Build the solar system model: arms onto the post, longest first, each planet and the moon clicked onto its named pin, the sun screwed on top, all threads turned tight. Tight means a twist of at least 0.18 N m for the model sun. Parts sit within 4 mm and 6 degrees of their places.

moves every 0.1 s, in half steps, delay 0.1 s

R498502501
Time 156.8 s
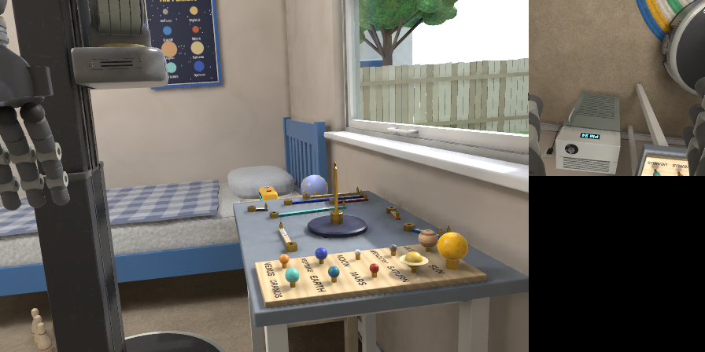C510 R428524355500600500478500598152t500408676i530590678m500590678r470590678e441390426

B504500500
B514500500
B522500500
B520500500
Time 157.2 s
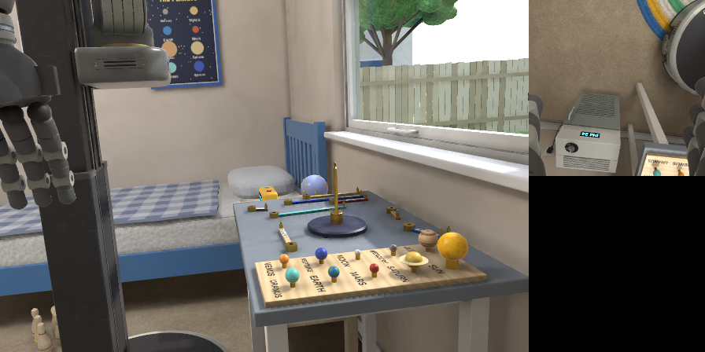C510 R434524356500600500478500598152t500408676i530590678m500590678r470590678e446390428

hold
hold
hold
hold
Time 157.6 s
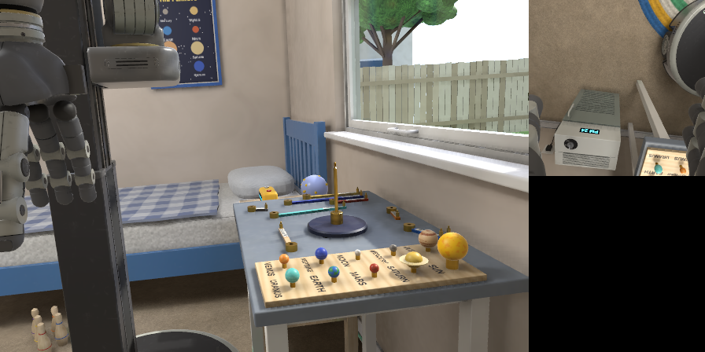C510 R436524357500600500478500598152t500408676i530590678m500590678r470590678e450390429

hold
hold
hold
hold
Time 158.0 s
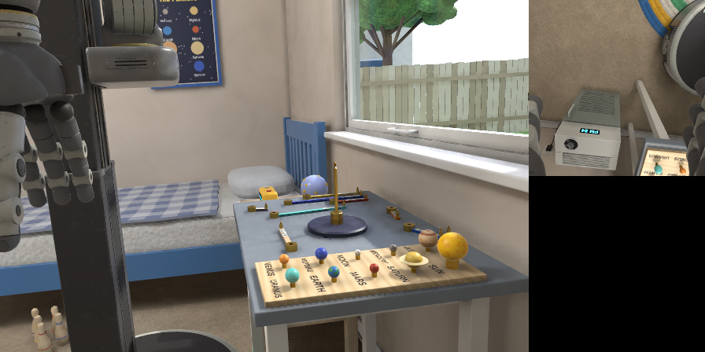C510 R436524357500600500478500598152t500408676i530590678m500590678r470590678e449390428

hold
R498502499
hold
R498510501e522504511
R498522501e522518511
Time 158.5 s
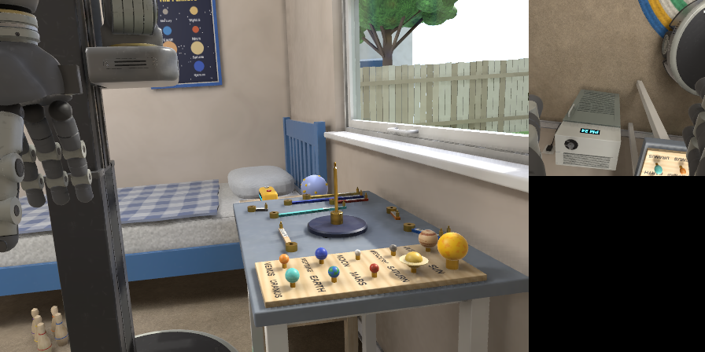C510 R436524357500600500478500598152t500408676i530590678m500590678r470590678e449390428

R498534501e522530511
R498544501e522538511
R498552501e521544509
R498554499e521546507
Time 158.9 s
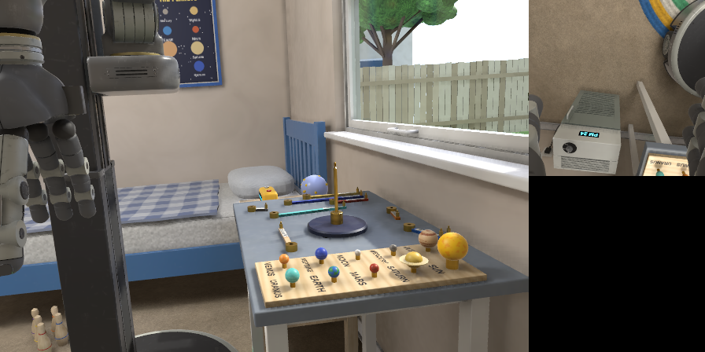C510 R436531357500600500478500598152t500408676i530590678m500590678r470590678e449396428

R498546499e521540509
R498542501e522536511
R498538501e522534511
R498538499e522534511
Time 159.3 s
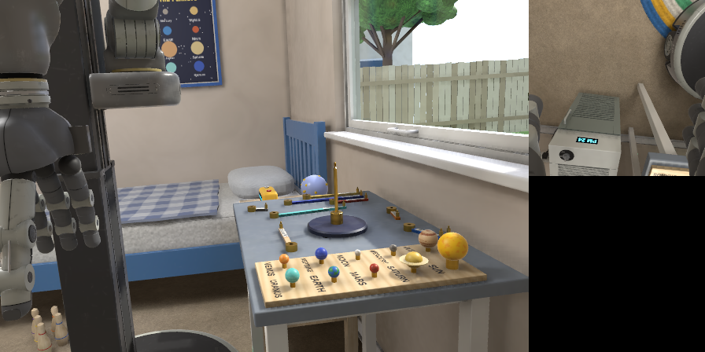C510 R436542357500600500478500598152t500408676i530590678m500590678r470590678e449408428

R498538499e520534511
R498540501e520536511
R498542501e519538509
R498542499e519538509
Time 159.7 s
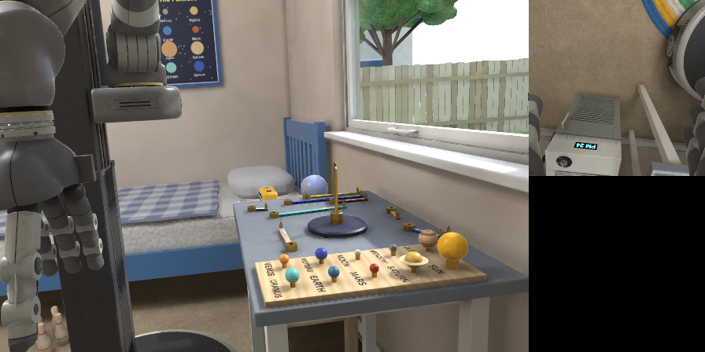C510 R436550357500600500478500598152t500408676i530590678m500590678r470590678e449415428

R498542499e520538511
R498544501e522540511
R498542501e520538511
R498538501e520536511
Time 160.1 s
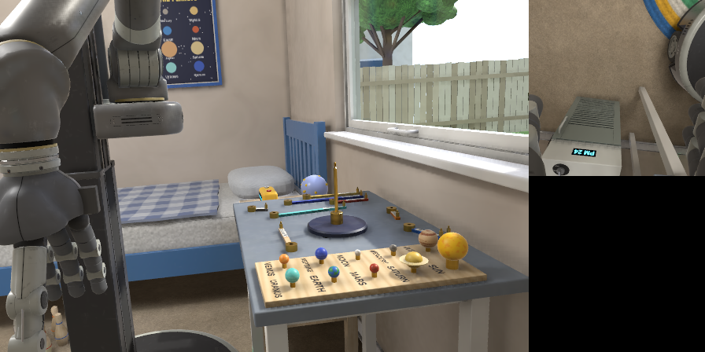C510 R436560357500600500478500598152t500408676i530590678m500590678r470590678e449427428

R498528499e518528514
R498516499e518516512
hold
hold
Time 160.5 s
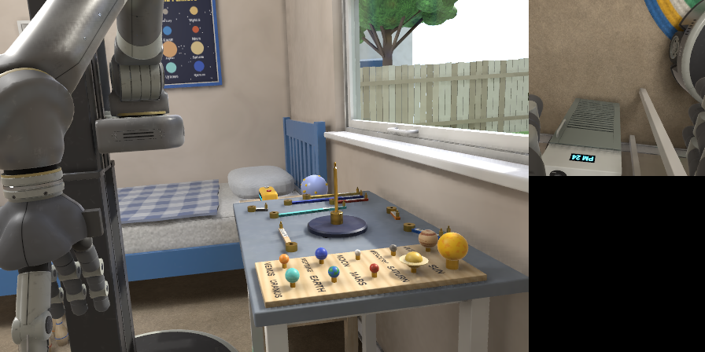C510 R436565357500600500478500598152t500408676i530590678m500590678r470590678e449431428

hold
R498504501
hold
R498498507500488500500t500507500i500493500m500493500r500493500
R496488522500464500500t500512500i500488500m500488500r500488500
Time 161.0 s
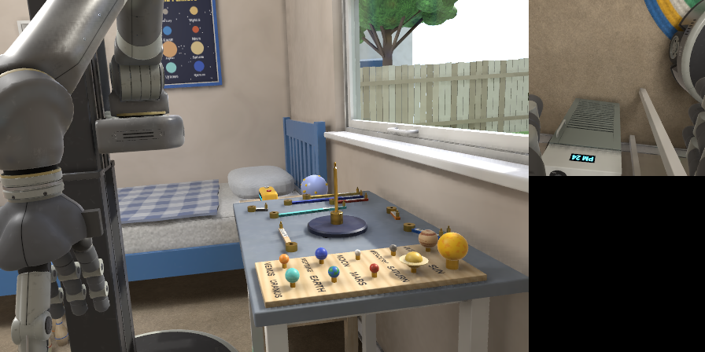C510 R436565357500600500478500598152t500408676i530590678m500590678r470590678e449431428

R495478536500444500500i500489500m500489500r500489500
R494474547500432500500t500509499i500490499m500490499r500490499
R500474554502428499500t500507499i500489499m500490499r500490499
R510478566502426499500t500507500i500489500m500489500r500489500
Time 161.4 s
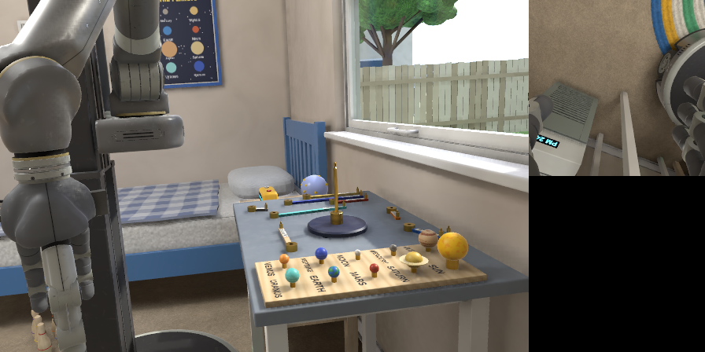C510 R435560364500600499442501582133t500420676i530576678m500576678r470576678e445422433

R526486582502430499500t500507500i500488500m500488500r500488500e497442551
R543494598502438499500t500507500i500488500m500488500r500488500e508448554
R553502606502446499500t500508500i500488500m500488500r500488500e521454556
R558506609502450499500t500508499i500488500m500488500r500488500
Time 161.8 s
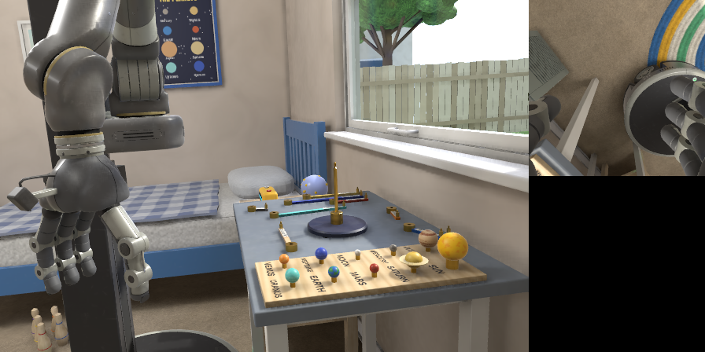C510 R443556385500600500406500535108t500429676i530560678m500560678r470560678e441407445

R558506609500452500500t500509499i500488500m500488500r500488500
R558506609502454499500t500510500i500488500m500488500r500488500
R558506607502454499500t500511500i500488500m500488500r500488500
R558508607502452499500t500511500i500488500m500488500r500488500
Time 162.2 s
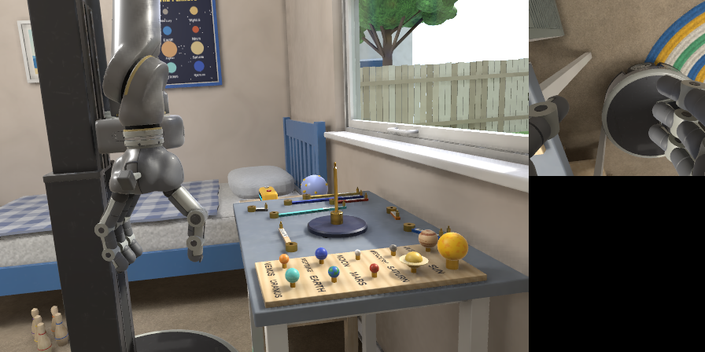C510 R457557410500600499400500498084t500439676i530546678m500546678r470546678e444400456

R558508607502454499500t500511500i500488500m500488500r500488500
R554506610502458499500t500511500i500488500m500488500r500488500
R551508611502462499500t500512500i500488500m500488500r500488500
R545510612502470499500t500512500i500495500m500495500r500495500
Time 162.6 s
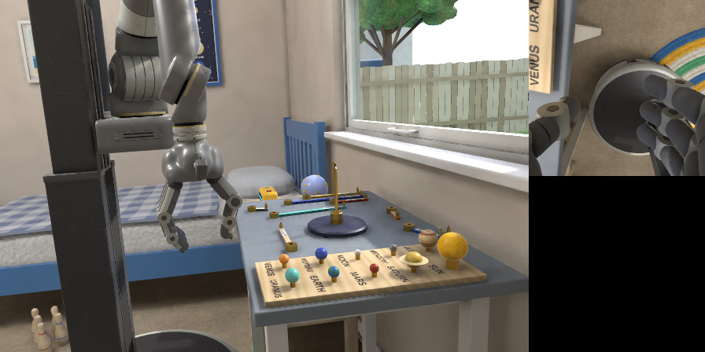C510 R468558431500600500406500467061t500450676i530533678m500534678r470534678e449397463

R542510615502476499500t500512500i500495500m500495500r500495500
R538510616500480500500t500512500
R536512617500482500500t500512500i500498500
R534512617502484499500t500503499i500497499m500497499r500497499
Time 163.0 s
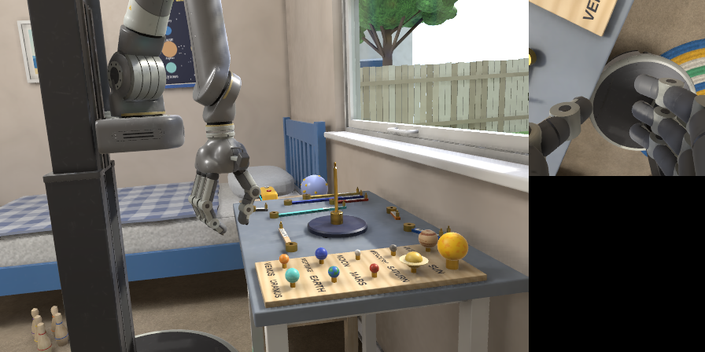C510 R478560457499600499414499449040t500463676i530526678m500526678r470526678e457395476

R534512617502484499500t500513496i500493498m500492498r500492498
R534512617501484498500t500502500i500499500m500499500r500499500
R534512617502484499500t500511497i500496499m500496499r500496499
R534512617502484499500t500499502i500504501m500504501r500504501
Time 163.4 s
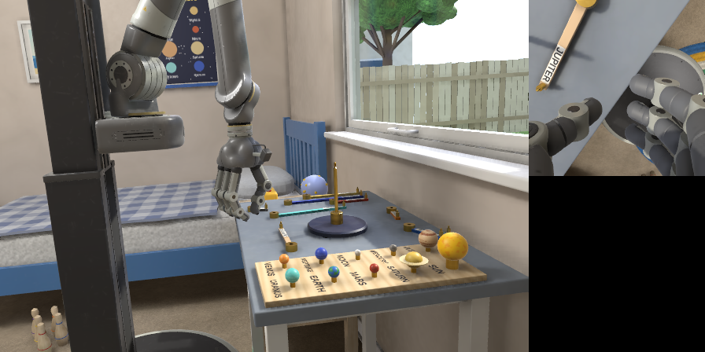C510 R487562484500600499421499438024t500473674i530521677m500521677r470521677e466395492

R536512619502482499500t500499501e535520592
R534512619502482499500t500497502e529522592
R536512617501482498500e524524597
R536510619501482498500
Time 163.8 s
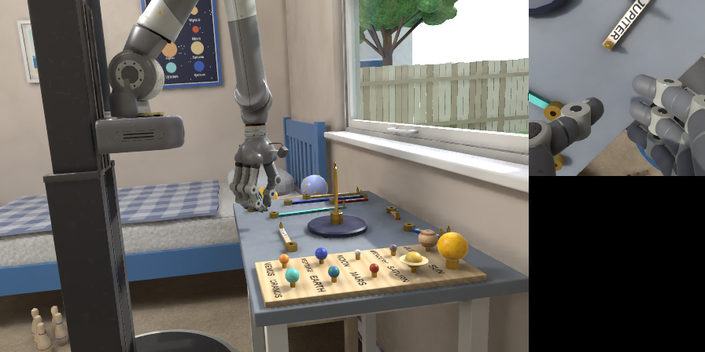C510 R496565513499600499431499427028t500473676i530525678m500524678r470524678e472398517

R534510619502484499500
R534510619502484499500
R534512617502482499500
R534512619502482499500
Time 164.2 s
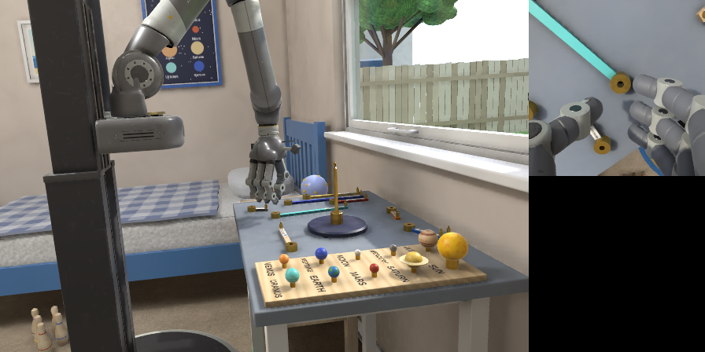C510 R503566537500600499440499420029t500473676i530525678m500525678r470525678e472402533

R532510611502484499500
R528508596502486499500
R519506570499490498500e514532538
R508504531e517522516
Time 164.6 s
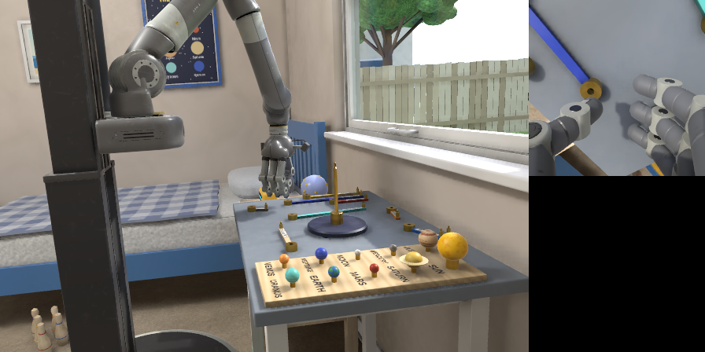C510 R511568561499600500450499413029t500473676i530525678m500525678r470525678e470408548

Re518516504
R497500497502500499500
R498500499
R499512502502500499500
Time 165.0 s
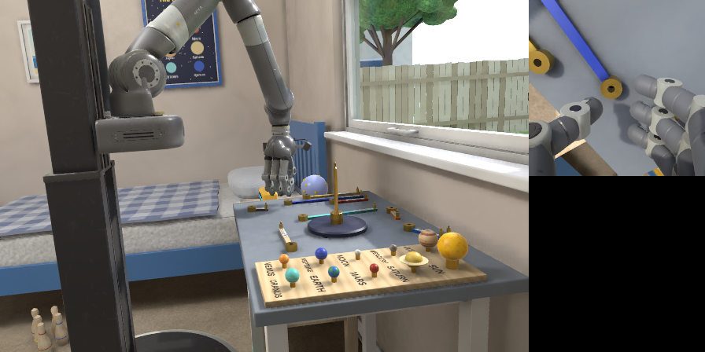C510 R512569565500600499452499412029t500473676i530525678m500525678r470525678e471409550

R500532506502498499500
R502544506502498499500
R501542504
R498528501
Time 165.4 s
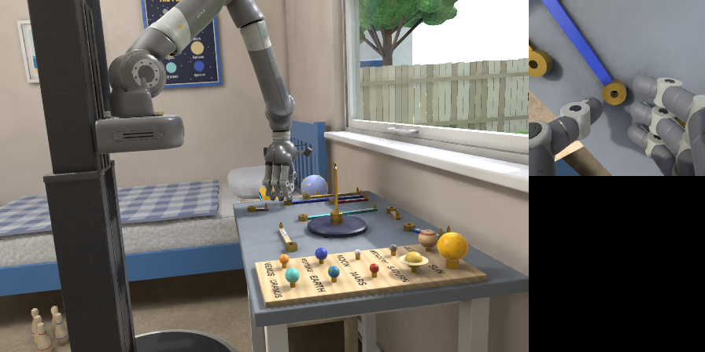C510 R513575566500600500453500412029t500473676i530525678m500525678r470525678e475413551

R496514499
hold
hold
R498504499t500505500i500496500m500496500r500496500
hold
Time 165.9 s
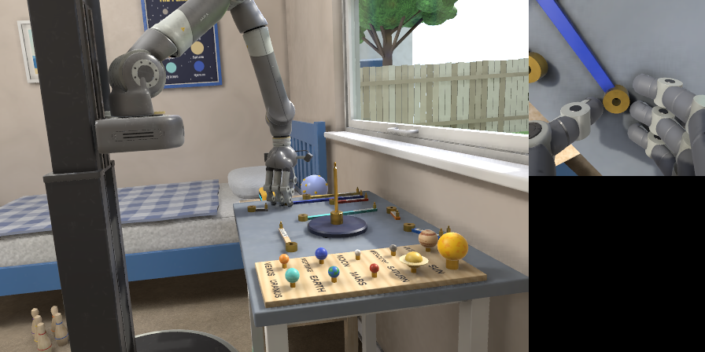C510 R513578567500600501453501412029t500473676i530525678m500525678r470525678e477415552

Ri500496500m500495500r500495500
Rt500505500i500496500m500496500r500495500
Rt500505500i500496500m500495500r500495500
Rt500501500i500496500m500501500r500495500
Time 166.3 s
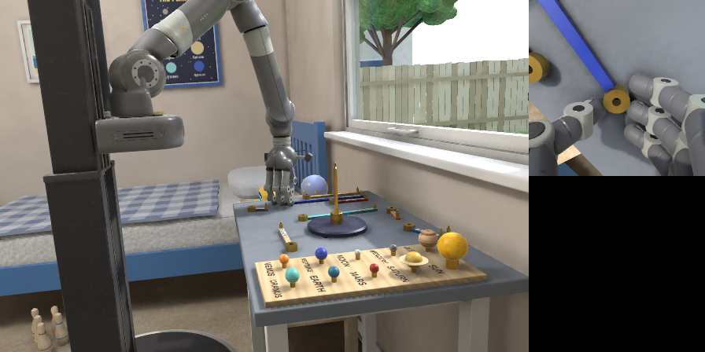C510 R513578567500600501453501412022t500476676i530521678m500521678r470520678e477415552

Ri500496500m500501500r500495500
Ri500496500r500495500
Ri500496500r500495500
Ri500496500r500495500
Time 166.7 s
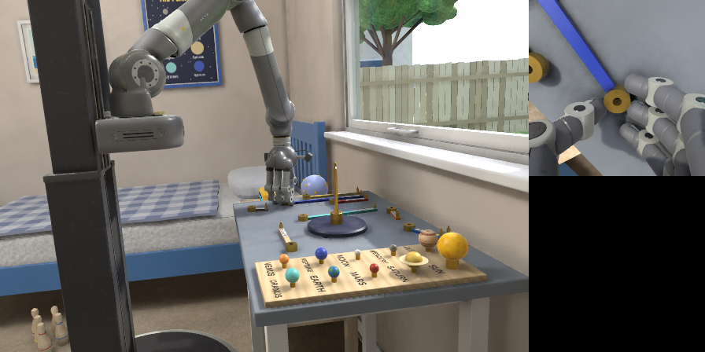C510 R513578567500600501453501412021t500477676i530516678m500521678r470514678e477415552

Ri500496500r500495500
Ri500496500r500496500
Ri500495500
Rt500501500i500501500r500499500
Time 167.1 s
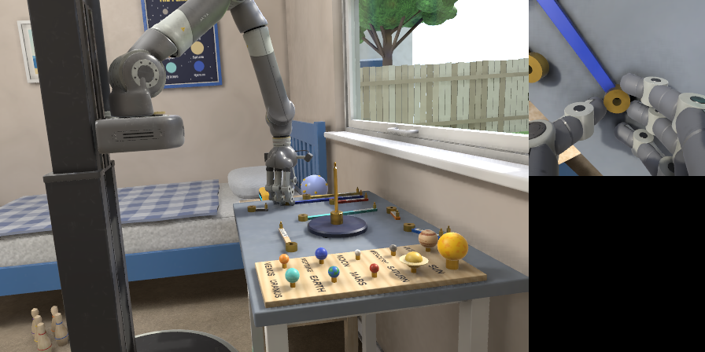C510 R513578567500600501453501412021t500476676i530512678m500521678r470508678e477415552

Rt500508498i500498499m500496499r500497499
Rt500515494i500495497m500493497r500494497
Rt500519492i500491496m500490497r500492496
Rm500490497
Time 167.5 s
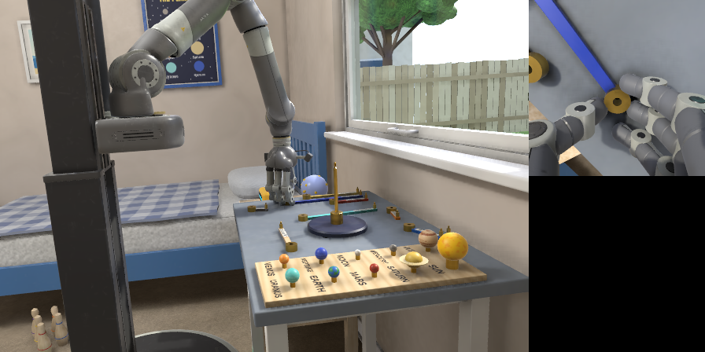C510 R513578567500600501453501412018t500479676i530511678m500521678r470505677e477415552

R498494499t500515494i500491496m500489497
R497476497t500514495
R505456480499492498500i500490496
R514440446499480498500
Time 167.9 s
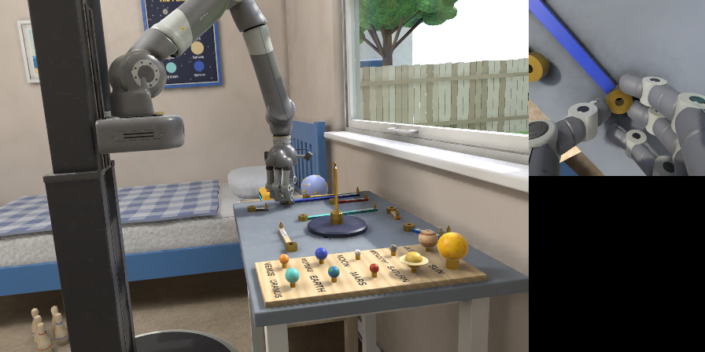C510 R513576567500600501453501412016t500482674i530511678m500521678r470499674e475413551

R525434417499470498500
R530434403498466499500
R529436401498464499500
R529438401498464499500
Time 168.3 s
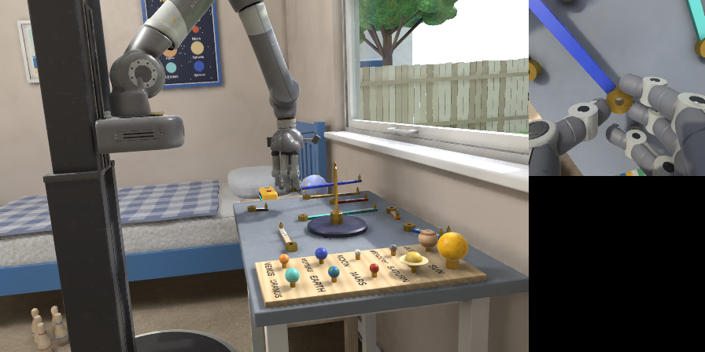C510 R519559548502600500475500403016t500482675i530511678m500521678r470499674e470400532

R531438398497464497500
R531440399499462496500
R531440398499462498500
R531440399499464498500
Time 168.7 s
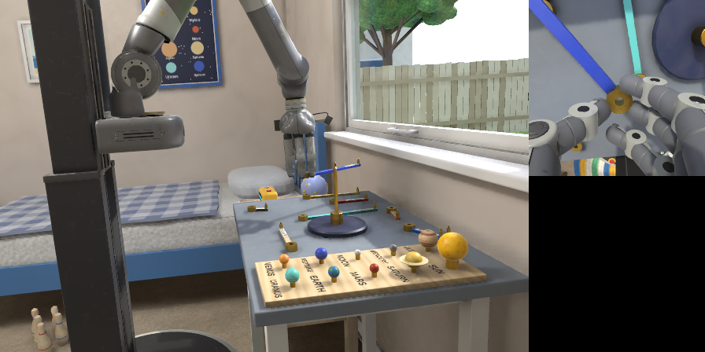C510 R525547528504600500501500400016t500482675i530511678m500521678r470499674e465394519

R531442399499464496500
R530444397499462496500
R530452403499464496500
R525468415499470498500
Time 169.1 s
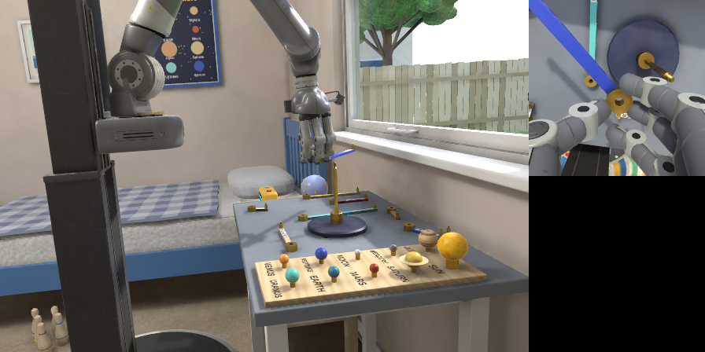C510 R533534505506600501529499404016t500482675i530511678m500521678r470499674e459390506

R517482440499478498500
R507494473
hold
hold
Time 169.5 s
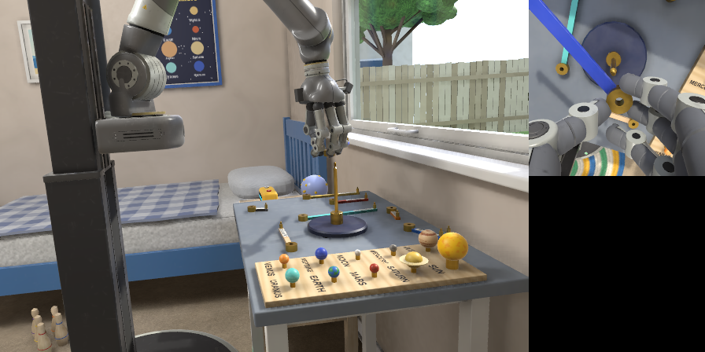C510 R537529492507600502544498410016t500482675i530511678m500521678r470499674e458390500

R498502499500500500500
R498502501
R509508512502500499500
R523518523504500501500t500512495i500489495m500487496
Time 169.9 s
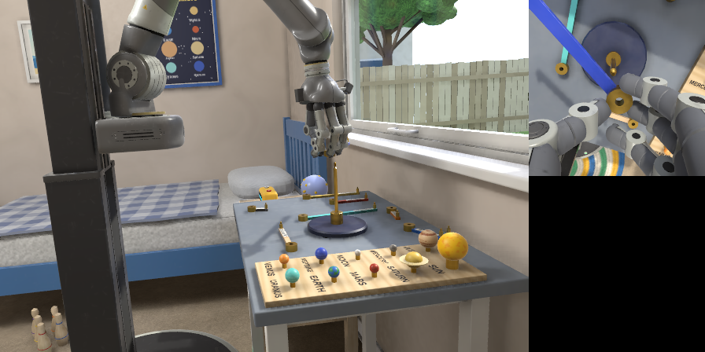C510 R537529492507600501544498410016t500482675i530511678m500521678r470499674e458390500

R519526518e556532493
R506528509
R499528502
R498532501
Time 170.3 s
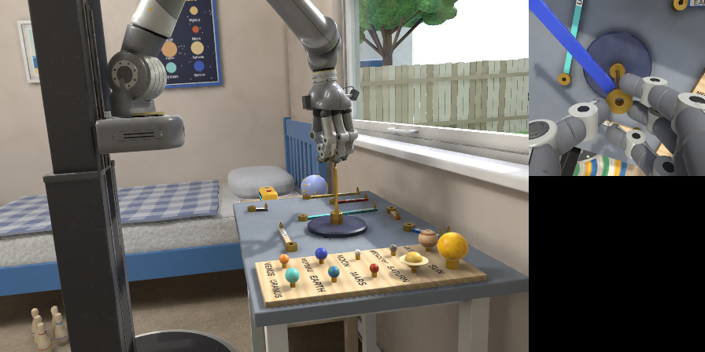C510 R541535496506600503544500410016t500482675i530511678m500521678r470499674e465394499

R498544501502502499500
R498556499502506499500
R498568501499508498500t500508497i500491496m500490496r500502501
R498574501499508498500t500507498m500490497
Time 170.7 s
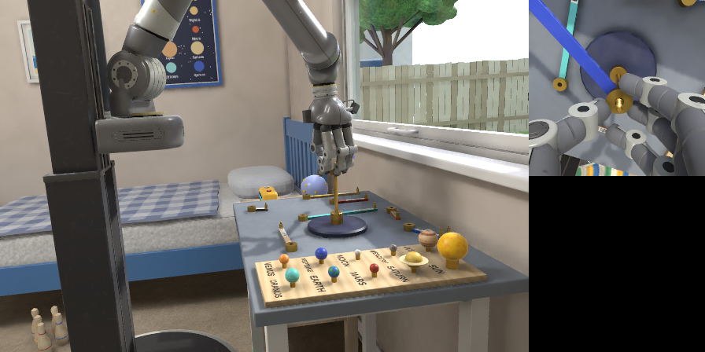C510 R541543496506600504542501409016t500481675i530511678m500521678r470499674e471397498

R496576501499510498500t500508497
R496574501501510498500t500511496i500491496m500490497r500499500
R498558501502506499500t500513495i500490496m500489497
R498540501m500488496r500498499
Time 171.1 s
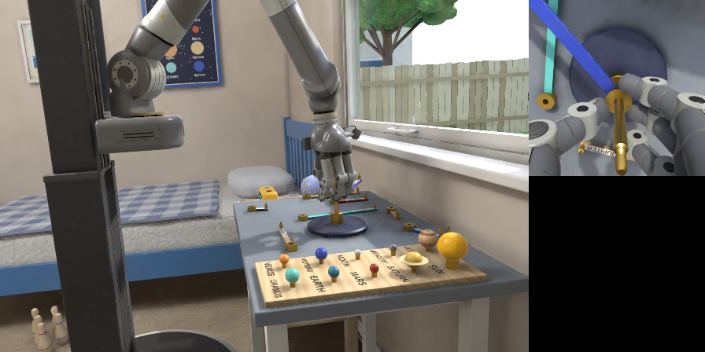C510 R541562496506600503535501406017t500480675i530511677m500520678r470500675e483408497

R496520501499500498500
Rt500513495
hold
hold
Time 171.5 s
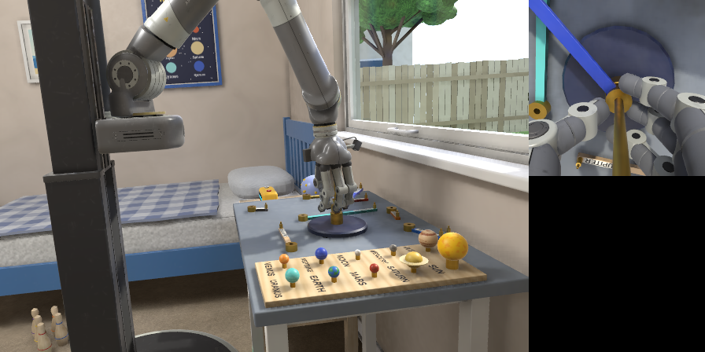C510 R541565496506600503535500406016t500481675i530511678m500520678r470499674e485409498

R498500501500500500500t500507497i500494497m500493498
Rt500501500i500499500m500499500
Rt500499500i500501500m500501500r500502500
R498496501t500497500i500502500m500502500r500503500
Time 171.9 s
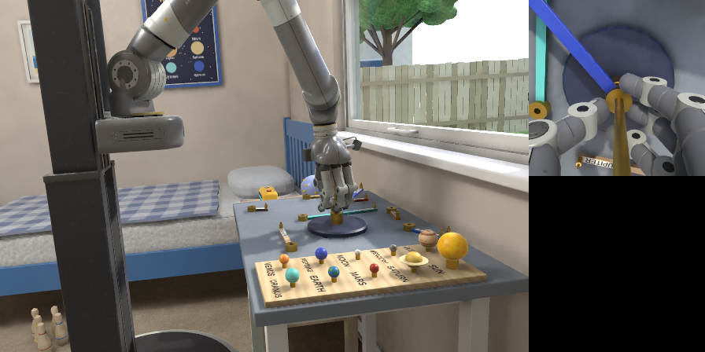C510 R541565496506600503535500406018t500480675i530512678m500521678r470499674e485409498

R498476499t500496500i500503500m500503500r500505501
R498450499t500492500i500510499m500507500r500512502
R496418499i500512500m500507500r500520503
R498396499t500497500m500503500r500519503e453460511
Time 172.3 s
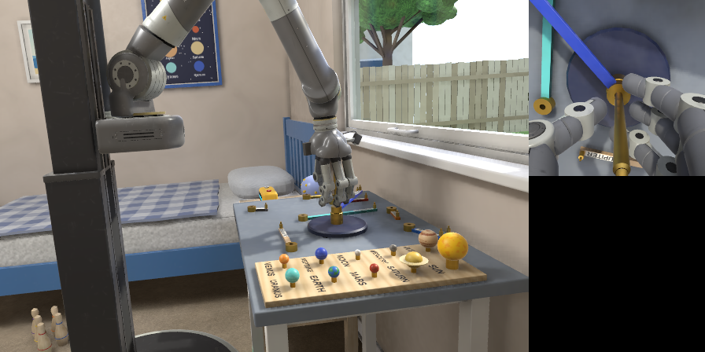C510 R541557496506600503535500406029t500475676i530518678m500526678r470507675e478402499

R498386501i500505500m500498500r500513502e449460510
R493392504501504502500m500496500r500507501
R468422536501520504500
R442460570499538504500
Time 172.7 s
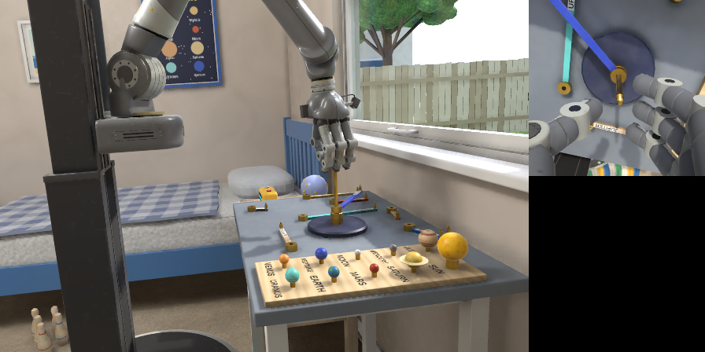C510 R541536496507600503534500406031t500472676i530525678m500527678r470523678e465393501

R428500588499548504500
R430532585500550506500
R446572562500548506500
R463602541501544504500
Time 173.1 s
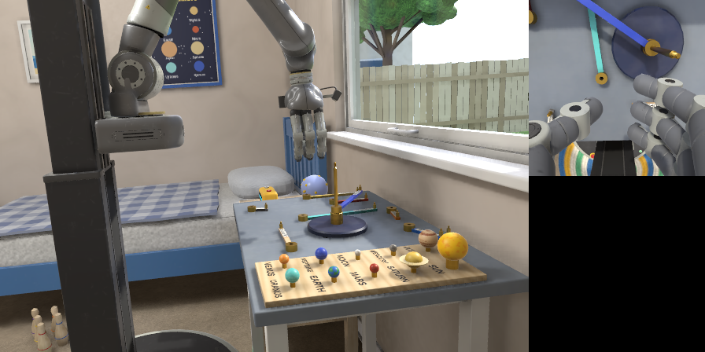C510 R525536515504600500496500400029t500473676i530525678m500525678r470524678e458390513

R478618527501538504500
R487620514501534504500
R493608504502528501500
R496588501502520499500
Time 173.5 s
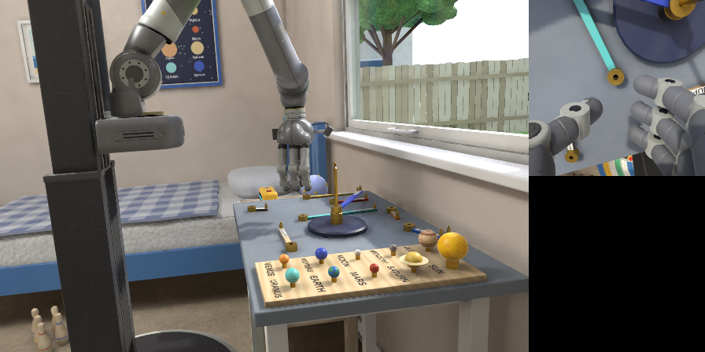C510 R521558520500600500470500405029t500473676i530525678m500525678r470524678e474399519

R498550499502512499500
hold
hold
hold
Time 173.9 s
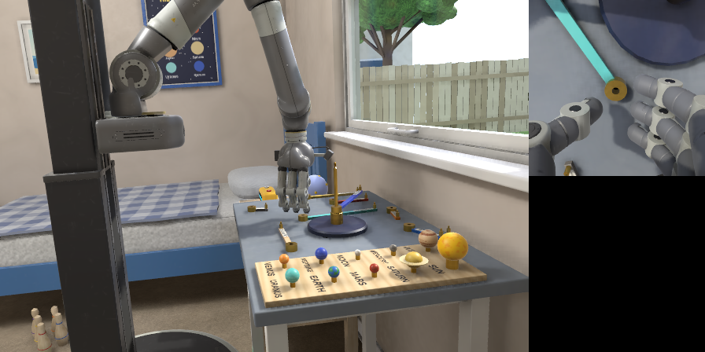C510 R521570520500600501460500408029t500473676i530525678m500525678r470524678e483407519

hold
hold
R496502499
R496502499
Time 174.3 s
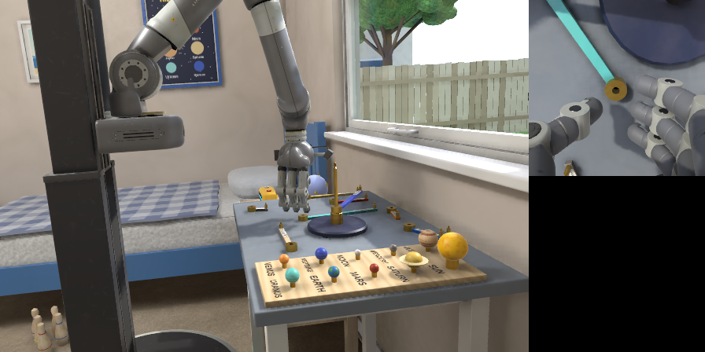C510 R521570520500600501461501408029t500473676i530525678m500525678r470524678e483407519

hold
hold
R498520499
R498538501
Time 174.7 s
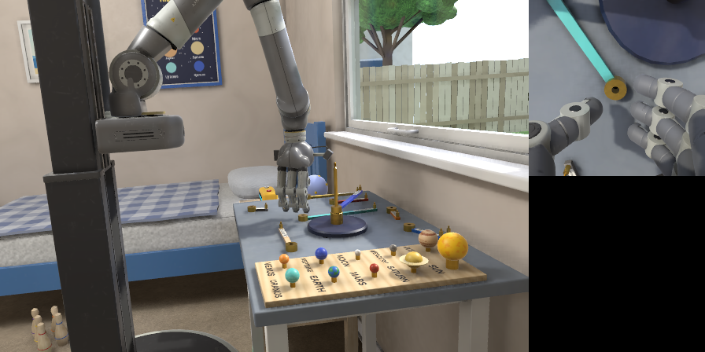C510 R521571520500600501461501408029t500473676i530525678m500525678r470524678e483407519

R498540501
R498530501
R496516499
hold
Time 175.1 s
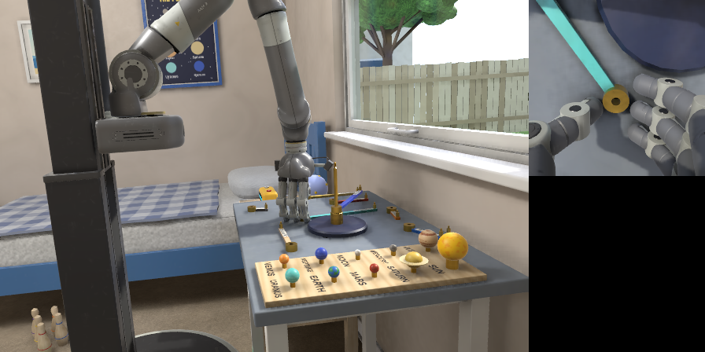C510 R521578520500600501461501408029t500473676i530525678m500525678r470524678e489413519

hold
Rt500504500i500497500m500497500r500497500
Ri500496500m500496500r500496500
Rt500504500r500496500
Rt500504500i500496500m500496500r500496500
Rt500504500i500496500m500496500r500496500
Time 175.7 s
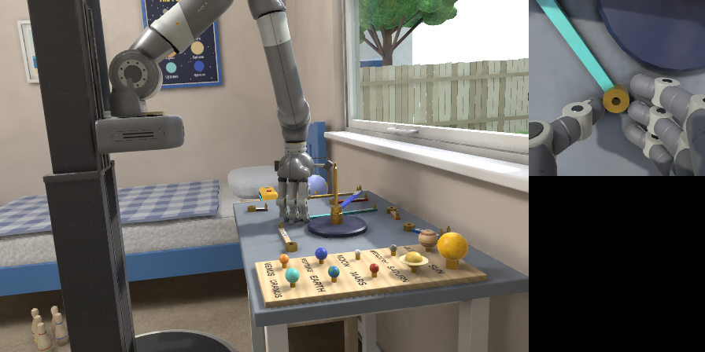C510 R521578521500600501461501408023t500475676i530522678m500522678r470521678e489413519

Rt500505500i500496500m500496500r500496500
Rt500499500i500496500m500501500r500496500
Rt500499500i500496500m500501500r500496500
Ri500496500r500496500
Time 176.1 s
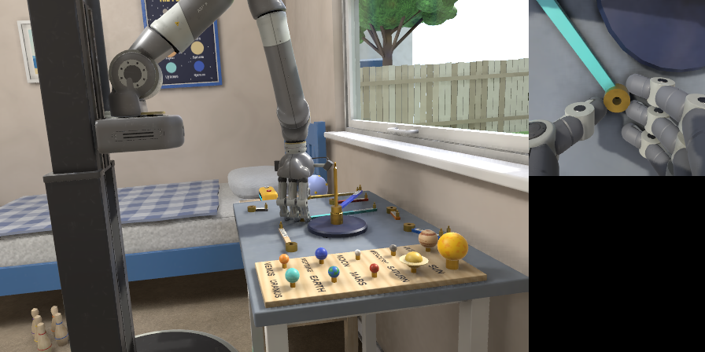C510 R521578521500600501461501408020t500477676i530518678m500520678r470517678e489413519

Ri500496500r500496500
Ri500496500r500496500
Ri500496500r500496500
Ri500496500r500495500
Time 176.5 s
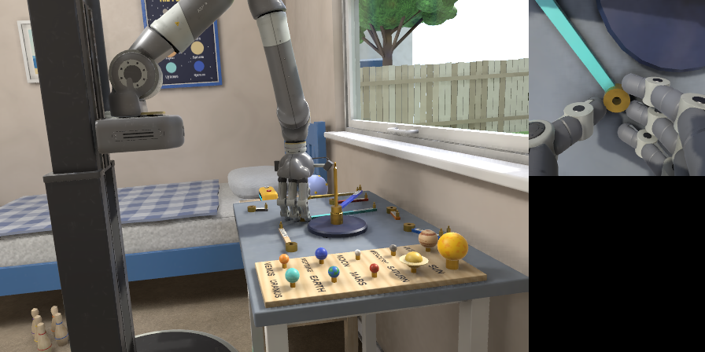C510 R521578520500600501460501408021t500476676i530513678m500520678r470512678e489413519

Ri500501500
Rt500507498i500498499m500497499r500498499
R498504501t500513495i500495497m500494498r500496497
R498500501t500518493i500491496m500491497r500494496
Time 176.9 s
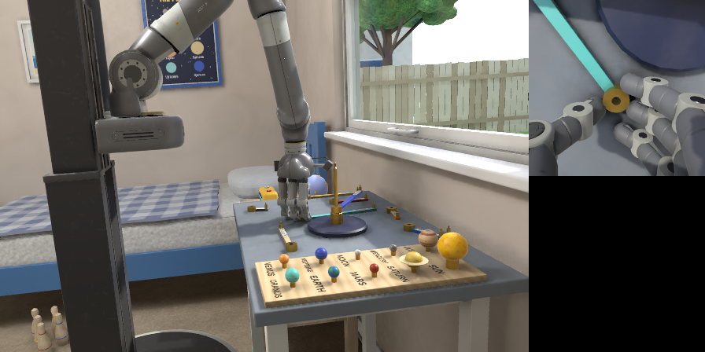C510 R521578520500600501460501408021t500476676i530512678m500520678r470508678e489413519

R498484499
R498462494500496500500t500513495i500490496m500490497r500497499e485484504
R499432482499486498500e466464490
R503408466498476499500e451450478
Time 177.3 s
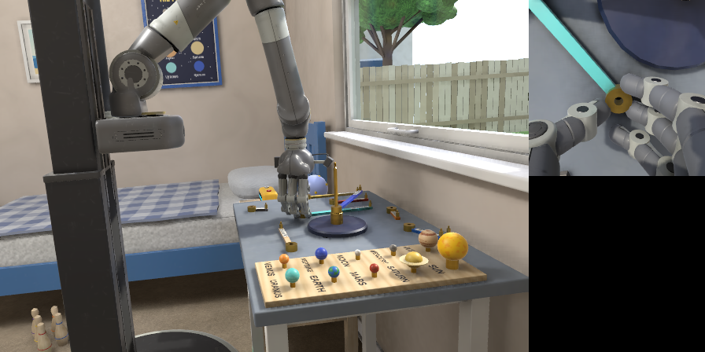C510 R521572520500600501463501407015t500481674i530512677m500520677r470502674e482406517

R506396455498470501500e440448471
R508394452500466500500
R511392447499460498500
R513394442499454498500
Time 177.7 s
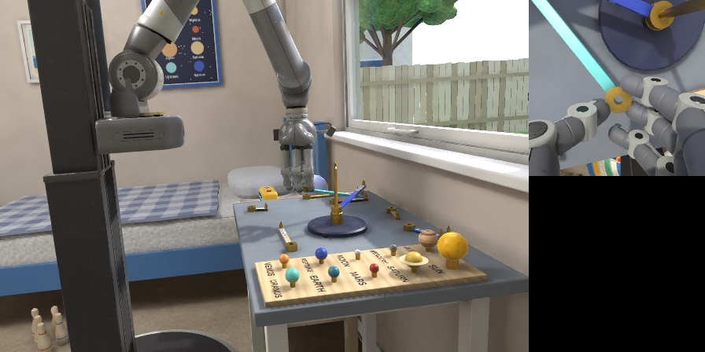C510 R523552511501600500483500401014t500482674i530510677m500519677r470502674e469396511

R518402435499446498500t500511496m500490497r500499500
R522416430498440499500t500508497i500496499m500495499r500498500
R527442431498434499500i500497501m500497500r500497500
R530468436499428498500t500494506i500504505m500501503r500505504
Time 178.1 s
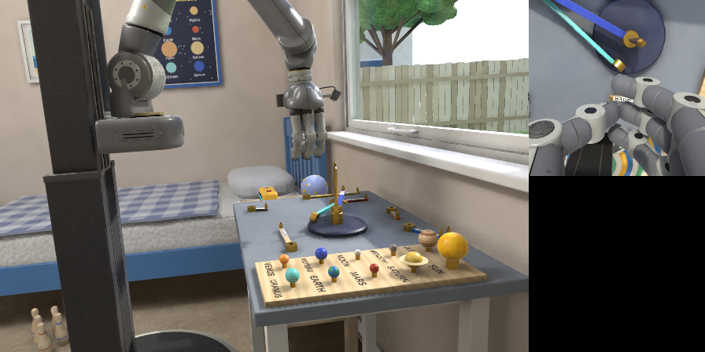C510 R527530497503600499523499403000t500492670i530502674m500511675r470501674e453387504

R529488453500434500500t500494506i500505504
R517498477500464500500t500496505m500499502
Rt500501502m500496501
Rt500504500m500495500
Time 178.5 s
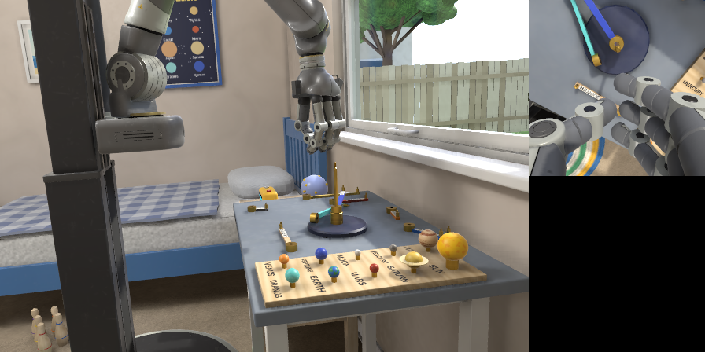C510 R533525487503600501562499422002t500487675i530506678m500512678r470505678e454388498

Rt500503499i500499499m500498499r500499499
R498500501500498500500t500506497i500497498m500497498r500497498
R495492505500476500500t500501498i500501499m500501498r500502499
R494482510498452501500t500492500i500511501m500508500r500512501
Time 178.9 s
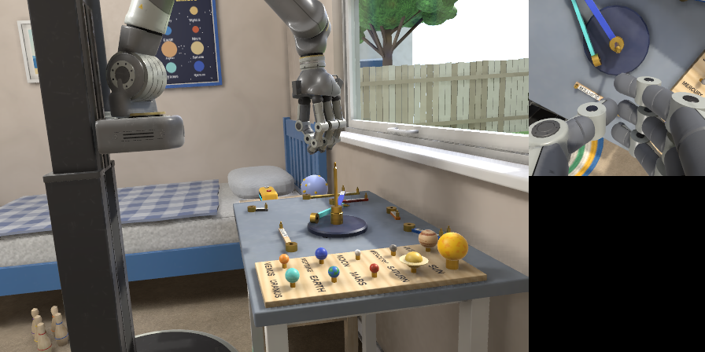C510 R533525488503600501563498422000t500490675i530505677m500510678r470505677e454388498

R491478513499440502500t500485501i500518501m500513500r500519501
R491480519499432502500t500485501i500516501m500512501r500516501
R492486523498430501500
R489492522498430501500
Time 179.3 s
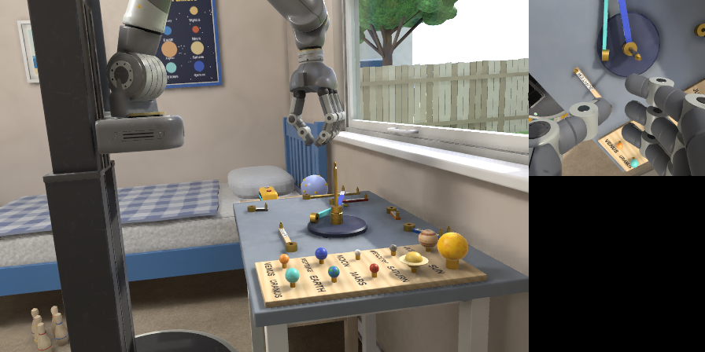C510 R532521491502600501590498457019t500479676i530519678m500521678r470520678e450387498

R489502520499430502500i500502500
R492512515498430501500r500501500
R493520512498430501500
R494526510498430501500
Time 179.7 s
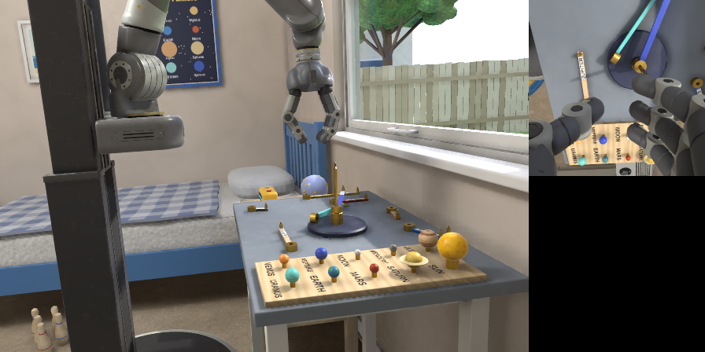C510 R530521496501600500599499517026t500474676i530524678m500524678r470524678e450387497

R495532505498430499500
R495536505499430498500
R493538506499430498500
R495538503498432499500
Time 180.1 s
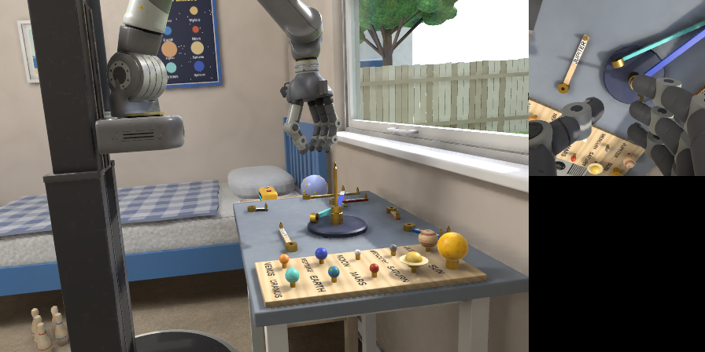C510 R529527497502600499579499561027t500474676i530524678m500524678r470524678e453388495

R496540501498432499500e549530468
R497544503499430498500
R496546501499430496500
R496546501499430496500
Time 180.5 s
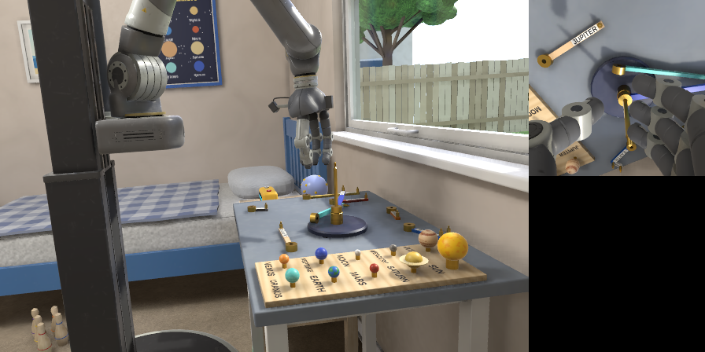C510 R529538498504600499529499596027t500474676i530524678m500524678r470524678e460393488

R496546501501430498500
R496548499501430498500
R498550499501432496500
R498550499501432496500
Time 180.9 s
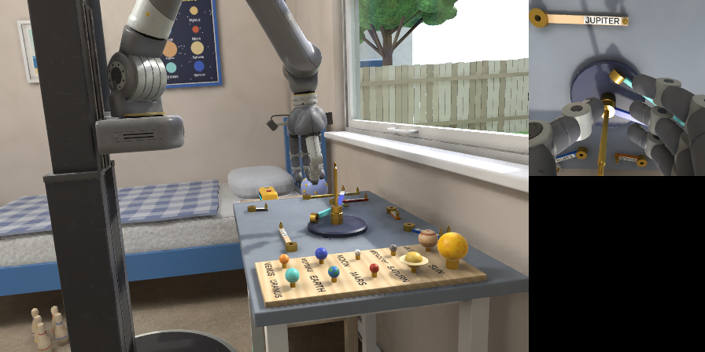C510 R529547498505600502482499598027t500474676i530524678m500524678r470524678e465397482

R498550499501430496500
R498548499501430498500
R498546499501436498500
R498540499501444498500
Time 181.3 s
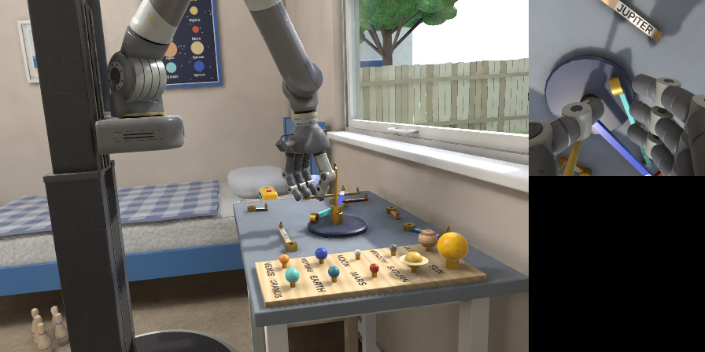C510 R529558498505600506433499574027t500474676i530524678m500524678r470524678e472406473

R498524499499466498500
hold
R498502501
hold
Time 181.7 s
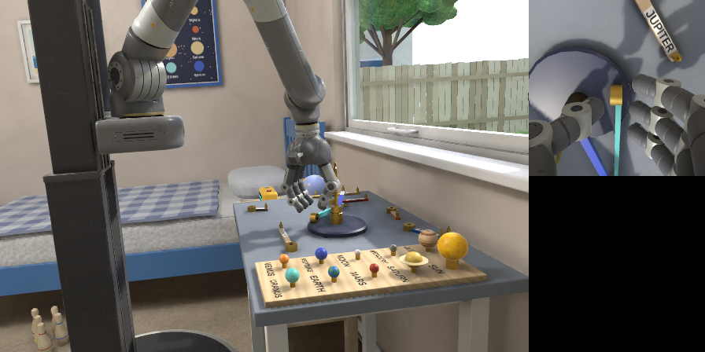C510 R529564498504600507415500553027t500474676i530524678m500524678r470524678e475411468

hold
R498516501500498500500
R499536502498496501500
R501540502498496501500
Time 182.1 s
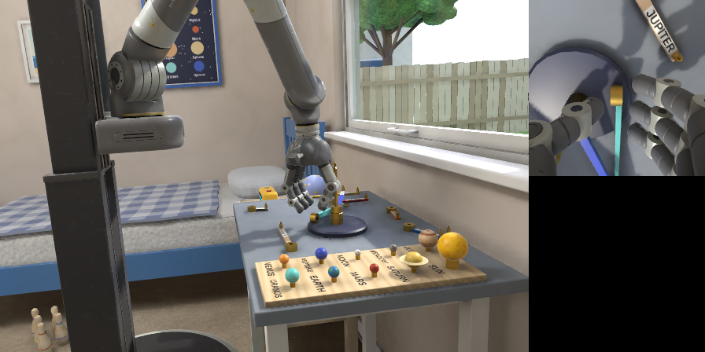C510 R529565498504600507415500553027t500474676i530524678m500524678r470524678e476412469

R502530501
R498516501
hold
R498502501
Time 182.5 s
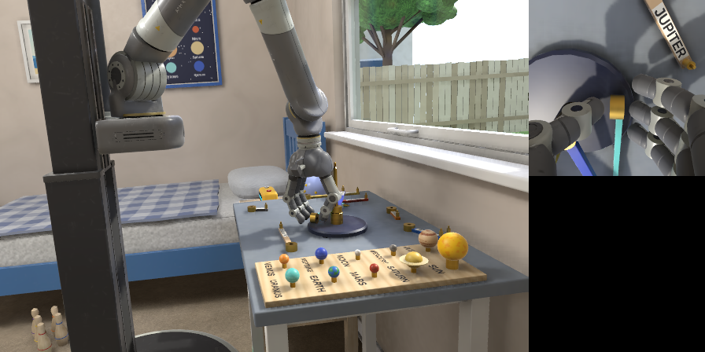C510 R529572499503600506414500552026t500474676i530524678m500524678r470524678e481416470

hold
Rt500503500i500497500m500496500r500496500
Rt500504500i500495500m500494500r500495500
Rt500504500r500495500
Rt500504500i500495500m500495500r500495500
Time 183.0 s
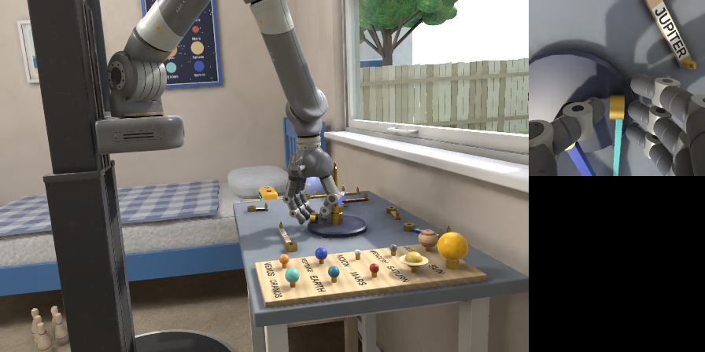C510 R529572499504600506414500552022t500476676i530522678m500521678r470521678e481416470

Rt500504500i500496500r500496500
Rt500501500i500499500r500499500
Rt500506498i500497499m500496499r500497499
Rt500511496i500495498m500493498r500494498
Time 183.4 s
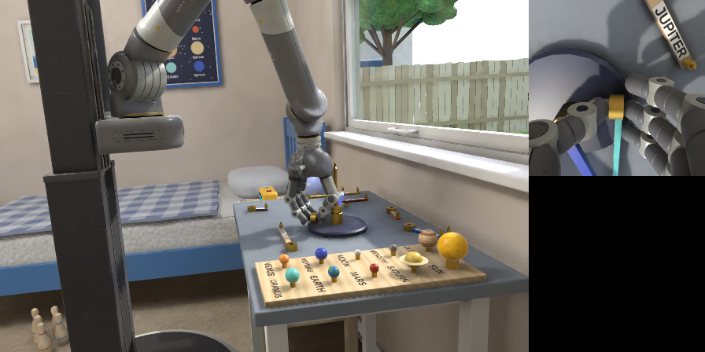C510 R530572499504600506414500552014t500480676i530517678m500517678r470517678e481416470

R496502499t500514495i500493498m500492497r500493498
R486498508498504501500m500491497r500494498
R474496517494508502500t500510496m500489496r500495498
R465496524492512500500t500507498i500499500m500491497r500496499
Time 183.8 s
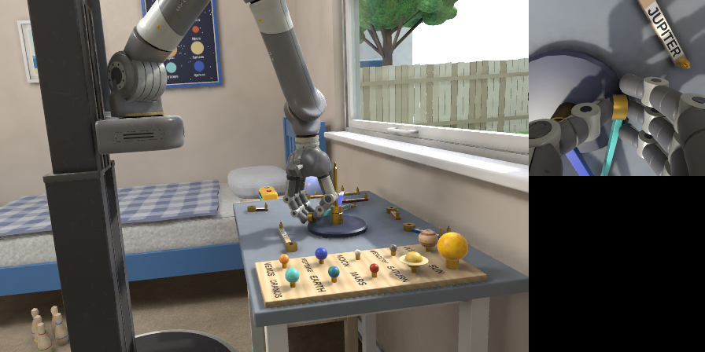C510 R528572500503600505416500554010t500485674i530511676m500518679r470514677e481415471

R460500527490514501500t500504498i500501500r500498499
R458502530488514501500t500503499i500502501m500492497r500499500
R458504530485512500500t500502499i500503501m500493497r500501500
R465506524484510496500t500501500m500493498r500501501e521500592
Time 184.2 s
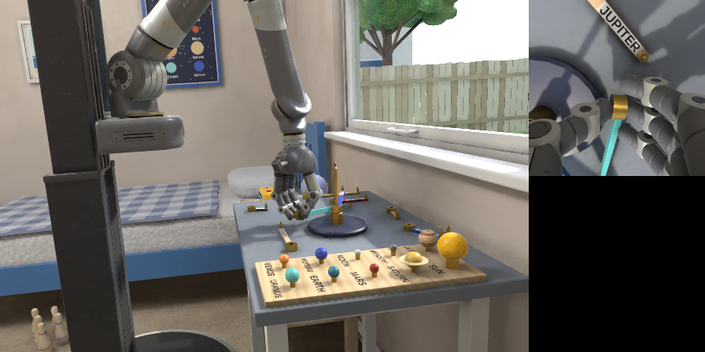C510 R519571506503600497422504562011t500484675i530511676m500518679r470513677e483409487

R472508518485510492500e519506592
R473512516485508492500t500503499m500492497e517512593
R472512518483508490500e512516590
R470512519480510489500t500503499m500495498e511520580
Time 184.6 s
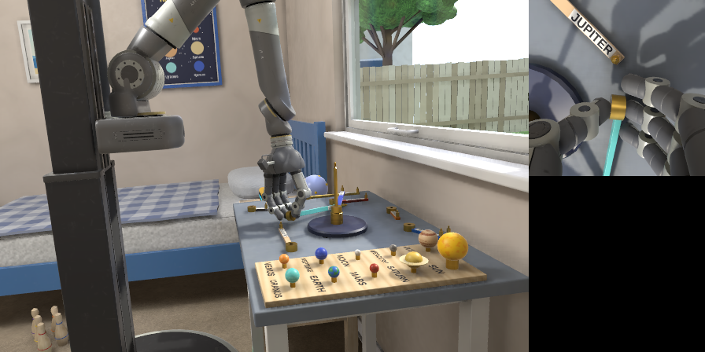C510 R513573510508598484427517566011t500482675i530513677m500516679r470515678e483407516

R470512519480510489500t500502499i500501500e511524565
R472512518480508489500i500501501e514528558
R473516516483506490500t500502500e516530552
R478516512487506491500m500494498e516532545
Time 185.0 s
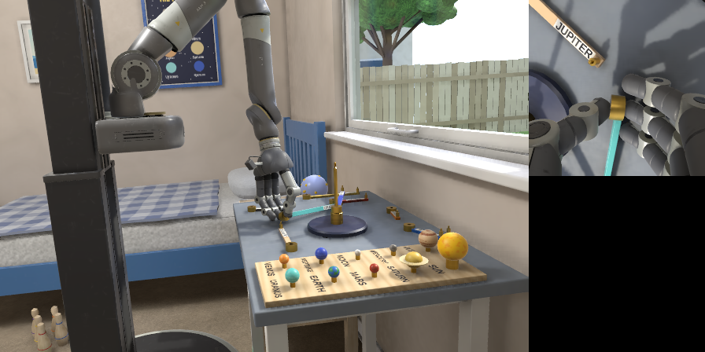C510 R509574514514595471433530567012t500482675i530514677m500516679r470515678e483409527

R487512506t500503499r500499499
R494506500498500499500t500503499m500495498
R495504497
Rt500501500m500496499
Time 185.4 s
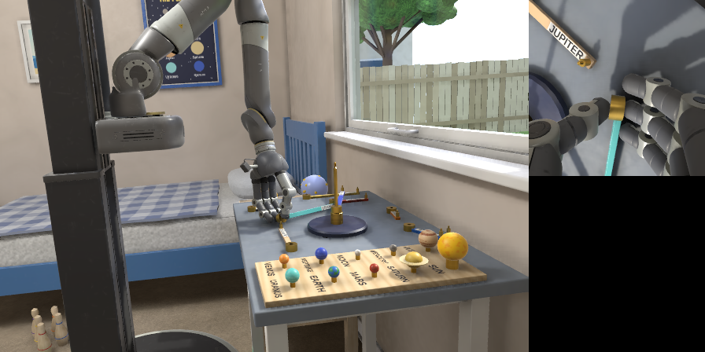C510 R507575515516593467435535567011t500481676i530514678m500516678r470514677e484412533

Ri500501500r500500501
hold
R495504497
R495506497m500497499
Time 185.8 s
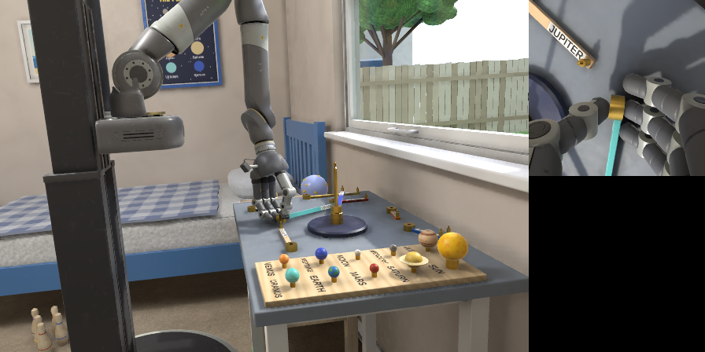C510 R507575515516593467435535567012t500481676i530515678m500516679r470515678e484412533

hold
hold
hold
R493504498t500501500m500498500
R492504500t500501500m500499500
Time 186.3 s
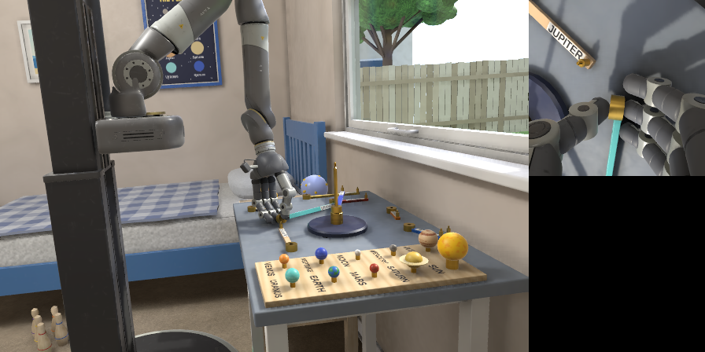C510 R507576515516593467435535567012t500481676i530515678m500516679r470515678e484412533

R490502503t500499500i500502500m500501500r500501500
R489502505t500497500i500503500m500503500r500503500
R488502508t500496500i500505500m500504500r500505500
R486502508t500493500i500507500m500508499r500509500
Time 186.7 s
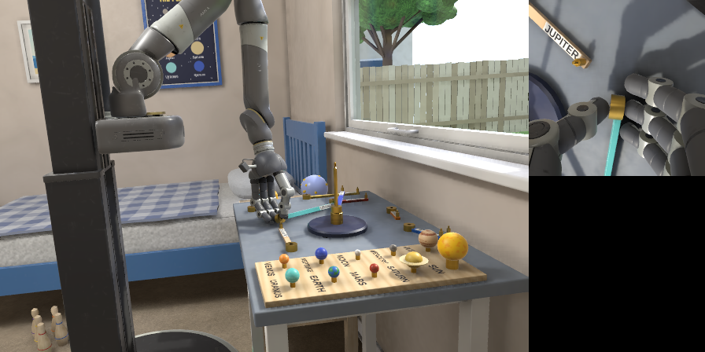C510 R506576517516593467435535567016t500479676i530517678m500518679r470516678e483412534

R484502509i500507500r500508500
R486500508
R489488505505502503500
R492472502510502508500t500499499
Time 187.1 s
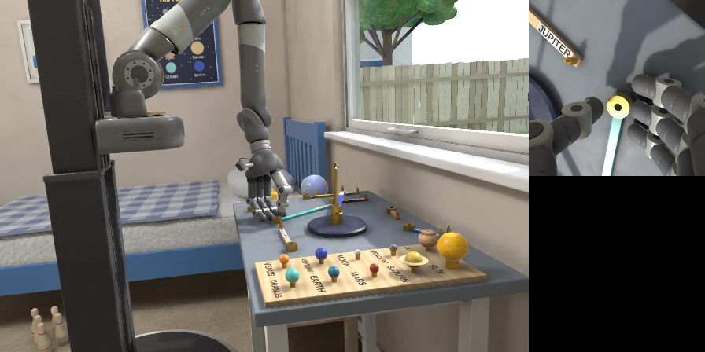C510 R503575519516593467435535567029t500473677i530524678m500525678r470524678e482412535

R496466499513502511500
R498468499511502509500
R498482499508500506500
hold
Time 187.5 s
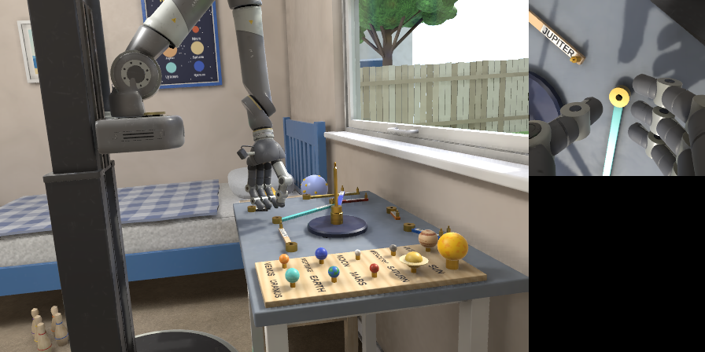C510 R503567520509597476434524571030t500473676i530525678m500526678r470525678e476403523

R498504499500500500500
hold
R498502499500504500500
R511496501502524499500
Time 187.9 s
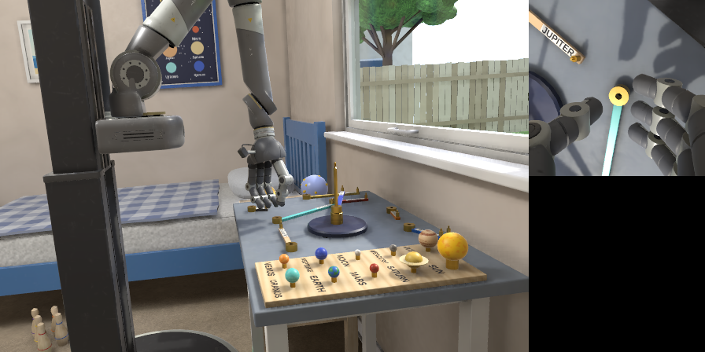C510 R503566520508597476434523572030t500472676i530525678m500526678r470525678e477402523

R526488505504546499500
R536488509506560500500
R542492509506566500500
R546494510508568500500
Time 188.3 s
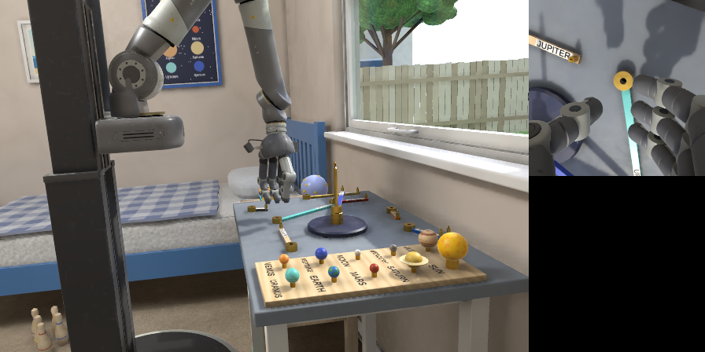C510 R510564521499597477464521591030t500472676i530525678m500526678r470525678e478403516

R549494512508570498500
R549494512507568496500
R547496512507568496500
R547496512505568497500
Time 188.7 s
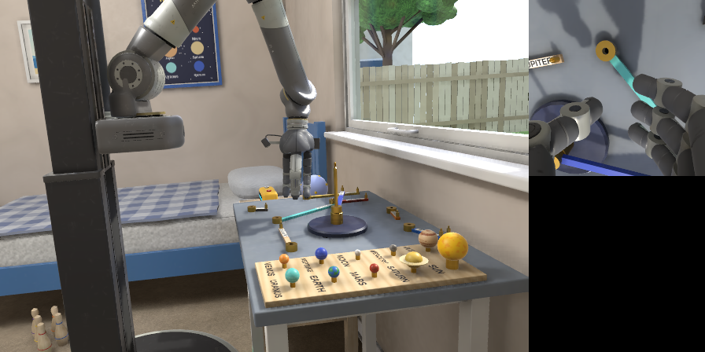C510 R521562524491599486517516597030t500472676i530525678m500526678r470525678e482406509

R549496512505568495500
R549498512504566493500
R546498510504566493500
R547496512504568493500
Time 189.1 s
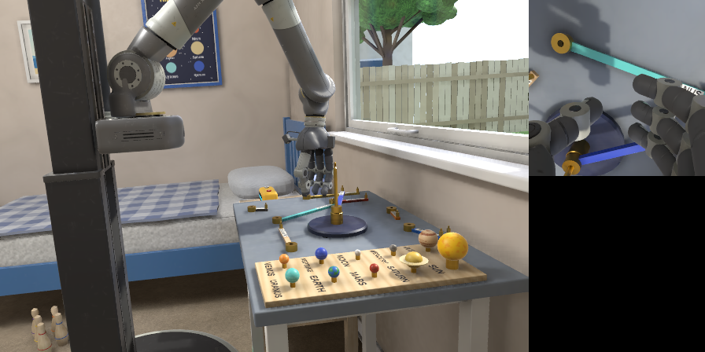C510 R534561528490599495570511571030t500472676i530525678m500526678r470525678e486410508

R547498512502568493500
R545500513500566492500
R545500513500566492500
R545500513500566492500
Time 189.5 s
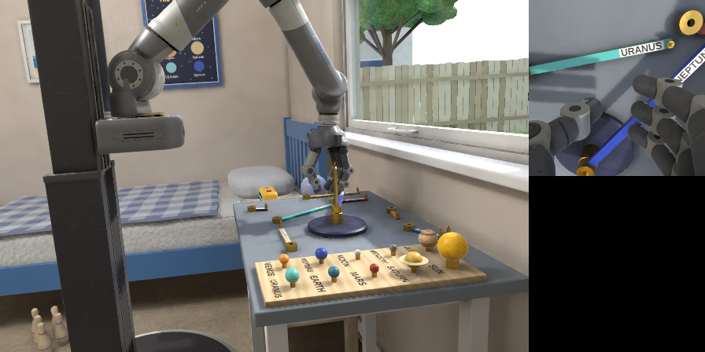C510 R543561530493600500594506532030t500472676i530525678m500526678r470525678e488411510

R542504511498566492500
R534510510498562492500
R525514508498552492500
R513510503498530494500
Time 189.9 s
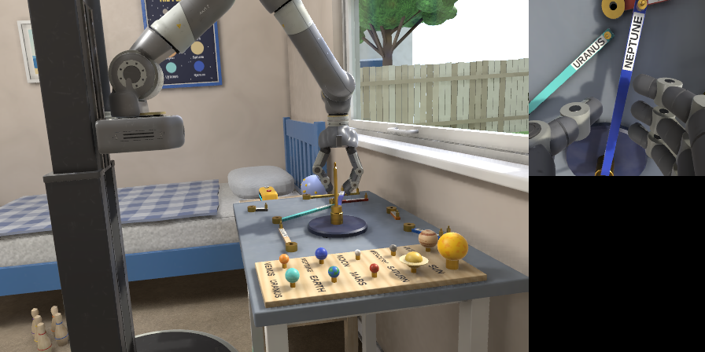C510 R553562533498600501599502483030t500472676i530525678m500526678r470525678e489414517

R502504501499510498500
hold
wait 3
R496500499
hold
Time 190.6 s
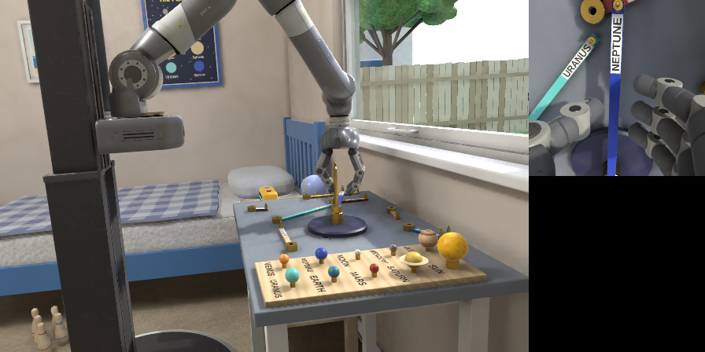C510 R554563533500600500597500475030t500472676i530525678m500526678r470525678e490415519

hold
hold
R498520501
R500538500
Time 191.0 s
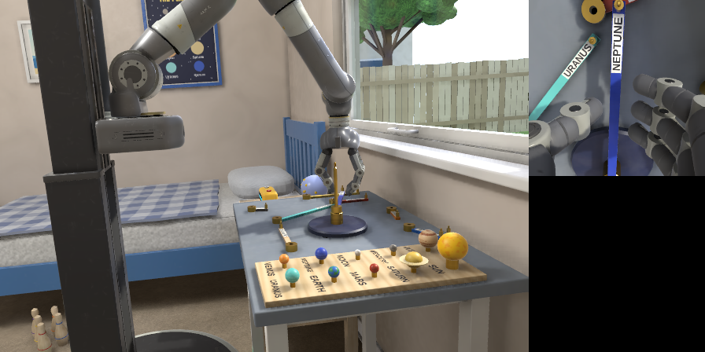C510 R554564533500600500597500475030t500472676i530525678m500526678r470525678e491416519

R507538496500506500500
R516524491500516500500
R524510489499522498500
R528504488500526500500
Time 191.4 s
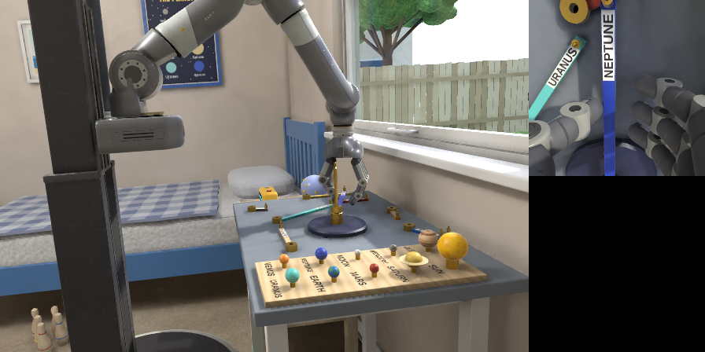C510 R558570532500600500594500465030t500472676i530525678m500526678r470525678e495421521

R529500486500526500500
R527496484499524498500
R511476493499516498500
R487458499e495492497
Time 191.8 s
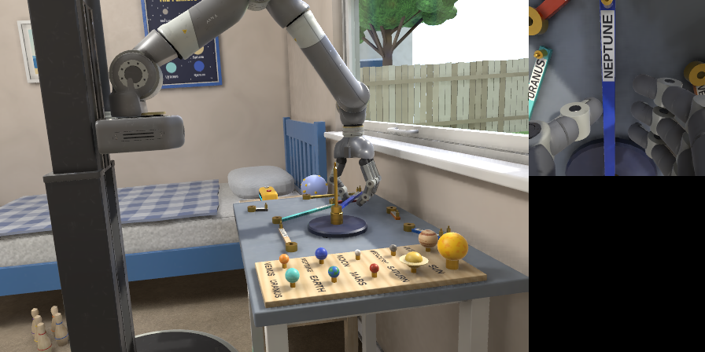C510 R563569529500600500587500450030t500472676i530525678m500526678r470525678e496423521

R451456495500512500500
R415466486500524500500
R389484480500540500500
R378502477500552500500
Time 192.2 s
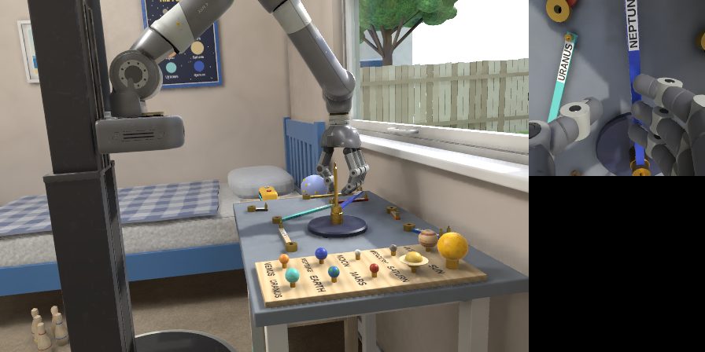C510 R550561528500600500578500438030t500472676i530525678m500526678r470525678e488413520

R377516475500560500500
R377524473501564502500
R377528473501566502500
R381530474501566502500
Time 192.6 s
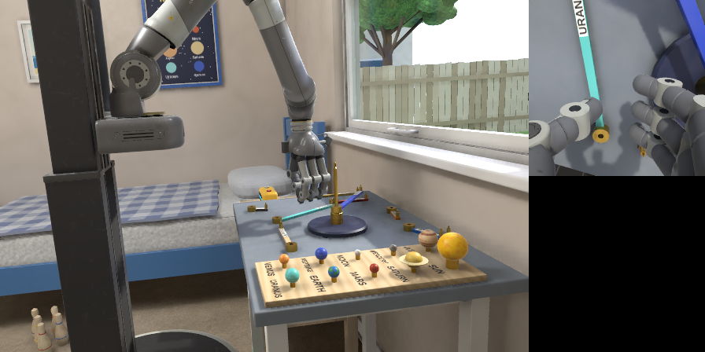C510 R523564522500600500541500409030t500472676i530525678m500526678r470525678e479404522

R398530476500556500500
R421524482500544500500
R454514490501526502500
hold
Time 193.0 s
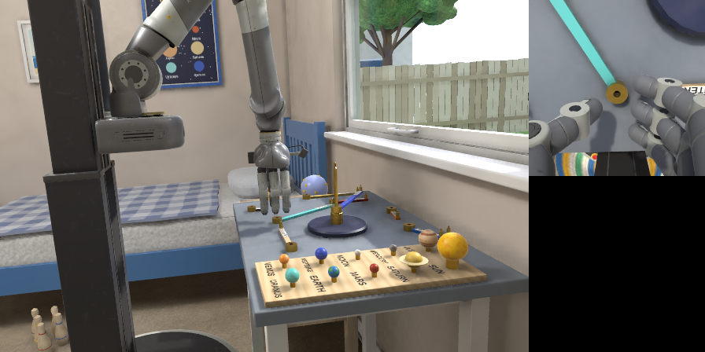C510 R503570517500600500502500400030t500472676i530525678m500526678r470525678e478403519

hold
hold
hold
hold
R498504501
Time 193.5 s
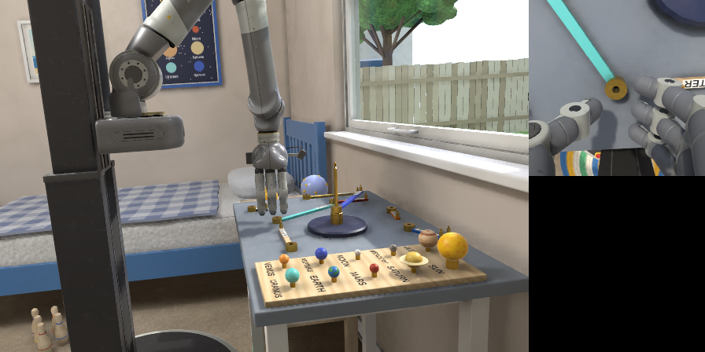C510 R502570517500600500501500400030t500472676i530525678m500526678r470525678e478403518

hold
hold
hold
R496518501500520500500
R497534503500536500500
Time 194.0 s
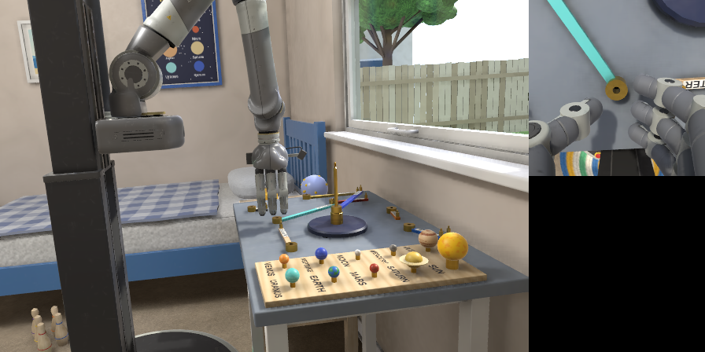C510 R502570518500600500499500400030t500472676i530525678m500526678r470525678e480405518

R499540502500524500500
R498536501500508500500
R496522499
hold
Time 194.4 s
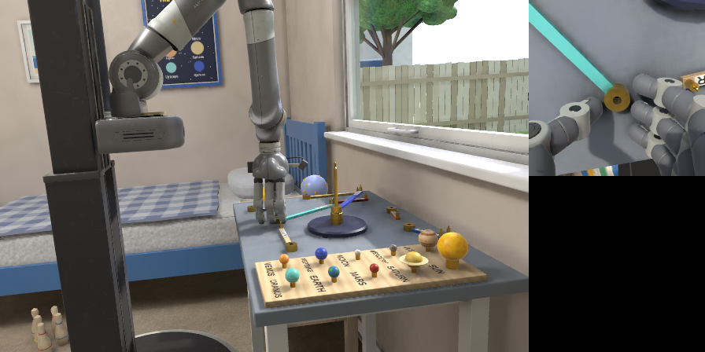C510 R502577518499600500484500401030t500472676i530525678m500526678r470525678e485410518

Rm500499500
hold
Rt500503500i500497500m500496500r500496500
Rt500504500i500496500m500495500r500495500
Ri500496500m500495500r500495500
Rt500504500i500496500m500495500r500495500
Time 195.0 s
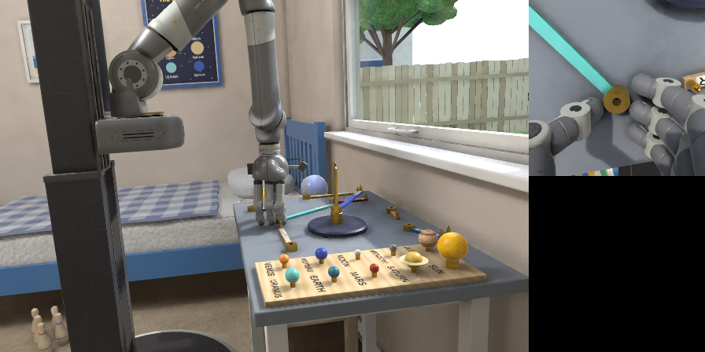C510 R502578518499600500484500401026t500474675i530523678m500523678r470523678e486410517

Rt500504500i500496500m500495500r500495500
Rt500504500i500496500m500495500r500495500
Rt500499500i500496500m500499500r500495500
R498506499i500496500r500495500
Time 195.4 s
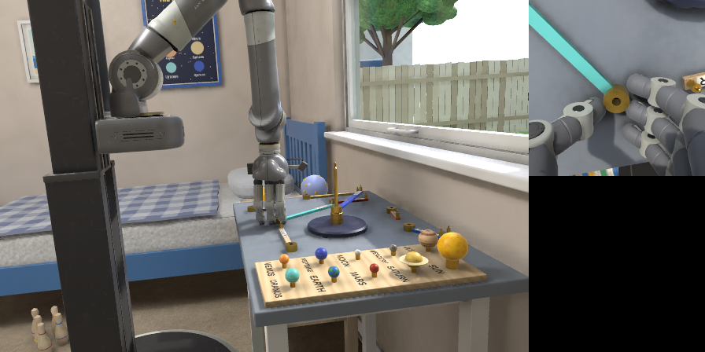C510 R502578518500600500484500401020t500476676i530518678m500520678r470517678e486410517

Ri500496500r500495500
Ri500496500r500495500
Ri500496500m500501500r500495500
Ri500496500r500495500
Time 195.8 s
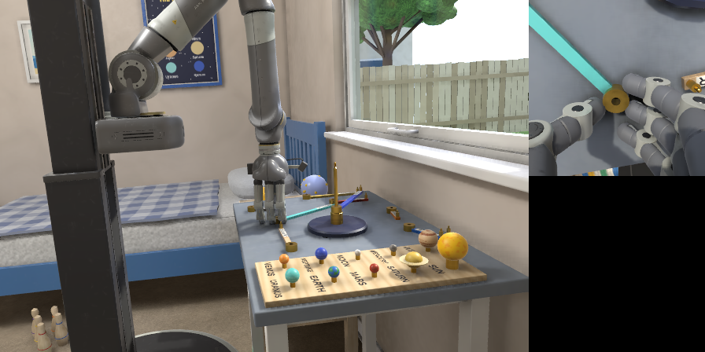C510 R502578518499600500484500401021t500475675i530514678m500519678r470511678e486410517

Ri500496500
Ri500495500
Rt500503499i500499499m500498499r500498499
Rt500510497i500496498m500494498r500495498
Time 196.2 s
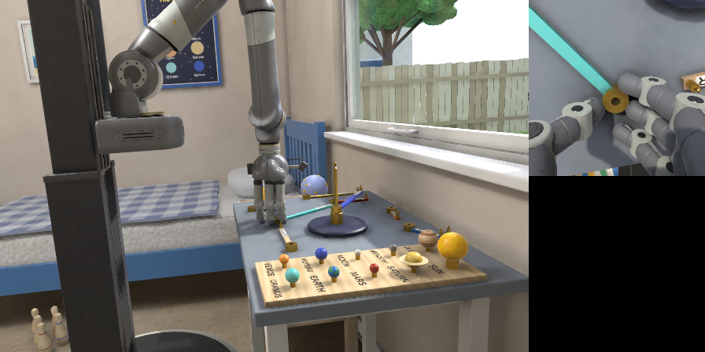C510 R502578518500600500484500401022t500475675i530510678m500520678r470507678e486410517

Rt500516494i500493496m500491497r500492496
Rt500517494i500492496m500491497
R496500499i500491497m500490497r500495498
R496486499
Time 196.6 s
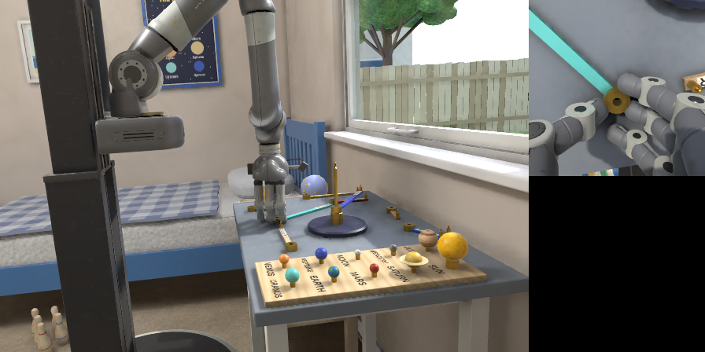C510 R502578518500600500484500401016t500479674i530509677m500519677r470500675e486410517

R498464499499496498500t500511496i500492497m500490497r500499500
R503430495499480498500t500507498i500493497m500491498r500502501
R506404492499466498500t500508497i500492496m500491497
R519392485499454498500t500511496i500491496m500490497r500501500
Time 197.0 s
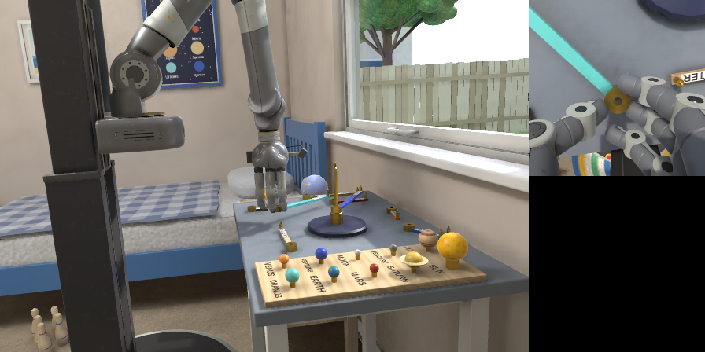C510 R503566517500600500494500400017t500479675i530510678m500519678r470499675e477403520

R531390477499446498500t500513495i500491496m500489496r500499499
R548400464499442498500t500514494i500491496r500498499
R564412452498438499500i500490496m500488496r500498499
R577428442498434499500t500514495
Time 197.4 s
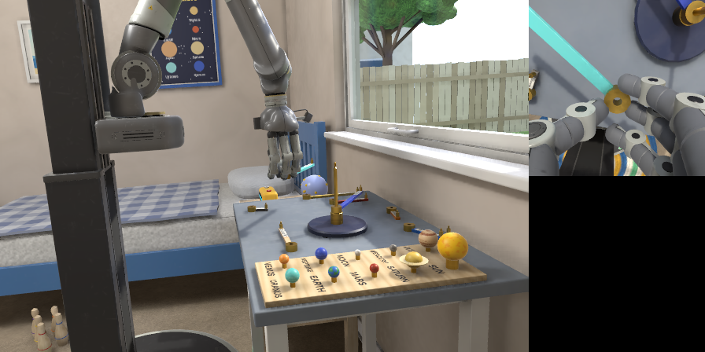C510 R512543512503600500535499406016t500479674i530509678m500519678r470498674e456389517

R585444438499434498500
R588456435501434498500
R588464435501436498500
R574480445501442498500e564532460
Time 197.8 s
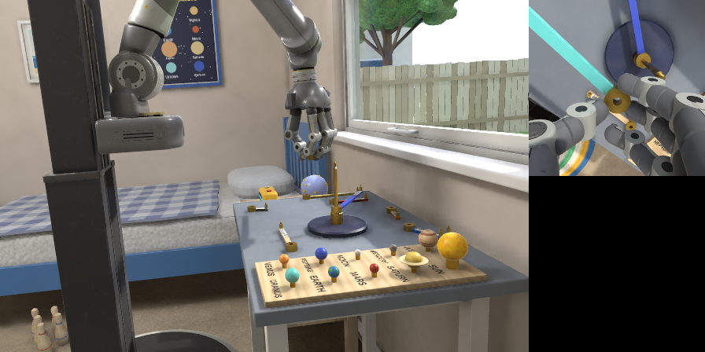C510 R531531498504600502577498436016t500479675i530509678m500519678r470498674e456389509

R555496458501454498500
R527502476501474498500
R507502494
Rt500511496i500491496m500489497r500501501
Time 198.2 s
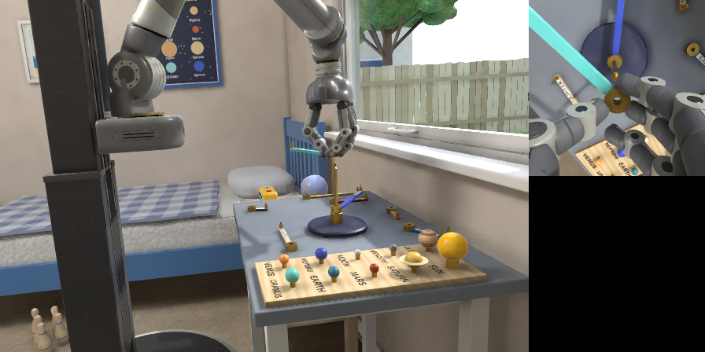C510 R542529490504600504592498460016t500479675i530509678m500519678r470498674e463392502

Rt500508497i500492497m500491497r500502501
R498502501
R499512513
R502524524t500509497
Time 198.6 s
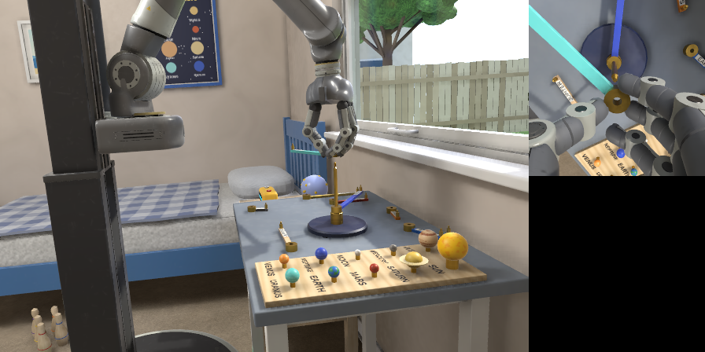C510 R542530491504600504591497460017t500479675i530509678m500519678r470499675e464393502

R503532518501500502500
R499534504
R498536499
R496540499
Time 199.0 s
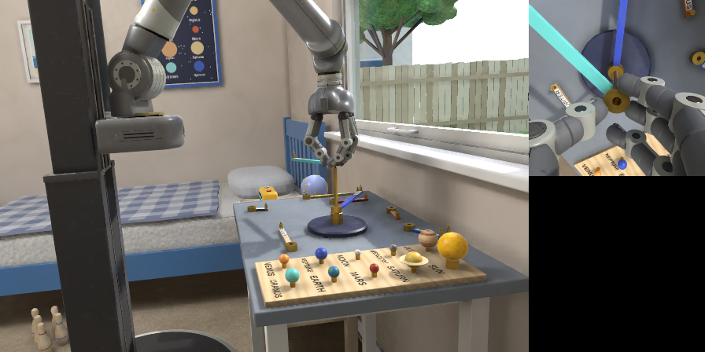C510 R543537494503600504592498460017t500478675i530509678m500518678r470499675e468395503

R498558501
R498576499502502499500t500511496
R496582501502504499500t500512495i500492496m500490497r500499500
R496578501499504498500t500514495i500491496m500489497r500498500
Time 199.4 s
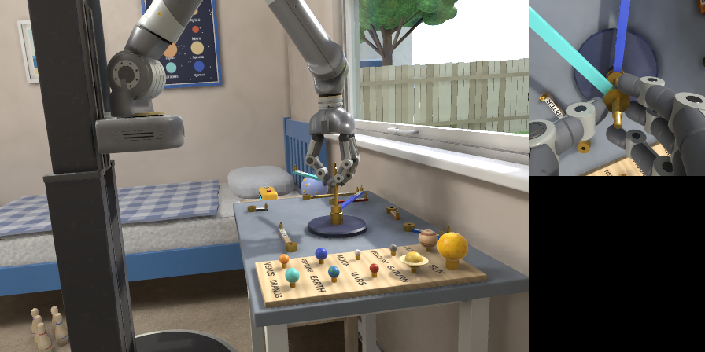C510 R543551494503600504591499459017t500478675i530509678m500518678r470499675e476401501

R496562501t500515494m500489496r500498499
R498542501i500490496m500488496r500498499
R498522499m500487496
Rt500512495i500491496m500489496
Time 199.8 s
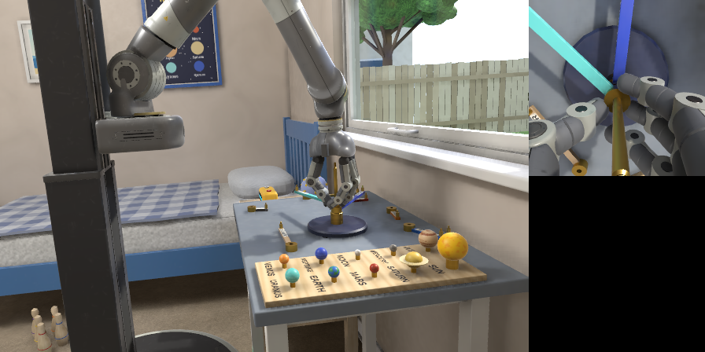C510 R543563494504600504590498457016t500479675i530509678m500519678r470497674e484408500

Rt500510497i500492497m500490497r500501501
Rt500512496i500491496m500489496
Rt500513495i500490496m500488496r500499500
Rt500515494m500487496
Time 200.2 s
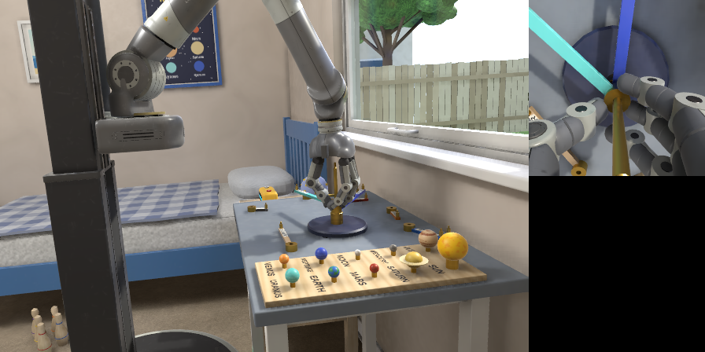C510 R543563494504600504591498458016t500479675i530509678m500519678r470498675e485409499

Rt500511496i500492496m500491497
Rt500504499i500497499m500497499r500501500
Rt500499500i500501500m500501500r500502500
R498502499500498500500t500498500i500502500m500502500r500504501
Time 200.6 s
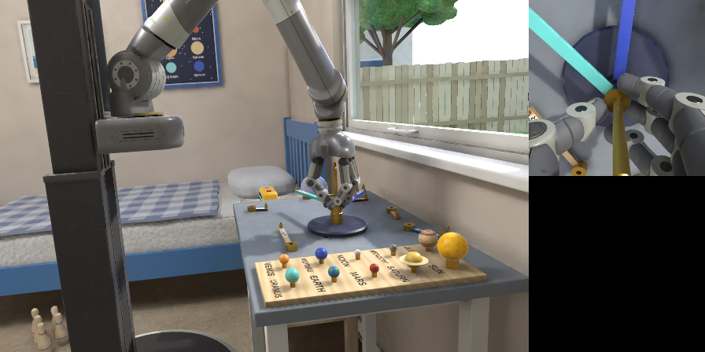C510 R543563494504600504591498458017t500479675i530509678m500519678r470497674e485409499

R498498499t500497500i500503500m500503500r500505501
R498478499t500496500i500504500m500504500r500505501
R498452499500502500500t500491500i500516500m500508500r500518502
R496422499t500493500m500505500r500521502
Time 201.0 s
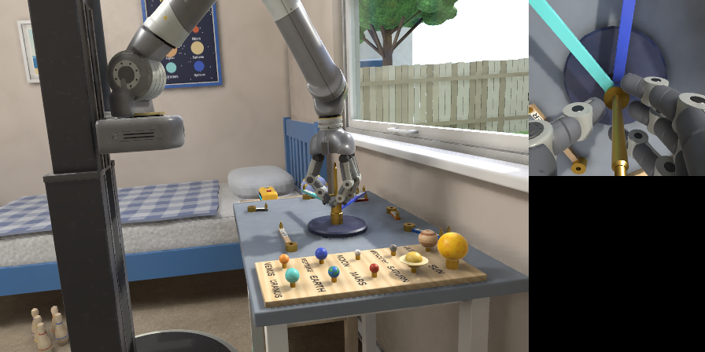C510 R543559494504600504591498458025t500475675i530513678m500523678r470503675e483407500

R496400501t500497501i500510500m500501500r500519502
R498390501t500502500i500503500
R498396507501504502500
R492426538501520502500
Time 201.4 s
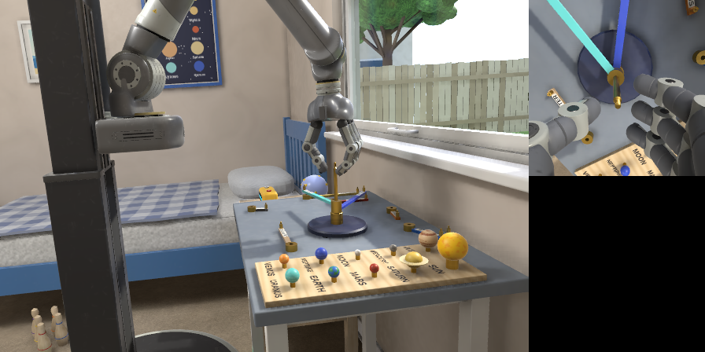C510 R543534494504600504590498456031t500471676i530526678m500526678r470524678e467394503

R487464576499536502500t500501500r500501500
R485508597499540502500
R483540606499538502500
R483554604499536502500
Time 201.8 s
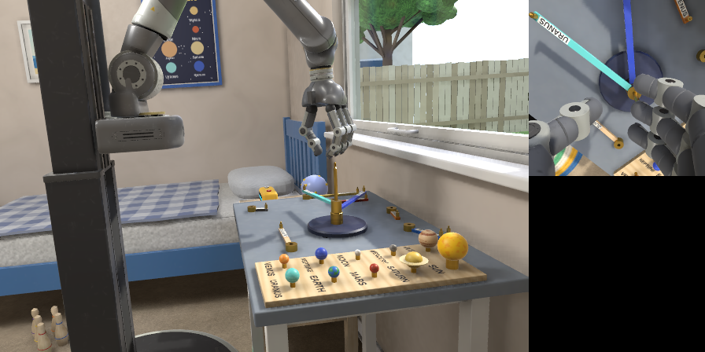C510 R540532511504600502576498435030t500472675i530526678m500525678r470525678e463392511

R483552606499536502500
R482552609500536500500
R481552607500536500500
R481552605501538502500
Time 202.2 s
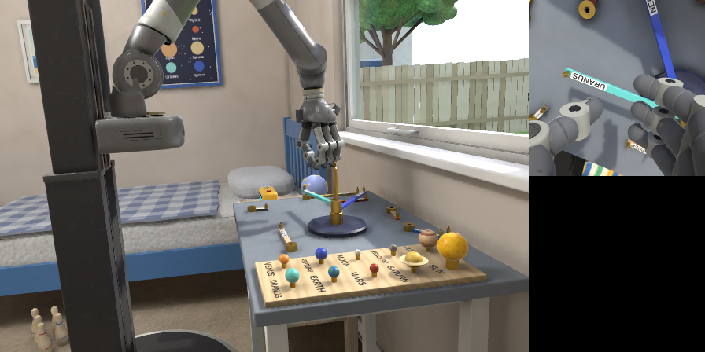C510 R536545538502600500552499415030t500472675i530526678m500525678r470525678e469398530

R483552604500538500500
R483552604500536500500
R483552606502536501500
R483552604502536499500
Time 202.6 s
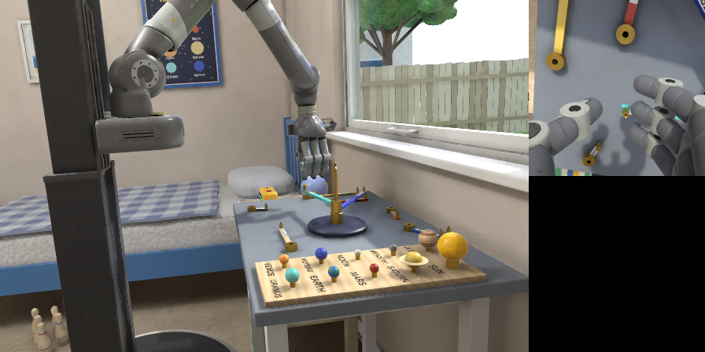C510 R533557562501600500526499403030t500472675i530526678m500525678r470525678e471408548

R482554600500536500500
R485554583500530500500
R490552556502524499500
R495532526502514499500
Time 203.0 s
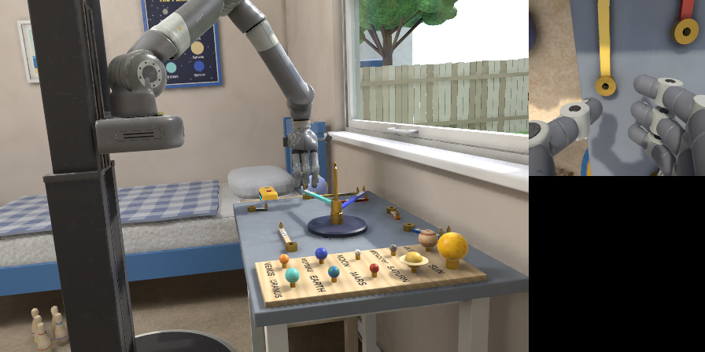C510 R530569580500600499502499400030t500472675i530526678m500525678r470525678e471419563

hold
R498500499
hold
hold
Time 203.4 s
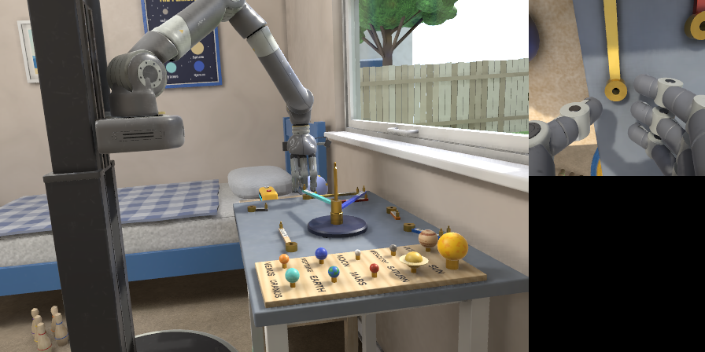C510 R530570581500600499500499400030t500472675i530526678m500525678r470525678e471420564

hold
R498498499
hold
hold
R498500499
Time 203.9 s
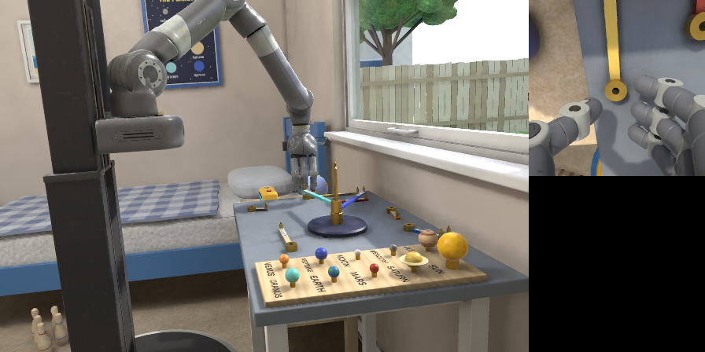C510 R530570581500600500500500400030t500472675i530526678m500525678r470525678e471419563

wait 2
R496520499
R496538501
R496540501
R498530499
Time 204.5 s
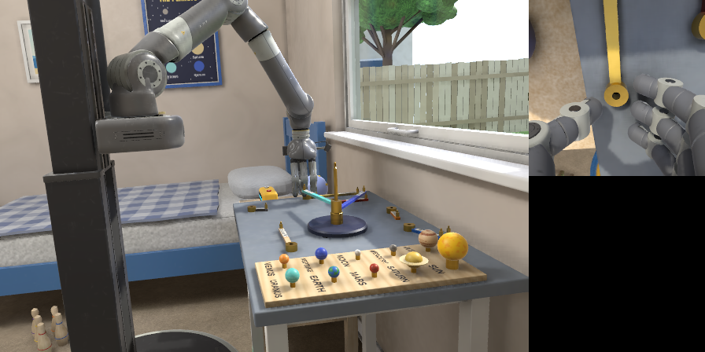C510 R530575581500600499500499400030t500472675i530526678m500525678r470525678e473422564

R497514497502500499500
hold
hold
hold
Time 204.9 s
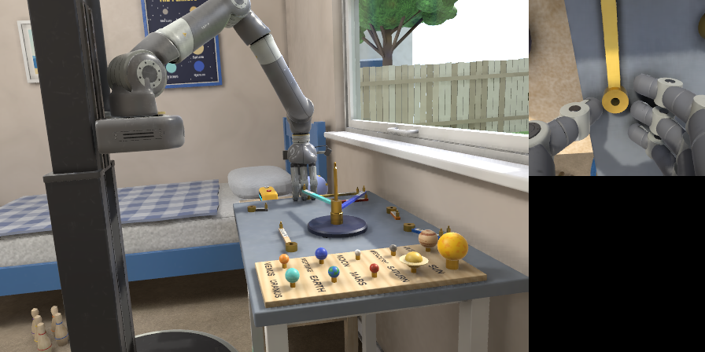C510 R530578581500600500500500400030t500472675i530525678m500525678r470525678e475424564

hold
R498502501t500503500i500496500m500496500r500496500
Rt500504500i500495500m500495500
Ri500495500m500495500r500496500
Rt500504500i500495500m500495500r500496500
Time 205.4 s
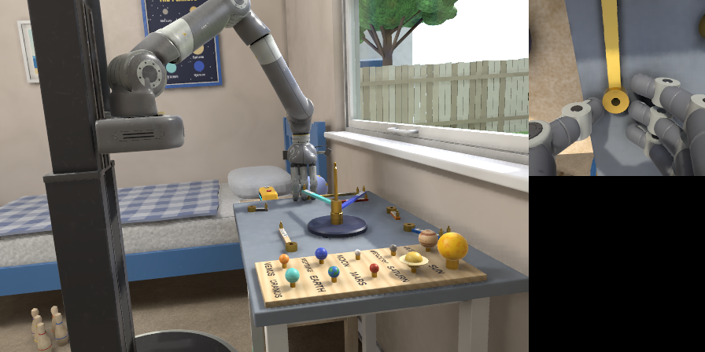C510 R530578581500600500500500400024t500475675i530522678m500522678r470522678e475424565

Rt500504500i500495500m500495500r500496500
Rt500499500i500495500m500499500r500496500
Ri500495500r500496500
Ri500495500r500496500
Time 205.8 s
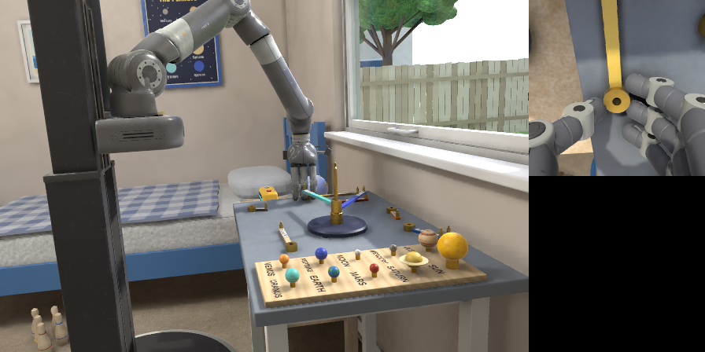C510 R530578581500600500500500400021t500476676i530516678m500520678r470517678e475424565

Ri500495500r500496500
Ri500495500r500496500
Ri500495500r500496500
Ri500498500r500496500
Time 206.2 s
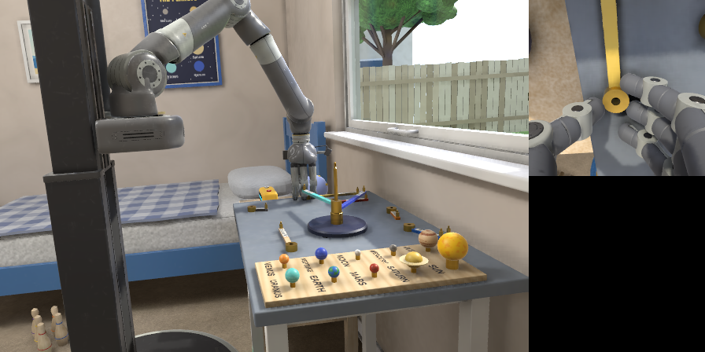C510 R530578581500600500500500400022t500475676i530511678m500520678r470513678e475424565

Ri500500499r500495500
Ri500499500r500501500
Rt500507498i500495498m500496499r500498499
Rt500513495i500492497m500492497r500496497
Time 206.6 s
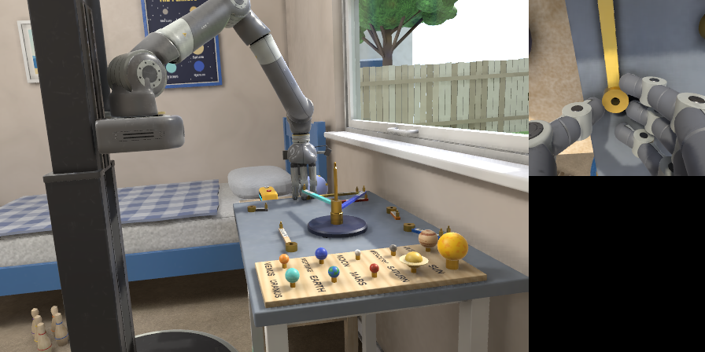C510 R530578581500600500500500400021t500475675i530510678m500520678r470510678e475424565

R498500499t500518494i500490496m500490497r500492497
R498484499t500515494i500490496
R497464497500502500500t500514495i500489496m500490497e502492491
R499434482499510498500i500488495m500489496r500498499e490472484
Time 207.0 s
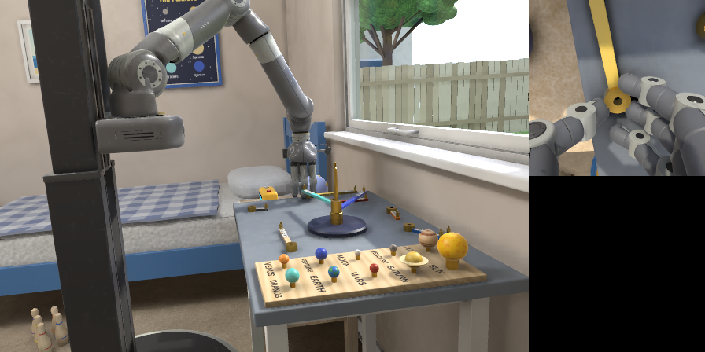C510 R530575581500600500500500400016t500480674i530510678m500519678r470503675e474423564

R502414462498520499500e479460477
R504412439498524499500e481460470
R507422419498528499500
R510432406496530499500
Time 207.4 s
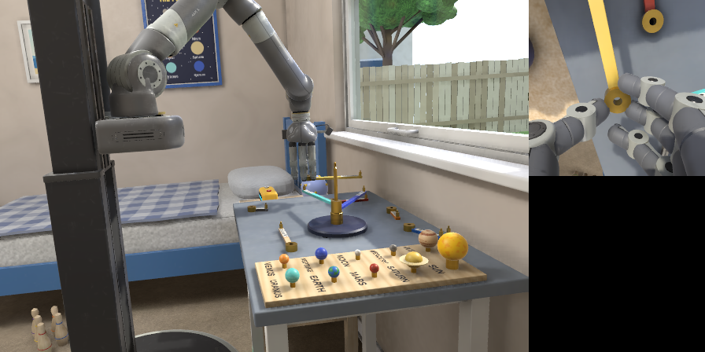C510 R531555568501600499482499402016t500480674i530510678m500519678r470501674e465408555

R510440398496528499500
R509446394496528499500
R510452392496530501500
R510456392496530501500
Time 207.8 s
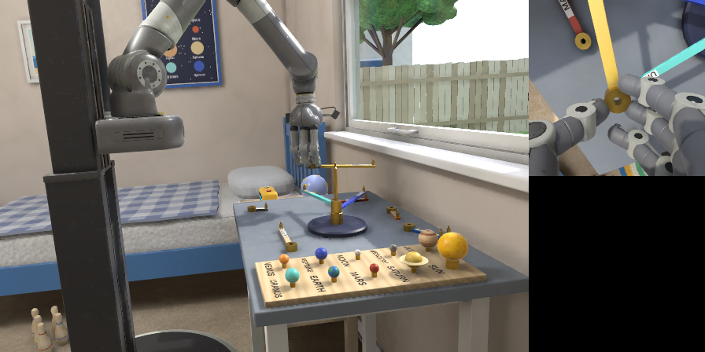C510 R533543545501600496460497408016t500480674i530510678m500519678r470501674e461400546

R510460390496528499500
R508462390496528499500
R510460390496528499500
R511462389496528499500
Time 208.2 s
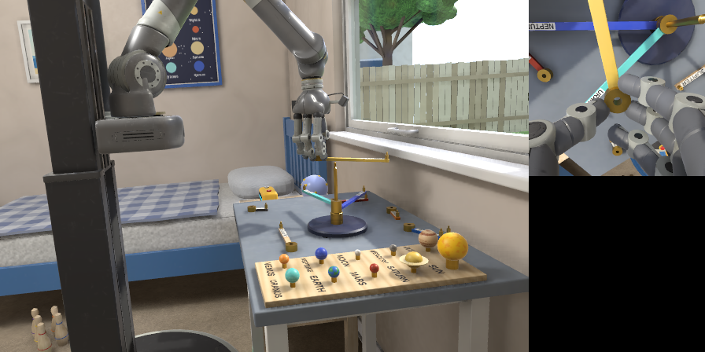C510 R535535524500600494443495418016t500480674i530510678m500519678r470501674e461397539

R510466392496528501500
R507480405496526501500
R505494426496522501500
R502498460496512501500t500512496i500487495m500488496
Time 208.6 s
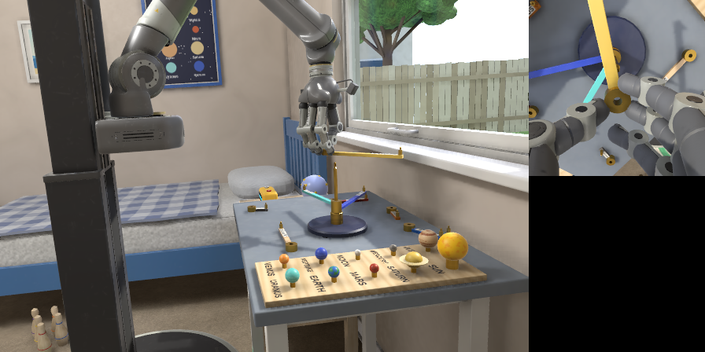C510 R538529501498600493428493431016t500480674i530510678m500519678r470501674e463396533

R499500488498504499500
hold
hold
R511512501501500498500
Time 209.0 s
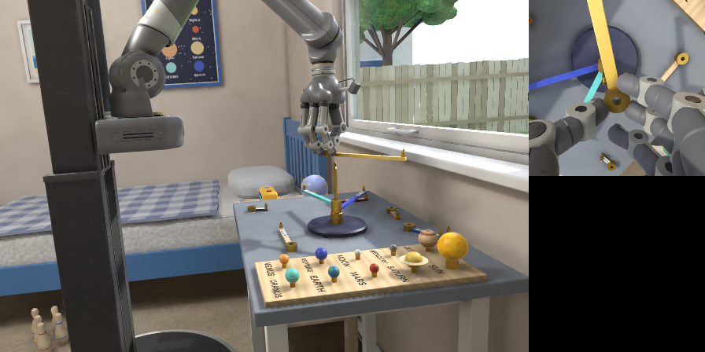C510 R538529498498600492425493434016t500479675i530509678m500518678r470501674e464397532

R524522504505500495500
R518528504505500495500
R504528501
R496530499
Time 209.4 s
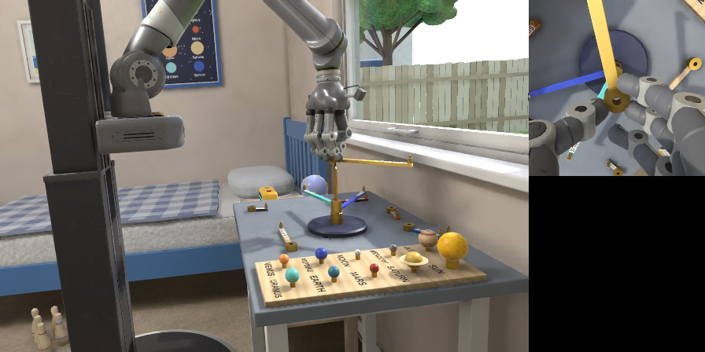C510 R542534499500600494425496434016t500479675i530509678m500518678r470501674e468399532

R498534499
R500548500499508498500
R499566502499516498500
R501574502499518498500
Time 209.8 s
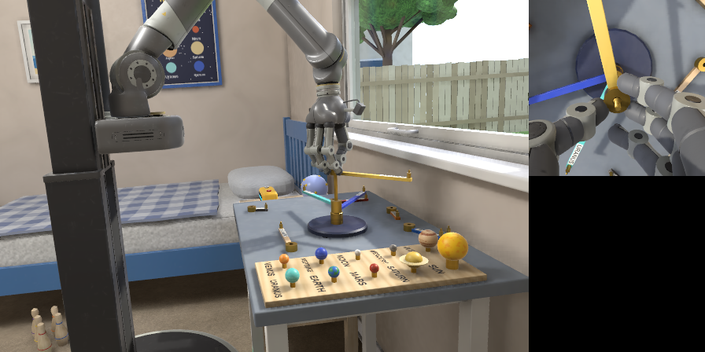C510 R542543499500600494422497437016t500479675i530509679m500518678r470501674e473403533

R500574500500516500500
R498556501500510500500
R498538501501506498500
R498518501i500487494m500488496r500499500e526526497
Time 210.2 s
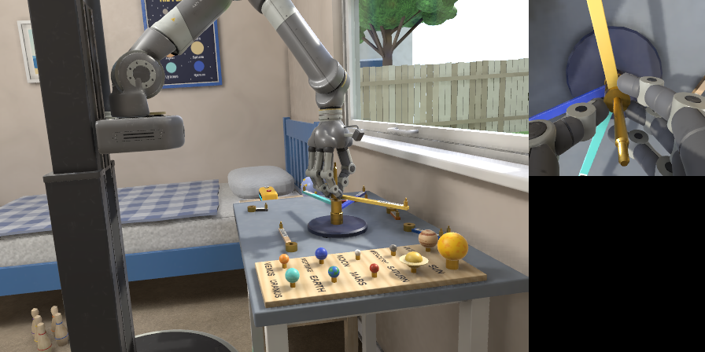C510 R542557499499600494416496446015t500479675i530509679m500518678r470501674e483412535

Re518520499
hold
hold
Rt500510497i500490496m500491497
R498502499500498500500t500503499i500497499m500497499
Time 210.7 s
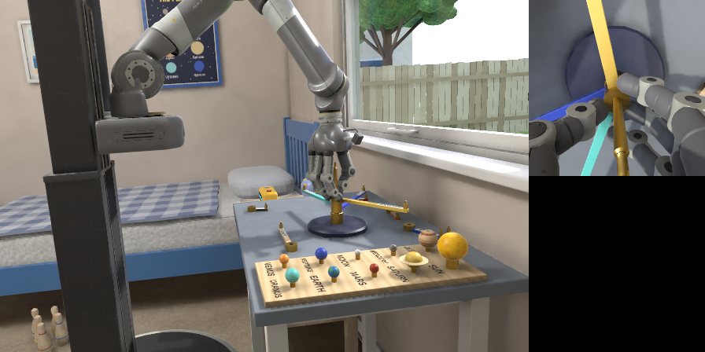C510 R542559499500600494416497446016t500479675i530509678m500518678r470501674e484412533

Rt500499500i500501500m500501500r500501500
R498498501t500498500i500502500m500502500r500503500
R498476501t500497500i500503500m500503500r500504500
R498448499500502500500t500496500i500504500m500504500r500505501
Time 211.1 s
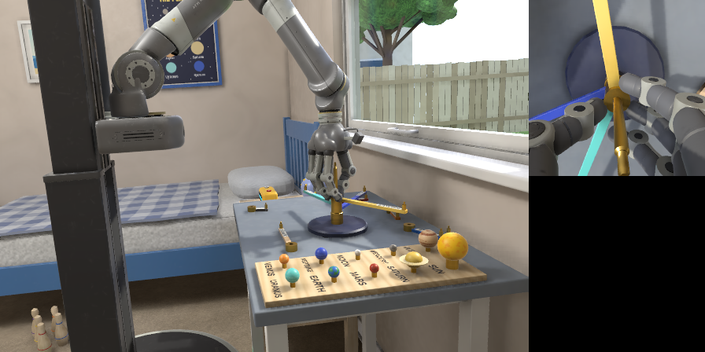C510 R542558499500600494416497445020t500477675i530512679m500520678r470502674e484412533

R496414499t500493500i500515499m500507500r500518503
R496394499500500500500t500496500i500513499m500504500r500519503
R489390489500492500500t500499500r500516502
R478404473501484502500t500501501i500503500
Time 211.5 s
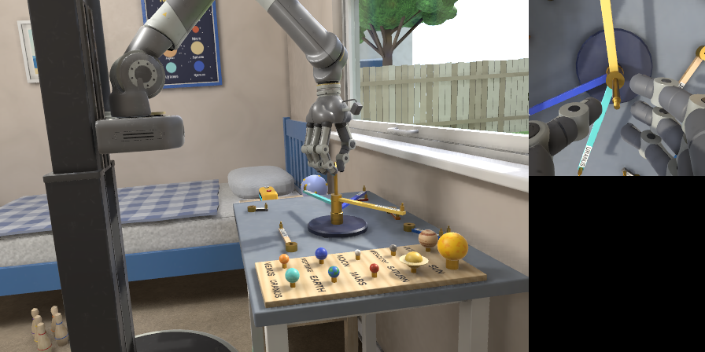C510 R542538499500600495416497445031t500472675i530523678m500526678r470519677e473403534

R456462444502478501500r500504501
R436524418502472501500
R429556407502470501500
R430562409502472501500
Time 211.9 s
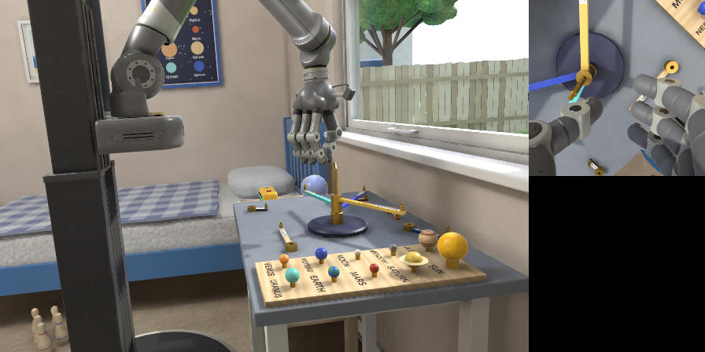C510 R532534485501600496428498430030t500473676i530525678m500526678r470524678e465395525

R429564414502472501500
R432570419502472501500
R446586432502474501500
R460602451502476499500
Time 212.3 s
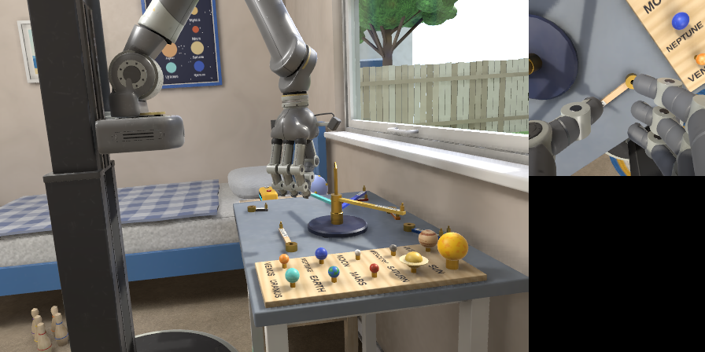C510 R517549467500600499445499417030t500473676i530525678m500526678r470524678e471397509

R479602475502482499500
R492588492502488499500
R496552499
R498516501499498498500
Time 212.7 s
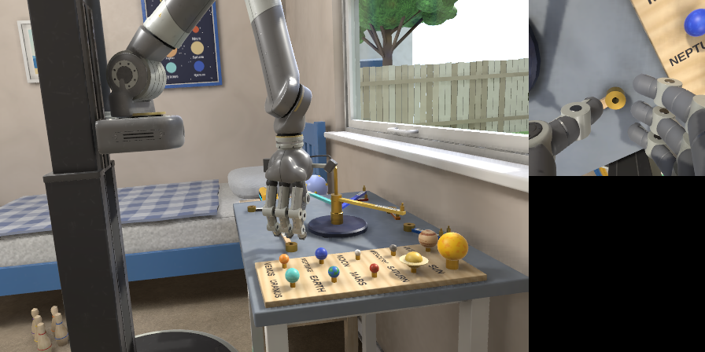C510 R513570462499600501456500410029t500473676i530525678m500526678r470524678e483408493

R498500501
hold
hold
hold
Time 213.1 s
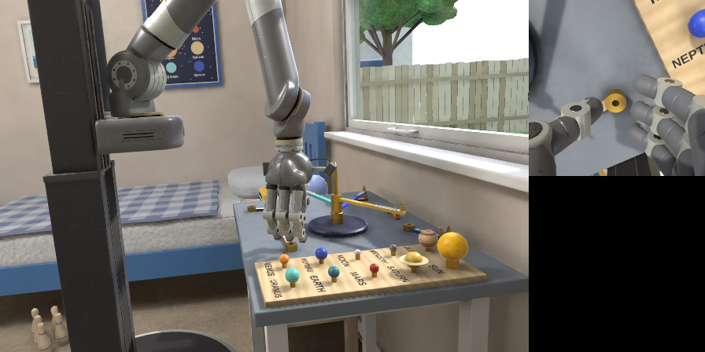C510 R514570462500600500456500410029t500473676i530525678m500526678r470524678e484409492

R499520498
R501540498e536540494
R501540498e536540494
R498530499e530532502
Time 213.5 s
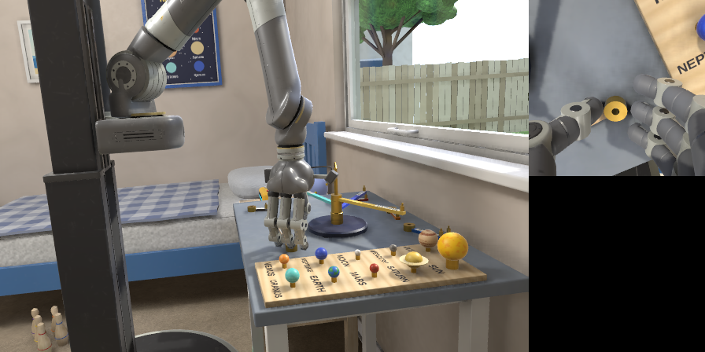C510 R514575462500600500456500410029t500473676i530525678m500526678r470524678e486412489

R496516501e523524510
Re519516516
hold
hold
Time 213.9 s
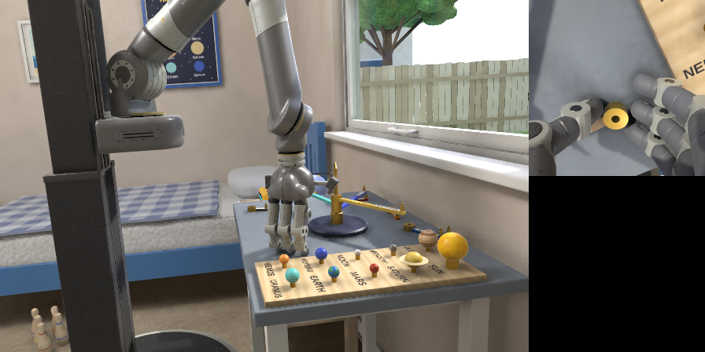C510 R514578462500600500456500410029t500473676i530525678m500526678r470524678e488415487

hold
hold
R496504499
R496506499
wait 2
Rt500505500i500495500m500495500r500495500
hold
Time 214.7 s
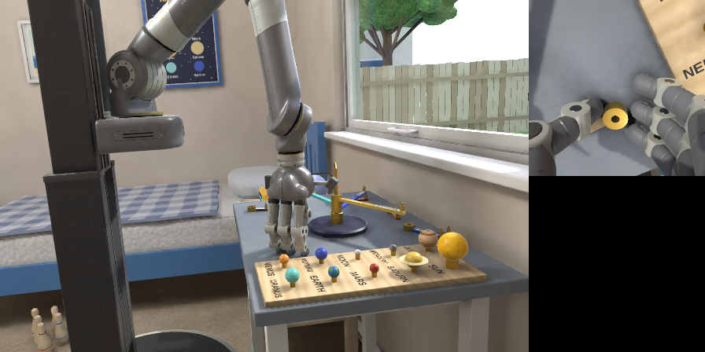C510 R514578462500600500456501410029t500473676i530525678m500525678r470524678e488415486

Rt500506500i500495500m500495500r500495500
Rt500506500i500495500m500495500r500495500
Rt500506500i500495500m500495500r500495500
Rt500501499i500495500m500499500r500495500
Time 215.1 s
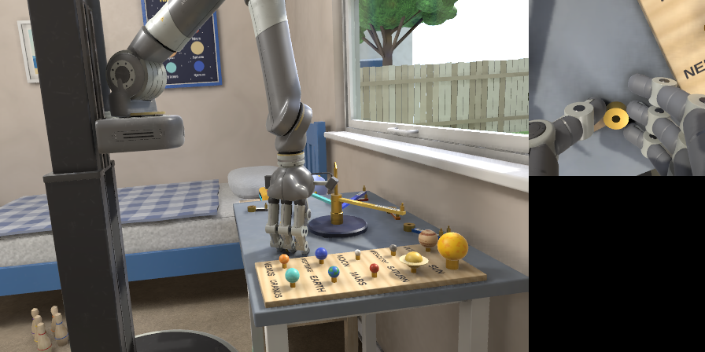C510 R514578462500600501456501410021t500476676i530519678m500520678r470519678e488415486

Ri500495500r500495500
Ri500495500m500500499r500495500
Ri500495500r500495500
Rt500501500i500495500r500499500
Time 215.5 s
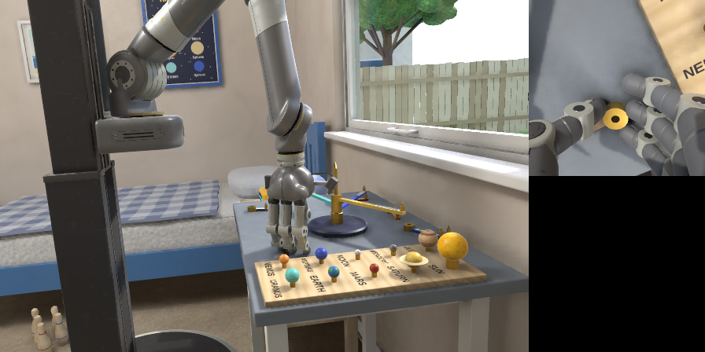C510 R514578462500600500456501410021t500476676i530513678m500520678r470513678e488415486

Ri500494500
Rt500507498i500498499m500497499r500496498
Rt500514495i500497498m500493498r500492497
Rt500518493i500494496m500491497r500490496
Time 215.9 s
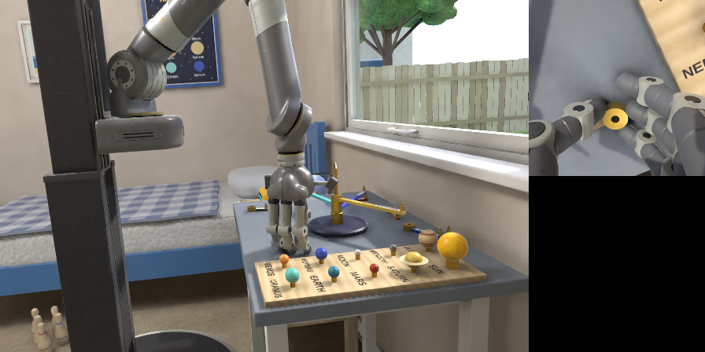C510 R514578462500600500456500410020t500476676i530508678m500520678r470512678e488415487

R496494499m500491497r500490496
R498474501i500495498m500490497r500489496
R502444506498504501500
R510412514498510501500i500499500
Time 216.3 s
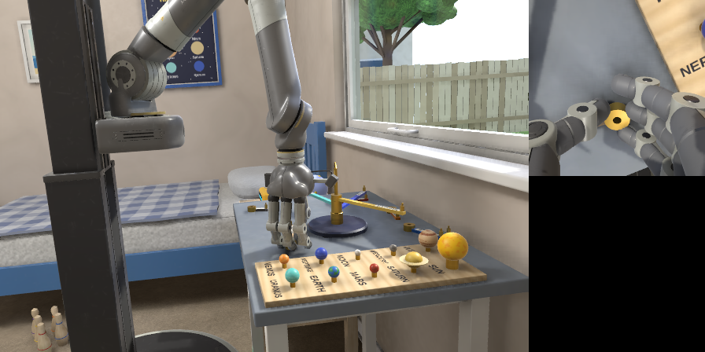C510 R514575462500600500456500410015t500481674i530502675m500519678r470512678e487413488

R525396531499514502500e468458598
R537396546499516502500e469466602
R549402557499518502500e477480597
R558412567499518504500e484492587
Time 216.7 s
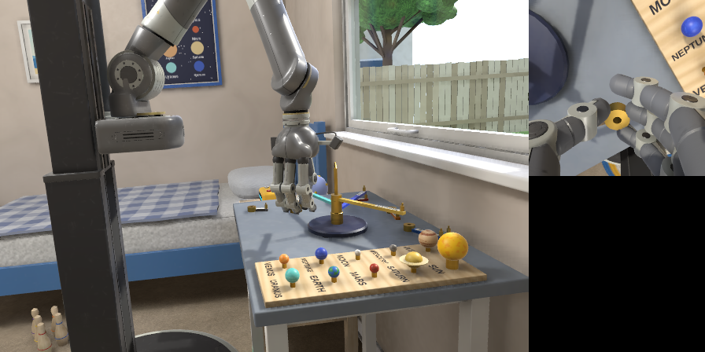C510 R519554468500600499448499415015t500481674i530501674m500519678r470512678e477401506

R563420572497518505500e494504576
R566426575497520505500
R562438575499520502500
R555458566499518502500
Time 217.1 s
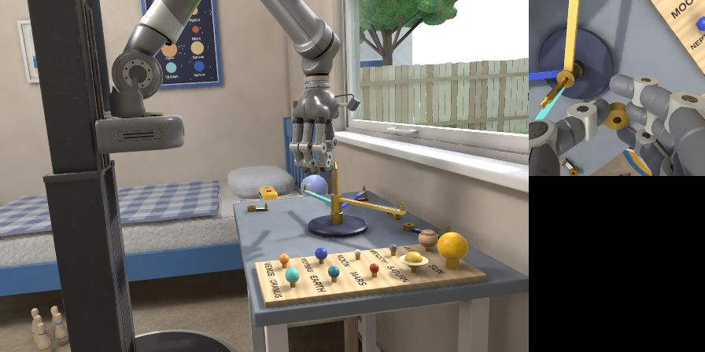C510 R533535484497600498436496424015t500481674i530501675m500519678r470512678e470397521

R539478545501512502500
R515494519
R501500502
R498500499500500500500
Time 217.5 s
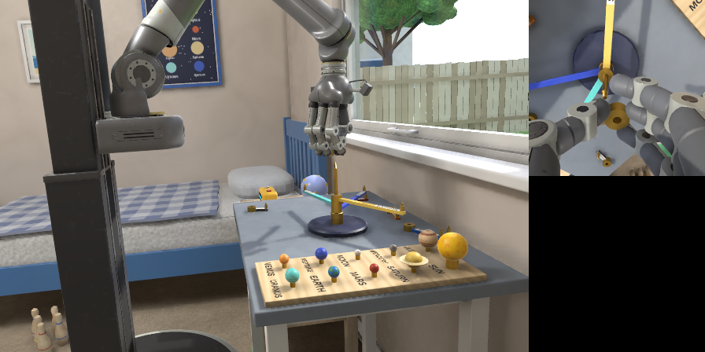C510 R542529494495600498429495430015t500481674i530501675m500519678r470512678e470399528

hold
hold
hold
hold
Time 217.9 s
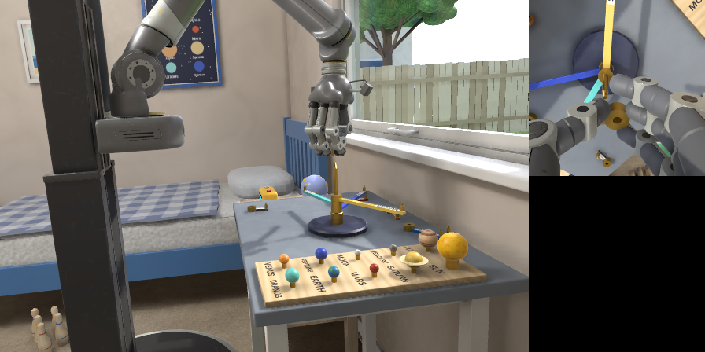C510 R542529494495600497429494430015t500481674i530501675m500519678r470512678e470399528

R498498499
hold
Rt500513495m500489496r500488495
hold
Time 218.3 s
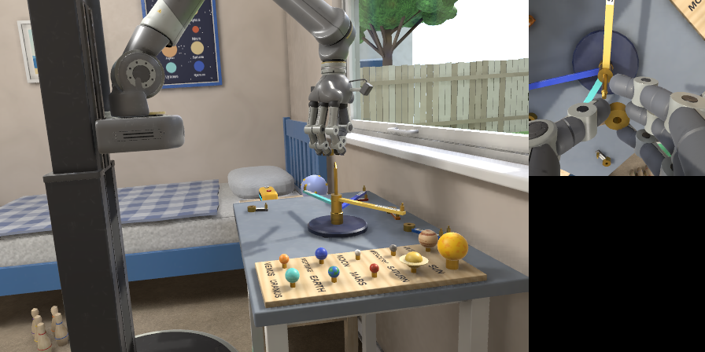C510 R542529494495600497429494430015t500481674i530501675m500519678r470512678e470399528

hold
R515514502507500502500
R528526505511500503500
R521534501509500502500
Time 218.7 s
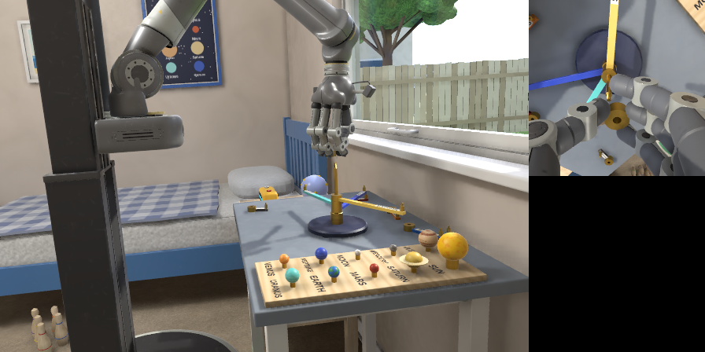C510 R544531494494600500429496430015t500481675i530501675m500519678r470511678e472400527

R504534499
R496536499
R498544499
R498564499
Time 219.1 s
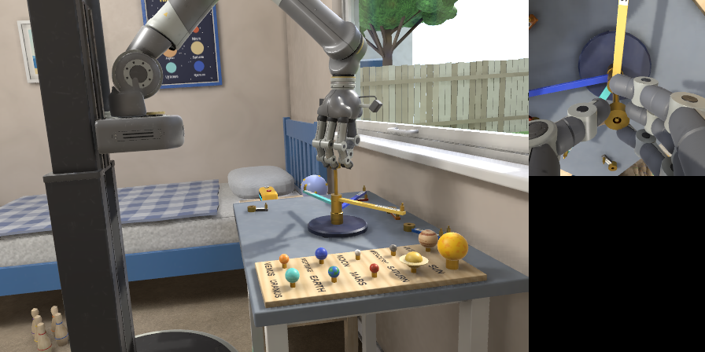C510 R546539494493600503429497429015t500481675i530501675m500519678r470511678e479405526

R498576499
R498566499500500500500
R496548501
R496524499
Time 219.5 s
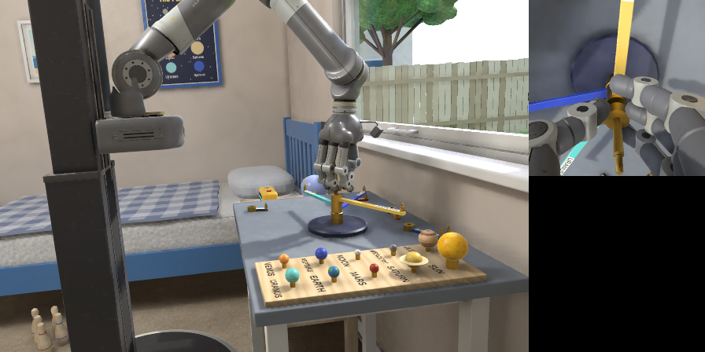C510 R546554495492600503429497429015t500481675i530501675m500519678r470511678e488414526

hold
hold
hold
R498502499
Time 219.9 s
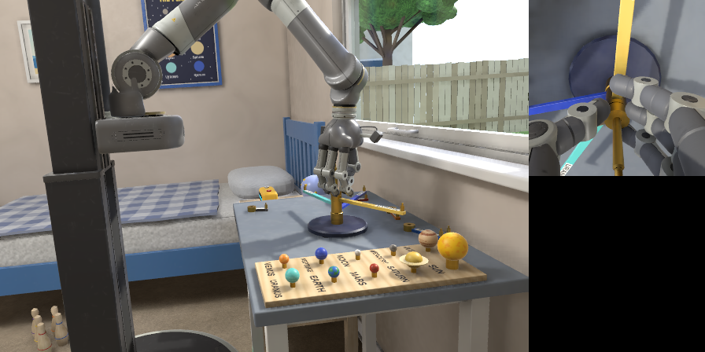C510 R546555494493600503429497429015t500481675i530501675m500519678r470511678e488414526

Rt500507498m500493498r500492497
Rt500501500m500499500r500499500
R498502501500498500500t500499500i500501500m500501500r500501500
R498500501t500498499i500503500m500503500r500503500
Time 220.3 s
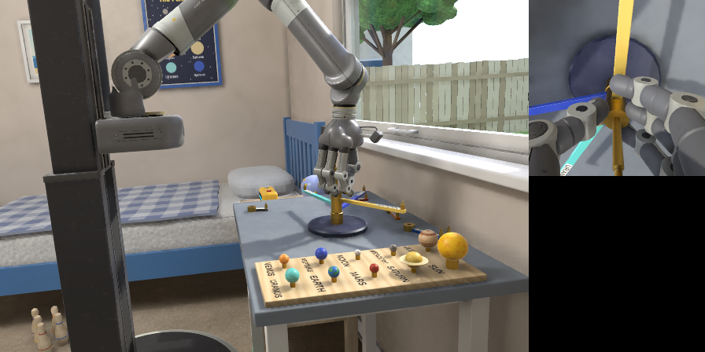C510 R546555494492600503430497429018t500479675i530502675m500520678r470512679e488414526

R498492499t500497499i500505500m500504499r500504499
R498470499499502498500t500494500i500511501m500507500r500509500
R498442499t500492500i500518502r500513499
R498414499t500495501i500517503m500502501r500510500
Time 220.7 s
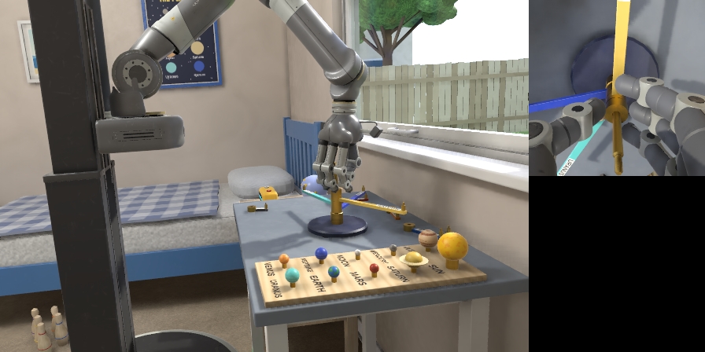C510 R546550494493600503429497430027t500475675i530509675m500525677r470518678e486412526

R499404511500496500500t500499501r500505500
R503414534500484500500i500506502
R507444564498474499500i500503501m500499500
R511488594498468499500r500499500
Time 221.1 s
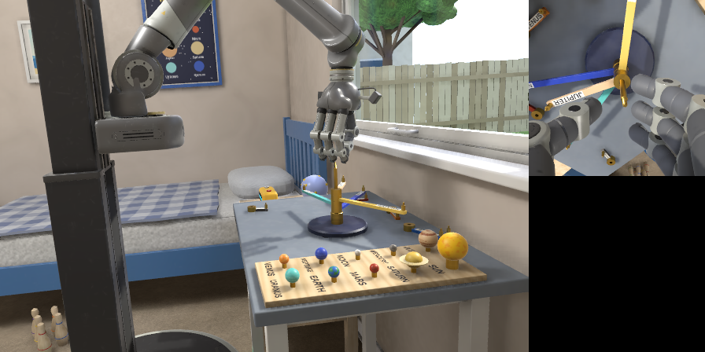C510 R547530502494600502437498422030t500472676i530524678m500526678r470526678e473401528

R512522613499464498500
R512538613499464498500i500501500
R511542611501466496500
R511546609501468496500
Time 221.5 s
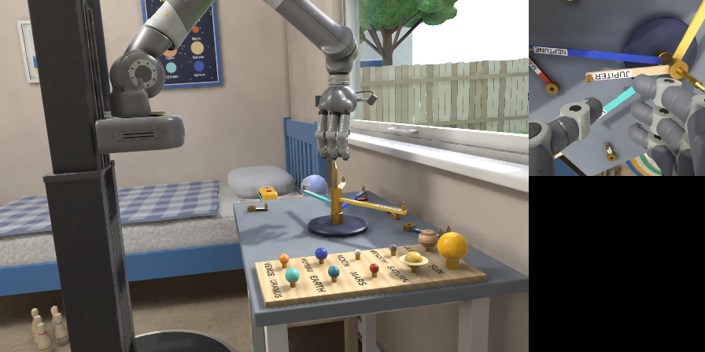C510 R550536524495600500458498409030t500472676i530525678m500526678r470525678e473403535

R510552607501468496500
R511562601501468496500
R509572593501468496500
R507582581503468495500
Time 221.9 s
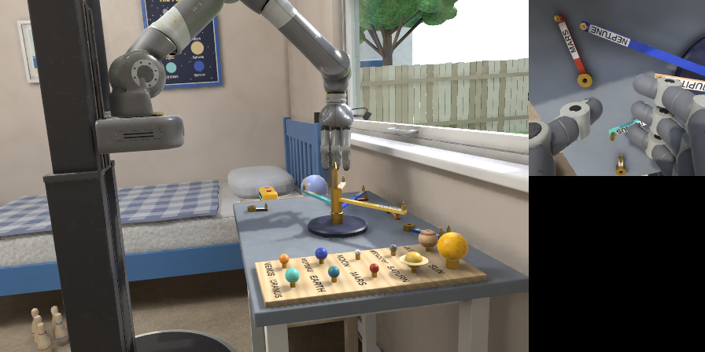C510 R553549547498600499481498402030t500472676i530525678m500526678r470525678e476411545

R504590561503472497500
R503588532503478497500
R501570512501486498500
R498534501501494498500
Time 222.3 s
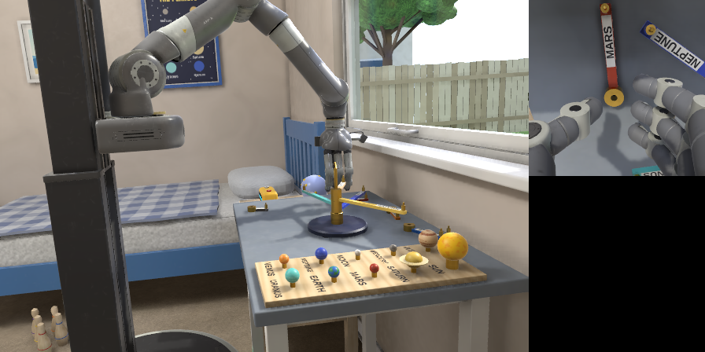C510 R555569559499600499502499400030t500472676i530525678m500525678r470525678e485425552

R497508497
hold
R498500499
R498508499
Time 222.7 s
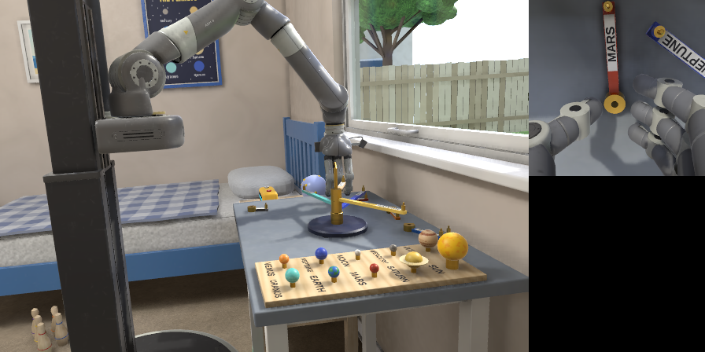C510 R555570559500600500503500400030t500472676i530525678m500525678r470525678e486425552

R498526499
R498538499
R498536501
R498524501
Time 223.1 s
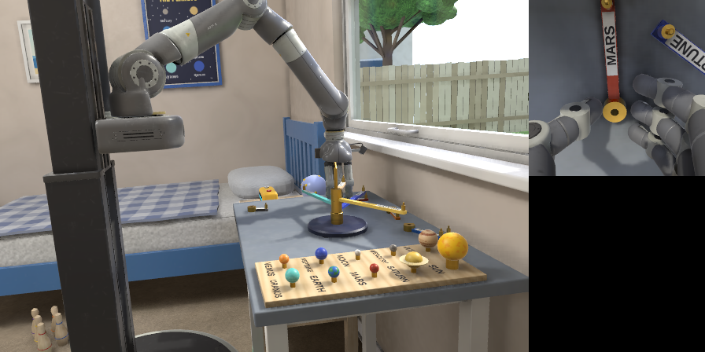C510 R555577559500600500503500400030t500472676i530525678m500525678r470525678e488430553

hold
R498504499
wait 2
Rt500505500i500495500m500495500r500496500
hold
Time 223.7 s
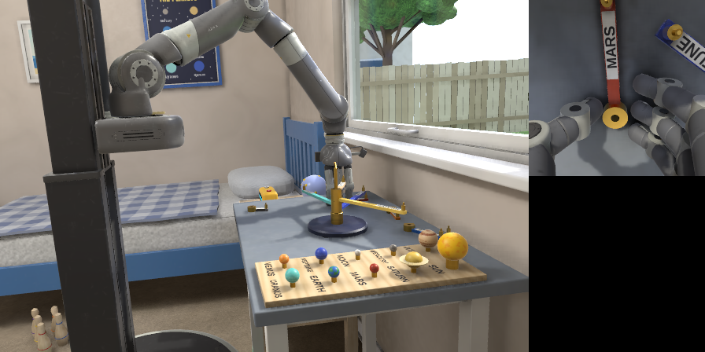C510 R555578559500600500503500400030t500473676i530525678m500525678r470525678e489431553

Ri500495500m500495500r500496500
Rt500505500i500495500m500495500r500496500
Rt500505500i500495500m500495500r500496500
Rt500501500i500495500m500499500r500496500
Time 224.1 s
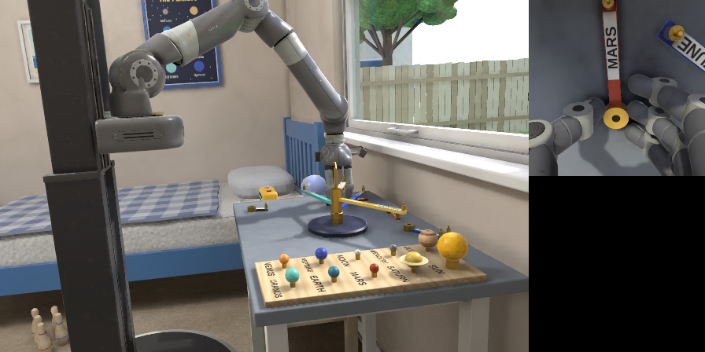C510 R555578559500600500503500400022t500476676i530519678m500521678r470520678e489431553

Ri500495500r500496500
Ri500495500r500496500
Ri500495500r500496500
Ri500495500r500496500
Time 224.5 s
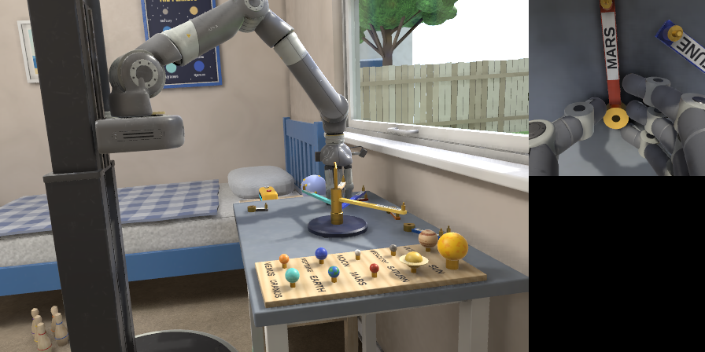C510 R555578559500600500503500400021t500476676i530514678m500520678r470516678e489431552

Ri500495500r500495500
Ri500496500r500495500
Rt500502499i500499499m500498499r500500499
Rt500508498i500498499m500496499r500499499
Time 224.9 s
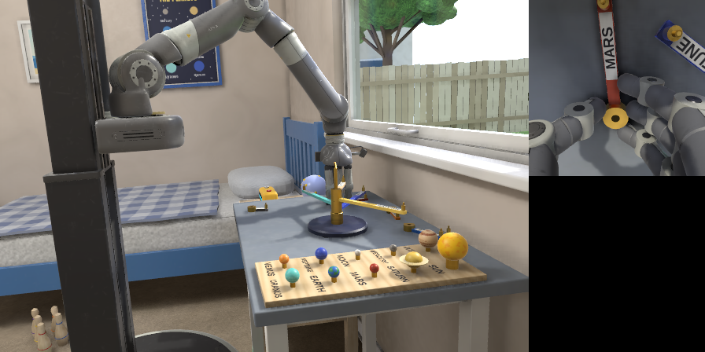C510 R555578559500600500503500400021t500476676i530509678m500520678r470511678e489431552

Rt500514496i500496498m500493498r500496498
Rt500515494i500494497m500492497r500494497
R498496499t500514495i500494497m500491497r500493497
R498478499r500492497
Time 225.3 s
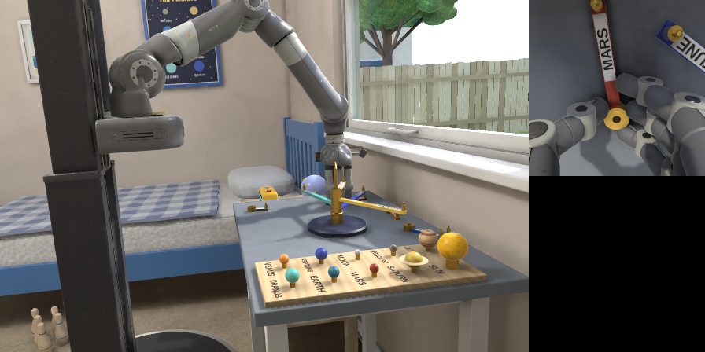C510 R555578559500600500503500400016t500480675i530506677m500519678r470511677e489430553

R497452497499504498500t500509497i500498500m500492498r500494498
R496420493498512499500t500507497i500501501
R494402479498520501500m500491497e475462490
R487404452498528501500t500509497m500490497e478458479
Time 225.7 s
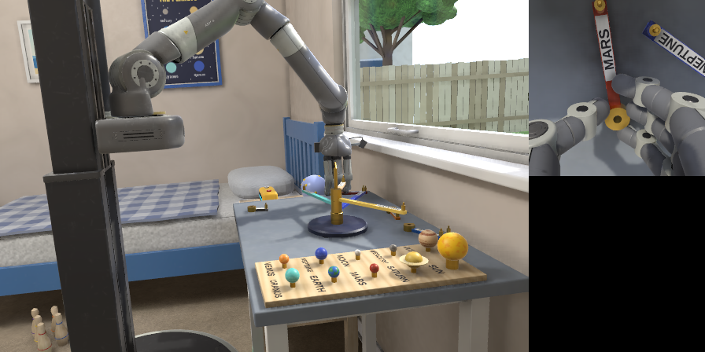C510 R555567558501600499499499400017t500480675i530504676m500520679r470512677e484424552

R482418420496534501500t500511496i500499500m500490496r500493498
R480434404496536501500t500512496m500489496
R478446396496536501500
R477450392496534501500r500492497
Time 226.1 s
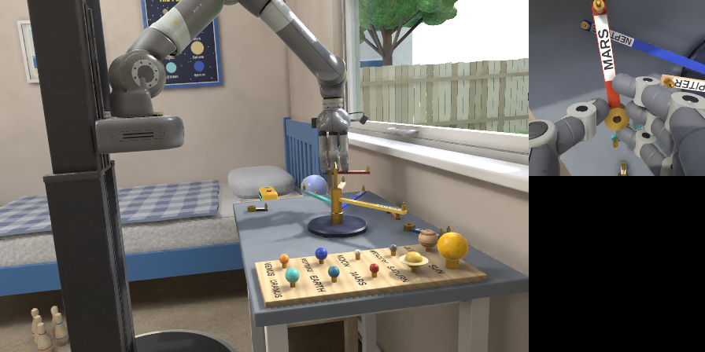C510 R552549543500600498474498403016t500480675i530504676m500519678r470511678e475410546

R477450390496534501500
R477448392496536501500
R477448392496536501500
R477450392495536503500
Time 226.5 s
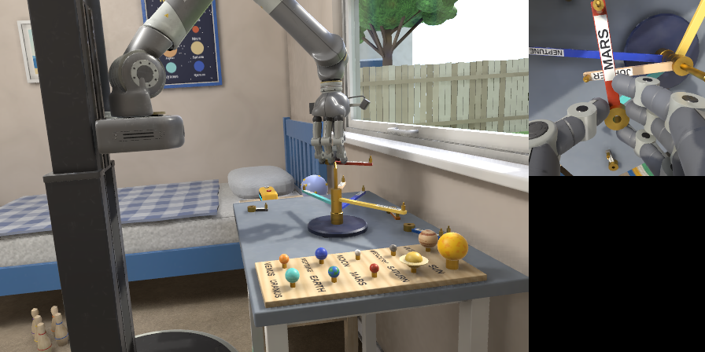C510 R547537519499600496449496414016t500480675i530504676m500519678r470511678e470402538

R479460400495534503500
R483480415496530501500
R488496439496524501500
R492502471
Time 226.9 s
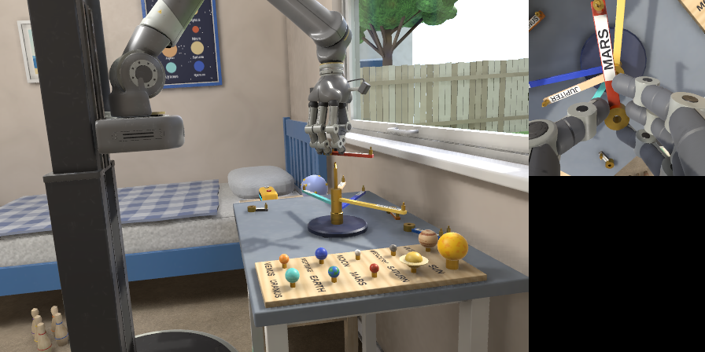C510 R543529497497600494429493430016t500480675i530504676m500519678r470511678e468399532

Rt500511496i500501500r500493497
R496500501500500500500t500508497i500502501m500491497r500494498
hold
R504504501498500499500
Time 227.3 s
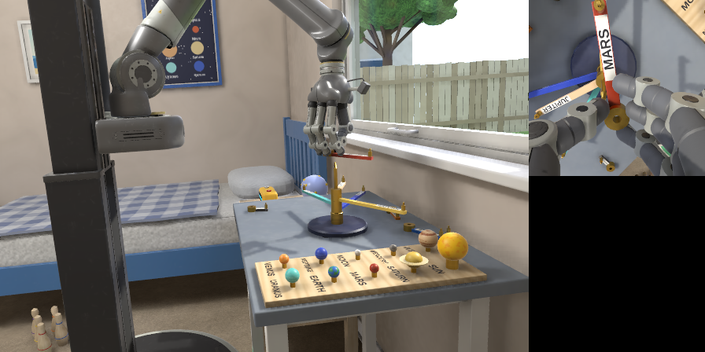C510 R542529494496600493425492434016t500480675i530504676m500519678r470511678e469399531

R518514505496500493500
R522524506495500491500
R513528503t500509497m500490496
R502530499t500510496i500499500m500489496r500493497
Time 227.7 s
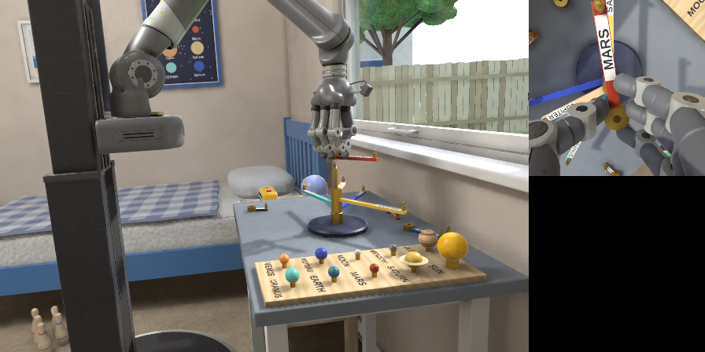C510 R545532495499600491425494434017t500480675i530505677m500519678r470511678e471401533

R498532499t500508497i500501500m500490496r500494498
R496540499499502498500
R496556499499510498500
R496564499500514500500m500491497
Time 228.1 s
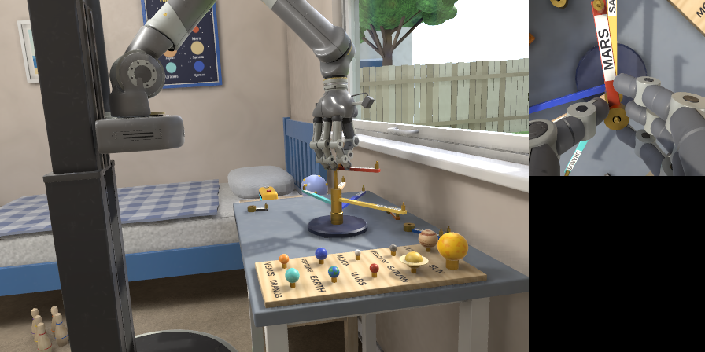C510 R546539495500600491424494435017t500479675i530505677m500519678r470511678e475405534

R498554499500510500500t500509497i500499500
R498534499t500511496m500490496
Rt500510497i500496499
R498504499t500508497i500497499m500491497r500495498
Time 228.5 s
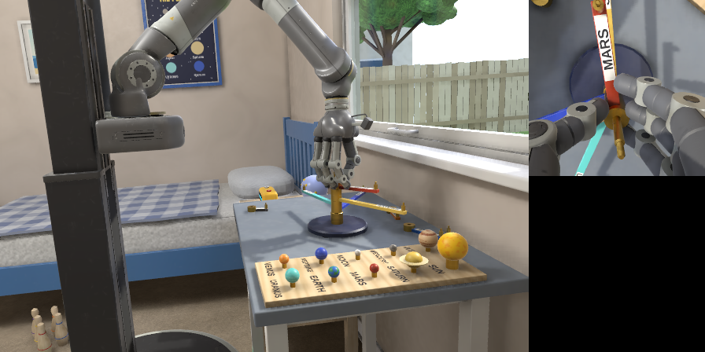C510 R546551495499600491420493440016t500479675i530505677m500519678r470511678e482411535

R498502499i500498499
Rt500509497i500499499
hold
Rt500506498m500494498r500497499
Rt500502499i500500501m500498499r500499499
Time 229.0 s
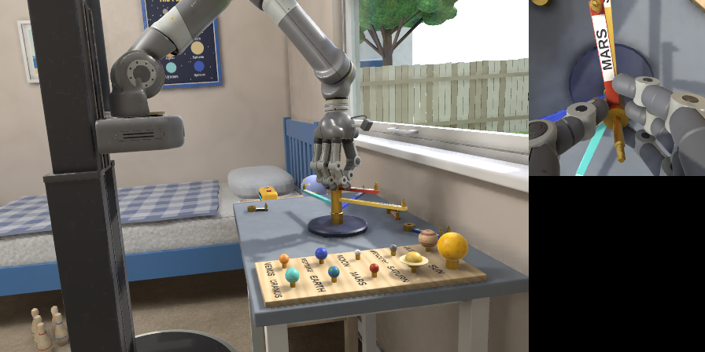C510 R546551495499600491420494440017t500479676i530504676m500519678r470511678e482411535

Rt500499500i500501500m500501500r500501500
Rt500498500i500503500m500502500r500502500
R498494501t500497500i500504500m500503500r500504500
R498472501t500496500i500506501m500504500r500506500
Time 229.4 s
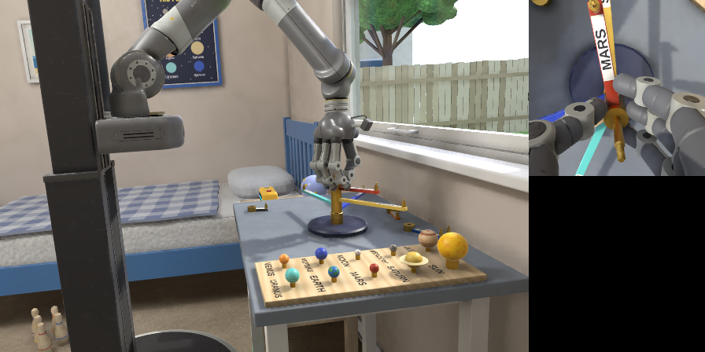C510 R546551495499600491420494440021t500477676i530505676m500521678r470512678e482411535

R498444499t500493500i500517501m500507500r500514500
R498414499500498500500t500496500i500516501m500504500r500511500
R498402499500490500500t500499500i500513501m500501500r500507501
R500416500502462499500
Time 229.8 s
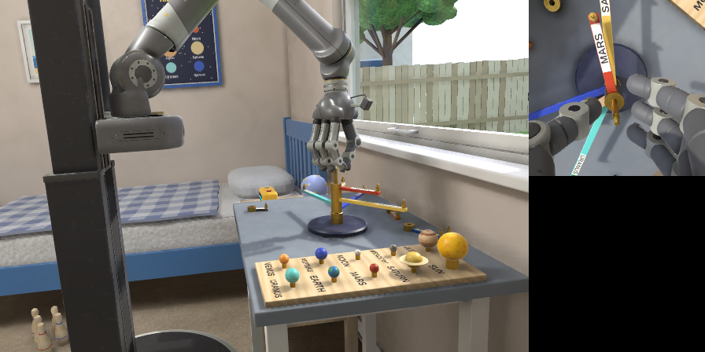C510 R546533495500600491422494438031t500471676i530522678m500526678r470525678e472402534

R505438497502436501500
R511458493501426502500
R516472491502424501500
R519484493502424501500
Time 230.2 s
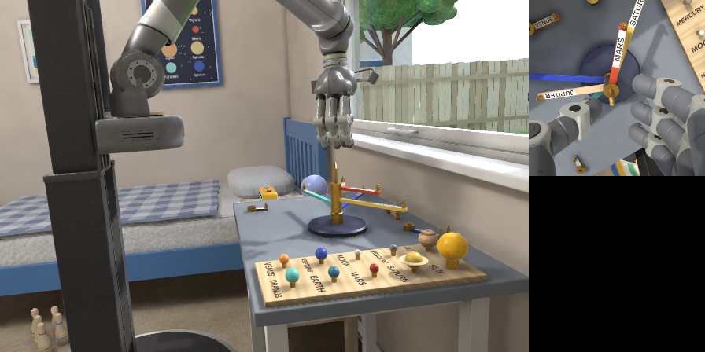C510 R548523494503600493459495409030t500472676i530524678m500525678r470525678e466396528

R520492490502426499500
R524502489502426499500
R526508489501426502500
R530514488501426502500
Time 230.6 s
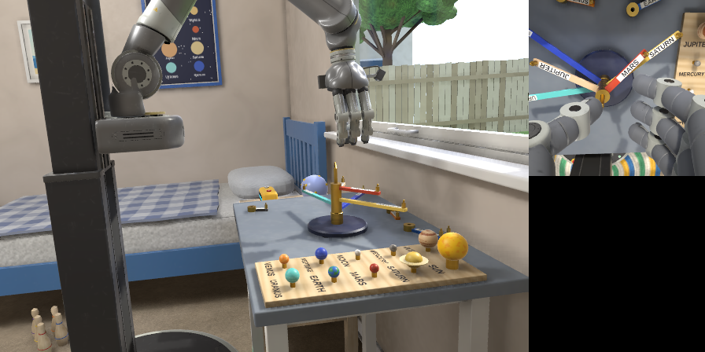C510 R554522492505600497523496403030t500472676i530524678m500525678r470525678e469396517

R530520488502426501500
R530526488501426502500
R532530487500426500500
R534532489500426500500
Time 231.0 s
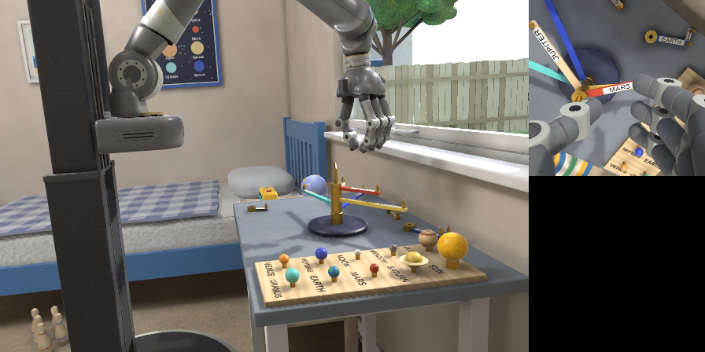C510 R561527490504600500567497426030t500472676i530524678m500525678r470525678e475400512

R532536487500424500500
R530540490500424500500
R529542492500426500500
R529546494500426500500
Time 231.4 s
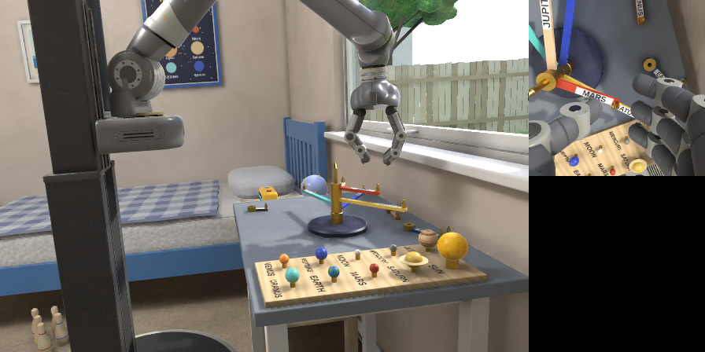C510 R569535487503600502597498476030t500472676i530524678m500525678r470525678e483407504

R528550495500426500500
R528552495498426501500
R526554495498426499500
R524560498498426499500
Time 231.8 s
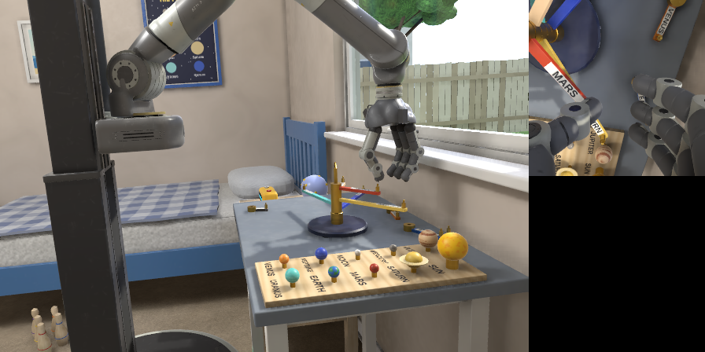C510 R576546486500600502594499533030t500472676i530524678m500525678r470525678e492417497

R522564498498426499500
R523566500499426498500
R521566501499428498500
R517564502498434499500
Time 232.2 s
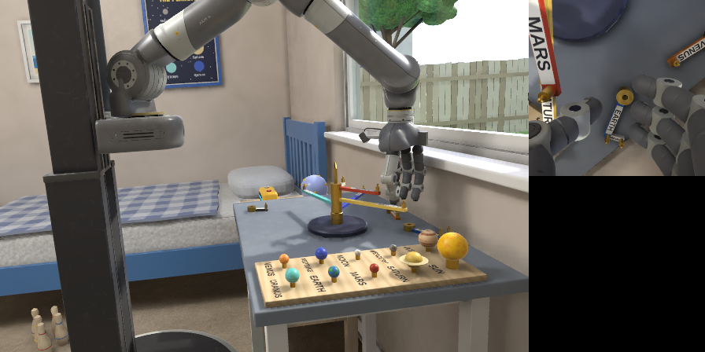C510 R582561486499600501561500580030t500472676i530524678m500525678r470525678e499429491

R513554503498446499500
R507530502499470498500
hold
hold
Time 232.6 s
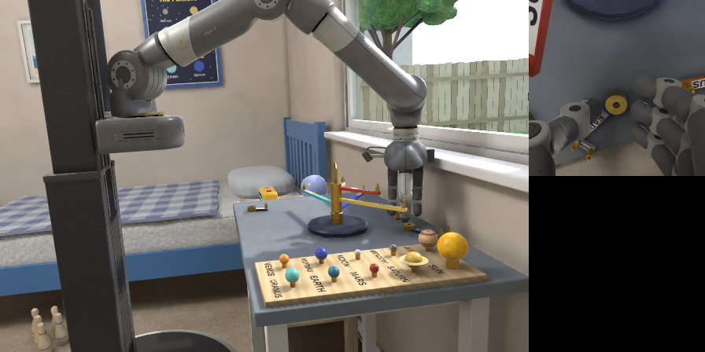C510 R585570486499600500531500595030t500472676i530524678m500525678r470525678e503439488

hold
hold
R496504499
R496520499
R496536501
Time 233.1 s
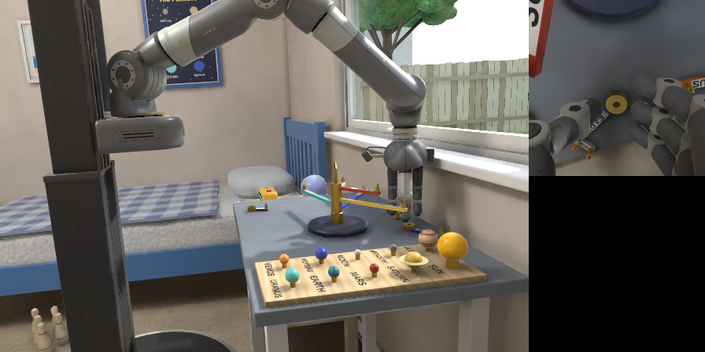C510 R585571486500600500532500595030t500472676i530524678m500525678r470525678e504439488

R498538501
R498528501
R496514501
hold
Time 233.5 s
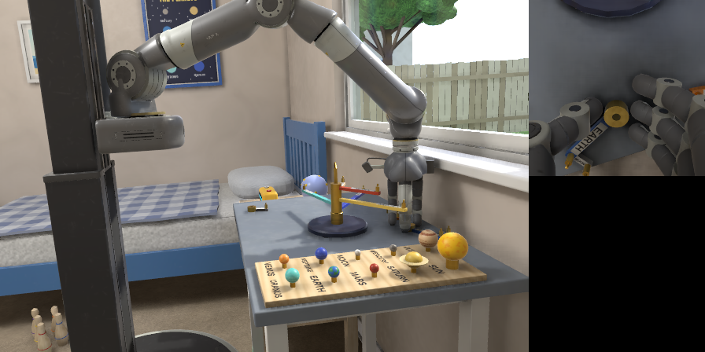C510 R585577486500600500532500595030t500472676i530524678m500525678r470525678e505443488

hold
Rt500504500i500496500m500496500r500495500
Rt500505500i500495500m500495500
Rm500495500r500494500
Rt500505500i500495500m500495500r500495500
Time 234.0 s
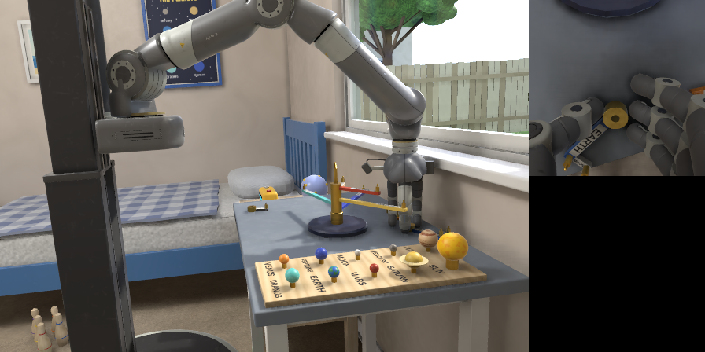C510 R585578486500600500532500595023t500475676i530521678m500522678r470521678e505443488

Rt500505500i500495500m500495500r500495500
Rt500501500i500495500m500499500r500495500
Rt500499500i500495500r500494500
Ri500495500r500494500
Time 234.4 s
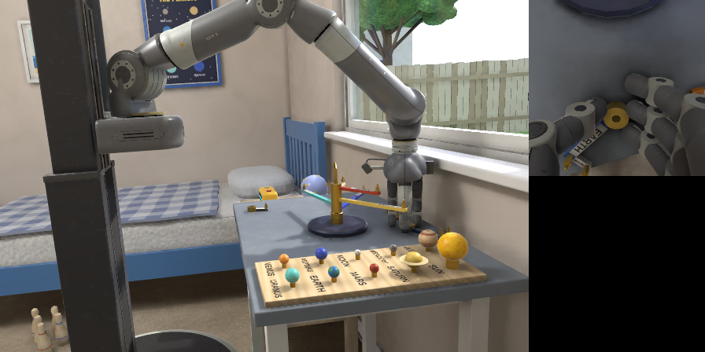C510 R585578486500600500532500595019t500477676i530516678m500520679r470516678e505443488

Ri500495500r500494500
Ri500495500r500498500
Ri500495500
Rt500504499i500499499m500497499r500497499
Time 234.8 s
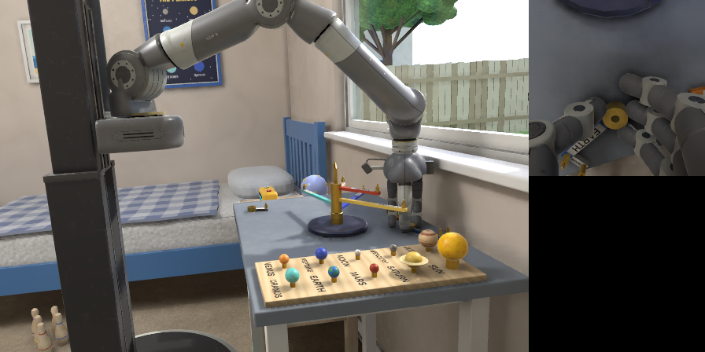C510 R585578487500600500532500595020t500476676i530510678m500520678r470512679e505443488

Rt500510497i500498498m500495498r500494498
Rt500515494i500496497m500492497r500492496
R496500499r500492497
R496484499t500513495m500491497r500491496
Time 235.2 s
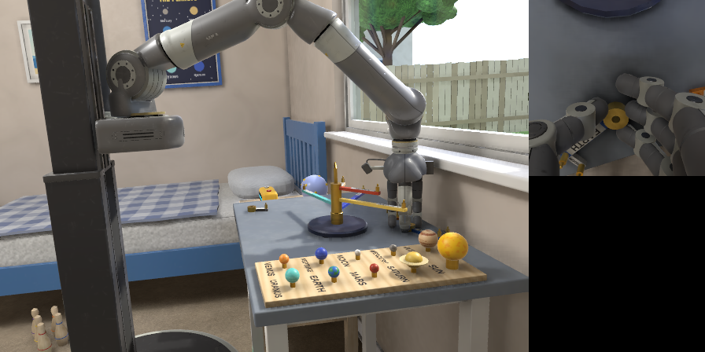C510 R585578487500600500532500595016t500480675i530506676m500519678r470511678e505443488

R494460500500506500500i500498500
R481426497502520499500t500509497i500500501m500492498r500491497
R465400495502534499500t500507498i500501501m500493498r500492497
R457386495501544498500
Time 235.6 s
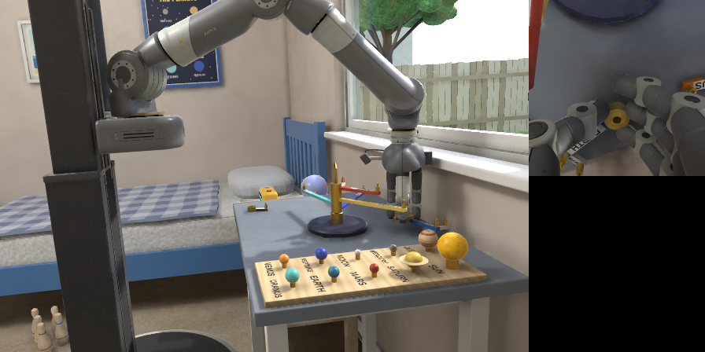C510 R583569486500600500539500592016t500480675i530504676m500519678r470511678e502436488

R449388501503550497500t500509497i500500499m500492498
R433400514504560499500t500511496i500499499m500491497r500491496
R416414527504568499500t500512495
R405430538501572498500i500499500r500490496
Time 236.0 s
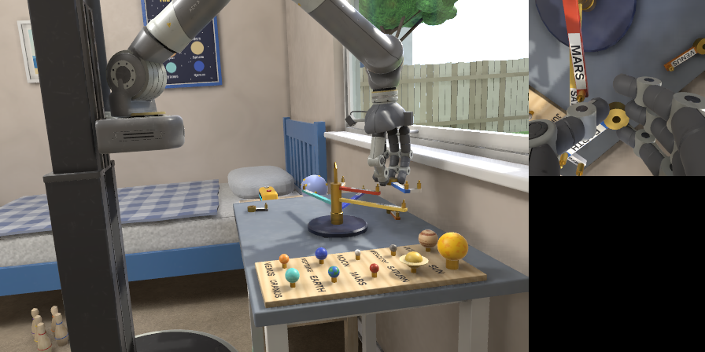C510 R572545487503600502571496570016t500480675i530504675m500519678r470511678e488413492

R400442544501572498500t500512496
R413454540502562499500
R431464529502550499500
R461480517500528500500
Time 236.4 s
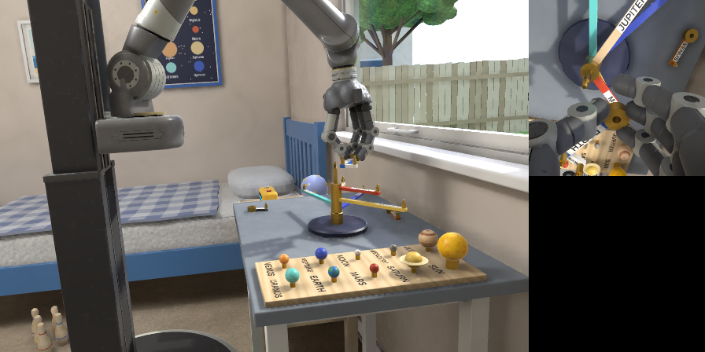C510 R552531496507600501596493525015t500480675i530504675m500519678r470511678e469396502

hold
R498502499
R498502499501500502500
R494502500
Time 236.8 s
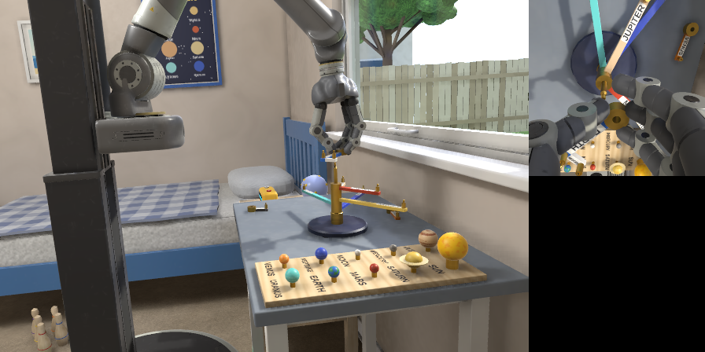C510 R547529498507600500599493513015t500480675i530504675m500519678r470511678e464393505

R483512505497500503500
R473522509495500503500
R479526508
R490528503
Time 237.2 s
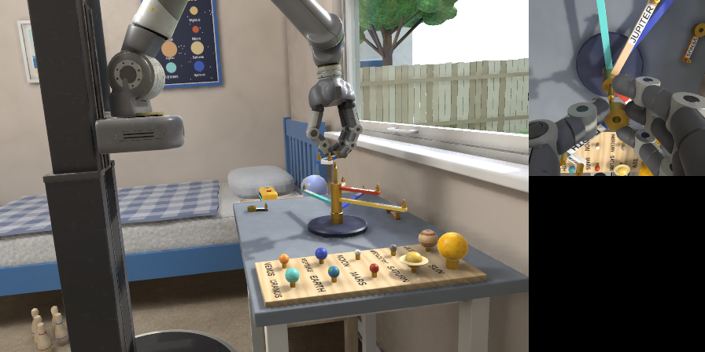C510 R544531499505600498599495513015t500480675i530504675m500519678r470511678e465393506

R498530499
R498532501
R498542501
R498552499t500509496i500501500r500491496
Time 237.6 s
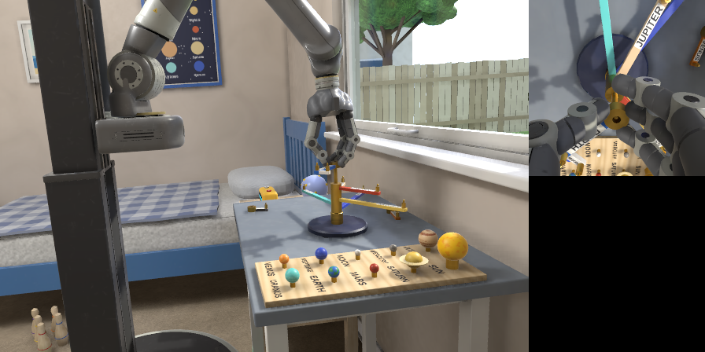C510 R544537499505600498599495513015t500480675i530504675m500519678r470511678e468395506

R498546499t500507498i500502501m500493498r500492497
R498532499t500509497i500501500m500492497
R498516499t500508498i500501501m500493498
R498504499500500500500t500508497r500493497
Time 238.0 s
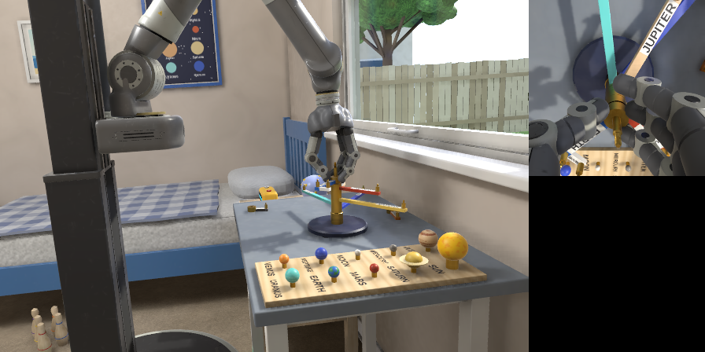C510 R543547499505600498599495513016t500480675i530505676m500519678r470511678e475400506

Rr500492497
Rt500510496i500499499m500492497
Rt500506498i500500499m500495498r500495498
Rt500502499i500501500m500498499r500498499
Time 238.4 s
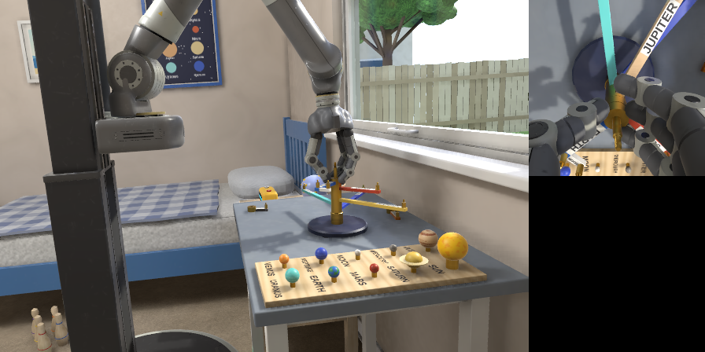C510 R543547499505600498599495513016t500480675i530505676m500519678r470511678e475400506

R498502499500498500500t500499500m500501500r500501500
Rt500498500i500503501m500502500r500502500
R498498499t500496500i500504501m500503500r500503500
R498480499t500495500i500505501m500504500r500504500
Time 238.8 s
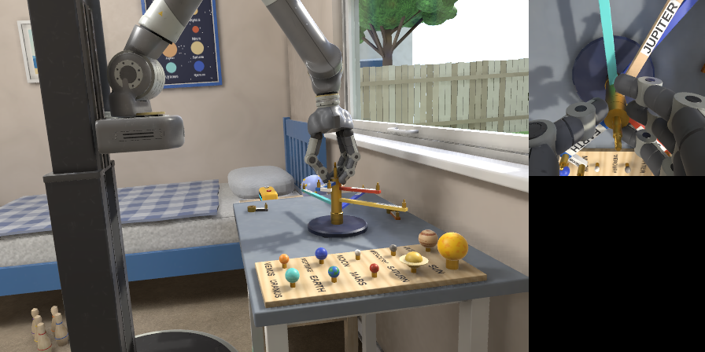C510 R543547499505600498599496514019t500478675i530506676m500521678r470513679e475400506

R498456501t500491500i500516501m500507500r500514499
R501430502498496499500t500495500i500515501m500504500r500511499
R508418506495488497500t500499501i500512501m500501500r500508500
R533444522491468496500
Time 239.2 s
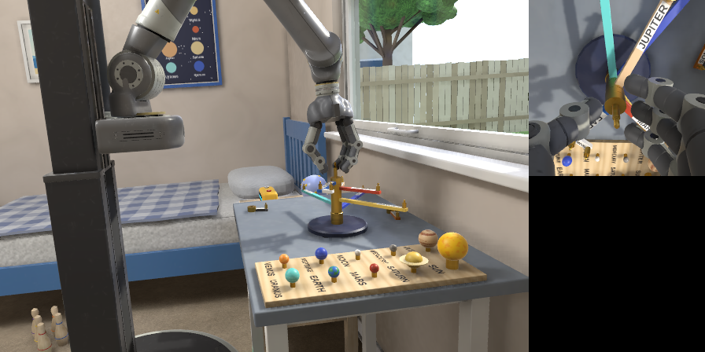C510 R544538499505600497599495515032t500471676i530519677m500526678r470523678e469395506

R557482536486448493500t500502500
R572508543483440490500
R574516542484440488500i500501500
R572532536488440485500
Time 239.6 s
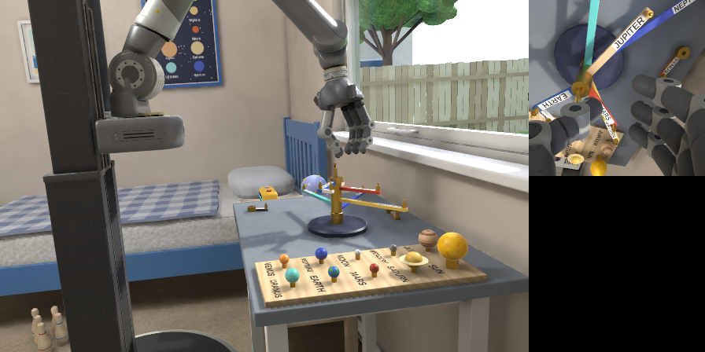C510 R556531506513599490587493548030t500473676i530524678m500525678r470525678e469395510

R573550532489440482500
R573570524491440482500
R570582520493440481500
R566590513495444481500
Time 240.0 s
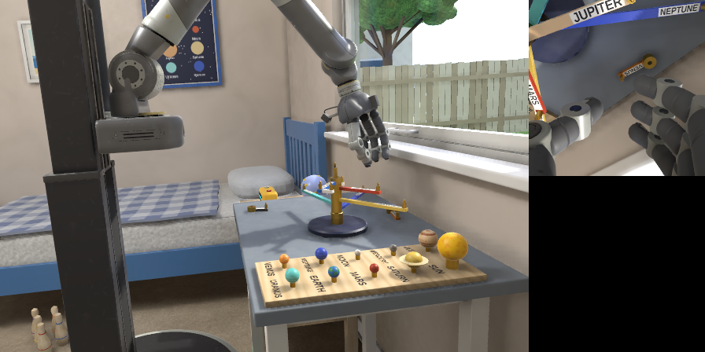C510 R573541514528596491555491583029t500473676i530525678m500525678r470525678e480404511

R561592510497448482500
R547584506500458485500
R534566501501470487500
R516536500502482491500
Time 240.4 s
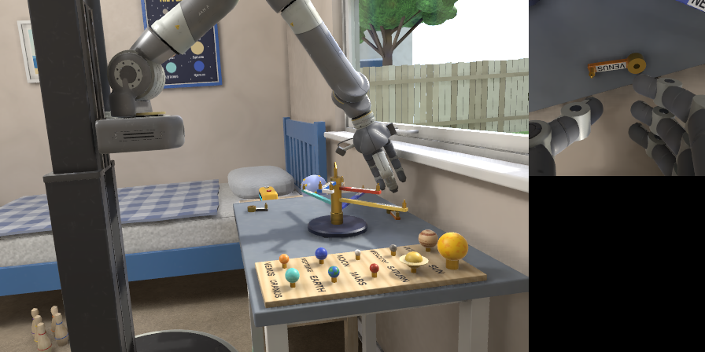C510 R587560517540592502518490598029t500473676i530525678m500525678r470525678e494418505

R502512499
hold
hold
hold
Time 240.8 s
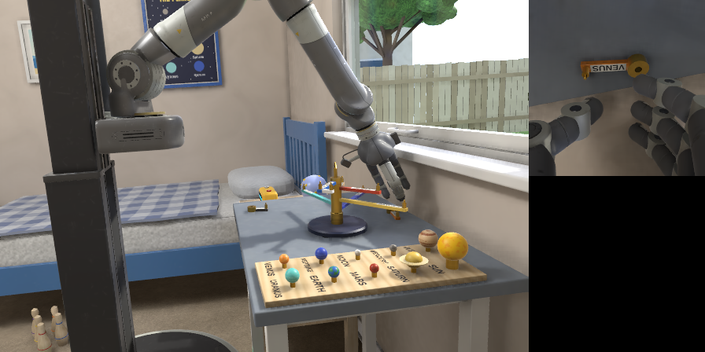C510 R590565517543590506510489599029t500473676i530525678m500525678r470525678e497423502

hold
R507520502
R514538505
R516540504
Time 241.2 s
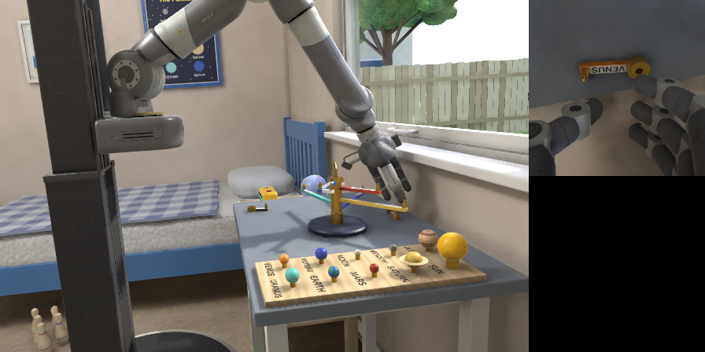C510 R591568517543590506510489599029t500473676i530525678m500525678r470525678e498424502

R511530503
R501516502
R492506500
R477506498i500501501
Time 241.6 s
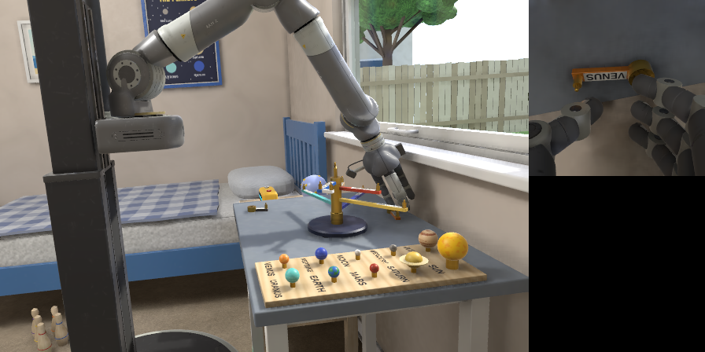C510 R593572517543590506510488599029t500473676i530524677m500525678r470525678e501430503

R462506496
R455506496i500501501
R457504495
R469492500499506504500
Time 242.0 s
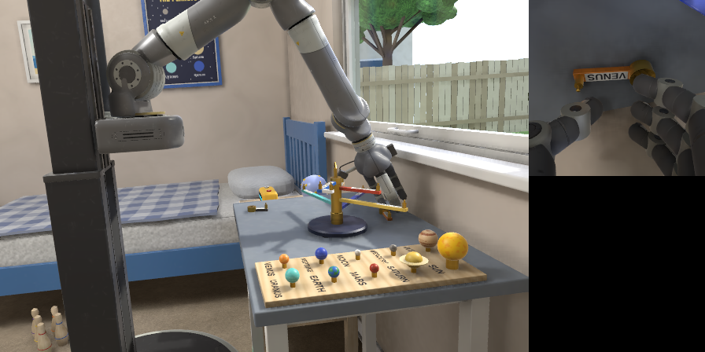C510 R586572517543590506510488599029t500473676i530525678m500525678r470525678e499427504

R483478507497512511500
R488480518498522523500
R484492525499534534500
R482500526502540537500
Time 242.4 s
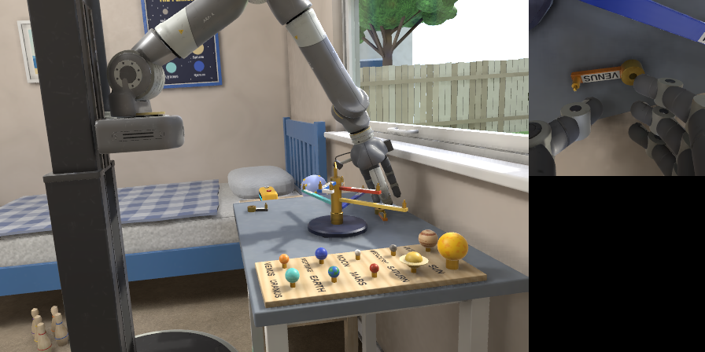C510 R582569520529596499529492595029t500473676i530526678m500525678r470525678e498424508

R481502528504538538500
R482504526507534535500
R485504523508530529500
R489502513505518517500
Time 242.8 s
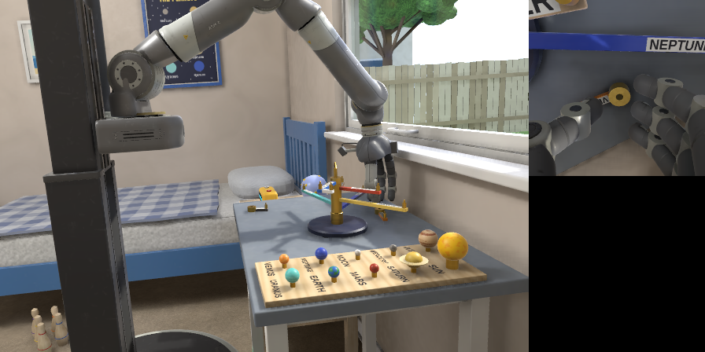C510 R578570524505600499552498585029t500473676i530526678m500525678r470525678e501430509

hold
hold
R498502499
hold
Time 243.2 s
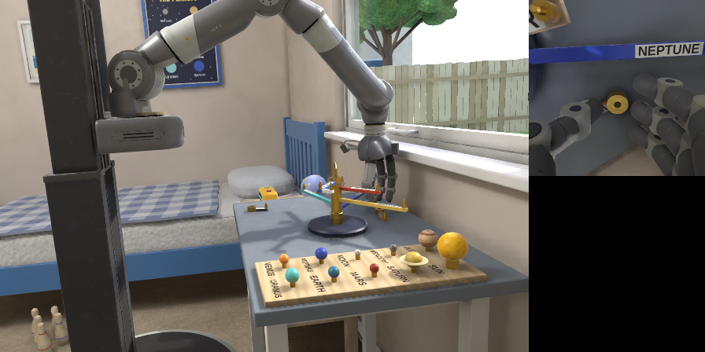C510 R577570526500600500556500583029t500473676i530526678m500525678r470525678e503432509

hold
R499518502500506500500
R499536504500512500500
R499540502
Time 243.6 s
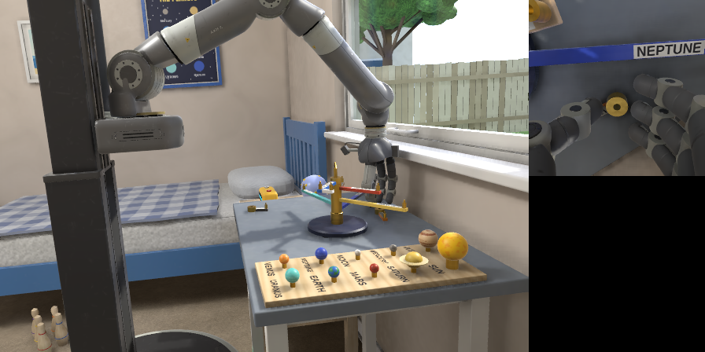C510 R578573526499600500559500581029t500473676i530526678m500525678r470525678e503434509

R498530499
R498516499499502498500
hold
R498504499500500500500
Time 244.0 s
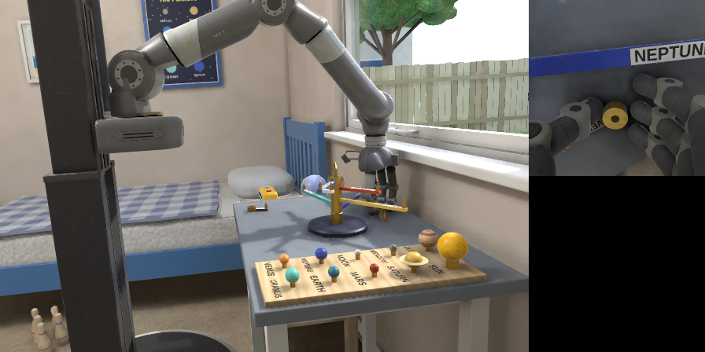C510 R578578526500600500561500579029t500473676i530525678m500525678r470525678e505438510

hold
hold
Rt500504500i500496500m500496500r500496500
Ri500495500m500495500r500495500
Rt500505500i500495500m500495500r500495500
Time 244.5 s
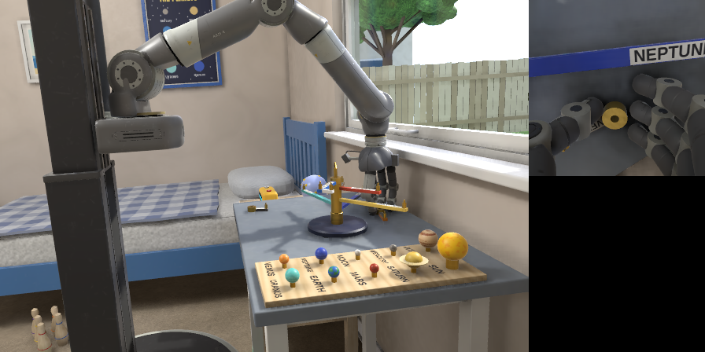C510 R578578527500600500561500579024t500475676i530523678m500522678r470523678e505438510

Rt500505500i500495500m500495500r500495500
Ri500495500m500495500r500495500
R496504499t500499500i500495500m500499500r500495500
Rt500499500i500495500r500495500
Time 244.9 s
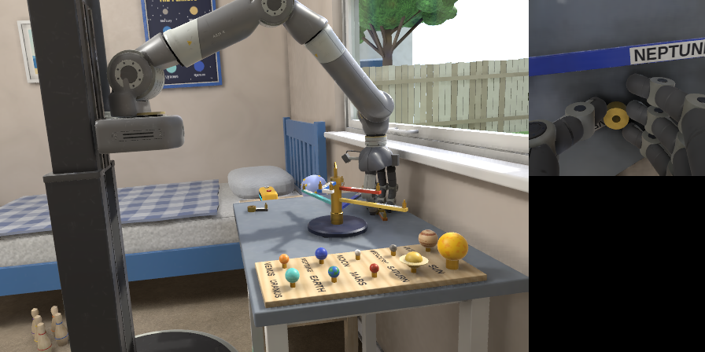C510 R578578526500600500561500579020t500477676i530517678m500520679r470518678e505438510

Ri500495500r500495500
Ri500495500r500495500
Ri500495500r500495500
Ri500495500r500499500
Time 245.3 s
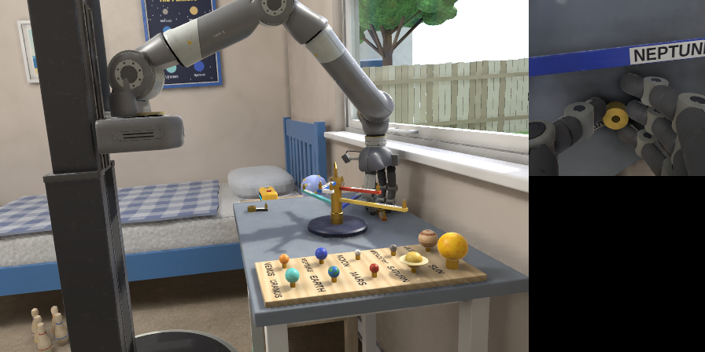C510 R578578526500600500561500579021t500476676i530511678m500520678r470512679e505438510

Rt500503499i500499499m500498499r500498499
Rt500509497i500498498m500495498r500496498
Rt500514495i500496497m500492497r500493497
R496500499t500514495i500495498r500493497
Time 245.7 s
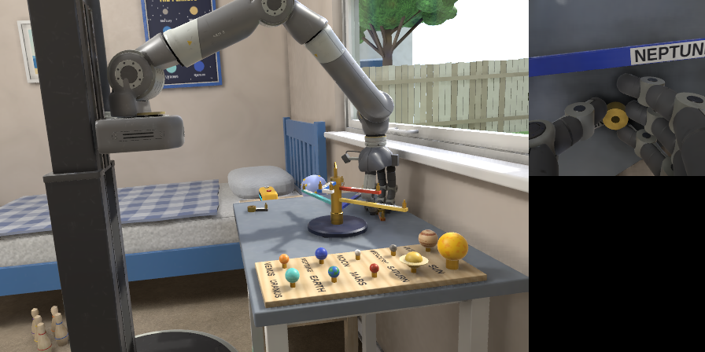C510 R578578526500600500561500579018t500478675i530508677m500519678r470512678e505438510

R496484499m500492498r500492497
R493460498
R477428492502496499500
R460404484501492498500m500491497
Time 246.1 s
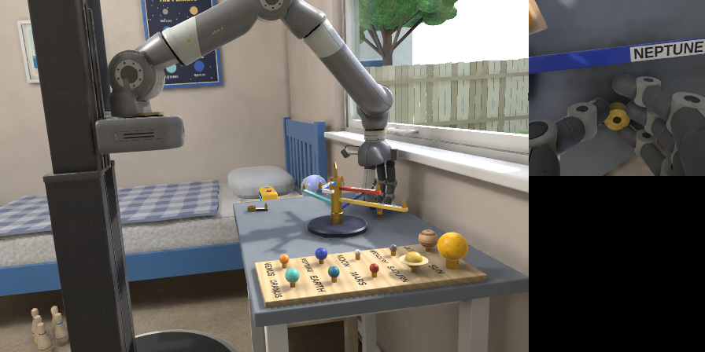C510 R577572526500600500561500579016t500480675i530504675m500519678r470512678e504435510

R448396475501490498500
R441398466504488499500
R436406455504486499500
R432412446504486499500
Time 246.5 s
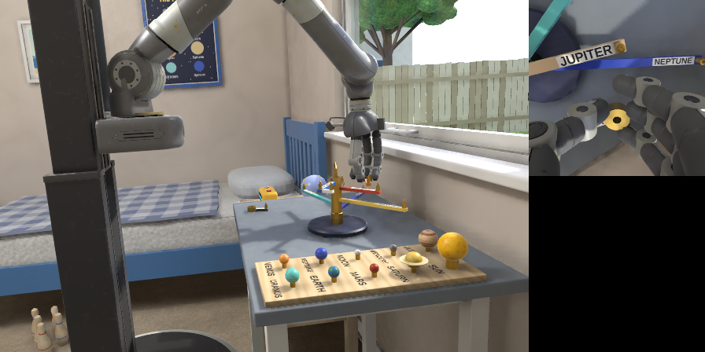C510 R566549520503600502554497584016t500480675i530504675m500519678r470512678e490414504

R425422437504486499500
R425432431504486501500
R432446433504488501500
R443460443502490501500
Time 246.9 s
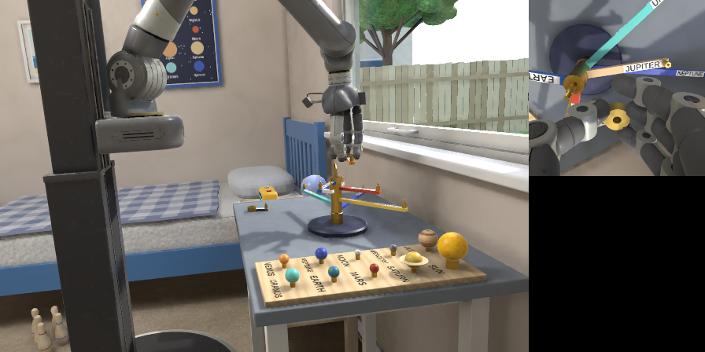C510 R550533506504600505545493589016t500480675i530504675m500519678r470512678e472398495

R466480468501494502500
R489494491
hold
hold
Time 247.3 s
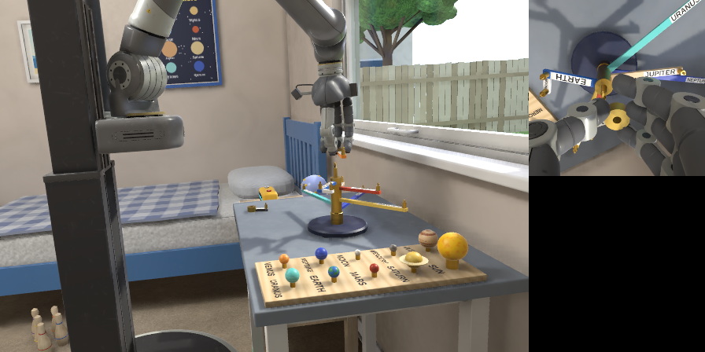C510 R545529500503600506541493591016t500480675i530504675m500519678r470512678e463394492

R482512488498500499500
R474524480497500497500
R479530485497500497500
R490532494
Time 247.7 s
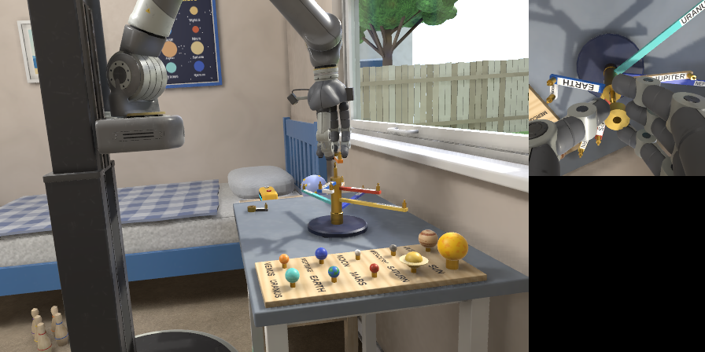C510 R541533497505600504541494591016t500480675i530504675m500519678r470512678e463394492

R498536499
R498538499
R496538499
R498536499
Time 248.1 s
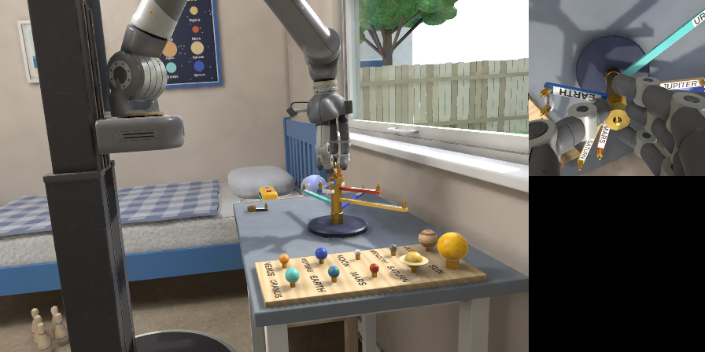C510 R541540497505600504541495591016t500481675i530504675m500519678r470512678e467396491

R498522499
hold
Rt500509497m500490497r500491497
R498502499
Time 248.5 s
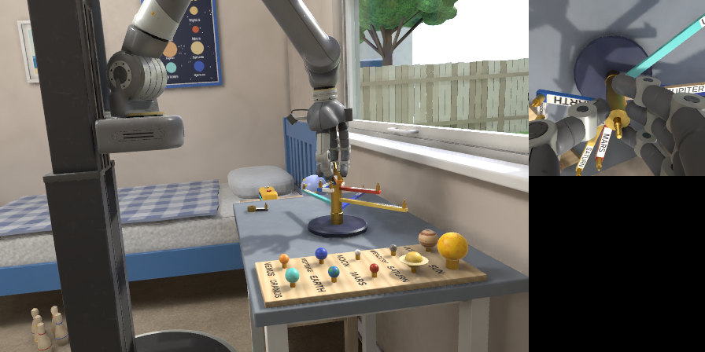C510 R541544497505600504541495591015t500481674i530504675m500519678r470512678e470398490

Rt500507498m500493498r500493497
Rt500502499m500497499r500498499
R498502499500498500500t500499500i500501500m500501500r500501500
Rt500498500i500503500m500502500r500502500
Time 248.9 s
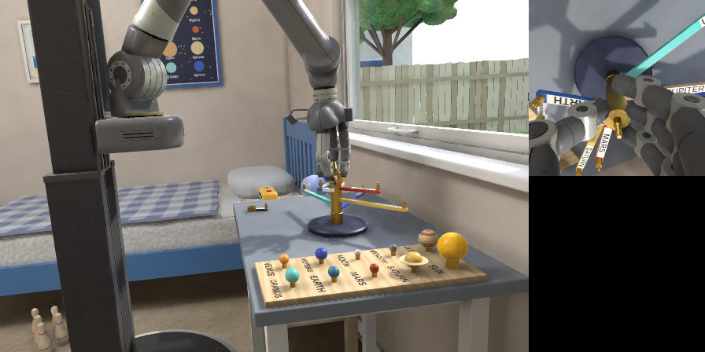C510 R541544497505600504541495591017t500480675i530504675m500520678r470513678e470398490

R498496499t500497500i500504500m500503500r500503500
R498476501t500496500i500505501m500504500r500504500
R493456504t500492501i500516502m500506500r500512500
R473458522500494500500t500495500i500516502m500504499
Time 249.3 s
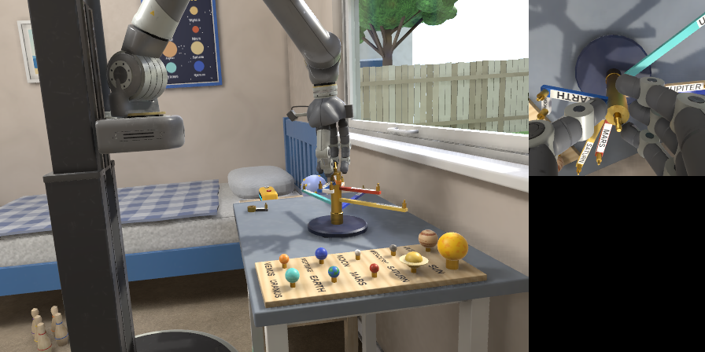C510 R541540497505600504540495591024t500477675i530508676m500524678r470517678e469397490

R451476542500486500500t500498501i500513502m500500499r500507500
R434510561499478502500i500507501m500499500
R420540573499474502500
R417554576499476502500
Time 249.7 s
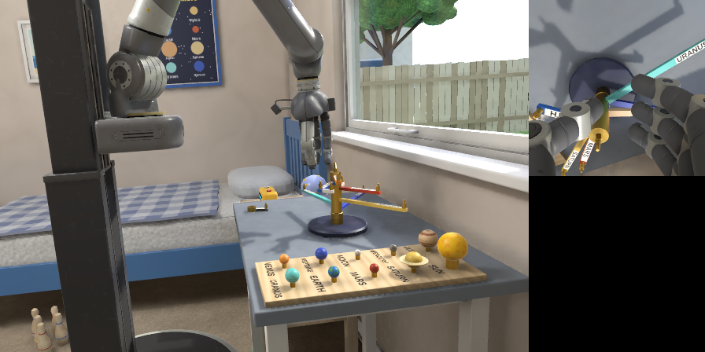C510 R529538508503600503529496596029t500473676i530524678m500526678r470525679e461392495

R415554577499476502500m500499500
R415554577498474501500t500499500
R417556574498476501500
R417556574499476502500
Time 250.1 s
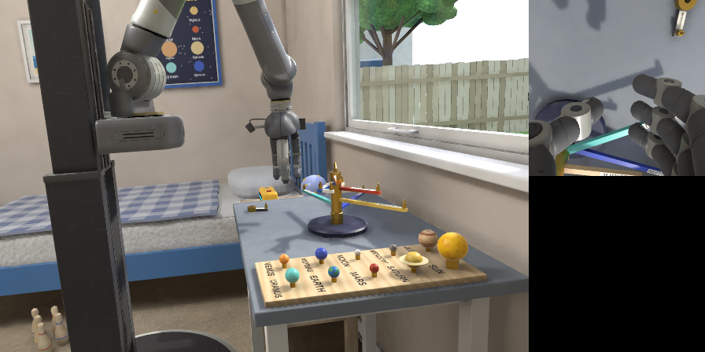C510 R509552527502600502508498600029t500473676i530524678m500525678r470525679e465393506

R417556574499476502500e548534564
R422554571498476501500e547536566
R425552568498478501500e543540573
R430550562498480501500e534540580
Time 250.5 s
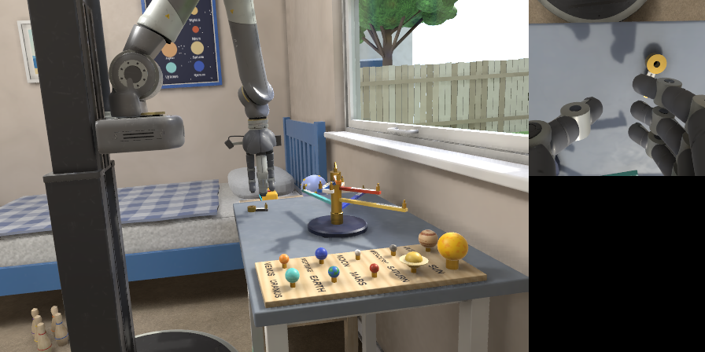C510 R494562541500600501491499600029t500472676i530524678m500525678r470525679e470397518

R433546558498482501500e524540582
R452532538500488500500
R479516514
hold
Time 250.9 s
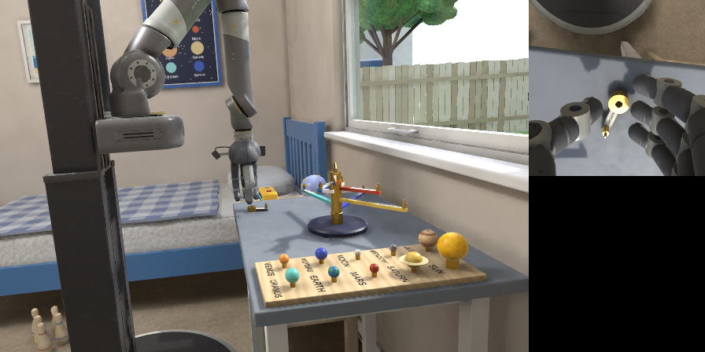C510 R483570552500600500480500598029t500472676i530525678m500525678r470525679e470402538

R495504497500500500500
hold
hold
R494516502500514500500
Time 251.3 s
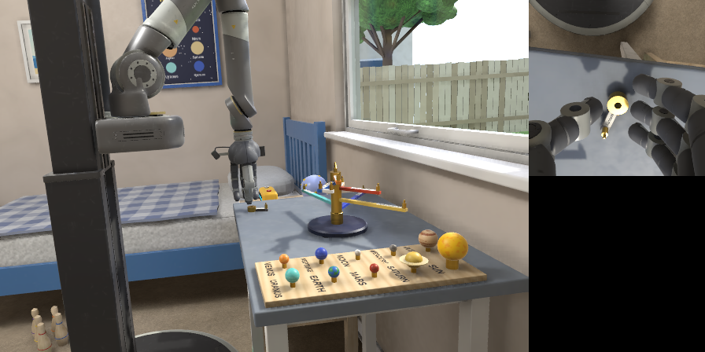C510 R483570551499600500480500598029t500472676i530525678m500525678r470525679e470402539

R496532507500532500500
R496540507499528498500
R492540502499512498500
R493528498
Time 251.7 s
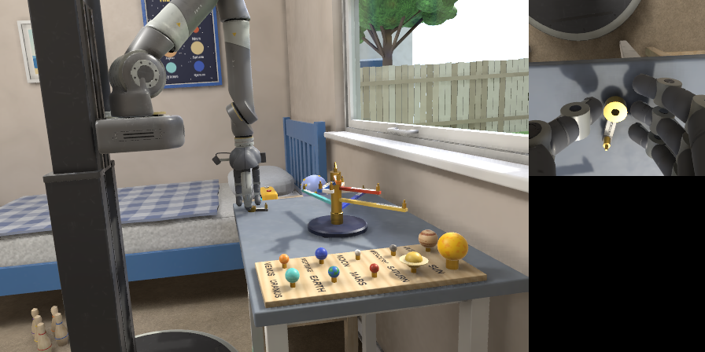C510 R483576553500600500497500600029t500472676i530525678m500525678r470525679e471407546

R495514497
hold
hold
Rt500505500i500495500m500495500r500495500
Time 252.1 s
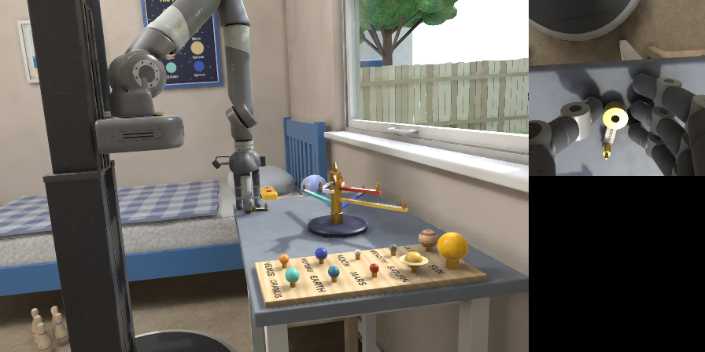C510 R483578553500600500498500600029t500473676i530525678m500525678r470525678e470410551

hold
Rm500495500r500494500
Rt500505500i500495500m500495500r500494500
Rt500505500i500495500m500495500r500495500
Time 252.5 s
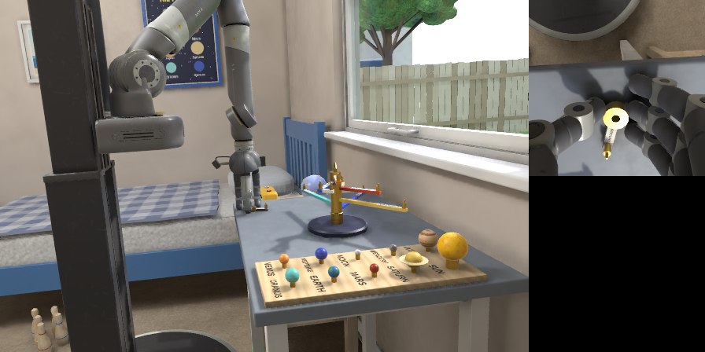C510 R483578553500600500498500600021t500476676i530520678m500520678r470520678e470409551

Rt500501500i500495500m500499500r500494500
Ri500495500r500494500
Ri500495500r500494500
Ri500495500r500494500
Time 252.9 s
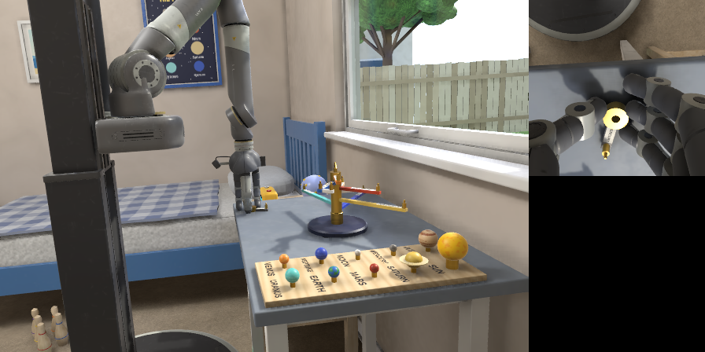C510 R483578553500600500498500600019t500477676i530514678m500519678r470513678e470409551

Ri500495500r500499500
Ri500495500
Rt500505498i500499499m500497499r500497498
Rt500510496i500498498m500494498r500494497
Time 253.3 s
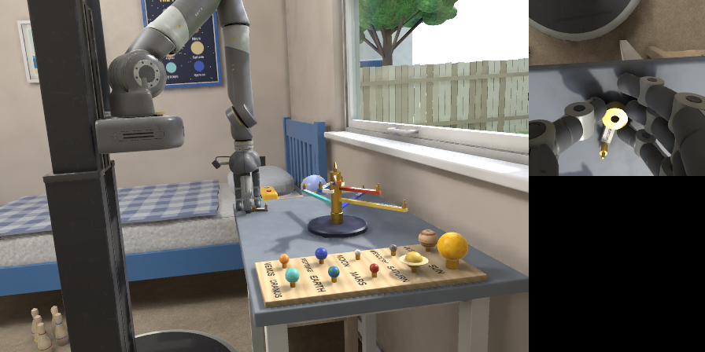C510 R483578553500600500498500600020t500476676i530508678m500519678r470512679e470409552

Rt500515494i500496497m500492497r500491496
R495500497t500514495r500491497
R497482497m500492498
R504466491500502500500t500509497i500500501m500493498r500492497
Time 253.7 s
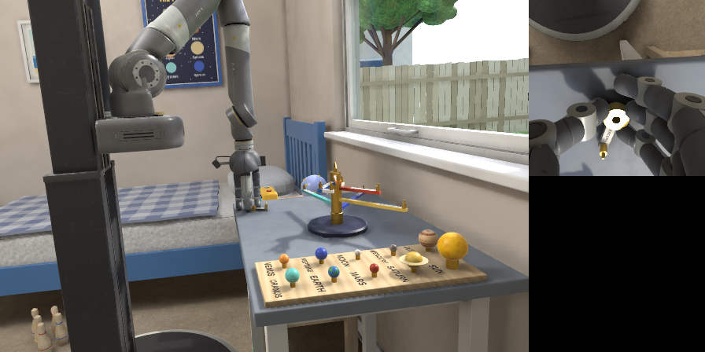C510 R483577553500600500498500600015t500480675i530505675m500519678r470511678e470409551

R522460473t500506498i500502501m500493498r500492497
R539460460502502499500t500507498i500501501e536480379
R548460454502504499500t500509497i500499499m500491497r500491496e527484385
R552458449502504499500t500511496r500490496e518488391
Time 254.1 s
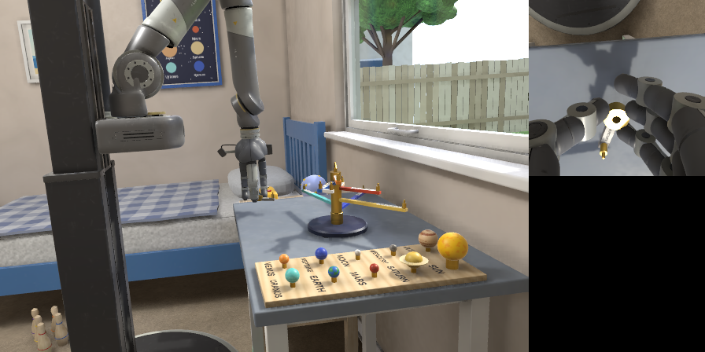C510 R491566545500600501500499600016t500480675i530506676m500519678r470511678e472400527

R561456442502504499500i500498499e507490403
R570452436502504501500t500512496m500491497e498492416
R574448430504506501500e496494422
R580446427504506499500
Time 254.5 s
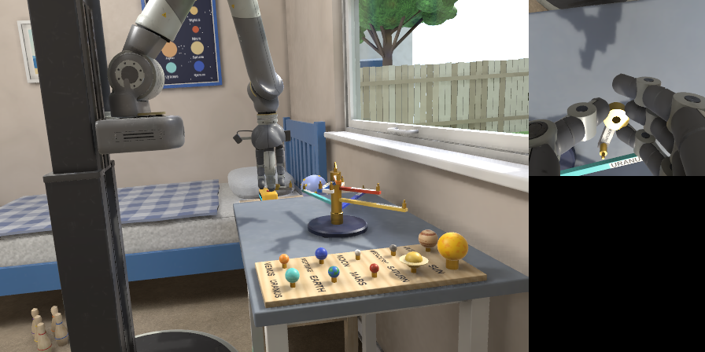C510 R505556534500600503503497600015t500480675i530504675m500519678r470511678e469396512

R583444424502504499500
R583444424502504499500
R582444426504506499500
R582446426504506499500
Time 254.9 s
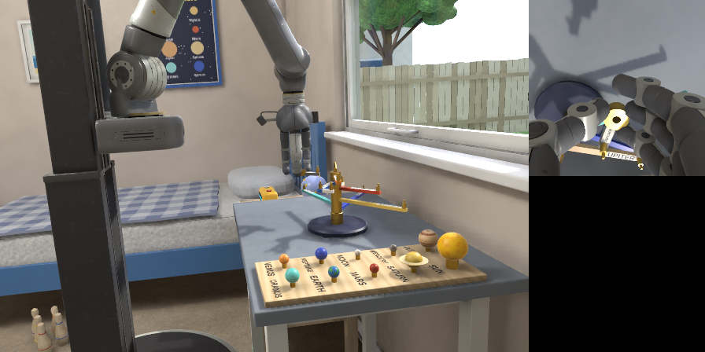C510 R523543518500600505507495600015t500480675i530504675m500519678r470511678e464393497

R580446427502504499500
R573450433502504499500
R561456442501504498500
R538474463
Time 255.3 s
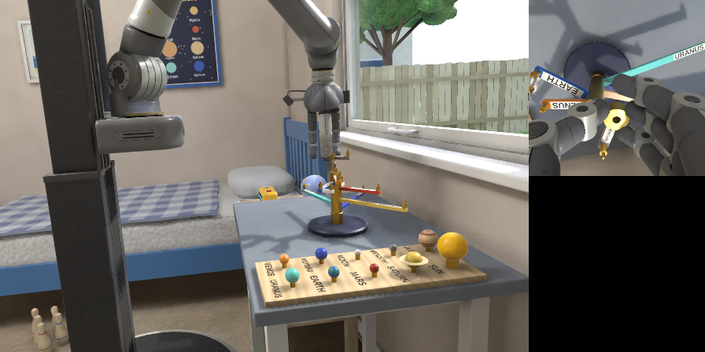C510 R541531502501600508510492599015t500480675i530504675m500519678r470511678e463394489

R513492486
hold
hold
hold
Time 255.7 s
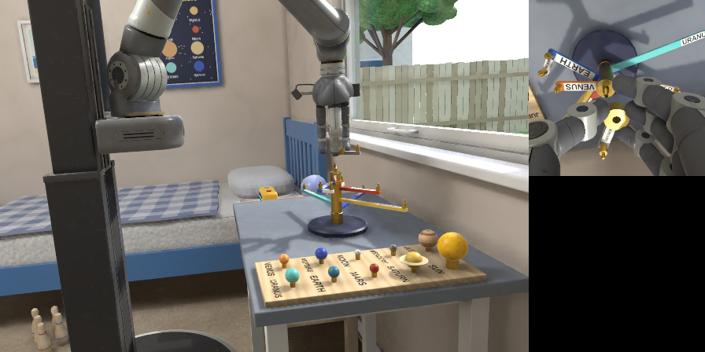C510 R544529499501600507511492599015t500480675i530504675m500519678r470511678e464395487

hold
hold
R498500501
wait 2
R485510492499500498500
R475522484497500495500
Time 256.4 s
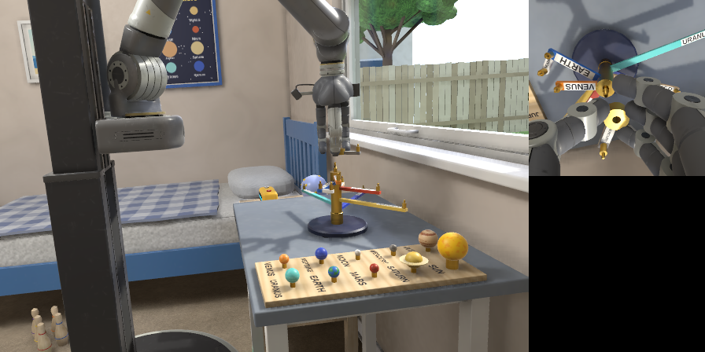C510 R544529499501600507511493599015t500480675i530504675m500519678r470511678e464395487

R477526485t500511496m500490496r500490496
R490526494
R498528499
R498528499t500506498i500502501m500492497r500492497
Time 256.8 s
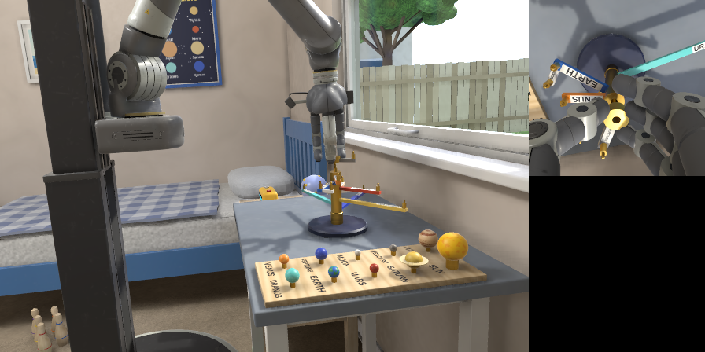C510 R541534497504600506511494599015t500480675i530504675m500518678r470511678e464395487

R496526499
R496522501
R498512501
hold
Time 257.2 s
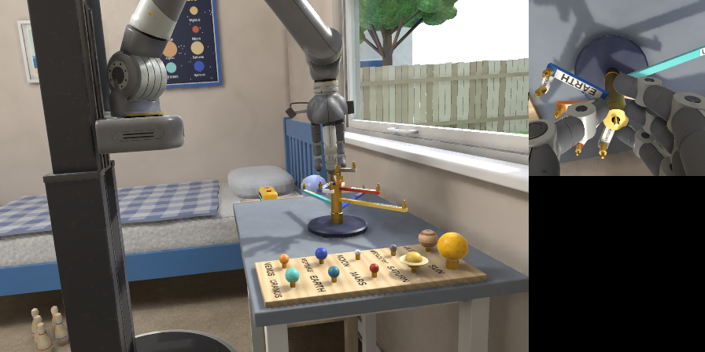C510 R541540497503600506511494599016t500479675i530505676m500518678r470511678e467397486

Rt500509497
Rt500510497i500499500r500492497
Rm500492497
Rt500512496i500498499m500491497r500490496
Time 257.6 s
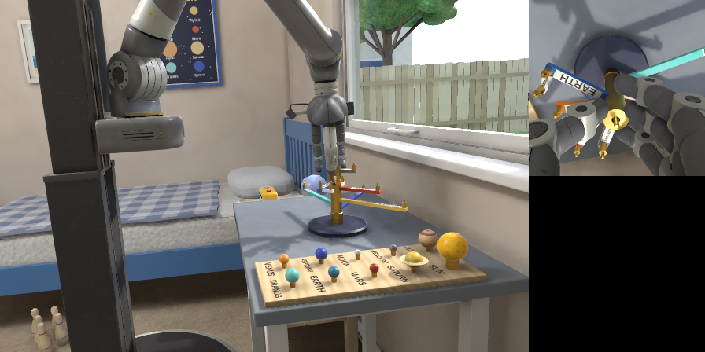C510 R541540497504600506511494599016t500479675i530505676m500518678r470511678e467397486

Rt500506498i500500499m500495498r500495498
Rt500499500i500501500m500499500r500499500
R498502499500498500500t500498500i500503501m500501500r500502500
Rt500497500i500504501m500503500r500503500
R498488501t500496500i500505501m500504500r500504500
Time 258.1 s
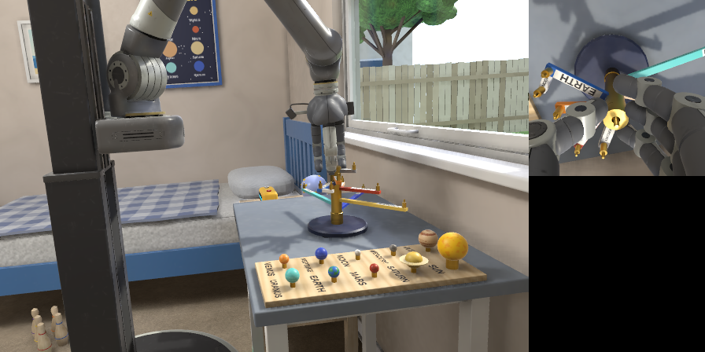C510 R541540497504600505510494599018t500478676i530505676m500519678r470512679e467397486

R498462501500502500500t500492500i500514501m500508500r500512500
R504448478496502499500t500486500i500523501m500514500r500520499
R517452440486500502500t500490500i500520501m500510500r500516499
R531472407480500503500t500495500i500514501r500510500
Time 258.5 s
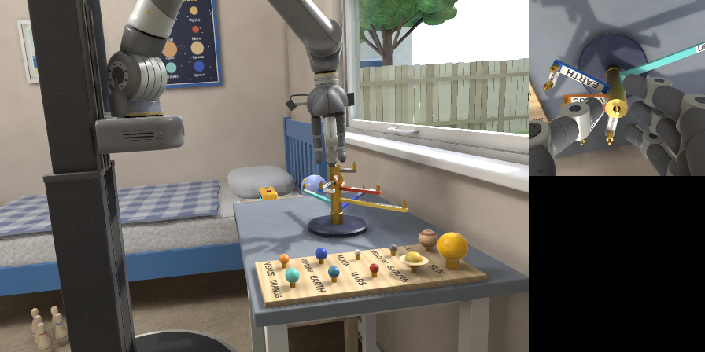C510 R542532493504600502511497599039t500468676i530523677m500530678r470527678e463394488

R537500393480498503500m500501500
R537520384480498503500
R537530382478500504500
R538534386478500504500
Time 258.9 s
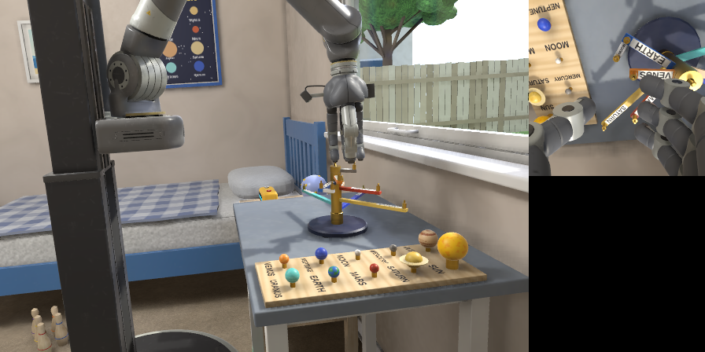C510 R551532468501599487510512599044t500465676i530532678m500533678r470533678e471401484

R536538389480498501500
R534546389480498501500
R535554391478500502500
R534566402478498502500
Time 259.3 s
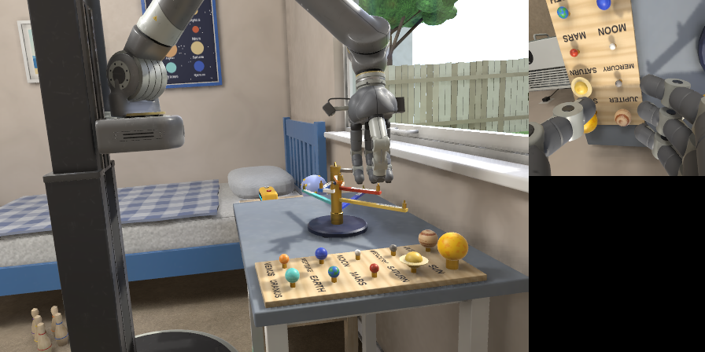C510 R558539446498597475509525596044t500465676i530532678m500533678r470533678e480409480

R530580413478498502500
R522588434481498499500
R510592462485498498500
R503570487489498499500
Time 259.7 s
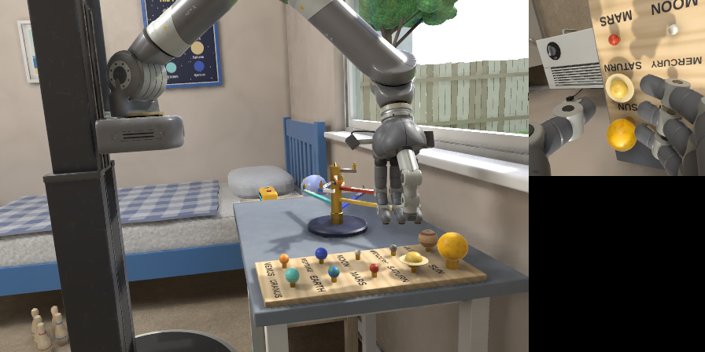C510 R565558425496591460507541591044t500465676i530532678m500533678r470533678e496429478

R499534498
hold
hold
hold
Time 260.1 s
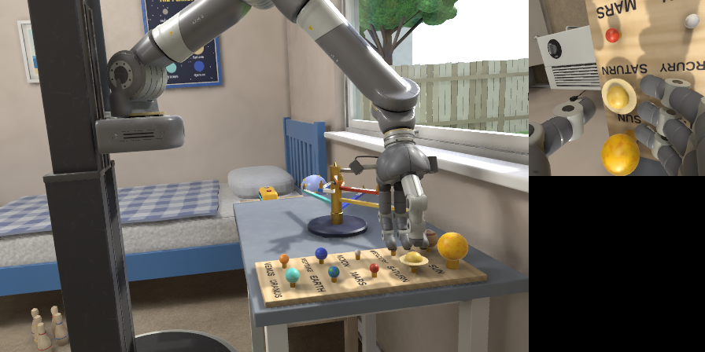C510 R566564424497590456507544590044t500465676i530532678m500533678r470533678e498432479

R498518499
R499532496
R498534494
R498524492
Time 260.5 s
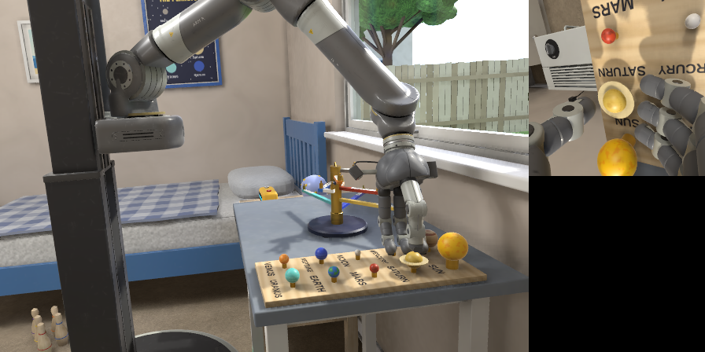C510 R566568424497590456507544590044t500465676i530532678m500533678r470533678e499435478

R495514489
R494506487
R495504489
R497502495
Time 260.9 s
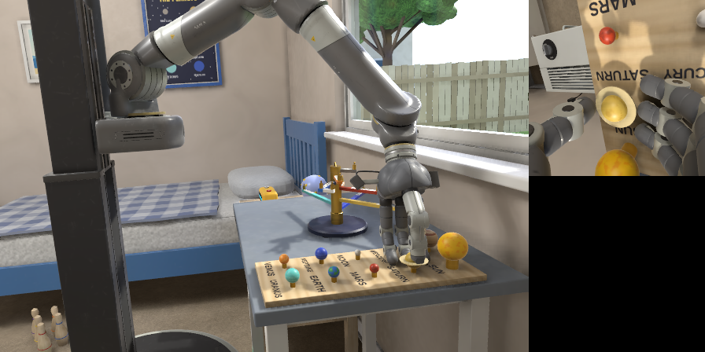C510 R566572422497590456507544590044t500465676i530532678m500533678r470533678e500438477

hold
hold
R498502499t500508500i500492500m500492500r500491500
Rt500512500i500489500m500488500r500488500
Rt500501500i500500501m500499500r500499500
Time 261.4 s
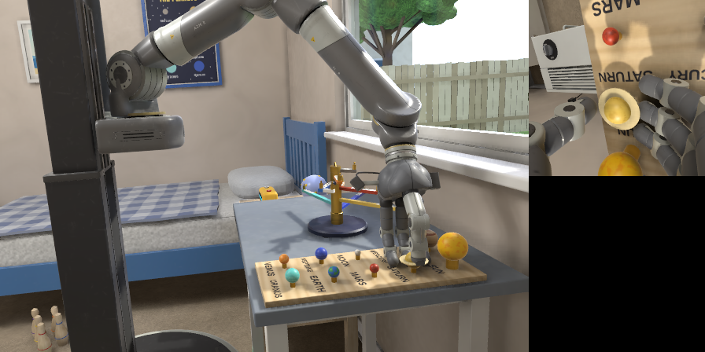C510 R566572421497590456507544590038t500468676i530529678m500529678r470529678e500438477

Rt500505499i500498500m500498499r500498499
Rt500502500m500499500r500499500
Rt500506499i500496499m500495499r500495499
Rt500509498i500494499m500494499r500494499
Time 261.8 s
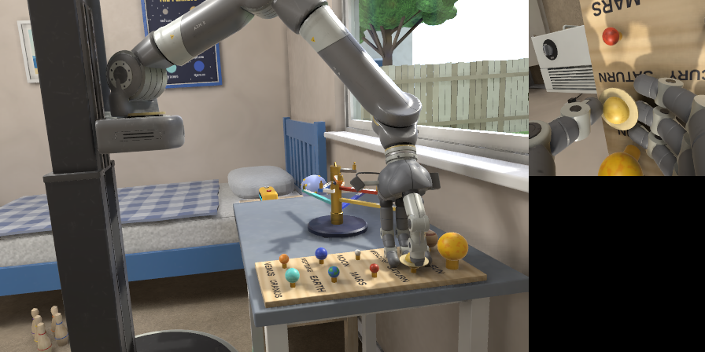C510 R566572421497590456507544590028t500474676i530525678m500525678r470525678e500438476

Rt500511496i500494498m500493498r500493498
R498492501r500495499
R499474502t500509497i500496499m500491498r500496499
R500452523498506501500
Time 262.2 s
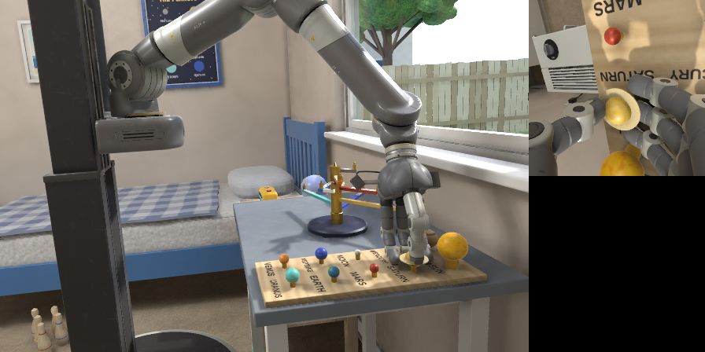C510 R566569421497590456507544590025t500477675i530519676m500525678r470518676e499436477

R505434557496518501500
R513430586494526500500m500489497
R516430597494530500500r500498500
R521434600494530502500
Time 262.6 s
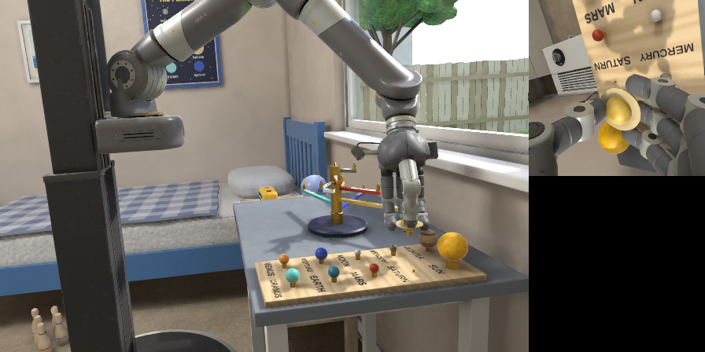C510 R568556435491589454519546586025t500477675i530517676m500526678r470517676e499430485

R530438602494530502500
R544448587494528502500
R556466561495524503500
R547486535497516503500
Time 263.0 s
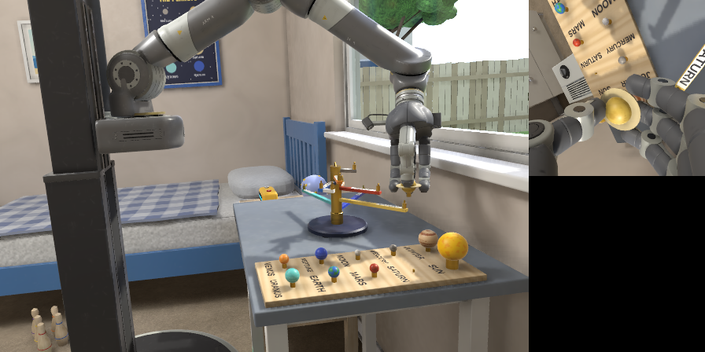C510 R577543454481587454537550578025t500477675i530517676m500525678r470516677e501430499

R520498513
hold
hold
hold
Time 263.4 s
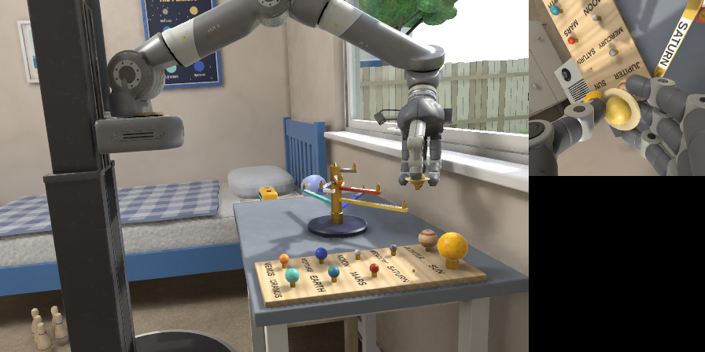C510 R581542458478586454540551576025t500477675i530517676m500525678r470516677e505438502

hold
R487510514502502501500
R481522528505502503500
R480528532505500505500
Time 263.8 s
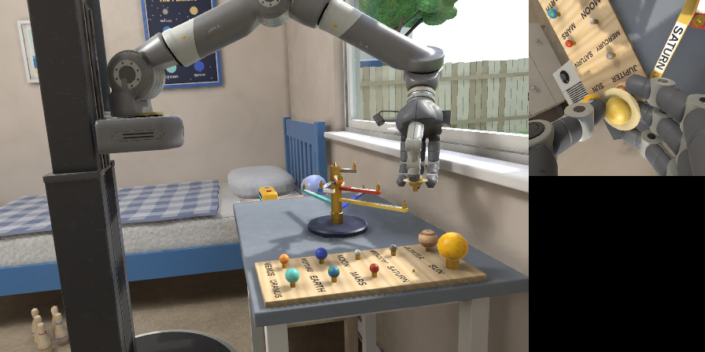C510 R580544460476586455540550576025t500477675i530517676m500525678r470516677e505438502

R481524530505500503500
R483516523504500501500
R489508513
R493508504
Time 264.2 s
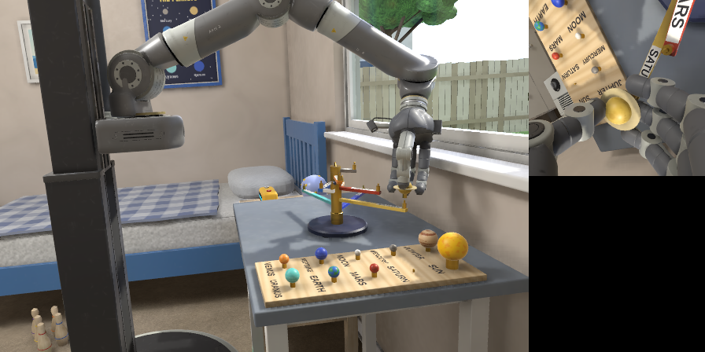C510 R578548466475587458539549578025t500477675i530517676m500525678r470516677e505438503

R496512499
R498512494
R500512492
R497512497
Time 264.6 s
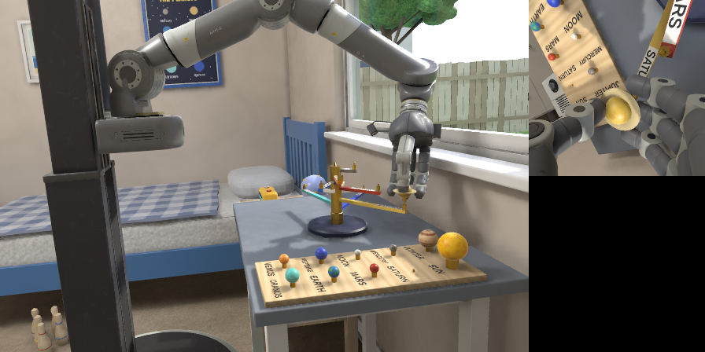C510 R578551465475587458539549578025t500477675i530517676m500525678r470516677e506439503

R494512502
hold
hold
hold
R496502499500498500500t500504499m500494499
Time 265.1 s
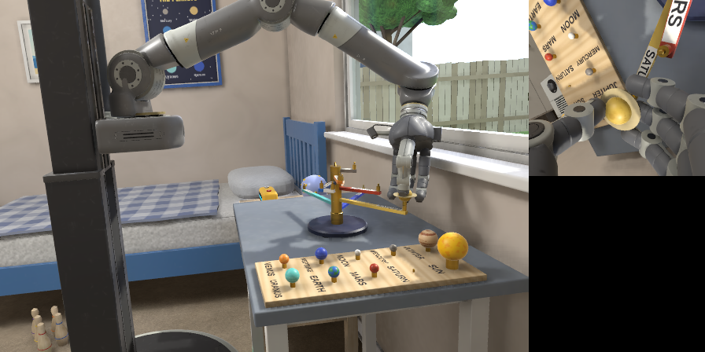C510 R578552465475587458539549578025t500477675i530517676m500525678r470516677e506440503

Rt500499500m500499500r500499500
Rt500499500i500502500m500502500r500502500
R496500499t500498500i500503500m500503500r500503500
Rt500497500i500505500m500504500r500505500
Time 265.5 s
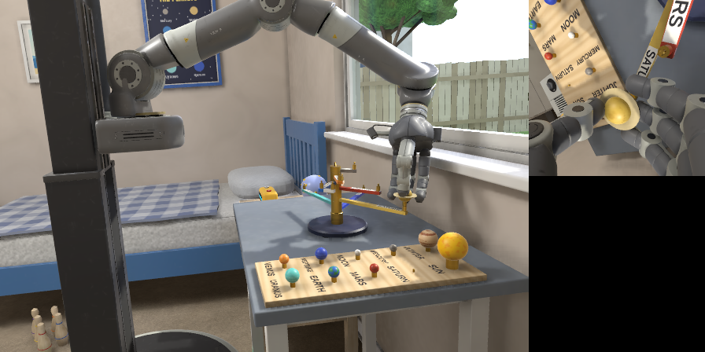C510 R578553465475587458538549578028t500475675i530518676m500527678r470517677e506440503

Rt500491500i500510501m500508500r500512501
Rt500484501i500517502m500513500r500519501
R496496501t500487501i500515502m500509500
R501478510i500511501
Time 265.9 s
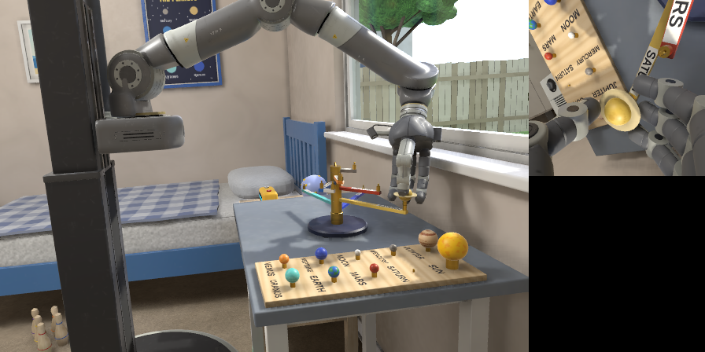C510 R578552465475587458538549578048t500465676i530531678m500537678r470532678e506440503

R503456518500502500500t500496500r500504500
R482440511r500502500e495490503
R458438499
R463460493t500499500
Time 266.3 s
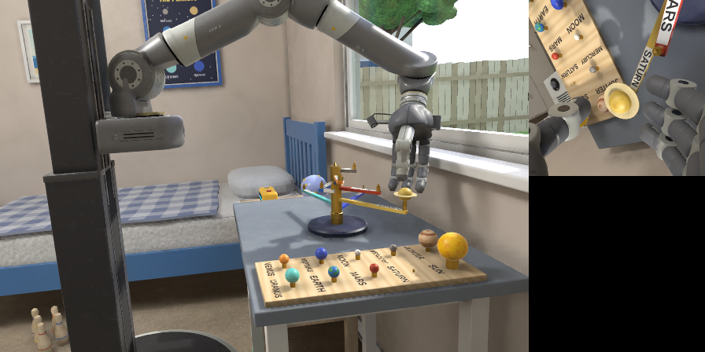C510 R576542468475587458539549578056t500460676i530538678m500539678r470538678e502430504

hold
hold
hold
hold
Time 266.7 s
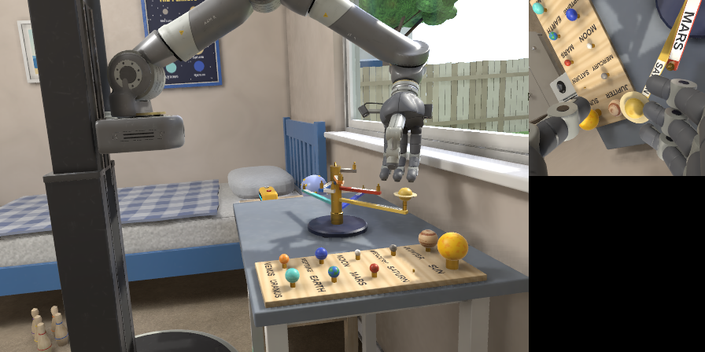C510 R573539468475587458539549578057t500459676i530538678m500539678r470539678e501429504

hold
Rt500497501i500505501m500503501r500505501
R496500499t500484504i500520502m500515503r500523503
Rt500466504i500552498m500533503r500549500
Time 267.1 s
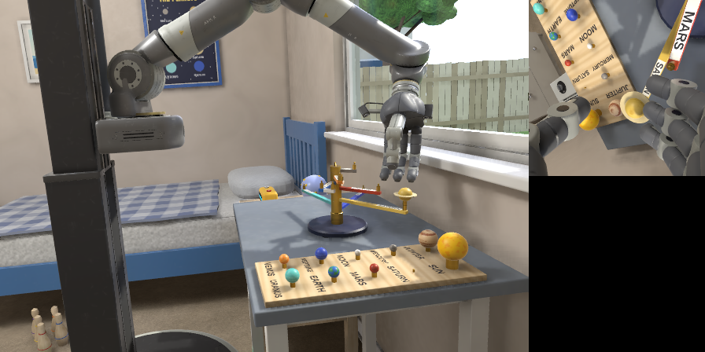C510 R573539468475587458539549578060t500458676i530541679m500541679r470541679e501429504

Rt500455500i500571485m500542500r500566488
Ri500562478m500536496r500555481
Ri500530485r500537480
Rt500488496i500515488r500518487
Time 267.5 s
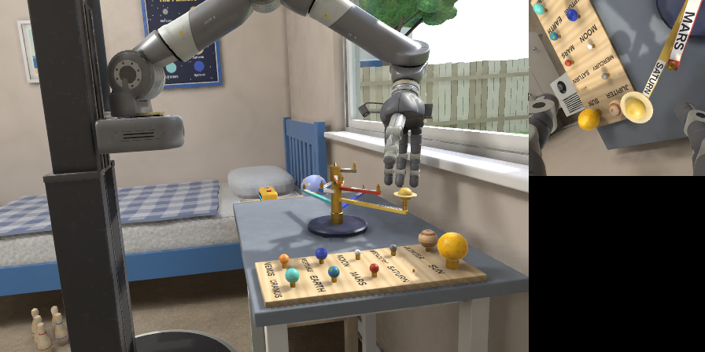C510 R573539468475587458539549578140t500418679i530609669m500581681r470605671e501429504

Rt500494497i500508494r500510492
Rt500496498
R495498497507502496500t500506499m500491500
R497494495520504488500t500512500m500488500
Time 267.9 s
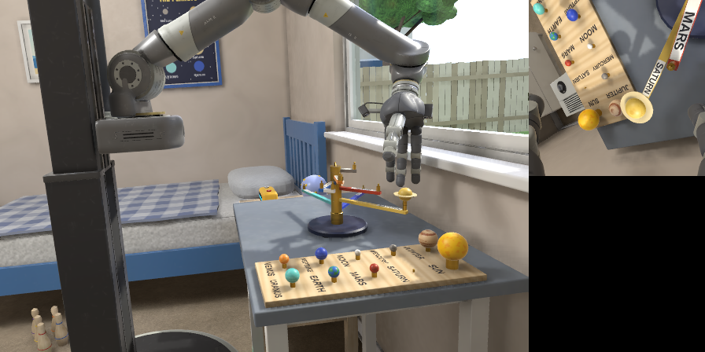C510 R573539468475587458539549578152t500409676i530624657m500590678r470623658e501429504

R495494489530506481500m500488500r500501499
R492502488535508478500t500509499m500489499
R492506488537510477500t500507500m500489500
R492510488539510477500t500507500m500488500
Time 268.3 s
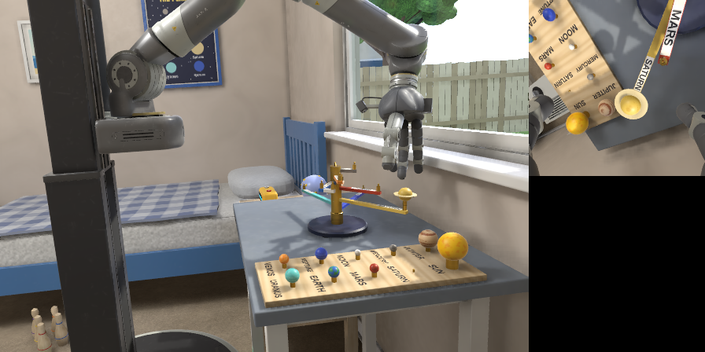C510 R573539467484596477547527584131t500421676i530625657m500575678r470624657e495422493

R492512486539508475500t500507500m500488500
R492514486537508476500t500507499m500488500
R492514488536510474500t500508499m500488500
R492518488538510473500t500508499m500488500
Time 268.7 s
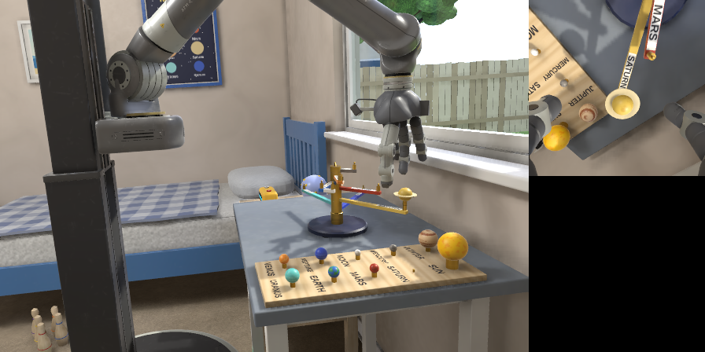C510 R573541465501600506555495584108t500429676i530625657m500560678r470625657e486417476

R490518486538508473500t500509500m500489500
R490520486536508472500t500509500m500495500
R492520488536508472500t500510500m500496500
R492522488536508472500t500510500m500498500
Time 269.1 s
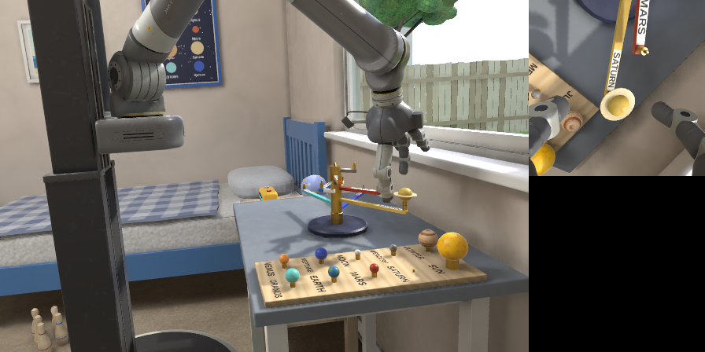C510 R572545463522593531556462574086t500438676i530625657m500548678r470625657e476420456

R492524486535510470500t500510500
R491522488535510470500t500499500m500497500
R491522490535508470500t500502500i500497502m500492499r500497503
R493524489535508468500i500501500m500499500r500500501
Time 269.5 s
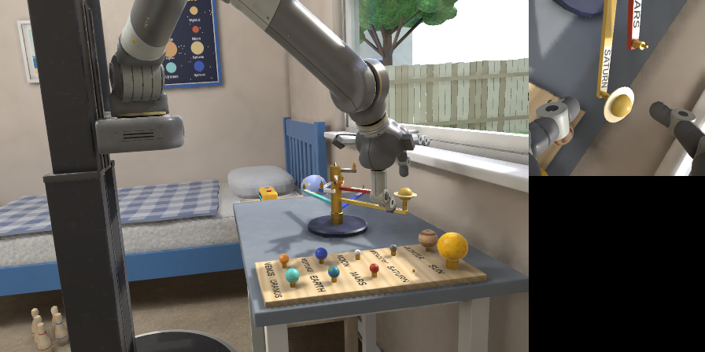C510 R571549461545572553547431555075t500446676i530624657m500545678r470625657e458439429

R495524489535508468500t500507500i500499501m500495500r500498502
R495524491533508468500t500505500i500502499m500504500r500501499
R499528498531506469500m500504500
R506530509530504471500r500503497
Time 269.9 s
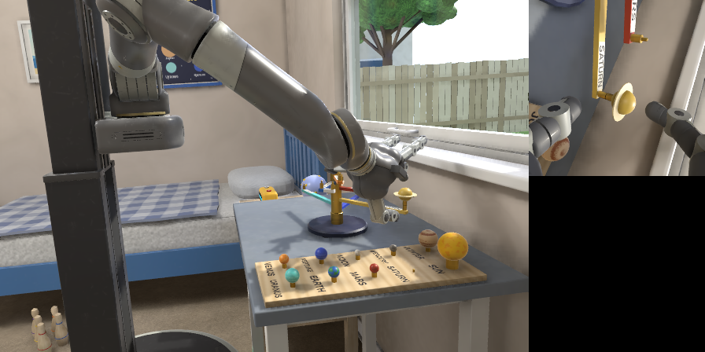C510 R571553459560549563534413535068t500450676i530624657m500541678r470622659e447460417

R509524512521502480500
R504512507r500504497
hold
Rr500502498
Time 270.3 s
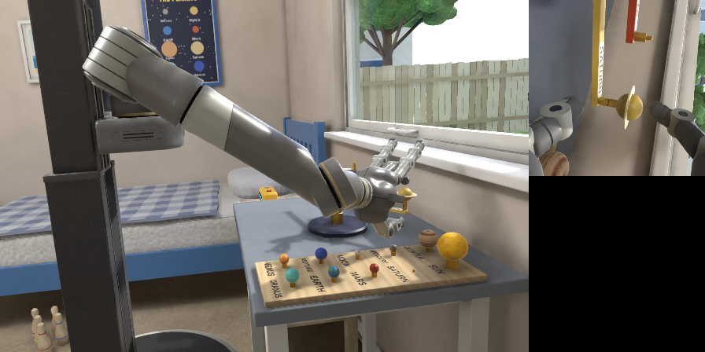C510 R573557461567529569521404521071t500451676i530625657m500546678r470622659e442481414

hold
R501504504503500497500
R505506509508500492500
R508506514509500489500
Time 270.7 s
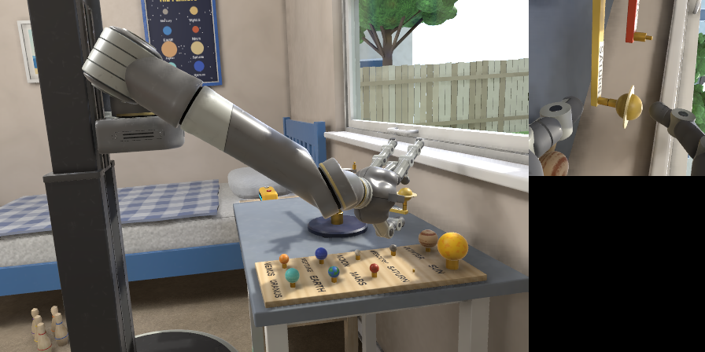C510 R573557461567528569520404520071t500451676i530625657m500546678r470625657e442482414

R510506516509500489500
R507504511508500492500
R502502506505500497500
R498500501
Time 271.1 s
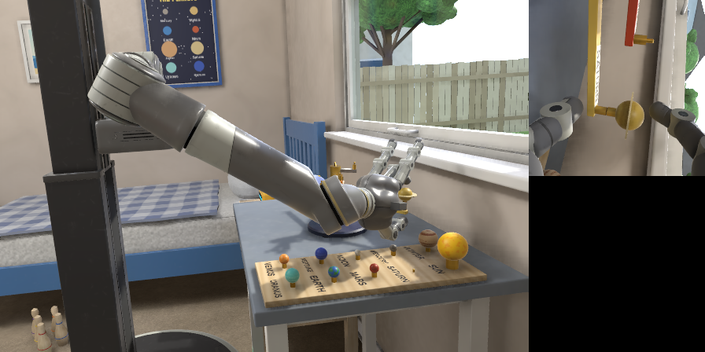C510 R576558464568518571512402513071t500451676i530625657m500546678r470625657e442492415

hold
hold
R495500497505500495500t500508500m500492500
R493500496508502492500t500512500m500488500
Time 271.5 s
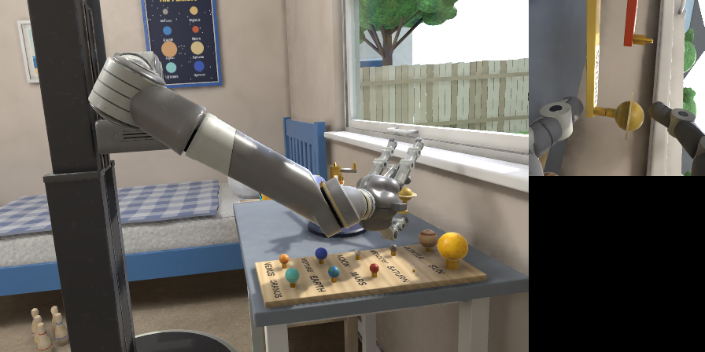C510 R576558464569517571512401512071t500452676i530625657m500546678r470625657e442492415

R495502495t500512500m500488500
R497500497501500498500t500504499m500494499
R498500501t500514497i500497503m500477494r500495504
Rt500527492i500494505m500458484r500493506
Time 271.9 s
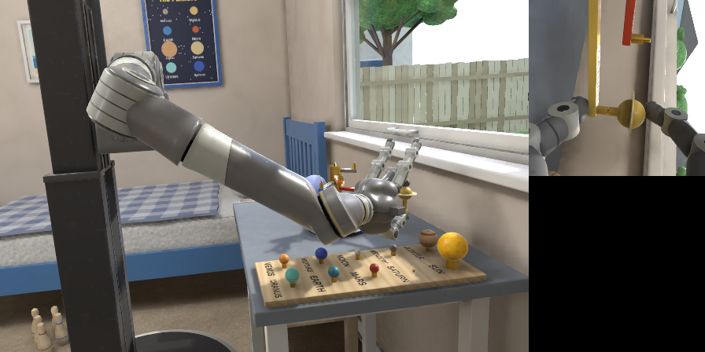C510 R575558463570512571508401509055t500459676i530624657m500537678r470624658e440496415

Rt500537486i500491507m500446474r500493506
Rt500537486i500492506r500492506
Rt500539485i500492506m500446474r500492506
Rt500538486i500492505r500492506
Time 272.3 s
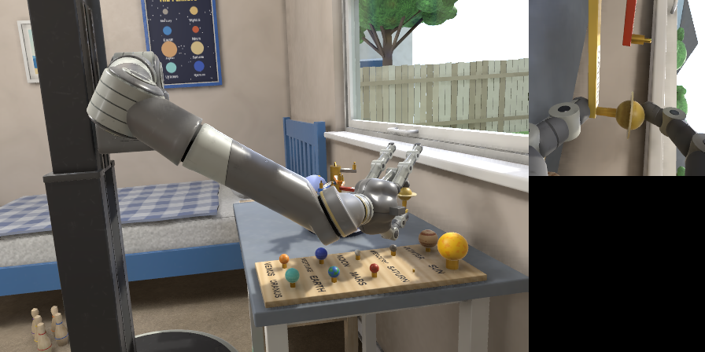C510 R575558463570512571508401509051t500461675i530616664m500535677r470615665e440496415

Ri500492505r500492505
Ri500492505r500492505
Ri500492505r500492504
Ri500492505r500492504
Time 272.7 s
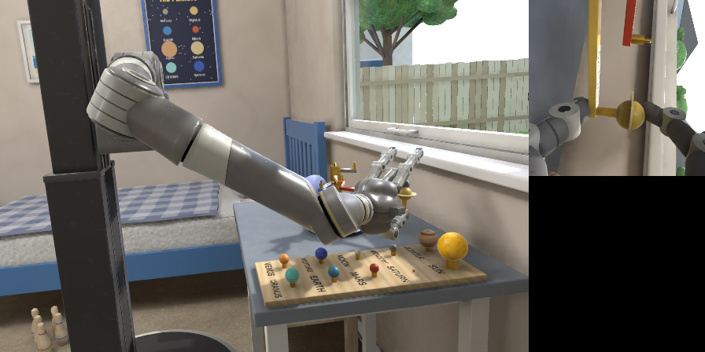C510 R575558463570512571508401509051t500462675i530606671m500535677r470606671e440496415

Ri500492504r500493504
Rr500493503
hold
Ri500497501
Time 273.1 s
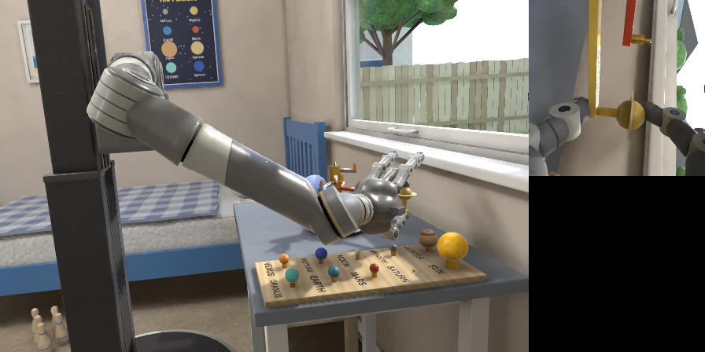C510 R575558463570512571508401509051t500462675i530597675m500535677r470596676e440496415

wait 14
R498500501501500502500t500525493m500462486
R498500501499500502500t500506499m500490498
Rt500499500m500501500
R499500502499500502500t500498500m500502500
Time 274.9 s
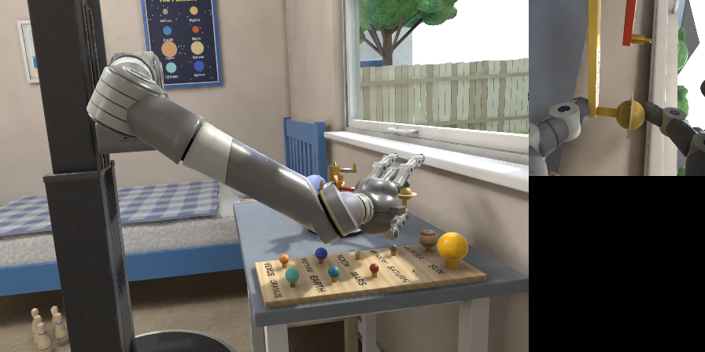C510 R575558463569513571509401510052t500461675i530595676m500536677r470595676e440495415

R501502502497500503500t500497500m500502500
R501502502497500503500t500495500i500504498m500505500r500504498
Rt500493500i500515492m500507500r500515492
R496498499497500505500t500495500i500520489r500517491
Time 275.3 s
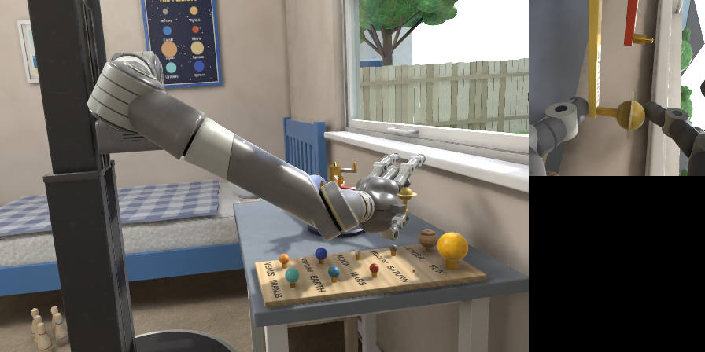C510 R576558464569516570511401511059t500457675i530595676m500539677r470595676e441494415

R487496491489500511500i500519488r500520487
R478490479480500518500t500499501i500515489m500501501r500516489
R468480475475500523500i500510492r500512491
R463472477472500528500i500507494e525374510
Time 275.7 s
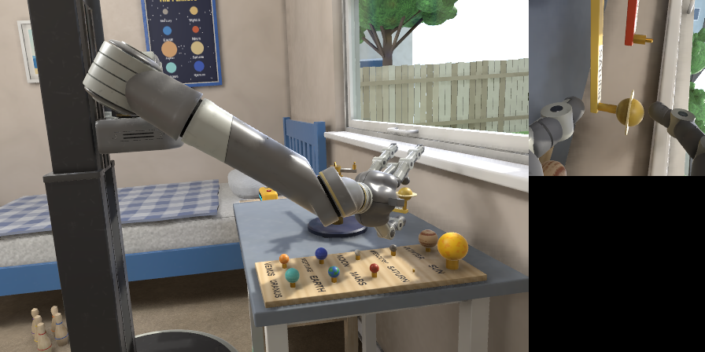C510 R573557462568527569519404519069t500453675i530617663m500545678r470618663e441483413

R447478479471502531500r500502498
R428488480470502529500i500502498r500502498
R421498478469504531500r500503497
R427504476469504531500r500504496
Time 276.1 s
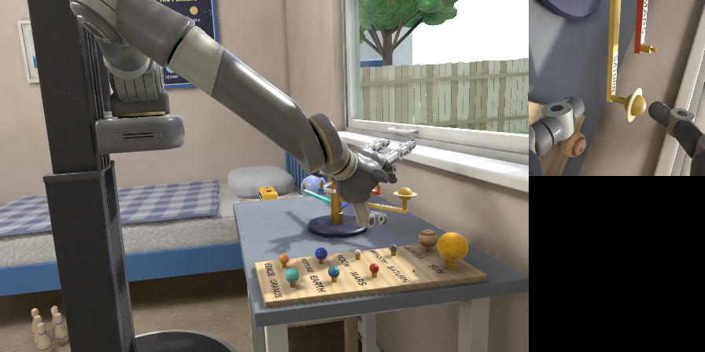C510 R559553456558559556542419541069t500452676i530624657m500545678r470622660e439446418

R435510476471504531500
R441514473472504533500
R445514471472504534500r500504496
R447516473472504534500
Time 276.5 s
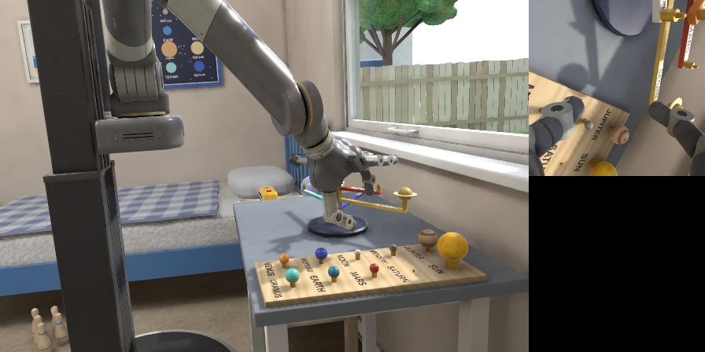C510 R545556449544581538561442554069t500452676i530624657m500545678r470622659e447424432

R448520470472504533500
R450522470472504535500
R454522469472504535500
R458524468472504535500
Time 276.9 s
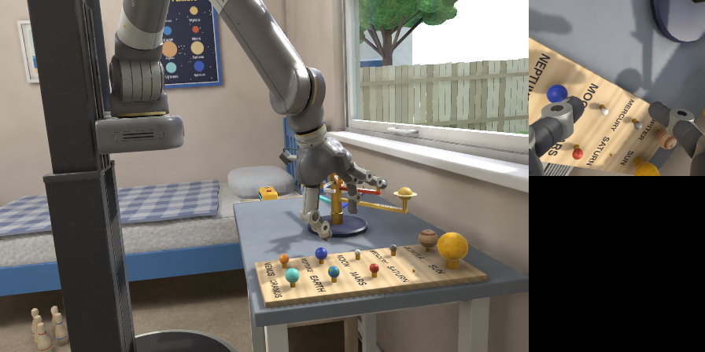C510 R535560443525594521573467560069t500452676i530624657m500545678r470622660e458414446

R461524471473502532500
R468522475477502529500
R479514485486502518500
R491508496494500508500
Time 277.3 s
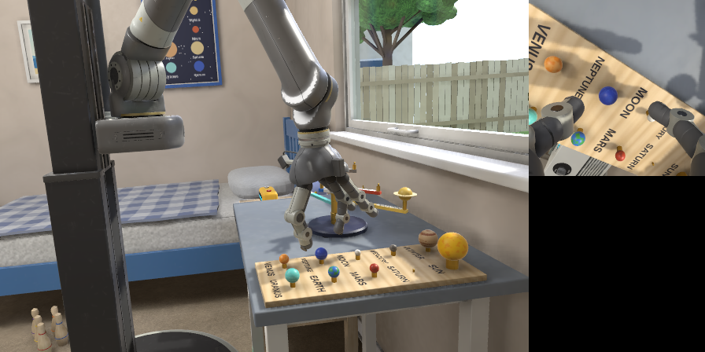C510 R526564436503600502579496561069t500452676i530624657m500545678r470622660e473412462

R496504499
hold
hold
hold
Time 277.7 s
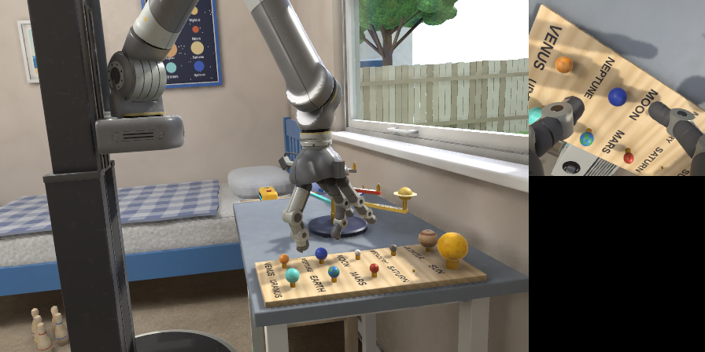C510 R525565436500600500579500561069t500453676i530624657m500545678r470622660e475413465

R498508501t500508500m500492500r500503497
R498514501t500512500m500488500
R498516501t500512500m500488500
R498516501t500513500m500487500
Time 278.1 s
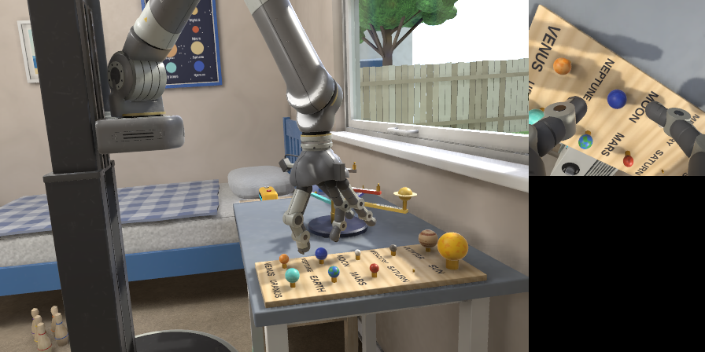C510 R525566436500600500579500561058t500458676i530624657m500539679r470621660e476414464

R498516501t500505499i500500501m500493498r500503497
R498516499t500517495i500497503m500476492r500501499
R498518499t500502499i500500501m500498499r500504496
R498520501t500513497i500496503m500483495r500502498
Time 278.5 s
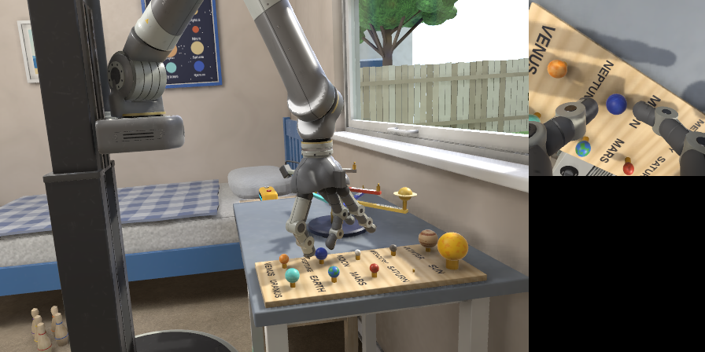C510 R525570436500600500579500561031t500469675i530624657m500524676r470620661e477416463

R498514501t500516495i500494505m500480493r500499501
Ri500493506r500496503
Rt500495502i500508492m500511504r500505496
Rt500493503i500510491m500513505
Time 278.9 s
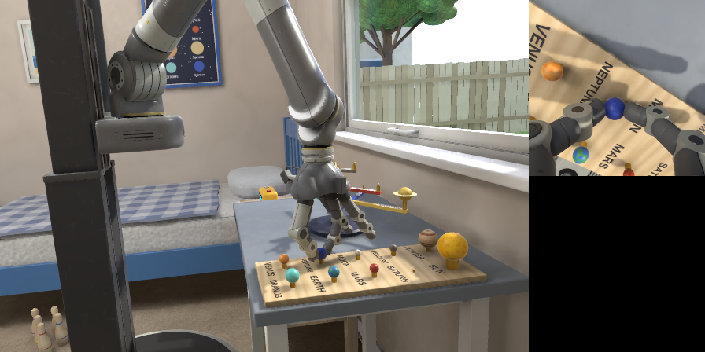C510 R526572436500600500579500561017t500477674i530615665m500517675r470617664e479418462

Rt500492503m500514504r500507494
Rt500496502i500503497m500506502
Rt500504500i500505496m500494499
Rt500506500m500489499
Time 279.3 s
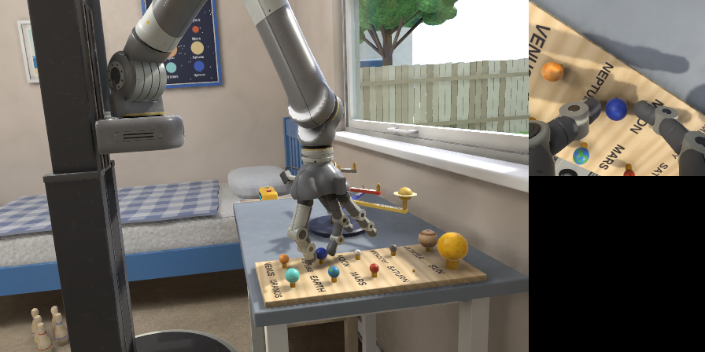C510 R525572436500600500579500561036t500470676i530620661m500530679r470624658e479418462

Rt500507499m500492499
Rt500506499m500494499
Rt500503500m500499500
Rt500504498i500501499m500492497r500499501
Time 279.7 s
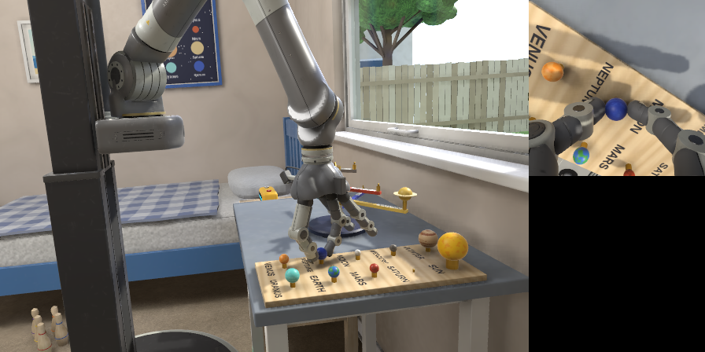C510 R525572436500600500579500561022t500476676i530623659m500521678r470624657e479418462

Rt500508497i500497503m500485494r500496504
Rt500511496i500493506m500481493r500491507
R498498501i500490508r500491507
R498482501t500511496i500491507r500492506
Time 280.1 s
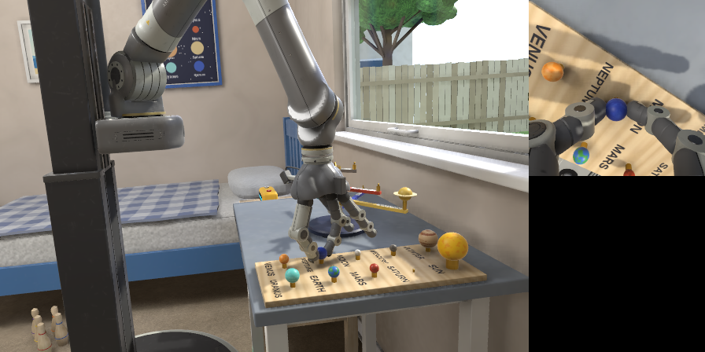C510 R525572436500600500579500561019t500477676i530620661m500519678r470620661e479418462

R498460507i500493505r500492506
R497430526500502500500i500495503r500492505
R497406544500506500500i500496503r500492505
R501398558500512500500i500495503r500492505
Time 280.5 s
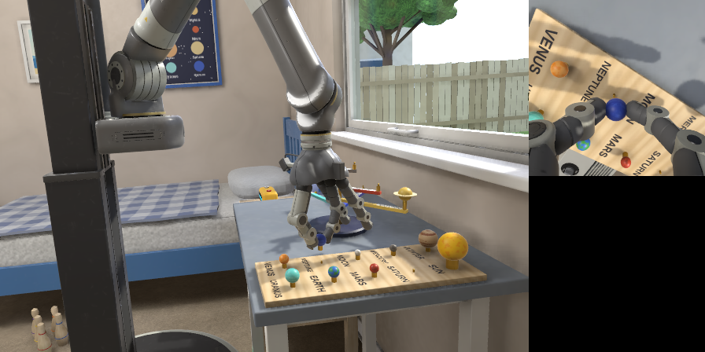C510 R525563438500600500579500561018t500477676i530610669m500519678r470610669e475411467

R505400565502520499500i500495503r500492505
R511406572502530499500i500499501
R517412578500540500500
R528426588500554500500
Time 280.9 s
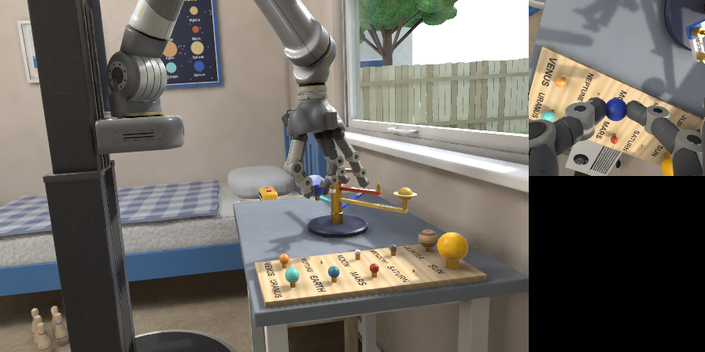C510 R527541452501600500588499548018t500477676i530601675m500519678r470601674e464397482

R533442591500564500500
R536460588500568500500
R539476583500570500500
R541492582500572500500
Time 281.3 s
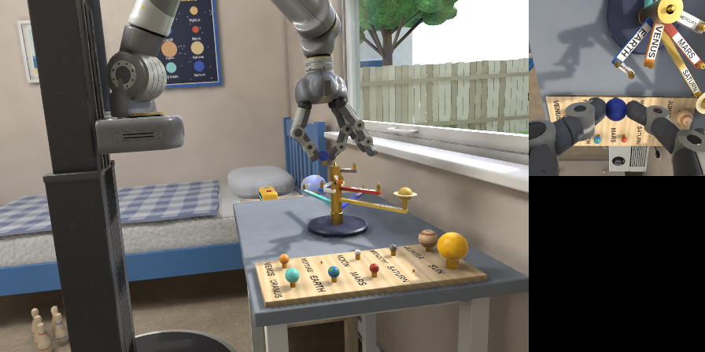C510 R535526474501600498600499496018t500477676i530606672m500519678r470599675e461391500

R543504584500572500500
R547514591499570498500
R549522598499566498500
R551530602498558499500
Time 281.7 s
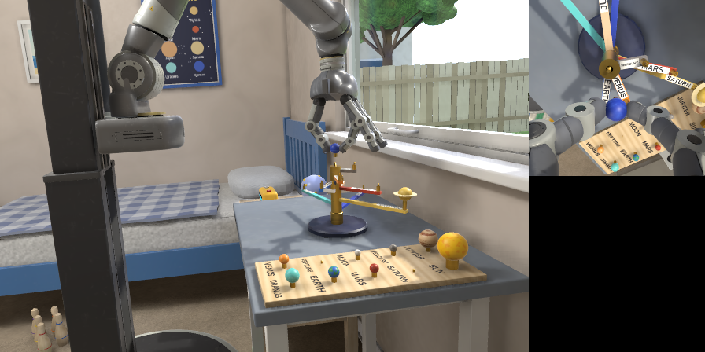C510 R545527491500600497587499450018t500477676i530606672m500519678r470599675e466394509

R551538602498550499500
R548544601500542500500
R548546599499536498500
R547550597499530498500
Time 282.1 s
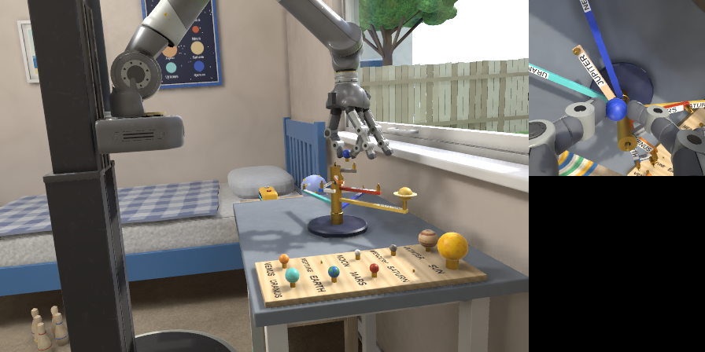C510 R558536517498600496557498418018t500477676i530606672m500519678r470599675e479406526

R545554598501524498500
R545558596501520498500
R542556592501516498500
R537552581499512498500
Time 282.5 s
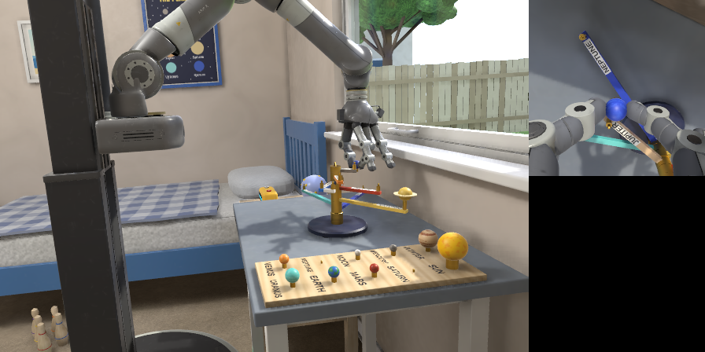C510 R567547537497600496543497410018t500477676i530606672m500519678r470599675e486416536

R528544565499508498500
R515524533
R504506507
hold
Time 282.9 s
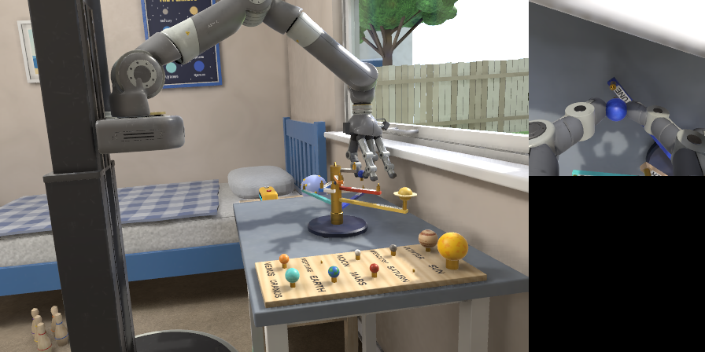C510 R574556551497600495537496407018t500477676i530606672m500519678r470599675e492428544

hold
R495500497502500499500
hold
R501504502
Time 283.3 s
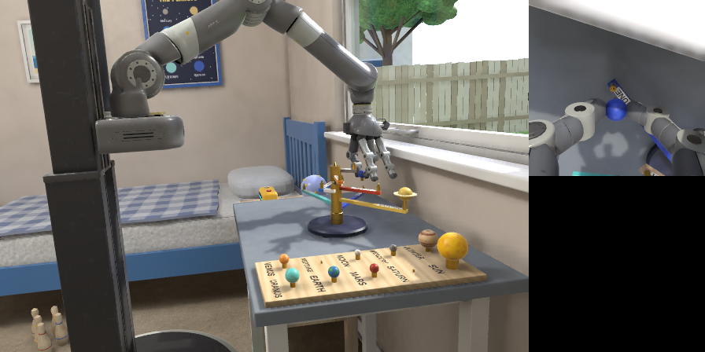C510 R574556551497600496537497407018t500477676i530606672m500519678r470599675e492428544

R507512511499500498500
R508516512
R502512508
R498508501
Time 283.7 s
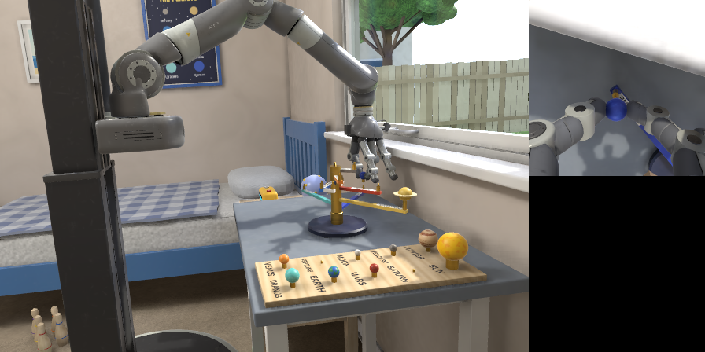C510 R576558553498600496536497407018t500477676i530606672m500519678r470599675e493431545

R496508499
R493508498
R491510496
R493508496
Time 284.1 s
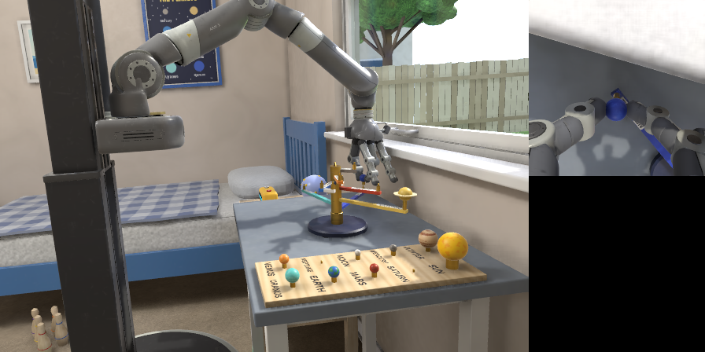C510 R575560553498600496537497407018t500477676i530606672m500519678r470599675e493431545

R498508499
R500506500
hold
hold
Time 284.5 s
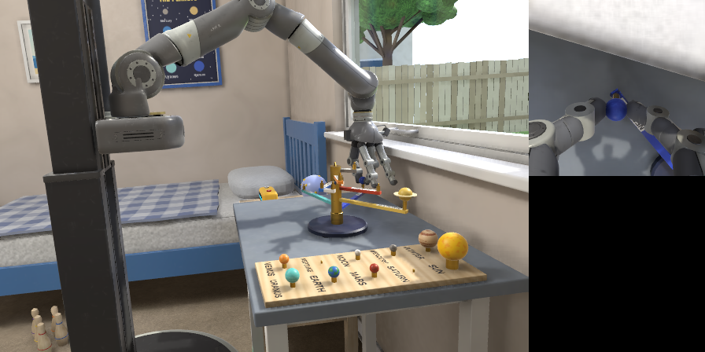C510 R575561553498600496537497407018t500477676i530606672m500519678r470599675e494432545

Rt500508497m500487495
Rt500503499i500501500m500496499
Rt500499500m500501500
R496496499t500498500m500502500
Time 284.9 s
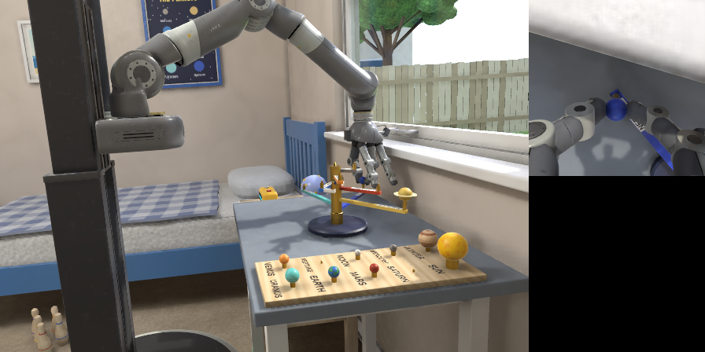C510 R575561553498600496537497407020t500477676i530606672m500520678r470599675e494432545

R496480501t500496500i500500501m500503500
R494462500496500499500t500495500i500500501m500503500
R479466499484496494500t500488500i500508494m500512500r500512492
R463482500472492487500t500481500i500507495m500519500r500519488
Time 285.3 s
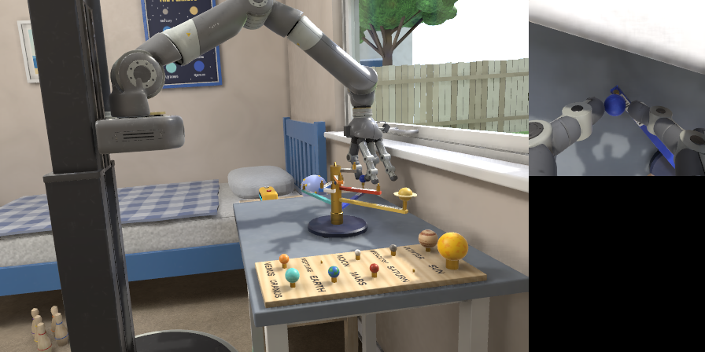C510 R575557553498600495536496407026t500474676i530605672m500523678r470599675e492429545

R462494504464490483500t500478500i500515489m500523500r500519487
R470502504462490481500i500512491r500513490
R485512504461490479500i500510492
R496518507461490479500i500505495r500505496
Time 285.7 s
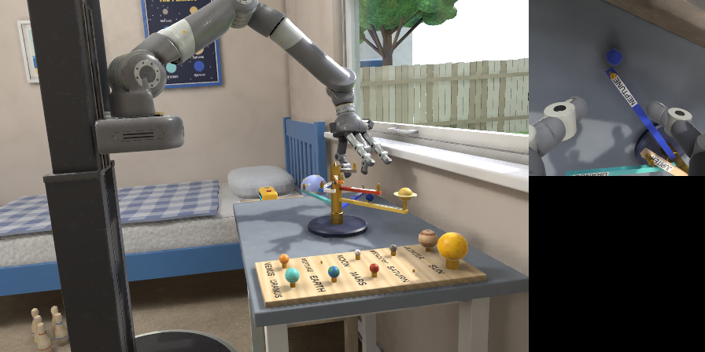C510 R568555553511595472541470414068t500454676i530619662m500545678r470618663e479426561

R505524511461490479500i500503497
R513530511461490477500i500502498r500505496
R515532510463490477500r500505496
R514534507465492476500
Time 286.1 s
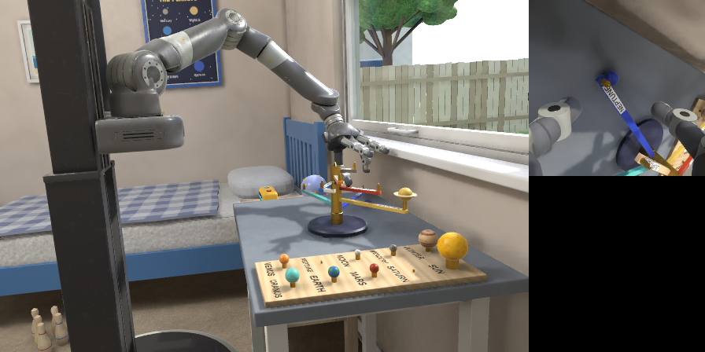C510 R570559554528581448539441429075t500450676i530624658m500548678r470622660e470441580

R512536497468494480500
R507536488472498483500
R503522489482498488500r500502498
hold
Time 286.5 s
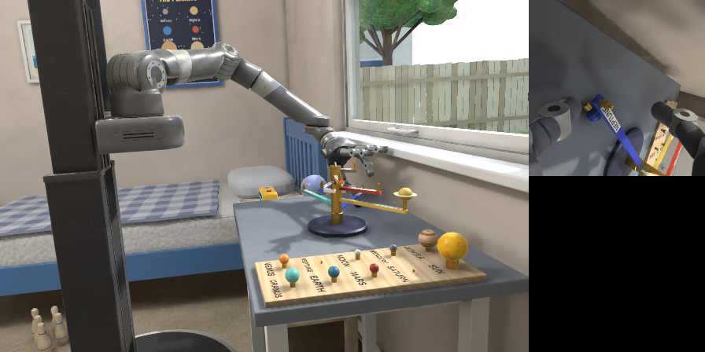C510 R574566553540561432531421447075t500450676i530625657m500548678r470623659e463464592

hold
hold
hold
hold
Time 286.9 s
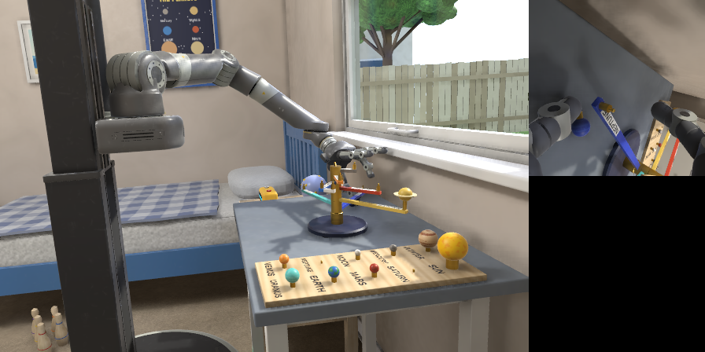C510 R574567553542559431530419450075t500450676i530625657m500548678r470623659e462467593

hold
hold
hold
hold
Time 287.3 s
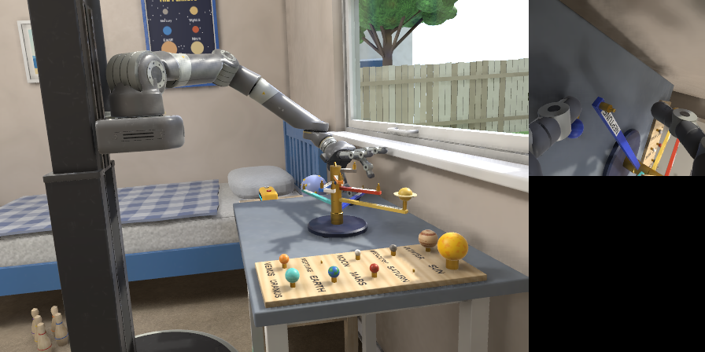C510 R574567553542559431530419450075t500450676i530625657m500548678r470623659e462467593

hold
hold
hold
R493484506513500509500t500504500m500496500r500502498
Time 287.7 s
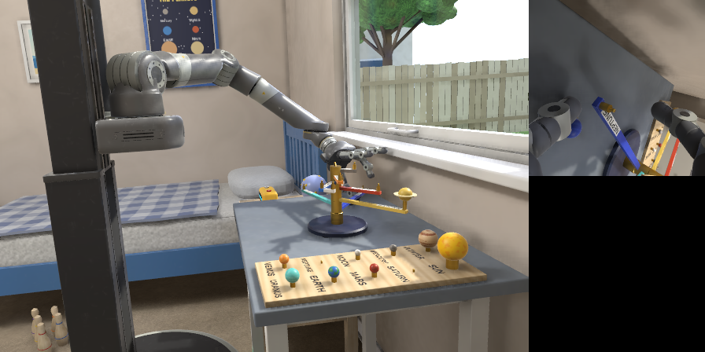C510 R574567553542559431530419450075t500450676i530625657m500548678r470623659e462467593

R487468512525498516500t500512500m500488500
R474468503528482517500t500512500m500488500
R461482494524462518500t500512500m500488500
R454490492522452519500t500512500m500488500
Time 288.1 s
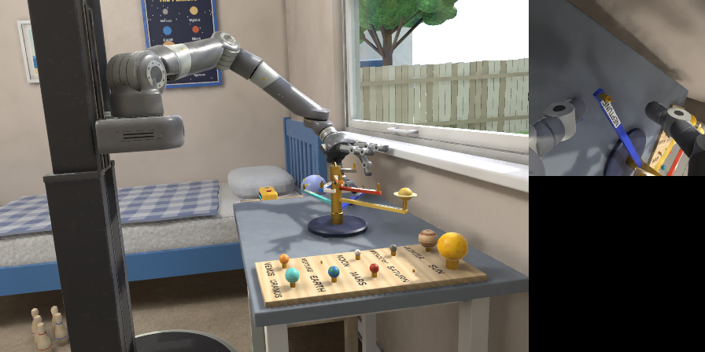C510 R571562555539572442541430441059t500457676i530624657m500539678r470622660e463450588

R453492488522448521500t500504500m500498500
R457494487521448523500t500505499i500498502m500493498r500502498
R462494492517448526500t500505500i500501500m500495500r500503497
R471496493513452525500m500495500e574442376
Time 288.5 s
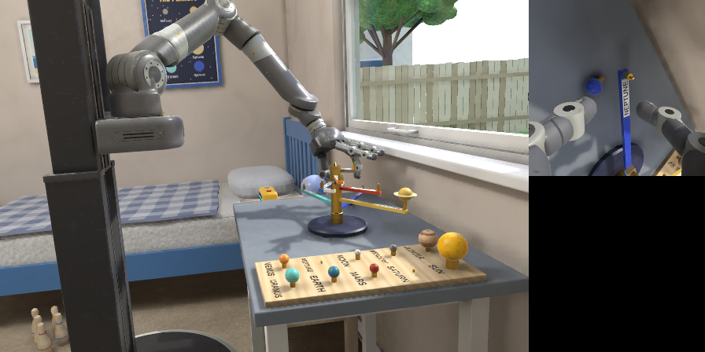C510 R562561553544585472572448454042t500466676i530624657m500531678r470622660e464425573

R481496493511458524500t500504500e572464383
R486500493509460525500t500504499i500499501m500494498r500503498e574482383
R497502495505458526500t500501500i500500499m500499500r500504497e575500388
R505504497503456526500t500501500m500501500e578518396
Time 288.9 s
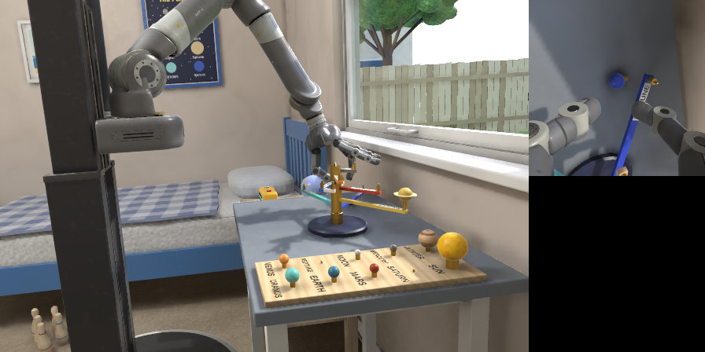C510 R556560553533594492592466480031t500471676i530624658m500525678r470622660e475412549

R515510500503452528500i500502498
R521516501500450531500i500503497e583560417
R522522498498452532500i500503497e577574448
R515528500495456528500i500505496e569580473
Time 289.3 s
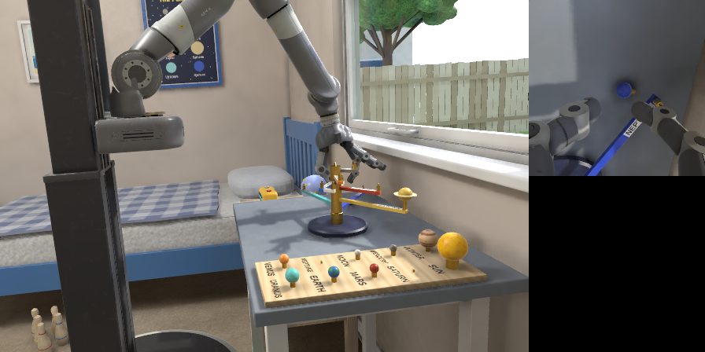C510 R559562553514599501598486516031t500472676i530621660m500526678r470624658e488415530

R506522500496470518500i500503497
hold
R498502499500498500500i500504496
hold
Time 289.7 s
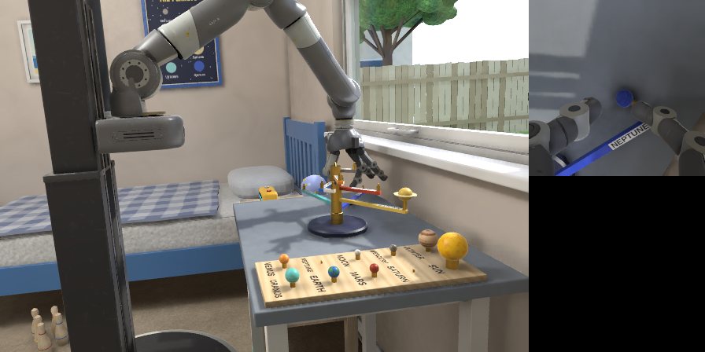C510 R561566553500600500592500538031t500472676i530620661m500526678r470623658e495423525

Ri500505496
R498496501495486497500i500505496
R498492501489466491500
R498496501485454483500
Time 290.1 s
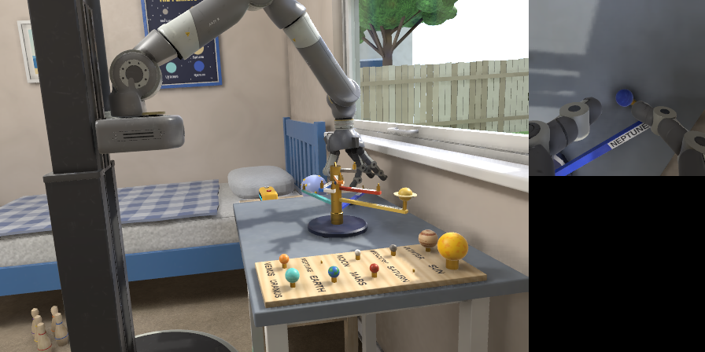C510 R561566553502600498589500546031t500472676i530624658m500526678r470623658e494422527

R499504498485446481500
R501512498486442479500
R501514498487442476500
R499514498491442475500
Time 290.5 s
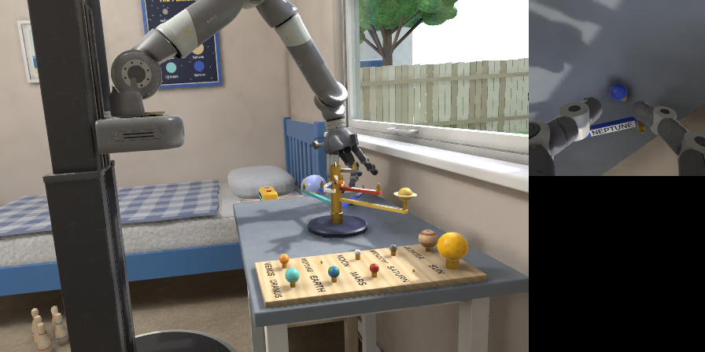C510 R563567553519598492561495579031t500472675i530623658m500526678r470623658e489419534

R499516496493442475500
R499524496496448476500
R498534499499456480500
R498538499499472488500
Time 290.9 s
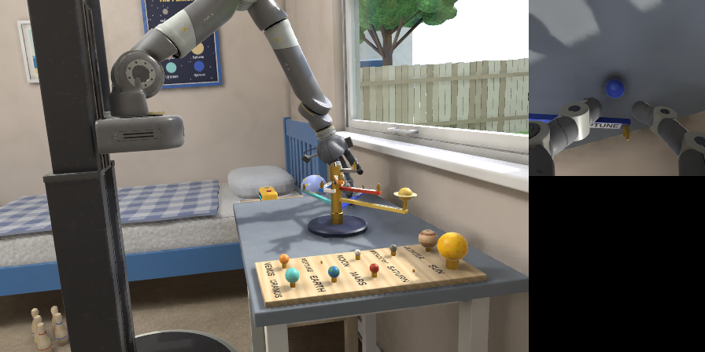C510 R563570552537593499526491596031t500472675i530623658m500526678r470623658e486419542

R495538497498488494500
R495528497499498498500
hold
R496506501
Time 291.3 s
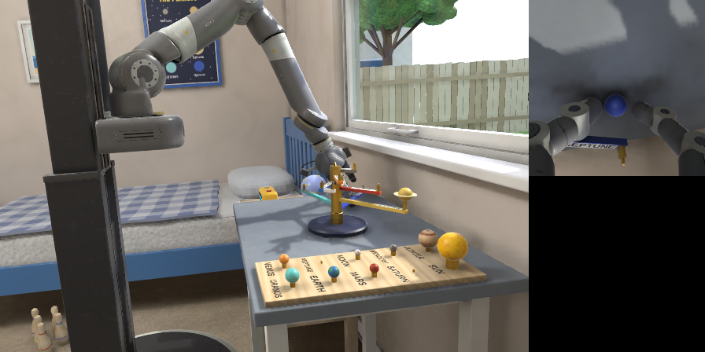C510 R564577552541591503513491599031t500472675i530623658m500526678r470623658e485425553

hold
Rt500500501m500499501
Rt500509501m500491501
Rt500501500i500501499m500497499r500501499
Rt500506498i500498501m500491497r500498501
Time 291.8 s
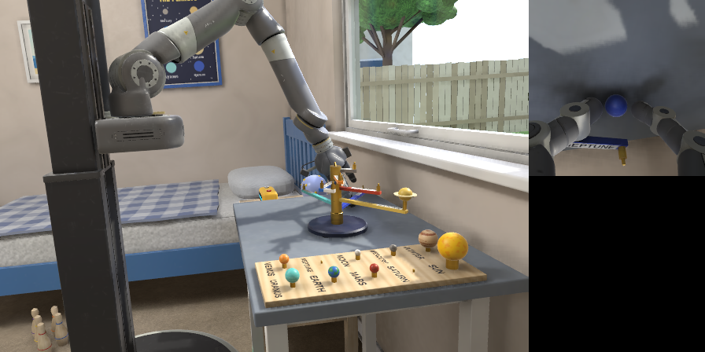C510 R564577552541591503513491599028t500473676i530623658m500524679r470623658e485425553

Rt500510497i500494505m500487495r500494505
Ri500492507m500487496r500492507
Ri500493505r500493505
Ri500494504r500494504
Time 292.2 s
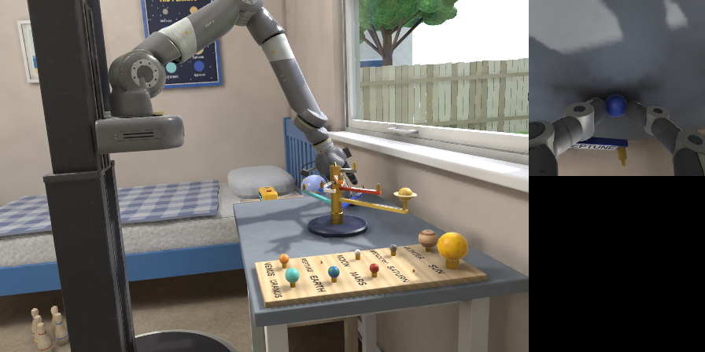C510 R564577552542591503513491599017t500478675i530615666m500518677r470615666e485426553

Ri500495503r500495503
Ri500493504r500493504
Ri500493504r500493504
Ri500493504r500492504
R496492501i500493504r500493504
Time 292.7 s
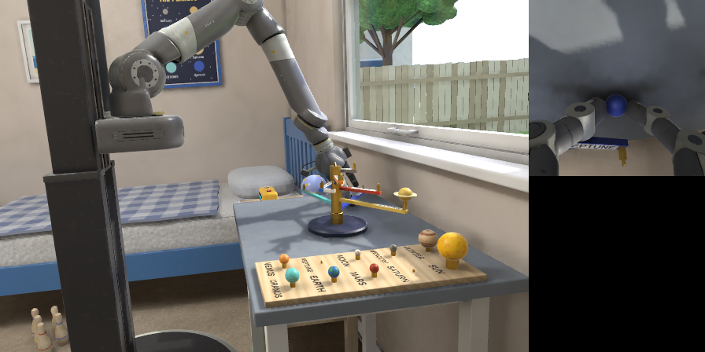C510 R564577552542591503513491599017t500478675i530605671m500518677r470605671e485426553

R496474501i500494503r500494503
R494472502502504506500t500506498m500492497r500494503
R495486503503510512500t500503499m500496499r500497501
R503492503504514515500t500504499i500501499m500495499r500501499
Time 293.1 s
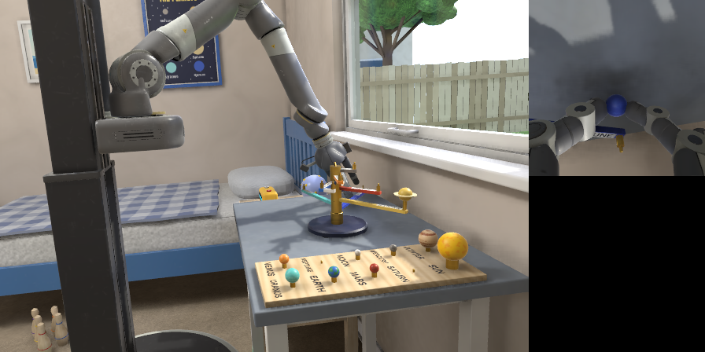C510 R563573553540592503514491599017t500478675i530598675m500518677r470598675e485421547

R501492504505514517500t500503499i500503498m500496499r500504498e554516392
R502492506508516523500i500504498m500495498r500505497e553530399
R501498510513524532500r500504498e560550399
R503502510516528537500t500504499m500494498e559564405
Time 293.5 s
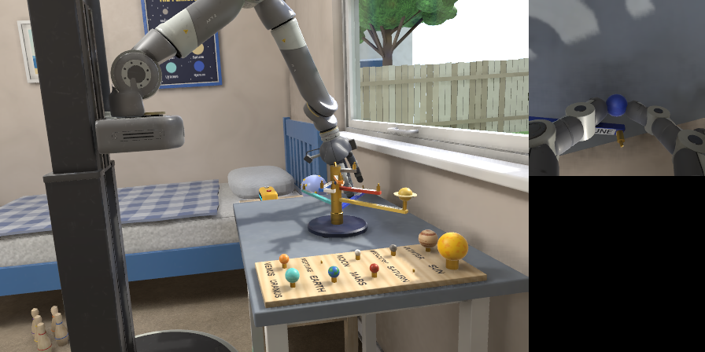C510 R564571554524597503530490595018t500478675i530601673m500519677r470600673e495422523

R503502510521530538500t500505499i500498501m500493498r500499501
R501502510522530535500t500506498i500496502m500491497r500496502
R501504510524530535500t500507498i500495502m500490497r500495503
R501506510526530534500t500507497i500496502m500489496r500495502
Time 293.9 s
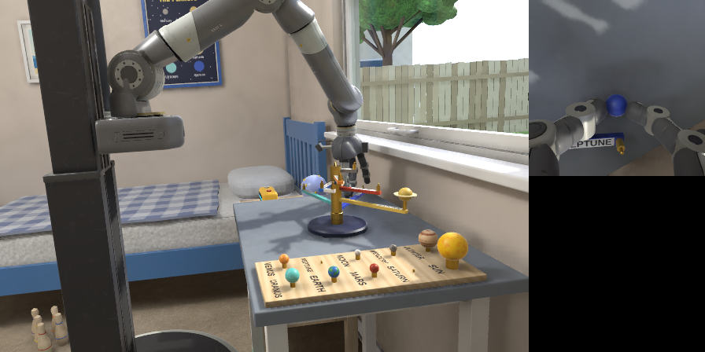C510 R565571556502599512551489586018t500478676i530600674m500519677r470600674e501430510

R503506510527530532500t500508497i500497501m500489496
R502508508529530530500i500498501m500488496
R500508508531530529500i500498501
R498508509532530527500r500499500
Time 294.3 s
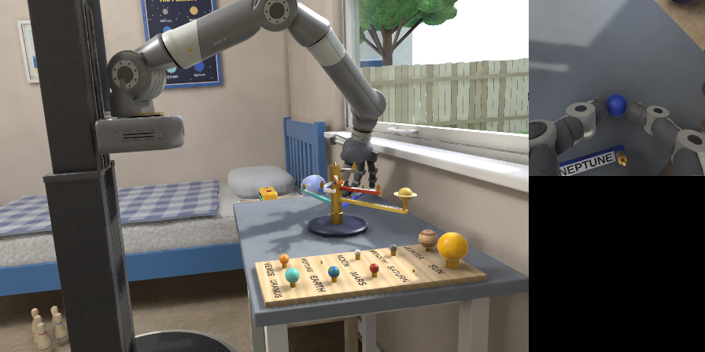C510 R565571559483593533571488569017t500478675i530596676m500519677r470595676e507443498

R498510507532530525500
R498510507531528523500
R498508507532526518500
R497504505522520513500
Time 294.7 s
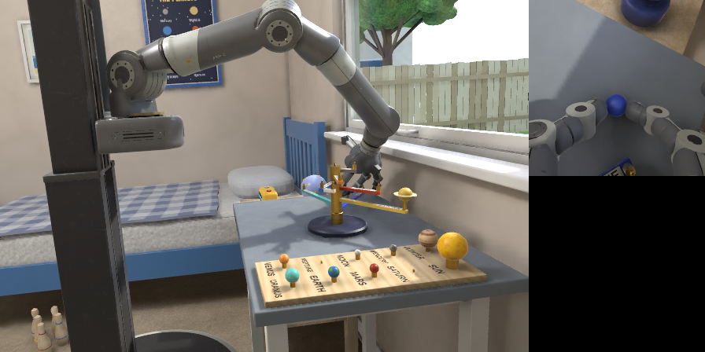C510 R566572561476578558587490548017t500478675i530595676m500518677r470594676e509456486

hold
R496502501502502499500t500507498m500490497
Rt500504499m500494498r500501500
Rt500503499i500504498m500495499r500505498
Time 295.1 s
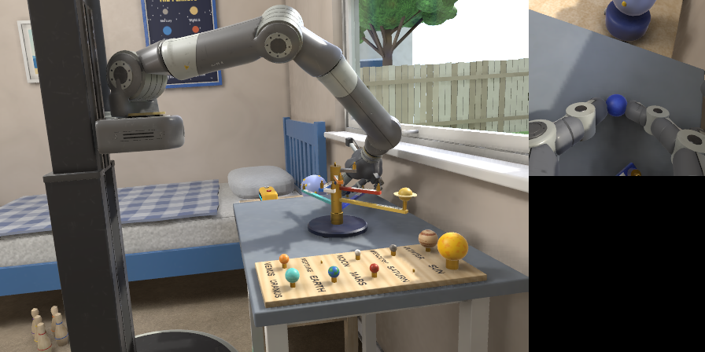C510 R566573562478570568591491539017t500478675i530595676m500519677r470594676e508461480

R498506501500496500500i500507497r500507497
R498518501500490500500i500508496r500507497
R498522499500490500500i500506497r500506497
R498516499
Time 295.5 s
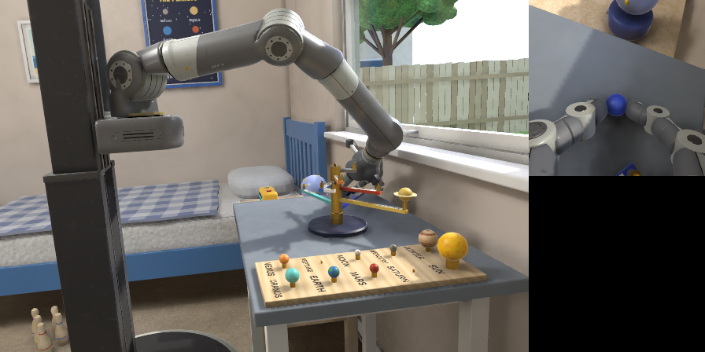C510 R566575562476570567590491543018t500478676i530601674m500519678r470600673e509463482

R496508499
R496506499t500504499m500494498
Ri500499500m500492497r500498501
Rt500505499i500496502m500491497r500495502
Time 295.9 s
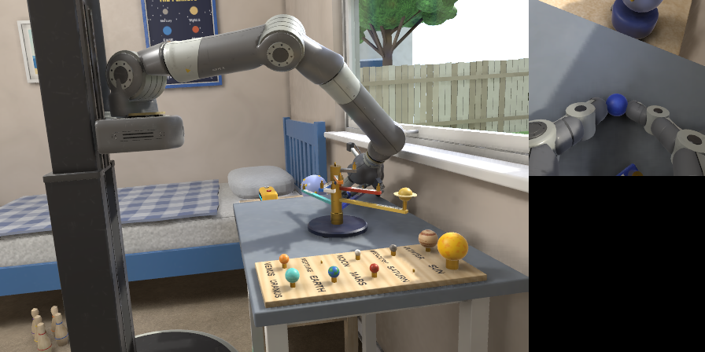C510 R566576562474570567589491544018t500478676i530603672m500519678r470604672e510465483

Rt500506498i500495502m500491497r500494503
Rt500503499i500499501m500496499r500499501
R496502501t500499500i500503499m500501500r500504498
Rt500498500m500502500
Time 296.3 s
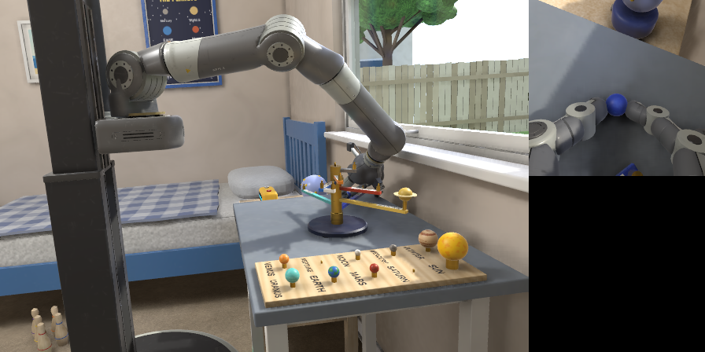C510 R566576562474570567589491544017t500478676i530600674m500519678r470599674e510466483

Rt500497500m500503500
R497492497t500496500m500504500
R500478492t500493500i500507496m500506500r500507496
R502462485499500498500t500495500i500514491m500506500r500512492
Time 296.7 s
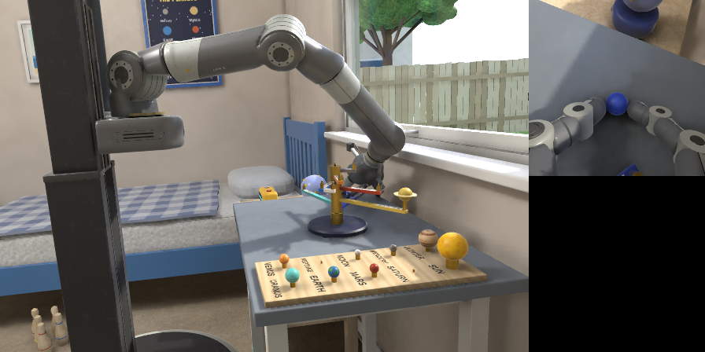C510 R566576562474570566589491545024t500475676i530603672m500522678r470604672e510465482

R504450482498504499500t500496500i500514490r500516489
R499456490488514495500i500510492r500513490
R494476502475526492500i500508493r500508494
R489492511469534492500i500507494r500505496
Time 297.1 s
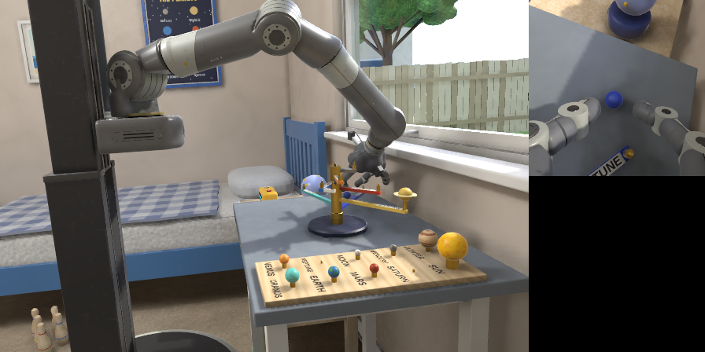C510 R567566559481575563592491538035t500470676i530618662m500528678r470620660e506449482

R490498515467538492500r500503498
R491500511465538495500r500502498
R491502511464538497500
R493502512465538501500i500501499
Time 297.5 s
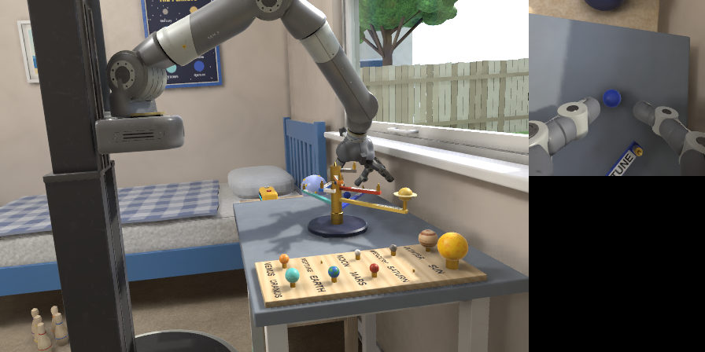C510 R566566561500590544599494512035t500470676i530624658m500528678r470624657e501430499

R493502514466538505500e493486628
R493504514465538507500e493504628
R495506512465538509500
R495506514468536511500
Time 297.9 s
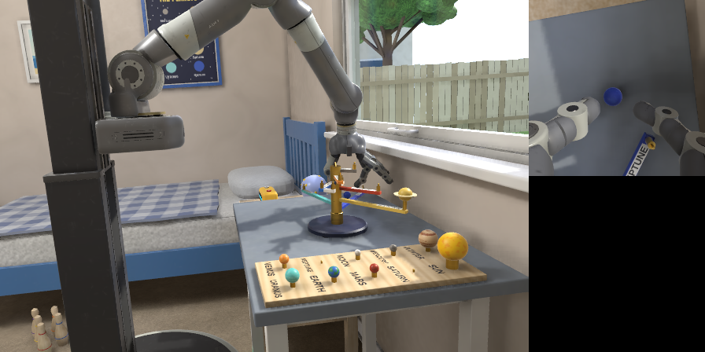C510 R565567563506597522599497486035t500470676i530625657m500528678r470624657e498425518

R495506512470534512500
R496504507478524510500
hold
R496502499496502501500
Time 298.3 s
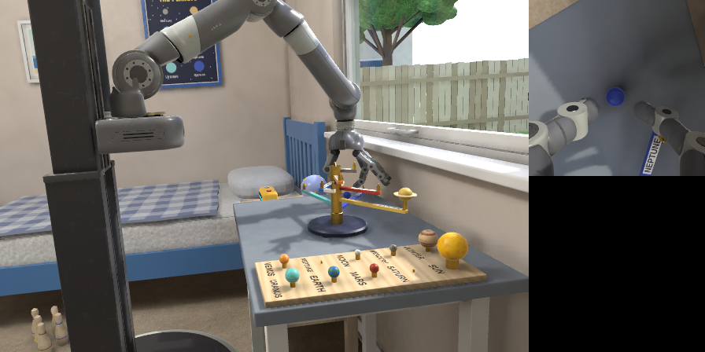C510 R565568565500600502593500462035t500470676i530625657m500528678r470624657e494428538

R498500499
Rt500501500
R498512499t500502500i500499501m500497500r500500501
R498526499t500505499i500496504m500493499r500498502
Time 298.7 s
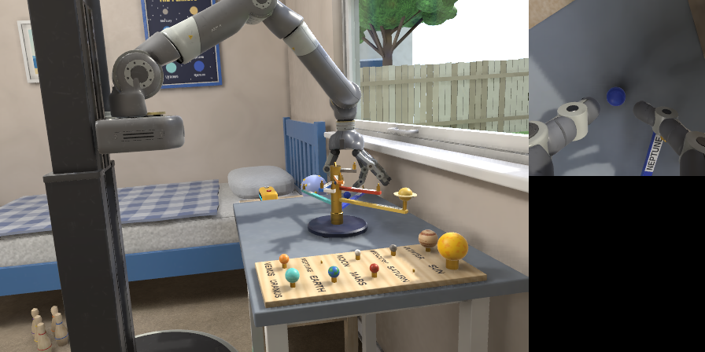C510 R565568565500600500592500461035t500470676i530625657m500528678r470624657e494429539

R498534501t500502500i500500501m500498500r500499501
R498534501t500505499i500497503m500494498r500496503
R496522501t500499501i500502498m500502501r500502499
Ri500502498
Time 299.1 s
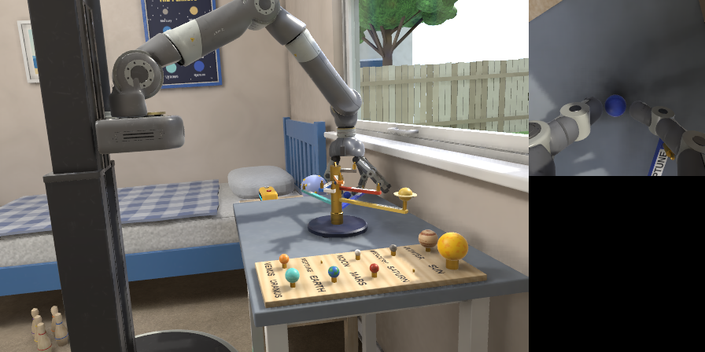C510 R565574565500600500592500461027t500473675i530623659m500524677r470623658e496433540

hold
Rt500499500
Rt500502500m500499500
Rt500506500m500495500
hold
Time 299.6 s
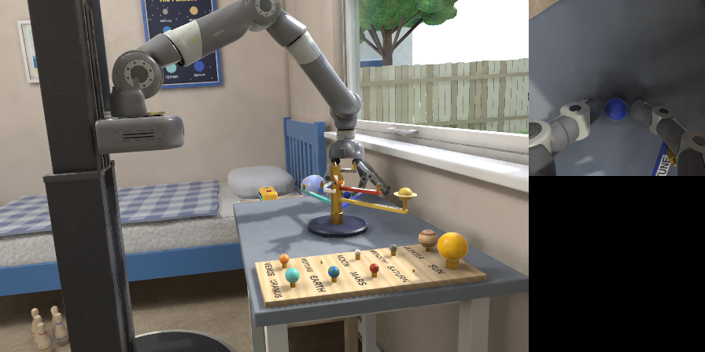C510 R565575565500600500592500461029t500473676i530623659m500525678r470625657e497434541

Rt500506500m500495500
Rt500502500m500498500
Rt500504498i500501499m500493497r500498502
Rt500508496i500497502m500486494r500494505
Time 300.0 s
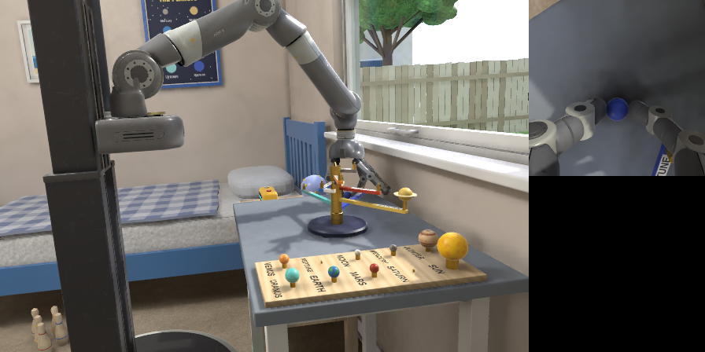C510 R565575565500600500592500461022t500477677i530623659m500522679r470625657e497434541

Rt500512495i500493505m500481492r500493506
Ri500492506m500483494r500493506
R498488499i500495504r500492506
R497468497500506500500i500498501r500492506
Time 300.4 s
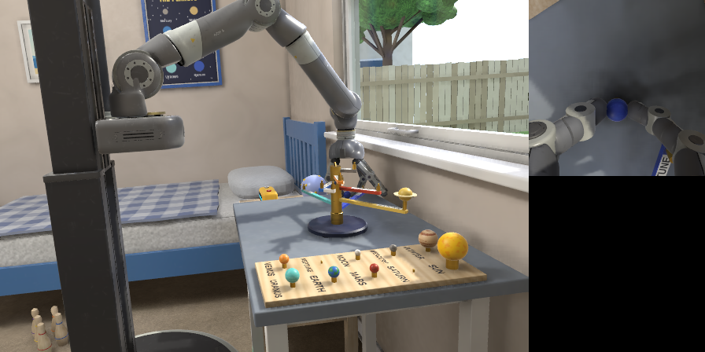C510 R565575565500600500592500461019t500478675i530610669m500520677r470618663e496433540

R498448484498526499500i500499500r500492506
R494438464496554499500r500492505
R500440454496570501500i500495503
R510448454496574501500i500492504r500497502
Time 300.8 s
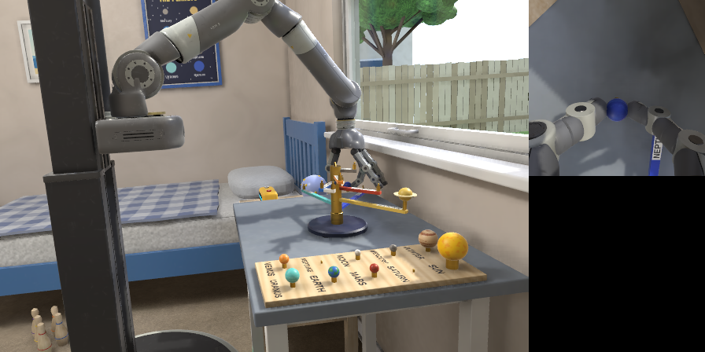C510 R565565561500600498582499442019t500478675i530608670m500520678r470609669e492426541

R530462467496568501500r500496502
R548478485496558501500i500495503
R540492495496538501500i500494503r500497501
R516500500498514501500r500497502
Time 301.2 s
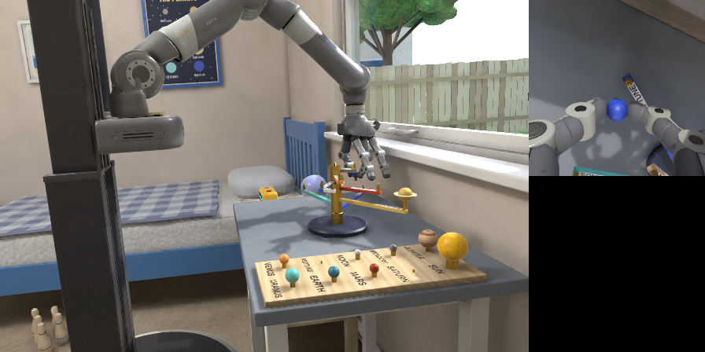C510 R573556554498600496538497408019t500478675i530600674m500520678r470602673e492427543

Ri500497501r500496502
Ri500498501
hold
R501504498
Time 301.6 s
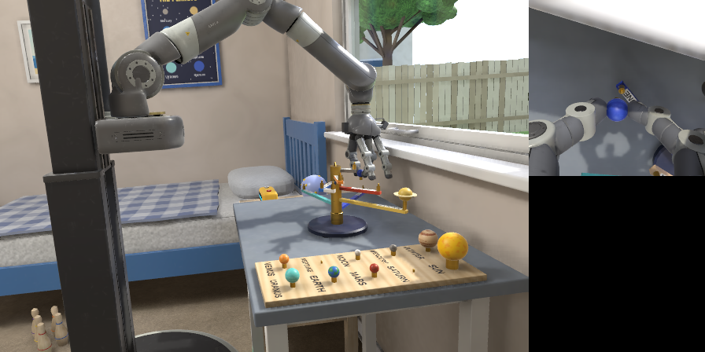C510 R574556554497600496535497407019t500478675i530596676m500520678r470599675e492428543

R507512494i500499500r500498501
R509514494
R505510497
R497508497
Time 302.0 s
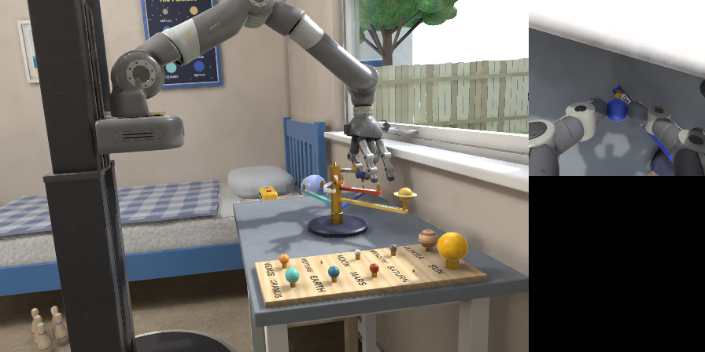C510 R576558553497600496536497407019t500478675i530594677m500520678r470597676e494430543

R493508498
R493510496
R492510494
R495510495
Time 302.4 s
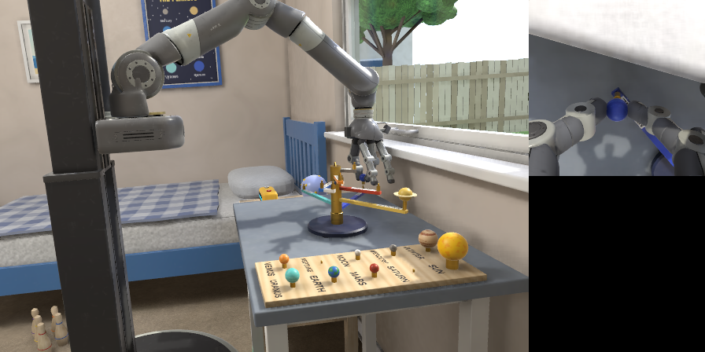C510 R575560553498600496536497407019t500478675i530594676m500520678r470596676e494431543

R498508501
R498506501
hold
hold
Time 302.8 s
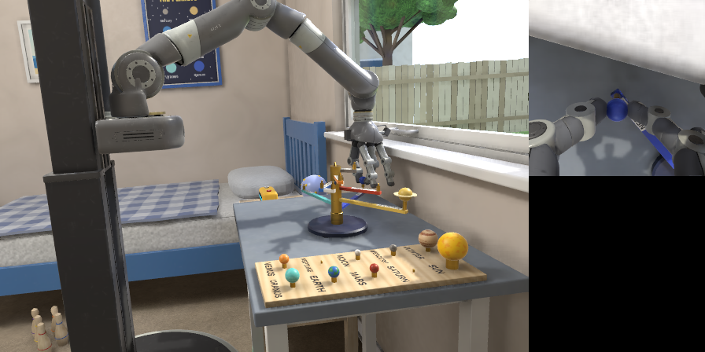C510 R575561553498600496536497407019t500478675i530594676m500520678r470596676e494432543

Rt500510497
Rt500505498m500492497
Rt500499500m500501500
Rt500498500m500502500
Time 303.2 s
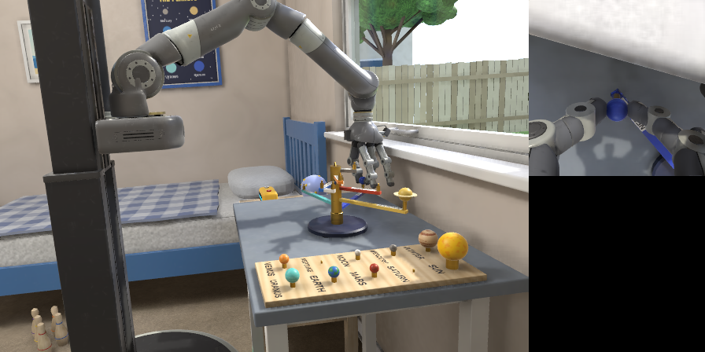C510 R575561553498600496536497407019t500478676i530594676m500520678r470596676e494432543

Rt500497500m500503500
Rt500496500m500503500
Rt500494500i500510495m500505500r500509495
Ri500519489m500505500r500516490
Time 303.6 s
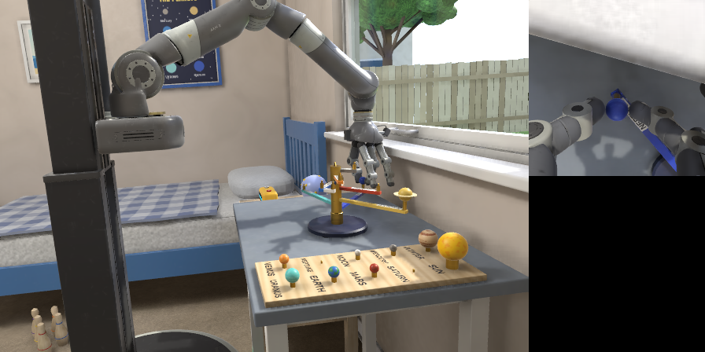C510 R575561553498600496536497407028t500473676i530596676m500525678r470598675e494432543

Rt500496500i500520488r500517490
Ri500519487r500516489
Ri500513490r500513490
Ri500508494r500510492
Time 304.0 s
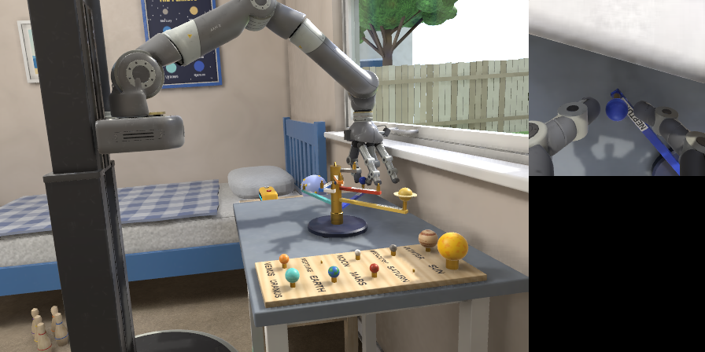C510 R575561553498600496536497407035t500470676i530618662m500528678r470616664e494432543

Ri500505496
hold
hold
R498482501t500495500m500505500
R496466501499500498500t500486500m500514500
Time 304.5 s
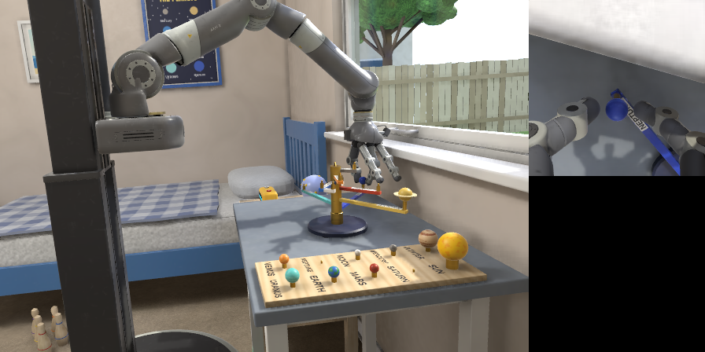C510 R575561553498600496536497407036t500469676i530624657m500528678r470624657e494432543

R482466501488498493500t500483500m500517500
R467478501474494488500
R464488504467492486500
R470498504465490485500
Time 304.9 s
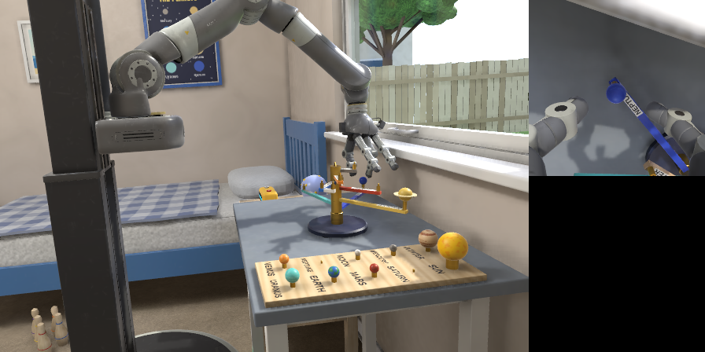C510 R572555553503599487537487408065t500455676i530624657m500544678r470624657e488426549

R478504504462490483500
R486510508462490481500
R494518510464490481500
R503522512463492479500
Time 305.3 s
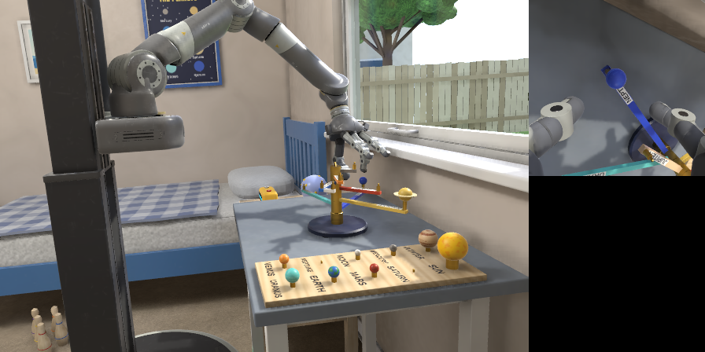C510 R568555553516591462540459418070t500452676i530624657m500546678r470624657e476429567

R508524512463492479500
R510526514463490479500
R511528509465490478500
R512530505465492478500
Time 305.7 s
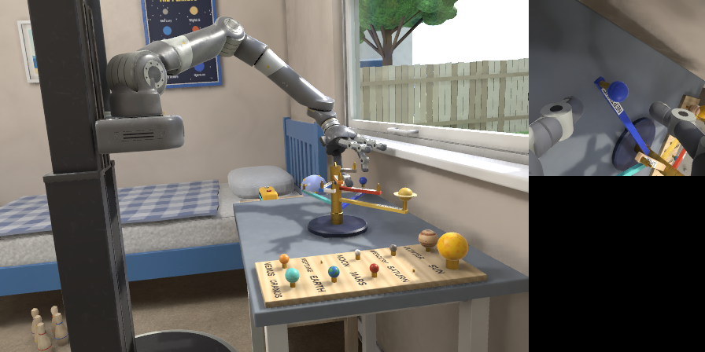C510 R570560555532574441536433435071t500452676i530624657m500546678r470624657e467446584

R509532495468496482500
R507532488475498484500
R503520489485498490500
hold
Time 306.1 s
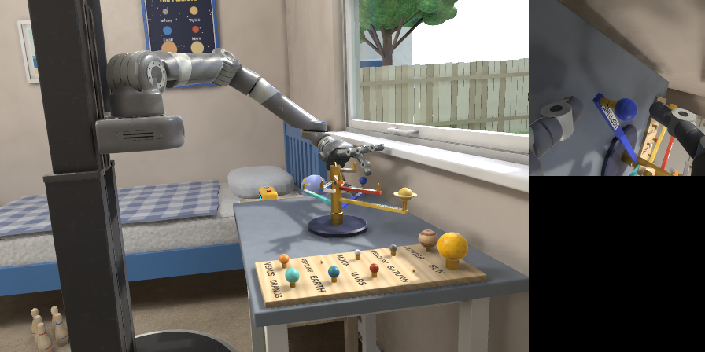C510 R573566555543554427528416454071t500452676i530624657m500546678r470624657e461468593

hold
hold
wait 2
R497500497
hold
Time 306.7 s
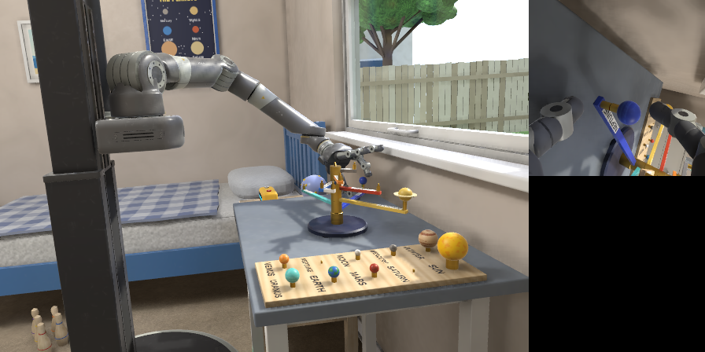C510 R573566554544551426527414456071t500452676i530624657m500546678r470624657e461471594

hold
hold
R502500491495500497500
R506502484490500492500
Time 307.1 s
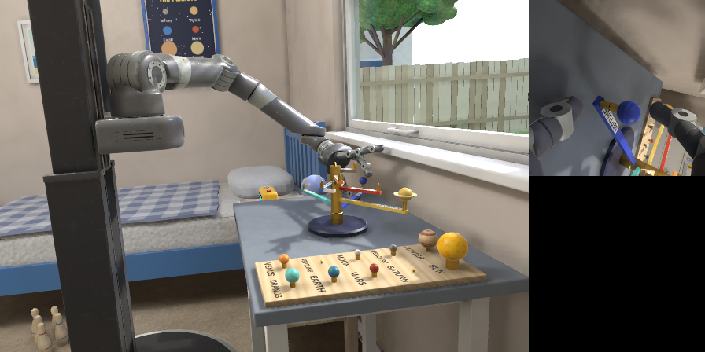C510 R574566553545550426526413457071t500452676i530624657m500546678r470624657e461472594

R507504481487500491500
R506504484485500492500
hold
hold
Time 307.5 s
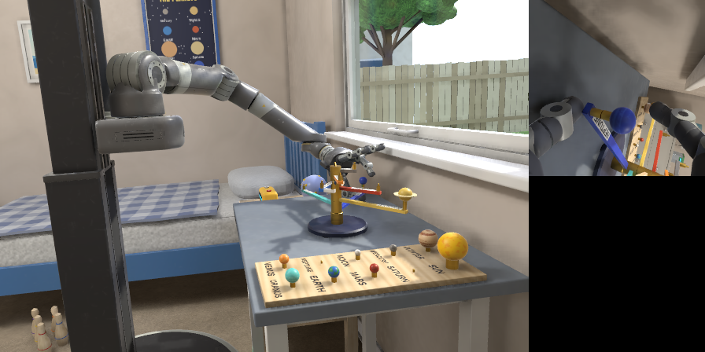C510 R576567550547541422521409465071t500452676i530624657m500546678r470624657e460480594

hold
R497500497
R496500499497500497500t500504500m500496500
R492496508480500487500t500512500m500488500
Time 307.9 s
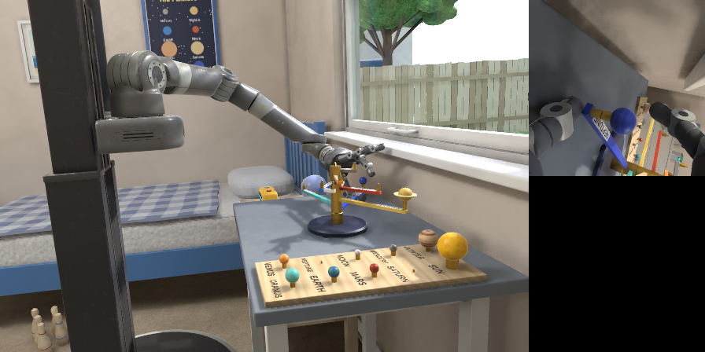C510 R576567550547540421521409465070t500452676i530624657m500546678r470624657e460480594

R486494518466500480500t500512500m500488500
R488498516473500485500t500512500m500488500
R493500504t500501500m500499500
Rt500508498i500497503m500487497r500498501
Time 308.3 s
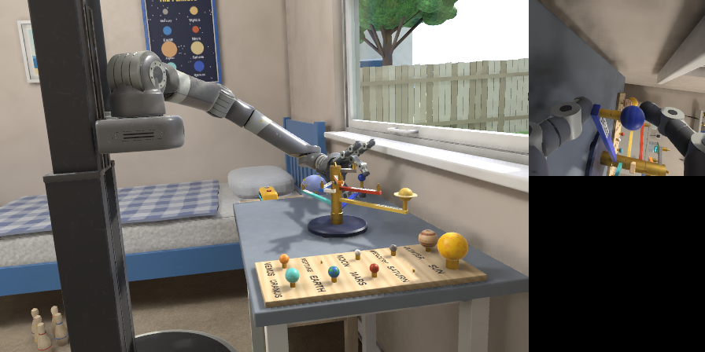C510 R574566553550521416511402482047t500463676i530624657m500533678r470624657e456494595

Rt500520494i500493506m500469489r500496504
Rt500533487i500493506m500453477r500493506
Rt500535486i500492506m500453475r500492506
Rt500537485i500492506m500450474r500492506
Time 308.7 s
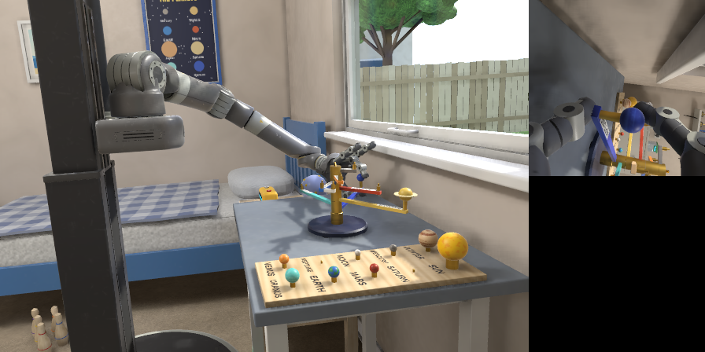C510 R574566553550521416511402482027t500471673i530618662m500521674r470619662e456494595

Rt500522492i500492506m500479491r500492506
Rt500485506i500510492m500527513r500510492
Rm500528512
Ri500510492r500510492
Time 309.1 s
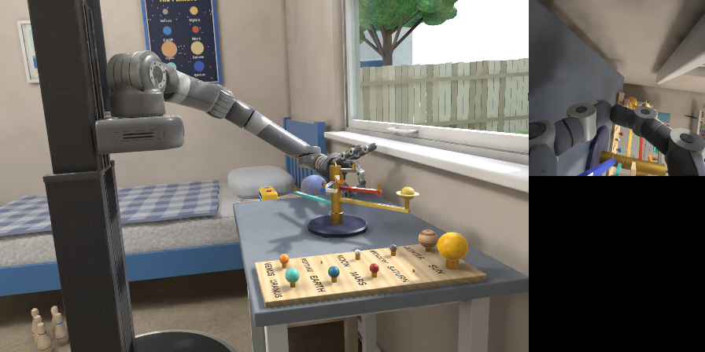C510 R574566553550521416511402482016t500478673i530621661m500517675r470620661e456494595

Rt500492502i500504496r500504496
Rt500497501
R500500494510500506500t500493501m500507501r500501499
R507504481528500517500t500485500i500504496m500515500
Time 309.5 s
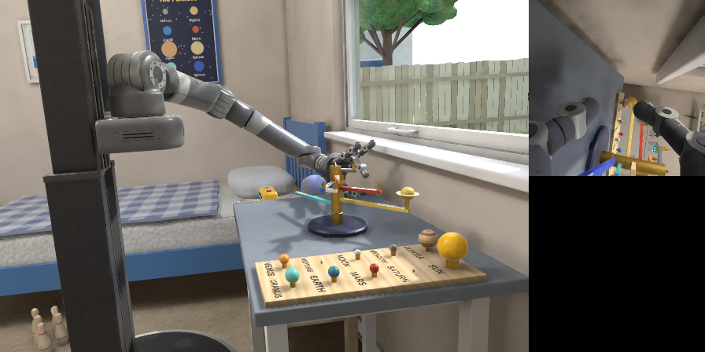C510 R574566553550524417512403480038t500468676i530621660m500529678r470621660e456492595

R509504479532500520500t500483500m500517500r500503497
R503502489520498511500i500505496r500504496
R496500501509500504500
R491498511509500504500e529484486
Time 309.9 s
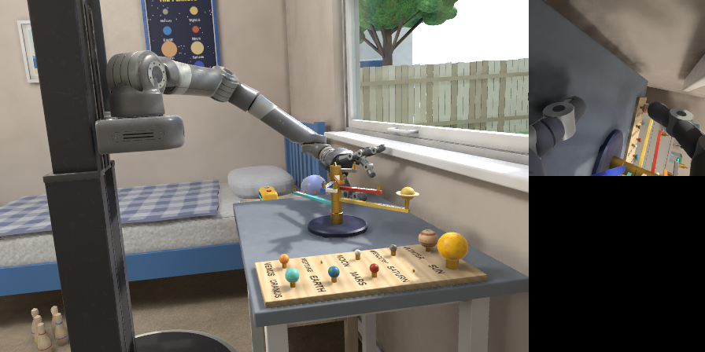C510 R576567550547541422522409465068t500454676i530623658m500545678r470621660e460480594

R489498513512500507500i500501499e527474484
R489496513512500507500
R489498511510500506500
R493498506507500504500
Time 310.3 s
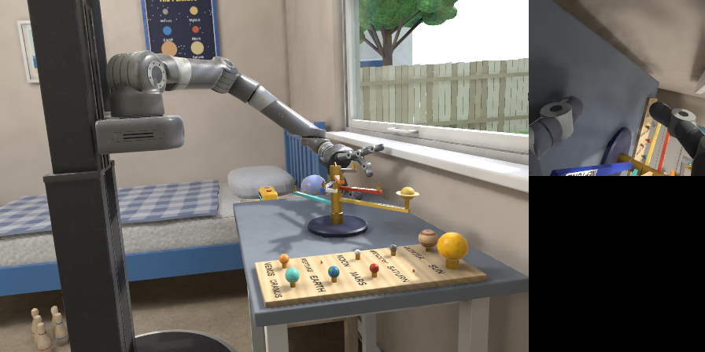C510 R574567553545550426526413458071t500452676i530625657m500546678r470622660e461472594

R496498501502500501500
hold
hold
hold
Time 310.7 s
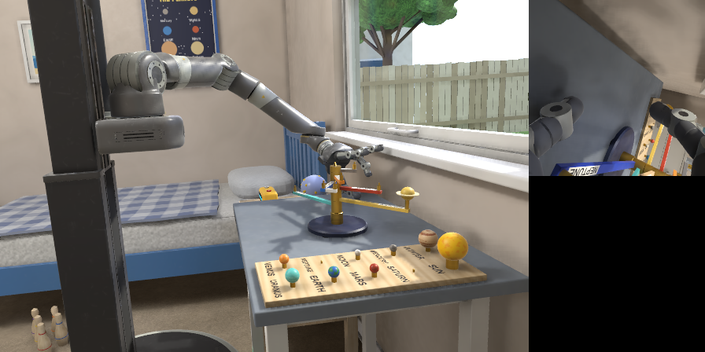C510 R573566554544552427527414456071t500452676i530625657m500546678r470622660e461470593

R493484506512500507500t500503500m500497500r500503497
R486464510525502514500t500512500m500488500
R475430492526512514500
R465406470522522511500t500512500m500488500
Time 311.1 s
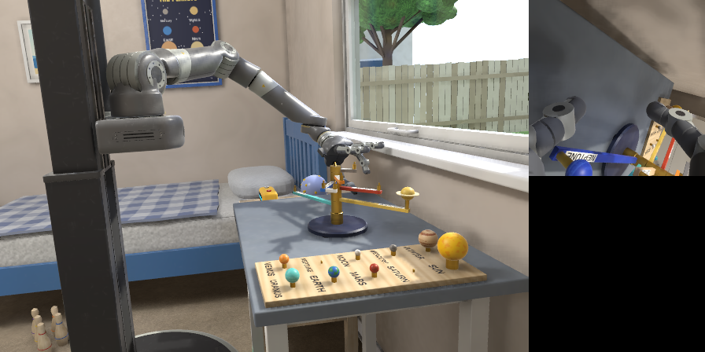C510 R570558555538564433531423444055t500459676i530625657m500538678r470621661e462453590

R461394457519528509500t500512500m500489500
R457394449519530509500t500509498i500497502m500486497r500503498
R447412434517528508500t500503500i500499500m500498500r500504496
R436438418516526506500t500507499i500499501m500491498r500503497
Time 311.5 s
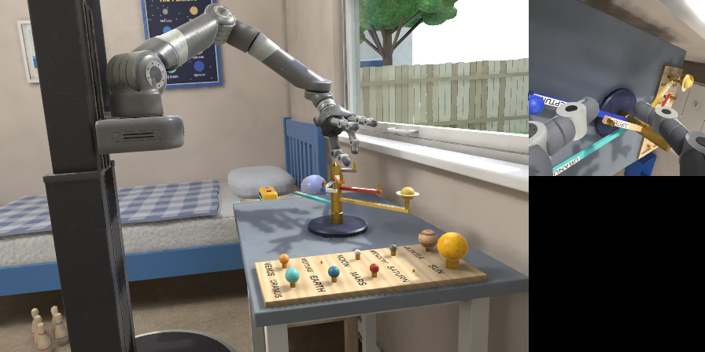C510 R562539546522575437524434429033t500469675i530623658m500525677r470622660e462434581

R429474407512522505500t500517495i500496504m500476492r500497502
R427502400509516504500t500503499i500501500m500496499r500501499
R427518398507514502500t500496501i500502499m500509503
R427520400506514500500t500492503
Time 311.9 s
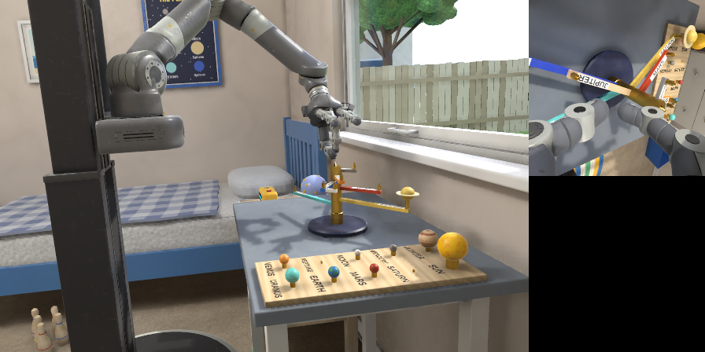C510 R547535525511581443515442420013t500478673i530622659m500514674r470622659e458417570

R427520400506512500500
R427520400507510502500r500501499
R425522400507512502500
R427522400506512500500e537488453
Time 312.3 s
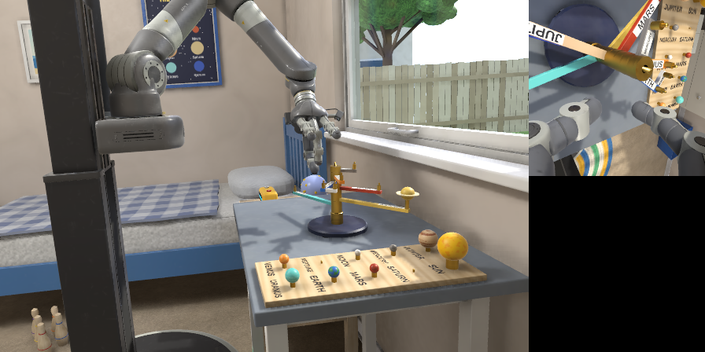C510 R531540503505584446508446416032t500472676i530624658m500526678r470624657e459409562

R428522401508512500500e542488447
R427520400508512500500e544492447
R427520400506512500500
R428522401508512500500
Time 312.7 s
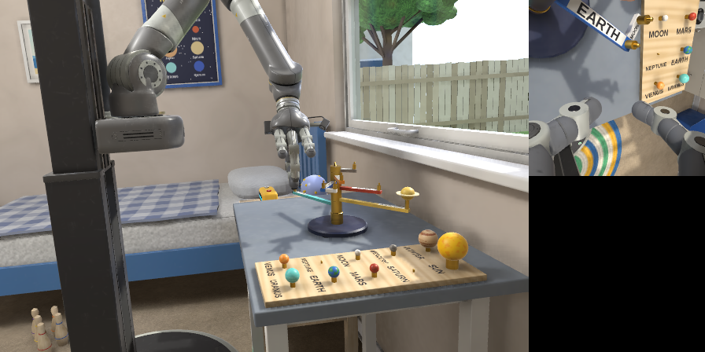C510 R515545480500587452500452413032t500471676i530624658m500527678r470625657e463404551

R431524398510514499500e552504426
R439524396510516499500e556510423
R463522409512518499500e557514418
R485520421514520498500e552516416
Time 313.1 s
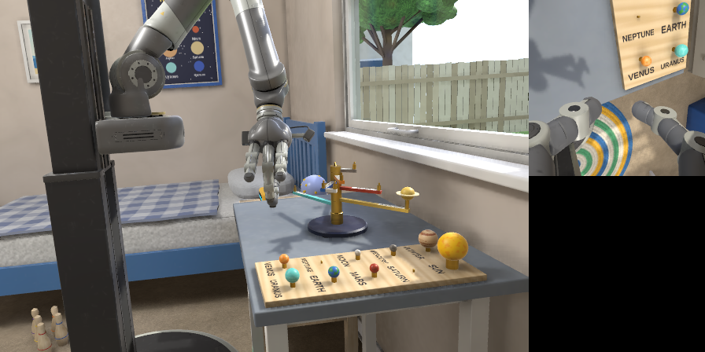C510 R501550456495592460489460409032t500471676i530624658m500527678r470625657e475402528

R493520427514520498500e544520418
R499522428515524496500e542524418
R509522425519528493500e542532418
R517524425519528493500e544540424
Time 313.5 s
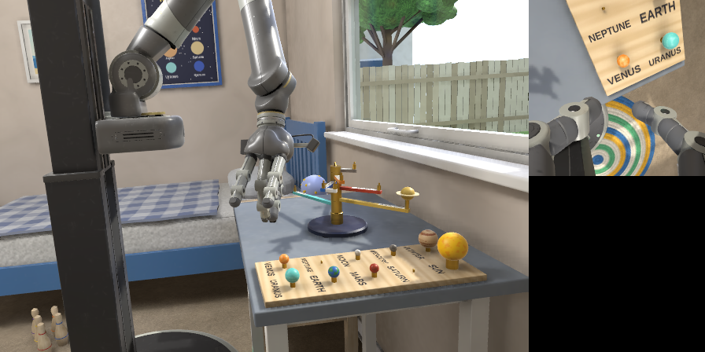C510 R501555443491595471473470408032t500471676i530624658m500527678r470625657e480404512

R519528416520532490500e549554422
R522532399525538487500e556574415
R525534394527540484500e553582413
R521530409521534484500e534570418
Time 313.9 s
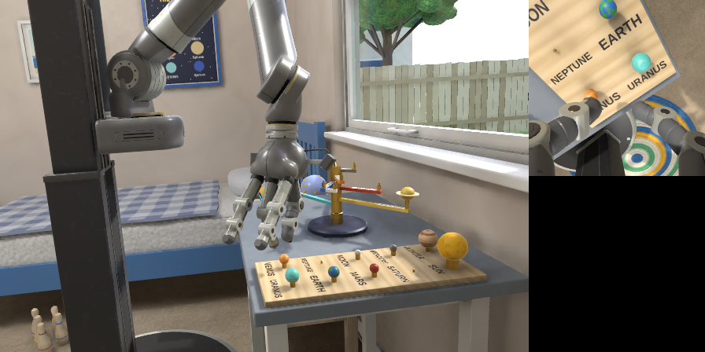C510 R506561423493599491448489416032t500471676i530624658m500527678r470625657e488413491

R512520439513524488500e517550440
R503510472506512492500e512528476
Re511514503
R496500501
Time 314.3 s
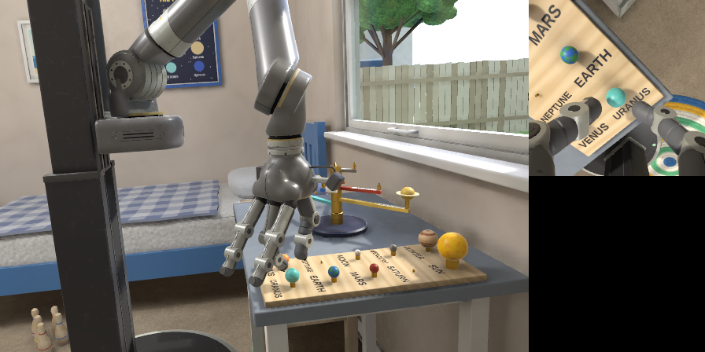C510 R510565412500600501435501424032t500471676i530624658m500527678r470625657e491423476

hold
hold
hold
R499502502
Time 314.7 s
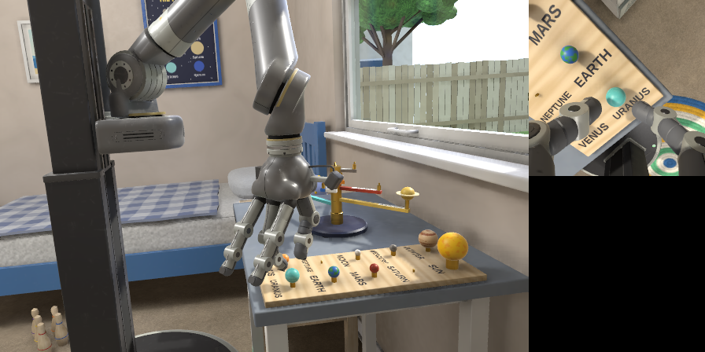C510 R509565412500600500435500424032t500471676i530624658m500527678r470625657e490422476

hold
hold
hold
R498518499
R498534499
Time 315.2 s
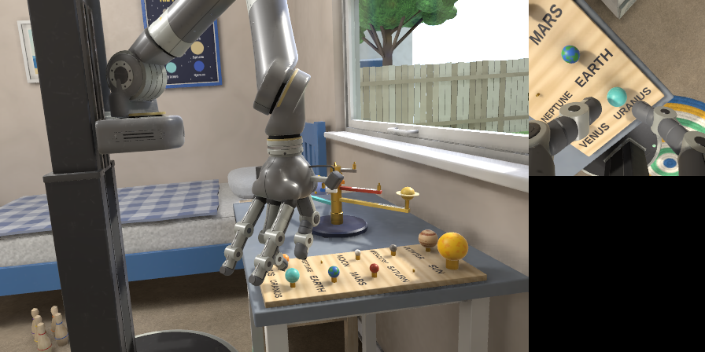C510 R509565412500600500435500424032t500471676i530624658m500527678r470625657e490422476

R498538499
R498530499
R496516499
R498506501500500500500
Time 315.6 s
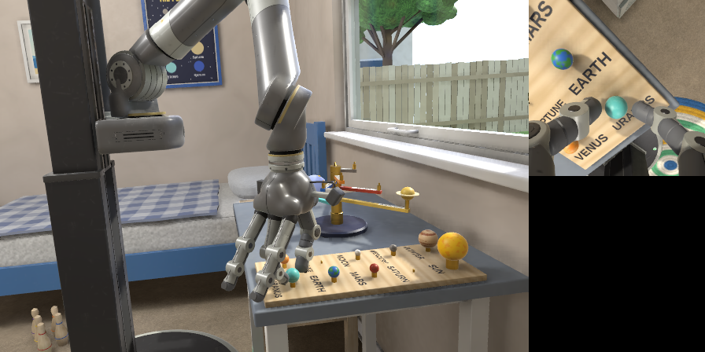C510 R509572412500600500435500424032t500471676i530624658m500527678r470625657e492427473

hold
hold
Rt500504500m500496500
Rt500505500m500495500
Rt500505500m500495500
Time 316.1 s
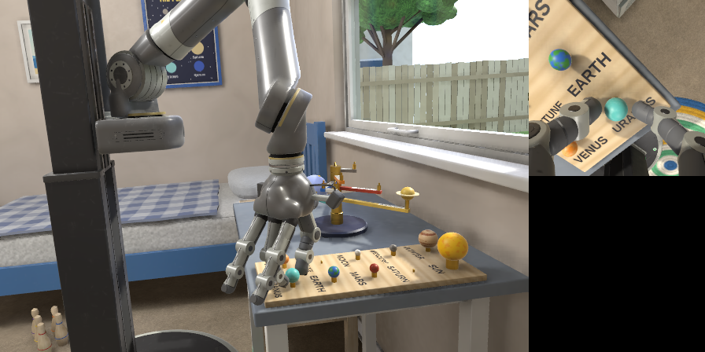C510 R509572412500600500435500424029t500473676i530624658m500525678r470625657e492427474

Rt500505500m500495500
Rt500505500m500495500
Rt500502499m500496499r500500501
Rt500506498i500498502m500490496r500496504
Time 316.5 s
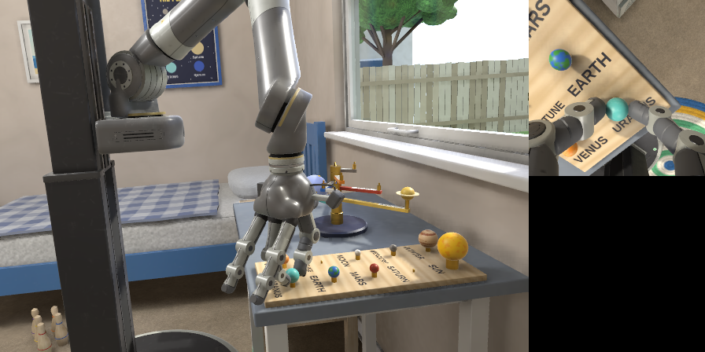C510 R509572412500600500435500424021t500477676i530624658m500522679r470625657e492427474

Rt500510496i500494505m500483493r500493506
R498500501t500511496i500490508m500483493r500493506
R497484505t500512496i500491507m500483494r500492506
R498466515i500492506r500492506
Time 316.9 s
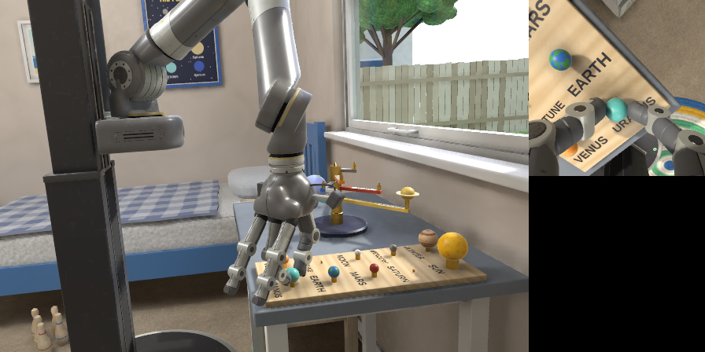C510 R509572412500600500435500424019t500477676i530616664m500520678r470618662e492426474

R501464558i500492505r500492506
R504472598500502500500i500492505m500482493r500492505
R508480620i500493504r500492505
R508484622500502500500i500493504r500492505
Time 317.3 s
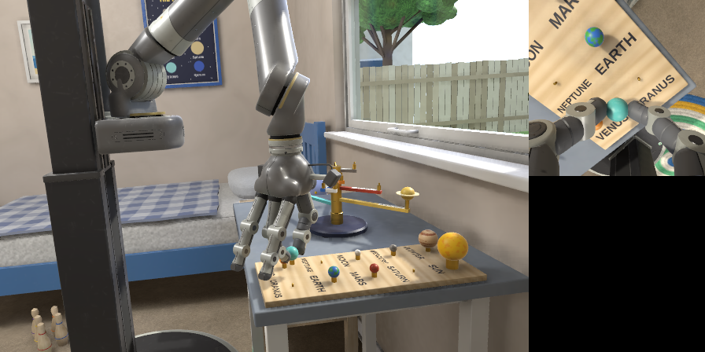C510 R511564428500600500434500425019t500478676i530607670m500520678r470608669e489416489

R506486623i500493504r500492505
R506486623500502500500
R506486623i500496502
R508488622
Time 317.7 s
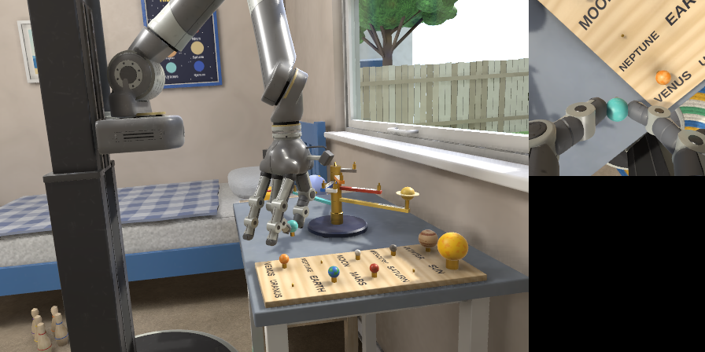C510 R512561452500600499433500425019t500478676i530600674m500520678r470601674e486410503

R509488624502502501500
R506488623i500498501
R506488623500502500500
R506490623
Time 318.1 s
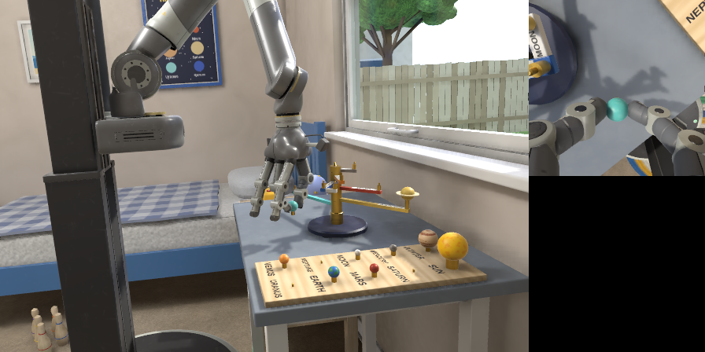C510 R515558480500600499432499426019t500478676i530598675m500520678r470599675e479404522

R508488622
R509488624502502499500
R509488624
R507488625500502500500
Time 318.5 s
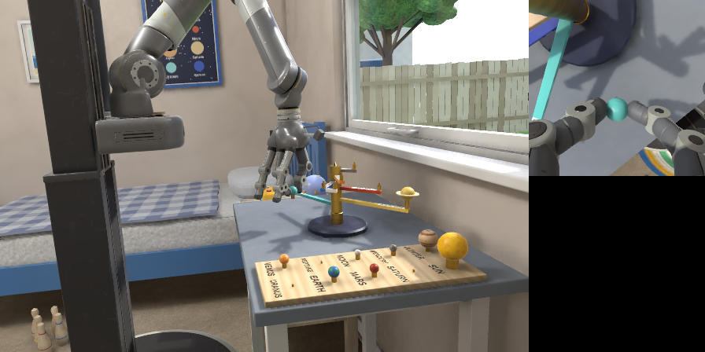C510 R517555507500600499431499427019t500478676i530597676m500520678r470599675e469402540

R507488625
R508490620
R506490608
R505490588502502499500
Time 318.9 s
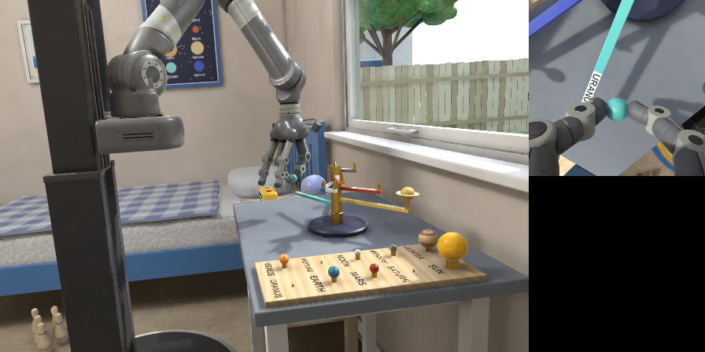C510 R519552535500600498430499428019t500478676i530597676m500520678r470599675e457404556

R501496549
R497500513
R499500498
hold
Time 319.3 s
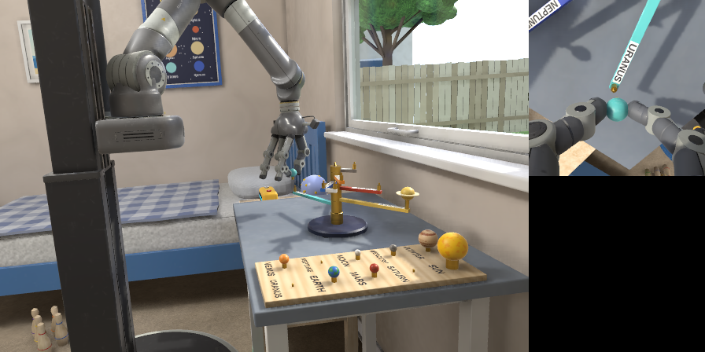C510 R520550547500600499430499429019t500478676i530597676m500520678r470599675e453405562

hold
hold
R504514499498500499500
R508526500493500498500
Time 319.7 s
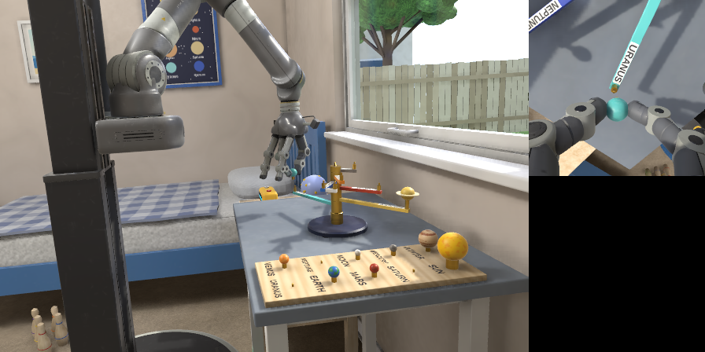C510 R520550547500600499430499429019t500478676i530597676m500520678r470599675e453405561

R504524501
R497516503
R494510502
R495510503
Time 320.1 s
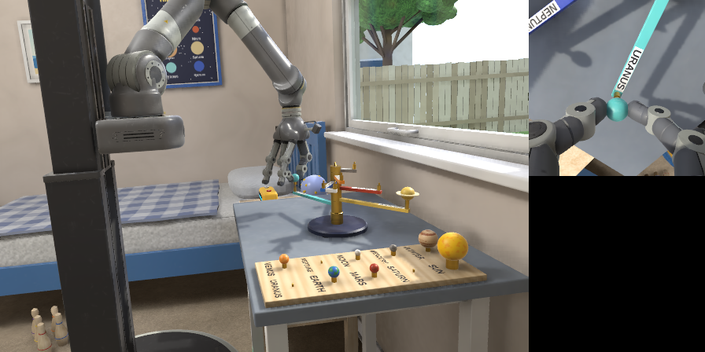C510 R521555548501600496430498429019t500478676i530597676m500520678r470599675e455409565

R497510503
R498510499
hold
R498502499
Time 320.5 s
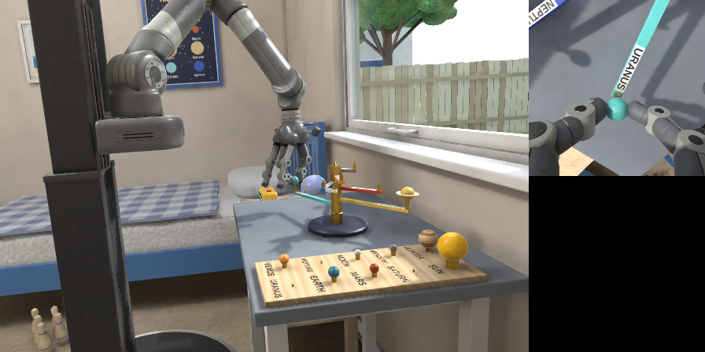C510 R521557548501600496430498429019t500478676i530597676m500520678r470599675e456410565

hold
hold
R498500499500498500500t500506498m500491497
Rt500499500m500499500
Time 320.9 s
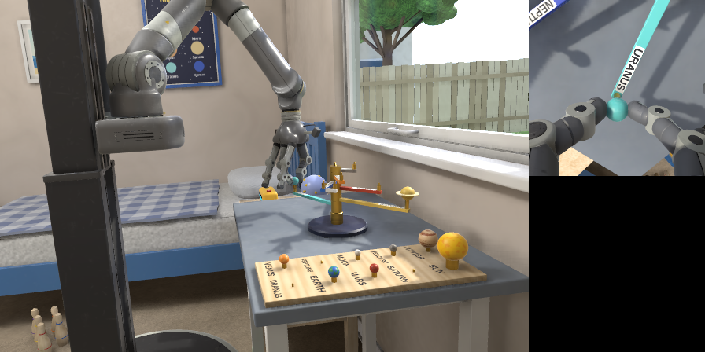C510 R521557548501600496430498429019t500478676i530597676m500520678r470599675e456410565

Rt500498500m500501500
Rt500497500m500502500
Rt500497500m500504500
Rt500492500i500508496m500508500r500507496
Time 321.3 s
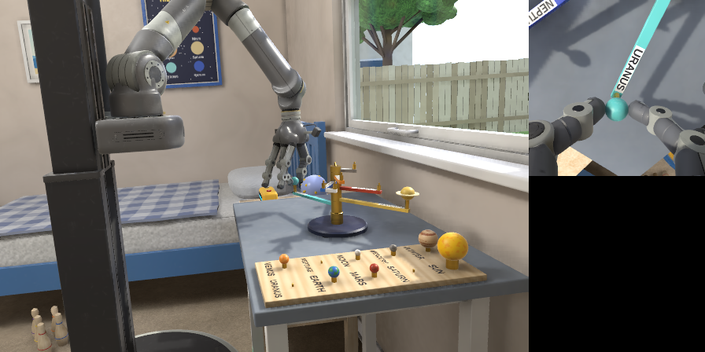C510 R521557548501600496430498428024t500475676i530597676m500522678r470599675e456410565

Rt500485500i500516490m500516500r500514491
R498496501t500481500i500516490m500518500r500515491
R498478501i500515489r500514490
R498462501498498501500i500513490r500513490
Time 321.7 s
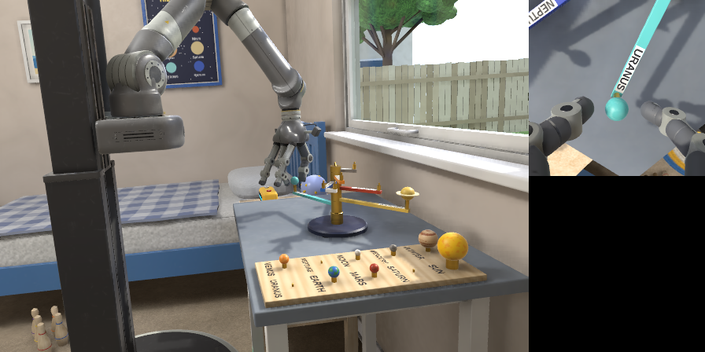C510 R521556548501600496430497428055t500460676i530611667m500539678r470613667e456410565

R497466503490484509500i500511492
R497480505481470515500r500506495
R498492507476462517500
R494500508472458518500i500501499
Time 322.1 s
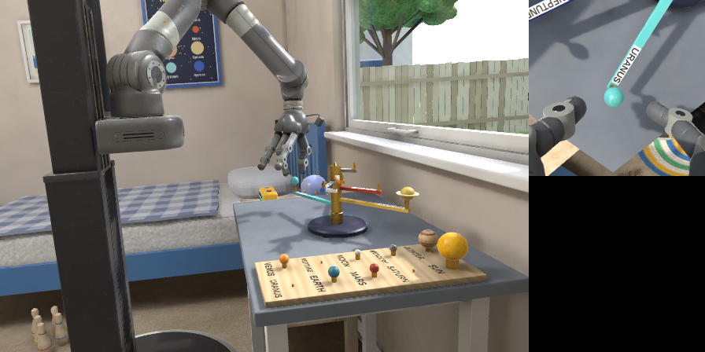C510 R521550548494599486443485419065t500455676i530624657m500543678r470624658e451409567

R492504510471458516500r500501499
R492506510471458514500
R491508511468460511500
R491510511469460506500
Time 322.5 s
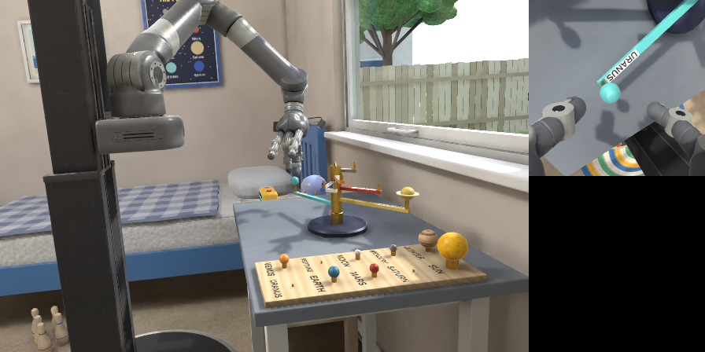C510 R519550550491592462475461412065t500455676i530625657m500543678r470623658e448418577

R489512511468458505500r500502498
R488514509468458503500
R488514509466458499500
R486514510468458496500
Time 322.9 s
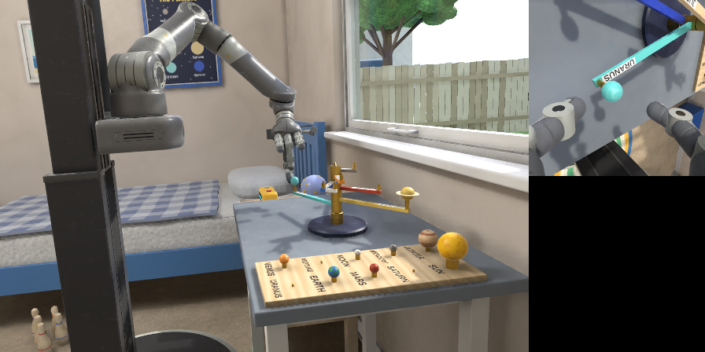C510 R518552552505579439504439421065t500455676i530625657m500543678r470623659e439429589

R486514508469458494500
R488514508469458492500
R487516506468458488500
R487520506471458485500
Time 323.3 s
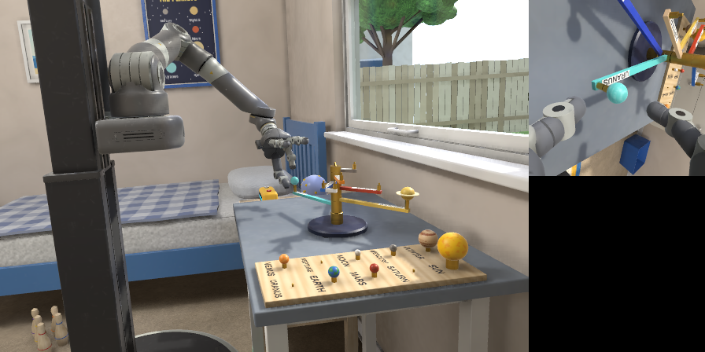C510 R516555554530562427523421443065t500455676i530625657m500543678r470623659e421442598

R490524501471460483500
R495528495472464481500
R503530489474478480500
R510528483476492482500
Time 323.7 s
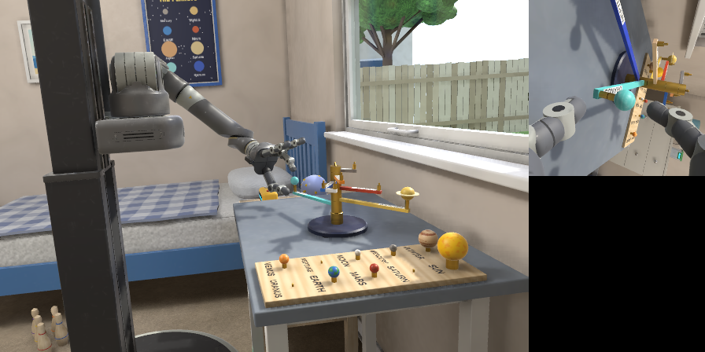C510 R515560554558539428525408469065t500455676i530625657m500543678r470623659e399465602

R507518488487498489500
hold
hold
hold
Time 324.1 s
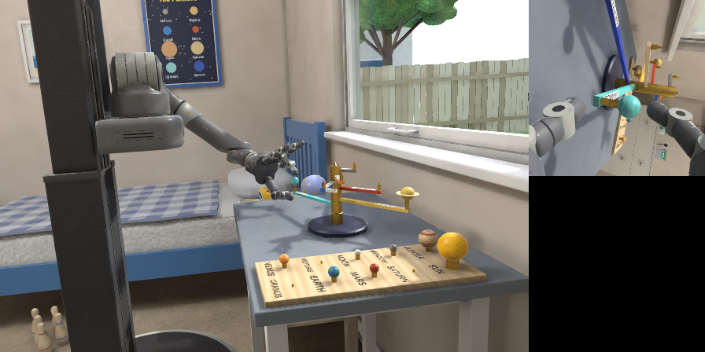C510 R517562552561529426519404478065t500455676i530625657m500543678r470623659e395480602

R505504495495500495500
R509506487489500491500
R508506485489500491500
R509506487489500491500
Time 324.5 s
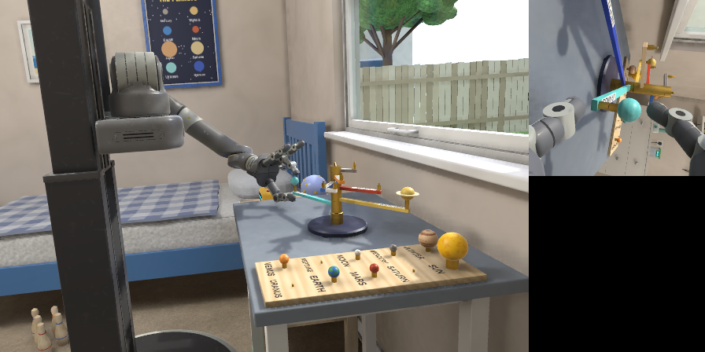C510 R519563550562523425515403483065t500455676i530625657m500543678r470623659e394485602

R504504493
R499502496
R498500499500500500500
hold
Rt500504500m500496500r500502498
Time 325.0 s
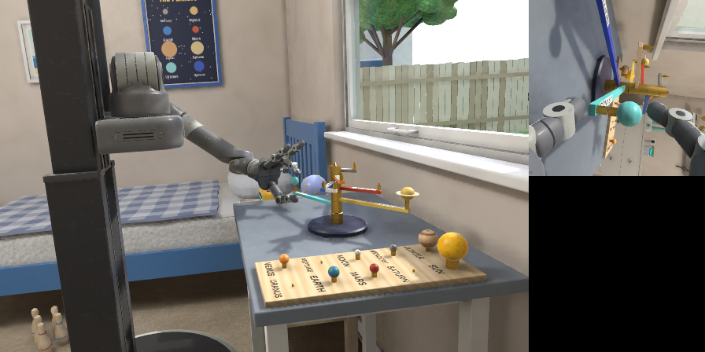C510 R520563548563518424511402487065t500455676i530625657m500543678r470623659e394491601

R497502503495500495500t500512500m500488500
R495502503492500492500t500512500m500488500
R495502503t500504500m500498500
Rt500508498i500497503m500486496r500501499
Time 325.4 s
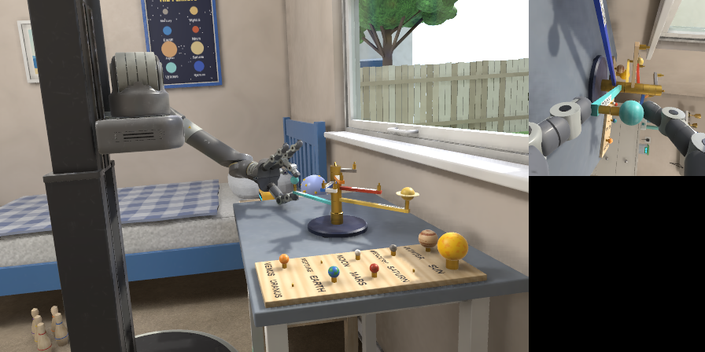C510 R519563549564512424508401490051t500462676i530625657m500536679r470622659e393494600

Rt500521494i500493506m500466488r500498502
Rt500534487i500493506m500449476r500495504
Rt500537485i500492506m500447473r500492506
Rt500539485i500492506m500446472r500492506
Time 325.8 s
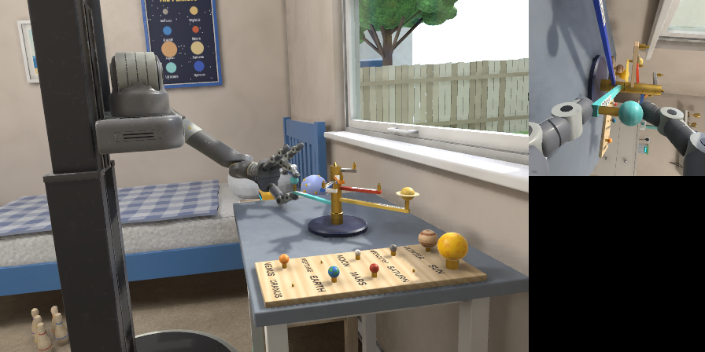C510 R520563549563513424508401490046t500464675i530619662m500533678r470617664e394495600

Rt500537485i500492506r500495504
Ri500492505r500498501
Ri500492505
Ri500492505m500445472
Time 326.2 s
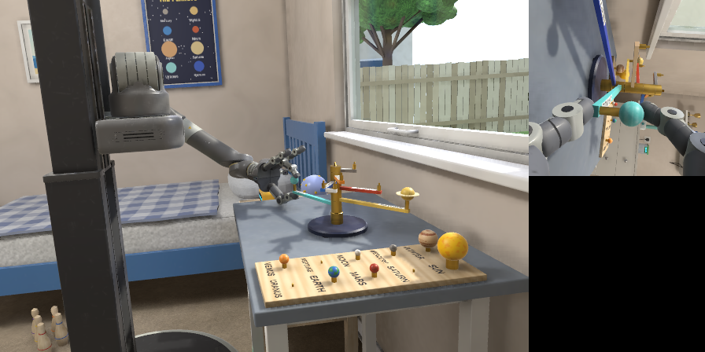C510 R520563549563513424508401490045t500465675i530609669m500533678r470608670e394494600

Ri500492505r500496502
Ri500493504r500494503
Ri500496502r500494503
Rr500494503
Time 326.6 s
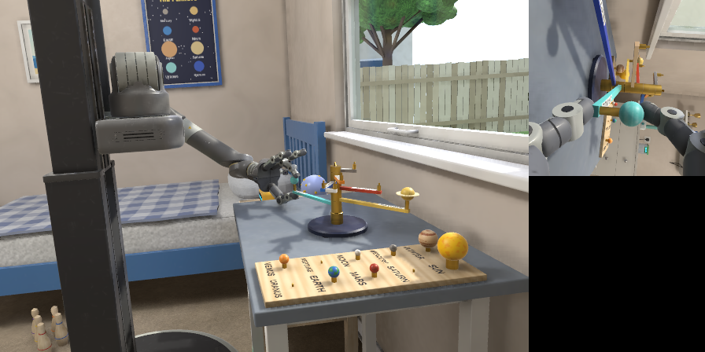C510 R520563549563513424508401490045t500465675i530600674m500533678r470604672e394494600

Ri500498500r500494503
Ri500498501r500494503
Ri500497501
Ri500497501r500497501
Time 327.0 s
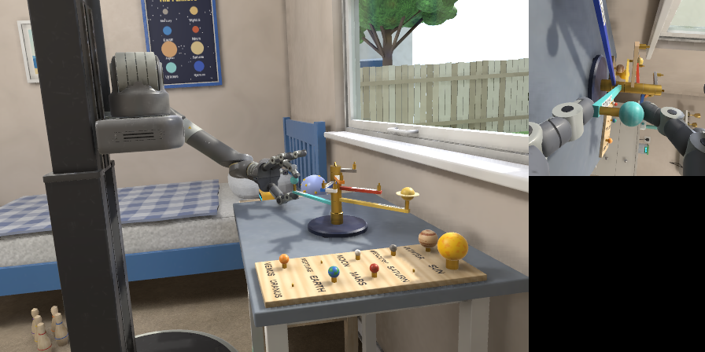C510 R520563549563513424508401490045t500465675i530596676m500533678r470596676e394494600

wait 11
Rm500445471
hold
hold
Rt500519495m500469490
R496500501500500500500t500501500m500499500
R498500501502500501500t500499500m500501500
Rt500497500m500502500
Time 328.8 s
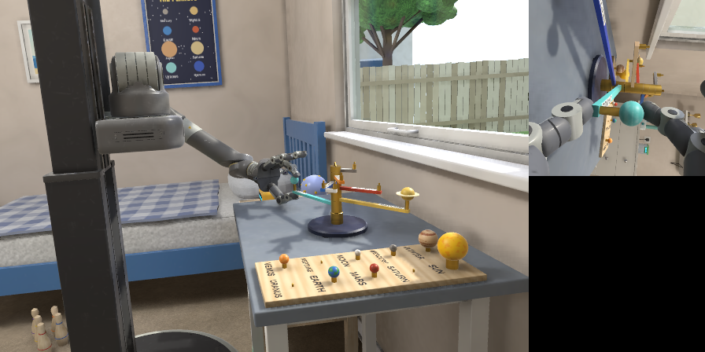C510 R520563549563513424508401490048t500463675i530594676m500535678r470595676e394494600

R498500499503500503500t500497500m500502500
R498500499503500503500t500493500i500509496m500506500r500509496
R499500498502500501500t500492500i500517491m500506500r500517491
R498500501505500503500t500494500i500517491r500517490
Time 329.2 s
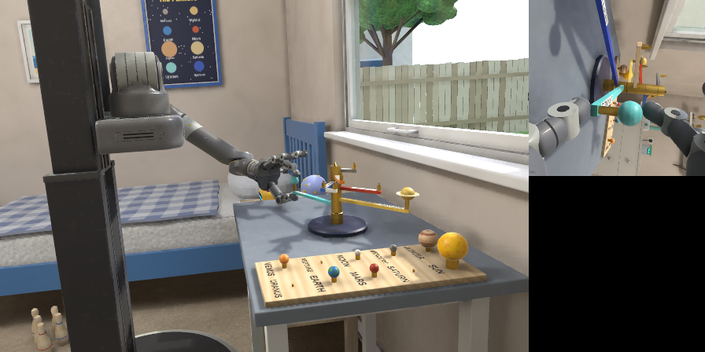C510 R520563549563516424510401488057t500459675i530599674m500539678r470599674e394492601

R489496511513500511500t500498501i500516489r500516489
R479488520521500517500i500514489r500514489
R475476515526500520500t500501500i500511491r500511492
R478464496524500520500r500507494
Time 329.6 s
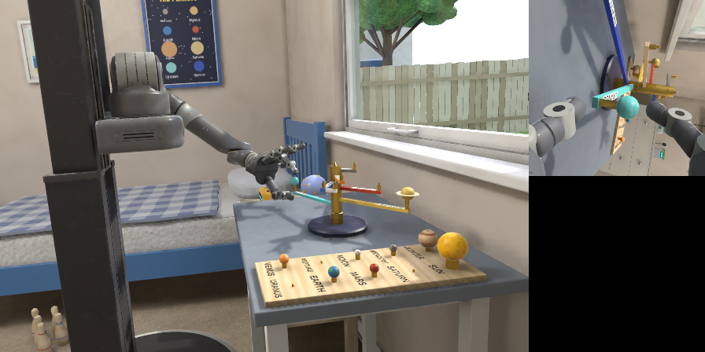C510 R517561552561531427520405476064t500455676i530619661m500542678r470619661e394481602

R484454448516502514500i500504497
R488452404508504506500
R494452386505506503500r500503497e546454500
R500450384505510503500r500503497e565452501
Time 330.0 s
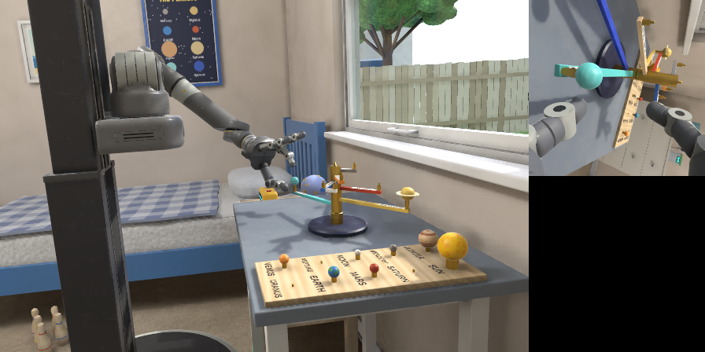C510 R514550534556545430528411465063t500456676i530625657m500542678r470619662e397457600

R504452385505512505500r500503497e584448498
R508454386508516506500e602440495
R516454384512520507500r500503497e630428481
R522458384515522508500r500503497e650416464
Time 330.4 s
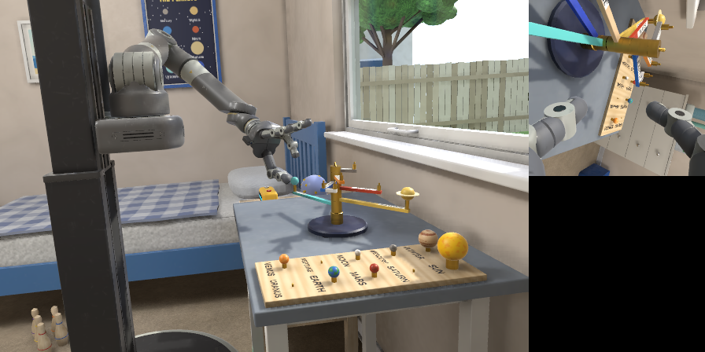C510 R516539509544553427528415455063t500456676i530625657m500542678r470617663e415441598

R530462388519526509500e657416445
R536464395521530509500e655424429
R538468405523532508500e645436417
R540474412525532508500r500506495e631450411
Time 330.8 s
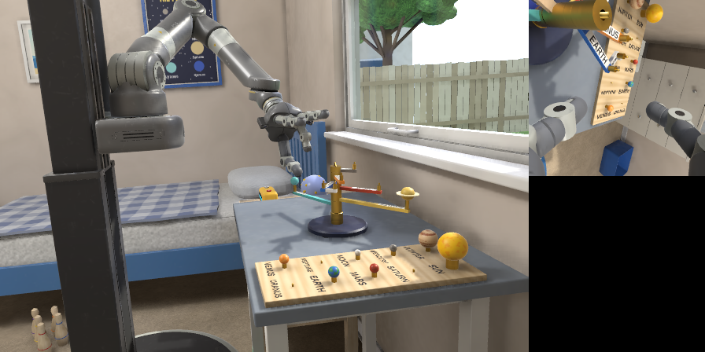C510 R524532485524567430522426436063t500456676i530625657m500542678r470616665e445422582

R544478418524532506500e622468409
R548486425526534503500e617488412
R549494429528534503500r500505496e614506415
R554502432527534501500r500505496e613526420
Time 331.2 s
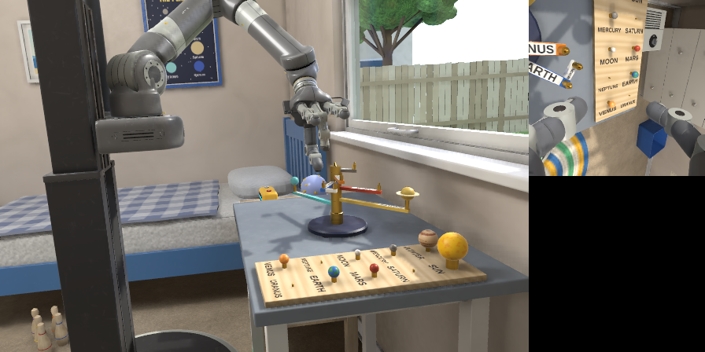C510 R534529468503581442505441419063t500456676i530625657m500542678r470619662e468416562

R559512434529534498500r500505496e616548423
R562522438530534496500r500504496e615568425
R567532442529534494500e613588426
R571542448529536492500e605590412
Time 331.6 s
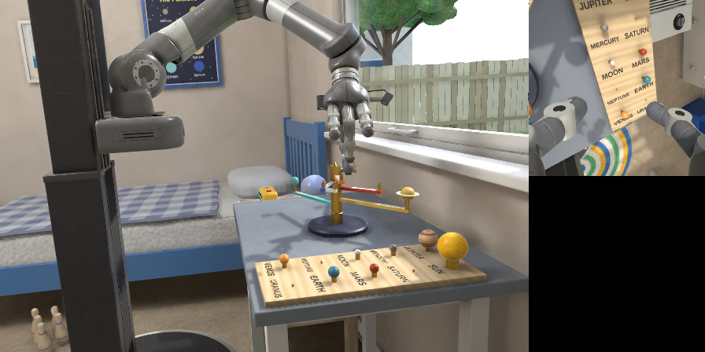C510 R547532456492591459483458411063t500456676i530625657m500542678r470623658e484422550

R576558452530536490500e592586390
R583570455532538487500
R585580462529538484500
R584586473526536483500
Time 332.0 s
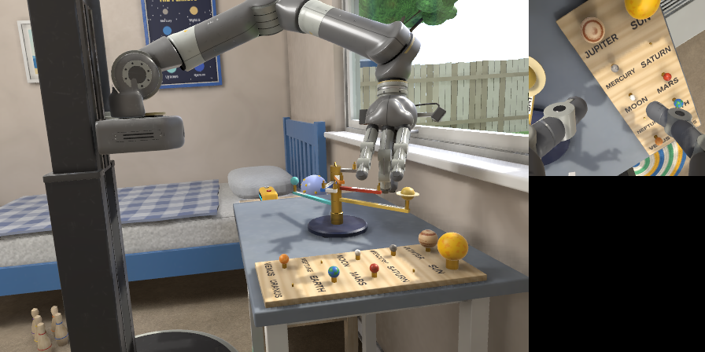C510 R566545446491598484455481413063t500456676i530625657m500542678r470624657e503438527

R572580483521532484500
R557568489515526486500
R532542495509514489500
R507516502
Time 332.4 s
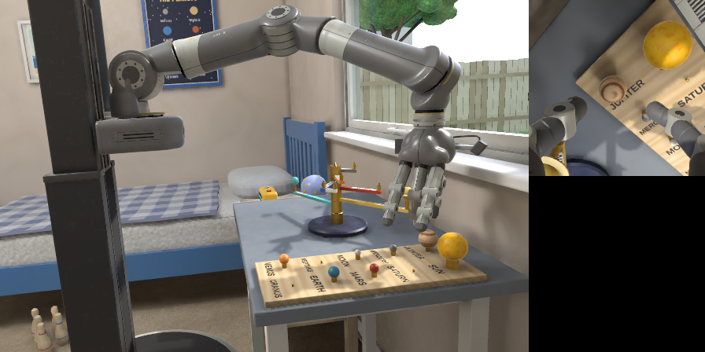C510 R581561443498600500436499423063t500456676i530625657m500542678r470624657e511454507

hold
hold
R498514499t500502500m500497500
R498526499t500505500m500495500
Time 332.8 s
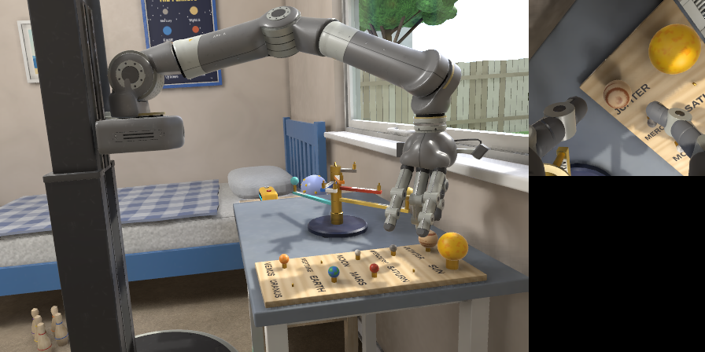C510 R582562443500600500436500423063t500456676i530625657m500542678r470624657e511455505

R496530499m500495500
R496528501t500505500m500495500
R496526499t500505500m500495500
R498524499t500505500m500495500
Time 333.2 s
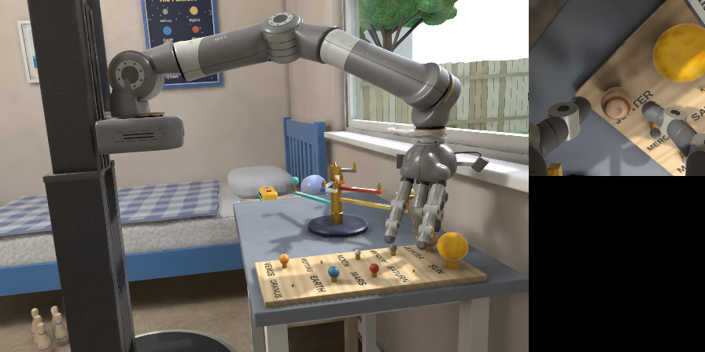C510 R582568443500600500436500423053t500461676i530625657m500537678r470624657e512459504

R498514499t500508499i500498501m500487497r500498502
Rt500502500i500500499m500498500r500501500
Ri500501499
Rm500505501
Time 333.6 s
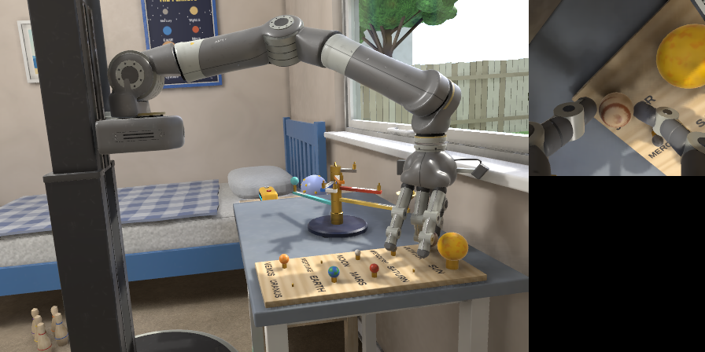C510 R582571443500600500436500423040t500466675i530623658m500529677r470625657e512461504

hold
hold
hold
R498498499
hold
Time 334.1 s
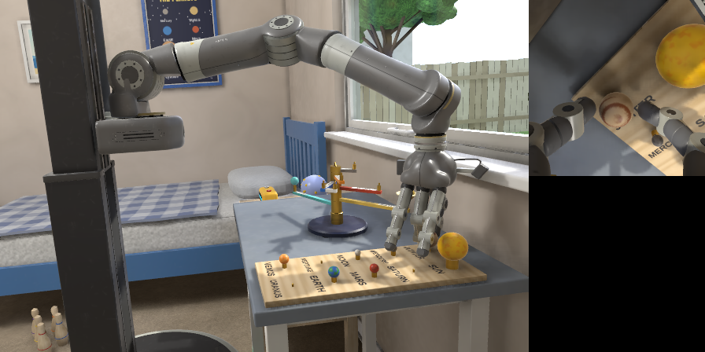C510 R582571443500600500436500423045t500465676i530625657m500533678r470624658e512461504

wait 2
Rt500505500m500495500r500501499
hold
Rm500495500
Rt500504500m500495500
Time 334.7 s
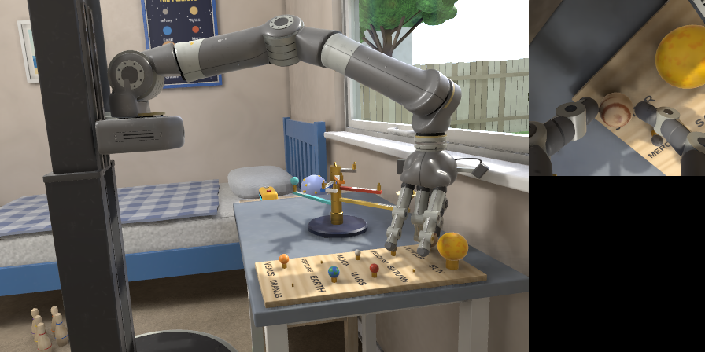C510 R582571443500600500436500423037t500469676i530625657m500529678r470623658e512461504

Rt500504500m500495500
Rt500499500m500499500
Rt500504499i500498502m500494498r500500499
Rt500508498i500493506m500487496r500497503
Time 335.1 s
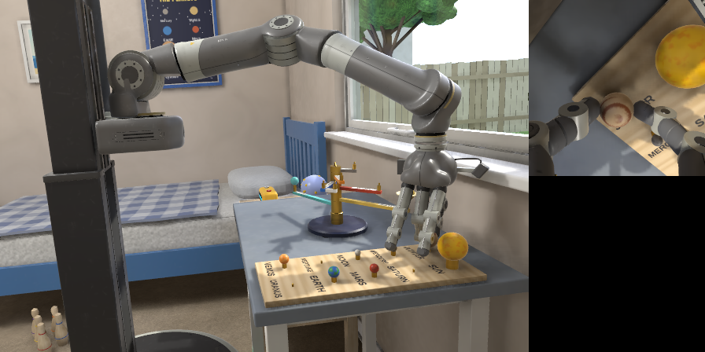C510 R582571443500600500436500423034t500470676i530625657m500527678r470623659e512461504

Rt500512496i500493506m500483494r500493506
Ri500493506r500492506
R496488499t500512496i500492506m500483494r500492506
R496468499i500492506r500493505
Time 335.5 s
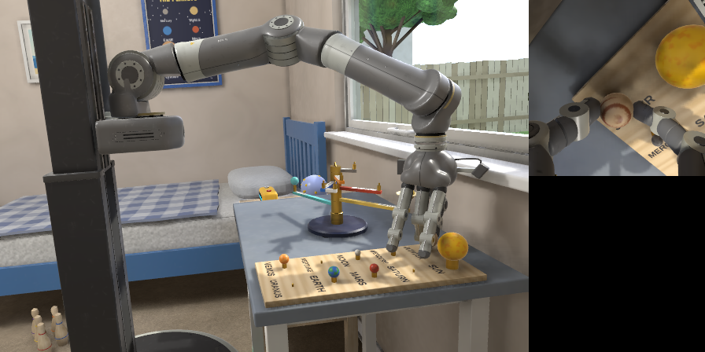C510 R582571443500600500436500423031t500472675i530618663m500525678r470614666e512461504

R496436507500496500500t500511497i500492506r500493505
R491404521500490500500i500492505r500494504
R484392542500478500500e486448539
R475400567501464502500i500497502r500499500
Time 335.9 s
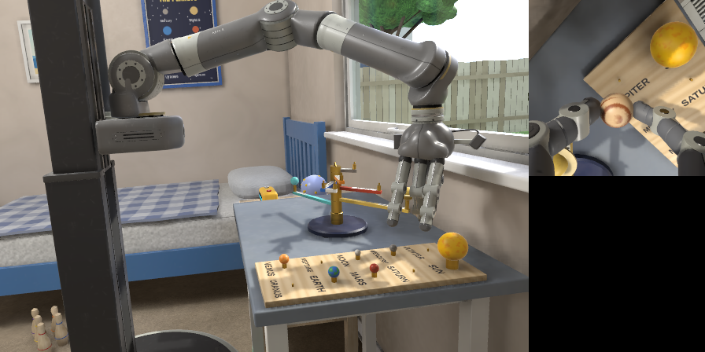C510 R581554446500600500440500420030t500472675i530607671m500525678r470607671e510451507

R468422589501450502500i500496502r500499500
R464442605501442502500i500495502r500498501
R462458614499436504500i500497501r500495503
R460474619499434504500i500496502r500494503
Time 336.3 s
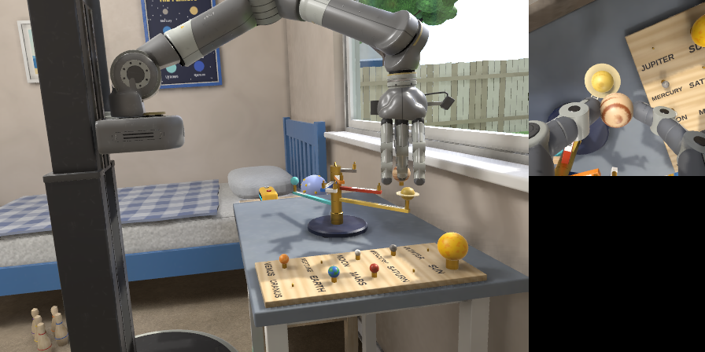C510 R574538466500600500475500403030t500472675i530601673m500525678r470605672e501432522

R458486621499434504500i500494503r500496502
R458492621499432504500
R458496621501432502500r500497501
R458500621501434502500e469486548
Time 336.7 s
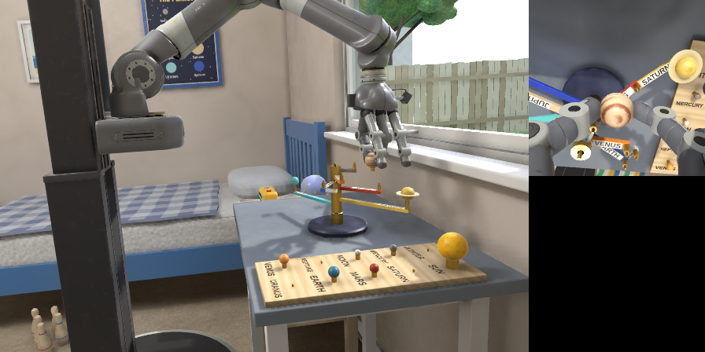C510 R565535493498600498527499404030t500472675i530596676m500525678r470600674e488418534

R458504619499434502500
R458510621499434502500i500499500r500497501
R462518606499442502500
R470530581499456502500
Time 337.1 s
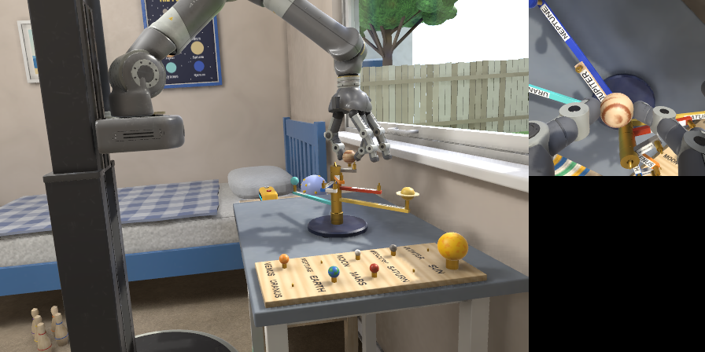C510 R557537520499600496571498430030t500472675i530595676m500525678r470595676e477410543

R481530551501472502500
R491516519
R497502503502498499500
hold
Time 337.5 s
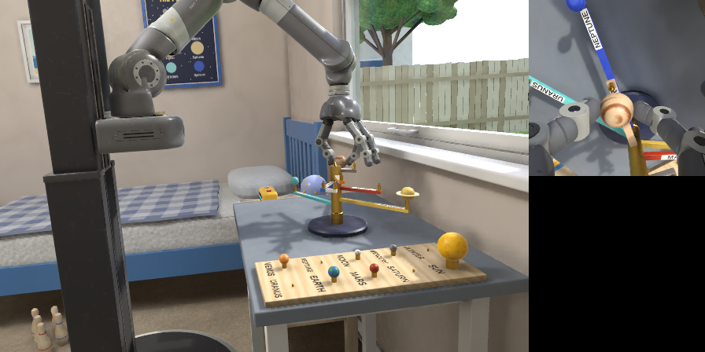C510 R553541529499600495582499443030t500472675i530595676m500525678r470594676e474410547

hold
R498504507504502501500
R497506513507500502500
R497506511504500501500
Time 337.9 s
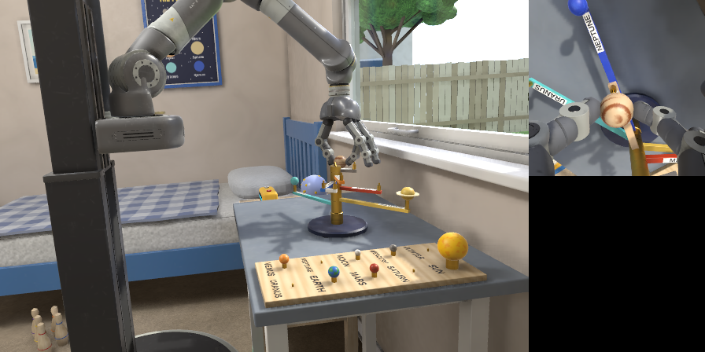C510 R553542530498600498582500443030t500472675i530595676m500525678r470594676e475410546

R497506505
R496508499502500499500
R495510495
R494510493
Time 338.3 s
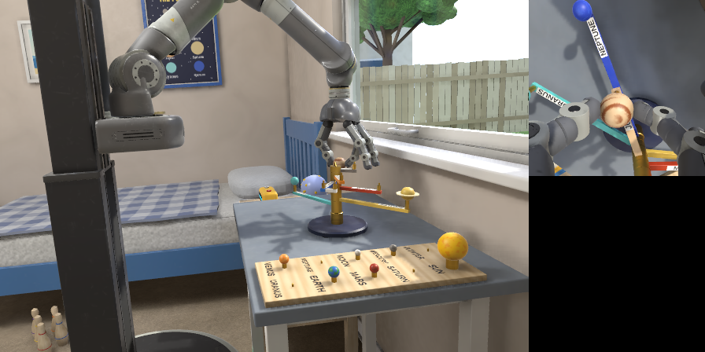C510 R553543531498600500582502443030t500472675i530595676m500525678r470594676e475410546

R494512493
R495514497
R498514501
hold
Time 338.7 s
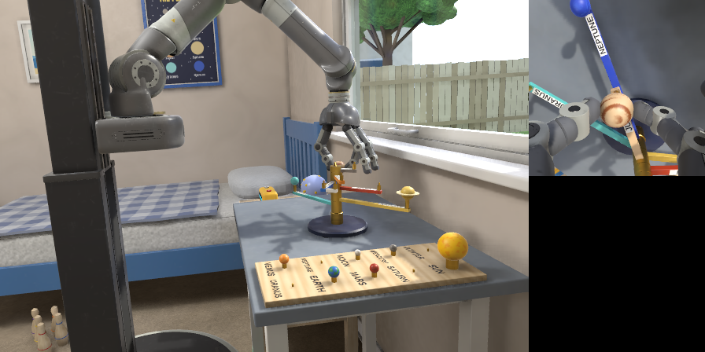C510 R553546531498600500582502443030t500472675i530595676m500525678r470594676e477411545

hold
hold
Rt500506499m500491498
R498500499500498500500t500501500m500499500
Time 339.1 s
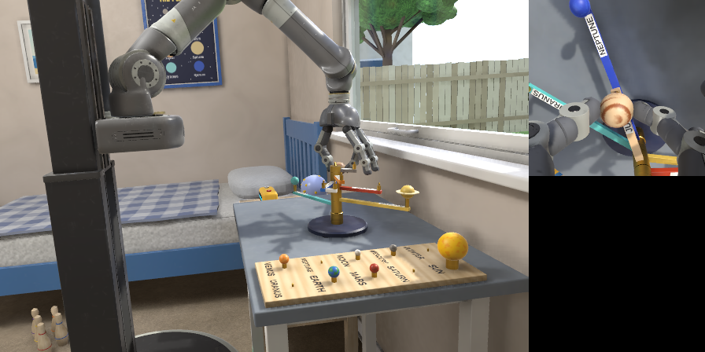C510 R553547531498600500582502443031t500472675i530595676m500525678r470594676e477411546

Rt500499500m500501500
Rt500497500m500503500
Rt500496500m500503500
Rt500492500i500509496m500509500r500509496
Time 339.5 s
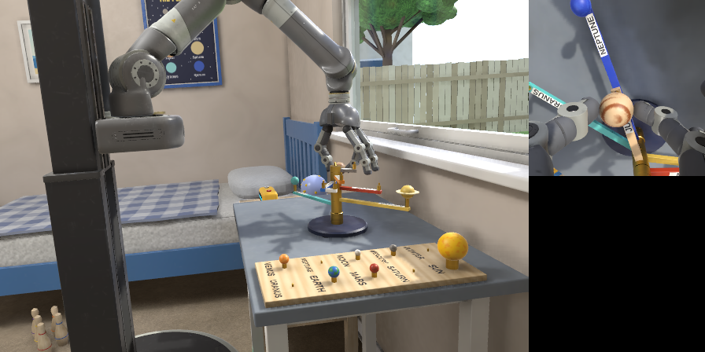C510 R553546531498600500583502444035t500469676i530595676m500528678r470594676e477411545

Rt500484500i500517491m500516500r500517491
R498496501t500482500i500517490m500519500r500517490
R498474501i500516489r500516489
R498454501497502497500i500514489r500515489
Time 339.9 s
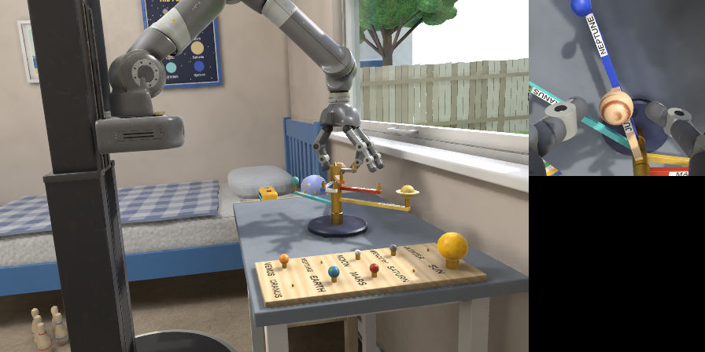C510 R553545531497600500583502444067t500454676i530611668m500544678r470610668e477411545

R493460504490508486500t500496500i500511492
R490478509483512476500i500507494r500507495
R487496512475514469500
R487508512472514466500r500501499
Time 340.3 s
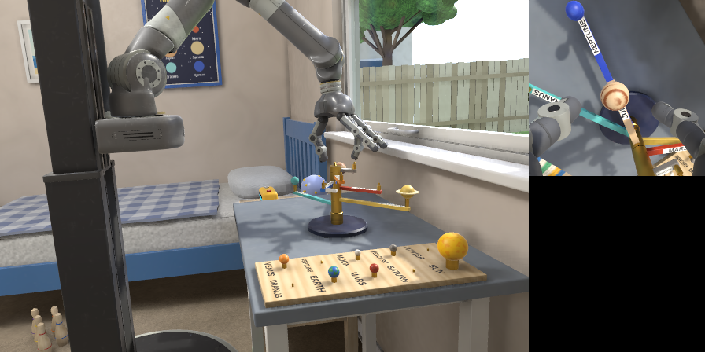C510 R552538532510599490578486439077t500449676i530623658m500549678r470624657e468406549

R489514511470514467500i500505496
R489518511468516467500i500505496r500502498
R489518513468516467500
R489518513466514468500r500503497e441626626
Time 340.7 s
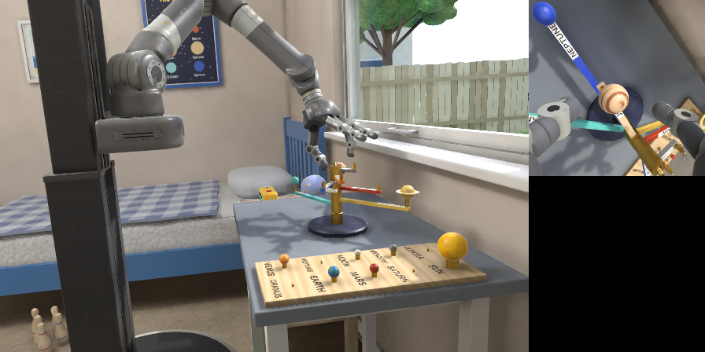C510 R550541534533587464561451437077t500449676i530624658m500549678r470622659e449418578

R489518511467514470500e445640610
R490520509467514472500e449650595
R491520511465514472500e454658577
R491522511466514474500e464660557
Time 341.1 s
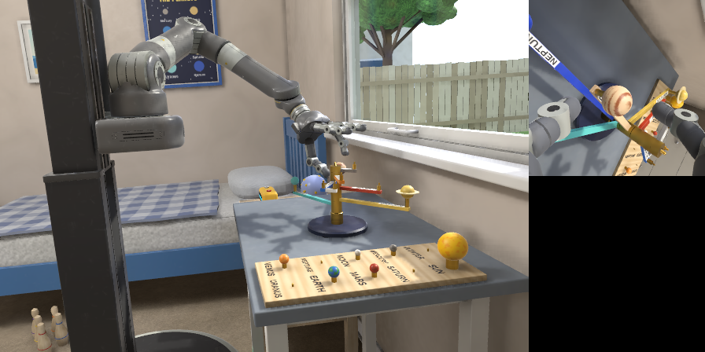C510 R549544536544570443543428445077t500449676i530625657m500549678r470622659e436439594

R492522508464514475500e475652538
R493524506464514475500e491646521
R501528496465510476500
R507530486468504482500
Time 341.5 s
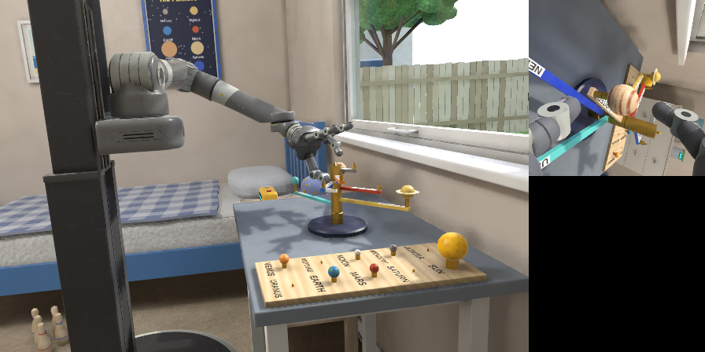C510 R548548537548542423522409464077t500449676i530625657m500549678r470622659e425470604

R506522484480500489500
hold
hold
hold
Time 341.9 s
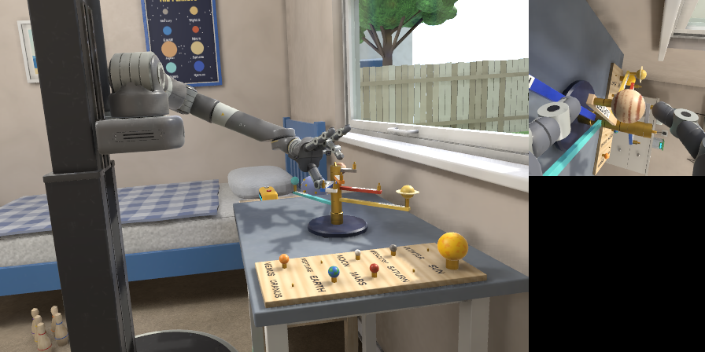C510 R550551535550529419515404475077t500449676i530625657m500549678r470622659e423490604

R500504494495500497500
R505506486488502493500
R506508484485500492500
R507506486488500493500
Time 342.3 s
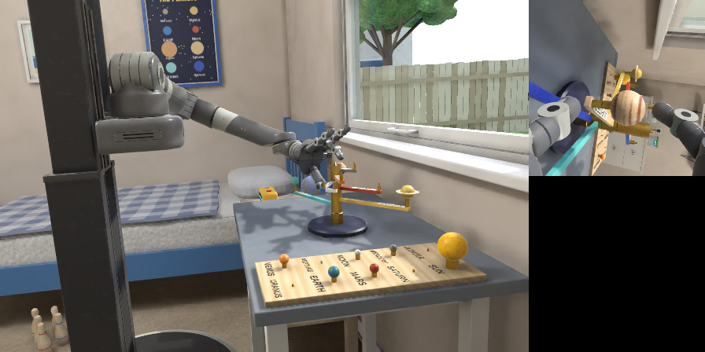C510 R551552533550523417512403481077t500449676i530625657m500549678r470622659e423495603

R502504491493500496500
hold
R498502499
R498500499
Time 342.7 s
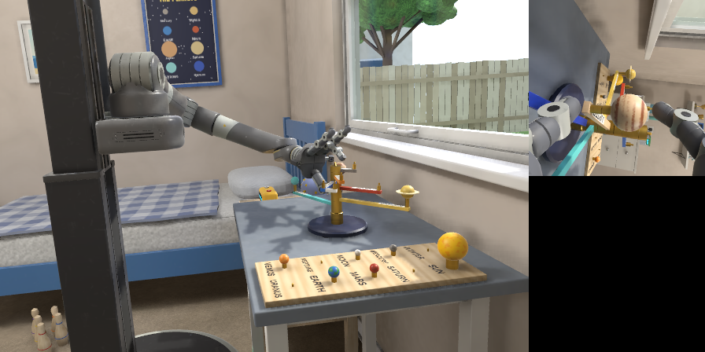C510 R552553532551517416509402485077t500449676i530625657m500549678r470622659e423501601

Re524498498
R498500499e533488499
Re535482501
Re535482501
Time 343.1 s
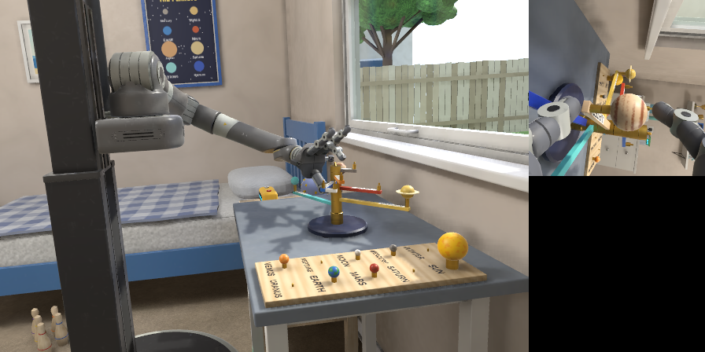C510 R552552531551517416509402485077t500449676i530625657m500549678r470622659e424498602

R498500501498500499500t500508500m500492500r500502498e535490499
R495500503495500495500t500512500m500488500e521516494
R493502504492500494500t500512500m500488500e516530491
Rt500504499m500494499
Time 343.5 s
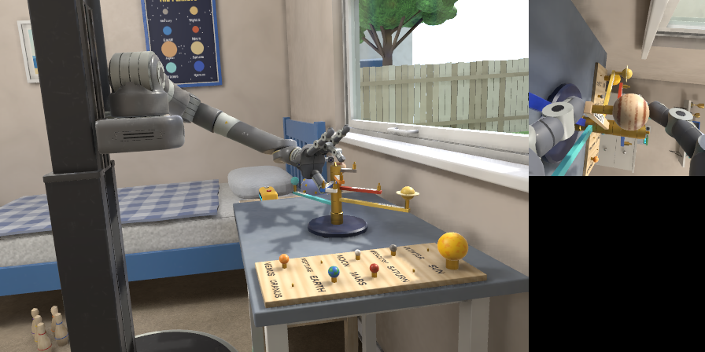C510 R551552532551514415507401488063t500455676i530625657m500542678r470622660e425497602

R498500501t500513497i500497502m500478495r500500499
Rt500526493i500494505m500458486r500497502
R498500501t500538487i500493506m500445475r500494505
Ri500492506r500494504
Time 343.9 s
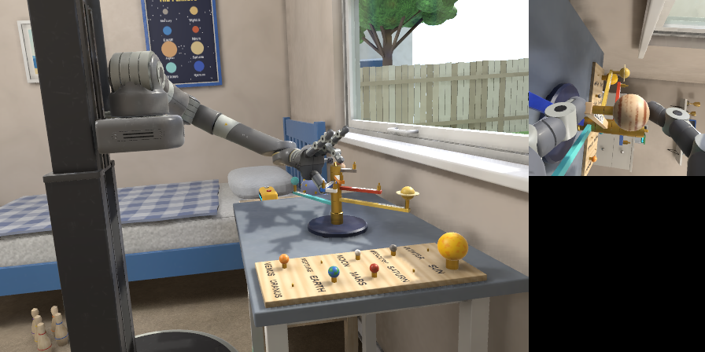C510 R551552532551512415506401489059t500457676i530621660m500539678r470616664e424499602

Rt500540486i500492506m500445474r500496503
Rt500539487i500492506m500446475r500496503
Rt500538488i500492505m500446476r500494504
Rt500537488i500492505m500447476r500497502
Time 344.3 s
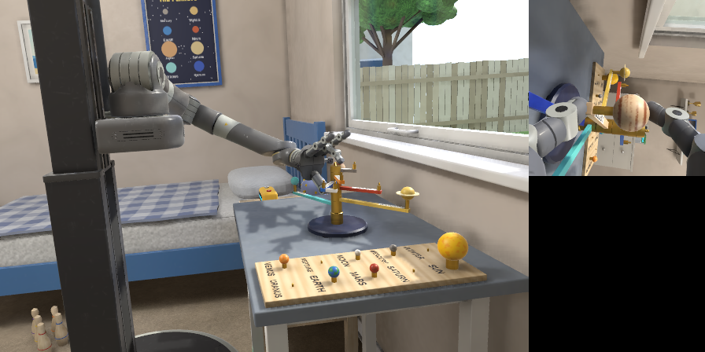C510 R551552532551513415506401489057t500458675i530610668m500539678r470610669e425499602

Ri500492505
Ri500492505m500447477r500498501
Rt500536488i500493504m500448477
Ri500496502
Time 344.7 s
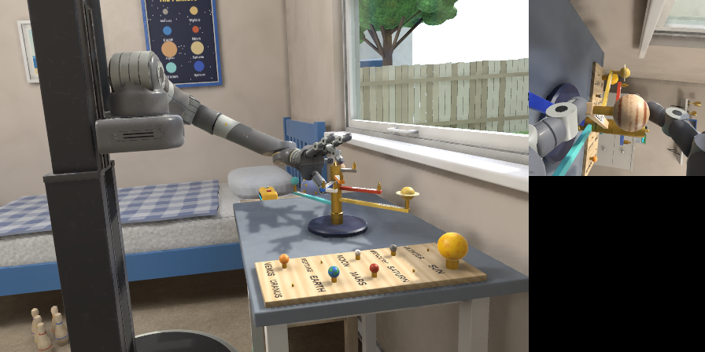C510 R551552532551513415506401489057t500458675i530600674m500539678r470606671e425499602

Rr500497502
Ri500498500r500497502
hold
Ri500497501r500500499
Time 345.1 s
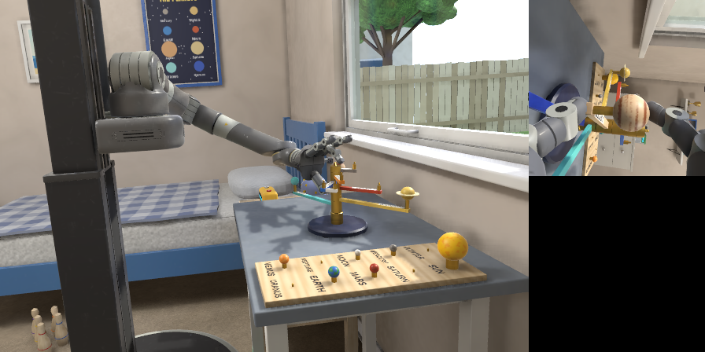C510 R551552532551513415506401489057t500458675i530597675m500539678r470603673e425499602

Ri500497501r500501499
Ri500498501r500499500
Rr500496502
hold
Rr500496502
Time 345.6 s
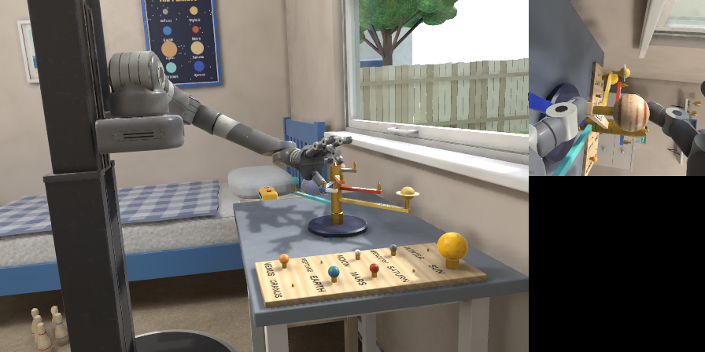C510 R551552532551513415506401489057t500458675i530595676m500539678r470601674e425499602

Rr500497501
Rr500497501
Rr500497501
Rr500498501
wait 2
Rt500536489r500499500
hold
R499500502t500519496m500471492
Rt500500499m500499500r500501500
R500500500502500501500t500499500m500501500
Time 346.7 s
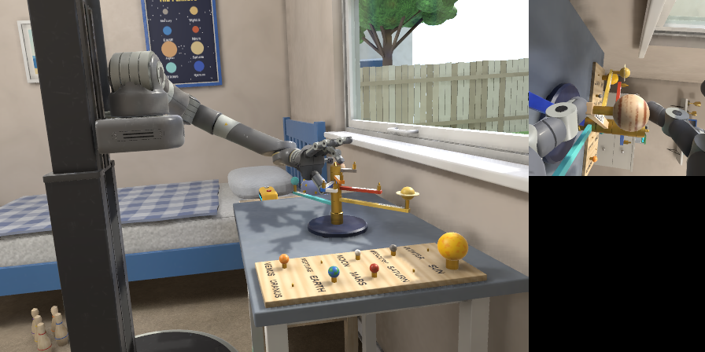C510 R551552532551513415506401489058t500458675i530595676m500539678r470594676e425499602

Rt500498500m500502500
R499500498502500501500t500497500m500503500
R499500498503500503500t500493500i500509496m500508500r500508496
R499500498503500503500t500492500i500517491r500517491
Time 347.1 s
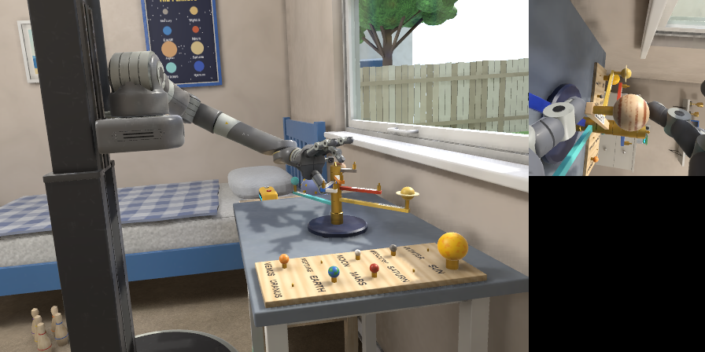C510 R552552532551514415507401488064t500455675i530595676m500542678r470595676e425498602

R497500497504500501500t500494501i500517490m500505500r500520487
R493498504509500504500t500498501i500516489r500519487
R484494519518500512500i500514489
R480482526527500515500t500501500i500511491r500509493
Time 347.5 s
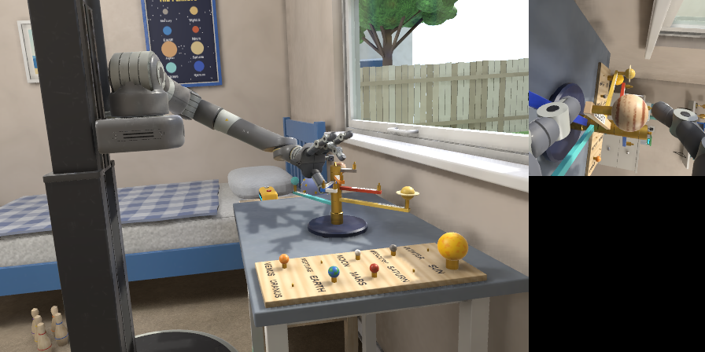C510 R551552532551519416510402483077t500448676i530613666m500548678r470615665e426493603

R482466524529500517500
R487442514528502517500i500504497
R495410497522508513500
R500390475519512509500r500501499
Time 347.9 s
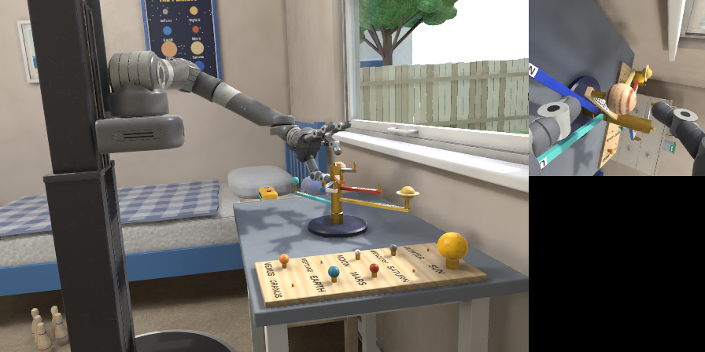C510 R548545537547542422522409464076t500449676i530624657m500548678r470624658e427466603

R500394452522514511500
R498410432524516512500
R500432407526518514500
R499456390528518513500r500502498
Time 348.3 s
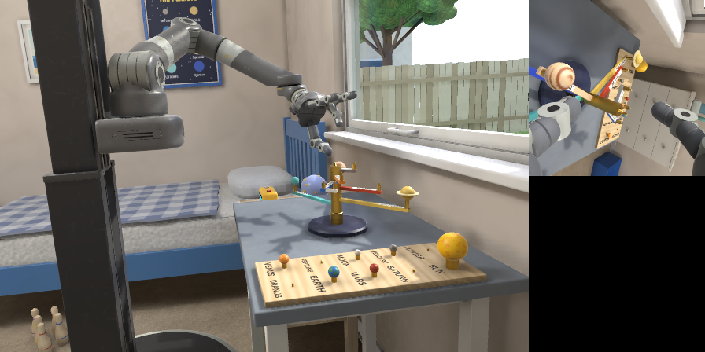C510 R548523528535559427525419447076t500449676i530625657m500549678r470623658e434435593

R499482382528518511500
R499502380527516507500
R498514385524514506500
R498522387524514506500
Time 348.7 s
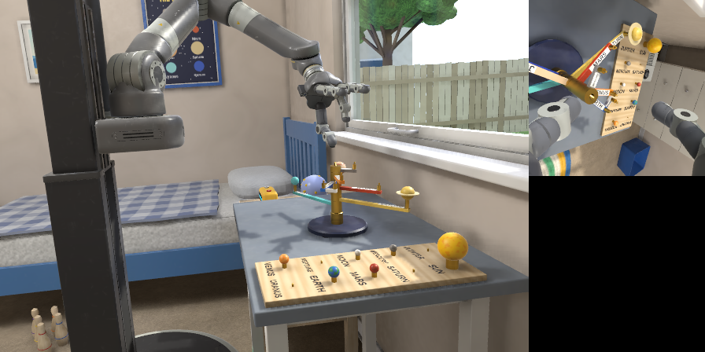C510 R548519499518578440523437426076t500449676i530625657m500549678r470623659e454411568

R497530391524514506500e597496416
R497536391522512504500r500503497e596520435
R497540389521512502500e598536442
R496540387523512502500e599546438
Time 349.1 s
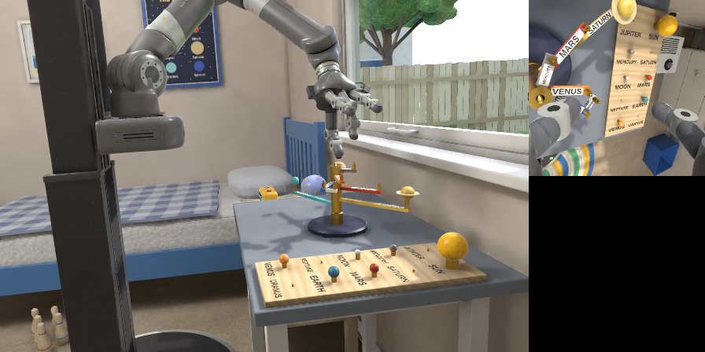C510 R548525478510587451518451415076t500449676i530625657m500549678r470623659e467409555

R497540391521512502500e597554437
R497540397521512503500e591554430
R497542404521510501500e582548412
R494544402521510501500
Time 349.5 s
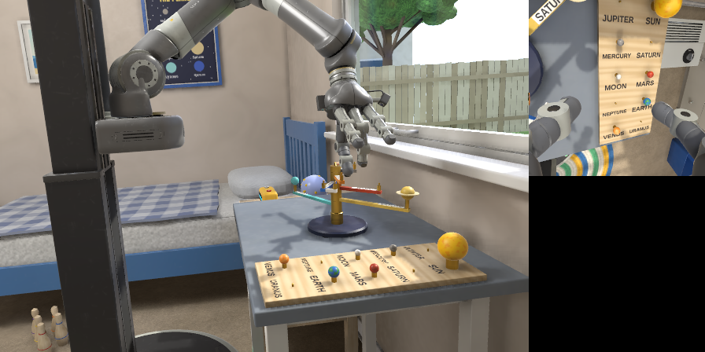C510 R548534454503594466510466406076t500449676i530625657m500549678r470622659e485416539

R494548402521512501500
R495554404520512499500
R495562406522512498500
R494574410522512498500
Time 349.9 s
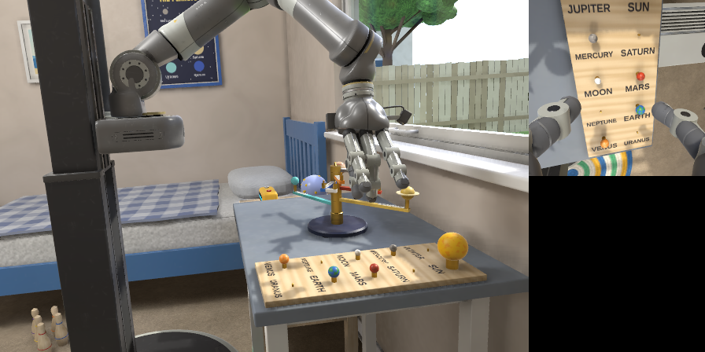C510 R547545433499598482502482402076t500449676i530625657m500549678r470622659e497423514

R494584425520512499500
R496584454516510498500
R497568480512506497500
R497534495
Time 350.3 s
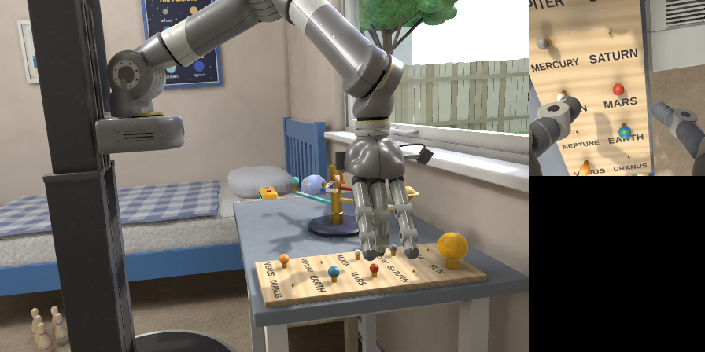C510 R547563418499600498493498400076t500449676i530625657m500549678r470622659e503437490

R496508499499502498500
hold
hold
R498506501t500507500m500493500r500502498
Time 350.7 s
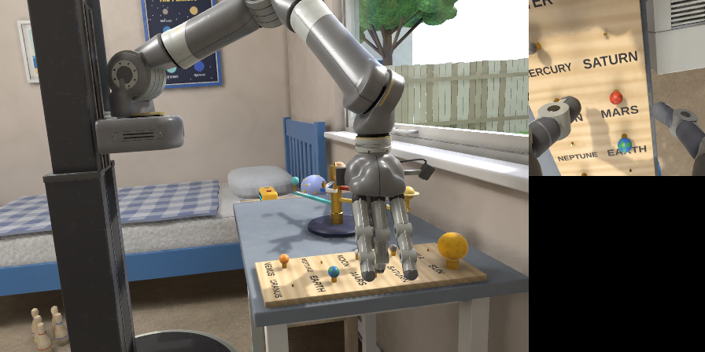C510 R547567417500600500492500400076t500449676i530625657m500549678r470622659e504440487

R498510501t500512500m500488500
R498510501t500512500m500488500
R498510499t500512500m500488500r500503497
R496510499t500512500m500488500
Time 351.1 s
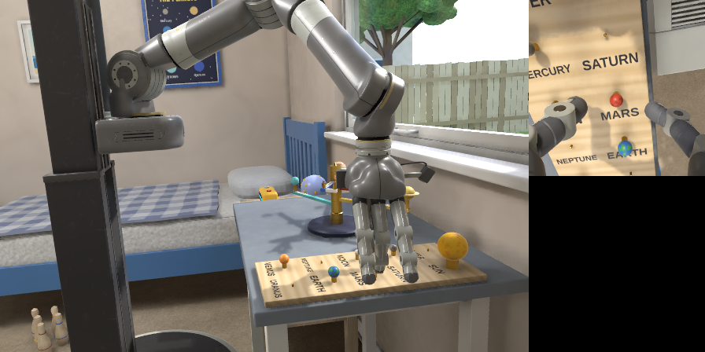C510 R547569417500600500492500400055t500459676i530625657m500538678r470621660e504441486

R496510501t500512500m500488500
R498510501m500494500
R498510501t500510498i500497502m500486496r500502498
R498514499t500503500i500499500m500497500r500504496
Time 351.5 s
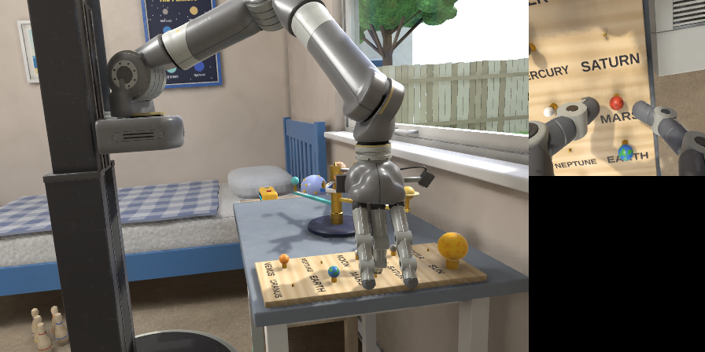C510 R547570417500600500492500400033t500470676i530625657m500526678r470621660e504442486

R498516499t500508498i500499501m500489497r500503497
R498512499t500519493i500496503m500474489r500500499
Rt500504499i500501500m500495499r500504496
R496500501t500496502i500502498m500510504r500503497
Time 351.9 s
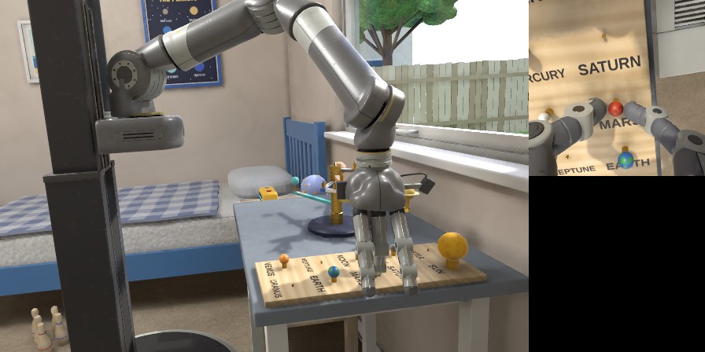C510 R547573417500600500492500400011t500479674i530623659m500513675r470619662e505444485

R496500501t500495502m500512504r500507493
Rt500495502m500510503
Rt500498501i500505496m500503501
Rt500504500i500504496m500494499
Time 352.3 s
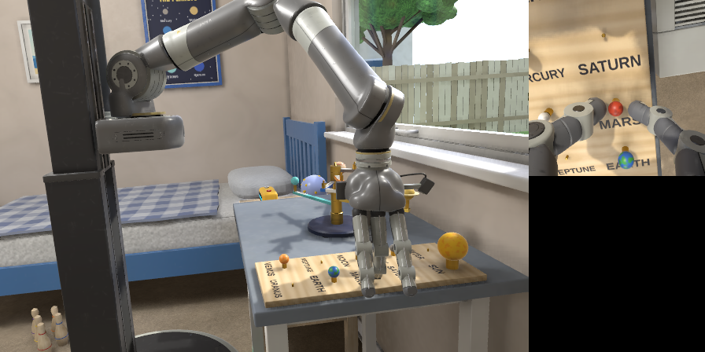C510 R547573417500600500492500400025t500476676i530620661m500524679r470618663e505444485

Rt500505500i500504496m500488499
Rt500505500m500494499
Rt500505500m500495500
Rt500501500m500499500
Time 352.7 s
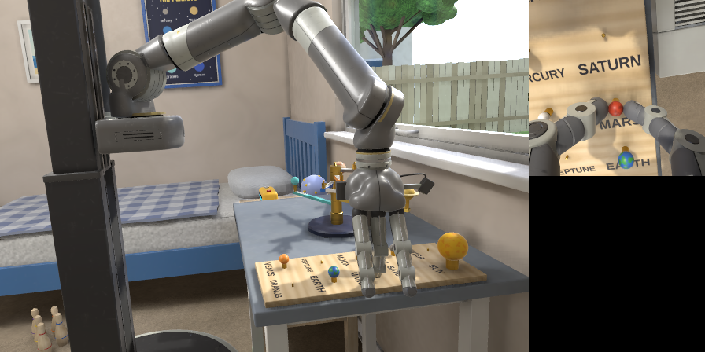C510 R547573417500600500492500400014t500479676i530620661m500517678r470619662e505444485

Rt500506497i500503497m500488495r500504496
Rt500513495i500499500m500477490r500501500
Rt500518492i500496503m500471486r500497503
R498492501i500495504r500494505
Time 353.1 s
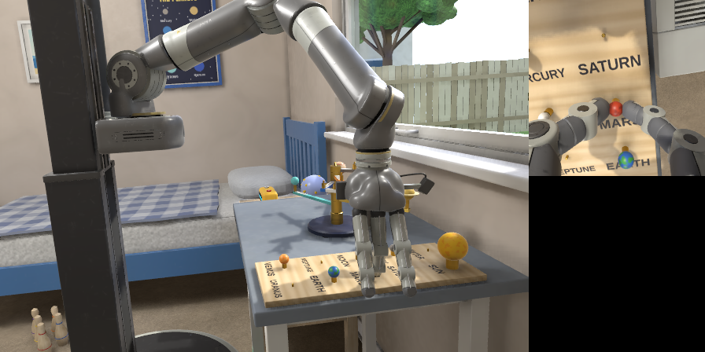C510 R547573417500600500492500400011t500481675i530618663m500515677r470618663e505444485

R499474502t500518492i500496503r500492506
R504460524500506500500i500497502r500493505e506496536
R516452558500514500500e510492566
R526452588501520502500i500499501r500499501e508488583
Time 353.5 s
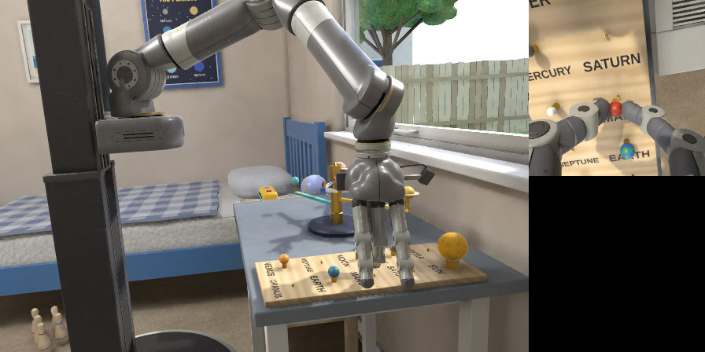C510 R548568419500600500490500401009t500481675i530609669m500514677r470609669e504440488

R531452597501524502500e507492585
R530456597501524502500
R530458597501522504500
R532458601501522504500
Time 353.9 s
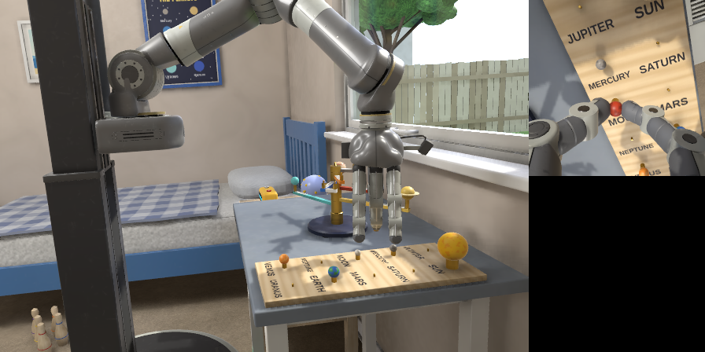C510 R555556442499600500471500404009t500481675i530608670m500514677r470608670e503433511

R532458601501524502500
R529458600502524501500
R529458600503522503500
R529464592503520503500
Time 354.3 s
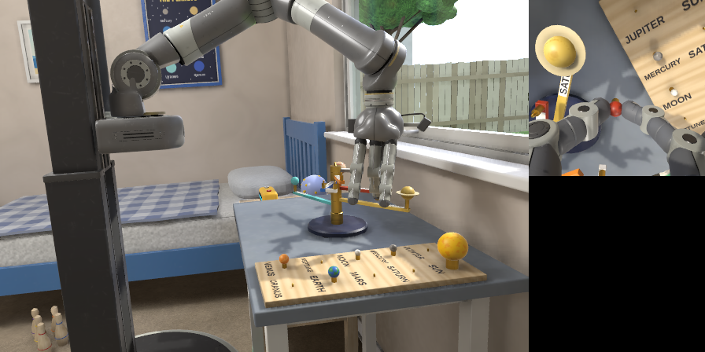C510 R562546465497600501453500412009t500481675i530608670m500514677r470608670e498429527

R526470580501518502500
R515480554500512500500
R504490522502504499500
hold
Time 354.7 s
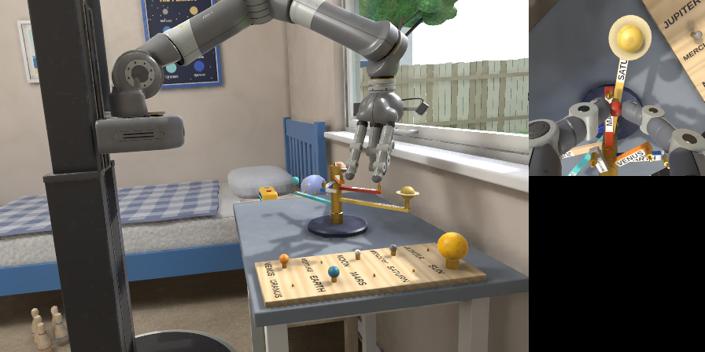C510 R567541480496600502444499417009t500481675i530608670m500514677r470608670e496429535

hold
hold
R502508499502500499500
R506516498503500497500
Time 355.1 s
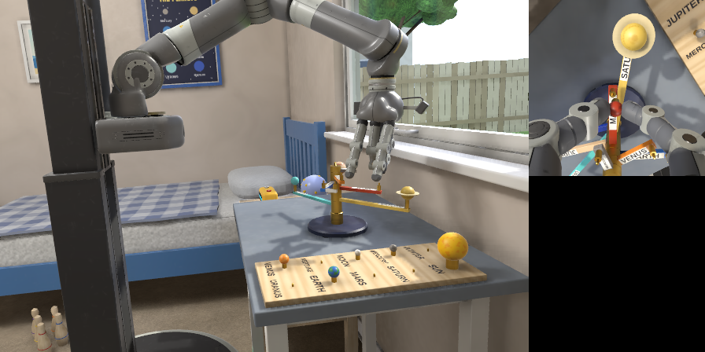C510 R568540480496600503444500417009t500481675i530608670m500514677r470608670e497429534

R502518499
R495512503
R491510505
R491510505
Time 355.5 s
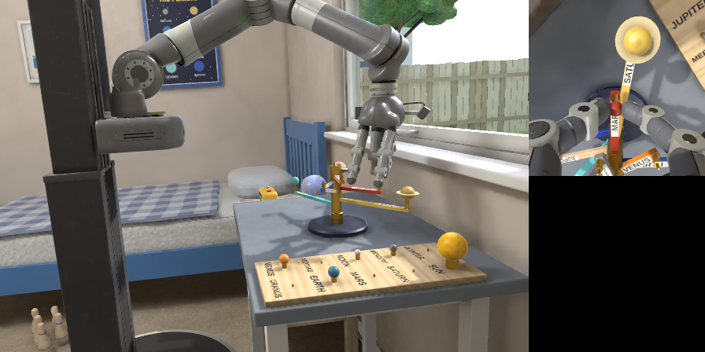C510 R568544481497600504444502417009t500481675i530608670m500514677r470608670e497430533

R496508501
R499508498
hold
hold
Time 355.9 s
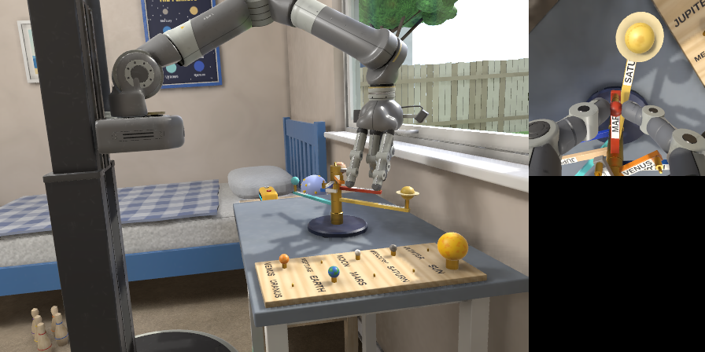C510 R568546481497600504444502417009t500481675i530608670m500514677r470608670e498430533

hold
R499512498501500504500
R499522498504500507500
R499526498504500507500
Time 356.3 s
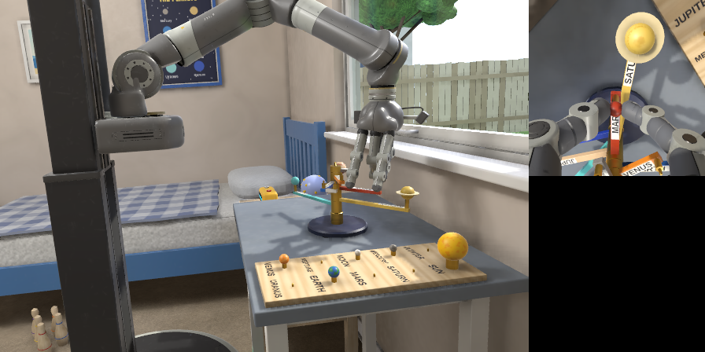C510 R568547481495600505444501417009t500481675i530608670m500514677r470608670e499432532

R499526496
R498524499
R498516499
R496500501497500497500
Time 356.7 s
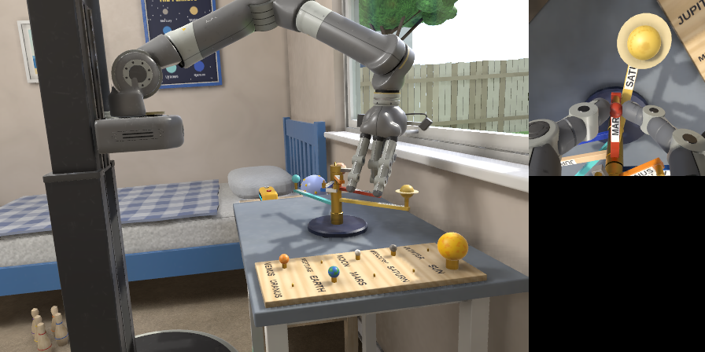C510 R568548481493600506444501417009t500482675i530608670m500514677r470608670e500434531

R494484502495502491500e497506519
R494478502
R496484499
R499492498
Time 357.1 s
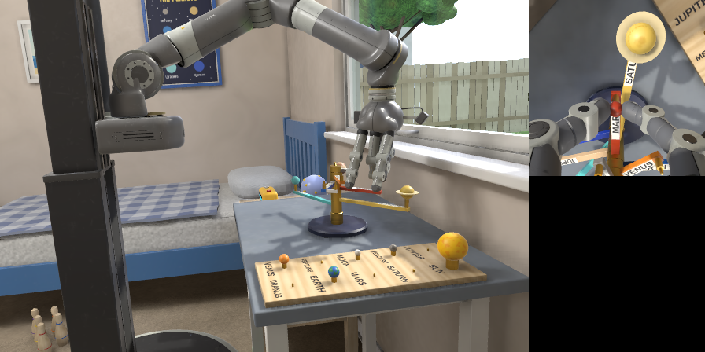C510 R568545481497600504443502418009t500481675i530608670m500514677r470608670e498431534

hold
hold
hold
R499506498499498498500t500513495m500479491
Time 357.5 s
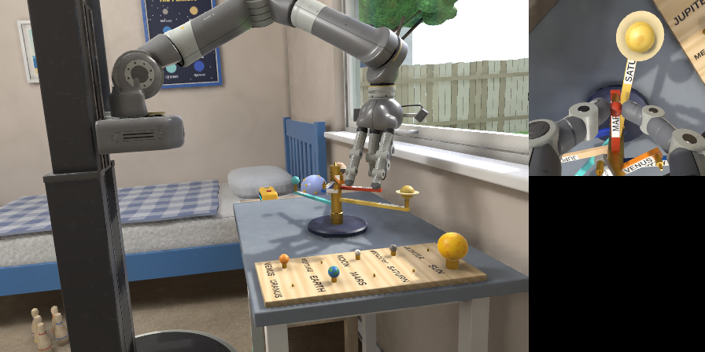C510 R568544481497600504443502418009t500481675i530608670m500514677r470608670e497431534

R499512498t500505498m500493497
Rt500499500m500501500
R497500497t500498500m500502500
R495480497t500497500m500503500
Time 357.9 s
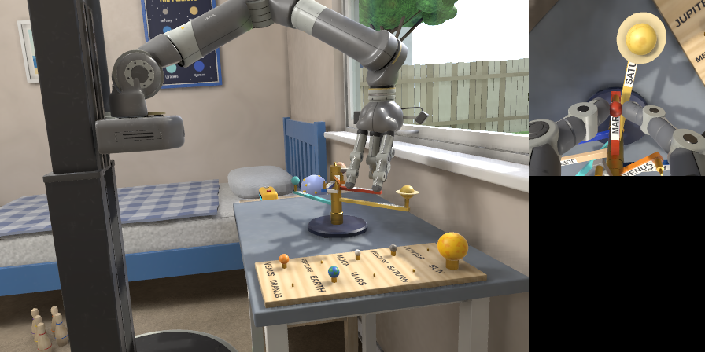C510 R568546481497600504444502417012t500480675i530608670m500515678r470608670e498431534

R488460495500496500500t500497500m500503500
R454456477498478501500i500503498m500504500r500503498
R425470454498460499500i500509493m500504500r500509493
R432512431499450498500t500499500i500512491r500512491
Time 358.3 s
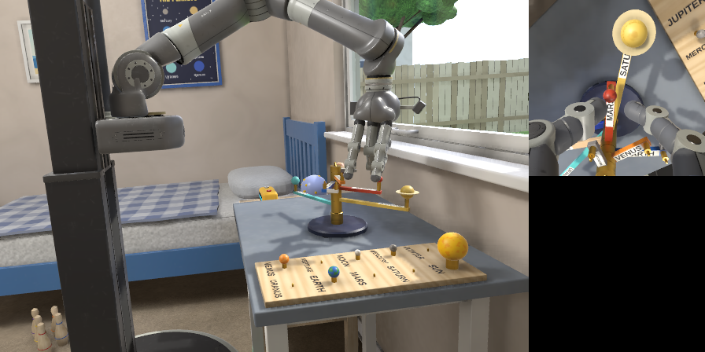C510 R561538477497600503454501411019t500477675i530610669m500519678r470610669e492421532

R452556414499448498500
R467578409498448499500t500499500i500509493
R467578409498448499500r500505496
R465578410499448498500i500505495r500505495
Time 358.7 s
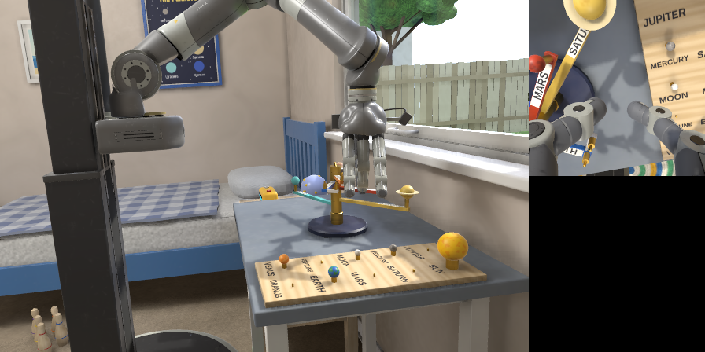C510 R552548461498600501488501401022t500476675i530620662m500522678r470619662e495421520

R468578411499452496500m500501500
R473568422499458496500i500505496r500504496
R477554440499466496500i500503497r500503497
R487530466499480498500i500505496r500503497
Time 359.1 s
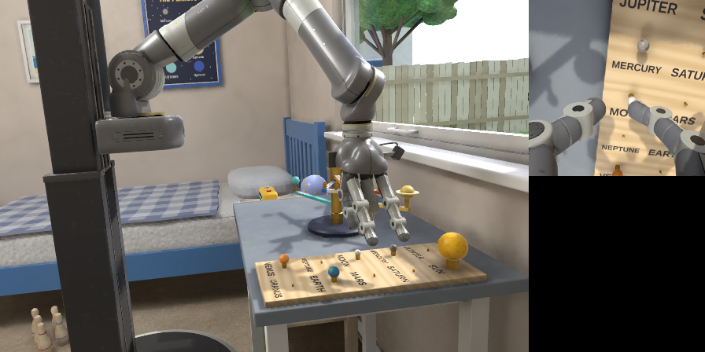C510 R546564442499600500525501403023t500476675i530621661m500522678r470620661e500428501

Ri500502498
Rr500503497
R498500501r500503497
Rr500503497
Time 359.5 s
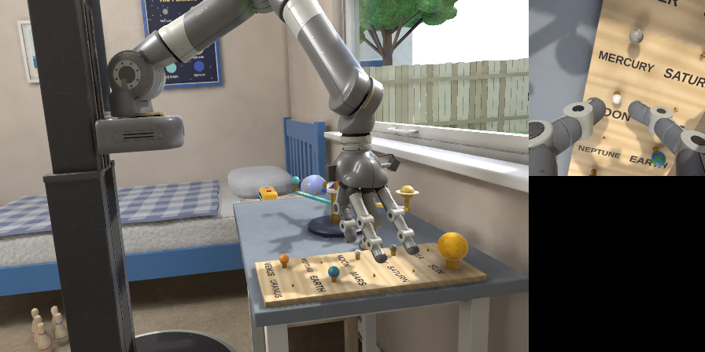C510 R544568438499600500534501406023t500476675i530625657m500522678r470618663e500430496

Rr500503497
Rr500505496
R498502501
Rr500505496
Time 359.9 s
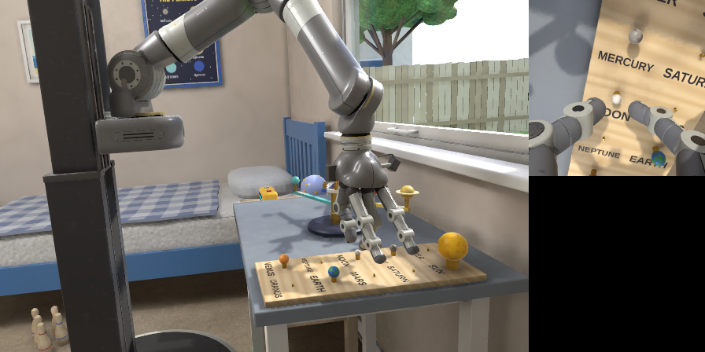C510 R544568438500600500534500406023t500476675i530625657m500522678r470616664e500430496

Rr500505496
Rr500504496
hold
R498512499t500501500m500498500
R498534499t500507498i500496504m500489497r500501499e524544504
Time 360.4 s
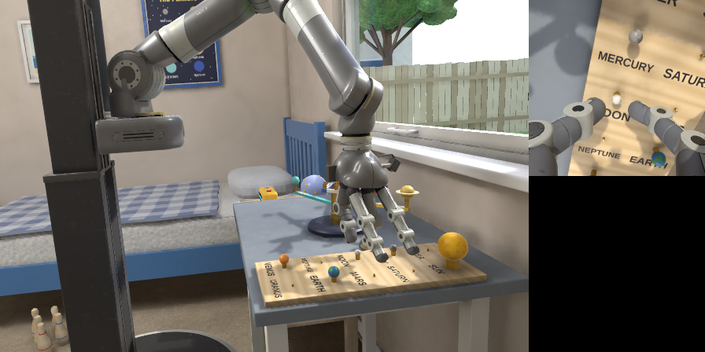C510 R544568438500600500534500406023t500476675i530625657m500522678r470621660e500430496

R498538499499500498500t500502499i500499500m500497499r500504496e524544506
R498520501t500509497i500496504m500487495r500502499e516532506
Rt500498501i500502498m500504502r500503497
Rr500505496
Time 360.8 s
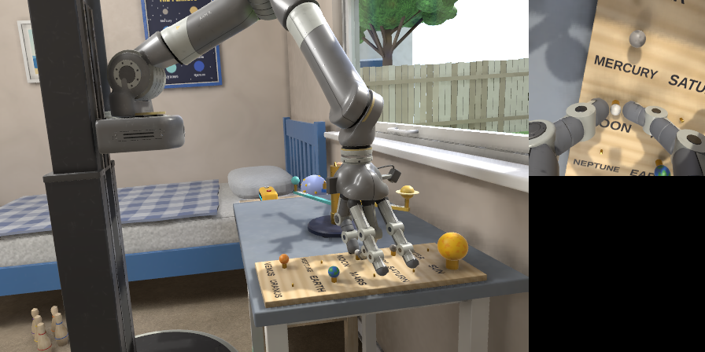C510 R545574438500600500534500406012t500480674i530621660m500515676r470620661e502434495

Rt500496502i500504496m500508503
Rm500503501
Rt500503500m500496500
Rt500504500
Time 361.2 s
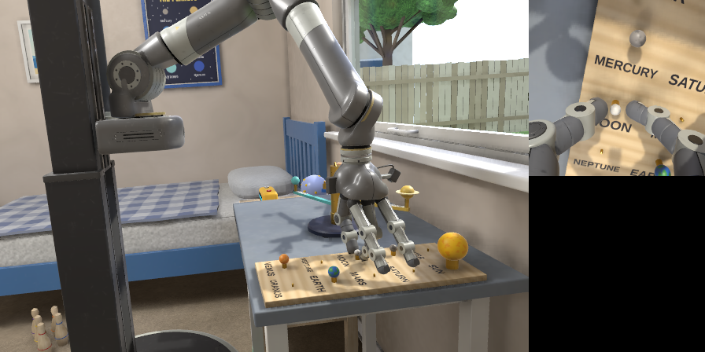C510 R544574438500600500534500406019t500478676i530625657m500520678r470624657e502434495

Rt500504500m500495500
Rt500504500m500495500
Rt500504500
Rt500504498i500498502m500493497r500499501
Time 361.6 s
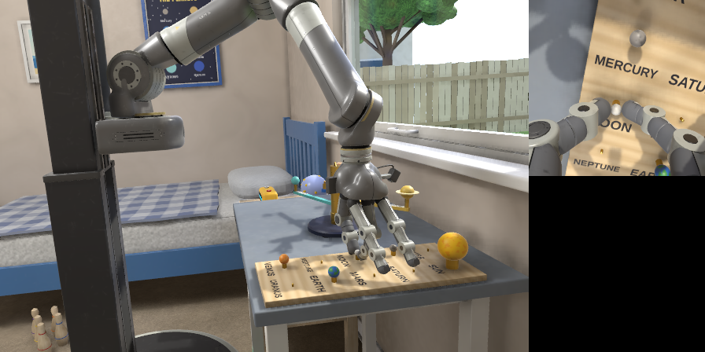C510 R544574438500600500534500406010t500482676i530625657m500515678r470624657e502434495

Rt500510496i500494505m500483492r500495505
Rt500516492i500493506m500474486r500493506
R498496499t500517493i500492506m500474487r500492507
R498478501t500517492i500492506m500474487r500491507
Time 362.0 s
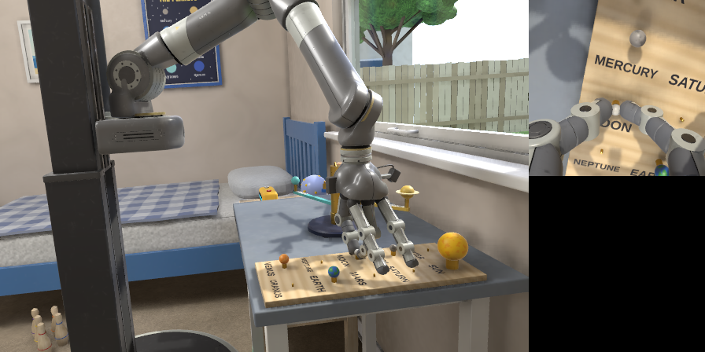C510 R544574438500600500534500406006t500483675i530620661m500512677r470620661e502434495

R497450505500498500500i500492506r500493505
R494416516500494500500i500492505r500494504
R491394536500492500500i500492505r500496503
R488396561502490499500i500492505r500495503
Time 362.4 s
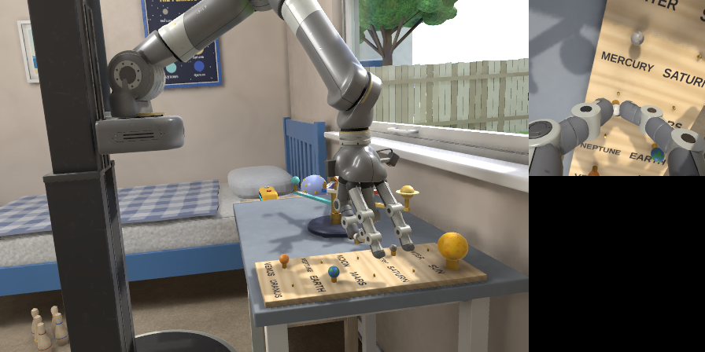C510 R544563440500600500536500407005t500484675i530611667m500512677r470610669e498426499

R485408583502488501500i500492505
R483424598501486502500i500492505r500498501
R483440606501486502500i500492504r500497501
R483462598502488501500
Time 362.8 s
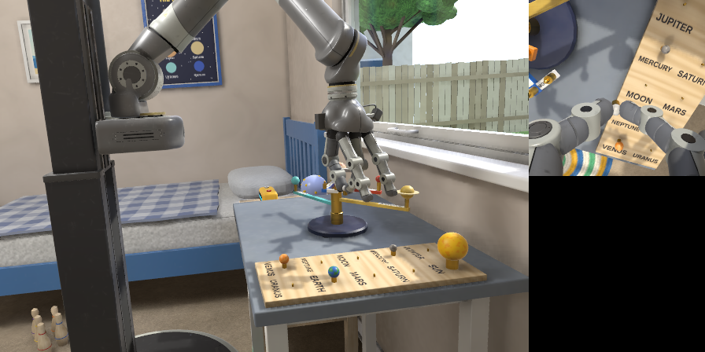C510 R542542457501600500544500410005t500484675i530601673m500512677r470605672e485409511

R485482576502490501500r500496502
R493494541i500498501r500494503
hold
hold
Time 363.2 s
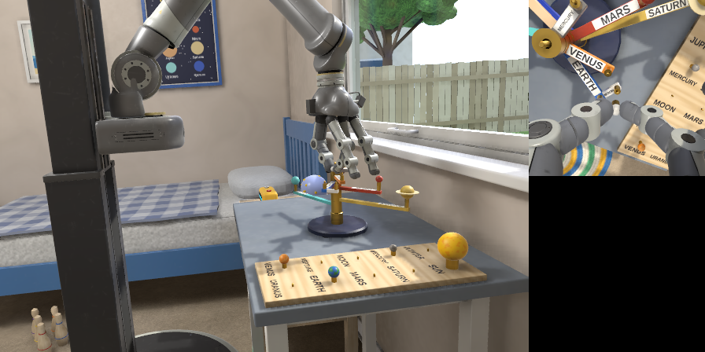C510 R539536473501600501550500413005t500484675i530596676m500512677r470601674e476402519

R498502499502498499500r500497501
hold
R496500499500500500500r500497501
R499502498
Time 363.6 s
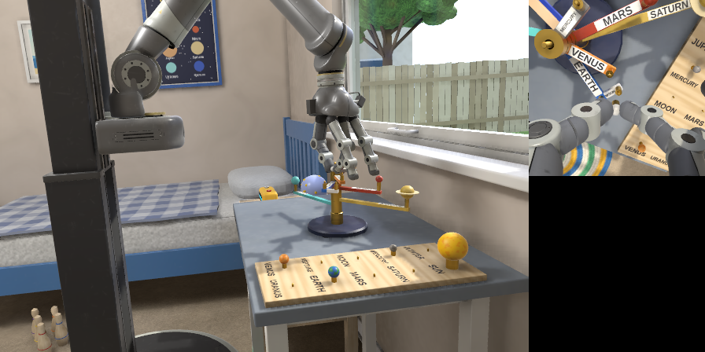C510 R539536473501600501551501414005t500484675i530595676m500512677r470596676e476402519

R507508502501500502500
R511512503502500506500
R509510502
R504508499
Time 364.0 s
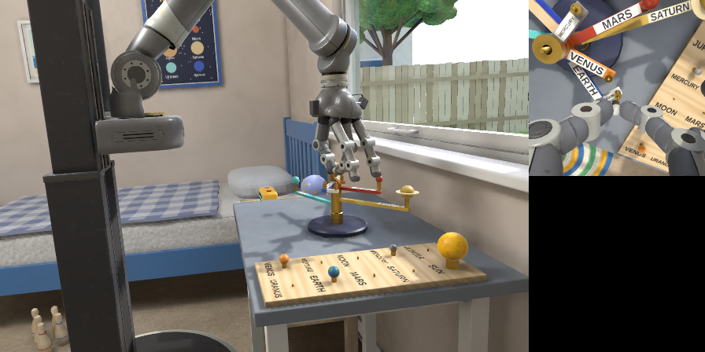C510 R541538474498600502551502414005t500484675i530595676m500512677r470595676e479404519

R498508499
R495510497
R493512496
R493512496
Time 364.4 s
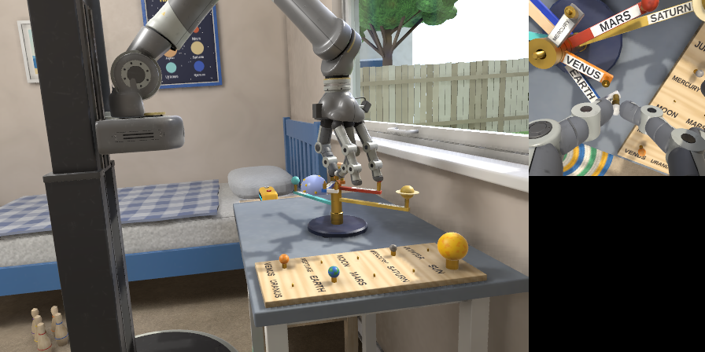C510 R541540473498600502551503414005t500484675i530595676m500512677r470594676e481405519

R495512497
R500512500
hold
hold
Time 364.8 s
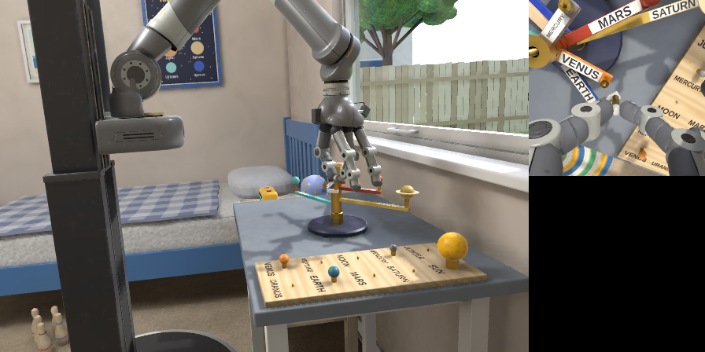C510 R541542473498600502551503414005t500484675i530595676m500512677r470594676e482406518

hold
R496512499505500497500
R495520497511500493500
R495524495511500493500e528524480
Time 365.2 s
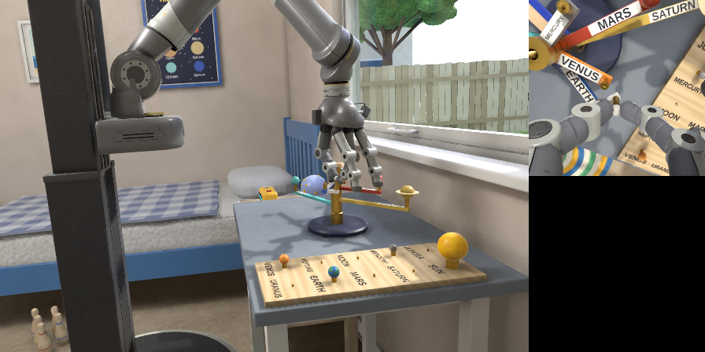C510 R541543473500600504551504414005t500484674i530595676m500513677r470594676e482406515

R497524497509500495500
R498522499
R496516501500500500500
R497500503491500505500
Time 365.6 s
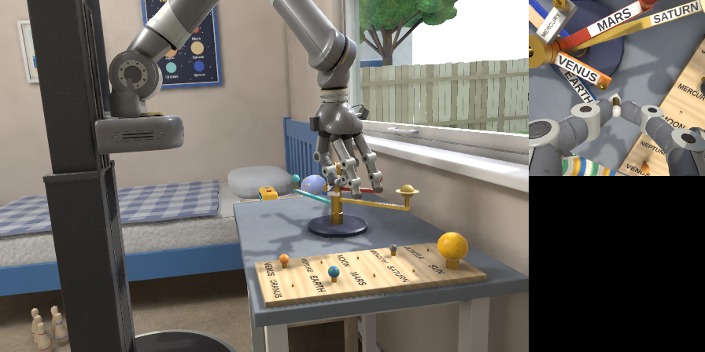C510 R541545473503599510551507414005t500484674i530595676m500513677r470594676e483406513

R499486504484500509500
R499484504488500508500
R499486502
hold
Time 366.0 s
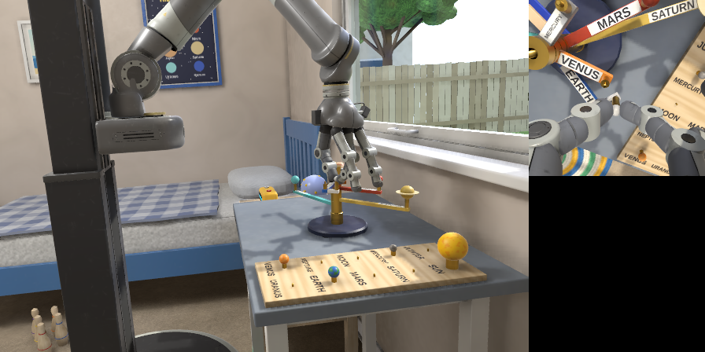C510 R541542473499600502551502414005t500484674i530595676m500512677r470594676e482406519

hold
hold
R498506499t500509497m500487495
R498512499500498500500t500499500m500499500
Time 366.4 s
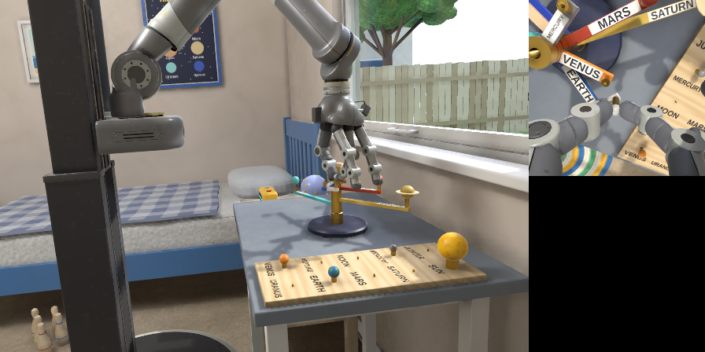C510 R541541473498600502550502414005t500484674i530595676m500512677r470594676e481406519

Rt500499500m500501500
R498500501t500497500m500502500
R496482501t500497500m500503500
R496466493t500492500i500508496m500508500r500509496
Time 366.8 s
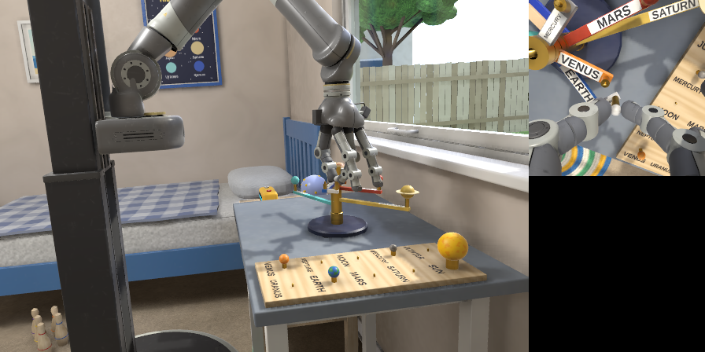C510 R541542473498600502551502414010t500482675i530595676m500515678r470594676e482407519

R488468458t500494500i500517491m500509500r500517491
R480482418499500498500i500520488r500517490
R476508397t500498501i500519487r500516489
R475528393i500513490r500515489
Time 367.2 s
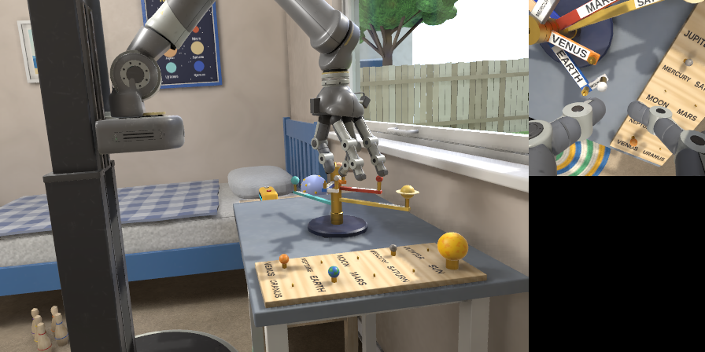C510 R539536464499600501551502414024t500475675i530610669m500523678r470608669e480404515

R476542397t500499501i500509493
R475548399498500499500i500505496r500507495
R475550399
R475552401i500501499r500501499
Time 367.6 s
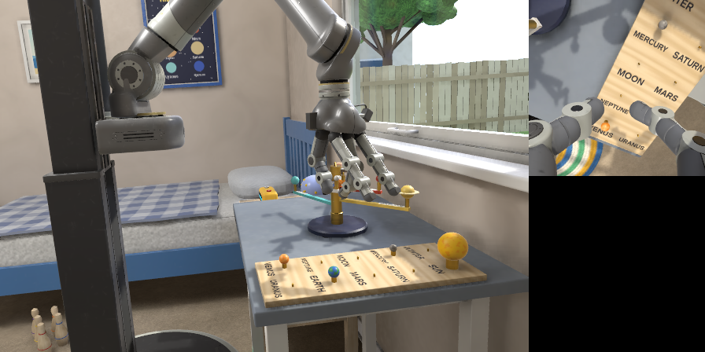C510 R533546438499600501551502414027t500474676i530624658m500524678r470624658e488413496

R476560405498498499500e541564437
R478566413r500502498e538568442
R483568438i500502498e534566451
R488564462499500496500i500502498r500503497e528558467
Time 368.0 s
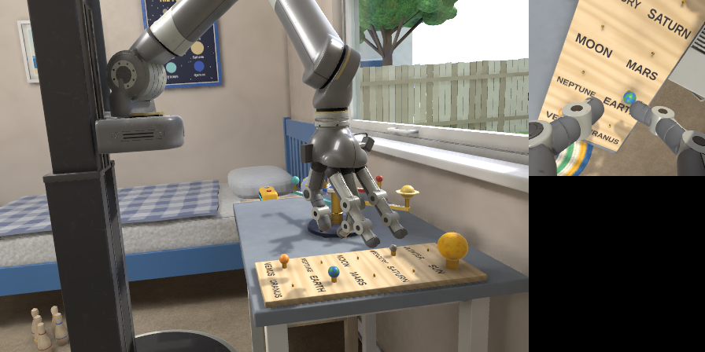C510 R530557420499600501552501415027t500474676i530623659m500524678r470623659e492421484

R493540483
hold
Ri500503497
hold
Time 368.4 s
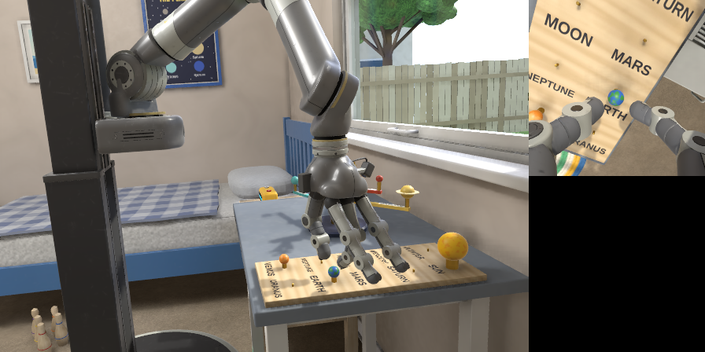C510 R528566415500600500552500415027t500474676i530622659m500524678r470622659e495427478

hold
hold
R498528501
R498550501
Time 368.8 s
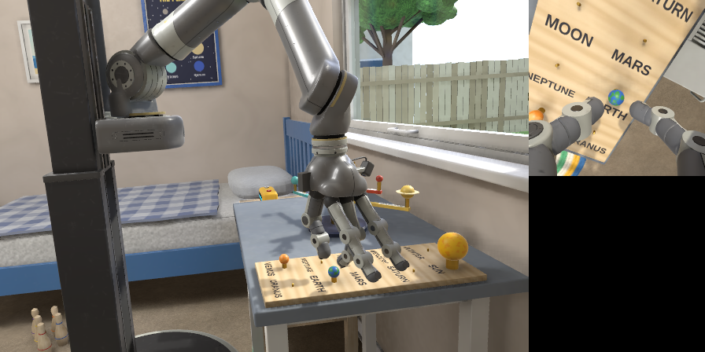C510 R528568415500600500552500415027t500474676i530622659m500524678r470622659e495429478

R498538501
hold
hold
hold
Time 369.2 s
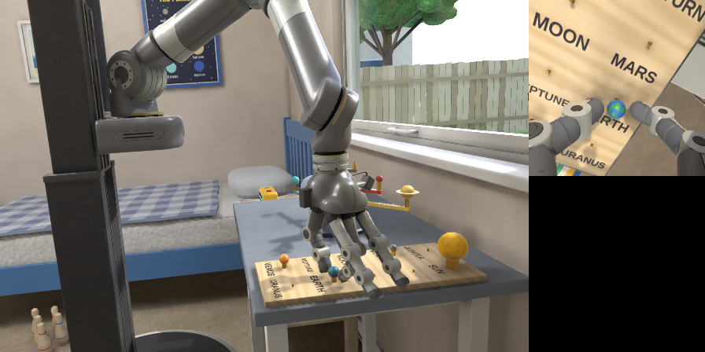C510 R528573415500600500552500415027t500474676i530622659m500524678r470622659e496432476

Rt500505500i500502498m500497501r500502498
R498502499m500491501
Rt500505500m500496500
Rt500505500m500494500r500503497
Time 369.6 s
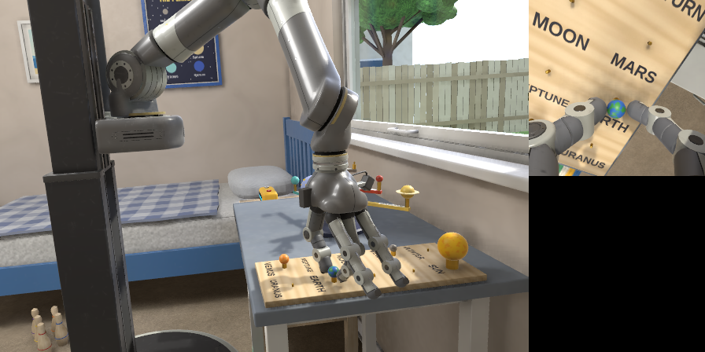C510 R528573415500600500552500415018t500478676i530621660m500519679r470621660e496432476

Rt500504499m500494498
Rt500510496i500500499m500483493r500500499
Rt500516493i500496503m500473487r500497503
Rt500518492i500493505m500471486r500494505
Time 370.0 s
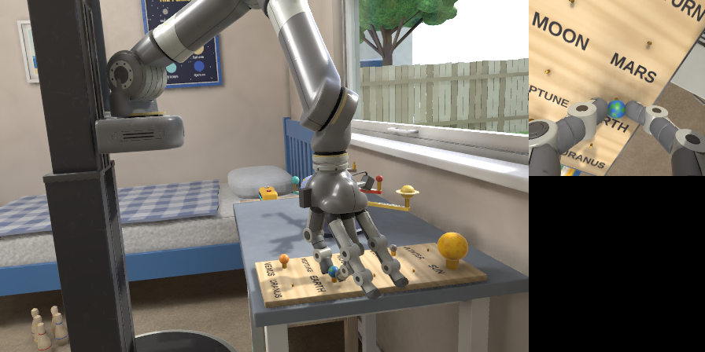C510 R528573415500600500552500415015t500480676i530617663m500518678r470618663e496432476

R498498501t500518492i500494505m500471486r500493505
R498484501i500496503r500493505
R498466507r500494504
R500454537500502500500i500498501r500494504
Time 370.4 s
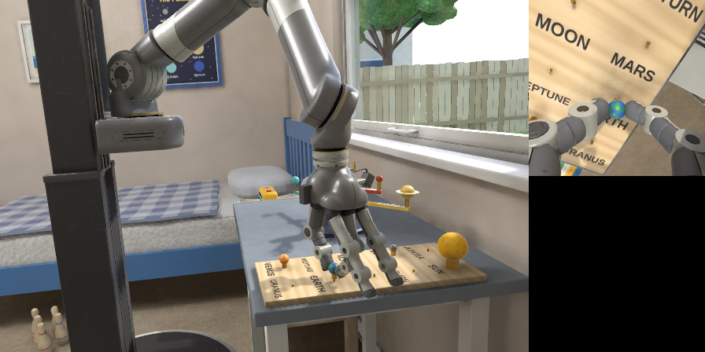C510 R528569415500600500552500415014t500480675i530610669m500517678r470611668e495429478

R505448571500506500500r500494504
R508446591502506499500
R507446595502506499500i500496502r500497502
R505450596502506501500i500495503
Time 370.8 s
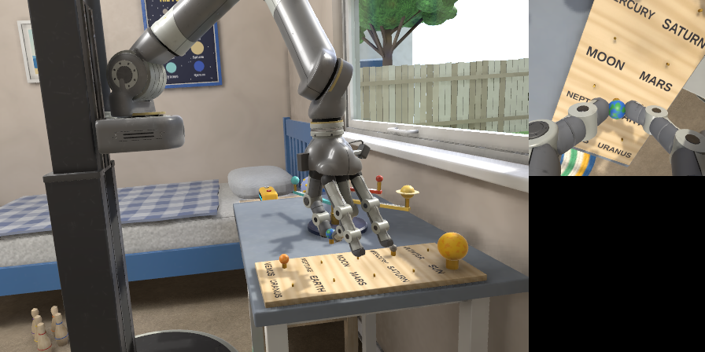C510 R530558431501600500549500413014t500480675i530608670m500517678r470605672e492420488

R506450598502506501500
R506450600502506501500i500495503
R506452600502508499500
R508452599502508499500
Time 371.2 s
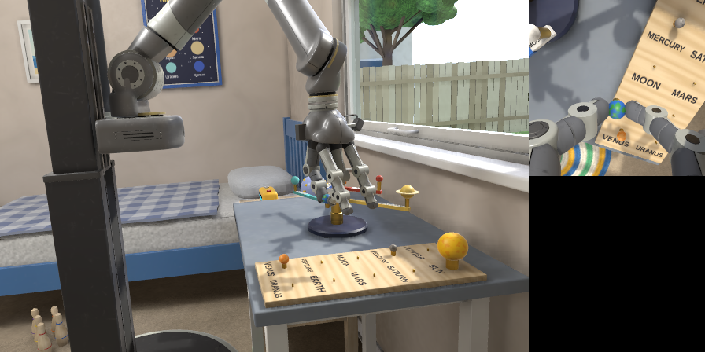C510 R532546456502600501543500410014t500480675i530601674m500517678r470604673e482406509

R507454595502506501500e479488574
R506460583502504501500
R504468567502504501500
R501482535
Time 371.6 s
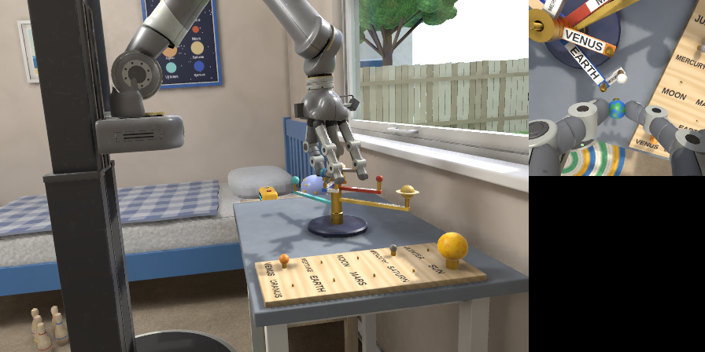C510 R534537473502600502540501408014t500480675i530601674m500517678r470604673e475401519

R499496511
hold
hold
R502508501501500502500
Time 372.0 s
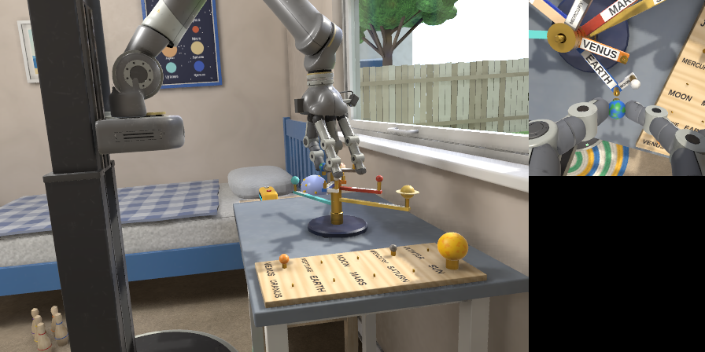C510 R534536476501600502539502408014t500480675i530601674m500517678r470604673e473400522

R507516504501500504500
R505516503
R498512499
R493510496
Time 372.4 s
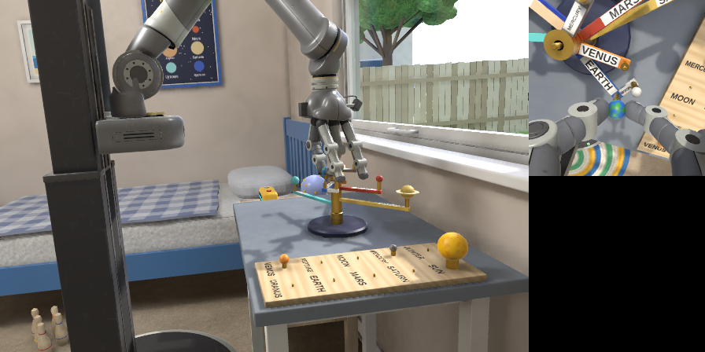C510 R535538477499600503539503408014t500480675i530601674m500517678r470604673e476402522

R493510496
R495512497
R498512499
R500506500
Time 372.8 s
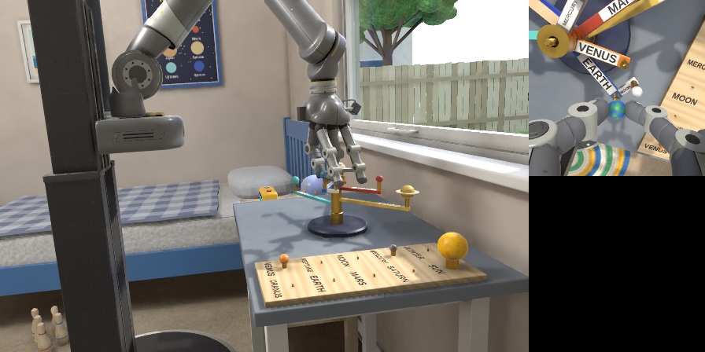C510 R534541476499600503539503408014t500480675i530601674m500517678r470604673e477403521

hold
R498502501
hold
hold
R498510499505500497500
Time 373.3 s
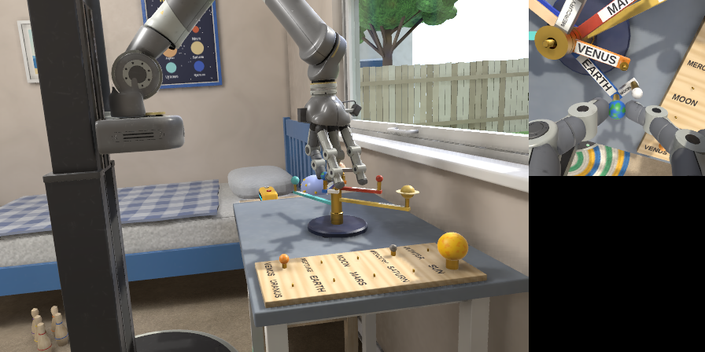C510 R535541476499600503539503408014t500480675i530601674m500517678r470604673e477403521

R495520497511500495500
R495524495509500495500
R497524497507500496500
R496522499
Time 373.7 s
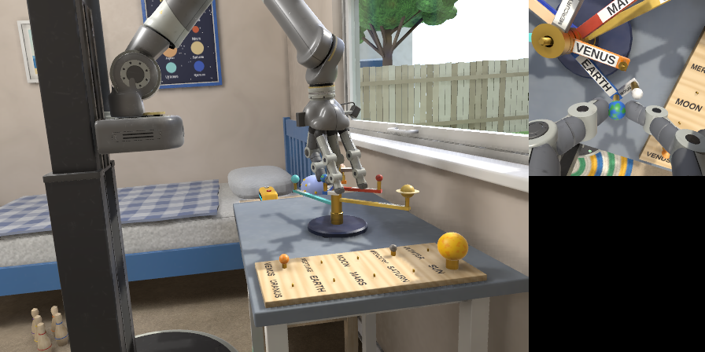C510 R534543476502600508540507408014t500480675i530601674m500517677r470604673e478403517

R496516501500500500500
R499500504491500505500
R500484506486500508500
R499482504
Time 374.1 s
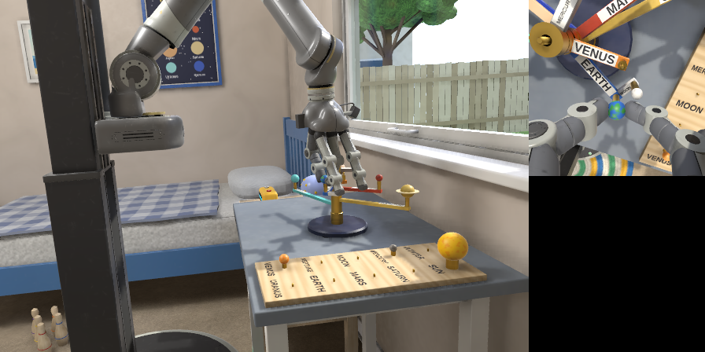C510 R534543476502600507540506408014t500480675i530601674m500517677r470604673e478403517

R499488502496500501500
R498494499
hold
R498498499
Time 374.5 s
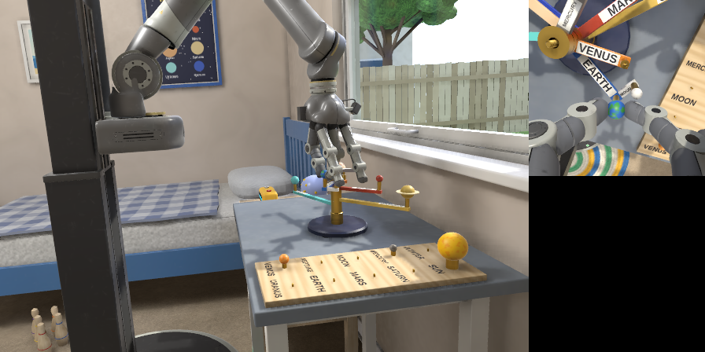C510 R535540476500600502539502408014t500480675i530601674m500517677r470604673e476402521

hold
hold
R498506499t500514495m500478491r500501499
R498512499500498500500t500505499m500492498r500501500
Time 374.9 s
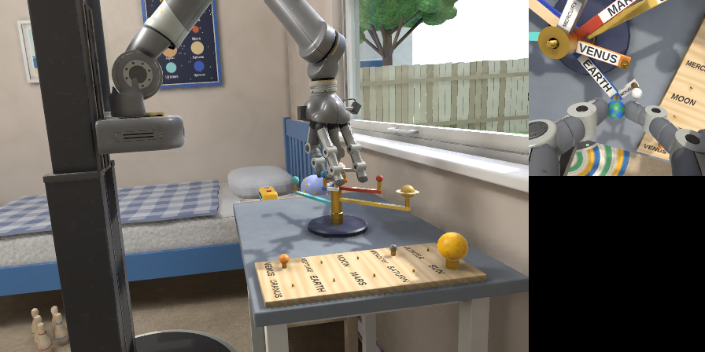C510 R535540476499600502539502408014t500480675i530601674m500517677r470604673e476402521

R498510499t500499500m500501500r500501500
R498500501t500498500m500502500
R498478501t500496499m500503499r500499501
R494460493500496500500m500502499
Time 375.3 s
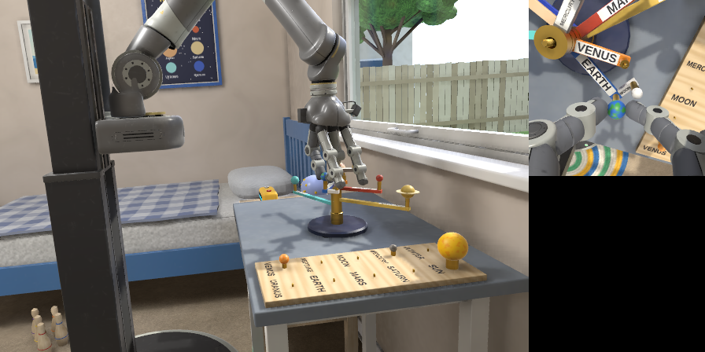C510 R535541476499600502540502408018t500478676i530601674m500519678r470605672e477403521

R474468466500468500500t500497500i500504497m500503500r500504497
R456494435500440500500i500513492m500503501r500511492
R445530413500432500500i500518488
R440556408499432498500t500499501i500515490r500512491
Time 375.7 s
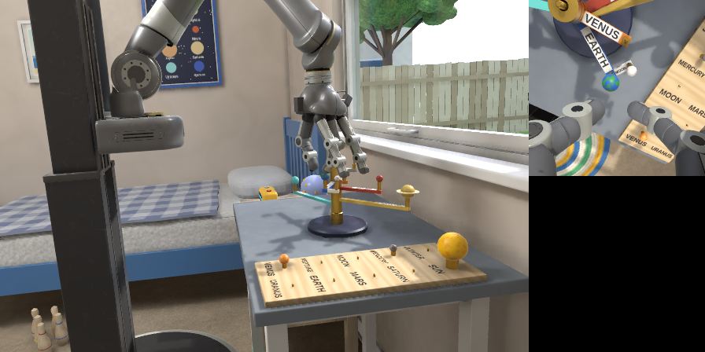C510 R530535469499600502561502421024t500475675i530605672m500522678r470607671e472398515

R441568410499434498500i500510492m500501500r500512491
R439572411498438499500i500507494m500501500
R442574414498440499500r500506495
R445574420499442498500i500505496
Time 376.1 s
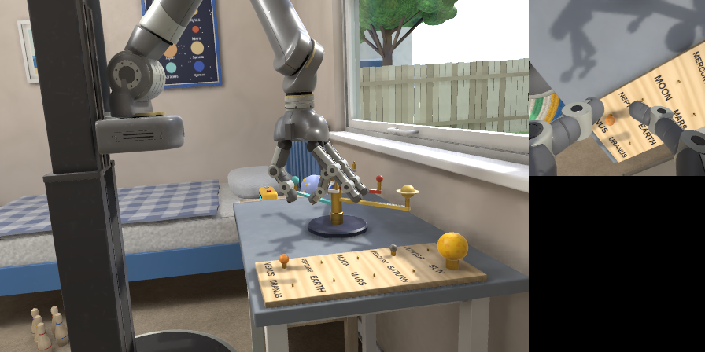C510 R517549449499600501592501461026t500474676i530619662m500523678r470622660e476402495

R453570432499448498500i500504496
R463562448499458498500r500501499
R480538470499476498500
hold
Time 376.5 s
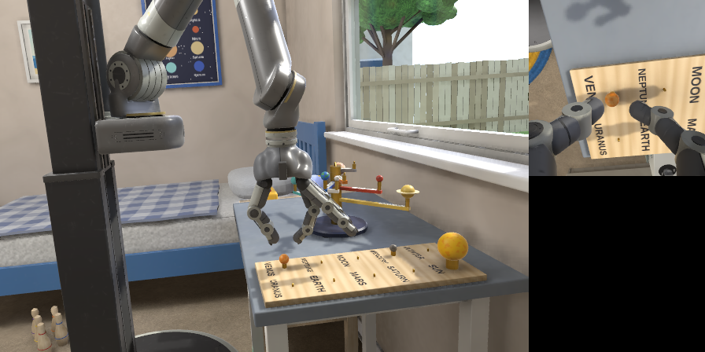C510 R508565434499600501600501500027t500474676i530624658m500524678r470624658e478409475

hold
R496500501
hold
R496502499
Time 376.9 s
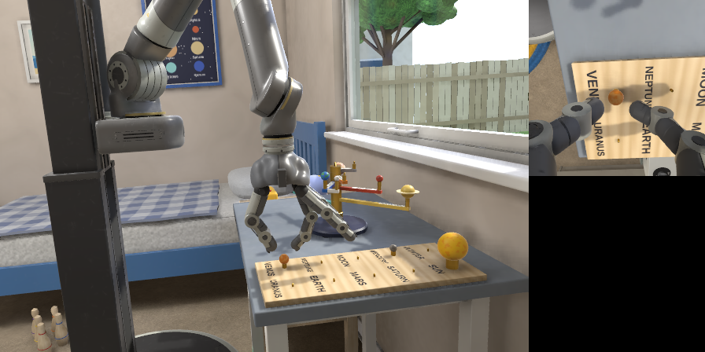C510 R507566433500600500600500503027t500474676i530625657m500524678r470625657e477410472

R496502499
hold
hold
R498528501
R498550501
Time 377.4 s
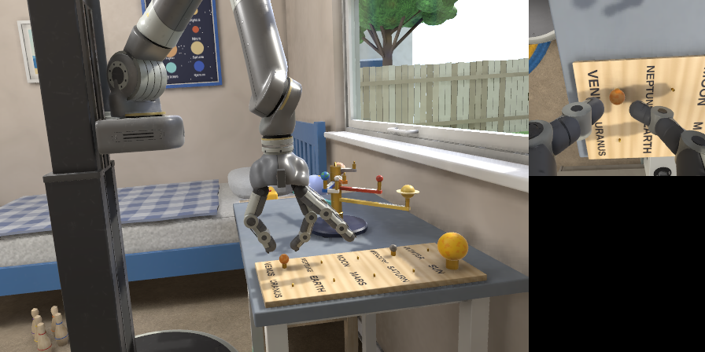C510 R507567433500600500600500503027t500474676i530625657m500524678r470625657e477410472

R498538501
R498512501
hold
hold
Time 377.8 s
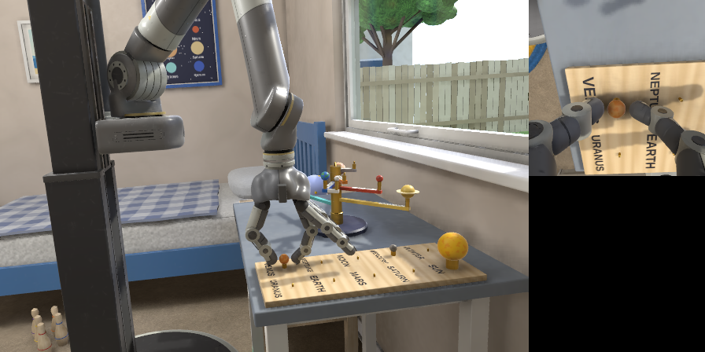C510 R507573433500600500600500503027t500474676i530625657m500524678r470625657e480415469

hold
hold
hold
hold
hold
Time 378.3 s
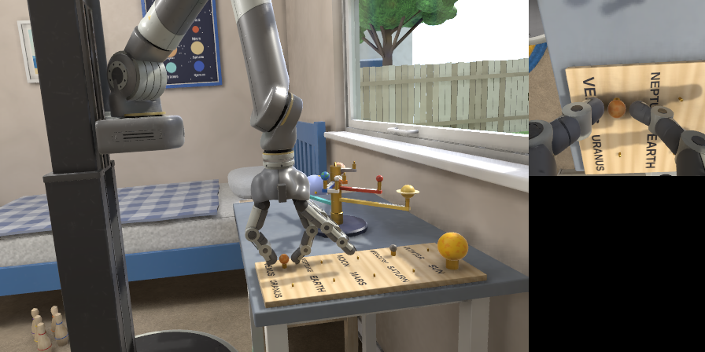C510 R507573433500600500600500503027t500474676i530625657m500524678r470625657e480414469

Rt500505500m500495500
hold
Rt500505500m500495500
Rt500505500m500495500
Rt500502500m500498500
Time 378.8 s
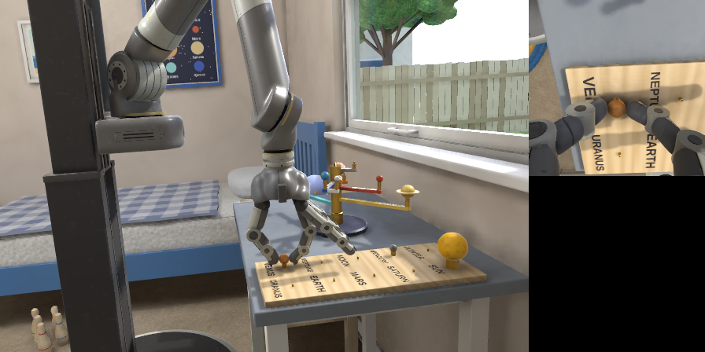C510 R507573433500600500600500503018t500478676i530625657m500519678r470625657e480414469

R498502501t500507498i500497503m500489496r500497502
Rt500513494i500493506m500479490r500493506
Rt500518492i500493506m500471486r500493506
R498490501t500518492i500492506m500473487r500492506e519504526
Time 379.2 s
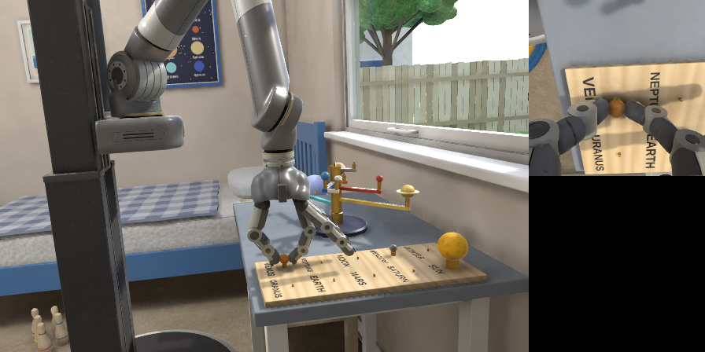C510 R507573433500600500600500503013t500481676i530621660m500517678r470620660e480415469

R498472501t500518492i500492506m500472487r500492506e512492536
R504444507i500492506r500492506e501474549
R513416519500498500500i500492505r500492505e492458571
R531406539500496500500i500492505r500492505
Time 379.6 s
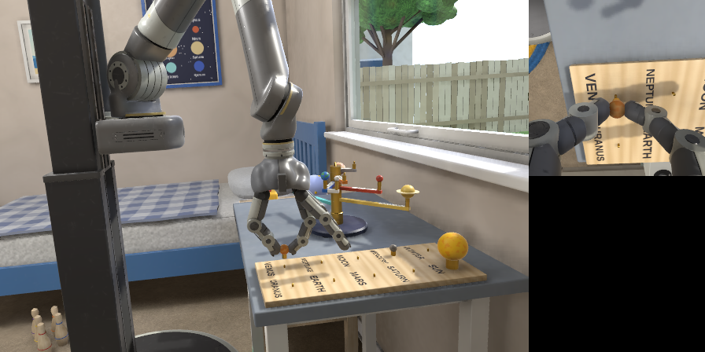C510 R507566434500600500600500503013t500481675i530612667m500517677r470612667e478410474

R545414560i500492505r500492505
R557426572498498501500i500492505r500492505
R565438578498496501500i500492504r500493504
R568446583
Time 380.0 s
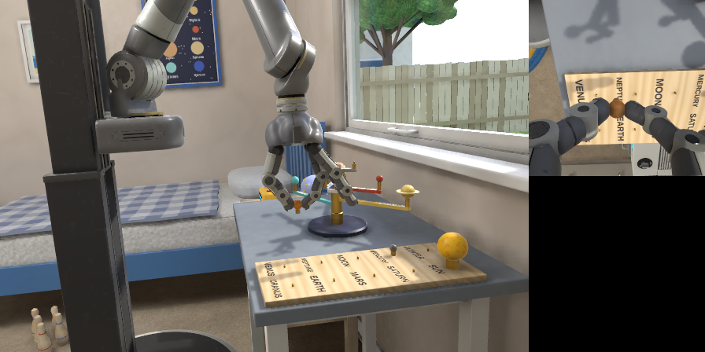C510 R519545448501600499600499506012t500481675i530602673m500517677r470601674e471398495

R569454585500496500500
R569458587500496500500i500497501
R572460588500496500500
R566470582
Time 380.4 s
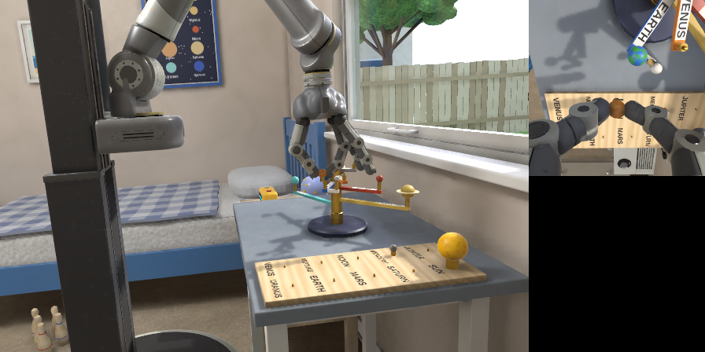C510 R533535465501600498600500508012t500481675i530597675m500517677r470598675e469396504

R556486568500498500500
R537498546500498500500
R513500519
R499500502
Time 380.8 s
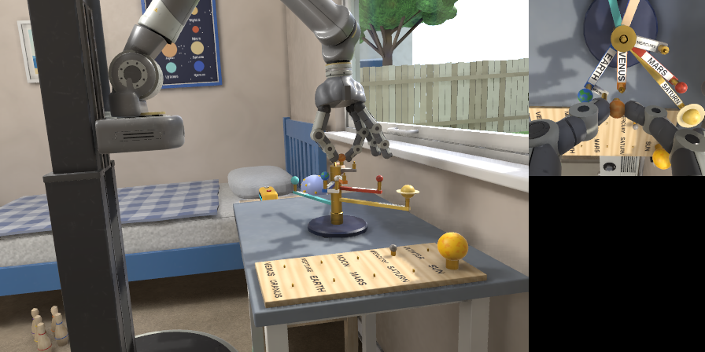C510 R546531480500600498600500510012t500481675i530595676m500517677r470598675e472397511

hold
hold
R501512502505500503500
R501520502509500504500
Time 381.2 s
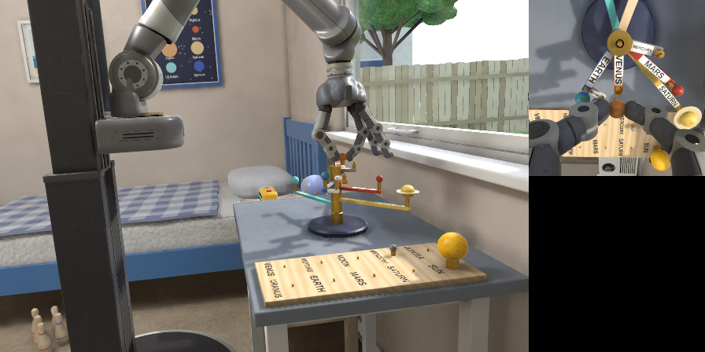C510 R546531481500600498599500510012t500481675i530595676m500517677r470598675e473398511

R501520498507500502500
R498514494
R498510494
R498510494
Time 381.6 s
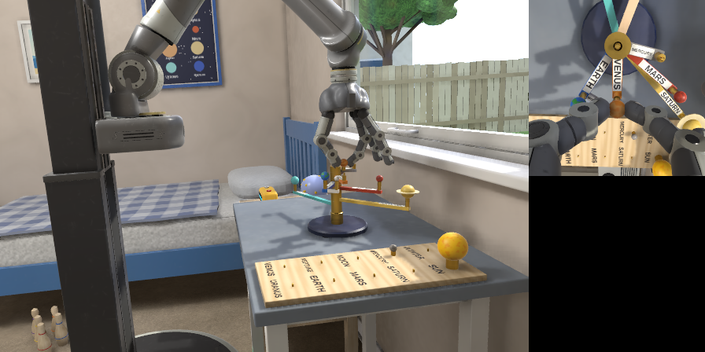C510 R546535480498600502599502510012t500481675i530595676m500517677r470598675e475400509

R497510497
R496510501
hold
R498502501
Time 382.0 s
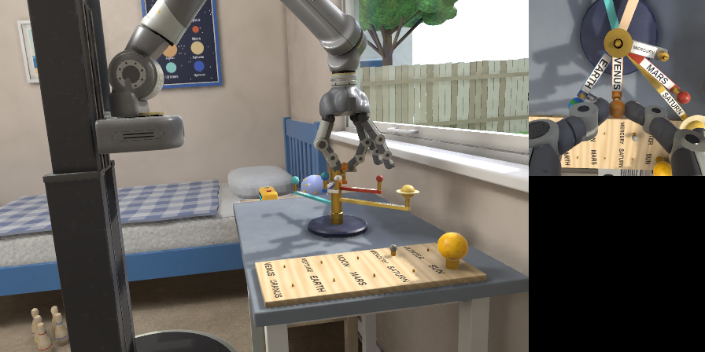C510 R546537480498600502599502510012t500481675i530595676m500517677r470598675e476401509

hold
hold
R498510499506500500500
R499518496511500501500
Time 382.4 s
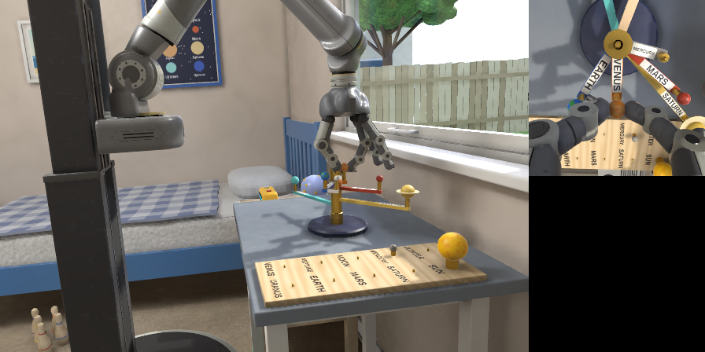C510 R546537480498600502599502510012t500481675i530595676m500517677r470598675e477401509

R497520497511500501500
R496522499506500500500
R496522499504500501500
R496518501501500502500
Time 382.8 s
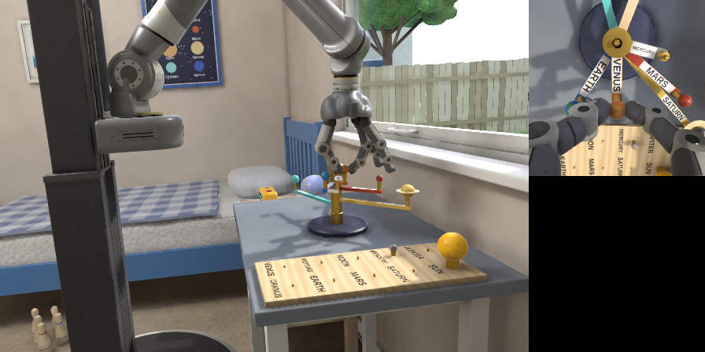C510 R547539479498600509599501511012t500481675i530595676m500517677r470598675e478402505

R495504503492500500500
R496488507487500497500
R495484505489500499500
R496488501
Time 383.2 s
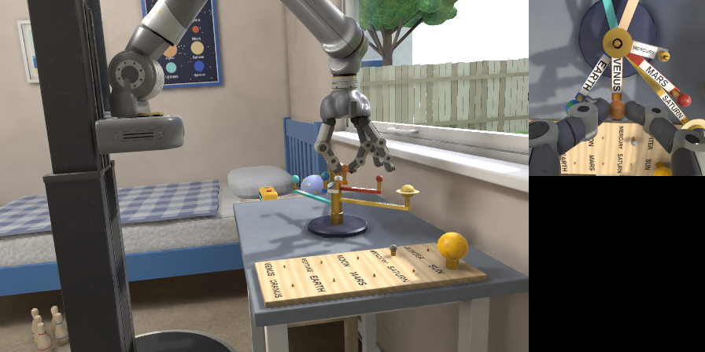C510 R547537480499600504599501511012t500481675i530595676m500517677r470598675e477401507

R498494499
hold
hold
R497506497t500509497m500485495
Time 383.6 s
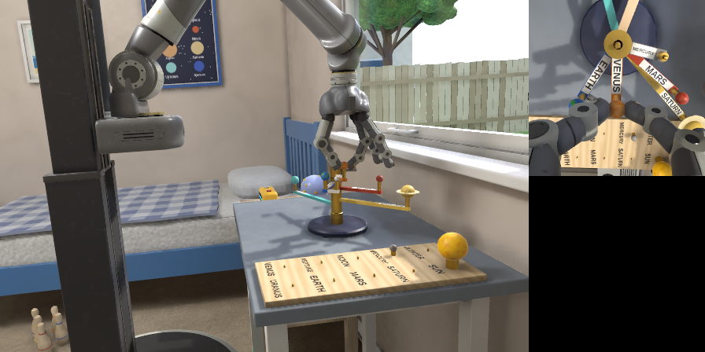C510 R546536480498600502599501511012t500481675i530595676m500517677r470598675e476400509

R497512497500498500500t500501500m500499500
Rt500499500m500501500
R498500501t500497500m500502500
R496480501t500496499m500503499
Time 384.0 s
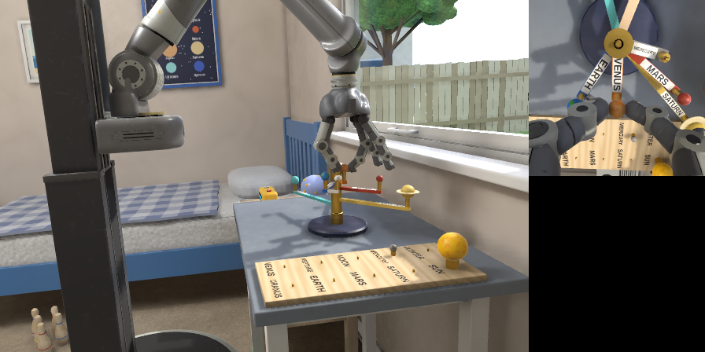C510 R546537480498600502599502511016t500479676i530595676m500519678r470598675e477401508

R500464494
R517480456500498500500t500497500i500510495m500504500r500509495e531526494
R533512416499494498500i500519489r500515491
R542540395500492500500t500498501i500520488r500520487
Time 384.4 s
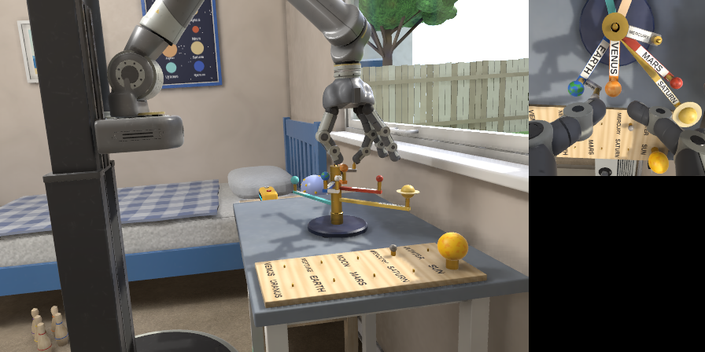C510 R549533474499600502599501513023t500476675i530600674m500522677r470603673e476400508

R540548394499494498500i500518488r500516488
R539552398499494496500i500511492r500510492
R538560405497492497500i500508494r500505496
R529580424498492499500r500503497
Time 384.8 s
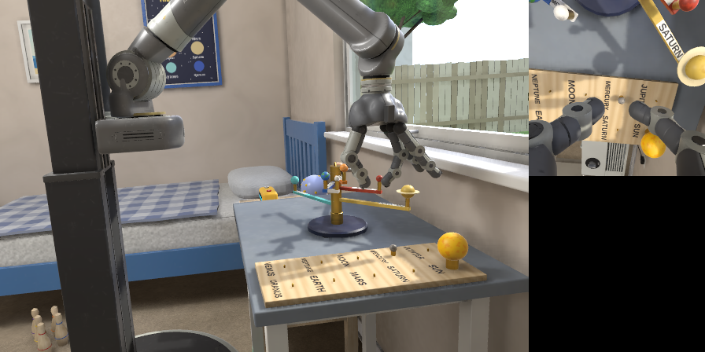C510 R559543450499600501598501518025t500475676i530621660m500523678r470619662e488413495

R519598447499494496500r500505496
R507598473499494496500i500501499r500504497
R500586494
R499550502497498497500
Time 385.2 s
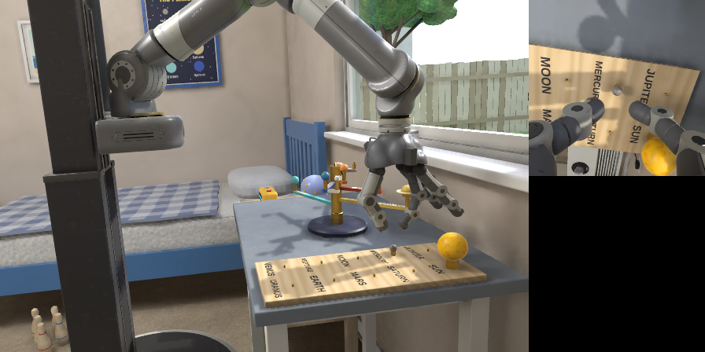C510 R563563440499600501597501523025t500475676i530624658m500523678r470625657e497429484

R499516502
hold
hold
R496526501
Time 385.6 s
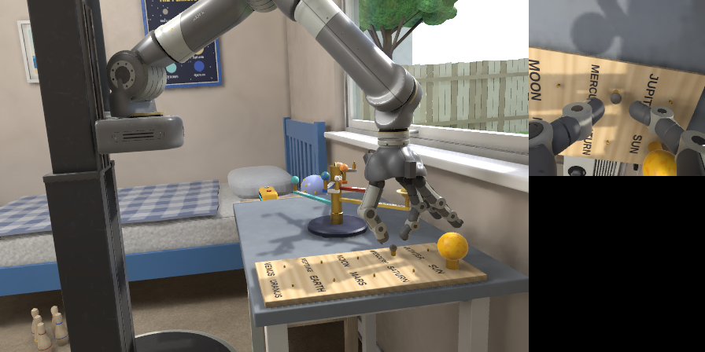C510 R563567441500600500597500524025t500475676i530625657m500523678r470623658e499432484

R494544500t500505499i500498502m500493498r500500499
R496534499t500502500i500500499m500498500r500501499
Rt500507498i500498502m500491497r500500499
Rt500499500i500501499m500502501r500504497
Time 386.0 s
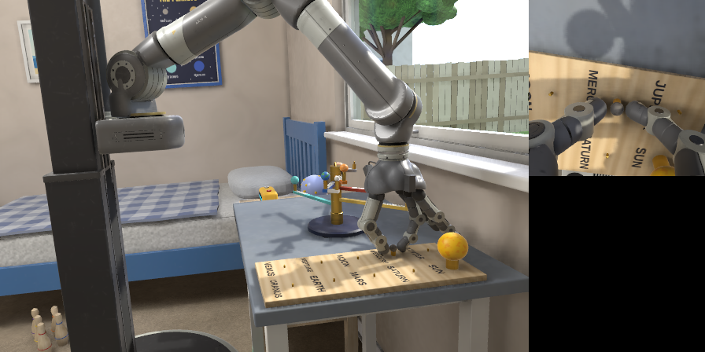C510 R563574441500600500597500524018t500477675i530622659m500519677r470621661e501436482

Ri500504496r500505496
Rt500498501i500503497r500505496
Rt500502501m500498501
Rt500503501
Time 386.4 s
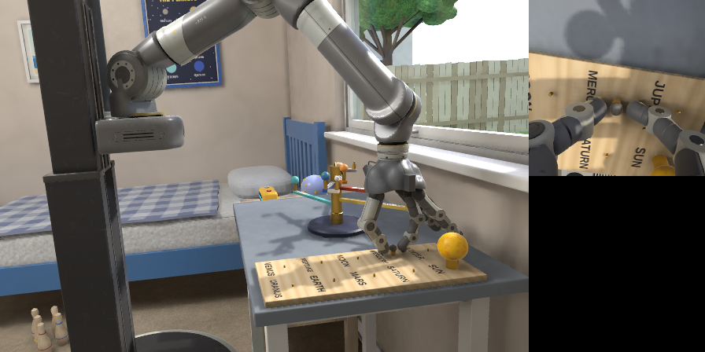C510 R563574441500600500597500524021t500477675i530622659m500521678r470624657e501436483

Rt500504500m500496500
Rt500505500m500495500
Rt500505500m500495500
Rt500502500m500499500
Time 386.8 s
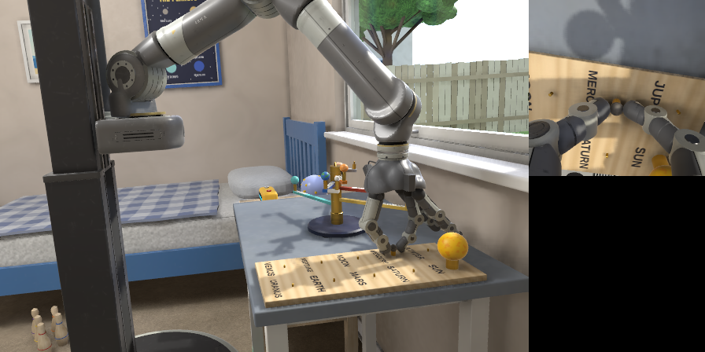C510 R563574441500600500597500524012t500481676i530622660m500517678r470623658e501436483

Rt500506497i500501499m500490495r500499500
Rt500513494i500498502m500479490r500496503
R498498499t500518492i500494505m500472486r500493506
R498482499t500517492i500492506m500474487r500494505
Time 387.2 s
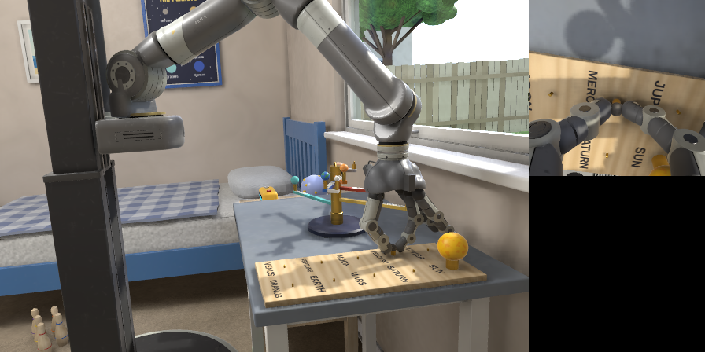C510 R563573441500600500597500524008t500483675i530619662m500514677r470616665e501436483

R498460501t500518492i500492506m500473487r500495504e505500517
R496428501i500493505r500495503e498482523
R496402501i500493505r500496503
R495388505500496500500i500494504r500497502
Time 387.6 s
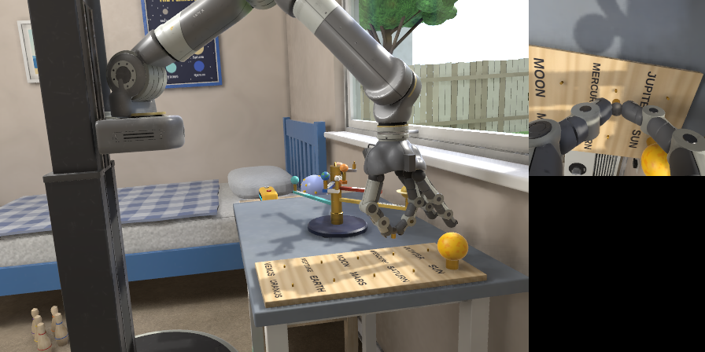C510 R563561441500600500597500524008t500483675i530611668m500514677r470610669e498430485

R494390516501488502500r500495503
R490412548501470502500i500499500r500498501
R486436578500450500500i500499500r500498501
R483458598500436500500i500498501r500497502
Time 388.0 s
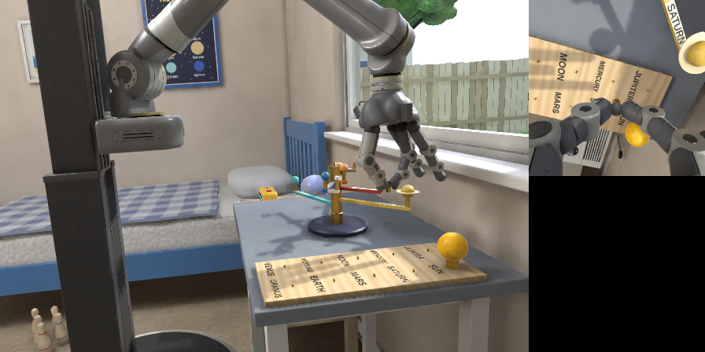C510 R562540448501600500592499540008t500483675i530605672m500514677r470606671e489415490

R483472604499432502500i500495503r500496502
R483478606499430502500
R483478606500430500500
R483478604500432500500r500497501
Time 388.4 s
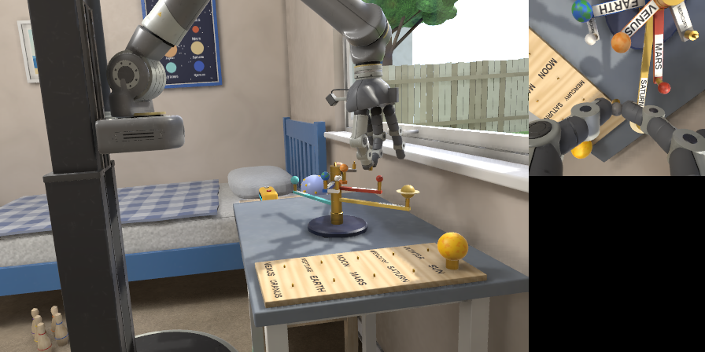C510 R559533472501600499558500581008t500483675i530601674m500514677r470602673e480405498

R482480602500434500500
R487482589502442499500r500496502
R489486567502456499500r500495502
R492494538500476500500
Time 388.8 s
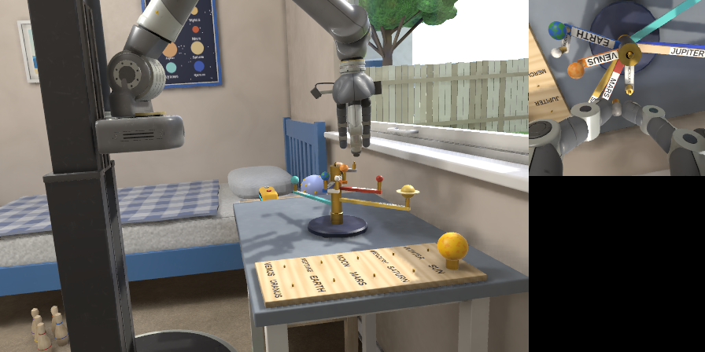C510 R556528493502600500515500599008t500483675i530601674m500514677r470599675e473398503

hold
R498500499502500501500
hold
hold
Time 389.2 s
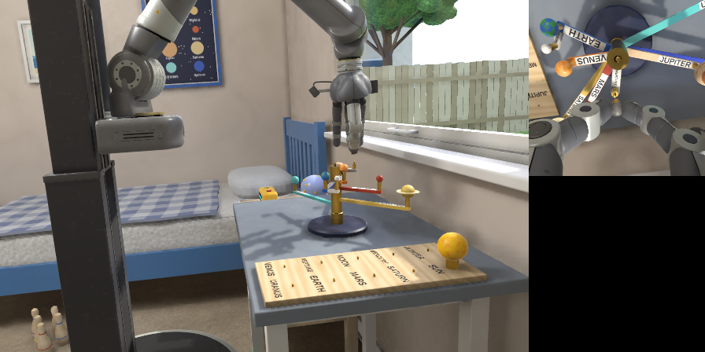C510 R555528496502600500508500600008t500483675i530601674m500514677r470595676e472397504

R496512499503500505500e539528506
R495520497506500509500e548536501
R499520496504500507500e545534496
R501514496
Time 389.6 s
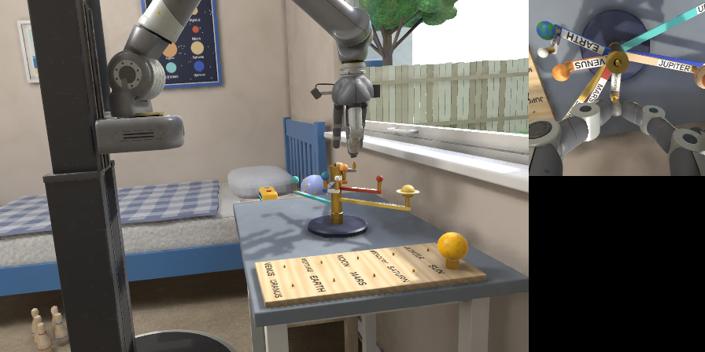C510 R555531495497600503508497600008t500483675i530601674m500514677r470595676e474399503

R502510499
R502510501
R500510500
R496508499
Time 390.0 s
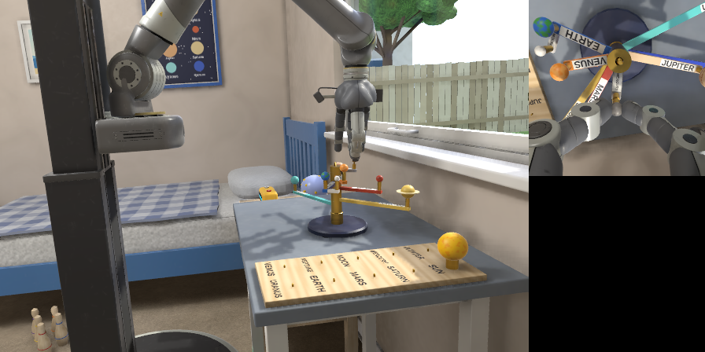C510 R556533495497600503508497600008t500483675i530601674m500514677r470595676e477401503

hold
R496502499
hold
hold
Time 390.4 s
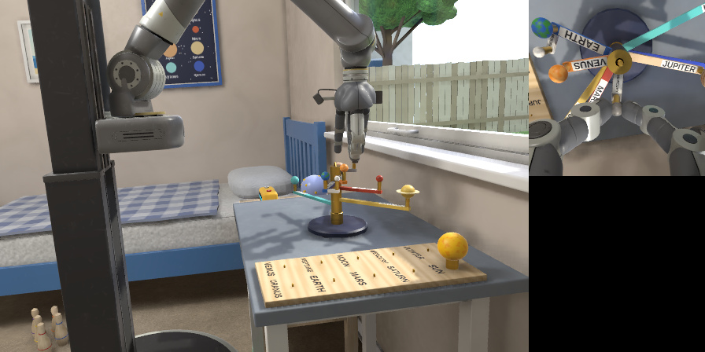C510 R556534495497600503508497600008t500483675i530601674m500514677r470595676e477402503

hold
R500510500501500504500
R500518500500500508500
R499520498500500508500
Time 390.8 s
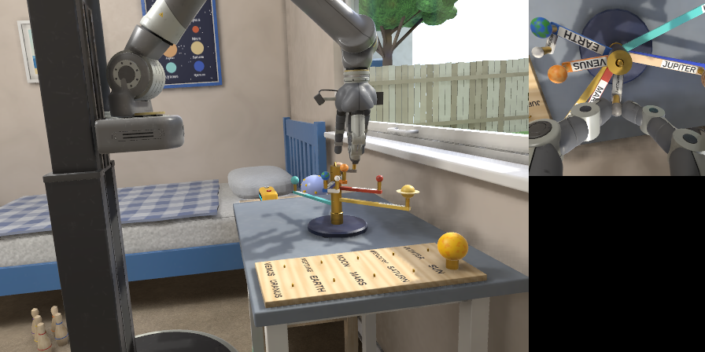C510 R556535495495600503508497600008t500483675i530601674m500514677r470595676e478402502

R496518499502500506500
R496516499
hold
R492500500498500494500
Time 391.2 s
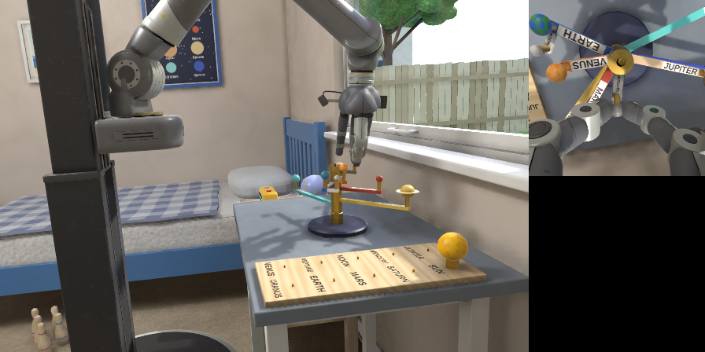C510 R557536495492600504508497600008t500484675i530601674m500515677r470595676e481405502

R488488501499500488500
R490484501
R494486500
hold
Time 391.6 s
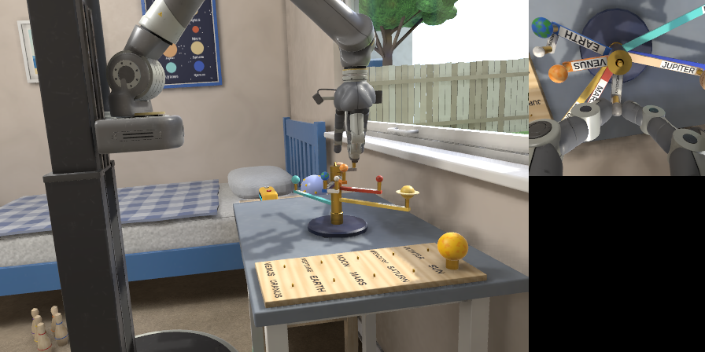C510 R556533495497600503508497600008t500483675i530601674m500514677r470595676e477402502

hold
hold
hold
R498506499t500513495m500480491
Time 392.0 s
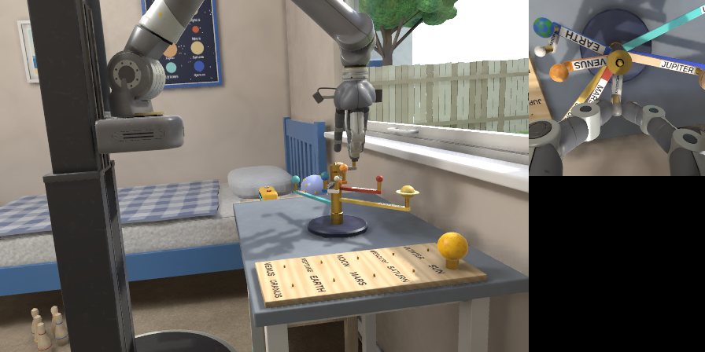C510 R556533495497600503508497600008t500483675i530601674m500514677r470595676e477401502

R498510499t500504498m500493497
R498508501500498500500t500499500m500501500
R498500501t500498500m500502500
R498480499t500497500m500503500
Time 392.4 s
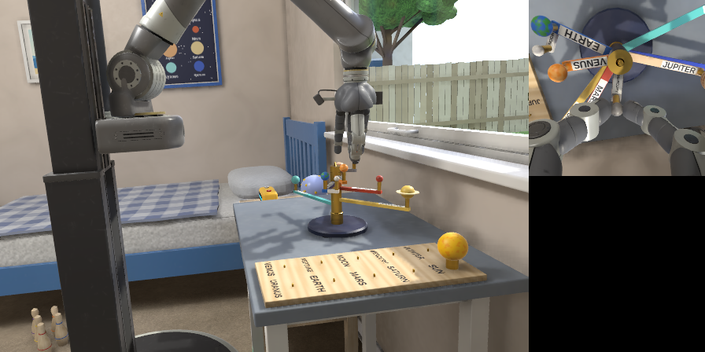C510 R556534495497600503507497600012t500482675i530601674m500517678r470595676e477402502

R501462489499504498500t500496500m500503500
R516466450499506498500t500488500i500512493m500512500r500514492
R531482409500508500500t500480500i500514491m500520500r500517491
R542502387500508500500t500481500i500512492m500519500r500517490
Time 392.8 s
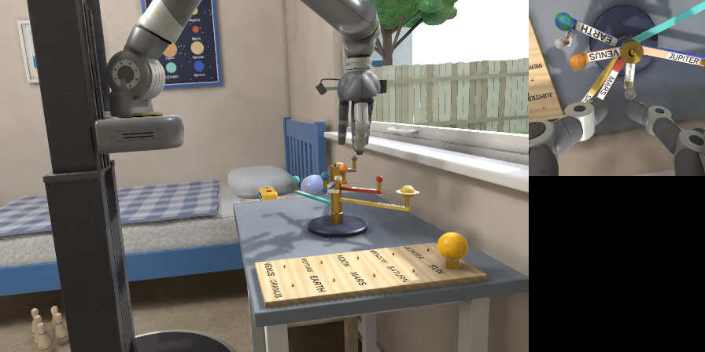C510 R560527485497600503511497599032t500472675i530609669m500527678r470605671e477402499

R543512385498508499500i500509493r500514490
R540516388498508499500t500493500i500510492r500513490
R541518390499508498500i500509492
R541524390499508496500i500507494r500506495
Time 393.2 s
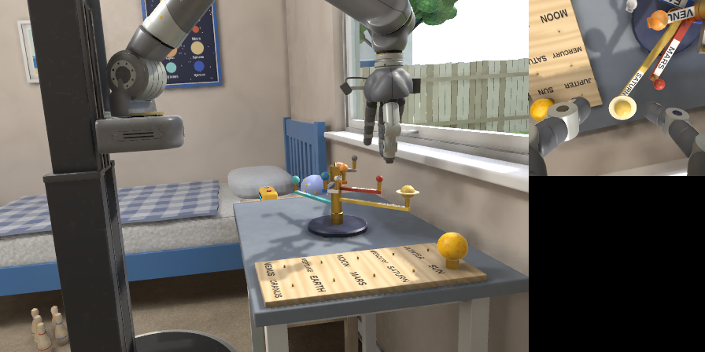C510 R570530459498600502517498598057t500459675i530621660m500539678r470622659e486412487

R541528390497508497500r500503498
R540534394497508497500
R537544399497508497500
R533562406498508499500
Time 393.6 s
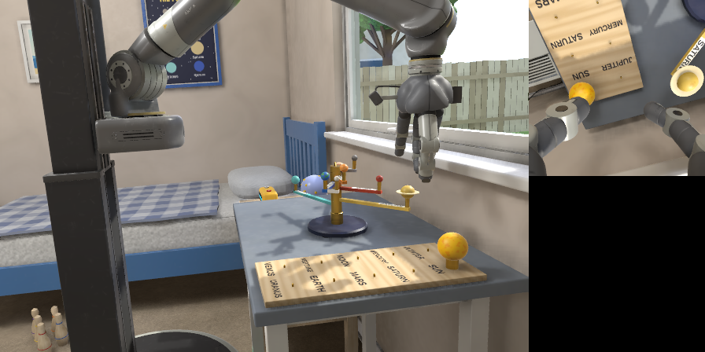C510 R580538435499600501523499597058t500458675i530625657m500540678r470625657e495430475

R526576420498508499500
R515584448497506497500
R504578478
R498546494
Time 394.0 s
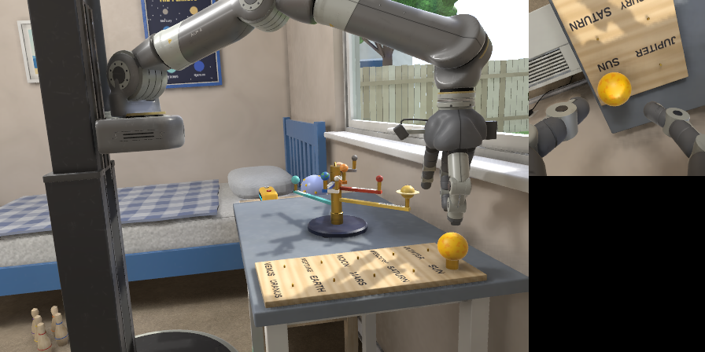C510 R584553423499600501528500596058t500458675i530625657m500540678r470625657e500447467

hold
R497500503499502498500
hold
hold
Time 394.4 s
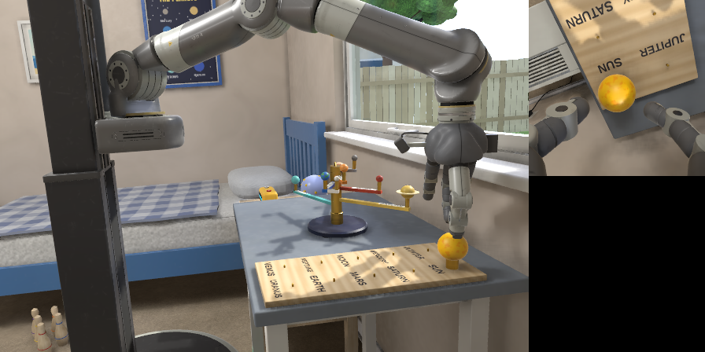C510 R585557422499600500528500596058t500458675i530625657m500540678r470625657e500451466

R494500502
hold
R494512502
R494534502
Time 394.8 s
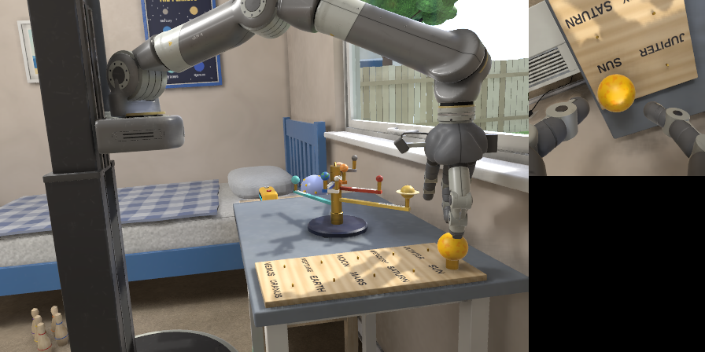C510 R585557422500600500528500596058t500458675i530625657m500540678r470625657e501451466

R494546502
R494548502
R494534500
R494516500
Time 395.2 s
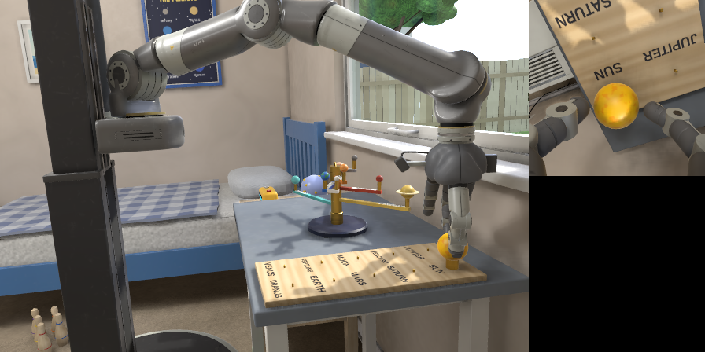C510 R585566422499600500528500596058t500458675i530625657m500540678r470625657e502456466

hold
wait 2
R494500502t500504500m500496500
hold
Rt500504500m500496500
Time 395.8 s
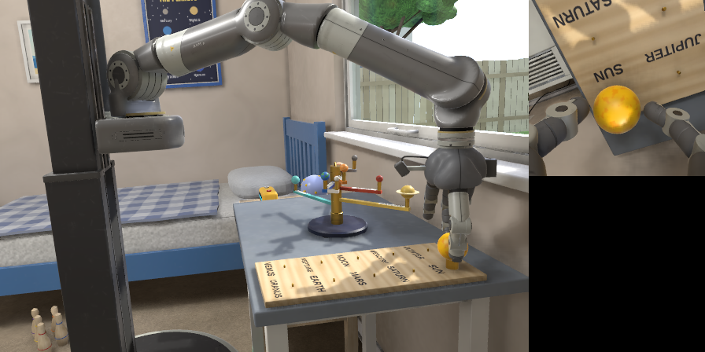C510 R585567422500600500528500596057t500459675i530625657m500539678r470625657e502457465

Rt500504500m500496500
Rt500504500m500496500
Rt500504500m500496500
Rt500502500i500499501
Rt500507498i500496503m500488497r500497503
Rt500513497i500493506m500480494r500493506
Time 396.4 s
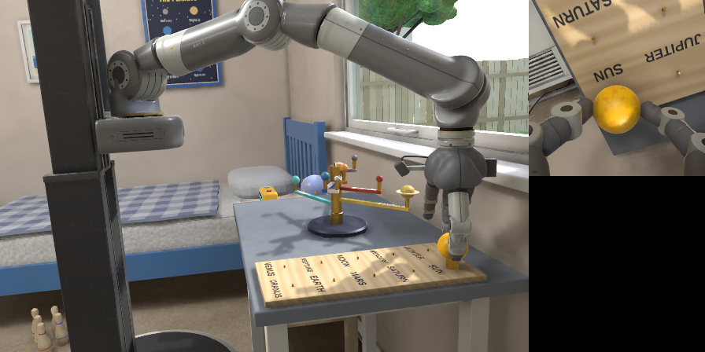C510 R585567422500600500528500596048t500463676i530625657m500534678r470625657e502457465

Rt500514496i500493506m500478493r500491508
R494490502t500515496i500492506m500478493r500492506
R494472502500498500500i500492506m500478494r500492506
R493440506500492500500i500492506r500493505
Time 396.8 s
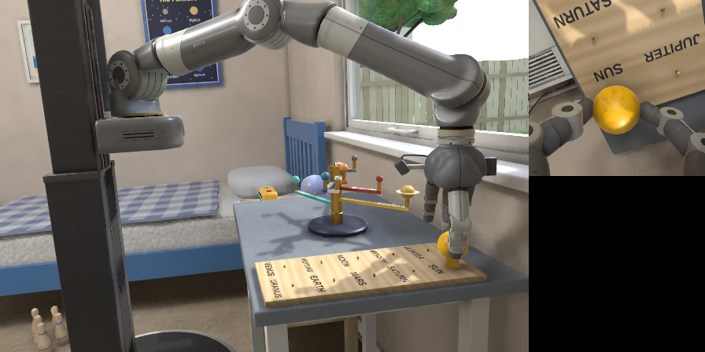C510 R585564422499600500528500596045t500465675i530614666m500533677r470611668e501455466

R489410513499480498500i500492505e502464522
R481392530499470498500i500492505
R470394552500462500500
R461408569501458502500i500493504r500502499
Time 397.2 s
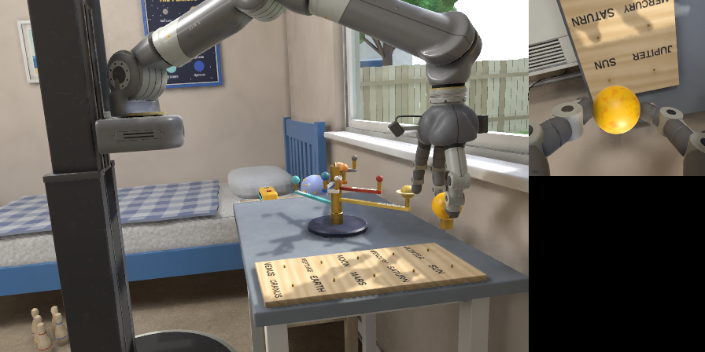C510 R582546427501600500511500599045t500465675i530606671m500533678r470606671e498441469

R455424585501456502500
R450440598501456502500
R445454604501456502500
R442466607501456502500i500498501
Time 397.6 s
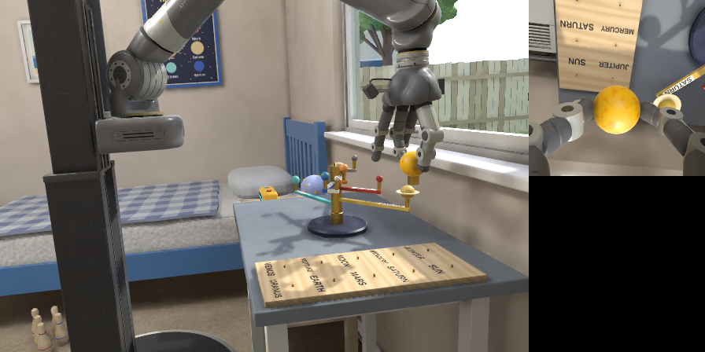C510 R573530447501600500477501597045t500465675i530600674m500533678r470608670e488417479

R442474609501456502500
R443478613501458502500
R442482613501458502500
R441484611502458501500
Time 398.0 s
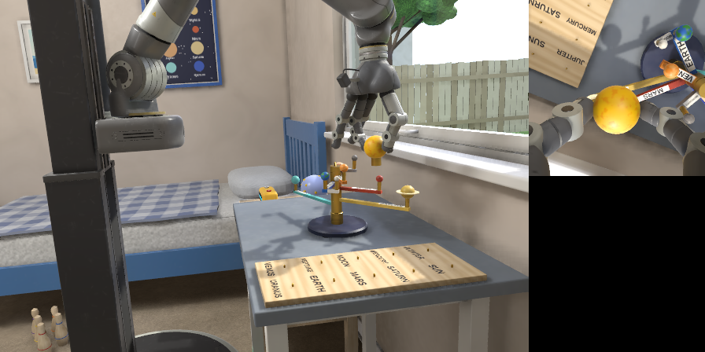C510 R561524472501600499446501584045t500465675i530599675m500533678r470608670e475402488

R443486611502458501500
R447494601501460502500
R455504587501464502500
R470508556502476501500
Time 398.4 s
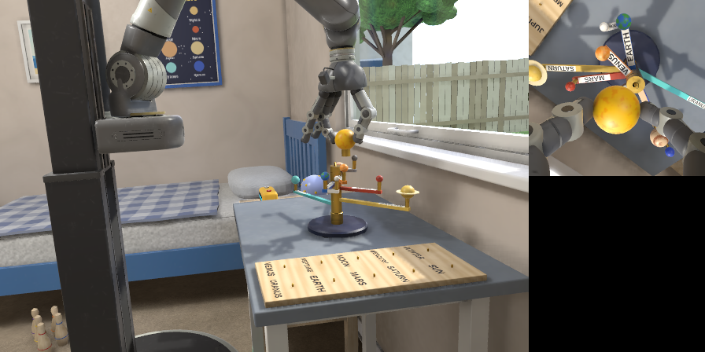C510 R549522495501600499423501563045t500465675i530599675m500533678r470608670e465394496

R487506522502490501500
R497502503
hold
hold
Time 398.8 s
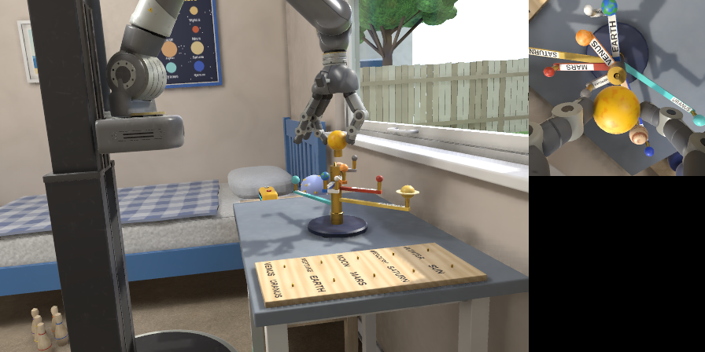C510 R546523500500600500418500557045t500465675i530599675m500533678r470608670e463392498

R491504488500500500500
R484508479
R485512481
R489512489
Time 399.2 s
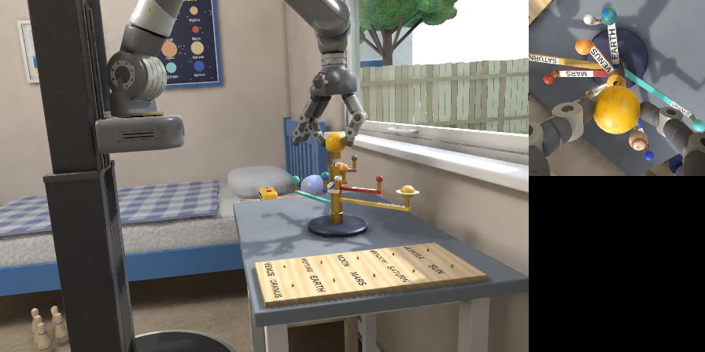C510 R545524497500600500418500557045t500465675i530599675m500533678r470608670e463392497

R495512495
R496510499
R498508499
R498508499
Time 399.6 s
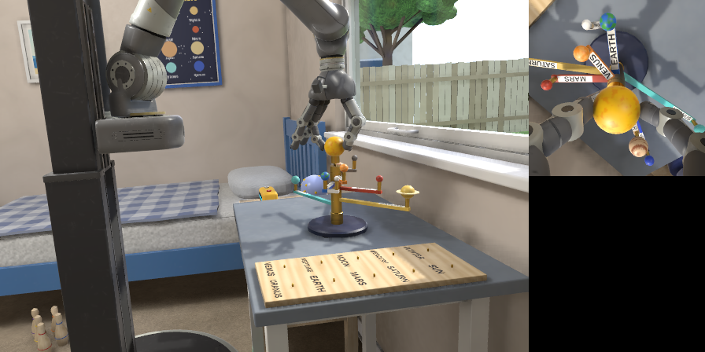C510 R544526497500600500418500557045t500465675i530599675m500533678r470608670e463393497

hold
hold
hold
R498504501
R498508501500508500500
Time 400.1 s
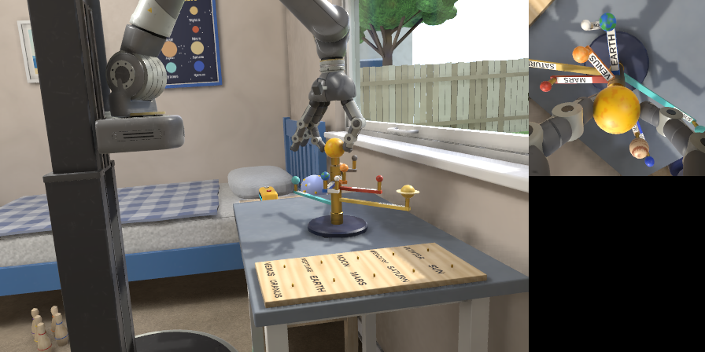C510 R544527496500600500418500557045t500465675i530599675m500533678r470608670e464393496

R498508499500546500500
R498504499500586500500e529516530
R498504501500604500500
R498504501500608500500
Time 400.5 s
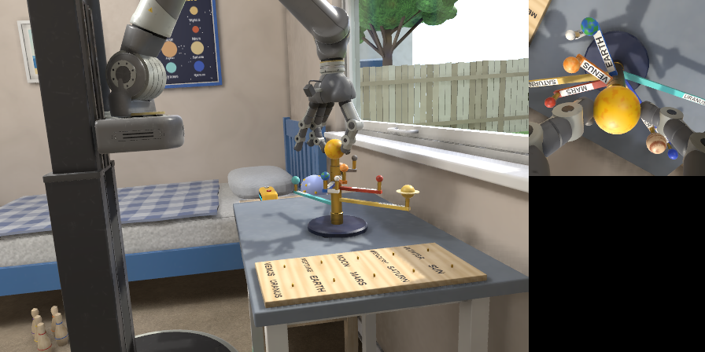C510 R544528497500600500442500582045t500465675i530599675m500533678r470608670e465393499

R498504499500610500500
R498504501498610501500
R498504501498608501500
R498504499500608500500
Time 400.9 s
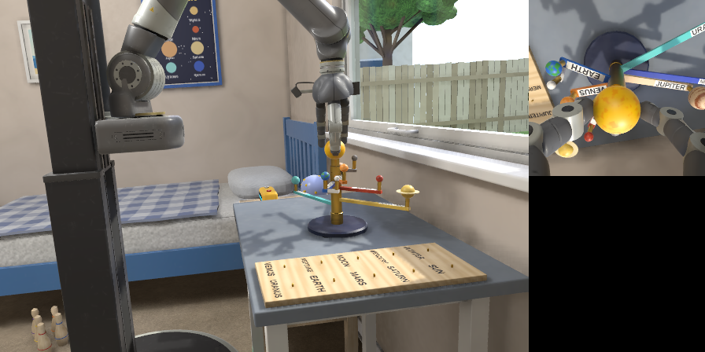C510 R544528497500600500522500598045t500465675i530599675m500533678r470608670e465393505

R498504499500608500500
R498504499500608500500
R499504498500608500500
R499504498500608500500
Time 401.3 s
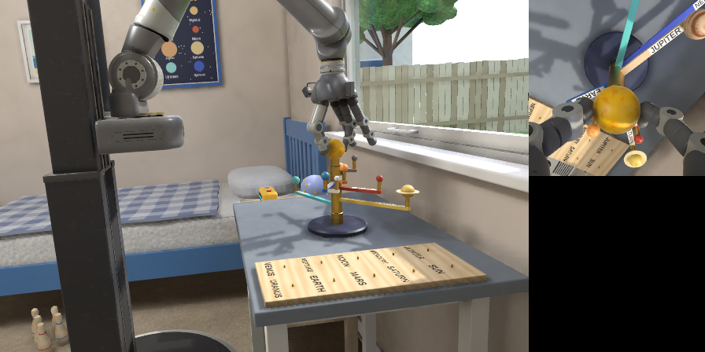C510 R544528497500600500587500549045t500465675i530599675m500533678r470608670e466394511

R498504499498610501500e533524547
R498504499498612501500
R498504499500612500500
R497504497500614500500
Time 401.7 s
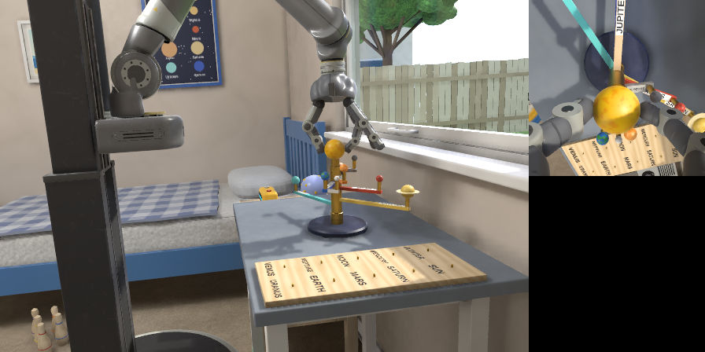C510 R544528497500600500594500467045t500465675i530599675m500533678r470608670e467395519

R498504499500614500500
R498504499500614500500
R497504497500614500500e535540559
R498504499498612501500
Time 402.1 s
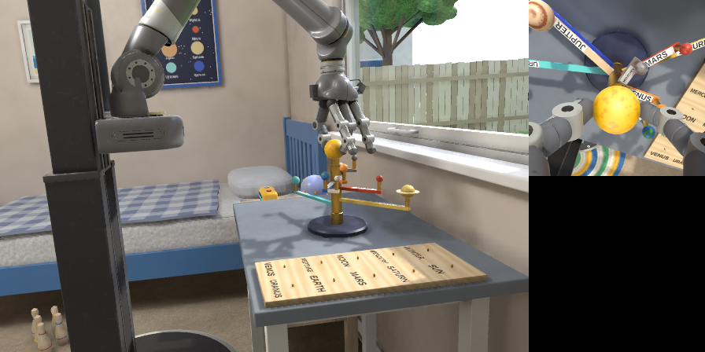C510 R544528496500600500535500406045t500465675i530599675m500533678r470608670e468397527

R498504499498612501500
R498504499500614500500
R498504499500614500500
R498504499500614500500
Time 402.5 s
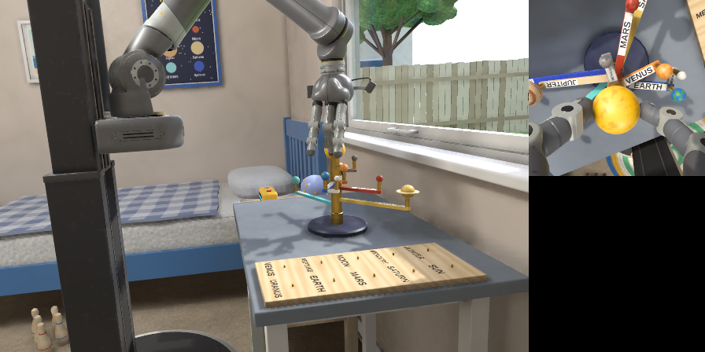C510 R544528496500600500451500413045t500464675i530599675m500532677r470608670e470403539

R498504499500614500500
R498504499500614500500
R498504499498614501500
R498504499498612501500
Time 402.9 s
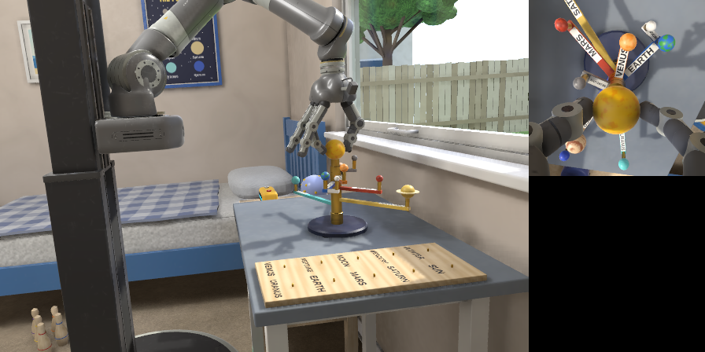C510 R544528496500600501400500494045t500464675i530599675m500532677r470608670e474414554

R498504501500590500500
R498504499500546500500
hold
hold
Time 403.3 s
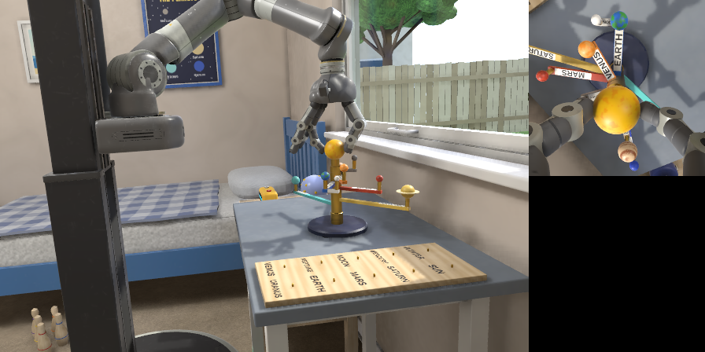C510 R544528496500600500410500544045t500465675i530599675m500533678r470608670e475421560

R498504499499496498500t500512497i500499500m500482495
R498504499500494500500t500504499m500493498
R498504499500494500500t500499500i500501500m500501500
R498504499500494500500t500498500i500501500m500502500
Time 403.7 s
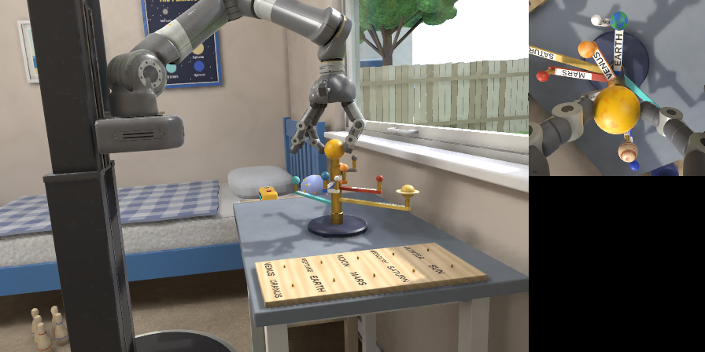C510 R544528496500600500409500543046t500464675i530598675m500533677r470608670e475420560

R496502499500492500500t500497500m500502500
R498502499500484500500t500497500m500502500
R498500499500448500500
R498498501500408500500t500499500i500505497m500502500r500503498
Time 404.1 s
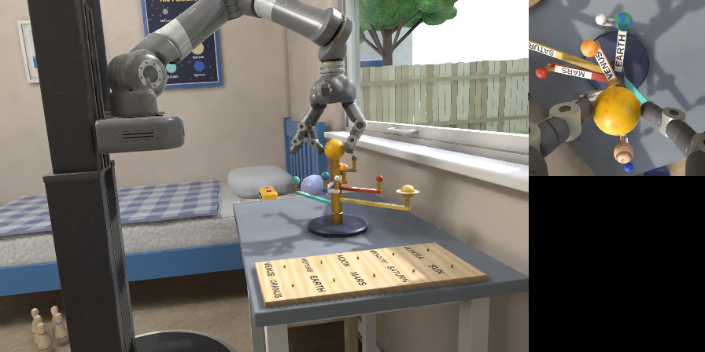C510 R544529496499600500405499530051t500461675i530599675m500536678r470608670e475417557

R498496499499390498500i500514492r500509494
R498498499499388498500t500499501i500515490r500508494
R498500499500388500500i500513491
R498500501500388500500i500506495r500505496
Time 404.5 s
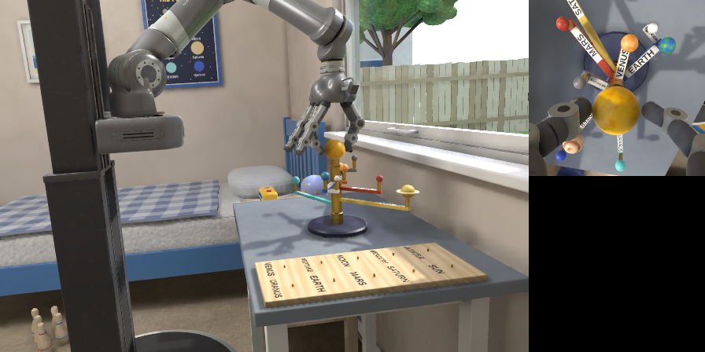C510 R544528496500600500409500459053t500461675i530612668m500537678r470614666e472408548

R498498499500390500500i500507494r500505496
R498498499500390500500i500508494
R498500501500388500500i500507495r500505496
R498500501500388500500i500505496r500505496
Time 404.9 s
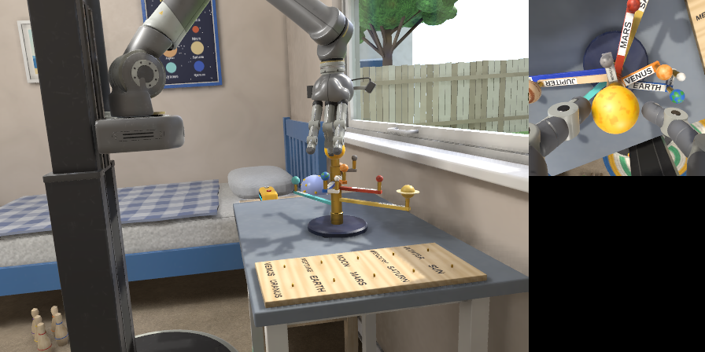C510 R544528496500600499484499401054t500460676i530615665m500538678r470617664e469399532

R498500499502390499500i500505496r500505496
R498500499502390499500i500507494r500505495
R498500499500390500500r500504496
R496502501500390500500r500504496
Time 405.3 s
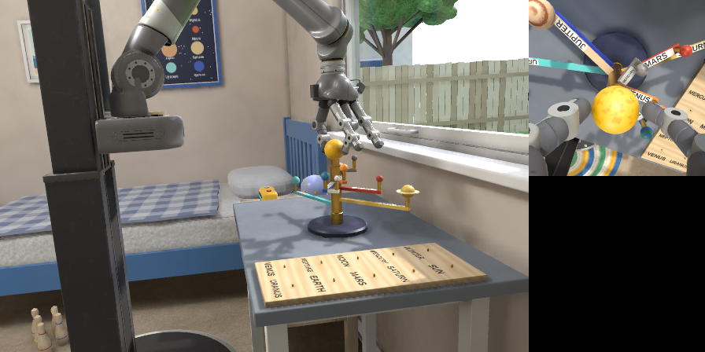C510 R544528496500600500557500418054t500460676i530621660m500538678r470621660e468396524

R496502501500388500500r500503497e523512477
R496500499500388500500
R498500501500392500500
R498500499500394500500r500503497
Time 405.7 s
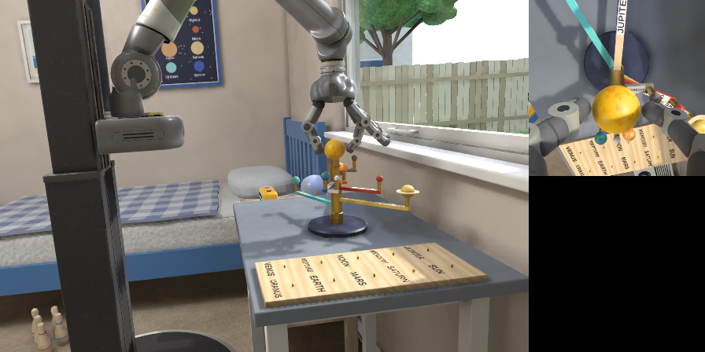C510 R544528497500600500600500502054t500460676i530625657m500538678r470619662e466394515

R498502499500394500500r500503497
R496502499500394500500r500506495
R496500499500394500500r500507494
R498500499500396500500r500508493
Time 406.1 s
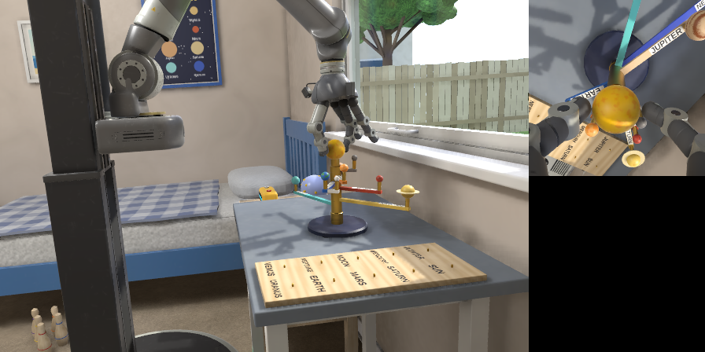C510 R544528497500600500573500568054t500460676i530625657m500538678r470618663e466394510

R498500499500428500500r500503497
R498502499500472500500
hold
hold
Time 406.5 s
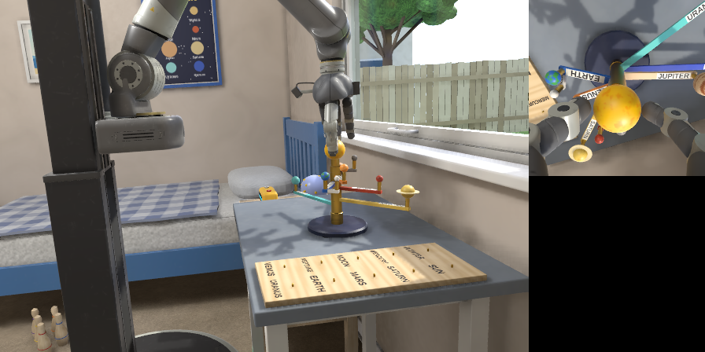C510 R544528496500600500528500596054t500460676i530625657m500538678r470624657e465393505

R498500499500504500500t500502500m500499501
R498500501500506500500t500505500m500496501
R498500501500508500500t500505500
R496502499500514500500t500505500m500495500
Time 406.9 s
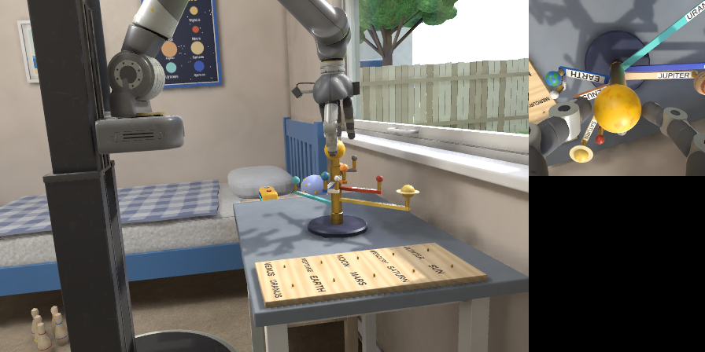C510 R544528497500600500530500595052t500461676i530625657m500537678r470624657e465393506

R496502499500550500500t500503499m500496499
R498500499500590500500t500507498i500497503m500487497r500495504
R498500501500606500500t500512497i500493506m500479494r500493506
R498500499500610500500t500514496i500491508m500477493r500492506e529520540
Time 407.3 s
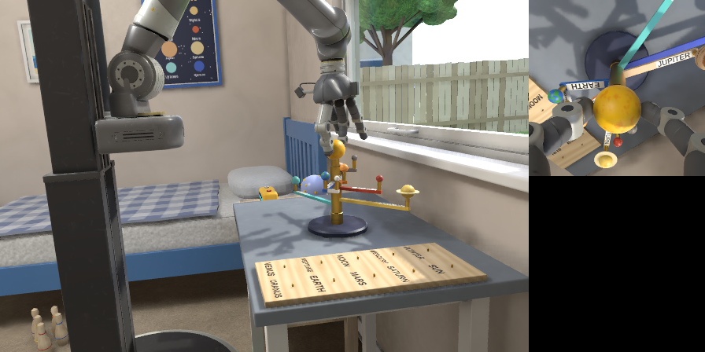C510 R544528497500600500564500577047t500464676i530624657m500534678r470624658e466394508

R498500499499610498500t500516496i500492506m500477493r500492506
R498500499499608498500i500492506r500492506
R498500499500608500500i500493505r500492505
R498500499500608500500r500492505
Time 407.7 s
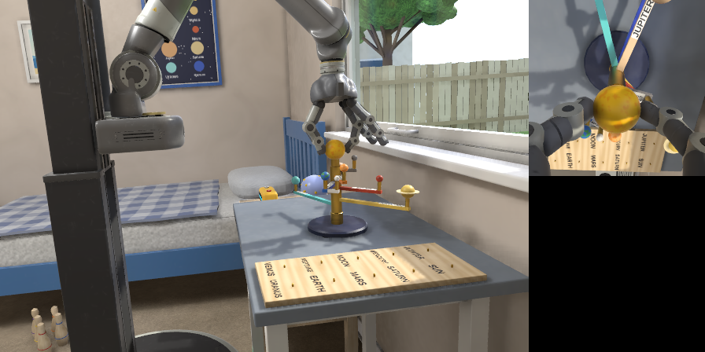C510 R544528497500600500600500502044t500465676i530611668m500533678r470614665e466394515

R498500499500610500500r500492505
R498500499500612500500i500501499r500492505
R498500499500614500500r500492505e532532556
R498500499498614499500r500491504
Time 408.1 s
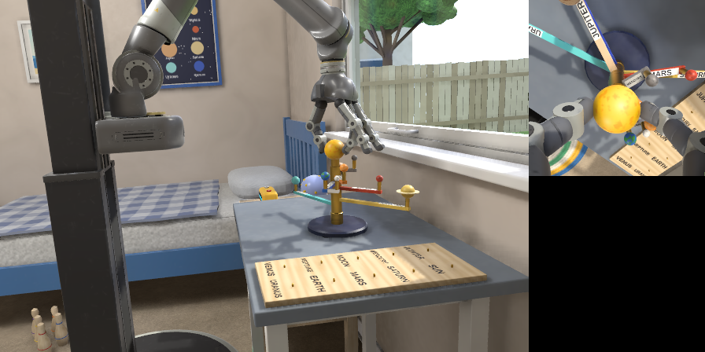C510 R544528496500600500566501425044t500465676i530606672m500533678r470604672e468396523

R498500499498614501500
R498500499500614500500
R498500499500614500500
R498500499498614501500
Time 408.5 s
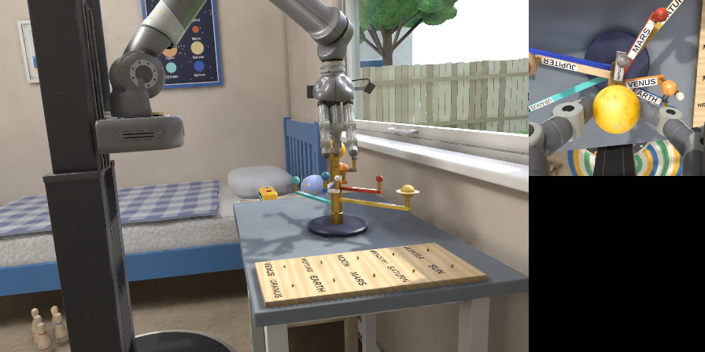C510 R544528496500600500483500401044t500465676i530603673m500532678r470595676e469400534

R498500499498614501500
R498500499499614498500
R498500499499614498500
R498500499498614501500
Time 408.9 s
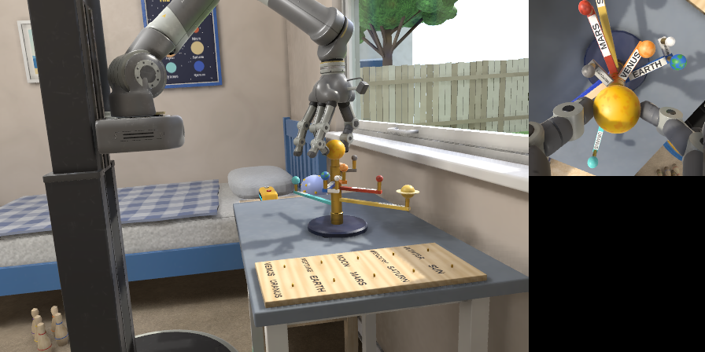C510 R544528497500600500408500461044t500465676i530603674m500533678r470595676e472410549

R498500499500614500500
R498500499500612500500
R498500499500582500500
R498500499500534500500
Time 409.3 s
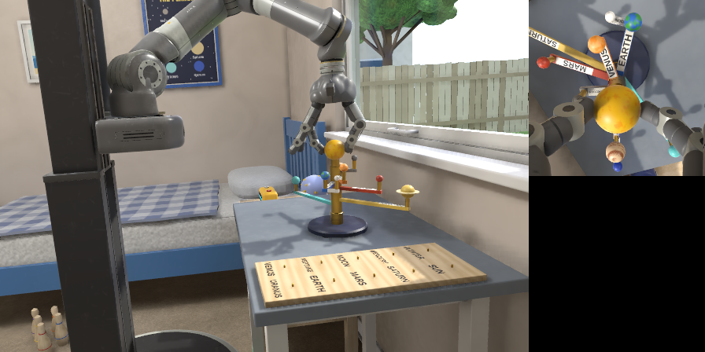C510 R544528497500600500407500537044t500466676i530603674m500533678r470595676e475419559

R496500499500506500500
R498500499500500500500
Rt500514496r500499501
R496500499500498500500t500507498i500502499m500489497
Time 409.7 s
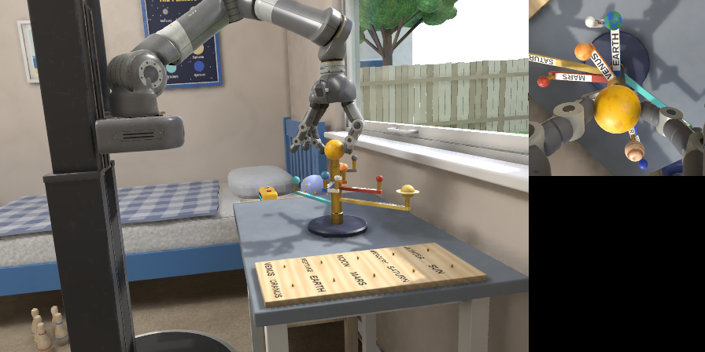C510 R544528497500600500414500551044t500466676i530603674m500533678r470595676e475422561

R496500499500494500500t500499500i500501500m500500501r500500499
R498500499500492500500t500498500m500502500r500500499
R498500499500494500500t500498500m500503500
R498502499500494500500t500497500i500499501m500503500r500501500
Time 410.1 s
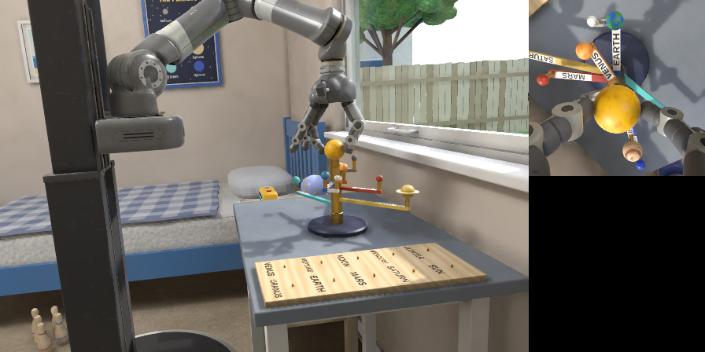C510 R544528497500600500412500548048t500463676i530603673m500535679r470594675e475421561

R496502499500492500500t500497500i500502499m500503500r500504499
R496500499500464500500
R498500499500420500500t500498500i500510493r500512494
R498500499499396498500i500510493r500513493
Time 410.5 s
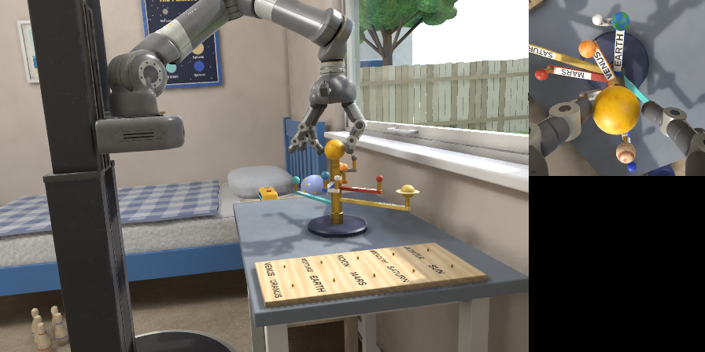C510 R544528497499600500406499535053t500461676i530605672m500538679r470598675e475419559

R498498499499388498500i500507495r500515491
R498498501500388500500i500512491r500514490
R499498498500388500500i500509493r500513491
R498500499500388500500i500507495r500510493
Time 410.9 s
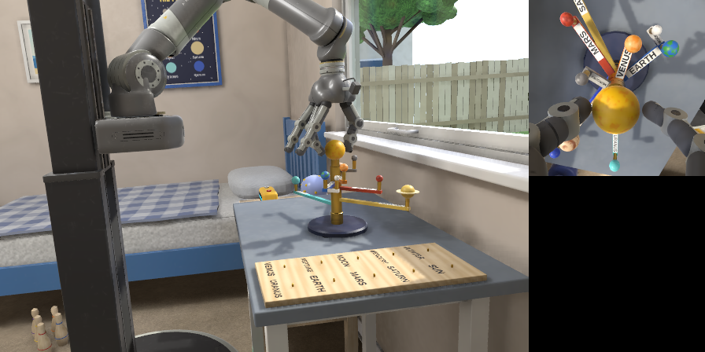C510 R544528496500600500412500453055t500460676i530612668m500538679r470614665e472408547

R496500499500388500500i500506495r500506495
R498500499500388500500i500506494
R498500501502390499500i500505496r500502498
R498500501502390499500i500504496r500504496
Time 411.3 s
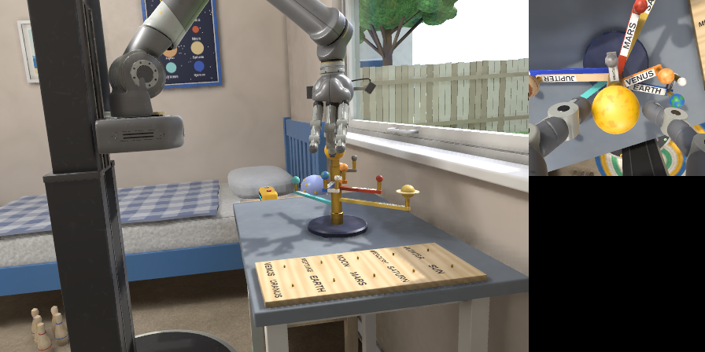C510 R544528496500600499480499402055t500460676i530621661m500538679r470622660e469400534

R498500499500388500500i500504496
R498500499500388500500i500502498
R496500499500390500500r500505496
R496500499500390500500e520510476
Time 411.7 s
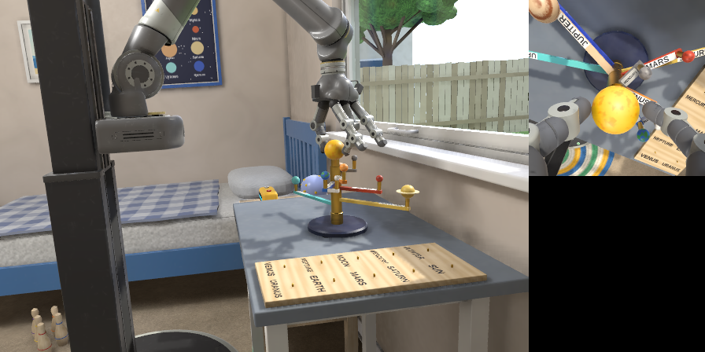C510 R544528496500600500563500422055t500460676i530624657m500538679r470622660e468396523

R498500501500388500500r500503497
R498500501500390500500
R498500499500392500500
R496500499500394500500
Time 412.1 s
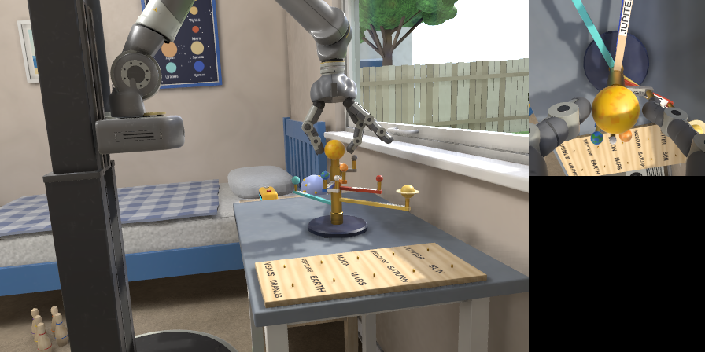C510 R544528497500600500600500498055t500460676i530625657m500538679r470625656e466395516

R498500501500394500500
R498502501500394500500
R498502499500394500500
R496500499500412500500
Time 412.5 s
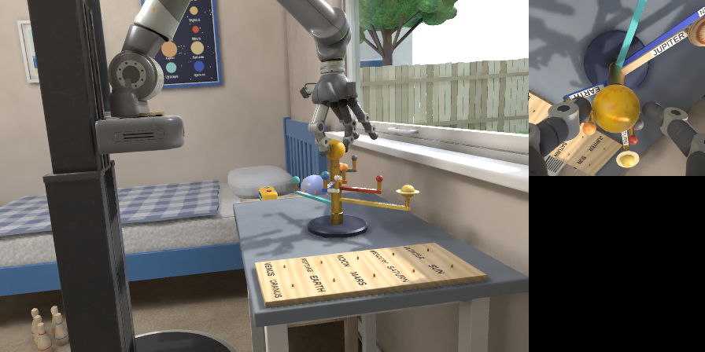C510 R544528497500600500569500573055t500460676i530625657m500538679r470625656e466394509

R496500499500454500500
hold
hold
hold
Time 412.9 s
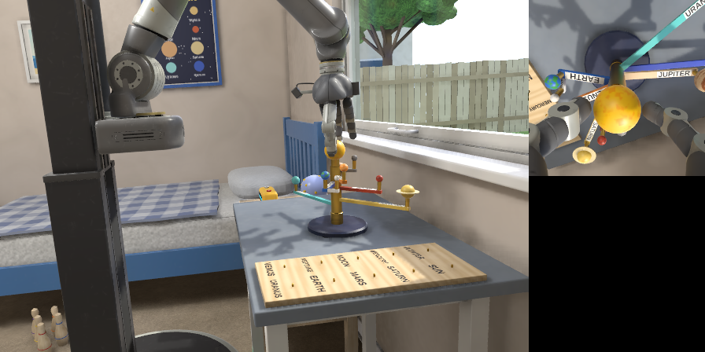C510 R544528497500600500533500594055t500460676i530625657m500538679r470625656e465393506

R498500499500504500500t500505500m500494499
R498500499500506500500
R498502501500506500500
R498502501500514500500t500505500m500501500
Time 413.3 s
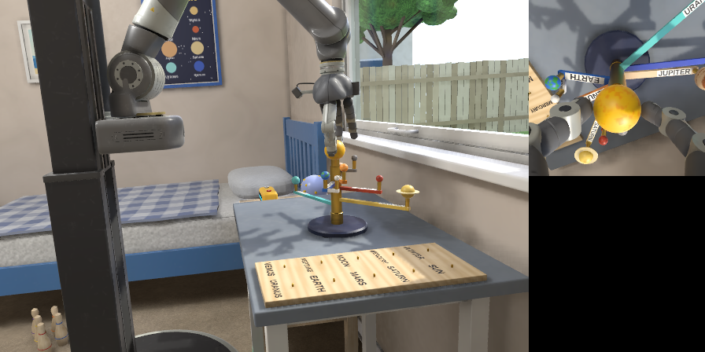C510 R544528497500600500536500593048t500463676i530625657m500535678r470625656e465393506

R498502499500550500500t500504499i500498502m500492498r500497502
R498502499502586499500t500510498i500493506m500484496r500493506
R498500501500602500500t500513496i500493506m500476493r500493506e531518537
R496500501500606500500i500492506m500478494r500492506
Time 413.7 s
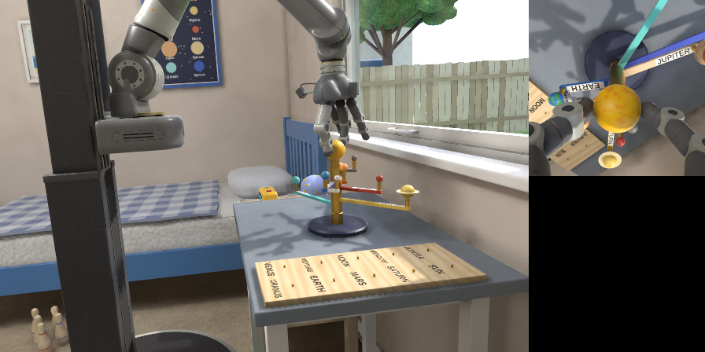C510 R544528496500600500575500566045t500465676i530621660m500533677r470621660e466394510

R498500501500606500500t500515496i500492506m500477494r500492506
R498500499500604500500i500492506m500478494r500492506
R498500499499604498500i500492505r500492505
R496500501499604498500i500492505r500492505
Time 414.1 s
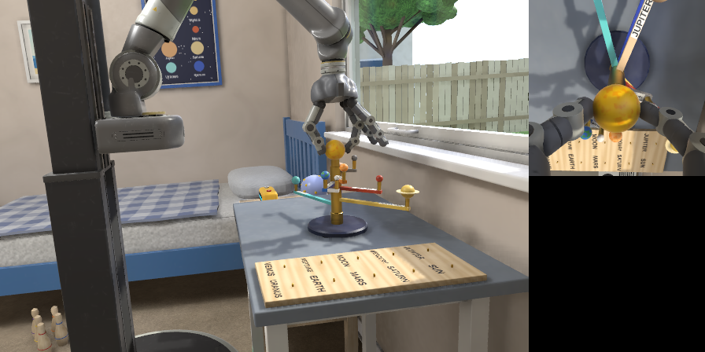C510 R544528496500600500600500500044t500465676i530613666m500532678r470613666e467395515

R498500501500604500500i500492505r500492505
R498502501500606500500i500492505r500492505e532530549
R498502501500606500500i500492504r500492504
R498500501500604500500i500495502r500493503
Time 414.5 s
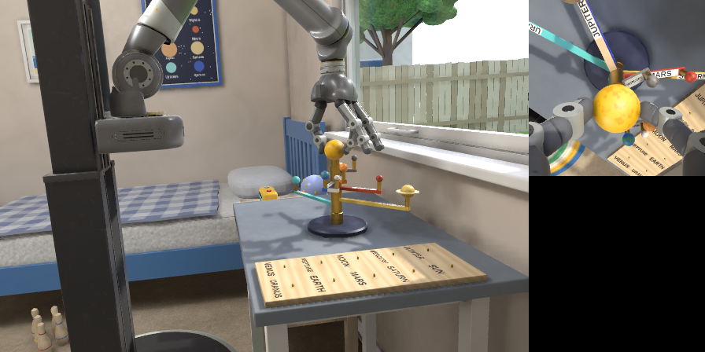C510 R544528496500600500568500427044t500465676i530603673m500532678r470603672e468396523

R498502499500604500500i500497501r500495502
R499502498500604500500i500496501r500496502
R499500498500604500500
R499500498500604500500
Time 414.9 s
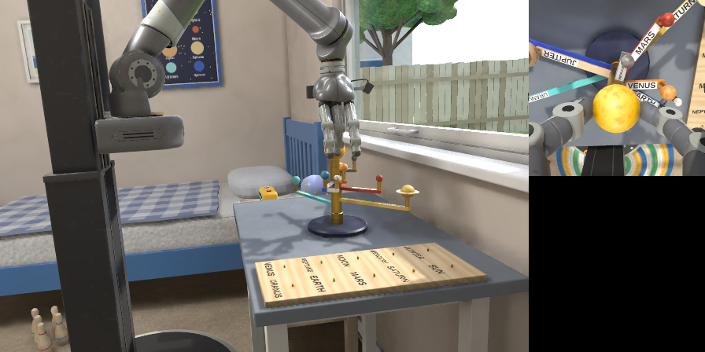C510 R544528496500600500494500400044t500465676i530597675m500532678r470596675e469399532

R499502498498606501500
R499502498498606501500e534556563
R498502499499604498500
R497502497499604498500
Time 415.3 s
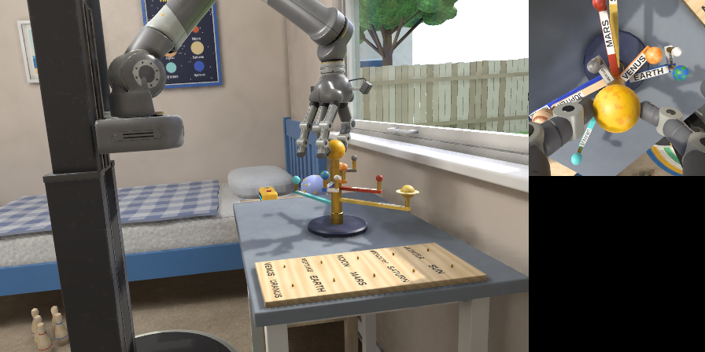C510 R544528497499600500423500437044t500465676i530594676m500532678r470594676e471406543

R497502497500606500500
R497502497500606500500
R497502497500604500500
R497502497500596500500
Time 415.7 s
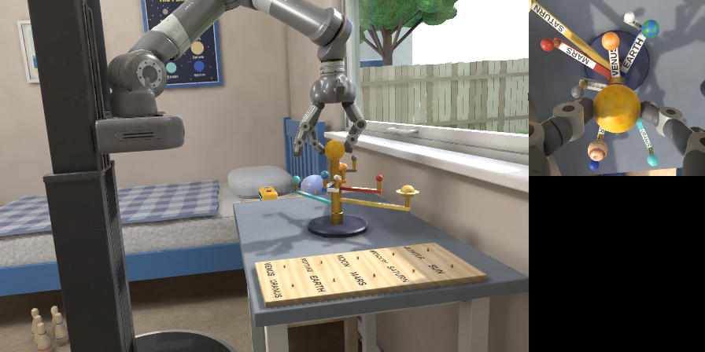C510 R544528497500600500401500514044t500465676i530594676m500532678r470594677e473415555

R497500497500560500500
hold
R497500497500502500500
hold
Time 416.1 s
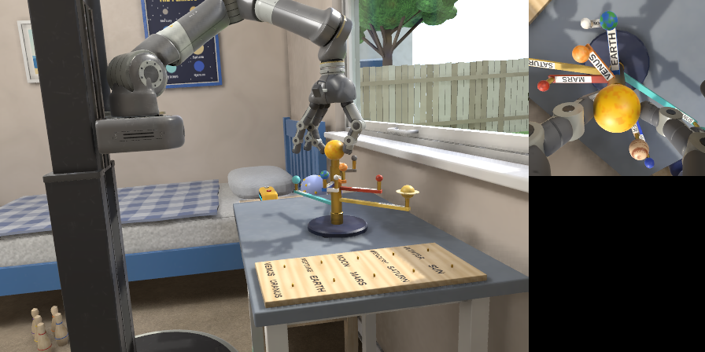C510 R544528497500600500418500557044t500465676i530594676m500532678r470594677e475422562

Rt500511497m500483495
R497500497500496500500t500504499m500494499
R497500497500494500500t500499500m500501500
R495502497500492500500t500498500m500502500
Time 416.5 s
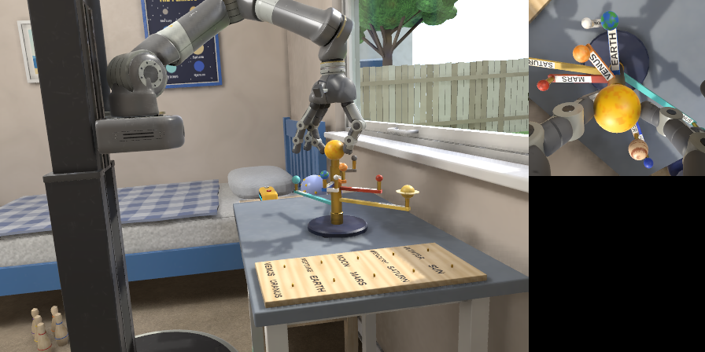C510 R544528497500600501417499556045t500465676i530594676m500533678r470594677e476422561

R496502499500492500500t500496500m500502500
R496502499500494500500t500496500m500503500
R498500501499486498500i500504498r500504498
R498500501499448498500i500511495r500511494
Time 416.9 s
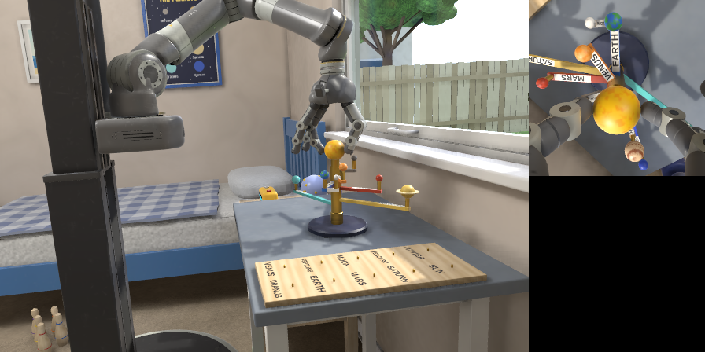C510 R544529496500600500414499551052t500461676i530594676m500536678r470594676e475422561

R498500499500408500500i500519490r500519489
R497500497500390500500i500517490r500520488
R498500499500388500500i500515490r500518488
R498498501500388500500i500512491r500511492
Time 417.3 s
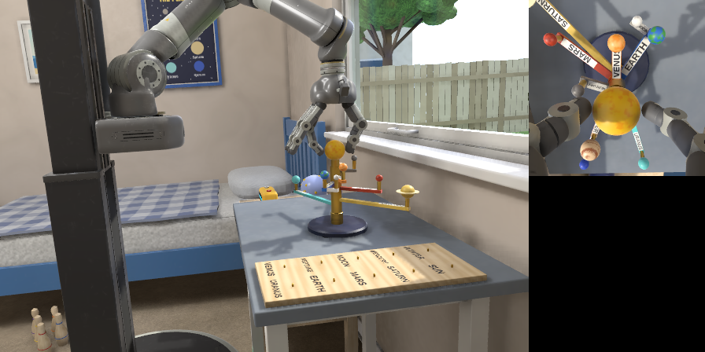C510 R544529496499600500402500483054t500460676i530613666m500537678r470614665e473413552

R498498501499388498500i500509493r500507494
R498500499499388498500i500506495
R498500499500390500500r500503498
R498500499500390500500
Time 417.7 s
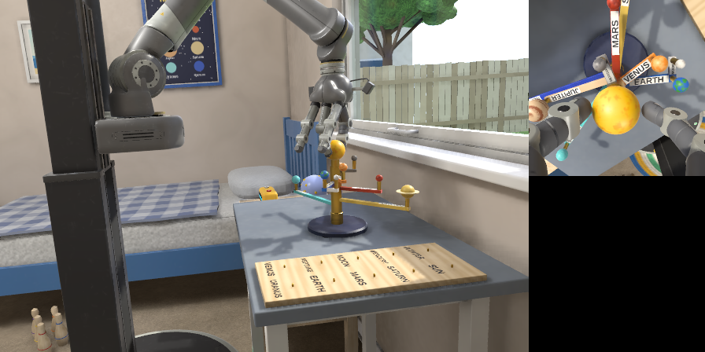C510 R544529496500600500451500413054t500460676i530624658m500537678r470623658e470403540

R498500499500388500500
R496500499500388500500
R498500501500390500500r500502498
R498500499500390500500r500502498
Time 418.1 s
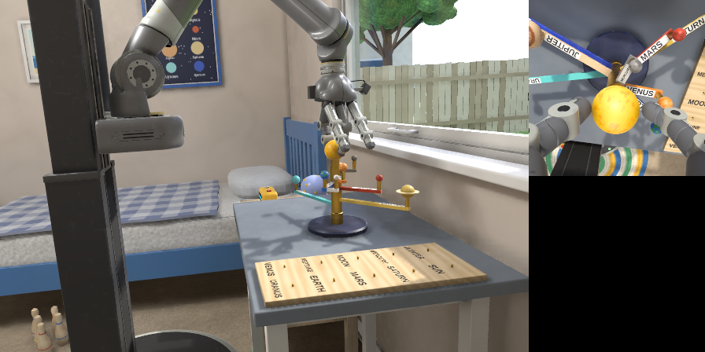C510 R544529496500600499545499411054t500460676i530624657m500538678r470623659e468397526

R498500499502390499500
R498500499502388499500e522510473
R496500501500390500500r500503497
R497500503500392500500
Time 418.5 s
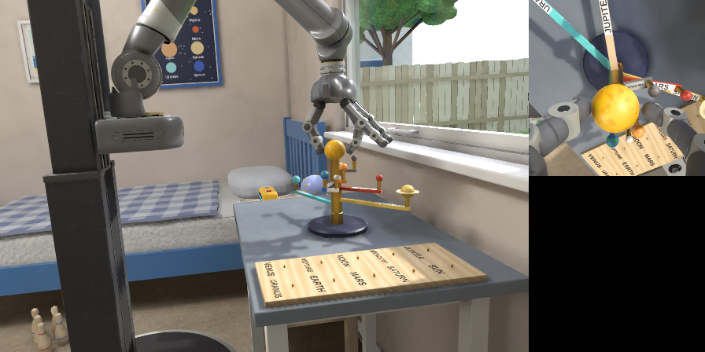C510 R544528496500600500594500467054t500460676i530624657m500538678r470623659e467395519

R498500499500392500500
R497502497500394500500
R498502499500394500500
R496500501500394500500
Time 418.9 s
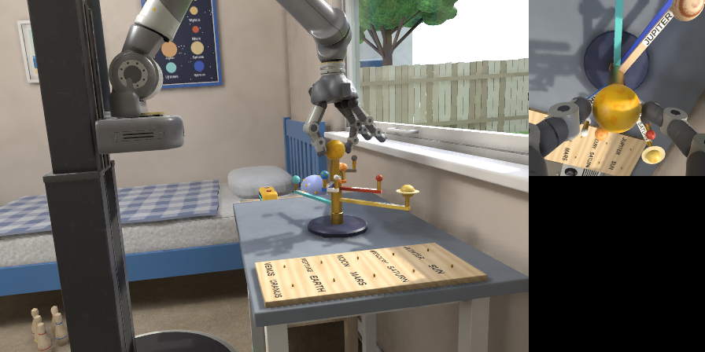C510 R544529496500600500588500548054t500460676i530624657m500538678r470623659e466394512

R496500501500396500500
R498500499500428500500
R498500499500472500500
hold
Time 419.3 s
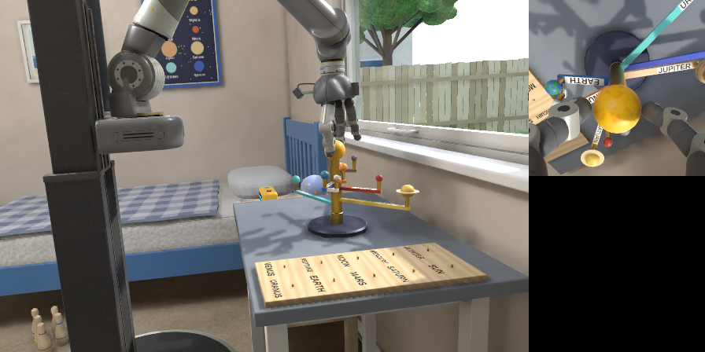C510 R544528496500600500541500591054t500460676i530624657m500538678r470623659e466393506

hold
R498502501500504500500t500501500m500498500r500502498
R498502499500506500500t500504500m500495500
R498502499500508500500
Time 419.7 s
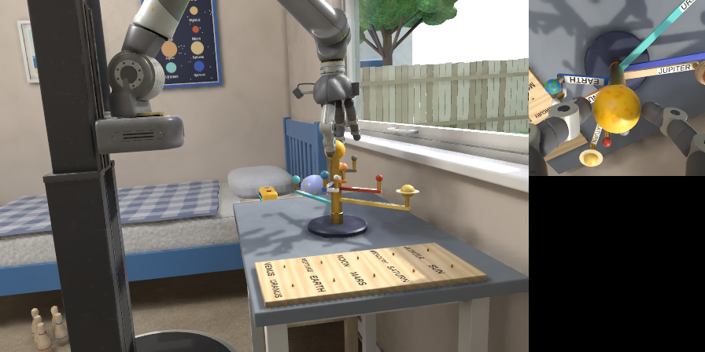C510 R544528497500600500542500591053t500461676i530624657m500537678r470622659e466394506

R496500499500514500500t500505500m500495500
R498500499500550500500t500504500m500501500
R498500499500590500500t500504499i500498501m500492498r500502498
R498502501500606500500t500509498i500494505m500482495r500498501
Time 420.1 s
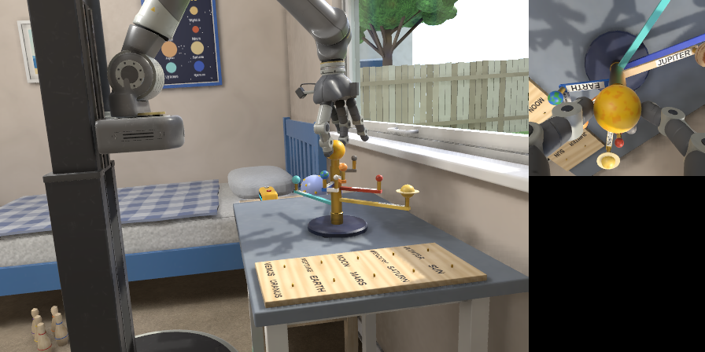C510 R544528496500600500567500574048t500464676i530624657m500535678r470622660e466394508

R498502501499608498500t500513496i500493506m500475492r500495504
R498500499499610498500i500492506m500477493r500493506e529522544
R498500499500610500500t500515496i500492506m500477493r500494504
R498500499500608500500i500492506r500496503
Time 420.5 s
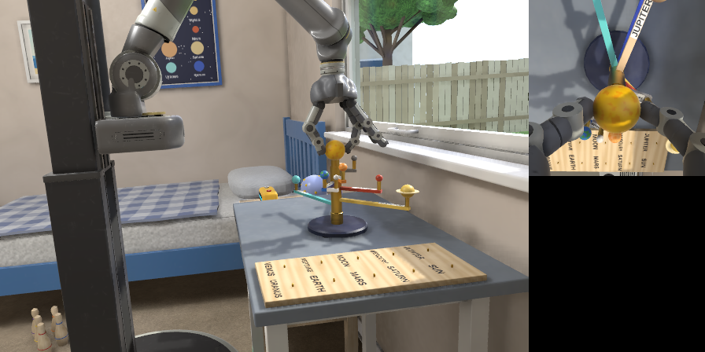C510 R544529496500600500600500499045t500465675i530616664m500533678r470613667e467394515

R498500499500608500500i500492505r500496503
R498500499500610500500i500492505r500495503
R498500499500612500500i500492505r500498501
R498500499498614499500i500492505r500499500
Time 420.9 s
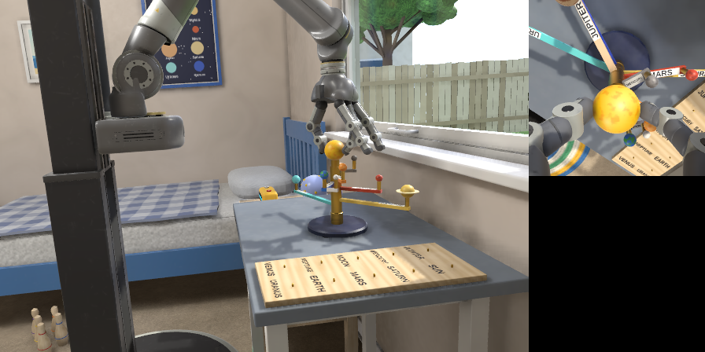C510 R544529496500600500565501424045t500465675i530607670m500533678r470607671e468396522

R498500499498614501500i500492504r500497502
R498500499500614500500r500495503
R498500499499614498500i500496502r500495503e531544562
R498500499499614498500i500496502r500498501
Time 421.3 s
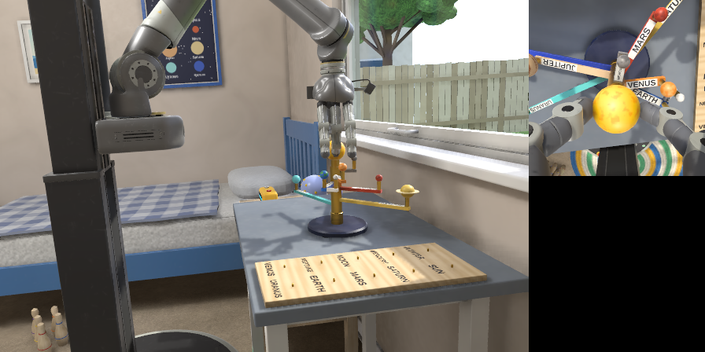C510 R544529496500600500470500405044t500465675i530598675m500532678r470603673e470401535

R498500499498614501500r500498501
R498500499500614500500
R498500499500614500500
R498500499500614500500
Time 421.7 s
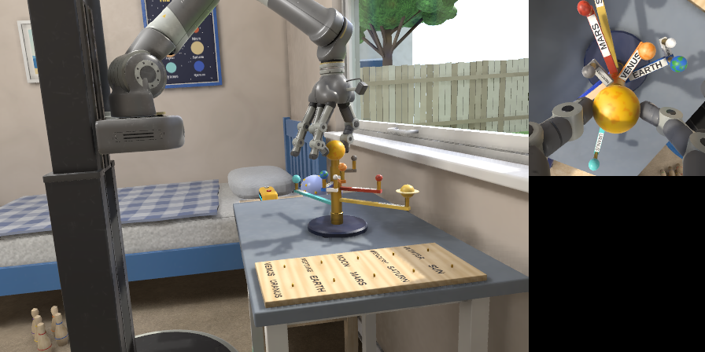C510 R544529497500600500411500453044t500465675i530595677m500532678r470602674e471406545

R498500499498614501500r500498501
R498500499498614501500
R498500499500614500500
R498500499500582500500
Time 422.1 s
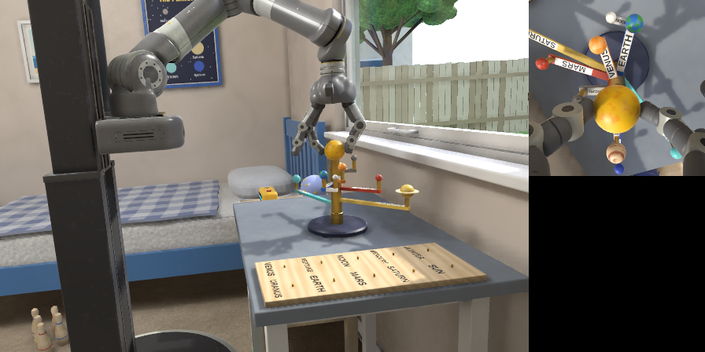C510 R544529497500600500408500540044t500465675i530595677m500533678r470600674e474418558

R498500499500534500500
hold
R497500497500500500500
hold
Rt500514497m500478494r500499500
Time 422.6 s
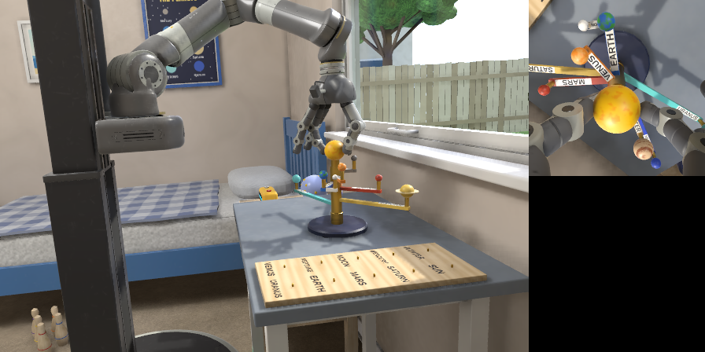C510 R544529497500600500422500563044t500465675i530595677m500533678r470600674e476424563

R498500499500498500500t500507499m500489498
R498500499500494500500t500499500m500499500r500501500
R498500499500492500500t500498500m500501500r500501500
R498502499500494500500t500497500m500502500
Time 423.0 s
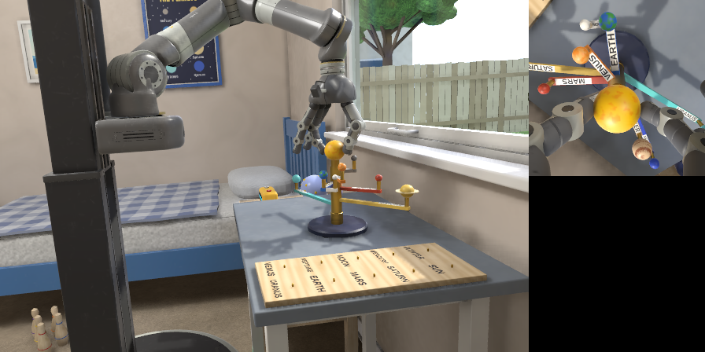C510 R544528497500600500420500560047t500464676i530595677m500534678r470600674e476424562

R498500499500494500500t500497500m500503500
R496498499500492500500
R496498499500466500500
R498498499500424500500i500515492r500512493
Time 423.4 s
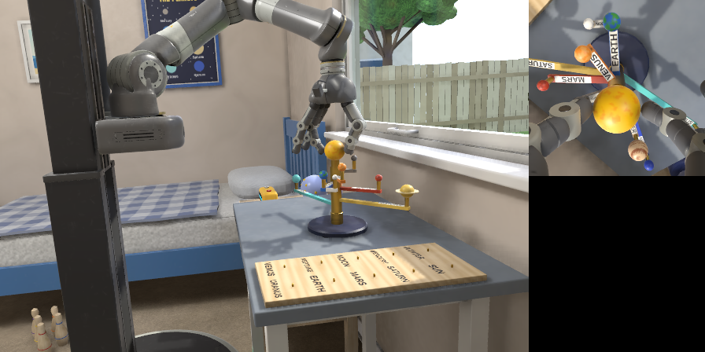C510 R544528497499600500416500554052t500461676i530595677m500537678r470600675e475423562

R498496499500396500500t500499500i500519489r500514491
R498496499501390498500i500519489r500512492
R498498499501390498500t500499500i500516489r500513490
R498498499500392500500i500512491r500514489
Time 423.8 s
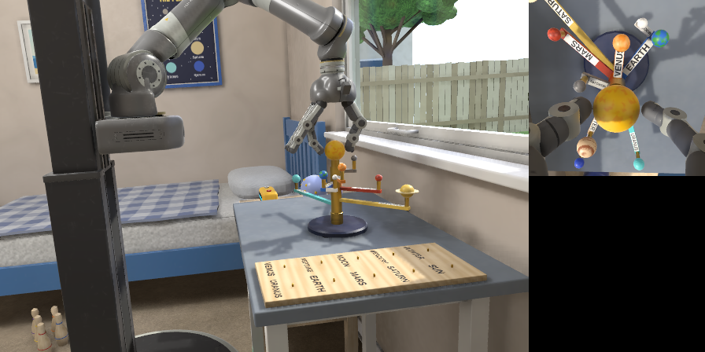C510 R544528496500600500402500478053t500461676i530615665m500537678r470611668e473412552

R498498501500392500500
R498500501500390500500i500504496r500505496
R498500499500392500500i500503497m500501500r500502498
R498500499500392500500i500503497r500501499
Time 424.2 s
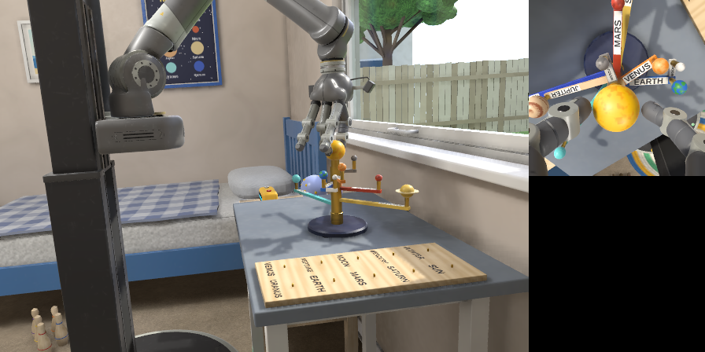C510 R544528496499600500453500412054t500460676i530622660m500537678r470624658e470403539

R496500499500392500500i500505496r500502498
R496500499500392500500
R498500501502392499500i500503497
R498500501502392499500
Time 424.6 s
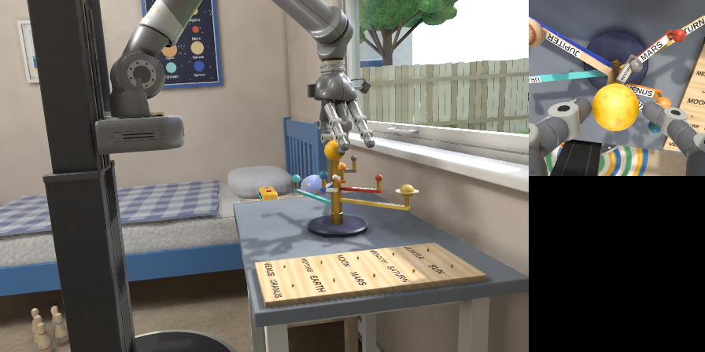C510 R544528496500600500535500406055t500460676i530625657m500538678r470622659e468398528

R498500499500392500500
R496500499500392500500
R498500499500392500500
R498500499500392500500
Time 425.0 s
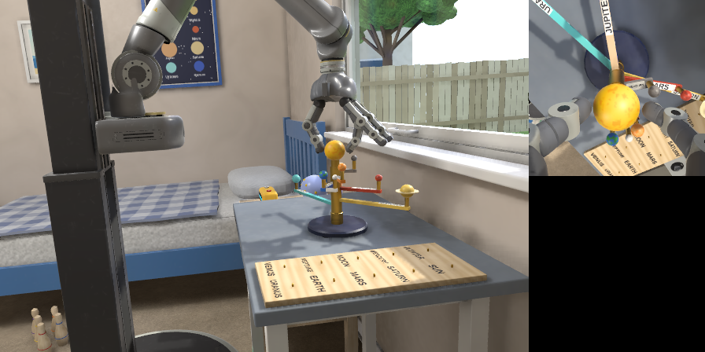C510 R544528496500600500594500465055t500460676i530625657m500538678r470622659e467395519

R498502501500392500500e523512479
R496502501502390499500
R496500499500390500500
R497500497500392500500
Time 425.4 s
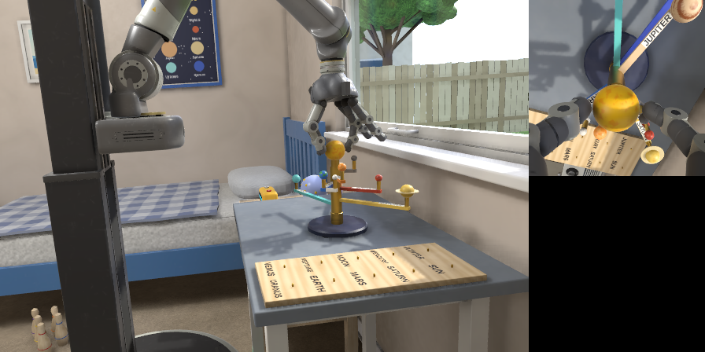C510 R544528497500600500588500548055t500460676i530625657m500538678r470622659e466394512

R498500501500422500500
R498500501500468500500
R498502499500494500500
R498502499
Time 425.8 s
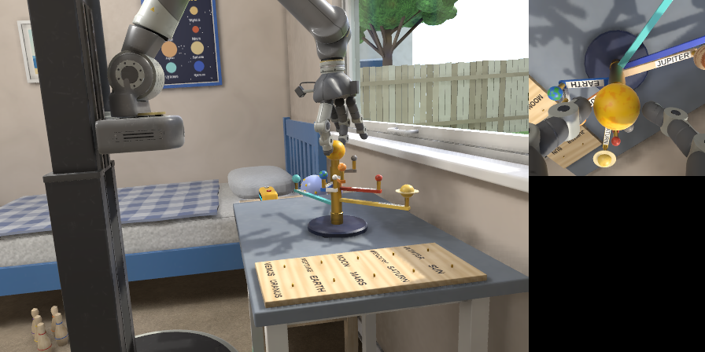C510 R544527497500600500557500582055t500460676i530625657m500538678r470622659e465393507

Rt500501500m500499500r500502498
R496500501500502500500t500505500m500494500
R496500501500506500500
R498500499500508500500t500505500m500494500
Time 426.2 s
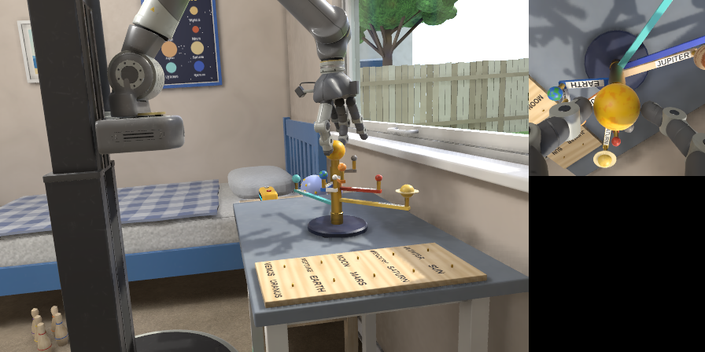C510 R544528497500600500557500582050t500462676i530625657m500535678r470622660e465393507

R498502499500508500500t500501500m500498499
R498502499500534500500t500508498i500496503m500485496r500501499
R498504499500576500500t500517495i500493506m500473490r500498502
R498504499500600500500t500522493i500493506m500465487r500494505
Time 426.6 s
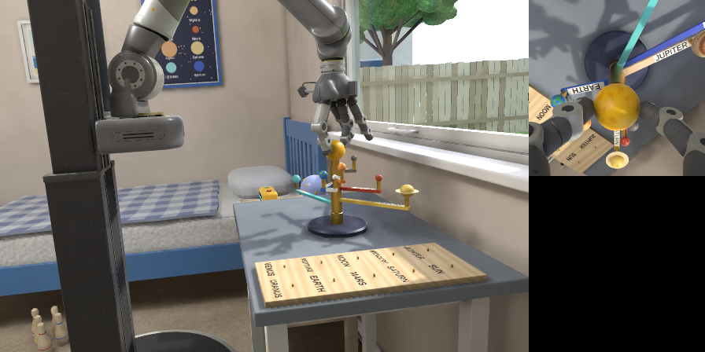C510 R544528497500600500574500567043t500465675i530623658m500532678r470621661e465393508

R498504499500606500500i500492506r500492506e532522541
R498504499499608498500t500522493i500492506m500466487r500491506
R498504499499608498500i500492506r500493505
R498504499500606500500i500492505m500467488r500492505
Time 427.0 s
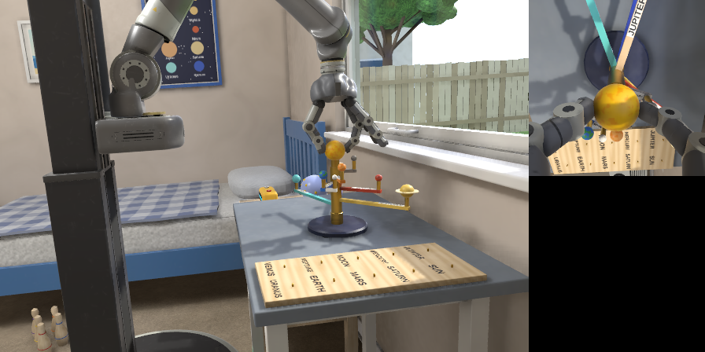C510 R544528496500600500600500490042t500466675i530613666m500531677r470611668e466394515

R498504499500606500500i500492505r500492505
R498504499500596500500i500492505m500468488
R498504499500576500500t500521494i500492505r500495503
R498504499500566500500i500492504r500496502
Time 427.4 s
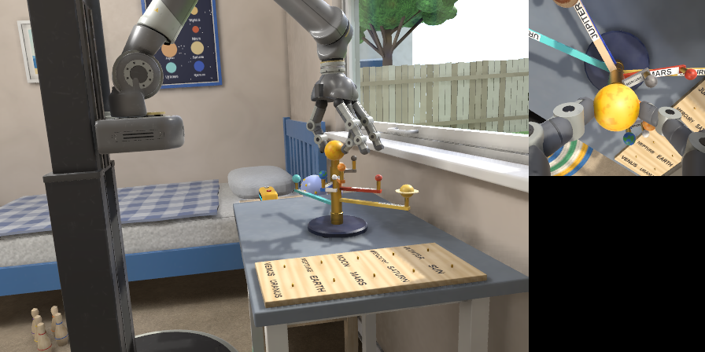C510 R544528496500600500565500424042t500466675i530604672m500531677r470603673e467396522

R498504499500562500500
R498504499498562501500
R498504499498562501500i500497501m500468489r500498501
R498504499499562498500e530532542
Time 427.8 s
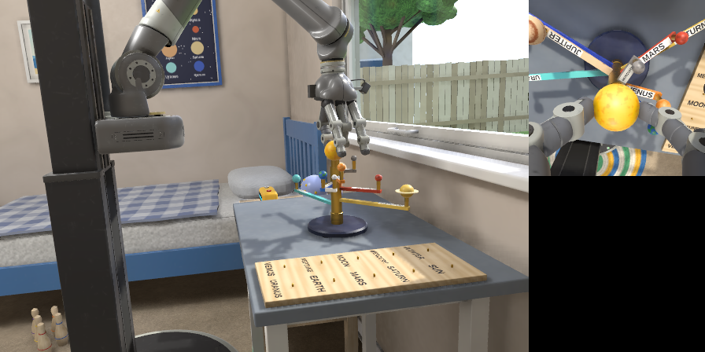C510 R544528496499600500521500402042t500466675i530597675m500531677r470600674e468398527

R498504499499562498500
R498504499498562501500
R498504499500562500500t500520494m500470489r500498500
R498504499500562500500
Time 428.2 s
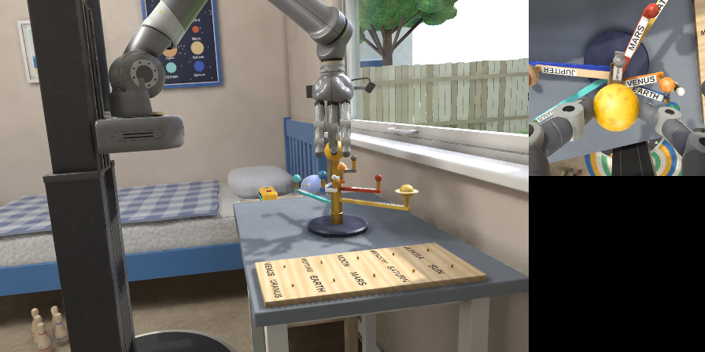C510 R544528496500600500473500404042t500466675i530595676m500531677r470599675e469400534

R499504498500562500500m500471490r500498501
R499504498500564500500r500498501
R499504498498564501500
R498504499498562501500
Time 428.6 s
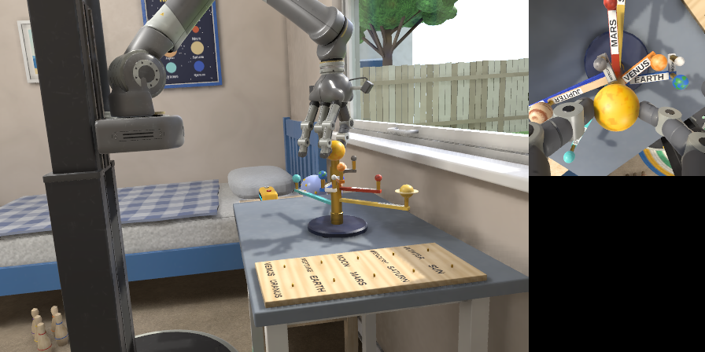C510 R544528496500600500430500428042t500466675i530595676m500531677r470596676e470404541

R498504499500562500500
R498504499500562500500
R498504499500562500500
R498504499500562500500
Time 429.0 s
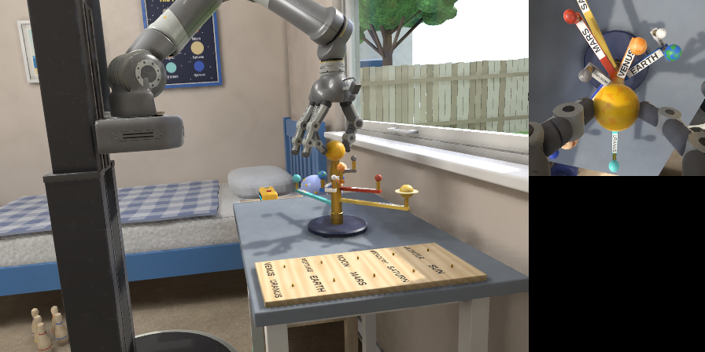C510 R544528497500600500405500469042t500466675i530595676m500531677r470595676e472409548

R499504498500562500500
R498504499498564501500
R498504499498564501500
R497506497500562500500
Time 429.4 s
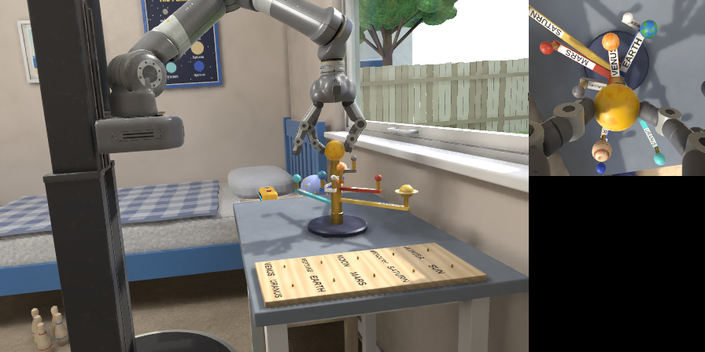C510 R544528497500600500402500518042t500466675i530595676m500531678r470595676e473415555

R497506497500562500500
R498504499500546500500
Rt500518495
R497504497500504500500
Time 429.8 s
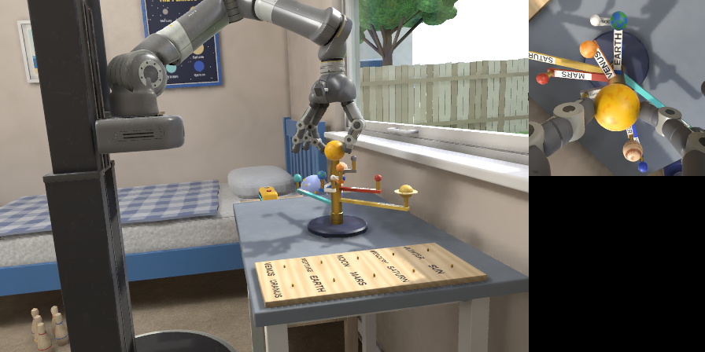C510 R544528497500600500416500554042t500466675i530595676m500531678r470595676e475422561

hold
hold
R497504497500506500500
R497504497500520500500
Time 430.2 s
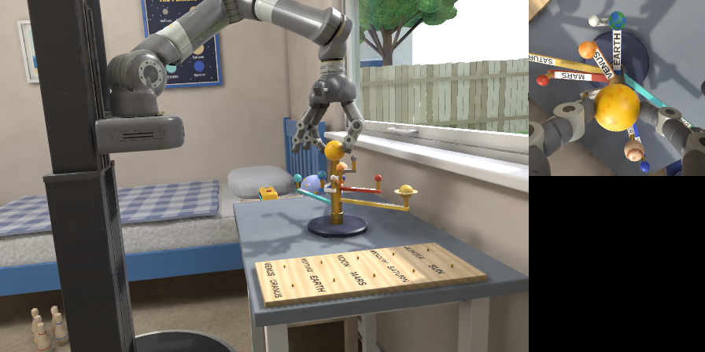C510 R544528497500600500417500555042t500466675i530595676m500531678r470595676e475422561

R498504499500520500500
R498504499500510500500
Rm500472491
hold
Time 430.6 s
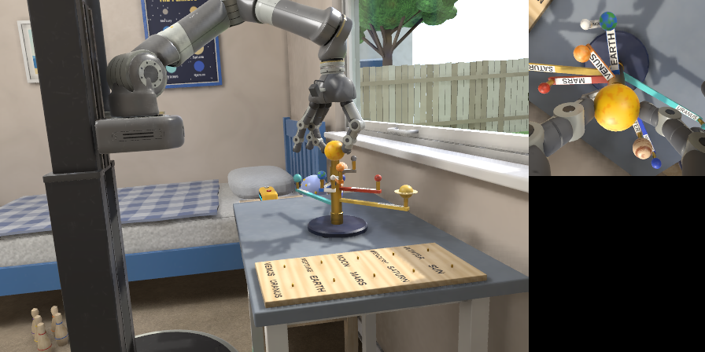C510 R544528497500600500423500564042t500466675i530595676m500531678r470595676e476424563

Rt500517495m500473491
R497504497500496500500t500508498m500487497
R497504497500494500500t500499500m500499500
R498504499500494500500t500498500m500501500
R498506499500492500500t500497500m500502500
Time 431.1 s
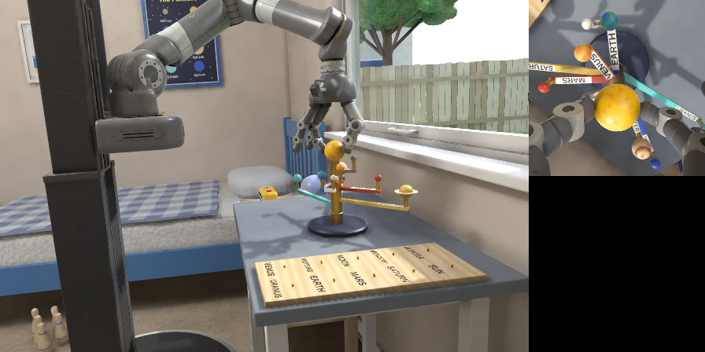C510 R544528497500600500422500562045t500465675i530595676m500533678r470595676e476424562

R496504499500492500500t500496500m500503500
R496502499500492500500
R498498499499470498500t500497500m500502500
R498496499499434498500i500512494m500502500r500512494
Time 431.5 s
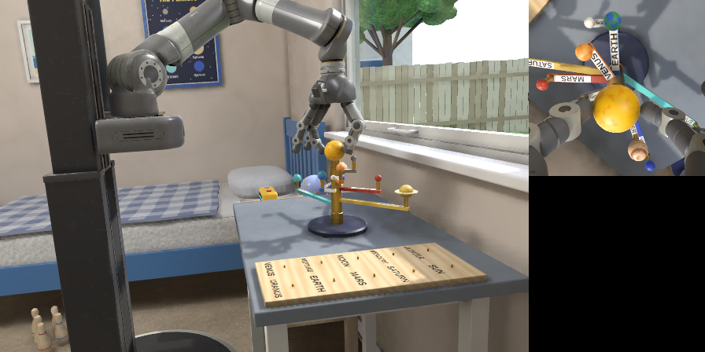C510 R544528497500600500417499556051t500462675i530595676m500536678r470595676e476423562

R498496499500438500500i500520489m500502500r500519489
R498498499500472500500t500499501i500520488r500519488
R498500501i500516489r500516489
Ri500511491r500512491
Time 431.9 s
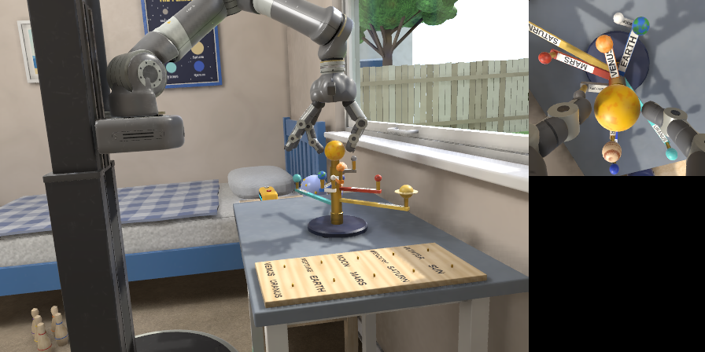C510 R544528496500600500403500525054t500460675i530614665m500538678r470613666e474417557

Ri500508494r500509493
hold
Rt500505500i500503498m500495500
R498500499500502500500
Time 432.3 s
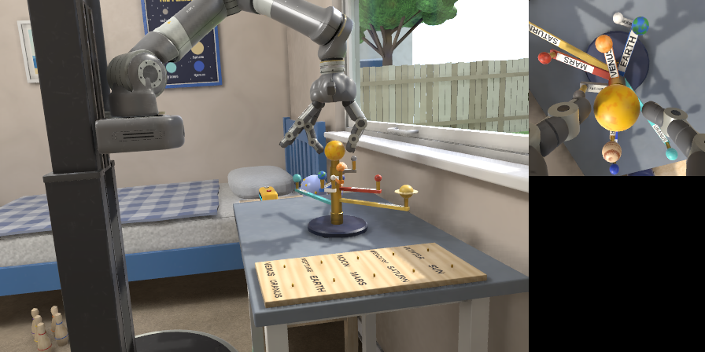C510 R544528496500600500403500526054t500460676i530624657m500538678r470624658e474417557

R498500499500506500500t500505500m500495500r500501499
R498500501500508500500t500501500m500499500
R498502501500512500500t500506499i500499500m500490498r500498502
R498502499499536498500t500515496i500497503m500477493r500493506
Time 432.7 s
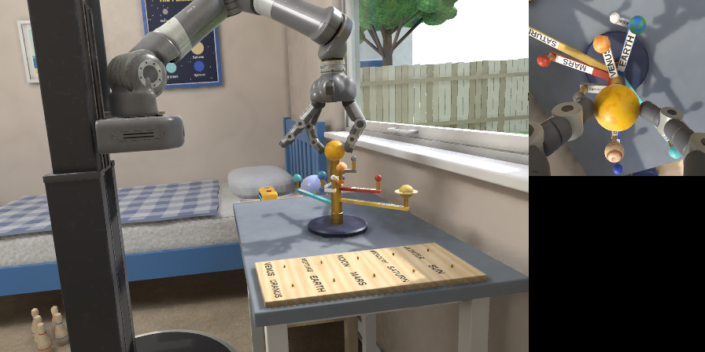C510 R544528496500600500405499530046t500464676i530623658m500534678r470624657e474418558

R498502499499554498500t500523492i500494505m500466487
R498502501500538500500i500493506r500492506
Rt500522493i500492506m500467488r500492506
Rt500521494i500492505m500468489r500492506
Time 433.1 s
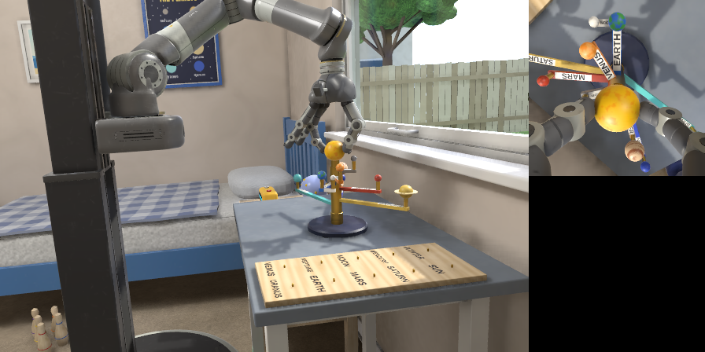C510 R544528496500600500417500556042t500467675i530616665m500531677r470616664e475422562

Rt500520494i500495503m500469489r500492505
Rt500514496m500478493r500496503
R498502499500498500500t500504499i500505496m500493499r500502498
R498502501500494500500t500499500i500508495m500501500r500505496
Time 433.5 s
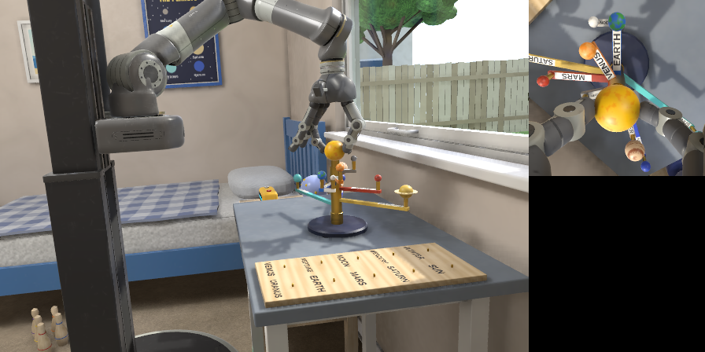C510 R544528496500600500417500555042t500466675i530604673m500532677r470609669e475422561

R498502501500492500500t500498500m500502500
R498502499499494498500t500497500m500503500r500503498
R498502499499494498500t500496500m500503500
R498500501500484500500
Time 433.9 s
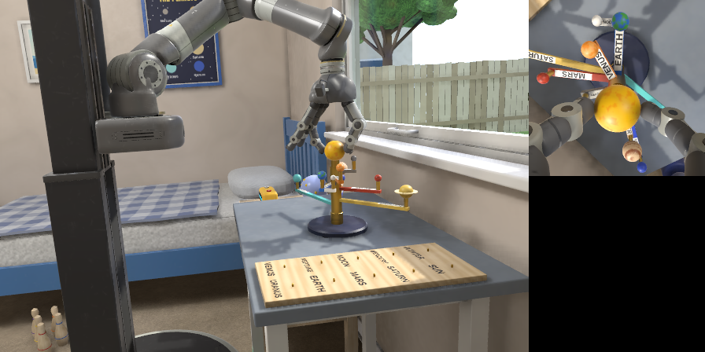C510 R544528496500600500414500551048t500464675i530610669m500535678r470614665e475422561

R498500499500446500500i500504497m500502500r500502499
R497498497500410500500i500508494r500506495
R496496499500396500500t500499500i500510492r500508494
R498498499499394498500i500509492m500501500r500507494
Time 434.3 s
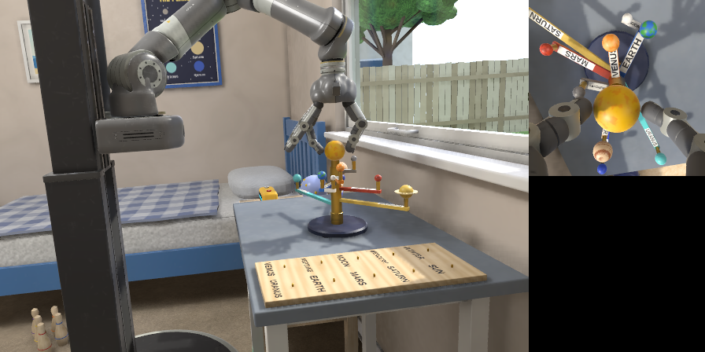C510 R544528496499600500400499493053t500461675i530617664m500537678r470619662e473413552

R498500501499396498500i500505495r500505496
R498500499500396500500t500499500i500505496
R498498499500396500500r500502498
R498498499500396500500i500505496
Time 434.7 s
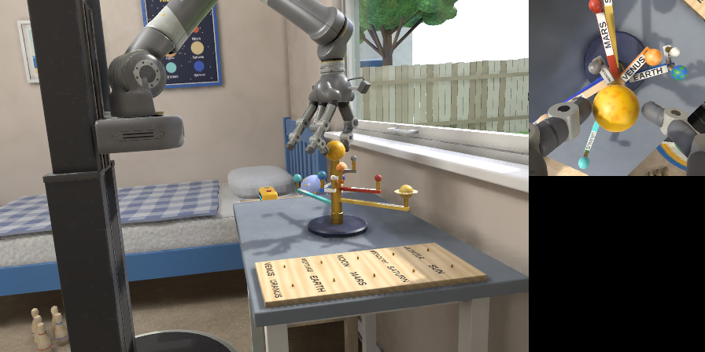C510 R544528496500600500430500429054t500461675i530619662m500538678r470624658e471405543

R498500499500396500500i500505496
R498500501500394500500
R498500501500394500500
R496500499500406500500i500503497
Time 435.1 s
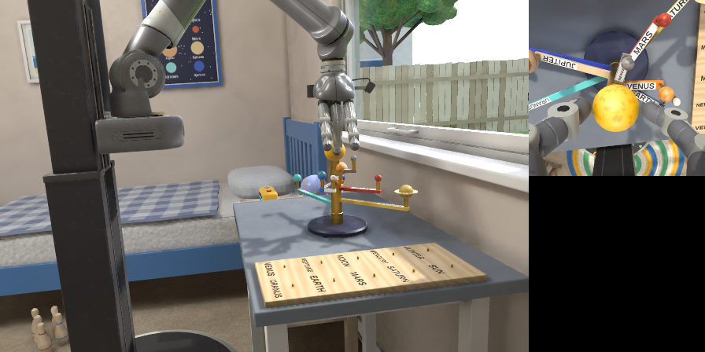C510 R544528496500600500505500400054t500460675i530622659m500538678r470624657e469399532

R498500499502446499500
R498500499
hold
hold
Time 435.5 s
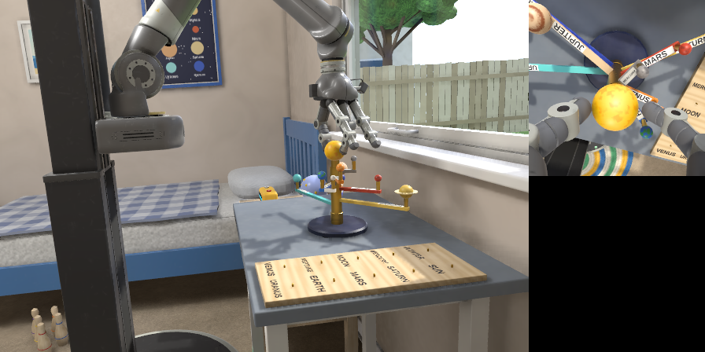C510 R544528496500600500538500408054t500460675i530622659m500538678r470624657e468397526

R498500501500504500500t500504500i500503498m500496500
R498502499500506500500
R498502499500508500500m500496500
R496500499499512498500t500500501m500496500
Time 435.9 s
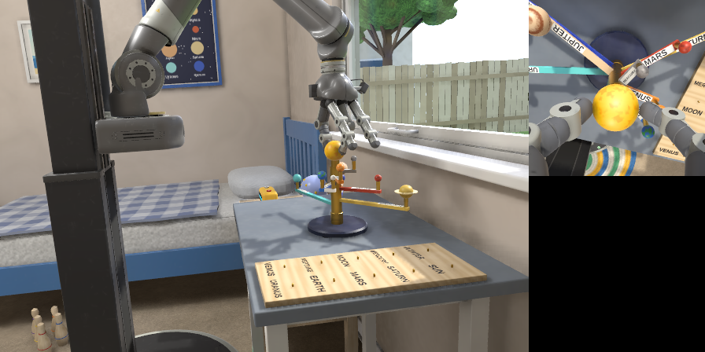C510 R544528496500600500535501406049t500463675i530624658m500535678r470624657e468397526

R498500499498528499500t500501500m500498500
R498504499500548500500t500510498i500496504m500485496r500496504
R498506501500556500500t500519495i500493506m500474491r500494505
R498504501500554500500t500523493i500493506m500468488r500493506
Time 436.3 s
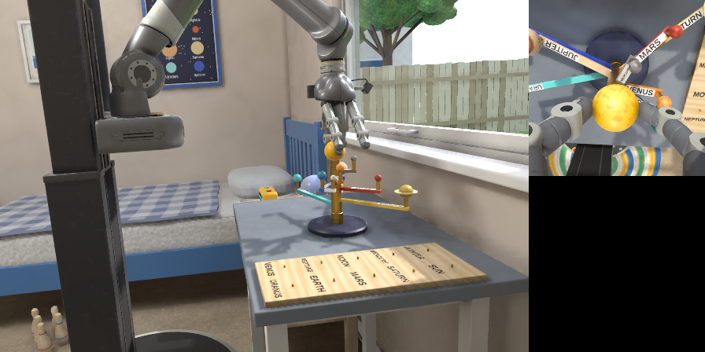C510 R544528496500600500509500400043t500464675i530623658m500531677r470623658e469398529

R498504501500534500500i500492506r500492506
Rt500523493i500492506m500467488r500492506
Ri500492506r500492506
Ri500492505r500492505
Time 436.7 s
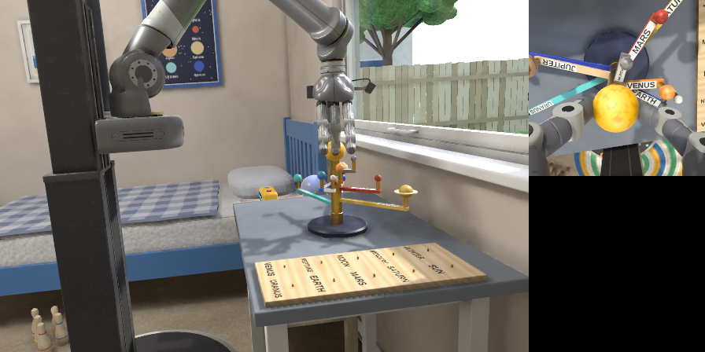C510 R544528496500600500488500401042t500465675i530613666m500530677r470614666e469400532

R498502499500504500500i500492505r500492505
R498502499500528500500i500492505r500492505
R498504499500552500500i500492504r500492505
R498504501500564500500i500494503r500492504
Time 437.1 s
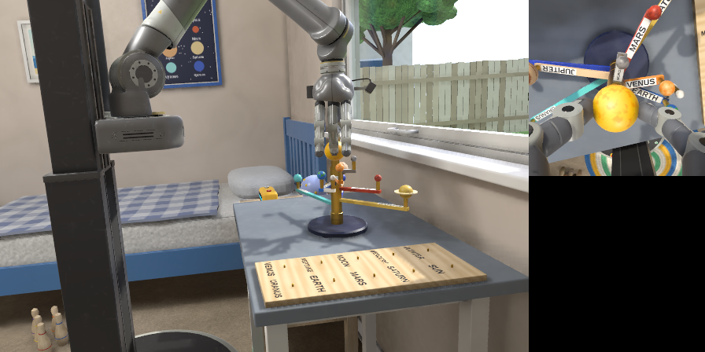C510 R544528496500600500474500404042t500465675i530604672m500530677r470604672e469400533

R498502501500562500500e529540544
R498502499500538500500i500495502r500496502
Rr500497501
hold
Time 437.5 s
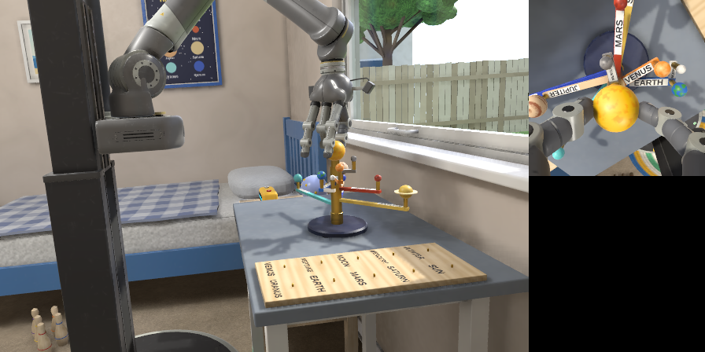C510 R544528496500600500442500419042t500465675i530597675m500530677r470597675e470403540

hold
R498504499499528498500
R498504499499556498500
R498502501500566500500
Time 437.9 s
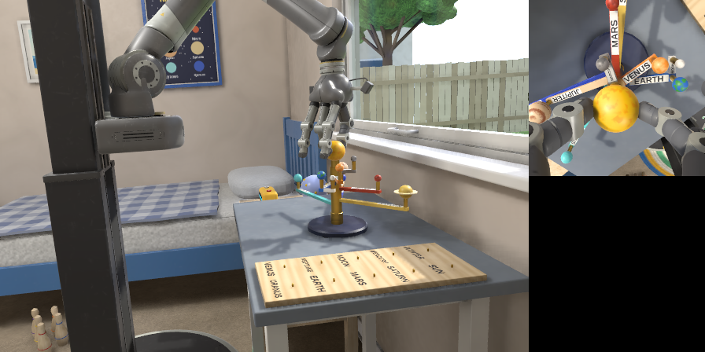C510 R544528496500600500426500432042t500465675i530595676m500530677r470595676e471405543

R499504498500562500500
R499504498500538500500
hold
hold
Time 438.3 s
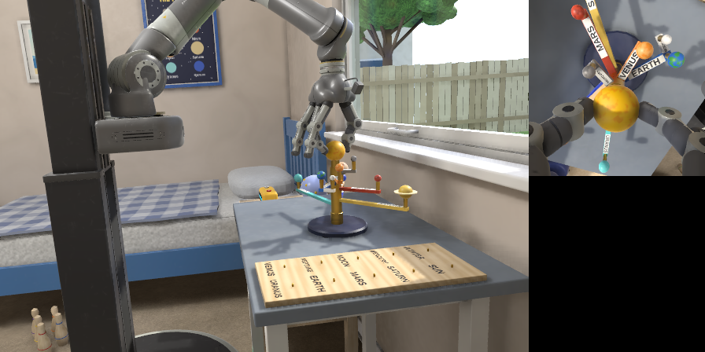C510 R544528496500600500410500457042t500466675i530595676m500531677r470595676e472408547

R498502499500530500500
R498504499500558500500
R498504499499566498500
R499504498499562498500
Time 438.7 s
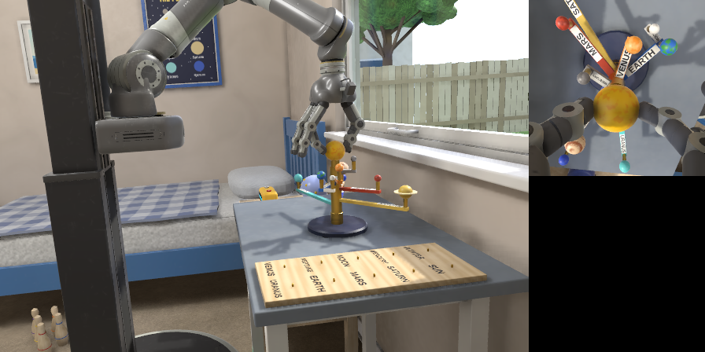C510 R544528496500600500401500483042t500466675i530595676m500531677r470595676e473411550

R499502498500538500500
hold
hold
R498504499500530500500
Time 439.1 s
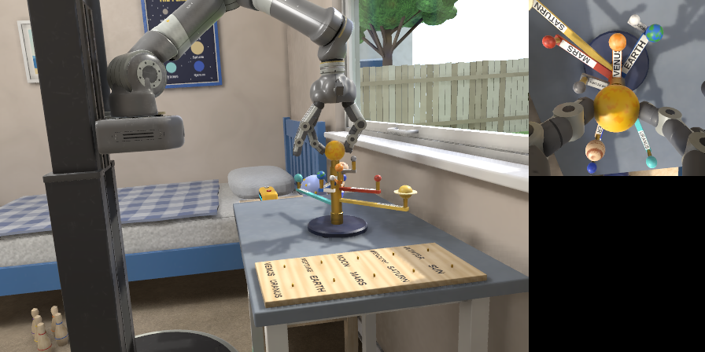C510 R544528497500600500400500506042t500466675i530595676m500531677r470595676e473414554

R498504499500558500500
R498504499499566498500
R498504499499562498500
R499504498500540500500
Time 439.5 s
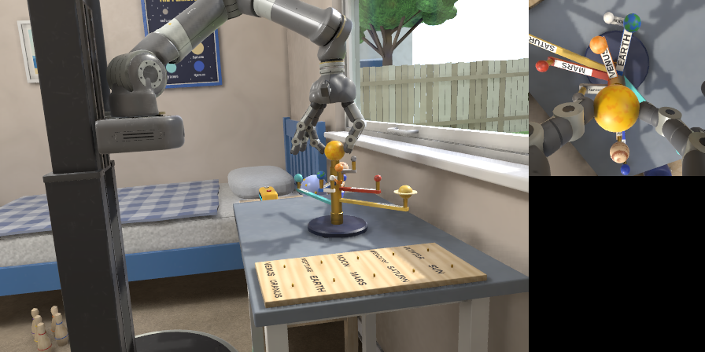C510 R544528497500600500410500544042t500466675i530595676m500531677r470595676e475419559

hold
hold
R498504499500498500500t500517496m500474492
R498504499500496500500t500506499m500491498
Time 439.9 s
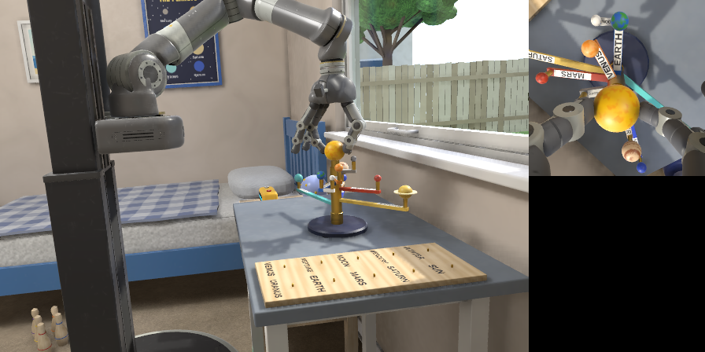C510 R544528497500600501415499553042t500466675i530595676m500531677r470595676e475422561

R498504499499496498500t500499500m500501500
R498504499499494498500t500498500m500502500
R498502499500494500500t500497500m500502500
R498502499500486500500t500497500m500502500
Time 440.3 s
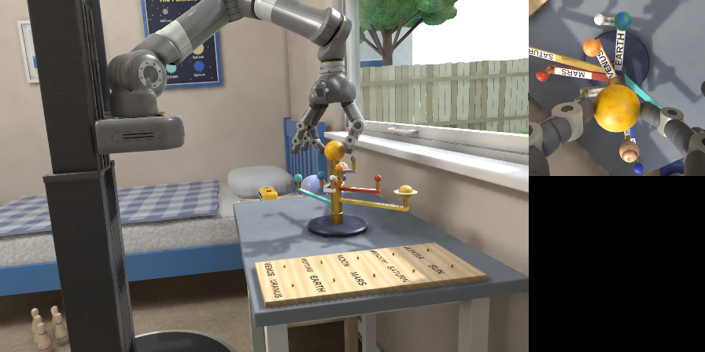C510 R544528497500600500413500549047t500464675i530595676m500534677r470595676e475421560

R498500499500450500500t500497500m500502500
R498498499500410500500t500498500
R498496499500394500500t500499500
R498496499499392498500i500510495m500501500r500510495
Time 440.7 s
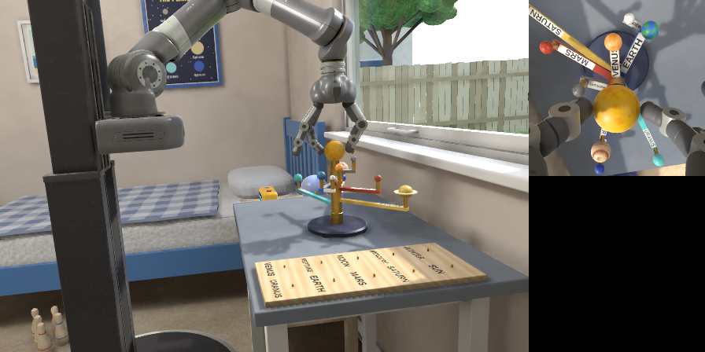C510 R544528496499600500400499502051t500461675i530595676m500536677r470595676e474415555

R498498501499392498500t500499500i500517491m500502500r500519489
R498498499500392500500i500517490m500502501r500520488
R498500499500392500500i500516489r500518488
R498500499500392500500i500514490r500512491
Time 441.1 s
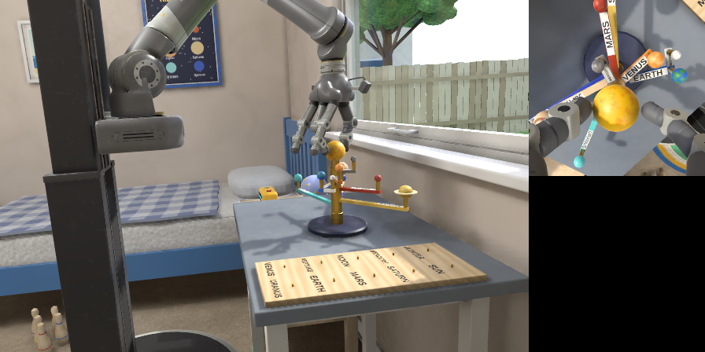C510 R544528496500600500432500426053t500461675i530611667m500537678r470613666e471405543

R498500499500392500500t500499501i500511492r500508494
R498500501500400500500
R498500501502440499500i500502498r500502498
R496500499502482499500
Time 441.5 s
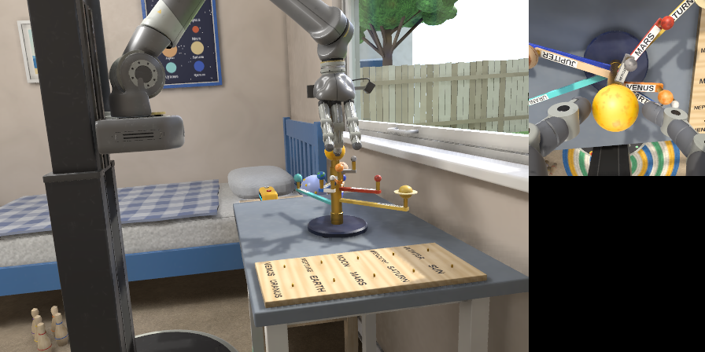C510 R544528496500600500503500400055t500460676i530623658m500538678r470624657e469399532

R496500499i500502498r500501499
Ri500504497r500503497
Rt500505500i500503497m500495500
R498500499500504500500
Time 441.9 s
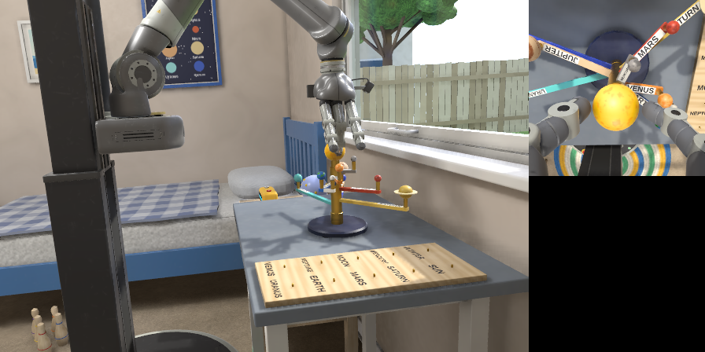C510 R544528496500600500506500400053t500460676i530624658m500537678r470621660e468399530

R498500499500506500500t500506500m500495500
R498502499500506500500t500502500m500498500
R498502499499512498500t500507498i500497502m500490497r500502498
R498502499498532499500t500516495i500493506m500477492r500499501
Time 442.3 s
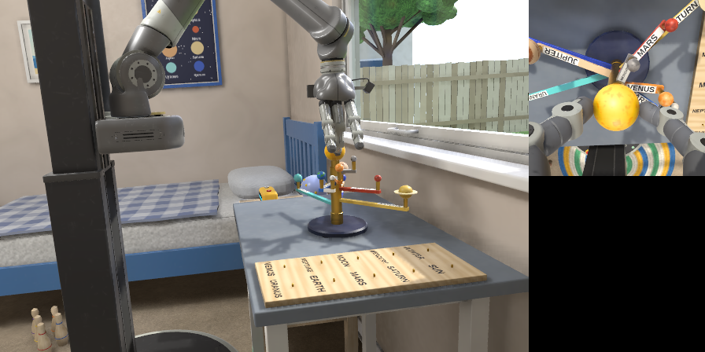C510 R544528496500600500501500400046t500464676i530624657m500533678r470621661e469399530

R498502499498554501500t500524492i500493506m500466487r500495504
R500504500500564500500i500492506r500493505
R498506499500562500500t500524493i500492506m500467488r500492506
R498504499500540500500t500523493i500492506r500492505
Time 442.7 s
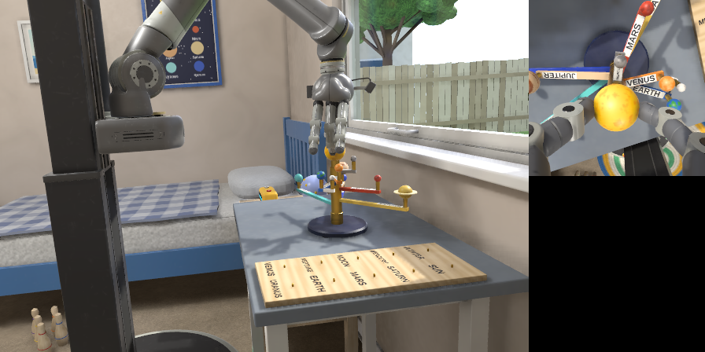C510 R544528496500600500463500407042t500466675i530616664m500531677r470614666e469401535

Ri500492505r500492505
Ri500492505r500493504
Rt500522493i500492505r500493504
R499504498500506500500i500492505m500468488r500493504
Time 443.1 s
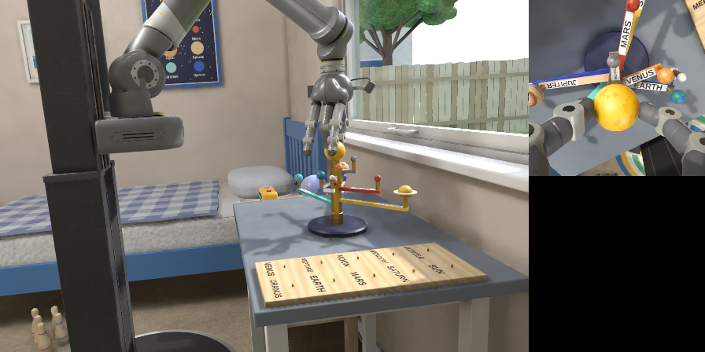C510 R544528496500600500453500412041t500466675i530606670m500531677r470605671e470402537

R498504499500524500500i500492504m500468489r500494503
R498504499499542498500
R498506499500550500500i500496502r500497501
R496506499500548500500i500497501r500497501
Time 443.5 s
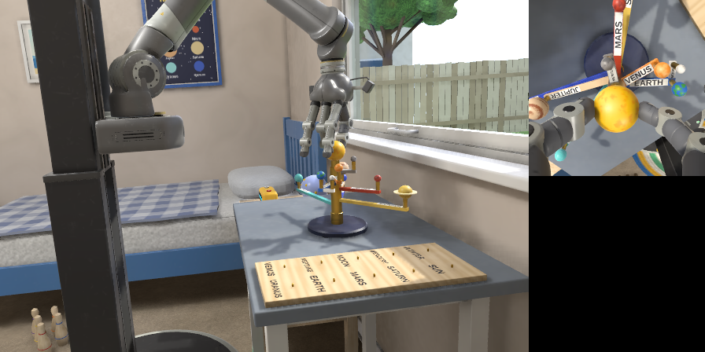C510 R544528496500600500433500426041t500466675i530597675m500531677r470598675e470404541

R498506499500532500500
Rr500498501
R493506504500506500500
hold
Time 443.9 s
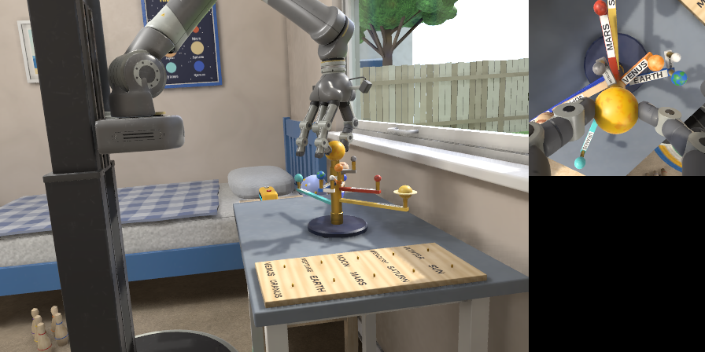C510 R544528496500600500424500435041t500466675i530595676m500530677r470596676e471405542

Rt500521494m500470489
R493506504502506501500
R493506504502514501500t500520494m500470490
R493506504500520500500
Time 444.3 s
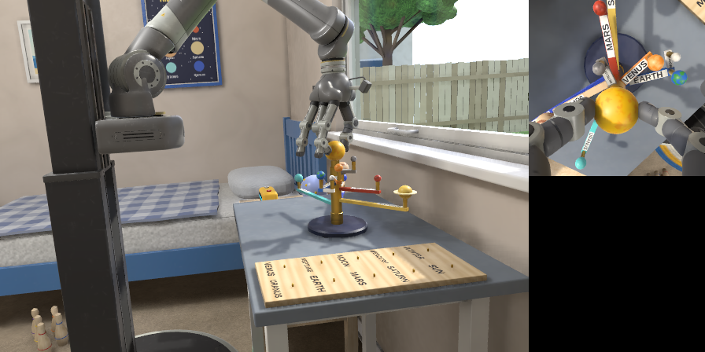C510 R544528496500600500423500436041t500467675i530595676m500531677r470595676e471405542

R493506504500516500500
Rm500471490
hold
hold
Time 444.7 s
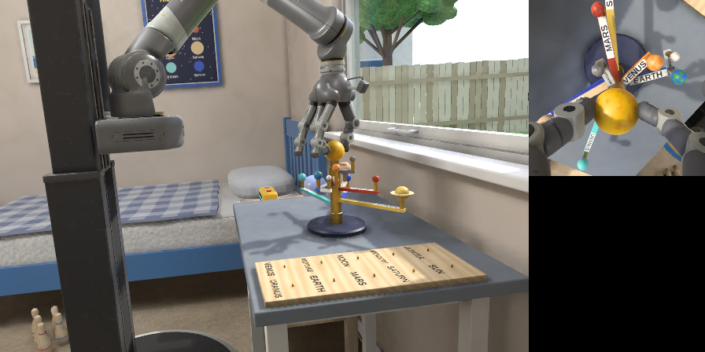C510 R544528496500600500418500442041t500467675i530595676m500530677r470595676e471406543

hold
R497506503
Rt500519495m500472491
Rt500511497m500483495
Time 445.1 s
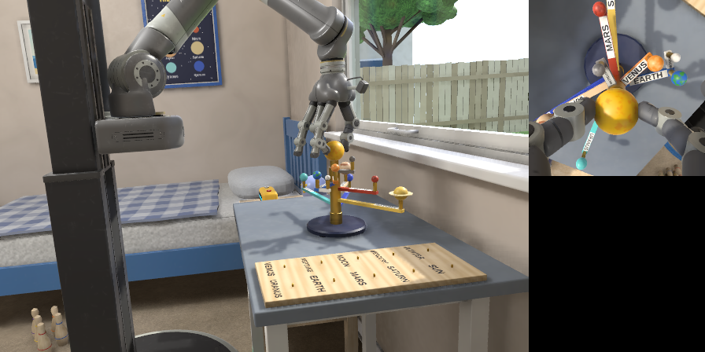C510 R544528496500600500418500443040t500467675i530595676m500531677r470595676e471406544

Rt500502500m500497500
Rt500499500m500501500
Rt500497500m500502500
R496496501t500496500m500503500
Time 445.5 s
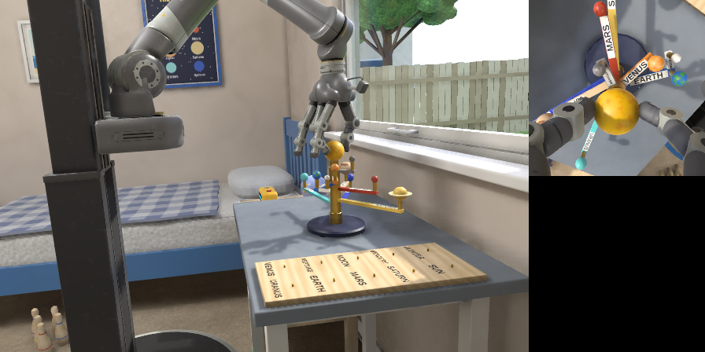C510 R544528496500600500418500443044t500466675i530595676m500533677r470595676e471406544

R496474501t500493500i500505497m500506500r500505497
R490446501t500489500i500517491m500512500r500516491
R476424502i500520488m500510501r500520489
R462416504t500493501i500517490m500506501r500519488e462476504
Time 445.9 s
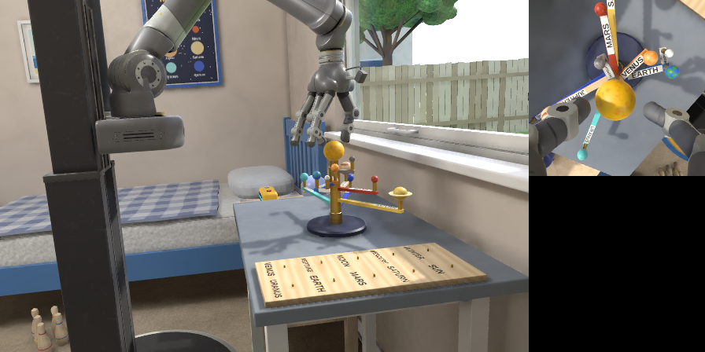C510 R543520496500600500417500443060t500458675i530605671m500541677r470605671e468403543

R451422503i500513491r500514489
R455442504i500510493r500506495
R473470501i500507494r500507494
R492492500r500507494
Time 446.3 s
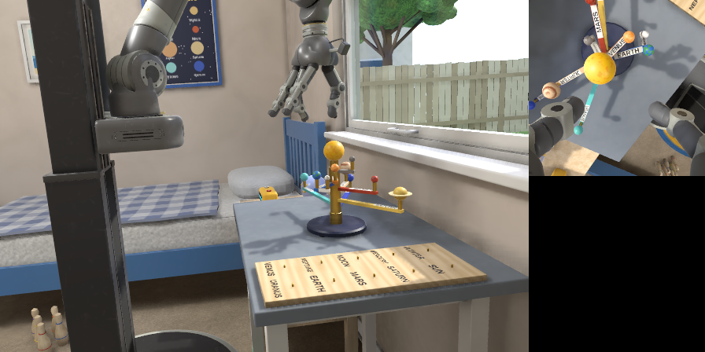C510 R534505497501600500418501443069t500453676i530623659m500545678r470619662e451393540

Ri500502498r500505496
Ri500504496r500504496
Rr500502498
hold
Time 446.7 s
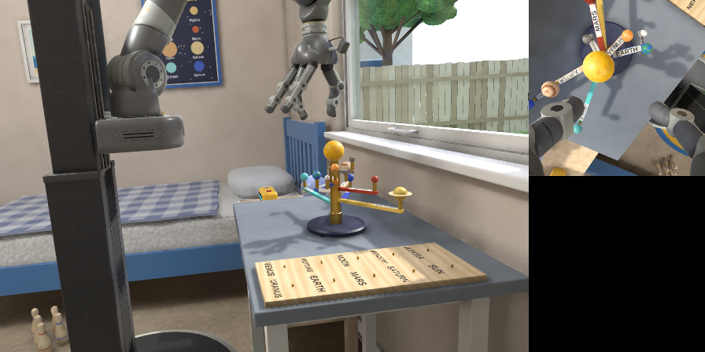C510 R534505497500600500418500443069t500452676i530622659m500545678r470624658e452393540

R496498501
R496496501
hold
hold
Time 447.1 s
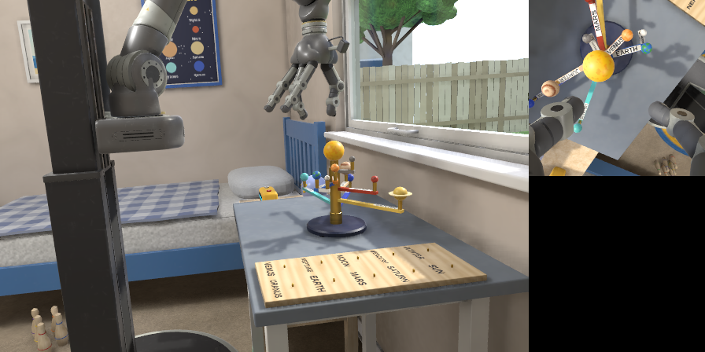C510 R534505497500600500418500443069t500452676i530622659m500545678r470625657e452393540

hold
hold
hold
hold
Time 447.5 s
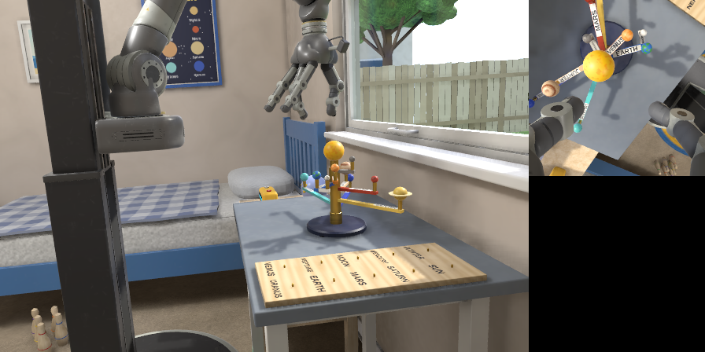C510 R534505497500600500418500443069t500452676i530622659m500545678r470625657e452393540

hold
hold
hold
hold
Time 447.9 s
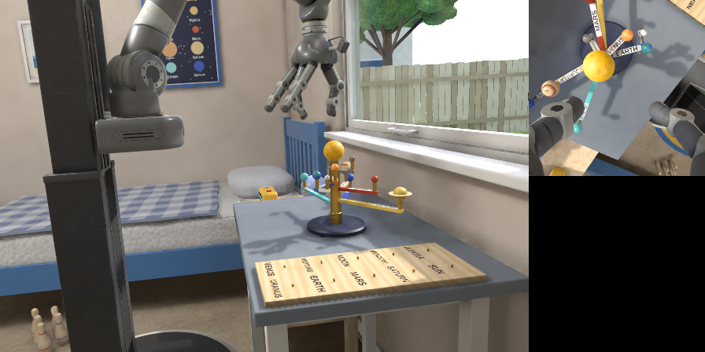C510 R534505497500600500418500443069t500452676i530622659m500545678r470625657e452393540

done
